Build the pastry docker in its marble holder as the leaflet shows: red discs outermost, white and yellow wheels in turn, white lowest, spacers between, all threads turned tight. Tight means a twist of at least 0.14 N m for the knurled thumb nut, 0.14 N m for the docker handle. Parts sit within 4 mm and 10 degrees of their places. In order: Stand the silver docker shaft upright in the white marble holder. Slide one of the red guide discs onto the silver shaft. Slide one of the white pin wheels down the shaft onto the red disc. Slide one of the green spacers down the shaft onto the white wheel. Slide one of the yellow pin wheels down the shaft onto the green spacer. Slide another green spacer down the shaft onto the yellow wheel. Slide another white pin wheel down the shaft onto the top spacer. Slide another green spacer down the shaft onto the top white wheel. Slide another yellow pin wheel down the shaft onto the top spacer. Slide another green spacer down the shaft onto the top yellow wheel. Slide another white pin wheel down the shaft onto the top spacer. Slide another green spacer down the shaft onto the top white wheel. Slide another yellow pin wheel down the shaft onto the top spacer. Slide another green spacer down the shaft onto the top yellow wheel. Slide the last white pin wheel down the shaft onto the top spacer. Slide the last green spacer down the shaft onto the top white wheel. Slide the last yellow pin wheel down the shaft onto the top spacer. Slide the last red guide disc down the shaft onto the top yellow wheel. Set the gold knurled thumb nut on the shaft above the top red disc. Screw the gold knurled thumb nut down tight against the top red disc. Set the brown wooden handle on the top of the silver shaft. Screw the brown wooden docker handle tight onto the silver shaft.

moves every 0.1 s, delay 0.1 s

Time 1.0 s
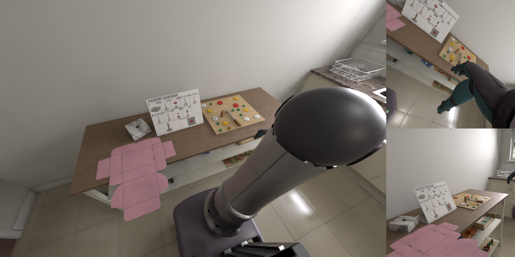C548 R588631344500600500469500595096t515488623i521606624m504606625r487607622l472604602e541527281

hold
B504499500
B515497502
B529495504
R499501504 B542493505
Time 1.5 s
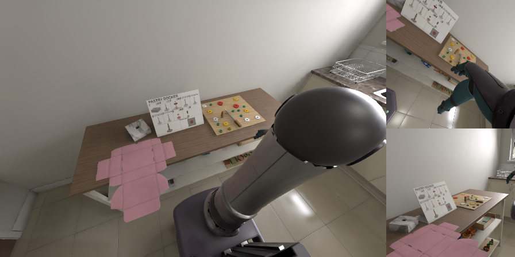C548 R588631344500600500469500595096t515488623i521606624m504606625r487607622l472604602e541527282

B552491506
B558489506
B559489507
B556490507
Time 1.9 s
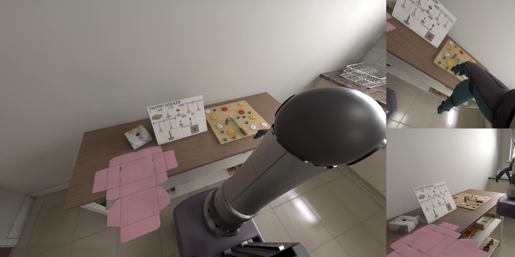C548 R588631344500600500469500595096t515488623i521606624m504606625r487607622l472604602e541527278

B549491506
B539493504
B526495503
B512498502
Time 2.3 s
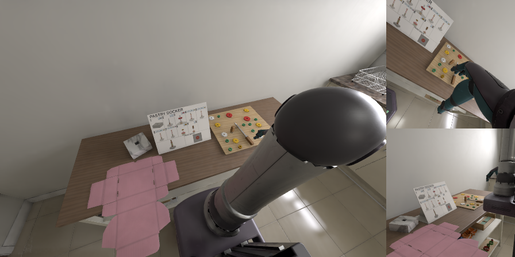C549 R588631343500600500469500595096t515488623i521606624m504606625r487607622l472604602e541527279

hold
hold
hold
hold
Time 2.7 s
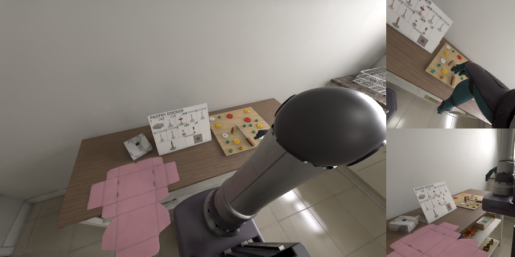C548 R588631344500600500469500595096t515488623i521606624m504606625r487607622l472604602e541527282

hold
hold
hold
hold
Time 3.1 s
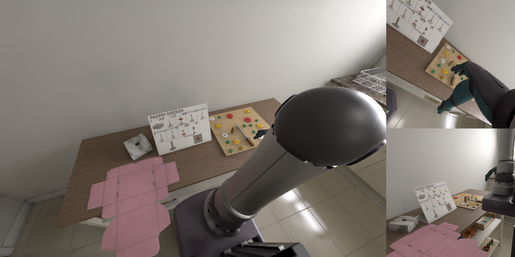C548 R588631344500600500469500595096t515488623i521606624m504606625r487607622l472604602e541527281

hold
Ri501500500m501500500r500484501l500495502
Ri502500500r500456492l502471507
Ri502500500m502500500r502438465l506442491
Rr503452448l507442463
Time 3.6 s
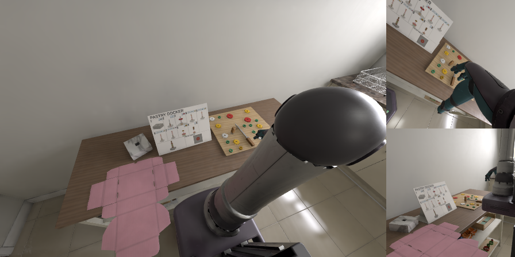C548 R588631344500600500469500595096t515488623i522605624m505606625r487574619l473585608e541527281

Rr502479458l505467455
Rl501493467
Rr500500495l500500489
R500500500t500503501i501496501m500496500r500500496l500500495
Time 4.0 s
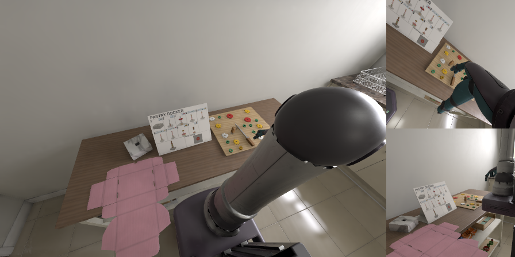C548 R588631344500600500469500595096t515488623i523606624m506606625r490540570l478539563e541527281

R501503503500503499500t500512501i500485501m500488500
R502507508500506498500m500488500
R504514515500511496500t500513500i500489500m500488500
R505521522500516494500t500511500i500489500m500488500
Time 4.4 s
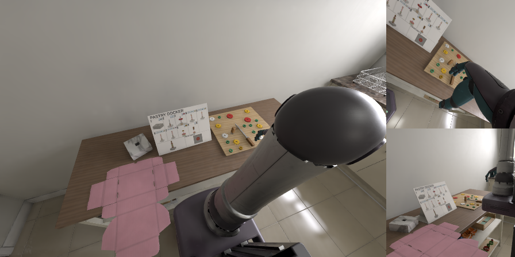C548 R588632345501600500472500596079t515499624i523591625m506595625r490540567l478539560e541527282

R507526528499520492500t500513500i500488500m500488500
R508529531499522491500t500512500i500490500m500488500
R509530532499523491500t500509500i500498500m500497500r500501499
R509531533500524491500t500501500i500498500m500498500
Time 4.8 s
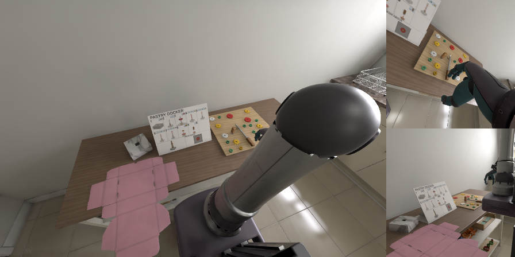C548 R591641354509600498493503600051t515514624i523579626m506580625r490540567l478539560e544527285

R509531533500524490500t500504499i500496499m500496499
R509531533500524490500t501520496i499487498m500487497r500500498l501501498
R509531534500524490500t500503500i500498500m500498500r500499500l501500500
R509530534500525490500t500496501i501504501r500500501
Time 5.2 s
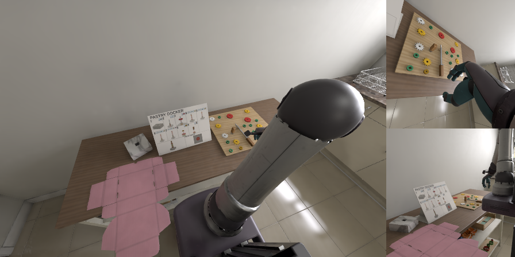C548 R594651364518598494520503598031t516525623i523571624m506573624r490540565l479539559e549530293

R510530535499525491500i501507501r500500501l500500501e511522550
R509530535497524491500e503525557
R510530535496524492500
R510531535494524492500
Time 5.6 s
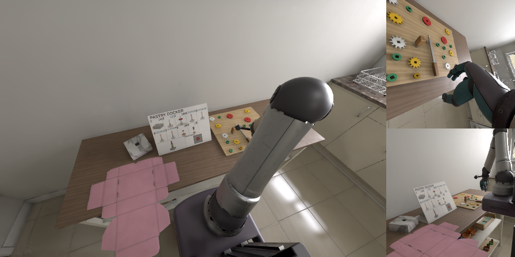C548 R598661375524596487545501589045t515517624i524577625m506577625r490540566l479539560e554537307

R510531534494524493500
R509532534493524493500
R509532534493524493500
R509532534493524494500
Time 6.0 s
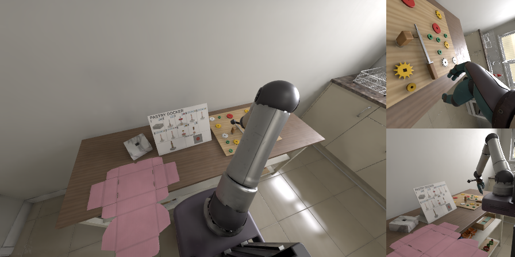C548 R602670386526593473567502574045t515517624i524577625m506577625r490540566l479539560e555548325

R510531534493524494500
R510531534494524494500
R510530532494522494500
R508528529494521494500
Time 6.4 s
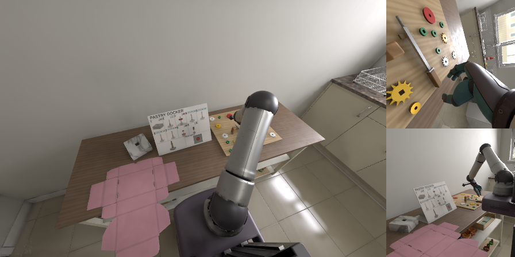C548 R605680397523589460585502553045t515517624i524577625m506577625r490540566l479539560e557565340

R507522523495517495500
R505516517497513496500
R503509510
hold
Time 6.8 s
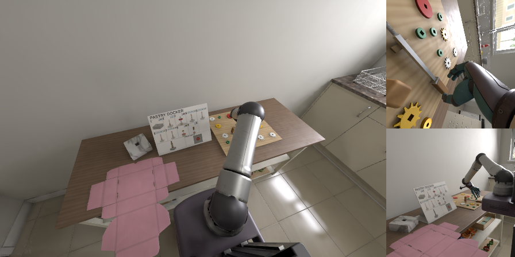C548 R607688404519585451593500537045t515517624i524577625m506577625r490540566l479539560e557583349

R500501501
R500500500500501500500
hold
hold
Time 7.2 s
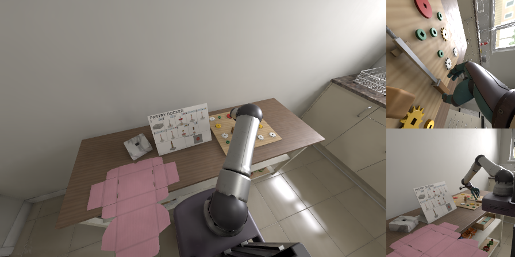C548 R607688405519585451594500535045t515517624i524577625m506577625r490540566l479539560e557587351

hold
R500507498500499500500
R501515498
R502520498
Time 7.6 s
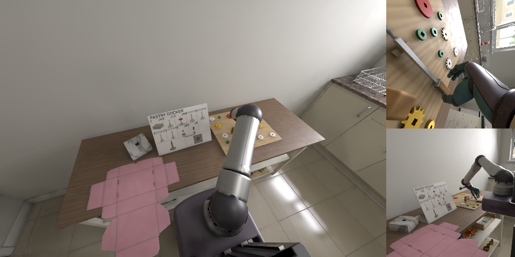C548 R607690405518585450594500535045t515517624i524577625m506577625r490540566l479539560e557587351

R502520499500499500500
R501519499
R500515499
R499510499
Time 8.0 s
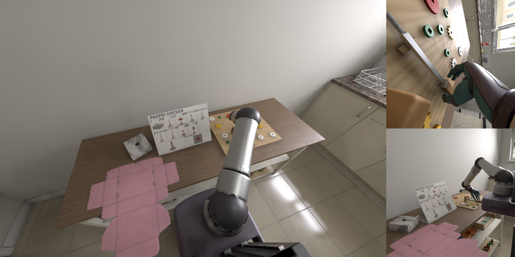C548 R608696405519585450593500536045t515517624i524577625m506577625r490540566l479539560e558592352

hold
hold
R499501498
hold
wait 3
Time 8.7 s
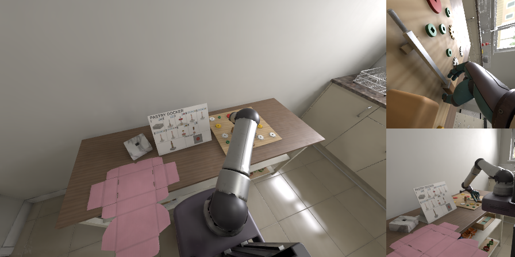C548 R608698405519585451593500536045t515517624i523577625m506577625r490540566l479539560e558594353

Ri501500500
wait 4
Rt500511500i500490500m500490500
Rt500512500i500489500m500488500
Rt500512500i500488500m500488500
Rt500501500i500499500m500499500
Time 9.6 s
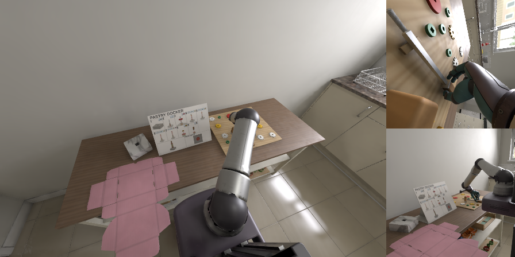C548 R608698405519585451593499536027t515526625i523569625m506568625r490540566l479539560e558594353

Rt500507498i500497499m500498499r500500498l500500499
Rt501514495i500494498m500495497r500500497l501500497
R499501498t502521493i499489497m500489496r500500497
Rm500489496r500500497l501501497
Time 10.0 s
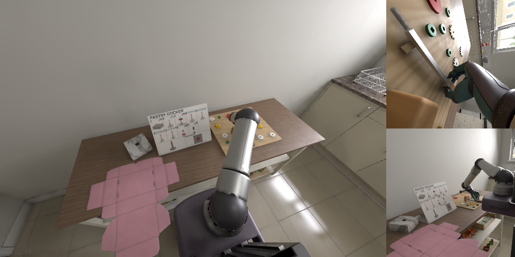C548 R608698405519585451593500536020t516531623i523566625m506566625r490540564l479539558e558594353

R499498498t501516495i499490498r500500497l501501497
R499494498t501517495r500500497
R499484498r500500497l500500498
R500470499t500512497i500494499m499493498r500501497l500500498
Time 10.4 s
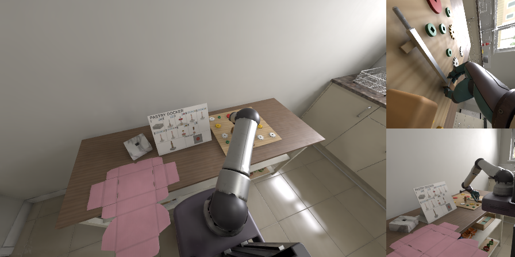C548 R608697405519585450593500536019t516531623i523565625m507565625r490540560l479540554e558594353

R500455499l500500498
R499441499t500513496r500501498l500501498
R499430499t501515495i499493498m500492497r500501498e495455484
R499424499t501517494i499492497m500491496e494454482
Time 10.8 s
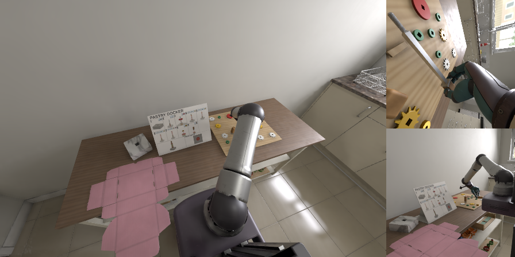C548 R608684405519585451593500536019t516531624i524565625m506565625r490541558l479541552e558585350

R500422499t501518494i499491497r499501499l500501499e493456481
R499422499r499501499
R499422499
R497423498
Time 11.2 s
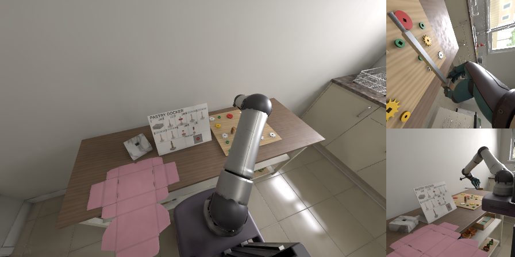C548 R608659405519585451593500536019t516531624i524565625m506565625r490542556l478542551e556571344

R493423497
R487424497
R477427497501500500500
R466432496502500501500
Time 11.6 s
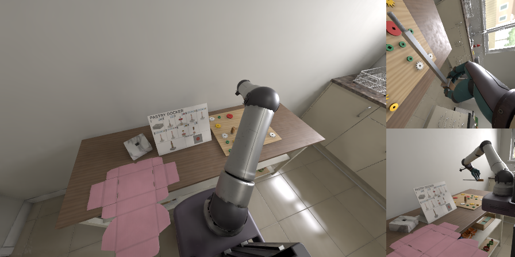C548 R606636405519585451593500536019t516531624i524565625m506565625r490542556l478542551e554560337

R455440494505499502500
R445449492509498504500
R437460491512497506500
R431471490514497506500
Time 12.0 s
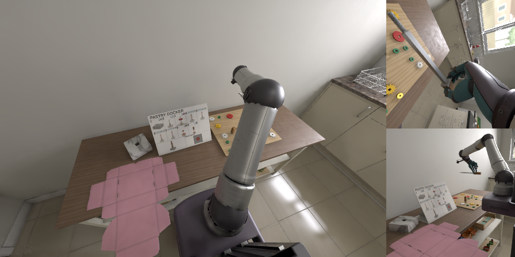C548 R592617403517588456593500537019t516531624i524565625m506565625r490542556l478542551e549549329

R428480489514497506500e475471466
R426488490513497506500e475475469
R425492490512497506500
R425495490512497506500
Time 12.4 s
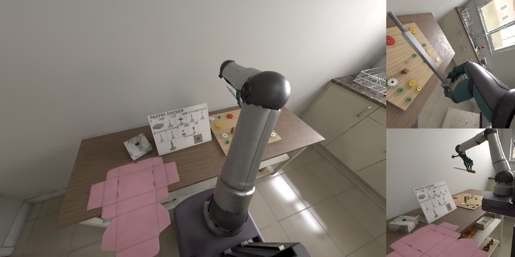C548 R569611401513595471591500541019t516531624i524565625m506565625r490542556l478542551e541539318

R425496489512498506500
R425496489512498506500
R425496490512498506500
R425497490512497506500
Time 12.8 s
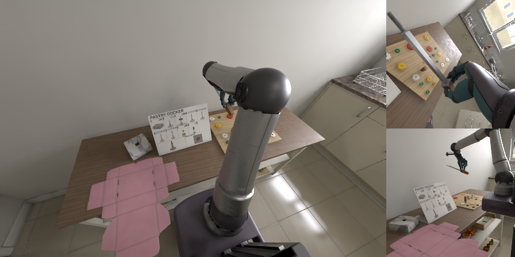C548 R545611399508598484590500543019t516531624i524565625m506565625r490542556l478542551e535534310

R425497490512497506500
R425497490512497506500
R426497490512497506500
R426497490512497507500
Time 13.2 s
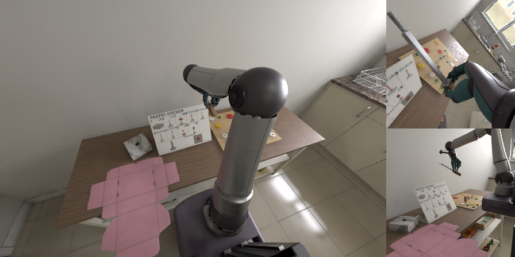C548 R521610397502600497589499546019t516531624i524565625m506565625r490542556l478542551e530531305

R426497490512497507500
R426497490511497507500
R426497490511498507500
R426497490511498508500
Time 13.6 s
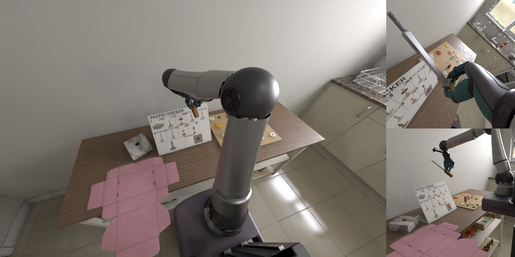C548 R497609395495599510587500549019t516531624i524565625m506565625r490542556l478542551e526531304

R426497490511497508500
R427497490512497508500
R426497490512497507500
R427498490512497507500
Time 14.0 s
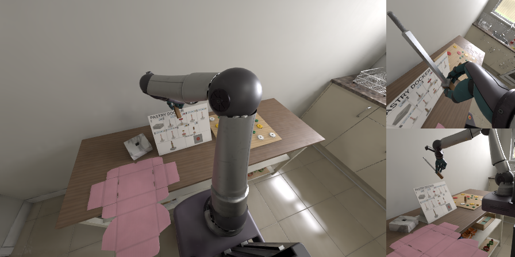C548 R472609392486597522586500551019t516531624i524565625m506565625r490542556l478542551e520532307

R426498490511497507500
R426498490511497508500
R426498491511497508500
R427498491512497508500
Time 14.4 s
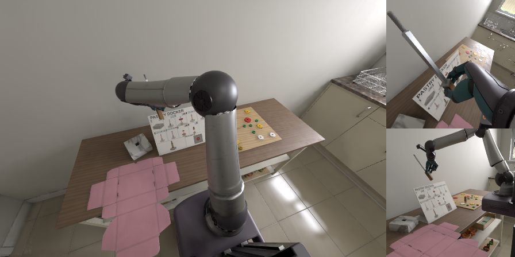C548 R448608390479592533584500554019t516531624i524565625m506565625r490542556l478542551e511535311

R428502491512497508500
R430510490513497508500
R436523491513497509500
R447540492513497509500
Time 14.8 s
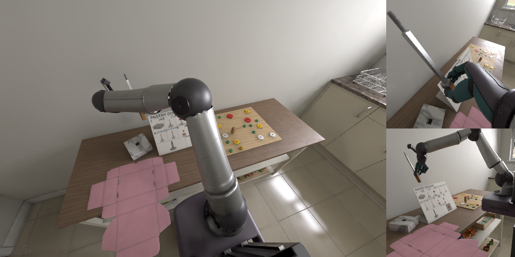C548 R425609388470585544583500556019t516531624i524565625m506565625r490542556l478542551e499541315

R459555493512497509500
R470565494512497509500
R478570495511497509500e464529506
R481573495511497509500
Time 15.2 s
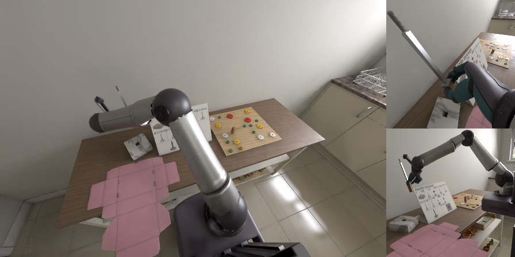C548 R411626386461575554581500559019t515531624i524565625m506565625r490542556l478542551e487550318

R483574496511497508500
R483574496511497508500
R484573496510497508500
R484569496510497508500
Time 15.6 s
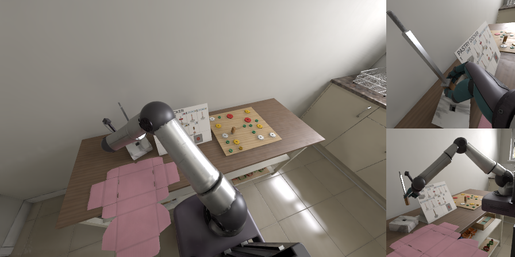C548 R404650386453564561579500561019t515531624i524565625m506565625r490542556l478542551e475561320

R487561496509497507500
R490548496507498506500
R494533497
R497517498503499503500
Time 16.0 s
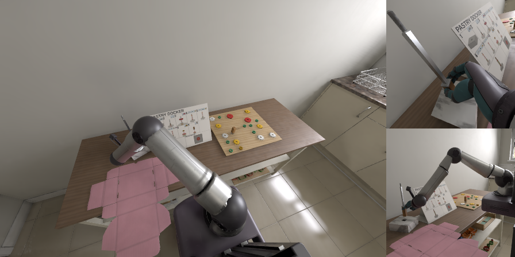C548 R400669385447555565577500563019t515531624i524565625m506565625r490542556l478542551e465576321

hold
hold
R501499500500500500500
hold
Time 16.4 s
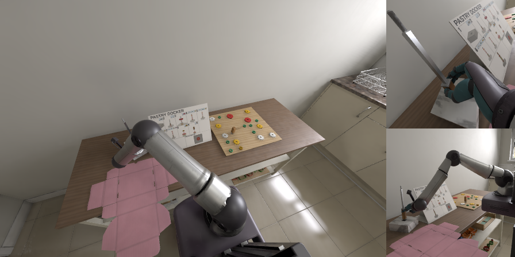C548 R399672385446553565577500564019t515531624i524565625m506565625r490542556l478542551e462580321

hold
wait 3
R502497498
hold
hold
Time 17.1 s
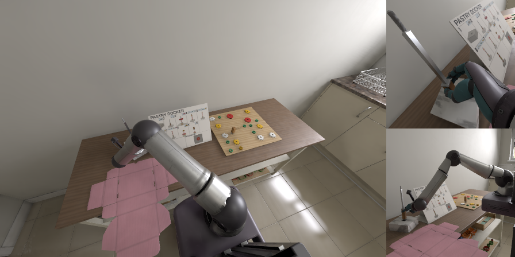C548 R399672385446553565577500564019t515531624i524565625m506565625r490542556l478542551e462580321

R502498499
hold
hold
R501501505
R500505509500499500500t503518494i498491497r500501500
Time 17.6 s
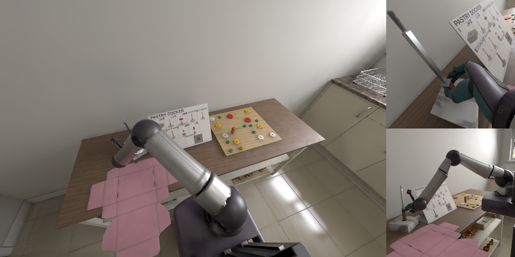C548 R399671385446553565577500564019t515531624i524565625m506565625r490542556l478542551e462580321

R500508509
R500510505
R501510501
R501510500
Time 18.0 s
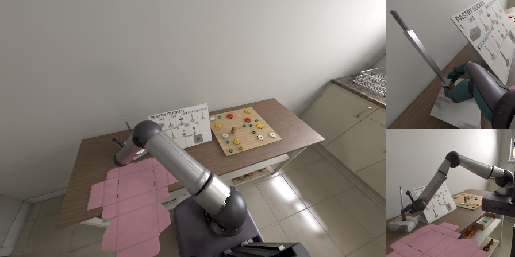C548 R399674387446553565577500564019t516531624i523565625m506565625r490543556l478542551e462582322

R501508500
R502508500
R502506499
hold
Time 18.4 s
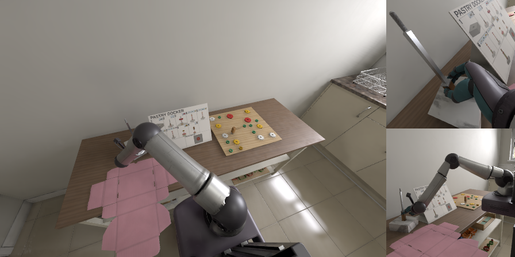C548 R399677388446553565577500564019t516531624i523565625m506564624r490543556l478542551e461585322

hold
hold
R502502498502500502500
R503506497503500503500
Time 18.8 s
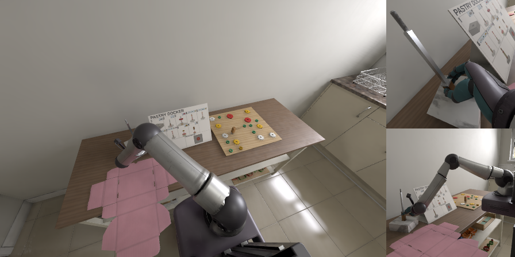C548 R399678387446553565577500564019t516531624i523565625m506564624r490543556l478542551e461585322

R503511497502500502500
R502514498499500499500t501518494m500492497
R501515499498500498500
R501514500497500497500
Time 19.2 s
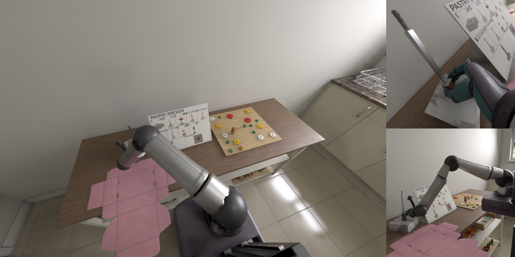C548 R399682387445552566577500564019t516531624i523565625m506565624r490543556l478542551e460588322

R502512500
R502510500
R502507500
hold
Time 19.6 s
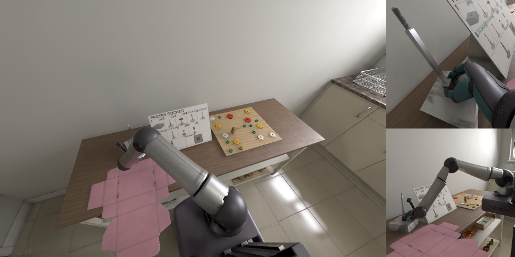C548 R399686387446554564577500564019t516531624i523565625m507564624r490543556l478542551e459591323

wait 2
Rt500509498i500496499m499496499
Rt499500500i500499500m500499500
Rt500498500i500502500m500502500
Rt500496500i500504500m500504500
Rt500489500i500512500m500512500r500499502l500499502
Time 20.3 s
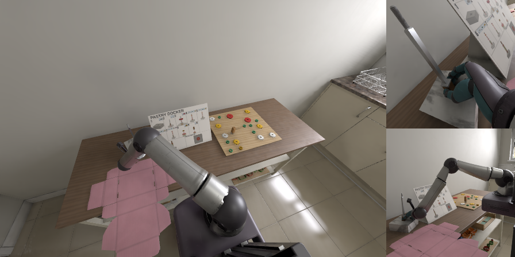C548 R399686387446554564577499564022t516528624i523565625m507565625r490543556l478542551e459592323

Rt499487500i500510501r500500504l500498506
Rt499491500r500499505
Rr500499503l501497506
Ri501501500r500497504l501499507
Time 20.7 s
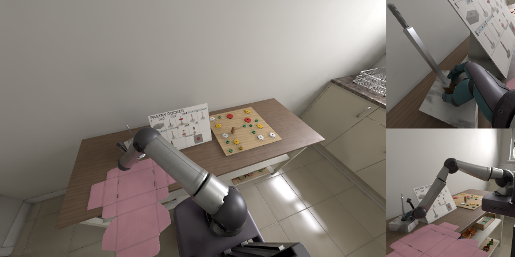C548 R399686387447555564577499564045t516517624i523576626m507576625r490542560l478540555e459592323

Rr500498503l500500507
Rr500499503l500501505
Rr500500502l500501504
R502499498l500501503
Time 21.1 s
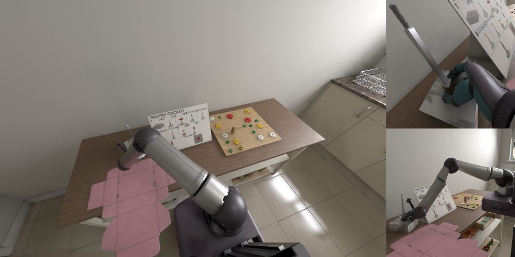C548 R399686387447555564577499564046t515516624i524577626m507577625r490540565l479538562e459592323

R504498497
R508492492
R514482485
R518469479
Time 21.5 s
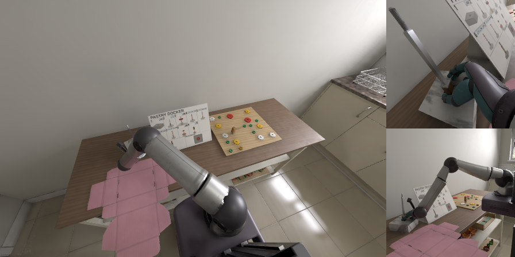C548 R400685386447555564577499564046t515516624i524577626m507577625r490540566l479539564e459591323

R520459476l500500499
R518448479499500499500l500500498
R514439485496500497500
R508431491494500495500l500500498
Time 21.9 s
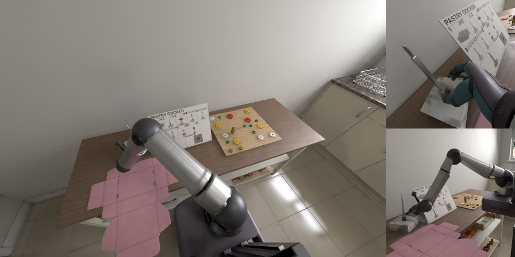C548 R406672379447555564577499564046t515516624i524577626m507577625r490540566l479539563e463578321

R504426495493500495500l500500498
R502424498493500494500
R501423499493499494500l501500498
R504423501493499494500
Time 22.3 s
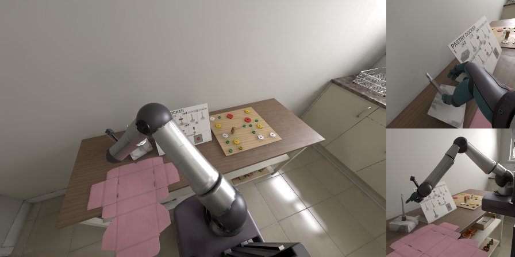C548 R407650378450563560576500564046t515516624i524577626m507577625r490540566l478539561e473561318

R509424503493499494500
R522434509493500494500
R538450516493500493500
R553468522492499493500
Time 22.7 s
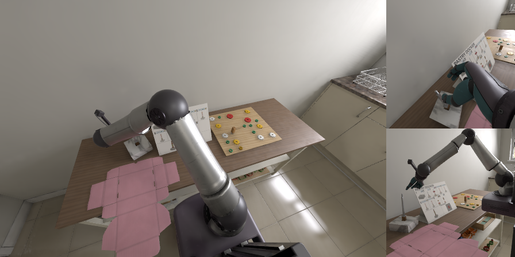C548 R410628379454571554576500565046t515516624i524577626m507577625r490540566l479539560e485548315

R563483526492499493500
R568492527493499494500
R570496528493500494500
R571498528494500494500
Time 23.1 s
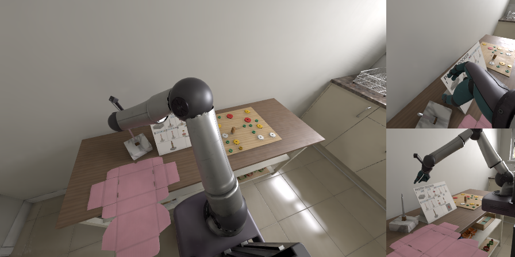C548 R429622387459578547575499566046t515516624i524577626m507577625r490540566l479539560e499540313

R571498528494500494500
R571498528494500494500
R570498528493500494500
R570498529493500494500
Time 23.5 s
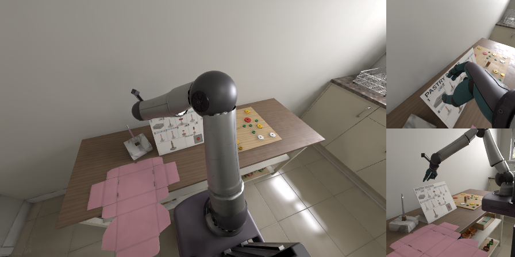C548 R452622396465584542575499566046t515516624i524577626m507577625r490540566l479539560e511535311

R570499529493500494500
R571499529494500494500
R571498528494499494500
R571498528494499494500
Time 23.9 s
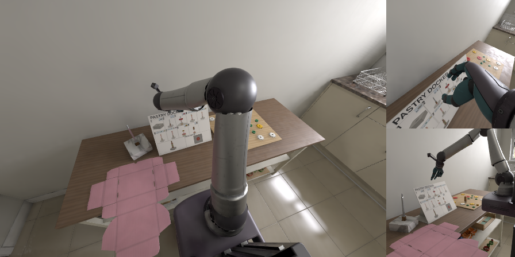C548 R473622406470589535575499566046t515516624i524577626m507577625r490540566l479539560e519533310

R570498528493499494500
R570499529493500494500e518503507
R570499529494500493500
R570498529494500493500
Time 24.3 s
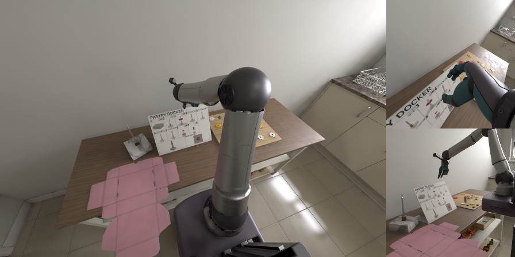C548 R495622415476593528574499567046t515516624i524577626m507577625r490540566l479539560e526534311

R570499528494500494500
R570499528494500494500
R570499528494500494500
R570499528494499494500
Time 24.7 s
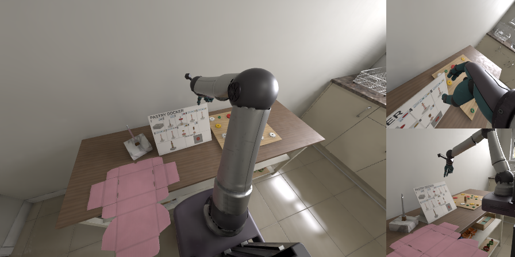C548 R518622424483596521574498567046t515516624i524577626m507577625r490540566l479539560e533536315

R569499528493499494500
R569499528494500494500
R569499528494500494500
R569499528494500494500
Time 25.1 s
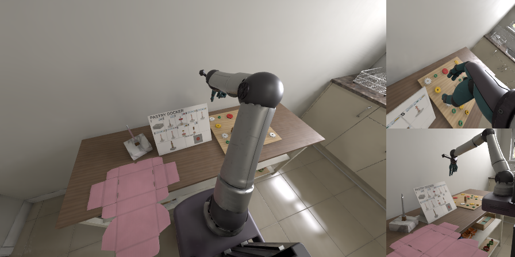C548 R539622433489598514573499568046t515516624i524577626m507577625r490540566l479539560e541541321

R569500528493499493500
R569505528493499493500e520533530
R567513527492500492500
R560525524493500493500
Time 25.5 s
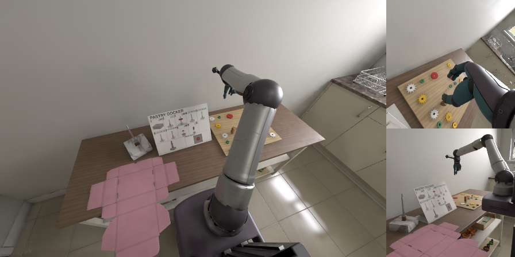C548 R561623442496600506573499569046t515516624i524577626m507577625r490540566l479539560e549550330

R550540520
R538554514
R524565508
R512570504
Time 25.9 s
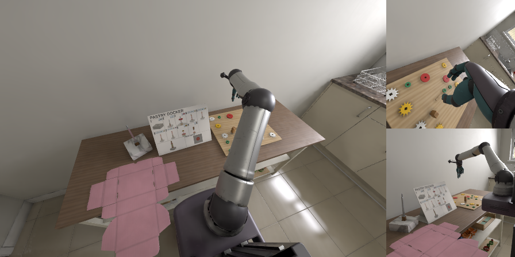C548 R577636448501600501573499569046t515516624i524577626m507577625r490540566l479539560e554562339

R504573501
R501574499e498530518
R500574498
R499573498
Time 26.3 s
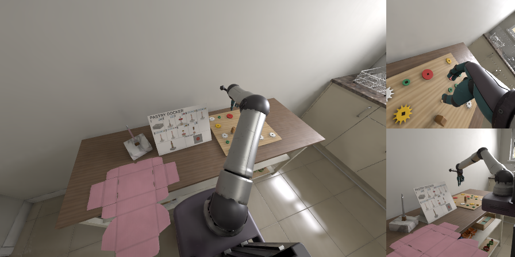C548 R580659449501600501573499569046t515516624i524577626m507577625r490540566l479539560e556572345

R499569498
R499560498
R499547499
R499531499
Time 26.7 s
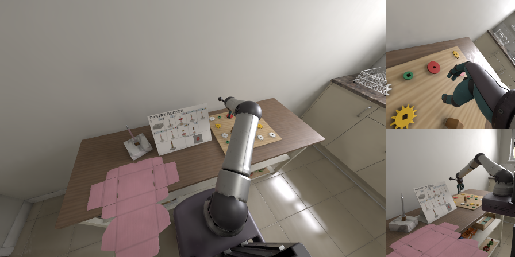C548 R579680449501600501573499569046t515516624i524577626m507577625r490540566l479539560e555583350

hold
hold
hold
R500500499
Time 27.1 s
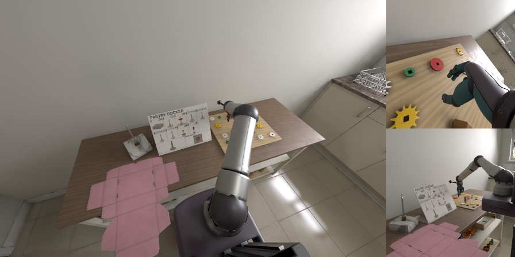C548 R579686449501600501573499569046t515516624i524577626m507577625r490540566l479539560e555588352

hold
hold
B499497500
B499486500
B499471500
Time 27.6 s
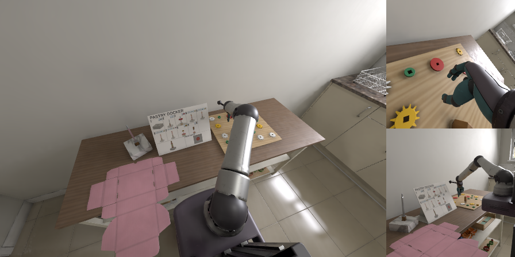C548 R580687449501600501573498569046t515516624i524577626m507577625r490540566l479539560e555588352

B498457500
B497448499
B497442499
B497441499
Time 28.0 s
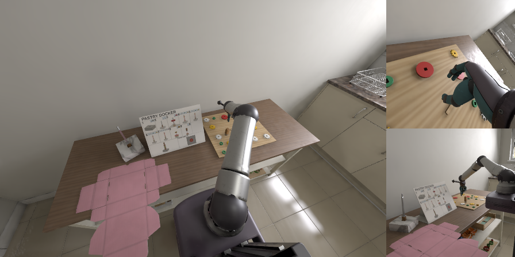C548 R580687449501600501573498569046t515516624i524577626m507577625r490540566l479539560e555588352

R499499499 B497445500
B497454500
B498465500
B499479500
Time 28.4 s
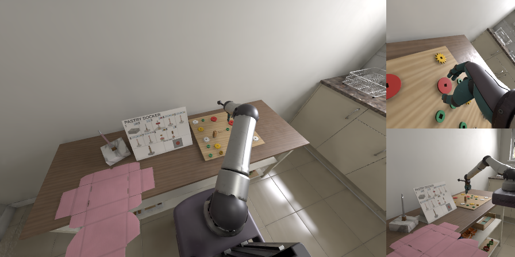C548 R579687449501600501573499569046t515516624i524577626m507577625r490540566l479539560e553588352

hold
hold
hold
hold
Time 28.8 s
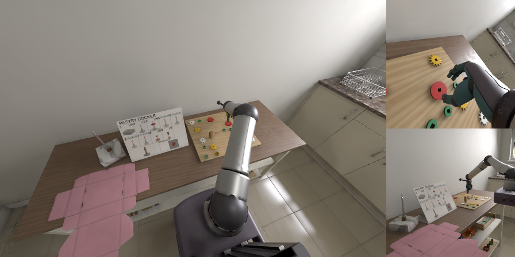C548 R579687449501600501573499569046t515516624i524577626m507577625r490540566l479539560e554588352

hold
hold
hold
hold
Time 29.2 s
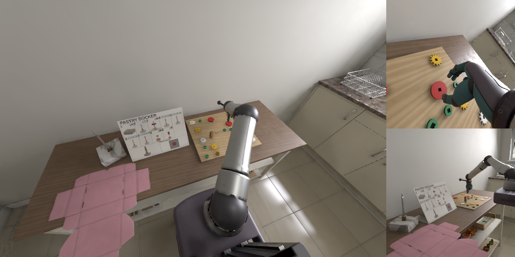C548 R579687449501600501573499569046t515516624i524577626m507577625r490540566l479539560e555588352

hold
Rt500496501i499506501m499494497
Rt500487501i496516501m498479486
Rt500478500i495522500m499469466
Rt500477498i494521497m500475458
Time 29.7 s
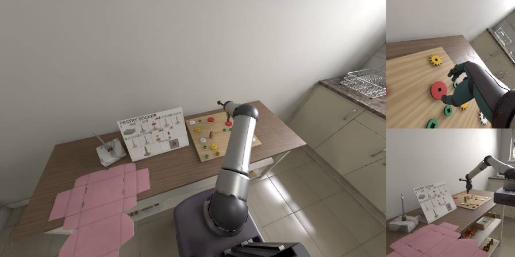C548 R579687449501600501573499569050t515511625i523584627m506568620r490540566l479539560e555588352

Ri495513497m501488467
Ri496505498m501498487
Rm501499494
Rm500500497
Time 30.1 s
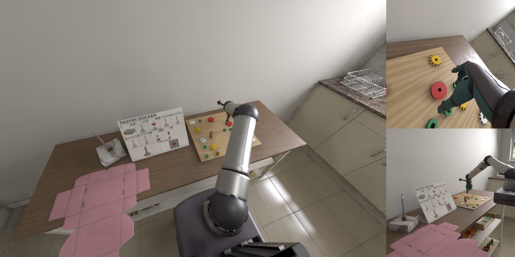C548 R579687449501600501573499569070t515488623i516604624m506543578r490540566l479539560e555588352

Rm500500497
Rt500512501i500492501
Rt500511501i500489501
Rt500514501i500487501
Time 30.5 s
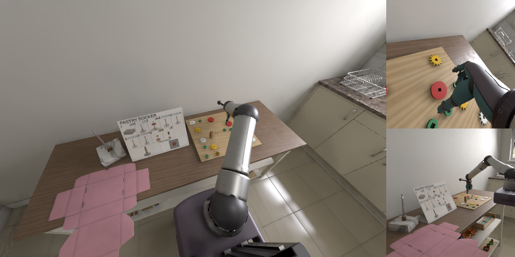C548 R579687449501600501573499569068t515491624i515603624m506543575r490540566l479539560e555588352

Rt500507501i500491501m500500499
Rt500501500i500497500m500500499
Rt500508500i500491500
Rt501526498i502475498m500500498r500501498l500500498
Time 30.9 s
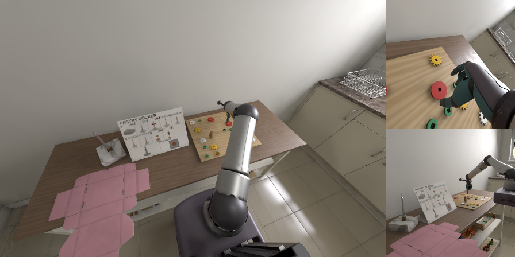C548 R579687449501600501573499569049t515503625i515590626m506543574r490540566l479539560e555588352

Rt500500499i500498500m500500501r500501500l499500500
Rt500494500i500508500m500500501r500500501l500500501
Rt499487500i499514500l500500501
R500500499
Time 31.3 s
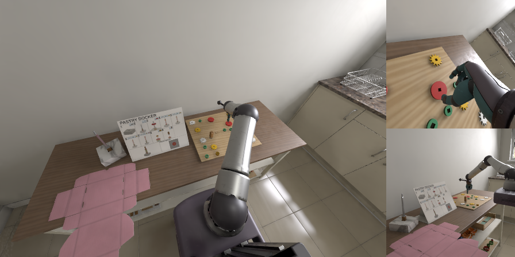C548 R579687449501600501573499569038t515510625i516583626m506543574r490540565l478539559e555588352

hold
R499500499500499500500
R499499499500497500500
R499500498500494500500
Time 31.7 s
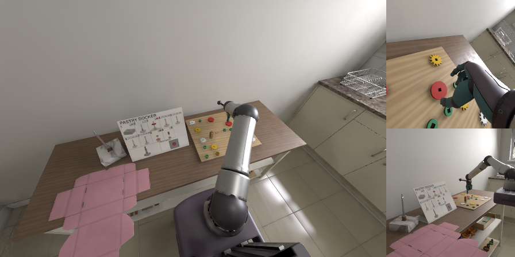C548 R579687449501600501573499569045t515506624i515588625m506543574r490540566l478539560e555588352

R499501498500490500500
R499503499500486500500
R498503499501482500500
R498505499501479500500
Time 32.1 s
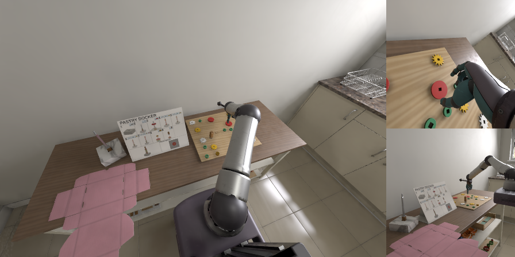C548 R579687449501600501566499575045t515505624i515588625m506543574r490540566l478539560e557588351

R497506498500477500500
R498506499500477500500
R498506499500477500500
R498506499501477500500
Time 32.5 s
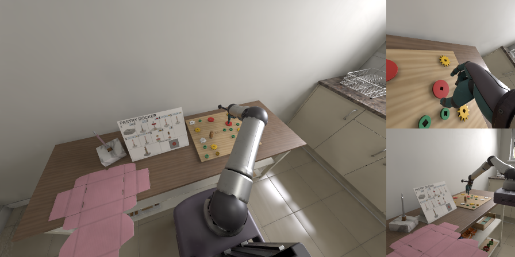C548 R578689449501600501546499589045t515505624i515588625m506543574r490540566l478539560e564589349

R498506499501478500500
R499507499501481500500
R499513499
R499517499
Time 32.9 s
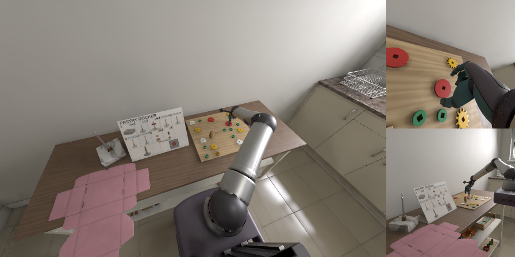C548 R578692449501600501524498597045t515505624i515588625m506543574r490540566l478539560e574595345

R499518499
R499516499
R499509499
hold
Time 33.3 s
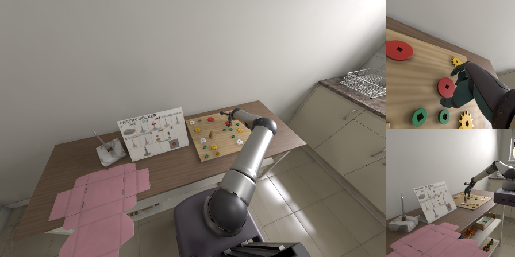C548 R578697449501600502519498598045t515505624i515588625m506543574r490540566l478539560e576600345

hold
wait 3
Rt501500500
Rt501505500i500494500
hold
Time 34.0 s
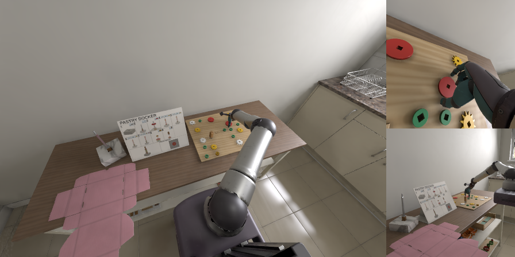C548 R578699449501600501519498598045t515505624i515588625m506543574r490540566l478539560e576601345

Ri500494500
Rt500505500i500495500
Rt500505500i500495500
Ri500495500
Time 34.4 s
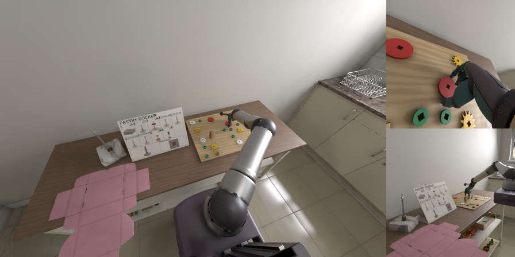C548 R578699449500600501519499598039t515508624i515580625m506543574r490540566l478539560e576601345

Rt500502500i500498500
Rt500504500i500497500m500500498r500500498l501500498
R500499499t500505500i500496500m500500497r500500497
R500495499m500500497l501500497
R500487499m500500497r500500497e500491498
R500474499r500501498l500501498e501482495
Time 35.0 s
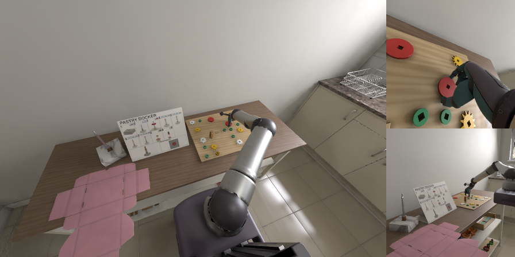C548 R578698449500600501519499598038t515509624i515579625m506544571r490540563l479539557e576601345

R499459499m500500498e502474493
R499445499e503467489
R496435498e502461486
R493428496e500457485
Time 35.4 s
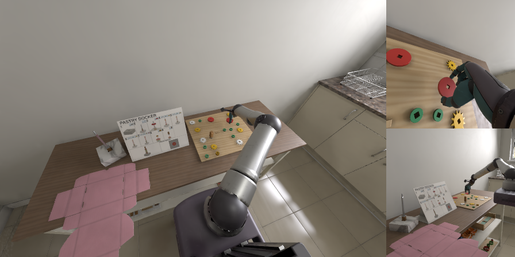C548 R578686449501600502519498598038t515509624i515579625m506544569r490541562l479540556e576594343

R486427493500500501500e496454484
R476430490500500502500e492452483
R467435486501501504500
R458443482502504508500
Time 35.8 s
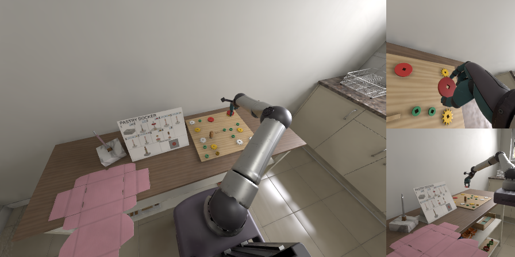C548 R573663448500600502519498598038t515509624i515579625m506544569r490541562l479540556e575579338

R450452478503507513500
R444462476504509515500
R438472474504510516500
R434480473504509516500e470461484
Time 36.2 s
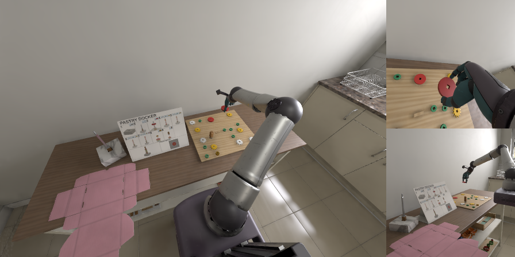C548 R557649442487599507527497596038t515509624i515579625m506544569r490541562l479540556e572565331

R433487472504509515500
R432490471504509512500
R432491471503509510500
R431491471503509508500
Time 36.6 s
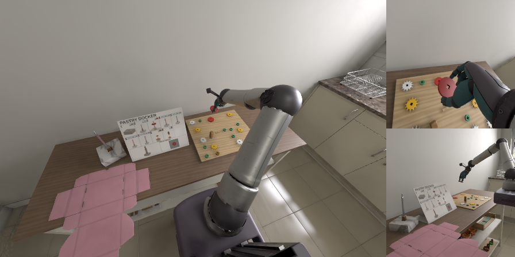C548 R535644434473595513537497593038t515509624i515579625m506544569r490541562l479540556e560552326

R431491472502509507500e429469488
R431491472502509506500e426473485
R431491472502509506500e428479483
R431491472503509505500e435484480
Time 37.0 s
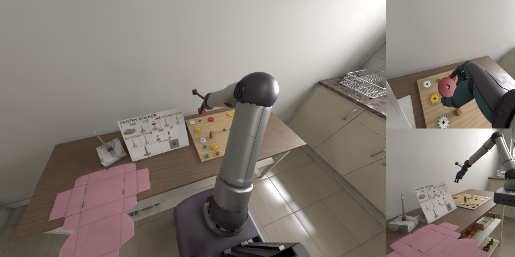C548 R513642425468593518545498589038t515509624i515579625m506544569r490541562l479540556e539541323

R431490472502508504500e445489481
R430490473500508501500e456493484
R430491473498509498500e465497488
R430491473497509496500
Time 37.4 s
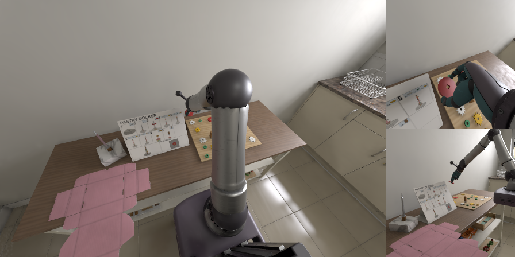C548 R491639417467592523553499585038t515509624i515579625m506544569r490541562l479540556e520537317

R429491473497509495500
R429491473496508495500
R429491472496508495500
R429491473495508494500
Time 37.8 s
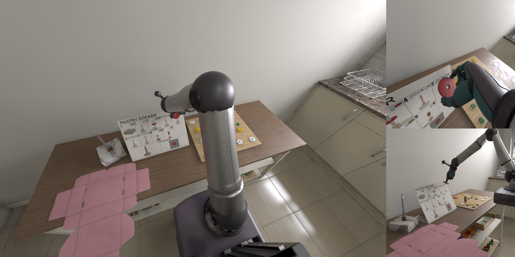C548 R469636409474594522561498579038t515509624i515579625m506544569r490541562l479540556e511537315

R430491473494509493500
R429491474492509492500
R429491474490509491500e451530513
R430491474489508490500
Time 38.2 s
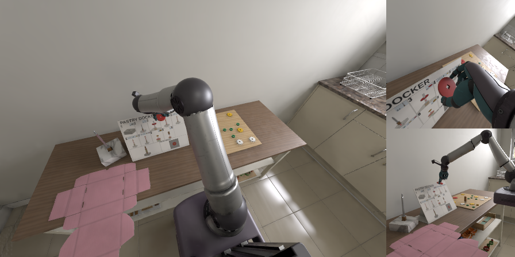C548 R447633401483597518569498573038t515509624i515579625m506544569r490541562l479540556e500542318

R431492473489508490500
R434492474489508490500
R440493477490507491500
R453494482492506493500
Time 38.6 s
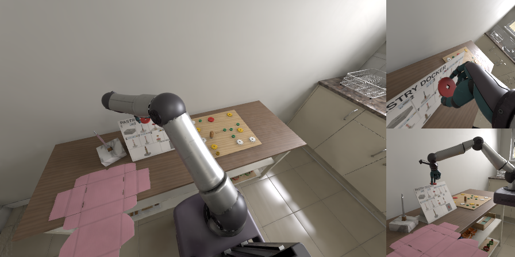C548 R425631393495600507575499566038t515509624i515579625m506544569r490541562l479540556e483555322

R467495486495504495500
R483496491
R493497495499501499500
hold
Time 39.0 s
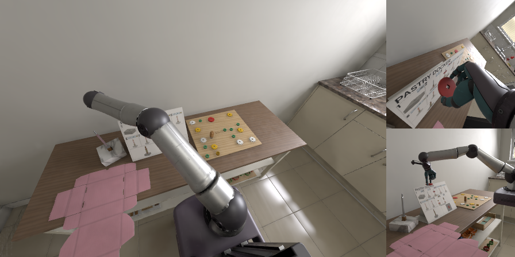C548 R415630388501600501578498563038t515509624i515579625m506544569r490541562l479540556e471569322

hold
hold
hold
B500502500
B500508500
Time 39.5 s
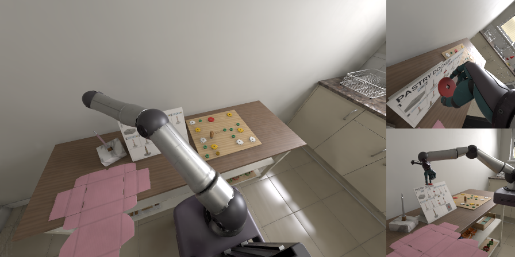C548 R414630388502600501578498563038t515509624i515579625m506544569r490541562l479540556e470570322

B500518500
B500530500
B500541500
B500549499
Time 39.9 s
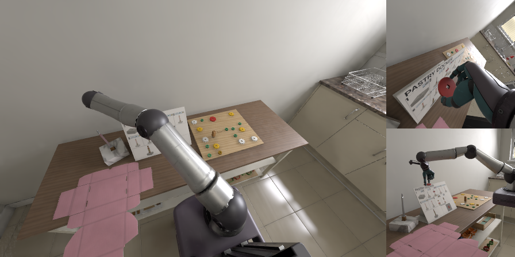C548 R413630388501600501578498563038t515509624i515579625m506544569r490541562l479540556e468570322

R500500499 B500554499
B500557500
B500558500
B500557500
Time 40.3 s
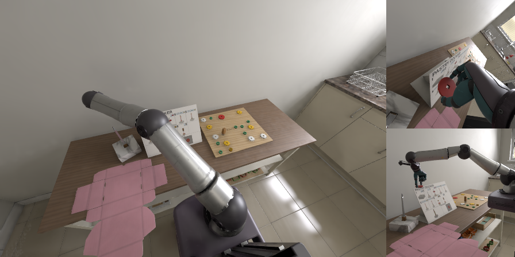C548 R414630388501600501578498563038t515509624i515579625m506544569r490541562l479540556e469570322

B500553499
B501547499
B501539500
B500529500
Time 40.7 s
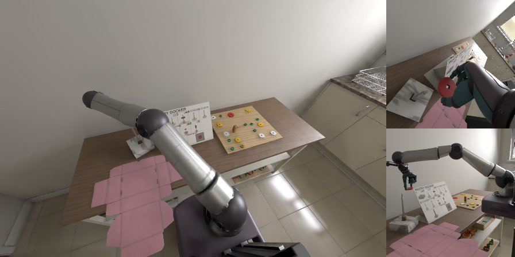C548 R414630388502600501578498563038t515509624i515579625m506544569r490541562l479540556e470570323

B500518500
B500508500
hold
hold
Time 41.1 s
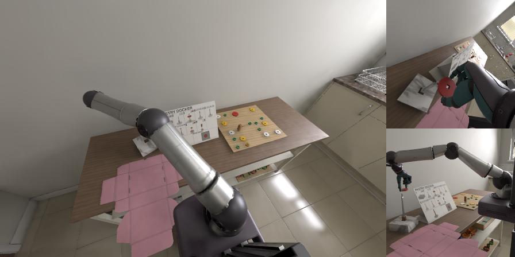C548 R415630388502600501578498563038t515509624i515579625m506544569r490541562l479540556e471569323

hold
hold
hold
hold
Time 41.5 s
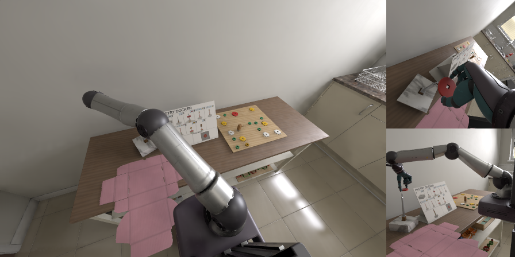C548 R414630388501600501578498563038t515509624i515579625m506544569r490541562l479540556e469570322

hold
R500504506500497500500
R499509512500494500500
R497513518500492500500
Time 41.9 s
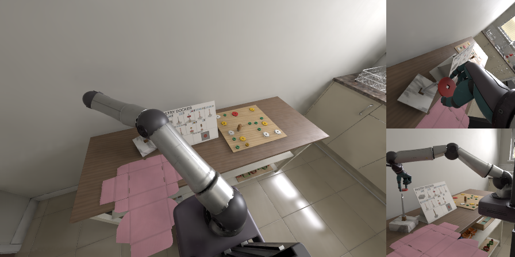C548 R414631389502600501577498564038t515509624i515579625m506544569r490541562l479540556e469570323

R497513519500491500500
R499512514
R500510507
R501511502
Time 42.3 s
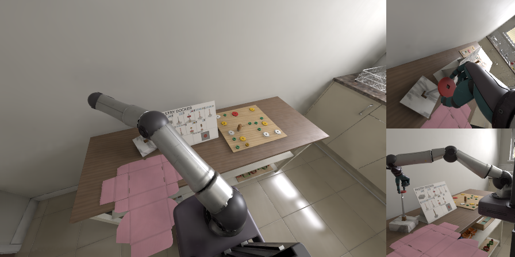C548 R413635394502600501571498570038t515509624i515579625m506544569r490541562l479540556e469574325

R501513500
R502516499501500502500
R502518499502500503500
R503520498503500504500
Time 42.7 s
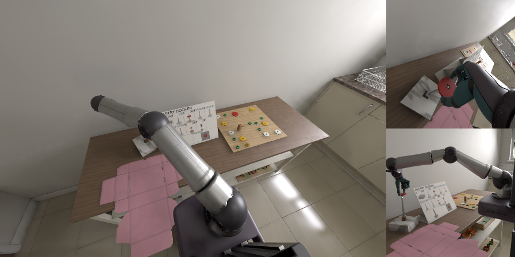C548 R413640395501600501571498571038t515509624i515579625m506544569r490541562l479540556e469575326

R503521498505500504500
R503521498506500506500
R503520498508500507500
R504521497511500511500
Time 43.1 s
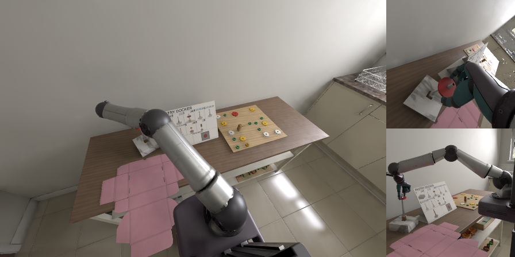C548 R413647395496600507571498571038t515509624i515579625m506544569r490541562l479540556e471573326

R505525496513500513500
R505532495511500512500e502488492
R504539496508500509500
R502545497
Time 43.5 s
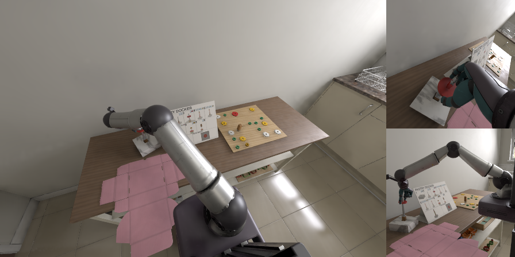C548 R413655395484597519571498570038t515509624i515579625m506544569r490541562l479540556e473567324

R502549498
R502547499501500501500
R502543499
R502533499
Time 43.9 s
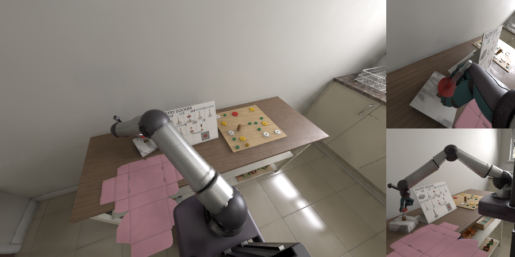C548 R413671394481596522571498570038t515509624i515579625m506544569r490541562l479540556e470572325

R502523499
hold
R501506499
R501501499
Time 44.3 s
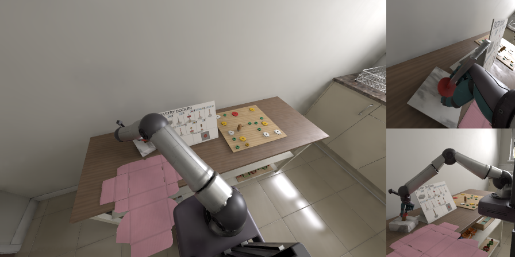C548 R413678394481596522571498570038t515509624i515579625m506544569r490541562l479540556e468578326

hold
hold
Rt499505500r500500499
Rt499502501i501500501
Rt499495501i500509501m500500501r499500500
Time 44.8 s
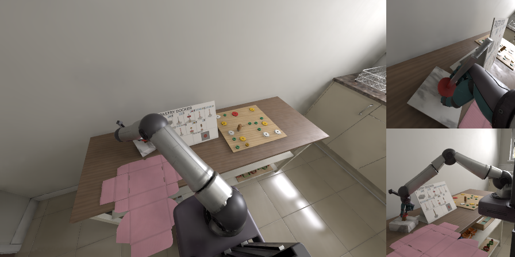C548 R413678394481596522571498570037t515509624i515579626m506544569r490541561l479540556e468578326

Rt500487501i500520500m500500504r500500502l500500501
Rt501484499i500522498m500500505r500501503l500499502
Rt501486498m500500504r500501503l500498503
Rt500491498i500507498r500500502l500499503
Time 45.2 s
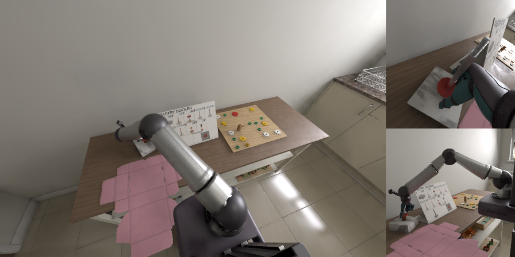C548 R413678394481596522571498570062t515495625i515601625m506543573r490541563l478539557e468578326

hold
Rt500497499i500503499r500499501
Rr500499501
hold
Rt500510502i500494502
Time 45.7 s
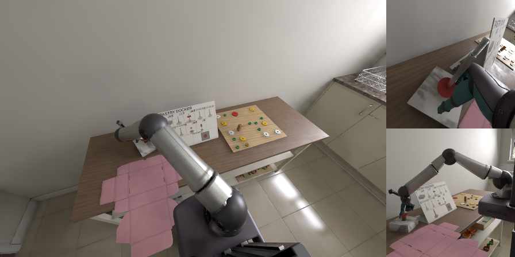C548 R413678394481596522571498570072t515488623i515606624m506543574r490540566l478539559e468578326

R501494499t500516501i500489502
R503489498t500515499i500488501
R509487492t500511494i500489497
R517488484t500506494i500490492
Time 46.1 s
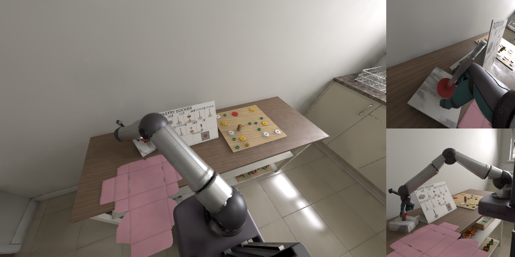C548 R413677394481596522571498570049t515504624i515593626m506543574r490540566l478539559e468577326

R528491474t500503494e510469487
R537493467t500502497i500498497
R546495464t500507497i500495501m500500499r500500499l501500499
R553497465499501499500t498501499i500500498m500500501r500500501l501500500
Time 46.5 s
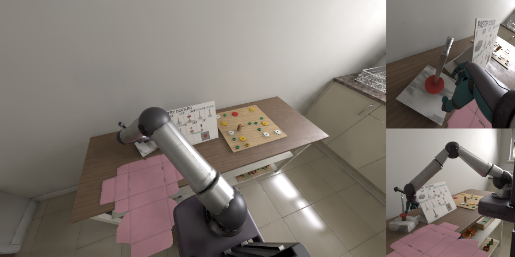C548 R421674386481596522571498570040t515509617i515585619m506543574r490540566l478539559e471568323

R560498468498502498500t498499499i500500497r500500501
R565498470497502498500t500497499m500500501r500500501
R568498471497502498500
R569498471497502498500e523472485
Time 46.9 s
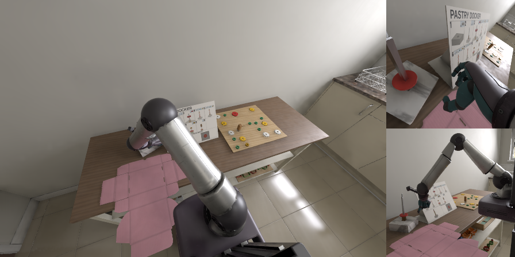C548 R440674376482596521572499569039t514510615i515584616m506543575r490540566l479539559e478557318

R570499472497502498500
R570500474498502498500
R572501479498503498500
R573502484498502498500
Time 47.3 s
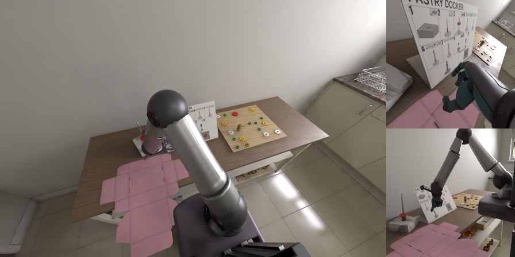C548 R462673368484597519573499568039t515510615i515584616m506543575r490540566l479539559e485548314

R574503491497503497500
R574504497497503497500
R574505505497503498500
R573506512497503498500
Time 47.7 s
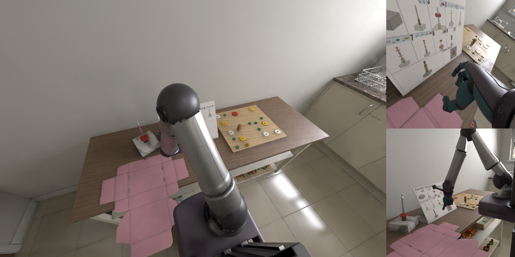C548 R485675366487598516575499566039t515510615i515584616m506543575r490540566l479539559e492543313

R573507517497502498500
R572508519497502498500
R572508521497502498500
R571508521497503498500
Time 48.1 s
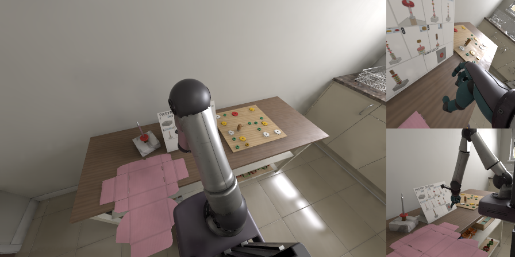C548 R507677371490599513577499564039t515510615i515584616m506543575r490540566l479539559e498543317

R571508522497503498500
R571508522498503498500
R571508522498502498500
R571508522498502498500
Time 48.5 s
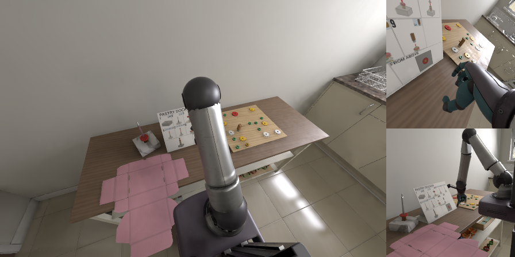C548 R529680378492599510579500562039t515510615i515584616m506543575r490540566l479539559e505545325

R571508522497502498500
R571508522497502498500
R571508522498502498500
R571508522498503498500
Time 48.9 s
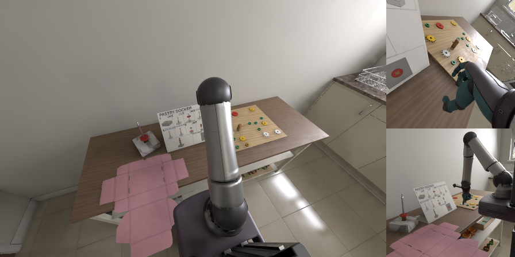C548 R551683386494600507580500560039t515510615i515584616m506543575r490540566l479539559e515550333

R571508522498503498500
R570508522498503498500
R570508522498502498500
R570508522498502498500
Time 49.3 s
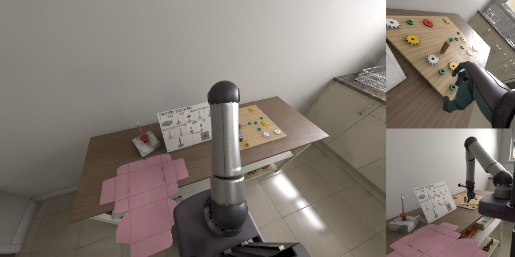C548 R574686393496600505582500558039t515510615i515584616m506543575r490540566l479539559e524556340

R570508522498502498500
R569508522498502498500
R566508522498502498500
R561507520498502498500
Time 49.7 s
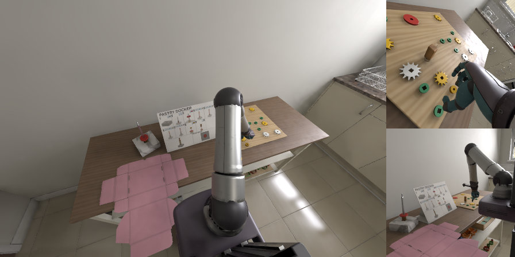C548 R596688400498600502583501556039t515510615i515584616m506543575r490540566l479539559e531566347

R549505516498502498500
R537503511
R522501506
hold
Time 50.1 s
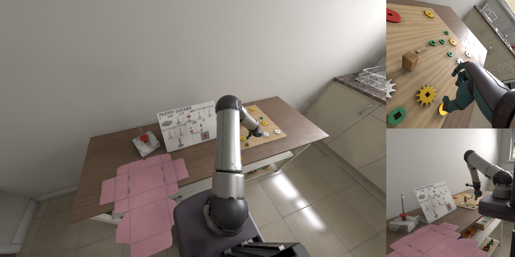C548 R611690405499600500584501554039t515510615i515584616m506543575r490540566l479539559e535578353

hold
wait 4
R499500499
R498500499
hold
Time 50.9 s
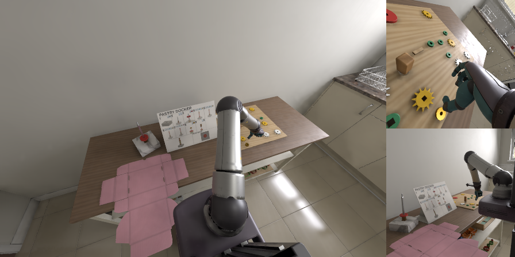C548 R613691406500600500584500554039t515510615i515584616m506543575r490540566l479539559e536580354

hold
hold
hold
B500496500
B500485500
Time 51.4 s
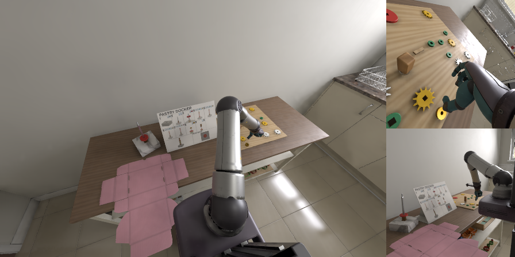C548 R613691406500600500584500554039t515510615i515584616m506543575r490540566l479539559e536580354

B500469500
B500455500
B500446500
B500443500
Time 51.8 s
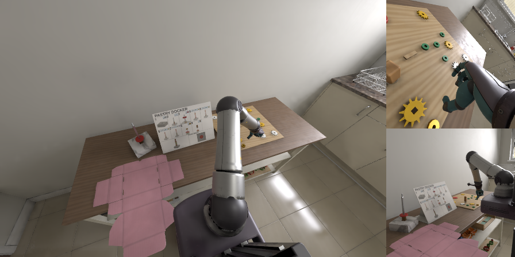C548 R613690406500600500584500554039t515510615i515584616m506543575r490540566l479539559e537580354

B501447500
B501455500
B500468500
B500483500
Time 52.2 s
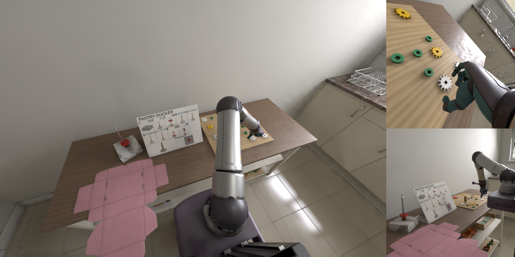C548 R612691406500600500584500554039t515510615i515584616m506543575r490540566l479539559e535580353

hold
hold
hold
hold
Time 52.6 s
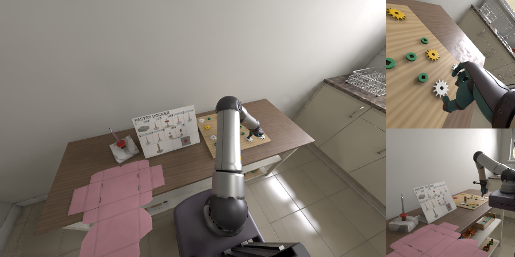C548 R612691406500600500584500554039t515510615i515584616m506543575r490540566l479539559e535579354

hold
hold
hold
R499500499
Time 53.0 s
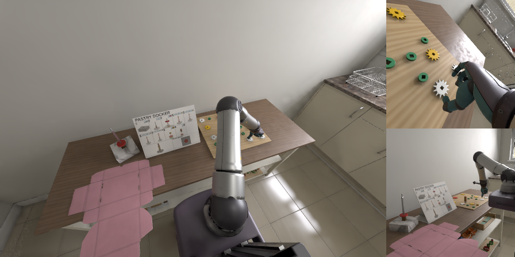C548 R613691406500600500584500554039t515510615i515584616m506543575r490540566l479539559e536580354

R499506499
R498514500
R498519500
R497521500
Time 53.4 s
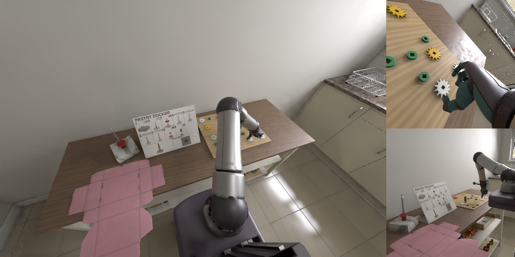C548 R612693406500600500584500554039t515510615i515584616m506543575r490540566l479539559e536581354

R498519500
R498516499
R499510499
hold
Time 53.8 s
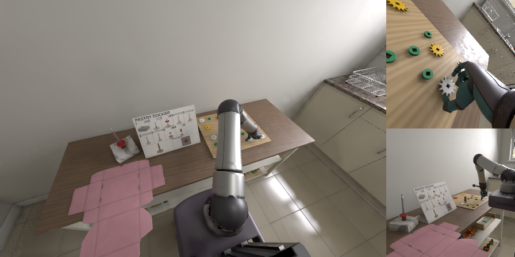C548 R612699406500600500584500554039t515510615i515584616m506543575r490540566l479539559e538585355

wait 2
R500499499
hold
R500500499t500503496i500495492
R500504499t501505493i500495493
R500508499t501505493i501496493
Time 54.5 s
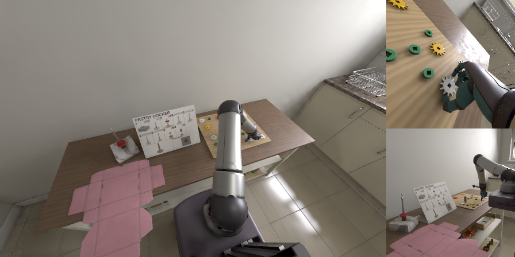C548 R612700406500600500584500554037t515511614i515582615m506543575r490540566l479539559e538586356

R500508499t501504495i501496497
Rt501504498i501496499
Rt501504499i501496500
Rt501505499i501495500
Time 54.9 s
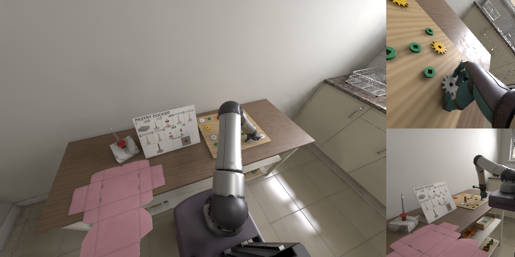C548 R612703406500600500584500554028t516516607i516576608m506543575r490540566l479539559e539587356

Rt500505500i500495500
Rt500505500i500495500
Ri500494500
Ri501494499
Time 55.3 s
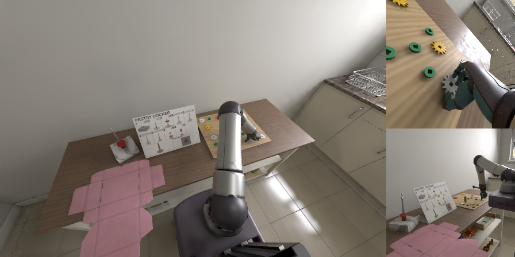C548 R612703406500600500584500554026t516518607i516574609m506543575r490540566l479539559e539587356

R499496498t501505499i501494499
R498491498i501494499
R490483498t500501499
R480476497i501493499
R462474495500498500500
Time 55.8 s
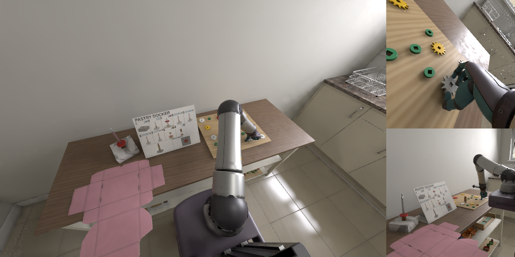C548 R611700406500600500584500554026t516517607i516574609m506543575r490540566l479539559e538585355

R447475493500497500500
R436477492500496500500i501493498
R431478492
R429478491500497500500i501493498
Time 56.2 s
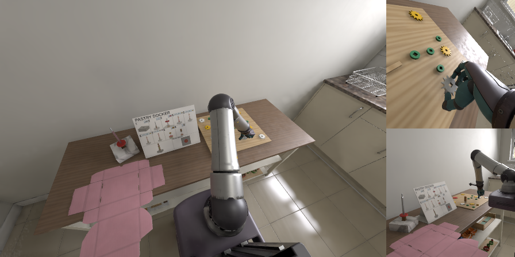C548 R594692404500600500582500557026t516517608i517573610m506543575r490540566l479539559e527576353

R429478491500496500500
R429478491500496500500
R429478491500496500500i501493498
R429478491500496500500i500495498
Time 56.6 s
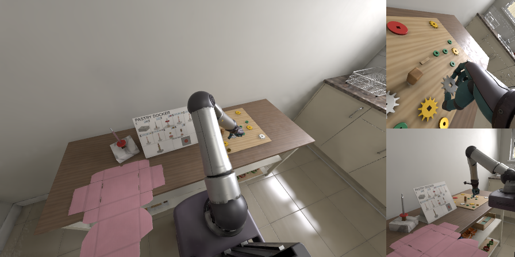C548 R572685402500600500580500560026t516517608i517573610m506543575r490540566l479539559e507570347

R429478491t500504498m500500499r500500499e421507462
R429478491500497500500t500506498i501493497m500500497r500500497l500500498e422511457
R429478492500496500500e426514452
R429478492500496500500m500500497r500500497l501500497e434515449
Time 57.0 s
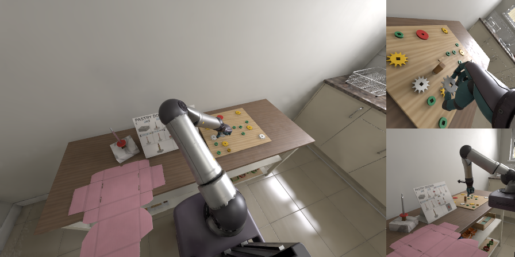C548 R550679399500600500578499563026t516517607i516573609m506543573r490540565l479539558e483570335

R429478492500496500500m500500497r500500497
R430478491499496500500m500500497r500500497l501501497
R429478491499496500500
R430478492500496500500m500500497r500500497l500500498
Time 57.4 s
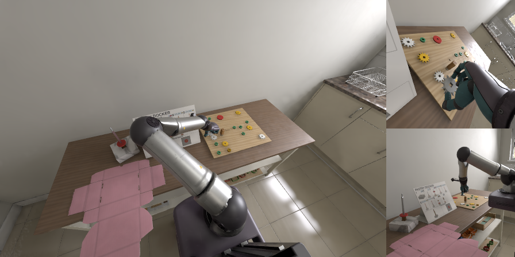C548 R527672397501600500575499566026t516517608i516573609m506543569r490540561l479539555e463574319

R430478492500496501500m500500497r500501498l500501498
R430478492e472516450
R430479492500497501500m500501498r499501499l500501499
R430478492500496500500
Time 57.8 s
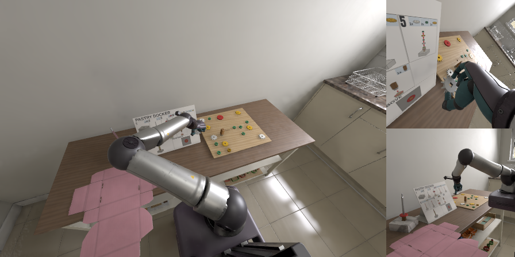C548 R505665395500600500573500569026t516517608i516573609m506544566r491541559l479541553e452578302

R430479491500496500500m500501498r499501499l500501499
R430478491500496500500
R430478492500496500500e490513468
R430478492500496500500
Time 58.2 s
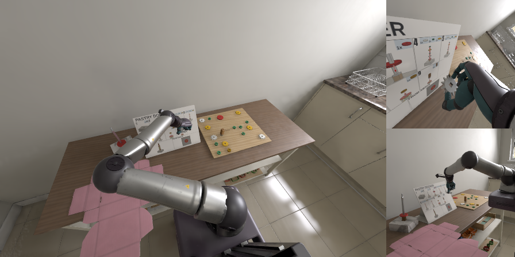C548 R482658392500600501570499572026t516517608i516573609m506545564r490541558l478542552e447582288

R430478492499496500500
R430478491
R430478491500496501500
R431478491500496501500e497507491
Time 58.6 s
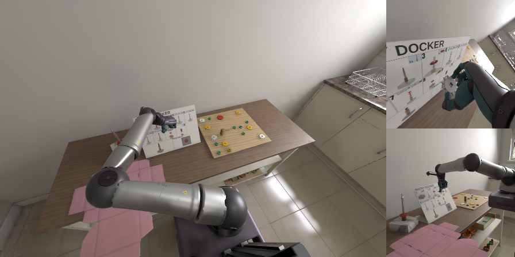C548 R459651390501600500567499574026t516517608i516573609m506545564r490541558l478542552e445585280

R431478492500496501500
R430478491500496500500
R430478492500496500500
R430477491
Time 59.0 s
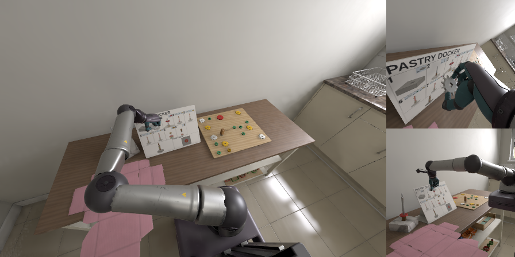C548 R437645388501600500564499577026t516517608i516573609m506545564r490541558l478542552e444587278

R431477492500497501500e500507518
R434479492500496501500e500508523
R440481492e501509528
R451484493500497500500
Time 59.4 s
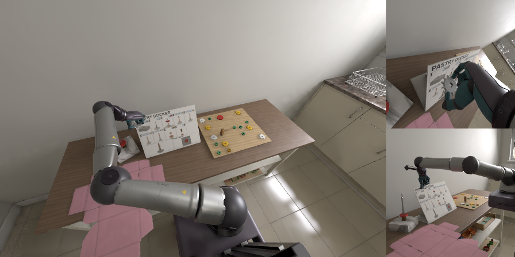C548 R415638385500600500561499580026t516517608i516573609m506545564r490541558l478542552e444589283

R464488495
R479492497
R491495498500499501500
hold
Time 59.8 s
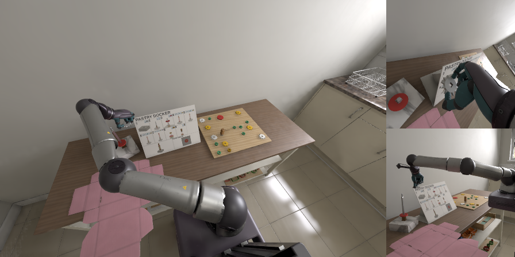C548 R403634384501600501559499581026t516517608i516573609m506545564r490541558l478542552e445591291

hold
hold
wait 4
R503499499
hold
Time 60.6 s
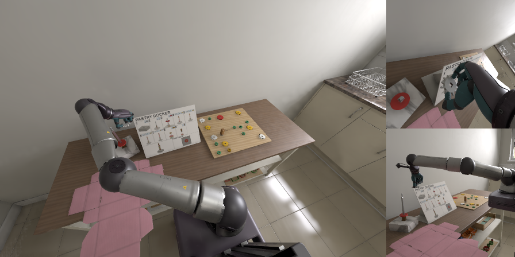C548 R403634384500600501559499581026t516517608i516573609m506545564r490541558l478542552e445591291

hold
hold
B500501500
B500509500
B500522500
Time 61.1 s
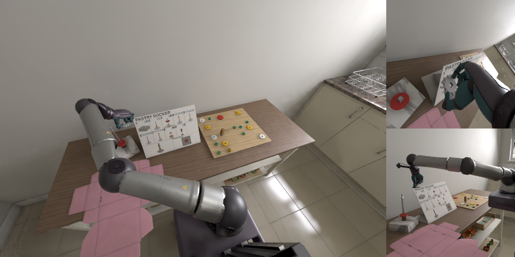C548 R403634384500600501559499581026t516517608i516573609m506545564r490541558l478542552e445591291

B500536500
B499543501
B499544501
B500536500
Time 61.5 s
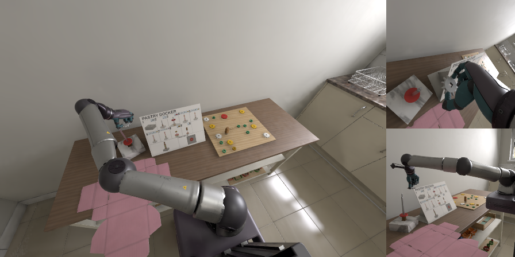C548 R402634384500600500559500581026t516517608i516573609m506545564r490541558l478542552e445591291

B500523500
R505498502
hold
hold
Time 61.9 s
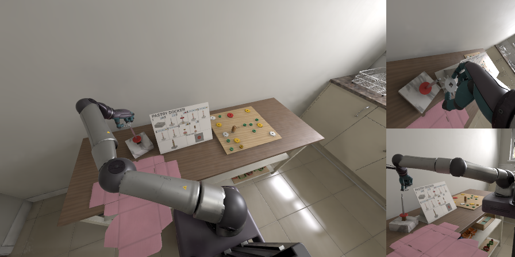C548 R404634384500600501559499581026t516517608i516573609m506545564r490541558l478542552e447590291

hold
hold
hold
hold
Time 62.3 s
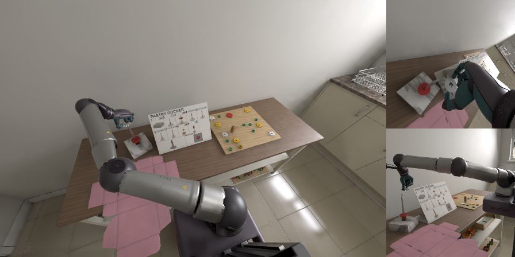C548 R403634384500600501559499581026t516517608i516573609m506545564r490541558l478542552e445591291

hold
R498504506500499500500
R493509512500497500500
R491514517499496500500
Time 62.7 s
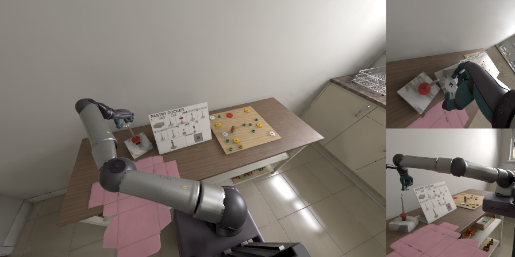C548 R402634384500600501559499581026t516517608i516573609m506545564r490541558l478542552e445591292

R491514517
R494513512
R497511506500499501500
R500513501
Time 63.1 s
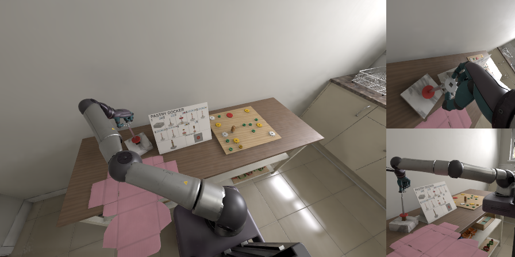C548 R399639389501600500556500583026t516517608i516573609m506545564r490541558l478542552e447594300

R501515499501499501500
R502518499502499502500
R501520499503500503500
R502522499503500505500
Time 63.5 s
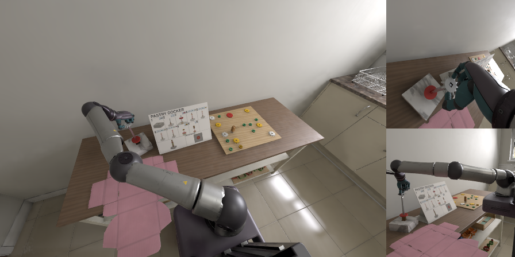C548 R399644390500600500555500583026t516517608i516573609m506545564r490541558l478542552e446596299

R502523499504500506500
R502523499506500509500
R502523498508500512500e492510466
R503526498510500515500
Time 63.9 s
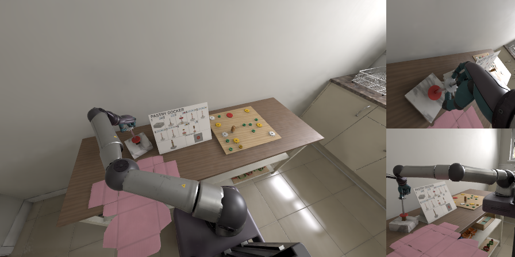C548 R399651390493600504555500584026t516517608i516573609m506545564r490541558l478542552e444598293

R504531498511500516500
R503540499508500512500
R503550499
R502553500
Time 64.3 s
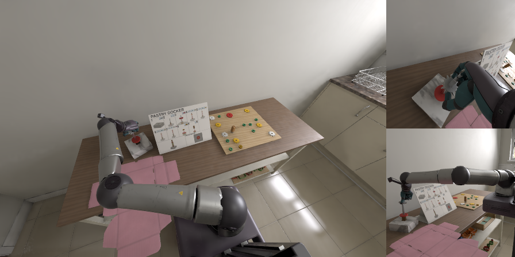C548 R398660391478596514555500584026t516517607i517573609m506545564r490541558l478542552e441602282

R502550499
R502539499
R502527499
R501516499
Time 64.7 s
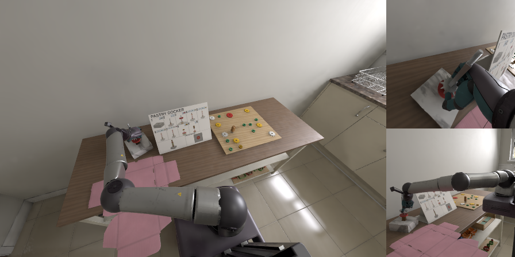C548 R398676391476596516555500584026t516517607i517572608m506545564r490541558l478542552e441610282

hold
hold
hold
hold
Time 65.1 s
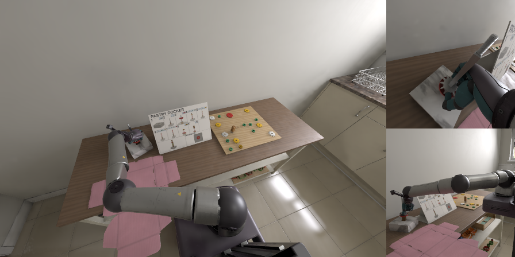C548 R398680390476596516555500584026t516518607i517572608m506545564r490541558l478542552e441612282

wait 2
Rr500501499
Rt500503499i500496499m500499503r500500501l500499501
Rt500500499i500502499m500499507r500500504l501499504
Rt500498499i500505499m500499509r501497505l501498506
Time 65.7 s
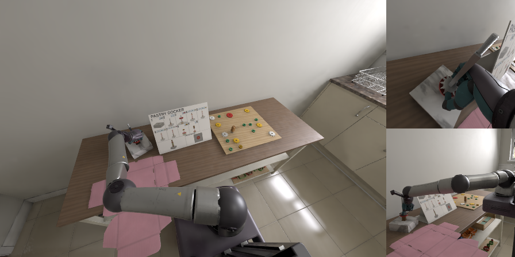C548 R398680390476596516555500584026t516518607i516572608m506544565r490542558l478541552e441612282

Rt499498500i500505499m500500507r500499506
Ri499505499r500499505l500499504
R502497499i499502500l500500502
R503491498t500499500l500500501
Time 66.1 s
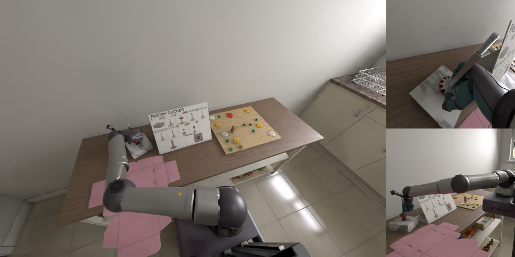C548 R398680390476596516555500584030t516516607i516578607m506544574r490540565l479539558e441612282

R506486496e499497493
R516486490i500499500e499492482
R527488482t500501500e499488471
R536484477e501478463
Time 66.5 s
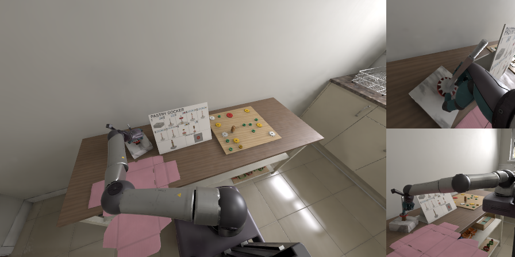C548 R400677389476596516555500584031t516515607i516579607m506544574r490540566l479539559e441611280

R538475475
R531459479500500499500
R521444486499500498500
R511432493
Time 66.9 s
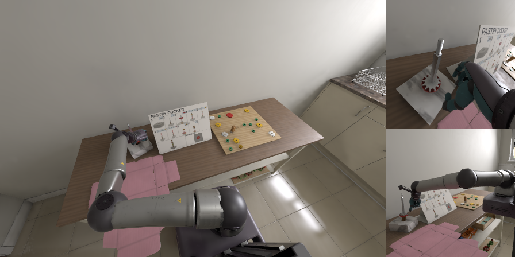C548 R410670383475596516555500584029t516516607i516578607m506544574r490540566l479539559e441602269

R506426497498499497500
R503423499e509464501
R503423500498499498500e510467503
R508425502499499498500
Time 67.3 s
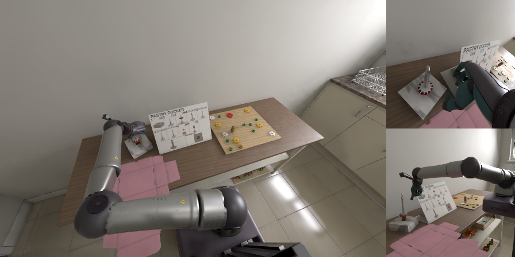C548 R413648381478596514554500584029t516516607i516578607m506544574r490540566l479539559e444589267

R518430505499499498500
R535444511499499498500
R552462516498499497500
R564479520e512474509
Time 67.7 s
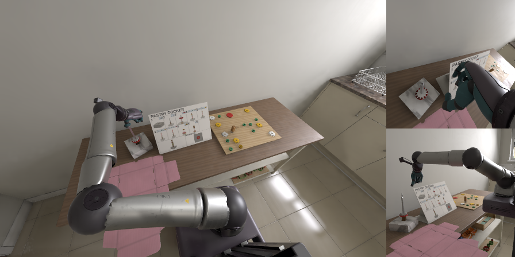C548 R417626382480597513553500585029t516516607i516578607m506544574r490540566l479539559e448578268

R570491521498499497500
R572497522
R574499522499500498500
R574499522499500498500
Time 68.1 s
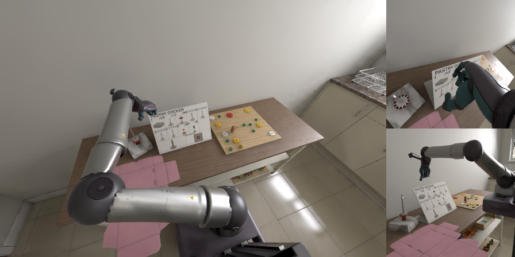C548 R438621389483598511552500585029t516516607i516578607m506544574r490540566l479539559e452569271

R574499522499499498500e515478522
R574499522499499497500
R574499522
R574499522499500498500
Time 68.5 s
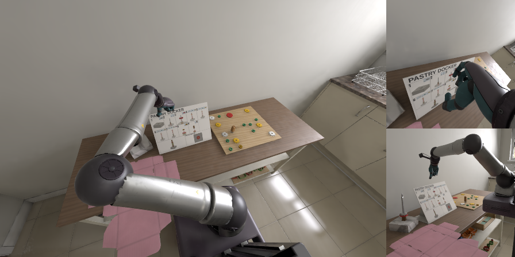C548 R460621397485598509551500586029t516516607i516578607m506544574r490540566l479539559e457561278

R574499522499499498500
R574499522499499498500
R574499522499499497500e526483536
R574499522e527486537
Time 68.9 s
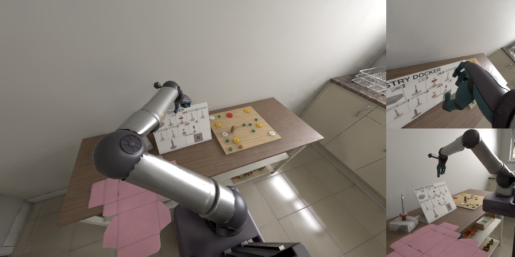C548 R483621404487599507551500586029t516516607i516578607m506544574r490540566l479539559e465554289

R573499522499500498500
R574499522499500498500
R574499522499499498500
R574499522499499498500
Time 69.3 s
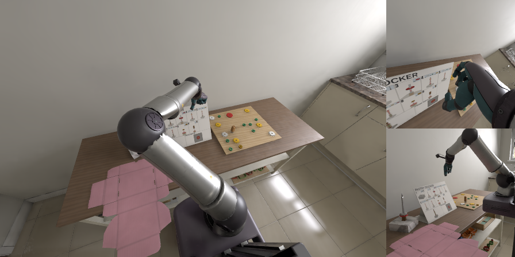C548 R506621411489599506550500586029t516516607i516578607m506544574r490540566l479539559e474549301

R574499522500499498500e536496540
R574499523500499497500
R574499522
R574499522499499498500
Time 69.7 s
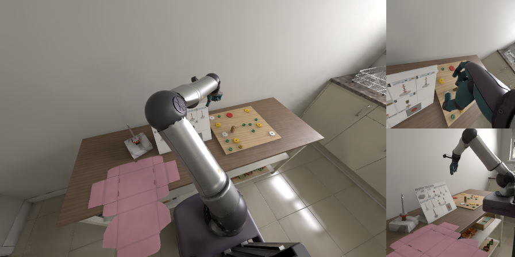C548 R529621419491600505549500587029t516516607i516578607m506544574r490540566l479539559e485547313

R574499522499500498500
R574500522499499498500e542513540
R573500522499499498500
R573499522499499498500
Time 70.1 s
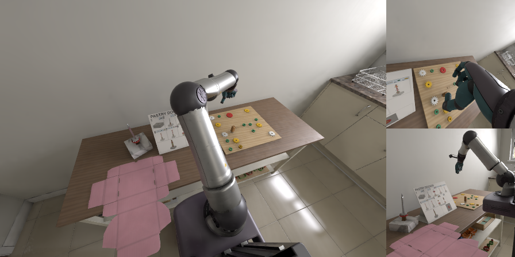C548 R552621426494600503548500587029t516516607i516578607m506544574r490540566l479539559e498549326

R573499522
R573499522500500498500
R573500522500500497500
R573503521499499497500e555532531
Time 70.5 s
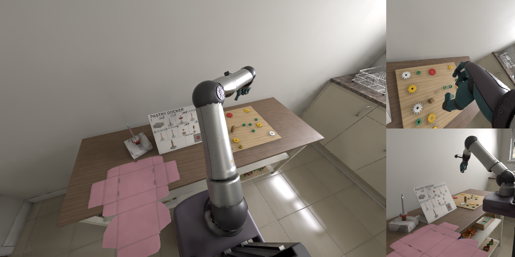C548 R575621433496600502548501588029t516516607i516578607m506544574r490540566l479539559e514555338

R571507521499499497500e558538529
R567519520e558542526
R560533517500499498500
R546549513
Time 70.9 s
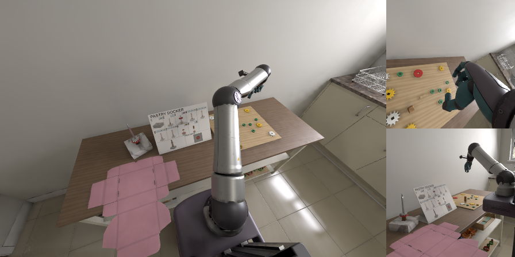C548 R598623441499600500547501588029t516516607i516578607m506544574r490540566l479539559e531566347

R532561508
R518569504
R508572501
R502574499e502533512
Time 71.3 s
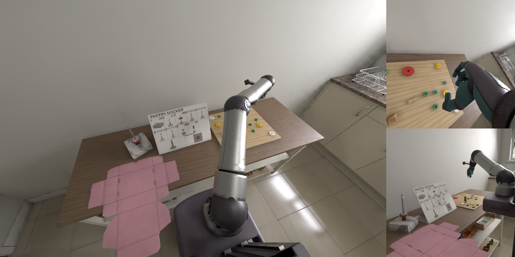C548 R610641445500600500546500589029t516516607i516578607m506544574r490540566l479539559e543579352

R500575498e502534511
R499575498
R500575498
R500572498
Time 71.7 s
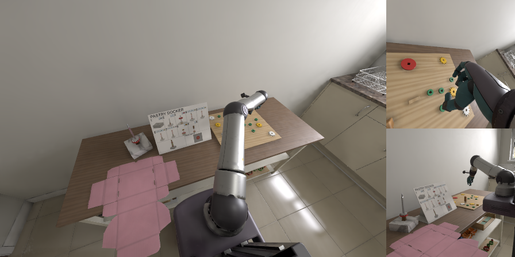C548 R611665445500600500546500589029t516516607i516578607m506544574r490540566l479539559e544589355

R499567498
R499554499
R499540499
R499523499
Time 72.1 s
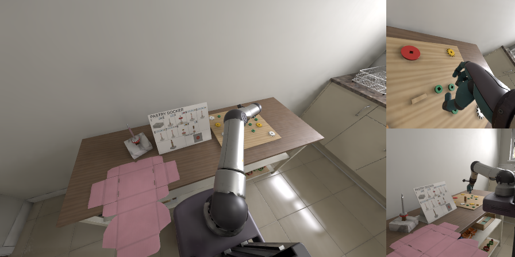C548 R611687445500600500546500589029t516516607i516578607m506544574r490540566l479539559e548600357

R499511499
hold
hold
hold
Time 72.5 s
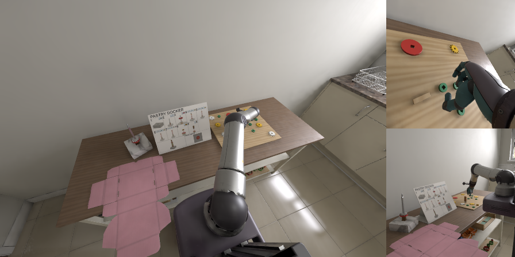C548 R611693445500600500546500589029t516516607i516578607m506544574r490540566l479539559e549604357

hold
hold
hold
R498498498
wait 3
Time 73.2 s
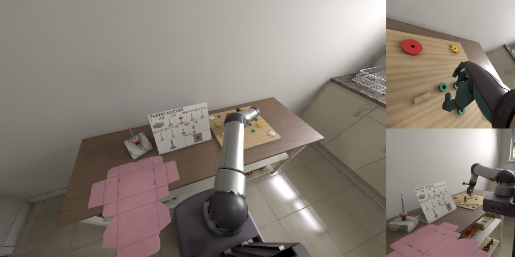C548 R611693445500600500546500589029t516516607i516578607m506544574r490540566l479539559e549604357

hold
R499507499500502500500t500503499i500498500
R499515499500503500500t501510498i501491498m500500498r500501498l500500499
R498521499500503500500t501504499i501497499m500499500r500501500l501500500
R498521499500503500500t501510497i501491497m500500498r500501498l500500498
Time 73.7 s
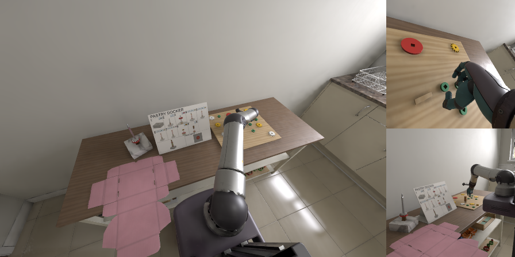C548 R611695445500600500548500588021t516522606i517573606m506544573r490540565l479539559e548606358

R499518499t500497501i499502502m500500501r500500501l500500501
R499515498t500496501
R500510498i499504502
R499505499m500500501
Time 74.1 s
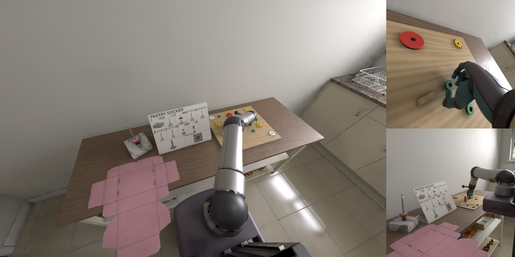C548 R610702445500600500550500587022t516521606i516573608m506543574r490540566l478539560e549611358

hold
hold
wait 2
Rt500504500i500495500
hold
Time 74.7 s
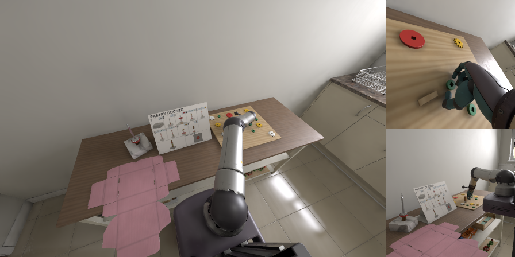C548 R610703445500600500550500587024t517520606i516574608m506543574r490540566l478539560e549612358

Ri501495500
Rt501503500i501495500
Ri501495500
Rt500502500i500495500
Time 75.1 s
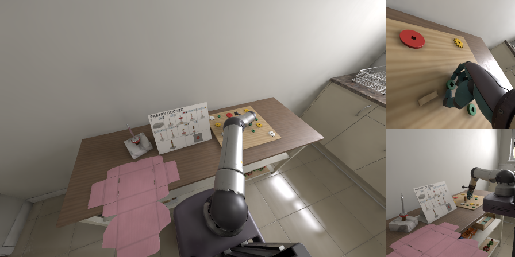C548 R610703445500600500550500587017t517524606i517568608m506543574r490540566l478539560e549612358

Rt499500500i500499500
Rt500501499i500498499m500500499r500500499l501500499
Rt500502499i500497498m500500497r500500497l501500497
Rt501504499i501496498
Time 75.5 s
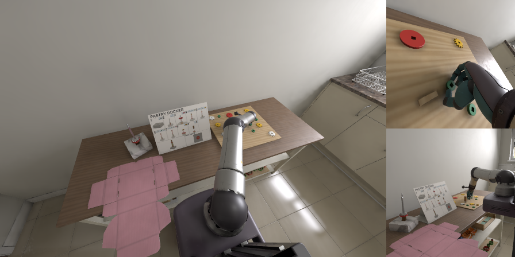C548 R610703445500600500550500587015t517525607i518565608m506543574r490540566l479539560e549612358

R500496499m500500497r500500497l500500497
R500492499t500503499i501496499m500500497r500500497l500500498
R500482499m500500497l500500498
R499469498m500500497r500500497l500501498e491481502
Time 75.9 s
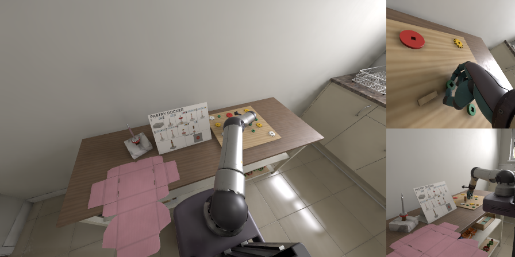C548 R610702445500600500550500587013t518526607i518565608m506544570r490540562l479539556e549611358

R496455498m500500497l500501498
R492441496m500500497r500501498
R483435494
R469436490
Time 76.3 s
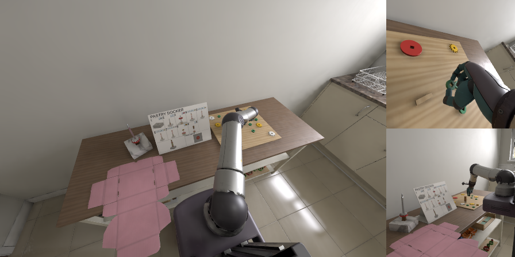C548 R610691444500600500550500587012t518527607i518565608m506544566r490541559l478540554e545603358

R455445486m500501499r500501499l500501499
R444457482
R436468479e442456486
R431477478499501500500e440462483
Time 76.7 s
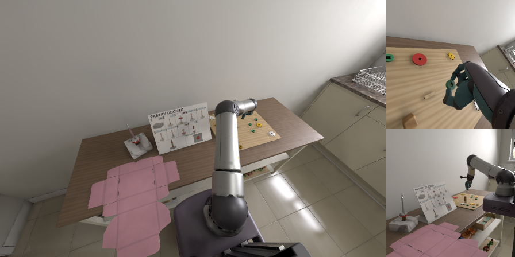C548 R598672441500600501550499587013t518527607i518565608m506544565r490542558l478541553e533584356

R429482478e440468481
R428484478e442472478
R429485477e442476475
R429485477e442480473
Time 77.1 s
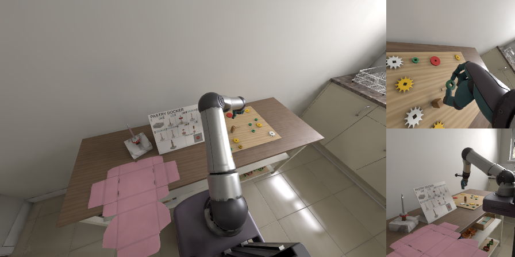C548 R576666435500600500551500586013t518527607i518565608m506545565r490542558l478541553e515572350

R429485477e442484471
R429485478e443488468
R429485478e443492466
R429486478e444496463
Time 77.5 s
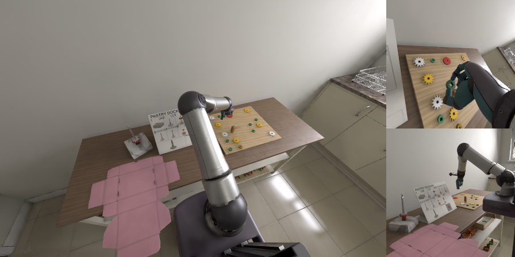C548 R554661428500600500551500586013t518527607i518565608m506545565r490542558l478541553e497566341

R429485478e444500461
R429486478
R429485478
R429485478
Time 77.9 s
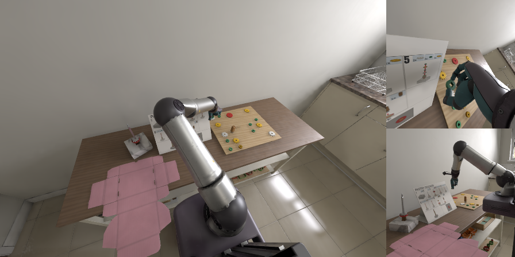C548 R531657421500600500551500586013t518527607i518565608m506545565r490542558l478541553e479565328

R430485478
R430485478e457515454
R430486478500501500500
R430486478
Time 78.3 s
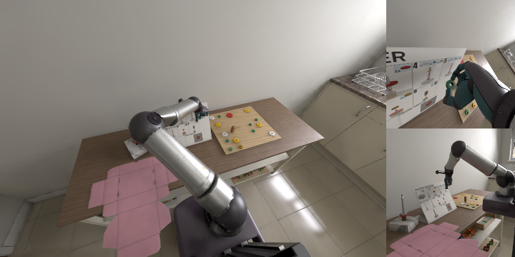C548 R509652415500600500551500586013t518527607i518565608m506545565r490542558l478541553e465567314

R429485478
R430485478
R430485478e478518461
R430485478e481518464
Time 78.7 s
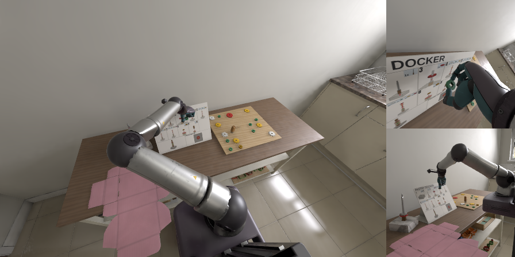C548 R486648408500600500552500586013t518527607i518565608m506545565r490542558l478541553e454573299

R430485478e484518468
R430485478e486518472
R430485478
R430486478
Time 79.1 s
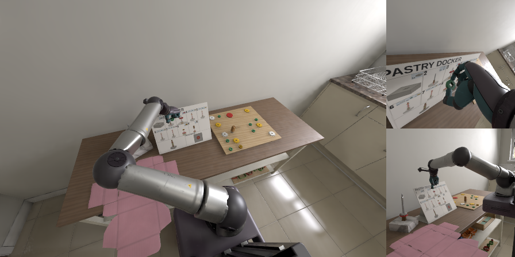C548 R463643401500600500552500586013t518527607i518565608m506545565r490542558l478541553e449578288

R430485478
R430485478
R432485479e494514495
R435486480
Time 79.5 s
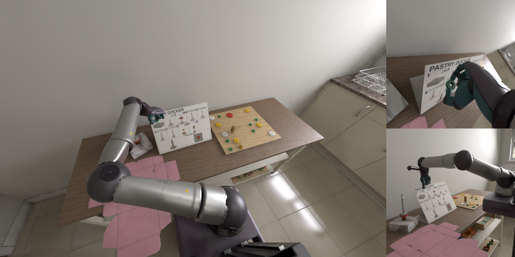C548 R441638395500600500552500586013t518527607i518565608m506545565r490542558l478541553e446582282

R444488482
R456491485
R471493490
hold
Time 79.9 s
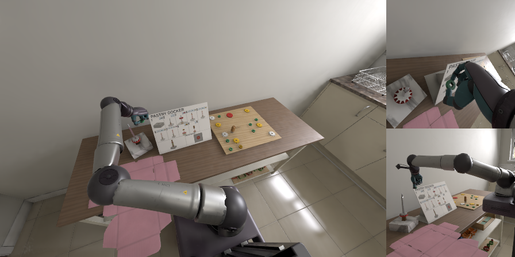C548 R422635389501600500552499586013t518527607i518565608m506545565r490542558l478541553e445586282

hold
hold
R501499499
hold
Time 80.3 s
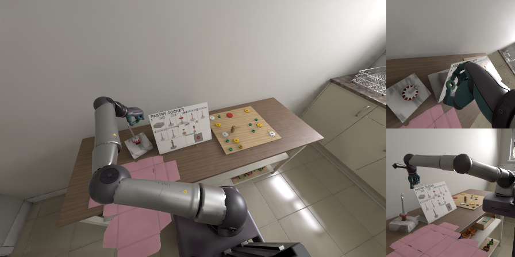C548 R417634388500600500552500586013t518527607i518565608m506545565r490542558l478541553e445586283

hold
hold
R502499499500501500500
R503499500
R504500500
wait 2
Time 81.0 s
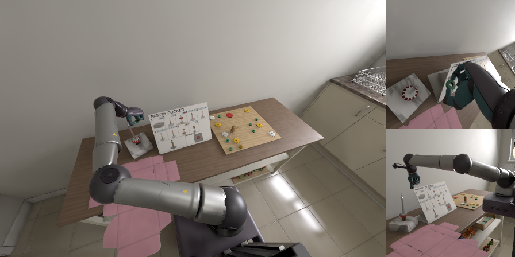C548 R418634388500600500552500585013t518527607i518565608m506545565r490542558l478541553e445586283

hold
R501499499
B501506500
B502518500
B504530500
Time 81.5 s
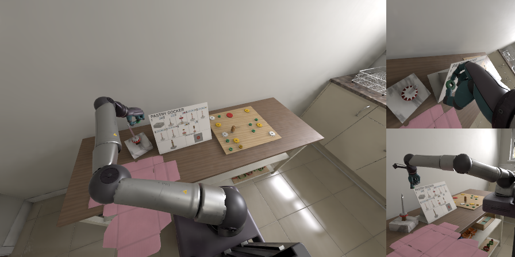C548 R418634388500600500552500585013t518527607i518565608m506545565r490542558l478541553e444586283

B504534500
B503527500
B501513499
hold
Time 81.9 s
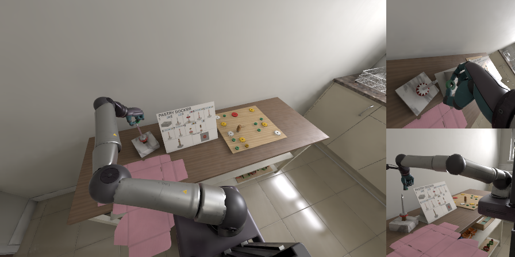C548 R418635388501600500552500585013t518527607i518565608m506545565r490542558l478541553e447586283

hold
hold
hold
hold
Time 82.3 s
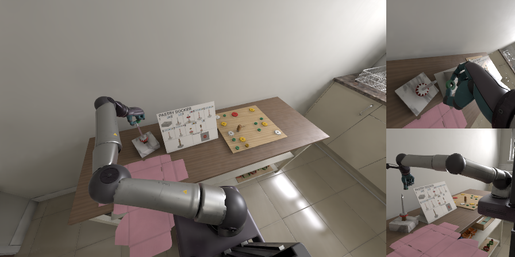C548 R418634388500600500552500585013t518527607i518565608m506545565r490542558l478541553e445586283

hold
hold
R496504504
R490509509500499500500
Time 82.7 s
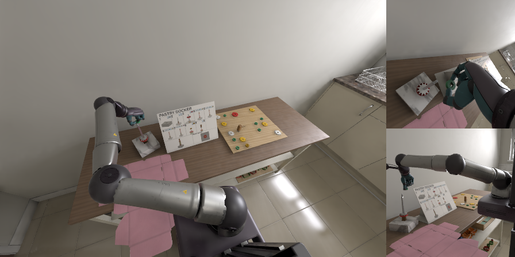C548 R418634388500600500552500585013t518527607i518565608m506545565r490542558l478541553e445586283

R485513513
R484514513500499501500
R489512510
R495511505
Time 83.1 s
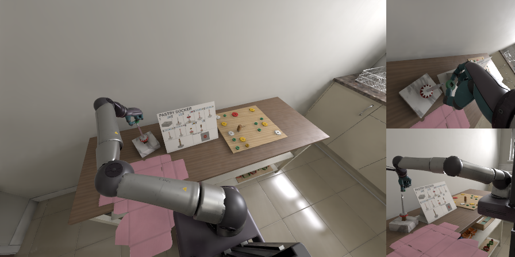C548 R414638391501600500552500586013t518527607i518565608m506545565r490542558l478541553e445589288

R499512501
R500514499
R501517499501499502500
R501520499502499503500
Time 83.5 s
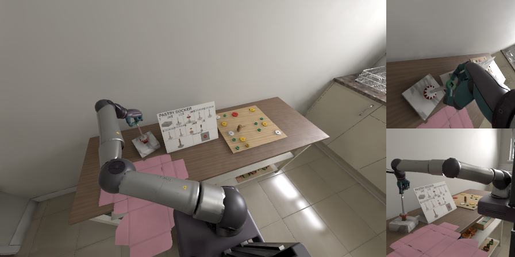C548 R412642393500600500551500586013t518527607i518565608m506545565r490542558l478541553e445591290

R502522499503500505500
R502523499504500506500
R502523499505500509500
R502522499507500511500e495510480
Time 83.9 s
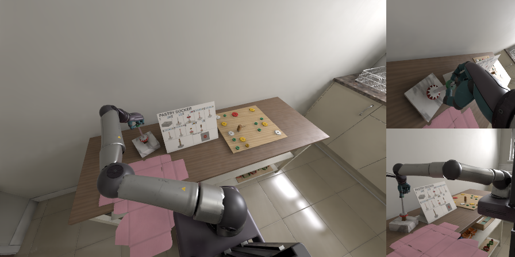C548 R412649393496600502551500586013t518527607i518565608m506545565r490542558l478541553e444594287

R503524499509500515500
R503528498510500517500t499502499i500494498r499501499
R503537498508500513500
R503545499505501508500
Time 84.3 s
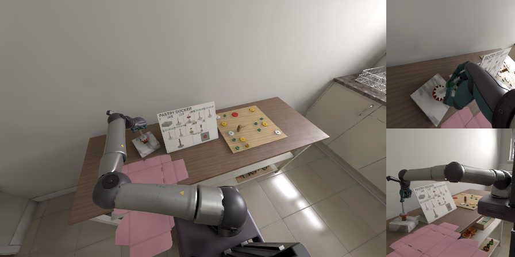C548 R411657393481598510551501586013t517527607i518565608m506545565r490542558l478541553e442596280

R502549499
R502546500e497529501
R502536499
R502525499
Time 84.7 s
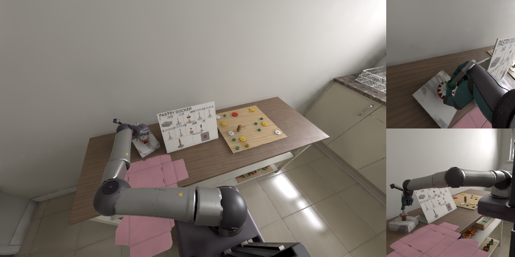C548 R411671393475596515551500586013t517527607i517565608m506545565r490543557l478541553e441603279

R502514499
R502507499
hold
hold
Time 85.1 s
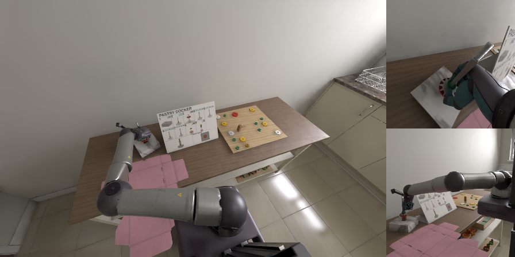C548 R412678393475596515551500586013t517527607i517565608m506545565r490543557l478541553e441607279

hold
Ri501496498
Rt500501500i500498500
Rt500499500i500501500
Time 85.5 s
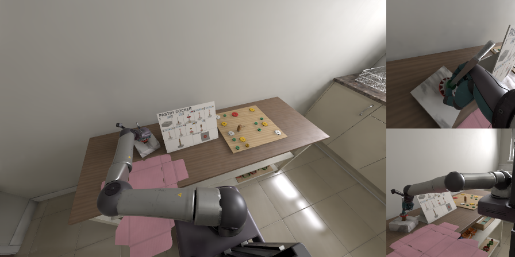C548 R412678393475596515551500586013t517527607i517565608m506545565r490543557l478541553e441607279

R501499500t500496500i500503500
Rt499494501i499505500
Rt497485505i497518504m500499504r500500502l500500502
Rt497486507i498516507m500500506r501497504l501497503
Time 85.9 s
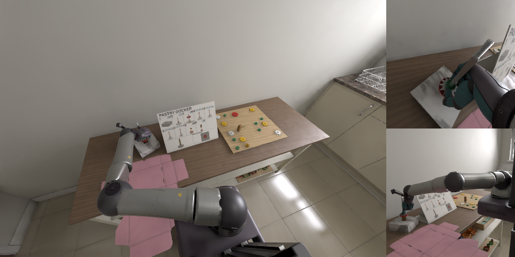C548 R412678393475596515551500586018t517523607i517568608m506545565r490543557l478541553e441607279

Ri499512507m500500506r501497504l501498504
Rt499497503m500500505r500500502l500500503
Rt500499502i500500501m500499504r500500502l500500503
Rr500500502
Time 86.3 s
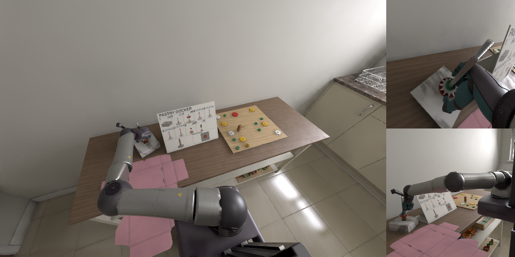C548 R412678393475596515551500586040t514509614i515585617m506544572r490540561l479539556e441607279

Rm500500501r500499503l500500502
R501498499l501500501
R502492498r500500502l501500501
R506486496r500500502
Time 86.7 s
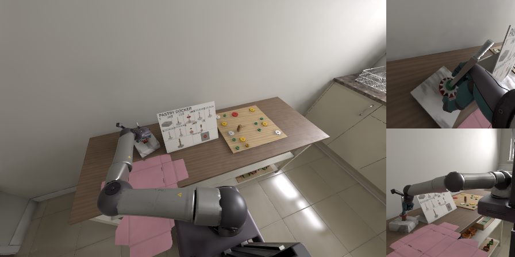C548 R411678393475596515551500586039t515509616i515584616m506543574r490540565l479539559e441607279

R516486490
R528488484
R537485479
R540476476
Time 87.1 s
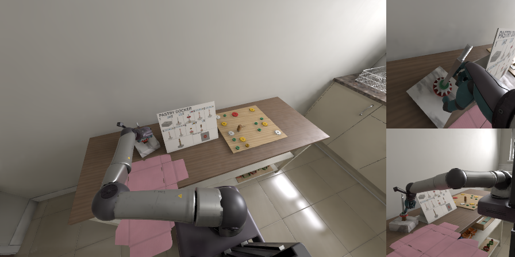C548 R416674390475596515551500586039t515509616i515584616m506543574r490540566l479539559e441603276

R533460480500501499500e507467476
R522445487499502498500e508468481
R511433493499502497500e508471488
R505426497498502497500e509470494
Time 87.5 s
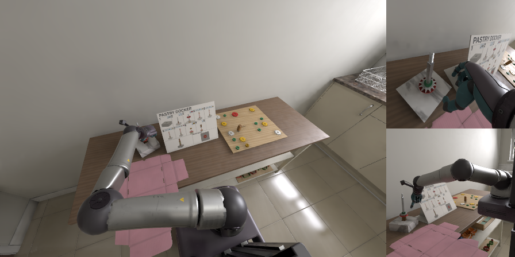C548 R426661385476596515552500585039t515509616i515584616m506543574r490540566l479539559e443592268

R503424499498503497500e509472498
R504423500e510472501
R511426501498503498500
R522431502498503498500
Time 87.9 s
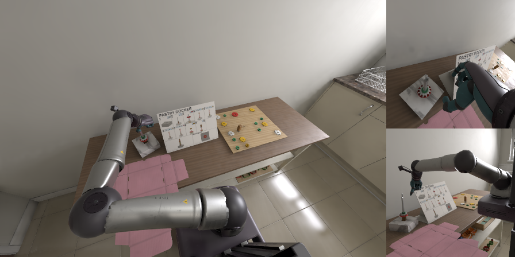C548 R427638384479597514554500584039t515509616i515584616m506543574r490540566l479539559e446582267

R540448504498503497500
R556466506498503497500
R568483507498503497500e511477504
R574492508498503497500e511479506
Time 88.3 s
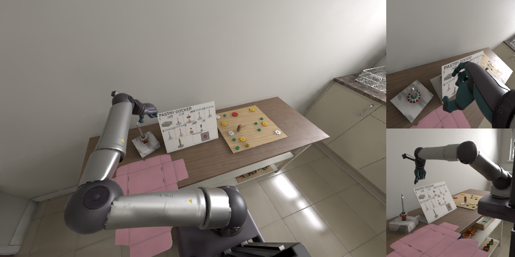C548 R439622386482598512557500582039t515509616i515584616m506543574r490540566l479539559e450572268

R576497508e511480509
R577499508498502498500
R577499508498503498500
R577500508498503497500
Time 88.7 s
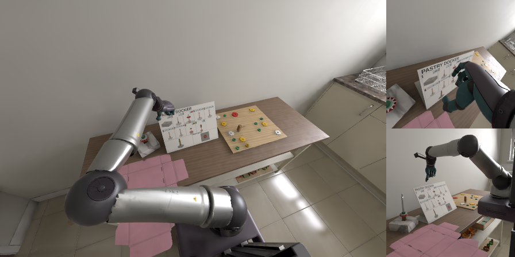C548 R462621389485598510559501581039t515509616i515584616m506543574r490540566l479539559e454565270

R577500508498503497500
R577500508498503497500
R576499508e519480526
R576499507499503498500
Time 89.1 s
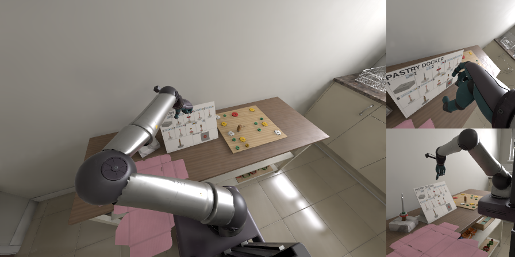C548 R486621392488599508562501579039t515509616i515584616m506543574r490540566l479539559e460558277

R576499508499503498500
R577499508498503497500
R577500508
R577500508498502497500
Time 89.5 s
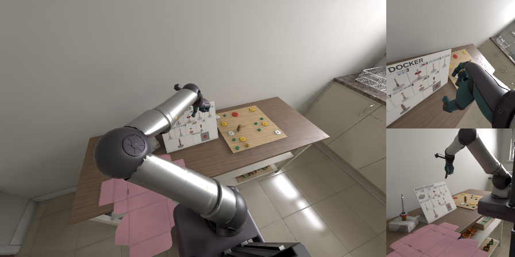C548 R510621395490599507564501577039t515509616i515584616m506543574r490540566l479539559e467551286

R577499508499503498500
R576499507499503498500e532488537
R576499508499503498500
R576499508498502497500
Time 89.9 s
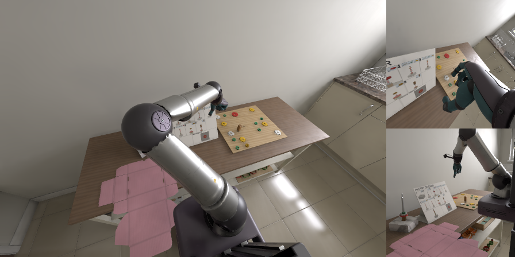C548 R534621397493600505566501575039t515509616i515584616m506543574r490540566l479539559e477545297

R577499508498502497500
R577499508498502497500
R577499507499503498500
R576500508499503498500e540503538
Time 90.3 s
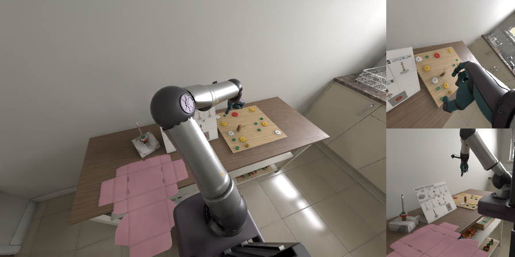C548 R558621400496600503568501574039t515509616i515584616m506543574r490540566l479539559e489543309

R576503508499503498500e539508539
R575508508498503497500
R570520507498503497500
R562533505
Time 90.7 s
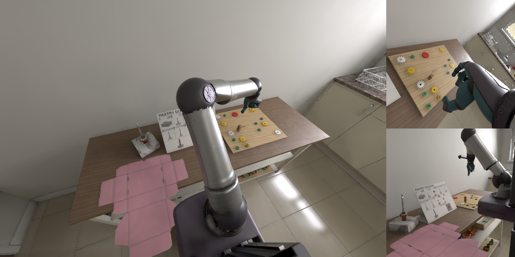C548 R582622403498600501570501571039t515509616i515584616m506543574r490540566l479539559e502545322

R548549504
R533561502
R519570500
R509573499e524521524
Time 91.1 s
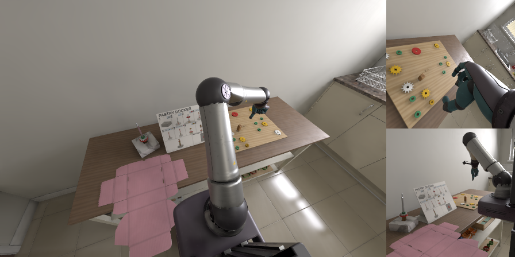C548 R596638405499600500571501571039t515509616i515584616m506543574r490540566l479539559e514550333

R503575498
R500575498
R500575498
R500575498
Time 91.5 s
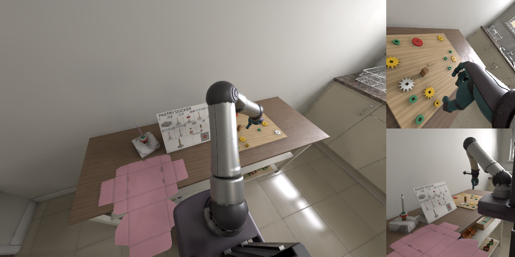C548 R598662405499600500571501571039t515509616i515584616m506543574r490540566l479539559e523556340

R500572498
R500567498
R499553499
R499539499
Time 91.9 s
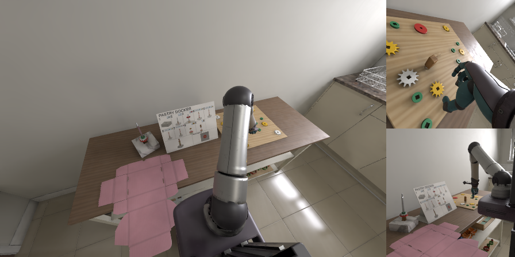C548 R598685404500600499571501571039t515509616i515584616m506543574r490540566l479539559e539563344

R499522500
hold
hold
hold
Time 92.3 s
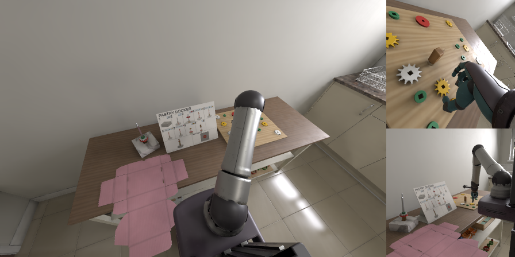C548 R598693405500600500571500570039t515509616i515584616m506543574r490540566l479539559e549567345

hold
hold
hold
R499499499
R498500498
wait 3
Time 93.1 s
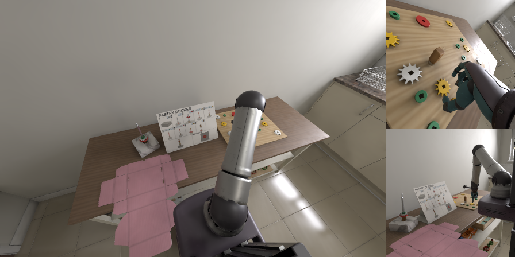C548 R597693405500600500571500570039t515509616i515584616m506543574r490540566l479539559e550567344

R499508500500501500500
R499516501500501499500
R499521502
R499519501
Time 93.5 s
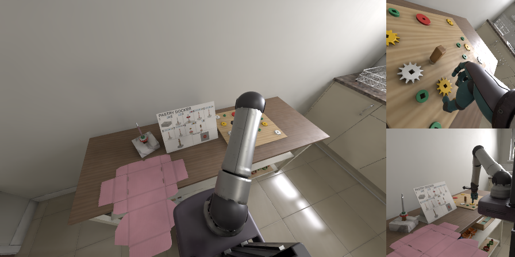C548 R597696405500600500571500570039t515509616i515584616m506543574r490540566l479539559e551569345

R499513500
hold
hold
hold
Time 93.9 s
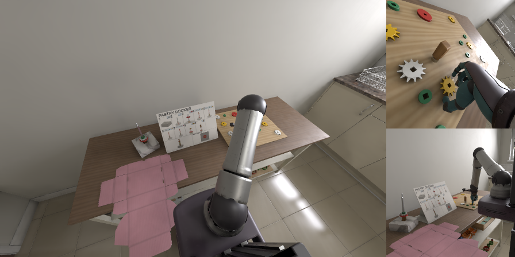C548 R597700405500600500572500570039t515509616i515584616m506543574r490540566l479539559e554573346

R500499499
hold
R500500499t501503496i501495493
R500504499t501505493
R500508499t501505493i501496493
R500508499t501504495i500496497
Rt501504497i500496498
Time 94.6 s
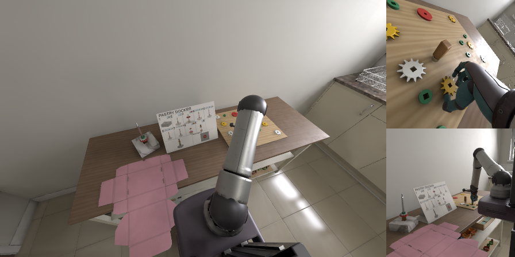C548 R597701405500600500572500570032t515514609i516579609m506543574r490540566l479539559e555574346

Rt501505498i500496499
Rt501505499i501495500
Rt501505499
Rt500505500
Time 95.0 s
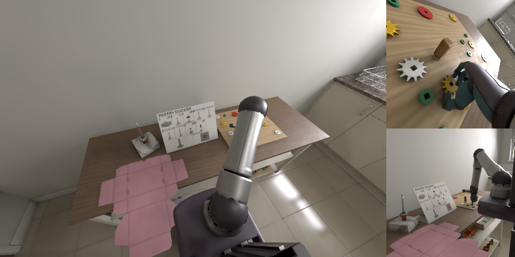C548 R597703405500600500572500570027t516518607i516575608m506543574r490540566l479539559e556575347

Ri500494500
hold
R499496498
R498491498t501505499i501494499
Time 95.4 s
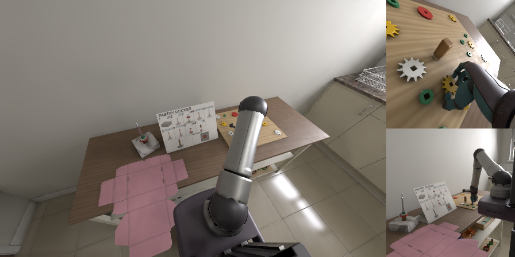C548 R597702405500600500572500570026t516518607i516574609m506543574r490540566l479539559e556575347

R490482498t500501499i501493499e489485496
R479474497500499500500i500497498e481477494
R460471496500497500500t500504498i501495497m500500499r500501499l500500499e473471492
R445471494500496500500t500505498i501494497m500500497r500500497l500500497e464469491
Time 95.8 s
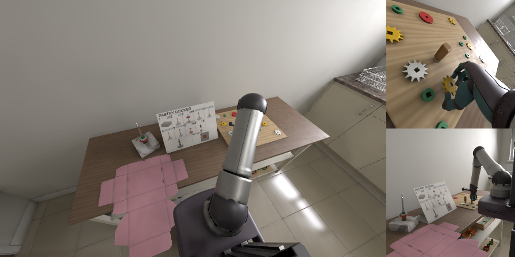C548 R593697405500600500571500570026t516517607i516574609m506543574r490540566l479539559e553571345

R434472493500495500500e458469490
R430473492500495500500m500500497r500500497
R429473491500495500500m500500497r500500497l501500498
R428473491500495500500
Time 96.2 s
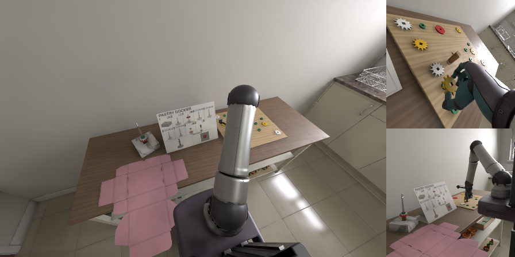C548 R574688403501600500568499574026t516518607i516574608m506544570r490540563l479539557e541561342

R428473491500495500500m500500497r500500497l500501498
R428473492500495500500m500500497l500500498
R428473492499495501500
R429473492499495501500m500501498r500501498l500501498
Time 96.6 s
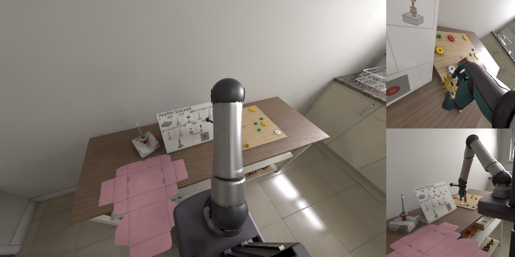C548 R551680401501600501563499577026t516518607i516574608m506544567r491540560l479540554e526552337

R429473491499495500500
R429474491500495500500
R429474491500495500500m500500499r499501499
R429473492500495500500
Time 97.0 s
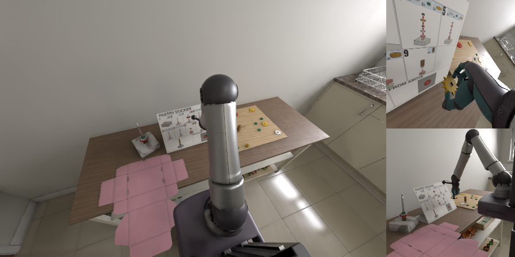C548 R528671399501600500559499581026t516518607i516574608m506545565r491541558l479541552e517546329

R429473492500494500500
R429472493500494501500
R429473493499495501500
R429472493499495501500
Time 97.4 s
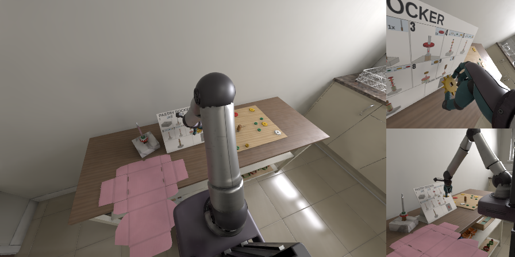C548 R506663397501600501554499584026t516518607i516574608m506544564r490541558l478541552e513542322

R429473492499495500500
R429473492500495500500
R429473492500495500500
R429473492500495500500
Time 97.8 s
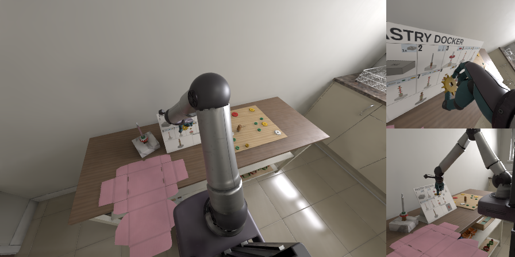C548 R483654395501600500550500587026t516518607i516574608m506544564r490541558l478541552e510540319

R429473492500495501500
R429473492500495501500e478506499
R429473492500495501500e476509500
R429473492500494500500e473511501
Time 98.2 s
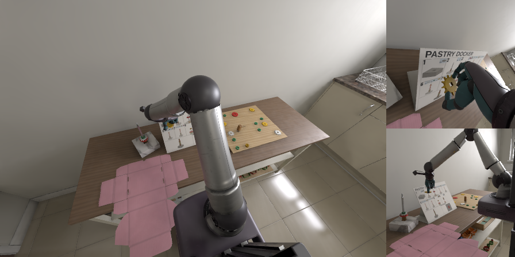C548 R460646393500600500545500589026t516518607i516574608m506544564r490541558l478541552e504542319

R428475492500494500500
R428479492500494500500
R430485493500495500500
R434491493500496501500
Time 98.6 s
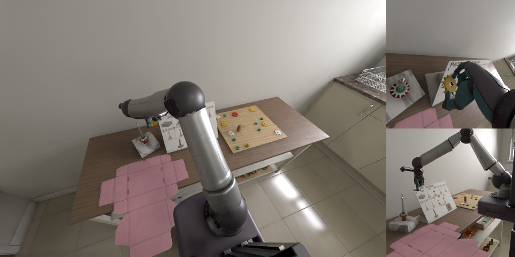C548 R437639390501600500539500592026t516518607i516574608m506544564r490541558l478541552e496546320

R446496494500497501500
R460499494500497501500
R477499496
R489499498
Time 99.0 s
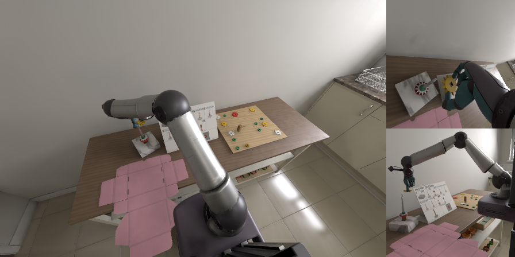C548 R420637389500600500536500593026t516518607i516574608m506544564r490541558l478541552e486553322

hold
hold
hold
hold
hold
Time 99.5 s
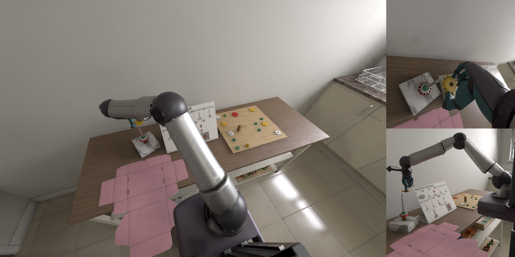C548 R418637388500600500535500594026t516518607i516574608m506544564r490541558l478541552e484554322

hold
R503499500
R504499500
hold
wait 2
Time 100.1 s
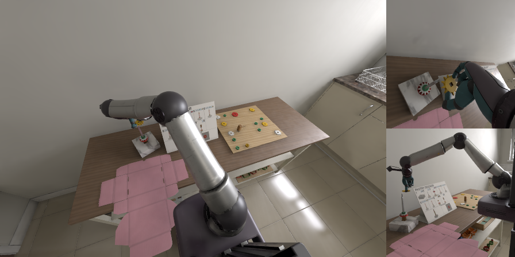C548 R418637389500600500535500594026t516518607i516574608m506544564r490541558l478541552e485554322

hold
R494500503
R486502507
R482503509
R482504509501499500500
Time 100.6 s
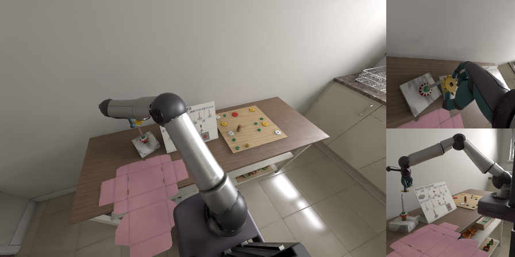C548 R416638390500600500535500594026t516518607i516574608m506544564r490541558l478541552e483556323

R488505507
R494507503
R499511501
R501514500
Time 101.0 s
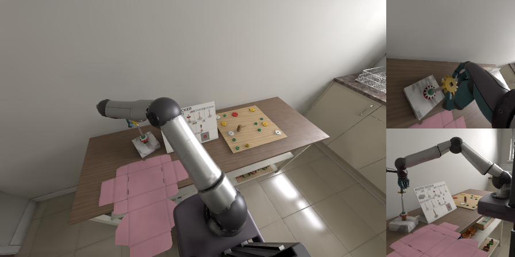C548 R412640392500600500534499594026t516518607i516574608m506544564r490541558l478541552e480561325

R501517499501500502500
R501519499501500504500e497503500
R502521499502500505500
R502522499502500506500
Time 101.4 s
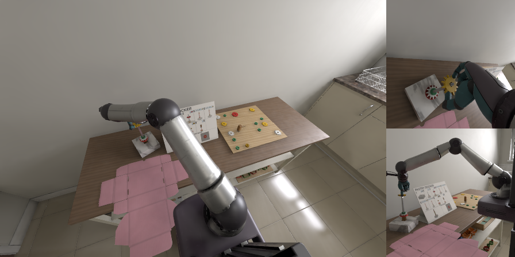C548 R411646392498600501534499594026t516518607i516574608m506544564r490541558l478541552e479562325

R502521499503500509500
R503521499504500512500
R503522499506500516500
R503526498507500518500
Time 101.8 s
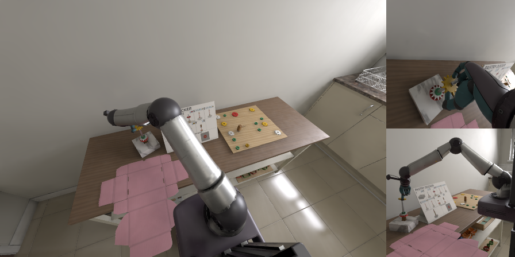C548 R411653392488599505534499594026t516518607i516574608m506544564r490541558l478541552e480561325

R503534498505500515500
R502544497503500510500
R502549498
R501547499
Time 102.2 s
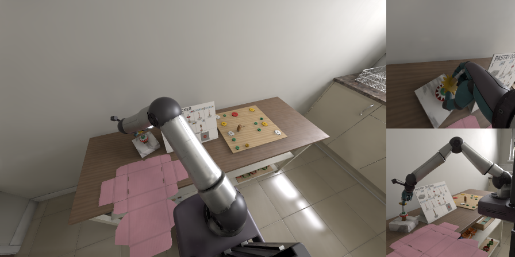C548 R411663393473596510534499594026t516518607i516574608m506544564r490541558l478541552e480560325

R502536499
R502525499e488515502
R502515499e492509500
R501507499e495505499
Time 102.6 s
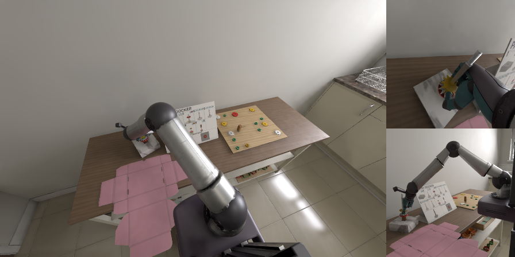C548 R411674392473596511534500594026t516518607i516574608m506544564r490541558l478541552e476566326

Re497503500
hold
hold
hold
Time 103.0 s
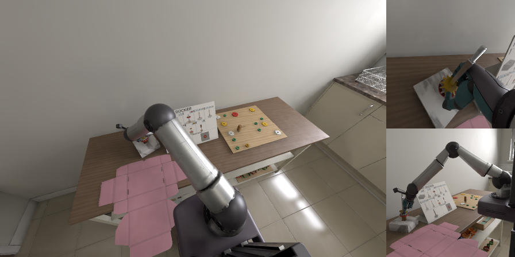C548 R411676392473596510534500594026t516519607i516574608m506544564r490541558l478541552e475567326

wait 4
Rr500501500
Ri501495499m500500501
Rt500501500i500499500m500499505r500499502l500500503
R501498500t500498500i500503499m500498508r500498506l500499503
Rt500497500i500504499m500499508r500499505l501498506
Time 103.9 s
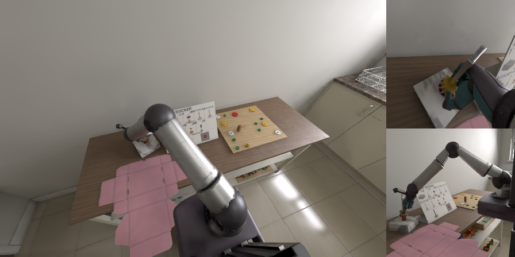C548 R411676392473596511534500594025t516519607i516574608m506544566r490542558l478541553e474568326

Rt499497500
Rt500499500i499503500r500500502l500499504
R503495499i499501500m500501501r500500502l500500502
R504488498r500500502
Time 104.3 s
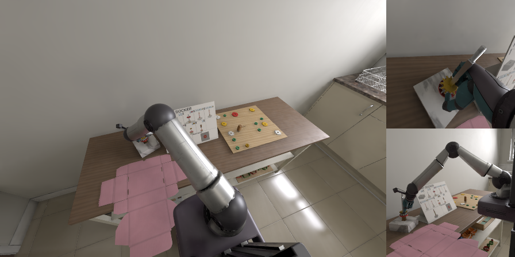C548 R411675392473596511535500594030t515516607i516578607m506543574r490541563l479539559e475567326

R513486495i500499500r500500502
R526488490
R538486486
R544479483
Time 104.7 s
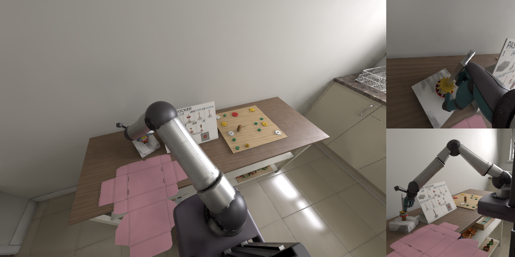C548 R414672391473596511534499594030t516516607i516578607m506544574r490540566l479539560e477564325

R539464485499503499500
R528448489499506498500
R515434494498508497500e527468482
R507427497498509497500
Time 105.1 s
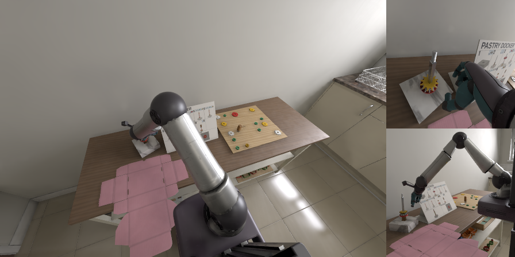C548 R426663387473596511537499593030t516516607i516578607m506544574r490540566l479539560e485552320

R503424498498509497500
R502423498498509497500
R511427499498509497500
R525434501497510497500
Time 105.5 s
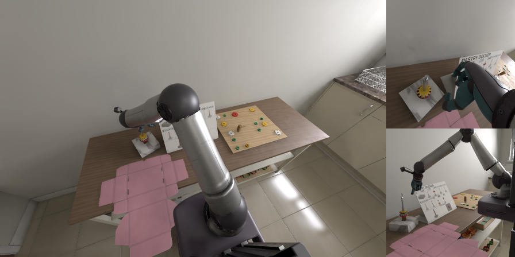C548 R427640387478597512546500589030t516516607i516578607m506544574r490540566l479539560e493544315

R544450504497510497500
R559469506497510497500
R570485507497510497500
R575494508497510497500
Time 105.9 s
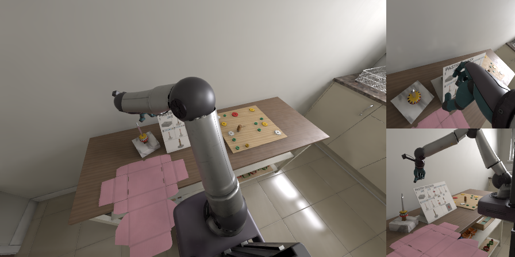C548 R438622388482598511555500583030t516516607i516578607m506544574r490540566l479539560e501538310

R577498508498509497500e526486483
R577499508498509498500
R577499507498509498500
R577499508497509498500
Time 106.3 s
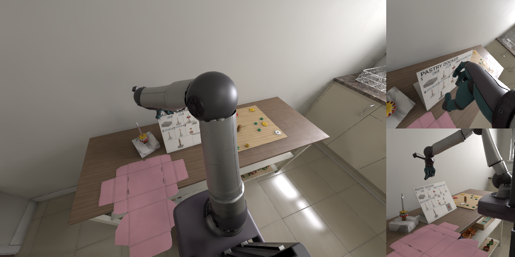C548 R462621391486598511563501577030t516516607i516578607m506544574r490540566l479539560e510533305

R578499508497509498500
R577499508497509498500
R577499507498509498500
R577499507498509497500
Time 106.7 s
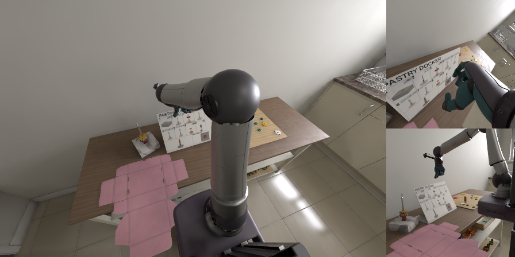C548 R486621394489599509571502571030t516516607i516578607m506544574r490540566l479539560e518530301

R577500508498509497500
R577500508497509497500
R577499508497509498500
R577499508498509498500
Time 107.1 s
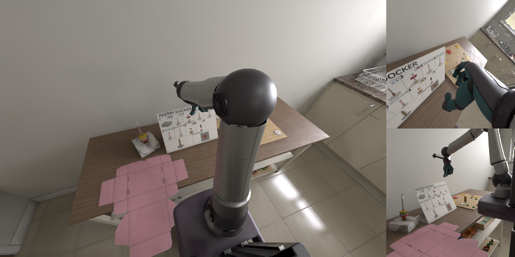C548 R510621396492599507577501563030t516516607i516578607m506544574r490540566l479539560e522529299

R577499507498509498500
R577499507498509498500
R577499508498509498500
R577499508498508497500e510505514
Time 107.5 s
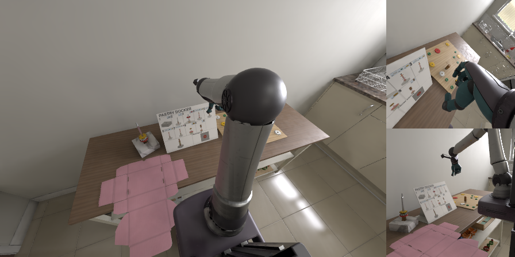C548 R534621399495600505583502555030t516516607i516578607m506544574r490540566l479539560e526529300

R577501507498509497500e510507517
R576504507497510497500
R573513507498510497500
R568526507498509498500
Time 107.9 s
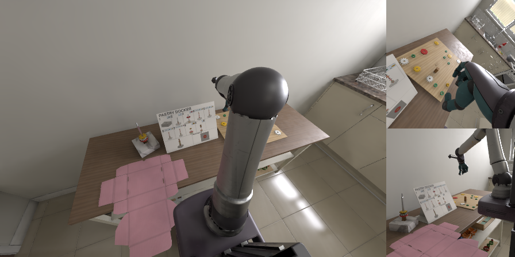C548 R558621402498600502588501547030t516516607i516578607m506544574r490540566l479539560e530531305

R556542505498506498500
R541556503499504499500
R525566501
R513572499e500525539
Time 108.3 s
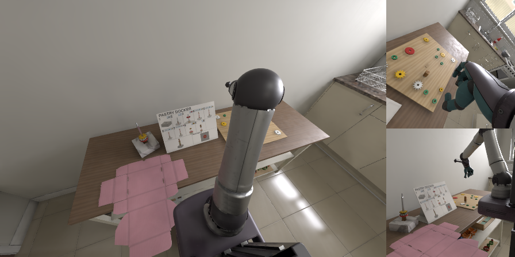C548 R577632404500600500592500540030t516516607i516578607m506544574r490540566l479539560e535537316

R505574499e495528541
R501575499e491533543
R500576498e489537544
R500576498e487542544
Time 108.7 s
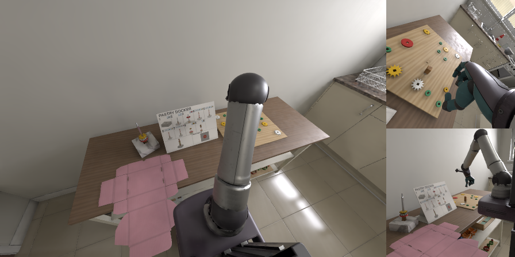C548 R581656405500600500592500539030t516516607i516578607m506544574r490540566l479539560e535545328

R500574498e485545543
R500570498e483548540
R500560498
R499547499
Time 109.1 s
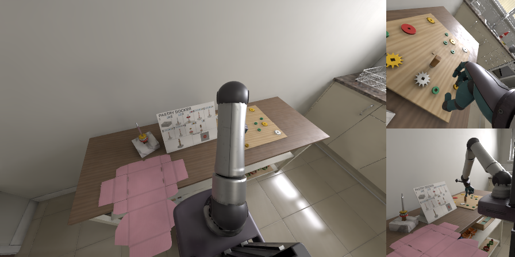C548 R581680404500600500592500539030t516516607i516578607m506544574r490540566l479539560e531559342

R500530499
R500516499
hold
hold
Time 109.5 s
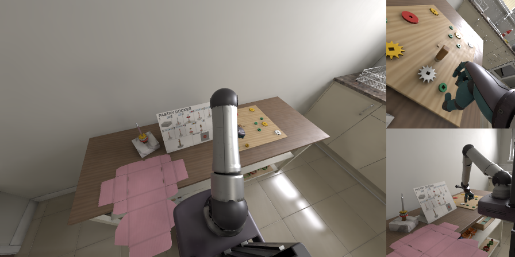C548 R581692404500600500592500539030t516516607i516578607m506544574r490540566l479539560e528568348

hold
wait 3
R498499499
hold
hold
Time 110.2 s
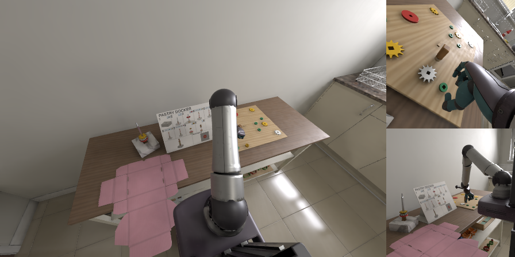C548 R581693404500600500592500539030t516516607i516578607m506544574r490540566l479539560e527569349

hold
hold
R500508499t500504499i500496500
R500516499t501506499i501494499m500500499r500500499l500500499
R500522499t500502500i500497501m500499500r500499500l501500500
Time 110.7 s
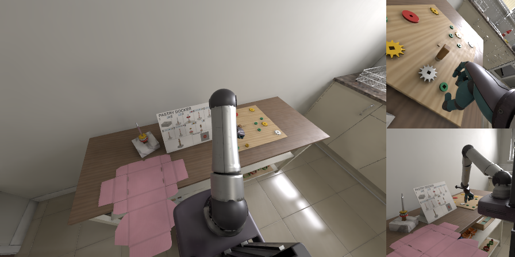C548 R580693404500600500592500539029t516517607i516577607m506544574r490540566l479539560e527569349

R500523500t501506499i501494499m500500499r500500499l500500499
R500520499t501513497i502488496m500500497r500500497l501500497
R500516499t500499500i500501500m500500501r500501500l500500501
R500510499m500500501r500500501l500500501
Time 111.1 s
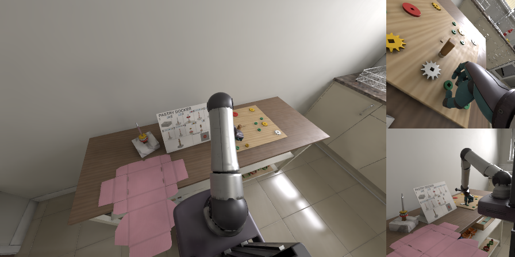C548 R580700404500600500592500539016t517525605i517568606m506544573r490540565l479539559e526575352

Rr500500502
R500502499
hold
hold
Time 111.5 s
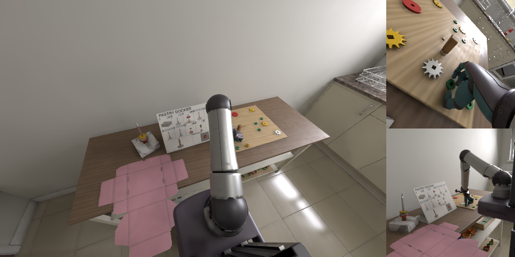C548 R580703404500600500592500539023t516520606i517573607m506544574r490540566l478539560e525577353

hold
Rt501504500i501495500
hold
Ri500495500
Rt500503500i500495500
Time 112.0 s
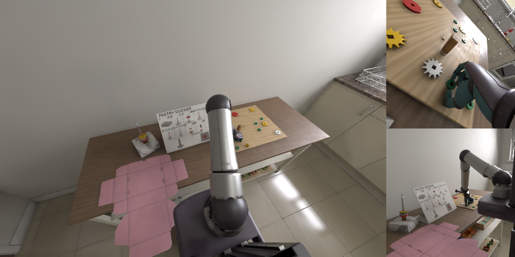C548 R580703404500600500592500539018t517523606i517569607m506544574r490540566l478539560e525577353

Ri500495500
Rt500502500i500495500
Rt500499500i500499500
Rt500501499i500498499m500500499r500500499l501500499
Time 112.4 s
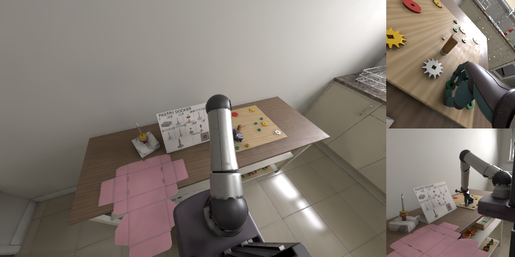C548 R580703404500600500592500539014t517525606i517565608m506544574r490540566l478539560e525577353

R500499499t500503499m500500497r500500497l501500497
R500495499t501505499i501496499
R499490499m500500497r500500497l501500497
R491482498t500503499i501495498m500500497r500500497l500500498
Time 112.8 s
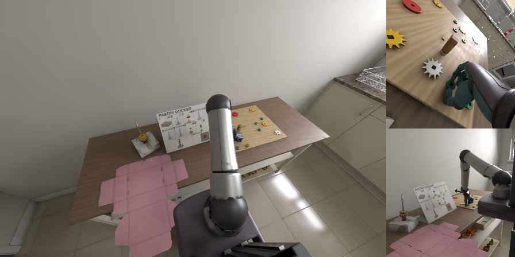C548 R580702404500600500592500539013t517526606i518565608m506544571r490540563l479539557e525577353

R481475497500498500500m500500497l500500498e490478489
R463471496500496500500m500500497r500500497l500500498e477472484
R448470494500494500500e468471481
R438470493500493500500m500500497r500501498l500501498e464470477
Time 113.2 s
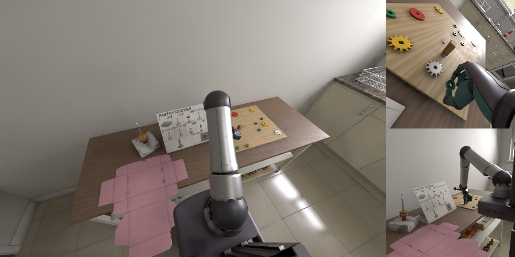C548 R573695404500600500591500541013t518527607i518565608m506544568r490540560l479539554e522571350

R433471492500492500500e465470474
R431471492500492500500e468471472
R431471491499492500500m500501499r499501499l500501499e472472471
R430471492499492500500
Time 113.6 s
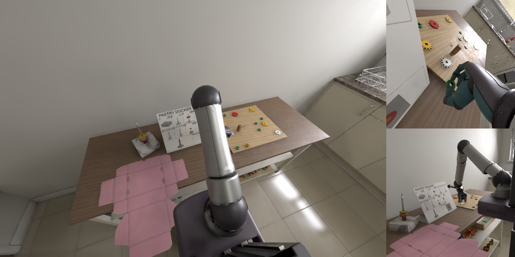C548 R552686402500600501587499549012t518527607i518565608m506544565r490541558l479540553e511561342

R431471491499492500500
R431471491500492500500
R431471492500492500500
R431471492500492501500e486481473
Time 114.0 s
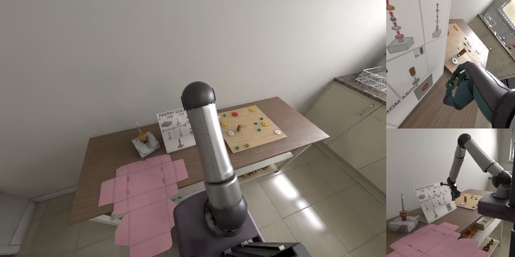C548 R530676399501600500583499556013t518527607i518565608m506545564r490541558l478541552e504553333

R431471492500492501500
R431471492500492501500
R431470492500492500500
R431471492500492500500
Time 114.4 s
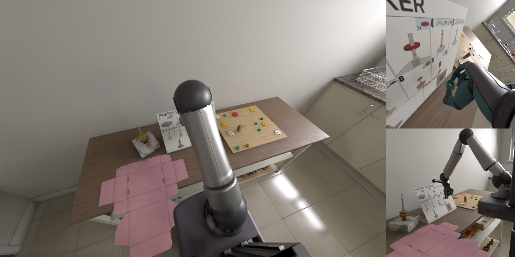C548 R508667397500600500578500563013t518527607i518565608m506545564r490541558l478541552e500547324

R431470492500492500500e489492482
R431471492500492500500e488494484
R431471492499492500500e488496486
R432471491499492500500e488499488
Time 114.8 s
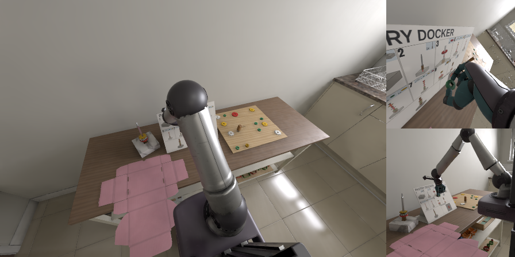C548 R486658395501600500572499570013t518527607i518565608m506545564r490541558l478541552e497544318

R432471492500492501500e487500490
R432470492500492501500e486502492
R432470492500492501500e485504494
R431471492500491500500e483507496
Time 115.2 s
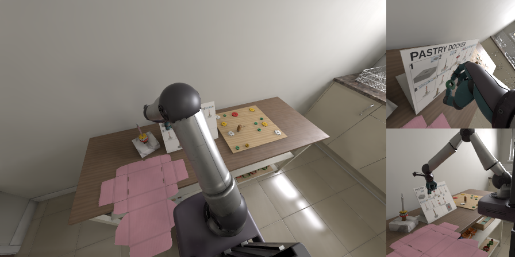C548 R464649393500600500565500576013t518527607i518565608m506545564r490541558l478541552e493544314

R431472491500491500500e481510498
R431474492500491500500e478513500
R430478492500492501500e475517501
R432485492500492501500
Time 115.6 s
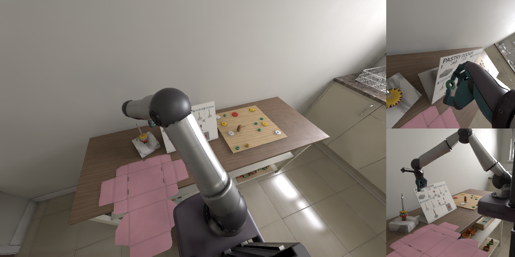C548 R442640390501600500558499582013t518527607i518565608m506545564r490541558l478541552e487546313

R435491492500493501500
R447496493500494500500
R460498494
R477499496
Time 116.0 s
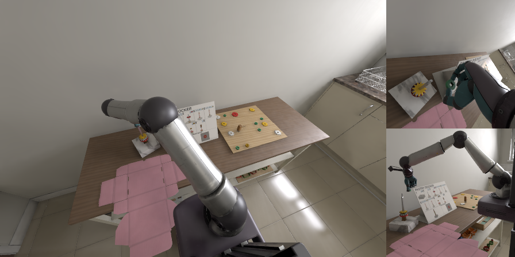C548 R422638388501600500552500586013t518527607i518565608m506545564r490541558l478541552e479553315

hold
R498499499500499501500
hold
hold
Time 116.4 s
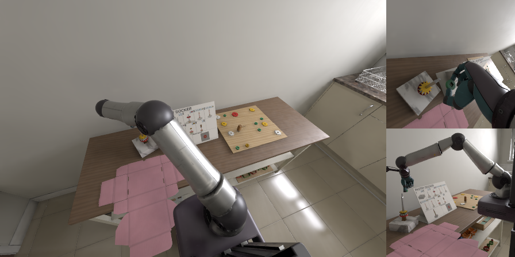C548 R417638387500600500550500586013t518527607i518565608m506545564r490541558l478541552e475556315

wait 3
R502499500
R503499500
hold
hold
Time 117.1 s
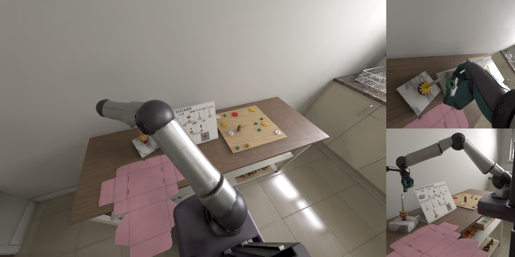C548 R418638388500600500550500587013t518527607i518565608m506545564r490541558l478541552e476556315

hold
hold
R495501504500501500500
R489502509500502500500
R484504513500503500500
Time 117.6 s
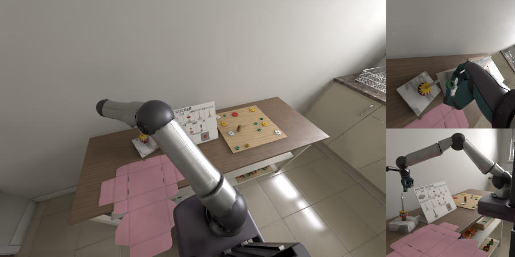C548 R417638388500600500550500586013t518527607i518565608m506545564r490541558l478541552e475556316

R484504513501503500500
R489505509
R495507504
R499510501
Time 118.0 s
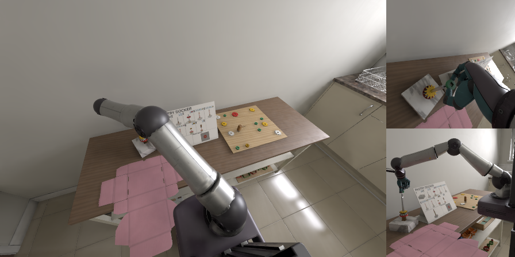C548 R412640392500600500553500585013t518527607i518565608m506545564r490541558l478541552e471564318

R501513500
R501517499501500502500
R502519499502500503500e496503499
R502520499502500504500e497501498
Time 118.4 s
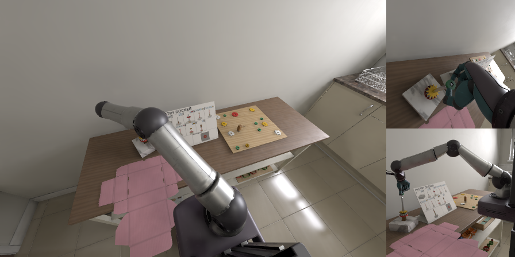C548 R412644392499600501553500585013t518527607i518565608m506545564r490541558l478541552e470566319

R502521499503500505500
R502520499504500508500
R502520499506500510500
R502521499509500513500
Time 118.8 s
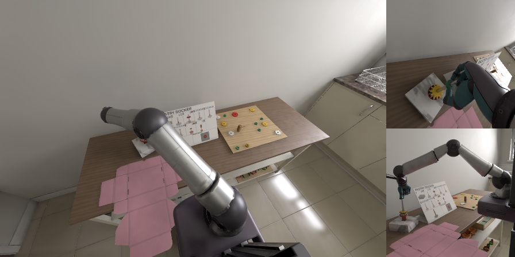C548 R412651392493600504553500585013t518527607i518565608m506545564r490541558l478541552e470565318

R503525498510500515500
R503532498508500514500
R502538498506500510500
R502541499503500506500e486517499
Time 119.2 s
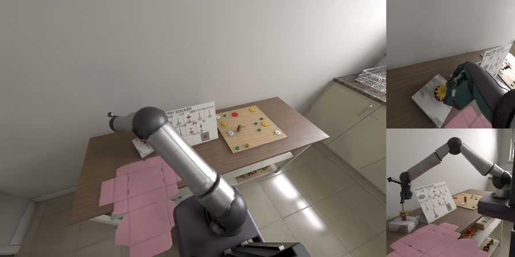C548 R411660393479597514553500585013t517527607i518565608m506545564r490541558l478541552e470563316

R501540499
R502532499
R502522499
R502513499
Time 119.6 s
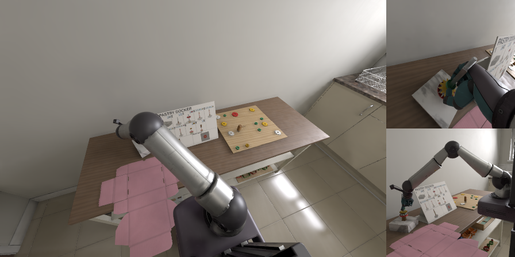C548 R411671393476596515553500585013t517527607i518565608m506545564r490541558l478541552e467567316

hold
hold
hold
hold
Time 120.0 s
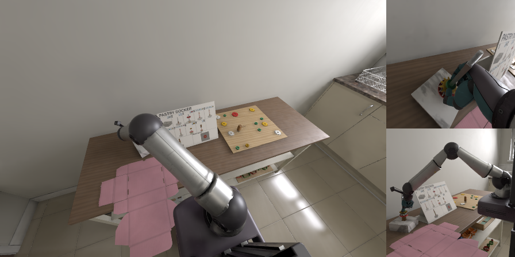C548 R411674393475596516553500585013t517527607i518565608m506545564r490541558l478541552e465569317

Rt499501499i500497499
R501499499t500499500i500499500
Rt500498500i500502500
Rt500496500i500504500
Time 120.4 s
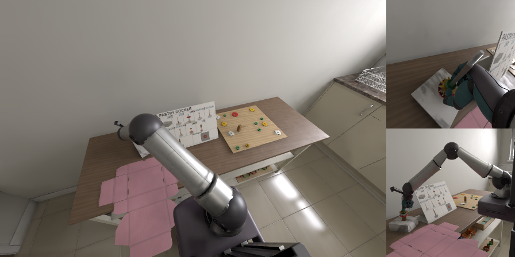C548 R411674393475596515553500585014t517526607i517566608m506545564r490541558l478541552e465569317

Rt499491500i499511499m500499502r500500502l500500502
Rt497483509i498517508m500499505r501498503
Rt498487509i498513508m500500506r500499506l501498505
Ri499508506m500500506
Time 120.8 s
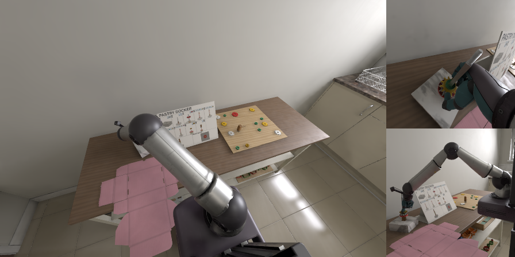C548 R411674393475596515553500585033t516514612i516580613m506544568r490540560l478541554e465569317

Rt499498502m500500505l501499504
Rr500500502
Rr500500502l500500502
hold
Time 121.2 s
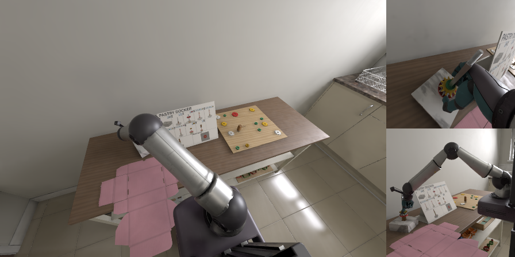C548 R411674393475596515553500585040t514509616i515584616m506544574r490540565l479539559e465569317

R502495499t501500500
R503489498
R510485494
R521487487
R533487481
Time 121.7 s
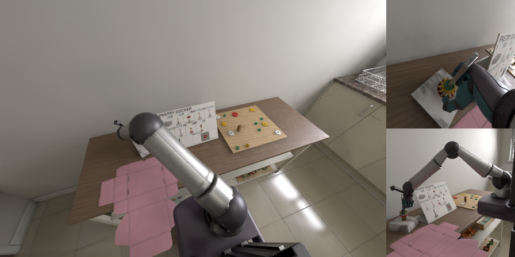C548 R412672392475596516553500585040t515509616i515584616m506544574r490540566l479539559e466567316

R543485477
R546474480500501500500e523462480
R545460487499502499500e530460482
R541447495498502498500e536460485
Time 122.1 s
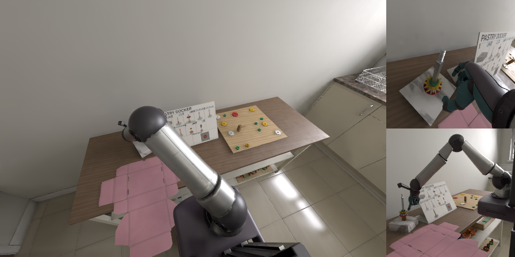C548 R423667386475596516553500585040t515509616i515584616m506544574r490540566l479539559e472557311

R538438502498503497500
R536434505498503497500
R534432507498503497500
R537435508498503497500
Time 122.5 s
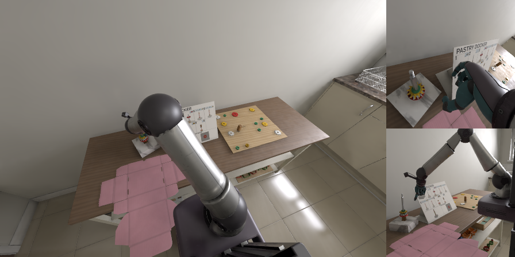C548 R435649386478596515556500583040t515509616i515584616m506544574r490540566l479539559e484544306

R544441510498503497500
R553456512498503497500
R562477514497503497500
R566499515497503497500e521492497
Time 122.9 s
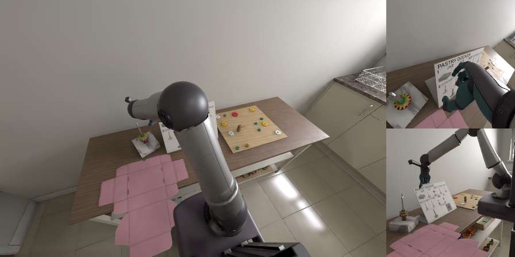C548 R448630389481597514558500581040t515509616i515584616m506544574r490540566l479539559e497536303

R567516516497503497500
R567527515498503497500
R566533515498503497500
R567535515498503497500
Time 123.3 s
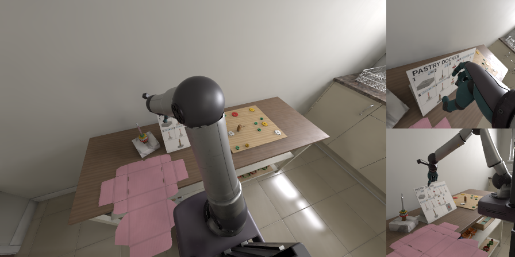C548 R469632394485598511561500579040t515509616i515584616m506544574r490540566l479539559e503534303

R566535515498503498500
R567535515498503498500
R566535514498503498500e502510523
R566535515498503497500
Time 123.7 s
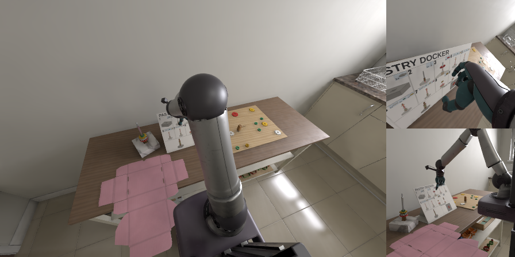C548 R489644399488599509563501577040t515509616i515584616m506544574r490540566l479539559e506536309

R566535515
R566535515498502497500
R566535515498503498500
R566535514498503498500e507522534
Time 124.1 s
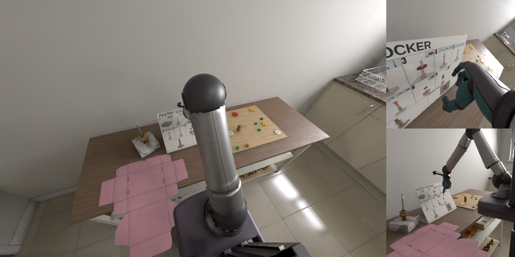C548 R510655404491599507565500576040t515509616i515584616m506544574r490540566l479539559e507540318

R566535515499503498500
R565535515499503497500
R566535515498503497500
R566535515498503497500
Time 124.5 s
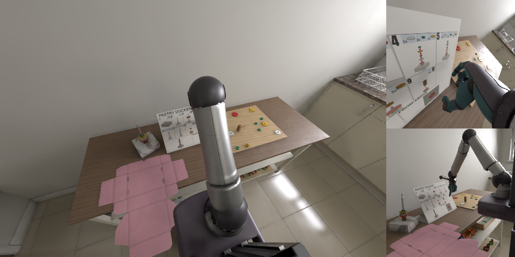C548 R530667409494600505568501574040t515509616i515584616m506544574r490540566l479539559e509547329

R566535515498503498500
R565535515498502498500e526534534
R565535515499502498500e530536532
R564534514499502497500e533536529
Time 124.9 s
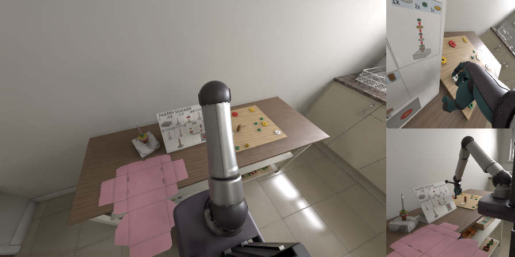C548 R551678414496600502570501571040t515509616i515584616m506544574r490540566l479539559e518557340

R561533513499503497500e537535525
R553528511e535531520
R541522509499502498500e529526514
R528514506e520518509
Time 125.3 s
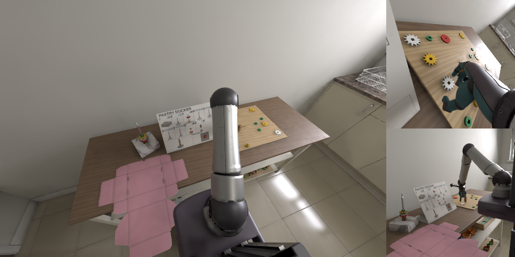C548 R571689419499600501572500570040t515509616i515584616m506544574r490540566l479539559e529568348

Re510511505
hold
hold
hold
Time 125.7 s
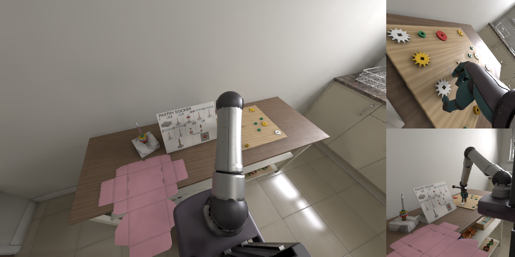C548 R577693421500600500572500569040t515509616i515584616m506544574r490540566l479539559e534572350

hold
R500500499
R500501499
R499509499
R499516499
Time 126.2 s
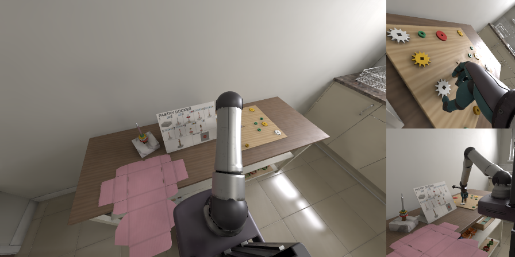C548 R578693421500600500572500569040t515509616i515584616m506544574r490540566l479539559e534572350

R499520499
R500519499
R499513499500500501500
hold
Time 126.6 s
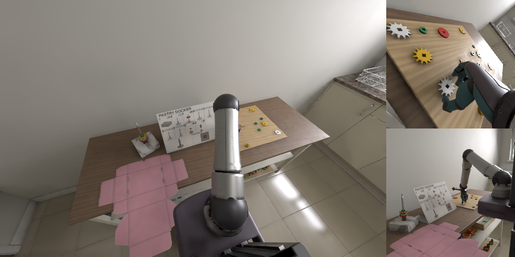C548 R577698421500600500572500569040t515509616i515584616m506544574r490540566l479539559e532577353

hold
R500500499
hold
hold
hold
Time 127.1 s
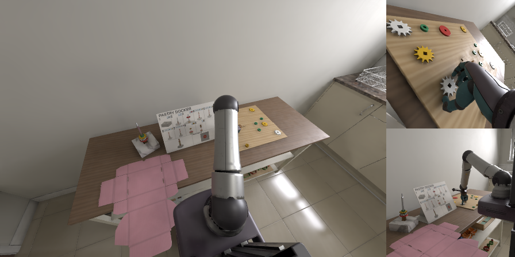C548 R577700421499600500572500569040t515509616i515584616m506544574r490540566l479539559e532578353

Rt500500499
R499500499
hold
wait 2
R499504499t500503497i500495493
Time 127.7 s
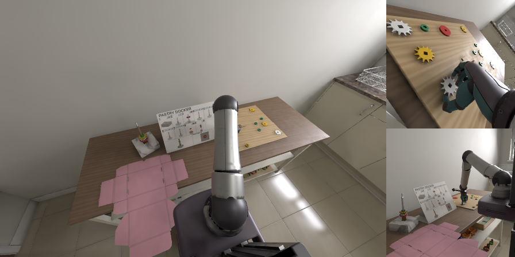C548 R577701421499600500572500569040t515509615i515584616m506544574r490540566l479539559e532578353

R499509499t500505493
Rt500505493i500495493
R500506498t501504495i501495497
Rt501505498i501495499
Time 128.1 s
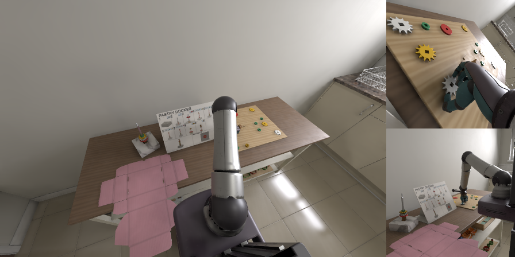C548 R577703421499600500572501569032t515515608i516578608m506544574r490540566l479539559e531580354

Rt501505499i501495500
Rt501505499i501495500
R500500499
Rt500505500i500495500
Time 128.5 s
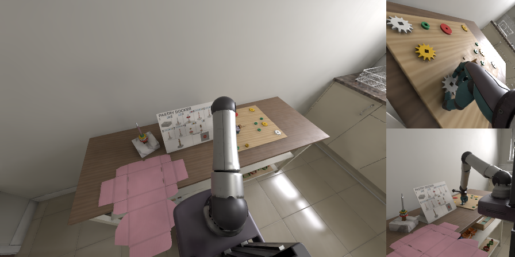C548 R577703421500600500572500569026t516518607i517575608m506544574r490540566l479539559e531581354

Rt500505500i500495500
R500496499
R500490499i501494500
R500477499i500499499e507481491
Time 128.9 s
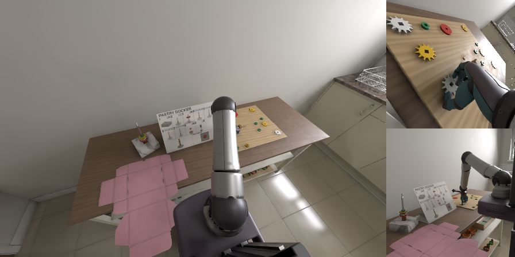C548 R577703421500600500572500569026t516518607i516574609m506544574r490540566l479539559e531580354

R499463499t500501499i500498499e511470485
R495448498t501504499i501495498m500500499r500500499l500500499
R489437496t500505499i501493498m500500497r500500497l501500497
R477435494
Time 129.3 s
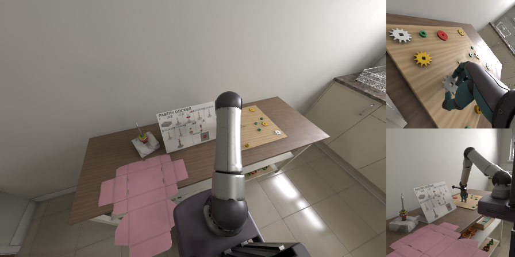C548 R576691421499600500573500569026t516518607i516574608m506544573r490540565l478539559e533572350

R464438491m500500497r500500497
R450449489500499500500m500500497r500500497l501500498e479459470
R440459487500498500500e470466473
R434470485499497500500m500500497r500500497l500500498e465473476
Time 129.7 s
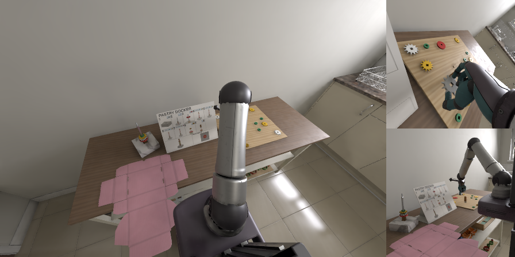C548 R565672418500600501572500569025t516518607i516574608m506544569r490540561l479539556e533557340

R431476484499497500500e466478478
R429480483499497500500m500500497r500501498l500501498
R428481484500497500500
R428482484
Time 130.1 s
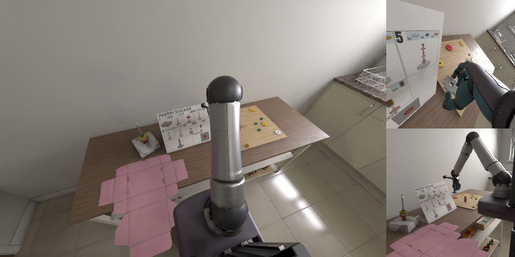C548 R543665414500600500570500571025t516518607i516574608m506544566r490540559l479540553e522549333

R429482484500498500500m500501499r500501499l500501499
R429481484500498500500e475489480
R429481484500497500500e476491481
R429481484500497500500e477493483
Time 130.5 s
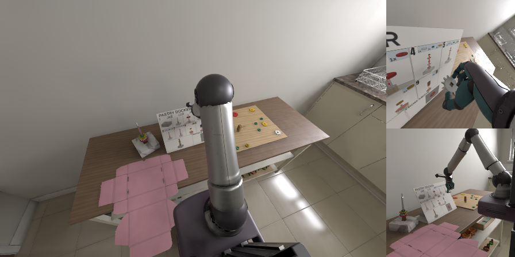C548 R520659409500600500568500573026t516518607i516574608m506545565r490541558l478541552e514544326

R428482484e479495485
R428482484500497501500e480497487
R429482483e480498488
R429481483499497500500e480500490
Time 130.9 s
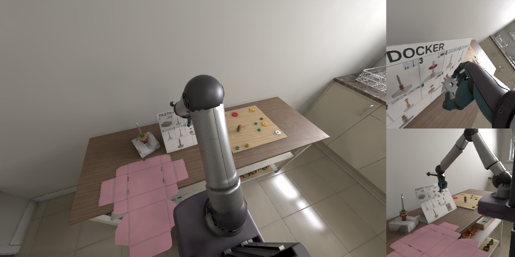C548 R497653404500600500566500575026t516518607i516574608m506545565r490541558l478541552e506542321

R429481484499497500500
R429481484
R429482484500498500500
R429482484500498500500
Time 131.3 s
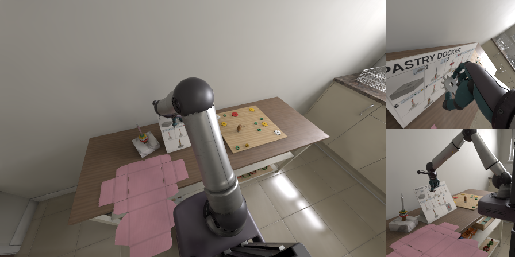C548 R475647399500600500564500577026t516518607i516574608m506545565r490541558l478541552e500542318

R429482483500497500500e474510497
R429481484500497501500e472512497
R429481483500497501500
R429483484500497501500
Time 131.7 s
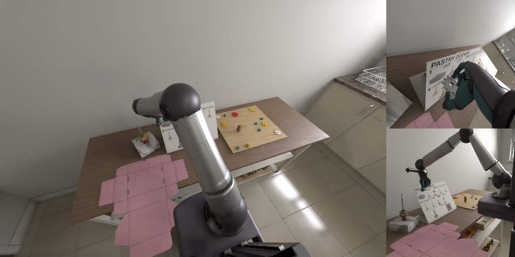C548 R452642394500600500562500579026t516518607i516574608m506545565r490541558l478541552e493545317

R430486484
R431491484500498500500
R436495485500498500500
R447498487500498500500e468527500
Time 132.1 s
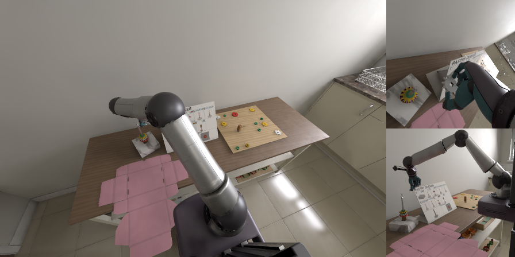C548 R429638390500600500560500580026t516518607i516574608m506545565r490541558l478541552e483551317

R461500490e475522499
R478500494e484514498
hold
R497499499
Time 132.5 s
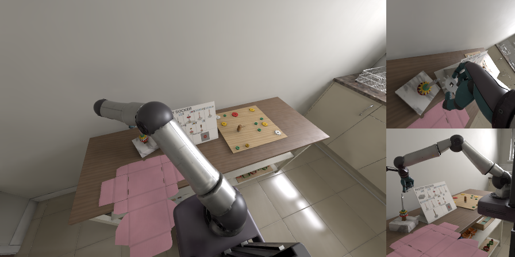C548 R417638387500600500559500581026t516518607i516574608m506545565r490541558l478541552e475559317

hold
hold
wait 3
R503499499
R503498499
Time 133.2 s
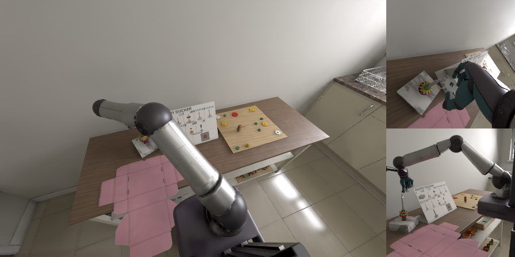C548 R416638387500600500559500581026t516518607i516574608m506545565r490541558l478541552e474559317

hold
hold
R502499500
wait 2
R496501506
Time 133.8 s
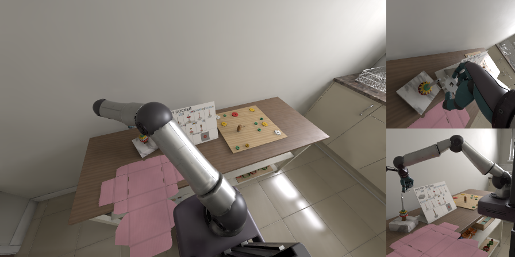C548 R417638387500600500559500581026t516518607i516574608m506545565r490541558l478541552e474559317

R490503512500499500500
R487505516
R487506515
R492507510
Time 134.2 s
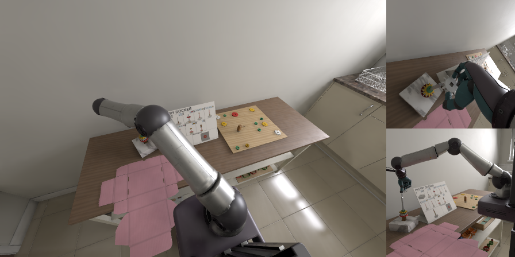C548 R413639391500600500558500581026t516518607i516574608m506545565r490541558l478541552e472563319

R496509505
R500512501501499501500
R501515499
R502519499502500503500
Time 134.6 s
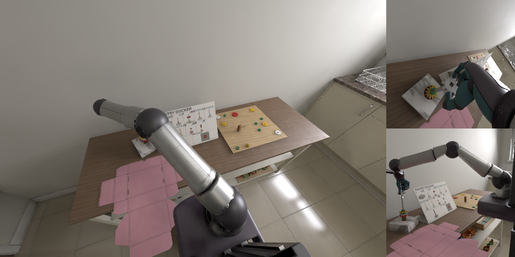C548 R412642393500600500558500582026t516518607i516574608m506545565r490541558l478541552e470568321

R502521499503500504500
R502522499504500506500
R502521499505500507500
R502522499507500510500
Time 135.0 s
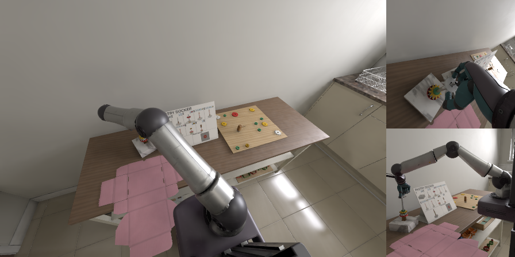C548 R411649393496600503557500582026t516518607i516574608m506545565r490541558l478541552e470567321

R502524498509500513500e501490491
R503529498510500515500
R503533497510500514500
R503539498507500510500
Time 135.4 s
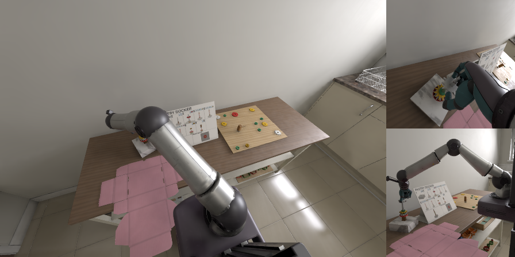C548 R411657393482598513558500582026t516518607i516574608m506545565r490541558l478541552e471564319

R502540498
R502535499
R501526499
hold
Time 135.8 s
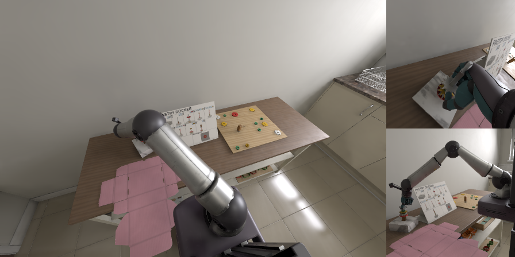C548 R411669393476596517558500582026t516518607i516573608m506545565r490541558l478541552e468567318

R501506500
hold
hold
hold
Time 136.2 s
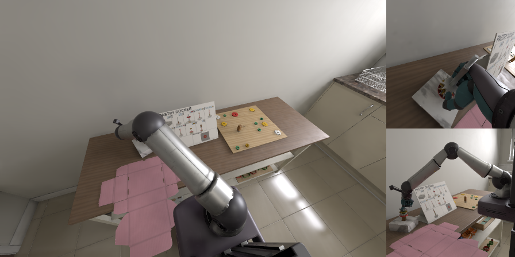C548 R411672393476596517558500582026t516518607i516573608m506545565r490541558l478541552e467569319

hold
hold
hold
Rr500501499
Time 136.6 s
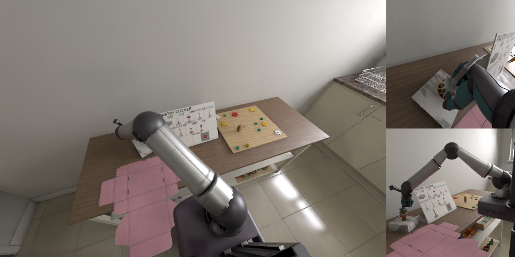C548 R411672393476596517558500582026t516518607i516573608m506545565r490541558l478541552e467569319

Rt501503499i501497499m500499502r500500501l500500501
Rt500500499i500501500m500499506r500499504l500500503
Rt499498500i499504500m500500506r500497505l501497505
Rt499497500i499504500m500500506r500499507l501498506
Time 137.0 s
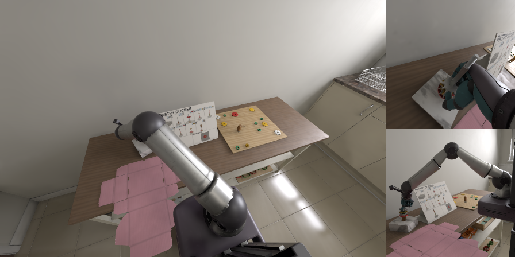C548 R411672393476596517558500582026t516518607i516575608m506544569r490541560l478541554e467569319

Ri500504499m500500505
Rl500500502
Rt501499500i500501500
R502498499i500499501
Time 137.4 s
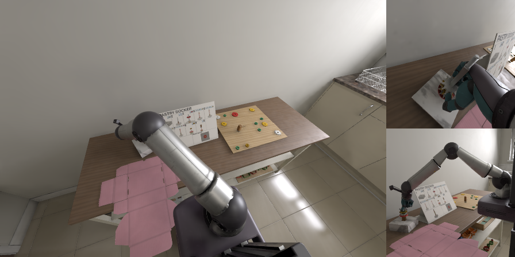C548 R411672393476596517558500582031t515516607i516579607m506544574r490540566l479539559e467569319

R502492498
R505487497i500499500
R513486490e506483491
R524489483t501501500e509476487
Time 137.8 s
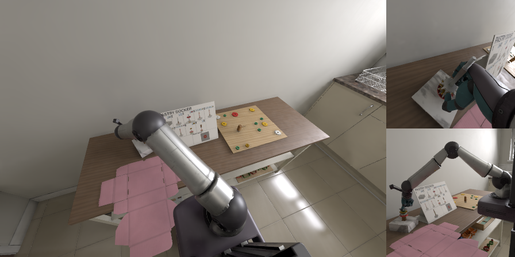C548 R412670393476596517558500582031t516515607i516578608m506544575r490540566l479539559e468568319

R536492476t500501500e512471482
R545494473e516468481
R553496473499499499500e519468481
R559497475498498498500
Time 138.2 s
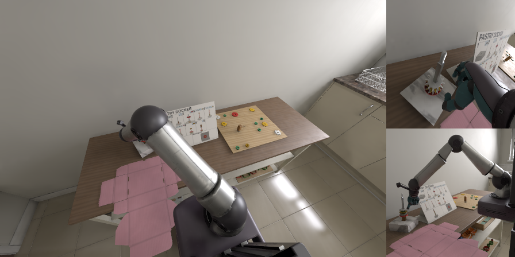C548 R422667386476595517557500582030t516516607i516578608m506544575r490540566l479539559e471559314

R565498478498497498500
R569499481498496497500
R572499482498496497500
R572499483498496497500e522477486
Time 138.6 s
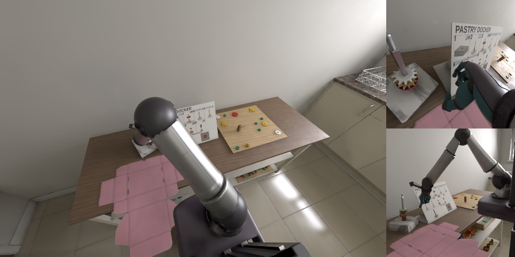C548 R442667379478596515554500584030t516516607i516578608m506544575r490540566l479539559e479549309

R573500484498496497500e520479486
R572501485498496497500e518483487
R573503488498496496500e515487491
R573504491498496497500e513491495
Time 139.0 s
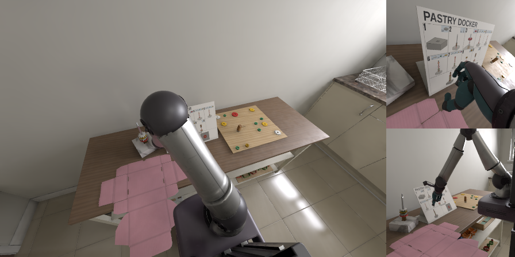C548 R465667375480597512551500586030t516516607i516578608m506544575r490540566l479539559e485542304

R574507494498496496500
R574510496497496496500
R573512500497496496500
R572514503498495496500
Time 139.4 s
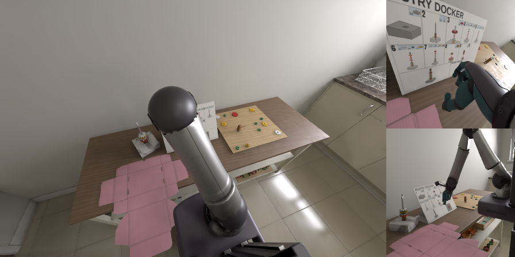C548 R488669373484598509547499588030t516516607i516578608m506544575r490540566l479539559e490540304

R572516506498495496500
R571517508498495497500
R570517509499495497500
R570516509499495497500
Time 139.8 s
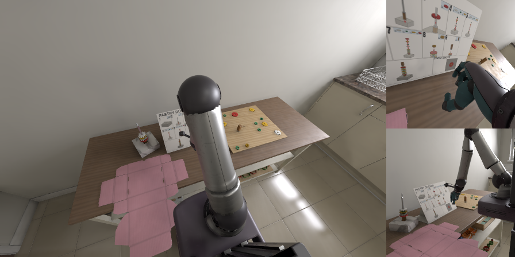C548 R511675375488599506542500591030t516516607i516578608m506544575r490540566l479539559e504540316

R570516509499495497500
R570516510499495497500
R571517510499496496500
R571517510499496496500
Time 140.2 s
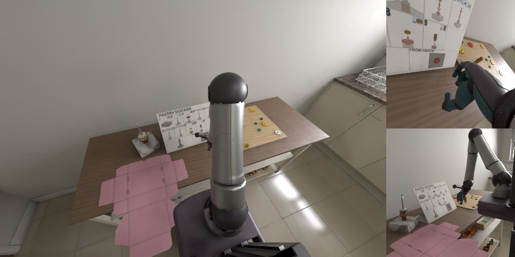C548 R532680379491599504537500593030t516516607i516578608m506544575r490540566l479539559e522544327

R571517509499496496500
R571517509499496497500
R571517509499496497500
R570517509499496497500
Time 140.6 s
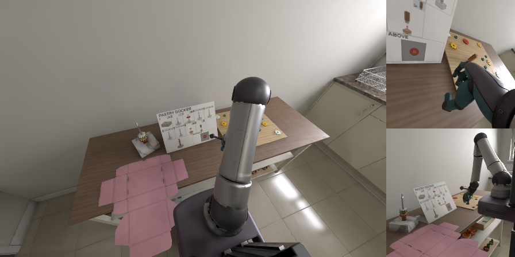C548 R555686382495600502533500594030t516516607i516578608m506544575r490540566l479539559e541549332

R567516508499496496500
R562515507499496496500
R550511506499497497500
R537508504499498498500
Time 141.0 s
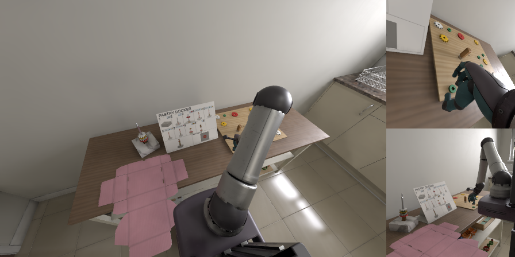C548 R575691385498600501529500596030t516516607i516578608m506544575r490540566l479539559e558555331

R522504502
R511502500500499499500
hold
hold
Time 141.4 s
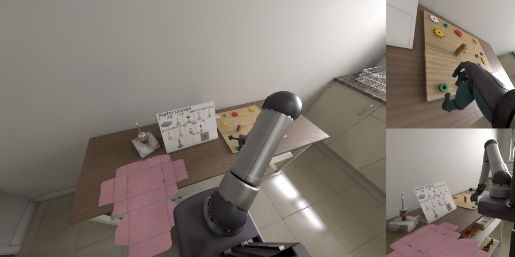C548 R583693386500600500527500596030t516516607i516578608m506544575r490540566l479539559e566559330

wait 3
R498499499
hold
R498499499
hold
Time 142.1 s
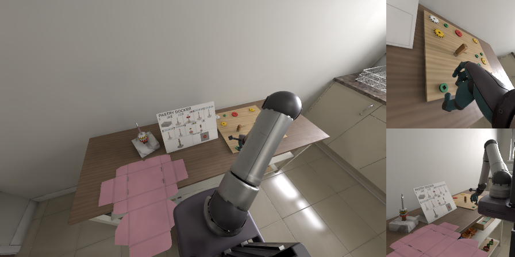C548 R583693386500600500527500596030t516516607i516578608m506544575r490540566l479539559e566559330

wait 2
R499507498t500502500i500499500
R499515498500499500500t500506499i501493498m500500498r500500499l500501499
R499521498t500502499i500496500m499500500r499500500l500501500
R500522498t500506499i500495499m500500499
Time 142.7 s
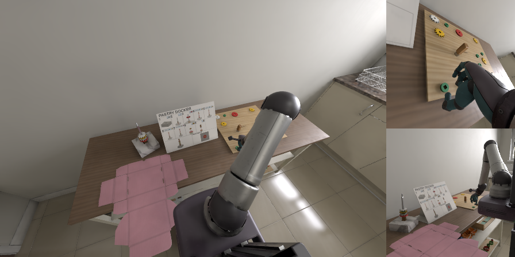C548 R583695386500600500527500596027t516518607i516576607m506544574r490540566l479539559e566560331

R500519498t501513497i501490497m500500497r500500498l500500498
R500516498t501500500i500501500m500500501r501500500l500499501
R499511498t500496501
Rm500500502
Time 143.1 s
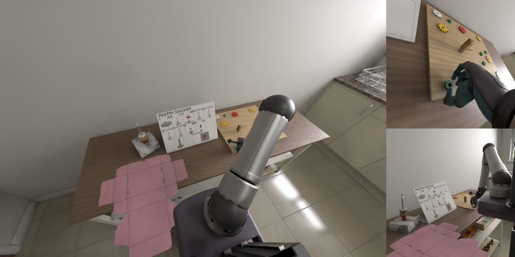C548 R583701386500600500526500596013t517527605i518567605m506544572r490540565l478539558e568565335

hold
Ri500501501
R500499499t500499500
hold
Rt501505500i500495500
hold
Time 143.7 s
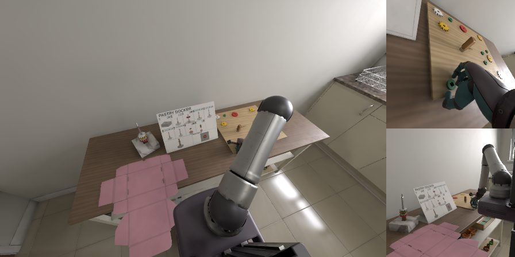C548 R582703386500600500526500596024t516520607i517574608m506544574r491540566l478539560e568567336

Ri501495500
Ri500495500
Rt500501500i501495500
Rt500501500i500495500
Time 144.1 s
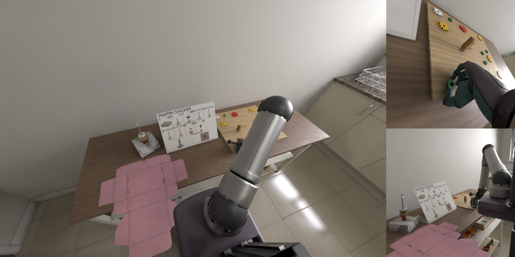C548 R582703386500600500526500596016t517525607i517568608m506544574r491540566l478539560e568567336

Ri500499500
Rt500501499i500498499m500500499l501501499
R500499499t500503498i501497498m500500497r499500497l501500497
R500495499l501500497
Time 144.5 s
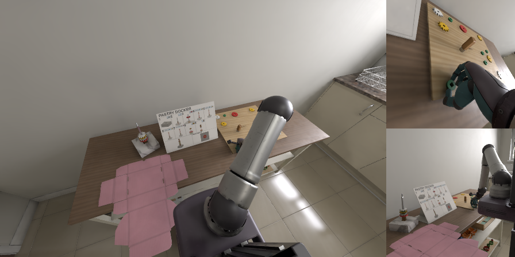C548 R582703386500600500526500596014t517525607i517566608m506544574r491540566l479539560e568567336

R498490499t500504499i501495499m500500497r500500497l501500497
R490481499m500500497r500500497l501500497
R479474499m500500497
R462470500m500500497r500500497l500500498
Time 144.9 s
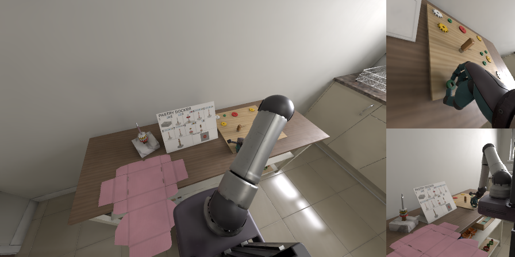C548 R582700386500600500526500596013t517527606i518565608m506544570r490540562l479539556e567565335

R447470500
R436470500500501500500t500502499m500500497r500501498l500501498
R431470500
R430470500
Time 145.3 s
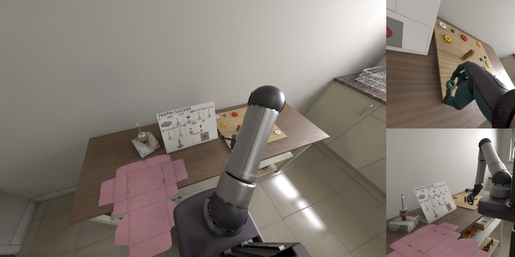C548 R568691386500600500526500596012t517527607i518565608m506544567r490540559l479539554e553556334

R430471500500501500500m500501499r499501499l500501499
R429471500500501500500
R429471501500501500500
R429471500500501500500
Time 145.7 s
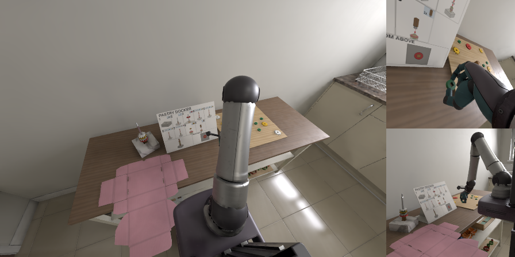C548 R546682386500600500528500596013t517527607i518565608m506544565r490541558l479541552e530548332

R430470500500501500500
R430471500500501500500
R431471501500501500500
R431472501500501500500
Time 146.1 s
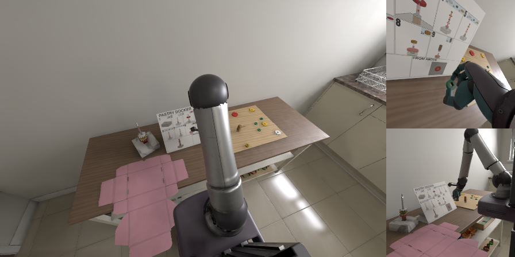C548 R524673387500600500529500596013t517527607i518565608m506545565r490541558l478541552e506543322

R431472501
R430471501501501501500
R429470501
R428469501501501500500e435532439
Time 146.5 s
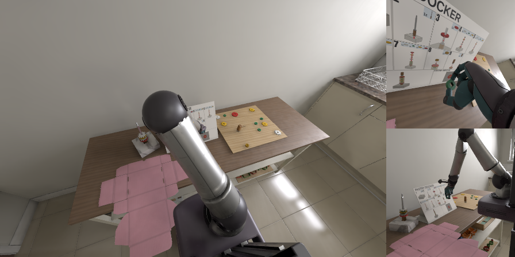C548 R503665387500600499531500595013t517527607i518565608m506545565r490541558l478541552e482545305

R428469501e443535443
R429469500500501500500e453535449
R429470500
R430470500
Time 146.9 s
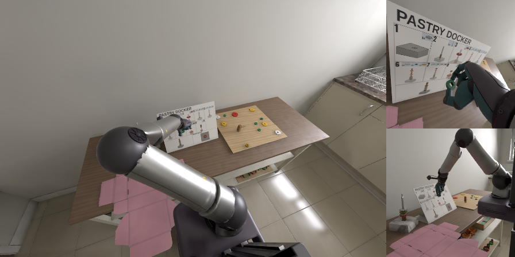C548 R480655388500600500532500595013t517527607i518565608m506545565r490541558l478541552e463555288

R430470500500501500500
R431470500
R431471500500501500500
R430474500500501500500
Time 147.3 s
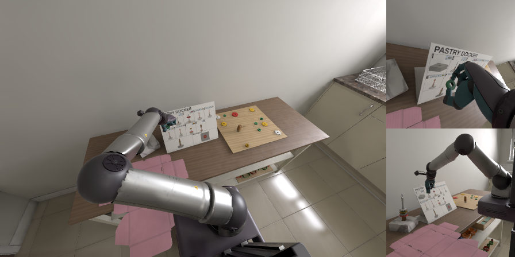C548 R458646388500600500533500594013t517527607i518565608m506545565r490541558l478541552e455564278

R430477501500501500500
R430483501e485528506
R433489501500501501500
R444496500500501501500
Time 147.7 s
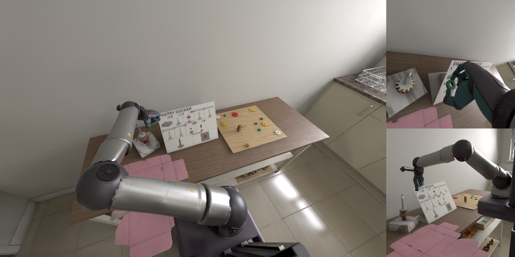C548 R435638389500600500534500594013t517527607i518565608m506545565r490541558l478541552e451571277

R457499499
R474500499
hold
R496499499
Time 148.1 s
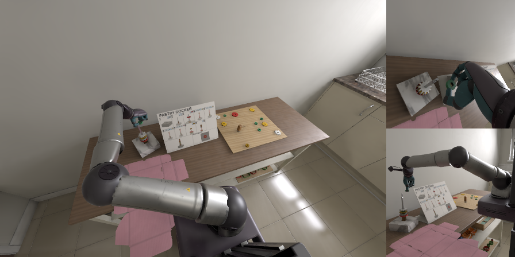C548 R419638389500600500535500594013t517527607i518565608m506545565r490541558l478541552e448578280

hold
hold
hold
hold
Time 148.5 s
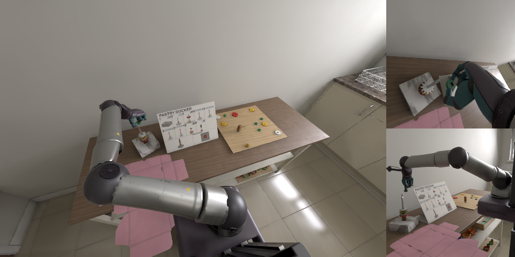C548 R418638389500600500535500594013t517527607i518565608m506545565r490541558l478541552e448578281

hold
R502499500
R503499500
Rt501502499i501495497r500501499
R503499500
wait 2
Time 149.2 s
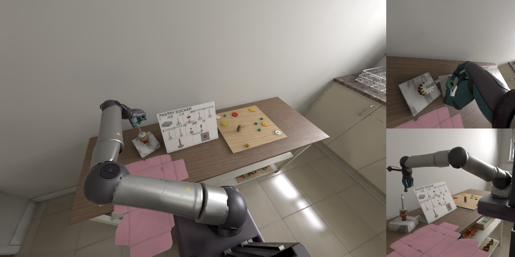C548 R418638389500600500535500594013t518527607i518565608m506545565r490542557l478541552e448578281

R494500503500499500500
R487502507500497499500
R483504509
R484505509500497500500
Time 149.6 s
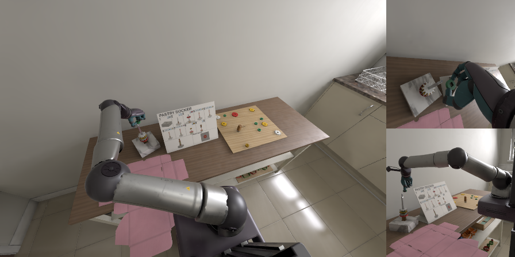C548 R416638390500600500533500594013t519527607i518565608m506545565r490542557l478541552e448579283

R489506506
R495508503
R499512501501499500500
R500515500
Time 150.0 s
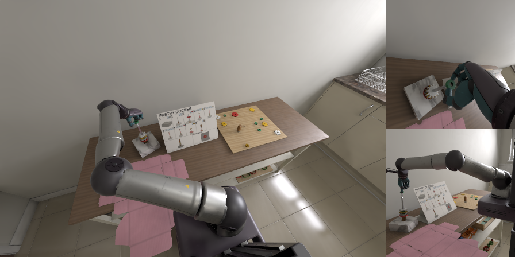C548 R412641392500600500531500595013t519527607i518565608m506545565r490542557l478541552e447582286

R501518499501499502500
R501520499501500505500
R502521499502500506500
R502522499503500507500
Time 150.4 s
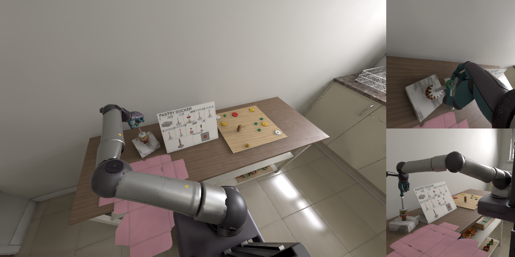C548 R412647393498600501531500595013t519527607i518565608m506545565r490542557l478541552e446584286

R502522499504500510500e497505490
R502523499504500514500e498503488
R503526499505500517500e499500489
R504529499506500518500e500498492
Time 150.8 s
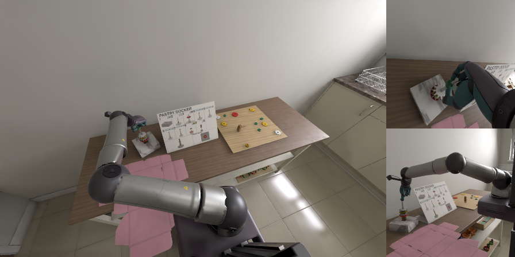C548 R411654393486599505531500595013t519527607i518565608m506545565r490542557l478541552e446585283

R503534499
R502536498503500508500
R502532499
R502524499
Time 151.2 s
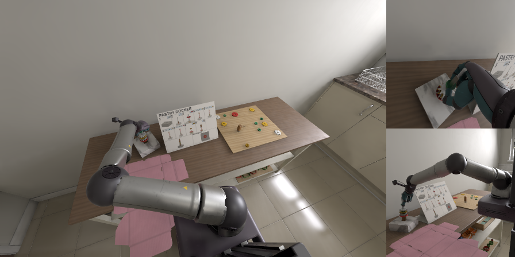C548 R411665393473596509531500595013t519527607i518565608m506545565r490542557l478541552e445585281

R502513499
hold
hold
Rt498502499
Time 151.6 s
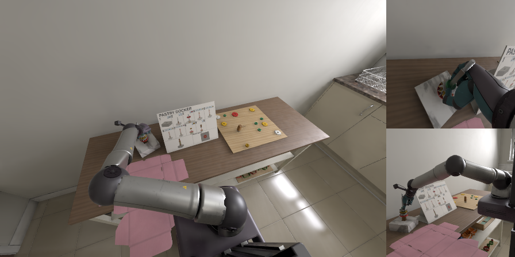C548 R411669393472596509531500595013t519527607i518565608m506545565r490542557l478541552e445588282

hold
hold
hold
hold
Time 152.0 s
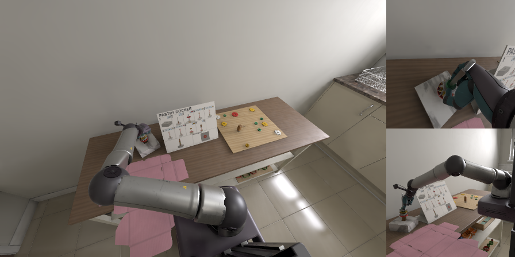C548 R411669393472596509531500595013t518527607i518565608m506545565r490542557l478541552e445588282

hold
hold
Rt500501499i500496498
Rt500501500i500499500
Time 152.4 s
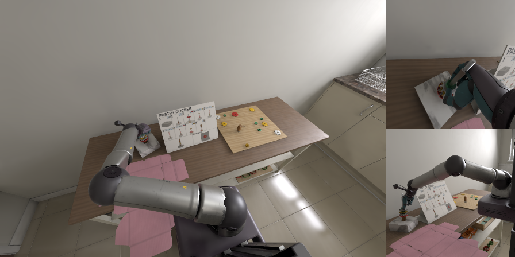C548 R411669393472596509531500595013t518527607i518565608m506545565r490542557l478541552e445588282

Rt500499500i500501500
Rt499496501i500503500
Rt499494500i500506500r500500501
Rt498485505i498519506m500499505r500500502l500499502
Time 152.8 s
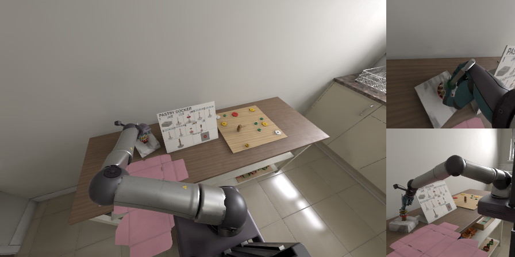C548 R411669393472596509531500595017t517524607i518568608m506545565r490542557l478541552e445588282

Rt497485508i498515508m500500506r500498506l500498505
Rt498490507i498511506m500500506r500499505
Rt498496504i499502503m500500505l500500503
Rr500500502l501501503
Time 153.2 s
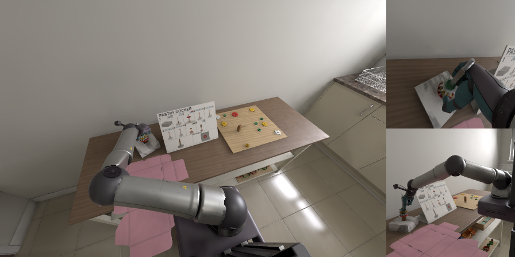C548 R411669393472596509531500595040t515509615i515585616m506544571r490541563l478539557e445588282

Rr500500502l501500502
Rt501500500m500500501r500500502
R502497499r500500502l500500501
R502492499l500500501
R506487498
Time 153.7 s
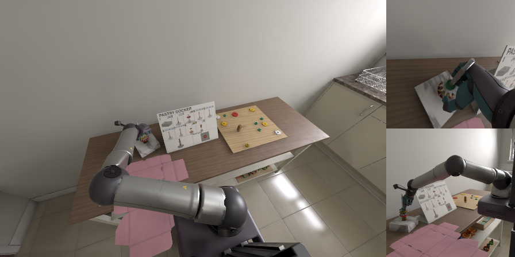C548 R411669393472596509531500595040t515509616i515584617m506544574r490541565l479539559e445588282

R517486494
R530488490
R541485487
R544477486
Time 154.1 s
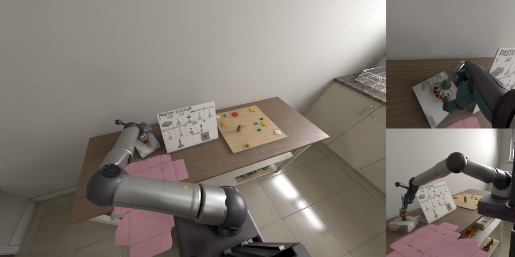C548 R415666391472596509531500595040t515509616i515584617m506544574r490541566l478539560e446583281

R536461488499498498500
R524445492499495497500
R513434495499493497500e521463488
R507428498499493497500e521466489
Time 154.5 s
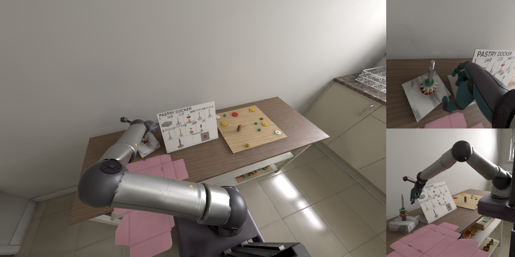C548 R426655388473596508529500596040t515509616i515584617m506544574r490541566l478539560e452569278

R506426500499493497500
R510428503499493496500
R526439510499492496500
R542452518500492496500
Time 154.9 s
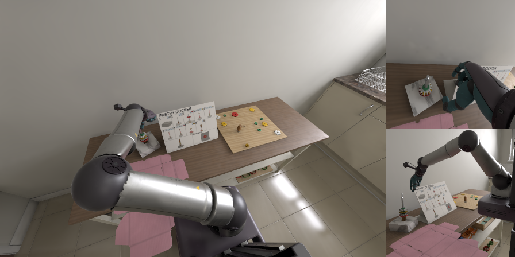C548 R428633388476597505521500598040t515509616i515584617m506544574r490541566l478539560e459558275

R556471524500492496500
R564485527500492496500
R567494528500492497500e534476531
R569497528501493497500e535479532
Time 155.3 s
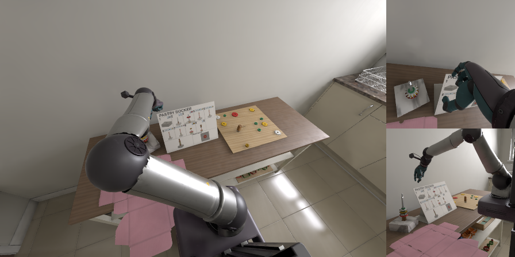C548 R443622394480598503512499599040t515509616i515584617m506544574r490541566l478539560e470548281

R570498528501493497500e535481533
R570499528501494497500
R570499529500493497500
R570499529500493497500
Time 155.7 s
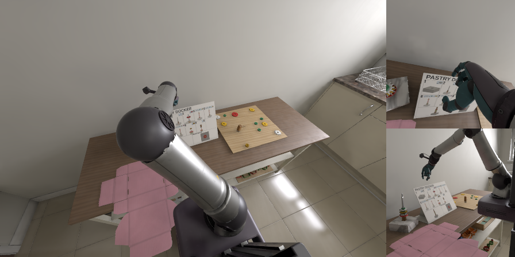C548 R465621404483599502504499600040t515509616i515584617m506544574r490541566l478539560e481541292

R570498529501493497500
R570498529501493497500
R570498528501493497500e530501534
R570499528501493497500e528505535
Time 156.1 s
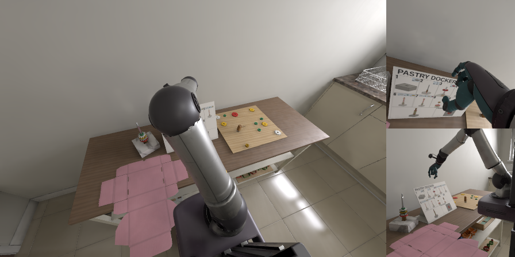C548 R486621413487599501497499600040t515509616i515584617m506544574r490541566l478539560e493538303

R570499529501494497500e528508536
R570500529501494496500
R570499529500493496500
R570500528500493497500
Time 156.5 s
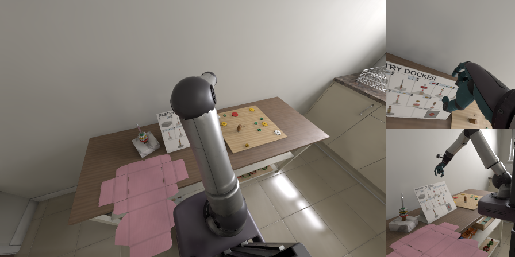C548 R508621422490600501489498599040t515509616i515584617m506544574r490541566l478539560e502540314

R570499528500493497500
R570500528501493497500e533521538
R569499528501493497500
R569500528501493497500
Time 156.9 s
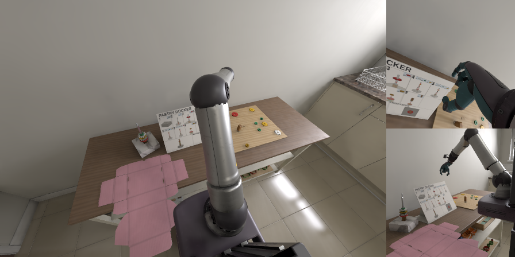C548 R530621432494600500482499598040t515509616i515584617m506544574r490541566l478539560e512545326

R568504528501493497500
R567511527501492496500
R561524525501493497500
R553538521501495497500
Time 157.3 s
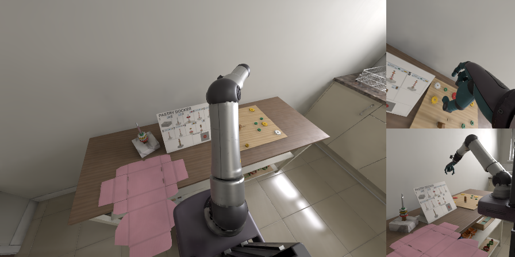C548 R551622441498600500473499596040t515509616i515584617m506544574r490541566l478539560e525554338

R539553515e529540527
R526563509e520535522
R514569504e512532519
R506572501500500500500
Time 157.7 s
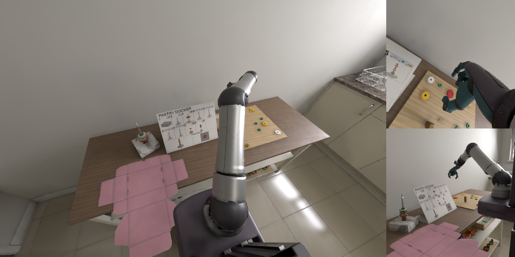C548 R566637447500600500469500595040t515509616i515584617m506544574r490541566l478539560e535566347

R502574499
R500574499
R500574498
R500573498e509538514
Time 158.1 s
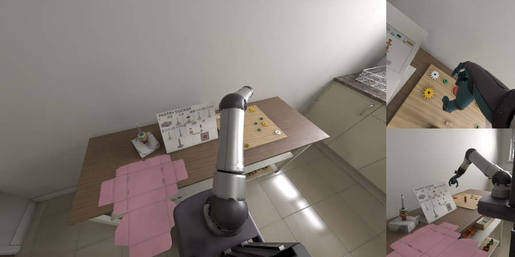C548 R567660448500600500469500595040t515509616i515584617m506544574r490541566l478539560e538576352

R500570498e509540513
R499564499e508540511
R499552499e507534508
R500538498
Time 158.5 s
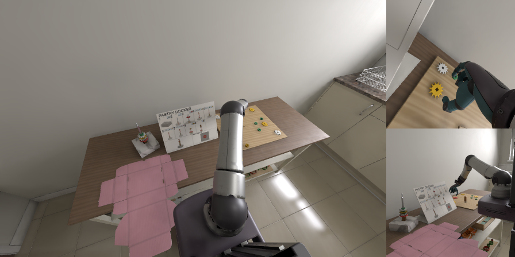C548 R567683448500600500469500595040t515509616i515584617m506544574r490541566l478539560e541588356

R500521498
R500510498
hold
R499500499
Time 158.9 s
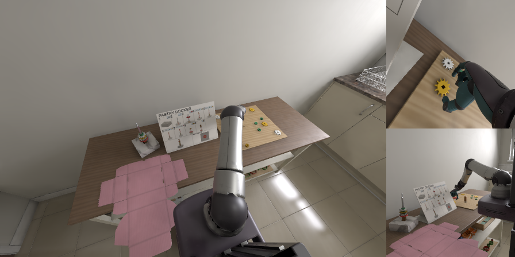C548 R567693448500600500469500595040t515509616i515584617m506544574r490541566l478539560e543594357

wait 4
R499499499
R498499499
hold
hold
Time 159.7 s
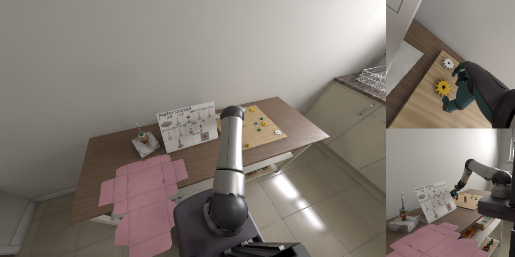C548 R567693448500600500469500595040t515509616i515584617m506544574r490541566l478539560e543594357

hold
hold
R499507498
R499516497500499500500
R499521497
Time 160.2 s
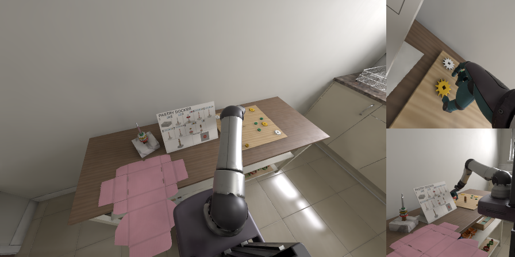C548 R567693448500600500469500595040t515509616i515584617m506544574r490541566l478539560e543594357

R499520498
hold
R500506499
R500501499
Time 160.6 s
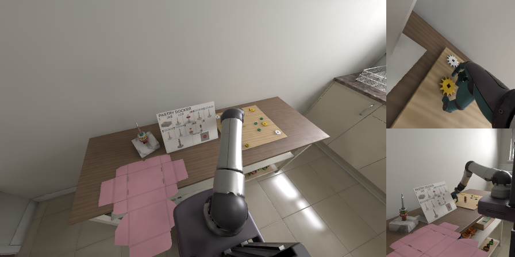C548 R566700447500600500468500595040t515509616i515584617m506544574r490541566l478539560e544599358

hold
hold
R500504499t500503496i500495493
R500508499t500505493
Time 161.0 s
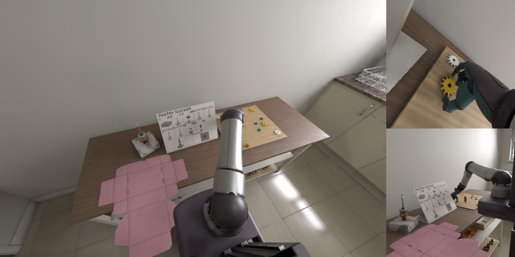C548 R567700447500600500468500595040t515509616i515584617m506544574r490541566l478539560e544599358

R500509499t501505493i501496493
Rt501504494i501496496
Rt501504497i501496498
Rt501505498i501496499
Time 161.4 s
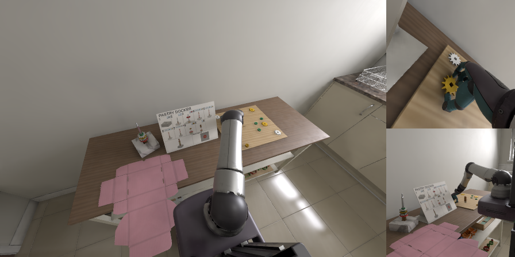C548 R567703447500600500468500595030t516516607i516577608m506544574r490541566l478539560e545601358

Rt501505500i501495500
Rt500505500
Ri500495500
Ri500495500
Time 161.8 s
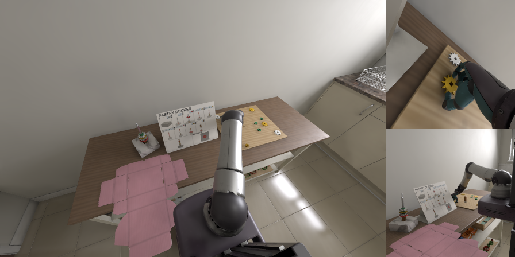C548 R567703448500600500468500595027t516518607i517575608m506544574r490541566l478539560e545601358

R500495498t501505499i500494499
R500489498
R500476499i501494499
R499463499t500501499
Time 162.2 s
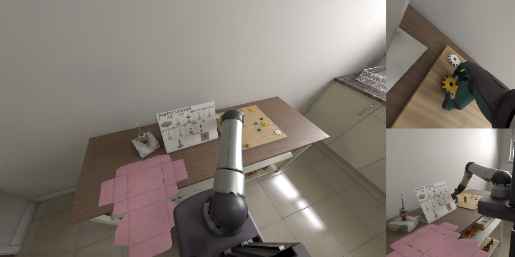C548 R567701447500600500468500595026t516518607i516574609m506544574r490541566l478539560e545600358

R499447499e488466495
R499436499t500501499i501494499
R499428499i501493499
R500425499
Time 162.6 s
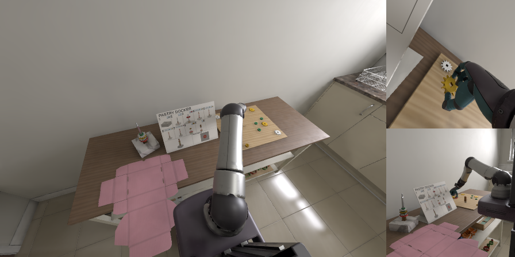C548 R567685447500600500468500595027t516517607i517574609m506544574r490541566l478539560e542590356

R500424498
R499424498i501493498
R496424497e487466486
R493425496i501495498e486467485
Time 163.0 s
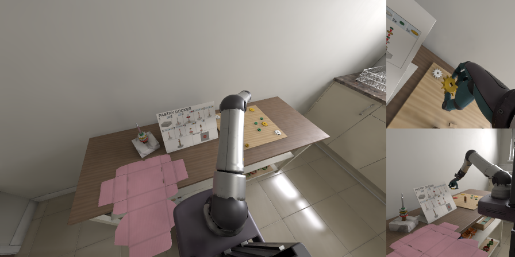C548 R566661448500600500468500595027t516517607i517573609m506544574r490541566l478539560e539577352

R486427493t500504499l500500499e482466483
R478430490t500506498i501494497m500500497r500500497l501500497e478465480
R466437485500502500500
R455446481500504500500m500500497r500500497
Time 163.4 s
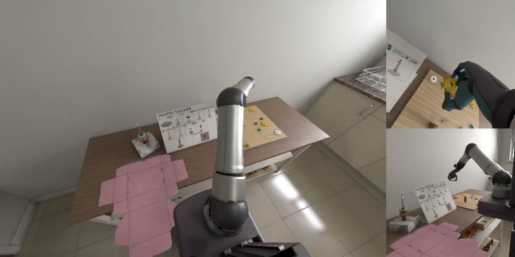C548 R562639446500600500468500595026t516517607i517573609m506544572r490541564l479539558e533566347

R445459477500508500500m500500497r500500497l501500498
R438472474500510500500
R433484472500511500500m500500497r500500497l500500498
R431494471500511500500m500500497r500500497l500500498e449476464
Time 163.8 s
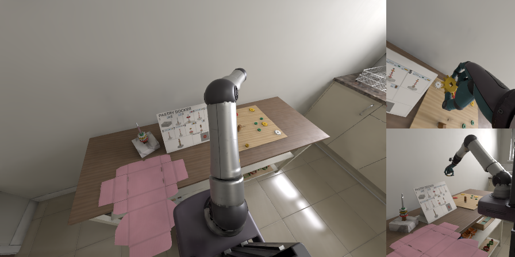C548 R545626439500600500476500597026t516518607i517573609m506544569r490540561l479539556e521553337

R431501471500510500500e450482465
R431505471500510500500m500500497r500501498l500501498
R431506471500509500500
R431507471500509500500
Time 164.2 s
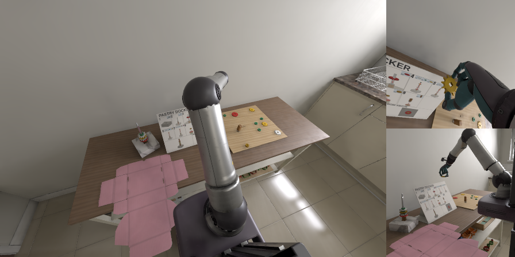C548 R523626430500600501488499599026t516518607i517573609m506544565r490541558l479540553e506546325

R432507471500509500500r500501499l500501499
R432507471500509500500e451505467
R432507472500509500500
R431507472500509500500
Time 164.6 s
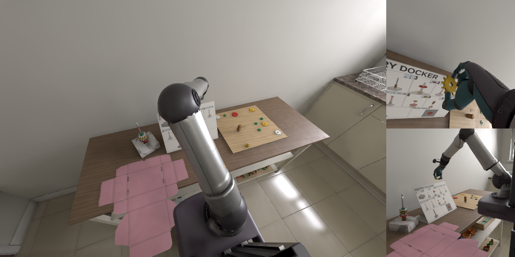C548 R501629422500600501498499600026t516518607i517573609m506544564r490542557l478541552e492544314

R431507472500509500500
R431507471500509500500
R431507471500509500500
R431507471500509500500e450532464
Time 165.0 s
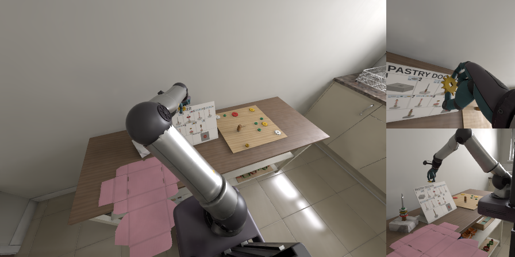C548 R479631413500600501508499600026t516518607i517573609m506544564r490542557l478541552e476549303

R432507472500509500500
R432507472500509500500
R432507472500510500500
R432507472500510500500
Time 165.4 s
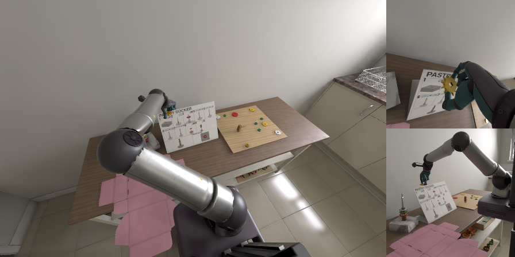C548 R457634404500600501518499598026t516518607i517573609m506544564r490542557l478541552e461559292

R432507472500510500500e471540475
R432506471500509500500e475538479
R435505472500509501500e479536484
R439504474500508501500e483532489
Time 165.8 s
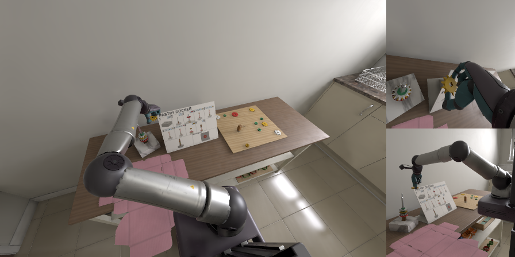C548 R435636396501600501528499596026t516518607i517573609m506544564r490542557l478541552e452571283

R451503479500506501500
R463502484500504500500
R479501490
hold
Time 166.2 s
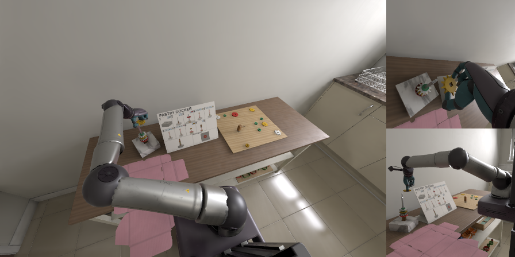C548 R420637389501600501535499594026t516518607i517573609m506544564r490542557l478541552e447579280

hold
hold
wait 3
R503499500
hold
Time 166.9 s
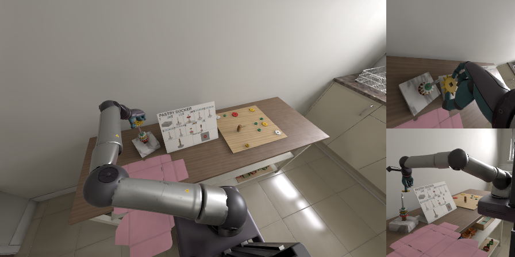C548 R418637388501600501535499594026t516518607i517573609m506544564r490542557l478541552e447581280

hold
hold
R502498499
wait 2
R495501504
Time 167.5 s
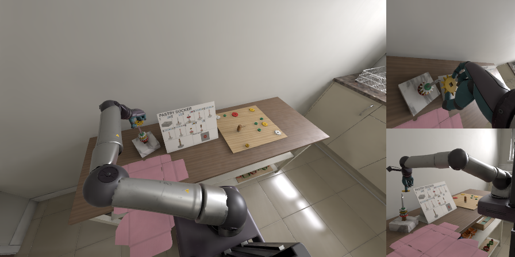C548 R418637389501600501535499594026t516518607i517573609m506544564r490542557l478541552e447580280

R488502508499500501500
R483504511
R484504511
R489506507
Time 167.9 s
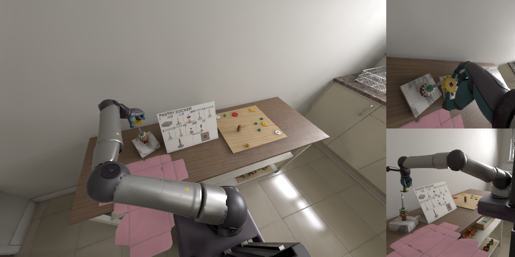C548 R415638391500600500535500594026t516518607i517573609m506544564r490542557l478541552e447582284

R495508503
R499511500
R500514499
R501517499501500502500
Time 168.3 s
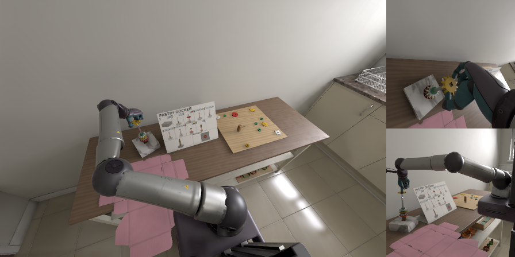C548 R412641392500600500535500594026t516518607i517573609m506544564r490542557l478541552e446584287

R501520499502500504500
R502521499502500506500
R502521499502499507500
R503521500503500509500e497506491
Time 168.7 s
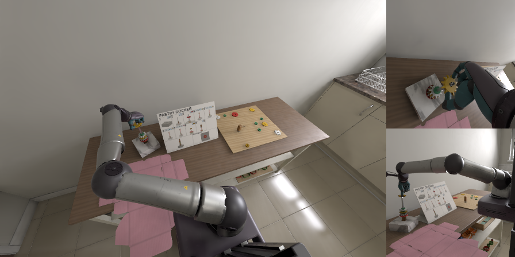C548 R412647392497600501535500594026t516518607i517573609m506544564r490542557l478541552e446586285

R503521499505500512500
R503523499506500516500
R503526498507500518500
R503530499506500515500
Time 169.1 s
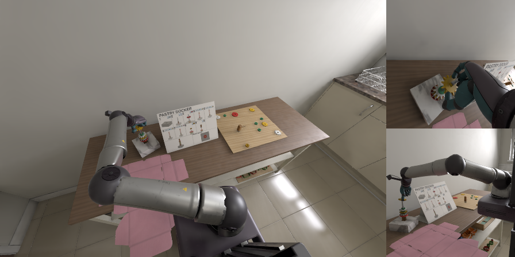C548 R412654393485599505534501594026t516518607i517573609m506544564r490542557l478541552e445587282

R503535498
R502532499
R502524499
R502514499
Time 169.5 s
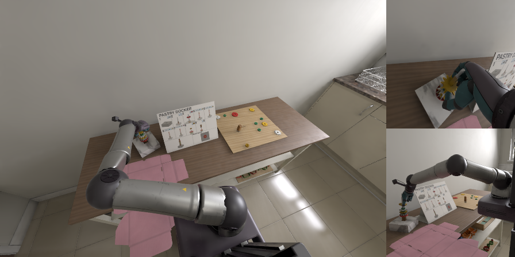C548 R411663393472596510534500594025t516518607i517573608m506544564r490542557l478541552e444588280

hold
hold
hold
hold
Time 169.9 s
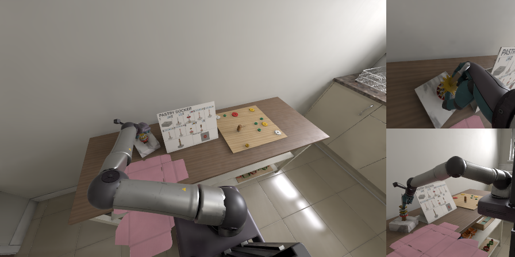C548 R411667393472595510534500594025t516518607i517573608m506544564r490542557l478541552e444589280

hold
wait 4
Rm500501500
Rt500504499i500495499m500500501r500500501l500500501
Rt500501499i500499499m500500505r500498503l501498502
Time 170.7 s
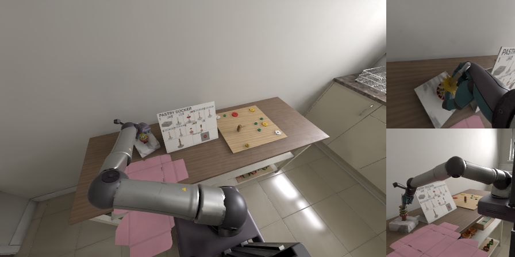C548 R412667393472596510534500594025t516518607i517573608m506544564r490542557l478541552e444589280

Rt499499500i499504500m500498508r500499506l501498505
R501499500t499498500i499505500m500499508l500499503
Ri499505500m500500505r500500503l500500503
Rt500498500r500500502l500500502
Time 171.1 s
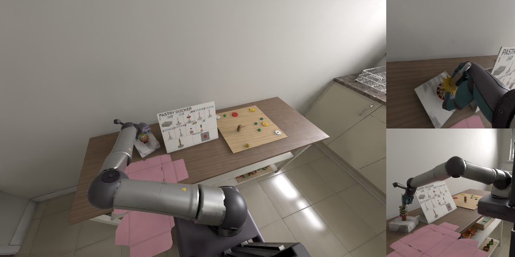C548 R412667393472596510534500594027t516517607i516576608m506543572r490540562l479539556e444589280

Ri500501500r500500502
Rr500500502l500500502
R502494499i500499500
R504488498
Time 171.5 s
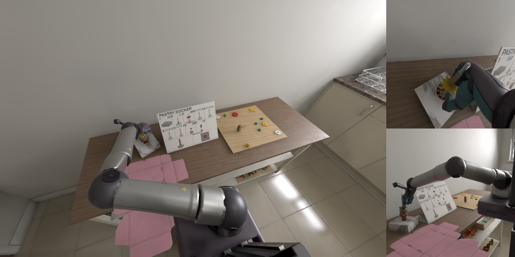C548 R411667393472596510534500594031t516515607i516579608m506543574r490540565l478539558e444589281

R513485495
R526487490
R537485486e509472486
R544480483501500501500
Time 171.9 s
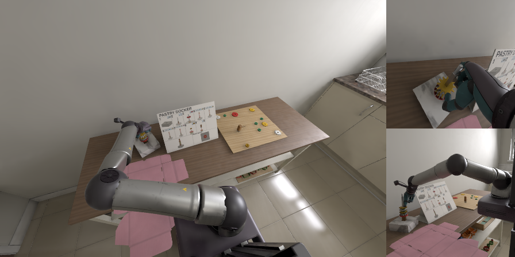C548 R415664392472596510534500594030t516515607i516578608m506543574r490540566l478539559e445585279

R539466485504498502500
R529449488508497504500
R517436492511495506500
R510428495512495506500
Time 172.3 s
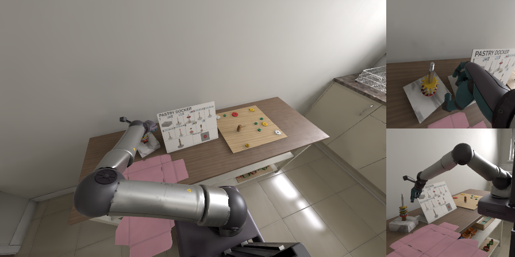C548 R426654387470594513533497594030t516515607i516578608m506543574r490540566l478539559e450572274

R511427498512495507500
R517429501513495507500
R533442506512496507500
R550460512511498506500
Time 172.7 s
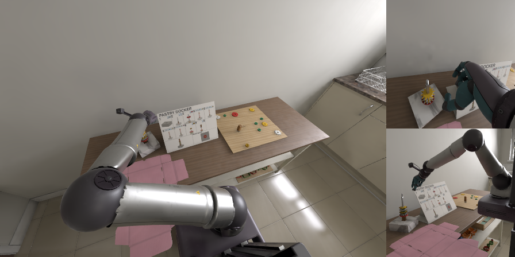C548 R429632387462590523528487595030t516515607i516578608m506543574r490540566l478539559e461557268

R565479517509500505500
R572491519508501505500
R575496519508501505500e585454552
R574496518508500505500e578467545
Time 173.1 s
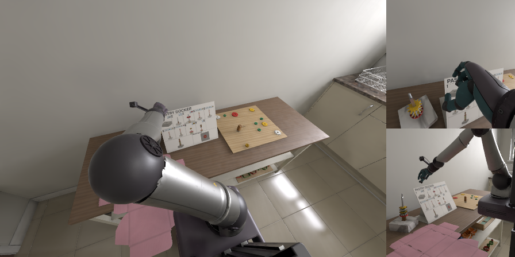C548 R446622392457584532528479594030t516515607i516578608m506543574r490540566l478539559e480539277

R573495517507500504500e565479535
R572496517506501503500e553487527
R573497518504503502500
R574498519502505500500
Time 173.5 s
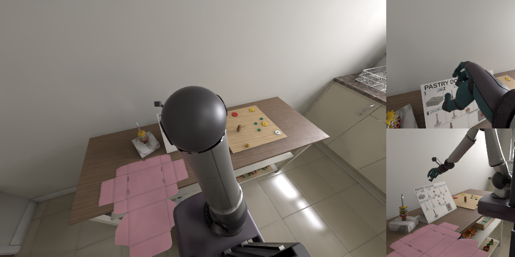C548 R469621399453579539530473591030t516515607i516578608m506543574r490540566l478539559e502530290

R574499519501506499500
R575499519501507498500
R575500519500508498500
R575499519500508498500
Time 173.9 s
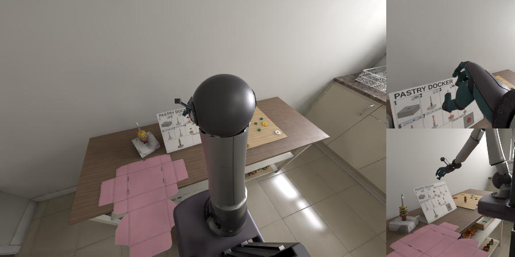C548 R492621405456579543535471589030t516515607i516578608m506543574r490540566l478539559e513529295

R575500520499509497500
R574499520497510496500
R574499520495512495500
R574498520493514494500
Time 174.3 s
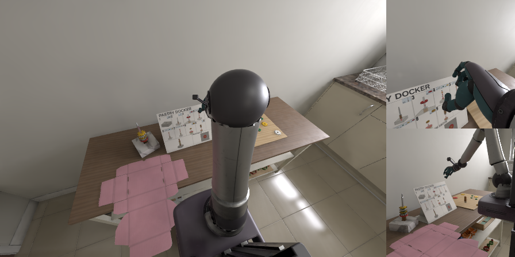C548 R515621412462580546542471586030t516515607i516578608m506543574r490540566l478539559e519530300

R573498520492515494500
R573498520491516494500
R573498520490516493500
R574498521490516493500
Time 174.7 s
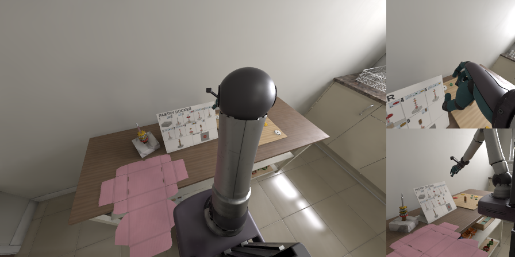C548 R539621419475586544553475581030t516515607i516578608m506543574r490540566l478539559e525531305

R572498521489516494500
R570498520488517495500e524514526
R568498520487518497500e524517529
R567498520486520498500e524521533
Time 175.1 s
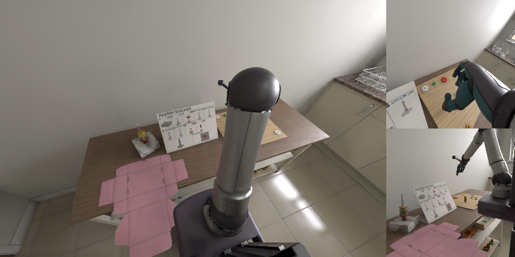C548 R562621426488592536565480573030t516515607i516578608m506543574r490540566l478539559e531534312

R566498520485520499500e522526538
R565499519484521499500e522532542
R562502519483521499500
R558507518483521499500
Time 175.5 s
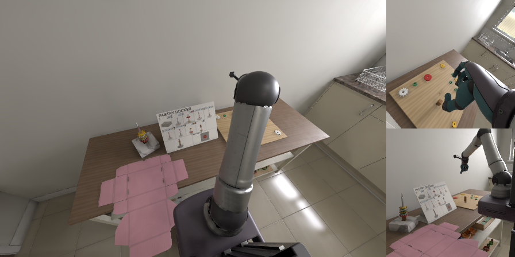C548 R583621432496597522580490560030t516515607i516578608m506543574r490540566l478539559e539542323

R553516516485520500500
R548527514486518500500
R539541511490513500500
R530555508
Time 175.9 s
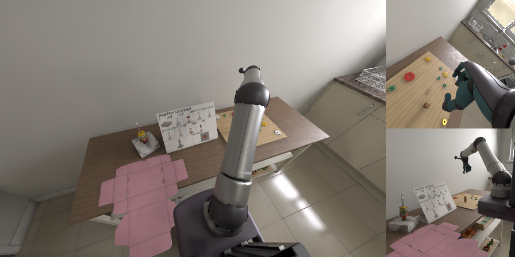C548 R601626437499600505591499542030t516515607i516578608m506543574r490540566l478539559e546558339

R518566504
R510571501
R504574499
R500575499
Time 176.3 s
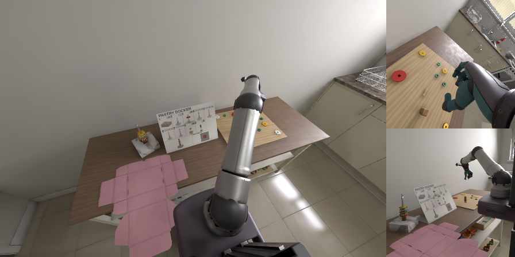C548 R609645439499600500593501536030t516515607i516578608m506543574r490540566l478539559e550572347

R499574498
R499570499
R499560498
R499546499
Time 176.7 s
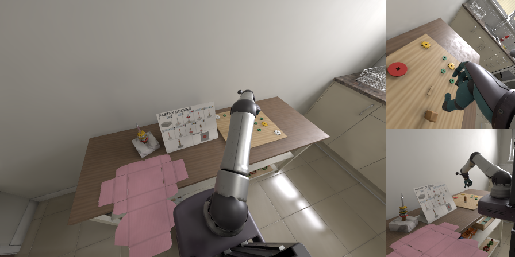C548 R609669439499600500593501536030t516515607i516578608m506543574r490540566l478539559e550583352

R499530499
hold
hold
hold
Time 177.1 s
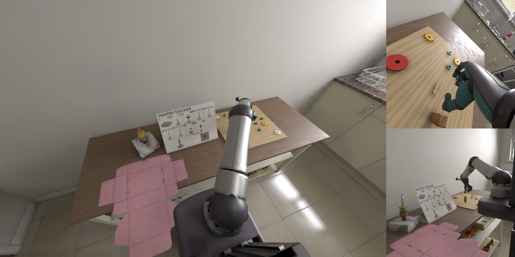C548 R609681439499600500593501536030t516515607i516578608m506543574r490540566l478539559e551590354

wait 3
R499499498
R498499498
hold
hold
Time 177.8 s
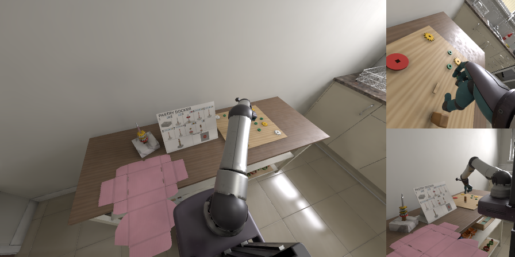C548 R609682439499600500593501536030t516515607i516578608m506543574r490540566l478539559e550590354

hold
hold
B500495500
B500482500
B500467500
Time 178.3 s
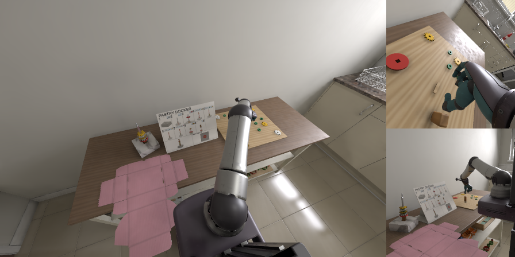C548 R609681439499600500593500536030t516515607i516578608m506543574r490540566l478539559e551590354

B500454500
B500449499
B500451499
B500460500
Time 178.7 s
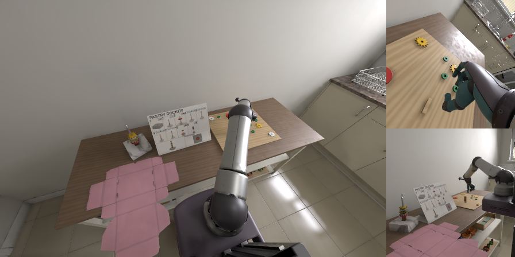C548 R609682439499600500593501536030t516515607i516578608m506543574r490540566l478539559e550590354

B500474500
B500490500
hold
hold
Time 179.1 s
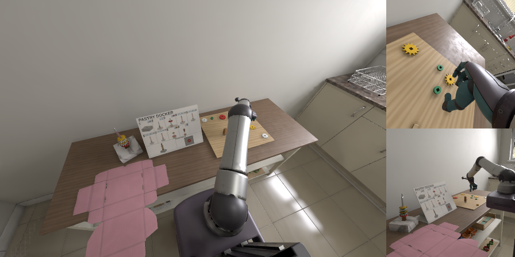C549 R607682439499600500593501536030t516515607i516578608m506543574r490540566l478539559e548590354

hold
hold
hold
hold
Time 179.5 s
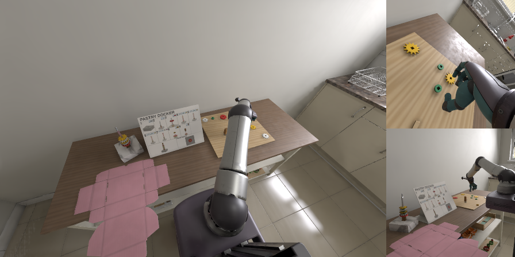C548 R609682439499600500593501536030t516515607i516578608m506543574r490540566l478539559e550590354

hold
R499505499500497500500
R500513499500494500500
R500522499500490499500
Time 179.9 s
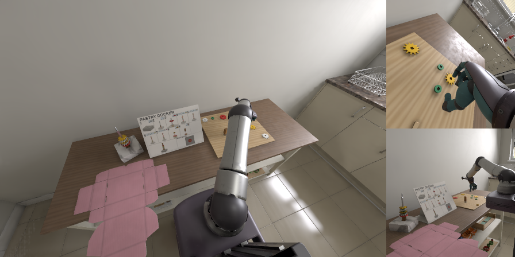C548 R609682439499600500593501536030t516515607i516578608m506543574r490540566l478539559e550590354

R499526500500488499500
R499525500500488499500
R499521500500490500500
R500512499
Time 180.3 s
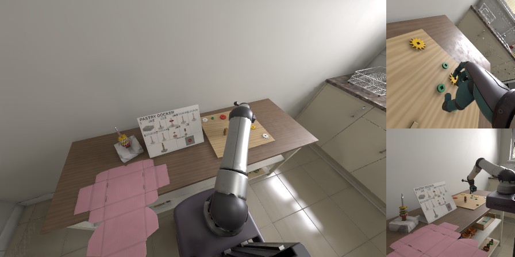C548 R609689439500600500588500547030t516515607i516578608m506543574r490540566l478539559e552593355

R500505499501497500500
hold
R499500499
hold
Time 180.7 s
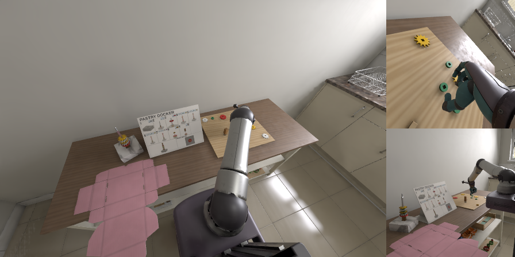C548 R609693440500600500586500552030t516515607i516578608m506543574r490540566l478539559e553595354

hold
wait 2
R499507499500501500500t500502500i500499500
R500515499t500507499i501493498m500500499r500500499l501500499
R500521499500502500500t501503499i501496500m500500501r500500501l501500501
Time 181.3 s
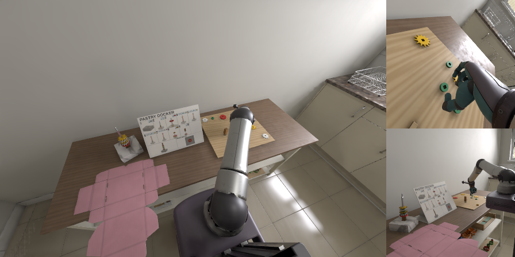C548 R609694440500600500586500551029t516516607i516577608m506543574r490540565l478539559e553595355

R500521499t501507498i501494498m500500499r499500500l501500500
R499519499t502514496i502488496m500500497r500500498l500500498
R499516499500501500500t500499501i499501501m500500501r500500501l500500501
Rt500495501m500500501r500500501l500500501
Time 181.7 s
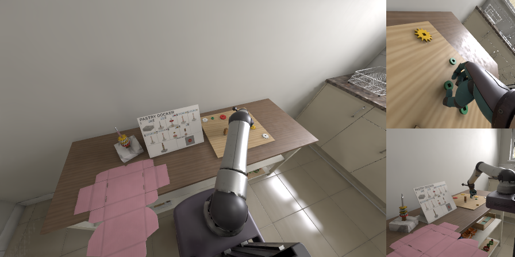C548 R609701440500600500587500550012t517528604i518566604m506543572r490540565l479539558e553601356

Rm500500502
R499504497t500494502
Rt500498501i500501500
hold
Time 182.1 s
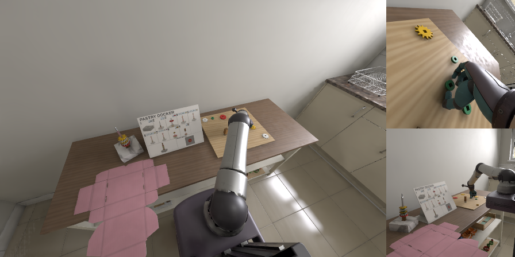C548 R609703440500600500587500549024t516519606i516573608m506543574r490540566l479539560e553604356

hold
R499494499500500499500t500501500
R499490499
R497491499
R496497499
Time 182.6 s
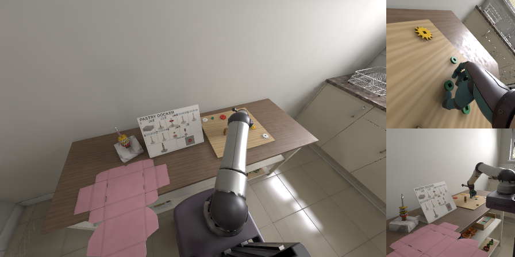C548 R609701440500600500587500549024t516520607i516574608m506543574r490540566l479539560e553603356

R496502500
R497505500
R499505499
hold
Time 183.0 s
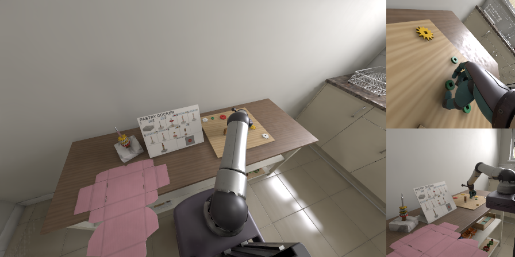C548 R608702440501600500587500549024t516520607i516574608m506543574r490540566l479539560e552603356

hold
hold
R499499499
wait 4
R499499499
hold
hold
Rt500504500i500495500
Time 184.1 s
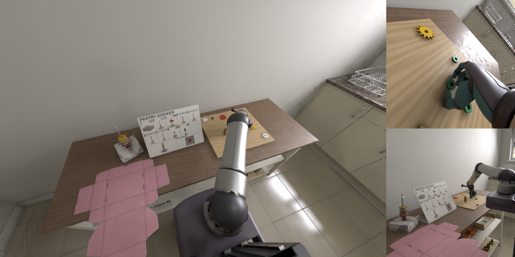C548 R608703440501600500587500549024t516520607i516574608m506543574r490540566l479539560e552603356

hold
Rt501505500i501495500
Ri501495500
Ri501495500
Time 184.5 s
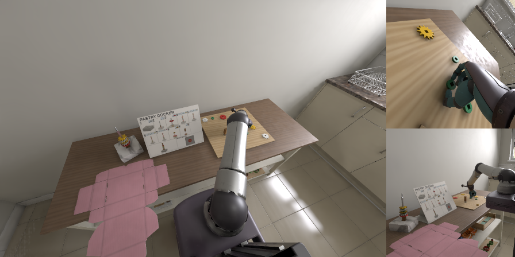C548 R608703440501600500587500549017t517524607i517569608m506543574r490540566l479539560e552603356

Rt500502500i500495500
Rt500498500i500499500
Rt500501499i500498499m500500499r500500499l500500499
Rt500503498i501497498m500500497r500500497l500500497
Rt500505498i501496498l501500497
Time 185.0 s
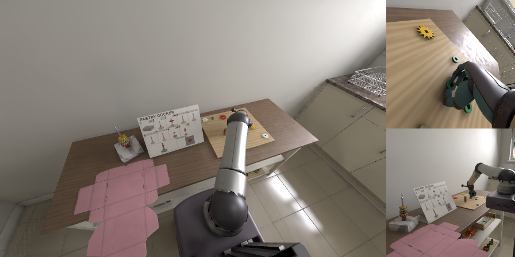C548 R608703440501600500587500549015t517524607i518565608m506543574r490540566l479539559e552603356

R499496499t500504499m500500497r500500497
R499492499i500495499m500500497r500500497l501501498
R499481499m500500497l500500498
R499469499m500500497r500500497l500500498
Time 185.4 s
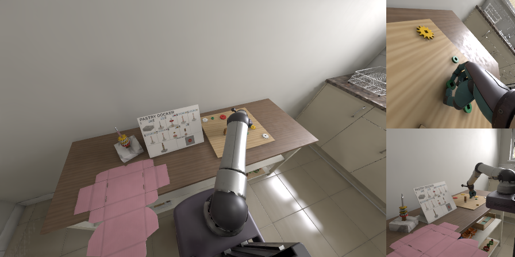C548 R608702440501600500587500549013t517527606i518565608m506543570r490540562l479539556e552603356

R497453498i501495498m500500497r500500497l500500498
R492441496
R481435494m500501498r500501498l500501498
R468436490
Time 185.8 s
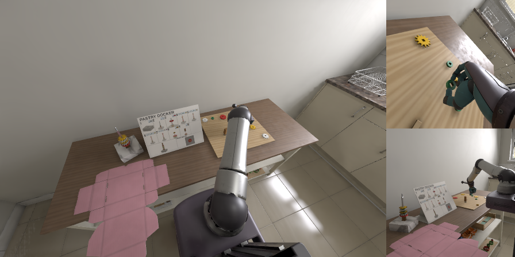C548 R607690440501600500587499549012t517527607i517565608m506544566r490540559l479540554e550593355

R454445487500497500500e471442484
R442457484500492500500m500500499r500502499l500501500
R434469482500489500500
R430478480499488500500
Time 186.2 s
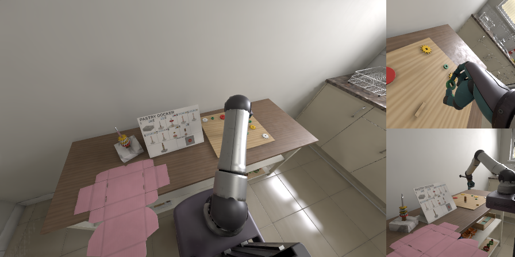C548 R595672437501600500585499552013t517527607i518565608m506544565r490541558l478541552e542574350

R428482480499489500500
R427484480500490500500
R427485480500491500500
R427485479500491501500
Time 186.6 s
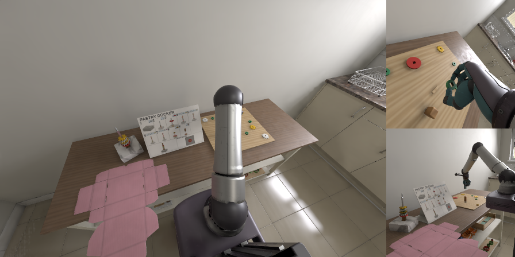C548 R572666431501600500578499562013t517527607i518565608m506544564r490543557l478541552e528561344

R427485479499491501500e465476476
R427485480499491501500e467478475
R428486480500491500500e468481475
R428486480500491500500
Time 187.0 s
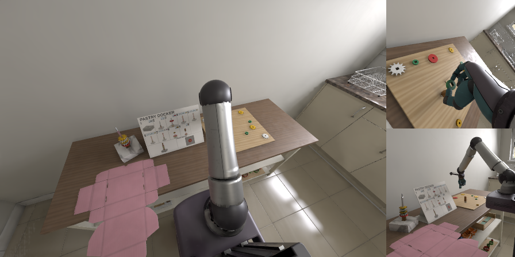C548 R549661425500600500572500570013t517527607i518565608m506544564r490543557l478541552e516553336

R428485480500491500500
R428485480500491500500
R428485480499491500500
R428485480499491500500
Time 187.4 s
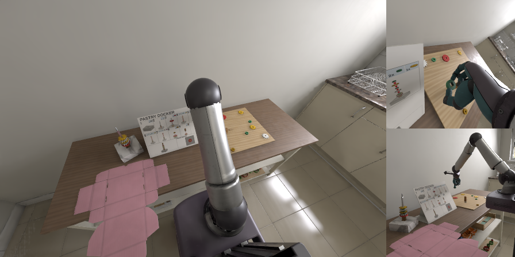C548 R526657419501600501565499576013t517527607i518565608m506544564r490543557l478541552e506548328

R427485480500490500500
R428486480500490501500
R428485480500490501500
R428485480500491501500e486495482
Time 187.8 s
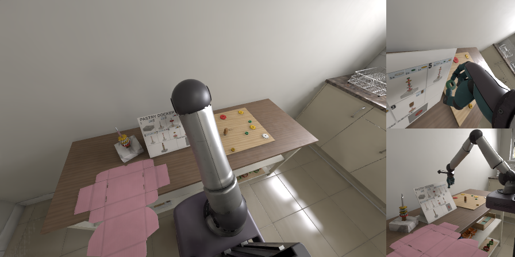C548 R503652413501600501556499583013t517527607i518565608m506544564r490543557l478541552e498545320

R428485480500491500500
R428485481500491500500
R428485481500491500500
R428485480500491500500
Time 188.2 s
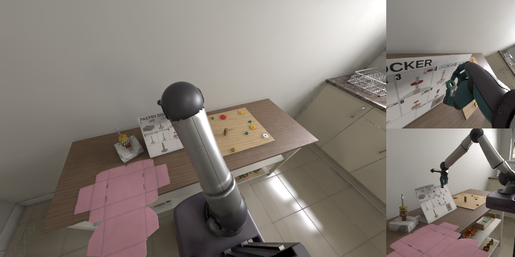C548 R480648407501600501548499588013t517527607i518565608m506544564r490543557l478541552e493543314

R428486480500491500500
R428485480500491500500
R429485480499491501500
R429485480499490501500
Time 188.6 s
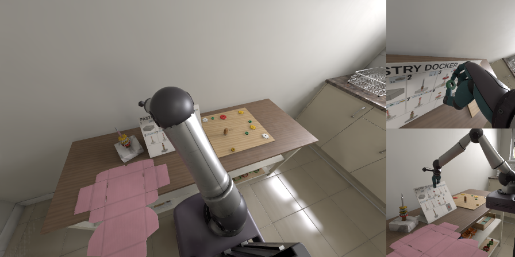C548 R457643401501600501539499592013t517527607i518565608m506544564r490543557l478541552e488544310

R429485480500490501500
R428485480500490500500
R430485481500491500500
R433486481500492500500e478518502
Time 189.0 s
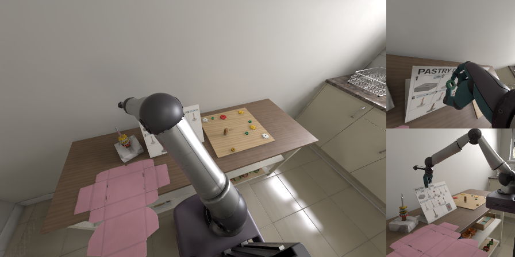C548 R434639395501600500529499596013t517527607i518565608m506544564r490543557l478541552e481547308

R443488483500493501500
R456490487500494501500
R471493491
R484496495
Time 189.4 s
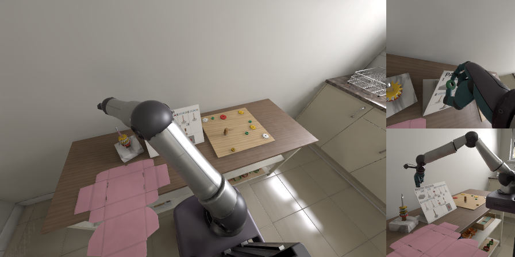C548 R414635390501600500521500598013t517527607i518565608m506544564r490543557l478541552e476552308

hold
hold
hold
hold
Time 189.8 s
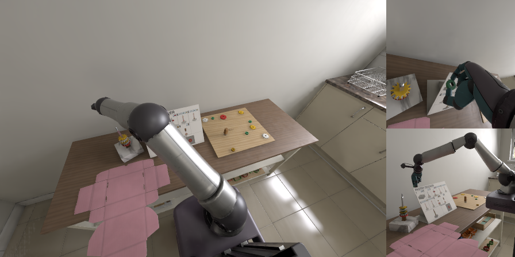C548 R410634389500600500519500598013t517527607i518565608m506544564r490543557l478541552e474553308

hold
R502499499
R504499500
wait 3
R502499499
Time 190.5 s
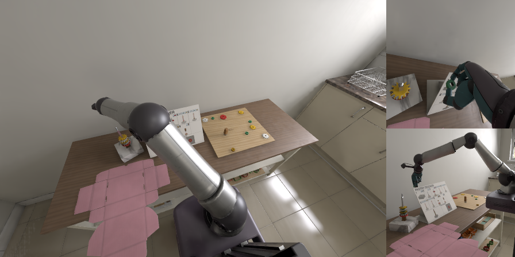C548 R411634389500600500519500598013t517527607i518565608m506544564r490543557l478541552e474553308

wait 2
B500501500
B500507500
Rt499502499i501494497 B499520500
B497534500
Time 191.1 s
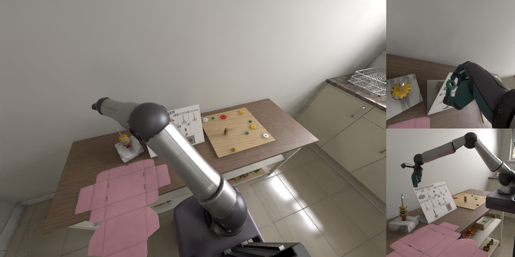C548 R410634389500600500519500598013t517527607i518565608m506544564r490543557l478541552e474553308

B497543500
B497543500
B498535500
B498521500
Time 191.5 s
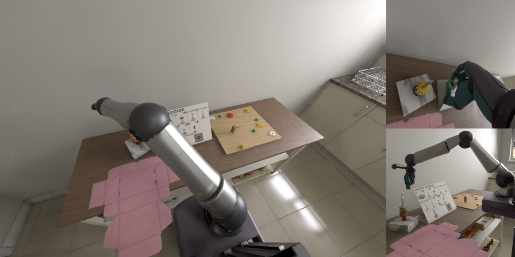C548 R411634389500600500519500598013t517527607i518565608m506544564r490543557l478541552e477553310

R506498501500500500500
hold
hold
hold
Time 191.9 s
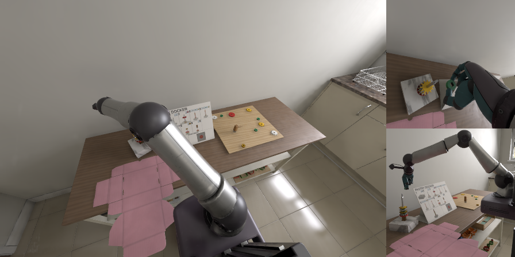C548 R411634389500600500519500598013t517527607i518565608m506544564r490543557l478541552e474553308

hold
hold
hold
hold
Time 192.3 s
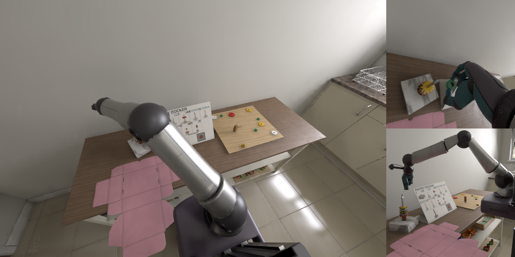C548 R411634389501600500519500598013t517527607i518565608m506544564r490543557l478541552e474553308

R496503502500503500500
R489507504500507500500
R483512507500510501500
R481513508500511501500
R486512506500509501500
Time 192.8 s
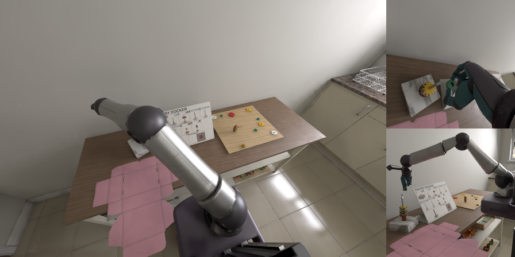C548 R408636390501600500524500597013t517527607i518565608m506544564r490543557l478541552e470558310

R492510503
R497511501
R500513499
R501516499501500501500
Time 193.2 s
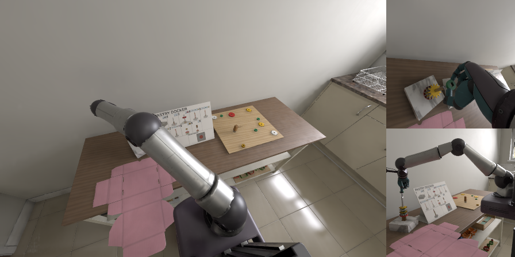C548 R404640392500600500532500595013t517527607i518565608m506544564r490543557l478541552e466564312

R502519499501500503500
R502520499502500504500
R503522499502500506500
R502521499503500508500
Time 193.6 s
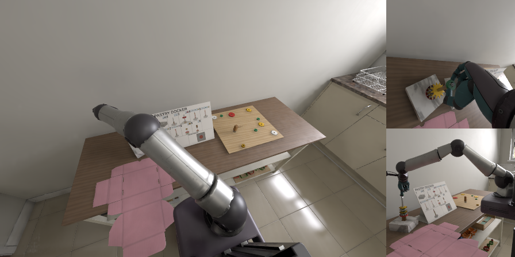C548 R404646392498600501532500595013t517527607i518565608m506544564r490543557l478541552e465565312

R502521499503500511500
R502522499505500514500
R503525499506500517500
R503528498505500516500
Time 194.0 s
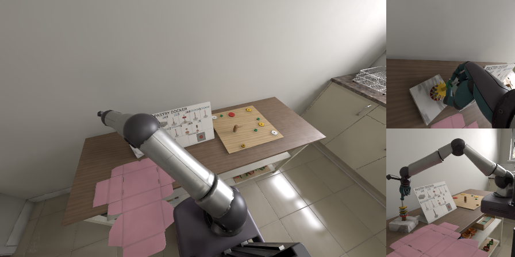C548 R403653392487599504532500595013t517527607i518565608m506544564r490543557l478541552e466564311

R503529498504500512500
R502526499502500507500
R501521499
R501513499
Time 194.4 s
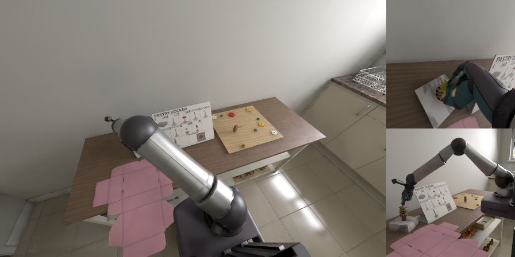C548 R403662392473596509532500595013t517527607i518565608m506544564r490543557l478541552e464564308

hold
R502501499
hold
hold
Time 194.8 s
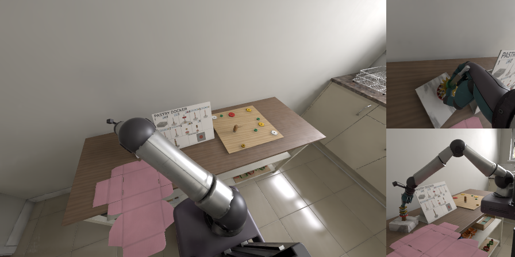C548 R403665392472596509532500595013t517527607i518565608m506544564r490543557l478541552e463566308

hold
Rt500501500i500497499
Rt500500499i500499500
Rt500498500i500502500
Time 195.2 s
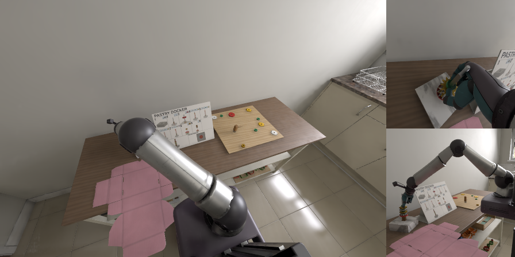C548 R403665392472596509532500595013t517527607i517565608m506544564r490543557l478541552e463566308

Rt500496500i500504500
Rt499491501i499511499m500500502r500500502l500500502
Rt497483508i498519508m500499506r500498504l501498503
Rt497487508i498515508m500500506r500499504l500499502
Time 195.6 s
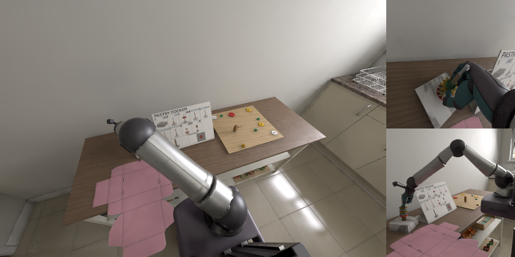C548 R403665392472596509532500595020t517522607i517570608m506544565r490543558l478541553e463566308

Rt498492506i499508506m500500506r499501504l501498503
Rt500498502m500500504r499501503l501498503
Rm500500503r500500502
Ri500499500r500500501l500500502
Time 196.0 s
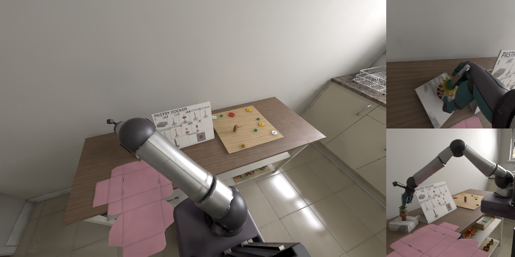C548 R403665392472596509532500595040t514509615i515585616m506544572r490542563l479539557e463566308

Rm500500501r500499501
R502495499
R503488499r500499501l500500501
R511485496r500499501
R523487492
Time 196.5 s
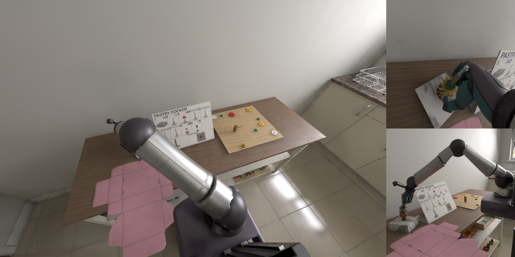C548 R403664392472596509532500595040t515509616i515584616m506544574r490541565l479539559e463565308

R535487488r500499501
R543482485
R541469485500502500500e526465485
R531453488499505499500
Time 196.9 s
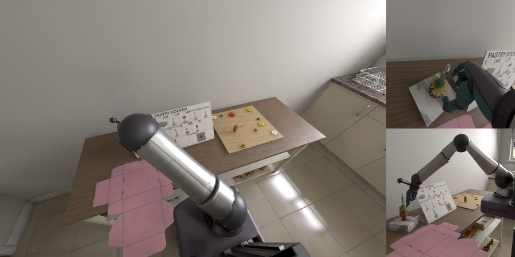C548 R412660389472596509532500595040t515509616i515584616m506544574r490540566l478539559e467558304

R518439493499507498500
R509430496499507497500
R509427499499507497500
R515428500499507498500
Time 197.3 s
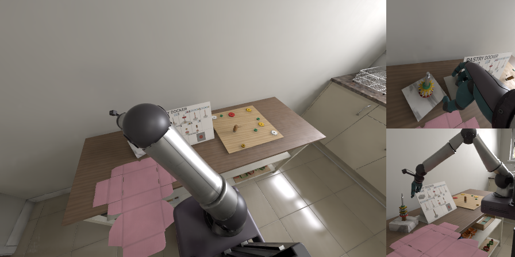C548 R419643386474596511538500593040t515509616i515584616m506544574r490540566l478539559e477547300

R531440503498508498500
R548458505498509498500
R563475507498509498500
R571488508498508498500
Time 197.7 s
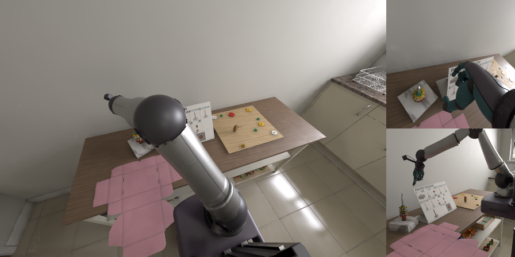C548 R427624387478597511545500589040t515509616i515584616m506544574r490540566l478539559e486539297

R575495508498508498500
R575498508498507498500
R576499508498508498500
R576499508498507498500
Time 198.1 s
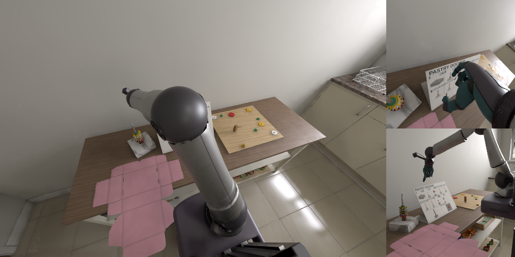C548 R449621390481597511553501585040t515509616i515584616m506544574r490540566l478539559e496534295

R576499508498507498500
R576499508498507498500
R576499508498507498500
R576499508498508498500
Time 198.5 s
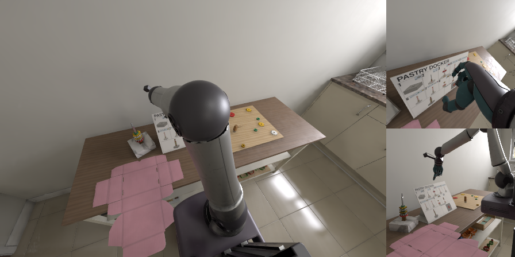C548 R473621393483598510559502580040t515509616i515584616m506544574r490540566l478539559e504531293

R576499508498508498500
R576500508498508498500
R576500508498507498500
R576499508498507498500
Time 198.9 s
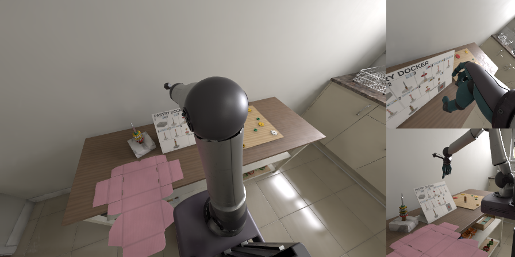C548 R497621396486599509566502575040t515509616i515584616m506544574r490540566l478539559e510529293

R576499508498507498500
R576499508499507498500
R576499507499507498500
R576499508499507498500
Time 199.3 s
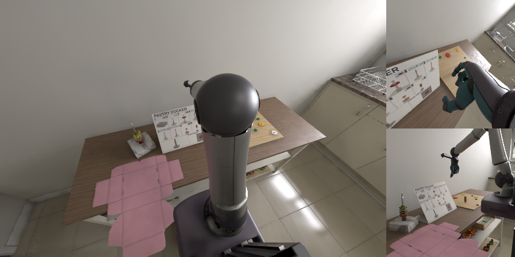C548 R520621399489599508572503570040t515509616i515584616m506544574r490540566l478539559e513529295

R576499508498508498500
R576499508498508498500
R575499508498507498500
R575500508499507498500
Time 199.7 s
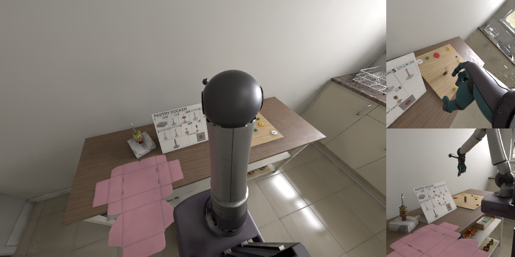C548 R544621402491599507577503564040t515509616i515584616m506544574r490540566l478539559e517530300

R576499508499507498500
R576500507499507498500e523509527
R576499507498507498500
R575500507498507498500
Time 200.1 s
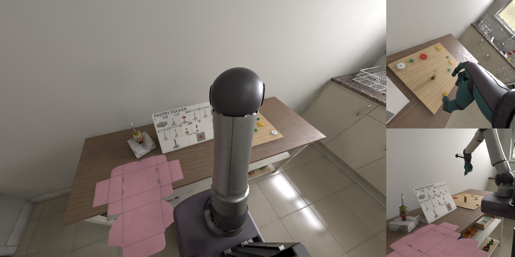C548 R568621405494600505582502558040t515509616i515584616m506544574r490540566l478539559e522532308

R575500508498508498500
R575500508499508498500
R575499508499507498500
R575499507499507498500
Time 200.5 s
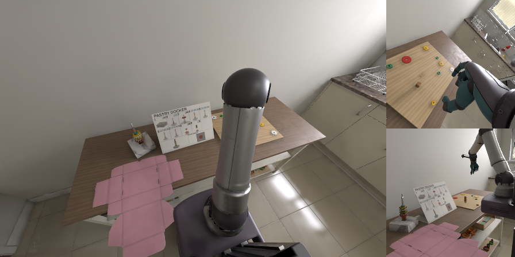C548 R592621408496600503586502551040t515509616i515584616m506544574r490540566l478539559e530537318

R575500508499507498500
R574503508498508498500
R572510508498508498500
R568522507498508498500
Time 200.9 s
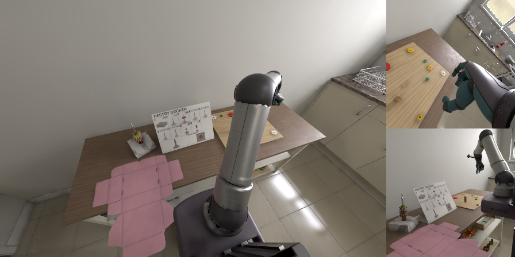C548 R616621411498600502590501544040t515509616i515584616m506544574r490540566l478539559e542545327

R558537505499506498500
R544551503
R529562502
R515569500
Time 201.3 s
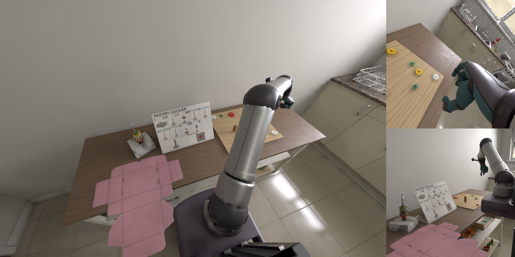C548 R635631413499600500593501537040t515509616i515584616m506544574r490540566l478539559e553558336

R506573499
R502574498
R500574498
R499574499
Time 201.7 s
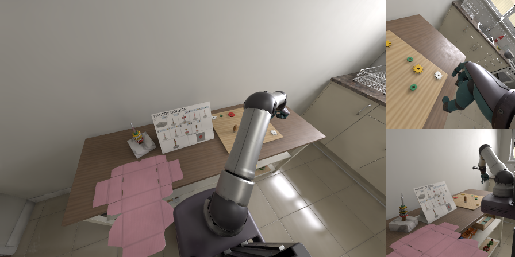C548 R639654413500600500593500537040t515509616i515584616m506544574r490540566l478539559e557568342

R499573499
R499570499
R499560498
R499546498
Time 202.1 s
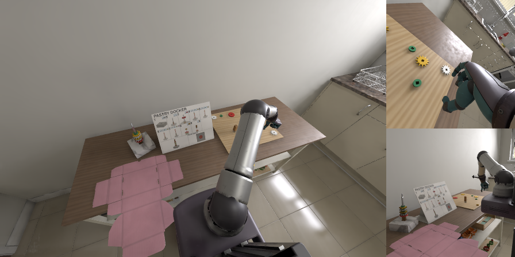C548 R639678413500600500593500537040t515509616i515584616m506544574r490540566l478539559e559581348

R499530498
R499516499
hold
hold
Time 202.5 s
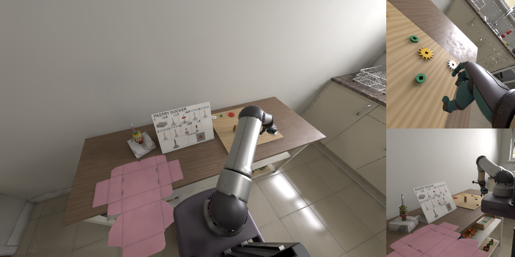C548 R639690413500600500593500537040t515509616i515584616m506544574r490540566l478539559e560589350

R499500499
hold
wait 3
R498499498
hold
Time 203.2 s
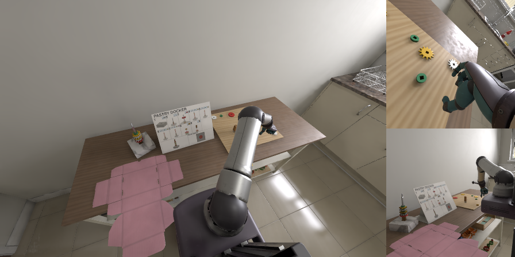C548 R639691413500600500593500537040t515509616i515584616m506544574r490540566l478539559e560589351

hold
hold
hold
B500496500
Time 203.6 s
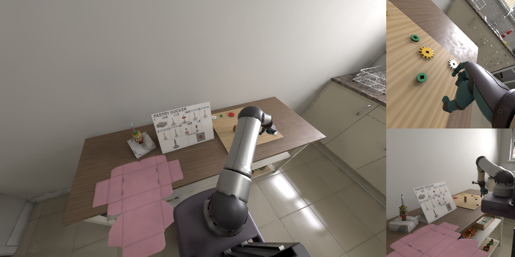C548 R639691413500600500593500537040t515509616i515584616m506544574r490540566l478539559e560589351

B500484500
B500469500
B500456500
R503501500 B501449500
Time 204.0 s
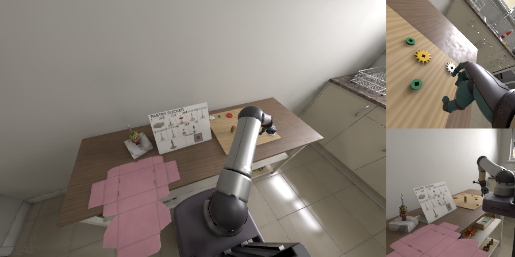C548 R639690413500600500593500537040t515509616i515584616m506544574r490540566l478539559e559589350

B501450500
B500458499
B500471499
B500487500
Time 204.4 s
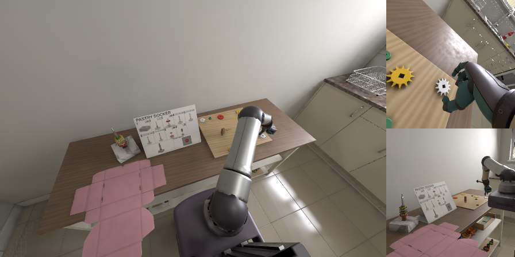C548 R638691413500600500593500537040t515509616i515584616m506544574r490540566l478539559e557589350

hold
hold
hold
hold
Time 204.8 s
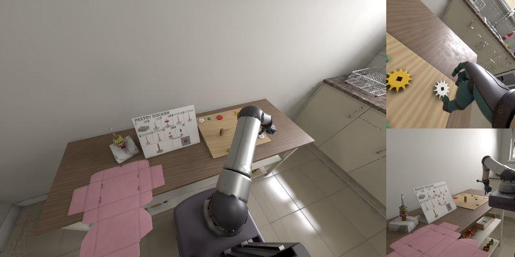C548 R638690413500600500593500537040t515509616i515584616m506544574r490540566l478539559e560588351

hold
hold
hold
R499499499500497500500
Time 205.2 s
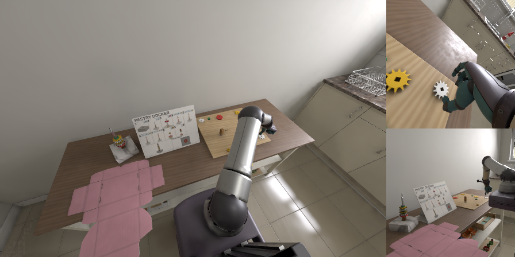C548 R639691413500600500593500537040t515509616i515584616m506544574r490540566l478539559e560589351

R499500499500494500500
R499501498500490500500
R499502498500485500500
R499503498500481500500
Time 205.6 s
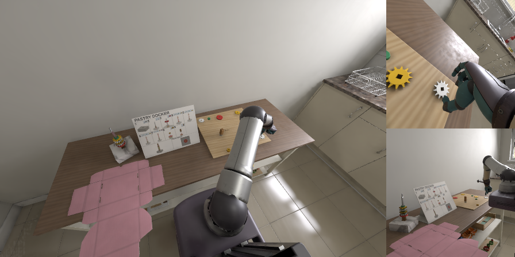C548 R638691413500600500590500543040t515509616i515584616m506544574r490540566l478539559e561588350

R499504499500478500500
R498504499501476500500
R498504499501475500500
R498503499501475500500
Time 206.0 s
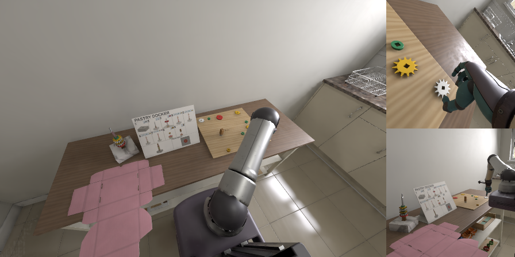C548 R638693413500600499577501563040t515509616i515584616m506544574r490540566l478539559e570586344

R498503500501475500500
R498503500501475500500
R499503500501475500500
R499503499501476500500
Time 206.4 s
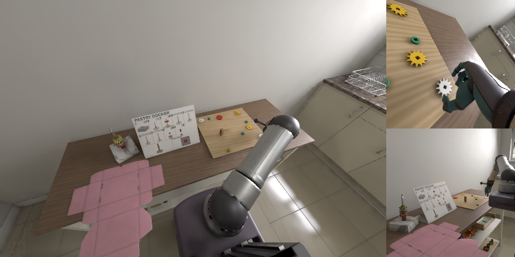C548 R637695413500600500557500582040t515509616i515584616m506544574r490540566l478539559e584586334

R499503499501477500500
R499505499501480500500
R499508498500485500500
R500511498500491500500
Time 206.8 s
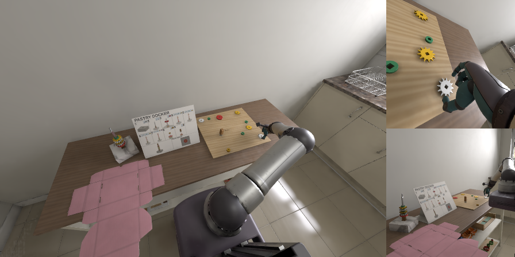C548 R637696414500600500536500593040t515509616i515584616m506544574r490540566l478539559e595593323

R500512499
R499510499
hold
hold
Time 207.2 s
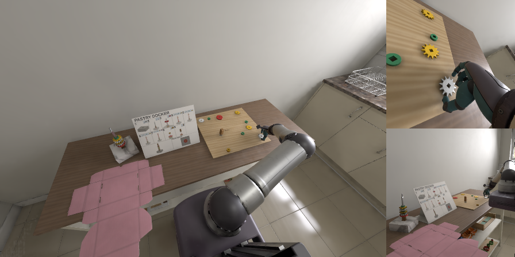C548 R637700413500600500530500595040t515509616i515584616m506544574r490540566l478539559e598598321

hold
hold
R500504499t501505493i501495493
R500508499
R499509499t501505493i501496493
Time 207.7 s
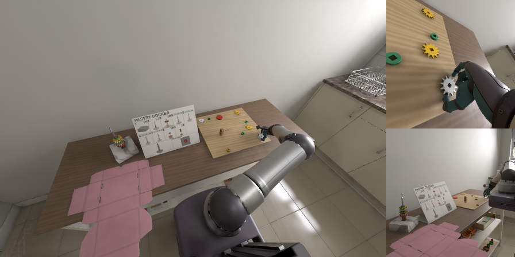C548 R637701413500600500530500595035t515512612i516581612m506544574r490540566l478539559e598599321

R499505499t500504496i500496497
Rt501505498i500496499
Rt501505499i500496500
Rt501505500i501495500
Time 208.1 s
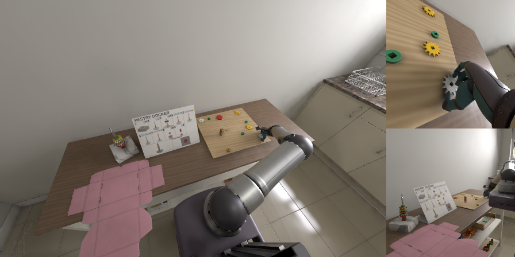C548 R637703413500600500530500595028t516517607i516576608m506544574r490540566l478539559e598601322

Ri501495500
Rt500505500i500494500
R499499499i500494499
R499496499
R498491499t501505499i501494499
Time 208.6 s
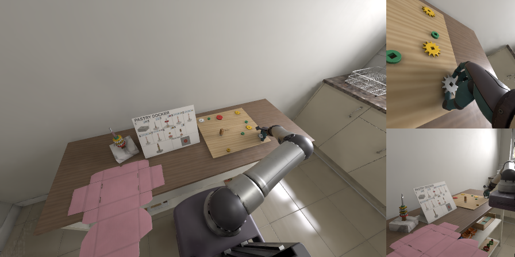C548 R637703413500600500530500595026t516518608i516575609m506544574r490540566l478539559e599601322

R490482498i501494499
R478475497t500501499i501494499
R460473495501501500500
R444475494500502500500i501493499
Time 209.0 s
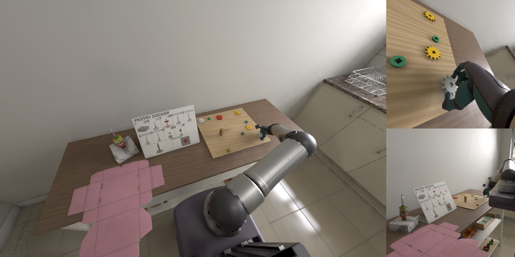C548 R633698413500600500530500595026t516517608i516574609m506544574r490540566l478539559e597596321

R434477492500503500500
R429477491500503500500
R428477490500504500500i501493498
R428477489
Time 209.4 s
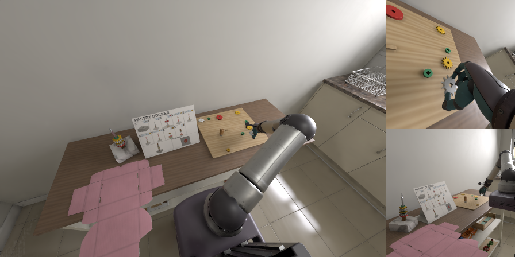C548 R613691411500600500533500594026t516517608i517573609m506544574r490540566l478539559e587578326

R428477490500503500500
R428477490500503501500i501493498
R427477491500504501500
R427477491
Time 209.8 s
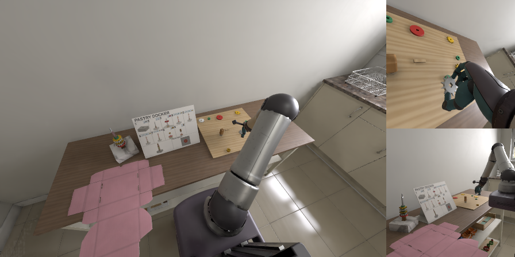C548 R590684408500600501536499593026t516517608i517572609m506544574r490540566l478539559e568562332

R427477491499503500500i501493498
R428477491499503500500t500504498i500495498
R428478491499503500500t500506498i501493497m500500497r500500497l501501498
R427478491500503500500
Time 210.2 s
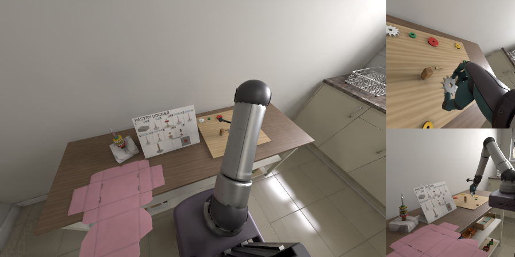C548 R567677406500600500540500592026t516517608i516573609m506544574r490540566l478539559e544552334

R427478491500503500500m500500497r500500497l501501497
R427477491500503500500m500500497r500500497
R427477492500503500500m500500497r500500497l500500498
R426478491500503500500m500500497r500500497l500500498
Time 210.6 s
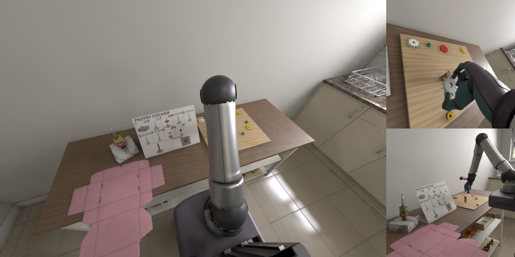C548 R545670403500600500543500590026t516517608i516572609m506544570r490540562l479540556e518547331

R426478492500503500500
R426477492500503500500m500500497r500501498l500501498
R426477492500503500500
R426477492500503500500
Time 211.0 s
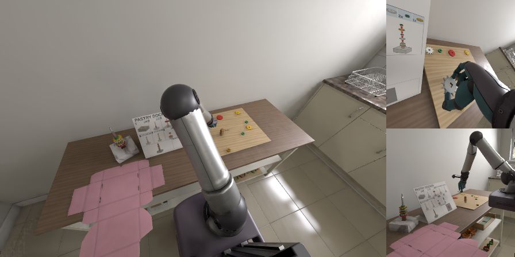C548 R522663401500600500546500589026t516517608i516572609m506544566r490540559l478540554e492548320

R426478491m500501498r500501499l500501499
R427478491500503500500
R427478491
R428478491500503500500r500501499
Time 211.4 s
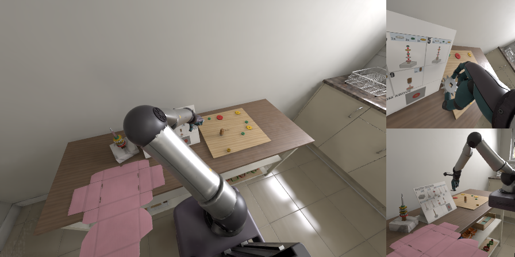C548 R499656399500600500549500587027t516517608i516572609m506545564r490541558l478541553e473552305

R428478491500503500500
R428478492500503500500
R428478492500503500500
R429478492500503500500
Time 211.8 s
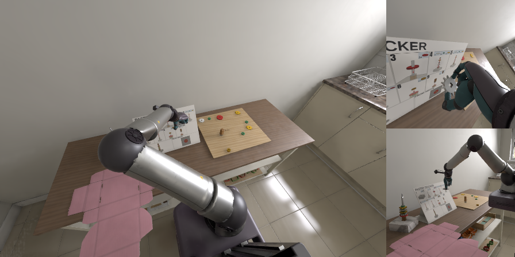C548 R475649396500600500552500585027t516517608i516572609m506545564r490542557l478541552e462559292

R429478491500503500500
R429478491500503500500
R428478491500503500500
R429478491500503500500
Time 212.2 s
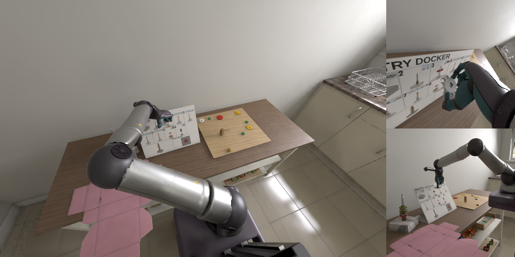C548 R453643394500600500555500583027t516517608i516572609m506545564r490542557l478541552e456565286

R431479491
R437481492500502500500
R449484493500502501500
R463488495
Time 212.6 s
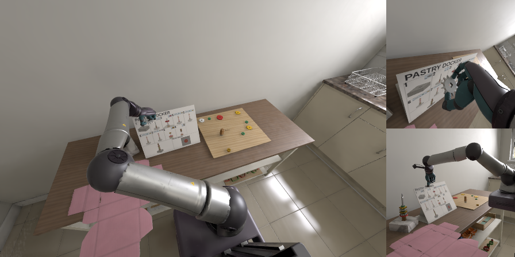C548 R431636391501600500557499582027t516517608i516572609m506545564r490542557l478541552e452570286

R479492497
R490495498
hold
R500499499500500500500
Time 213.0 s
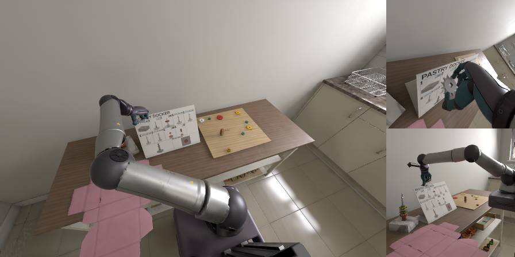C548 R423634390500600500558500581027t516517608i516572609m506545564r490542557l478541552e451573288

hold
hold
B500501500
B500507500
B500519500
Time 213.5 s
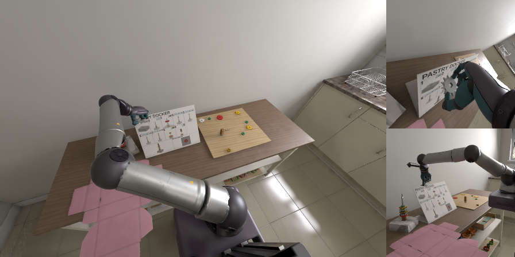C548 R423634390500600500558500581027t516517608i516572609m506545564r490542557l478541552e451573288

B500532500
B500543500
B499550500
B499554500
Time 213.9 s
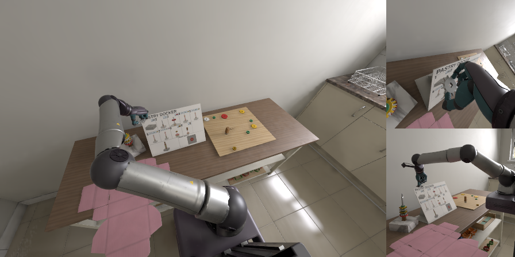C548 R422634390500600500558500581027t516517608i516572609m506545564r490542557l478541552e453574289

B499554500
B500550500
B500543500
B500534500
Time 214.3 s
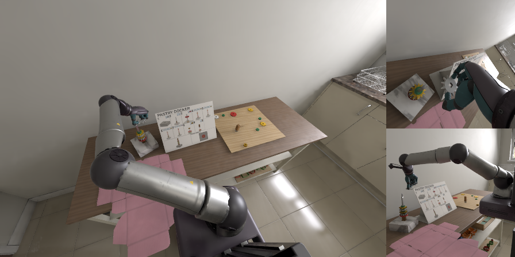C548 R423634391500600500558500581027t516517608i517572609m506545564r490542557l478541552e454573289

B500522500
hold
hold
hold
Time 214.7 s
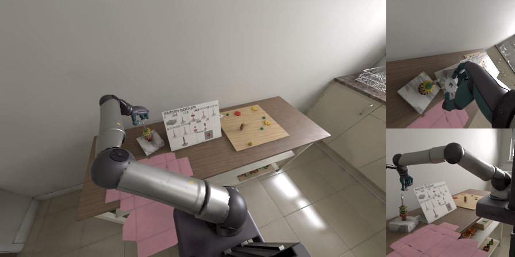C548 R424634391500600500558500581027t516517608i517572609m506545564r490542557l478541552e452573288

hold
hold
hold
hold
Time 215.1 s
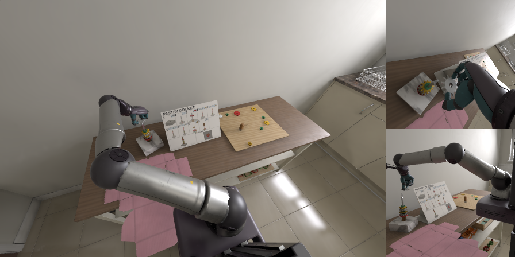C548 R423634390500600500558500581027t516517608i517572609m506545564r490542557l478541552e451573288

hold
R497504505500499500500
R493508511500498500500
R489513515500497500500
R489514516500497501500
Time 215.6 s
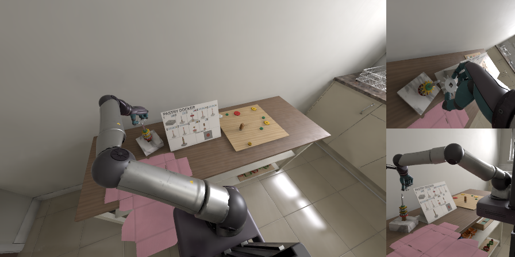C548 R422635392500600500558500582027t516517608i517572609m506545564r490542557l478541552e451575290

R492512512
R496510507
R499510502500499500500
R501513500
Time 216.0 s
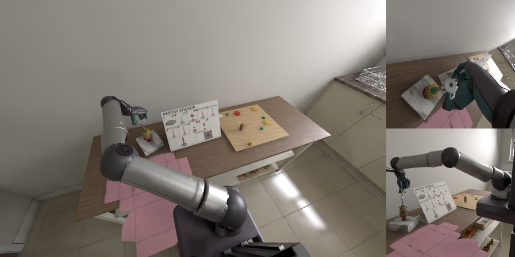C548 R419639396500600500555500583027t516517608i517572609m506545564r490542557l478541552e450578294

R501516500500500501500
R501518500501500502500
R502520499502500504500
R502521499504500505500
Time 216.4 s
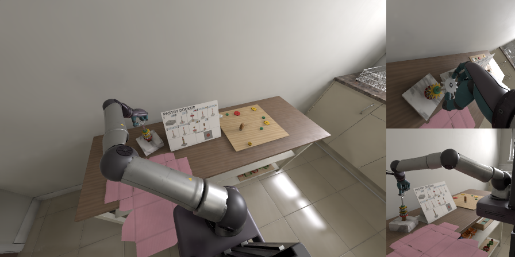C548 R418644396499600500555500583027t516517608i517572609m506545564r490542557l478541552e450580295

R502521498505500507500
R502520498506500509500
R502521499508500512500
R503523498510500514500
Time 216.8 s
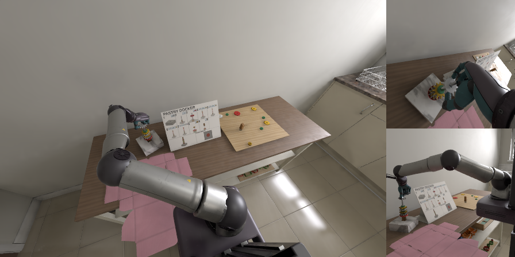C548 R418651396493600505555500583027t516517608i517572609m506545564r490542557l478541552e448581291

R503524498509500514500
R503525498507500511500
R502522499505500507500
R502518499
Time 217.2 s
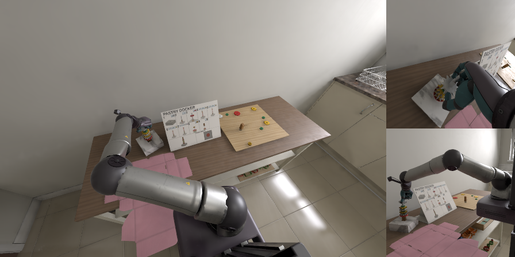C548 R418658397479597514555500584026t516517608i517572608m506545564r490542557l478541552e447581287

R501511499
hold
hold
hold
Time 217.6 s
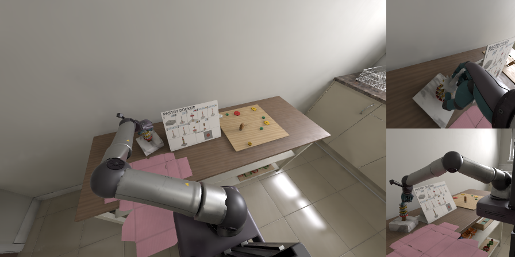C548 R418663397476596516555500584026t516517608i517571608m506545564r490542557l478541552e446583286

hold
Ri501495499m500500501
Rt500502498i500500499m500499505r500498502l501498502
Rt499500499i499505499m500500506r500498507l500499503
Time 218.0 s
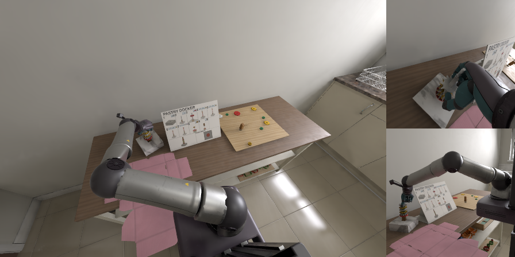C548 R418663397476596516555500584026t516517608i517572608m506545564r490542557l478541552e446583286

Rt499498500i499506500m500500506r500499505l501498506
Rt500498500i499505500m500500506r500500503l500499505
Rt500498500r500500502
R503495499i500501500
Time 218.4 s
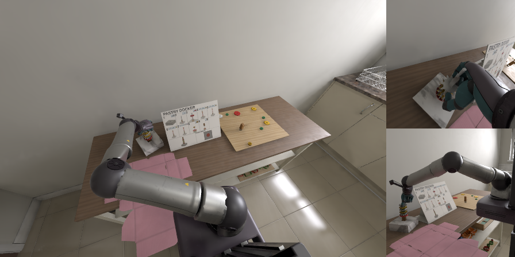C548 R418663397476596516555500584029t516516607i516578608m506544572r490540563l479539558e446583286

R503488498r500500502
R510485494i500499500r500500502
R520487487
R534491481e506480480
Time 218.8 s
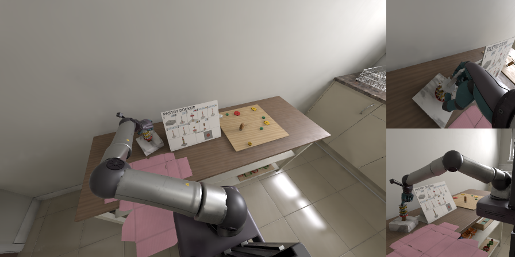C548 R419661396476596516555500583030t516516607i516578608m506544574r490540565l478539559e447582285

R545495477
R555498481500499500500
R561501489499498499500
R566503499499497498500
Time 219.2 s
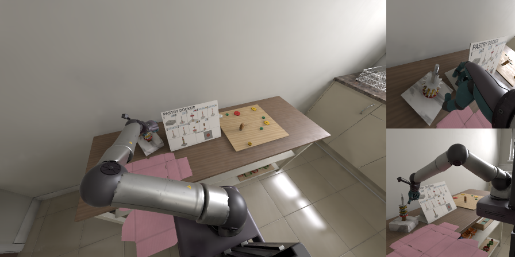C548 R431659391475596516555500584030t516516607i516578608m506544574r490540566l478539559e450574279

R570505507499496497500
R572506511499496497500
R573506513499496497500
R574506514499496497500
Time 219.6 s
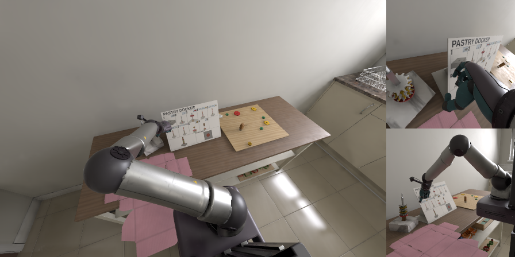C548 R452661392477596514551499586030t516516607i516578608m506544574r490540566l478539559e456563285

R574506514499496497500
R574506515499496497500
R574506515499496497500
R574506515499495497500
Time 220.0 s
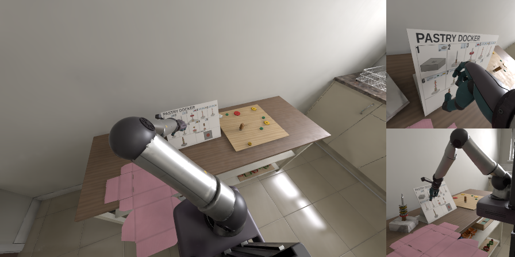C548 R475663396480597512548499588030t516516607i516578608m506544574r490540566l478539559e469554300

R574506514499495497500
R574506514499495497500
R574506514499496498500
R575506515499496498500
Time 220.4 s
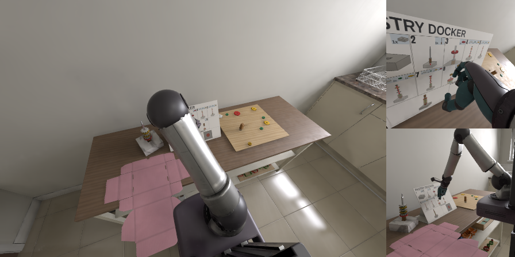C548 R498665401483598510543499590030t516516607i516578608m506544574r490540566l478539559e488547315

R575505515499496498500
R575505515499496497500
R575505515499496497500
R575506515499496497500
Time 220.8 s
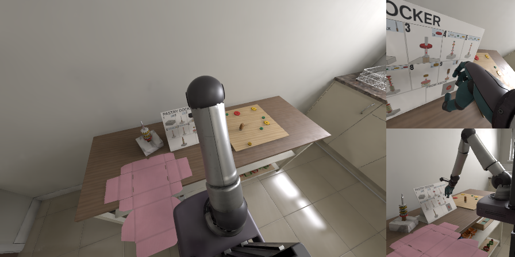C548 R521668406485599507538499592030t516516607i516578608m506544574r490540566l478539559e511545326

R575506515499496498500
R575506515499496498500
R575506514500496497500
R575506514500496497500
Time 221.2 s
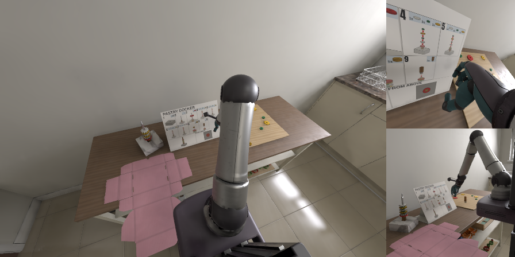C548 R544670411488599505534500594030t516516607i516578608m506544574r490540566l478539559e535547331

R575506514500496497500
R575506514499496497500
R575506514499496497500
R574506514499496497500
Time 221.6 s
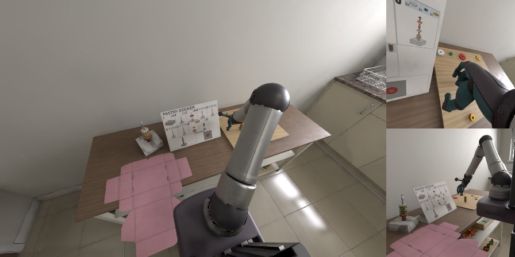C548 R567672416491600504529499596030t516516607i516578608m506544574r490540566l478539559e558554330

R574506514500496498500
R574506514500496498500
R574506514500496497500
R573507514499496497500
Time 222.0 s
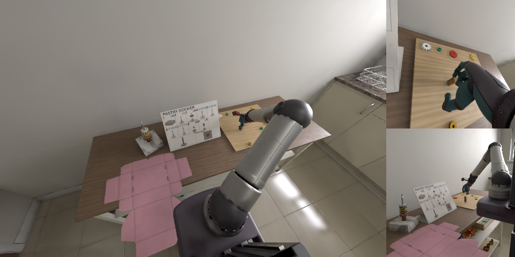C548 R590675421493600502524500597030t516516607i516578608m506544574r490540566l478539559e578566326

R572508514499495496500
R567515513499495496500
R557527510500495496500
R542535506
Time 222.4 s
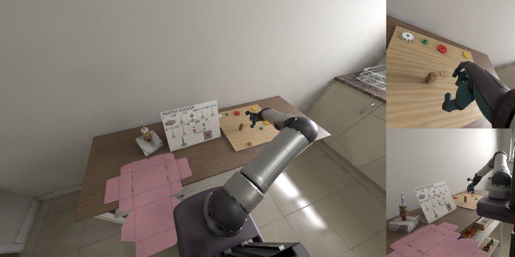C548 R613678426497600500519500598030t516516607i516578608m506544574r490540566l478539559e591582324

R525537503500498498500
R511528501
R503516500500499499500
R500507499
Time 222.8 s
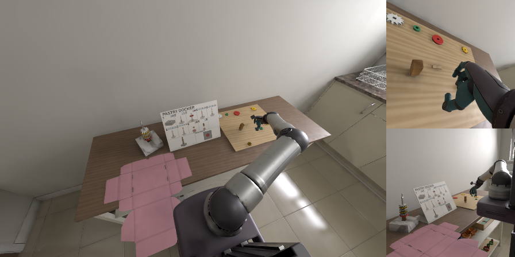C548 R624689428499600500516501599030t516516607i516578608m506544574r490540566l478539559e594598326

hold
hold
hold
B500499500
B500490500
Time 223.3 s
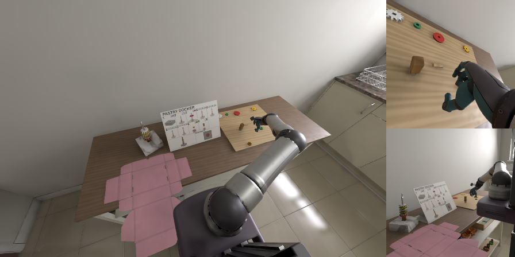C548 R624691428500600500516500599030t516516607i516578608m506544574r490540566l478539559e594599327

B500476500
B500462501
B500456501
B501458500
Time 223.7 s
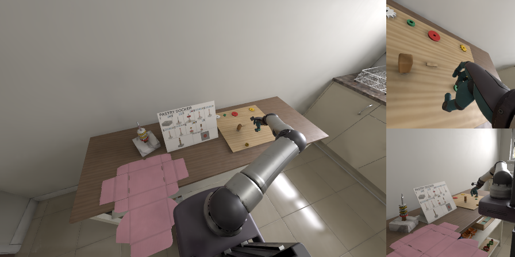C548 R625690428500600500516500599030t516516607i516578608m506544574r490540566l478539559e596599327

B501468500
B500485500
hold
hold
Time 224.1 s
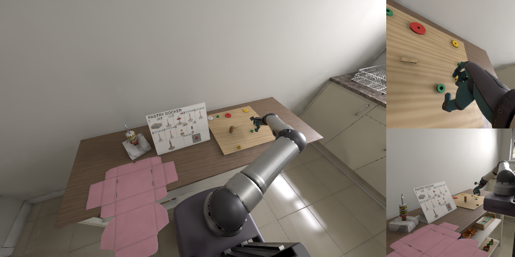C549 R623691428499600499515501599030t516516607i516578608m506544574r490540566l478539559e593599326

hold
hold
hold
hold
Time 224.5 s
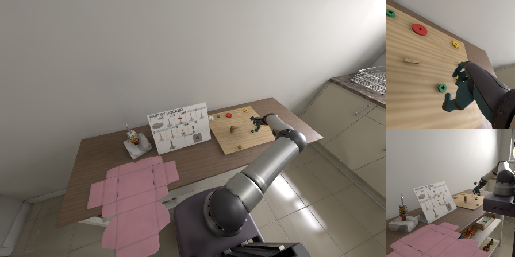C548 R624691428500600500516500599030t516516607i516578608m506544574r490540566l478539559e595599327

hold
R499508498500499500500t500502500i500496500
R498518498500498500500t500503500i500497500
R498526498t501511498i502490497m500500498r500500498l501500499
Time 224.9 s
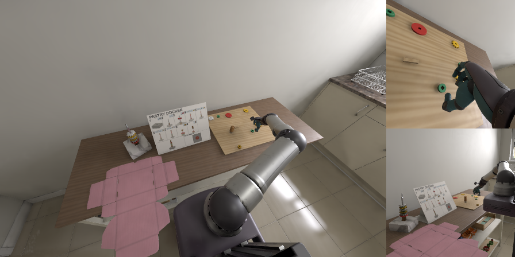C548 R624691428500600500515500599030t516516607i516577608m506544574r490540566l478539559e595599327

R497528498501498500500t501503499i501498499m500499500r499500500l501500500
R498524498501498499500t501508498i501492498m500500498r500500498l500500499
R499520498t500497501i499504502m500500501r500500501l500500501
Rt500497501
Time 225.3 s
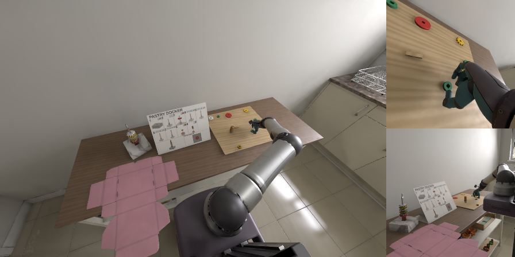C548 R624700428500600500513500599019t517523606i517570606m506543573r490540565l479539559e595606327

R499506499
hold
hold
hold
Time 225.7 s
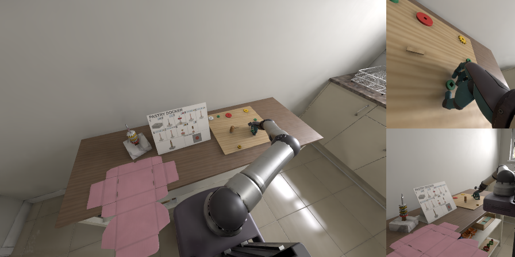C548 R624703428500600500512500599024t517520607i516574608m506544574r490540566l479539560e595609328

Rt501505500i501495500
hold
Rt500505500i500495500
Ri500495500
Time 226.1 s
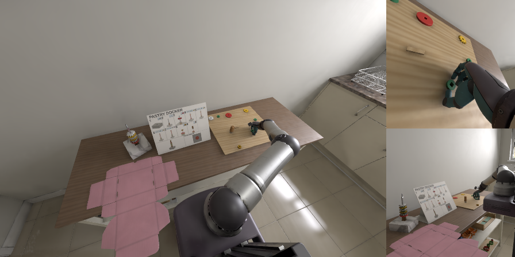C548 R624703428500600500512500599018t517524607i517570608m506544574r490540566l479539560e595609328

Ri501495500
Rt500501500i501495500
Rt500498499i500499499
Rt500501499i500498499m500500498r500500498l500500499
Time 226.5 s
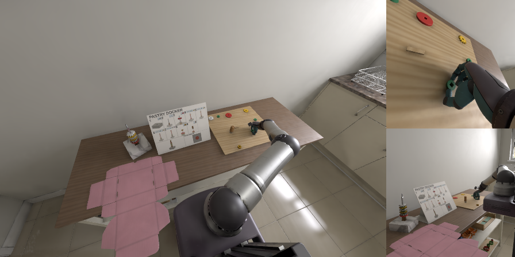C548 R624703428500600500512500599015t517525607i518565608m506544574r490540566l479539560e595609328

Rt500502499m500500497r500500497l501500497
R500494499t500504499i500497499m500500497
R499488499t501504499i501496499m500500497r500500497l501500497
R498475498m500500497r500500497
R493464498m500500497r500500497l500500498
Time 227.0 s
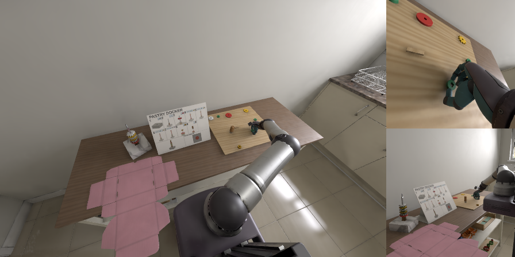C548 R624702428500600500512500599013t517526606i517565608m506544571r490540563l479539557e595608327

R479455495500501500500t500503499m500500497r500500497l500501498
R462454492500502500500i500495498m500500497r500501498
R445461489500503500500m500500497l500501498
R434470486500504500500
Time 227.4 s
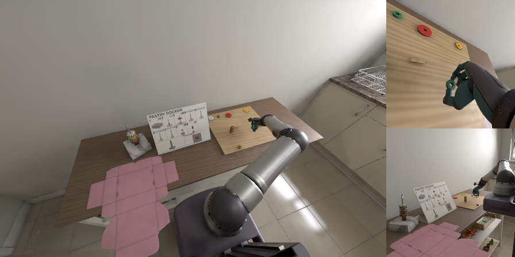C548 R618690427500600500513500599013t518527607i518565608m506544567r491540559l479540554e594594326

R429477484499504500500m500501499r499501499l500501499
R428480483499504501500
R428481483500504501500
R428481483500504500500r500501499
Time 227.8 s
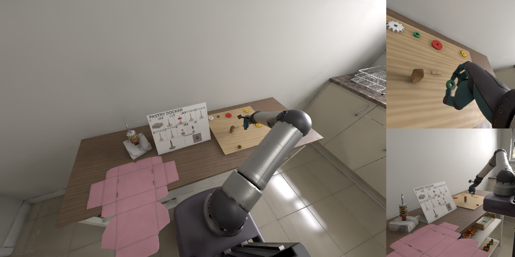C548 R597681423500600500517500599013t518527607i517565608m506545565r490541558l479541553e582573329

R427481484500504500500
R427480484500504500500
R427480484500504500500
R428480484500504500500
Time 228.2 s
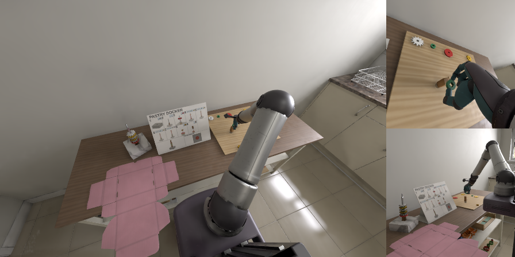C548 R574676418500600500521500598013t518527607i517565608m506545565r490542558l479541552e560558333

R427480485500504500500
R427481485500504500500
R427480485500504500500
R427480485500504500500
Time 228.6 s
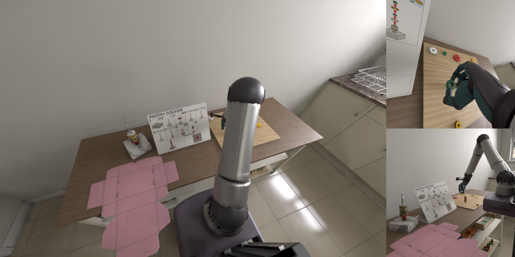C548 R552670414500600500526500597013t518527607i517565608m506545565r490542558l479541552e534549333

R427480485500504500500
R426481485500504500500
R426481484499504500500
R426481485500503500500
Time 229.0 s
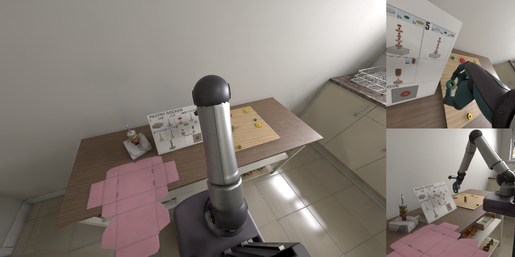C548 R529664409500600500530500595013t518527607i517565608m506545565r490542558l479541552e509545326

R426481485500503500500
R426481485500503500500e444505460
R426481485500504500500e450507459
R427481485500504500500
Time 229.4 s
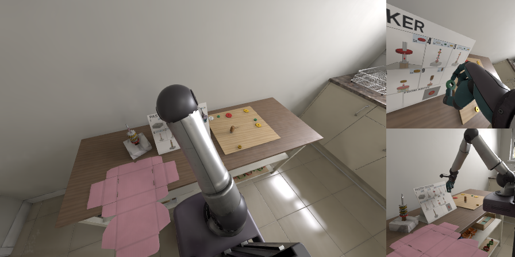C548 R506658405500600500534500594013t518527607i517565608m506545565r490542558l479541552e488546314

R427481485500504500500
R427481485500503500500
R427481485500503500500
R428482484500504500500
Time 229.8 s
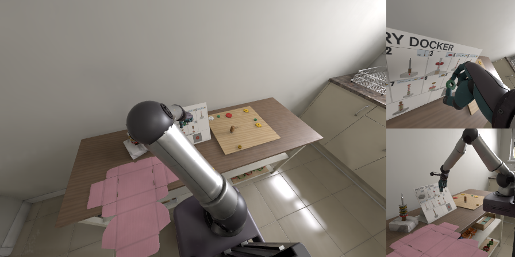C548 R482652400500600500538500592013t518527607i517565608m506545565r490542558l479541552e475548302

R428481484500504500500
R428481484500504500500
R428481485500504500500
R428481485500504500500
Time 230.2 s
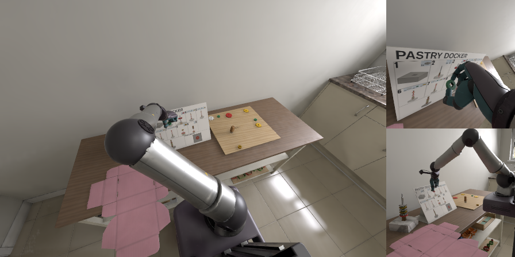C548 R459646396500600500542500591013t518527607i517565608m506545565r490542558l479541552e467553293

R428482485500504500500
R428482485500504500500
R428484485500504501500
R428486484500503501500
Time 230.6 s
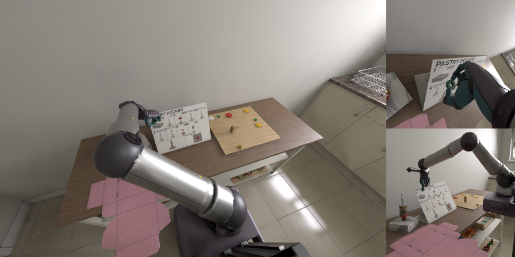C548 R436641391501600501546499589013t518527607i517565608m506545565r490542558l479541552e460559289

R430490484499503501500t499502498i501495498
R434495485499503500500
R447498488
R461500491500502500500
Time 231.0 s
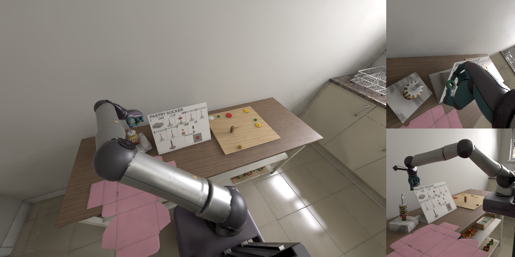C548 R413637387500600500550500587013t517527606i517565608m506545565r490542558l479541552e455568291

R477500494
hold
hold
hold
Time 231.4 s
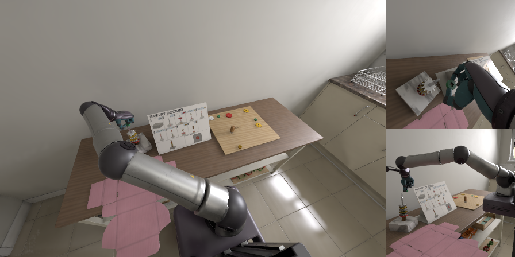C548 R403638384501600500551500586013t517527606i518565608m506545565r490542558l479541552e452575295

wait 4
R503498500
hold
hold
hold
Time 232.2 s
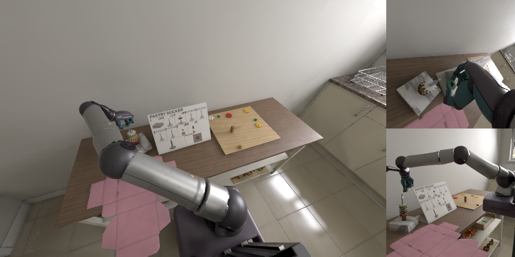C548 R403637384500600500551500586013t517527606i518565608m506545565r490542558l479541552e452575295

hold
R495501505
R489503511
R485506514500501501500
R486507513
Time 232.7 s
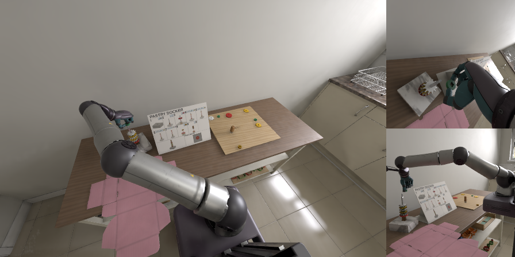C548 R401638386500600500551500586013t517527606i518565608m506545565r490542558l479541552e451577297

R491508508
R496509504
R499512501
R501515499501500501500
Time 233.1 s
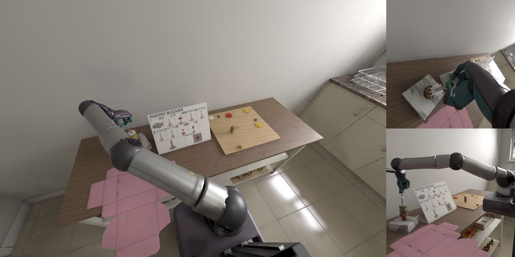C548 R397640389500600500552500585013t517527606i518565608m506545565r490542558l479541552e451584303

R501519499502500502500
R502521499503500504500
R502522499503500506500
R502522499504500507500
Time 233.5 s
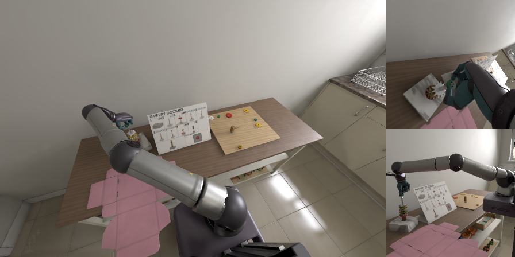C548 R397646390498600502552500585013t517527606i518565608m506545565r490542558l479541552e450585302

R502522498506500510500
R503523498508500512500
R503522498509500514500
R503520498509500514500
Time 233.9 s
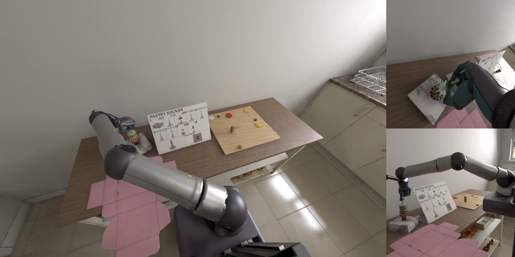C548 R397654390489599507552500585013t517527606i518565608m506545565r490542558l479541552e449583296

R503518499507500511500
R502515499504500507500
R502510499
hold
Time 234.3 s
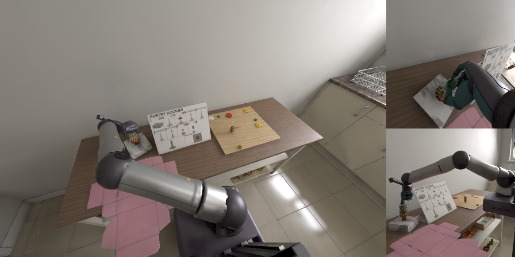C548 R396660390476596515552500586013t517527606i518566608m506545565r490542558l479541552e448582290

hold
hold
hold
Rt499501500i500497499
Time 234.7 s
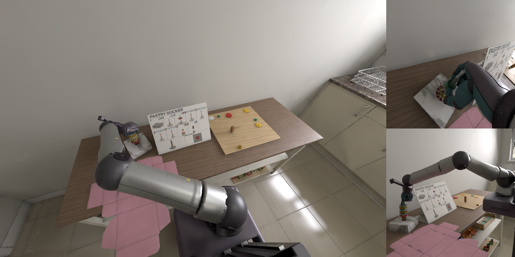C548 R397661390475596515552500585013t517527606i518566608m506545565r490542558l479541552e448582290

Rt501500500i500499500
Rt500498500i500502500
Rt500495501i500504500
Rt499491500i499511499m500499502r500500502l500500502
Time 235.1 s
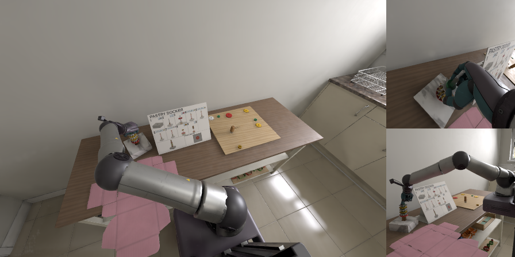C548 R397661390475596515552500585015t518526607i517567608m506545565r490542558l479541552e448582290

Rt497483509i498517508m500499505r500500503l500500503
Rt498487508i498513508m500499507r500499504l500500503
Ri499508506m500500506r500500503l501498503
Rt499498502m500500504r500500502l501498503
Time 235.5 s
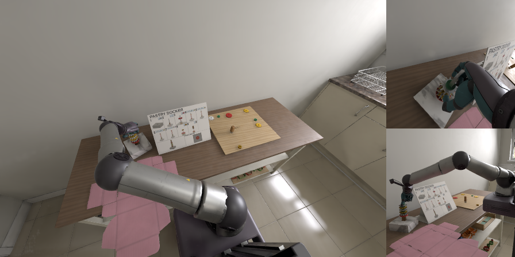C548 R397661390475596515552500585038t515510615i515583615m506544571r490541561l478541555e448582290

Rm500500503r500500502l501499503
Rr500500502l500500502
Rt501500500r500500502l500500502
R502495499
R503489499r500499501
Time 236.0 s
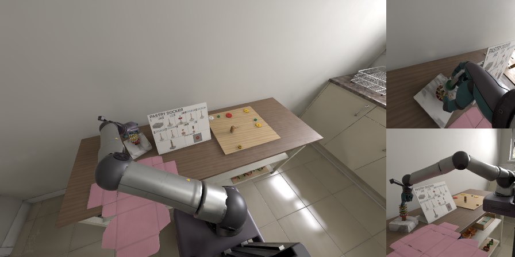C548 R397661390475596515552500585040t515509616i515585616m506544574r490542564l479539559e448582290

R509486494r500499501
R520487487
R531487480
R540482476e511468468
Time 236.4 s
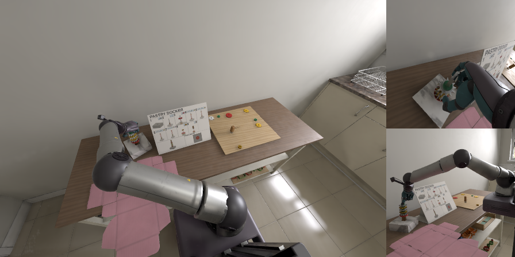C548 R399658388475596515552500586040t515509616i515585616m506544574r490541566l479539560e449579287

R537469478500499499500
R528453483499496498500
R517439490499494497500
R510430496498493497500
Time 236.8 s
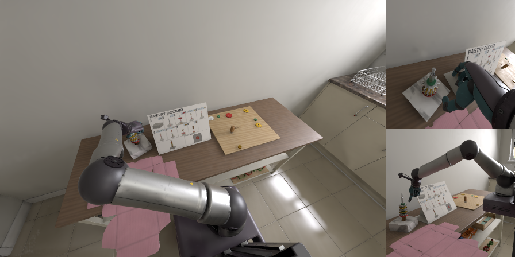C548 R409650382475596515551500586040t515509616i515585616m506544574r490541566l479539560e453568279

R513430503498492497500
R523436513498492497500
R538450522499492496500
R550469531499492496500
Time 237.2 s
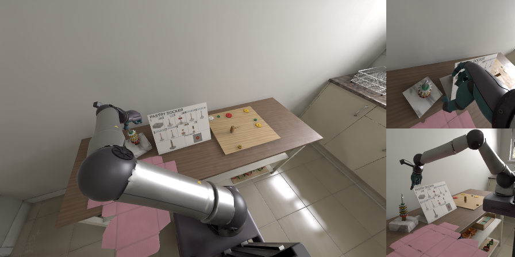C548 R413629382477597511543500590040t515509616i515585616m506544574r490541566l479539560e462555279

R558484536499492496500
R562493538499492497500
R564497539500492497500
R565498539500492497500
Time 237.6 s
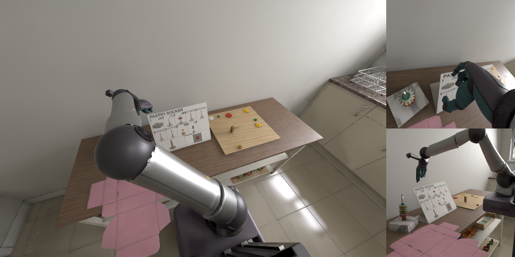C548 R430621393481598508535499594040t515509616i515585616m506544574r490541566l479539560e471547286

R565499539500493497500
R565499539500493497500
R565499539500493497500
R565499540500493497500
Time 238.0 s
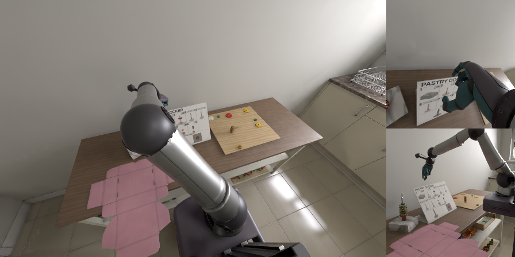C548 R450621405484598506527499596040t515509616i515585616m506544574r490541566l479539560e480542295

R565498540500493497500
R565498539500493497500
R565499539500493497500
R565499539500493497500
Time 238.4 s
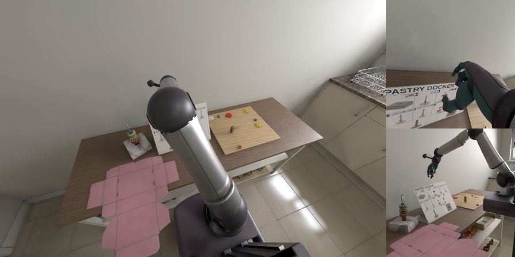C548 R470621418487599504519499598040t515509616i515585616m506544574r490541566l479539560e490541306

R565499539500493496500
R565499540500493496500
R565499540500492497500
R565499540500492497500
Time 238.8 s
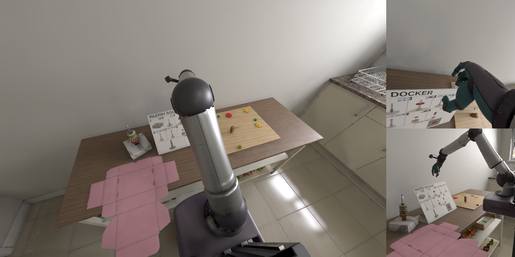C548 R490621431491600503511498599040t515509616i515585616m506544574r490541566l479539560e501542318

R565499539500493497500
R564499539500493497500
R564499538500493497500
R564500539500492497500
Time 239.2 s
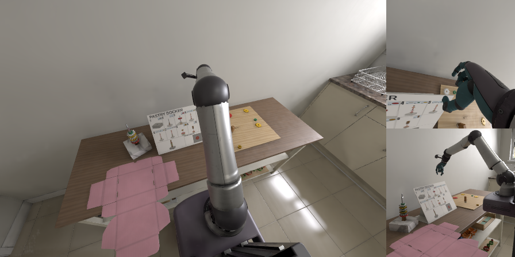C548 R510621444494600501503499600040t515509616i515585616m506544574r490541566l479539560e513547329

R563506538500492497500
R561514537500492496500
R555528533500493497500
R546543527500495498500
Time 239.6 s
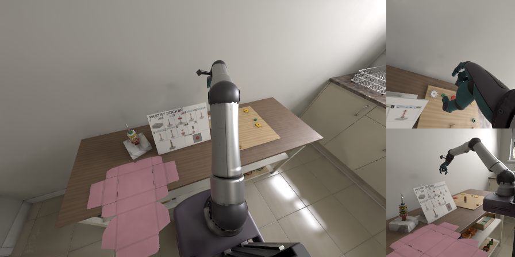C548 R529623456498600500494500600040t515509616i515585616m506544574r490541566l479539560e526558341

R533557518
R520566510e511537520
R510569505
R504568501
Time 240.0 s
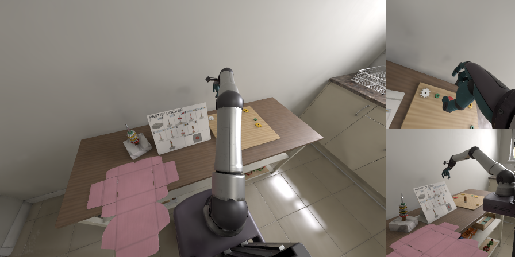C548 R542639464499600500490500599040t515509616i515585616m506544574r490541566l479539560e534572350

R501560499
R500547498
R500531499
hold
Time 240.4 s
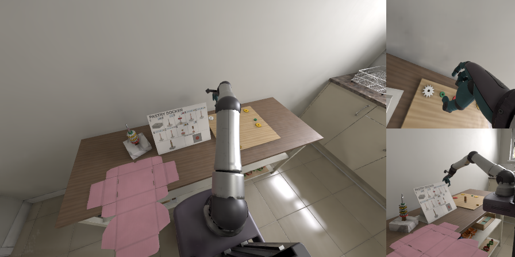C548 R543659464499600500490500599040t515509616i515585616m506544574r490541566l479539560e535580354

hold
hold
R499500498
hold
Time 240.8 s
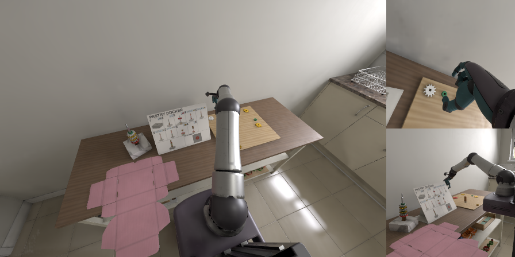C548 R543663464499600500490500599040t515509616i515585616m506544574r490541566l479539560e535582355

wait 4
R499499498
hold
hold
hold
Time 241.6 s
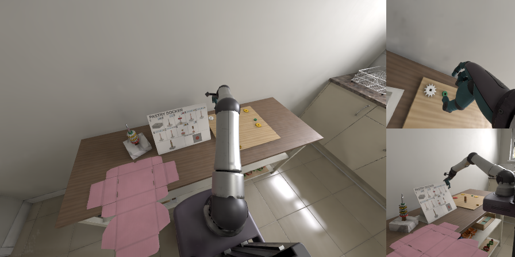C548 R542663464500600500490500599040t515509616i515585616m506544574r490541566l479539560e535582354

hold
B500498500
B500491500
B500480500
B500469500
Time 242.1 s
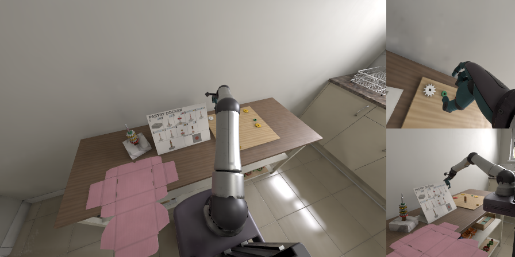C548 R543663464500600500490500599040t515509616i515585616m506544574r490541566l479539560e535582354

B500459500
B500451500
B501444500
B501439500
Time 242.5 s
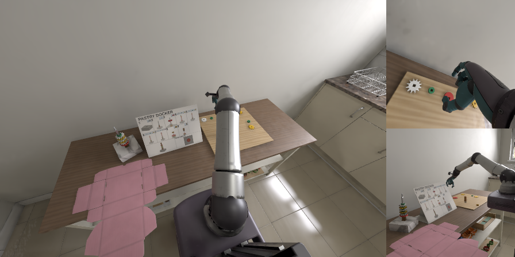C548 R543663464500600500490500599040t515509616i515585616m506544574r490541566l479539560e533582354

B500435500
B500433500
B500433500
B500434500
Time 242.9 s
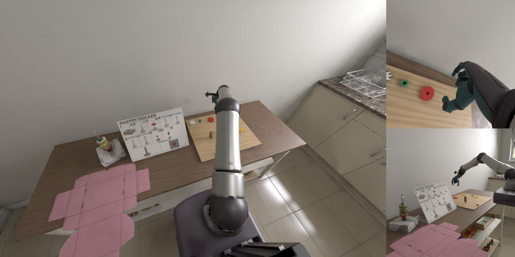C548 R542663464500600500490500599040t515509616i515585616m506544574r490541566l479539560e531582353

B500437500
B500442500
B500449500
B500456500
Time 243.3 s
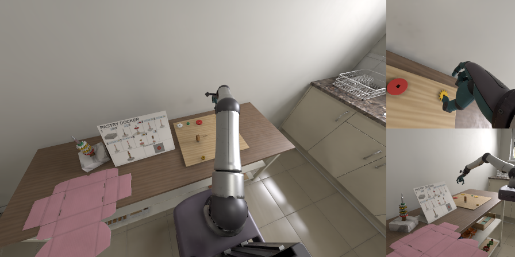C548 R542663464499600500490500599040t515509616i515585616m506544574r490541566l479539560e532582353

B501465500
B501475500
B500485500
hold
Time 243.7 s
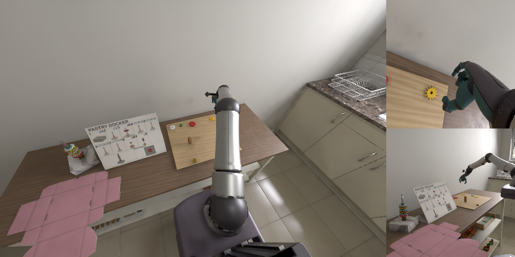C549 R542663464499600500490500599040t515509616i515585616m506544574r490541566l479539560e533582354

hold
hold
hold
hold
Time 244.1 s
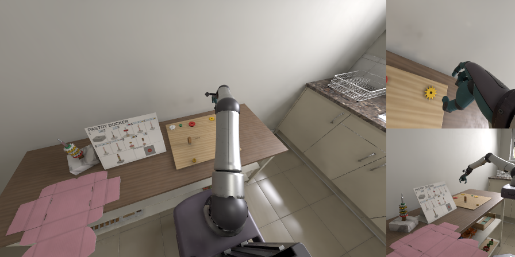C548 R542663464500600500490500599040t515509616i515585616m506544574r490541566l479539560e535582355

hold
hold
hold
R500509499
R500521499
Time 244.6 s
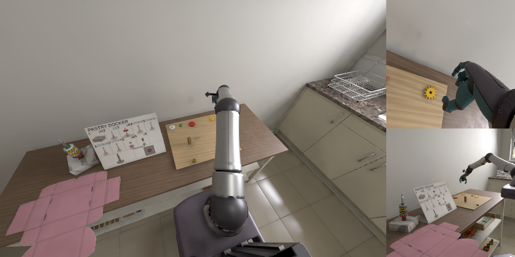C548 R542663464499600500490500599040t515509616i515585616m506544574r490541566l479539560e535582354

R499539498
R499552498
R499560498
R499560498
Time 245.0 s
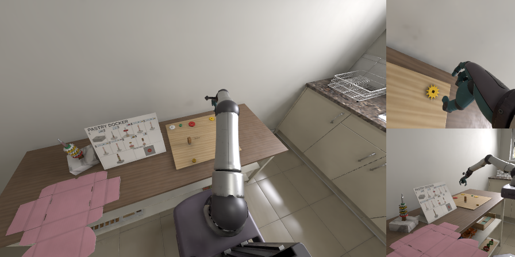C548 R542673464499600500490500599040t515509616i515585616m506544574r490541566l479539560e536587356

R499550498
R499538498500500499500
R500522499
R500511499
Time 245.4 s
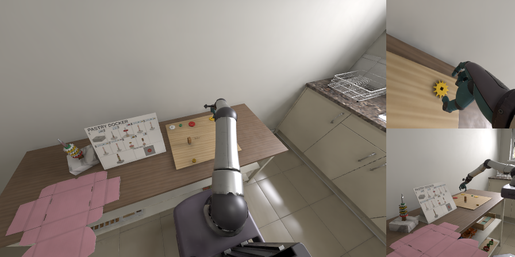C548 R542690464500600500490500599040t515509616i515585616m506544574r490541566l479539560e537598359

R500503499
hold
hold
R500508498
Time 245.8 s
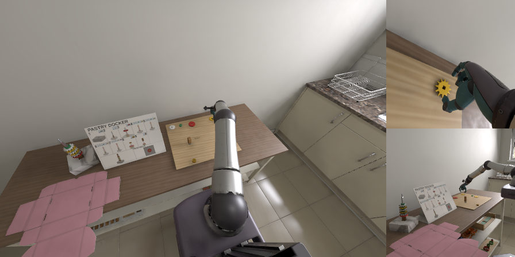C548 R542693464500600500490500599040t515509616i515585616m506544574r490541566l479539560e536600359

R500516497501500501500
R500521497
R500519498
hold
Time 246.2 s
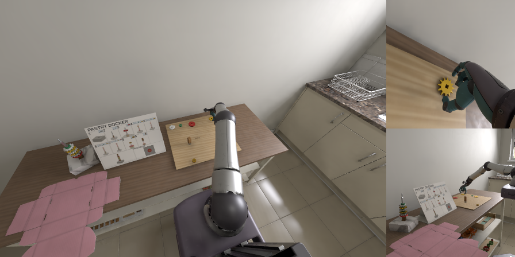C548 R542698464500600500490500599040t515509616i515585616m506544574r490541566l479539560e537603359

R500506499
hold
hold
hold
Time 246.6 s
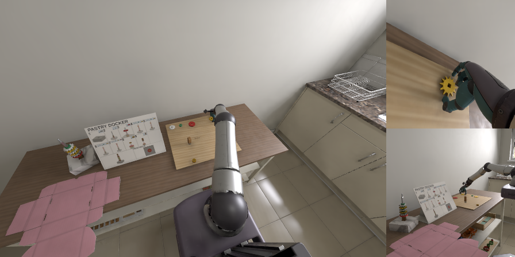C548 R542700464499600500490499599040t515509616i515585616m506544574r490541566l479539560e537606359

hold
R500504498t500505493i500494493
R500509498
R500509498t501505493i501495493
R500505499t501504496i501496497
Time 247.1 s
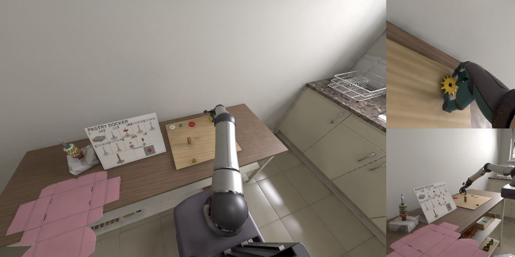C548 R542702463499600500490500599032t515514609i515579610m506544574r490541566l479539560e538607360

Rt501505498i501496499
Rt500505499i500495500
Rt500505500i500495500
Rt501505500i501495500
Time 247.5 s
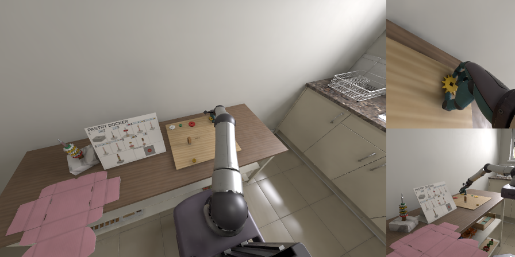C548 R542703464499600501490499599027t516517607i516575608m506544574r490541566l479539560e538608360

Ri501494500
Rt501505499
R500495499
R500489498i500494499
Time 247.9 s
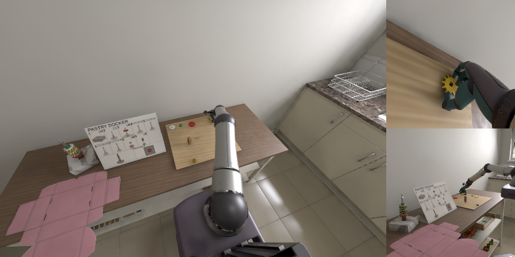C548 R542703464499600501490499599026t516518607i517574609m506544574r490541566l479539560e538608360

R500476499
R499461499t500501499i501493498
R499446499t500503499i501496498m500500499l500500499
R498434497t500505498i501494497m500500497r500500497l500500497
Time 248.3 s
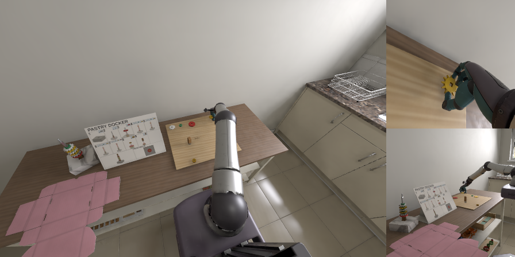C548 R542695464499600501490499599026t516517607i516574609m506544574r490541566l479539560e537603359

R494428495l501500497
R488426491m500500497r500500497
R479428486m500500497r500500497l501501498
R471433481
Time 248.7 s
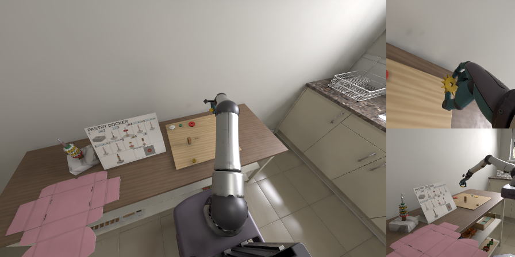C548 R540673462499600501490499599026t516518607i516574608m506544571r490540563l479539557e535586356

R461441475499506500500m500500497r500500497l500500498
R453449470499513500500m500500497r500500497l500500498
R446459466500517500500e431457468
R442468463500518500500m500500497r500501498l500501498
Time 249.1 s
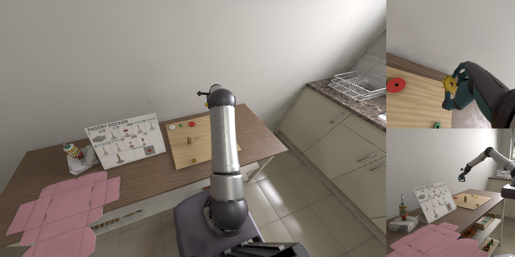C548 R527655455499600500497500600026t516518607i516574608m506544567r490540559l479540554e525568348

R439477461500518500500
R438482460500517500500
R437486459500516500500m500501499r499501499
R436488459500515499500
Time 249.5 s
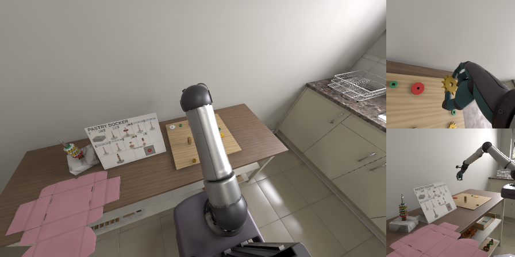C548 R508648443499600501516500599026t516518607i516574608m506544565r490541558l479541553e503558337

R436489460500515499500
R436489460500515500500
R436489460500515500500
R437489459500515500500
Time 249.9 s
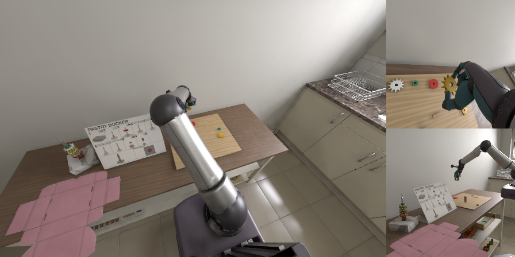C548 R488644430500600501532499595026t516518607i516574608m506545564r490542557l478541552e482557323

R436489460500515500500
R437489460500515500500
R437489460500515500500
R437489460499515500500
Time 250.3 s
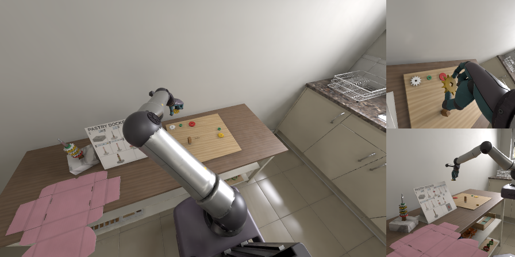C548 R468641418500600501547499588026t516518607i516574608m506545564r490542557l478541552e467561309

R437489459499515500500
R436489459500515500500e474523473
R436490459500515500500
R437489460500515500500
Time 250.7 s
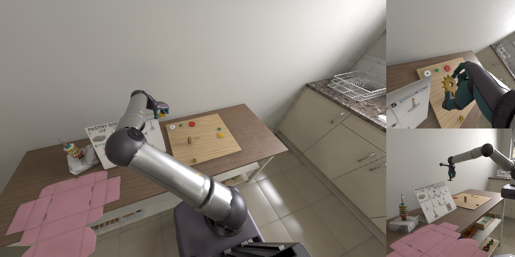C548 R447638405500600501561499579026t516518607i516574608m506545564r490542557l478541552e458566299

R440490461499514500500
R445491464499513500500
R455492470499511500500
R467494478500508500500
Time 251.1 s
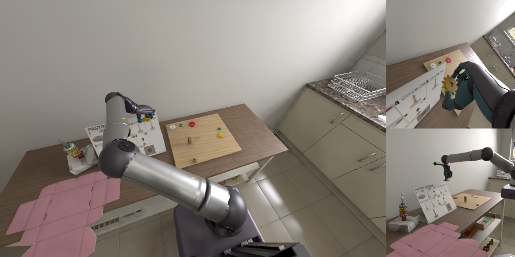C548 R428635394500600501573499568026t516518607i516574608m506545564r490542557l478541552e453573295

R481496486
hold
hold
hold
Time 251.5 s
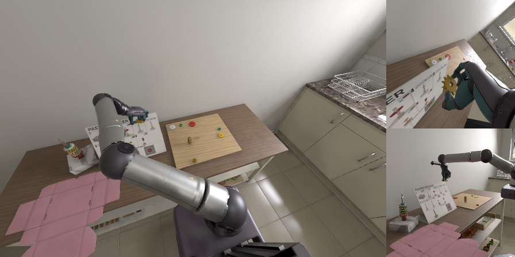C548 R421634389501600501576499564026t516518607i516574608m506545564r490542557l478541552e451577295

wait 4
R502499500
R503499500
hold
hold
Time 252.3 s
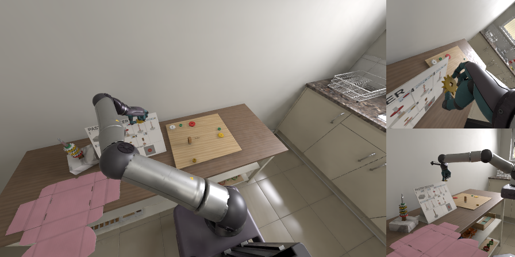C548 R421634389500600501576499564026t516518607i516574608m506545564r490542557l478541552e451577295

hold
hold
B500502500
B500507500
B500515500
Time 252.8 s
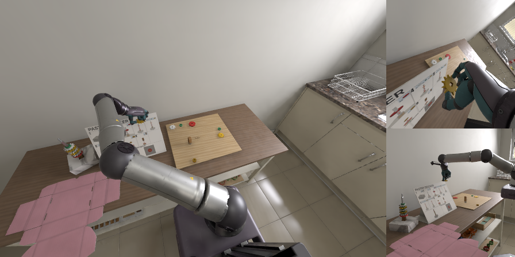C548 R421634389500600501576499565026t516518607i516574608m506545564r490542557l478541552e451577295

B500523500
B500530499
B500537499
R501499500 B500543500
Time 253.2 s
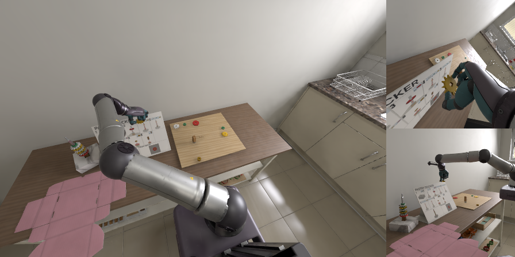C548 R421634389500600501576499565026t516518607i516574608m506545564r490542557l478541552e453577295

B500548500
B500552499
B500556499
B500560500
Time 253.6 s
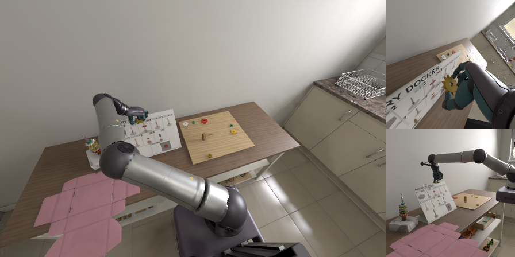C548 R421634389500600501576499565026t516518607i516574608m506545564r490542557l478541552e454577296

B500562500
B500563499
B500564499
B500563499
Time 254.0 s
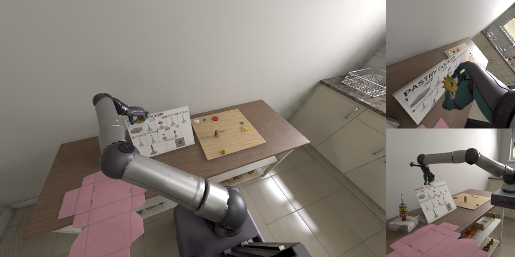C548 R421634389500600501576499565026t516518607i516574608m506545564r490542557l478541552e455577296

B500561500
B500558500
B500555499
B500551499
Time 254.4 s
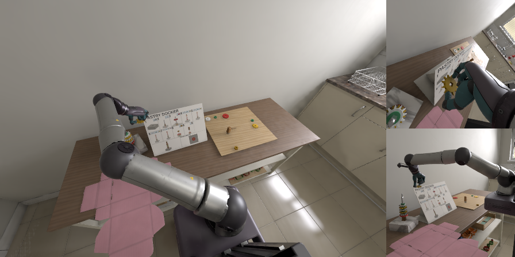C548 R421634390500600501576499564026t516518607i516574608m506545564r490542557l478541552e454577296

B500546499
B500540500
B500533500
B500526500
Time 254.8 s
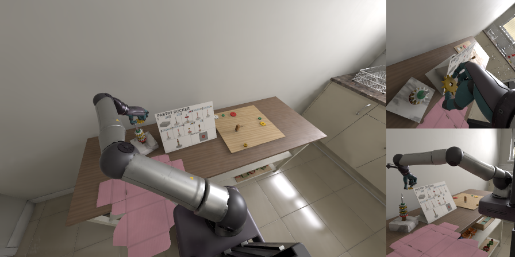C548 R422634390500600501576499564026t516518607i516574608m506545564r490542557l478541552e454577296

B500519500
B500512500
R502499499
hold
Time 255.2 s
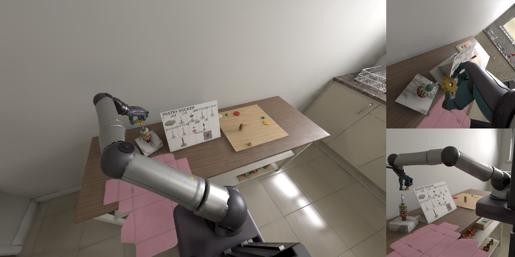C548 R422634390500600501576499564026t516518607i516574608m506545564r490542557l478541552e452576295

hold
hold
hold
R496505504500499500500
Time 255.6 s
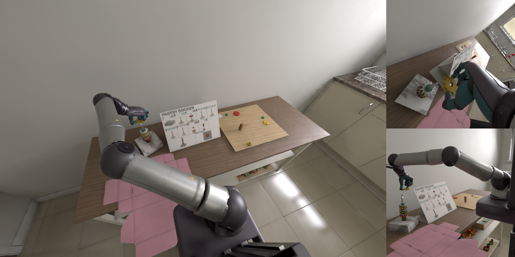C548 R421634389500600501576499564026t516518607i516574608m506545564r490542557l478541552e451577295

R492510509500498500500
R488514513500497500500
R487514513500496501500
R491513509
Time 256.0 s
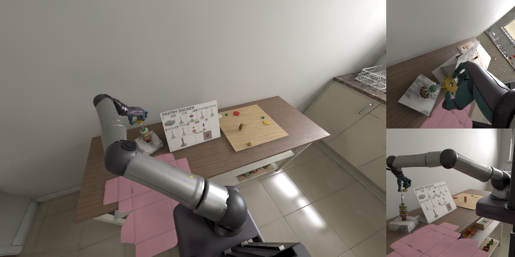C548 R418637392501600501575499566026t516518607i516574608m506545564r490542557l478541552e451580298

R496511504
R499513501
R500514499
R501518499501500501500
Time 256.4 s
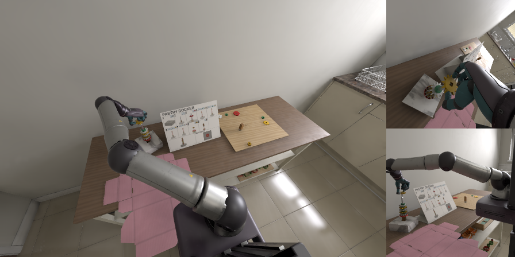C548 R416641394500600500574500568026t516518607i516574608m506545564r490542557l478541552e451583301

R502520499502500502500
R502522499504500504500
R502522498505500505500
R502522498508500507500
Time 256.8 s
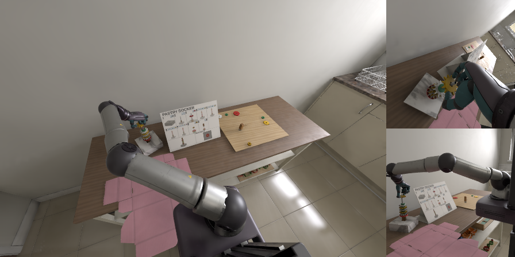C548 R416648394497600503574500568026t516518607i516574608m506545564r490542557l478541552e449584300

R502521498510500509500
R503520498511500510500
R503519498512500511500
R502517498510500509500
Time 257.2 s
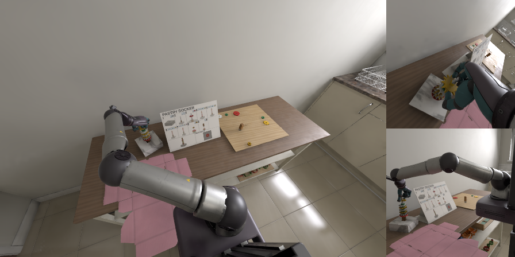C548 R416654394488598513574500568026t516519607i516575608m506545564r490542557l478541552e447584293

R502515498508500507500
R501510499505500505500
hold
hold
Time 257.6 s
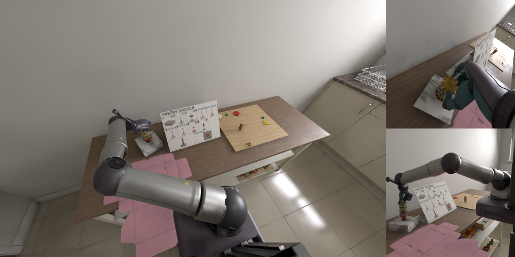C548 R416659395481596521574500568026t516519607i516574608m506545564r490542557l478541552e446585287

hold
hold
hold
hold
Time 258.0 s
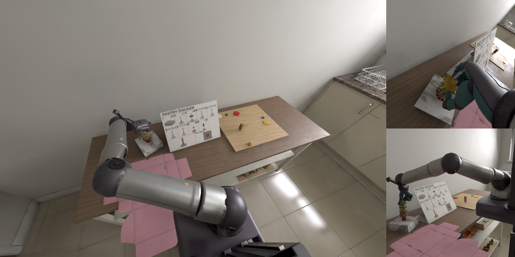C548 R416659395480596522574500568026t516519607i516574608m506545564r490542557l478541552e446585287

hold
hold
hold
hold
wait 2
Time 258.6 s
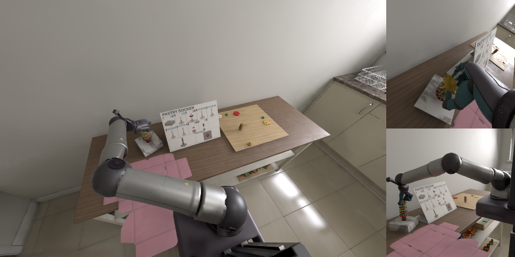C548 R416659395480596522574500568026t516519607i516574608m506545564r490542557l478541552e446585287

hold
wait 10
Ri501494499m500500501r500500501
Rt500501500i500498500m500499505r500499504l500500502
Rt500498500i500502500m500500506l501499505
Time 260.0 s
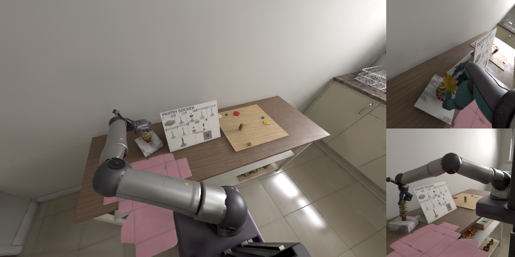C548 R416659395480596522574500568026t516519607i516574608m506545565r490542558l478541552e446585287

Rt499497501i500503500m500500506r500499507l501498504
Rt499497500i499503499m500500506l500499502
Rt500498500i500503500l500500502
R502495499i500502500r500500502l500500502
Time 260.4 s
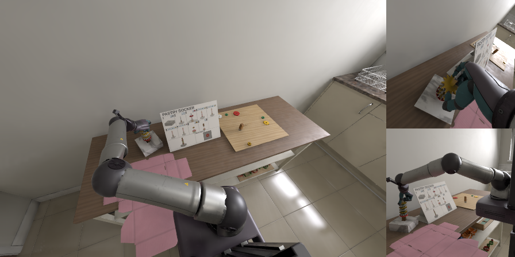C548 R416659395480596522574500568030t515516607i516578607m506544573r490540565l478539557e446585286

R503489498t501500500
R508486492i500499500l501500501
R517487483
R528489474
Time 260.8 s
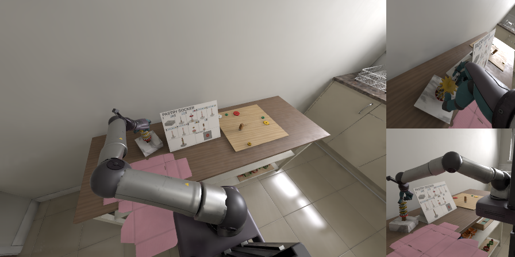C548 R417656393480596522574500568031t516516607i516578608m506544574r490540566l479539559e447583285

R537489470l500500501e507477465
R545485474499497499500
R551478484499491498500
R555471497498486496500
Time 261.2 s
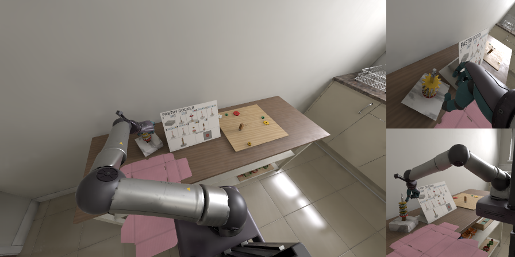C548 R428652385480596521572500569030t516516607i516578608m506544574r490540566l479539560e449575276

R558465507497482496500
R560462514497481496500
R561462519497481496500
R561465524498481496500
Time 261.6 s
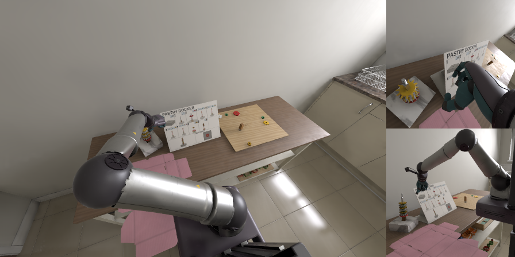C548 R446642387480597514558500581030t516516607i516578608m506544574r490540566l479539560e459559276

R561469530498482496500
R559475535498481496500
R557481539499479495500
R553486544500478495500
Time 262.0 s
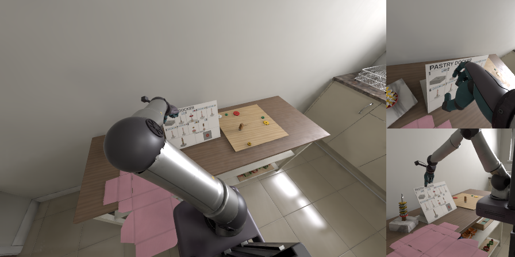C548 R464633397482598508540500592030t516516607i516578608m506544574r490540566l479539560e475544286

R552490548501477495500
R551493552501478495500
R551495554501479495500
R552497556501480495500
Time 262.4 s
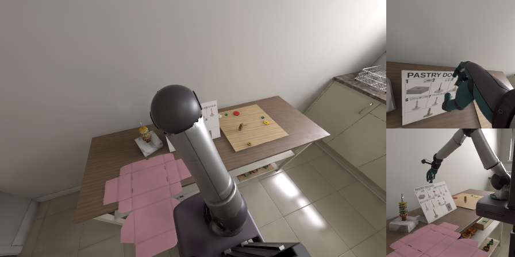C548 R480630412487599503516499599030t516516607i516578608m506544574r490540566l479539560e492538303

R552498556501480496500
R552499556501480496500
R552499555501480496500
R552499555501480496500
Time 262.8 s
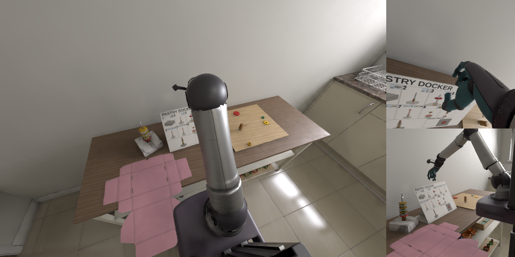C548 R495630430492600501494498600030t516516607i516578608m506544574r490540566l479539560e508541320

R551499555501480496500
R550499554500481496500
R547499551500482496500
R541500543501484496500
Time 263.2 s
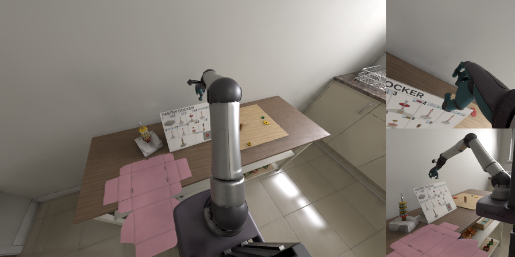C548 R511630447496600500473499596030t516516607i516578608m506544574r490540566l479539560e523551335

R532500533501488497500
R522499521501492498500
R512499511
hold
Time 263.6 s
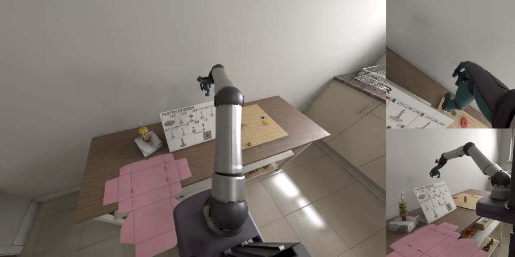C548 R521630458500600500460500592030t516516607i516578608m506544574r490540566l479539560e531564346

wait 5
R499499499
hold
R499499499
hold
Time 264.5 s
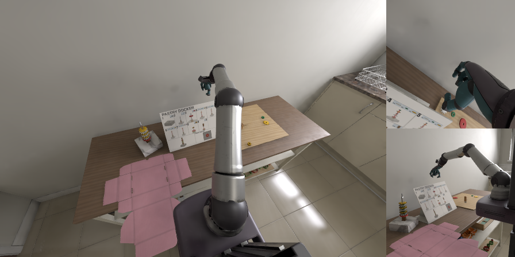C548 R521630459500600500459500591030t516516607i516578608m506544574r490540566l479539560e532567347

hold
B500497500
B500487500
B500474500
B501461499
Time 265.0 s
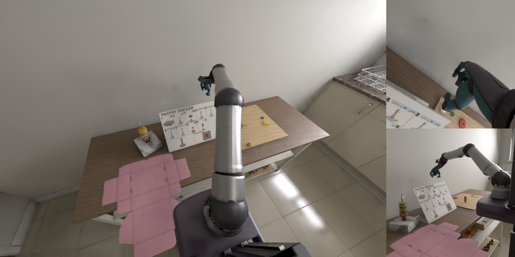C548 R521630459500600500459500591030t516516607i516578608m506544574r490540566l479539560e532567347

B501451499
B501443499
B501438500
B501437499
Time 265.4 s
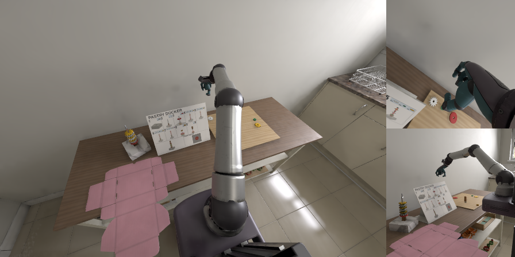C548 R521630459500600500459500591030t516516607i516578608m506544574r490540566l479539560e529567346

B501439499
B501444499
B501451500
R498499498 B501461500
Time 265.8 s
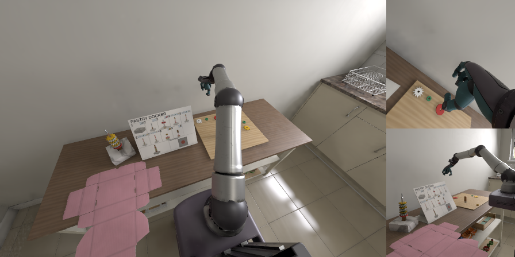C548 R521630459500600500459500591030t516516607i516578608m506544574r490540566l479539560e528567346

B500473499
B500487499
hold
hold
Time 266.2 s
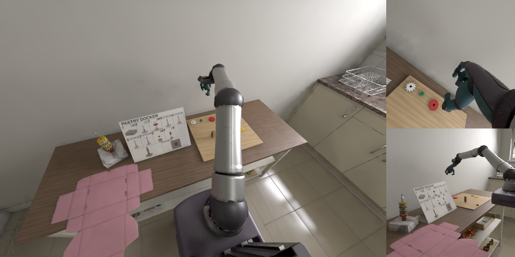C548 R520630459500600500459500591030t516516607i516578608m506544574r490540566l479539560e530567347

hold
hold
hold
hold
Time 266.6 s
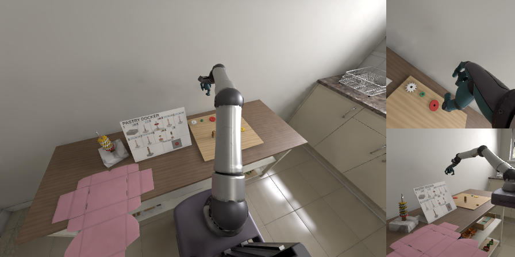C548 R521630459500600500459500591030t516516607i516578608m506544574r490540566l479539560e532567347

hold
R500501499
R500509498
R499520498
R499536498
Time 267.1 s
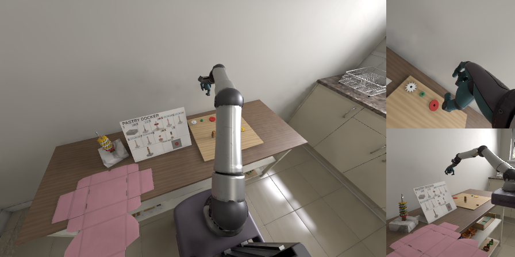C548 R521631459500600500459500591030t516516607i516578608m506544574r490540566l479539560e532567347

R498550498
R498560498
R498566498
R497569498
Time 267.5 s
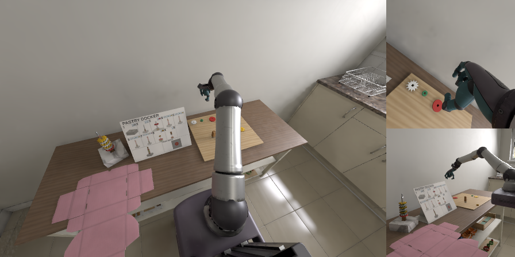C548 R520645459500600500459500591030t516516607i516578608m506544574r490540566l479539560e532570349

R497570498500499500500
R497571497
R498570497
R498566498
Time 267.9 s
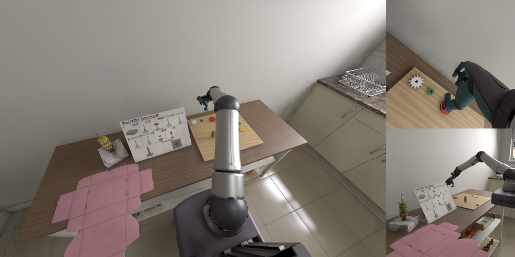C548 R519667459500600499459500591030t516516607i516578608m506544574r490540566l479539560e534580354

R498561498501500500500
R498549498
R499536498
R499520498
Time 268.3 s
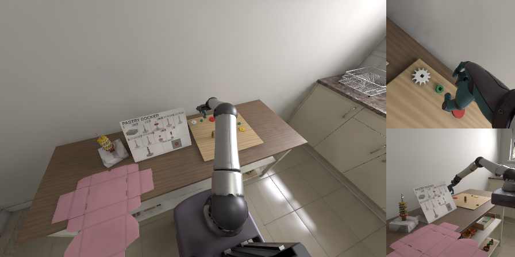C548 R519687458500600500458500591030t516516607i516578608m506544574r490540566l479539560e535592357

R499510498
hold
hold
hold
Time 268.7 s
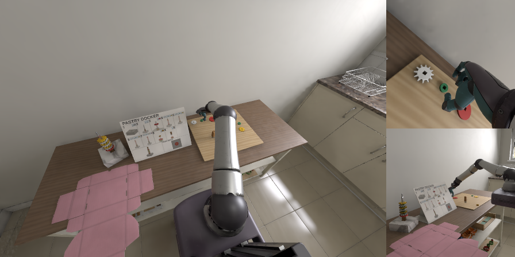C548 R519692458500600500459500591030t516516607i516578608m506544574r490540566l479539560e535595358

hold
R501507499500499500500t500502500i500499500
R501515499t500507499i501493498m500500499r500500498l500500499
R501521499t500503499i500496500m500499500r500500499l501500500
R501521499500499500500t501506499i501494499m500500499l500500499
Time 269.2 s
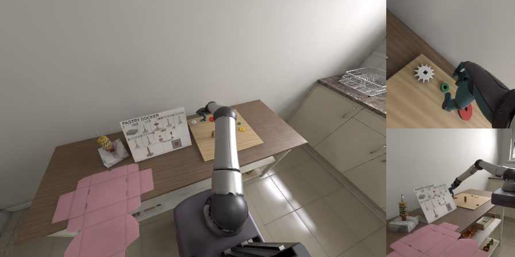C548 R519695458500600500458500591027t516518607i516576607m506544574r490540566l478539560e536597359

R501520498t501513496i502488496m500500497r500500497l500500498
R501516499t500499500i500501500m500500501r500500501l500500501
Ri499505502
R500505499r500500502l501500501
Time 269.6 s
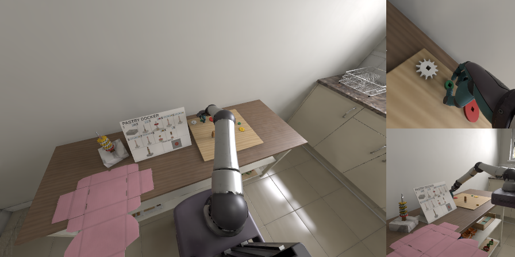C548 R519701458500600500457500590012t517528604i518566605m506544572r490540564l478539558e536603359

Rt500495502
Rt500498501
hold
Rt500501500
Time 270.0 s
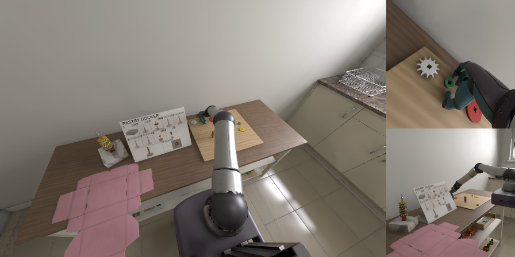C548 R519703458500600500457500590024t517519607i517573607m506543575r490540566l479539559e536604359

Ri500501500
R500497499
R500488499
R500478499
R500471499
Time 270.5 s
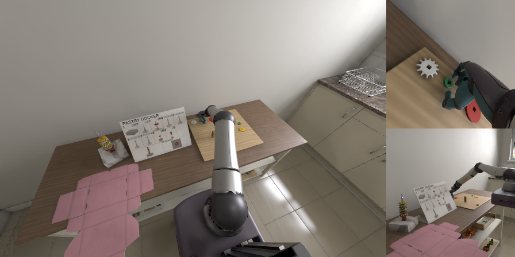C548 R519701458500600500457500590024t517520607i516574607m506543575r490540566l479539559e536603359

R500471499
R500479499
hold
R500495498
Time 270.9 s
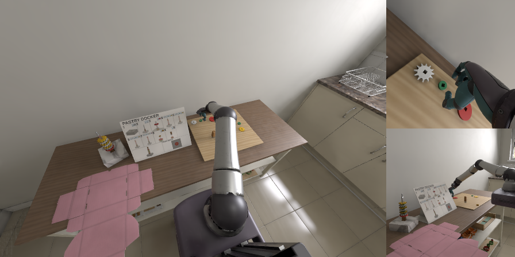C548 R519693458500600500457500590024t517520607i516574607m506543575r490540566l479539559e536597359

hold
hold
hold
R500499499500503500500
R500500499500506500500
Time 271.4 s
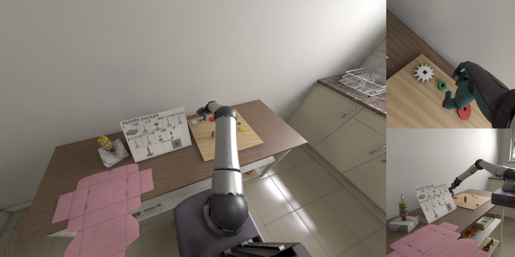C548 R519693458500600500457500590024t517520607i516574607m506543575r490540566l479539559e536596358

R499500499500510500500
R499501498500515499500
R498501498500519499500
R499501498500522500500
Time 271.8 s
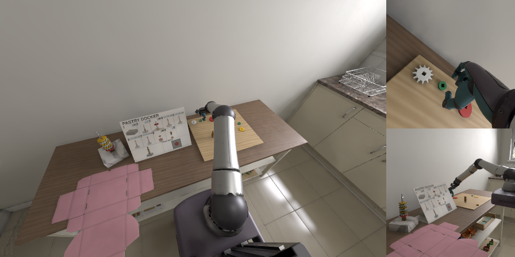C548 R519693458500600500466500594024t517520607i516574607m506543575r490540566l479539559e533594358

R499501499500523500500
R499501498500524500500
R499501499501525499500
R499501499501525499500
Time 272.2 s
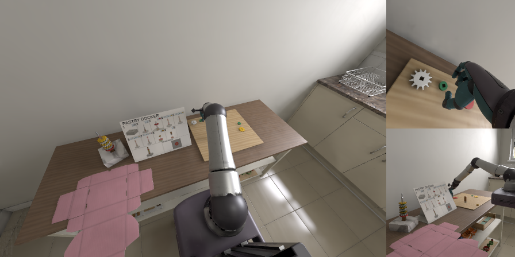C548 R518694458500600499490501599024t517520607i516574607m506543575r490540566l479539559e522592358

R499501499501525499500
R499500499500525500500
R499500499500525500500
R499500499500525500500
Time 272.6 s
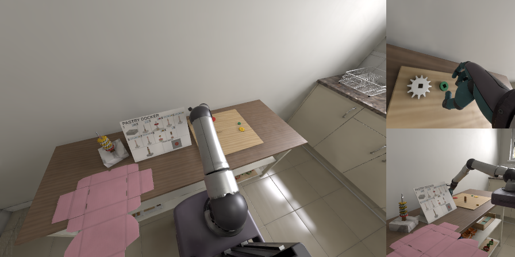C548 R518695457500600499517501599024t517520607i516574607m506543575r490540566l479539559e507595356

R498501499501524499500
R498501499501524499500
R498501499501524499500
R499503498500523500500
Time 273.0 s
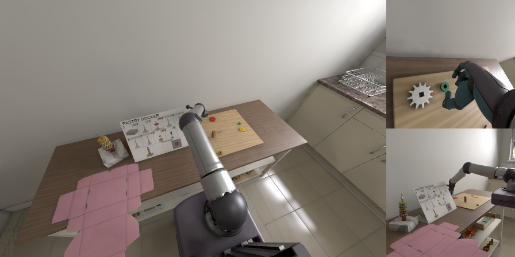C548 R518695457500600499542500591024t517520607i516574607m506543575r490540566l479539559e495602354

R500510498500516500500
R500516498500509500500
R501519499
R501517499
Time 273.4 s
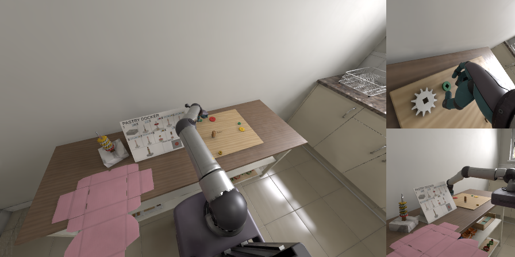C548 R517698457500600499560500580024t517520607i516574607m506543575r490540566l479539559e492610353

R501512499
hold
hold
hold
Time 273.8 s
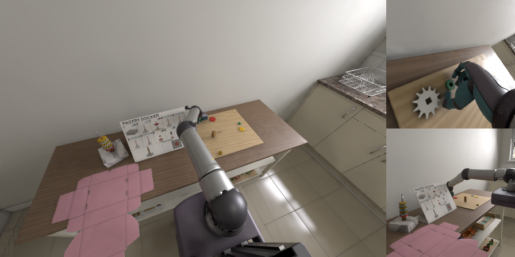C548 R517702457500600500560500580024t517520607i516574607m506543575r490540566l479539559e492614353

hold
Rt500505500i500495500
hold
Ri501495500
Ri501495500
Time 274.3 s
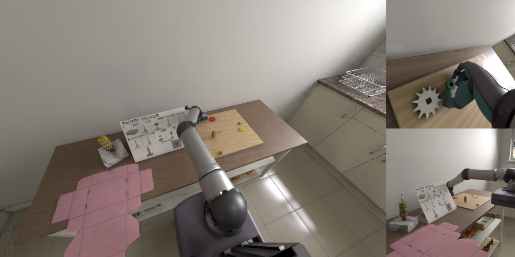C548 R517702457500600500560500580019t517523607i517571608m506543575r490540566l479539559e492614353

Rt501501499i501495500
Rt501502499i501495500
Rt501501500i500498500
Rt500501499i500499499m500500499r500500499
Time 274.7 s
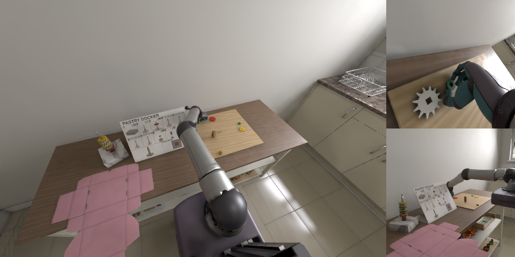C548 R517702457500600500560500580014t517525606i518565608m506543575r490540566l479539559e492614353

Rt500502499i500497498m500500497r500500497l500500498
R501495499e498502499
R501488499t500503499i501496499m500500497r500500497l501500497
R500475499m500500497r500500497
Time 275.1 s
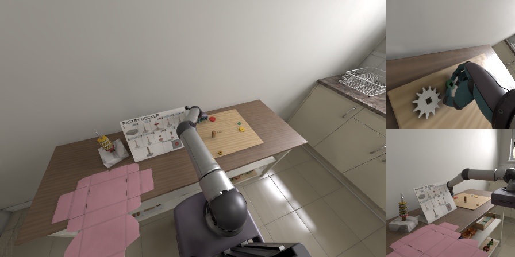C548 R517702457500600500560500580013t518526606i518565607m506543572r490540564l479539558e492614353

R500461499m500500497l501500498
R501445499t499502499m500500497r500500497l500500498
R501434499m500500497l500500498
R501427499
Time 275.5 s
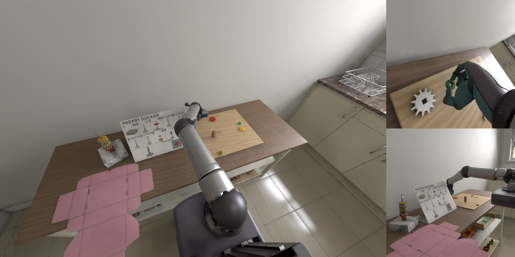C548 R517692457500600500560500580012t518527606i518566608m507543569r490540561l479539555e490607352

R501424499i500495498m500500497r500501498l500501498
R501422499
R500422498
R497422497m500501499r500501499l500501499
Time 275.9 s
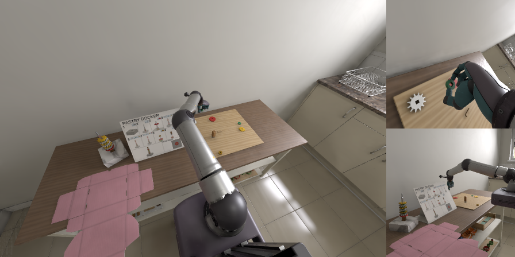C548 R517669457500600500560500580012t517527606i517566608m507544565r490541558l479540553e490592349

R493423495
R486425491e496469485
R478428487501498499500
R466436481505493497500
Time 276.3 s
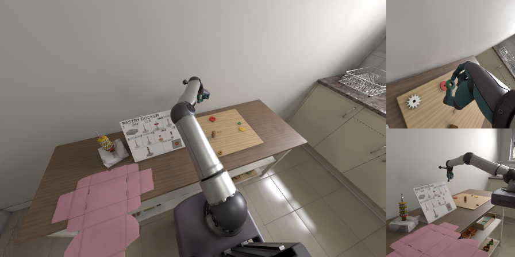C548 R515644456500600500560500580013t517527606i517566608m507544564r490541558l478541552e490580345

R456444475509487496500
R446456470511482494500
R440468466512480493500
R436481464512480493500
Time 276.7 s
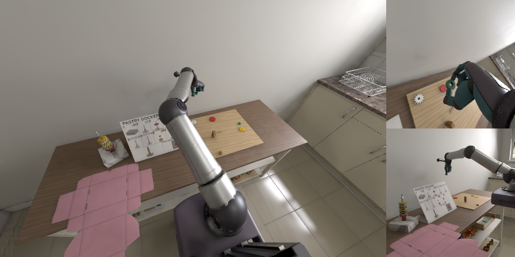C548 R503626450504600508551492586013t517527606i517566608m507544564r490541557l478541552e482568333

R434490463512481494500
R433496462511481496500
R433498462510481497500
R434499462508481498500
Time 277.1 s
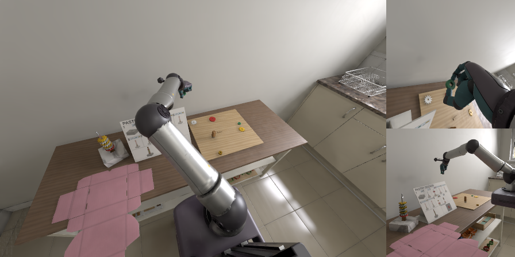C548 R482621440507597522531477592013t517527606i517566608m507544564r490541557l478541552e472560315

R434499463508481499500
R434500463507481499500
R434500463507481500500
R433500463504481500500
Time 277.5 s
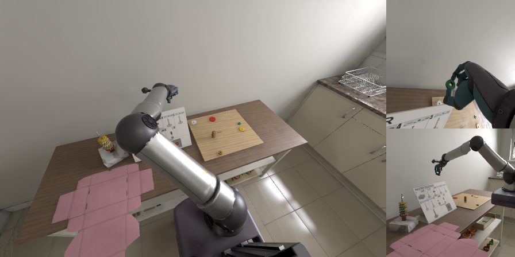C548 R461621429504595532510468594013t517527606i517566608m507544564r490541557l478541552e467556301

R434500464502481500500
R434499465500481500500
R434499465499481500500
R434498465498481500500
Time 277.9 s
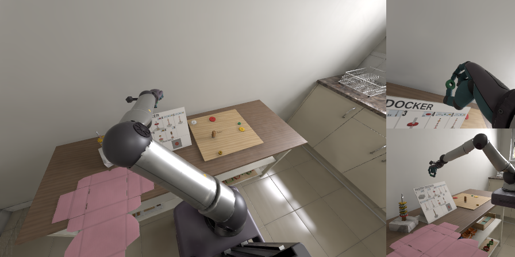C548 R439621418497593535491464593013t517527606i517566608m507544564r490541557l478541552e466554292

R433498464497481500500
R433498465496481499500e503497499
R433498465494481498500e502500505
R433499466493481497500e500503510
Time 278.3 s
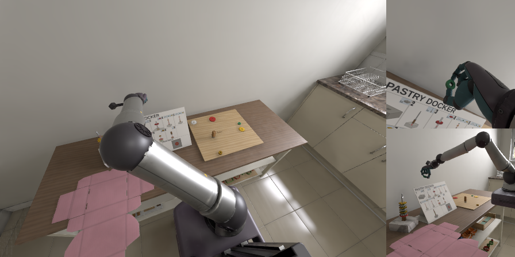C548 R417621407491594532471467590013t517527606i517566608m507544564r490541557l478541552e467552290

R433499466491480496500e499506515
R434501466490480496500e496510520
R434504467490479495500e493517525
R436512468490480494500
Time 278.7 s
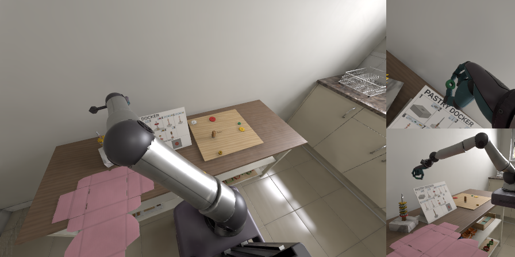C548 R395621396490597521451477584013t517527606i517566608m507544564r490541557l478541552e467553294

R438521469490480493500
R444530472490482493500
R450535475491483493500
R462533481492486494500
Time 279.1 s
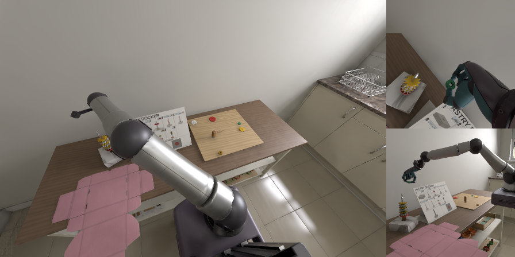C548 R375627385494599508433490573013t517527606i517566608m507544564r490541557l478541552e462563302

R473526486494490495500
R485516491496494497500
hold
hold
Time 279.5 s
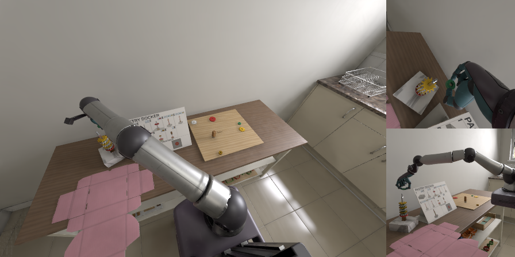C548 R364637380500600501424500564013t517527606i517566608m507544564r490541557l478541552e457576309

hold
hold
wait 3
R503498499
hold
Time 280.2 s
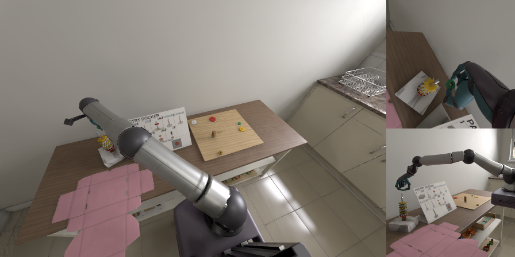C548 R364637379501600500423501564013t517527606i517566608m507544564r490541557l478541552e457577310

hold
hold
hold
R496501494501498500500
R490502488501497501500
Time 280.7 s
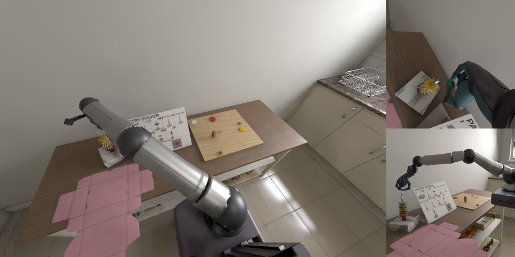C548 R364637379501600500423501564013t517527606i517566608m507544564r490541557l478541552e457577310

R486504484500497501500
R486504483500497501500
R490505488
R495507493
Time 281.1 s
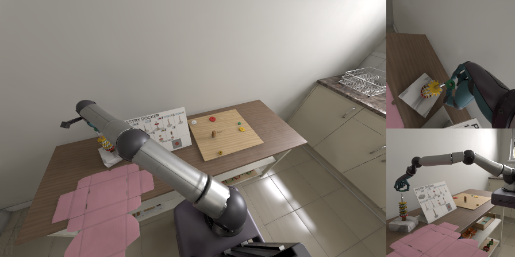C548 R360638376500600500421500561013t517527606i517566608m507544564r490541557l478541552e456579309

R499510497
R501512498
R502515499499500501500
R502518499498500502500
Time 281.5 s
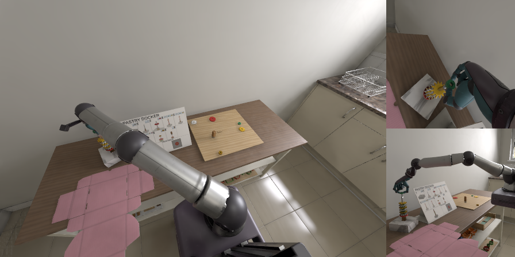C548 R358641374500600500420500561013t517527606i517566608m507544564r490541557l478541552e455581309

R502520500497500503500
R502520500496500504500
R503520500494500505500
R503519500492500506500
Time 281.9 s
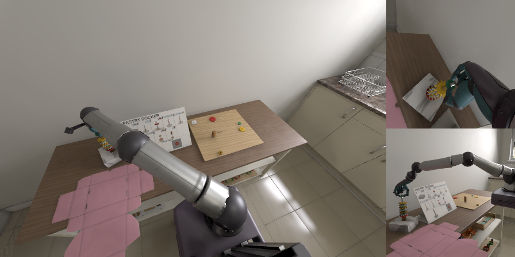C548 R358648374497600497420499560013t517527606i517566608m507544564r490541557l478541552e455582310

R502518500491500507500
R502517500490500508500
R502513500491500507500
R502509499493500506500
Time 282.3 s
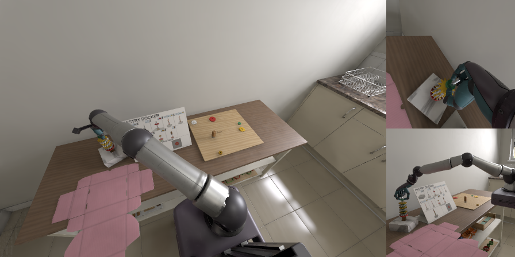C548 R358654374491599488420500561013t517527606i517566608m507544564r490541557l478541552e457583314

R502506499
R502503499498500502500
hold
hold
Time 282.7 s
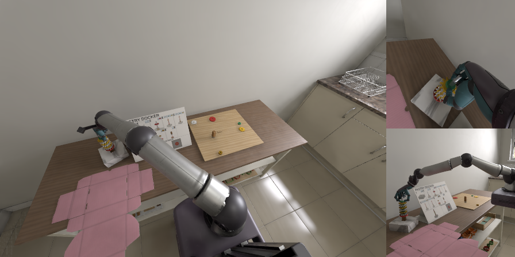C548 R358657374486597482420499561013t517527606i517566608m507544564r490541557l478541552e458584317

hold
Rt499501499i501496498r500501500
Rt499500500i500498500
Rt500499500i500501500r500499500
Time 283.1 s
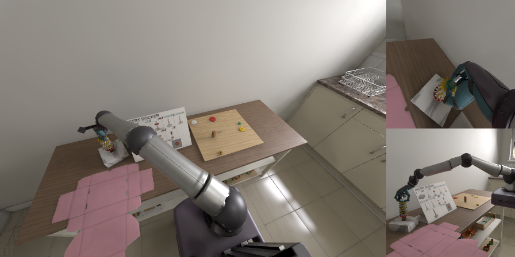C548 R358657374485597482420499561013t517527606i517566608m507544564r490542557l478541552e458584317

Rt500497500i500503500r500499500
Rt500495500i500505499
Rt498485505i498517505m500499504r500500502l501498502
Rt497485508i497516509m500499507r499501504l500498505
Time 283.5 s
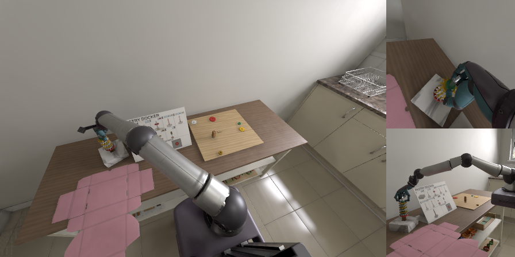C548 R358657374486597482420499561017t517524606i517568608m507544564r491541558l478541552e458584317

Rt498490507m500499507r500499506l500499505
Rm500500506r500500504
Rt499499502i500500501r500500502
Rt500499501r500500502l500500502
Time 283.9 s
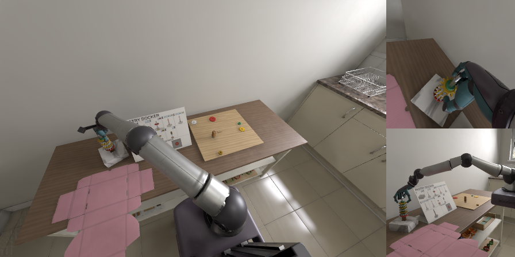C548 R358657374486597482420499561039t514510615i514584616m507543572r490541563l478539557e458584317

hold
R502497499t501500500r500500502
R502492500r500500501l501500501
R505486503
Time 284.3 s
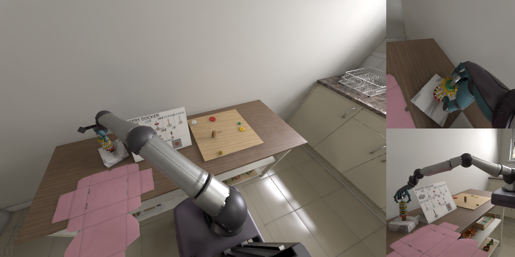C548 R358657374486597482420499561039t515509616i515584617m506543574r490541565l478539559e458584317

R512485513
R521487524
R527484533
R529475535500501500500
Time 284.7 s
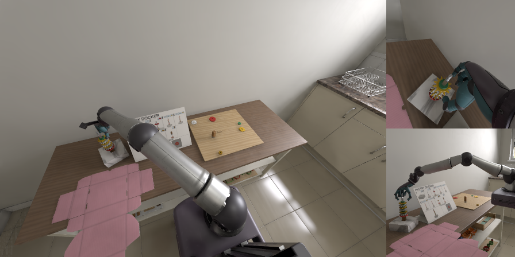C548 R362653379486597482420499561039t515510616i515584617m506543574r490541566l479539559e460582319

R523457527500502500500
R517442517500503500500
R514431510501504499500
R517430509501504499500
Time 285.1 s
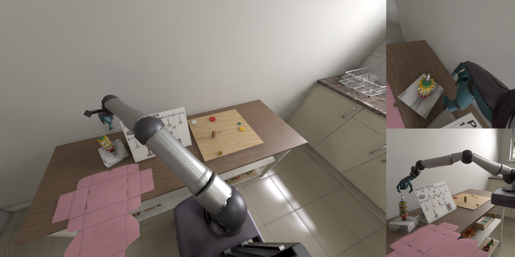C548 R368640387485597482422499562039t515510615i515584617m506543574r490541566l479539559e465578322

R531442514501505499500
R547458521501505499500e522466496
R561476527501505499500
R567488530501505499500
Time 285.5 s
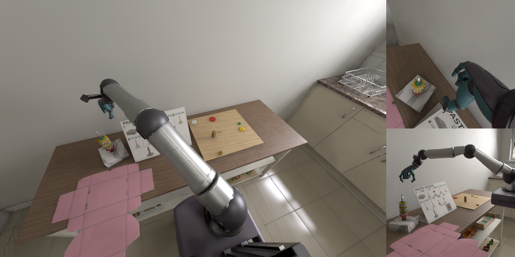C548 R378622392485598484425499566039t515510615i515584617m506543574r490541566l479539559e470568321

R569495531501504499500
R570498532501504499500
R570499532501504499500
R570499532501504499500
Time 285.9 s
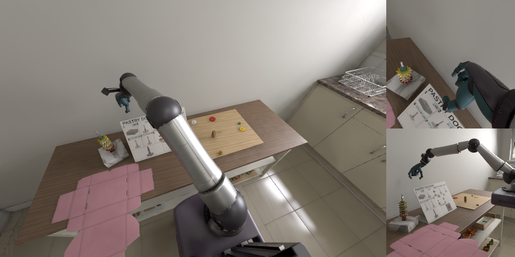C548 R399621403485598486428499570039t515510615i515584617m506543574r490541566l479539559e480558322

R571499531500504499500
R571499532500504499500
R571499532501504499500
R570499532501504499500e526495511
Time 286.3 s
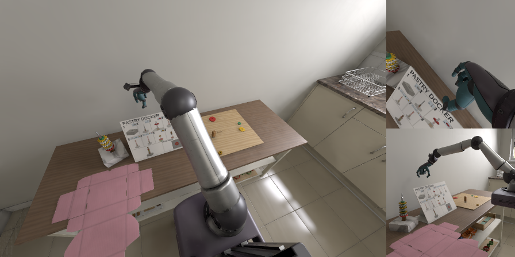C548 R421621413486598487432500573039t515510615i515584617m506543574r490541566l479539559e490553325

R570499532501504499500
R570499532501504499500
R570499532501504499500
R571499532501504499500
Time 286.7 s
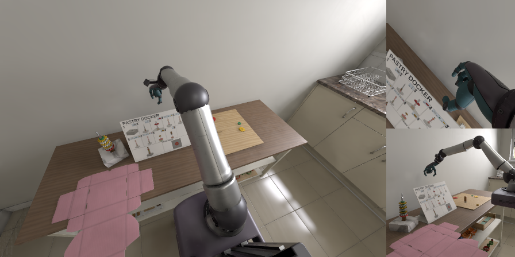C548 R442621424486598489435500576039t515510615i515584617m507543574r490541566l479539559e499551329

R570499532501504499500
R570499532500505499500
R570499532501505499500
R570500532501504499500
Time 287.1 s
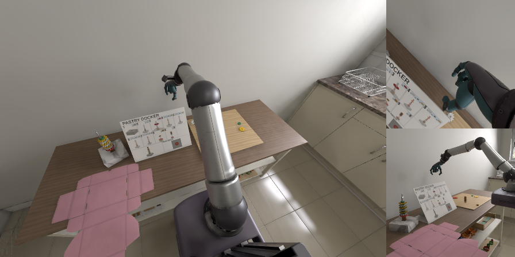C548 R464621434487599490439500579039t515510615i515584617m506543574r490541566l479539559e508553334

R570503532501504499500
R569507531501505499500
R565519529501505499500
R558532526501504499500
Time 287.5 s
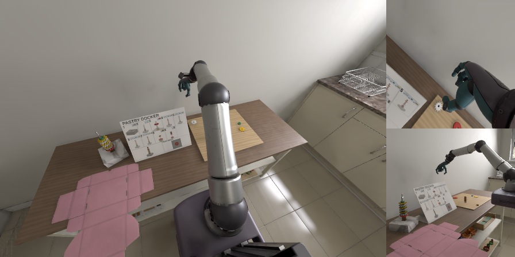C548 R486622445487599492443499582039t515510615i515584617m506543574r490541566l479539559e516558340

R545549519e516530523
R531561513
R518569507
R509573503
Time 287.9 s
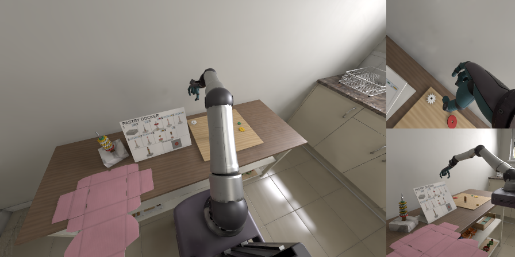C548 R500637451488599492445500583039t515510615i515584617m506543574r490541566l479539559e523566347

R503575500
R501576499
R500576498
R500575498
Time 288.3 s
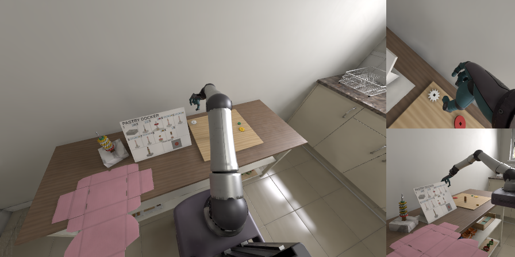C548 R501661452488599492445500583039t515510615i515584617m506543574r490541566l479539559e525576352

R500572498
R501567499
R501555499
R501541498
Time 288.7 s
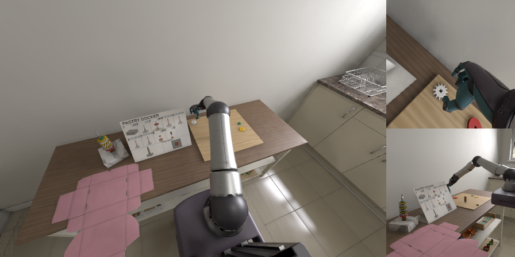C548 R501684452488599492445500583039t515510615i515584617m506543574r490541566l479539559e527589357

R500523499
R500511498
hold
hold
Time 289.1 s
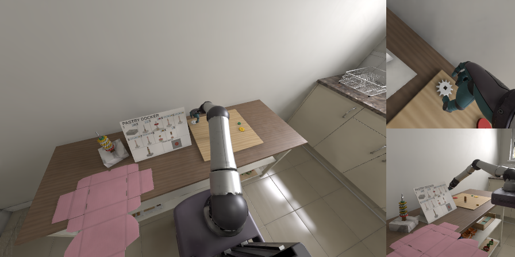C548 R501693452488599493445499583039t515510615i515584617m506543574r490541566l479539559e528596359

hold
hold
hold
hold
R499499499
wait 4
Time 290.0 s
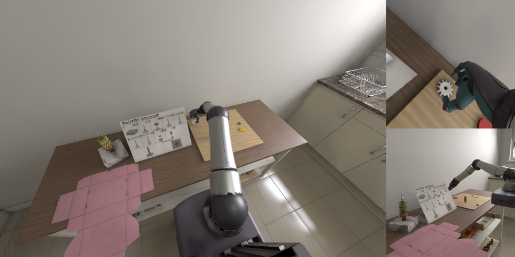C548 R501693452488599493445499583039t515510615i515584617m506543574r490541566l479539559e528596359

R500508499
R500516499500501499500
R500521499
R500520499
R500513499
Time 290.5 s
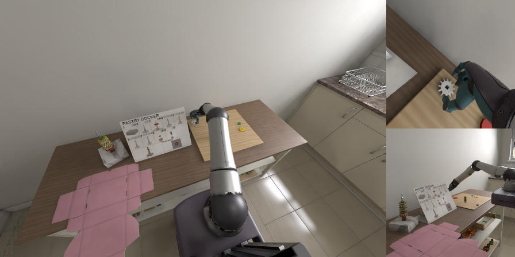C548 R501697452489599493445500584039t515510615i515584617m506543574r490541566l479539559e527599359

hold
R500502499
hold
hold
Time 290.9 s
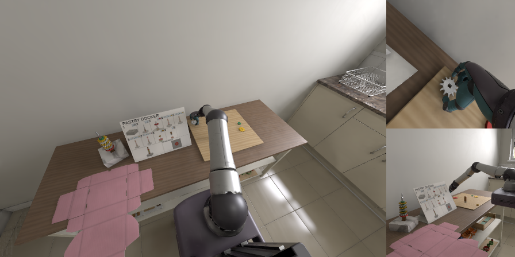C548 R501700452489599493446500584039t515510615i515584617m507543574r490541566l479539559e527602360

R500505499t500503496i501495493
R500509499t501505493
R500509499t501505493i501496493
Rt501504495i501496496
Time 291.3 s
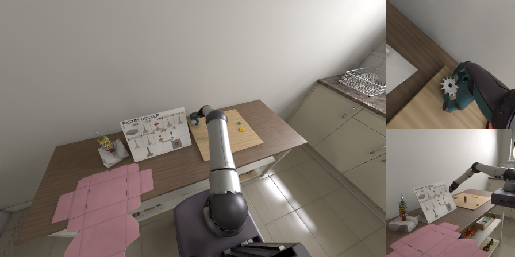C548 R501702452489599493446500584033t516513610i516579610m506543574r490541566l479539559e527603360

Rt500504497
Rt500505499i500496499
Rt499500500i501495500
Rt500499500
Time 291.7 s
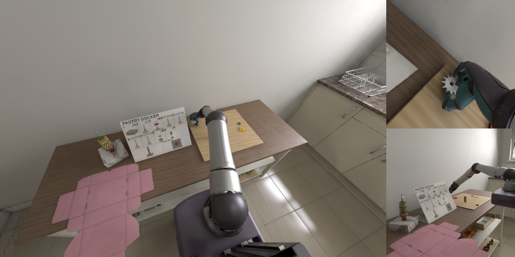C548 R500703452489599493446500584028t516517607i516577608m506543574r490541566l479539559e527604360

Ri501495500
Ri500495500
R500495498i500495500
R500489498i501494500
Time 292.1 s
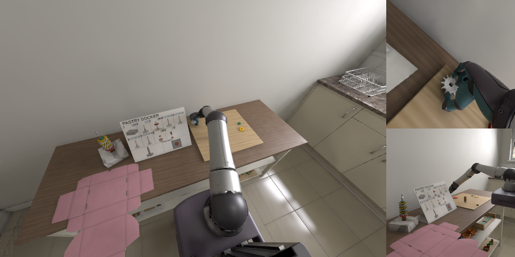C548 R500703452489599493446500584028t516516607i517573608m506543574r490541566l479539559e527604360

R500476499i501494499
R501463499i501494499e495474497
R501447499i501494499
R500436499
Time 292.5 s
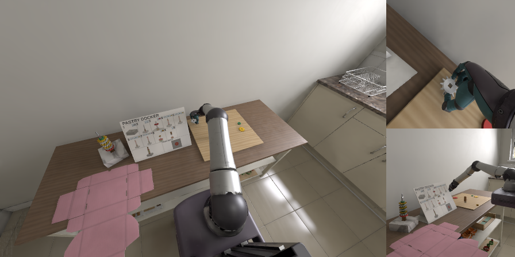C548 R500695452489599493446500584027t516515607i517570609m507543574r490541566l479539559e527599359

R500428499i501494499
R500425499i500493499
R501424499
R500423498i501493498
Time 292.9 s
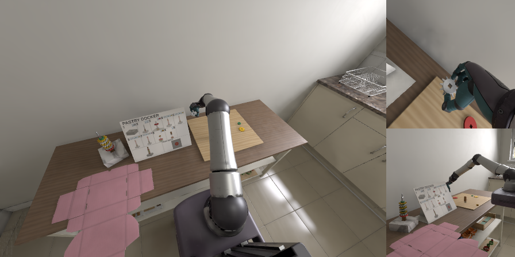C548 R501673452489599493446500584027t516514608i517569610m506543574r490541566l479539559e525584356

R497424497i501492498
R494424495
R487426492
R480429488t499502499i501492498
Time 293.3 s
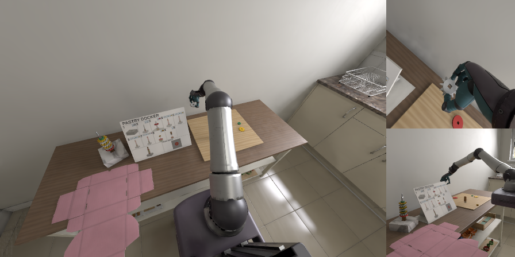C548 R499649452489599493446500584027t516514608i517568610m507543574r490541566l479539559e524572350

R470435482499499500500e480469478
R460443477499498500500i501491497e477471477
R450454472500496500500e475473477
R443464469500494500500e476476477
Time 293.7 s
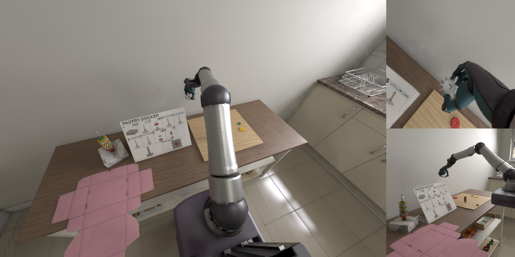C548 R490629446489599492445500583027t516513608i517567610m507543574r490541566l479539559e519561343

R439476466500493500500e475480478
R437484465500493500500e475483479
R435492464500494500500i502491497e474487480
R434496464500494501500t499504499i501494496e474489481
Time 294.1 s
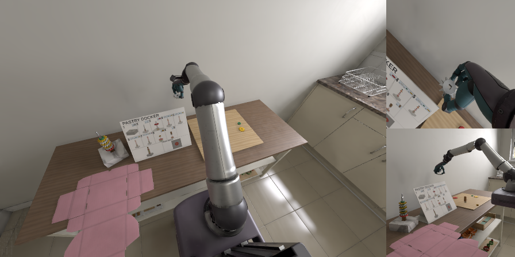C548 R470622436490599492439500579027t516513608i517567610m507543574r490541566l479539559e511554336

R434498464500494501500t500507499i502492496m500500497r500500497l500500498
R434499463500494501500
R434499463500495500500m500500497l501500497
R434499463500495500500m500500497r500500497
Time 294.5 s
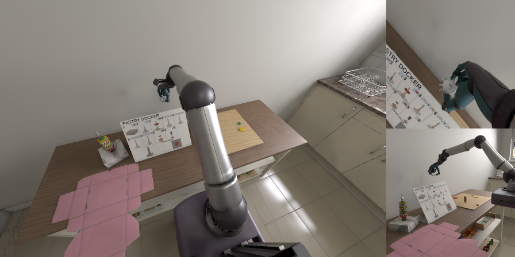C548 R449621425490599491434500575026t516514610i518568610m507543571r490541563l479539558e503550330

R434499464500495500500m500500497l501500498
R435499464500495500500m500500497r500500497l500500498
R435499464500495500500
R435499464500495501500m500500497r499501497l500501498
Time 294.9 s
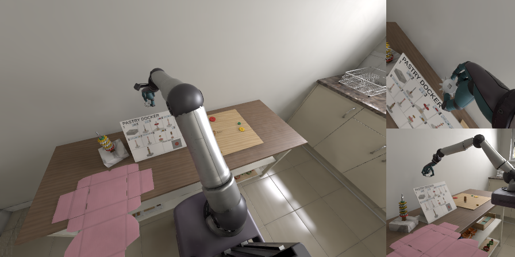C548 R428621414491599490430500571026t517515610i518568610m507544568r491541560l479539555e495550325

R434498463500494501500
R434498463500494501500
R435499463500494500500m500501499r500501499l500501499
R435500464500495500500
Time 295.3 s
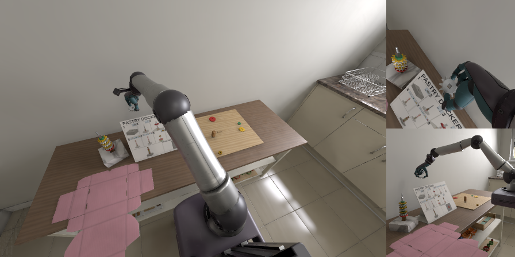C548 R407621402491599490426500567026t517515610i518568610m507544565r490541558l479540553e486552321

R435502464500494500500
R436505464500494501500e463528492
R438514465500494501500e463532493
R440522466500495501500
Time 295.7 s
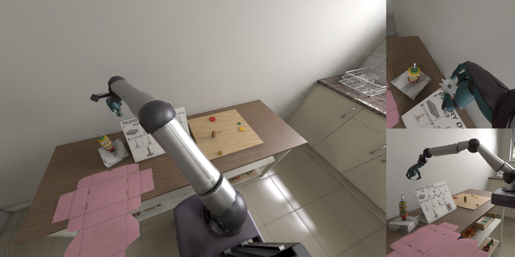C548 R386622391492599489422500562026t517515610i518568610m507544565r490542558l478541552e476559318

R445531469500495500500
R452536473500496500500
R464533479500496500500
R475526485
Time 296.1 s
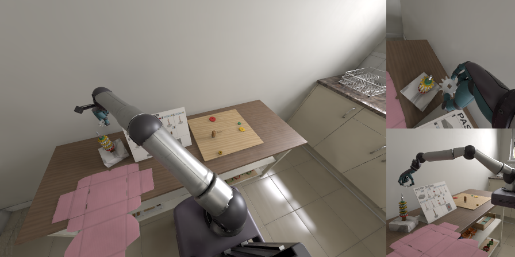C548 R369632382493599488418501558026t517515610i518568610m507544565r490542558l478541552e465570317

R486515490
hold
hold
hold
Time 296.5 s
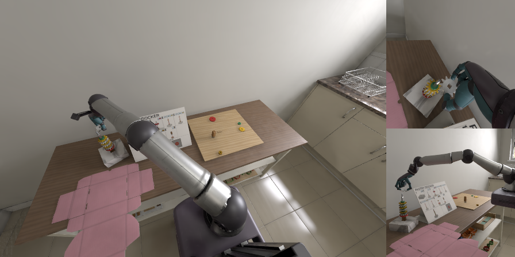C548 R363637379493599488417501556026t517515610i518568610m507544565r490542558l478541552e461577317

hold
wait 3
R503498499
hold
hold
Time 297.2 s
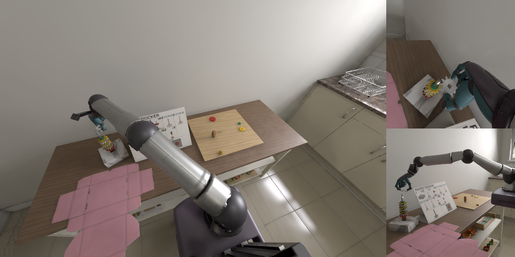C548 R363637379493599488417500556026t517515610i518568610m507544565r490542558l478541552e461577317

hold
hold
R495501495501498500500
R489503491501496500500
R485504487500495500500
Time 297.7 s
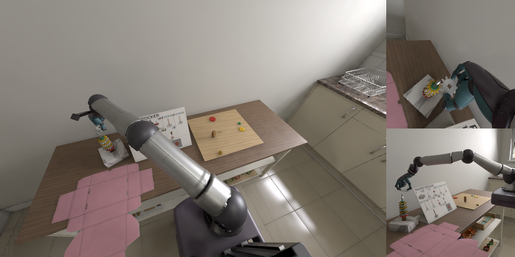C548 R363637379493599489417500556026t517515610i518568610m507544565r490542558l478541552e461577317

R485504487500495501500
R490505491
R495506494
R499509497
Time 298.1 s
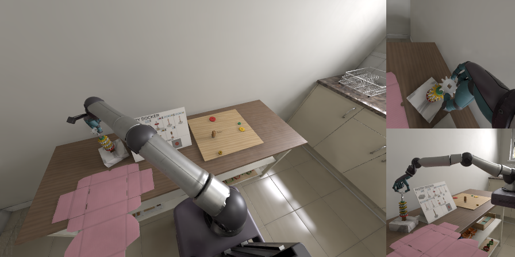C548 R358639375493599488414500552026t517515610i518568610m507544565r490542558l478541552e459582317

R501512499
R502516499
R502518500
R502519499
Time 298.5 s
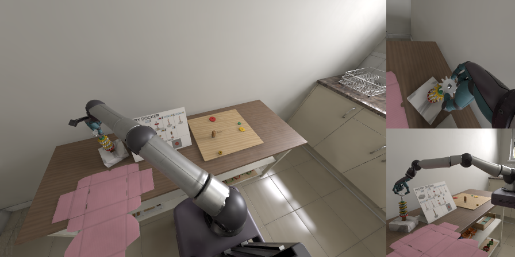C548 R357644375493599488414500551026t517515610i518568610m507544565r490542558l478541552e458584317

R502520499
R502520499
R501520499
R502517499498500501500
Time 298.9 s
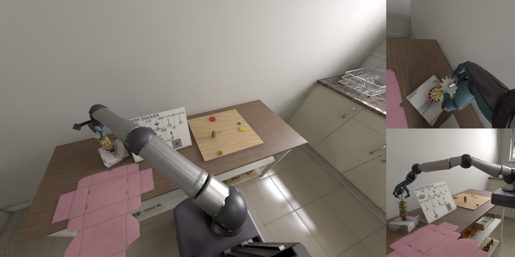C548 R357650375492599488414499551026t518515610i518567609m507544565r490542558l478541552e458585318

R502515500497500502500
R502509500497500502500
hold
hold
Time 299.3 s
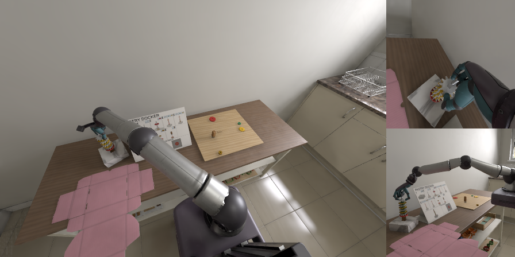C548 R357654375491599486414500552026t518515610i518567609m507544565r490542558l478541552e458587319

hold
Rt498505498
Rt497504497i500496497m500500502r500500502l501499501
Rt497502497i499504498m500500506r500500504l501498503
Rt497501498i499510499m500498508r500497505l501498506
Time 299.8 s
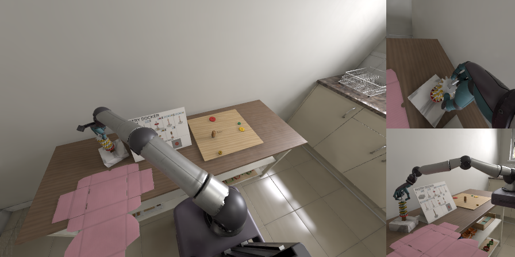C548 R357654375491598485414500551026t518515610i518568609m507544565r490542558l479541553e458588319

Rt498500498i499509499m500499507r500499506l500499505
Rt498500499i499508500r500499505
Ri499503499r500500502l500500502
Rt499500499i500501500r500500501
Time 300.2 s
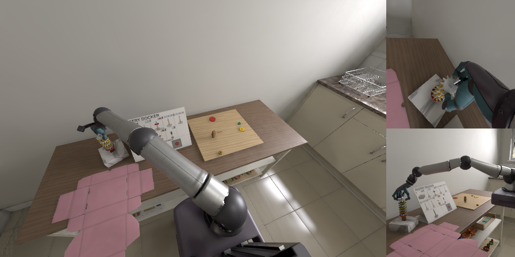C548 R357655375491598485414500552030t516516607i516578607m507543573r490540565l479539558e458588319

R502498500i500499500
R503492501
R505486503
R512485513
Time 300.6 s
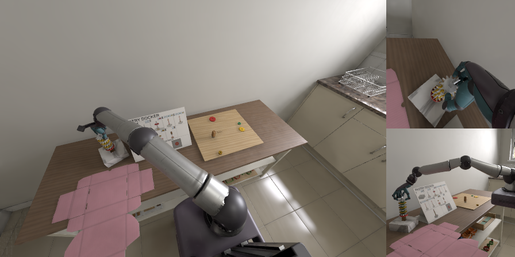C548 R358654375491598485414500552030t516516607i516578607m507543574r490540566l479539560e458588319

R520487523
R528484531500501500500
R530476533500503500500t501500500
R525458526501507500500
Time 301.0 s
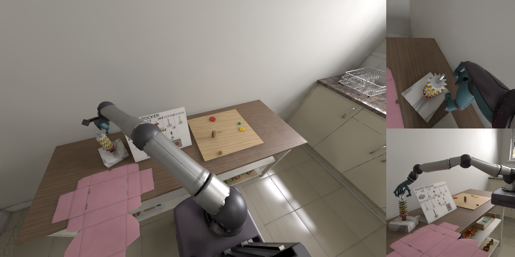C548 R363649382491598485415500552029t515516607i516578607m507543574r490540566l479539560e461585322

R518443517501512499500
R515433510501515499500
R519433509501516499500
R532447512501518499500
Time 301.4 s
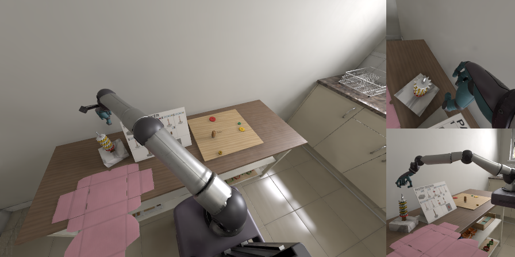C548 R369633389490599487422500562029t516516607i516578607m507543574r490540566l479539560e464578322

R547464516501519499500
R561480517501519498500
R569490517501518498500e523455478
R574496517501516498500e524460479
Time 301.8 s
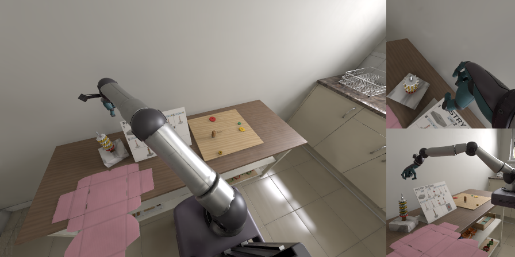C548 R383621394489599490436500577029t516516607i516578607m507543574r490540566l479539560e469564316

R575499517501516499500
R576499517501516499500
R576499517501516498500
R575499517501516498500
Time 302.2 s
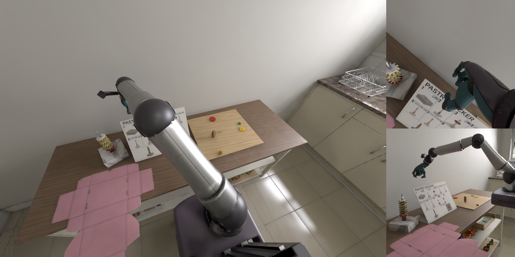C548 R406621400488599493450500587029t516516607i516578607m507543574r490540566l479539560e477552310

R575499517501516498500
R575499517501516498500
R575499517500516498500
R575499516500516498500
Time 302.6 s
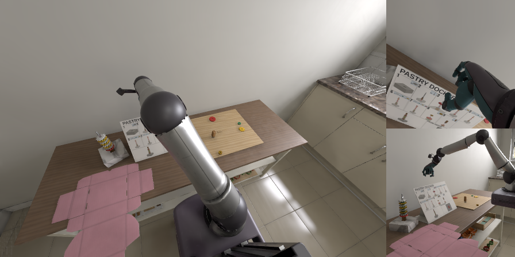C548 R429621406489599497466500594029t516516607i516578607m507543574r490540566l479539560e484544307

R575499516500515499500
R575499517500516499500
R575499517500516499500
R575499517500516498500e509496502
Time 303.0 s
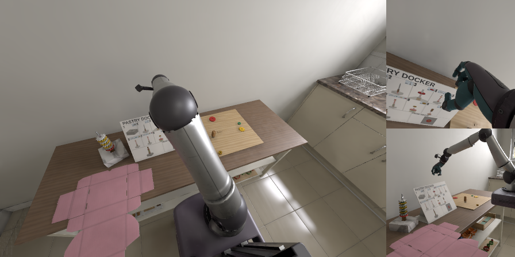C548 R452621412490599498483500599029t516516607i516578607m507543574r490540566l479539560e490541306

R574499517500516498500
R575500517500516498500
R575500517500516498500
R576499517500516498500
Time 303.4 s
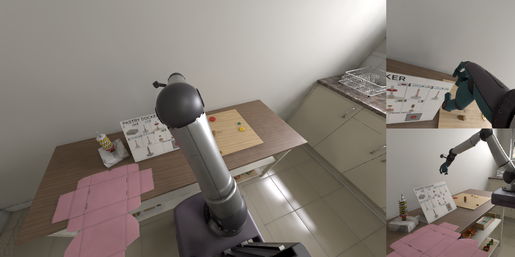C548 R476621417491600500501500600029t516516607i516578607m507543574r490540566l479539560e493539307

R575499517500516498500
R575499517500516498500
R574499517500516498500
R575499517500516498500
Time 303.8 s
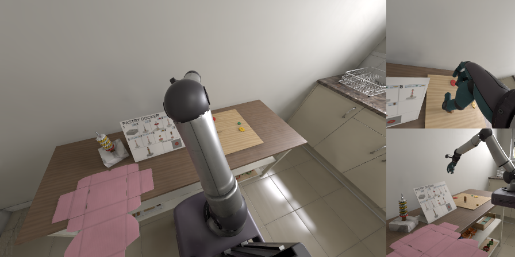C548 R499621423494600501518500598029t516516607i516578607m507543574r490540566l479539560e497540311

R574499516500516499500
R575499516500516499500
R575500517500516499500e510514527
R574500517500515499500
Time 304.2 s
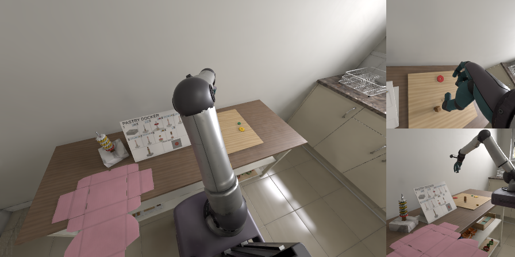C548 R522621429495600502535500594029t516516607i516578607m507543574r490540566l479539560e501542317

R574500517499515498500
R574499517500516498500
R574499517499516498500
R574499517500516499500
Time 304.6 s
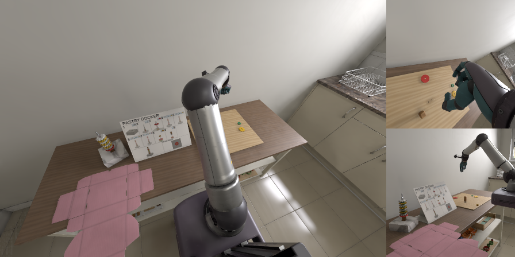C548 R546621435497600501551500586029t516516607i516578607m507543574r490540566l479539560e505547327

R574500517499516499500
R574500516500516499500
R574500516499516499500
R573503516500517499500
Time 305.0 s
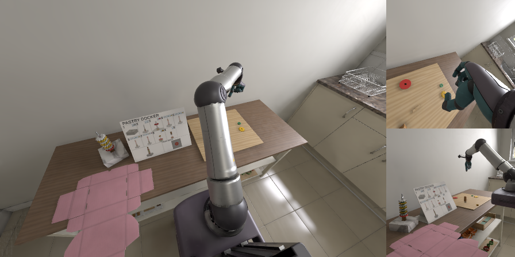C548 R569621441498600501565501576029t516516607i516578607m507543574r490540566l479539560e513555337

R572508516499517498500
R567521515499516498500
R559534513500514499500
R545550510500510499500
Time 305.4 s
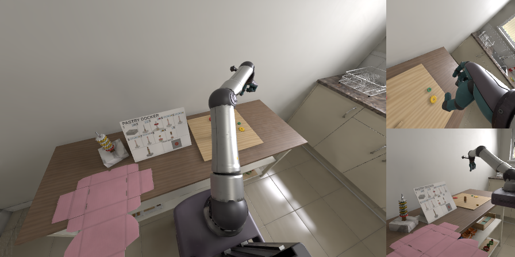C548 R591624446500600500578500563029t516516607i516578607m507543574r490540566l479539560e526567348

R531561506
R517569503
R508573500e500534513
R503574499e497535512
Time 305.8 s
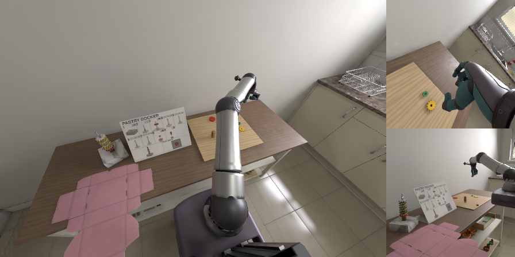C548 R601644448500600499582500557029t516516607i516578607m507543574r490540566l479539560e535581354

R500575499e497537511
R500575498e500539510
R499574498e503542510
R499571498e505543508
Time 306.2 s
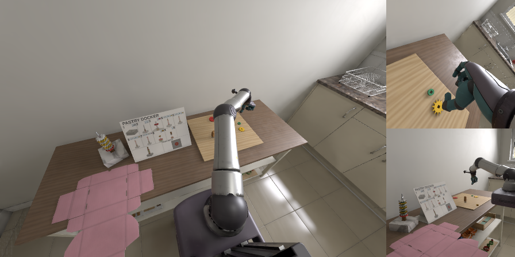C548 R602668449500600499582500558029t516516607i516578607m507543574r490540566l479539560e534592358

R499566498e505542505
R500554498e507537504
R500540498e505531503
R499523499
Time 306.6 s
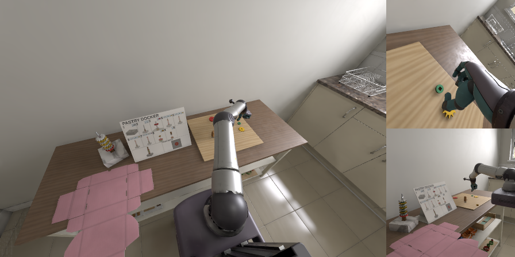C548 R602688448500600499582500557029t516516607i516578607m507543574r490540566l479539560e536605360

hold
hold
hold
R500499499
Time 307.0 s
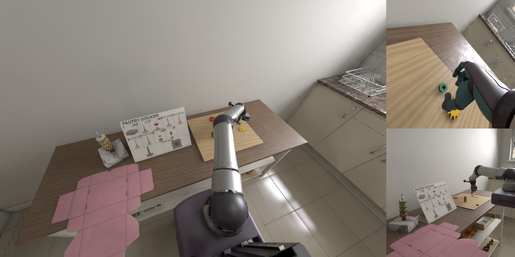C548 R602693449500600500582500558029t516516607i516578607m507543574r490540566l479539560e536609360

hold
R500500499t500503499i500496500
R499505498t500506499i501494499r500500499l500500499
R498511498t500502500i500497500r500500501l501500500
R498516498t501507499i501494498m500500499r500500499l500500499
R497518499t501513497i502488496m500500497r500500497l500500498
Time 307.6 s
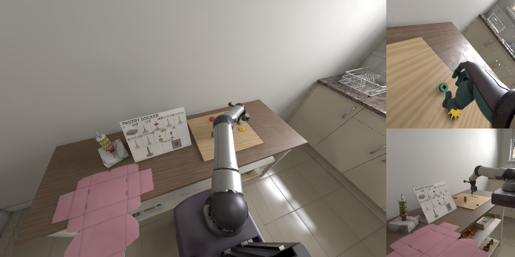C548 R602694448500600500582500558023t516520606i517574607m507543574r490540566l479539559e536611360

R498517499t500501500i500497500m499500500r500500499l500501500
R499513499t500494501i499505502m500500502r500500501l500500501
R500511498
R500509498
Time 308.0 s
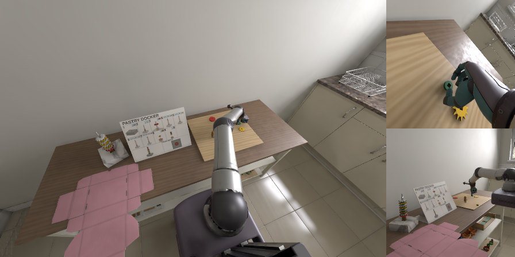C548 R601700448501600500582500558017t517524606i517569606m506543573r490540565l479539559e537615360

R499506499r500500501
hold
hold
hold
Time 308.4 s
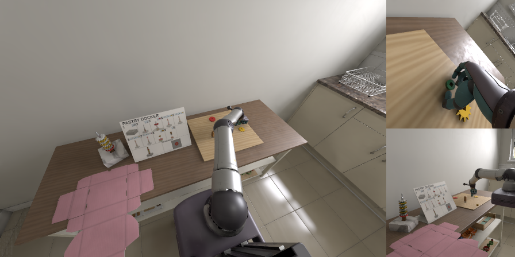C548 R601702448500600500582500557024t517520606i517573607m507543575r490540566l478539559e538617360

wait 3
R499499498
R498499498
hold
R498499499
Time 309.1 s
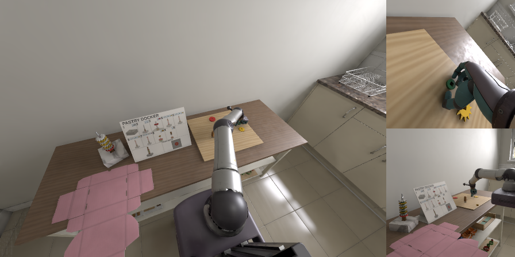C548 R601703448500600500582500558024t517520606i517573607m507543575r490540566l478539559e537617360

hold
hold
Rt500504500i500496500
hold
Ri500495500
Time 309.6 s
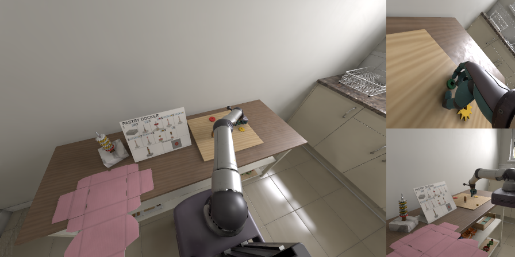C548 R600703448500600500582500558021t517521606i517572607m507543575r490540566l478539559e537617360

Rt500503500i500496500
Rt500503500i500496500
Ri500496500
Rt501503500i501496500
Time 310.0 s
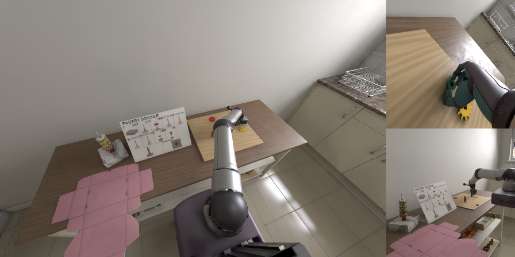C548 R600703448500600500582500558015t517525606i517567607m507543575r490540566l478539559e537617360

Rt500499500i500499500
Rt500502499i500498499m500500498r500500498l501500499
Rm500500497r500500497l501500497
R500497499t500504499i500496499m500500497
R500493499i501495499m500500497r500500497l501500497
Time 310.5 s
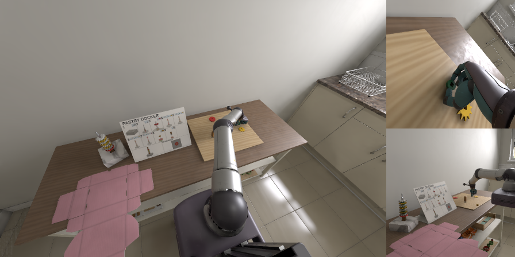C548 R600703448500600500582500558013t517527606i517566608m507543572r490540564l479539558e537617360

R500484499t500503499m500500497r500500497l500500498
R499471498m500500497r500500497l500500498
R499457499m500500497r500500497l500501498
R499443498
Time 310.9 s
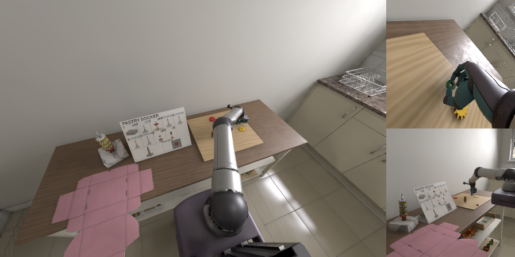C548 R600697448500600500582500557012t517527607i518565608m507543569r490540561l479539555e536614360

R499433499m500500497r500501498l500501498
R499427499
R500425498
R500424498500500501500m500501499r499501499l500501499
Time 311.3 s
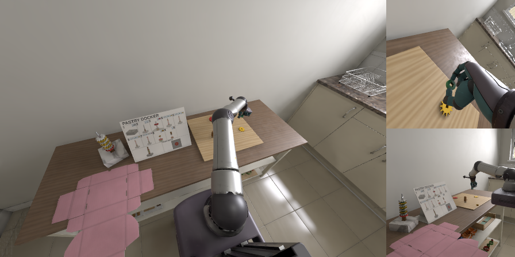C548 R600677448501600500582500558012t517527607i518565608m507544565r491541558l479540553e534600359

R498424498
R496424498
R491425496
R483427494
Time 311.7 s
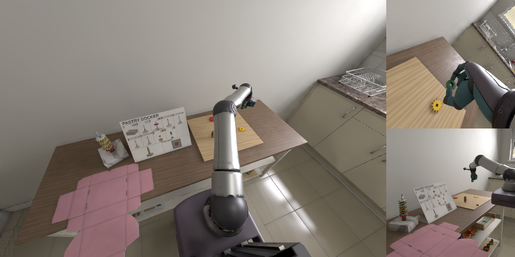C548 R600653448500600500582500557013t517527607i518565608m507544565r490541558l478541552e533586356

R473431491500499500500e478464486
R463437488500496500500e470462482
R453446485500492500500
R444457482500486500500
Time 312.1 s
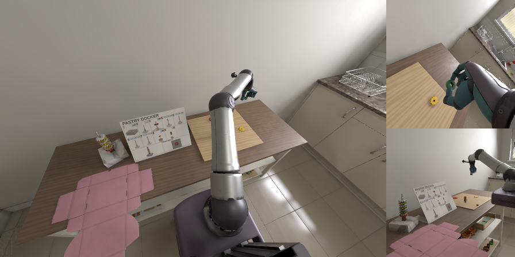C548 R591632446500600500581500559013t517527607i518565608m507544565r490541558l478541552e527574352

R438468480500483500500
R433479478500481500500
R430487478500482500500
R428493478499482500500
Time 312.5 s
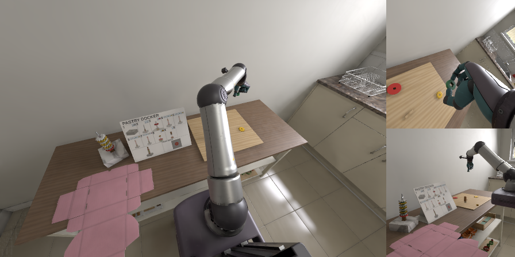C548 R572622440500600501569500573013t517527607i518565608m507544565r490541558l478541552e515559342

R428497478499483500500
R429499478500484500500
R429500478500484500500
R429499477500485500500
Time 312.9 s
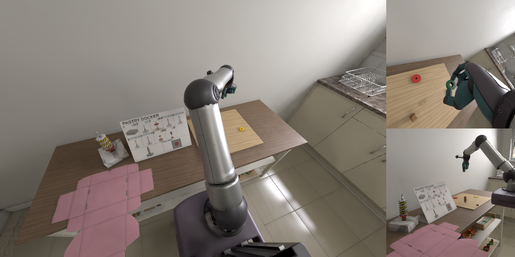C548 R549621434500600500554500584013t517527607i518565608m507544565r490541558l478541552e506550330

R429499477500485500500e478484468
R429499478500484500500e480486469
R429500478499484500500
R429500478499484501500
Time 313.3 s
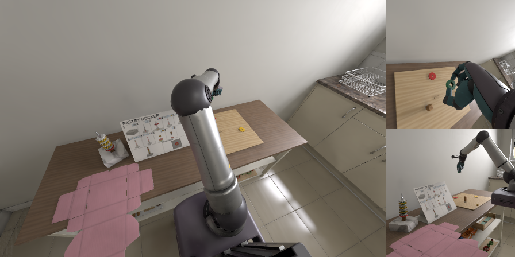C548 R527621427501600501539499592013t517527607i518565608m507544565r490541558l478541552e499544319

R429499478499484501500
R429499478500484501500
R429499478500484500500
R429500478500485500500
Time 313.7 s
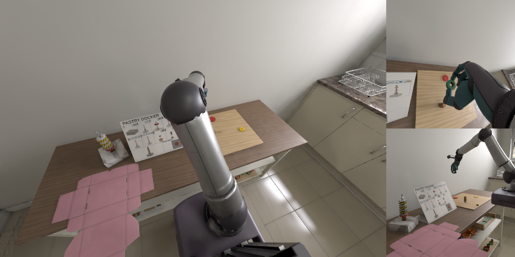C548 R504621420500600500522500598013t517527607i518565608m507544565r490541558l478541552e495540310

R429499478500485500500
R429499478500485501500
R430499478500484501500
R430499478500484501500
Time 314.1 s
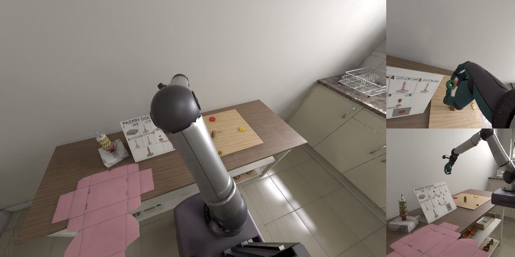C548 R481621414500600500506500600013t517527607i518565608m507544565r490541558l478541552e492539304

R430499478500484500500
R429499478500484500500e484505491
R429499478500484500500
R429500478500484501500
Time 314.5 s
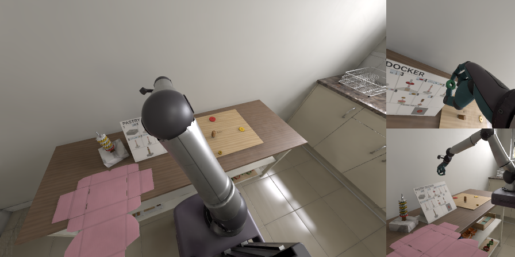C548 R458621407500600500488500599013t517527607i518565608m507544565r490541558l478541552e488539300

R430499478500484501500
R431499478500485501500
R430499478500485500500
R430499478500484500500
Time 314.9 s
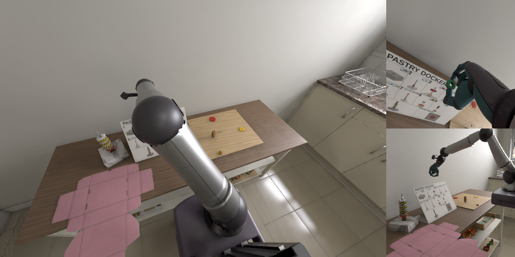C548 R436621400500600500471500596013t517527607i518565608m507544565r490541558l478541552e483541298

R429499478500484501500
R430499478500484501500
R430499478500485501500t500502499i501495497r500501500
R430499478500484501500
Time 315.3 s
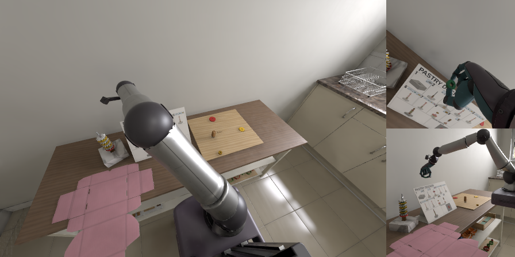C548 R413621394500600500455500589013t517527607i518565608m507544565r490541558l478541552e478546299

R430501478500483500500
R432504479500482500500e475531513
R434509480500482501500e473535514
R436518480500484501500e472541515
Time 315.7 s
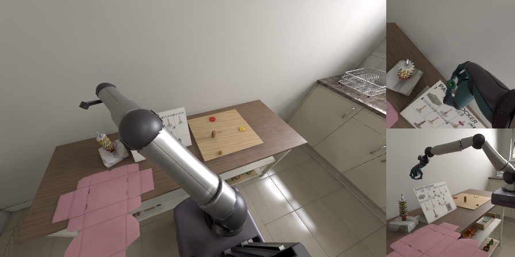C548 R390622387500600500439500579013t517527607i518565608m507544565r490542558l478541552e471553303

R439526480500486501500
R446534482500487501500
R455535485500488501500
R467530489500490501500
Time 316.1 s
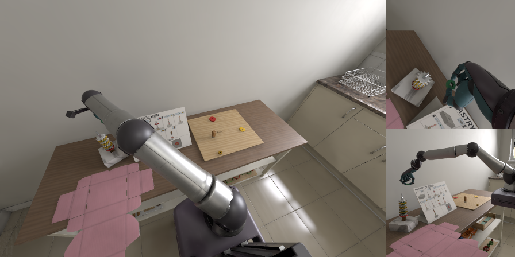C548 R371630381500600500427500569013t517527607i518565608m507544565r490542558l478541552e462566307

R478521492500493501500
R488511495
hold
hold
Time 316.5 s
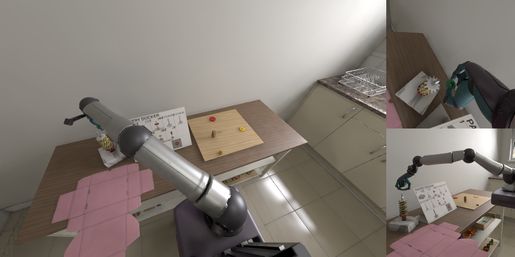C548 R364637379500600500422500563013t517527607i518565608m507544565r490542558l478541552e458576310

hold
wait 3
R504499500
hold
R504499500
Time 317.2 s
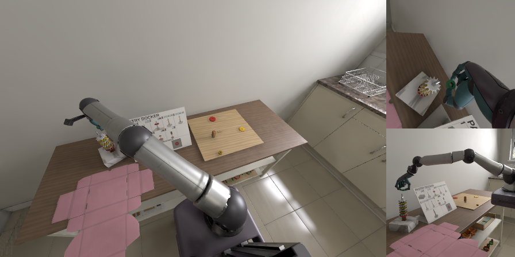C548 R363637379500600500422500563013t517527607i518565608m507544565r490542558l478541552e458576311

hold
hold
hold
R496500493500501500500
R490502487
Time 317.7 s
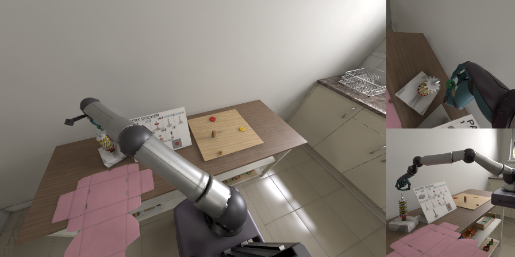C548 R364637379500600500422500563013t517527607i518565608m507544565r490542558l478541552e458576311

R486503483500502499500
R486504484
R491506489
R496509494
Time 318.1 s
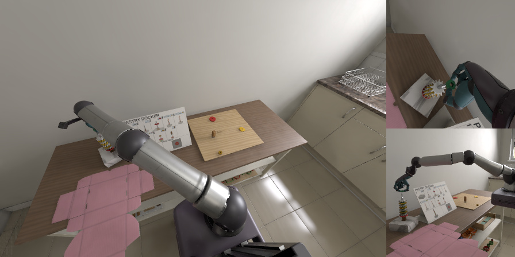C548 R359638375500600500423500564013t517527607i518565608m507544565r490542558l478541552e456579309

R500512497
R501514498
R502518498499500502500
R502520499497500503500
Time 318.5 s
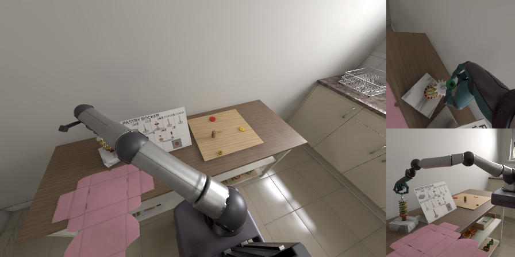C548 R358643374501600500424501564013t517527607i518565608m507544565r490542558l478541552e454581308

R502522499495500504500
R502521500495500505500
R502518500494500505500
R502512500495500505500
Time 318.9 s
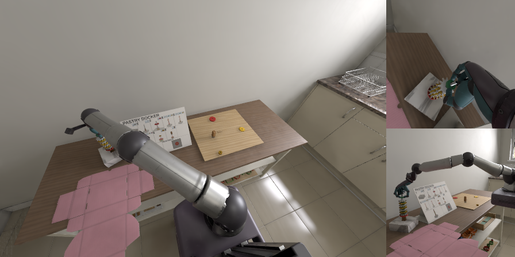C548 R358650374496600495423500564013t517527607i518565608m507544565r490542558l478541552e455582310

R502506499
R502502499498500502500
R502500499
hold
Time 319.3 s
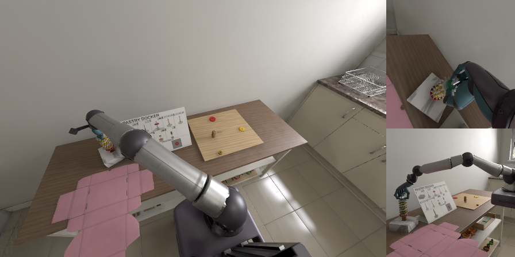C548 R358652374493599491423500564013t517527607i518565608m507544565r490542558l478541552e456582312

hold
hold
Ri500496498
Rt500501500i500499500
Rt500499500i500501500
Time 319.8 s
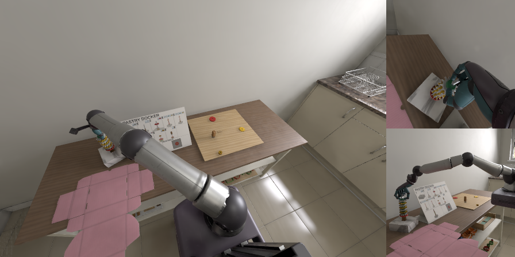C548 R358653374493599491423500564013t517527607i518565608m507544565r490542558l478541552e456582312

Rt500496500i500503500
Rt500494500i500505500
Rt498486504i498517505m500499504r500498503l500500502
Rt497486508i498516509m500500506r500497504l500499503
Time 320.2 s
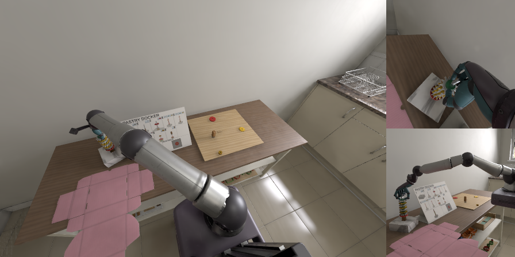C548 R358653374493599491423500564018t517523607i517569608m507544565r490542558l478541552e456582312

Rm500500506r500499506l500499503
Ri499503503m500500505
Rt499499502m500500504r500501503l501498503
Rr500500502l501498503
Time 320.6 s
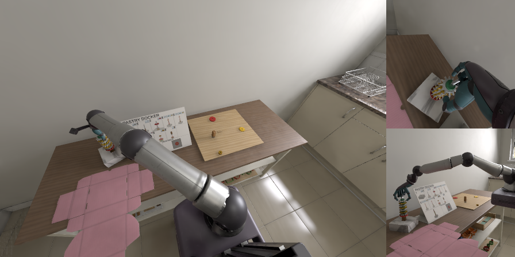C548 R358653374493599491423500564040t515510615i515585617m507544571r490540563l478540555e456582312

Rt501500500r500500502l501499503
R502497499t501500500
R503491500
R505486503l500500501
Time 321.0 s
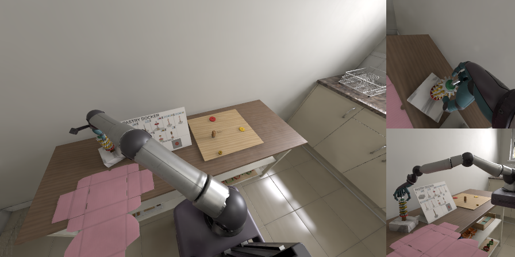C548 R358652374493599491423500564040t515510615i515584616m507544574r490540566l479539558e456582312

R513486513
R522487524
R529483532500501500500
R531474533500503500500
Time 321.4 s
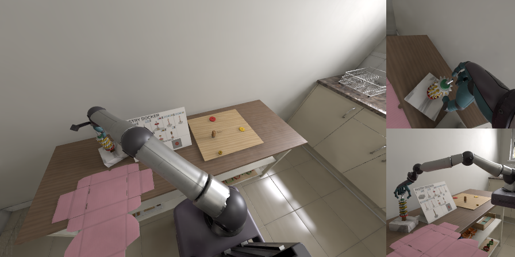C548 R361649377493599491424500564040t515510616i515584616m507544574r490540566l479539559e458580314

R525457525500507500500
R519441516501512500500
R521434509501514499500
R530437507501515499500
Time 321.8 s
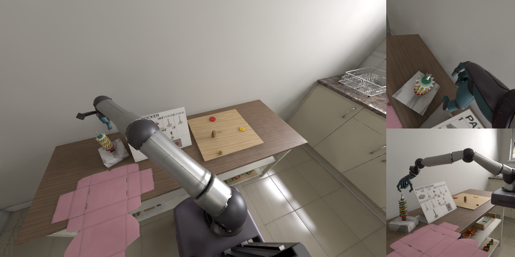C548 R369638386492599491428500569040t515510616i515584616m507544574r490540566l479539559e462574316

R546454508500516499500
R560472511500517499500e519456475
R570487512500517499500e522457474
R574494512501517499500e523461477
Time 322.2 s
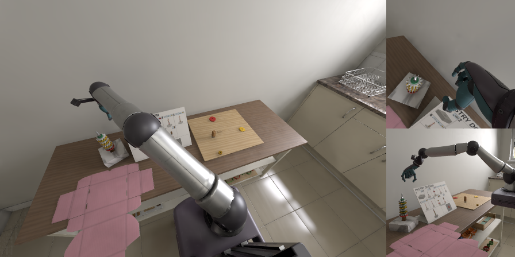C548 R381622389492599493441500580040t515510616i515584616m507544574r490540566l479539559e467562310

R577497513501516499500e525466481
R578498513500515498500
R578499513500515498500
R577499513500515498500
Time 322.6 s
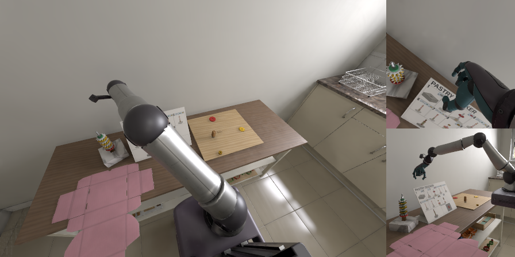C548 R404621394492600496456500590040t515510616i515584616m507544574r490540566l479539559e475549303

R577499513500515499500
R577499513501514499500
R577499513500514499500
R577499513500515499500
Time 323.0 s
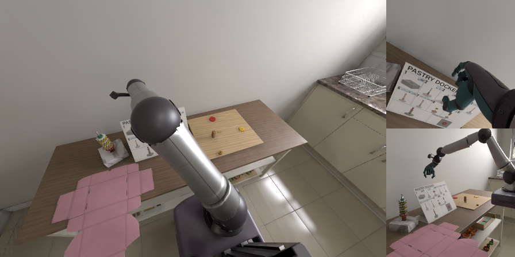C548 R428620398492600497471501596040t515510616i515584616m507544574r490540566l479539559e483542300

R577499513500515498500
R577499513500515498500
R577500513501514498500
R576499513501514499500
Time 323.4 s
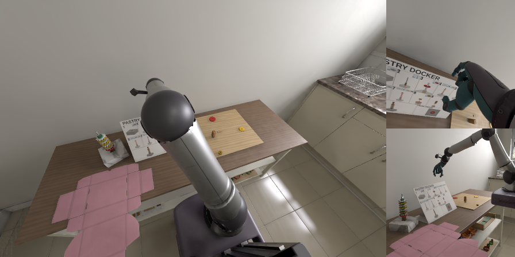C548 R452620403493600498487501599040t515510616i515584616m507544574r490540566l479539559e489538298

R577499514500515499500
R577499513500515499500e510496505
R577499514500515499500
R577500513500515499500
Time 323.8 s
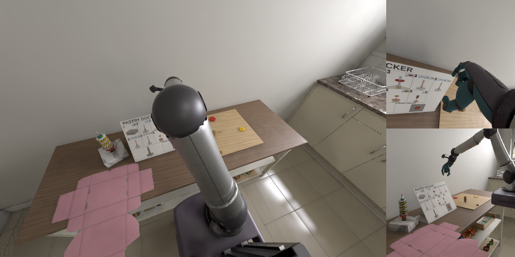C548 R475620408494600500503501600040t515510616i515584616m507544574r490540566l479539559e494536299

R576499513500515499500
R577499513500515499500
R577499513500514499500
R577500513500514499500
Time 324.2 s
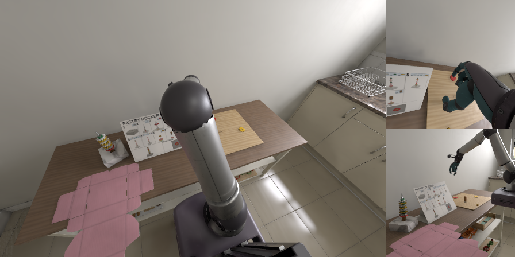C548 R499621412495600500519501598040t515510616i515584616m507544574r490540566l479539559e498536302

R577500514499515499500
R576500513499515498500
R576499513499515498500
R576499513500515499500
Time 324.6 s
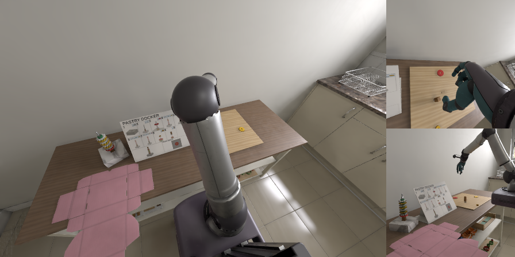C548 R523621417496600500535501594040t515510616i515584616m507544574r490540566l479539559e502537309

R576499513500515499500
R577500513500515499500
R576500513500514499500e517518534
R576499513500514499500
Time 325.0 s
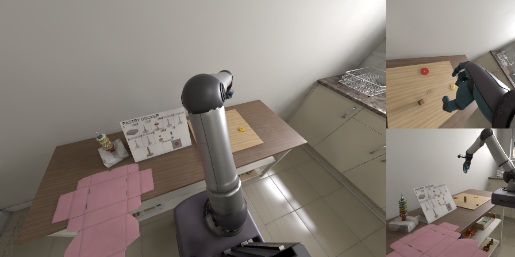C548 R547621421497600500550501587040t515510616i515584616m507544574r490540566l479539559e507540318

R576499513500514499500
R576499513500515499500
R576502513500516499500
R575507513500516498500
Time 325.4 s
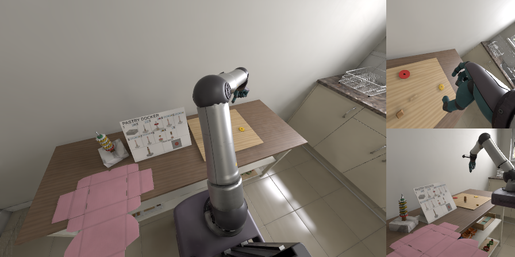C548 R571620426498600500563501578040t515510616i515584616m507544574r490540566l479539559e513546329

R570519512500515498500
R563532511500514499500
R549548508
R535561505
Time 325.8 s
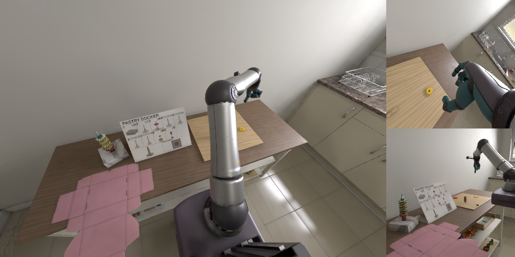C548 R594625430500600500575501566040t515510616i515584616m507544574r490540566l479539559e523557340

R520569502
R509573500
R503575499
R500576498
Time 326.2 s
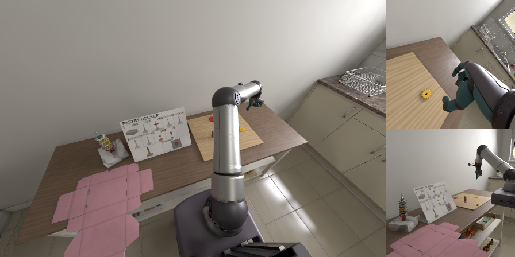C548 R602646432499600500578501563040t515510616i515584616m507544574r490540566l479539559e529567348

R500576498
R500575498
R500573498
R499568498
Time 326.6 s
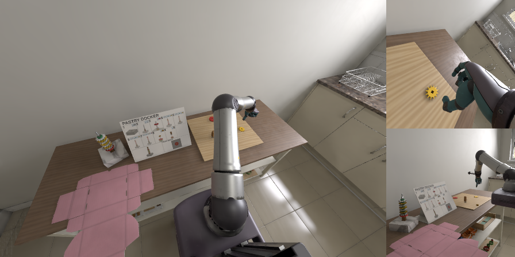C548 R603670432500600500578501563040t515510616i515584616m507544574r490540566l479539559e531578353

R499555498
R499540499
R500524499
hold
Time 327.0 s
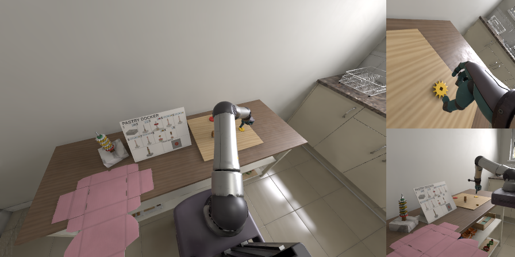C548 R603689432500600500578501563040t515510616i515584616m507544574r490540566l479539559e533589357

hold
hold
hold
hold
hold
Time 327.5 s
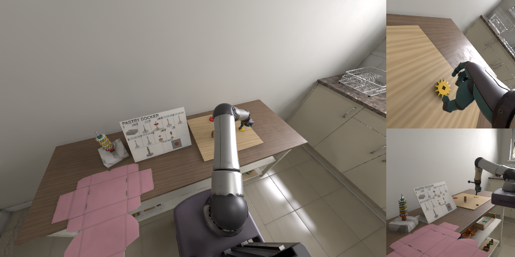C548 R603693432500600500578500563040t515510616i515584616m507544574r490540566l479539559e534591358

R498499498
hold
hold
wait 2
R499507499500501499500
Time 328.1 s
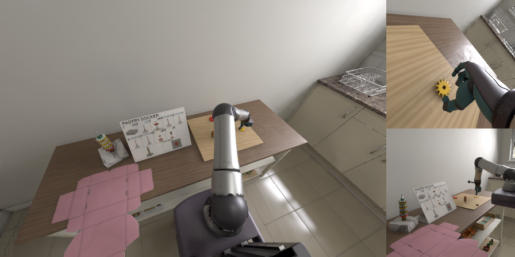C548 R602693432500600500578500563040t515510616i515584616m507544574r490540566l479539559e534591358

R498516499
R498521499
R498519499500501500500
R499512499
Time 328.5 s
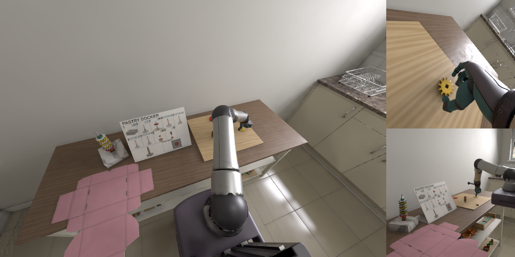C548 R602697432500600500578500562040t515510616i515584616m507544574r490540566l479539559e533595358

hold
R500502499
hold
R500500499
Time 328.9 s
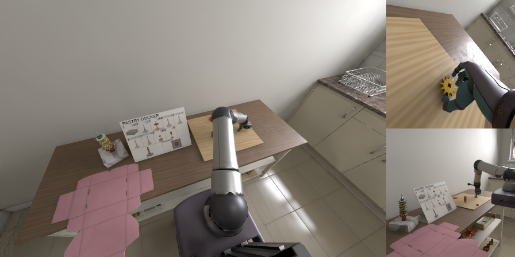C548 R602700432500600500579500562040t515510616i515584616m507544574r490540566l479539559e533597359

hold
Rt500503496i500495493
R500504499t501505493i501495493
R500508499t501504493i501496493
R500508499t501504495i501496497
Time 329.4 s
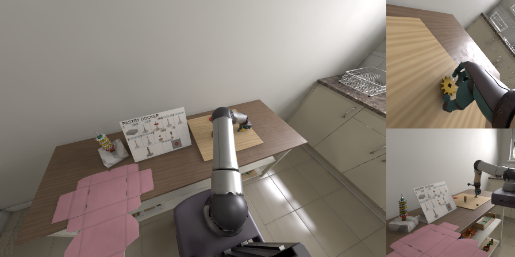C548 R602701432500600500579500562033t515514610i515579610m507544574r490540566l479539559e533598359

R499505499t501504497i501496498
Rt500505498i500496499
Rt499500500i501495500
Rt500498500
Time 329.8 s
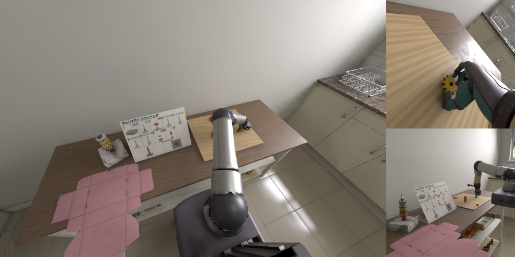C548 R602702432500600500579500562027t516518607i516576607m507544574r490540566l479539559e533599359

Ri501495500
Rt500499500i500495500
R500499499i500495500
R500495499i501494500
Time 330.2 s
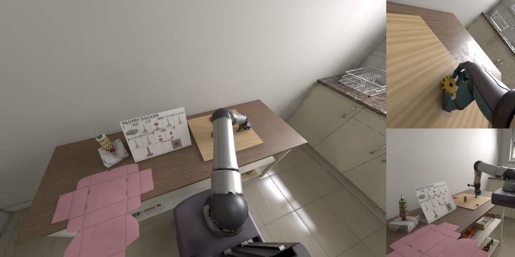C548 R602702432500600500579500562028t516515607i517572608m507544574r490540566l479539559e533599359

R500489499e495495499
R500476499i501494499
R500461499i500494499
R500445499i500493499
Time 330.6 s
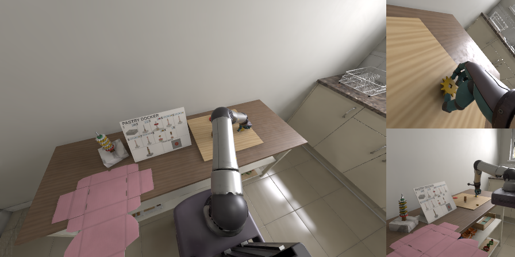C548 R602698432500600500579500562028t516514608i517570609m507544574r490540566l479539559e532598359

R500434499
R500427499i501493498
R500424498i501492498
R499423498
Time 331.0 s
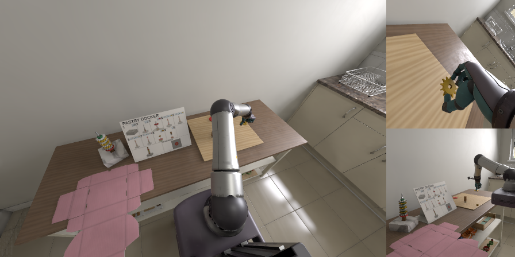C548 R602678432500600500579500562028t516513608i517569610m507544574r490540566l479539559e530585356

R499423498
R496423498i501492498
R492423497
R484425495i502491497
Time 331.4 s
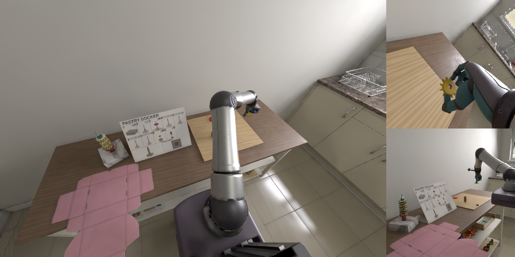C548 R601654432500600500579500562028t516513608i517568610m507544574r490540566l479539559e528572350

R475429493e477469479
R463436490500497500500
R452444488500493500500i501491497
R442455486500488500500
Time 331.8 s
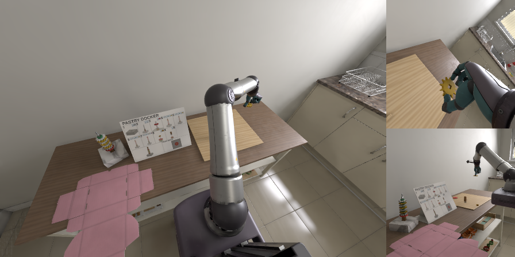C548 R593632430500600500578500563028t516513608i517567611m507544574r490540566l479539559e522561343

R436466484500484500500
R431478483499483500500t500505499i501494496
R428487482499483500500t500507498i502492495m500500497r500500497l500501498
R426494482499484500500t500507498l501500497
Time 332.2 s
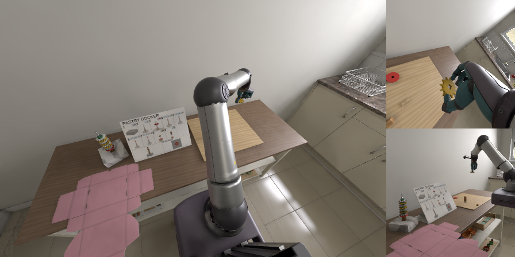C548 R573622425501600500567499575028t516513609i517568610m507544574r490540566l479539559e513549331

R425497482500485500500m500500497r500500497l501500497
R425499482500486501500m500500497r500500497l501501498
R426499482500486501500m500500497r500500497l500500498
R426499482500486501500m500500497r500500497l500500498e479488467
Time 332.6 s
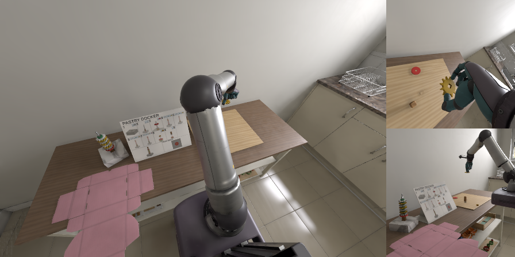C548 R549621420501600500553499585027t517515609i517569610m507544570r490540562l479540556e505542319

R426500482500485500500m500500497r500500497l500500498
R426500482500485500500
R426499482500486500500m500500497r500501498l500501499
R427499481499486500500
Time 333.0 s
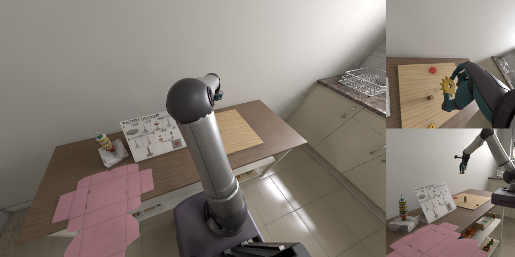C548 R526621415501600501539499592027t517515609i517569610m507544566r490540559l479540553e499538309

R426499481499486500500
R427499482500486501500r500501499l500501499
R427500482500486501500
R427500482500486501500
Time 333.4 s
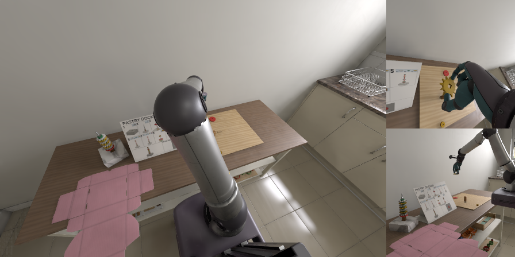C548 R502621409501600500525499597027t517515609i517569610m507544564r490542558l478541552e494536300

R426499482500486500500
R426499482500486500500
R426499482500486500500
R427499482500486500500e484506490
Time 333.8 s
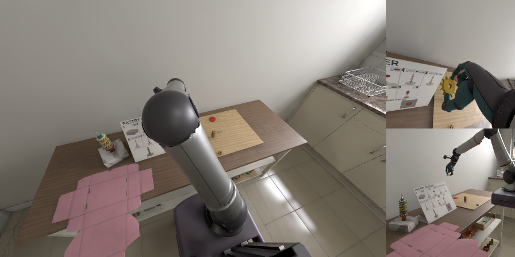C548 R478621404501600500509500600027t517515609i517569610m507544564r490542557l478541552e490536295

R427499482500485501500e483507492
R427499482500485501500
R427499482500485501500
R427500482500486500500
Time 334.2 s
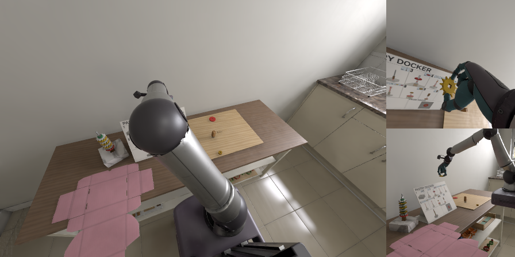C548 R455621399501600501493499600027t517515609i517569610m507544564r490542557l478541552e485538292

R427499482500486500500
R426499482500486500500
R427499482500486501500
R427499482500486501500
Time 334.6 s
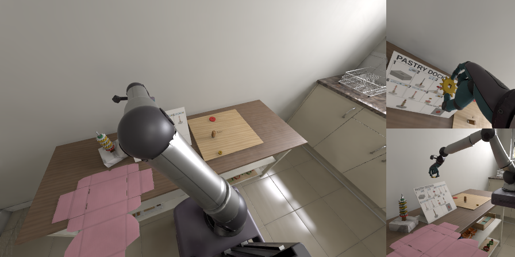C548 R431621393501600501478500598027t517515609i517569610m507544564r490542557l478541552e479542291

R427499482500486501500
R427499482500486501500
R427500482500485500500
R428502482500484500500
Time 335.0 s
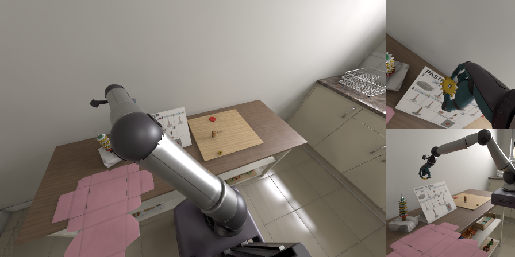C548 R408621388501600501463500593027t517515609i517569610m507544564r490542557l478541552e473547293

R429505482500483501500
R431513483500484501500
R434522484500486501500
R440532485500488501500
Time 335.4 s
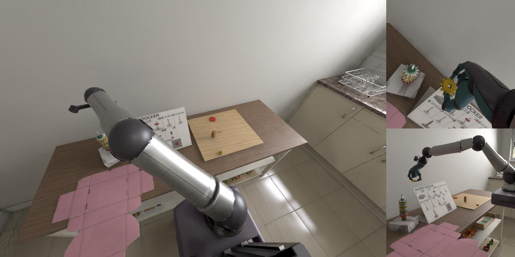C548 R385623383501600501447500585027t517515609i517569610m507544564r490542557l478541552e465556298

R447536486500489501500
R459533489500490501500
R471526492500492501500
R484516495
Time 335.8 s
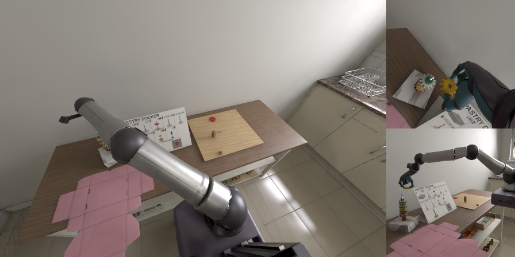C548 R368634379501600501437500578027t517515609i517569610m507544564r490542557l478541552e458570303

R493507497
hold
hold
hold
hold
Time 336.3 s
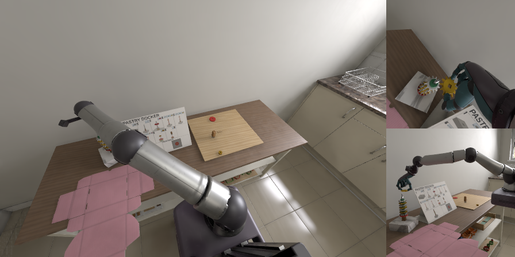C548 R365637378500600501435500576027t517515609i517569610m507544564r490542557l478541552e456575305

hold
hold
R503499500
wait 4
R494500495
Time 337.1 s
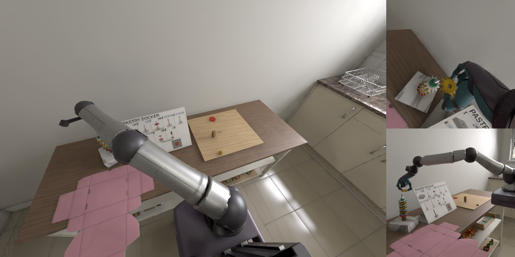C548 R365637378500600501435500576027t517515609i517569610m507544564r490542557l478541552e456575305

R486502493500499500500
R481503491
R482505492499499500500
R489506495
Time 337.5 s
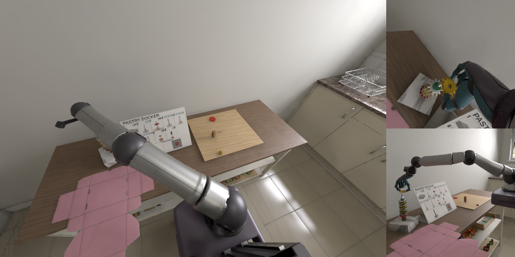C548 R360638376500600500435500576027t517515609i517569610m507544564r490542557l478541552e454579306

R496509497
R500512498
R501516498500500501500
R502520498499500502500
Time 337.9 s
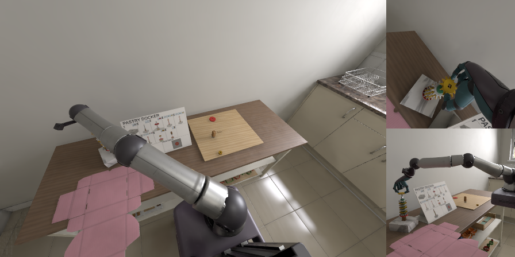C548 R358641375500600500434500575027t517515609i517569610m507544564r490542557l478541552e453584307

R502521499497500504500
R502520499497500504500
R502516500497500504500
R502511500498500503500
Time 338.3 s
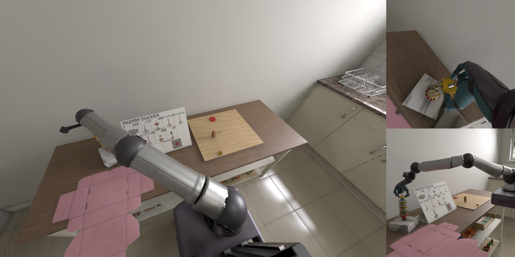C548 R358648375497600497434500575027t517515609i517569610m507544564r490542557l478541552e453584307

hold
hold
R502501499
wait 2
Rt499505498
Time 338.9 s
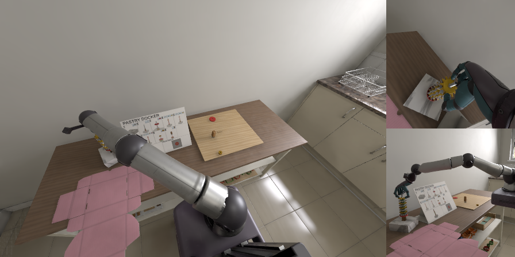C548 R358650375495600496434500575027t517515609i517569610m507544564r490542557l478541552e453584308

Rt498504498i500494497m500500502r500500502l501500502
Rt499503498i499502498m500500506r500498503l501499504
Rt499501498i499508498r500500505l501498506
Ri500508498m500500506r500499504
Rt500500499i500507499m500500505l500499504
Ri500502499r500500502l500500502
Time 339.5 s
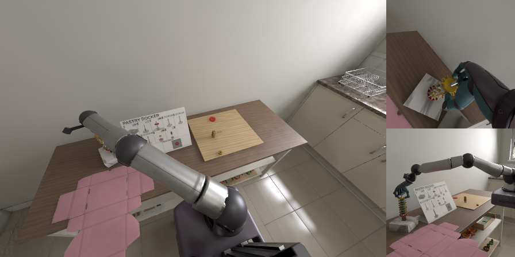C548 R358650375495600495434500575029t516516607i516576608m507544571r490541562l479539558e453584308

Rt500500499r500500502
R502497500
R503491500r500500502
R505486502
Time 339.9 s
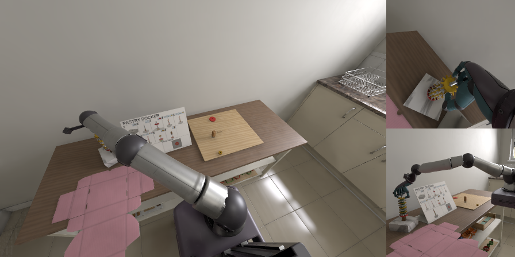C548 R358650375495600496434500575030t516516607i516578607m507544574r490540565l479539560e453584308

R514485510e504491502
R524487519
R533485526
R536477528500501500500
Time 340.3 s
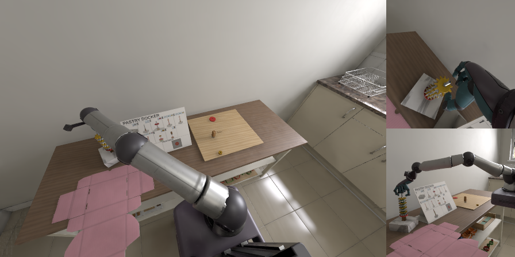C548 R361647378495600496434500575030t516516607i516578607m507544574r490541566l479539560e454581308

R530460523500504500500
R523445516500506500500
R524439513501508499500
R533442514501508499500
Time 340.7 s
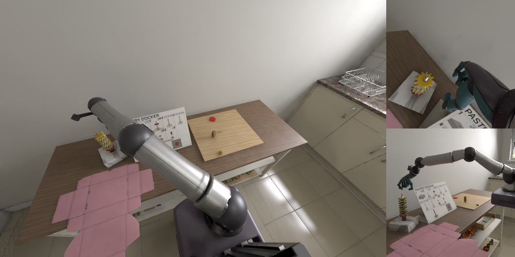C548 R370637386495600496437500577030t516516607i516578607m507544574r490541566l479539560e459573310

R547458519501509499500
R559474524500510499500
R566488527500510499500
R569495528500510499500
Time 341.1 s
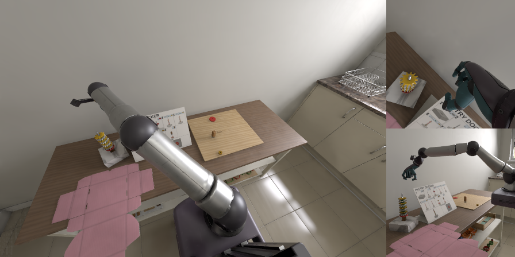C548 R382622392495600497444500583030t516516607i516578607m507544574r490541566l479539560e465563309

R570498529501509499500
R570498529501508499500e522479501
R570499529500508499500
R570499529500508499500
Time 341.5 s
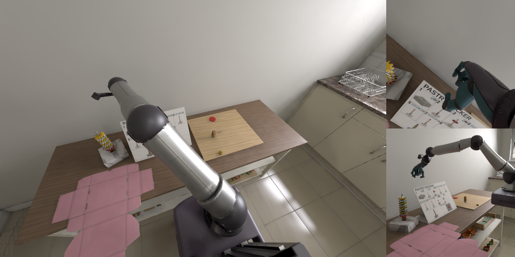C548 R404621401496600498453500588030t516516607i516578607m507544574r490541566l479539560e473554308

R570499529500509500500
R571499529500509499500
R570499528501508499500
R570499528501508499500
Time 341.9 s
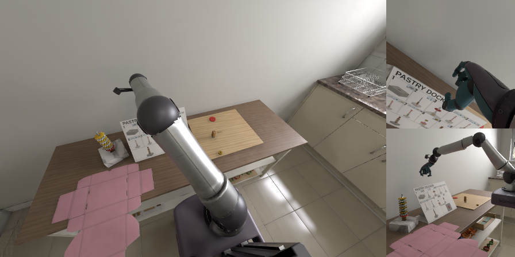C548 R425621411496600498462500592030t516516607i516578607m507544574r490541566l479539560e481549310

R570499528501508499500
R570499529500508500500
R570499529500508499500
R570499529500508499500
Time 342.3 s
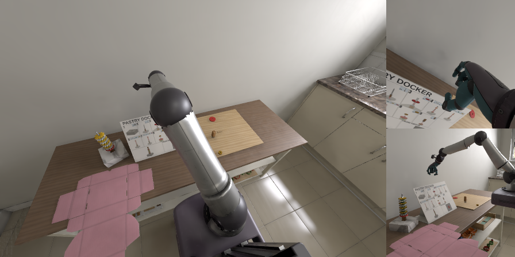C548 R447621420497600499470500595030t516516607i516578607m507544574r490541566l479539560e488546314

R570499529501509499500
R570499529501509499500e518503518
R570499529501509500500e518505519
R570500529500508499500
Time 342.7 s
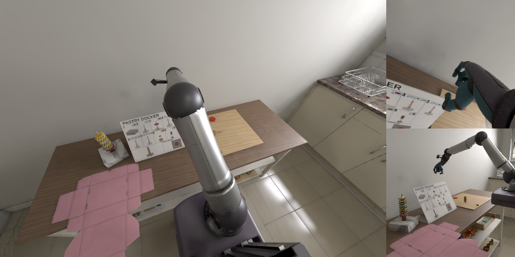C548 R469621430498600500479500598030t516516607i516578607m507544574r490541566l479539560e495546319

R570500529500508500500
R570499529501508499500
R570499529501508500500
R570499528501508499500
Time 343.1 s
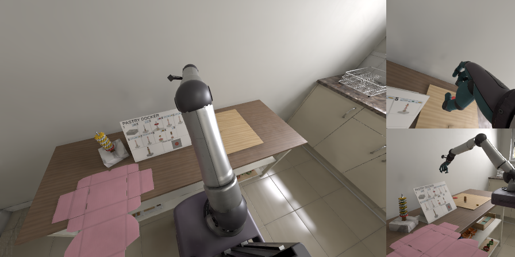C548 R490621439498600500488500599030t516516607i516578607m507544574r490541566l479539560e502548326

R570499528501508499500
R570499529501509499500
R570501529500509499500
R569504528500509499500
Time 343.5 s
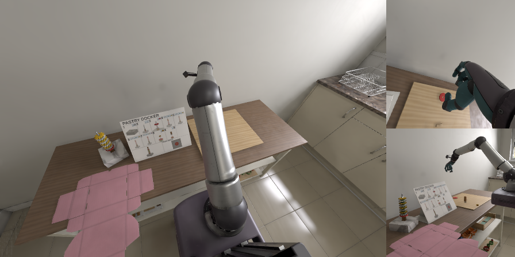C548 R512621449499600501497499600030t516516607i516578607m507544574r490541566l479539560e510552334

R566514527501509499500
R561525525501509500500
R550541520
R538554515e517535524
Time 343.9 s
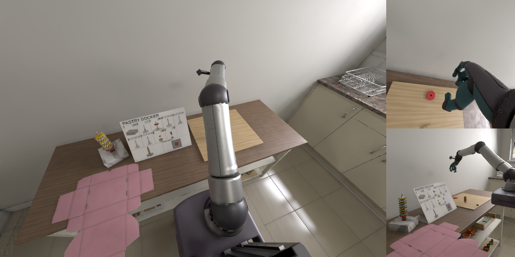C548 R533624458500600501507499600030t516516607i516578607m507544574r490541566l479539560e518561343

R524564509
R513570504
R505573501
R502574499
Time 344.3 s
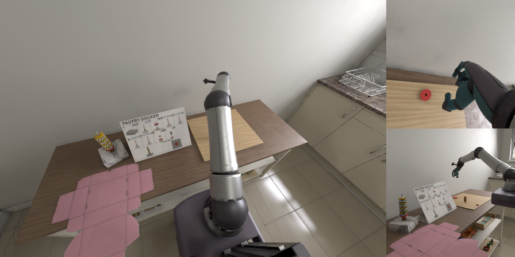C548 R543643462500600501510499600030t516516607i516578607m507544574r490541566l479539560e523571350

R501574498
R501573498
R500570498
R500565498
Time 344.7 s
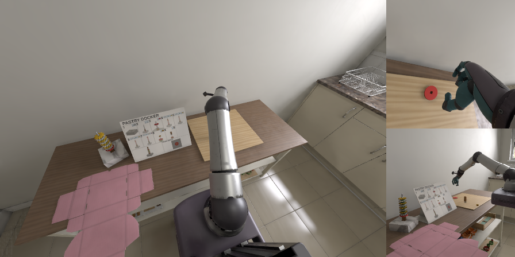C548 R543667463500600501510499600030t516516607i516578607m507544574r490541566l479539560e525581354

R500553499
R500539499
R500523499
hold
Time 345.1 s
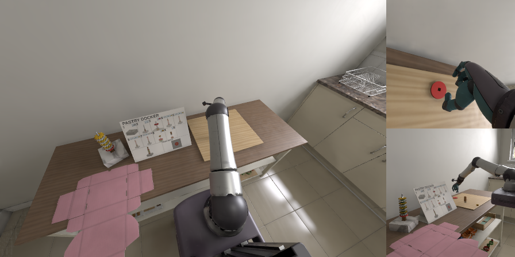C548 R543685462500600501510499600030t516516607i516578607m507544574r490541566l479539560e526592358

hold
hold
hold
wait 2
R499499498
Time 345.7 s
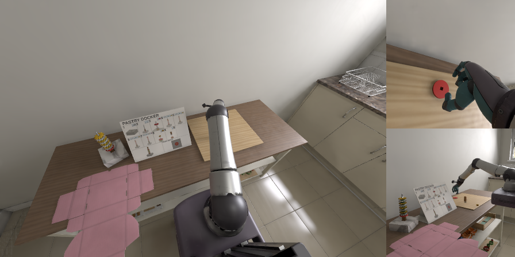C548 R543688462500600501510499600030t516516607i516578607m507544574r490541566l479539560e527594358

hold
hold
R499499499
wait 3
Rt500499501i499501502
Rt501495508i498506510
Rt503487515i498516516
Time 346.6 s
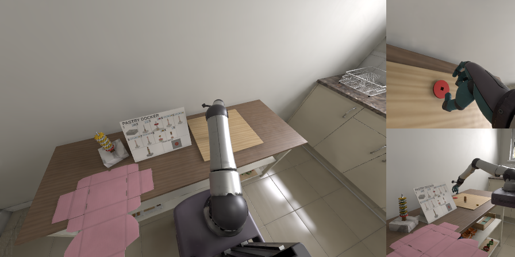C548 R543688462500600501510499600030t516516607i516579607m507544574r490541566l479539560e526593358

Rt499478515i500521514
Rt498478508i501516507
Rt499486502i501508501
Rt499494499i500504499
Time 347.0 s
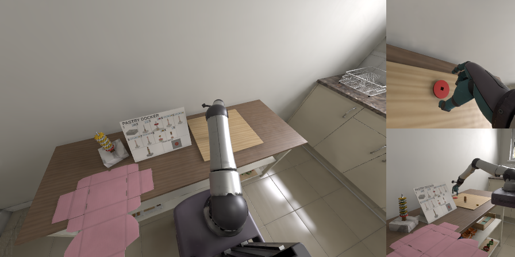C548 R543688462500600501510499600063t516495624i515602625m507544574r490541566l479539560e526593358

Rt499497499i500502499
hold
Rt500499500
hold
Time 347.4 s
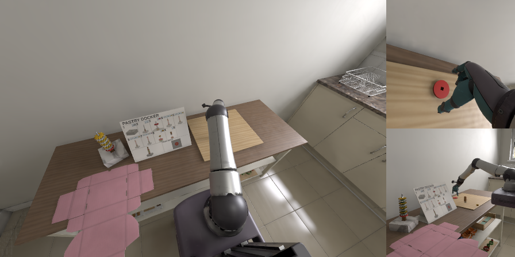C548 R543688462500600501510499600070t515488623i515602625m507544574r490541566l479539560e526593358

hold
hold
R500501499t500511501i500489500
R500503499t500511501
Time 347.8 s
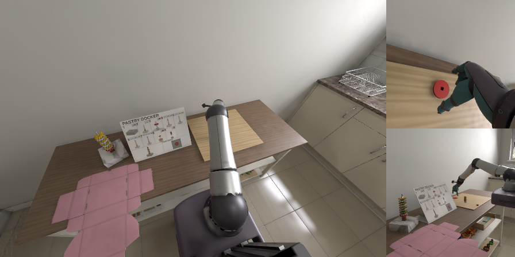C548 R543688462500600501510499600069t515488623i515601625m507544574r490541566l479539560e526593358

R500505499t500514501i500490500
R500506499t500506500i500498500
R500506499t500522500i501481500m500500498r500500498l500500498
R500506498t500506500i500494500m499500500r499500500l500500499
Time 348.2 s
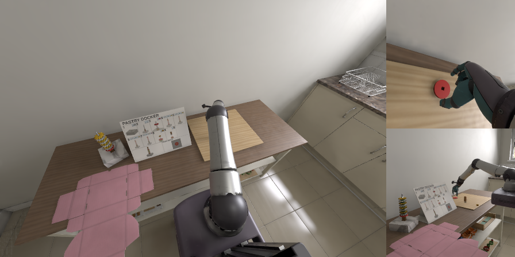C548 R543690462500600502510499600049t515503625i515589626m507544574r490541566l479539560e526595359

R500506498500501499500t501520499i502480498m500500498r500500498l500500498
R500507499t500492500i500510500m500500501r500500501l500500501
R500511499
R500515499501501500500i499514500
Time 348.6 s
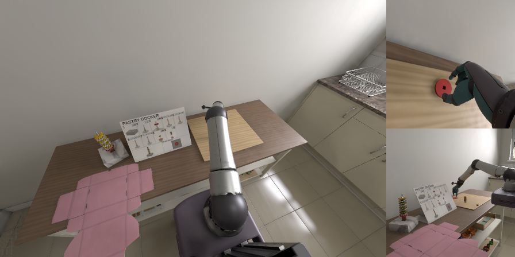C548 R543692462500600501510499599033t515514625i516580626m506544573r490540565l479539559e526596359

R500517499
R500515499
R500510499500501500500
hold
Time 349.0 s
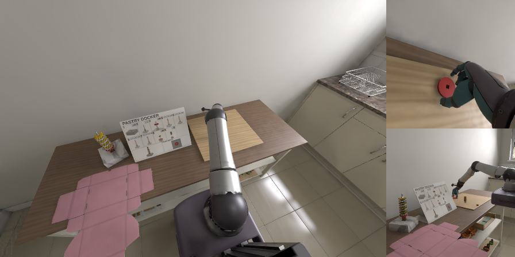C548 R543697462500600502511498599046t515505625i515588626m506544574r490540566l478539559e526600359

hold
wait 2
Rt500500499
Rt500503500i500495500
Rt500504500
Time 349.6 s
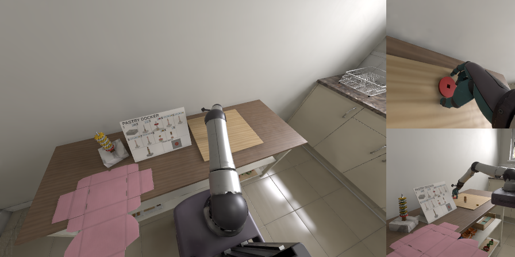C548 R543698462500600501512499599046t515505624i515588626m506544574r490540566l478539559e526601360

Rt500505500
Ri500495500
Rt500504500
Rt500505500i500495500
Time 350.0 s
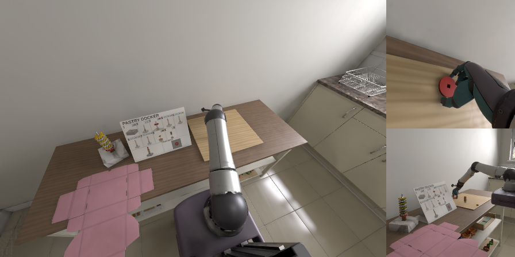C548 R543698462500600501512499599040t515508624i515582626m506544574r490540566l478539559e526601360

Ri500495500
Rt500505500i500495500
Rt500503500i500497500
Rt500504500m500500497r500500498l500500498
R501497499t500505500i500496499r500500497
R501493499m500500497l501500497
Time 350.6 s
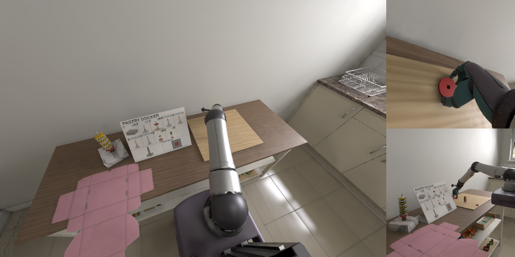C548 R543698462500600501512499599038t515509624i515579626m506544573r490540565l478539558e526601360

R501483499m500500497r500500497l501501498
R500470499
R500456499
R499441499
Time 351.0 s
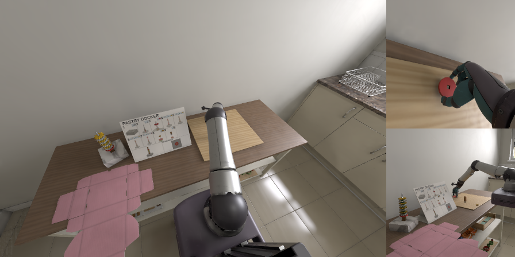C548 R543693462500600502512498599037t515509624i515579625m506544569r490540562l479540556e526598359

R500432499
R500427499e491460487
R500425499e491463487
R499424498e492465486
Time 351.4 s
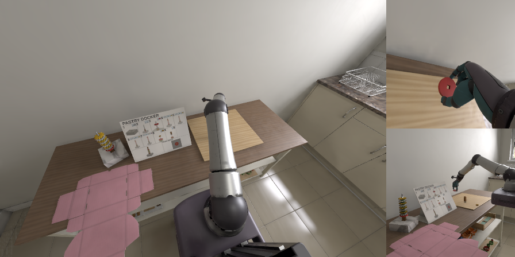C548 R543672463500600502512498599037t515509624i515579625m506544569r490540562l479540556e524585356

R497424497e493466484
R493425494e492467484
R487427491e488467481
R479430486
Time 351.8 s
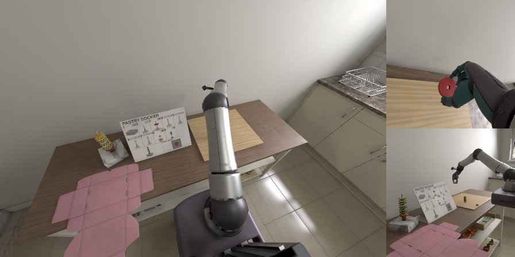C548 R542649462501600502512498599037t515509624i515579625m506544569r490540562l479540556e521574351

R469436481500497500500
R460444475500494500500
R452456470500489500500
R445467466500487500500
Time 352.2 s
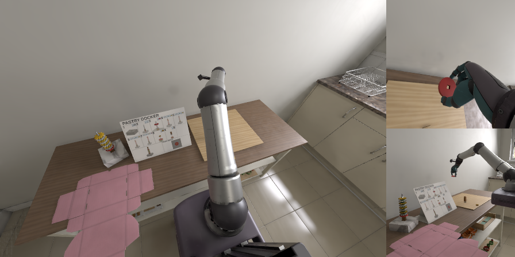C548 R532629456501600502508498600037t515509624i515579625m506544569r490540562l479540556e516562343

R440478463500485500500
R437486462500486500500
R437493461499486500500
R436497461499487500500
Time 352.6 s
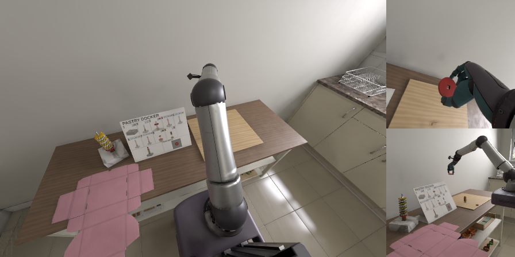C548 R513622445500600503493497600037t515509624i515579625m506544569r490540562l479540556e511550332

R437499460499487500500
R436499460500488500500e482484471
R436499460500488500500e483487472
R437499461500488500500e484489474
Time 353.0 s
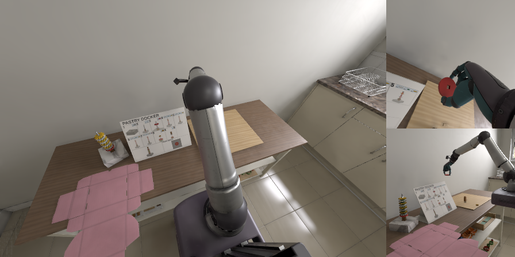C548 R493621433500600502479498598037t515509624i515579625m506544569r490540562l479540556e506543322

R437500461500488501500e486490476
R437500461500488501500
R437500461499488501500
R437499461499488500500
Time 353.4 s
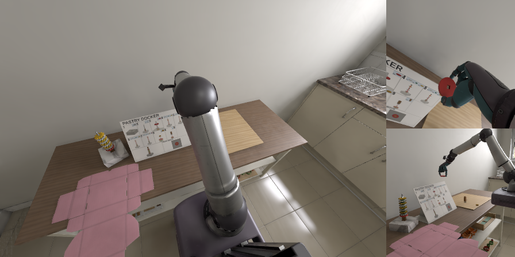C548 R472622421500600502466498594037t515509624i515579625m506544569r490540562l479540556e501540314

R439500462500488500500
R441499464500488500500
R449500468500490500500
R461499475500492500500
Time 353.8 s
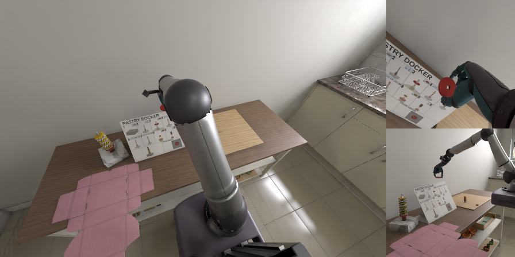C548 R453622409500600502454498589037t515509624i515579625m506544569r490540562l479540556e497538308

R474499483
R487499490500497501500
hold
hold
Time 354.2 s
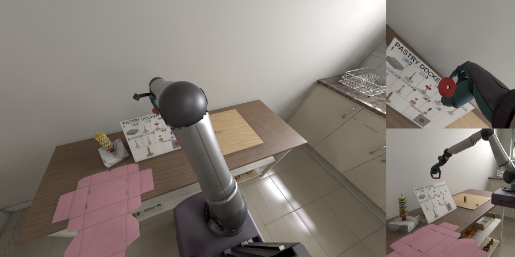C548 R444622404499600502449498586037t515509624i515579625m506544569r490540562l479540556e495538306

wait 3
R502499500
hold
hold
R502499499
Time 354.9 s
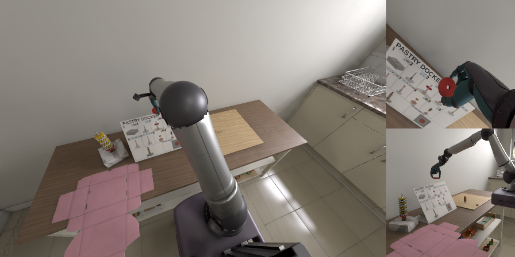C548 R444622404499600502449498586037t515509624i515579625m506544569r490540562l479540556e495538306

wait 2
B500503500
B500510500
B500520500
B500530500
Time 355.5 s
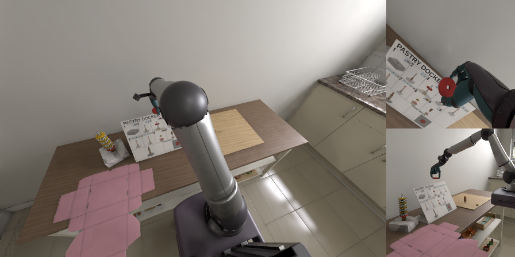C548 R444622404499600502449498586037t515509624i515579625m506544569r490540562l479540556e495538306

B499539500
B499547499
B499554499
B500559500
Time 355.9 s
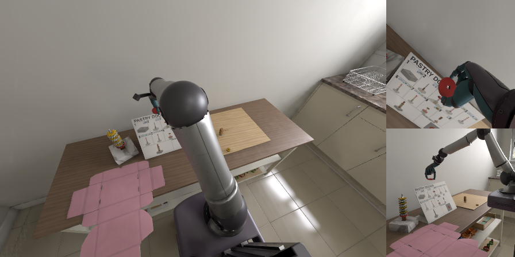C548 R444622404499600502449498586037t515509624i515579625m506544569r490540562l479540556e498538307

B499562500
B499564500
B499564499
B500562499
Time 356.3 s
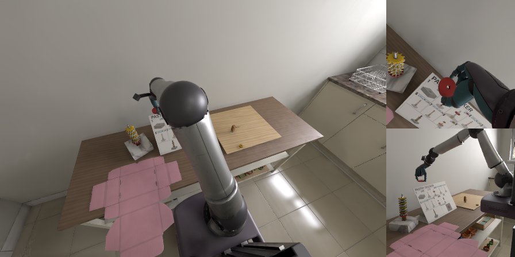C548 R444622404499600502449498586037t515509624i515579625m506544569r490540562l479540556e499538307

B500559500
B499554500
B499547500
R503499499 B500539500
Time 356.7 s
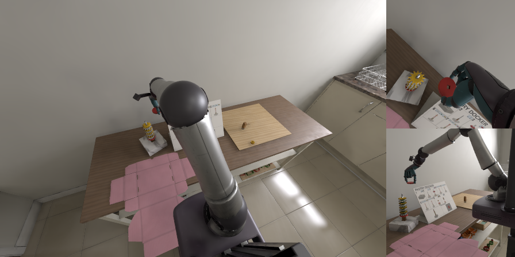C548 R444622404499600502449498586037t515509624i515579625m506544569r490540562l479540556e499538307

B500531500
B500521499
B500510500
hold
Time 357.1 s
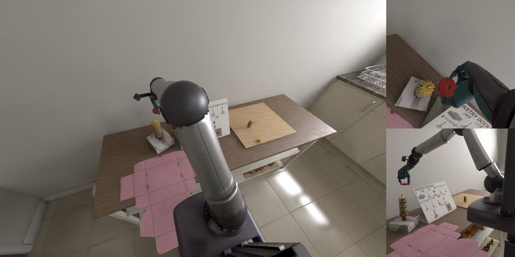C548 R445622404499600502449498586037t515509624i515579625m506544569r490540562l479540556e497538306

hold
hold
hold
hold
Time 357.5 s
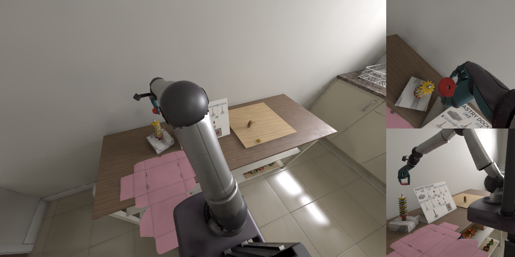C548 R444622404499600502449498586037t515509624i515579625m506544569r490540562l479540556e495538306

hold
hold
R501500499
R497506497
R492514495500499500500
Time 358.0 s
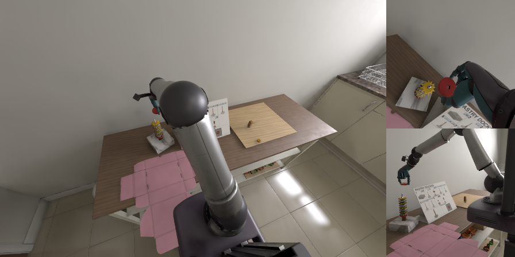C548 R444622404499600502449498586037t515509624i515579625m506544569r490540562l479540556e496538306

R488521493
R486524492
R486525492500499500500
R487524492
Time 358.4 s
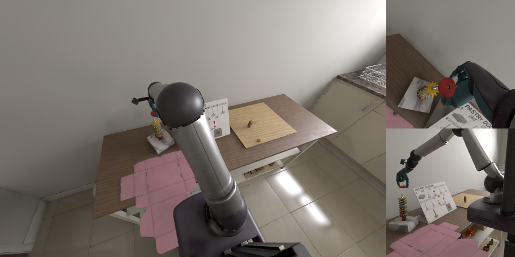C548 R441627402499600502448498586037t515509624i515579625m506544569r490540562l479540556e493539307

R491519494
R495515496
R499513498
R501514499
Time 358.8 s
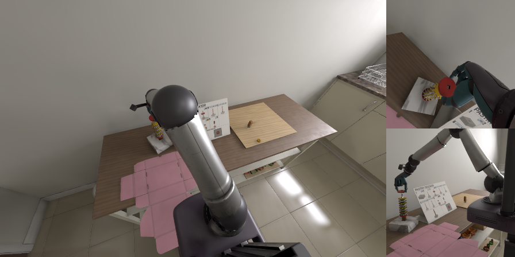C548 R437634400499600502448498585037t515509624i515579625m506544569r490540562l479540556e490542308

R502517499499500501500
R502519499499500502500
R502518500498500503500
R503515500498500504500
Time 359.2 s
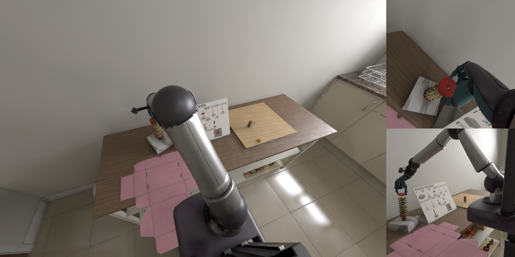C548 R437640400498600501448498585037t515509624i515579625m506544569r490540562l479540556e490543310

R502510500
hold
hold
hold
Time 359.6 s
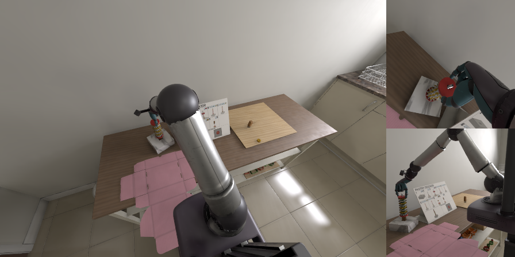C548 R437644400495600499448498585037t515509624i515579625m506544569r490540562l479540556e491544314

hold
hold
Rt500505500i501496500r500501499l500500499
Rt500502500i501500501
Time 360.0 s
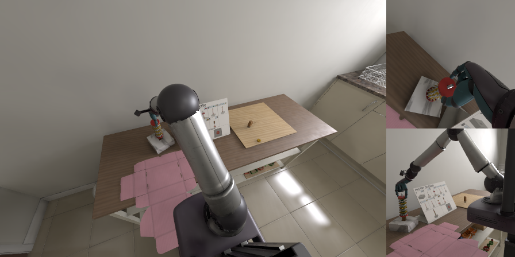C548 R437644400495600499448498585037t515509624i515579625m506544569r490540562l479540556e491544314

Rt500494501i500510502m500500501r499500500
Rt501489501i500517501m500499503r500500502l500499501
Rt501482499i500524497m500500505r500500503l500499503
Rt500485498m500500504r500501503l501498503
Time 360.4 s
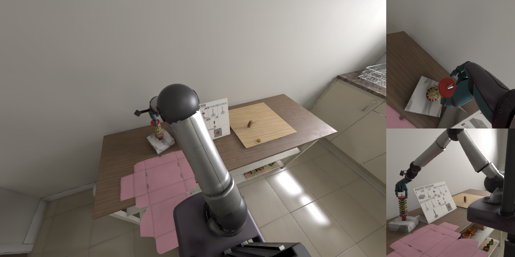C548 R437644400495600499448498585047t515504625i515589627m506544570r490541561l479540555e491544314

Rt500489498r500500502
Rt500495499r500500502l500500502
hold
Rr500499501
hold
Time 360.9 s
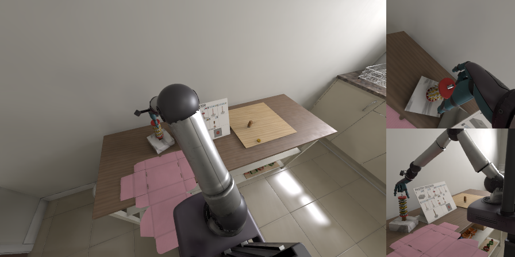C548 R437644400495600499448498585072t515488623i515606623m506544574r490541565l479539559e491544314

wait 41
R502498499t500501500i500498501
R502494499t500511501i500482499
R502488499t500512501i500482497
R504478499t500513499i500486494
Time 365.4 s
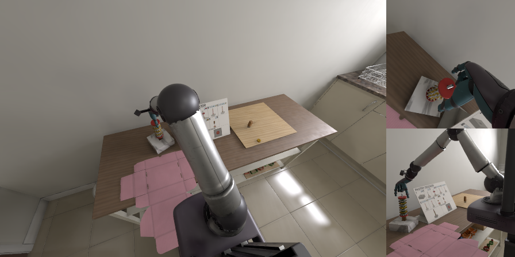C548 R437643400495600499448498585059t515494624i515594625m506544574r490540566l479539560e492544314

R508471499t500511493i501488484
R522476500500501500500t500513486i500495492
R537488500500502500500t501511484i500497492
R553502500500503499500t500508494i500497497
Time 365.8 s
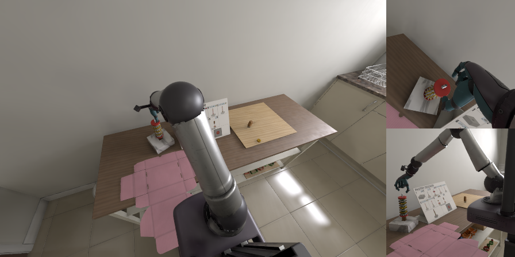C548 R440636400495600499448498586036t516511615i516580612m506544574r490540566l479539560e494541311

R563512500500504500500t500510502i502486493m500500498r500500498l500500498
R568518499500504499500t500501498i500499498m500500501r500500501l501500500
R571520500500505500500m500500501r500500501
R572521499500505499500l500500501
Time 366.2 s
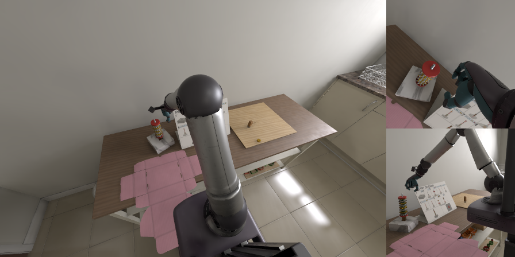C548 R459640401496600500452498588025t516519610i517574607m506544574r490540565l479539559e504538312

R572521500500505499500
R572521499500505499500
R572522500500504500500
R572521500500504500500
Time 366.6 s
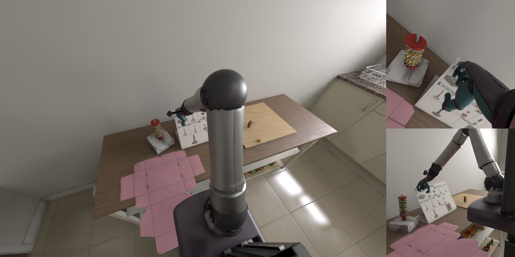C548 R482647401497600500457499590030t516516607i516578607m506544574r490540566l478539560e517536315

R573521500500505500500
R573521499500505500500
R573521499500505499500
R572522499500505499500
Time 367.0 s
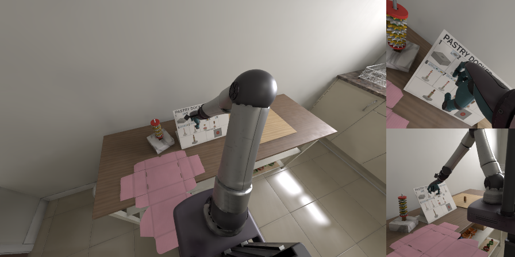C548 R504654401497600500461499592030t516516607i516578607m506544574r490540566l478539560e535538319

R572521500500505499500
R571521499500505500500e551517501
R572521499500504500500
R571521499500504500500
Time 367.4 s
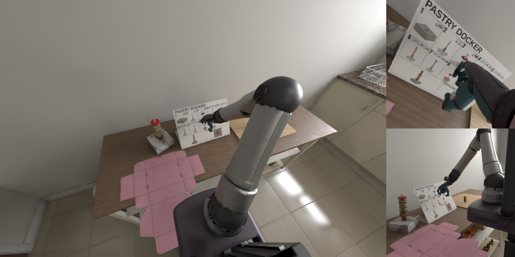C548 R527661402497600500466499594030t516516607i516578607m506544574r490540566l478539560e551543320

R571521500500504499500
R571522500500505499500
R571521500500505499500
R571522499500505499500
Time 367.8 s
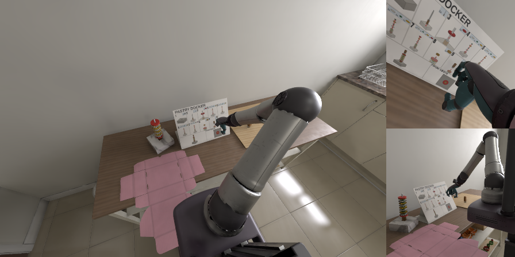C548 R549668402498600500471500596030t516516607i516578607m506544574r490540566l478539560e566549319

R572521499500505499500
R572522499500505499500
R571521499500505500500
R571521499501505500500
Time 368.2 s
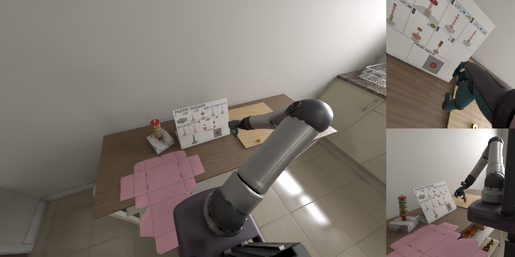C548 R572675402499600500476500597030t516516607i516578607m506544574r490540566l478539560e578557317

R571521499501505499500
R571521499501505499500e524530499
R570522498500504499500e521530501
R570521499500504499500
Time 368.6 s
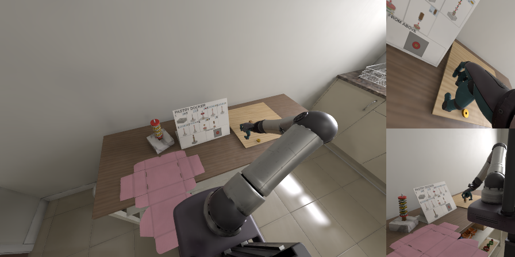C548 R594682403499600500481500598030t516516607i516578607m506544574r490540566l478539560e587566316

R570521499500505499500
R567520499500505499500
R562518499500504499500
R550515499500503499500
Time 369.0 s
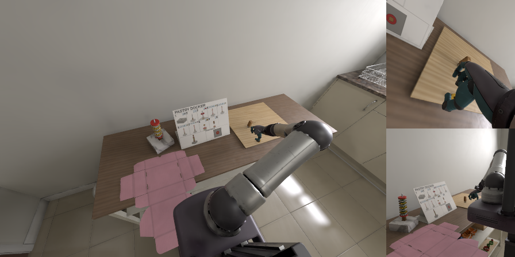C548 R616689403499600500486500599030t516516607i516578607m506544574r490540566l478539560e593577317

R537511499
R522506499
hold
R504500499501501499500
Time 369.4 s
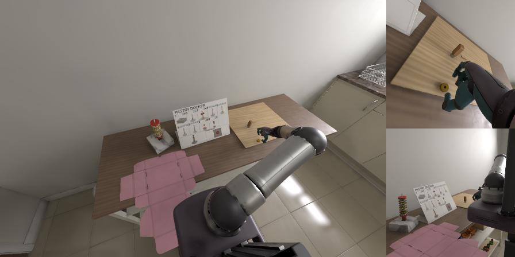C548 R628693403500600500488500599030t516516607i516578607m506544574r490540566l478539560e597586318

hold
hold
R499499499500500500500
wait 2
R498507499t500503499i500496500
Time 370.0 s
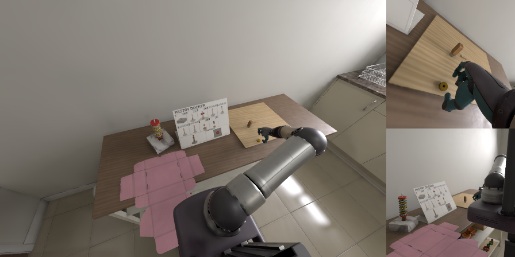C548 R629693403500600500488500599030t516516607i516578607m506544574r490540566l478539560e597586318

R497515500t500502500i501497499m500500499
R496521500t501512498i502488497m500500497r500500498l501501498
R497521500t500503500i500498500m499500500r499500500l501500500
R497519499t501509497i501492498m500500499r500500498l500500499
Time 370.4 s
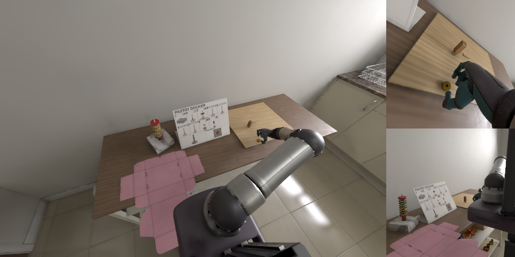C548 R628697403500600500488500599019t517523606i517570606m506544573r490540565l479539559e598589318

R498516499t500496500i499505502m500500502r500500501l500500501
R499510499
Rm500500501
hold
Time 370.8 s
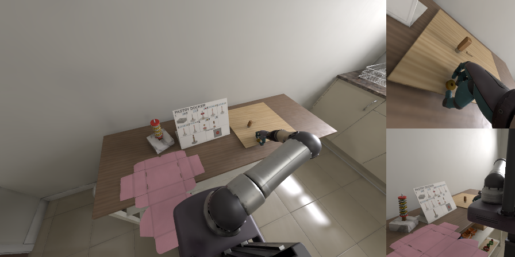C548 R628702403500600500488500599022t517521606i516573608m506544574r490540566l479539559e598593319

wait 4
R498499499
hold
hold
hold
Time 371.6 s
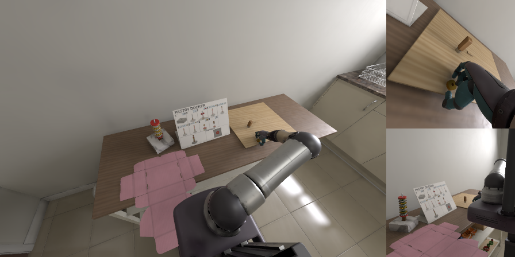C548 R627703403500600500488500599024t517520606i516574608m506544574r490540566l479539559e599594319

hold
Rt500504500i501495500
hold
Ri500495500
Rt500503500i500495500
Ri500495500
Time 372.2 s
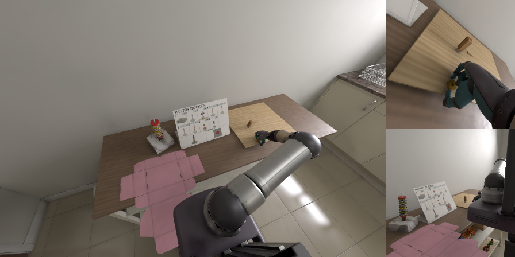C548 R627703403500600500488500599018t517523606i517569608m506544574r490540566l479539559e599593319

Rt501502500i501495500
Rt501503500i501495500
Rt500501500i500499499
Ri500498499r500500499
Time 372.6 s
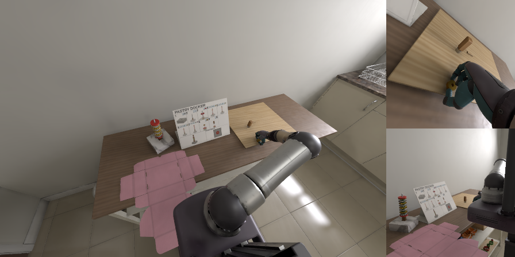C548 R627703403500600500488500599013t517526606i518565608m506544574r490540566l479539559e599593319

R499499499t500503499i501496498m500500497r500500497l500500498
Rt500505498i501494497
Rm500500497r500500497l501500497
R499496499t501506498i501493498m500500497r500500497
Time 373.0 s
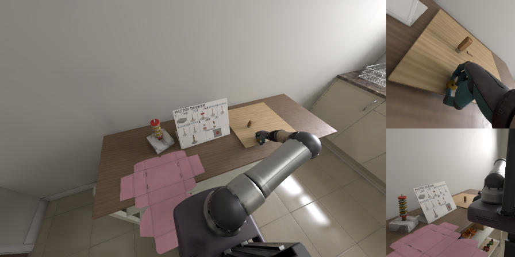C548 R627703403500600500488500599012t517527606i518564608m506544572r490540564l479539558e599593319

R499492499m500500497r500500497l501501498
R496486499500499500500m500500497r500500497l500500498
R491480499500497500500i501492497m500500497r500500497l500500498
R478476499500493500500
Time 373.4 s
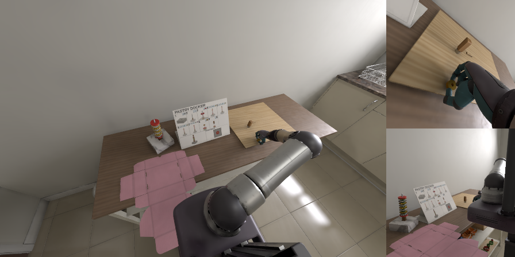C548 R627701403500600500488500599012t518527607i518564608m506544568r490540561l479540555e598592319

R460475499500486500500m500500497r500501497l500501498
R445475499500481500500
R435475499500478500500t500506497m500500497l500501498
R431474499500477500500
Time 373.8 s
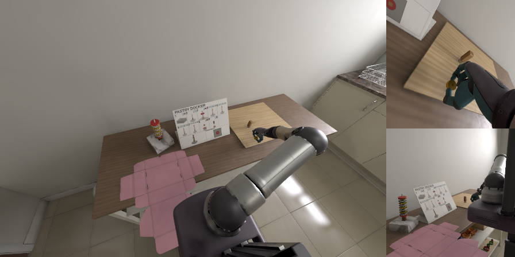C548 R617694403500600500476500597012t518527607i518564608m506544565r490541557l479540553e596584318

R429474498500476501500m500501498r499501499l500501499
R429474498500475501500
R429475498500475501500
R429475498500476500500r500502499
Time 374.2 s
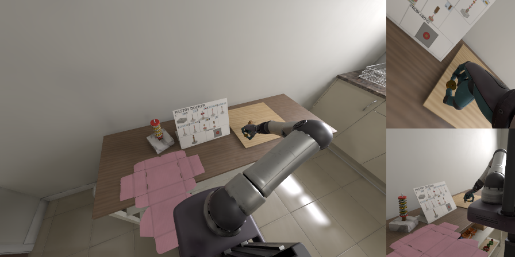C548 R595686403500600500452500588012t517527607i518564608m506545563r490541556l478542551e593575317

R429475499500476500500e477477510
R429474499500476500500e476478511
R429474499500476500500
R429475498500476500500
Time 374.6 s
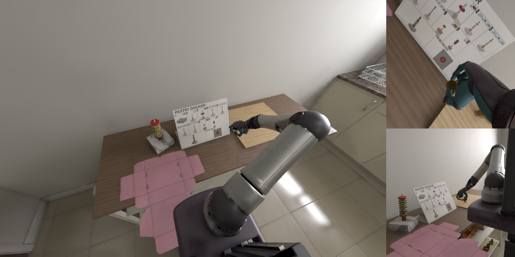C548 R573678403500600500431500572012t517527607i517564608m506545562r490543556l478542551e586568320

R429475498500476500500
R429475498499476501500
R429474498499476501500
R429474498500476500500
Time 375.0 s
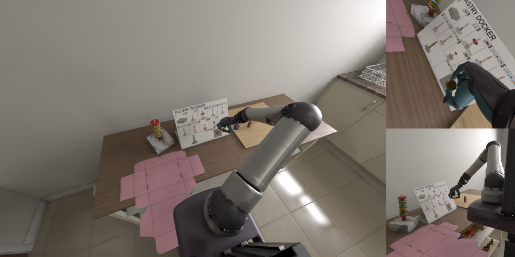C548 R551671403500600500414500551012t517527607i517564608m506545562r490543556l478542551e578563323

R429474498500476500500
R429475498500476500500
R429475499500476500500
R430475499500476501500
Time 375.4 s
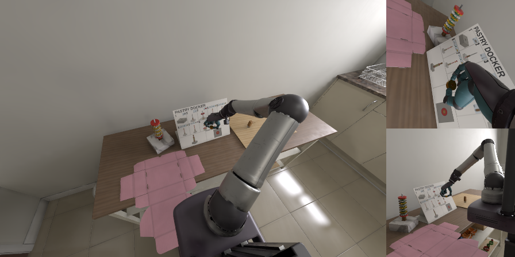C548 R528663402500600500404500527012t517527607i517564608m506545562r490543556l478542551e570560328

R429475498500476501500
R430475498500476501500
R429475498500476500500
R429474498500476500500
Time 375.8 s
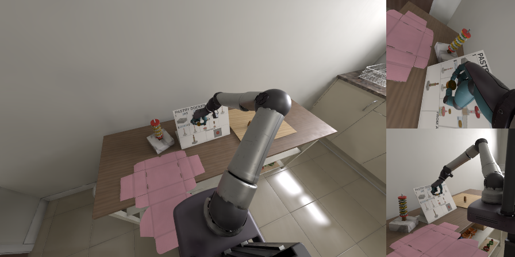C548 R506655402500600500400500501012t517527607i517564608m506545562r490543556l478542551e560559334

R429475498500476500500
R429475498500476500500
R430475498500476500500
R431475499500476500500
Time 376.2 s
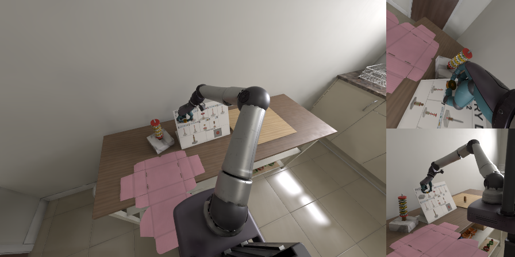C548 R484647402500600500403500474012t517527607i517564608m506545562r490543556l478542551e548562341

R432476498500476500500
R433478498500477500500
R436482498500478500500
R437487498500479501500
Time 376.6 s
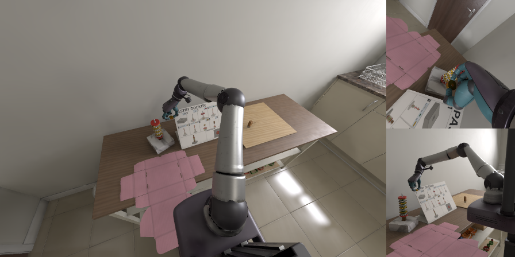C548 R462640402500600500414500450012t517527607i517564608m506545562r490543556l478542551e532568348

R438492499500480500500
R443496498500482500500
R454499498501486500500
R470500498501490500500
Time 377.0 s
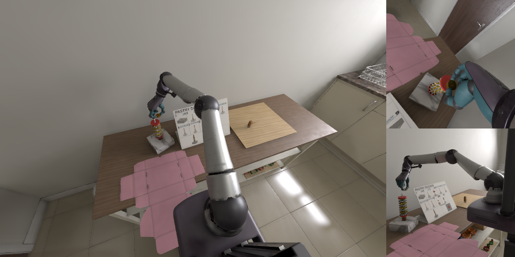C548 R442636402500600499427500432012t517527607i517564608m506545562r490543556l478542551e511580352

R485500498
R495499498500498500500
hold
R501499499
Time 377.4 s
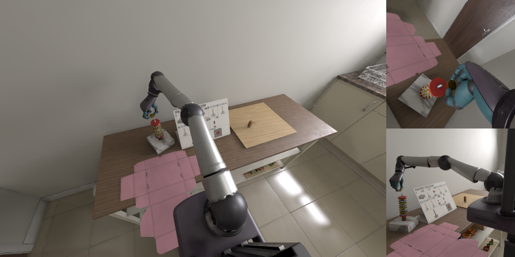C548 R434637402500600500433500426012t517527607i517564608m506545562r490543556l478542551e499587352

hold
hold
hold
R505501497
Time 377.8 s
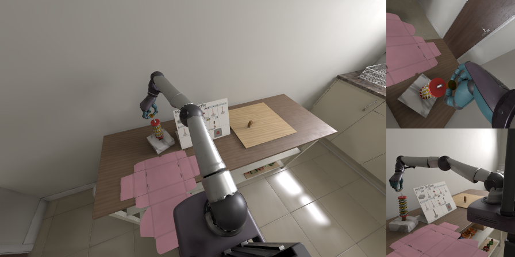C548 R434637402500600500433500426012t517527607i517564608m506545562r490543556l478542551e498588352

R508503494
R511504493
R511505492501500501500
R509505494
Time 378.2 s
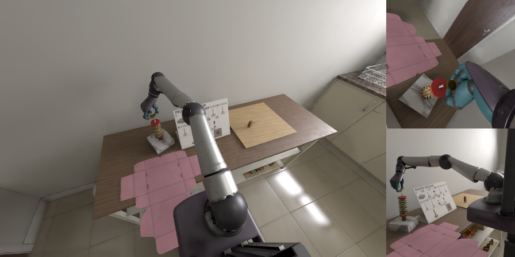C548 R435638401500600500433500426012t517527607i517564608m506545562r490543556l478542551e502585352

R506506495t499506496i501493497
R504506497
R502506498
R502506499
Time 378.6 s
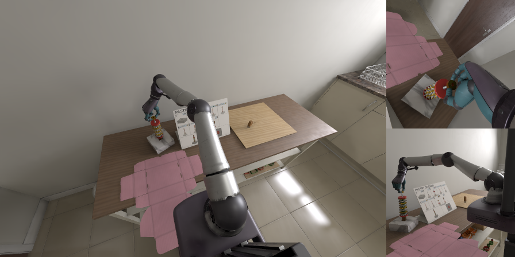C548 R437640400500600500433500426012t517528607i517565608m506545562r490543556l478542551e506582352

R502506499
R502506499
R502506499
hold
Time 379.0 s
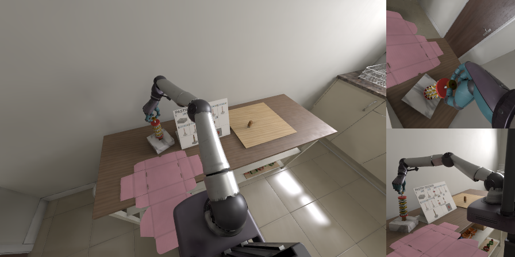C548 R437641400500600501433500426012t516528606i517565608m506545562r490543556l478542551e507583353

hold
R501505499
hold
Rt501502499i501494499
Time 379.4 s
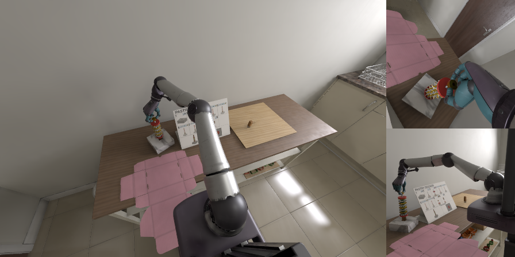C548 R438643400500600500433500426011t516529606i517565608m506545562r490543556l478542551e507583353

Rt501500499i501496499m500500501r500500501
Rm500500503r500499502l501499501
Ri501495498r500499503l501499502
R502499499m500499503
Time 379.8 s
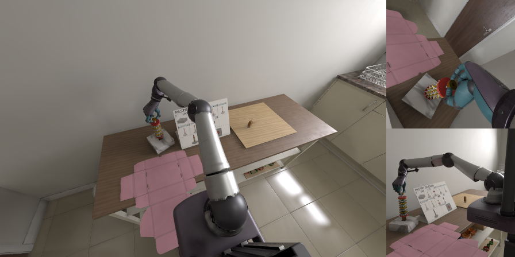C548 R437643400500600500433500426012t517528606i518565609m506545563r490543556l478541552e507583353

R503499499
hold
hold
hold
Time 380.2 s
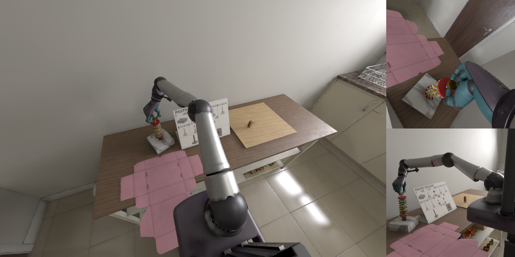C548 R438643400500600500433500426011t517528606i518564609m506544566r490542559l479541553e507583353

hold
R502502499
R502506499
R502509499
R501510499
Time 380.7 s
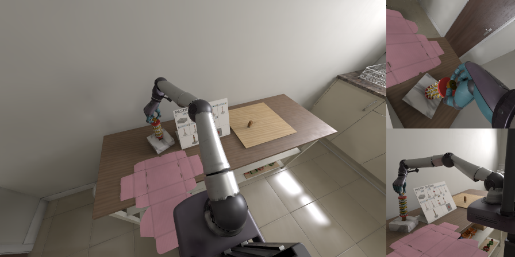C548 R438644400500600500433500426011t517528605i518564609m506544566r490542559l479541553e507583353

R501508499
hold
hold
hold
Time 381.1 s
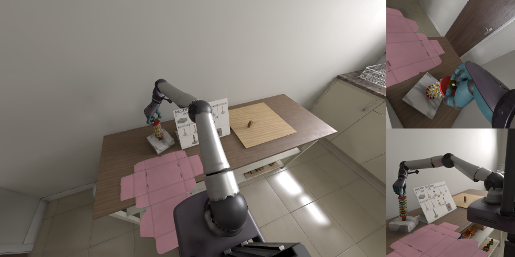C548 R438647400500600500433500426011t517528605i518564608m506544566r490542559l479541553e507584353

Ri500497499
Ri500499500
Rt500499500i500501500
Rt500496500i500503500
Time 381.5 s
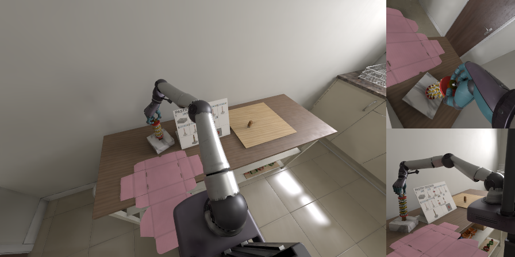C548 R438647400500600500433500426011t517528605i518565608m506544566r490542559l479541553e507584353

Rt500494502i500505500
Rt499493500i499508499m500500504r500500502l500499502
Rt499497500i499506499m500500506r500501503l500498503
Ri499503500m500500506r500501504l501498503
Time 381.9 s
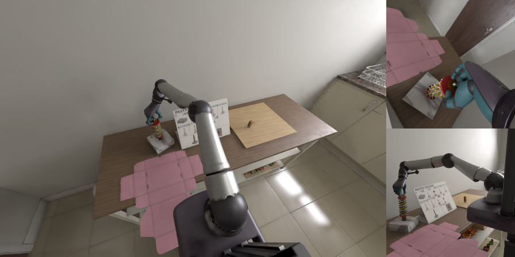C548 R438647400500600500433500426021t517521606i517572608m506543569r490542560l479540554e507584353

Rm500500503r500500502l501499503
R500498500t500501501i500499500m500500502r500500502
R498497501t500500501
Rr500499502l500500501
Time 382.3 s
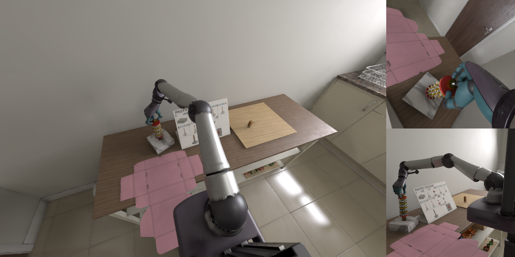C548 R438647400500600500433500426022t516521606i517573608m506543573r490543563l479539558e507584353

Rm500500501l500500501
R501499500
Rr500499501l500501501
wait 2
Rt501505500i501495500r500499501
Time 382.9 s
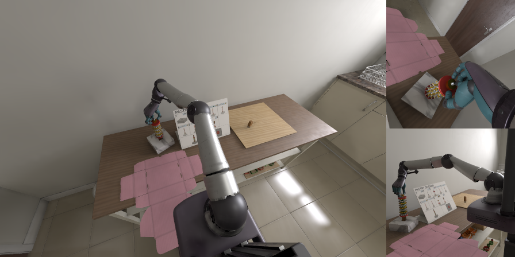C548 R437646400500600500433500426022t516521607i517572608m506543574r490541565l479539559e506585353

hold
Ri501495500
Rt500502500i500495500
Ri500495500
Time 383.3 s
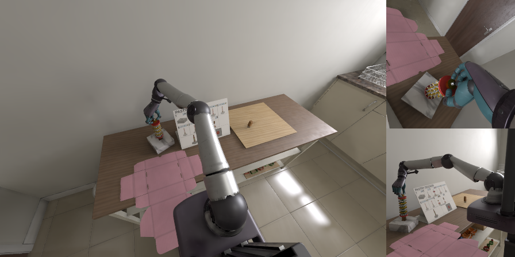C548 R437646400500600500433500426014t517526607i518567608m506543574r490540566l479539559e506585353

Rt500502500
Rt500499499i500499499
Rt500502498i500497498m500500499r500500499l500500499
Rt501505497i501495497m500500497r500500497l500500497
Rt501506498i501494498l501500497
R501498499500510500500t500506498i501493497m500500497r500500497
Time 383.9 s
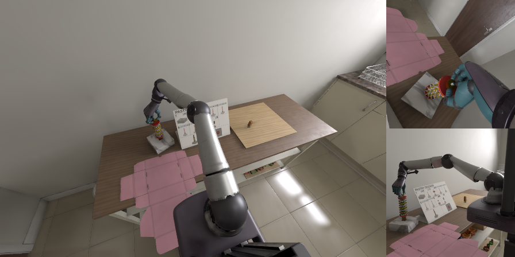C548 R437647400500600500433500426012t517527606i518564607m506543573r490540565l479539558e506585353

R502499499500528500500m500500497r500500497l501501498
R502499500500546500500i501492497m500500497r500500497l500500498
R503499499500560501500m500500497r500500497l500500498
R503499499500568501500m500500497r500500497l500500498
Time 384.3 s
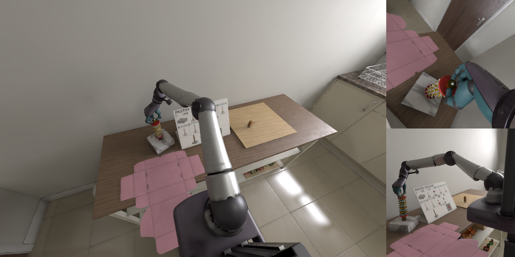C548 R437646400500600501418501443011t517528606i518565608m506544569r490540561l479540555e513578352

R503499499500571501500
R504499499500570501500t501505498m500500497r500501498l500501498
R504500499501563501500
R503500499501554501500
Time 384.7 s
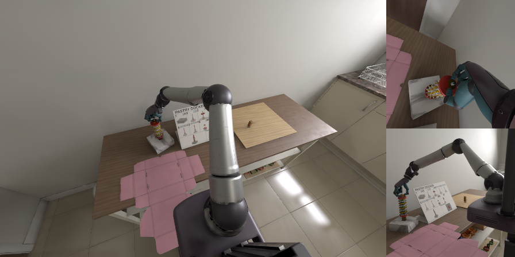C548 R437646400501600500401501513011t517528606i518565608m506544566r491540558l479540553e520559342

R503500500501546501500m500501498r499501499l500501499
R502499500501540500500
R502499499501536500500
R502499499501533500500r500501499
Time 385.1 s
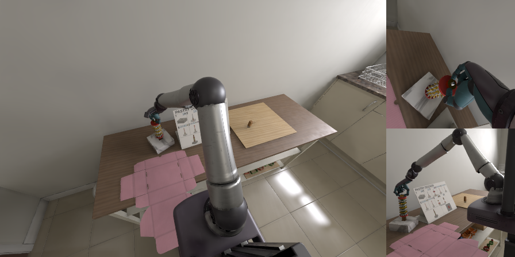C548 R438647401500600500422501563012t517528607i518565608m506544563r490541557l478541552e509547328

R502499499501532500500
R502499499500531500500
R501499499500531500500
R501499499501531500500
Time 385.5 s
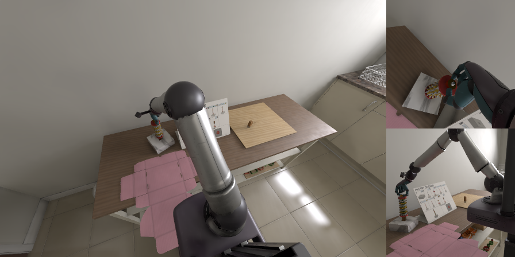C548 R438646401500600500449500586012t517528607i518565608m506545563r490542556l478542551e493545316

R501499499501533499500
R501499498501535499500
R500499498500540499500
R500499498501546499500
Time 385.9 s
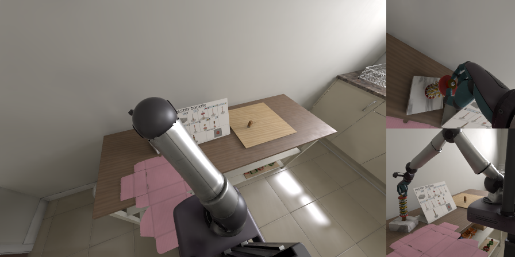C548 R439647401500600499482501598012t517528607i518565608m506545563r490542556l478542551e477549305

R500499498501556499500
R499499498501564499500
R498498497501570499500
R498499497501573499500
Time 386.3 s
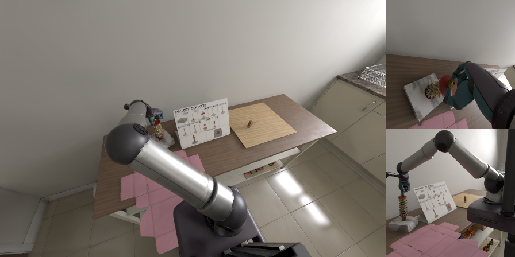C548 R439646401500600499538501593012t517528607i518564608m506545563r490542556l478542551e460562297

R498499496500573499500
R499499496500569498500
R501499495499551498500
hold
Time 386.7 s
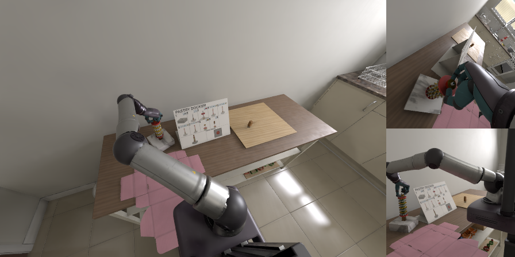C548 R438646401499600500592501539012t517528607i517564608m506545563r490542556l478542551e454581309

hold
hold
hold
hold
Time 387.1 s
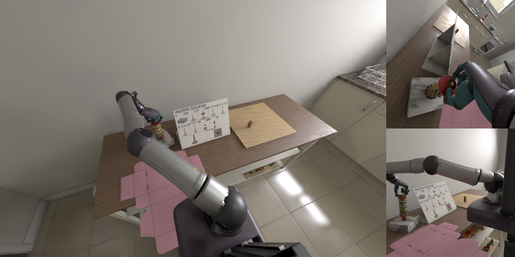C548 R438646400500600499599500515012t517528607i517564608m506545563r490542556l478542551e456588317

Rt500504498i501493497r500501499
Rt500502499i500497499
Rt500499500i500501500r500499500
Rt500497500i500503500r500499500
Rt499494501i499505500
Rt499492500i499508499m500499505r500499504l500499503
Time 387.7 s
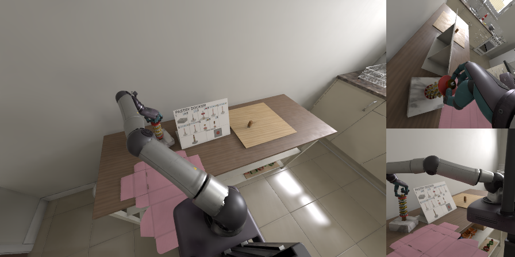C548 R438646400500600499599500514014t517526607i517566608m506545563r490542556l478542551e456588317

Rt499496499i499506499m500500506
Rt500499499i500503500m500500506r500499507l501497504
R501499499m500500506l501499504
R501498499500498500500m500499505r500500504l500499504
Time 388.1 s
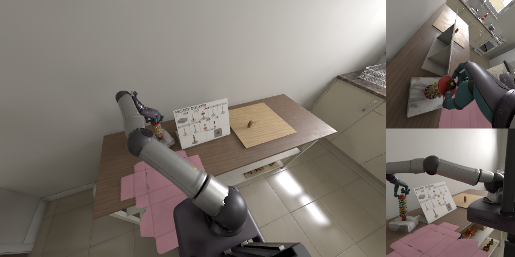C548 R438646400500600499599500514023t516520607i517573608m506544568r490540561l478540555e456588317

R501497500500493500500i500499500r500500502
R501496500501476501500m500500502r500500502l500500502
R501497500501458501500
R502498499500442500500
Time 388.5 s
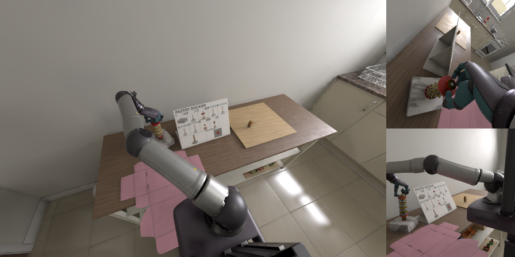C548 R438646400500600499598500522022t517521606i517572608m506543573r490540565l478539559e456586314

R503498499500433500500
R503499499501428499500
R503499499501426500500
R502500498501426500500
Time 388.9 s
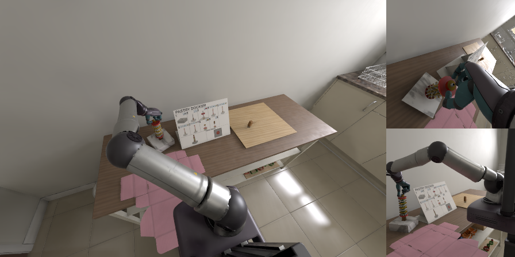C548 R438646401500600498563501577022t517521606i517572608m506544574r490540566l479539559e456569299

R502500499501428500500
R500499499502433501500
R500497499502440501500
R499495500502445502500
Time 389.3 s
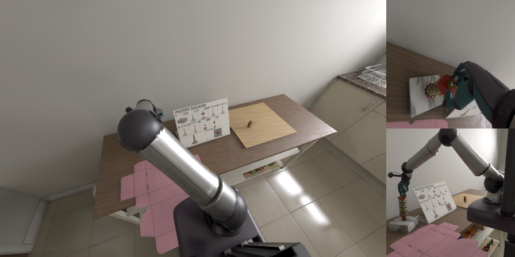C548 R439647401501600497490503599022t517521606i517572608m506544574r490540566l479539559e474551304

R499494500502448502500e581489556
R499494501502448502500
R499494501501444502500
R499494501501438502500
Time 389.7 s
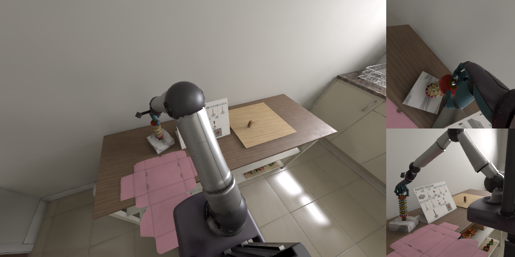C548 R438647400502600499437502577022t517521606i517572608m506544574r490540566l479539559e498545320

R500494502500433503500
R501494502500429503500
R502494502500427503500
R502496501499426503500
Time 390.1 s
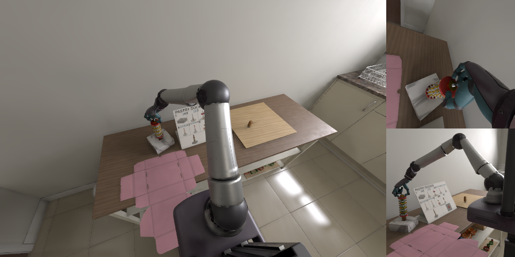C548 R437646400503600500402503518022t517521606i517572608m506544574r490540566l479539559e517556339

R503498500499430502500
R503499499499437501500
R503500499499445501500
R503502498499461500500
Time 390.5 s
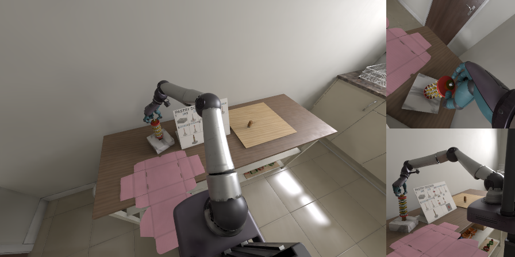C548 R436645400500600501417501445022t517521606i517572608m506544574r490540566l479539559e513576351

R503504498
R503503498
hold
hold
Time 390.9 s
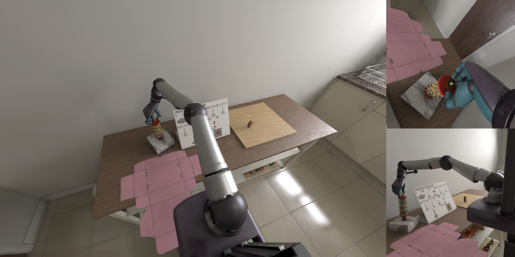C548 R437646400500600501439500421022t517521606i517572608m506544574r490540566l479539559e503588353

hold
hold
hold
Rt501506500i501495500
Rt501510500
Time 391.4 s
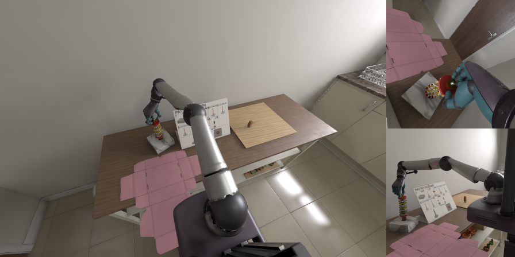C548 R437647400500600501440500420022t517521606i517572608m506544574r490540566l479539559e502588353

Ri501495500
Rt500501500i500495500
Rt500495499i500499499
Rt499498499i500497498m500500499r500500499l500500499
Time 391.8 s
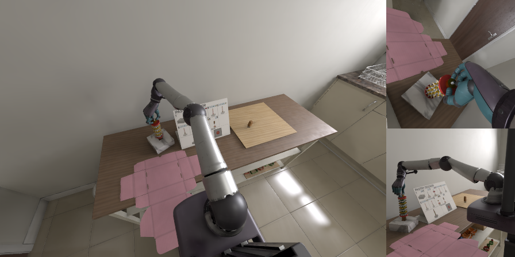C548 R437646400500600500440500420012t517529607i518567608m506544574r490540566l479539559e502588353

Rt500503498i501495497m500500497r500500497l501500497
Rt500506498i501493497
R501499499500503500500t501506498i501493498m500500497r500500497
R502499499500517500500m500500497r500500497l501500498
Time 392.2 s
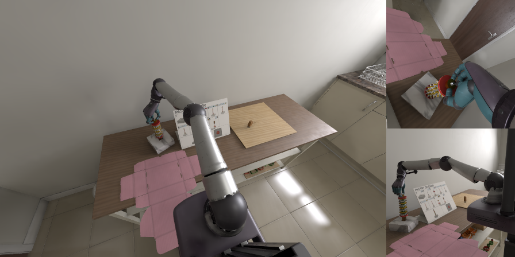C548 R437647400500600500440500420012t517527606i518564607m506544572r490540563l479539557e502588353

R502499500500534500500i501493498m500500497l500500498
R503499500500549501500t500505498m500500497r500500497l500500498
R503499499500560501500m500500497r500500497l500500498
R503499499500566501500
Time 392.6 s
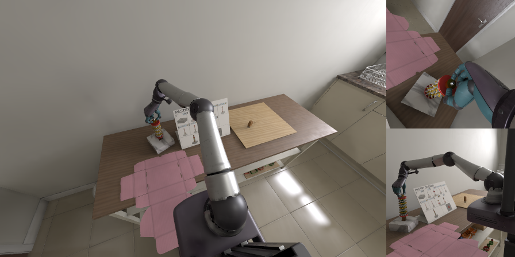C548 R437646401500600501420501440011t518528606i518565607m506544568r491540560l479539554e511579352

R504500498500569501500m500500497r500501498l500501498
R504500499500567501500
R504500499500562501500
R504500499501554500500m500501498r499501499l500501499
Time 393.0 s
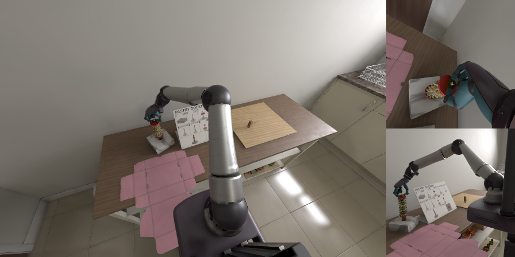C548 R437646401501600500400501507011t517528606i518565607m506544565r491541558l479540552e520560343

R503500499501547500500
R503500499501541500500
R502500499501536500500r500501499l500501499
R502500499501533500500
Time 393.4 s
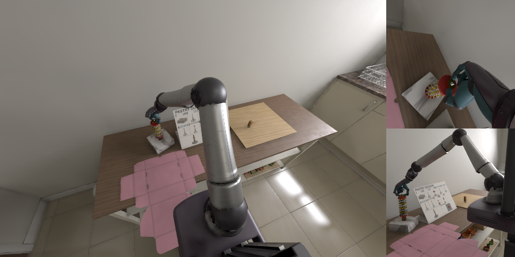C548 R438646401501600500419501558012t517528606i518565607m506545563r490542557l478541551e510548330

R502500499501531500500
R502500499501530500500
R501500499500529500500
R501500499500529500500
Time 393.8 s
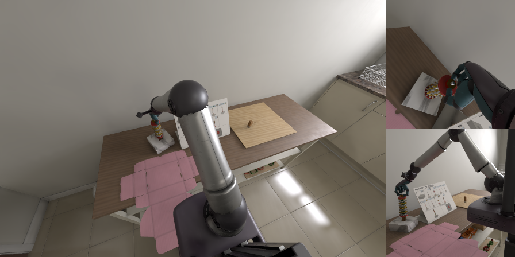C548 R438647401500600500444500583012t517528606i518565607m506545563r490542556l478542551e495545318

R501500499500530500500
R501500498501531499500
R500499498501533499500e445525462
R500499498501537499500
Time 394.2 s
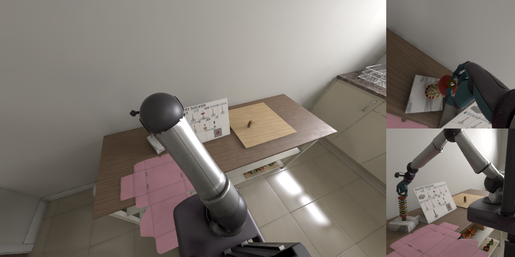C548 R438647401500600499473500596012t517528606i518565607m506545563r490542556l478542551e480547307

R500499498500543499500
R500499498500550499500
R500499498500559499500
R499499498501565499500
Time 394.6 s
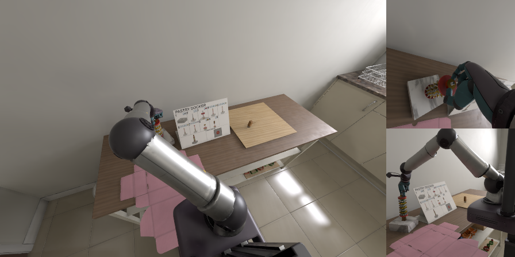C548 R439646401500600499517501599012t517528606i518565607m506545563r490542556l478542551e464557297

R499499498501569499500
R499499497501570499500
R499499496500569499500
R500499496500559499500
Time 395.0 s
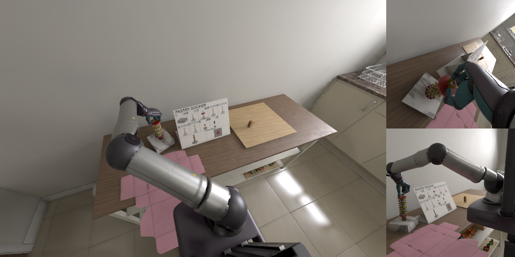C548 R438646401499600500578501563012t517528606i518565608m506545563r490542556l478542551e454576301

R501499496499539498500
R502499496499520499500
hold
hold
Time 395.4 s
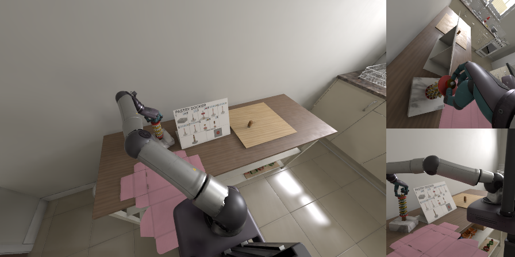C548 R438646400500600500599500517012t517528606i517565608m506545563r490542556l478542551e456588316

hold
R501499499
Rt500503499i501495498
Rt500501500i500499500
Rt500498500i500502500
Rt500496500i500504500
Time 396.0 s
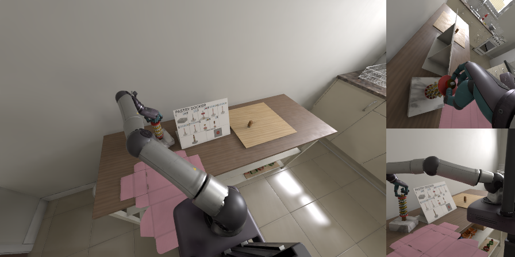C548 R438646400500600500599500514012t517528607i518565608m506545563r490542556l478542551e456588317

Rt499493500i499507500m500499502r500499502l500499501
Ri499506500m500499506r500499504l500498504
Rt500497500m500499508l501497504
Rm500499507r500499506l501499505
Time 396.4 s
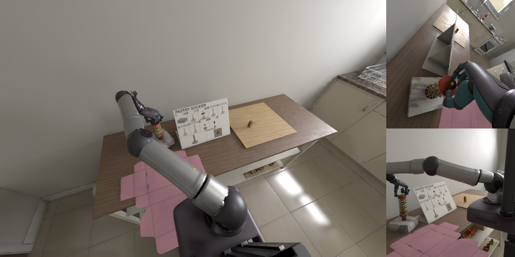C548 R438646400500600499599500514021t516522607i517572608m506544565r490541558l478541552e456588317

R502498499500499500500m500500505r500499505
R502497499500496500500m500500503r500499504l500500502
R501496499500486500500m500501502r500500502l500500502
R501496500500467500500r500500502
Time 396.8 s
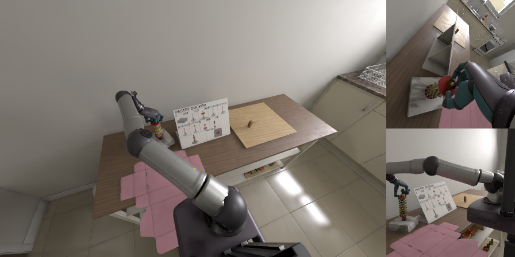C548 R438646400500600499599500516022t517521607i516573608m506543573r490540564l479540557e456588316

R502497500500450500500l500500502
R503498499500437500500e496452441
R503499499501430500500
R503499499501427500500l501500501
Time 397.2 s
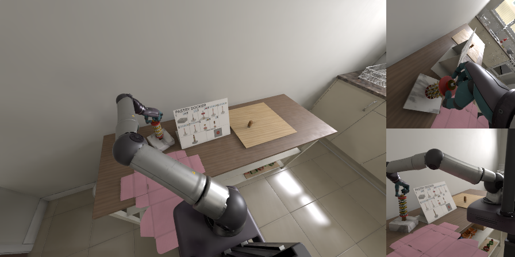C548 R438645400500600499583501556022t517521607i516573608m506544574r490540566l478539559e454578303

R503499499501426500500
R502500499501427500500
R501500499502430500500
R500498499502437501500
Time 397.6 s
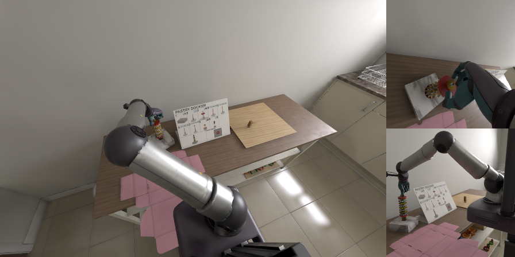C548 R439646401501600497518502598022t517521607i516573608m506544574r490540566l479539560e464558298

R499496500502444501500
R499495500502448502500
R499495500502450502500
R500494501501448502500
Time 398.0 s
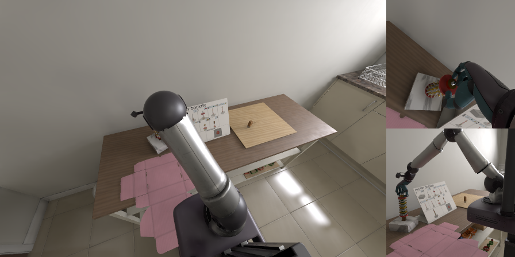C548 R438647400502600498455502589022t517521607i517573608m506544574r490540566l479539560e487546313

R499494501501442502500
R500494502500436502500
R500493502500431503500
R501493502500428503500
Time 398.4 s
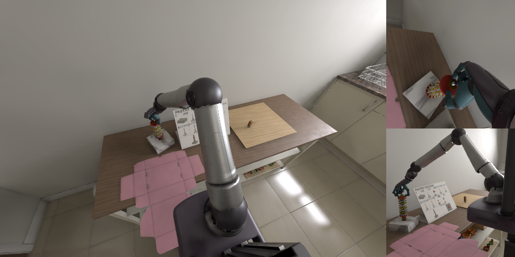C548 R437647400503600500412503547022t517521607i517573608m506544574r490540566l479539560e511550332

R502495502499426503500
R503497501499428503500
R504499501498433502500
R504499499498439501500
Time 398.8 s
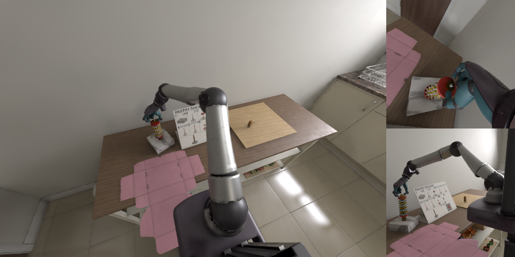C548 R436646400501600502404502470022t517521607i516573608m506544574r490540566l479539560e517568348

R503501498499451500500
R503503498499469500500
R503504498499484500500
hold
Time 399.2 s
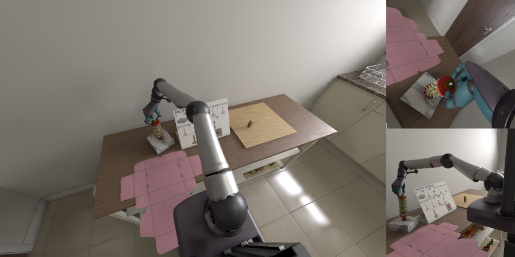C548 R437646400499600501436500423022t517521607i516573608m506544574r490540566l479539560e504586353

hold
hold
hold
Rt501505500i501495500
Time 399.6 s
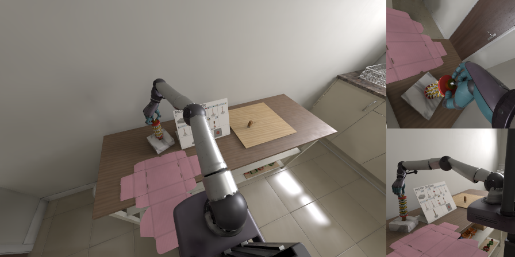C548 R437647400499600500440500420022t517521607i516573608m506544574r490540566l479539560e502588353

Ri501490500
Ri500495500
Rt500502500i501495500
hold
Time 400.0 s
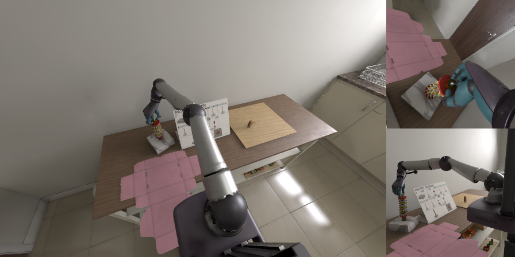C548 R437647400500600500440500420014t518525607i517566608m506544574r490540566l479539560e502589353

Rt500502500
Rt500500499i500498499
Rt500502498i500496498m500500499r500500498l500500498
Rt500505498i501494497m500500497r500500497
Rt500506498i501494497l501500497
R502499499500502500500t500507498i501492497m500500497r500500497
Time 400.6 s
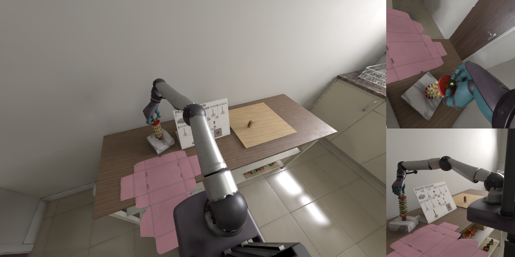C548 R437647400500600500440500420012t518527606i518564608m506544573r490540564l479539558e502589353

R502499499500515500500m500500497r500500497l501500497
R502499499500532500500m500500497r500500497
R503499500500547500500m500500497r500500497l500500498
R503499499500558500500m500500497r500500497l500500498
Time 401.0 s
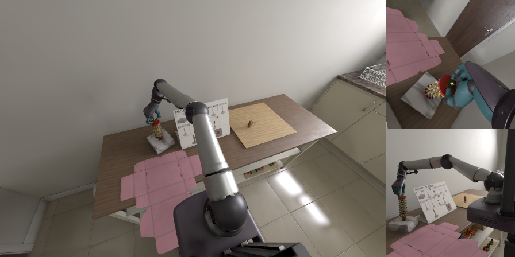C548 R437647400500600500430500428011t517528607i518564608m507544569r491540561l479539555e507584353

R503499499500566500500
R503499499501570501500m500500497r500501498l500501498e520435462
R504500499501569501500
R504500499501563501500
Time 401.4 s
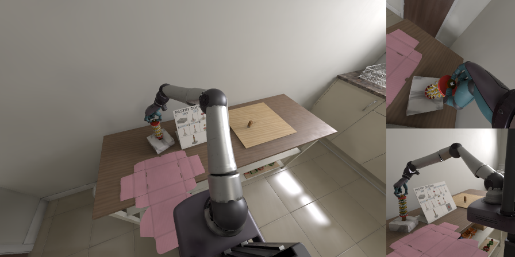C548 R437647400501600500401501487011t517528607i517564608m507544565r491540558l479540553e519565346

R504500499501556501500m500501498r499501499l500501499
R503500499501548501500
R503500499501542500500
R502500499500537500500r500501499l500501499
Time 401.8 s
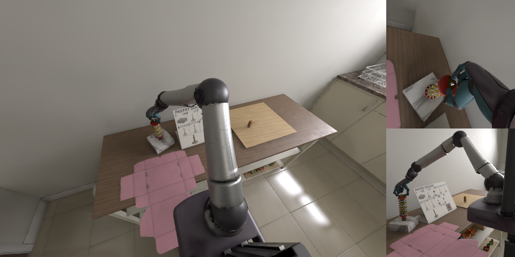C548 R437646401500600500413500549012t517528607i517564608m507545563r490541557l479541552e512550332

R502500499500533500500
R502500499500531500500
R501500499501530500500
R501499498501530499500
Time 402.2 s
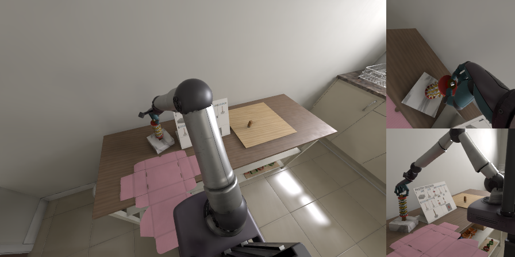C548 R438647401500600500437500578012t517528607i517564608m507545562r490542556l478542551e499545321

R500499498501530499500
R501499498500530499500
R500499498500531500500
R501499499500534500500
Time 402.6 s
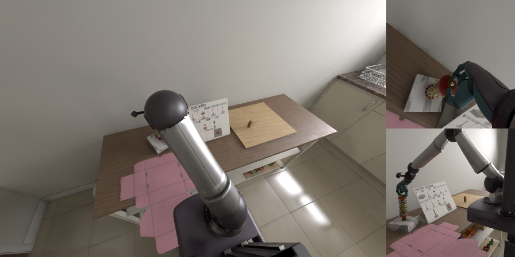C548 R438647401500600500466500594012t517528607i517564608m507545562r490542556l478542551e483546309

R500499498500538499500
R500499498501545499500
R499499498501552499500
R499499497501561499500
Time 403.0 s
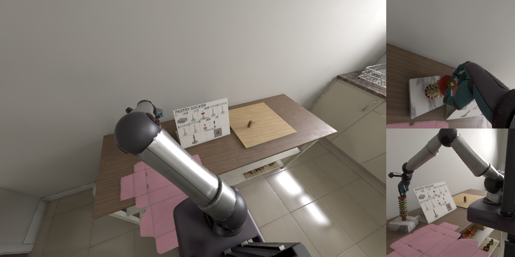C548 R439647401500600499505501600012t517528607i517564608m507545562r490542556l478542551e467555299

R499499497501567499500
R498499497500570499500
R498499497500570499500
R499499496500566499500
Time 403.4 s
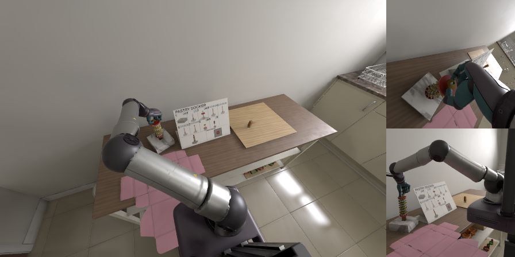C548 R439646401499600500568501574012t517528607i517564608m507545562r490542556l478542551e454573298

R500500496499561499500
R501499496499545499500
R502499497499527499500e516523540
hold
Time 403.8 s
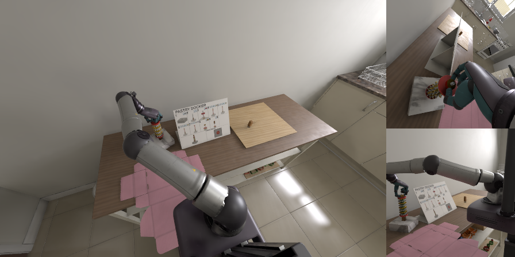C548 R438646400500600500599500516012t517528607i517564608m507545562r490542556l478542551e456588316

R501499497
hold
hold
Rt501505498i501492497r500501500
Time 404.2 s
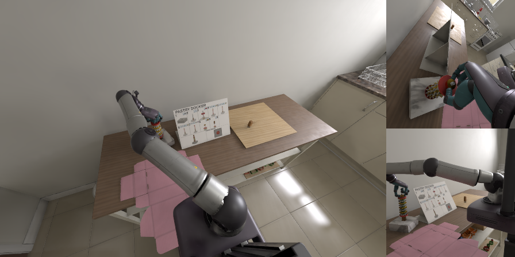C548 R438647400500600500600500505012t517528607i517564608m507545562r490542556l478542551e458591321

Rt500502499i500497499
Rt500499500i500501500r500499500
Rt500497500i500503500r500499500
Rt499495500i499505500
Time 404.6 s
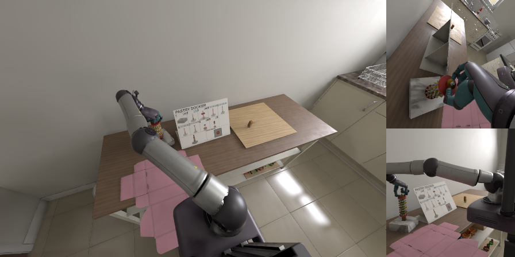C548 R438647400500600500600500505012t517528607i517565609m507545562r490542556l478542551e458591321

Rt499492501i499508499m500499504r500500503l500498503
Rt499496500i499506499m500499506r500499504
Ri500503499m500500507r500499507l501498506
Rt500501499m500500506l500500504
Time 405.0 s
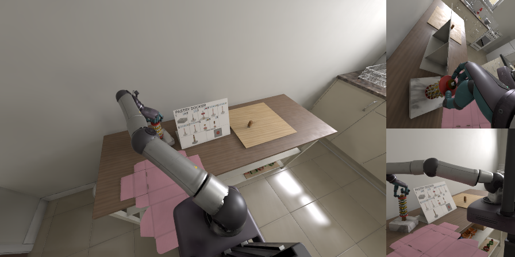C548 R438647400500600500600500505023t516520608i516573608m507544566r490541559l478540553e458591321

R502497499500498500500m500500505r500499503l500500502
R502495499500494500500m500499504r500500502l500500502
R502495499500479500500r500500502
R502496499500462500500
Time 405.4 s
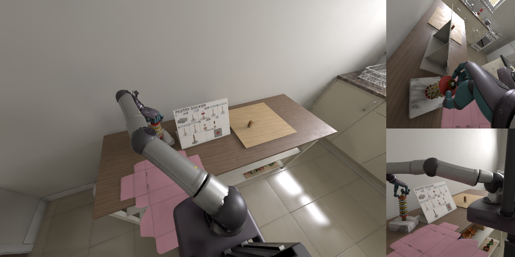C548 R438646400500600499600500507022t516521607i517573608m507544573r490540564l478540557e458590320

R502498499500447500500r500500502l500500501
R503498498500438500500
R503499499500433500500
R503499499501431500500l501499501
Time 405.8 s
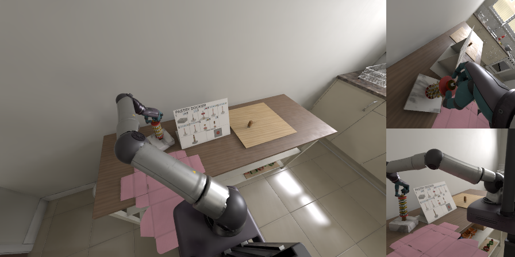C548 R438645400500600499585501552022t516521606i517573608m507543574r490540566l478540559e454578305

R502500499501431500500
R502500499501430500500
R502500499501433500500
R501499499502437501500
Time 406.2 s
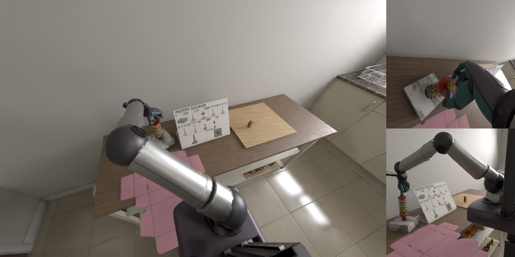C548 R438646401500600498527502596022t516521606i517573608m507543574r490540566l479539560e463559298

R500498499502442501500
R499496500502447501500
R499495500502449502500
R499494500501450502500
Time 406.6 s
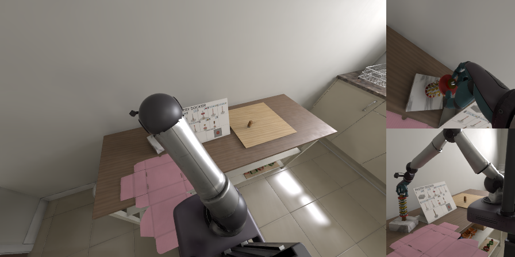C548 R438647400502600498462502593022t516521606i517573608m507543574r490540566l479539560e485546311

R500494501501449502500
R500494501501444502500
R500494502500439503500
R500494502500434503500
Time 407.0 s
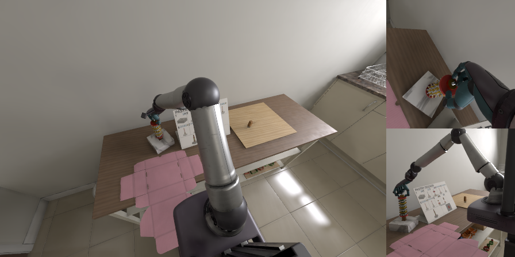C548 R437647400503600500419503559022t516521606i517573608m507543574r490540566l479539560e508548329

R501494502500432503500
R502495502500431503500
R503497501499431502500
R503499500499435501500
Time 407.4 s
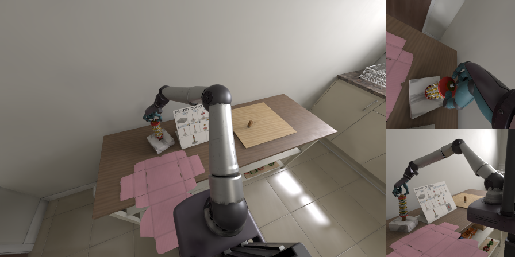C548 R436646400501600501401502490022t516521606i517573608m507543574r490540566l479539560e520564345

R503500499499440501500
R503501499499450500500
R503503498499467500500
R503504498
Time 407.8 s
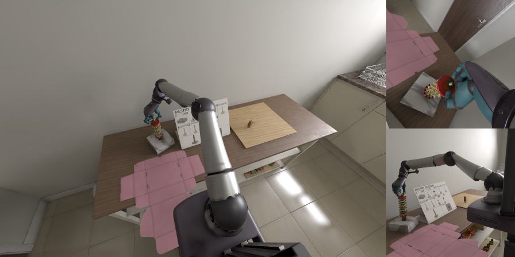C548 R436645400499600502428501430022t516521606i517573608m507543574r490540566l479539560e508583353

R503503498
hold
hold
hold
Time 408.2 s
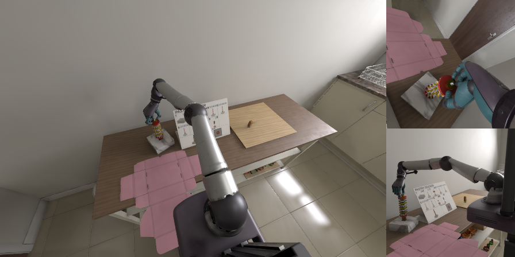C548 R437647400499600501440500420022t516521606i517573608m507543574r490540566l479539560e503588353

Rt501509500i501491500
Rt500502500i500498500r500500499
Rt500501500i500498500
Rt500501500i500495500
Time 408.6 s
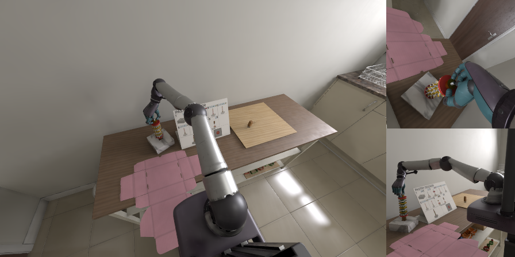C548 R437647400500600501440500420015t517525607i517569608m507543574r490540566l479539560e503589353

Ri501495500
Rt501503500i501495500
Rt500500499i500499500
Rt500502499i500497499l500500499
Rt501505498i501495497m500500497r500500497l500500498
Rt501507498i501493497l501500497
R502499499500506500500m500500497r500500497
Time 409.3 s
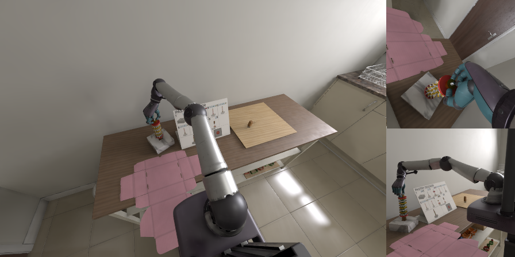C548 R437647400500600501440500420012t517527606i518564608m507543573r491540565l479539559e503589353

R502499499500522500500t500507498i501492497m500500497r500500497l501501497
R502499500500538500500m500500497
R503499500500553500500m500500497r500500497l500500498
R503499499500562501500m500500497r499500497l500500498
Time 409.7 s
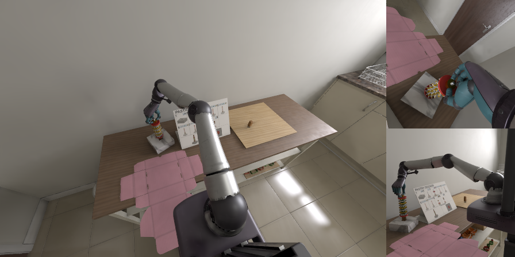C548 R437647400500600501426501432011t517528607i518564608m507543569r491540561l480540555e509583353

R503499499500568501500
R503500499500570501500m500500497r500501498l500501498
R504500499500566501500
R504500499501559501500
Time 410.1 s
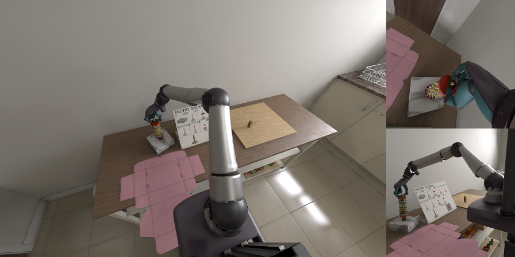C548 R437647401501600500400501495011t517528607i518564608m507543566r490540558l479540553e521564345

R503500499501551501500m500501498r499501499l500501499
R503500499501544501500
R502500499501538500500
R502500499501534500500t501506497m500501500r500501499l500501499
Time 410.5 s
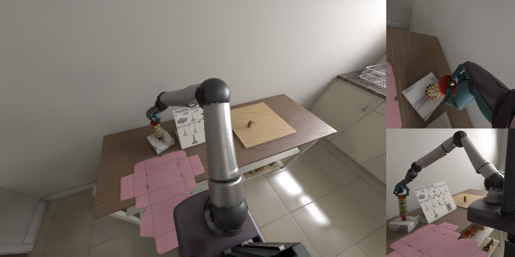C548 R437647401501600500415501552011t516528607i518564608m507544563r490541557l478541552e513550333

R501500499501532500500
R501500498500531500500
R501500498500530500500
R501499499500529500500
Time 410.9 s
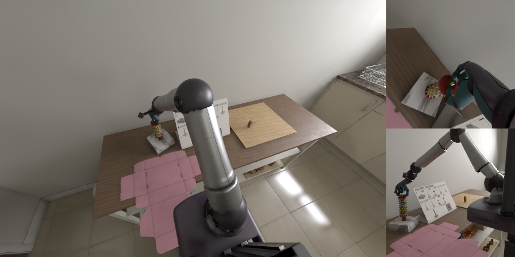C548 R438647401500600500439500579012t517528607i518564608m507545563r490542556l478542551e499545321

R501499499501529499500
R501499499501530499500
R500499498501532499500
R500499498500534500500
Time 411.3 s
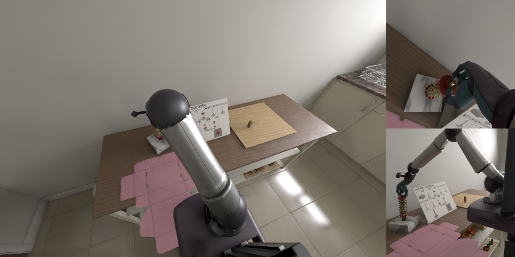C548 R438647401500600500467500594012t517528607i518564608m507545563r490542556l478542551e484546310

R500499498500539500500
R500499498501545499500
R500499498501553499500
R499499498501561499500
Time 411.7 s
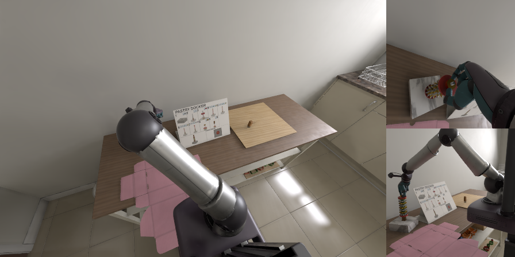C548 R439647401500600499507501600012t517528607i518564608m507545563r490542556l478542551e468554300

R499499498501567499500
R499499497500570499500
R499499496500570499500
R499499496500568499500
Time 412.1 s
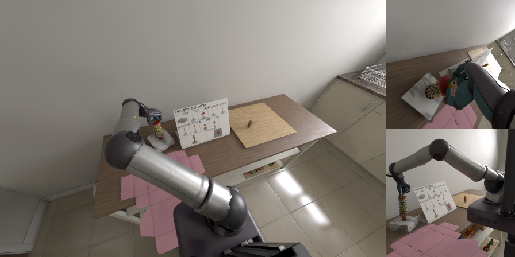C548 R439647401499600499569501572012t517528607i518564608m507545563r490542556l478542551e455572300

R500499496500553499500
R501499496499533499500
hold
hold
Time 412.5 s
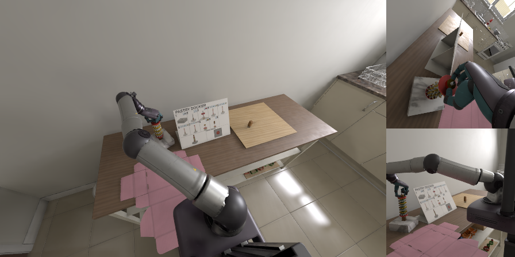C548 R438647400500600500598500519012t517528607i517564608m507545563r490542556l478542551e456586315

hold
hold
Ri502493497r500501500
Rt500503499i500497499
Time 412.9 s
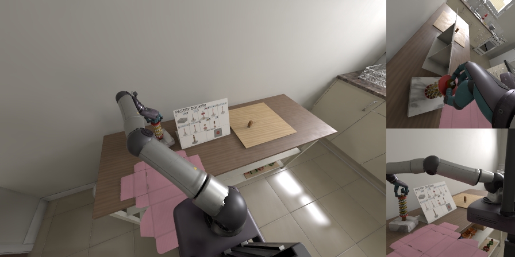C548 R438647400500600499599500514012t517528607i518565608m507545563r490542556l478542551e456588317

Rt500499500i500501500r500499500
Rt499497500i499503500r500499500
Rt500494502i500504500
Rt499492501i499508499m500499504r500499502l500499501
Rt500496499i499506499m500498507r500499506l501498505
Ri499503499m500498508r500499505l500498504
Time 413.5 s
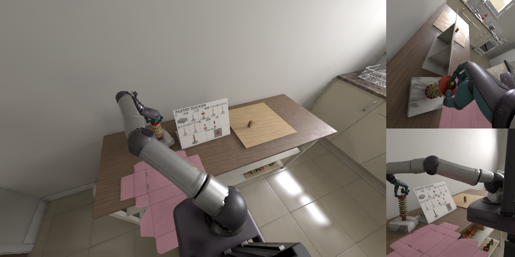C548 R438647400500600499599500514020t516522608i517570608m507545564r490541556l478542551e457588317

Rm500500506l501498504
R501497499500498500500m500501504r500500502l501498503
R501495499500495500500r500500502l501499503
R501494499500480500500m500500502r500500502
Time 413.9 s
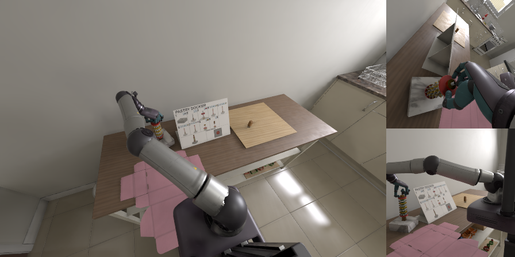C548 R438647400500600499599500515022t516521606i517573607m507544572r490540562l479539556e457588317

R502496500500462500500r500500502e489471455
R502497499500445500500r500500502l500500501
R503498499501434500500r500500502l500500501
R503499499501428500500
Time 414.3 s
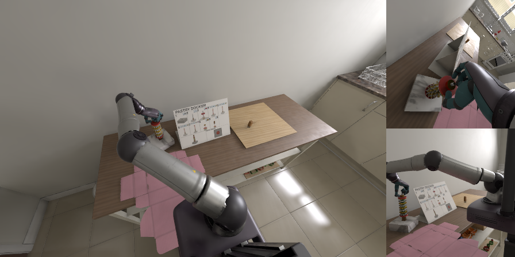C548 R438646400500600499589501545022t516521606i517573607m507544574r490540565l479538558e454580307

R503500499501426500500l500501501
R502500499501426500500
R501500499501428500500
R501499499502432500500
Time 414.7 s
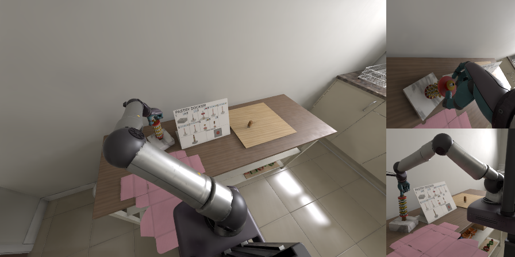C548 R439646401500600498531502595022t516521606i517573607m507543574r490540566l479539559e461561297

R500497499502439501500
R499496499502445502500
R499495500502448502500
R499494500502450502500
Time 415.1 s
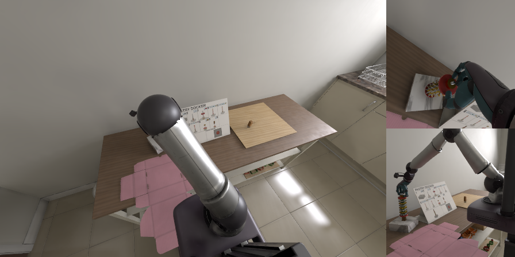C548 R438647400502600498463502593022t516521606i517573607m507543574r490540566l479539560e484546310

R499494501501446502500
R499494501500441502500i500500501
R499493502500435503500
R500493502500430503500
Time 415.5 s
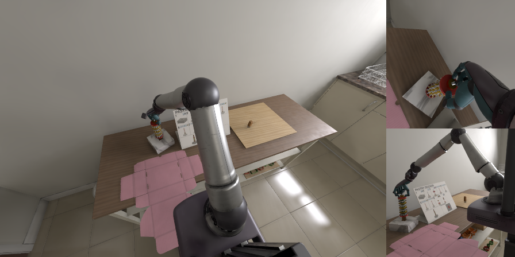C548 R437647400503600499418503558022t516521606i517573607m507543574r490540566l479539560e508548329

R501493502500427503500
R502495502499426503500
R503497501499429502500
R504499500499435502500
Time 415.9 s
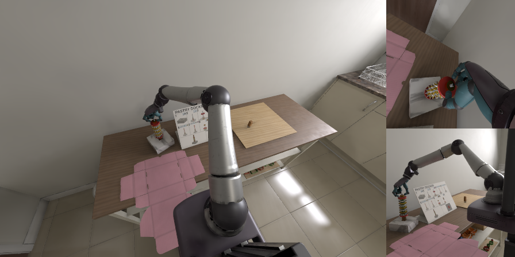C548 R436646400502600501401502484022t516521606i517573608m507543574r490540566l479539560e519565346

R503500499499441501500
R503502498498456500500
R503505498
R503505498499488500500
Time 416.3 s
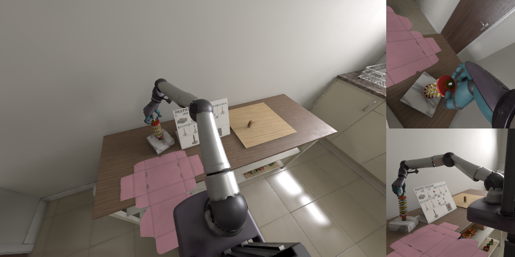C548 R436646401499600501432501427022t516521606i517573608m507544574r490540566l479539560e506585353

R503503498
hold
hold
hold
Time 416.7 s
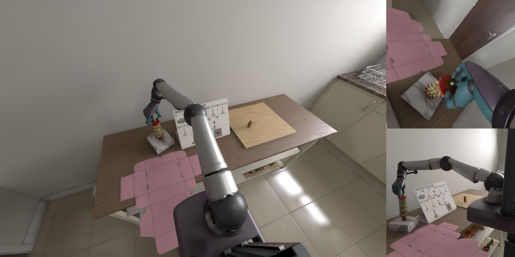C548 R437647400499600500440500420022t516521606i517573608m507544574r490540566l479539560e503589353

hold
hold
hold
hold
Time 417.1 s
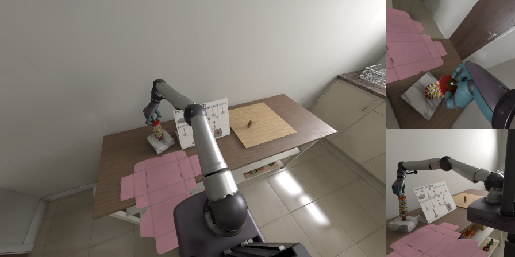C548 R437647400499600500440500420022t516521606i517573608m507544574r490540566l479539560e503589353

hold
Rt501508500i501495500
Rt501510500
Rt501509500i501495500
Rt499497500i500495500
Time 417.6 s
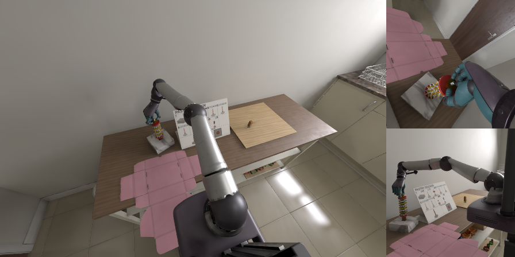C548 R437647400499600500440500420013t517528606i517568608m507544574r490540566l479539560e503589353

Rt500494500i500499500
Rt500497499i500497498m500500499r500500499l500500499
Rt501505498i501494497m500500497r500500497l500500497
Rt500507498i501493497l501500497
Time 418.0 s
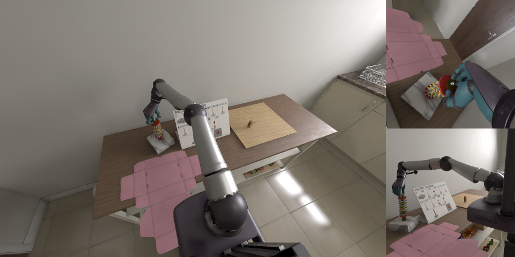C548 R437647400499600500440500420015t517525606i518565607m507544574r490540565l479539559e503589353

Rm500500497r500500497
Rt500506498i501494498m500500497r500500497l501501498
R502499499500505500500i501493498m500500497l500500498
R502499499500520500500m500500497r500500497l500500498
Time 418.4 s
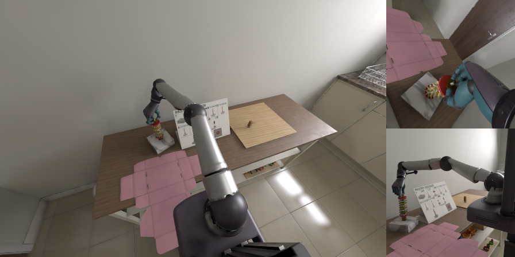C548 R437647400499600500440500420011t517528606i518564607m507544570r490540561l479540556e503589353

R502499500500537500500m500500497r500500497l500500498
R503499500500552500500
R503499499500562500500m500500497r500501498l500501498
R503499499500568500500
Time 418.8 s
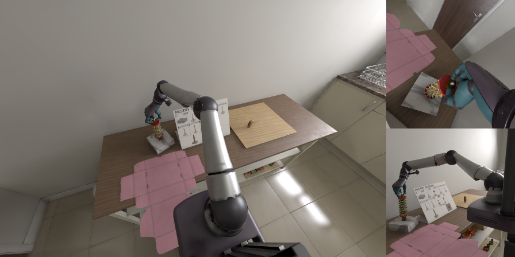C548 R437647401500600500414500449011t517528606i518565607m507544566r491540559l479540553e513579352

R503500499500570501500e514436460
R504500499501566501500m500501498r499501499l500501499
R504500499501560501500
R504500500501552501500
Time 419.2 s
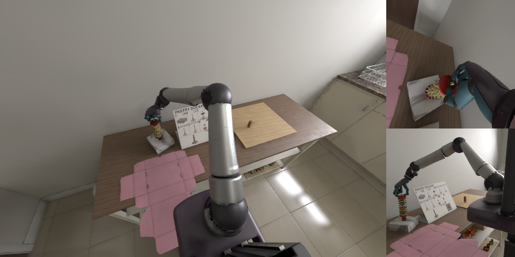C548 R437647401501600500402501519011t517528606i518565608m507544564r490541557l478541552e519559342

R503500500501545501500r500501499l500500499
R503500499501539500500
R502500499500535500500
R502500499500532500500
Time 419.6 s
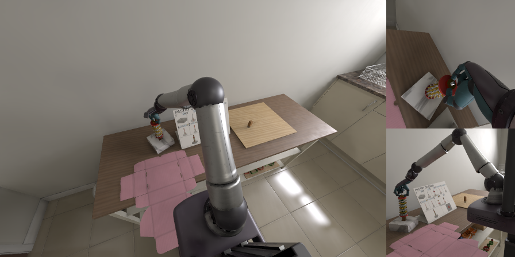C548 R438647401500600500423500564012t517528606i518565607m507545563r490542556l478541551e509548329

R502500499500531500500
R501500499501530500500
R501500498501529499500
R500499498501529499500
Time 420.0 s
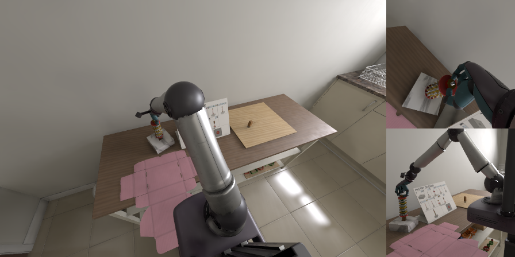C548 R438647401500600500448500586012t517528606i518565607m507545563r490542556l478541551e495545318

R501499498500530499500
R500499498500531500500
R500499498500533500500
R500499498500538499500
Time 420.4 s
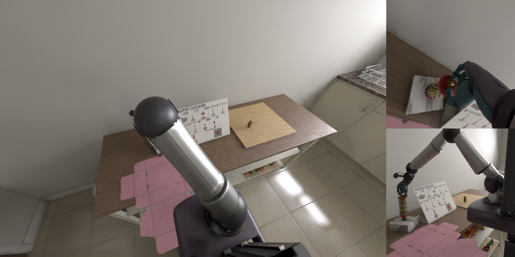C548 R438647401500600499479501598012t517528606i518565607m507545563r490542556l478541551e479548307

R500499498501544499500
R500499498501553499500
R499499498501561499500
R499499498501567499500
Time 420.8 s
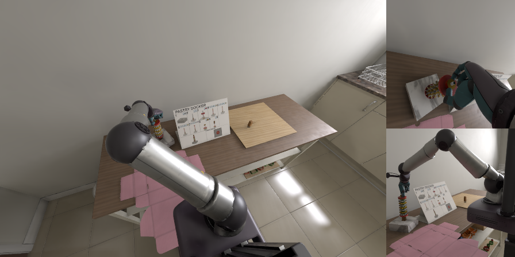C548 R439647401500600499527501596012t517528606i518565608m507545563r490542556l478541551e464558297

R499499497500569499500
R499499497500570499500
R499499496500569499500
R500499496500556499500
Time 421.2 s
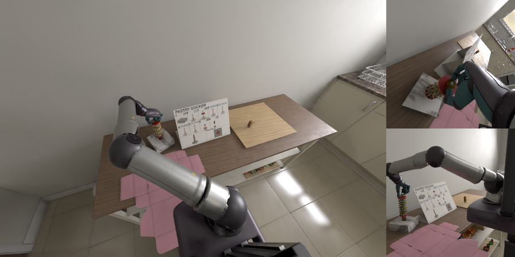C548 R438647401499600500586501552012t517528606i518565608m507545563r490542556l478541551e454577302

R501499495499535499500
R501499496499517499500
hold
hold
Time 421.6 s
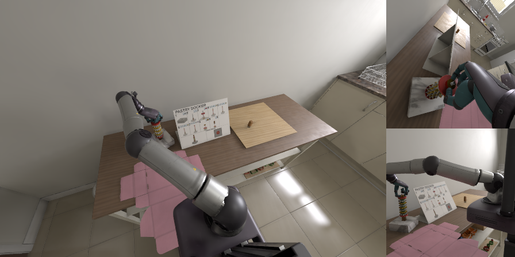C548 R438647400500600500599500515012t517528606i517565608m507545563r490542556l478541551e456588316

hold
Rt500505498r500501500
Rt500502499i500496498
Rt500499500i500501500r500499500
Rt500497500i500502500r500499500
Rt500495500i500504500
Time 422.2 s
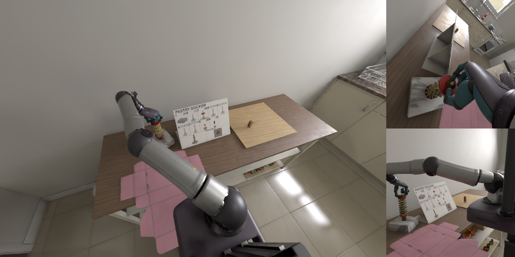C548 R438647400501600500599499514013t517527607i517566608m507545563r490542556l478541551e456589317

Rt499493500i499507500m500499503r500499502l500499502
Rt499496500m500499507r500499504l500499503
Rm500498507l501497504
Ri500501500m500500506r500499506l501499505
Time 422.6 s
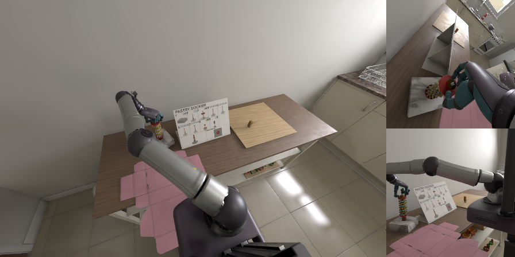C548 R438647400501600499599500514022t516521607i517572608m507543568r490541559l478540553e456589317

R502498499500498500500m500500505
R502495499500495500500r500500504l500500503
R502494499500482501500r500500502
R502495500500463501500r500500502l500500502
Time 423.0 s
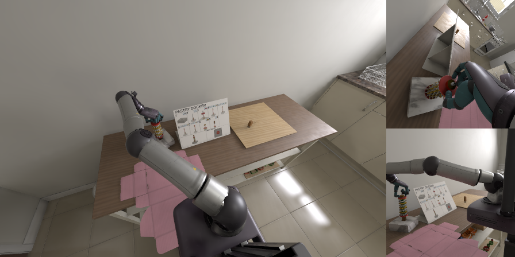C548 R438646400501600499599499517022t516521607i517573608m507543574r490540564l478539558e456588316

R502497499500446501500
R502498499501435500500
R503499499501429499500
R503499499501426499500
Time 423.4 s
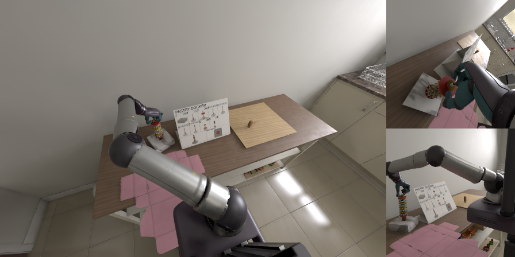C548 R438645401499600499574501567022t516521607i517573608m507543574r490540566l478539559e454576303

R502500499501426499500
R502500499501428500500
R501500499501432501500
R500498499502438501500
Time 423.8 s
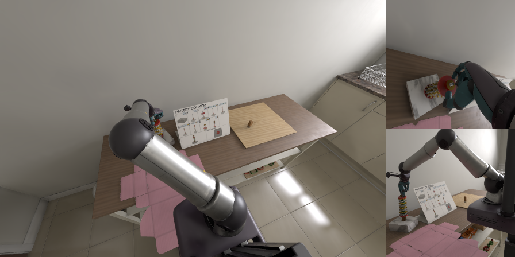C548 R439646401501600498505502600022t516521607i517573608m507543574r490540566l478539559e466556299

R499496499502444502500
R498495499502448502500
R499494500502450502500
R499494501501447502500
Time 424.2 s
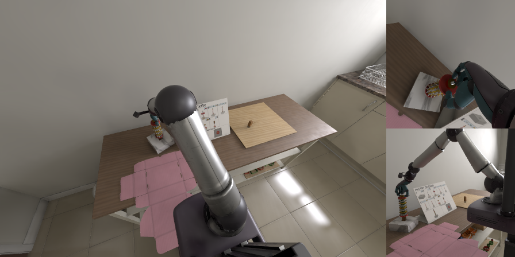C548 R438647400502600499446502584022t516521607i517573608m507543574r490540566l478539559e490545314

R499494501500441502500e575525562
R500494502500435502500i500499500
R500494502500430503500
R501494502500428503500
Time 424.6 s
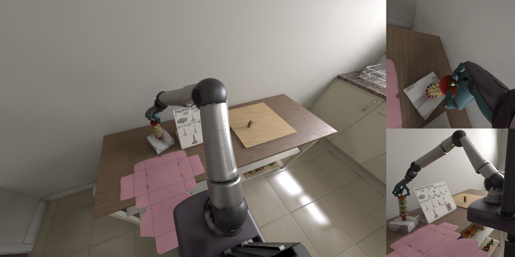C548 R437647400503600500406503535022t516521607i517572608m507543574r490540566l478539559e512550333

R502495502499426503500
R503497501499429503500
R503499500499435502500i500501500
R503500499499441501500
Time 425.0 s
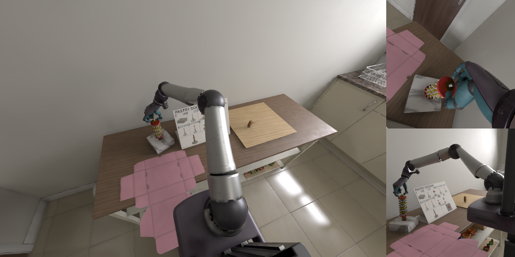C548 R436645400500600501409501458021t516521607i517572608m507543574r490540566l478539559e517569348

R503501498499454500500
R503504498
R503505498499486499500
hold
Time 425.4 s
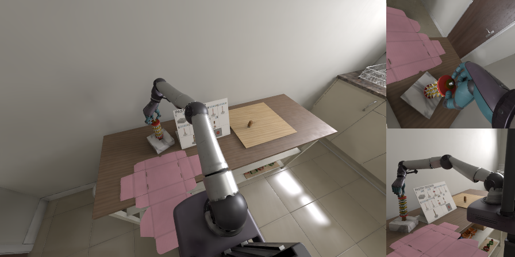C548 R437646400499600501438500422022t516521607i517573608m507543574r490540566l478539559e504586353

hold
hold
hold
Rt501505500i501493500
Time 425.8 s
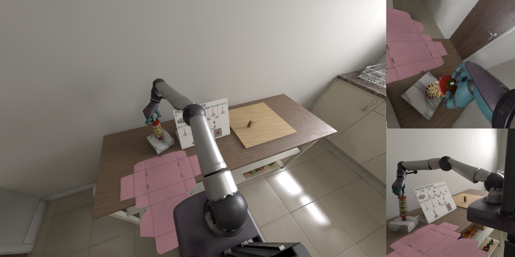C548 R437647400500600500440500420022t516521607i517573608m507543574r490540566l478539559e502589353

Ri501490500
Ri501495500
Ri500496500
Rt500501500i500500499
Rt501502500
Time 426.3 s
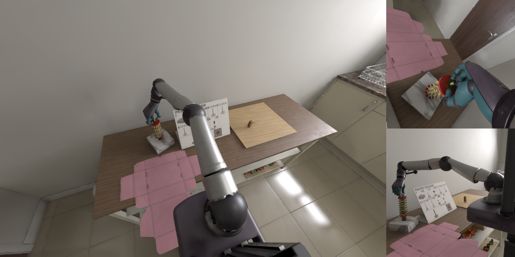C548 R437647400500600500440500420013t517526607i518566608m507543574r490540566l478539559e501589353

Rt500500499i500498499
Rt500502498i501494498m500500498r500500498l501500498
Rt500504498i501492497m500500497r500500497
Rt500505498m500500497l501501497
R502499499500504501500t500506498i501492497m500500497r500500497
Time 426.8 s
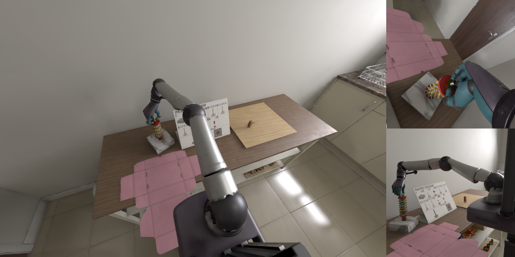C548 R437647400500600500440500420012t517527606i518564607m507543572r490540564l479539558e501589353

R502499499500519501500m500500497r500500497l500500498
R502499499500535500500m500500497r500500497l500500498
R503499500500550500500m500500497r500500497l500500498
R503499499500560500500
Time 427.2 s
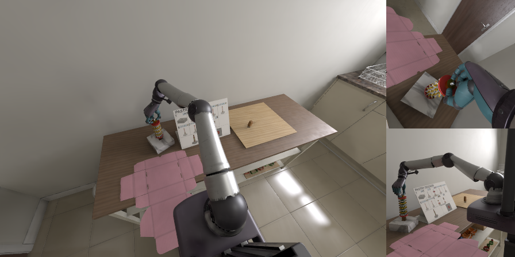C548 R437647400500600500424500435011t517528606i518564608m507543568r491540560l479540555e507583353

R503499499500567501500m500500497r500501497l500501498
R504499499500571501500
R504499499500569501500
R504500499501562501500m500501498r499501499l500501498
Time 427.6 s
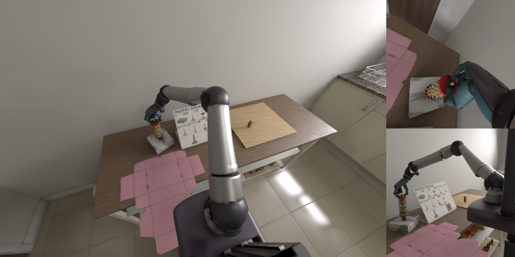C548 R437647401501600500400501500011t517528606i517564608m507543565r491541558l479541553e519564345

R504500499501554501500
R503500499501546501500
R503500499501541500500m500501499r500501499
R502500499501536500500
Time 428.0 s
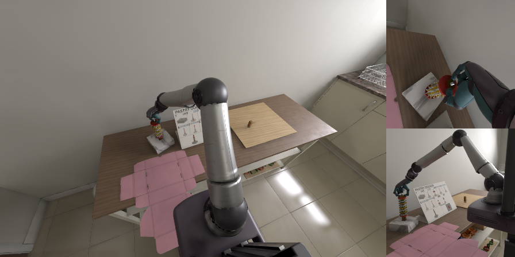C548 R437647401500600500417500555011t517528606i517564608m507544563r490542557l478542551e513550332

R502499499501533500500
R502499499500531500500
R502499499500530500500
R501499499500530500500
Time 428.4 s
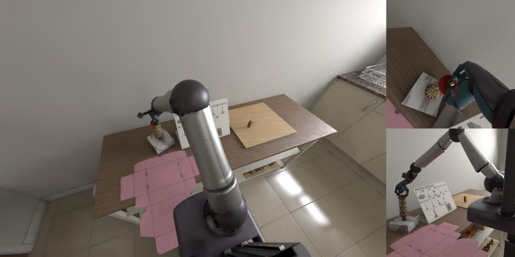C548 R438647401500600500442500581012t517528606i518564608m507545562r490542556l478542551e498545321

R501499498501530500500
R501499498501531499500
R501499498501532499500
R500499498500534499500
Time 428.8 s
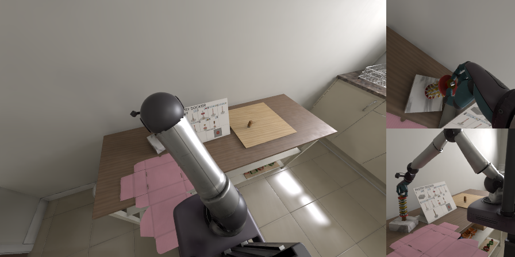C548 R438647401500600500471500596012t517528606i518564608m507545562r490542556l478542551e483547309

R500499498500539500500
R500499498500547500500
R500499498501555499500
R499499498501562499500
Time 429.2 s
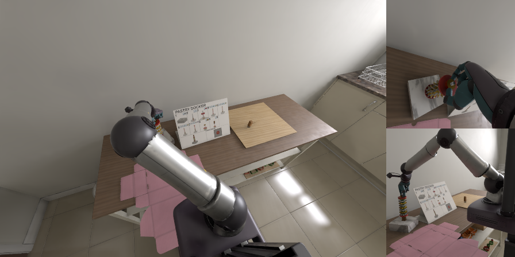C548 R439647401500600499515501599012t517528607i518564608m507545562r490542556l478542551e467555299

R499498498501568499500
R499499497501571499500
R499499497500570499500
R500499496500566499500
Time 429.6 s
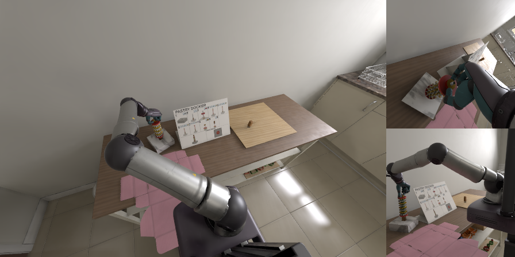C548 R438647401499600500577501564012t517528607i517564608m507545562r490542556l478542551e454573299

R500499496500559499500
R501499496499541499500
R502499497499523499500
R502499497499510500500
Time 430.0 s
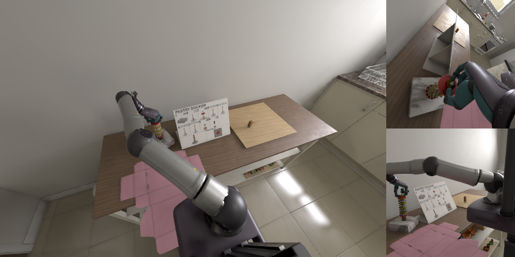C548 R438647400500600500599500511012t517528607i517564608m507545562r490542556l478542551e456589317

hold
hold
hold
Rt500504498i501493497
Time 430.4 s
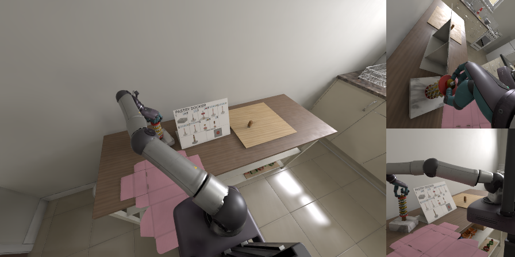C548 R438647400500600500600500505012t517528607i517565608m507545562r490542556l478542551e458591321

Rt500501499i500498499
Rt500499500i500501500
Rt500496501i500503500
Rt499494500i499505500
Rt499492501i499508499m500499505r500500503l500498504
Rt499496499i499505499m500498507r500499504l500499503
Rt500499499m500499508r500500505l501498506
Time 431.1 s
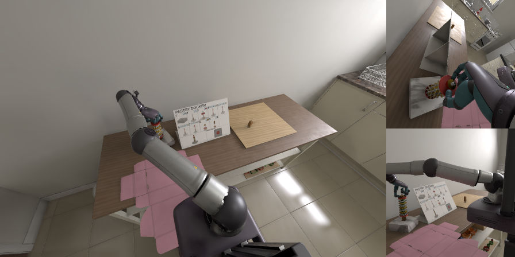C548 R438647400500600499600500505021t516522607i517570608m507545563r490542557l478541552e458591321

Rm500500506r500500504l500500503
R502496499500497500500m499500505r500500504l500500503
R502494499500491500500r500500502l500500502
R502494499500475500500r500500502
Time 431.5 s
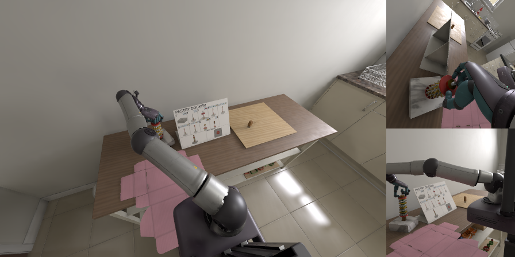C548 R438647400500600499600500506022t516521606i517573607m506543573r490542563l478540557e458591320

R502496499500459500500e483469448
R502497499500445500500r500499501l501500501e485460438
R503498499501438500500r500499501
R504498499501435500500
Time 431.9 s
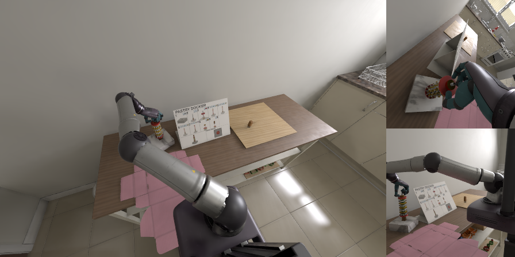C548 R438646400500600499591501541022t516521606i517573607m506543574r490542564l478540558e454582308

R503499499501433500500r500499501l500499501
R502500499501433500500
R502500499501433500500
R502500499501435500500
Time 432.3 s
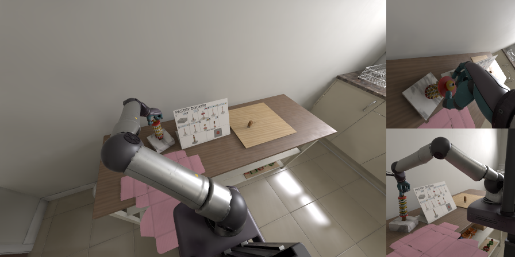C548 R438646401500600498542502591022t516521606i517573607m506543574r490540566l479539560e458565296

R501499499502437500500
R500498499502441501500
R499496500502445501500
R499494500502449502500
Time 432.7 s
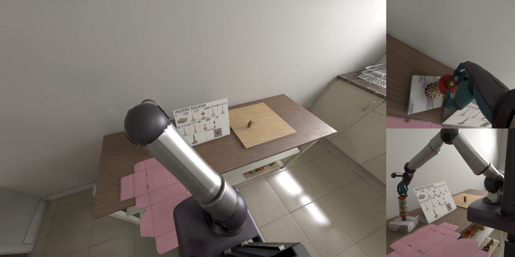C548 R439647400502600498475502597022t516521606i517573607m506543574r490540566l479539560e478549306

R499494501501450502500e579498556
R499494501501447502500
R499494501500443502500
R500495502501451503500
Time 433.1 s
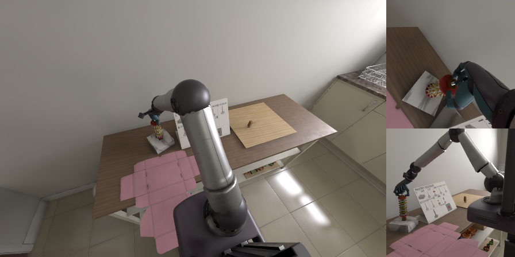C548 R438647400503600499427502569022t516521606i517573607m506543574r490540566l479539560e501546323

R501498502500467503500
R502500501
R501501500500494502500
hold
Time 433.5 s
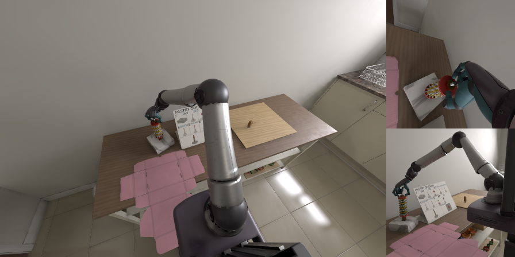C548 R437647400501600500405501532022t516521606i517573607m506543574r490540566l479539560e515552335

hold
hold
Rt500501500i500499500
Rt501509500i501492500
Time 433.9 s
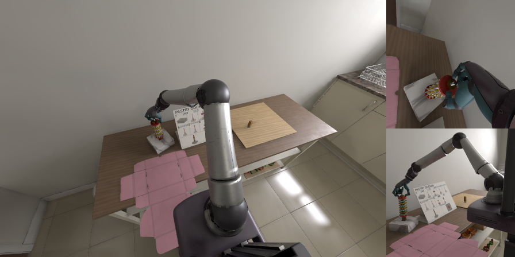C548 R437647401500600501405500531022t516521606i517573607m506543574r490540566l479539560e516553336

Rt500503500i500498500m500500499l500500499
Rt501504500i501496500m501500500l500501500
Rt500496500i501495500
Ri501495500m500500501l501500500
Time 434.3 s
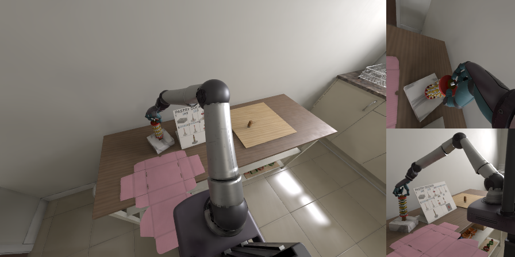C548 R437647401500600501405500531015t517526606i517568607m506543574r490540566l478539559e516553336

Rt500498500i500498500
Rt500503499i500499499m500500499
R502499499t500506499i500497498m500500497r500500497l500500498
Rt501507498i501495497l500500497
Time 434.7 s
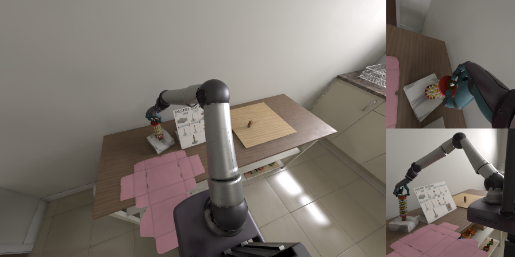C548 R437647401500600501405500531015t517524606i518565607m506543574r490540566l479539559e516553336

Ri501495498m500500497r500500497l501500497
R501499499500509500500t500506499i501493498m500500497r500500497l501501497
R501499499500523500500m500500497r500500497
R501499498500534500500m500500497r500500497l500500498
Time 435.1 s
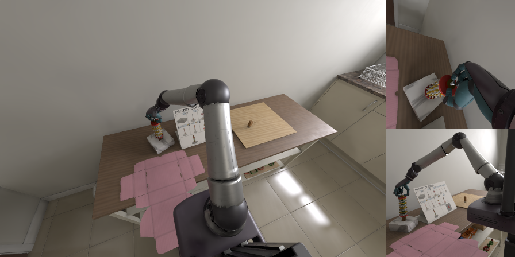C548 R437647401500600500406500535012t517527606i518565607m506543570r490540562l479540555e515553336

R502500498500538500500t501505498m500500497r500500497l500500498
R502500499500536500500
R502499499501534500500m500500497r500501498l500501498
R502499499501532500500
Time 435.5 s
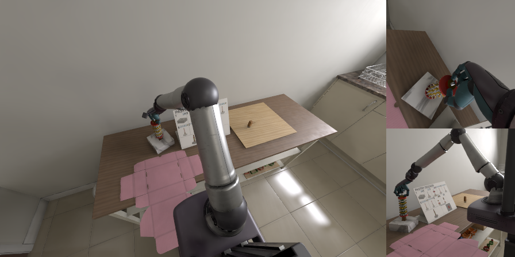C548 R438647401500600500427500568012t516527606i518565607m506543566r491540559l479540553e505547326

R502499499501531500500
R502499499500530500500m500501498r499501499l500501499
R502499499500530500500
R502499499500531499500
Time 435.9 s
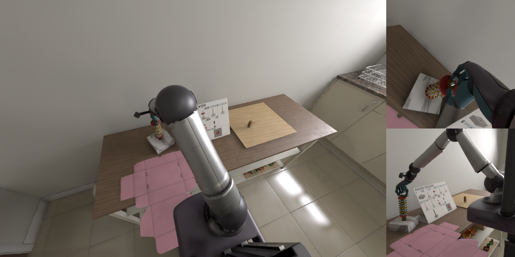C548 R438647401500600500454500589012t516527607i518565608m506544564r490541557l478541552e490545314

R501499499501532499500m500501499r500501499
R501499499501534499500
R501499499501537499500
R501499499501543499500
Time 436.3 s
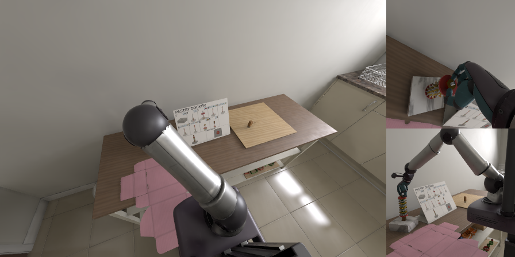C548 R438647401500600499487501599012t516527607i518565608m506545562r490542556l478541551e474550303

R501499498501552499500
R500499498501561500500
R500499498501567500500
R500499498501557499500
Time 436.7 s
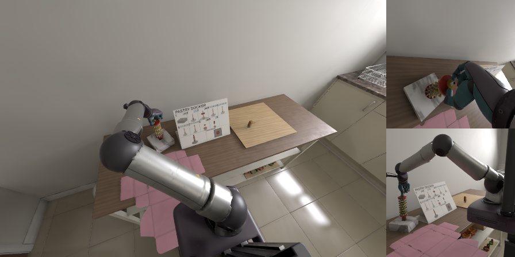C548 R439647401500600499543501590012t516528607i518564608m506545562r490542556l478541551e458564295

R501499497500537499500
hold
hold
Rt504505498r500501499
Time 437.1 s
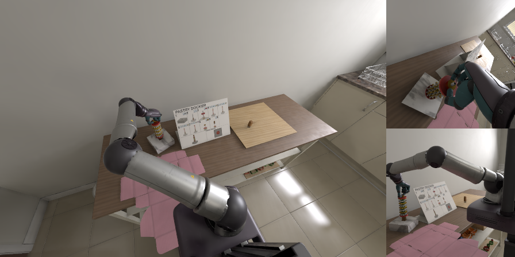C548 R438647400500600500575500566012t515528607i518565608m506545562r490542556l478541551e452577298

hold
Ri501493497
Rt501502499i500497499
Rt499500500i500501500r500499500
Rt499497500i499502500
Rt499495501i499504500
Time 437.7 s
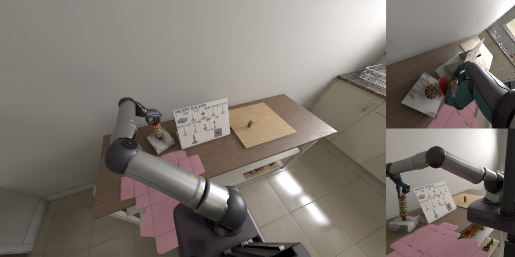C548 R438647400500600500576500565013t515528607i518565608m506545562r490543556l478541551e452577299

Rt500492501i499507500m500499503r500499502l500499501
Rt501496499i499506499m500498507r500499506l500499503
Rt502499499m500498508r500499505l500499503
Rm500499507l501499506
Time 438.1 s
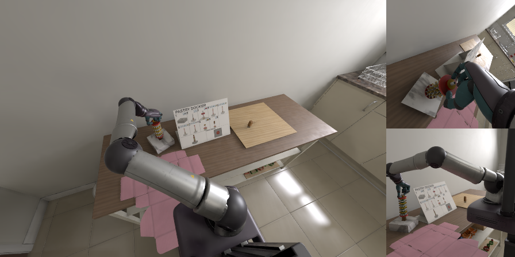C548 R438647400500600500576500565022t514521607i517572608m506544565r490541558l478541552e452577299

R501500500500499500500m500500505r500500502l501499504
R501500500500496500500i500499500r500500502l500500503
R502501500500495500500m500501502r500500502l500500502
R502500499r500500502
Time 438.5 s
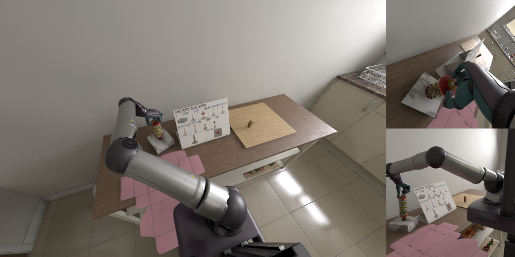C548 R438647400500600499575500566021t516521607i517573607m506543573r490541562l479540558e452577299

Rr500500502
Rr500500502
hold
hold
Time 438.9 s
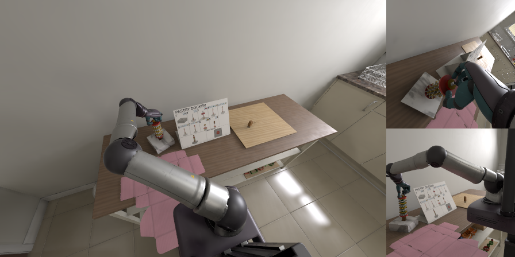C548 R438647400500600499573500569021t516522607i517572607m506544574r490540565l479539559e452577298

hold
Rt501507500i501493501
Ri500497499
Rt501511496i501490496m500500498r500500498l500500499
Rt502518492i503484491m500500497r500500497l500500497
Rt503522489i504479489m500500497l501500497
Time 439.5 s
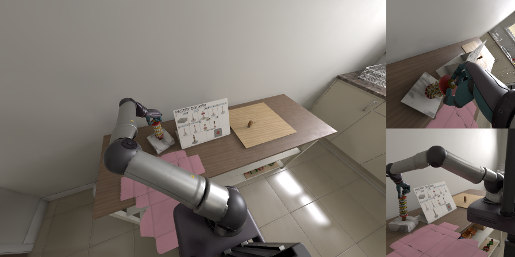C548 R438647400500600499573500569012t517528606i517567606m506544574r490540565l479539559e452577298

Rm500500497r500500497
R502499500500503500500t503522488i504478488m500500497r500500497l501501498
R501500500500513500500m500500497l500500498
R501500500500525500500m500500497r500500497l500500498
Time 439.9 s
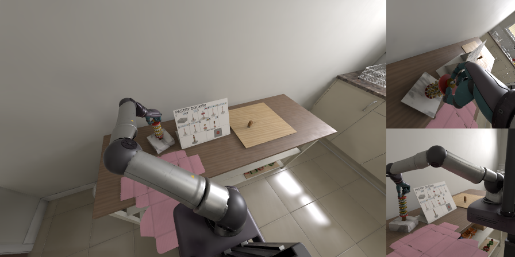C548 R438647400500600500573500568010t518530607i519567607m506544569r490540561l479540556e452577298

R501500499500534500500m500500497l500500498
R502500499500539500500t504523487m500500497r500501497l500501498
R502500499500541500500
R502500499500539500500m500501497l500501498
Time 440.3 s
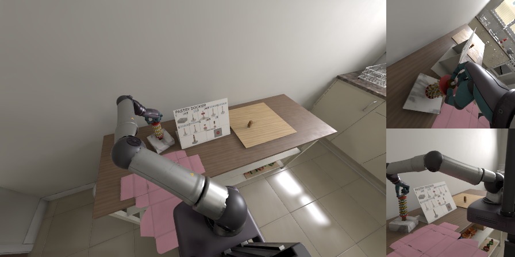C548 R438647400500600500590500544011t514529606i519567607m506544566r491541558l479540553e452583306

R503500498500528500500t508523487r499501499
R503500498
hold
Rt511523487r500501499l500501500
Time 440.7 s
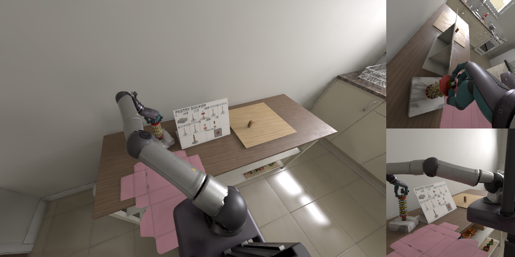C548 R438647400500600500599500513011t511529606i519566607m506545563r490542557l478541551e456590317

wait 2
Rt508517492i502484492
Rt502505498i500495498
Rt499499500i499501500
Rt499496501i499503500
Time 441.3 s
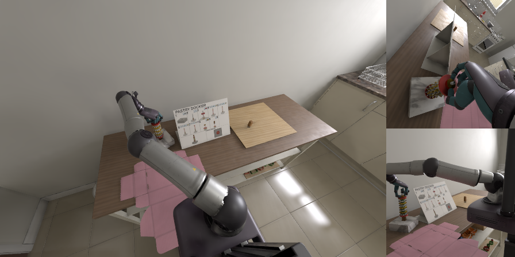C548 R438647400500600500599500510011t512529606i520566607m506545563r490543556l478542551e456591318

Rt499494500i499506500m500500501r500499501l500499500
Rt503492501i499507500m500499505r500499502l501498503
Rt505493501i498504501m500498507r500498506l501497504
Rt506497500m500499507r500499505l501498505
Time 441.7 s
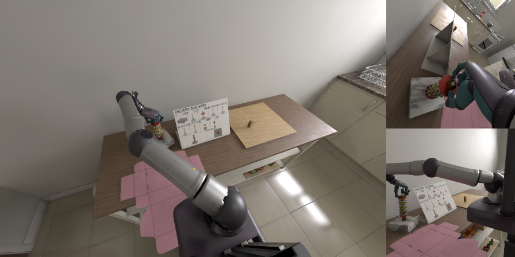C548 R438647400500600500599500510020t511523607i518571607m506544564r490542557l478541552e456591318

R501498499t505499499i499500500m500500506
R501496499500497500500t503501499r500500502
R502493499500490500500t500501500m500500503r500500502l500500502
R502493499500473500500t499501500r500500502e487481465
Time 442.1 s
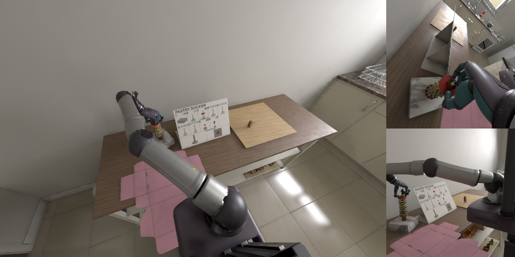C548 R438647400500600500599500511023t518520606i517573607m506543573r490541562l479539556e456591318

R502495499500456500500m500500501r500500502l500500502e484470447
R502497499500442500500r500500502e488460438
R503497499500435500500r500500502l500500501
R504498500501432500500
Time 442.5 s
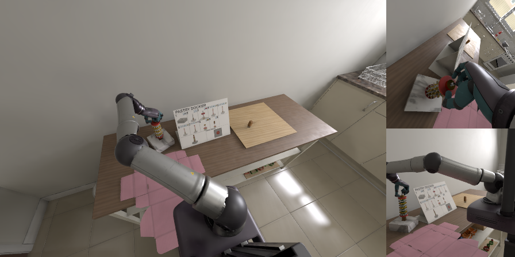C548 R438646400500600499588501547022t517521606i517573607m506543574r490541565l478539559e452582305

R504499499501431500500
R503500499501430500500
R501501499502433500500
R501502499503451500500
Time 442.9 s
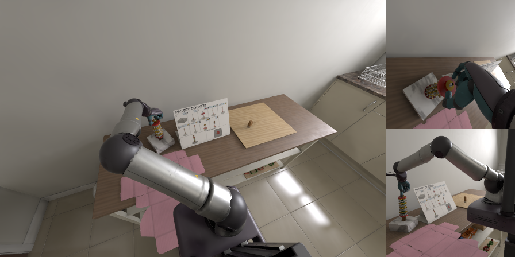C548 R439646401500600498533502594022t517521606i517573607m506543574r490541566l478539559e458564295

R500503499
R499503498502488500500
hold
hold
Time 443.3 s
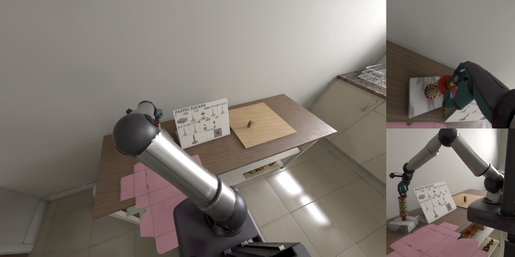C548 R438647400501600500492500600022t517521606i517573607m506543574r490541566l478539559e469553299

hold
hold
hold
Rt501506500i501494500
Rt500508500i500497500
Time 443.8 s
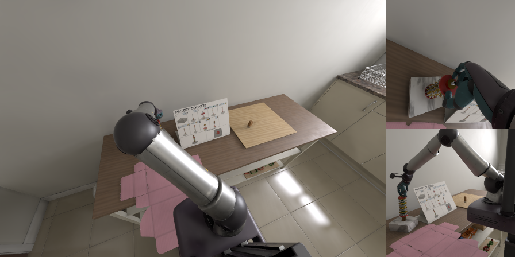C548 R438647400501600500490500600022t517521606i517573607m506543574r490541566l478539559e469553299

Rt500510497i501491497m500500498r500500498l501500499
Rt500507500i500495500m500501500r500499500l501500500
Rt500494501i500499501m500500501r500500501
Rt500503498i501493497m500500499r500500499
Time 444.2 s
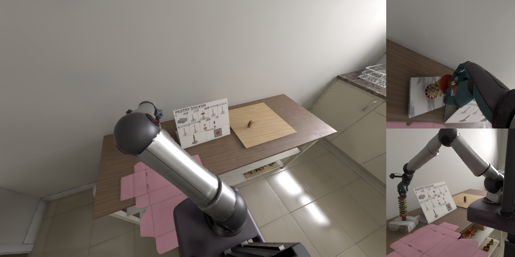C548 R438648400501600500490500600011t517529606i517567607m506544573r490540565l479539559e469553299

Rt502514493i503484492m500500497r500500497l500500498
Rt503524488i505478487m500500497
R502499499500502500500t503523489i504479488m500500497r500500497l501500497
R502500499500511500500t503524488i505478487m500500497r500500497l501501497
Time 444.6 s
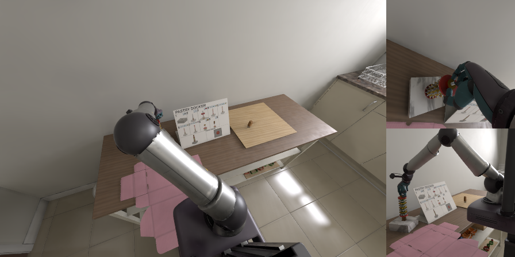C548 R438647400501600500491500600012t517528606i518565607m506544571r490540563l479539557e469553300

R502500499500523500500m500500497
R501500499500532500500i504477487m500500497r500500497l500500498
R501500499500538500500t505524487m500500497l500500498
R502500498501541500500m500500497r500501497l500500498
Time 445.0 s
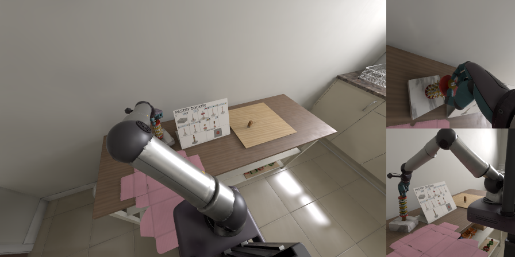C548 R438647401501600500509500600011t514528607i518564607m506544568r490540560l479540554e463558296

R502500497501540500500
R503500497500531500500t511523487i503479487m500501497l500501498
R504501497500519500500t513522488i502480488r499501499
Rt516521488i502481489r499501499
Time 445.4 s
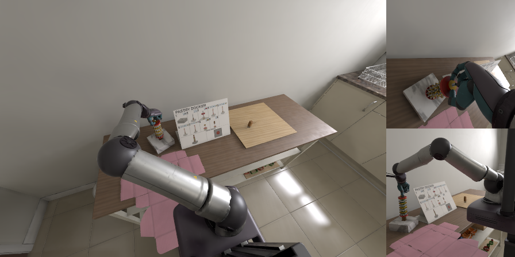C548 R438647400500600500546500589010t506529607i520564608m506544564r491541557l479540552e455569293

Rt517520488l500501499
Rt517519489i501482490r500501499
Rt518519489i501483490
Rt511515494i501487494
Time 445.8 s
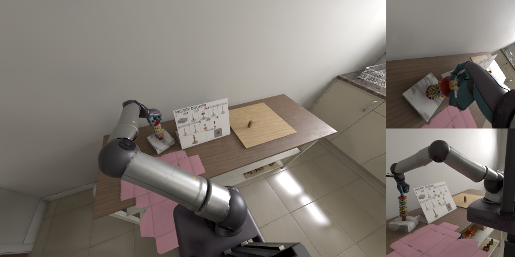C548 R438647400500600500551500586010t505529607i519564608m506545563r490542556l478541551e454571294

Rt506505498i501495498
R505501498t500499500i501500500r500499500
Rt498497499i500503500
Rt498494501i500505500
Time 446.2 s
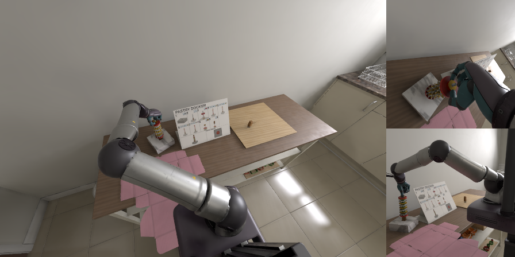C548 R438647400501600500553500585011t505528607i519565608m506545563r490542556l478541551e454571294

Rt503486500i498515499m500499505r500498503l501498502
R501499499t507489502i498511500m500498507r500499506l500498505
Rt509491500i497507500m500499509l500499504
R501498499t510496499m500500506r500500503l500499506
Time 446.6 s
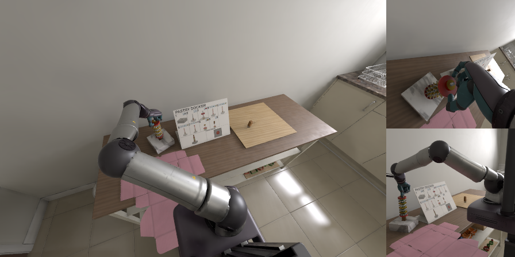C548 R439647400501600500554500584029t509516608i517578608m506543568r490540560l478539554e453572294

R501494499t509497499m500501504r500500502
R502487500t507499499r500500502l501500504
R505476500t501501499r500500502
R510468501t498502499m500500501r500500502
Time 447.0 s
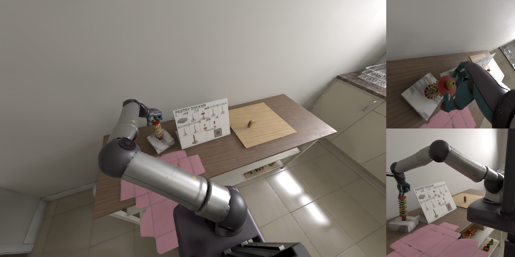C548 R439645400501600500554500584032t519514607i516578608m506544574r490540563l479539559e454571294

R524472504500502500500t497501500r500500502
R540482507500503500500
R557493511500504500500t499500500
R567499513500505500500e512487509
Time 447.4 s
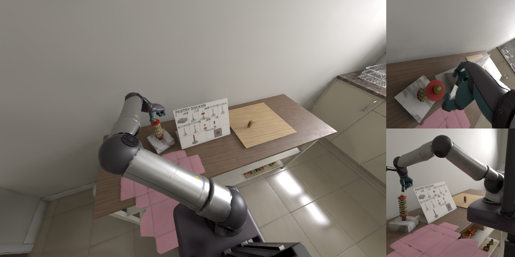C548 R446638402501600500555500583030t517516607i516578608m506544574r490540566l479539560e457566294

R573502514500505500500e513489512
R574504514500505500500
R575504514500505500500
R576504514500505500500
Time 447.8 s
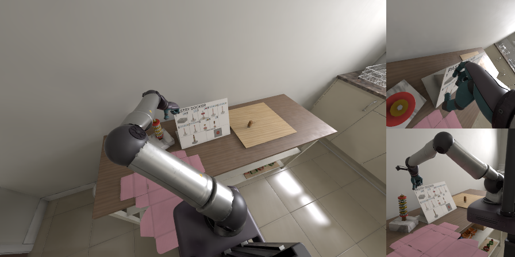C548 R468638407500600500560500580030t516516607i516578608m506544574r490540566l479539560e461561297

R576504514501505500500
R576505514501505499500
R575505514501505499500
R575505514500505499500
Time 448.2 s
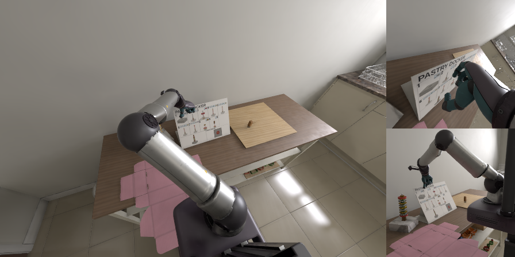C548 R492640411501600500564500577030t516516607i516578608m506544574r490540566l479539560e467557304

R575504514500505500500
R576504514500506500500
R576504514501506500500
R576504515501506500500
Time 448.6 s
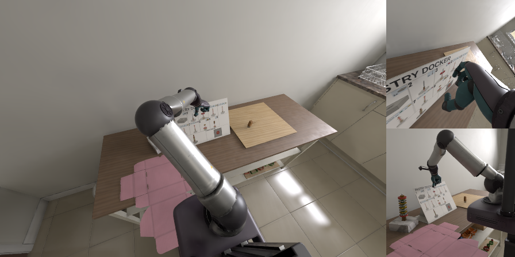C548 R515641416501600500568500573030t516516607i516578608m506544574r490540566l479539560e475556314

R575504515501505500500
R575504515500505500500
R576504514500505500500
R575504514500505500500
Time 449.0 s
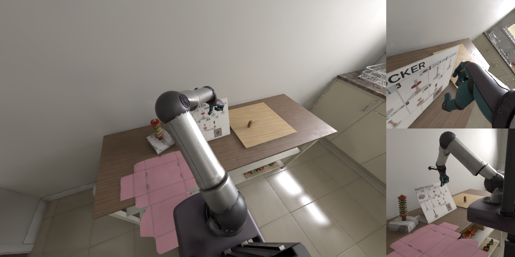C548 R538643421501600500572499569030t516516607i516578608m506544574r490540566l479539560e486555325

R575505514501505500500e539510533
R575504514501505500500
R575504514501505499500
R575504514500505499500
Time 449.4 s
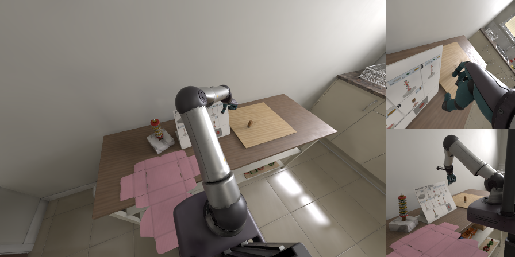C548 R562645426501600500576499565030t516516607i516578608m506544574r490540566l479539560e498558335

R575505514500505500500
R575505514501505500500
R575504514501505500500
R574505513501506499500
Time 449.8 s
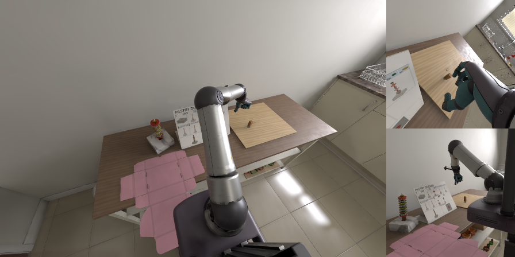C548 R585646431501600500580499561030t516516607i516578608m506544574r490540566l479539560e513563344

R573511513501507500500
R570519513501507500500
R561533511501507500500
R549547509501506499500
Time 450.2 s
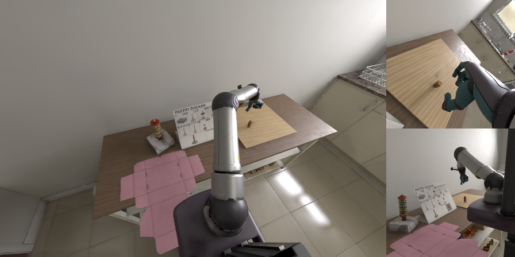C548 R608650436501600500584499555030t516516607i516578608m506544574r490540566l479539560e530573351

R532557505500505499500
R518560502501504499500
R508551500501503500500
R502539499501503500500
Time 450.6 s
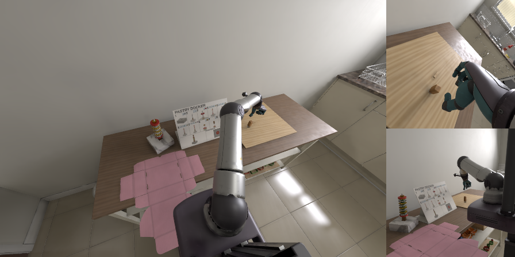C548 R619668438502600500587499550030t516516607i516578608m506544574r490540566l479539560e541589356

R500523499
R500512498
hold
hold
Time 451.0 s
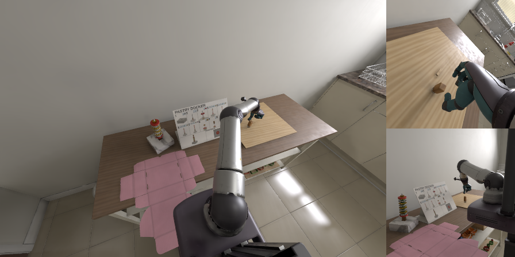C548 R619676438502600500588498548030t516516607i516578608m506544574r490540566l479539560e542595357

hold
hold
hold
R498498499
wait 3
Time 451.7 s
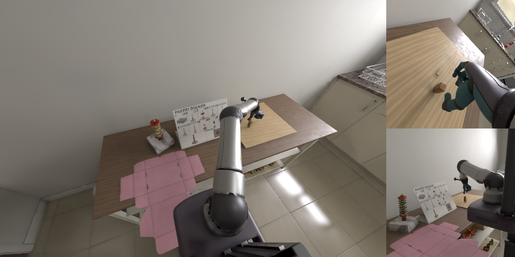C548 R619676438502600501588498548030t516516607i516578608m506544574r490540566l479539560e542595357

hold
Rt500500501i500501502m500500501
Rt501496508i500507510m499501511
Rt501487515i502517516m498512533
Rt499478514i504523513m499541546
Rt498477508i507518506m501554538
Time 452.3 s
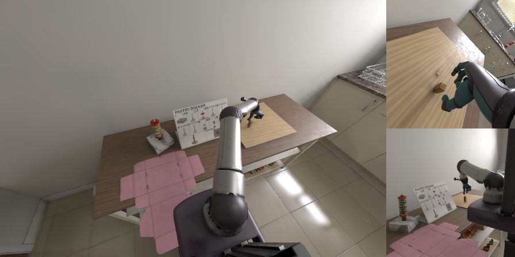C548 R619676438502600501588498548048t517507619i517592622m505548598r490540566l479539560e542595357

Rt501485502i506508501m502549517
Rt499494500i504503500m502527503
Rt499498500m500512499
Rm500504499
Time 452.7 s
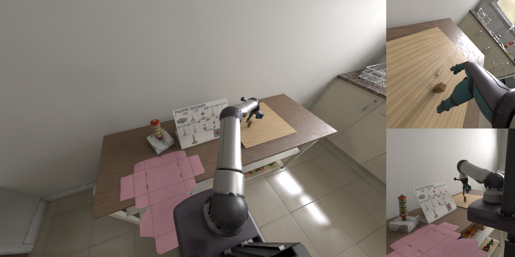C548 R619676438502600501588498548096t516488623i523605624m507604626r490540566l479539560e542595357

R499500499t499511501i500489501m500489500
R499503499t500513501i500488501m500488500
R498505499t500514501i500489500m500488500
R498506500t500512500i500491499m500489500
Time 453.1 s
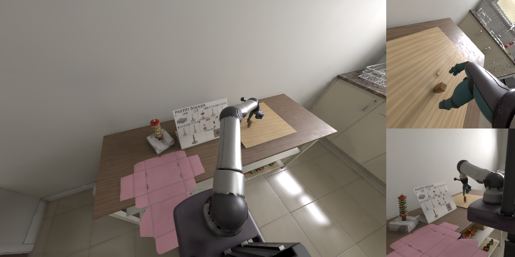C548 R619677438502600500588498548080t515499624i524594626m506595626r490540566l479539560e542596358

R498506500t500513500i500490500m500488500
R499506500t500512500i500488500m500488500
R499506500500501500500t500504500i500498500m500498500
R499506500500502500500t501518497i499491499m500492498r500500498l500500498
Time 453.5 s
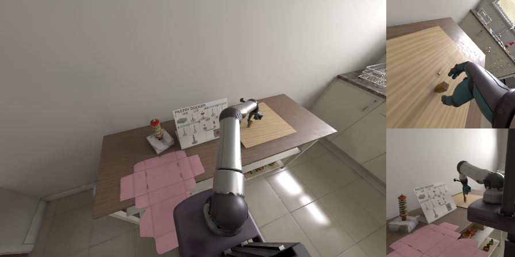C548 R619679439502600501588498548053t515514625i524581626m506582626r490540566l479539560e542597358

R499510500500503500500t500501500i500498500m500498500r500500501l500499500
R498515500500504500500t501517497i500488499m500488498r500500499l500500499
R498519501t499494501i501500500m500499501r500500501l500500501
R499519500
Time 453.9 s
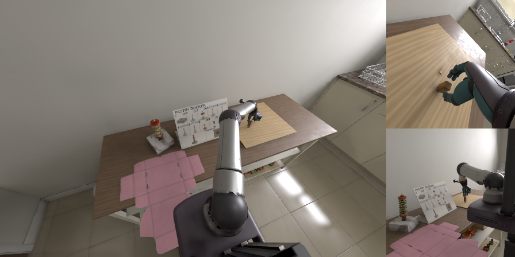C548 R618683439502600500589498545034t516525623i523574625m506574624r490540565l479539559e542601358

R499514499
R499508499
hold
hold
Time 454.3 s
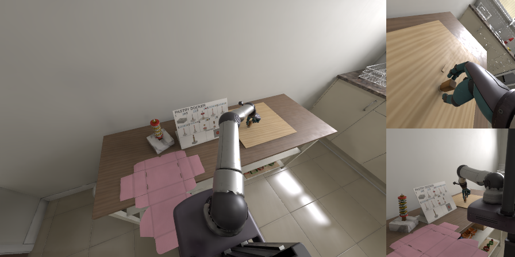C548 R618688439501600500590499544045t514517624i524577625m506577625r490540566l479539560e542605359

hold
hold
Rt501512500i500489500m500488500
hold
Rt500512500i500488500m500488500
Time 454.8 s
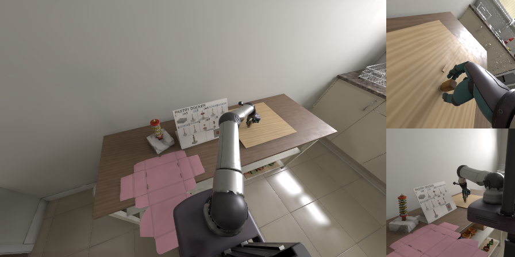C548 R618688439502600500590499544034t515522625i524572625m506571626r490540566l479539560e542605359

Rt500504500i500495500
Rt500503500i500496500m500499500
Rt501507498i499498499m500496498l500500499
Rt501516495i499494498m500492496r500500497l500500497
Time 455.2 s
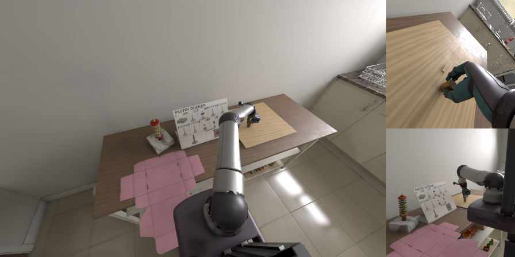C548 R618688439502600500590499544022t515528625i524565625m506565626r490540566l479539560e542605359

Rt502522492i498491497m499489495l501500497
R500496499r500500497
R500492498t502521493i498489497m499488496r500500497l501501498
R499482498m500488495l501500498
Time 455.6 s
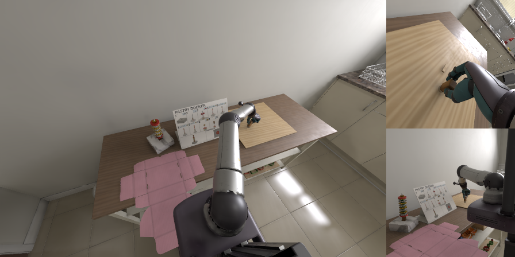C548 R618688439502600500590499544019t516531624i523565625m506564625r490540563l479539557e542605359

R497470498r500500497l500500498e491483499
R491460498501498500500t501521493r500500497l500500498
R482457496500494500500
R473461493500489500500t501520493r500501498l500501498
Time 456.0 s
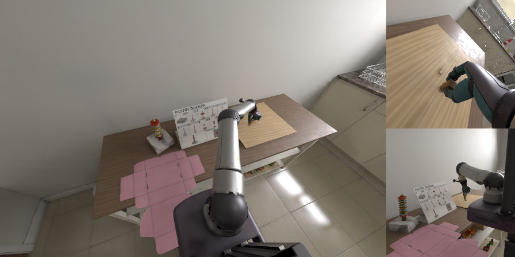C548 R617679439501600501589498545019t516530624i523564625m507563625r491540559l479540554e540600358

R467469491500483500500
R460477490500478500500
R455481490500475500500i499490497m499489496r499501499l500501499
R451483489500474500500
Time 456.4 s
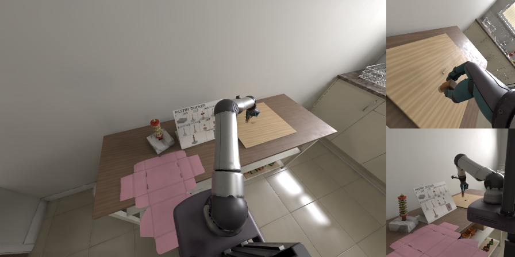C548 R607669437501600501579498561019t515530624i523564625m507563625r491541558l479541552e534585356

R449483489500474500500
R449483488500474500500r500501499l500501499
R449483488500474500500
R449483488500473500500
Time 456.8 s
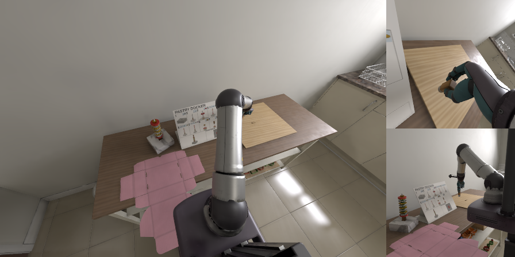C548 R591664434501600501559498581019t515530624i523564625m506563626r490542557l478542551e533568348

R448483489500473500500t501519494r500501499
R449483489500473500500
R449483489500474501500
R449483489500474501500i499491497m500490496
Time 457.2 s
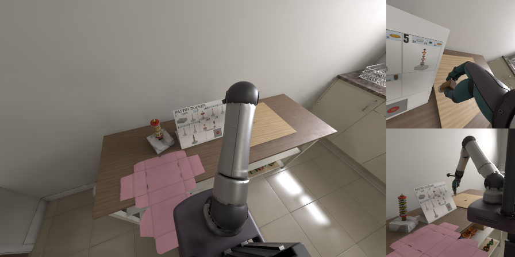C548 R575660430501600501533498594019t515530624i523564625m506563626r490543556l478542551e538556339

R449482489500474501500t500518494
R449482489500474500500
R449483488500474500500
R449483489500474500500
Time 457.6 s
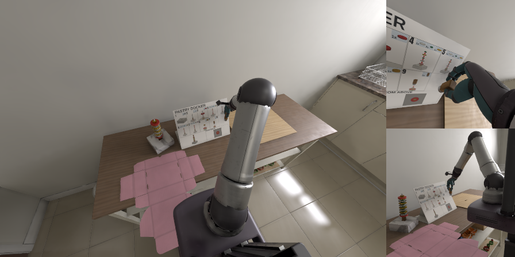C548 R559654427501600502505498600019t515530624i523564625m507563625r490543556l478542551e545550331

R450483488500474501500
R450483488500474501500
R450483488500474501500
R450483489500474501500t502519494
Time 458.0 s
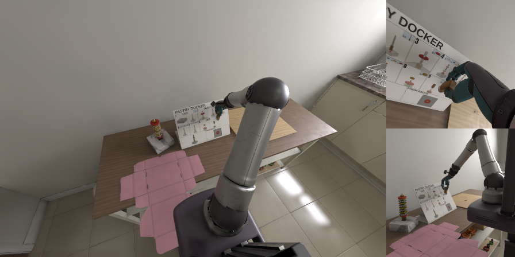C548 R543649424500600502477498597019t515530624i523564625m507563625r490543556l478542551e549546326

R449484489500473500500
R450484489500474500500
R449483489500474500500
R450483488500474501500
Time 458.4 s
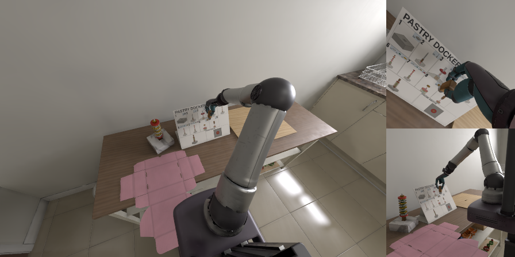C548 R527645421500600501450499587019t515530624i523564625m507563625r490543556l478542551e551545324

R450483488500474501500
R450484488500474501500
R450484489500474501500
R449484489500474500500e491505510
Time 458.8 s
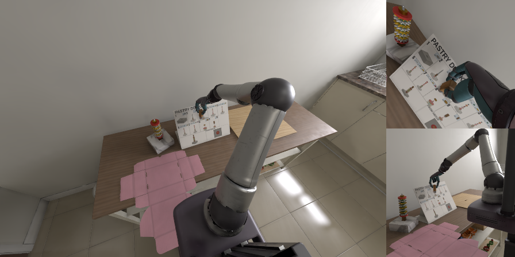C548 R511639417499600501428498569019t515530624i523564625m507563625r490543556l478542551e551546324

R449484488500474500500e489505511
R450483488500474500500e487506513
R449483488500474501500
R450483489500474501500
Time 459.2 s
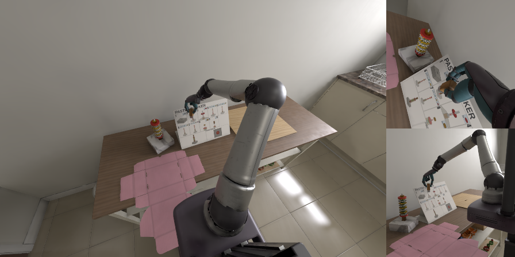C548 R495635414499600501411499545019t515530624i523564625m507563625r490543556l478542551e549547327

R450484489500474500500
R450484489500474500500
R450483488500474500500
R450484488500474500500
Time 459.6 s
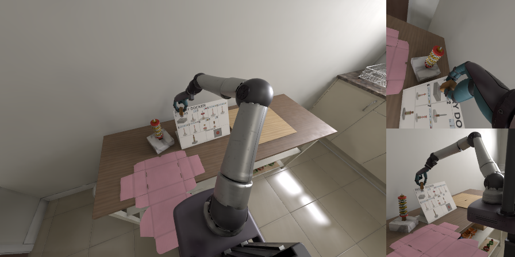C548 R478630411498600500402498518019t515530624i523564625m507563625r490543556l478542551e544550332

R450484488500474500500
R452485489500474500500
R456487490500474501500
R455489490500474501500
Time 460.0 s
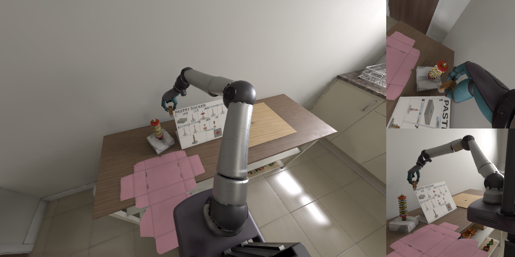C548 R463625407499600500401499489019t515530624i523564625m507563625r490543556l478542551e536555339

R450491488500474501500
R447494487500475500500
R448496487500476500500
R456499489500479500500
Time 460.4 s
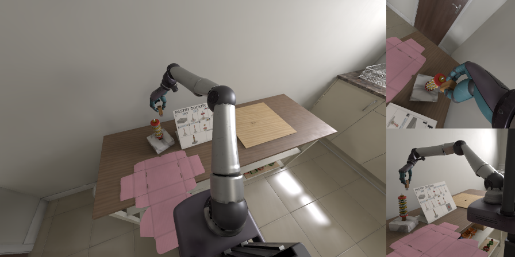C548 R447622404498600500408498462019t515530624i523564625m507563625r490543556l478542551e525563345

R467500492500484500500
R479500494500490500500
R490499496500494500500
R496499498
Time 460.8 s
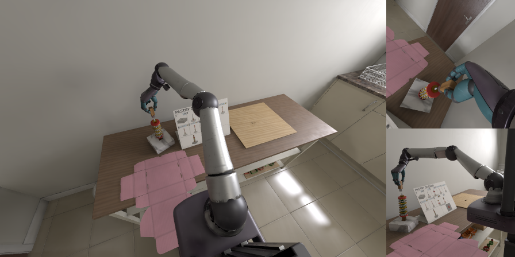C548 R437622402498600499415498447019t515530624i523564625m507563625r490543556l478542551e512572349

hold
hold
R502499499
hold
R503500498
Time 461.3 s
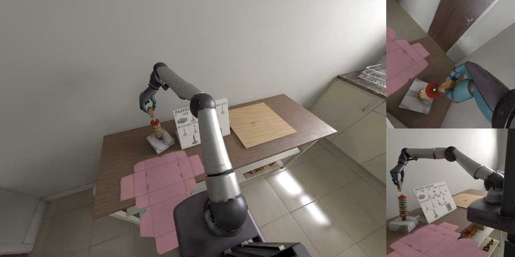C548 R436622402498600499416498445019t515530624i523564625m507563625r490543556l478542551e509573349

R504501496
R506502494
R507503493
R506502494
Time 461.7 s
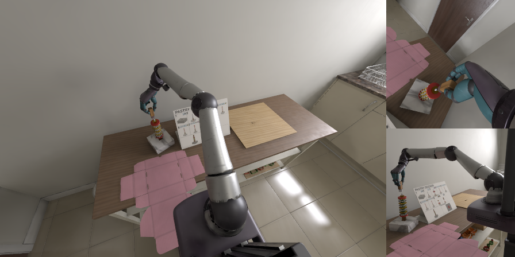C548 R437623401498600499416498445019t515530624i523564625m507563625r490543556l478542551e511572349

hold
R503500498i500492498m499489495
hold
hold
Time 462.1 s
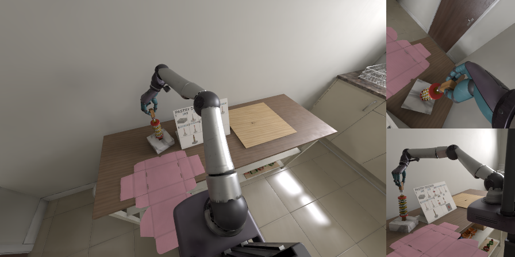C548 R437624400498600499416498445019t515530624i524564625m507563625r490543556l478542551e513571348

hold
hold
Rt502517495i498493498m499490496
R502499499
R503499499
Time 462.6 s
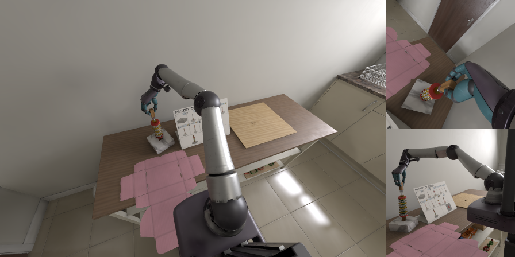C548 R438624400498600499416498445019t515530624i524564625m506563625r490543556l478542551e513571348

hold
Ri499492498
Rt501518494
hold
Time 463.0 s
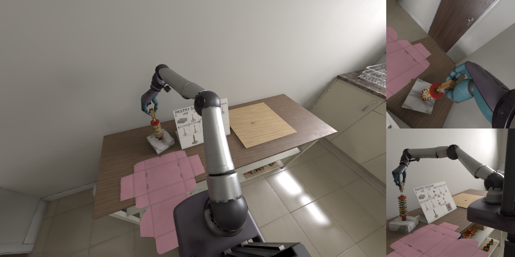C548 R438624400498600499416498445019t516530624i524564625m506563625r490543556l478542551e513570348

hold
R500501499500500499500
R499502499
R499504499
R499506499
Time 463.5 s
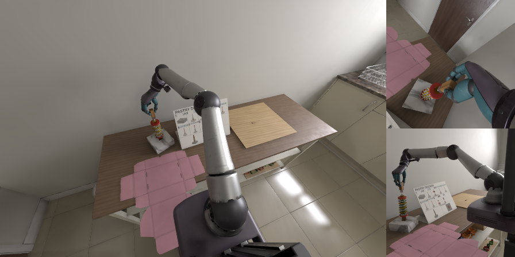C548 R438624400499600499416499445019t516530624i524564625m506563625r490543556l478542551e513571348

R501507499
R501508499
R502508499
R501509499
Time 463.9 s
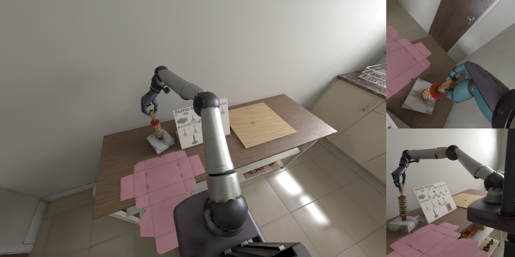C548 R437626400499600499416499445019t516530624i524564625m506563625r490543556l478542551e513571349

R501509499
R501509499
Rt501520494i499490497m500490496
Rt501521493m500489496
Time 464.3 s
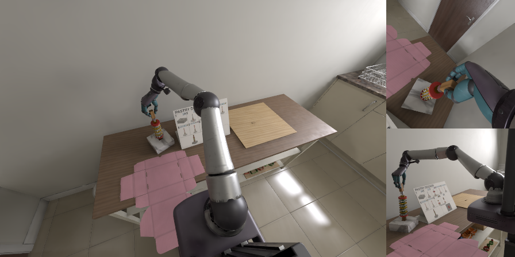C548 R437627400499600499416499445019t515530624i524564625m506563625r490543556l478542551e512572349

hold
hold
R502503498501500501500
R503501498503500502500
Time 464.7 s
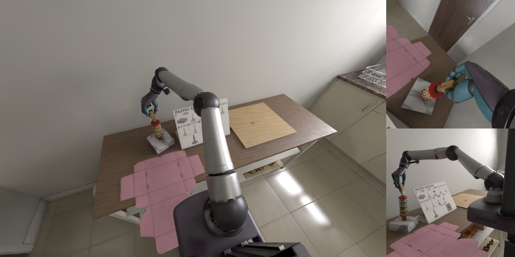C548 R437628400499600499416499445018t514530624i524563625m506563625r490543556l478542551e513572349

R503501497506500504500
R504501496508500505500
R504501495509500506500
R505502495509500506500t503520494i499491497
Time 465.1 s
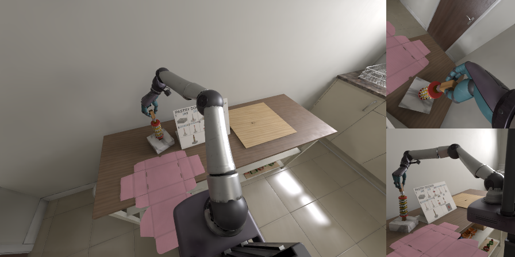C548 R437627400495600504416499445018t514530624i524563625m506563625r490543556l478542551e516568348

R504503496508500505500
R504503496507500504500
Rt503519494i498492498m499490496
hold
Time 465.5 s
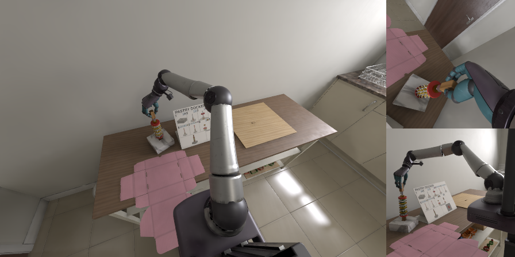C548 R438627399489599513416498445019t515530624i524563625m506563625r490543556l478542551e522563345

hold
hold
hold
R502500499
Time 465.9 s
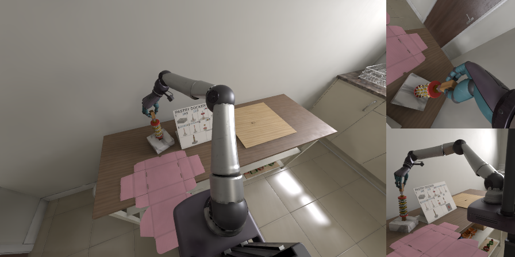C548 R438627399488598515416499445019t515530624i524564625m505563625r490543556l478542551e523562345

R502497499
R501496498
R500496498
hold
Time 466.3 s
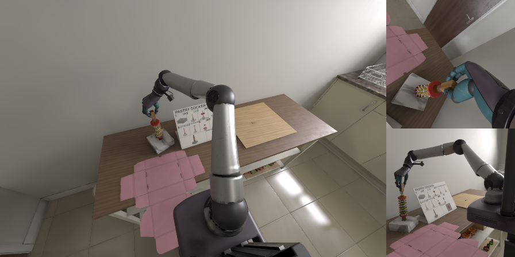C548 R438627399489598515416499445019t516529624i524564625m505563625r490543556l478542551e524562344

hold
Rt501518494i499491497m500491497
hold
hold
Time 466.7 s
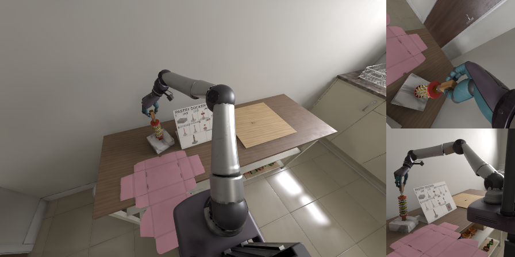C548 R438627398489598515416499445019t516529624i524564625m505563625r490543556l478542551e523562344

R501500499
R501501499t501518495
R501503499t501517495m500492497
R501504499
Ri499492498
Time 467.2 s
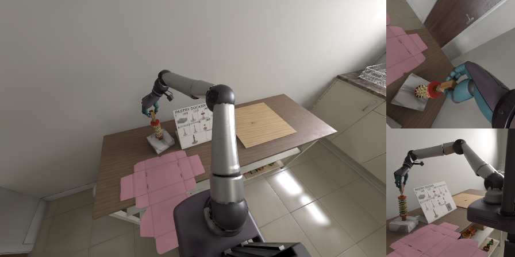C548 R438627398489598515416499445019t515529624i524564625m506563625r490543556l478542551e523562344

R501503499
hold
hold
Rt501516496
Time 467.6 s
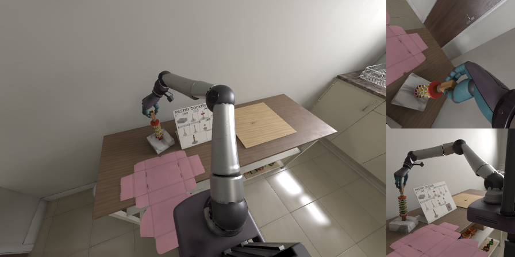C548 R438628399489598515416499445019t515529624i524564625m506563625r490543556l478542551e523562345

Rt500515496i499493498
Rm500493497
Rt500514496
Ri499494498
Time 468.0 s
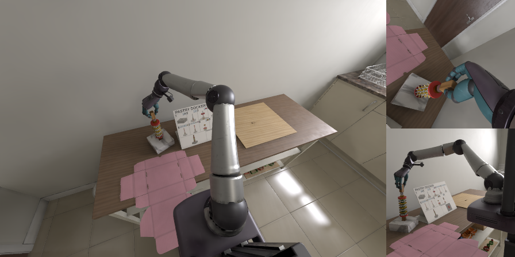C548 R438628399489598515416499445019t515529624i524564625m506563625r490543556l478542551e523562345

R501500499t501513497m500494498
R501502499
R501503499t501513496
R501503499
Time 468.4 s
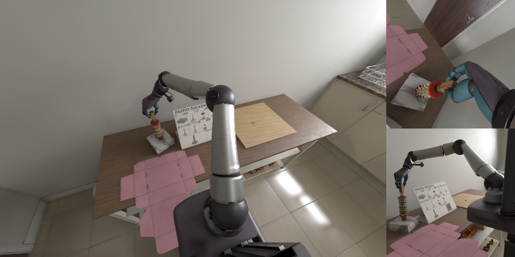C548 R438629399489598515416499445019t515529625i524563625m506563626r490543556l478542551e523562345

Rt501512496i499495498
Rt501514496m499493497
Rt502517496i499493498m499492497
Rt502521494i499491498m499490496
Rt503522493i499491497
Rt503521493
R501501499500502500500t502518494i499492497m500491496
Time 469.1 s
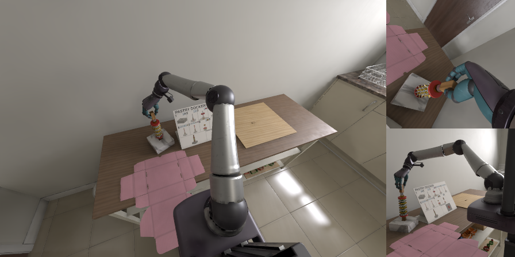C548 R438629399489598515416499445019t514529624i524563625m505563625r490543556l478542551e523563345

R501501499500508500500t502517495
R501501499500516500500t503518494
R500501499501522500500t503520493m500490496
R500501499501526501500t503521493i498491497
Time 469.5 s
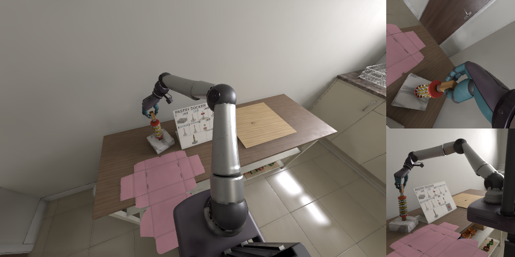C548 R437629399490598516412499453019t514529624i524563625m506563625r490543556l478542551e524561344

R500501499500527501500t503522493
R500501500500528500500m499489496
R500500500500528500500
R499500499500528500500
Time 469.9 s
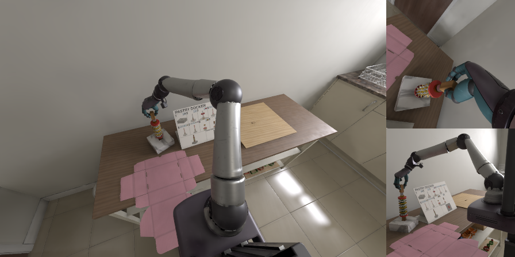C548 R437629399495598519402499481019t514529624i524563625m506563625r490543556l478542551e525554338

R500500499500527500500
R500500499501527500500
R500500500501527500500
R499500500501527500500
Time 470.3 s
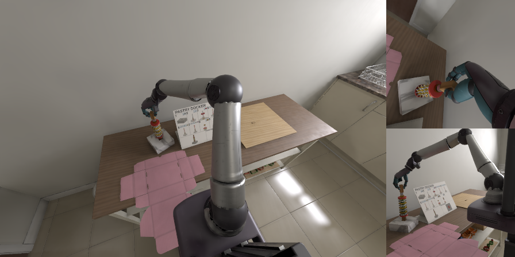C548 R437629399501598519401499510019t514529624i523563625m505563625r490543556l478542551e522547331

R499501500500527500500
R499501500500528500500
R500501500500528500500
R500501500501528500500
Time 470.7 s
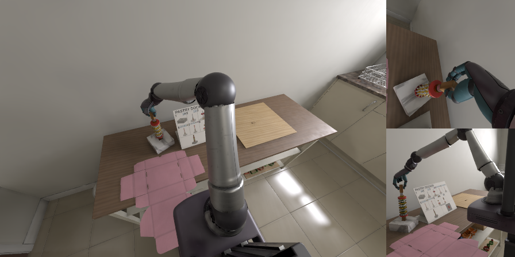C548 R436629399507598518408499539018t514529624i523563624m505563625r490543556l478542551e514542323

R500501500501527500500
R500501500501527500500
R500501501500527500500
R500501501500527500500
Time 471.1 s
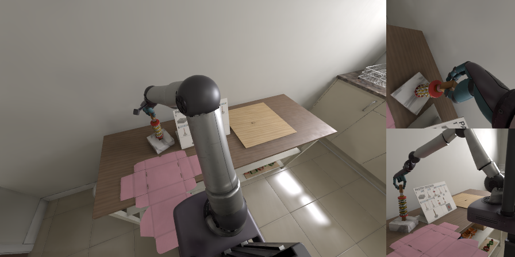C548 R436629400512598516423499564018t514529624i523563624m505563625r490543556l478542551e503539314

R500500501500527500500t505522493
R500500501501528500500
R500500501501528500500
R500500501501528500500
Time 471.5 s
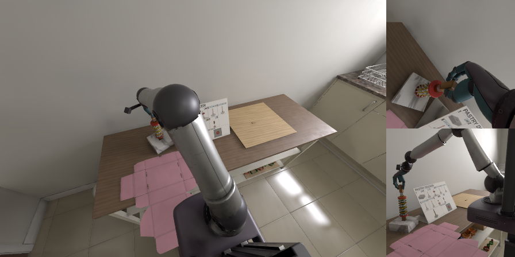C548 R436629400515598511445499584018t515529624i523563624m505563625r490543556l478542551e491540307

R500500501501527500500
R501500501500527500500
R501500501500527499500
R501500501500528499500
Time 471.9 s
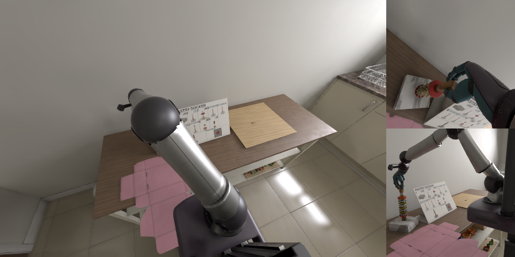C548 R436629400518598506472499596019t515529624i523563625m505563625r490543556l478542551e481544301

R501500501501528499500
R501501501501527500500
R501501501500527500500t502522493m500490496
R501501501500527500500
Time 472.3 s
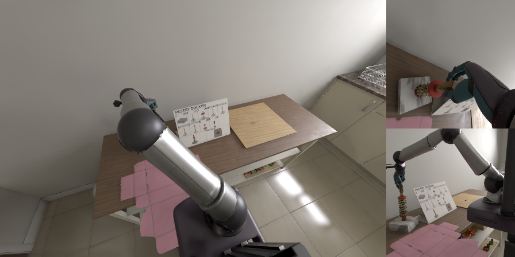C548 R436629401519598501502499600019t515529624i523563625m505563625r490543556l478542551e473550300

R501501501500527500500
R501500501500528500500
R502500501500528500500
R502501501500528500500
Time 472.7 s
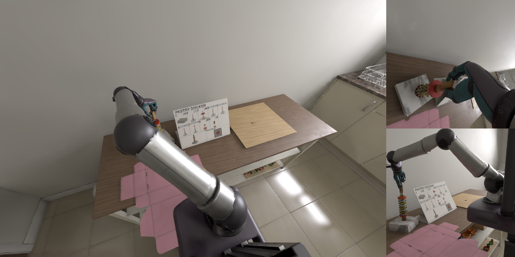C548 R436629401519598495531499595019t514529624i523563625m506563625r490543556l478542551e467557302

R502501500500527500500
R502501500500527499500
R502501500500527500500
R503501500500526500500
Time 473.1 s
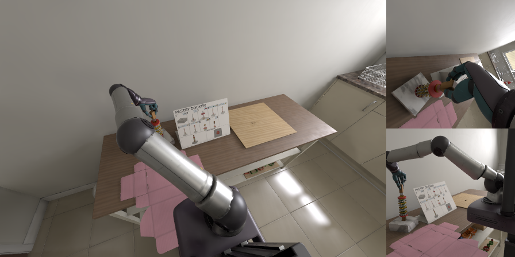C548 R437629401517598490557498582019t514529624i523563625m506563625r490543556l478542551e462565307

R502501500499519500500
R502501499
hold
hold
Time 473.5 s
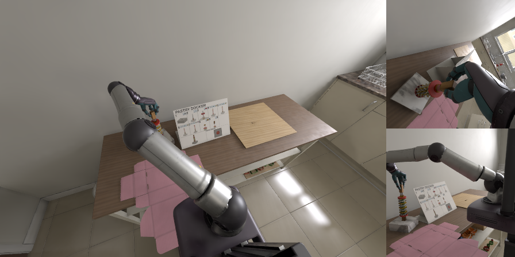C548 R437629402515598487572498569019t514529624i523563625m506563625r490543556l478542551e461572313

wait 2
Rt503517495i499493498m500492497
Rt501506499i500498500m500497499
Rt500499500i500501500m500501500
Rt500497500i500503500m500503500
Rt500495500i500505500m500505500
Rt501488499i500513500m500514499r500500503l501498503
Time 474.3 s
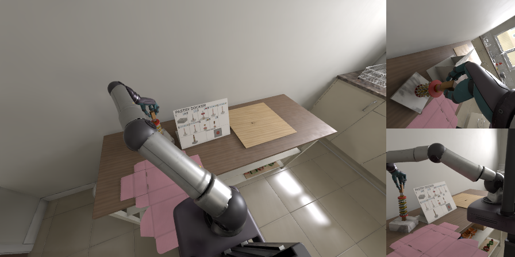C548 R437630401515598486573499569023t514527624i524565625m506565626r490543556l478542551e461573314

Rt501490500i500510501m500511500r500499503l500499503
Rt500494500m500507500r500498507l500499504
Ri500501500r500499503l500499502
Rl501497504
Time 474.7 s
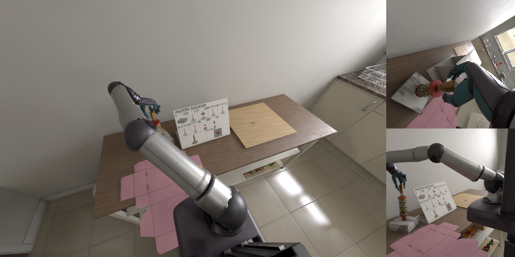C548 R437630401515598486573499569045t515517624i524576626m506577625r490541559l478541554e461573314

R502499499501500501500t500501500r500500502l501498503
R503498498505499504500l501499503
R504496496508497508500m501500500
R505496494511496511500r500500502l500500501
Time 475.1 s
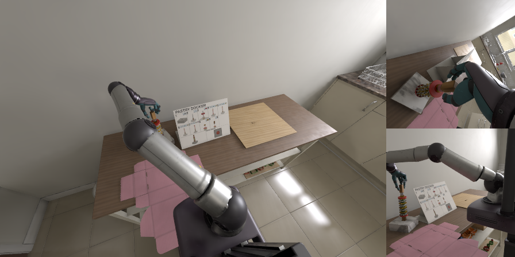C548 R437630401513598488573499569044t515517624i524576625m506577625r490541563l479538558e461572312

R506496494511492512500r500500502l500501501
R505497496508475510500
R503498497504455506500r500499501
R502499498502440503500r500499501
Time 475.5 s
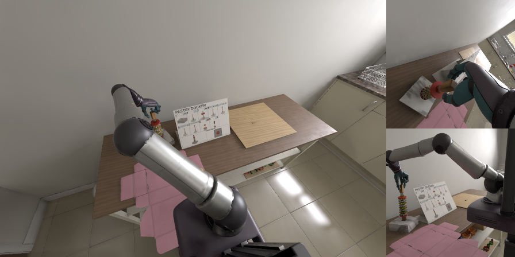C548 R438629401502600499565499576044t515517624i524576625m507577625r490541565l479539559e464560302

R502499498501433501500
R502500498501433500500
R501499498501436500500
R501498499501440501500
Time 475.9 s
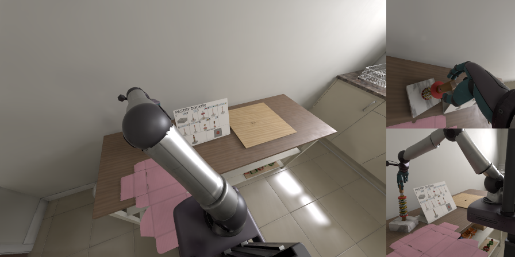C548 R438630401500600500504500600044t515517624i524576625m507577625r490540566l479539559e479545300

R501496499501443501500
R501495500501444502500
R501495501501443502500
R501495501501441502500
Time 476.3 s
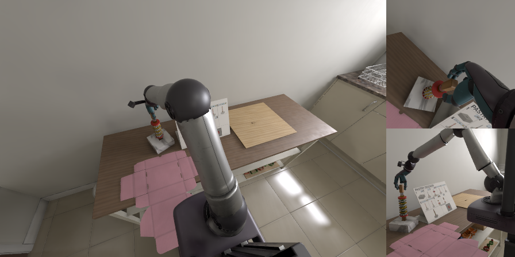C548 R437630400501600499444501583044t515517624i524576625m507577625r490540566l479539559e500540313

R502494502501437503500
R502494502500433503500
R503494502499430503500
R503496502499429503500
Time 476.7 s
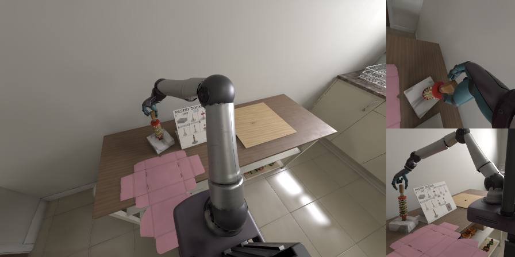C548 R437630400501600500405501530044t515517624i524576625m507577625r490540566l479539559e517548331

R504497502499432502500
R504499501499437502500
R505500500499447501500
R505500499498465500500
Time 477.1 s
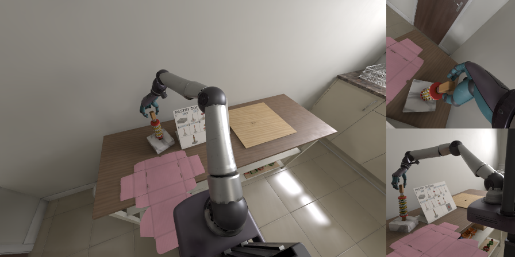C548 R436629400499600500410500457044t515517624i524576625m507577625r490540566l479539559e515567346

R505500499
hold
hold
R502500499500499500500
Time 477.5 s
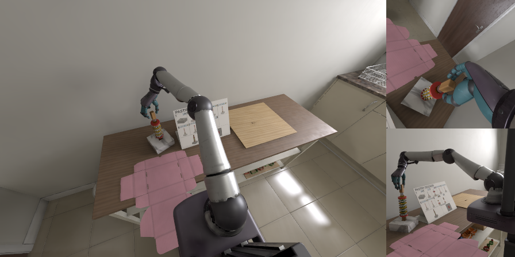C548 R437629400499600499426499432044t515517624i524576625m507577625r490540566l479539559e507577350

hold
hold
Rt500509500i500491500m500490500
Rt500512500i500488500m500488500
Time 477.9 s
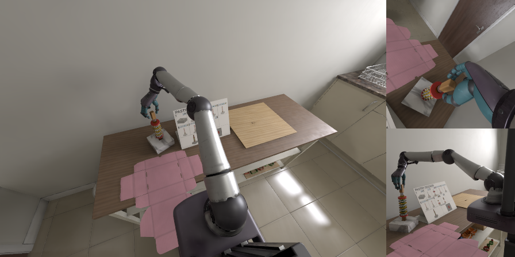C548 R437629400500600499427499432043t515518624i524576625m507577625r490540566l479539559e506578350

Rt500511500i500488500m500488500
Rt501507498i500497499m499496498
R502499499t502521493i499491497m499490496r500501498l500500498
Rt504536484i497483494m499484492r500500497
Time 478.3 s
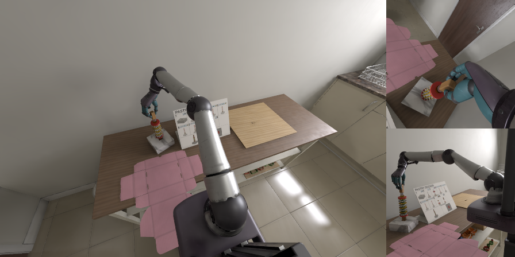C548 R437629400500600499427499432021t515529624i524565625m506565625r490540566l479539559e506578350

R502498499500506500500t505539481i497479492m499480491l501500497
R501498499500522500500t505539481i497479492m499480491r500500497
R502498499500538500500t505537482r500500497l501501498
R502498498500552500500t505534484i498482493m499482492r500500497l500500498
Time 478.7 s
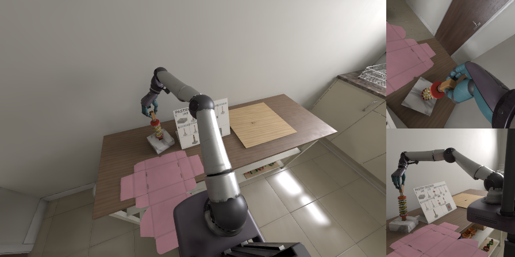C548 R437629400500600499419499441018t515531623i523564625m506564624r490540562l479539556e509575350

R503498498500561501500t504530487i498485495m499485494r500500497l500500498
R502499498501566501500t503525490i498488496m500488495l500500498
R502499499501569501500t503521493i498490497m500490496r500501497l500501498
R502499499501569500500t502518494i499490497m500491496l500501498
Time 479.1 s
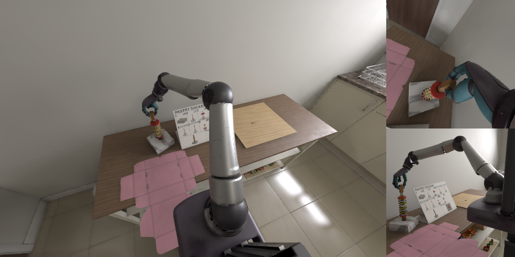C548 R437629400500600499400500501018t514531624i523564625m506564625r491540559l479540554e520557340

R503500499501568500500t502516495i499491498m499491497l500501498
R502500499501565501500t502515495i499492498m500492497r499501499
R502499500501561501500t502518494i499491497m500491497l500501499
R502499500501558501500t502520494i499490497r499501499
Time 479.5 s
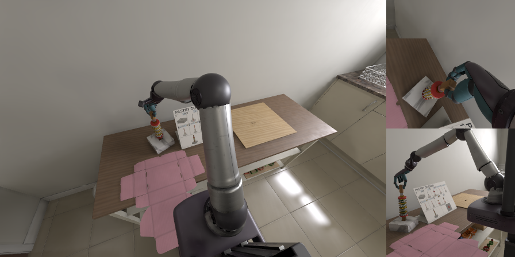C548 R437629400500600499426501568019t514530624i523564625m506564625r490541557l478541551e511542323

R502499500502556500500t503522493m499490496r500501499
R501499499502558500500t503524492i499489497m499489496r500502499
R501498499502562499500e423526456
R500498499502566499500t503522492
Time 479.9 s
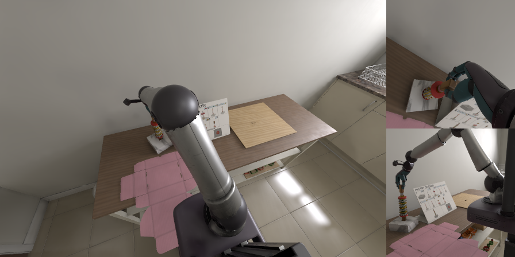C548 R438629400499600499480501598018t514530624i524563625m506564625r490543556l478542551e491540306

R500498499502568499500
R500498499502569499500t503521493i498491497m500490496
R500498499502570498500t503520493
R500498498501569498500t503519494m499491497
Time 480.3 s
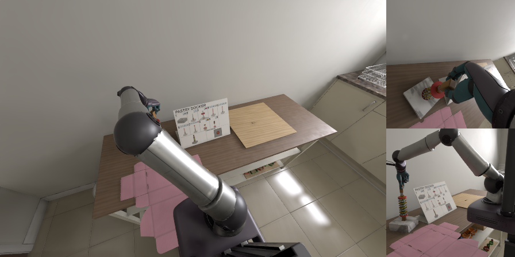C548 R438629401499600500551500586019t514530624i523563625m507564625r490543556l478542551e470552299

R499498497500566498500m499491497
R500499496500557499500t503518494i499492497
R501499496500539499500
hold
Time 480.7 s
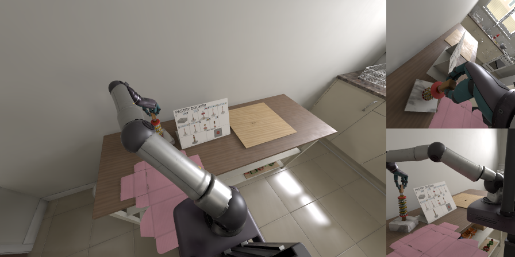C548 R438629401501600501594499534019t514530624i523564625m506564625r490543556l478542551e461571311

hold
Rt503520494i499490497m500490496
hold
hold
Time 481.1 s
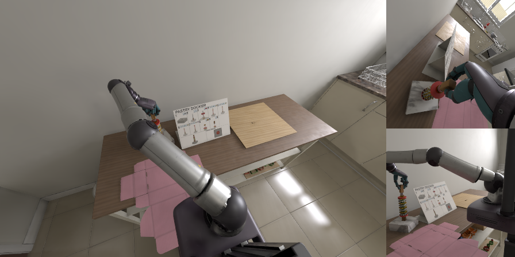C548 R438629400501600501597498523019t514530624i523564625m507564625r490543556l478542551e461577317

Rt502513496i499494498m499493497
Rt500503499i500498499m500498499
Rt500498500i500502500m500501500
Rt500497500i500504500m500504500
Rt500494500i500507500m500507500r500499501l500500501
Rt501488500i500511500m500511500r500498504l501498503
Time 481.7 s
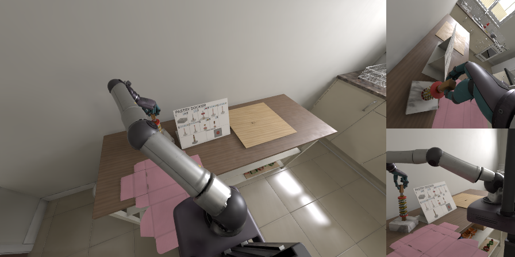C548 R438629400501600501597498523025t514527624i524567625m507567625r490543556l478542551e461577317

Rt501491500i500508500m500508500r500499503l501497504
Rr500499506l500499503
Rr500499505l501498503
Rr500500504l500500504
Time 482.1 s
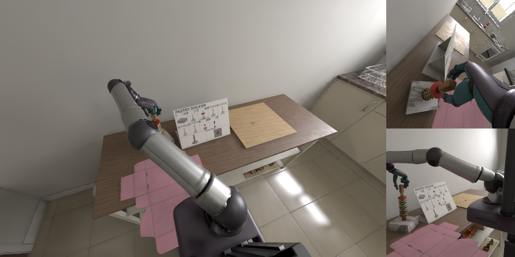C548 R438629400501600501597498523043t515518624i524576625m507576625r490541561l478540555e461577317

Rr500500502
R502499499500497500500r500500502l500500503
R501499499500489500500
R501499499500473500500
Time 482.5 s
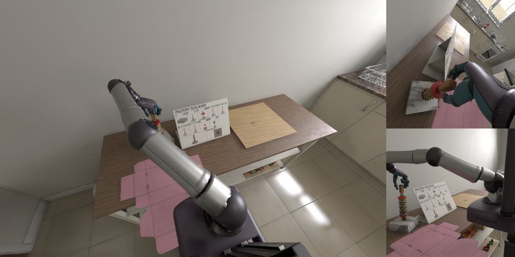C548 R438629400502600501597498525044t515517624i524576625m507576625r490541565l478539559e461577317

R501499499500456500500
R502499499500443500500r500500501
R503499498500434500500
R502500498500430500500
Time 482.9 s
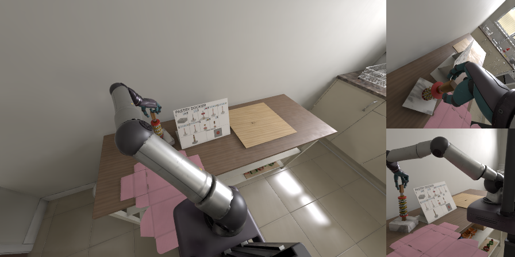C548 R438629401501600501576499565044t515517624i524576625m507576625r490541566l479539560e462566306

R502500497501428500500
R501500497501429501500
R501499497501430501500
R501498498501434501500
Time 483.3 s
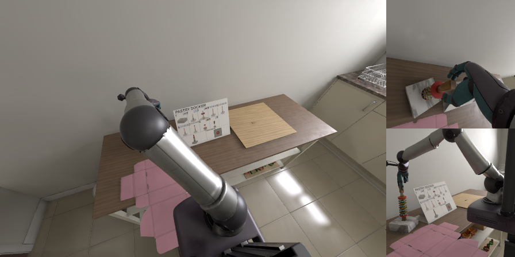C548 R438630401500600499509501600044t515517624i524576625m507576625r490541566l479539560e475548299

R501497499502439501500
R501495500502442501500
R501495500502443502500
R501494500501443502500
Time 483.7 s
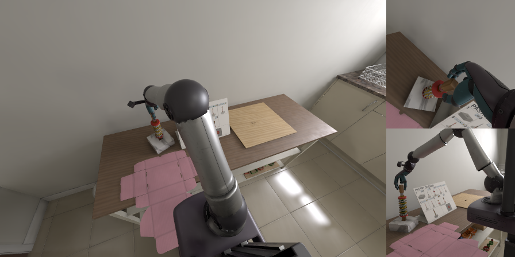C548 R438630400501600499445501583044t515517624i524576625m507576625r490541566l479539560e497540311

R501494501501439503500
R501494501500434503500
R502494502500430503500
R503495502499432503500
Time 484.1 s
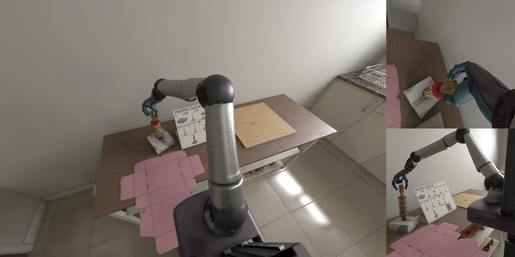C548 R437630400501600500405501531044t515517624i524576625m507576625r490541566l479539560e515546328

R504496502499450503500
R505498501499471502500
hold
R503499499500495501500
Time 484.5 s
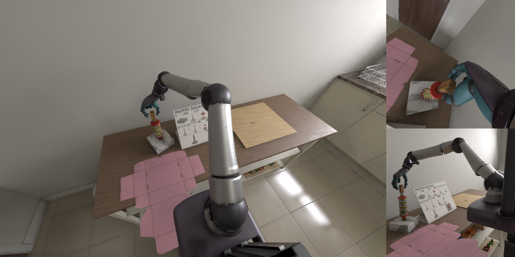C548 R437629400499600499402499480044t515517624i524576625m507576625r490541566l479539560e519560342

hold
hold
R501499499
hold
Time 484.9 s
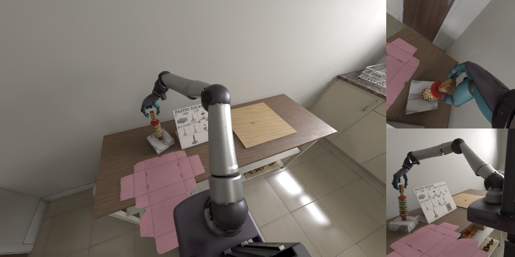C548 R437629400499600499403499477044t515517624i524576625m507576625r490541566l479539560e519561343

hold
hold
R500499499
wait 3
Rt500506500i500495500m500494500
Rt500512500i500489500m500488500
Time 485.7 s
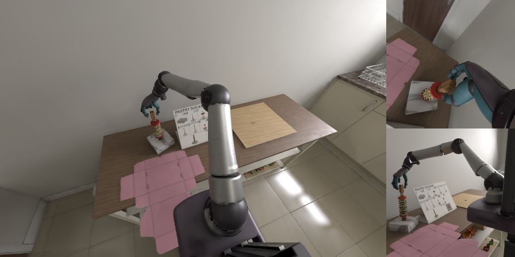C548 R437629400499600499403499477044t515517624i524576625m507576625r490541566l479539560e519561343

Ri500489500m500488500
Rt500502500i500499500m500498499
Rt501516496i499493498m499493497r500500498l500501498
Rt503531487i498486495m499486493r500500497l501500497
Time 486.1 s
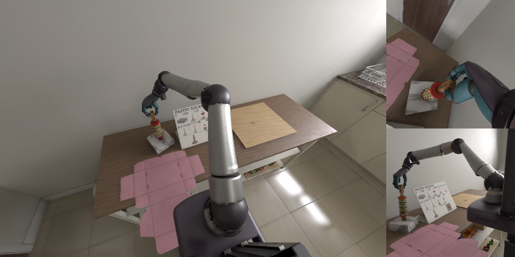C548 R437629400499600499403499477025t515527624i524567625m507566625r490541566l479539560e519561343

Rt505541480i497479493m499479491r500500497l501501497
Rr500500497l501501497
R501498498500504500500i498480493m498478491r500500497
R501498498500523500500t505536482i498481493m498479491r500500497l500500498
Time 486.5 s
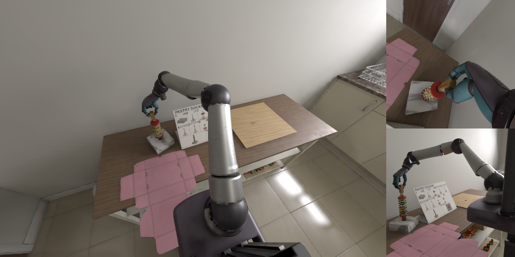C548 R437629400499600499403499477018t515532623i523564624m507565624r490541562l479540556e519561343

R501499499500545500500t504533485i498483494m499482492r500500497l500500498
R501499498500562500500t503529488i498487496m501485494l500500498
R502500498500569500500t502524491i499489497m500488495r500501497l500501498
R502500499501567500500t502520493i499491498m500490496l500501498
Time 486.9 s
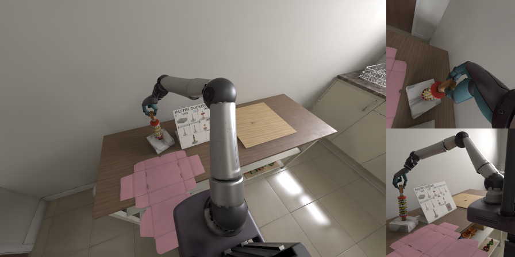C548 R437629400499600499403500523018t515531624i523564625m505564625r490541559l479540553e520552335

R502500500501563500500t502518494i499492498m500491496r500501498
R502500500501558501500t501515495i499494498m500492497l500501499
R502500500501556501500r499501499l500501499
R502500499501557500500t502519494i499492498m500490497
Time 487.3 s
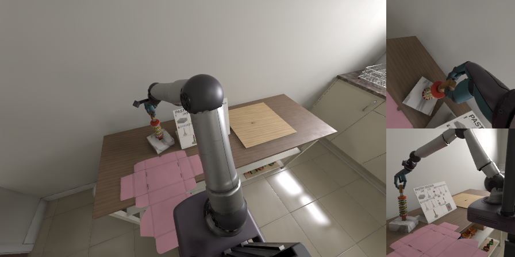C548 R437629400499600499439500579019t515530624i523564625m506564624r490542557l478541551e506540317

R501499499501561500500t502523492i499490497m499488496
R500498499502565499500t503527489i499489496m499486494r500501499
R500498499502570499500t503526490
R500498499502573498500m500487494
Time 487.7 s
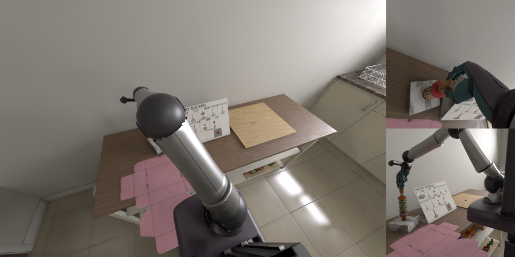C548 R438629401499600499501501600018t515530623i523563624m506564624r490543556l478542551e484543303

R500498499502575498500
R500498498501574498500
R499498497501569499500
R500498497500563499500t503525491i498490497m498488495
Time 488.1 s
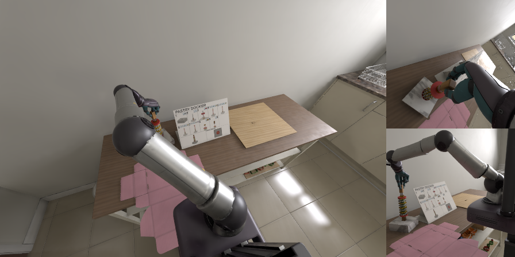C548 R438629401500600501573500569018t515530624i524563624m507564624r490543556l478542551e465559302

R500498496500549499500
R502498497500531499500
Rt503523492i499490497
R502498497t503522492
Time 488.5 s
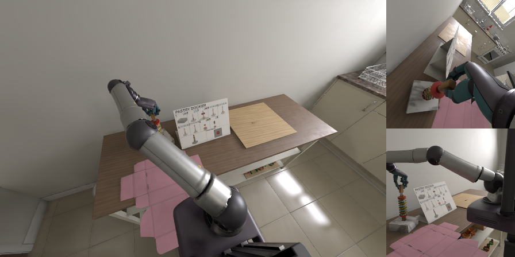C548 R438629400501600501597499525018t515531624i523564625m506564625r490543556l478542551e461575315

Ri499490497m500488495
R501498498499500500500t502521492i499491497
hold
hold
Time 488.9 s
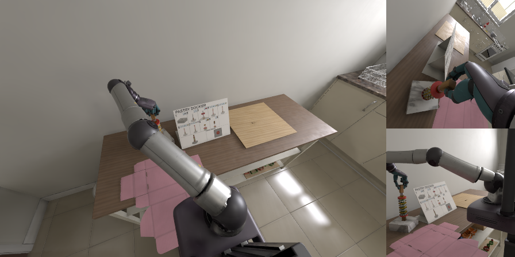C548 R437629400501600501597499522019t515530624i523564625m506564625r490543556l478542551e461577317

R502498499
hold
hold
R503498500
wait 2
R503498499
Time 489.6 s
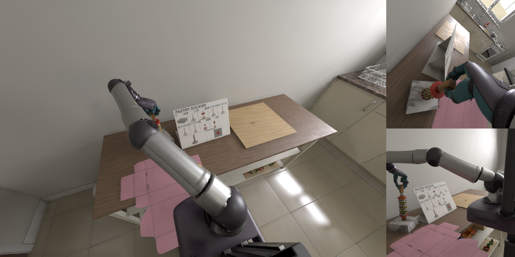C548 R438629400501600500597499523019t515530624i523564625m506564625r490543556l478542551e461577318

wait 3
Rt501516495i499493498m500491497
Rt500505499i500498499m500497499
Rt500499500i500501500m500501500
Rt500497500i500503500m500503500
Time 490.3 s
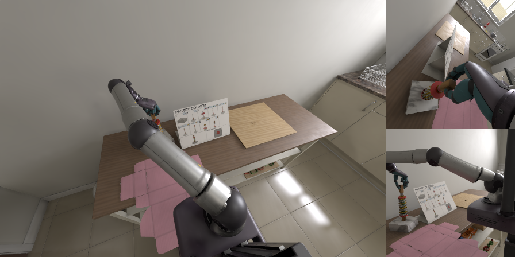C548 R438629400501600500597499523019t515530624i523564625m506564625r490543556l478542551e462577318

Rt500494500i500506500m500505500r500500501
Rt500488500i500512500m500512500r500499502l500499501
Rt500490500i500509500m500509500r500498506l501498505
Rt500494500r500499504l500498504
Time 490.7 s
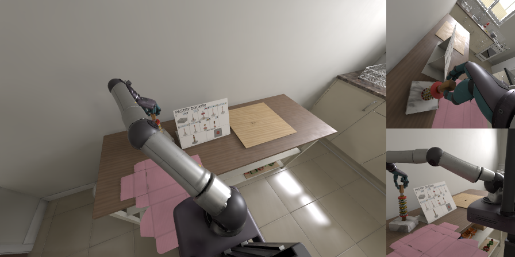C548 R438629400501600501597499523033t515523624i523571625m506571625r490543557l478542551e461577318

Rr500497504l501499506
Rr500498504
Rl501499504
R501499499500497500500l500500502
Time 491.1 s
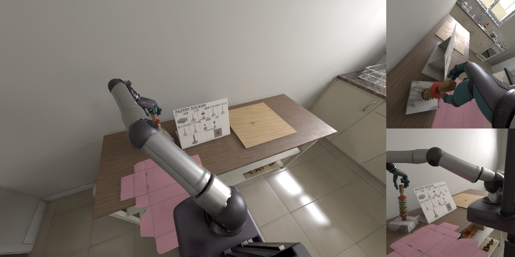C548 R438629400501600501597499523044t515517624i523576625m506576625r490539563l479540558e461577318

R501499499500490500500r500501501l500500501
R501499499500474500500r500501501
R502499499500458500500r500501501
R502498498501444500500
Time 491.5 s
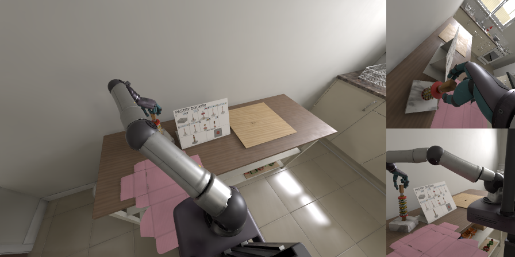C548 R438629400501600500595499532044t515517624i523576625m506576625r490540565l479539559e461574314

R503499498501435500500r500500501
R502499498501430500500
R502500497500428500500
R501500497501428500500
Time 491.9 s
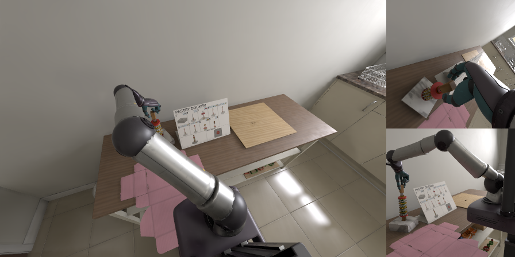C548 R438629401500600500556500583044t515517624i523576625m506576625r490540566l479539559e467556300

R501500497501429501500
R501499498502434501500
R501497499502439501500
R501495499502442501500
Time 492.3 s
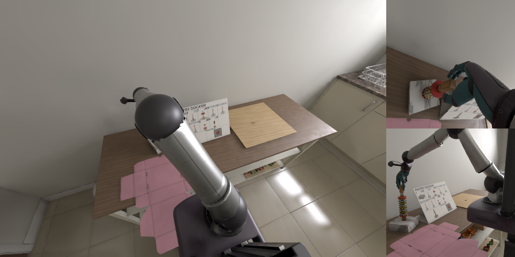C548 R438630400500600499483501599044t515517624i523576625m506576625r490540566l479539559e486542304

R501495500502443501500
R501494500501443502500
R501494501500439502500
R501493501500434503500
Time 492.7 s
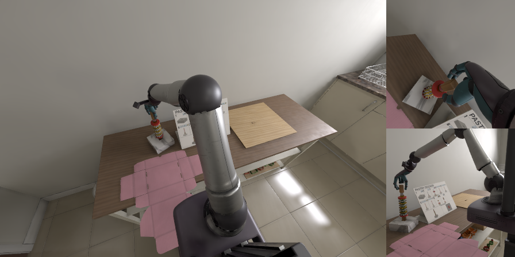C548 R438630400501600500428501570044t515517624i523576625m506576625r490540566l479539559e507541319

R502494502500430503500
R503495502499431504500
R504496502499448503500
R504498501499469503500
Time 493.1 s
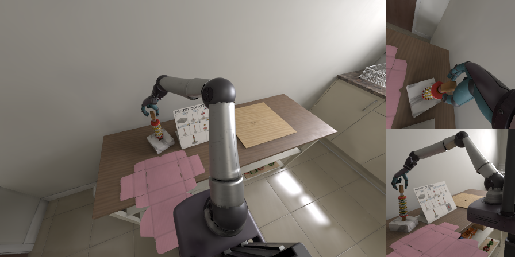C548 R437629400501600500400501504044t515517624i523576625m506576625r490540566l479539559e519554337

R504498500
hold
hold
hold
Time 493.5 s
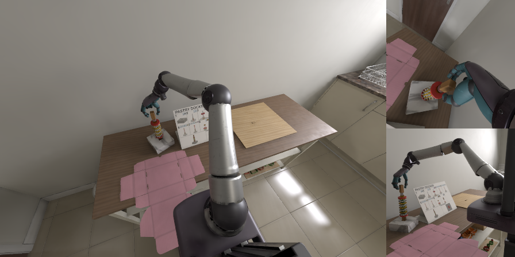C548 R438629400499600499403499478044t515517624i523576625m506576625r490540566l479539559e520561343

Rt500504500i500497500m500496500
Rt500512500i500489500m500488500
hold
Rt500507500m500497500
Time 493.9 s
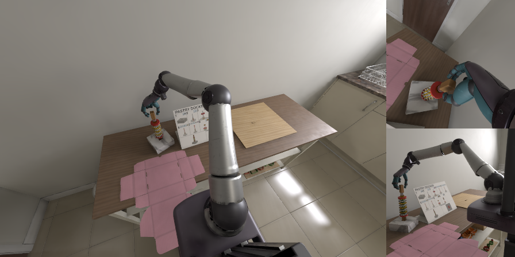C548 R438629400498600499403498477036t515521624i524572625m506572625r490540566l479539559e520561343

Rt501508498i500497499m500496498r500500499l500500499
Rt502523492i499490497m499488495r500500497l500500498
Rt504537483i498482494m499481492l501500497
Rt505538481i497480493m499480491r500500497
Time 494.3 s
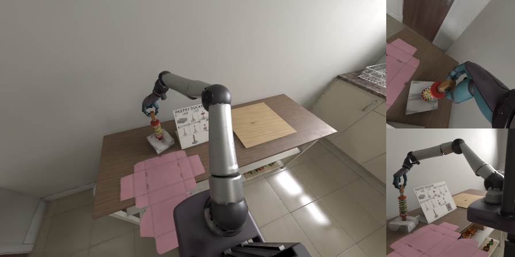C548 R438629400499600499403498477020t515531623i524565624m506565624r490540565l478539559e520561343

R501499499500502500500t505539480i497480493m499479491r500500497l501501498
R501499499500520500500t505538481r500500497l501500498
R501499499500543499500t505535483i498482493m498481492r500500497l500500498
R501500498500561499500t504531486i498484495m498483493r500500497l500500498e491448450
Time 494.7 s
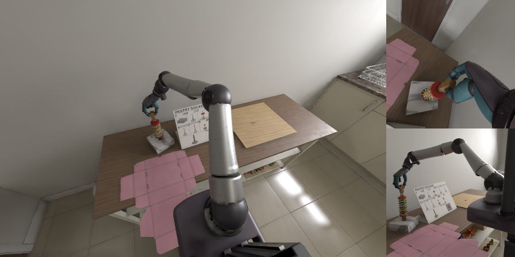C548 R437629400498600499402498482018t515531623i523564625m507564625r490540561l479540556e520560342

R502500498501569499500t503527489i498488496m499486494l500500498
R502500499501569500500t502523492i499490497m500489496r500501498l500501498
R503500500501564501500t502520493i499491497m501490496r500501498l500501498
R502500500501560501500t502518494i499492498m500491497
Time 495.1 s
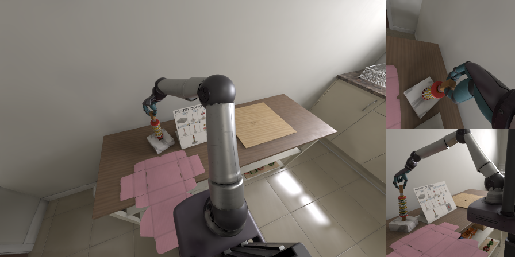C548 R437629400500600499412501548018t515531624i523564625m505564625r490540558l479540553e514544326

R502500499501557501500t502517495i499493498m500492497r499501499l500501499
R501500499501557500500t502519494i499492498m500491497l500501499
R501500499501561499500t502522492i499490497m500489496r500501499
R501499499502565499500t502524492i499489497r500502499
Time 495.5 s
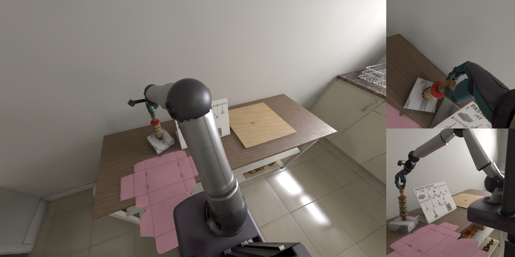C548 R438629400499600499459500591019t515530624i523564625m506564625r490541557l478542551e495539309

R501499499502570498500
R500498499502573498500i499490497
R500498499502575498500t503523492
R500499499502574498500t503522492i499491497
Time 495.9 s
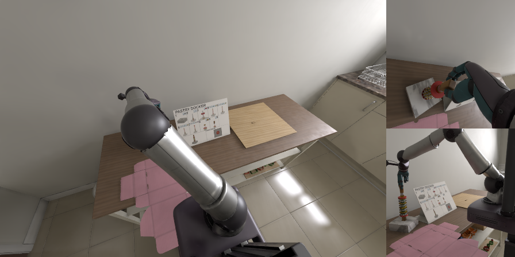C548 R438629401499600499530501595018t514530624i523563625m507564625r490543556l478542551e473549299

R500499498501569498500t503520493i499492497m499490496
R500499497500564499500t503519493
R501499496500549499500
R501499496500530499500
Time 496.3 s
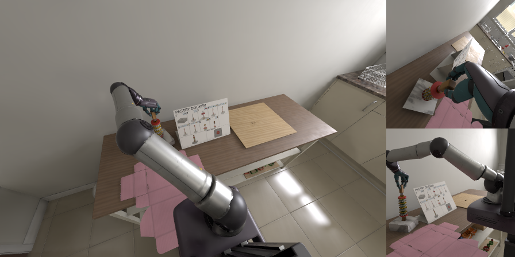C548 R438629401500600501588499547019t515530624i524564625m506564625r490543556l478542551e461569309

Rt502521493m499489496
Rt503522492i498490497
R501499498499502500500
hold
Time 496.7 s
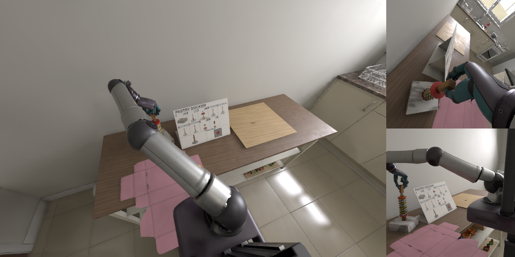C548 R438629400501600501597499523019t515530624i523564625m506564625r490543556l478542551e461577317

R502499499
Rt502521493i499490497
Rt501510497i500495499m500495498
Rt500499500i500501500m500501500
Rt500498500i500502500m500502500
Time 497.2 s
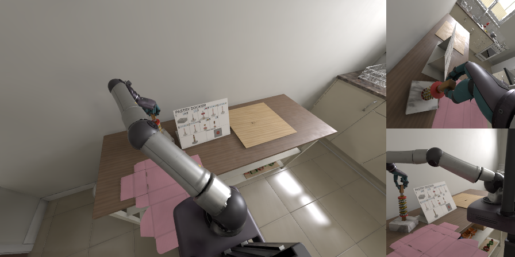C548 R438629400501600500597499523019t515530624i523564625m506564625r490543556l478542551e461578318

Rt500496500i500504500m500504500
Rt500489500i500512500m500511500r500499502l500499502
Rt500489500i500510500r500499504l500499503
Rt500492500r500497505l501498506
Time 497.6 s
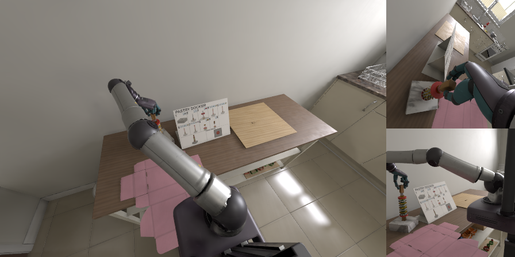C548 R438629400501600500597499523035t515522624i523573625m506572625r490542557l478541552e461578318

Rr500499506l500499504
Rr500500504l500500503
Rr500501503l500500502
R502499499500498500500r500500502
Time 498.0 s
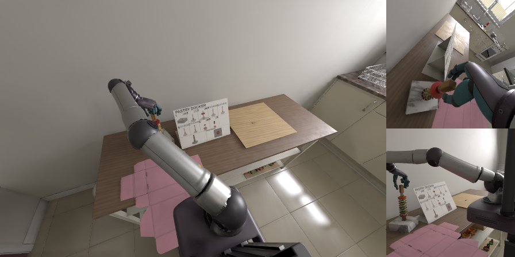C548 R438629400501600500597499523045t515517624i523576625m506577625r490541563l478540557e461578318

R502500499500495500500r500500502
R502499499500483500500l501500501
R501499499500466500500r500499501
R501499498500450500500
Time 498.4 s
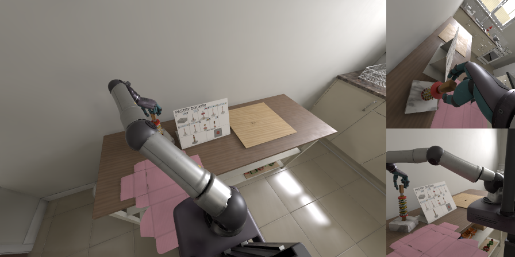C548 R438629400501600500595499532045t515517624i523576625m506577625r490541565l479540559e461576315

R502499498501438500500l500499501
R502499498501432500500
R502500498501429500500
R502500497501428500500
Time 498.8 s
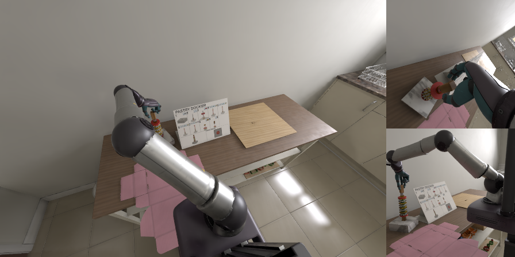C548 R438629401500600501556499583045t515517624i523576625m506577625r490540566l479539560e465559301

R501500497501429500500
R501499497501431501500
R501497498501436501500
R501496499502441502500
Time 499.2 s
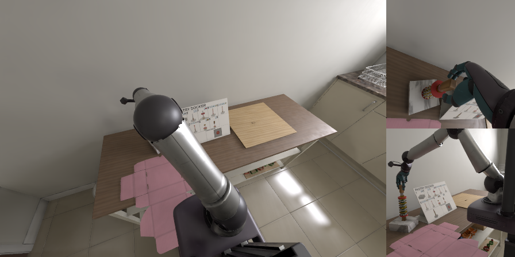C548 R438630400500600499483501599045t515517624i523576625m506577625r490540566l479539560e483543302

R500495500502443502500
R501495500501444502500
R501494501501441502500
R501494501501437502500
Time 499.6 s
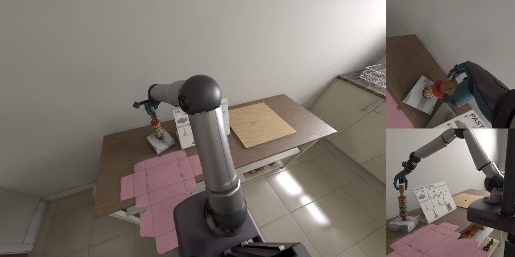C548 R438631400501600499428501570045t515517624i523576625m506577625r490540566l479539560e504540317

R502494501500432503500
R502494502500429503500
R504495502499438503500
R504497502499458503500
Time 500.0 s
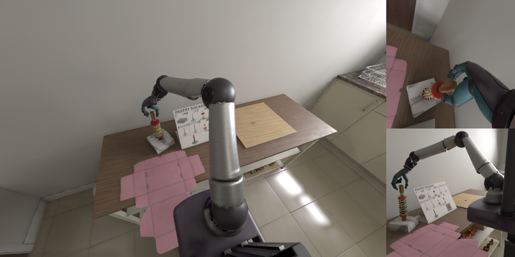C548 R437629400501600500400501504045t515517624i523576625m506577625r490540566l479539560e519551335

hold
hold
hold
hold
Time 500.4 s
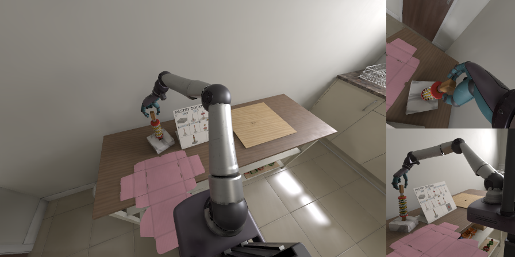C548 R438629400499600499403499478045t515517624i523576625m506577625r490540566l479539560e520561343

hold
Rt500510500i501490500m501489500
Rt500512500i501489500m501488500
Ri500489500m500488500
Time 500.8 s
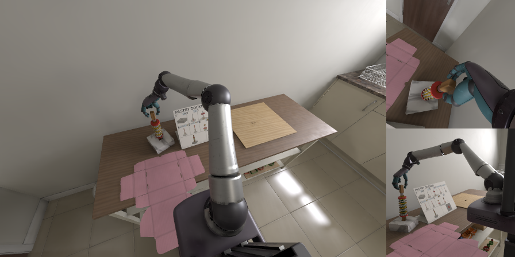C548 R438629400499600499403499477035t515521624i524571625m506571625r490540566l479539560e520561343

Rt500502501i500496501
Rt500502501i500497501m499500500
Rt501512497i499495498m500494497r500501499l500500499
R502499499t503528489i498487494m499486493r500500497l501500497
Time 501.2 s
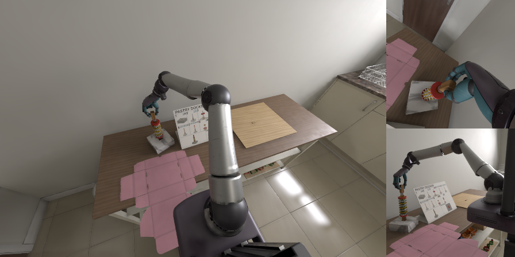C548 R437629400499600499403499478022t515527625i524564626m506565626r490540566l479539560e520561343

Rt504532486i497484493m499483492
R501498499500510500500t503526489i498487495m499485493r500500497l501501497
R500498499500532500500t503527489i498485495m500483493r500500497l501501497
R501498499500553500500t503526490m500484494r500500497
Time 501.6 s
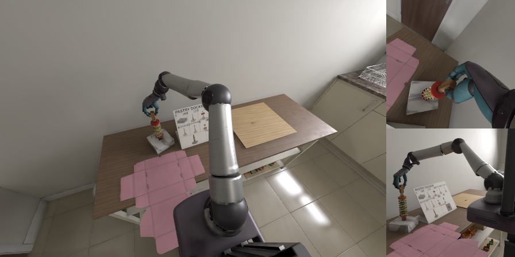C548 R437629400499600499402499482018t515530623i523563624m505563624r490540562l479539556e520561343

R502499498501566499500t503525491i498486496m500485495r500500497l500500498
R502499498501569500500t502524492i499488497m500487495r500500497l500500498
R502499499501565500500t502520493i499490497m500489495l500500498
R502499499501560501500t502517495i499492498m500490497r500501498l500501498
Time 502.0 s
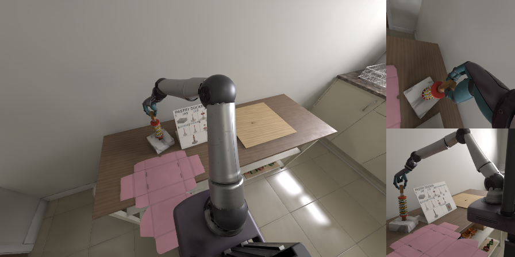C548 R437629400500600499412500548018t514529624i524562625m506563625r491540559l479540553e517546329

R502499499501557501500t502514496i499495498m499492497
R502499499501555501500t501512497i499496499m499493498
R502499499501558500500t501511497r499501499l500501499
R501499500501562499500t501512497e420522452
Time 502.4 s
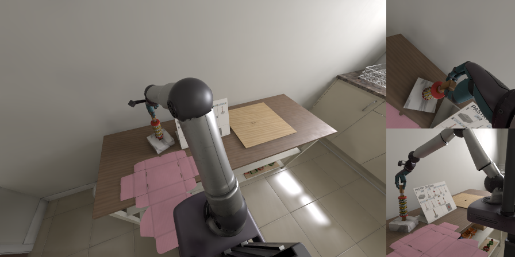C548 R438629400499600499457500590019t514528624i524563625m506563625r491541557l479541552e499539312

R501498500502567499500t501514496i499495498r499501499
R500497499502571498500t502515496i499494498m500492497r500502499
R500497499502574498500t502516495
R499497498502575498500t502517495i499493498m500490496
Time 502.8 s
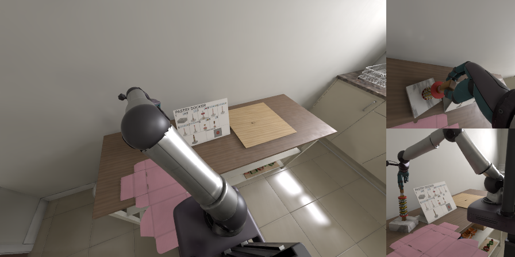C548 R438629401499600500528501596019t514528624i523563625m506563625r490542556l478542551e476547299

R499497498501572498500t502518495
R499498496501567498500
R500498496500559499500
R501498496500542499500t502516495
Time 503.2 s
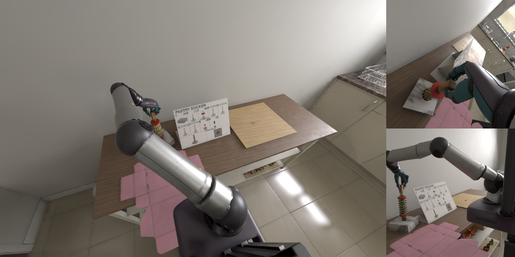C548 R438629401500600501587499549019t515529624i523563625m507563625r490543556l478542551e462566306

hold
R502498497499510499500t501514496i500494499m499491497
R502498497
Ri499495498
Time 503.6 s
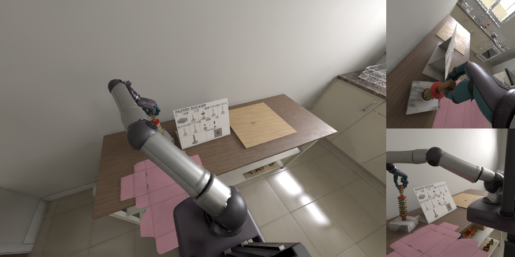C548 R438629400501600501597499523019t515529624i524563625m506563626r490543556l478542551e461577317

Rt501512497m500492497
Rt501508498i499497499m500494498
Rt500503499i500499500m500498499
Rt500499500i501501501m500501500
Rt500497500i501503500m500503500
Rt500495500i500505500m500505500
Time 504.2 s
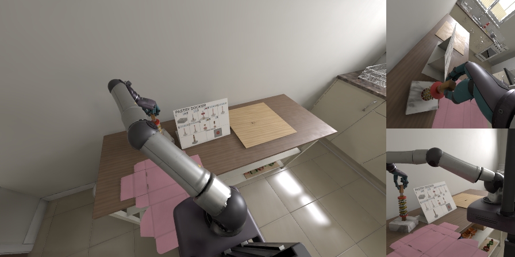C548 R438629400502600501597498523022t514527624i524564626m506564626r490543556l478542551e461578317

Rt500488500i500513500m500514499r500498504l500499504
Rt501492500i500511500m500511499r500499503l500499503
Ri500507500m500507499r500498507l501498506
Rm500501500r500500504l500499503
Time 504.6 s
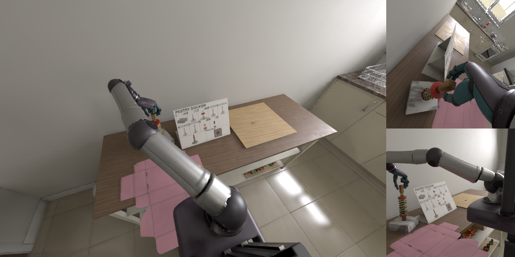C548 R438629400502600501597498523042t515518624i524575626m506576625r490542559l478541554e461578318

Rr500500504l500500503
Rr500500502l500500502
R502500499500497500500r500500502
R502500499500492500500
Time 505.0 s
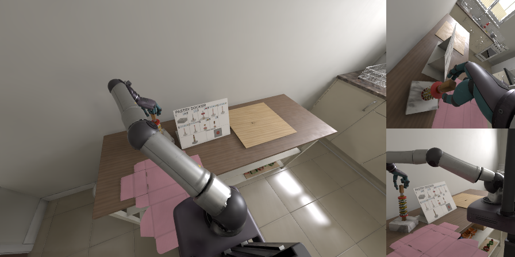C548 R438629400502600501597498523045t515517624i524577626m506577625r490541564l478540558e461578318

R501499499500475500500r500499501l501500501
R501499499500457501500r500499501
R502498498500442501500
R503499497500434500500r500500501
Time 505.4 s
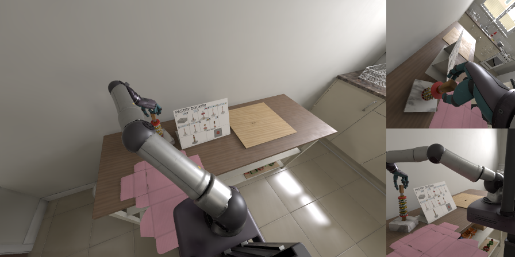C548 R438629401501600500590499543045t515517624i524577626m506577625r490540565l479539559e461571310

R502499497501430500500
R501500497501428500500
R501500497501428500500
R501500498501430500500
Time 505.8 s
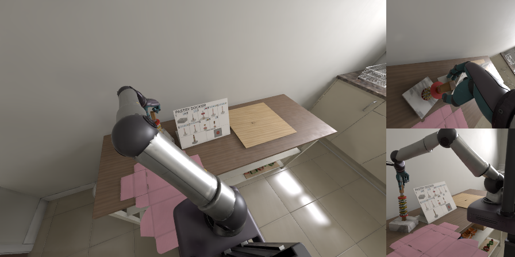C548 R438629401500600500539500592045t515517624i524577626m506577625r490540566l479539559e470552299

R501499498502434501500
R501497499502439501500
R501496499502442502500
R500495500501443502500
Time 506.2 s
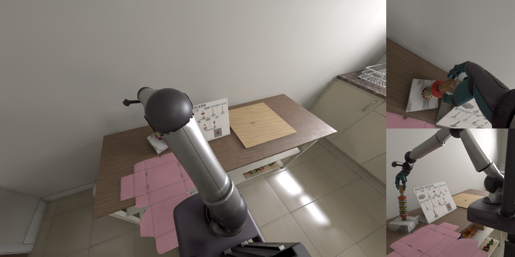C548 R438631400501600499467501594045t515517624i524577626m506577625r490540566l479539559e491541306

R501494500501443502500
R501494501501439502500
R501493501500434503500
R501494501500430503500
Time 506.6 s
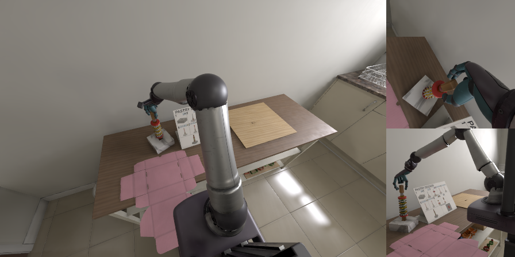C548 R437630400502600500418502557045t515517624i524577626m506577625r490540566l479539559e511542323

R503495502499431503500
R504496501499448503500
R505498501499469503500
hold
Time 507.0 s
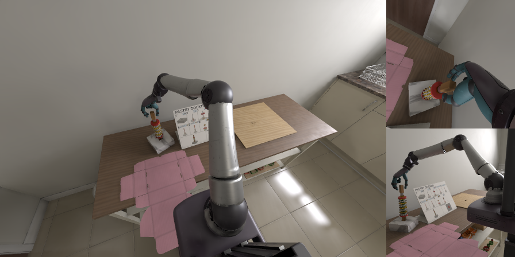C548 R437629400500600500401500489045t515517624i524577626m506577625r490540566l479539559e519557340

R503498499500495501500
hold
R501499500
Rt500505500i500495500m500495500
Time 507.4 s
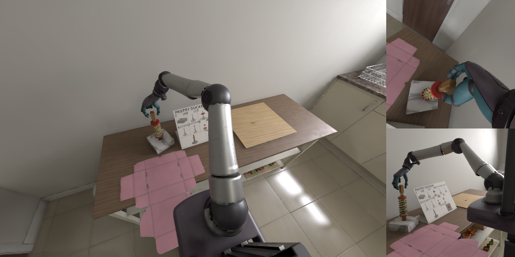C548 R438629400499600499403499477045t515517624i524577626m506577625r490540566l479539559e519560343

Rt500512500i500487500m500488500
Ri500487500m500488500
Rt500509500i500494500m500495500
Rt500503500i500497500m500496500
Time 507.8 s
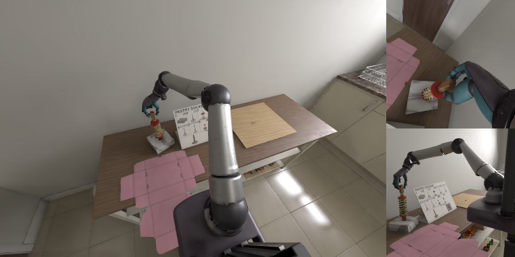C548 R438629400499600499403499477025t515526624i524566626m506567626r490540566l479539559e519561343

Rt500504499i499495499m500496499
Rt502519493i498487496m499488495r500500498l500500498
Rt503532486i497482493m499484492r500500497
R501499499500502500500t503528489i498485495m499487494l500500497
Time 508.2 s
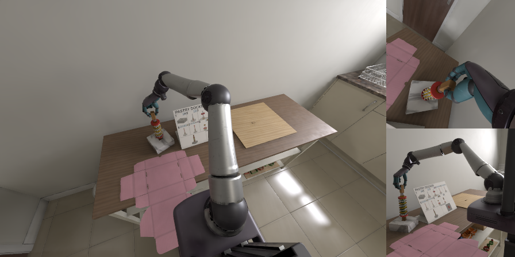C548 R438629400499600499403499477020t515529624i524563626m506564625r490540566l479540559e519561343

R501499499500520500500t503526490m500487495r500500497
R501499499500543500500t503524491i498486495m500488495r500500497l501501498
R501499498500561500500t502520493i498488496m500489496r500500497l501501498
R502500498500570500500t502516495i498490497m499491497r500500497l500501498
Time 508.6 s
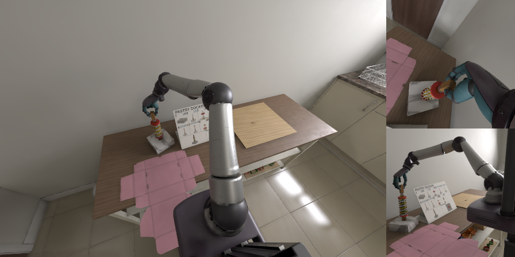C548 R437629400499600499400499494018t515530624i524562625m507564625r490540562l479540556e520556339

R502500499501568500500t502514496i498492497m499492497l500500498
R502500499501563501500t502512497i498493498m499493498r500501497l500500498
R502499499501558501500t502511497i499494498m499494498l500501498
R502499499501556501500t502512497
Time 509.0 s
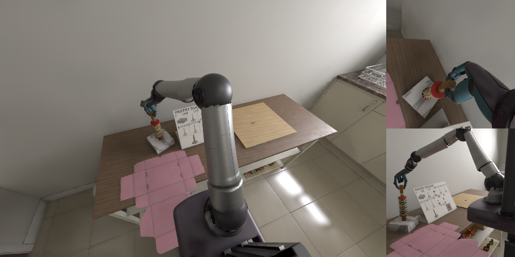C548 R437629400500600499422500562019t514529624i524562625m506563625r490540559l479541553e511542322

R502499499501556500500t503515496i499492498m500493498r499501498l500501499
R502499500501560499500t503518495i499491498m500491497
R501499500501564499500t503519494i498490497r499501499l500500499
R501498500502569499500t503518495r500501499
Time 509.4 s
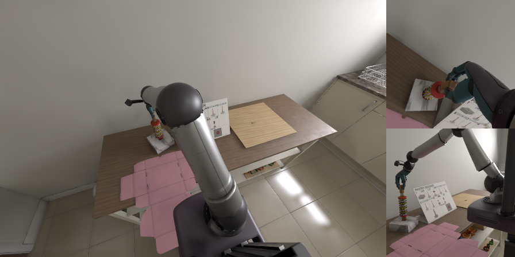C548 R438629400499600499472501596019t515529624i524562625m507563625r490542556l478542551e490540306

R500498499502573498500t502516495i498491497m499492497
R500498498502575498500
R499498498502574498500t502515496i499493498m499493498r500501500
R500498497501569498500m500494498
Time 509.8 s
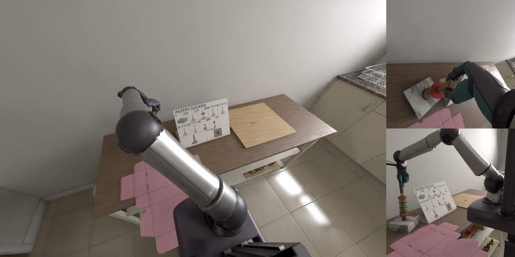C548 R438629401499600500547501588019t515528624i523562625m506563625r490542556l478542551e469553300

R500498497500564498500
R501499496500551499500t502513497
R501499496499533499500t502512497i499493498m500494498
Rt502511497i499494498m500495498
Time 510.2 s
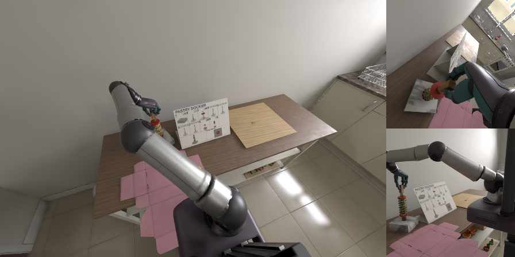C548 R438629401501600502593499536019t515528624i523562626m506563625r490543556l478542551e461573312

hold
Rt502510498
Ri500495499
Rt502511497
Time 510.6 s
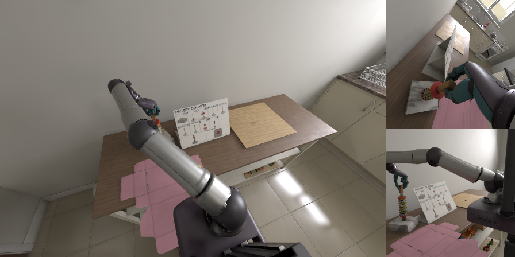C548 R438629400501600500597499523020t515528624i523562625m507563625r490543556l478542551e461578318

Rt501506499i500497499m500497499
Rt499500500i499500500m500499500
Rt500498500i499502500m500502500
Rt500496500i499504500m500504500
Rt500490499i500513499m500512499r500499502l500499501
Rt500491500m500512500r500497504l501497503
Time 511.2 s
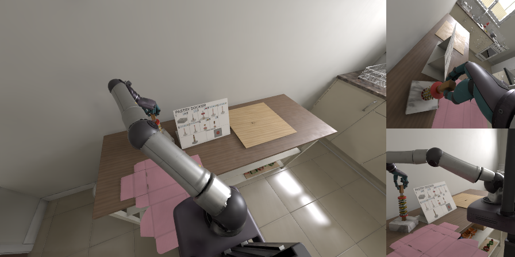C548 R438629400501600500597499523026t515525624i523565626m507567626r490543556l478542551e461578318

Rt500494500m500508500r500499505l501498505
Ri500503500r500499503
Rr500500502l500500502
Rr500500502l500500502
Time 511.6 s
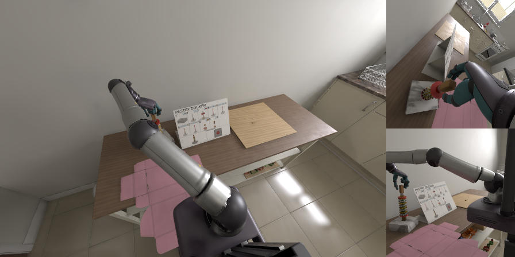C548 R438629400501600500597499523044t515517624i523576625m507576625r490541561l479539556e461578318

R502499499501498500500r500500502
R502500499501496500500r500500502
R502499499500484500500r500500502l501500502
R502499499500466500500r500500502
R501499499500449500500r500500502
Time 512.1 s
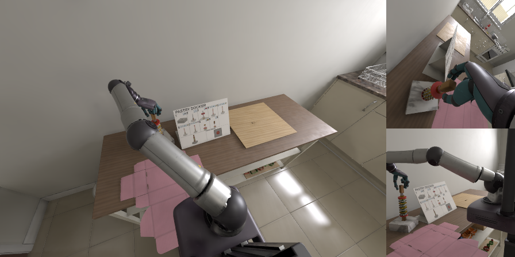C548 R438629400501600501596498528045t515517624i523576625m507576625r490541563l479539558e461576316

R502499498500438500500l500500501
R502499497500432500500r500499501
R502500498500429500500r500499501
R502500497501428500500
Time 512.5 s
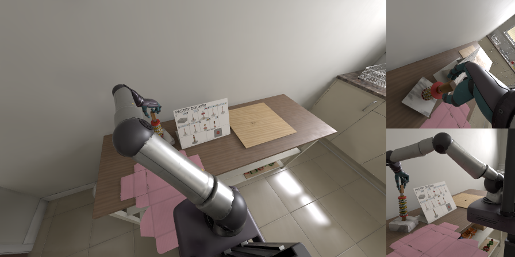C548 R438629401500600500564500577045t515517624i523576625m507576625r490541565l479539559e465559302

R501500497501428501500
R501499497501431501500
R501497498502436501500
R501496499502441501500
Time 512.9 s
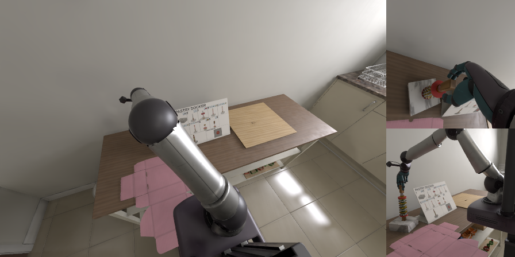C548 R438630400500600499492501600045t515517624i523576625m507576625r490540566l479539559e483543302

R500495500502443502500
R501495501501444502500
R501494501501441502500
R501494501501437503500
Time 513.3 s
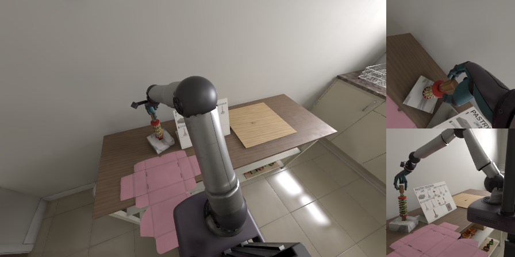C548 R438631400501600499434501575045t515517624i523576625m507576625r490540566l479539559e504540317

R502494501500432503500
R502494502499429503500e525554560
R504495502499438503500e508553550
R504497502499458503500e499539533
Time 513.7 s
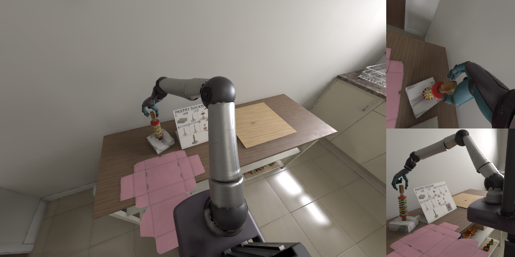C548 R437630400501600500401501514045t515517624i523576625m507576625r490540566l479539559e519551335

hold
hold
hold
hold
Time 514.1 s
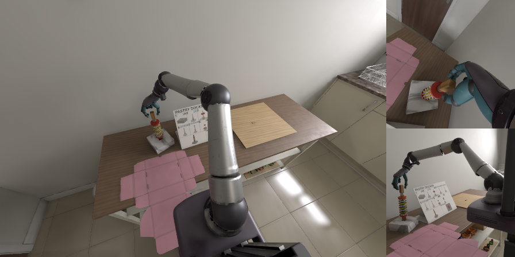C548 R438629400499600499402499478045t515517624i523576625m507576625r490540566l479539559e519560343

hold
Rt500511500i500490500m500489500
Rt500512500i500489500m500488500
Rt500512500i500488500m499488500
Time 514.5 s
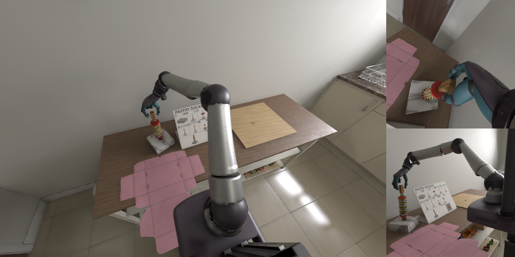C548 R438629400499600499403499477040t515519624i523574625m507574626r490540566l479539559e519561343

Rt501508498i500496499m499495498r500500499
Rt502522492i499491497m499490495r500500497l500501498
Rt504535484i498484494m499483491l501500497
R501498499500510500500t505537482i497482493m499481490r500500497l501500497
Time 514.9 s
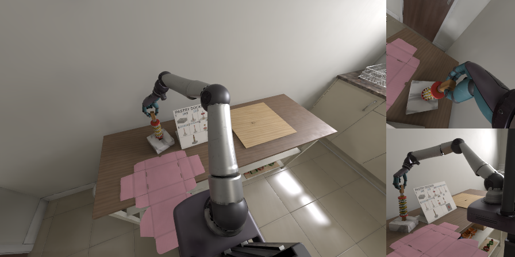C548 R438629400499600499403499477020t515530624i524564625m506565625r490540565l479539559e519561343

R501498498500532500500i497482493m499480490r500500497l501501498
R501498498501553500500i497480493m500479491r500500497l500500498
R502499498501566499500t504533485i499481494m500481492r500500497l500500498
R502499499501569500500t503530487i499483494m500483493r500500497l500500498
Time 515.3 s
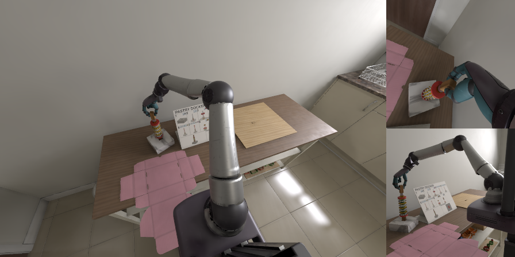C548 R437630400499600499400499503018t515532623i522564625m506564625r490540561l479540555e520554337

R502499499501565501500t502527489i499487495m498486494l500501498
R502499500501561501500t501521493i498490497m499488496r500501498l500501498
R502499500501557501500t501517495i498492498m499490497l500501498
R502499500501555500500t501514495i499494498m499492497r500501498
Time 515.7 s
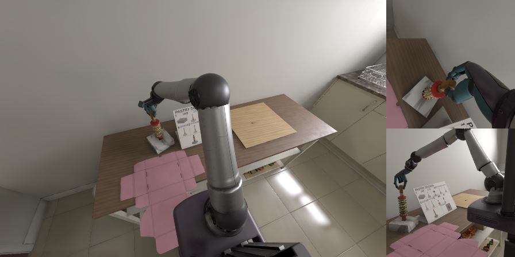C548 R437630400500600499427500568018t514531624i524563625m507565625r490540558l479540553e508541320

R501499499501557500500t502513496r499501499l500501499
R501499499501562499500t502514496r499501499l500501499
R501498499502567499500t503520494i499491498m500489496r499502499
R501498500502572498500t503526491i498489497m500487495
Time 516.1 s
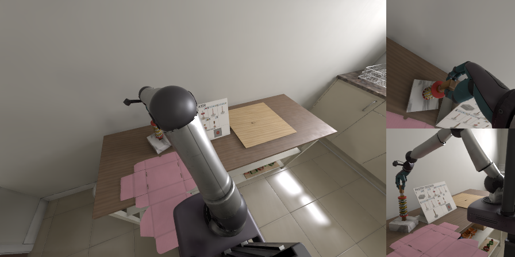C548 R438630400499600499480501598019t514530624i524563624m506564625r490541557l478542551e487541304

R501497499502574498500t503528489i498488496m500486494
R500498499502575498500i498487496m499485494
R500498498502572498500t503526491i498488497m499486495
R500498497501567498500t503524491i498489496m499487495
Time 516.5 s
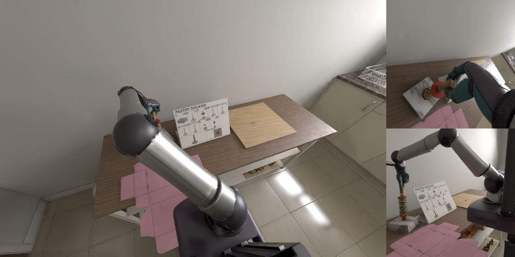C548 R438629401499600500556500583018t514530624i523563625m507564625r490543556l478542551e467556300

R500498497500559498500t503521493i499491497m499488496
R501499497499542499500t502517495i499493498m499491497
R502499497499524499500t502515496i500494498m499492497
Rt502513496i499495498m500493497
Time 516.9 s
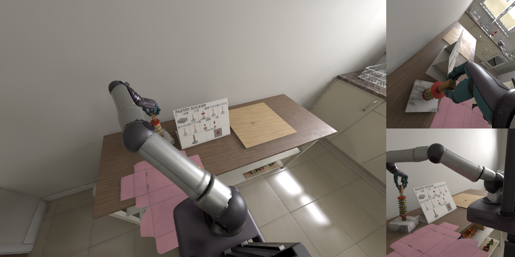C548 R438629401501600502595499531019t514530624i523563625m506564626r490543556l478542551e461575314

Rt502511497
Ri499496499
Rt502514496i499494498m499492497
Rt501513497m499493498
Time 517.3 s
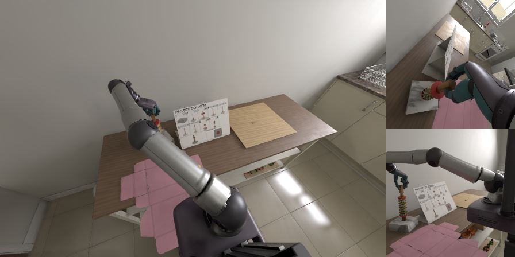C548 R438629400501600501597499523020t515529624i523563625m507564626r490543556l478542551e461578318

Rt500504499i500498499m500498499
Rt500499500i500501500m501501500
Rt500497500i500503500m501503500
Rt500495500i500505500m500505500
Rt500488500i500512501m499512500r500498504l500498504
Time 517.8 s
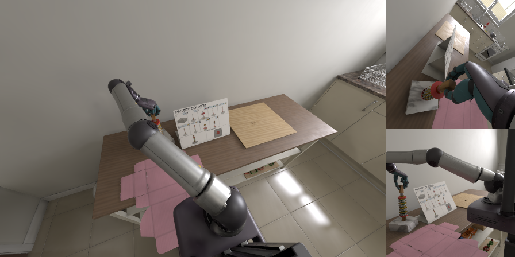C548 R438629400501600501597499523024t514527624i523566625m507567626r490543556l478542551e461578318

Rt501491500i500509501m499509500r500499504l500499503
Ri500506500r500498507l501498505
Rl500500503
Rr500500503l500500503
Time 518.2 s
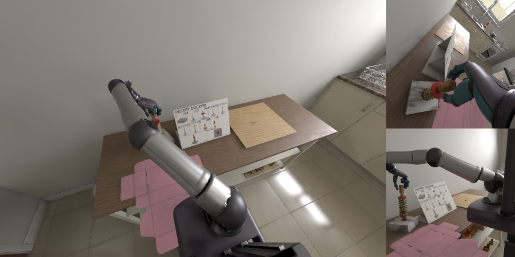C548 R438629400501600501597499523043t515518624i523575625m506576626r490541562l478540555e461578318

Rr500500502l500500502
R502499499500497500500r500500502
R502499499500491500500l501500501
R502499499500475500500r500500502l501500501
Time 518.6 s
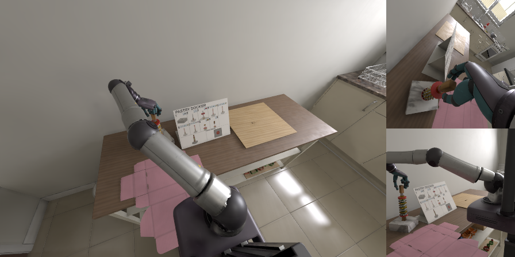C548 R438629400501600500597499524044t515517624i523576625m506576626r490540565l478540558e461578318

R502499499500457500500
R501499498500443500500
R502499497501434500500l500499501
R502499497501430500500
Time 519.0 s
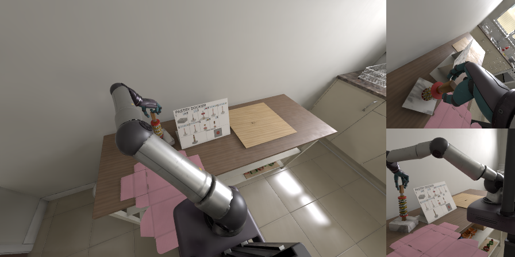C548 R438629401501600500577499564044t515517624i523576625m506576626r490540566l479540559e461567306

R502500497501428500500
R501500497500428500500
R501500497500429501500
R500499498501433501500
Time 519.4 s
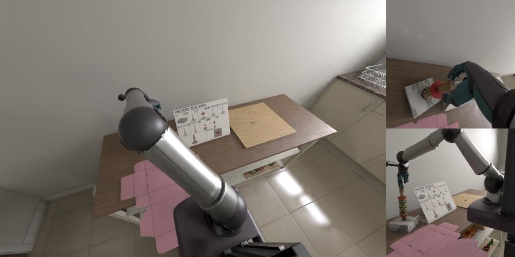C548 R438630401500600499511501599044t515517624i523576625m506576626r490540566l478539560e474548299

R500497499502438502500
R500495499502442502500
R501494500502444502500
R501494500502444502500
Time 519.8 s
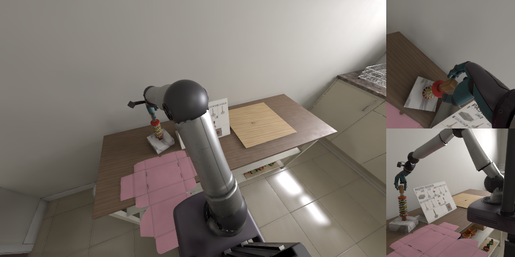C548 R438631400501600499446501584044t515517624i523576625m506576626r490540566l478539560e496540311

R501494501501440502500
R501494501500434503500
R502494502500430503500
R503495502499430503500
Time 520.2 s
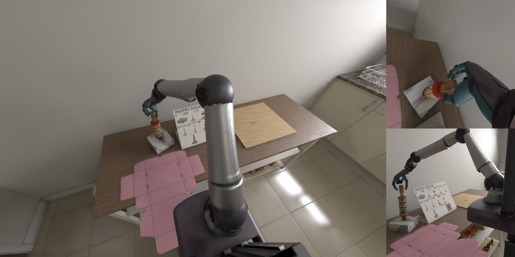C548 R437630400501600500406502533044t515517624i523576625m506576626r490540566l478539560e515545328

R504496502499448503500
R504498501499469503500
hold
R503498499500495501500
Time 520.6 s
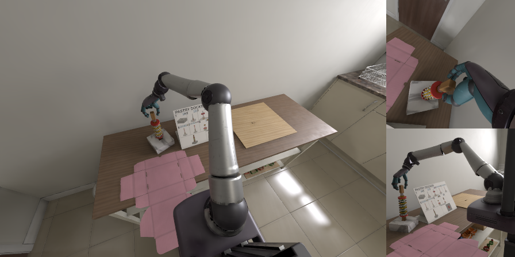C548 R437630400499600499402499480044t515517624i523576625m506576626r490540566l478539560e520560342

R502499499
hold
Rt500505500i500496500m500494499
Rt500512500i500489500m500487499
Rt500512500i500489500
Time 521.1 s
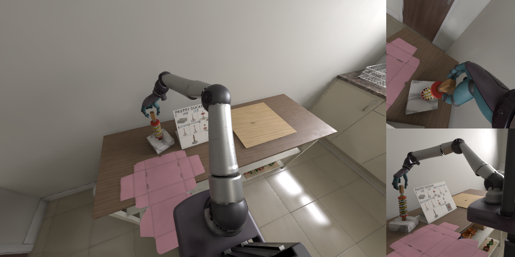C548 R438629400499600499403499477042t515518624i523575625m506575626r490540566l478539560e520561343

Rt500503500i500499500m500499500
Rt501516495i499493498m500493497r500500498l501500498
Rt503530488i498486495m499485494r500500497
Rt505541479i498478492m499478490l501501497
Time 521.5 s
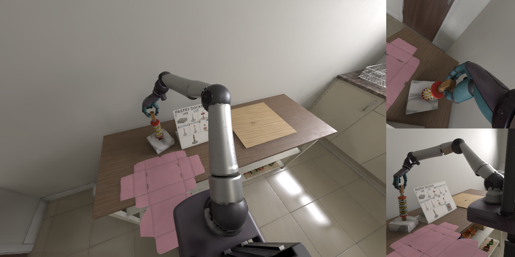C548 R438630400499600499403499477023t515529624i523567625m506567625r490540566l478539559e520561343

Rt505538480r500500497
R501498499500502500500t505539480m499479490r500500497l501500498
R501498499500520500500t504536482i497482493m498480491r500500497l500500498
R501499499500541500500t503533484i496483494m497481492r500500497l500500498
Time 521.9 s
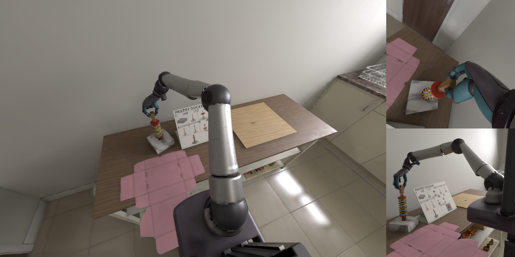C548 R438630400499600499403499478018t516532623i525564624m508565624r490540562l479540556e520561343

R501499498500558500500t503529487i497486495m497484493l500500498
R502499498500566500500t503525490i498488496m498486494r500501497l500501498
R502500498501567500500t503522492i499489497m500487495l500501498
R502500499501564500500t502520493i499490498m500488496r500501498l500501498
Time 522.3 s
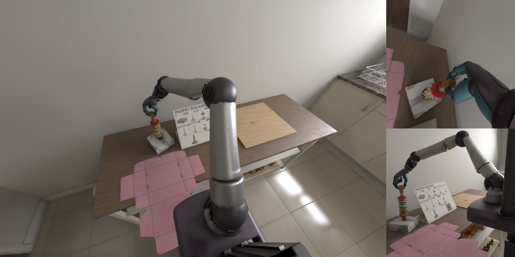C548 R437630400500600499404500529018t515531623i524564624m506565625r490540559l479540553e519548332

R502500499501560501500i499491498r500501498
R502499500501556501500t502520493m499489496l500501499
R501500500501556500500t502519493r500501499
R501499499501558500500t502520493r500501499e422514449
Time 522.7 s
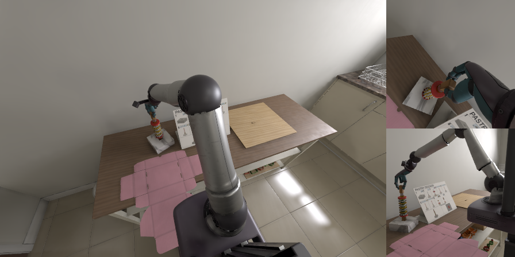C548 R438630400499600499443500582019t516531623i524564625m507565625r490542557l478541551e502540314

R501499499501561499500t502521493i498491497
R500498499502565499500
R500498499502561498500t502522492i498490497m499488496
R500498498502543498500t502523492i499490497
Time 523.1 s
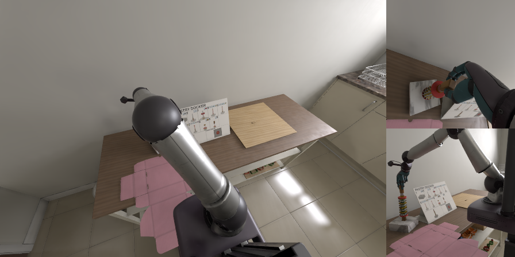C548 R438630401499600499504501600019t516530624i523564625m506564625r490542556l478542551e479545300

R500498498m500488495
hold
Rm500489495
R501498499501501500500
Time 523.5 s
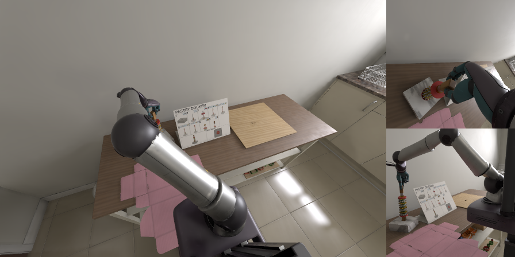C548 R438630400500600501540499592019t516530624i523564625m507564625r490542556l478542551e469552297

Rt502521492i499491497
hold
hold
Rt501513496i499494498m499493497
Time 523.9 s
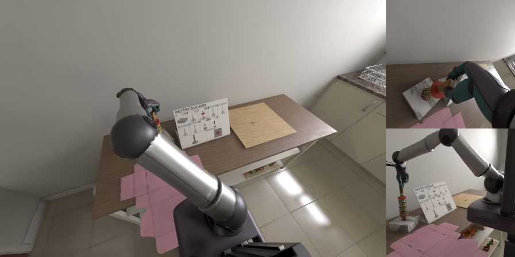C548 R438630400500600502541498591019t516530623i523564625m507564625r490542556l478542551e469553297

Rt500502500i500499500m500499500
Rt500498500i500502500m500502500
Rt500497500i500504500m500504500
Rt500492500i500508500m500508500r500499501l500499501
Rt500488500i500510500m500510500r500497503l500500503
Rt500491500r500498506l501498505
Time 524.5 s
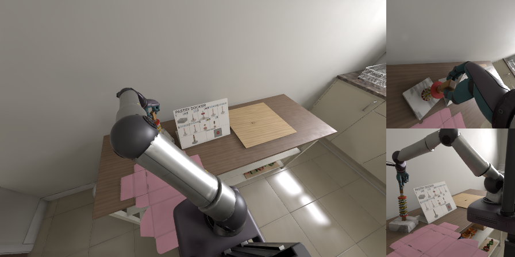C548 R438629400500600502541498591028t515526624i523568625m506569625r490542556l478542551e469553297

Rl500499503
Rr500500503l501498504
Rr500500502
R501500499500499500500r500500502l501499503
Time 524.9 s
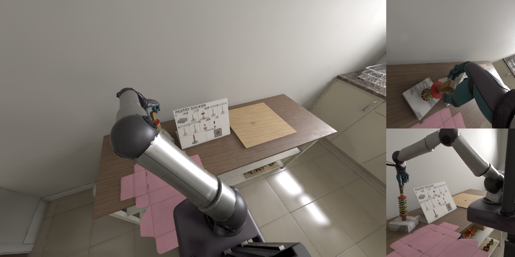C548 R438629400500600502541498591044t515517624i523576625m507577625r490540562l478540556e469553297

R502500499500496500500r500500502
R502500499500486500500r500500502l500500502
R502499500499467500500r500500502
R502500499499450500500
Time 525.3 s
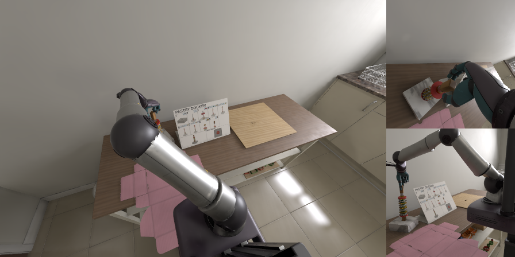C548 R438630400500600502536498593044t515517624i523576625m507577625r490540565l479539559e470552297

R503499499500442501500
R502499499501440501500
R501497499501442501500
R500496499501444501500
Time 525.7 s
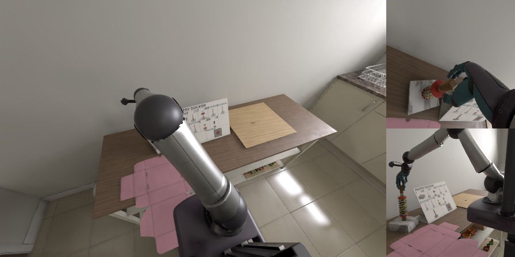C548 R438631400500600499481501598044t515517624i523576625m507577625r490540566l479539560e486542303

R500495500501444501500
R501495500501442502500
R501494501501446503500
R502494501501461503500
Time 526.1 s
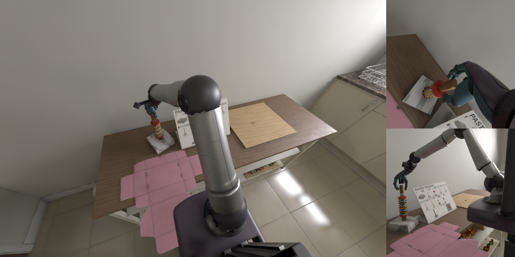C548 R438631400502600500428501569044t515517624i523576625m507577625r490540566l479539560e507541319

R502494501500478503500
hold
hold
R501499499
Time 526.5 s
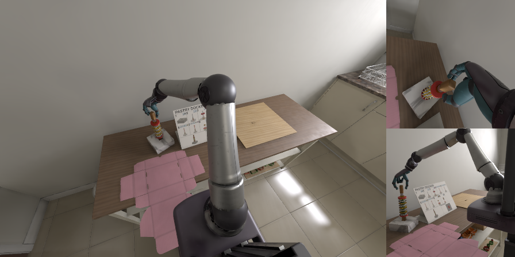C548 R437630400499600500409499541044t515517624i523576625m507577625r490540566l479539560e517545328

hold
Rt500508500i500493500m500492500
Rt500511500i500489500m500488500
Rt500511500i500489500m500488500
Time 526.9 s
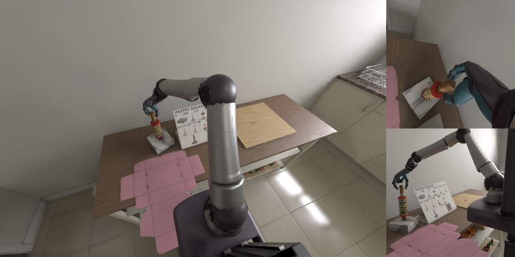C548 R438629400499600500409499540037t515521624i523572625m507573625r490540566l479539560e517545328

Rt500509500i500491500m500495500
Rt500504500i500496500m500498500
Rt500499500i500499500m500498499
Rt501517494i499492497m499490496r500501498l500500498
Rt504533486i498484494m499482492r500500497l501500497
R502500499500505500500t505541479i497479491m499479489
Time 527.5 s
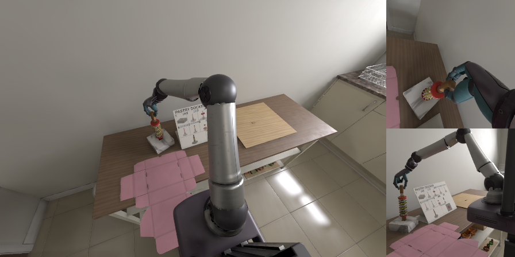C548 R438630400499600500409499541019t515529624i524563625m506564625r490540565l478539559e517546328

R501500499500522500500t505539480m499480490r500500497l501501497
R501500499500538500500t505540479i496478491m497478489r500500497
R501500498500548500500t505539481i496480492m495478490l500500498
R501500499501552500500t505537482m496479491r500500497l500500498
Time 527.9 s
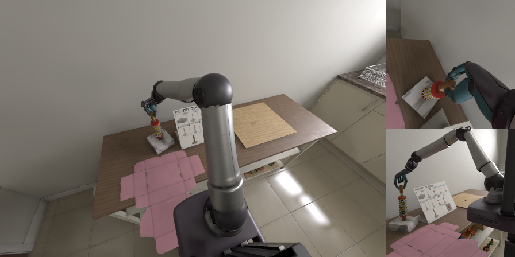C548 R437630400499600500421500562017t515530623i524562625m508563625r490540561l479540555e513543324

R501500499501552500500t506535484i497482493m497480491l500500498
R502500500501553500500t508532486i497485494m499481492r500501497l500501498
R502500500501556500500t509530488i498487495m500483493l500501498
R502499500501553500500t510528489i498488496m499483493
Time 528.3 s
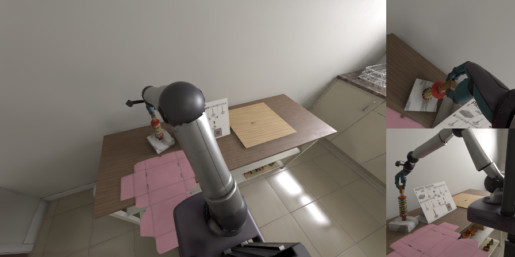C548 R437630400499600500466500594017t510530623i523561624m507565625r491541558l479540553e494540309

R502499499502539499500t511526490i498489496r499501499l500501499
R503499499t514525490i498491497m497483493l500501499
Rt517525491i499493498m498480492r499501499
Rt513523492i497488496m500491496r500501499
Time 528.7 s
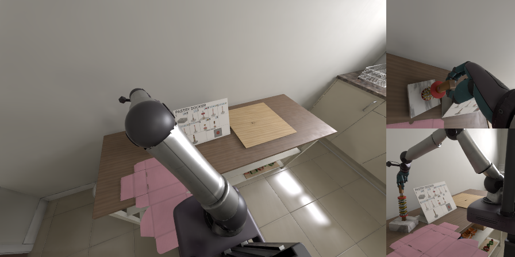C548 R438630400500600501505499600014t511532623i524562625m505559624r490542557l478541551e479545299

Ri497486495m500494498
Rt511521492m500495498r500501499
Rt508514496i498490497m500497499
Rt502503499i499498499m500499499r499500500
Rt500498500i500502500m500502500r500499500
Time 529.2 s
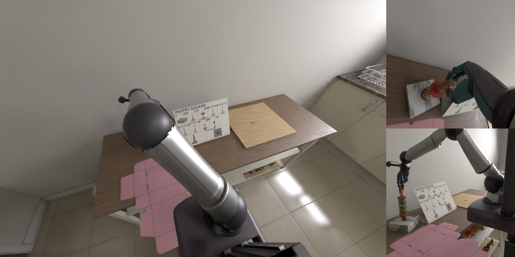C548 R438630400500600502506498600014t512531623i525563625m505558624r490543556l478542551e477545298

Rt500497500i500504500m500504500
Rt501494500i500506500m500508500r500500501l500500501
Rt503486501i499513500m500518501r500499502l500499504
Ri499510500m501514501r500499506l500499503
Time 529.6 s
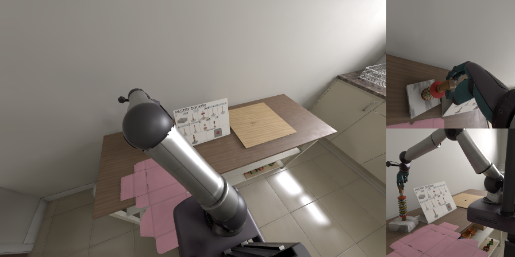C548 R438630400500600502507498600025t512526623i525568625m505564623r490542557l478541552e477546298

Rt502493501i499506500m501509501r500499504l501498505
Rr500500503l501500503
Rt501501500r500500502l500500503
R502499499500499500500r500500502l500500502
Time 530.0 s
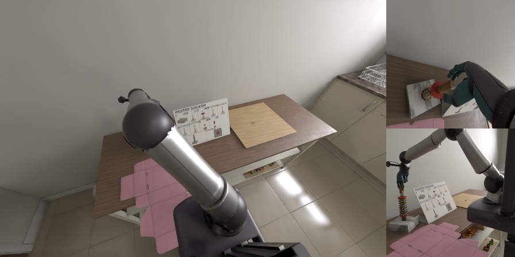C548 R438630400500600502507498600045t514517624i524577625m506576625r490541562l478540557e477546298

R501499499500497500500r500500502
R501499499500490501500r500500502
R502500499499475501500r500500502l501500501
R502499499499465500500r500500502
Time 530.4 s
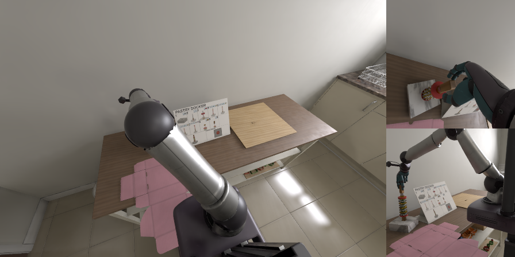C548 R438630400500600501501499600044t515517624i524577625m506576625r490541564l478540558e479545299

R503498500500470500500
Rl500499501
hold
hold
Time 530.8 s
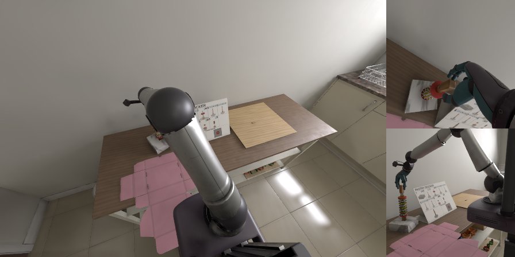C548 R438630400500600501472499596044t515517624i524577625m506576625r490541566l479539560e488541304

hold
hold
Rt500508500i500492500m500493500
Rt500512500i500488500m500489500
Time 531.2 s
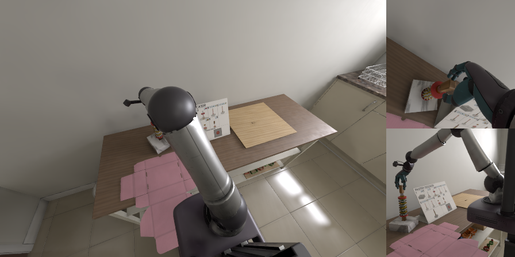C548 R438630400500600501471499596044t515517624i524577625m506576625r490541566l478539560e489540305

Rt500511500i500488500m500489500
Rt500509500i500494500m500491500
Rt500497500i500495500m500501500
Rt501510497i499495498m500495498r500500499l501500499
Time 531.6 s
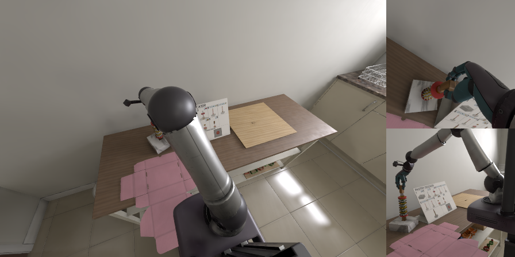C548 R438629400500600501471499596023t515527625i524564626m507566626r490541566l478539560e490540305

Rt503527489i498487495m499487493r500500497l501500497
Rt506541480i497481492m499479490
R501499499500503500500t506540480i497481492r500500497l501500497
R501499499500514500500t506540480i496480492m499478490r500500497l501500497
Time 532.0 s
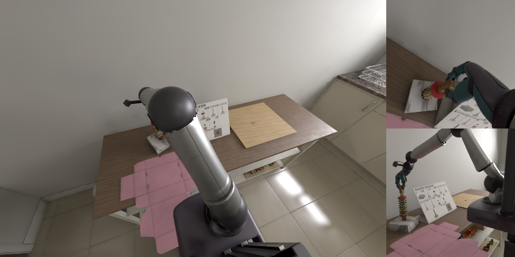C548 R438630400500600501471499596018t515530623i524561625m507566624r490540563l479539557e490540305

R501499499500525500500
R501499499500533500500r500500497l500500498
R502498499501533500500t509538481i498481492l500500498
R503498499501524500500t512536483i498483493m495479490r500501497l500501498
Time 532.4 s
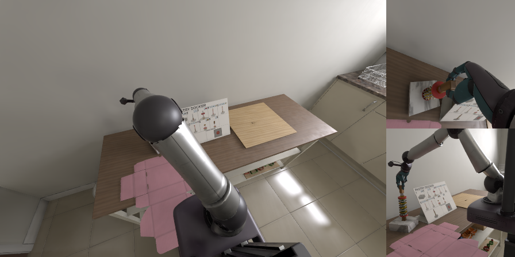C548 R437630400499600500496499600017t508531623i522560624m511566625r490540560l479539554e483543301

Rt514533485i498486494m494479491l500501498
Rt516531488i498489496m494481492
Rt518529489i499490496m495481492r499501498l500501499
Rt517528489
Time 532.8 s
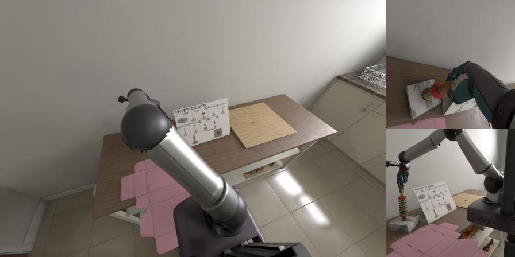C548 R438630400500600502511499599016t509531623i524561625m507564625r490541557l479540552e477546298

R500499500500501500500t514525490i497488496m499488495r500501499l500501499
Rt513522491i496487495m499491496r500502499l500501499
Rt513522492
Rt513521492m500493497
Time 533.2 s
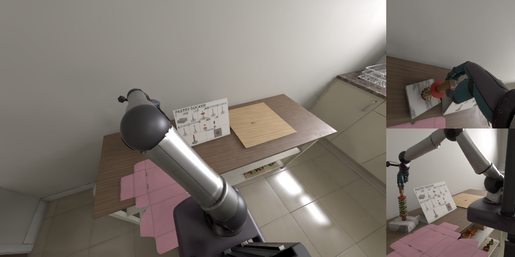C548 R438630400500600502512498599015t511531623i525562625m506561624r490543556l478541551e476546298

Rt509514496i498491497m500495498
Rt502504500i500498500m500499500r500499500
Rt500499500i500501500m500502500
Rt500497500i500504500m500504500
R501499499t501493499i500507499m500507500r500500501l500499501
Rt504485500i500515500m500515501r500499502l500499503
Ri499512500m501512501r500498506
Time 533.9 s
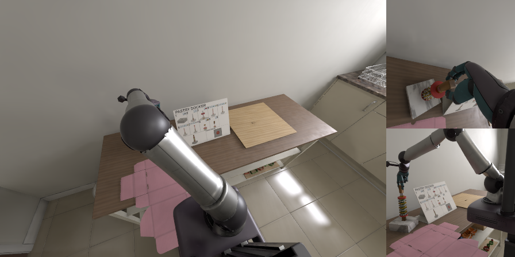C548 R438630400500600501512499599024t510527623i525566625m506565624r490542556l478541551e476547298

Rt503493501i499507501r500499504l501499505
hold
Ri499499500r500500502l500500503
R502497499l500500502
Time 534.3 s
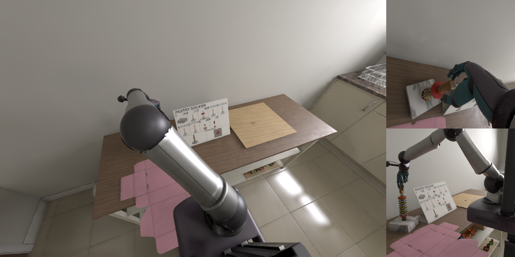C548 R438630400500600501512499599047t514515624i524578626m506577625r490541561l478540556e476547298

R502492499r500500502
R502484499r500500502l500500502
R503473497r500500502
R505467494500498500500r500500502l501500501
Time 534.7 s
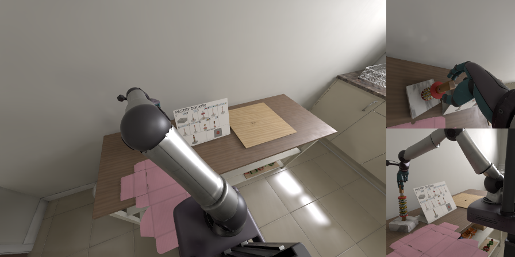C548 R438628400500600501512499599046t514516624i524577625m506577625r490541563l478540558e477546298

R509469489500493500500r500500502
R513476483500487500500
R518482476500481500500l500499500
R522486470500477500500
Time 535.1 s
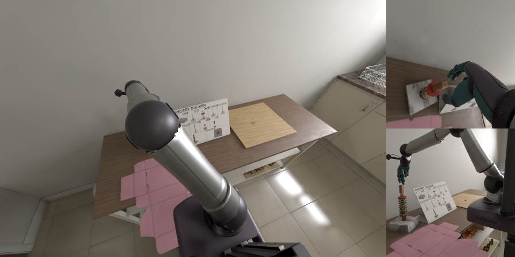C548 R440619398500600501506499600046t514516624i524577625m506577625r490541566l479540559e483541295

R524487467500475500500
R525488465500474500500
R526488465500474500500
R525488465500474500500
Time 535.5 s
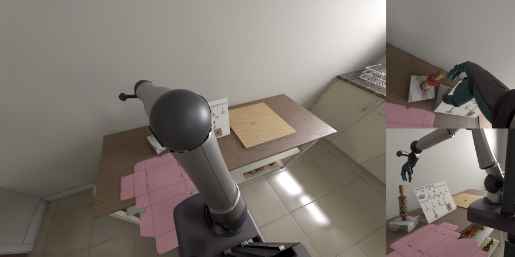C548 R446615388500600501480499598046t514516624i524577625m506577625r490541566l478539559e498532290

R524488467500476500500
R521489471500478500500
R517491477500483500500
R512494483500488500500
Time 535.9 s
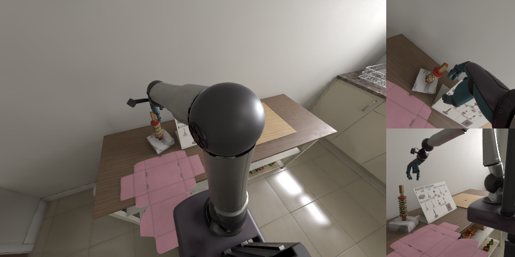C548 R453611378499600501455499589046t514516624i524577625m506577625r490541566l478539559e513527285

R508496490500493500500
hold
R502499498
hold
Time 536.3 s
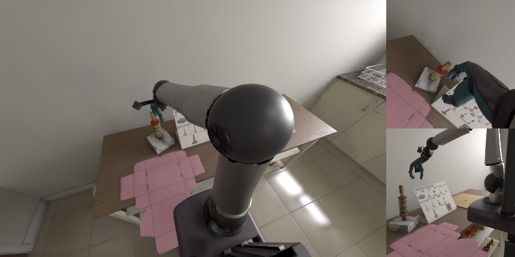C548 R456610374499600501446498584046t514516624i524577625m506577625r490541566l478539559e518526282

hold
hold
hold
R501500500
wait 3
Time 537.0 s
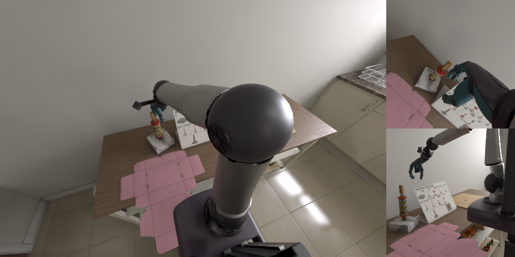C548 R456610374499600501445499584046t514516624i524577625m506577625r490541566l478539559e518526282

R502500499
hold
hold
hold
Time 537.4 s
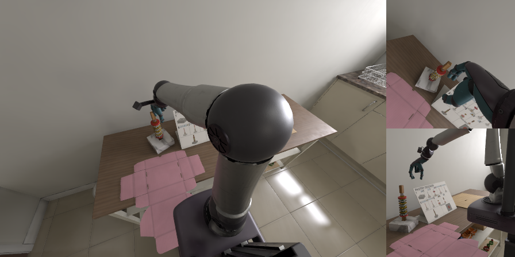C548 R456610374499600501445499584046t514516624i524577625m506577625r490541566l478539559e518526282

hold
hold
hold
hold
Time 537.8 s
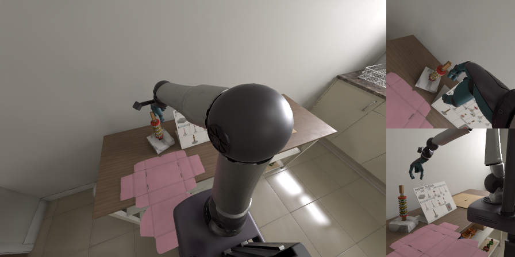C548 R456610374499600501445499584046t514516624i524577625m506577625r490541566l478539559e518526282

done
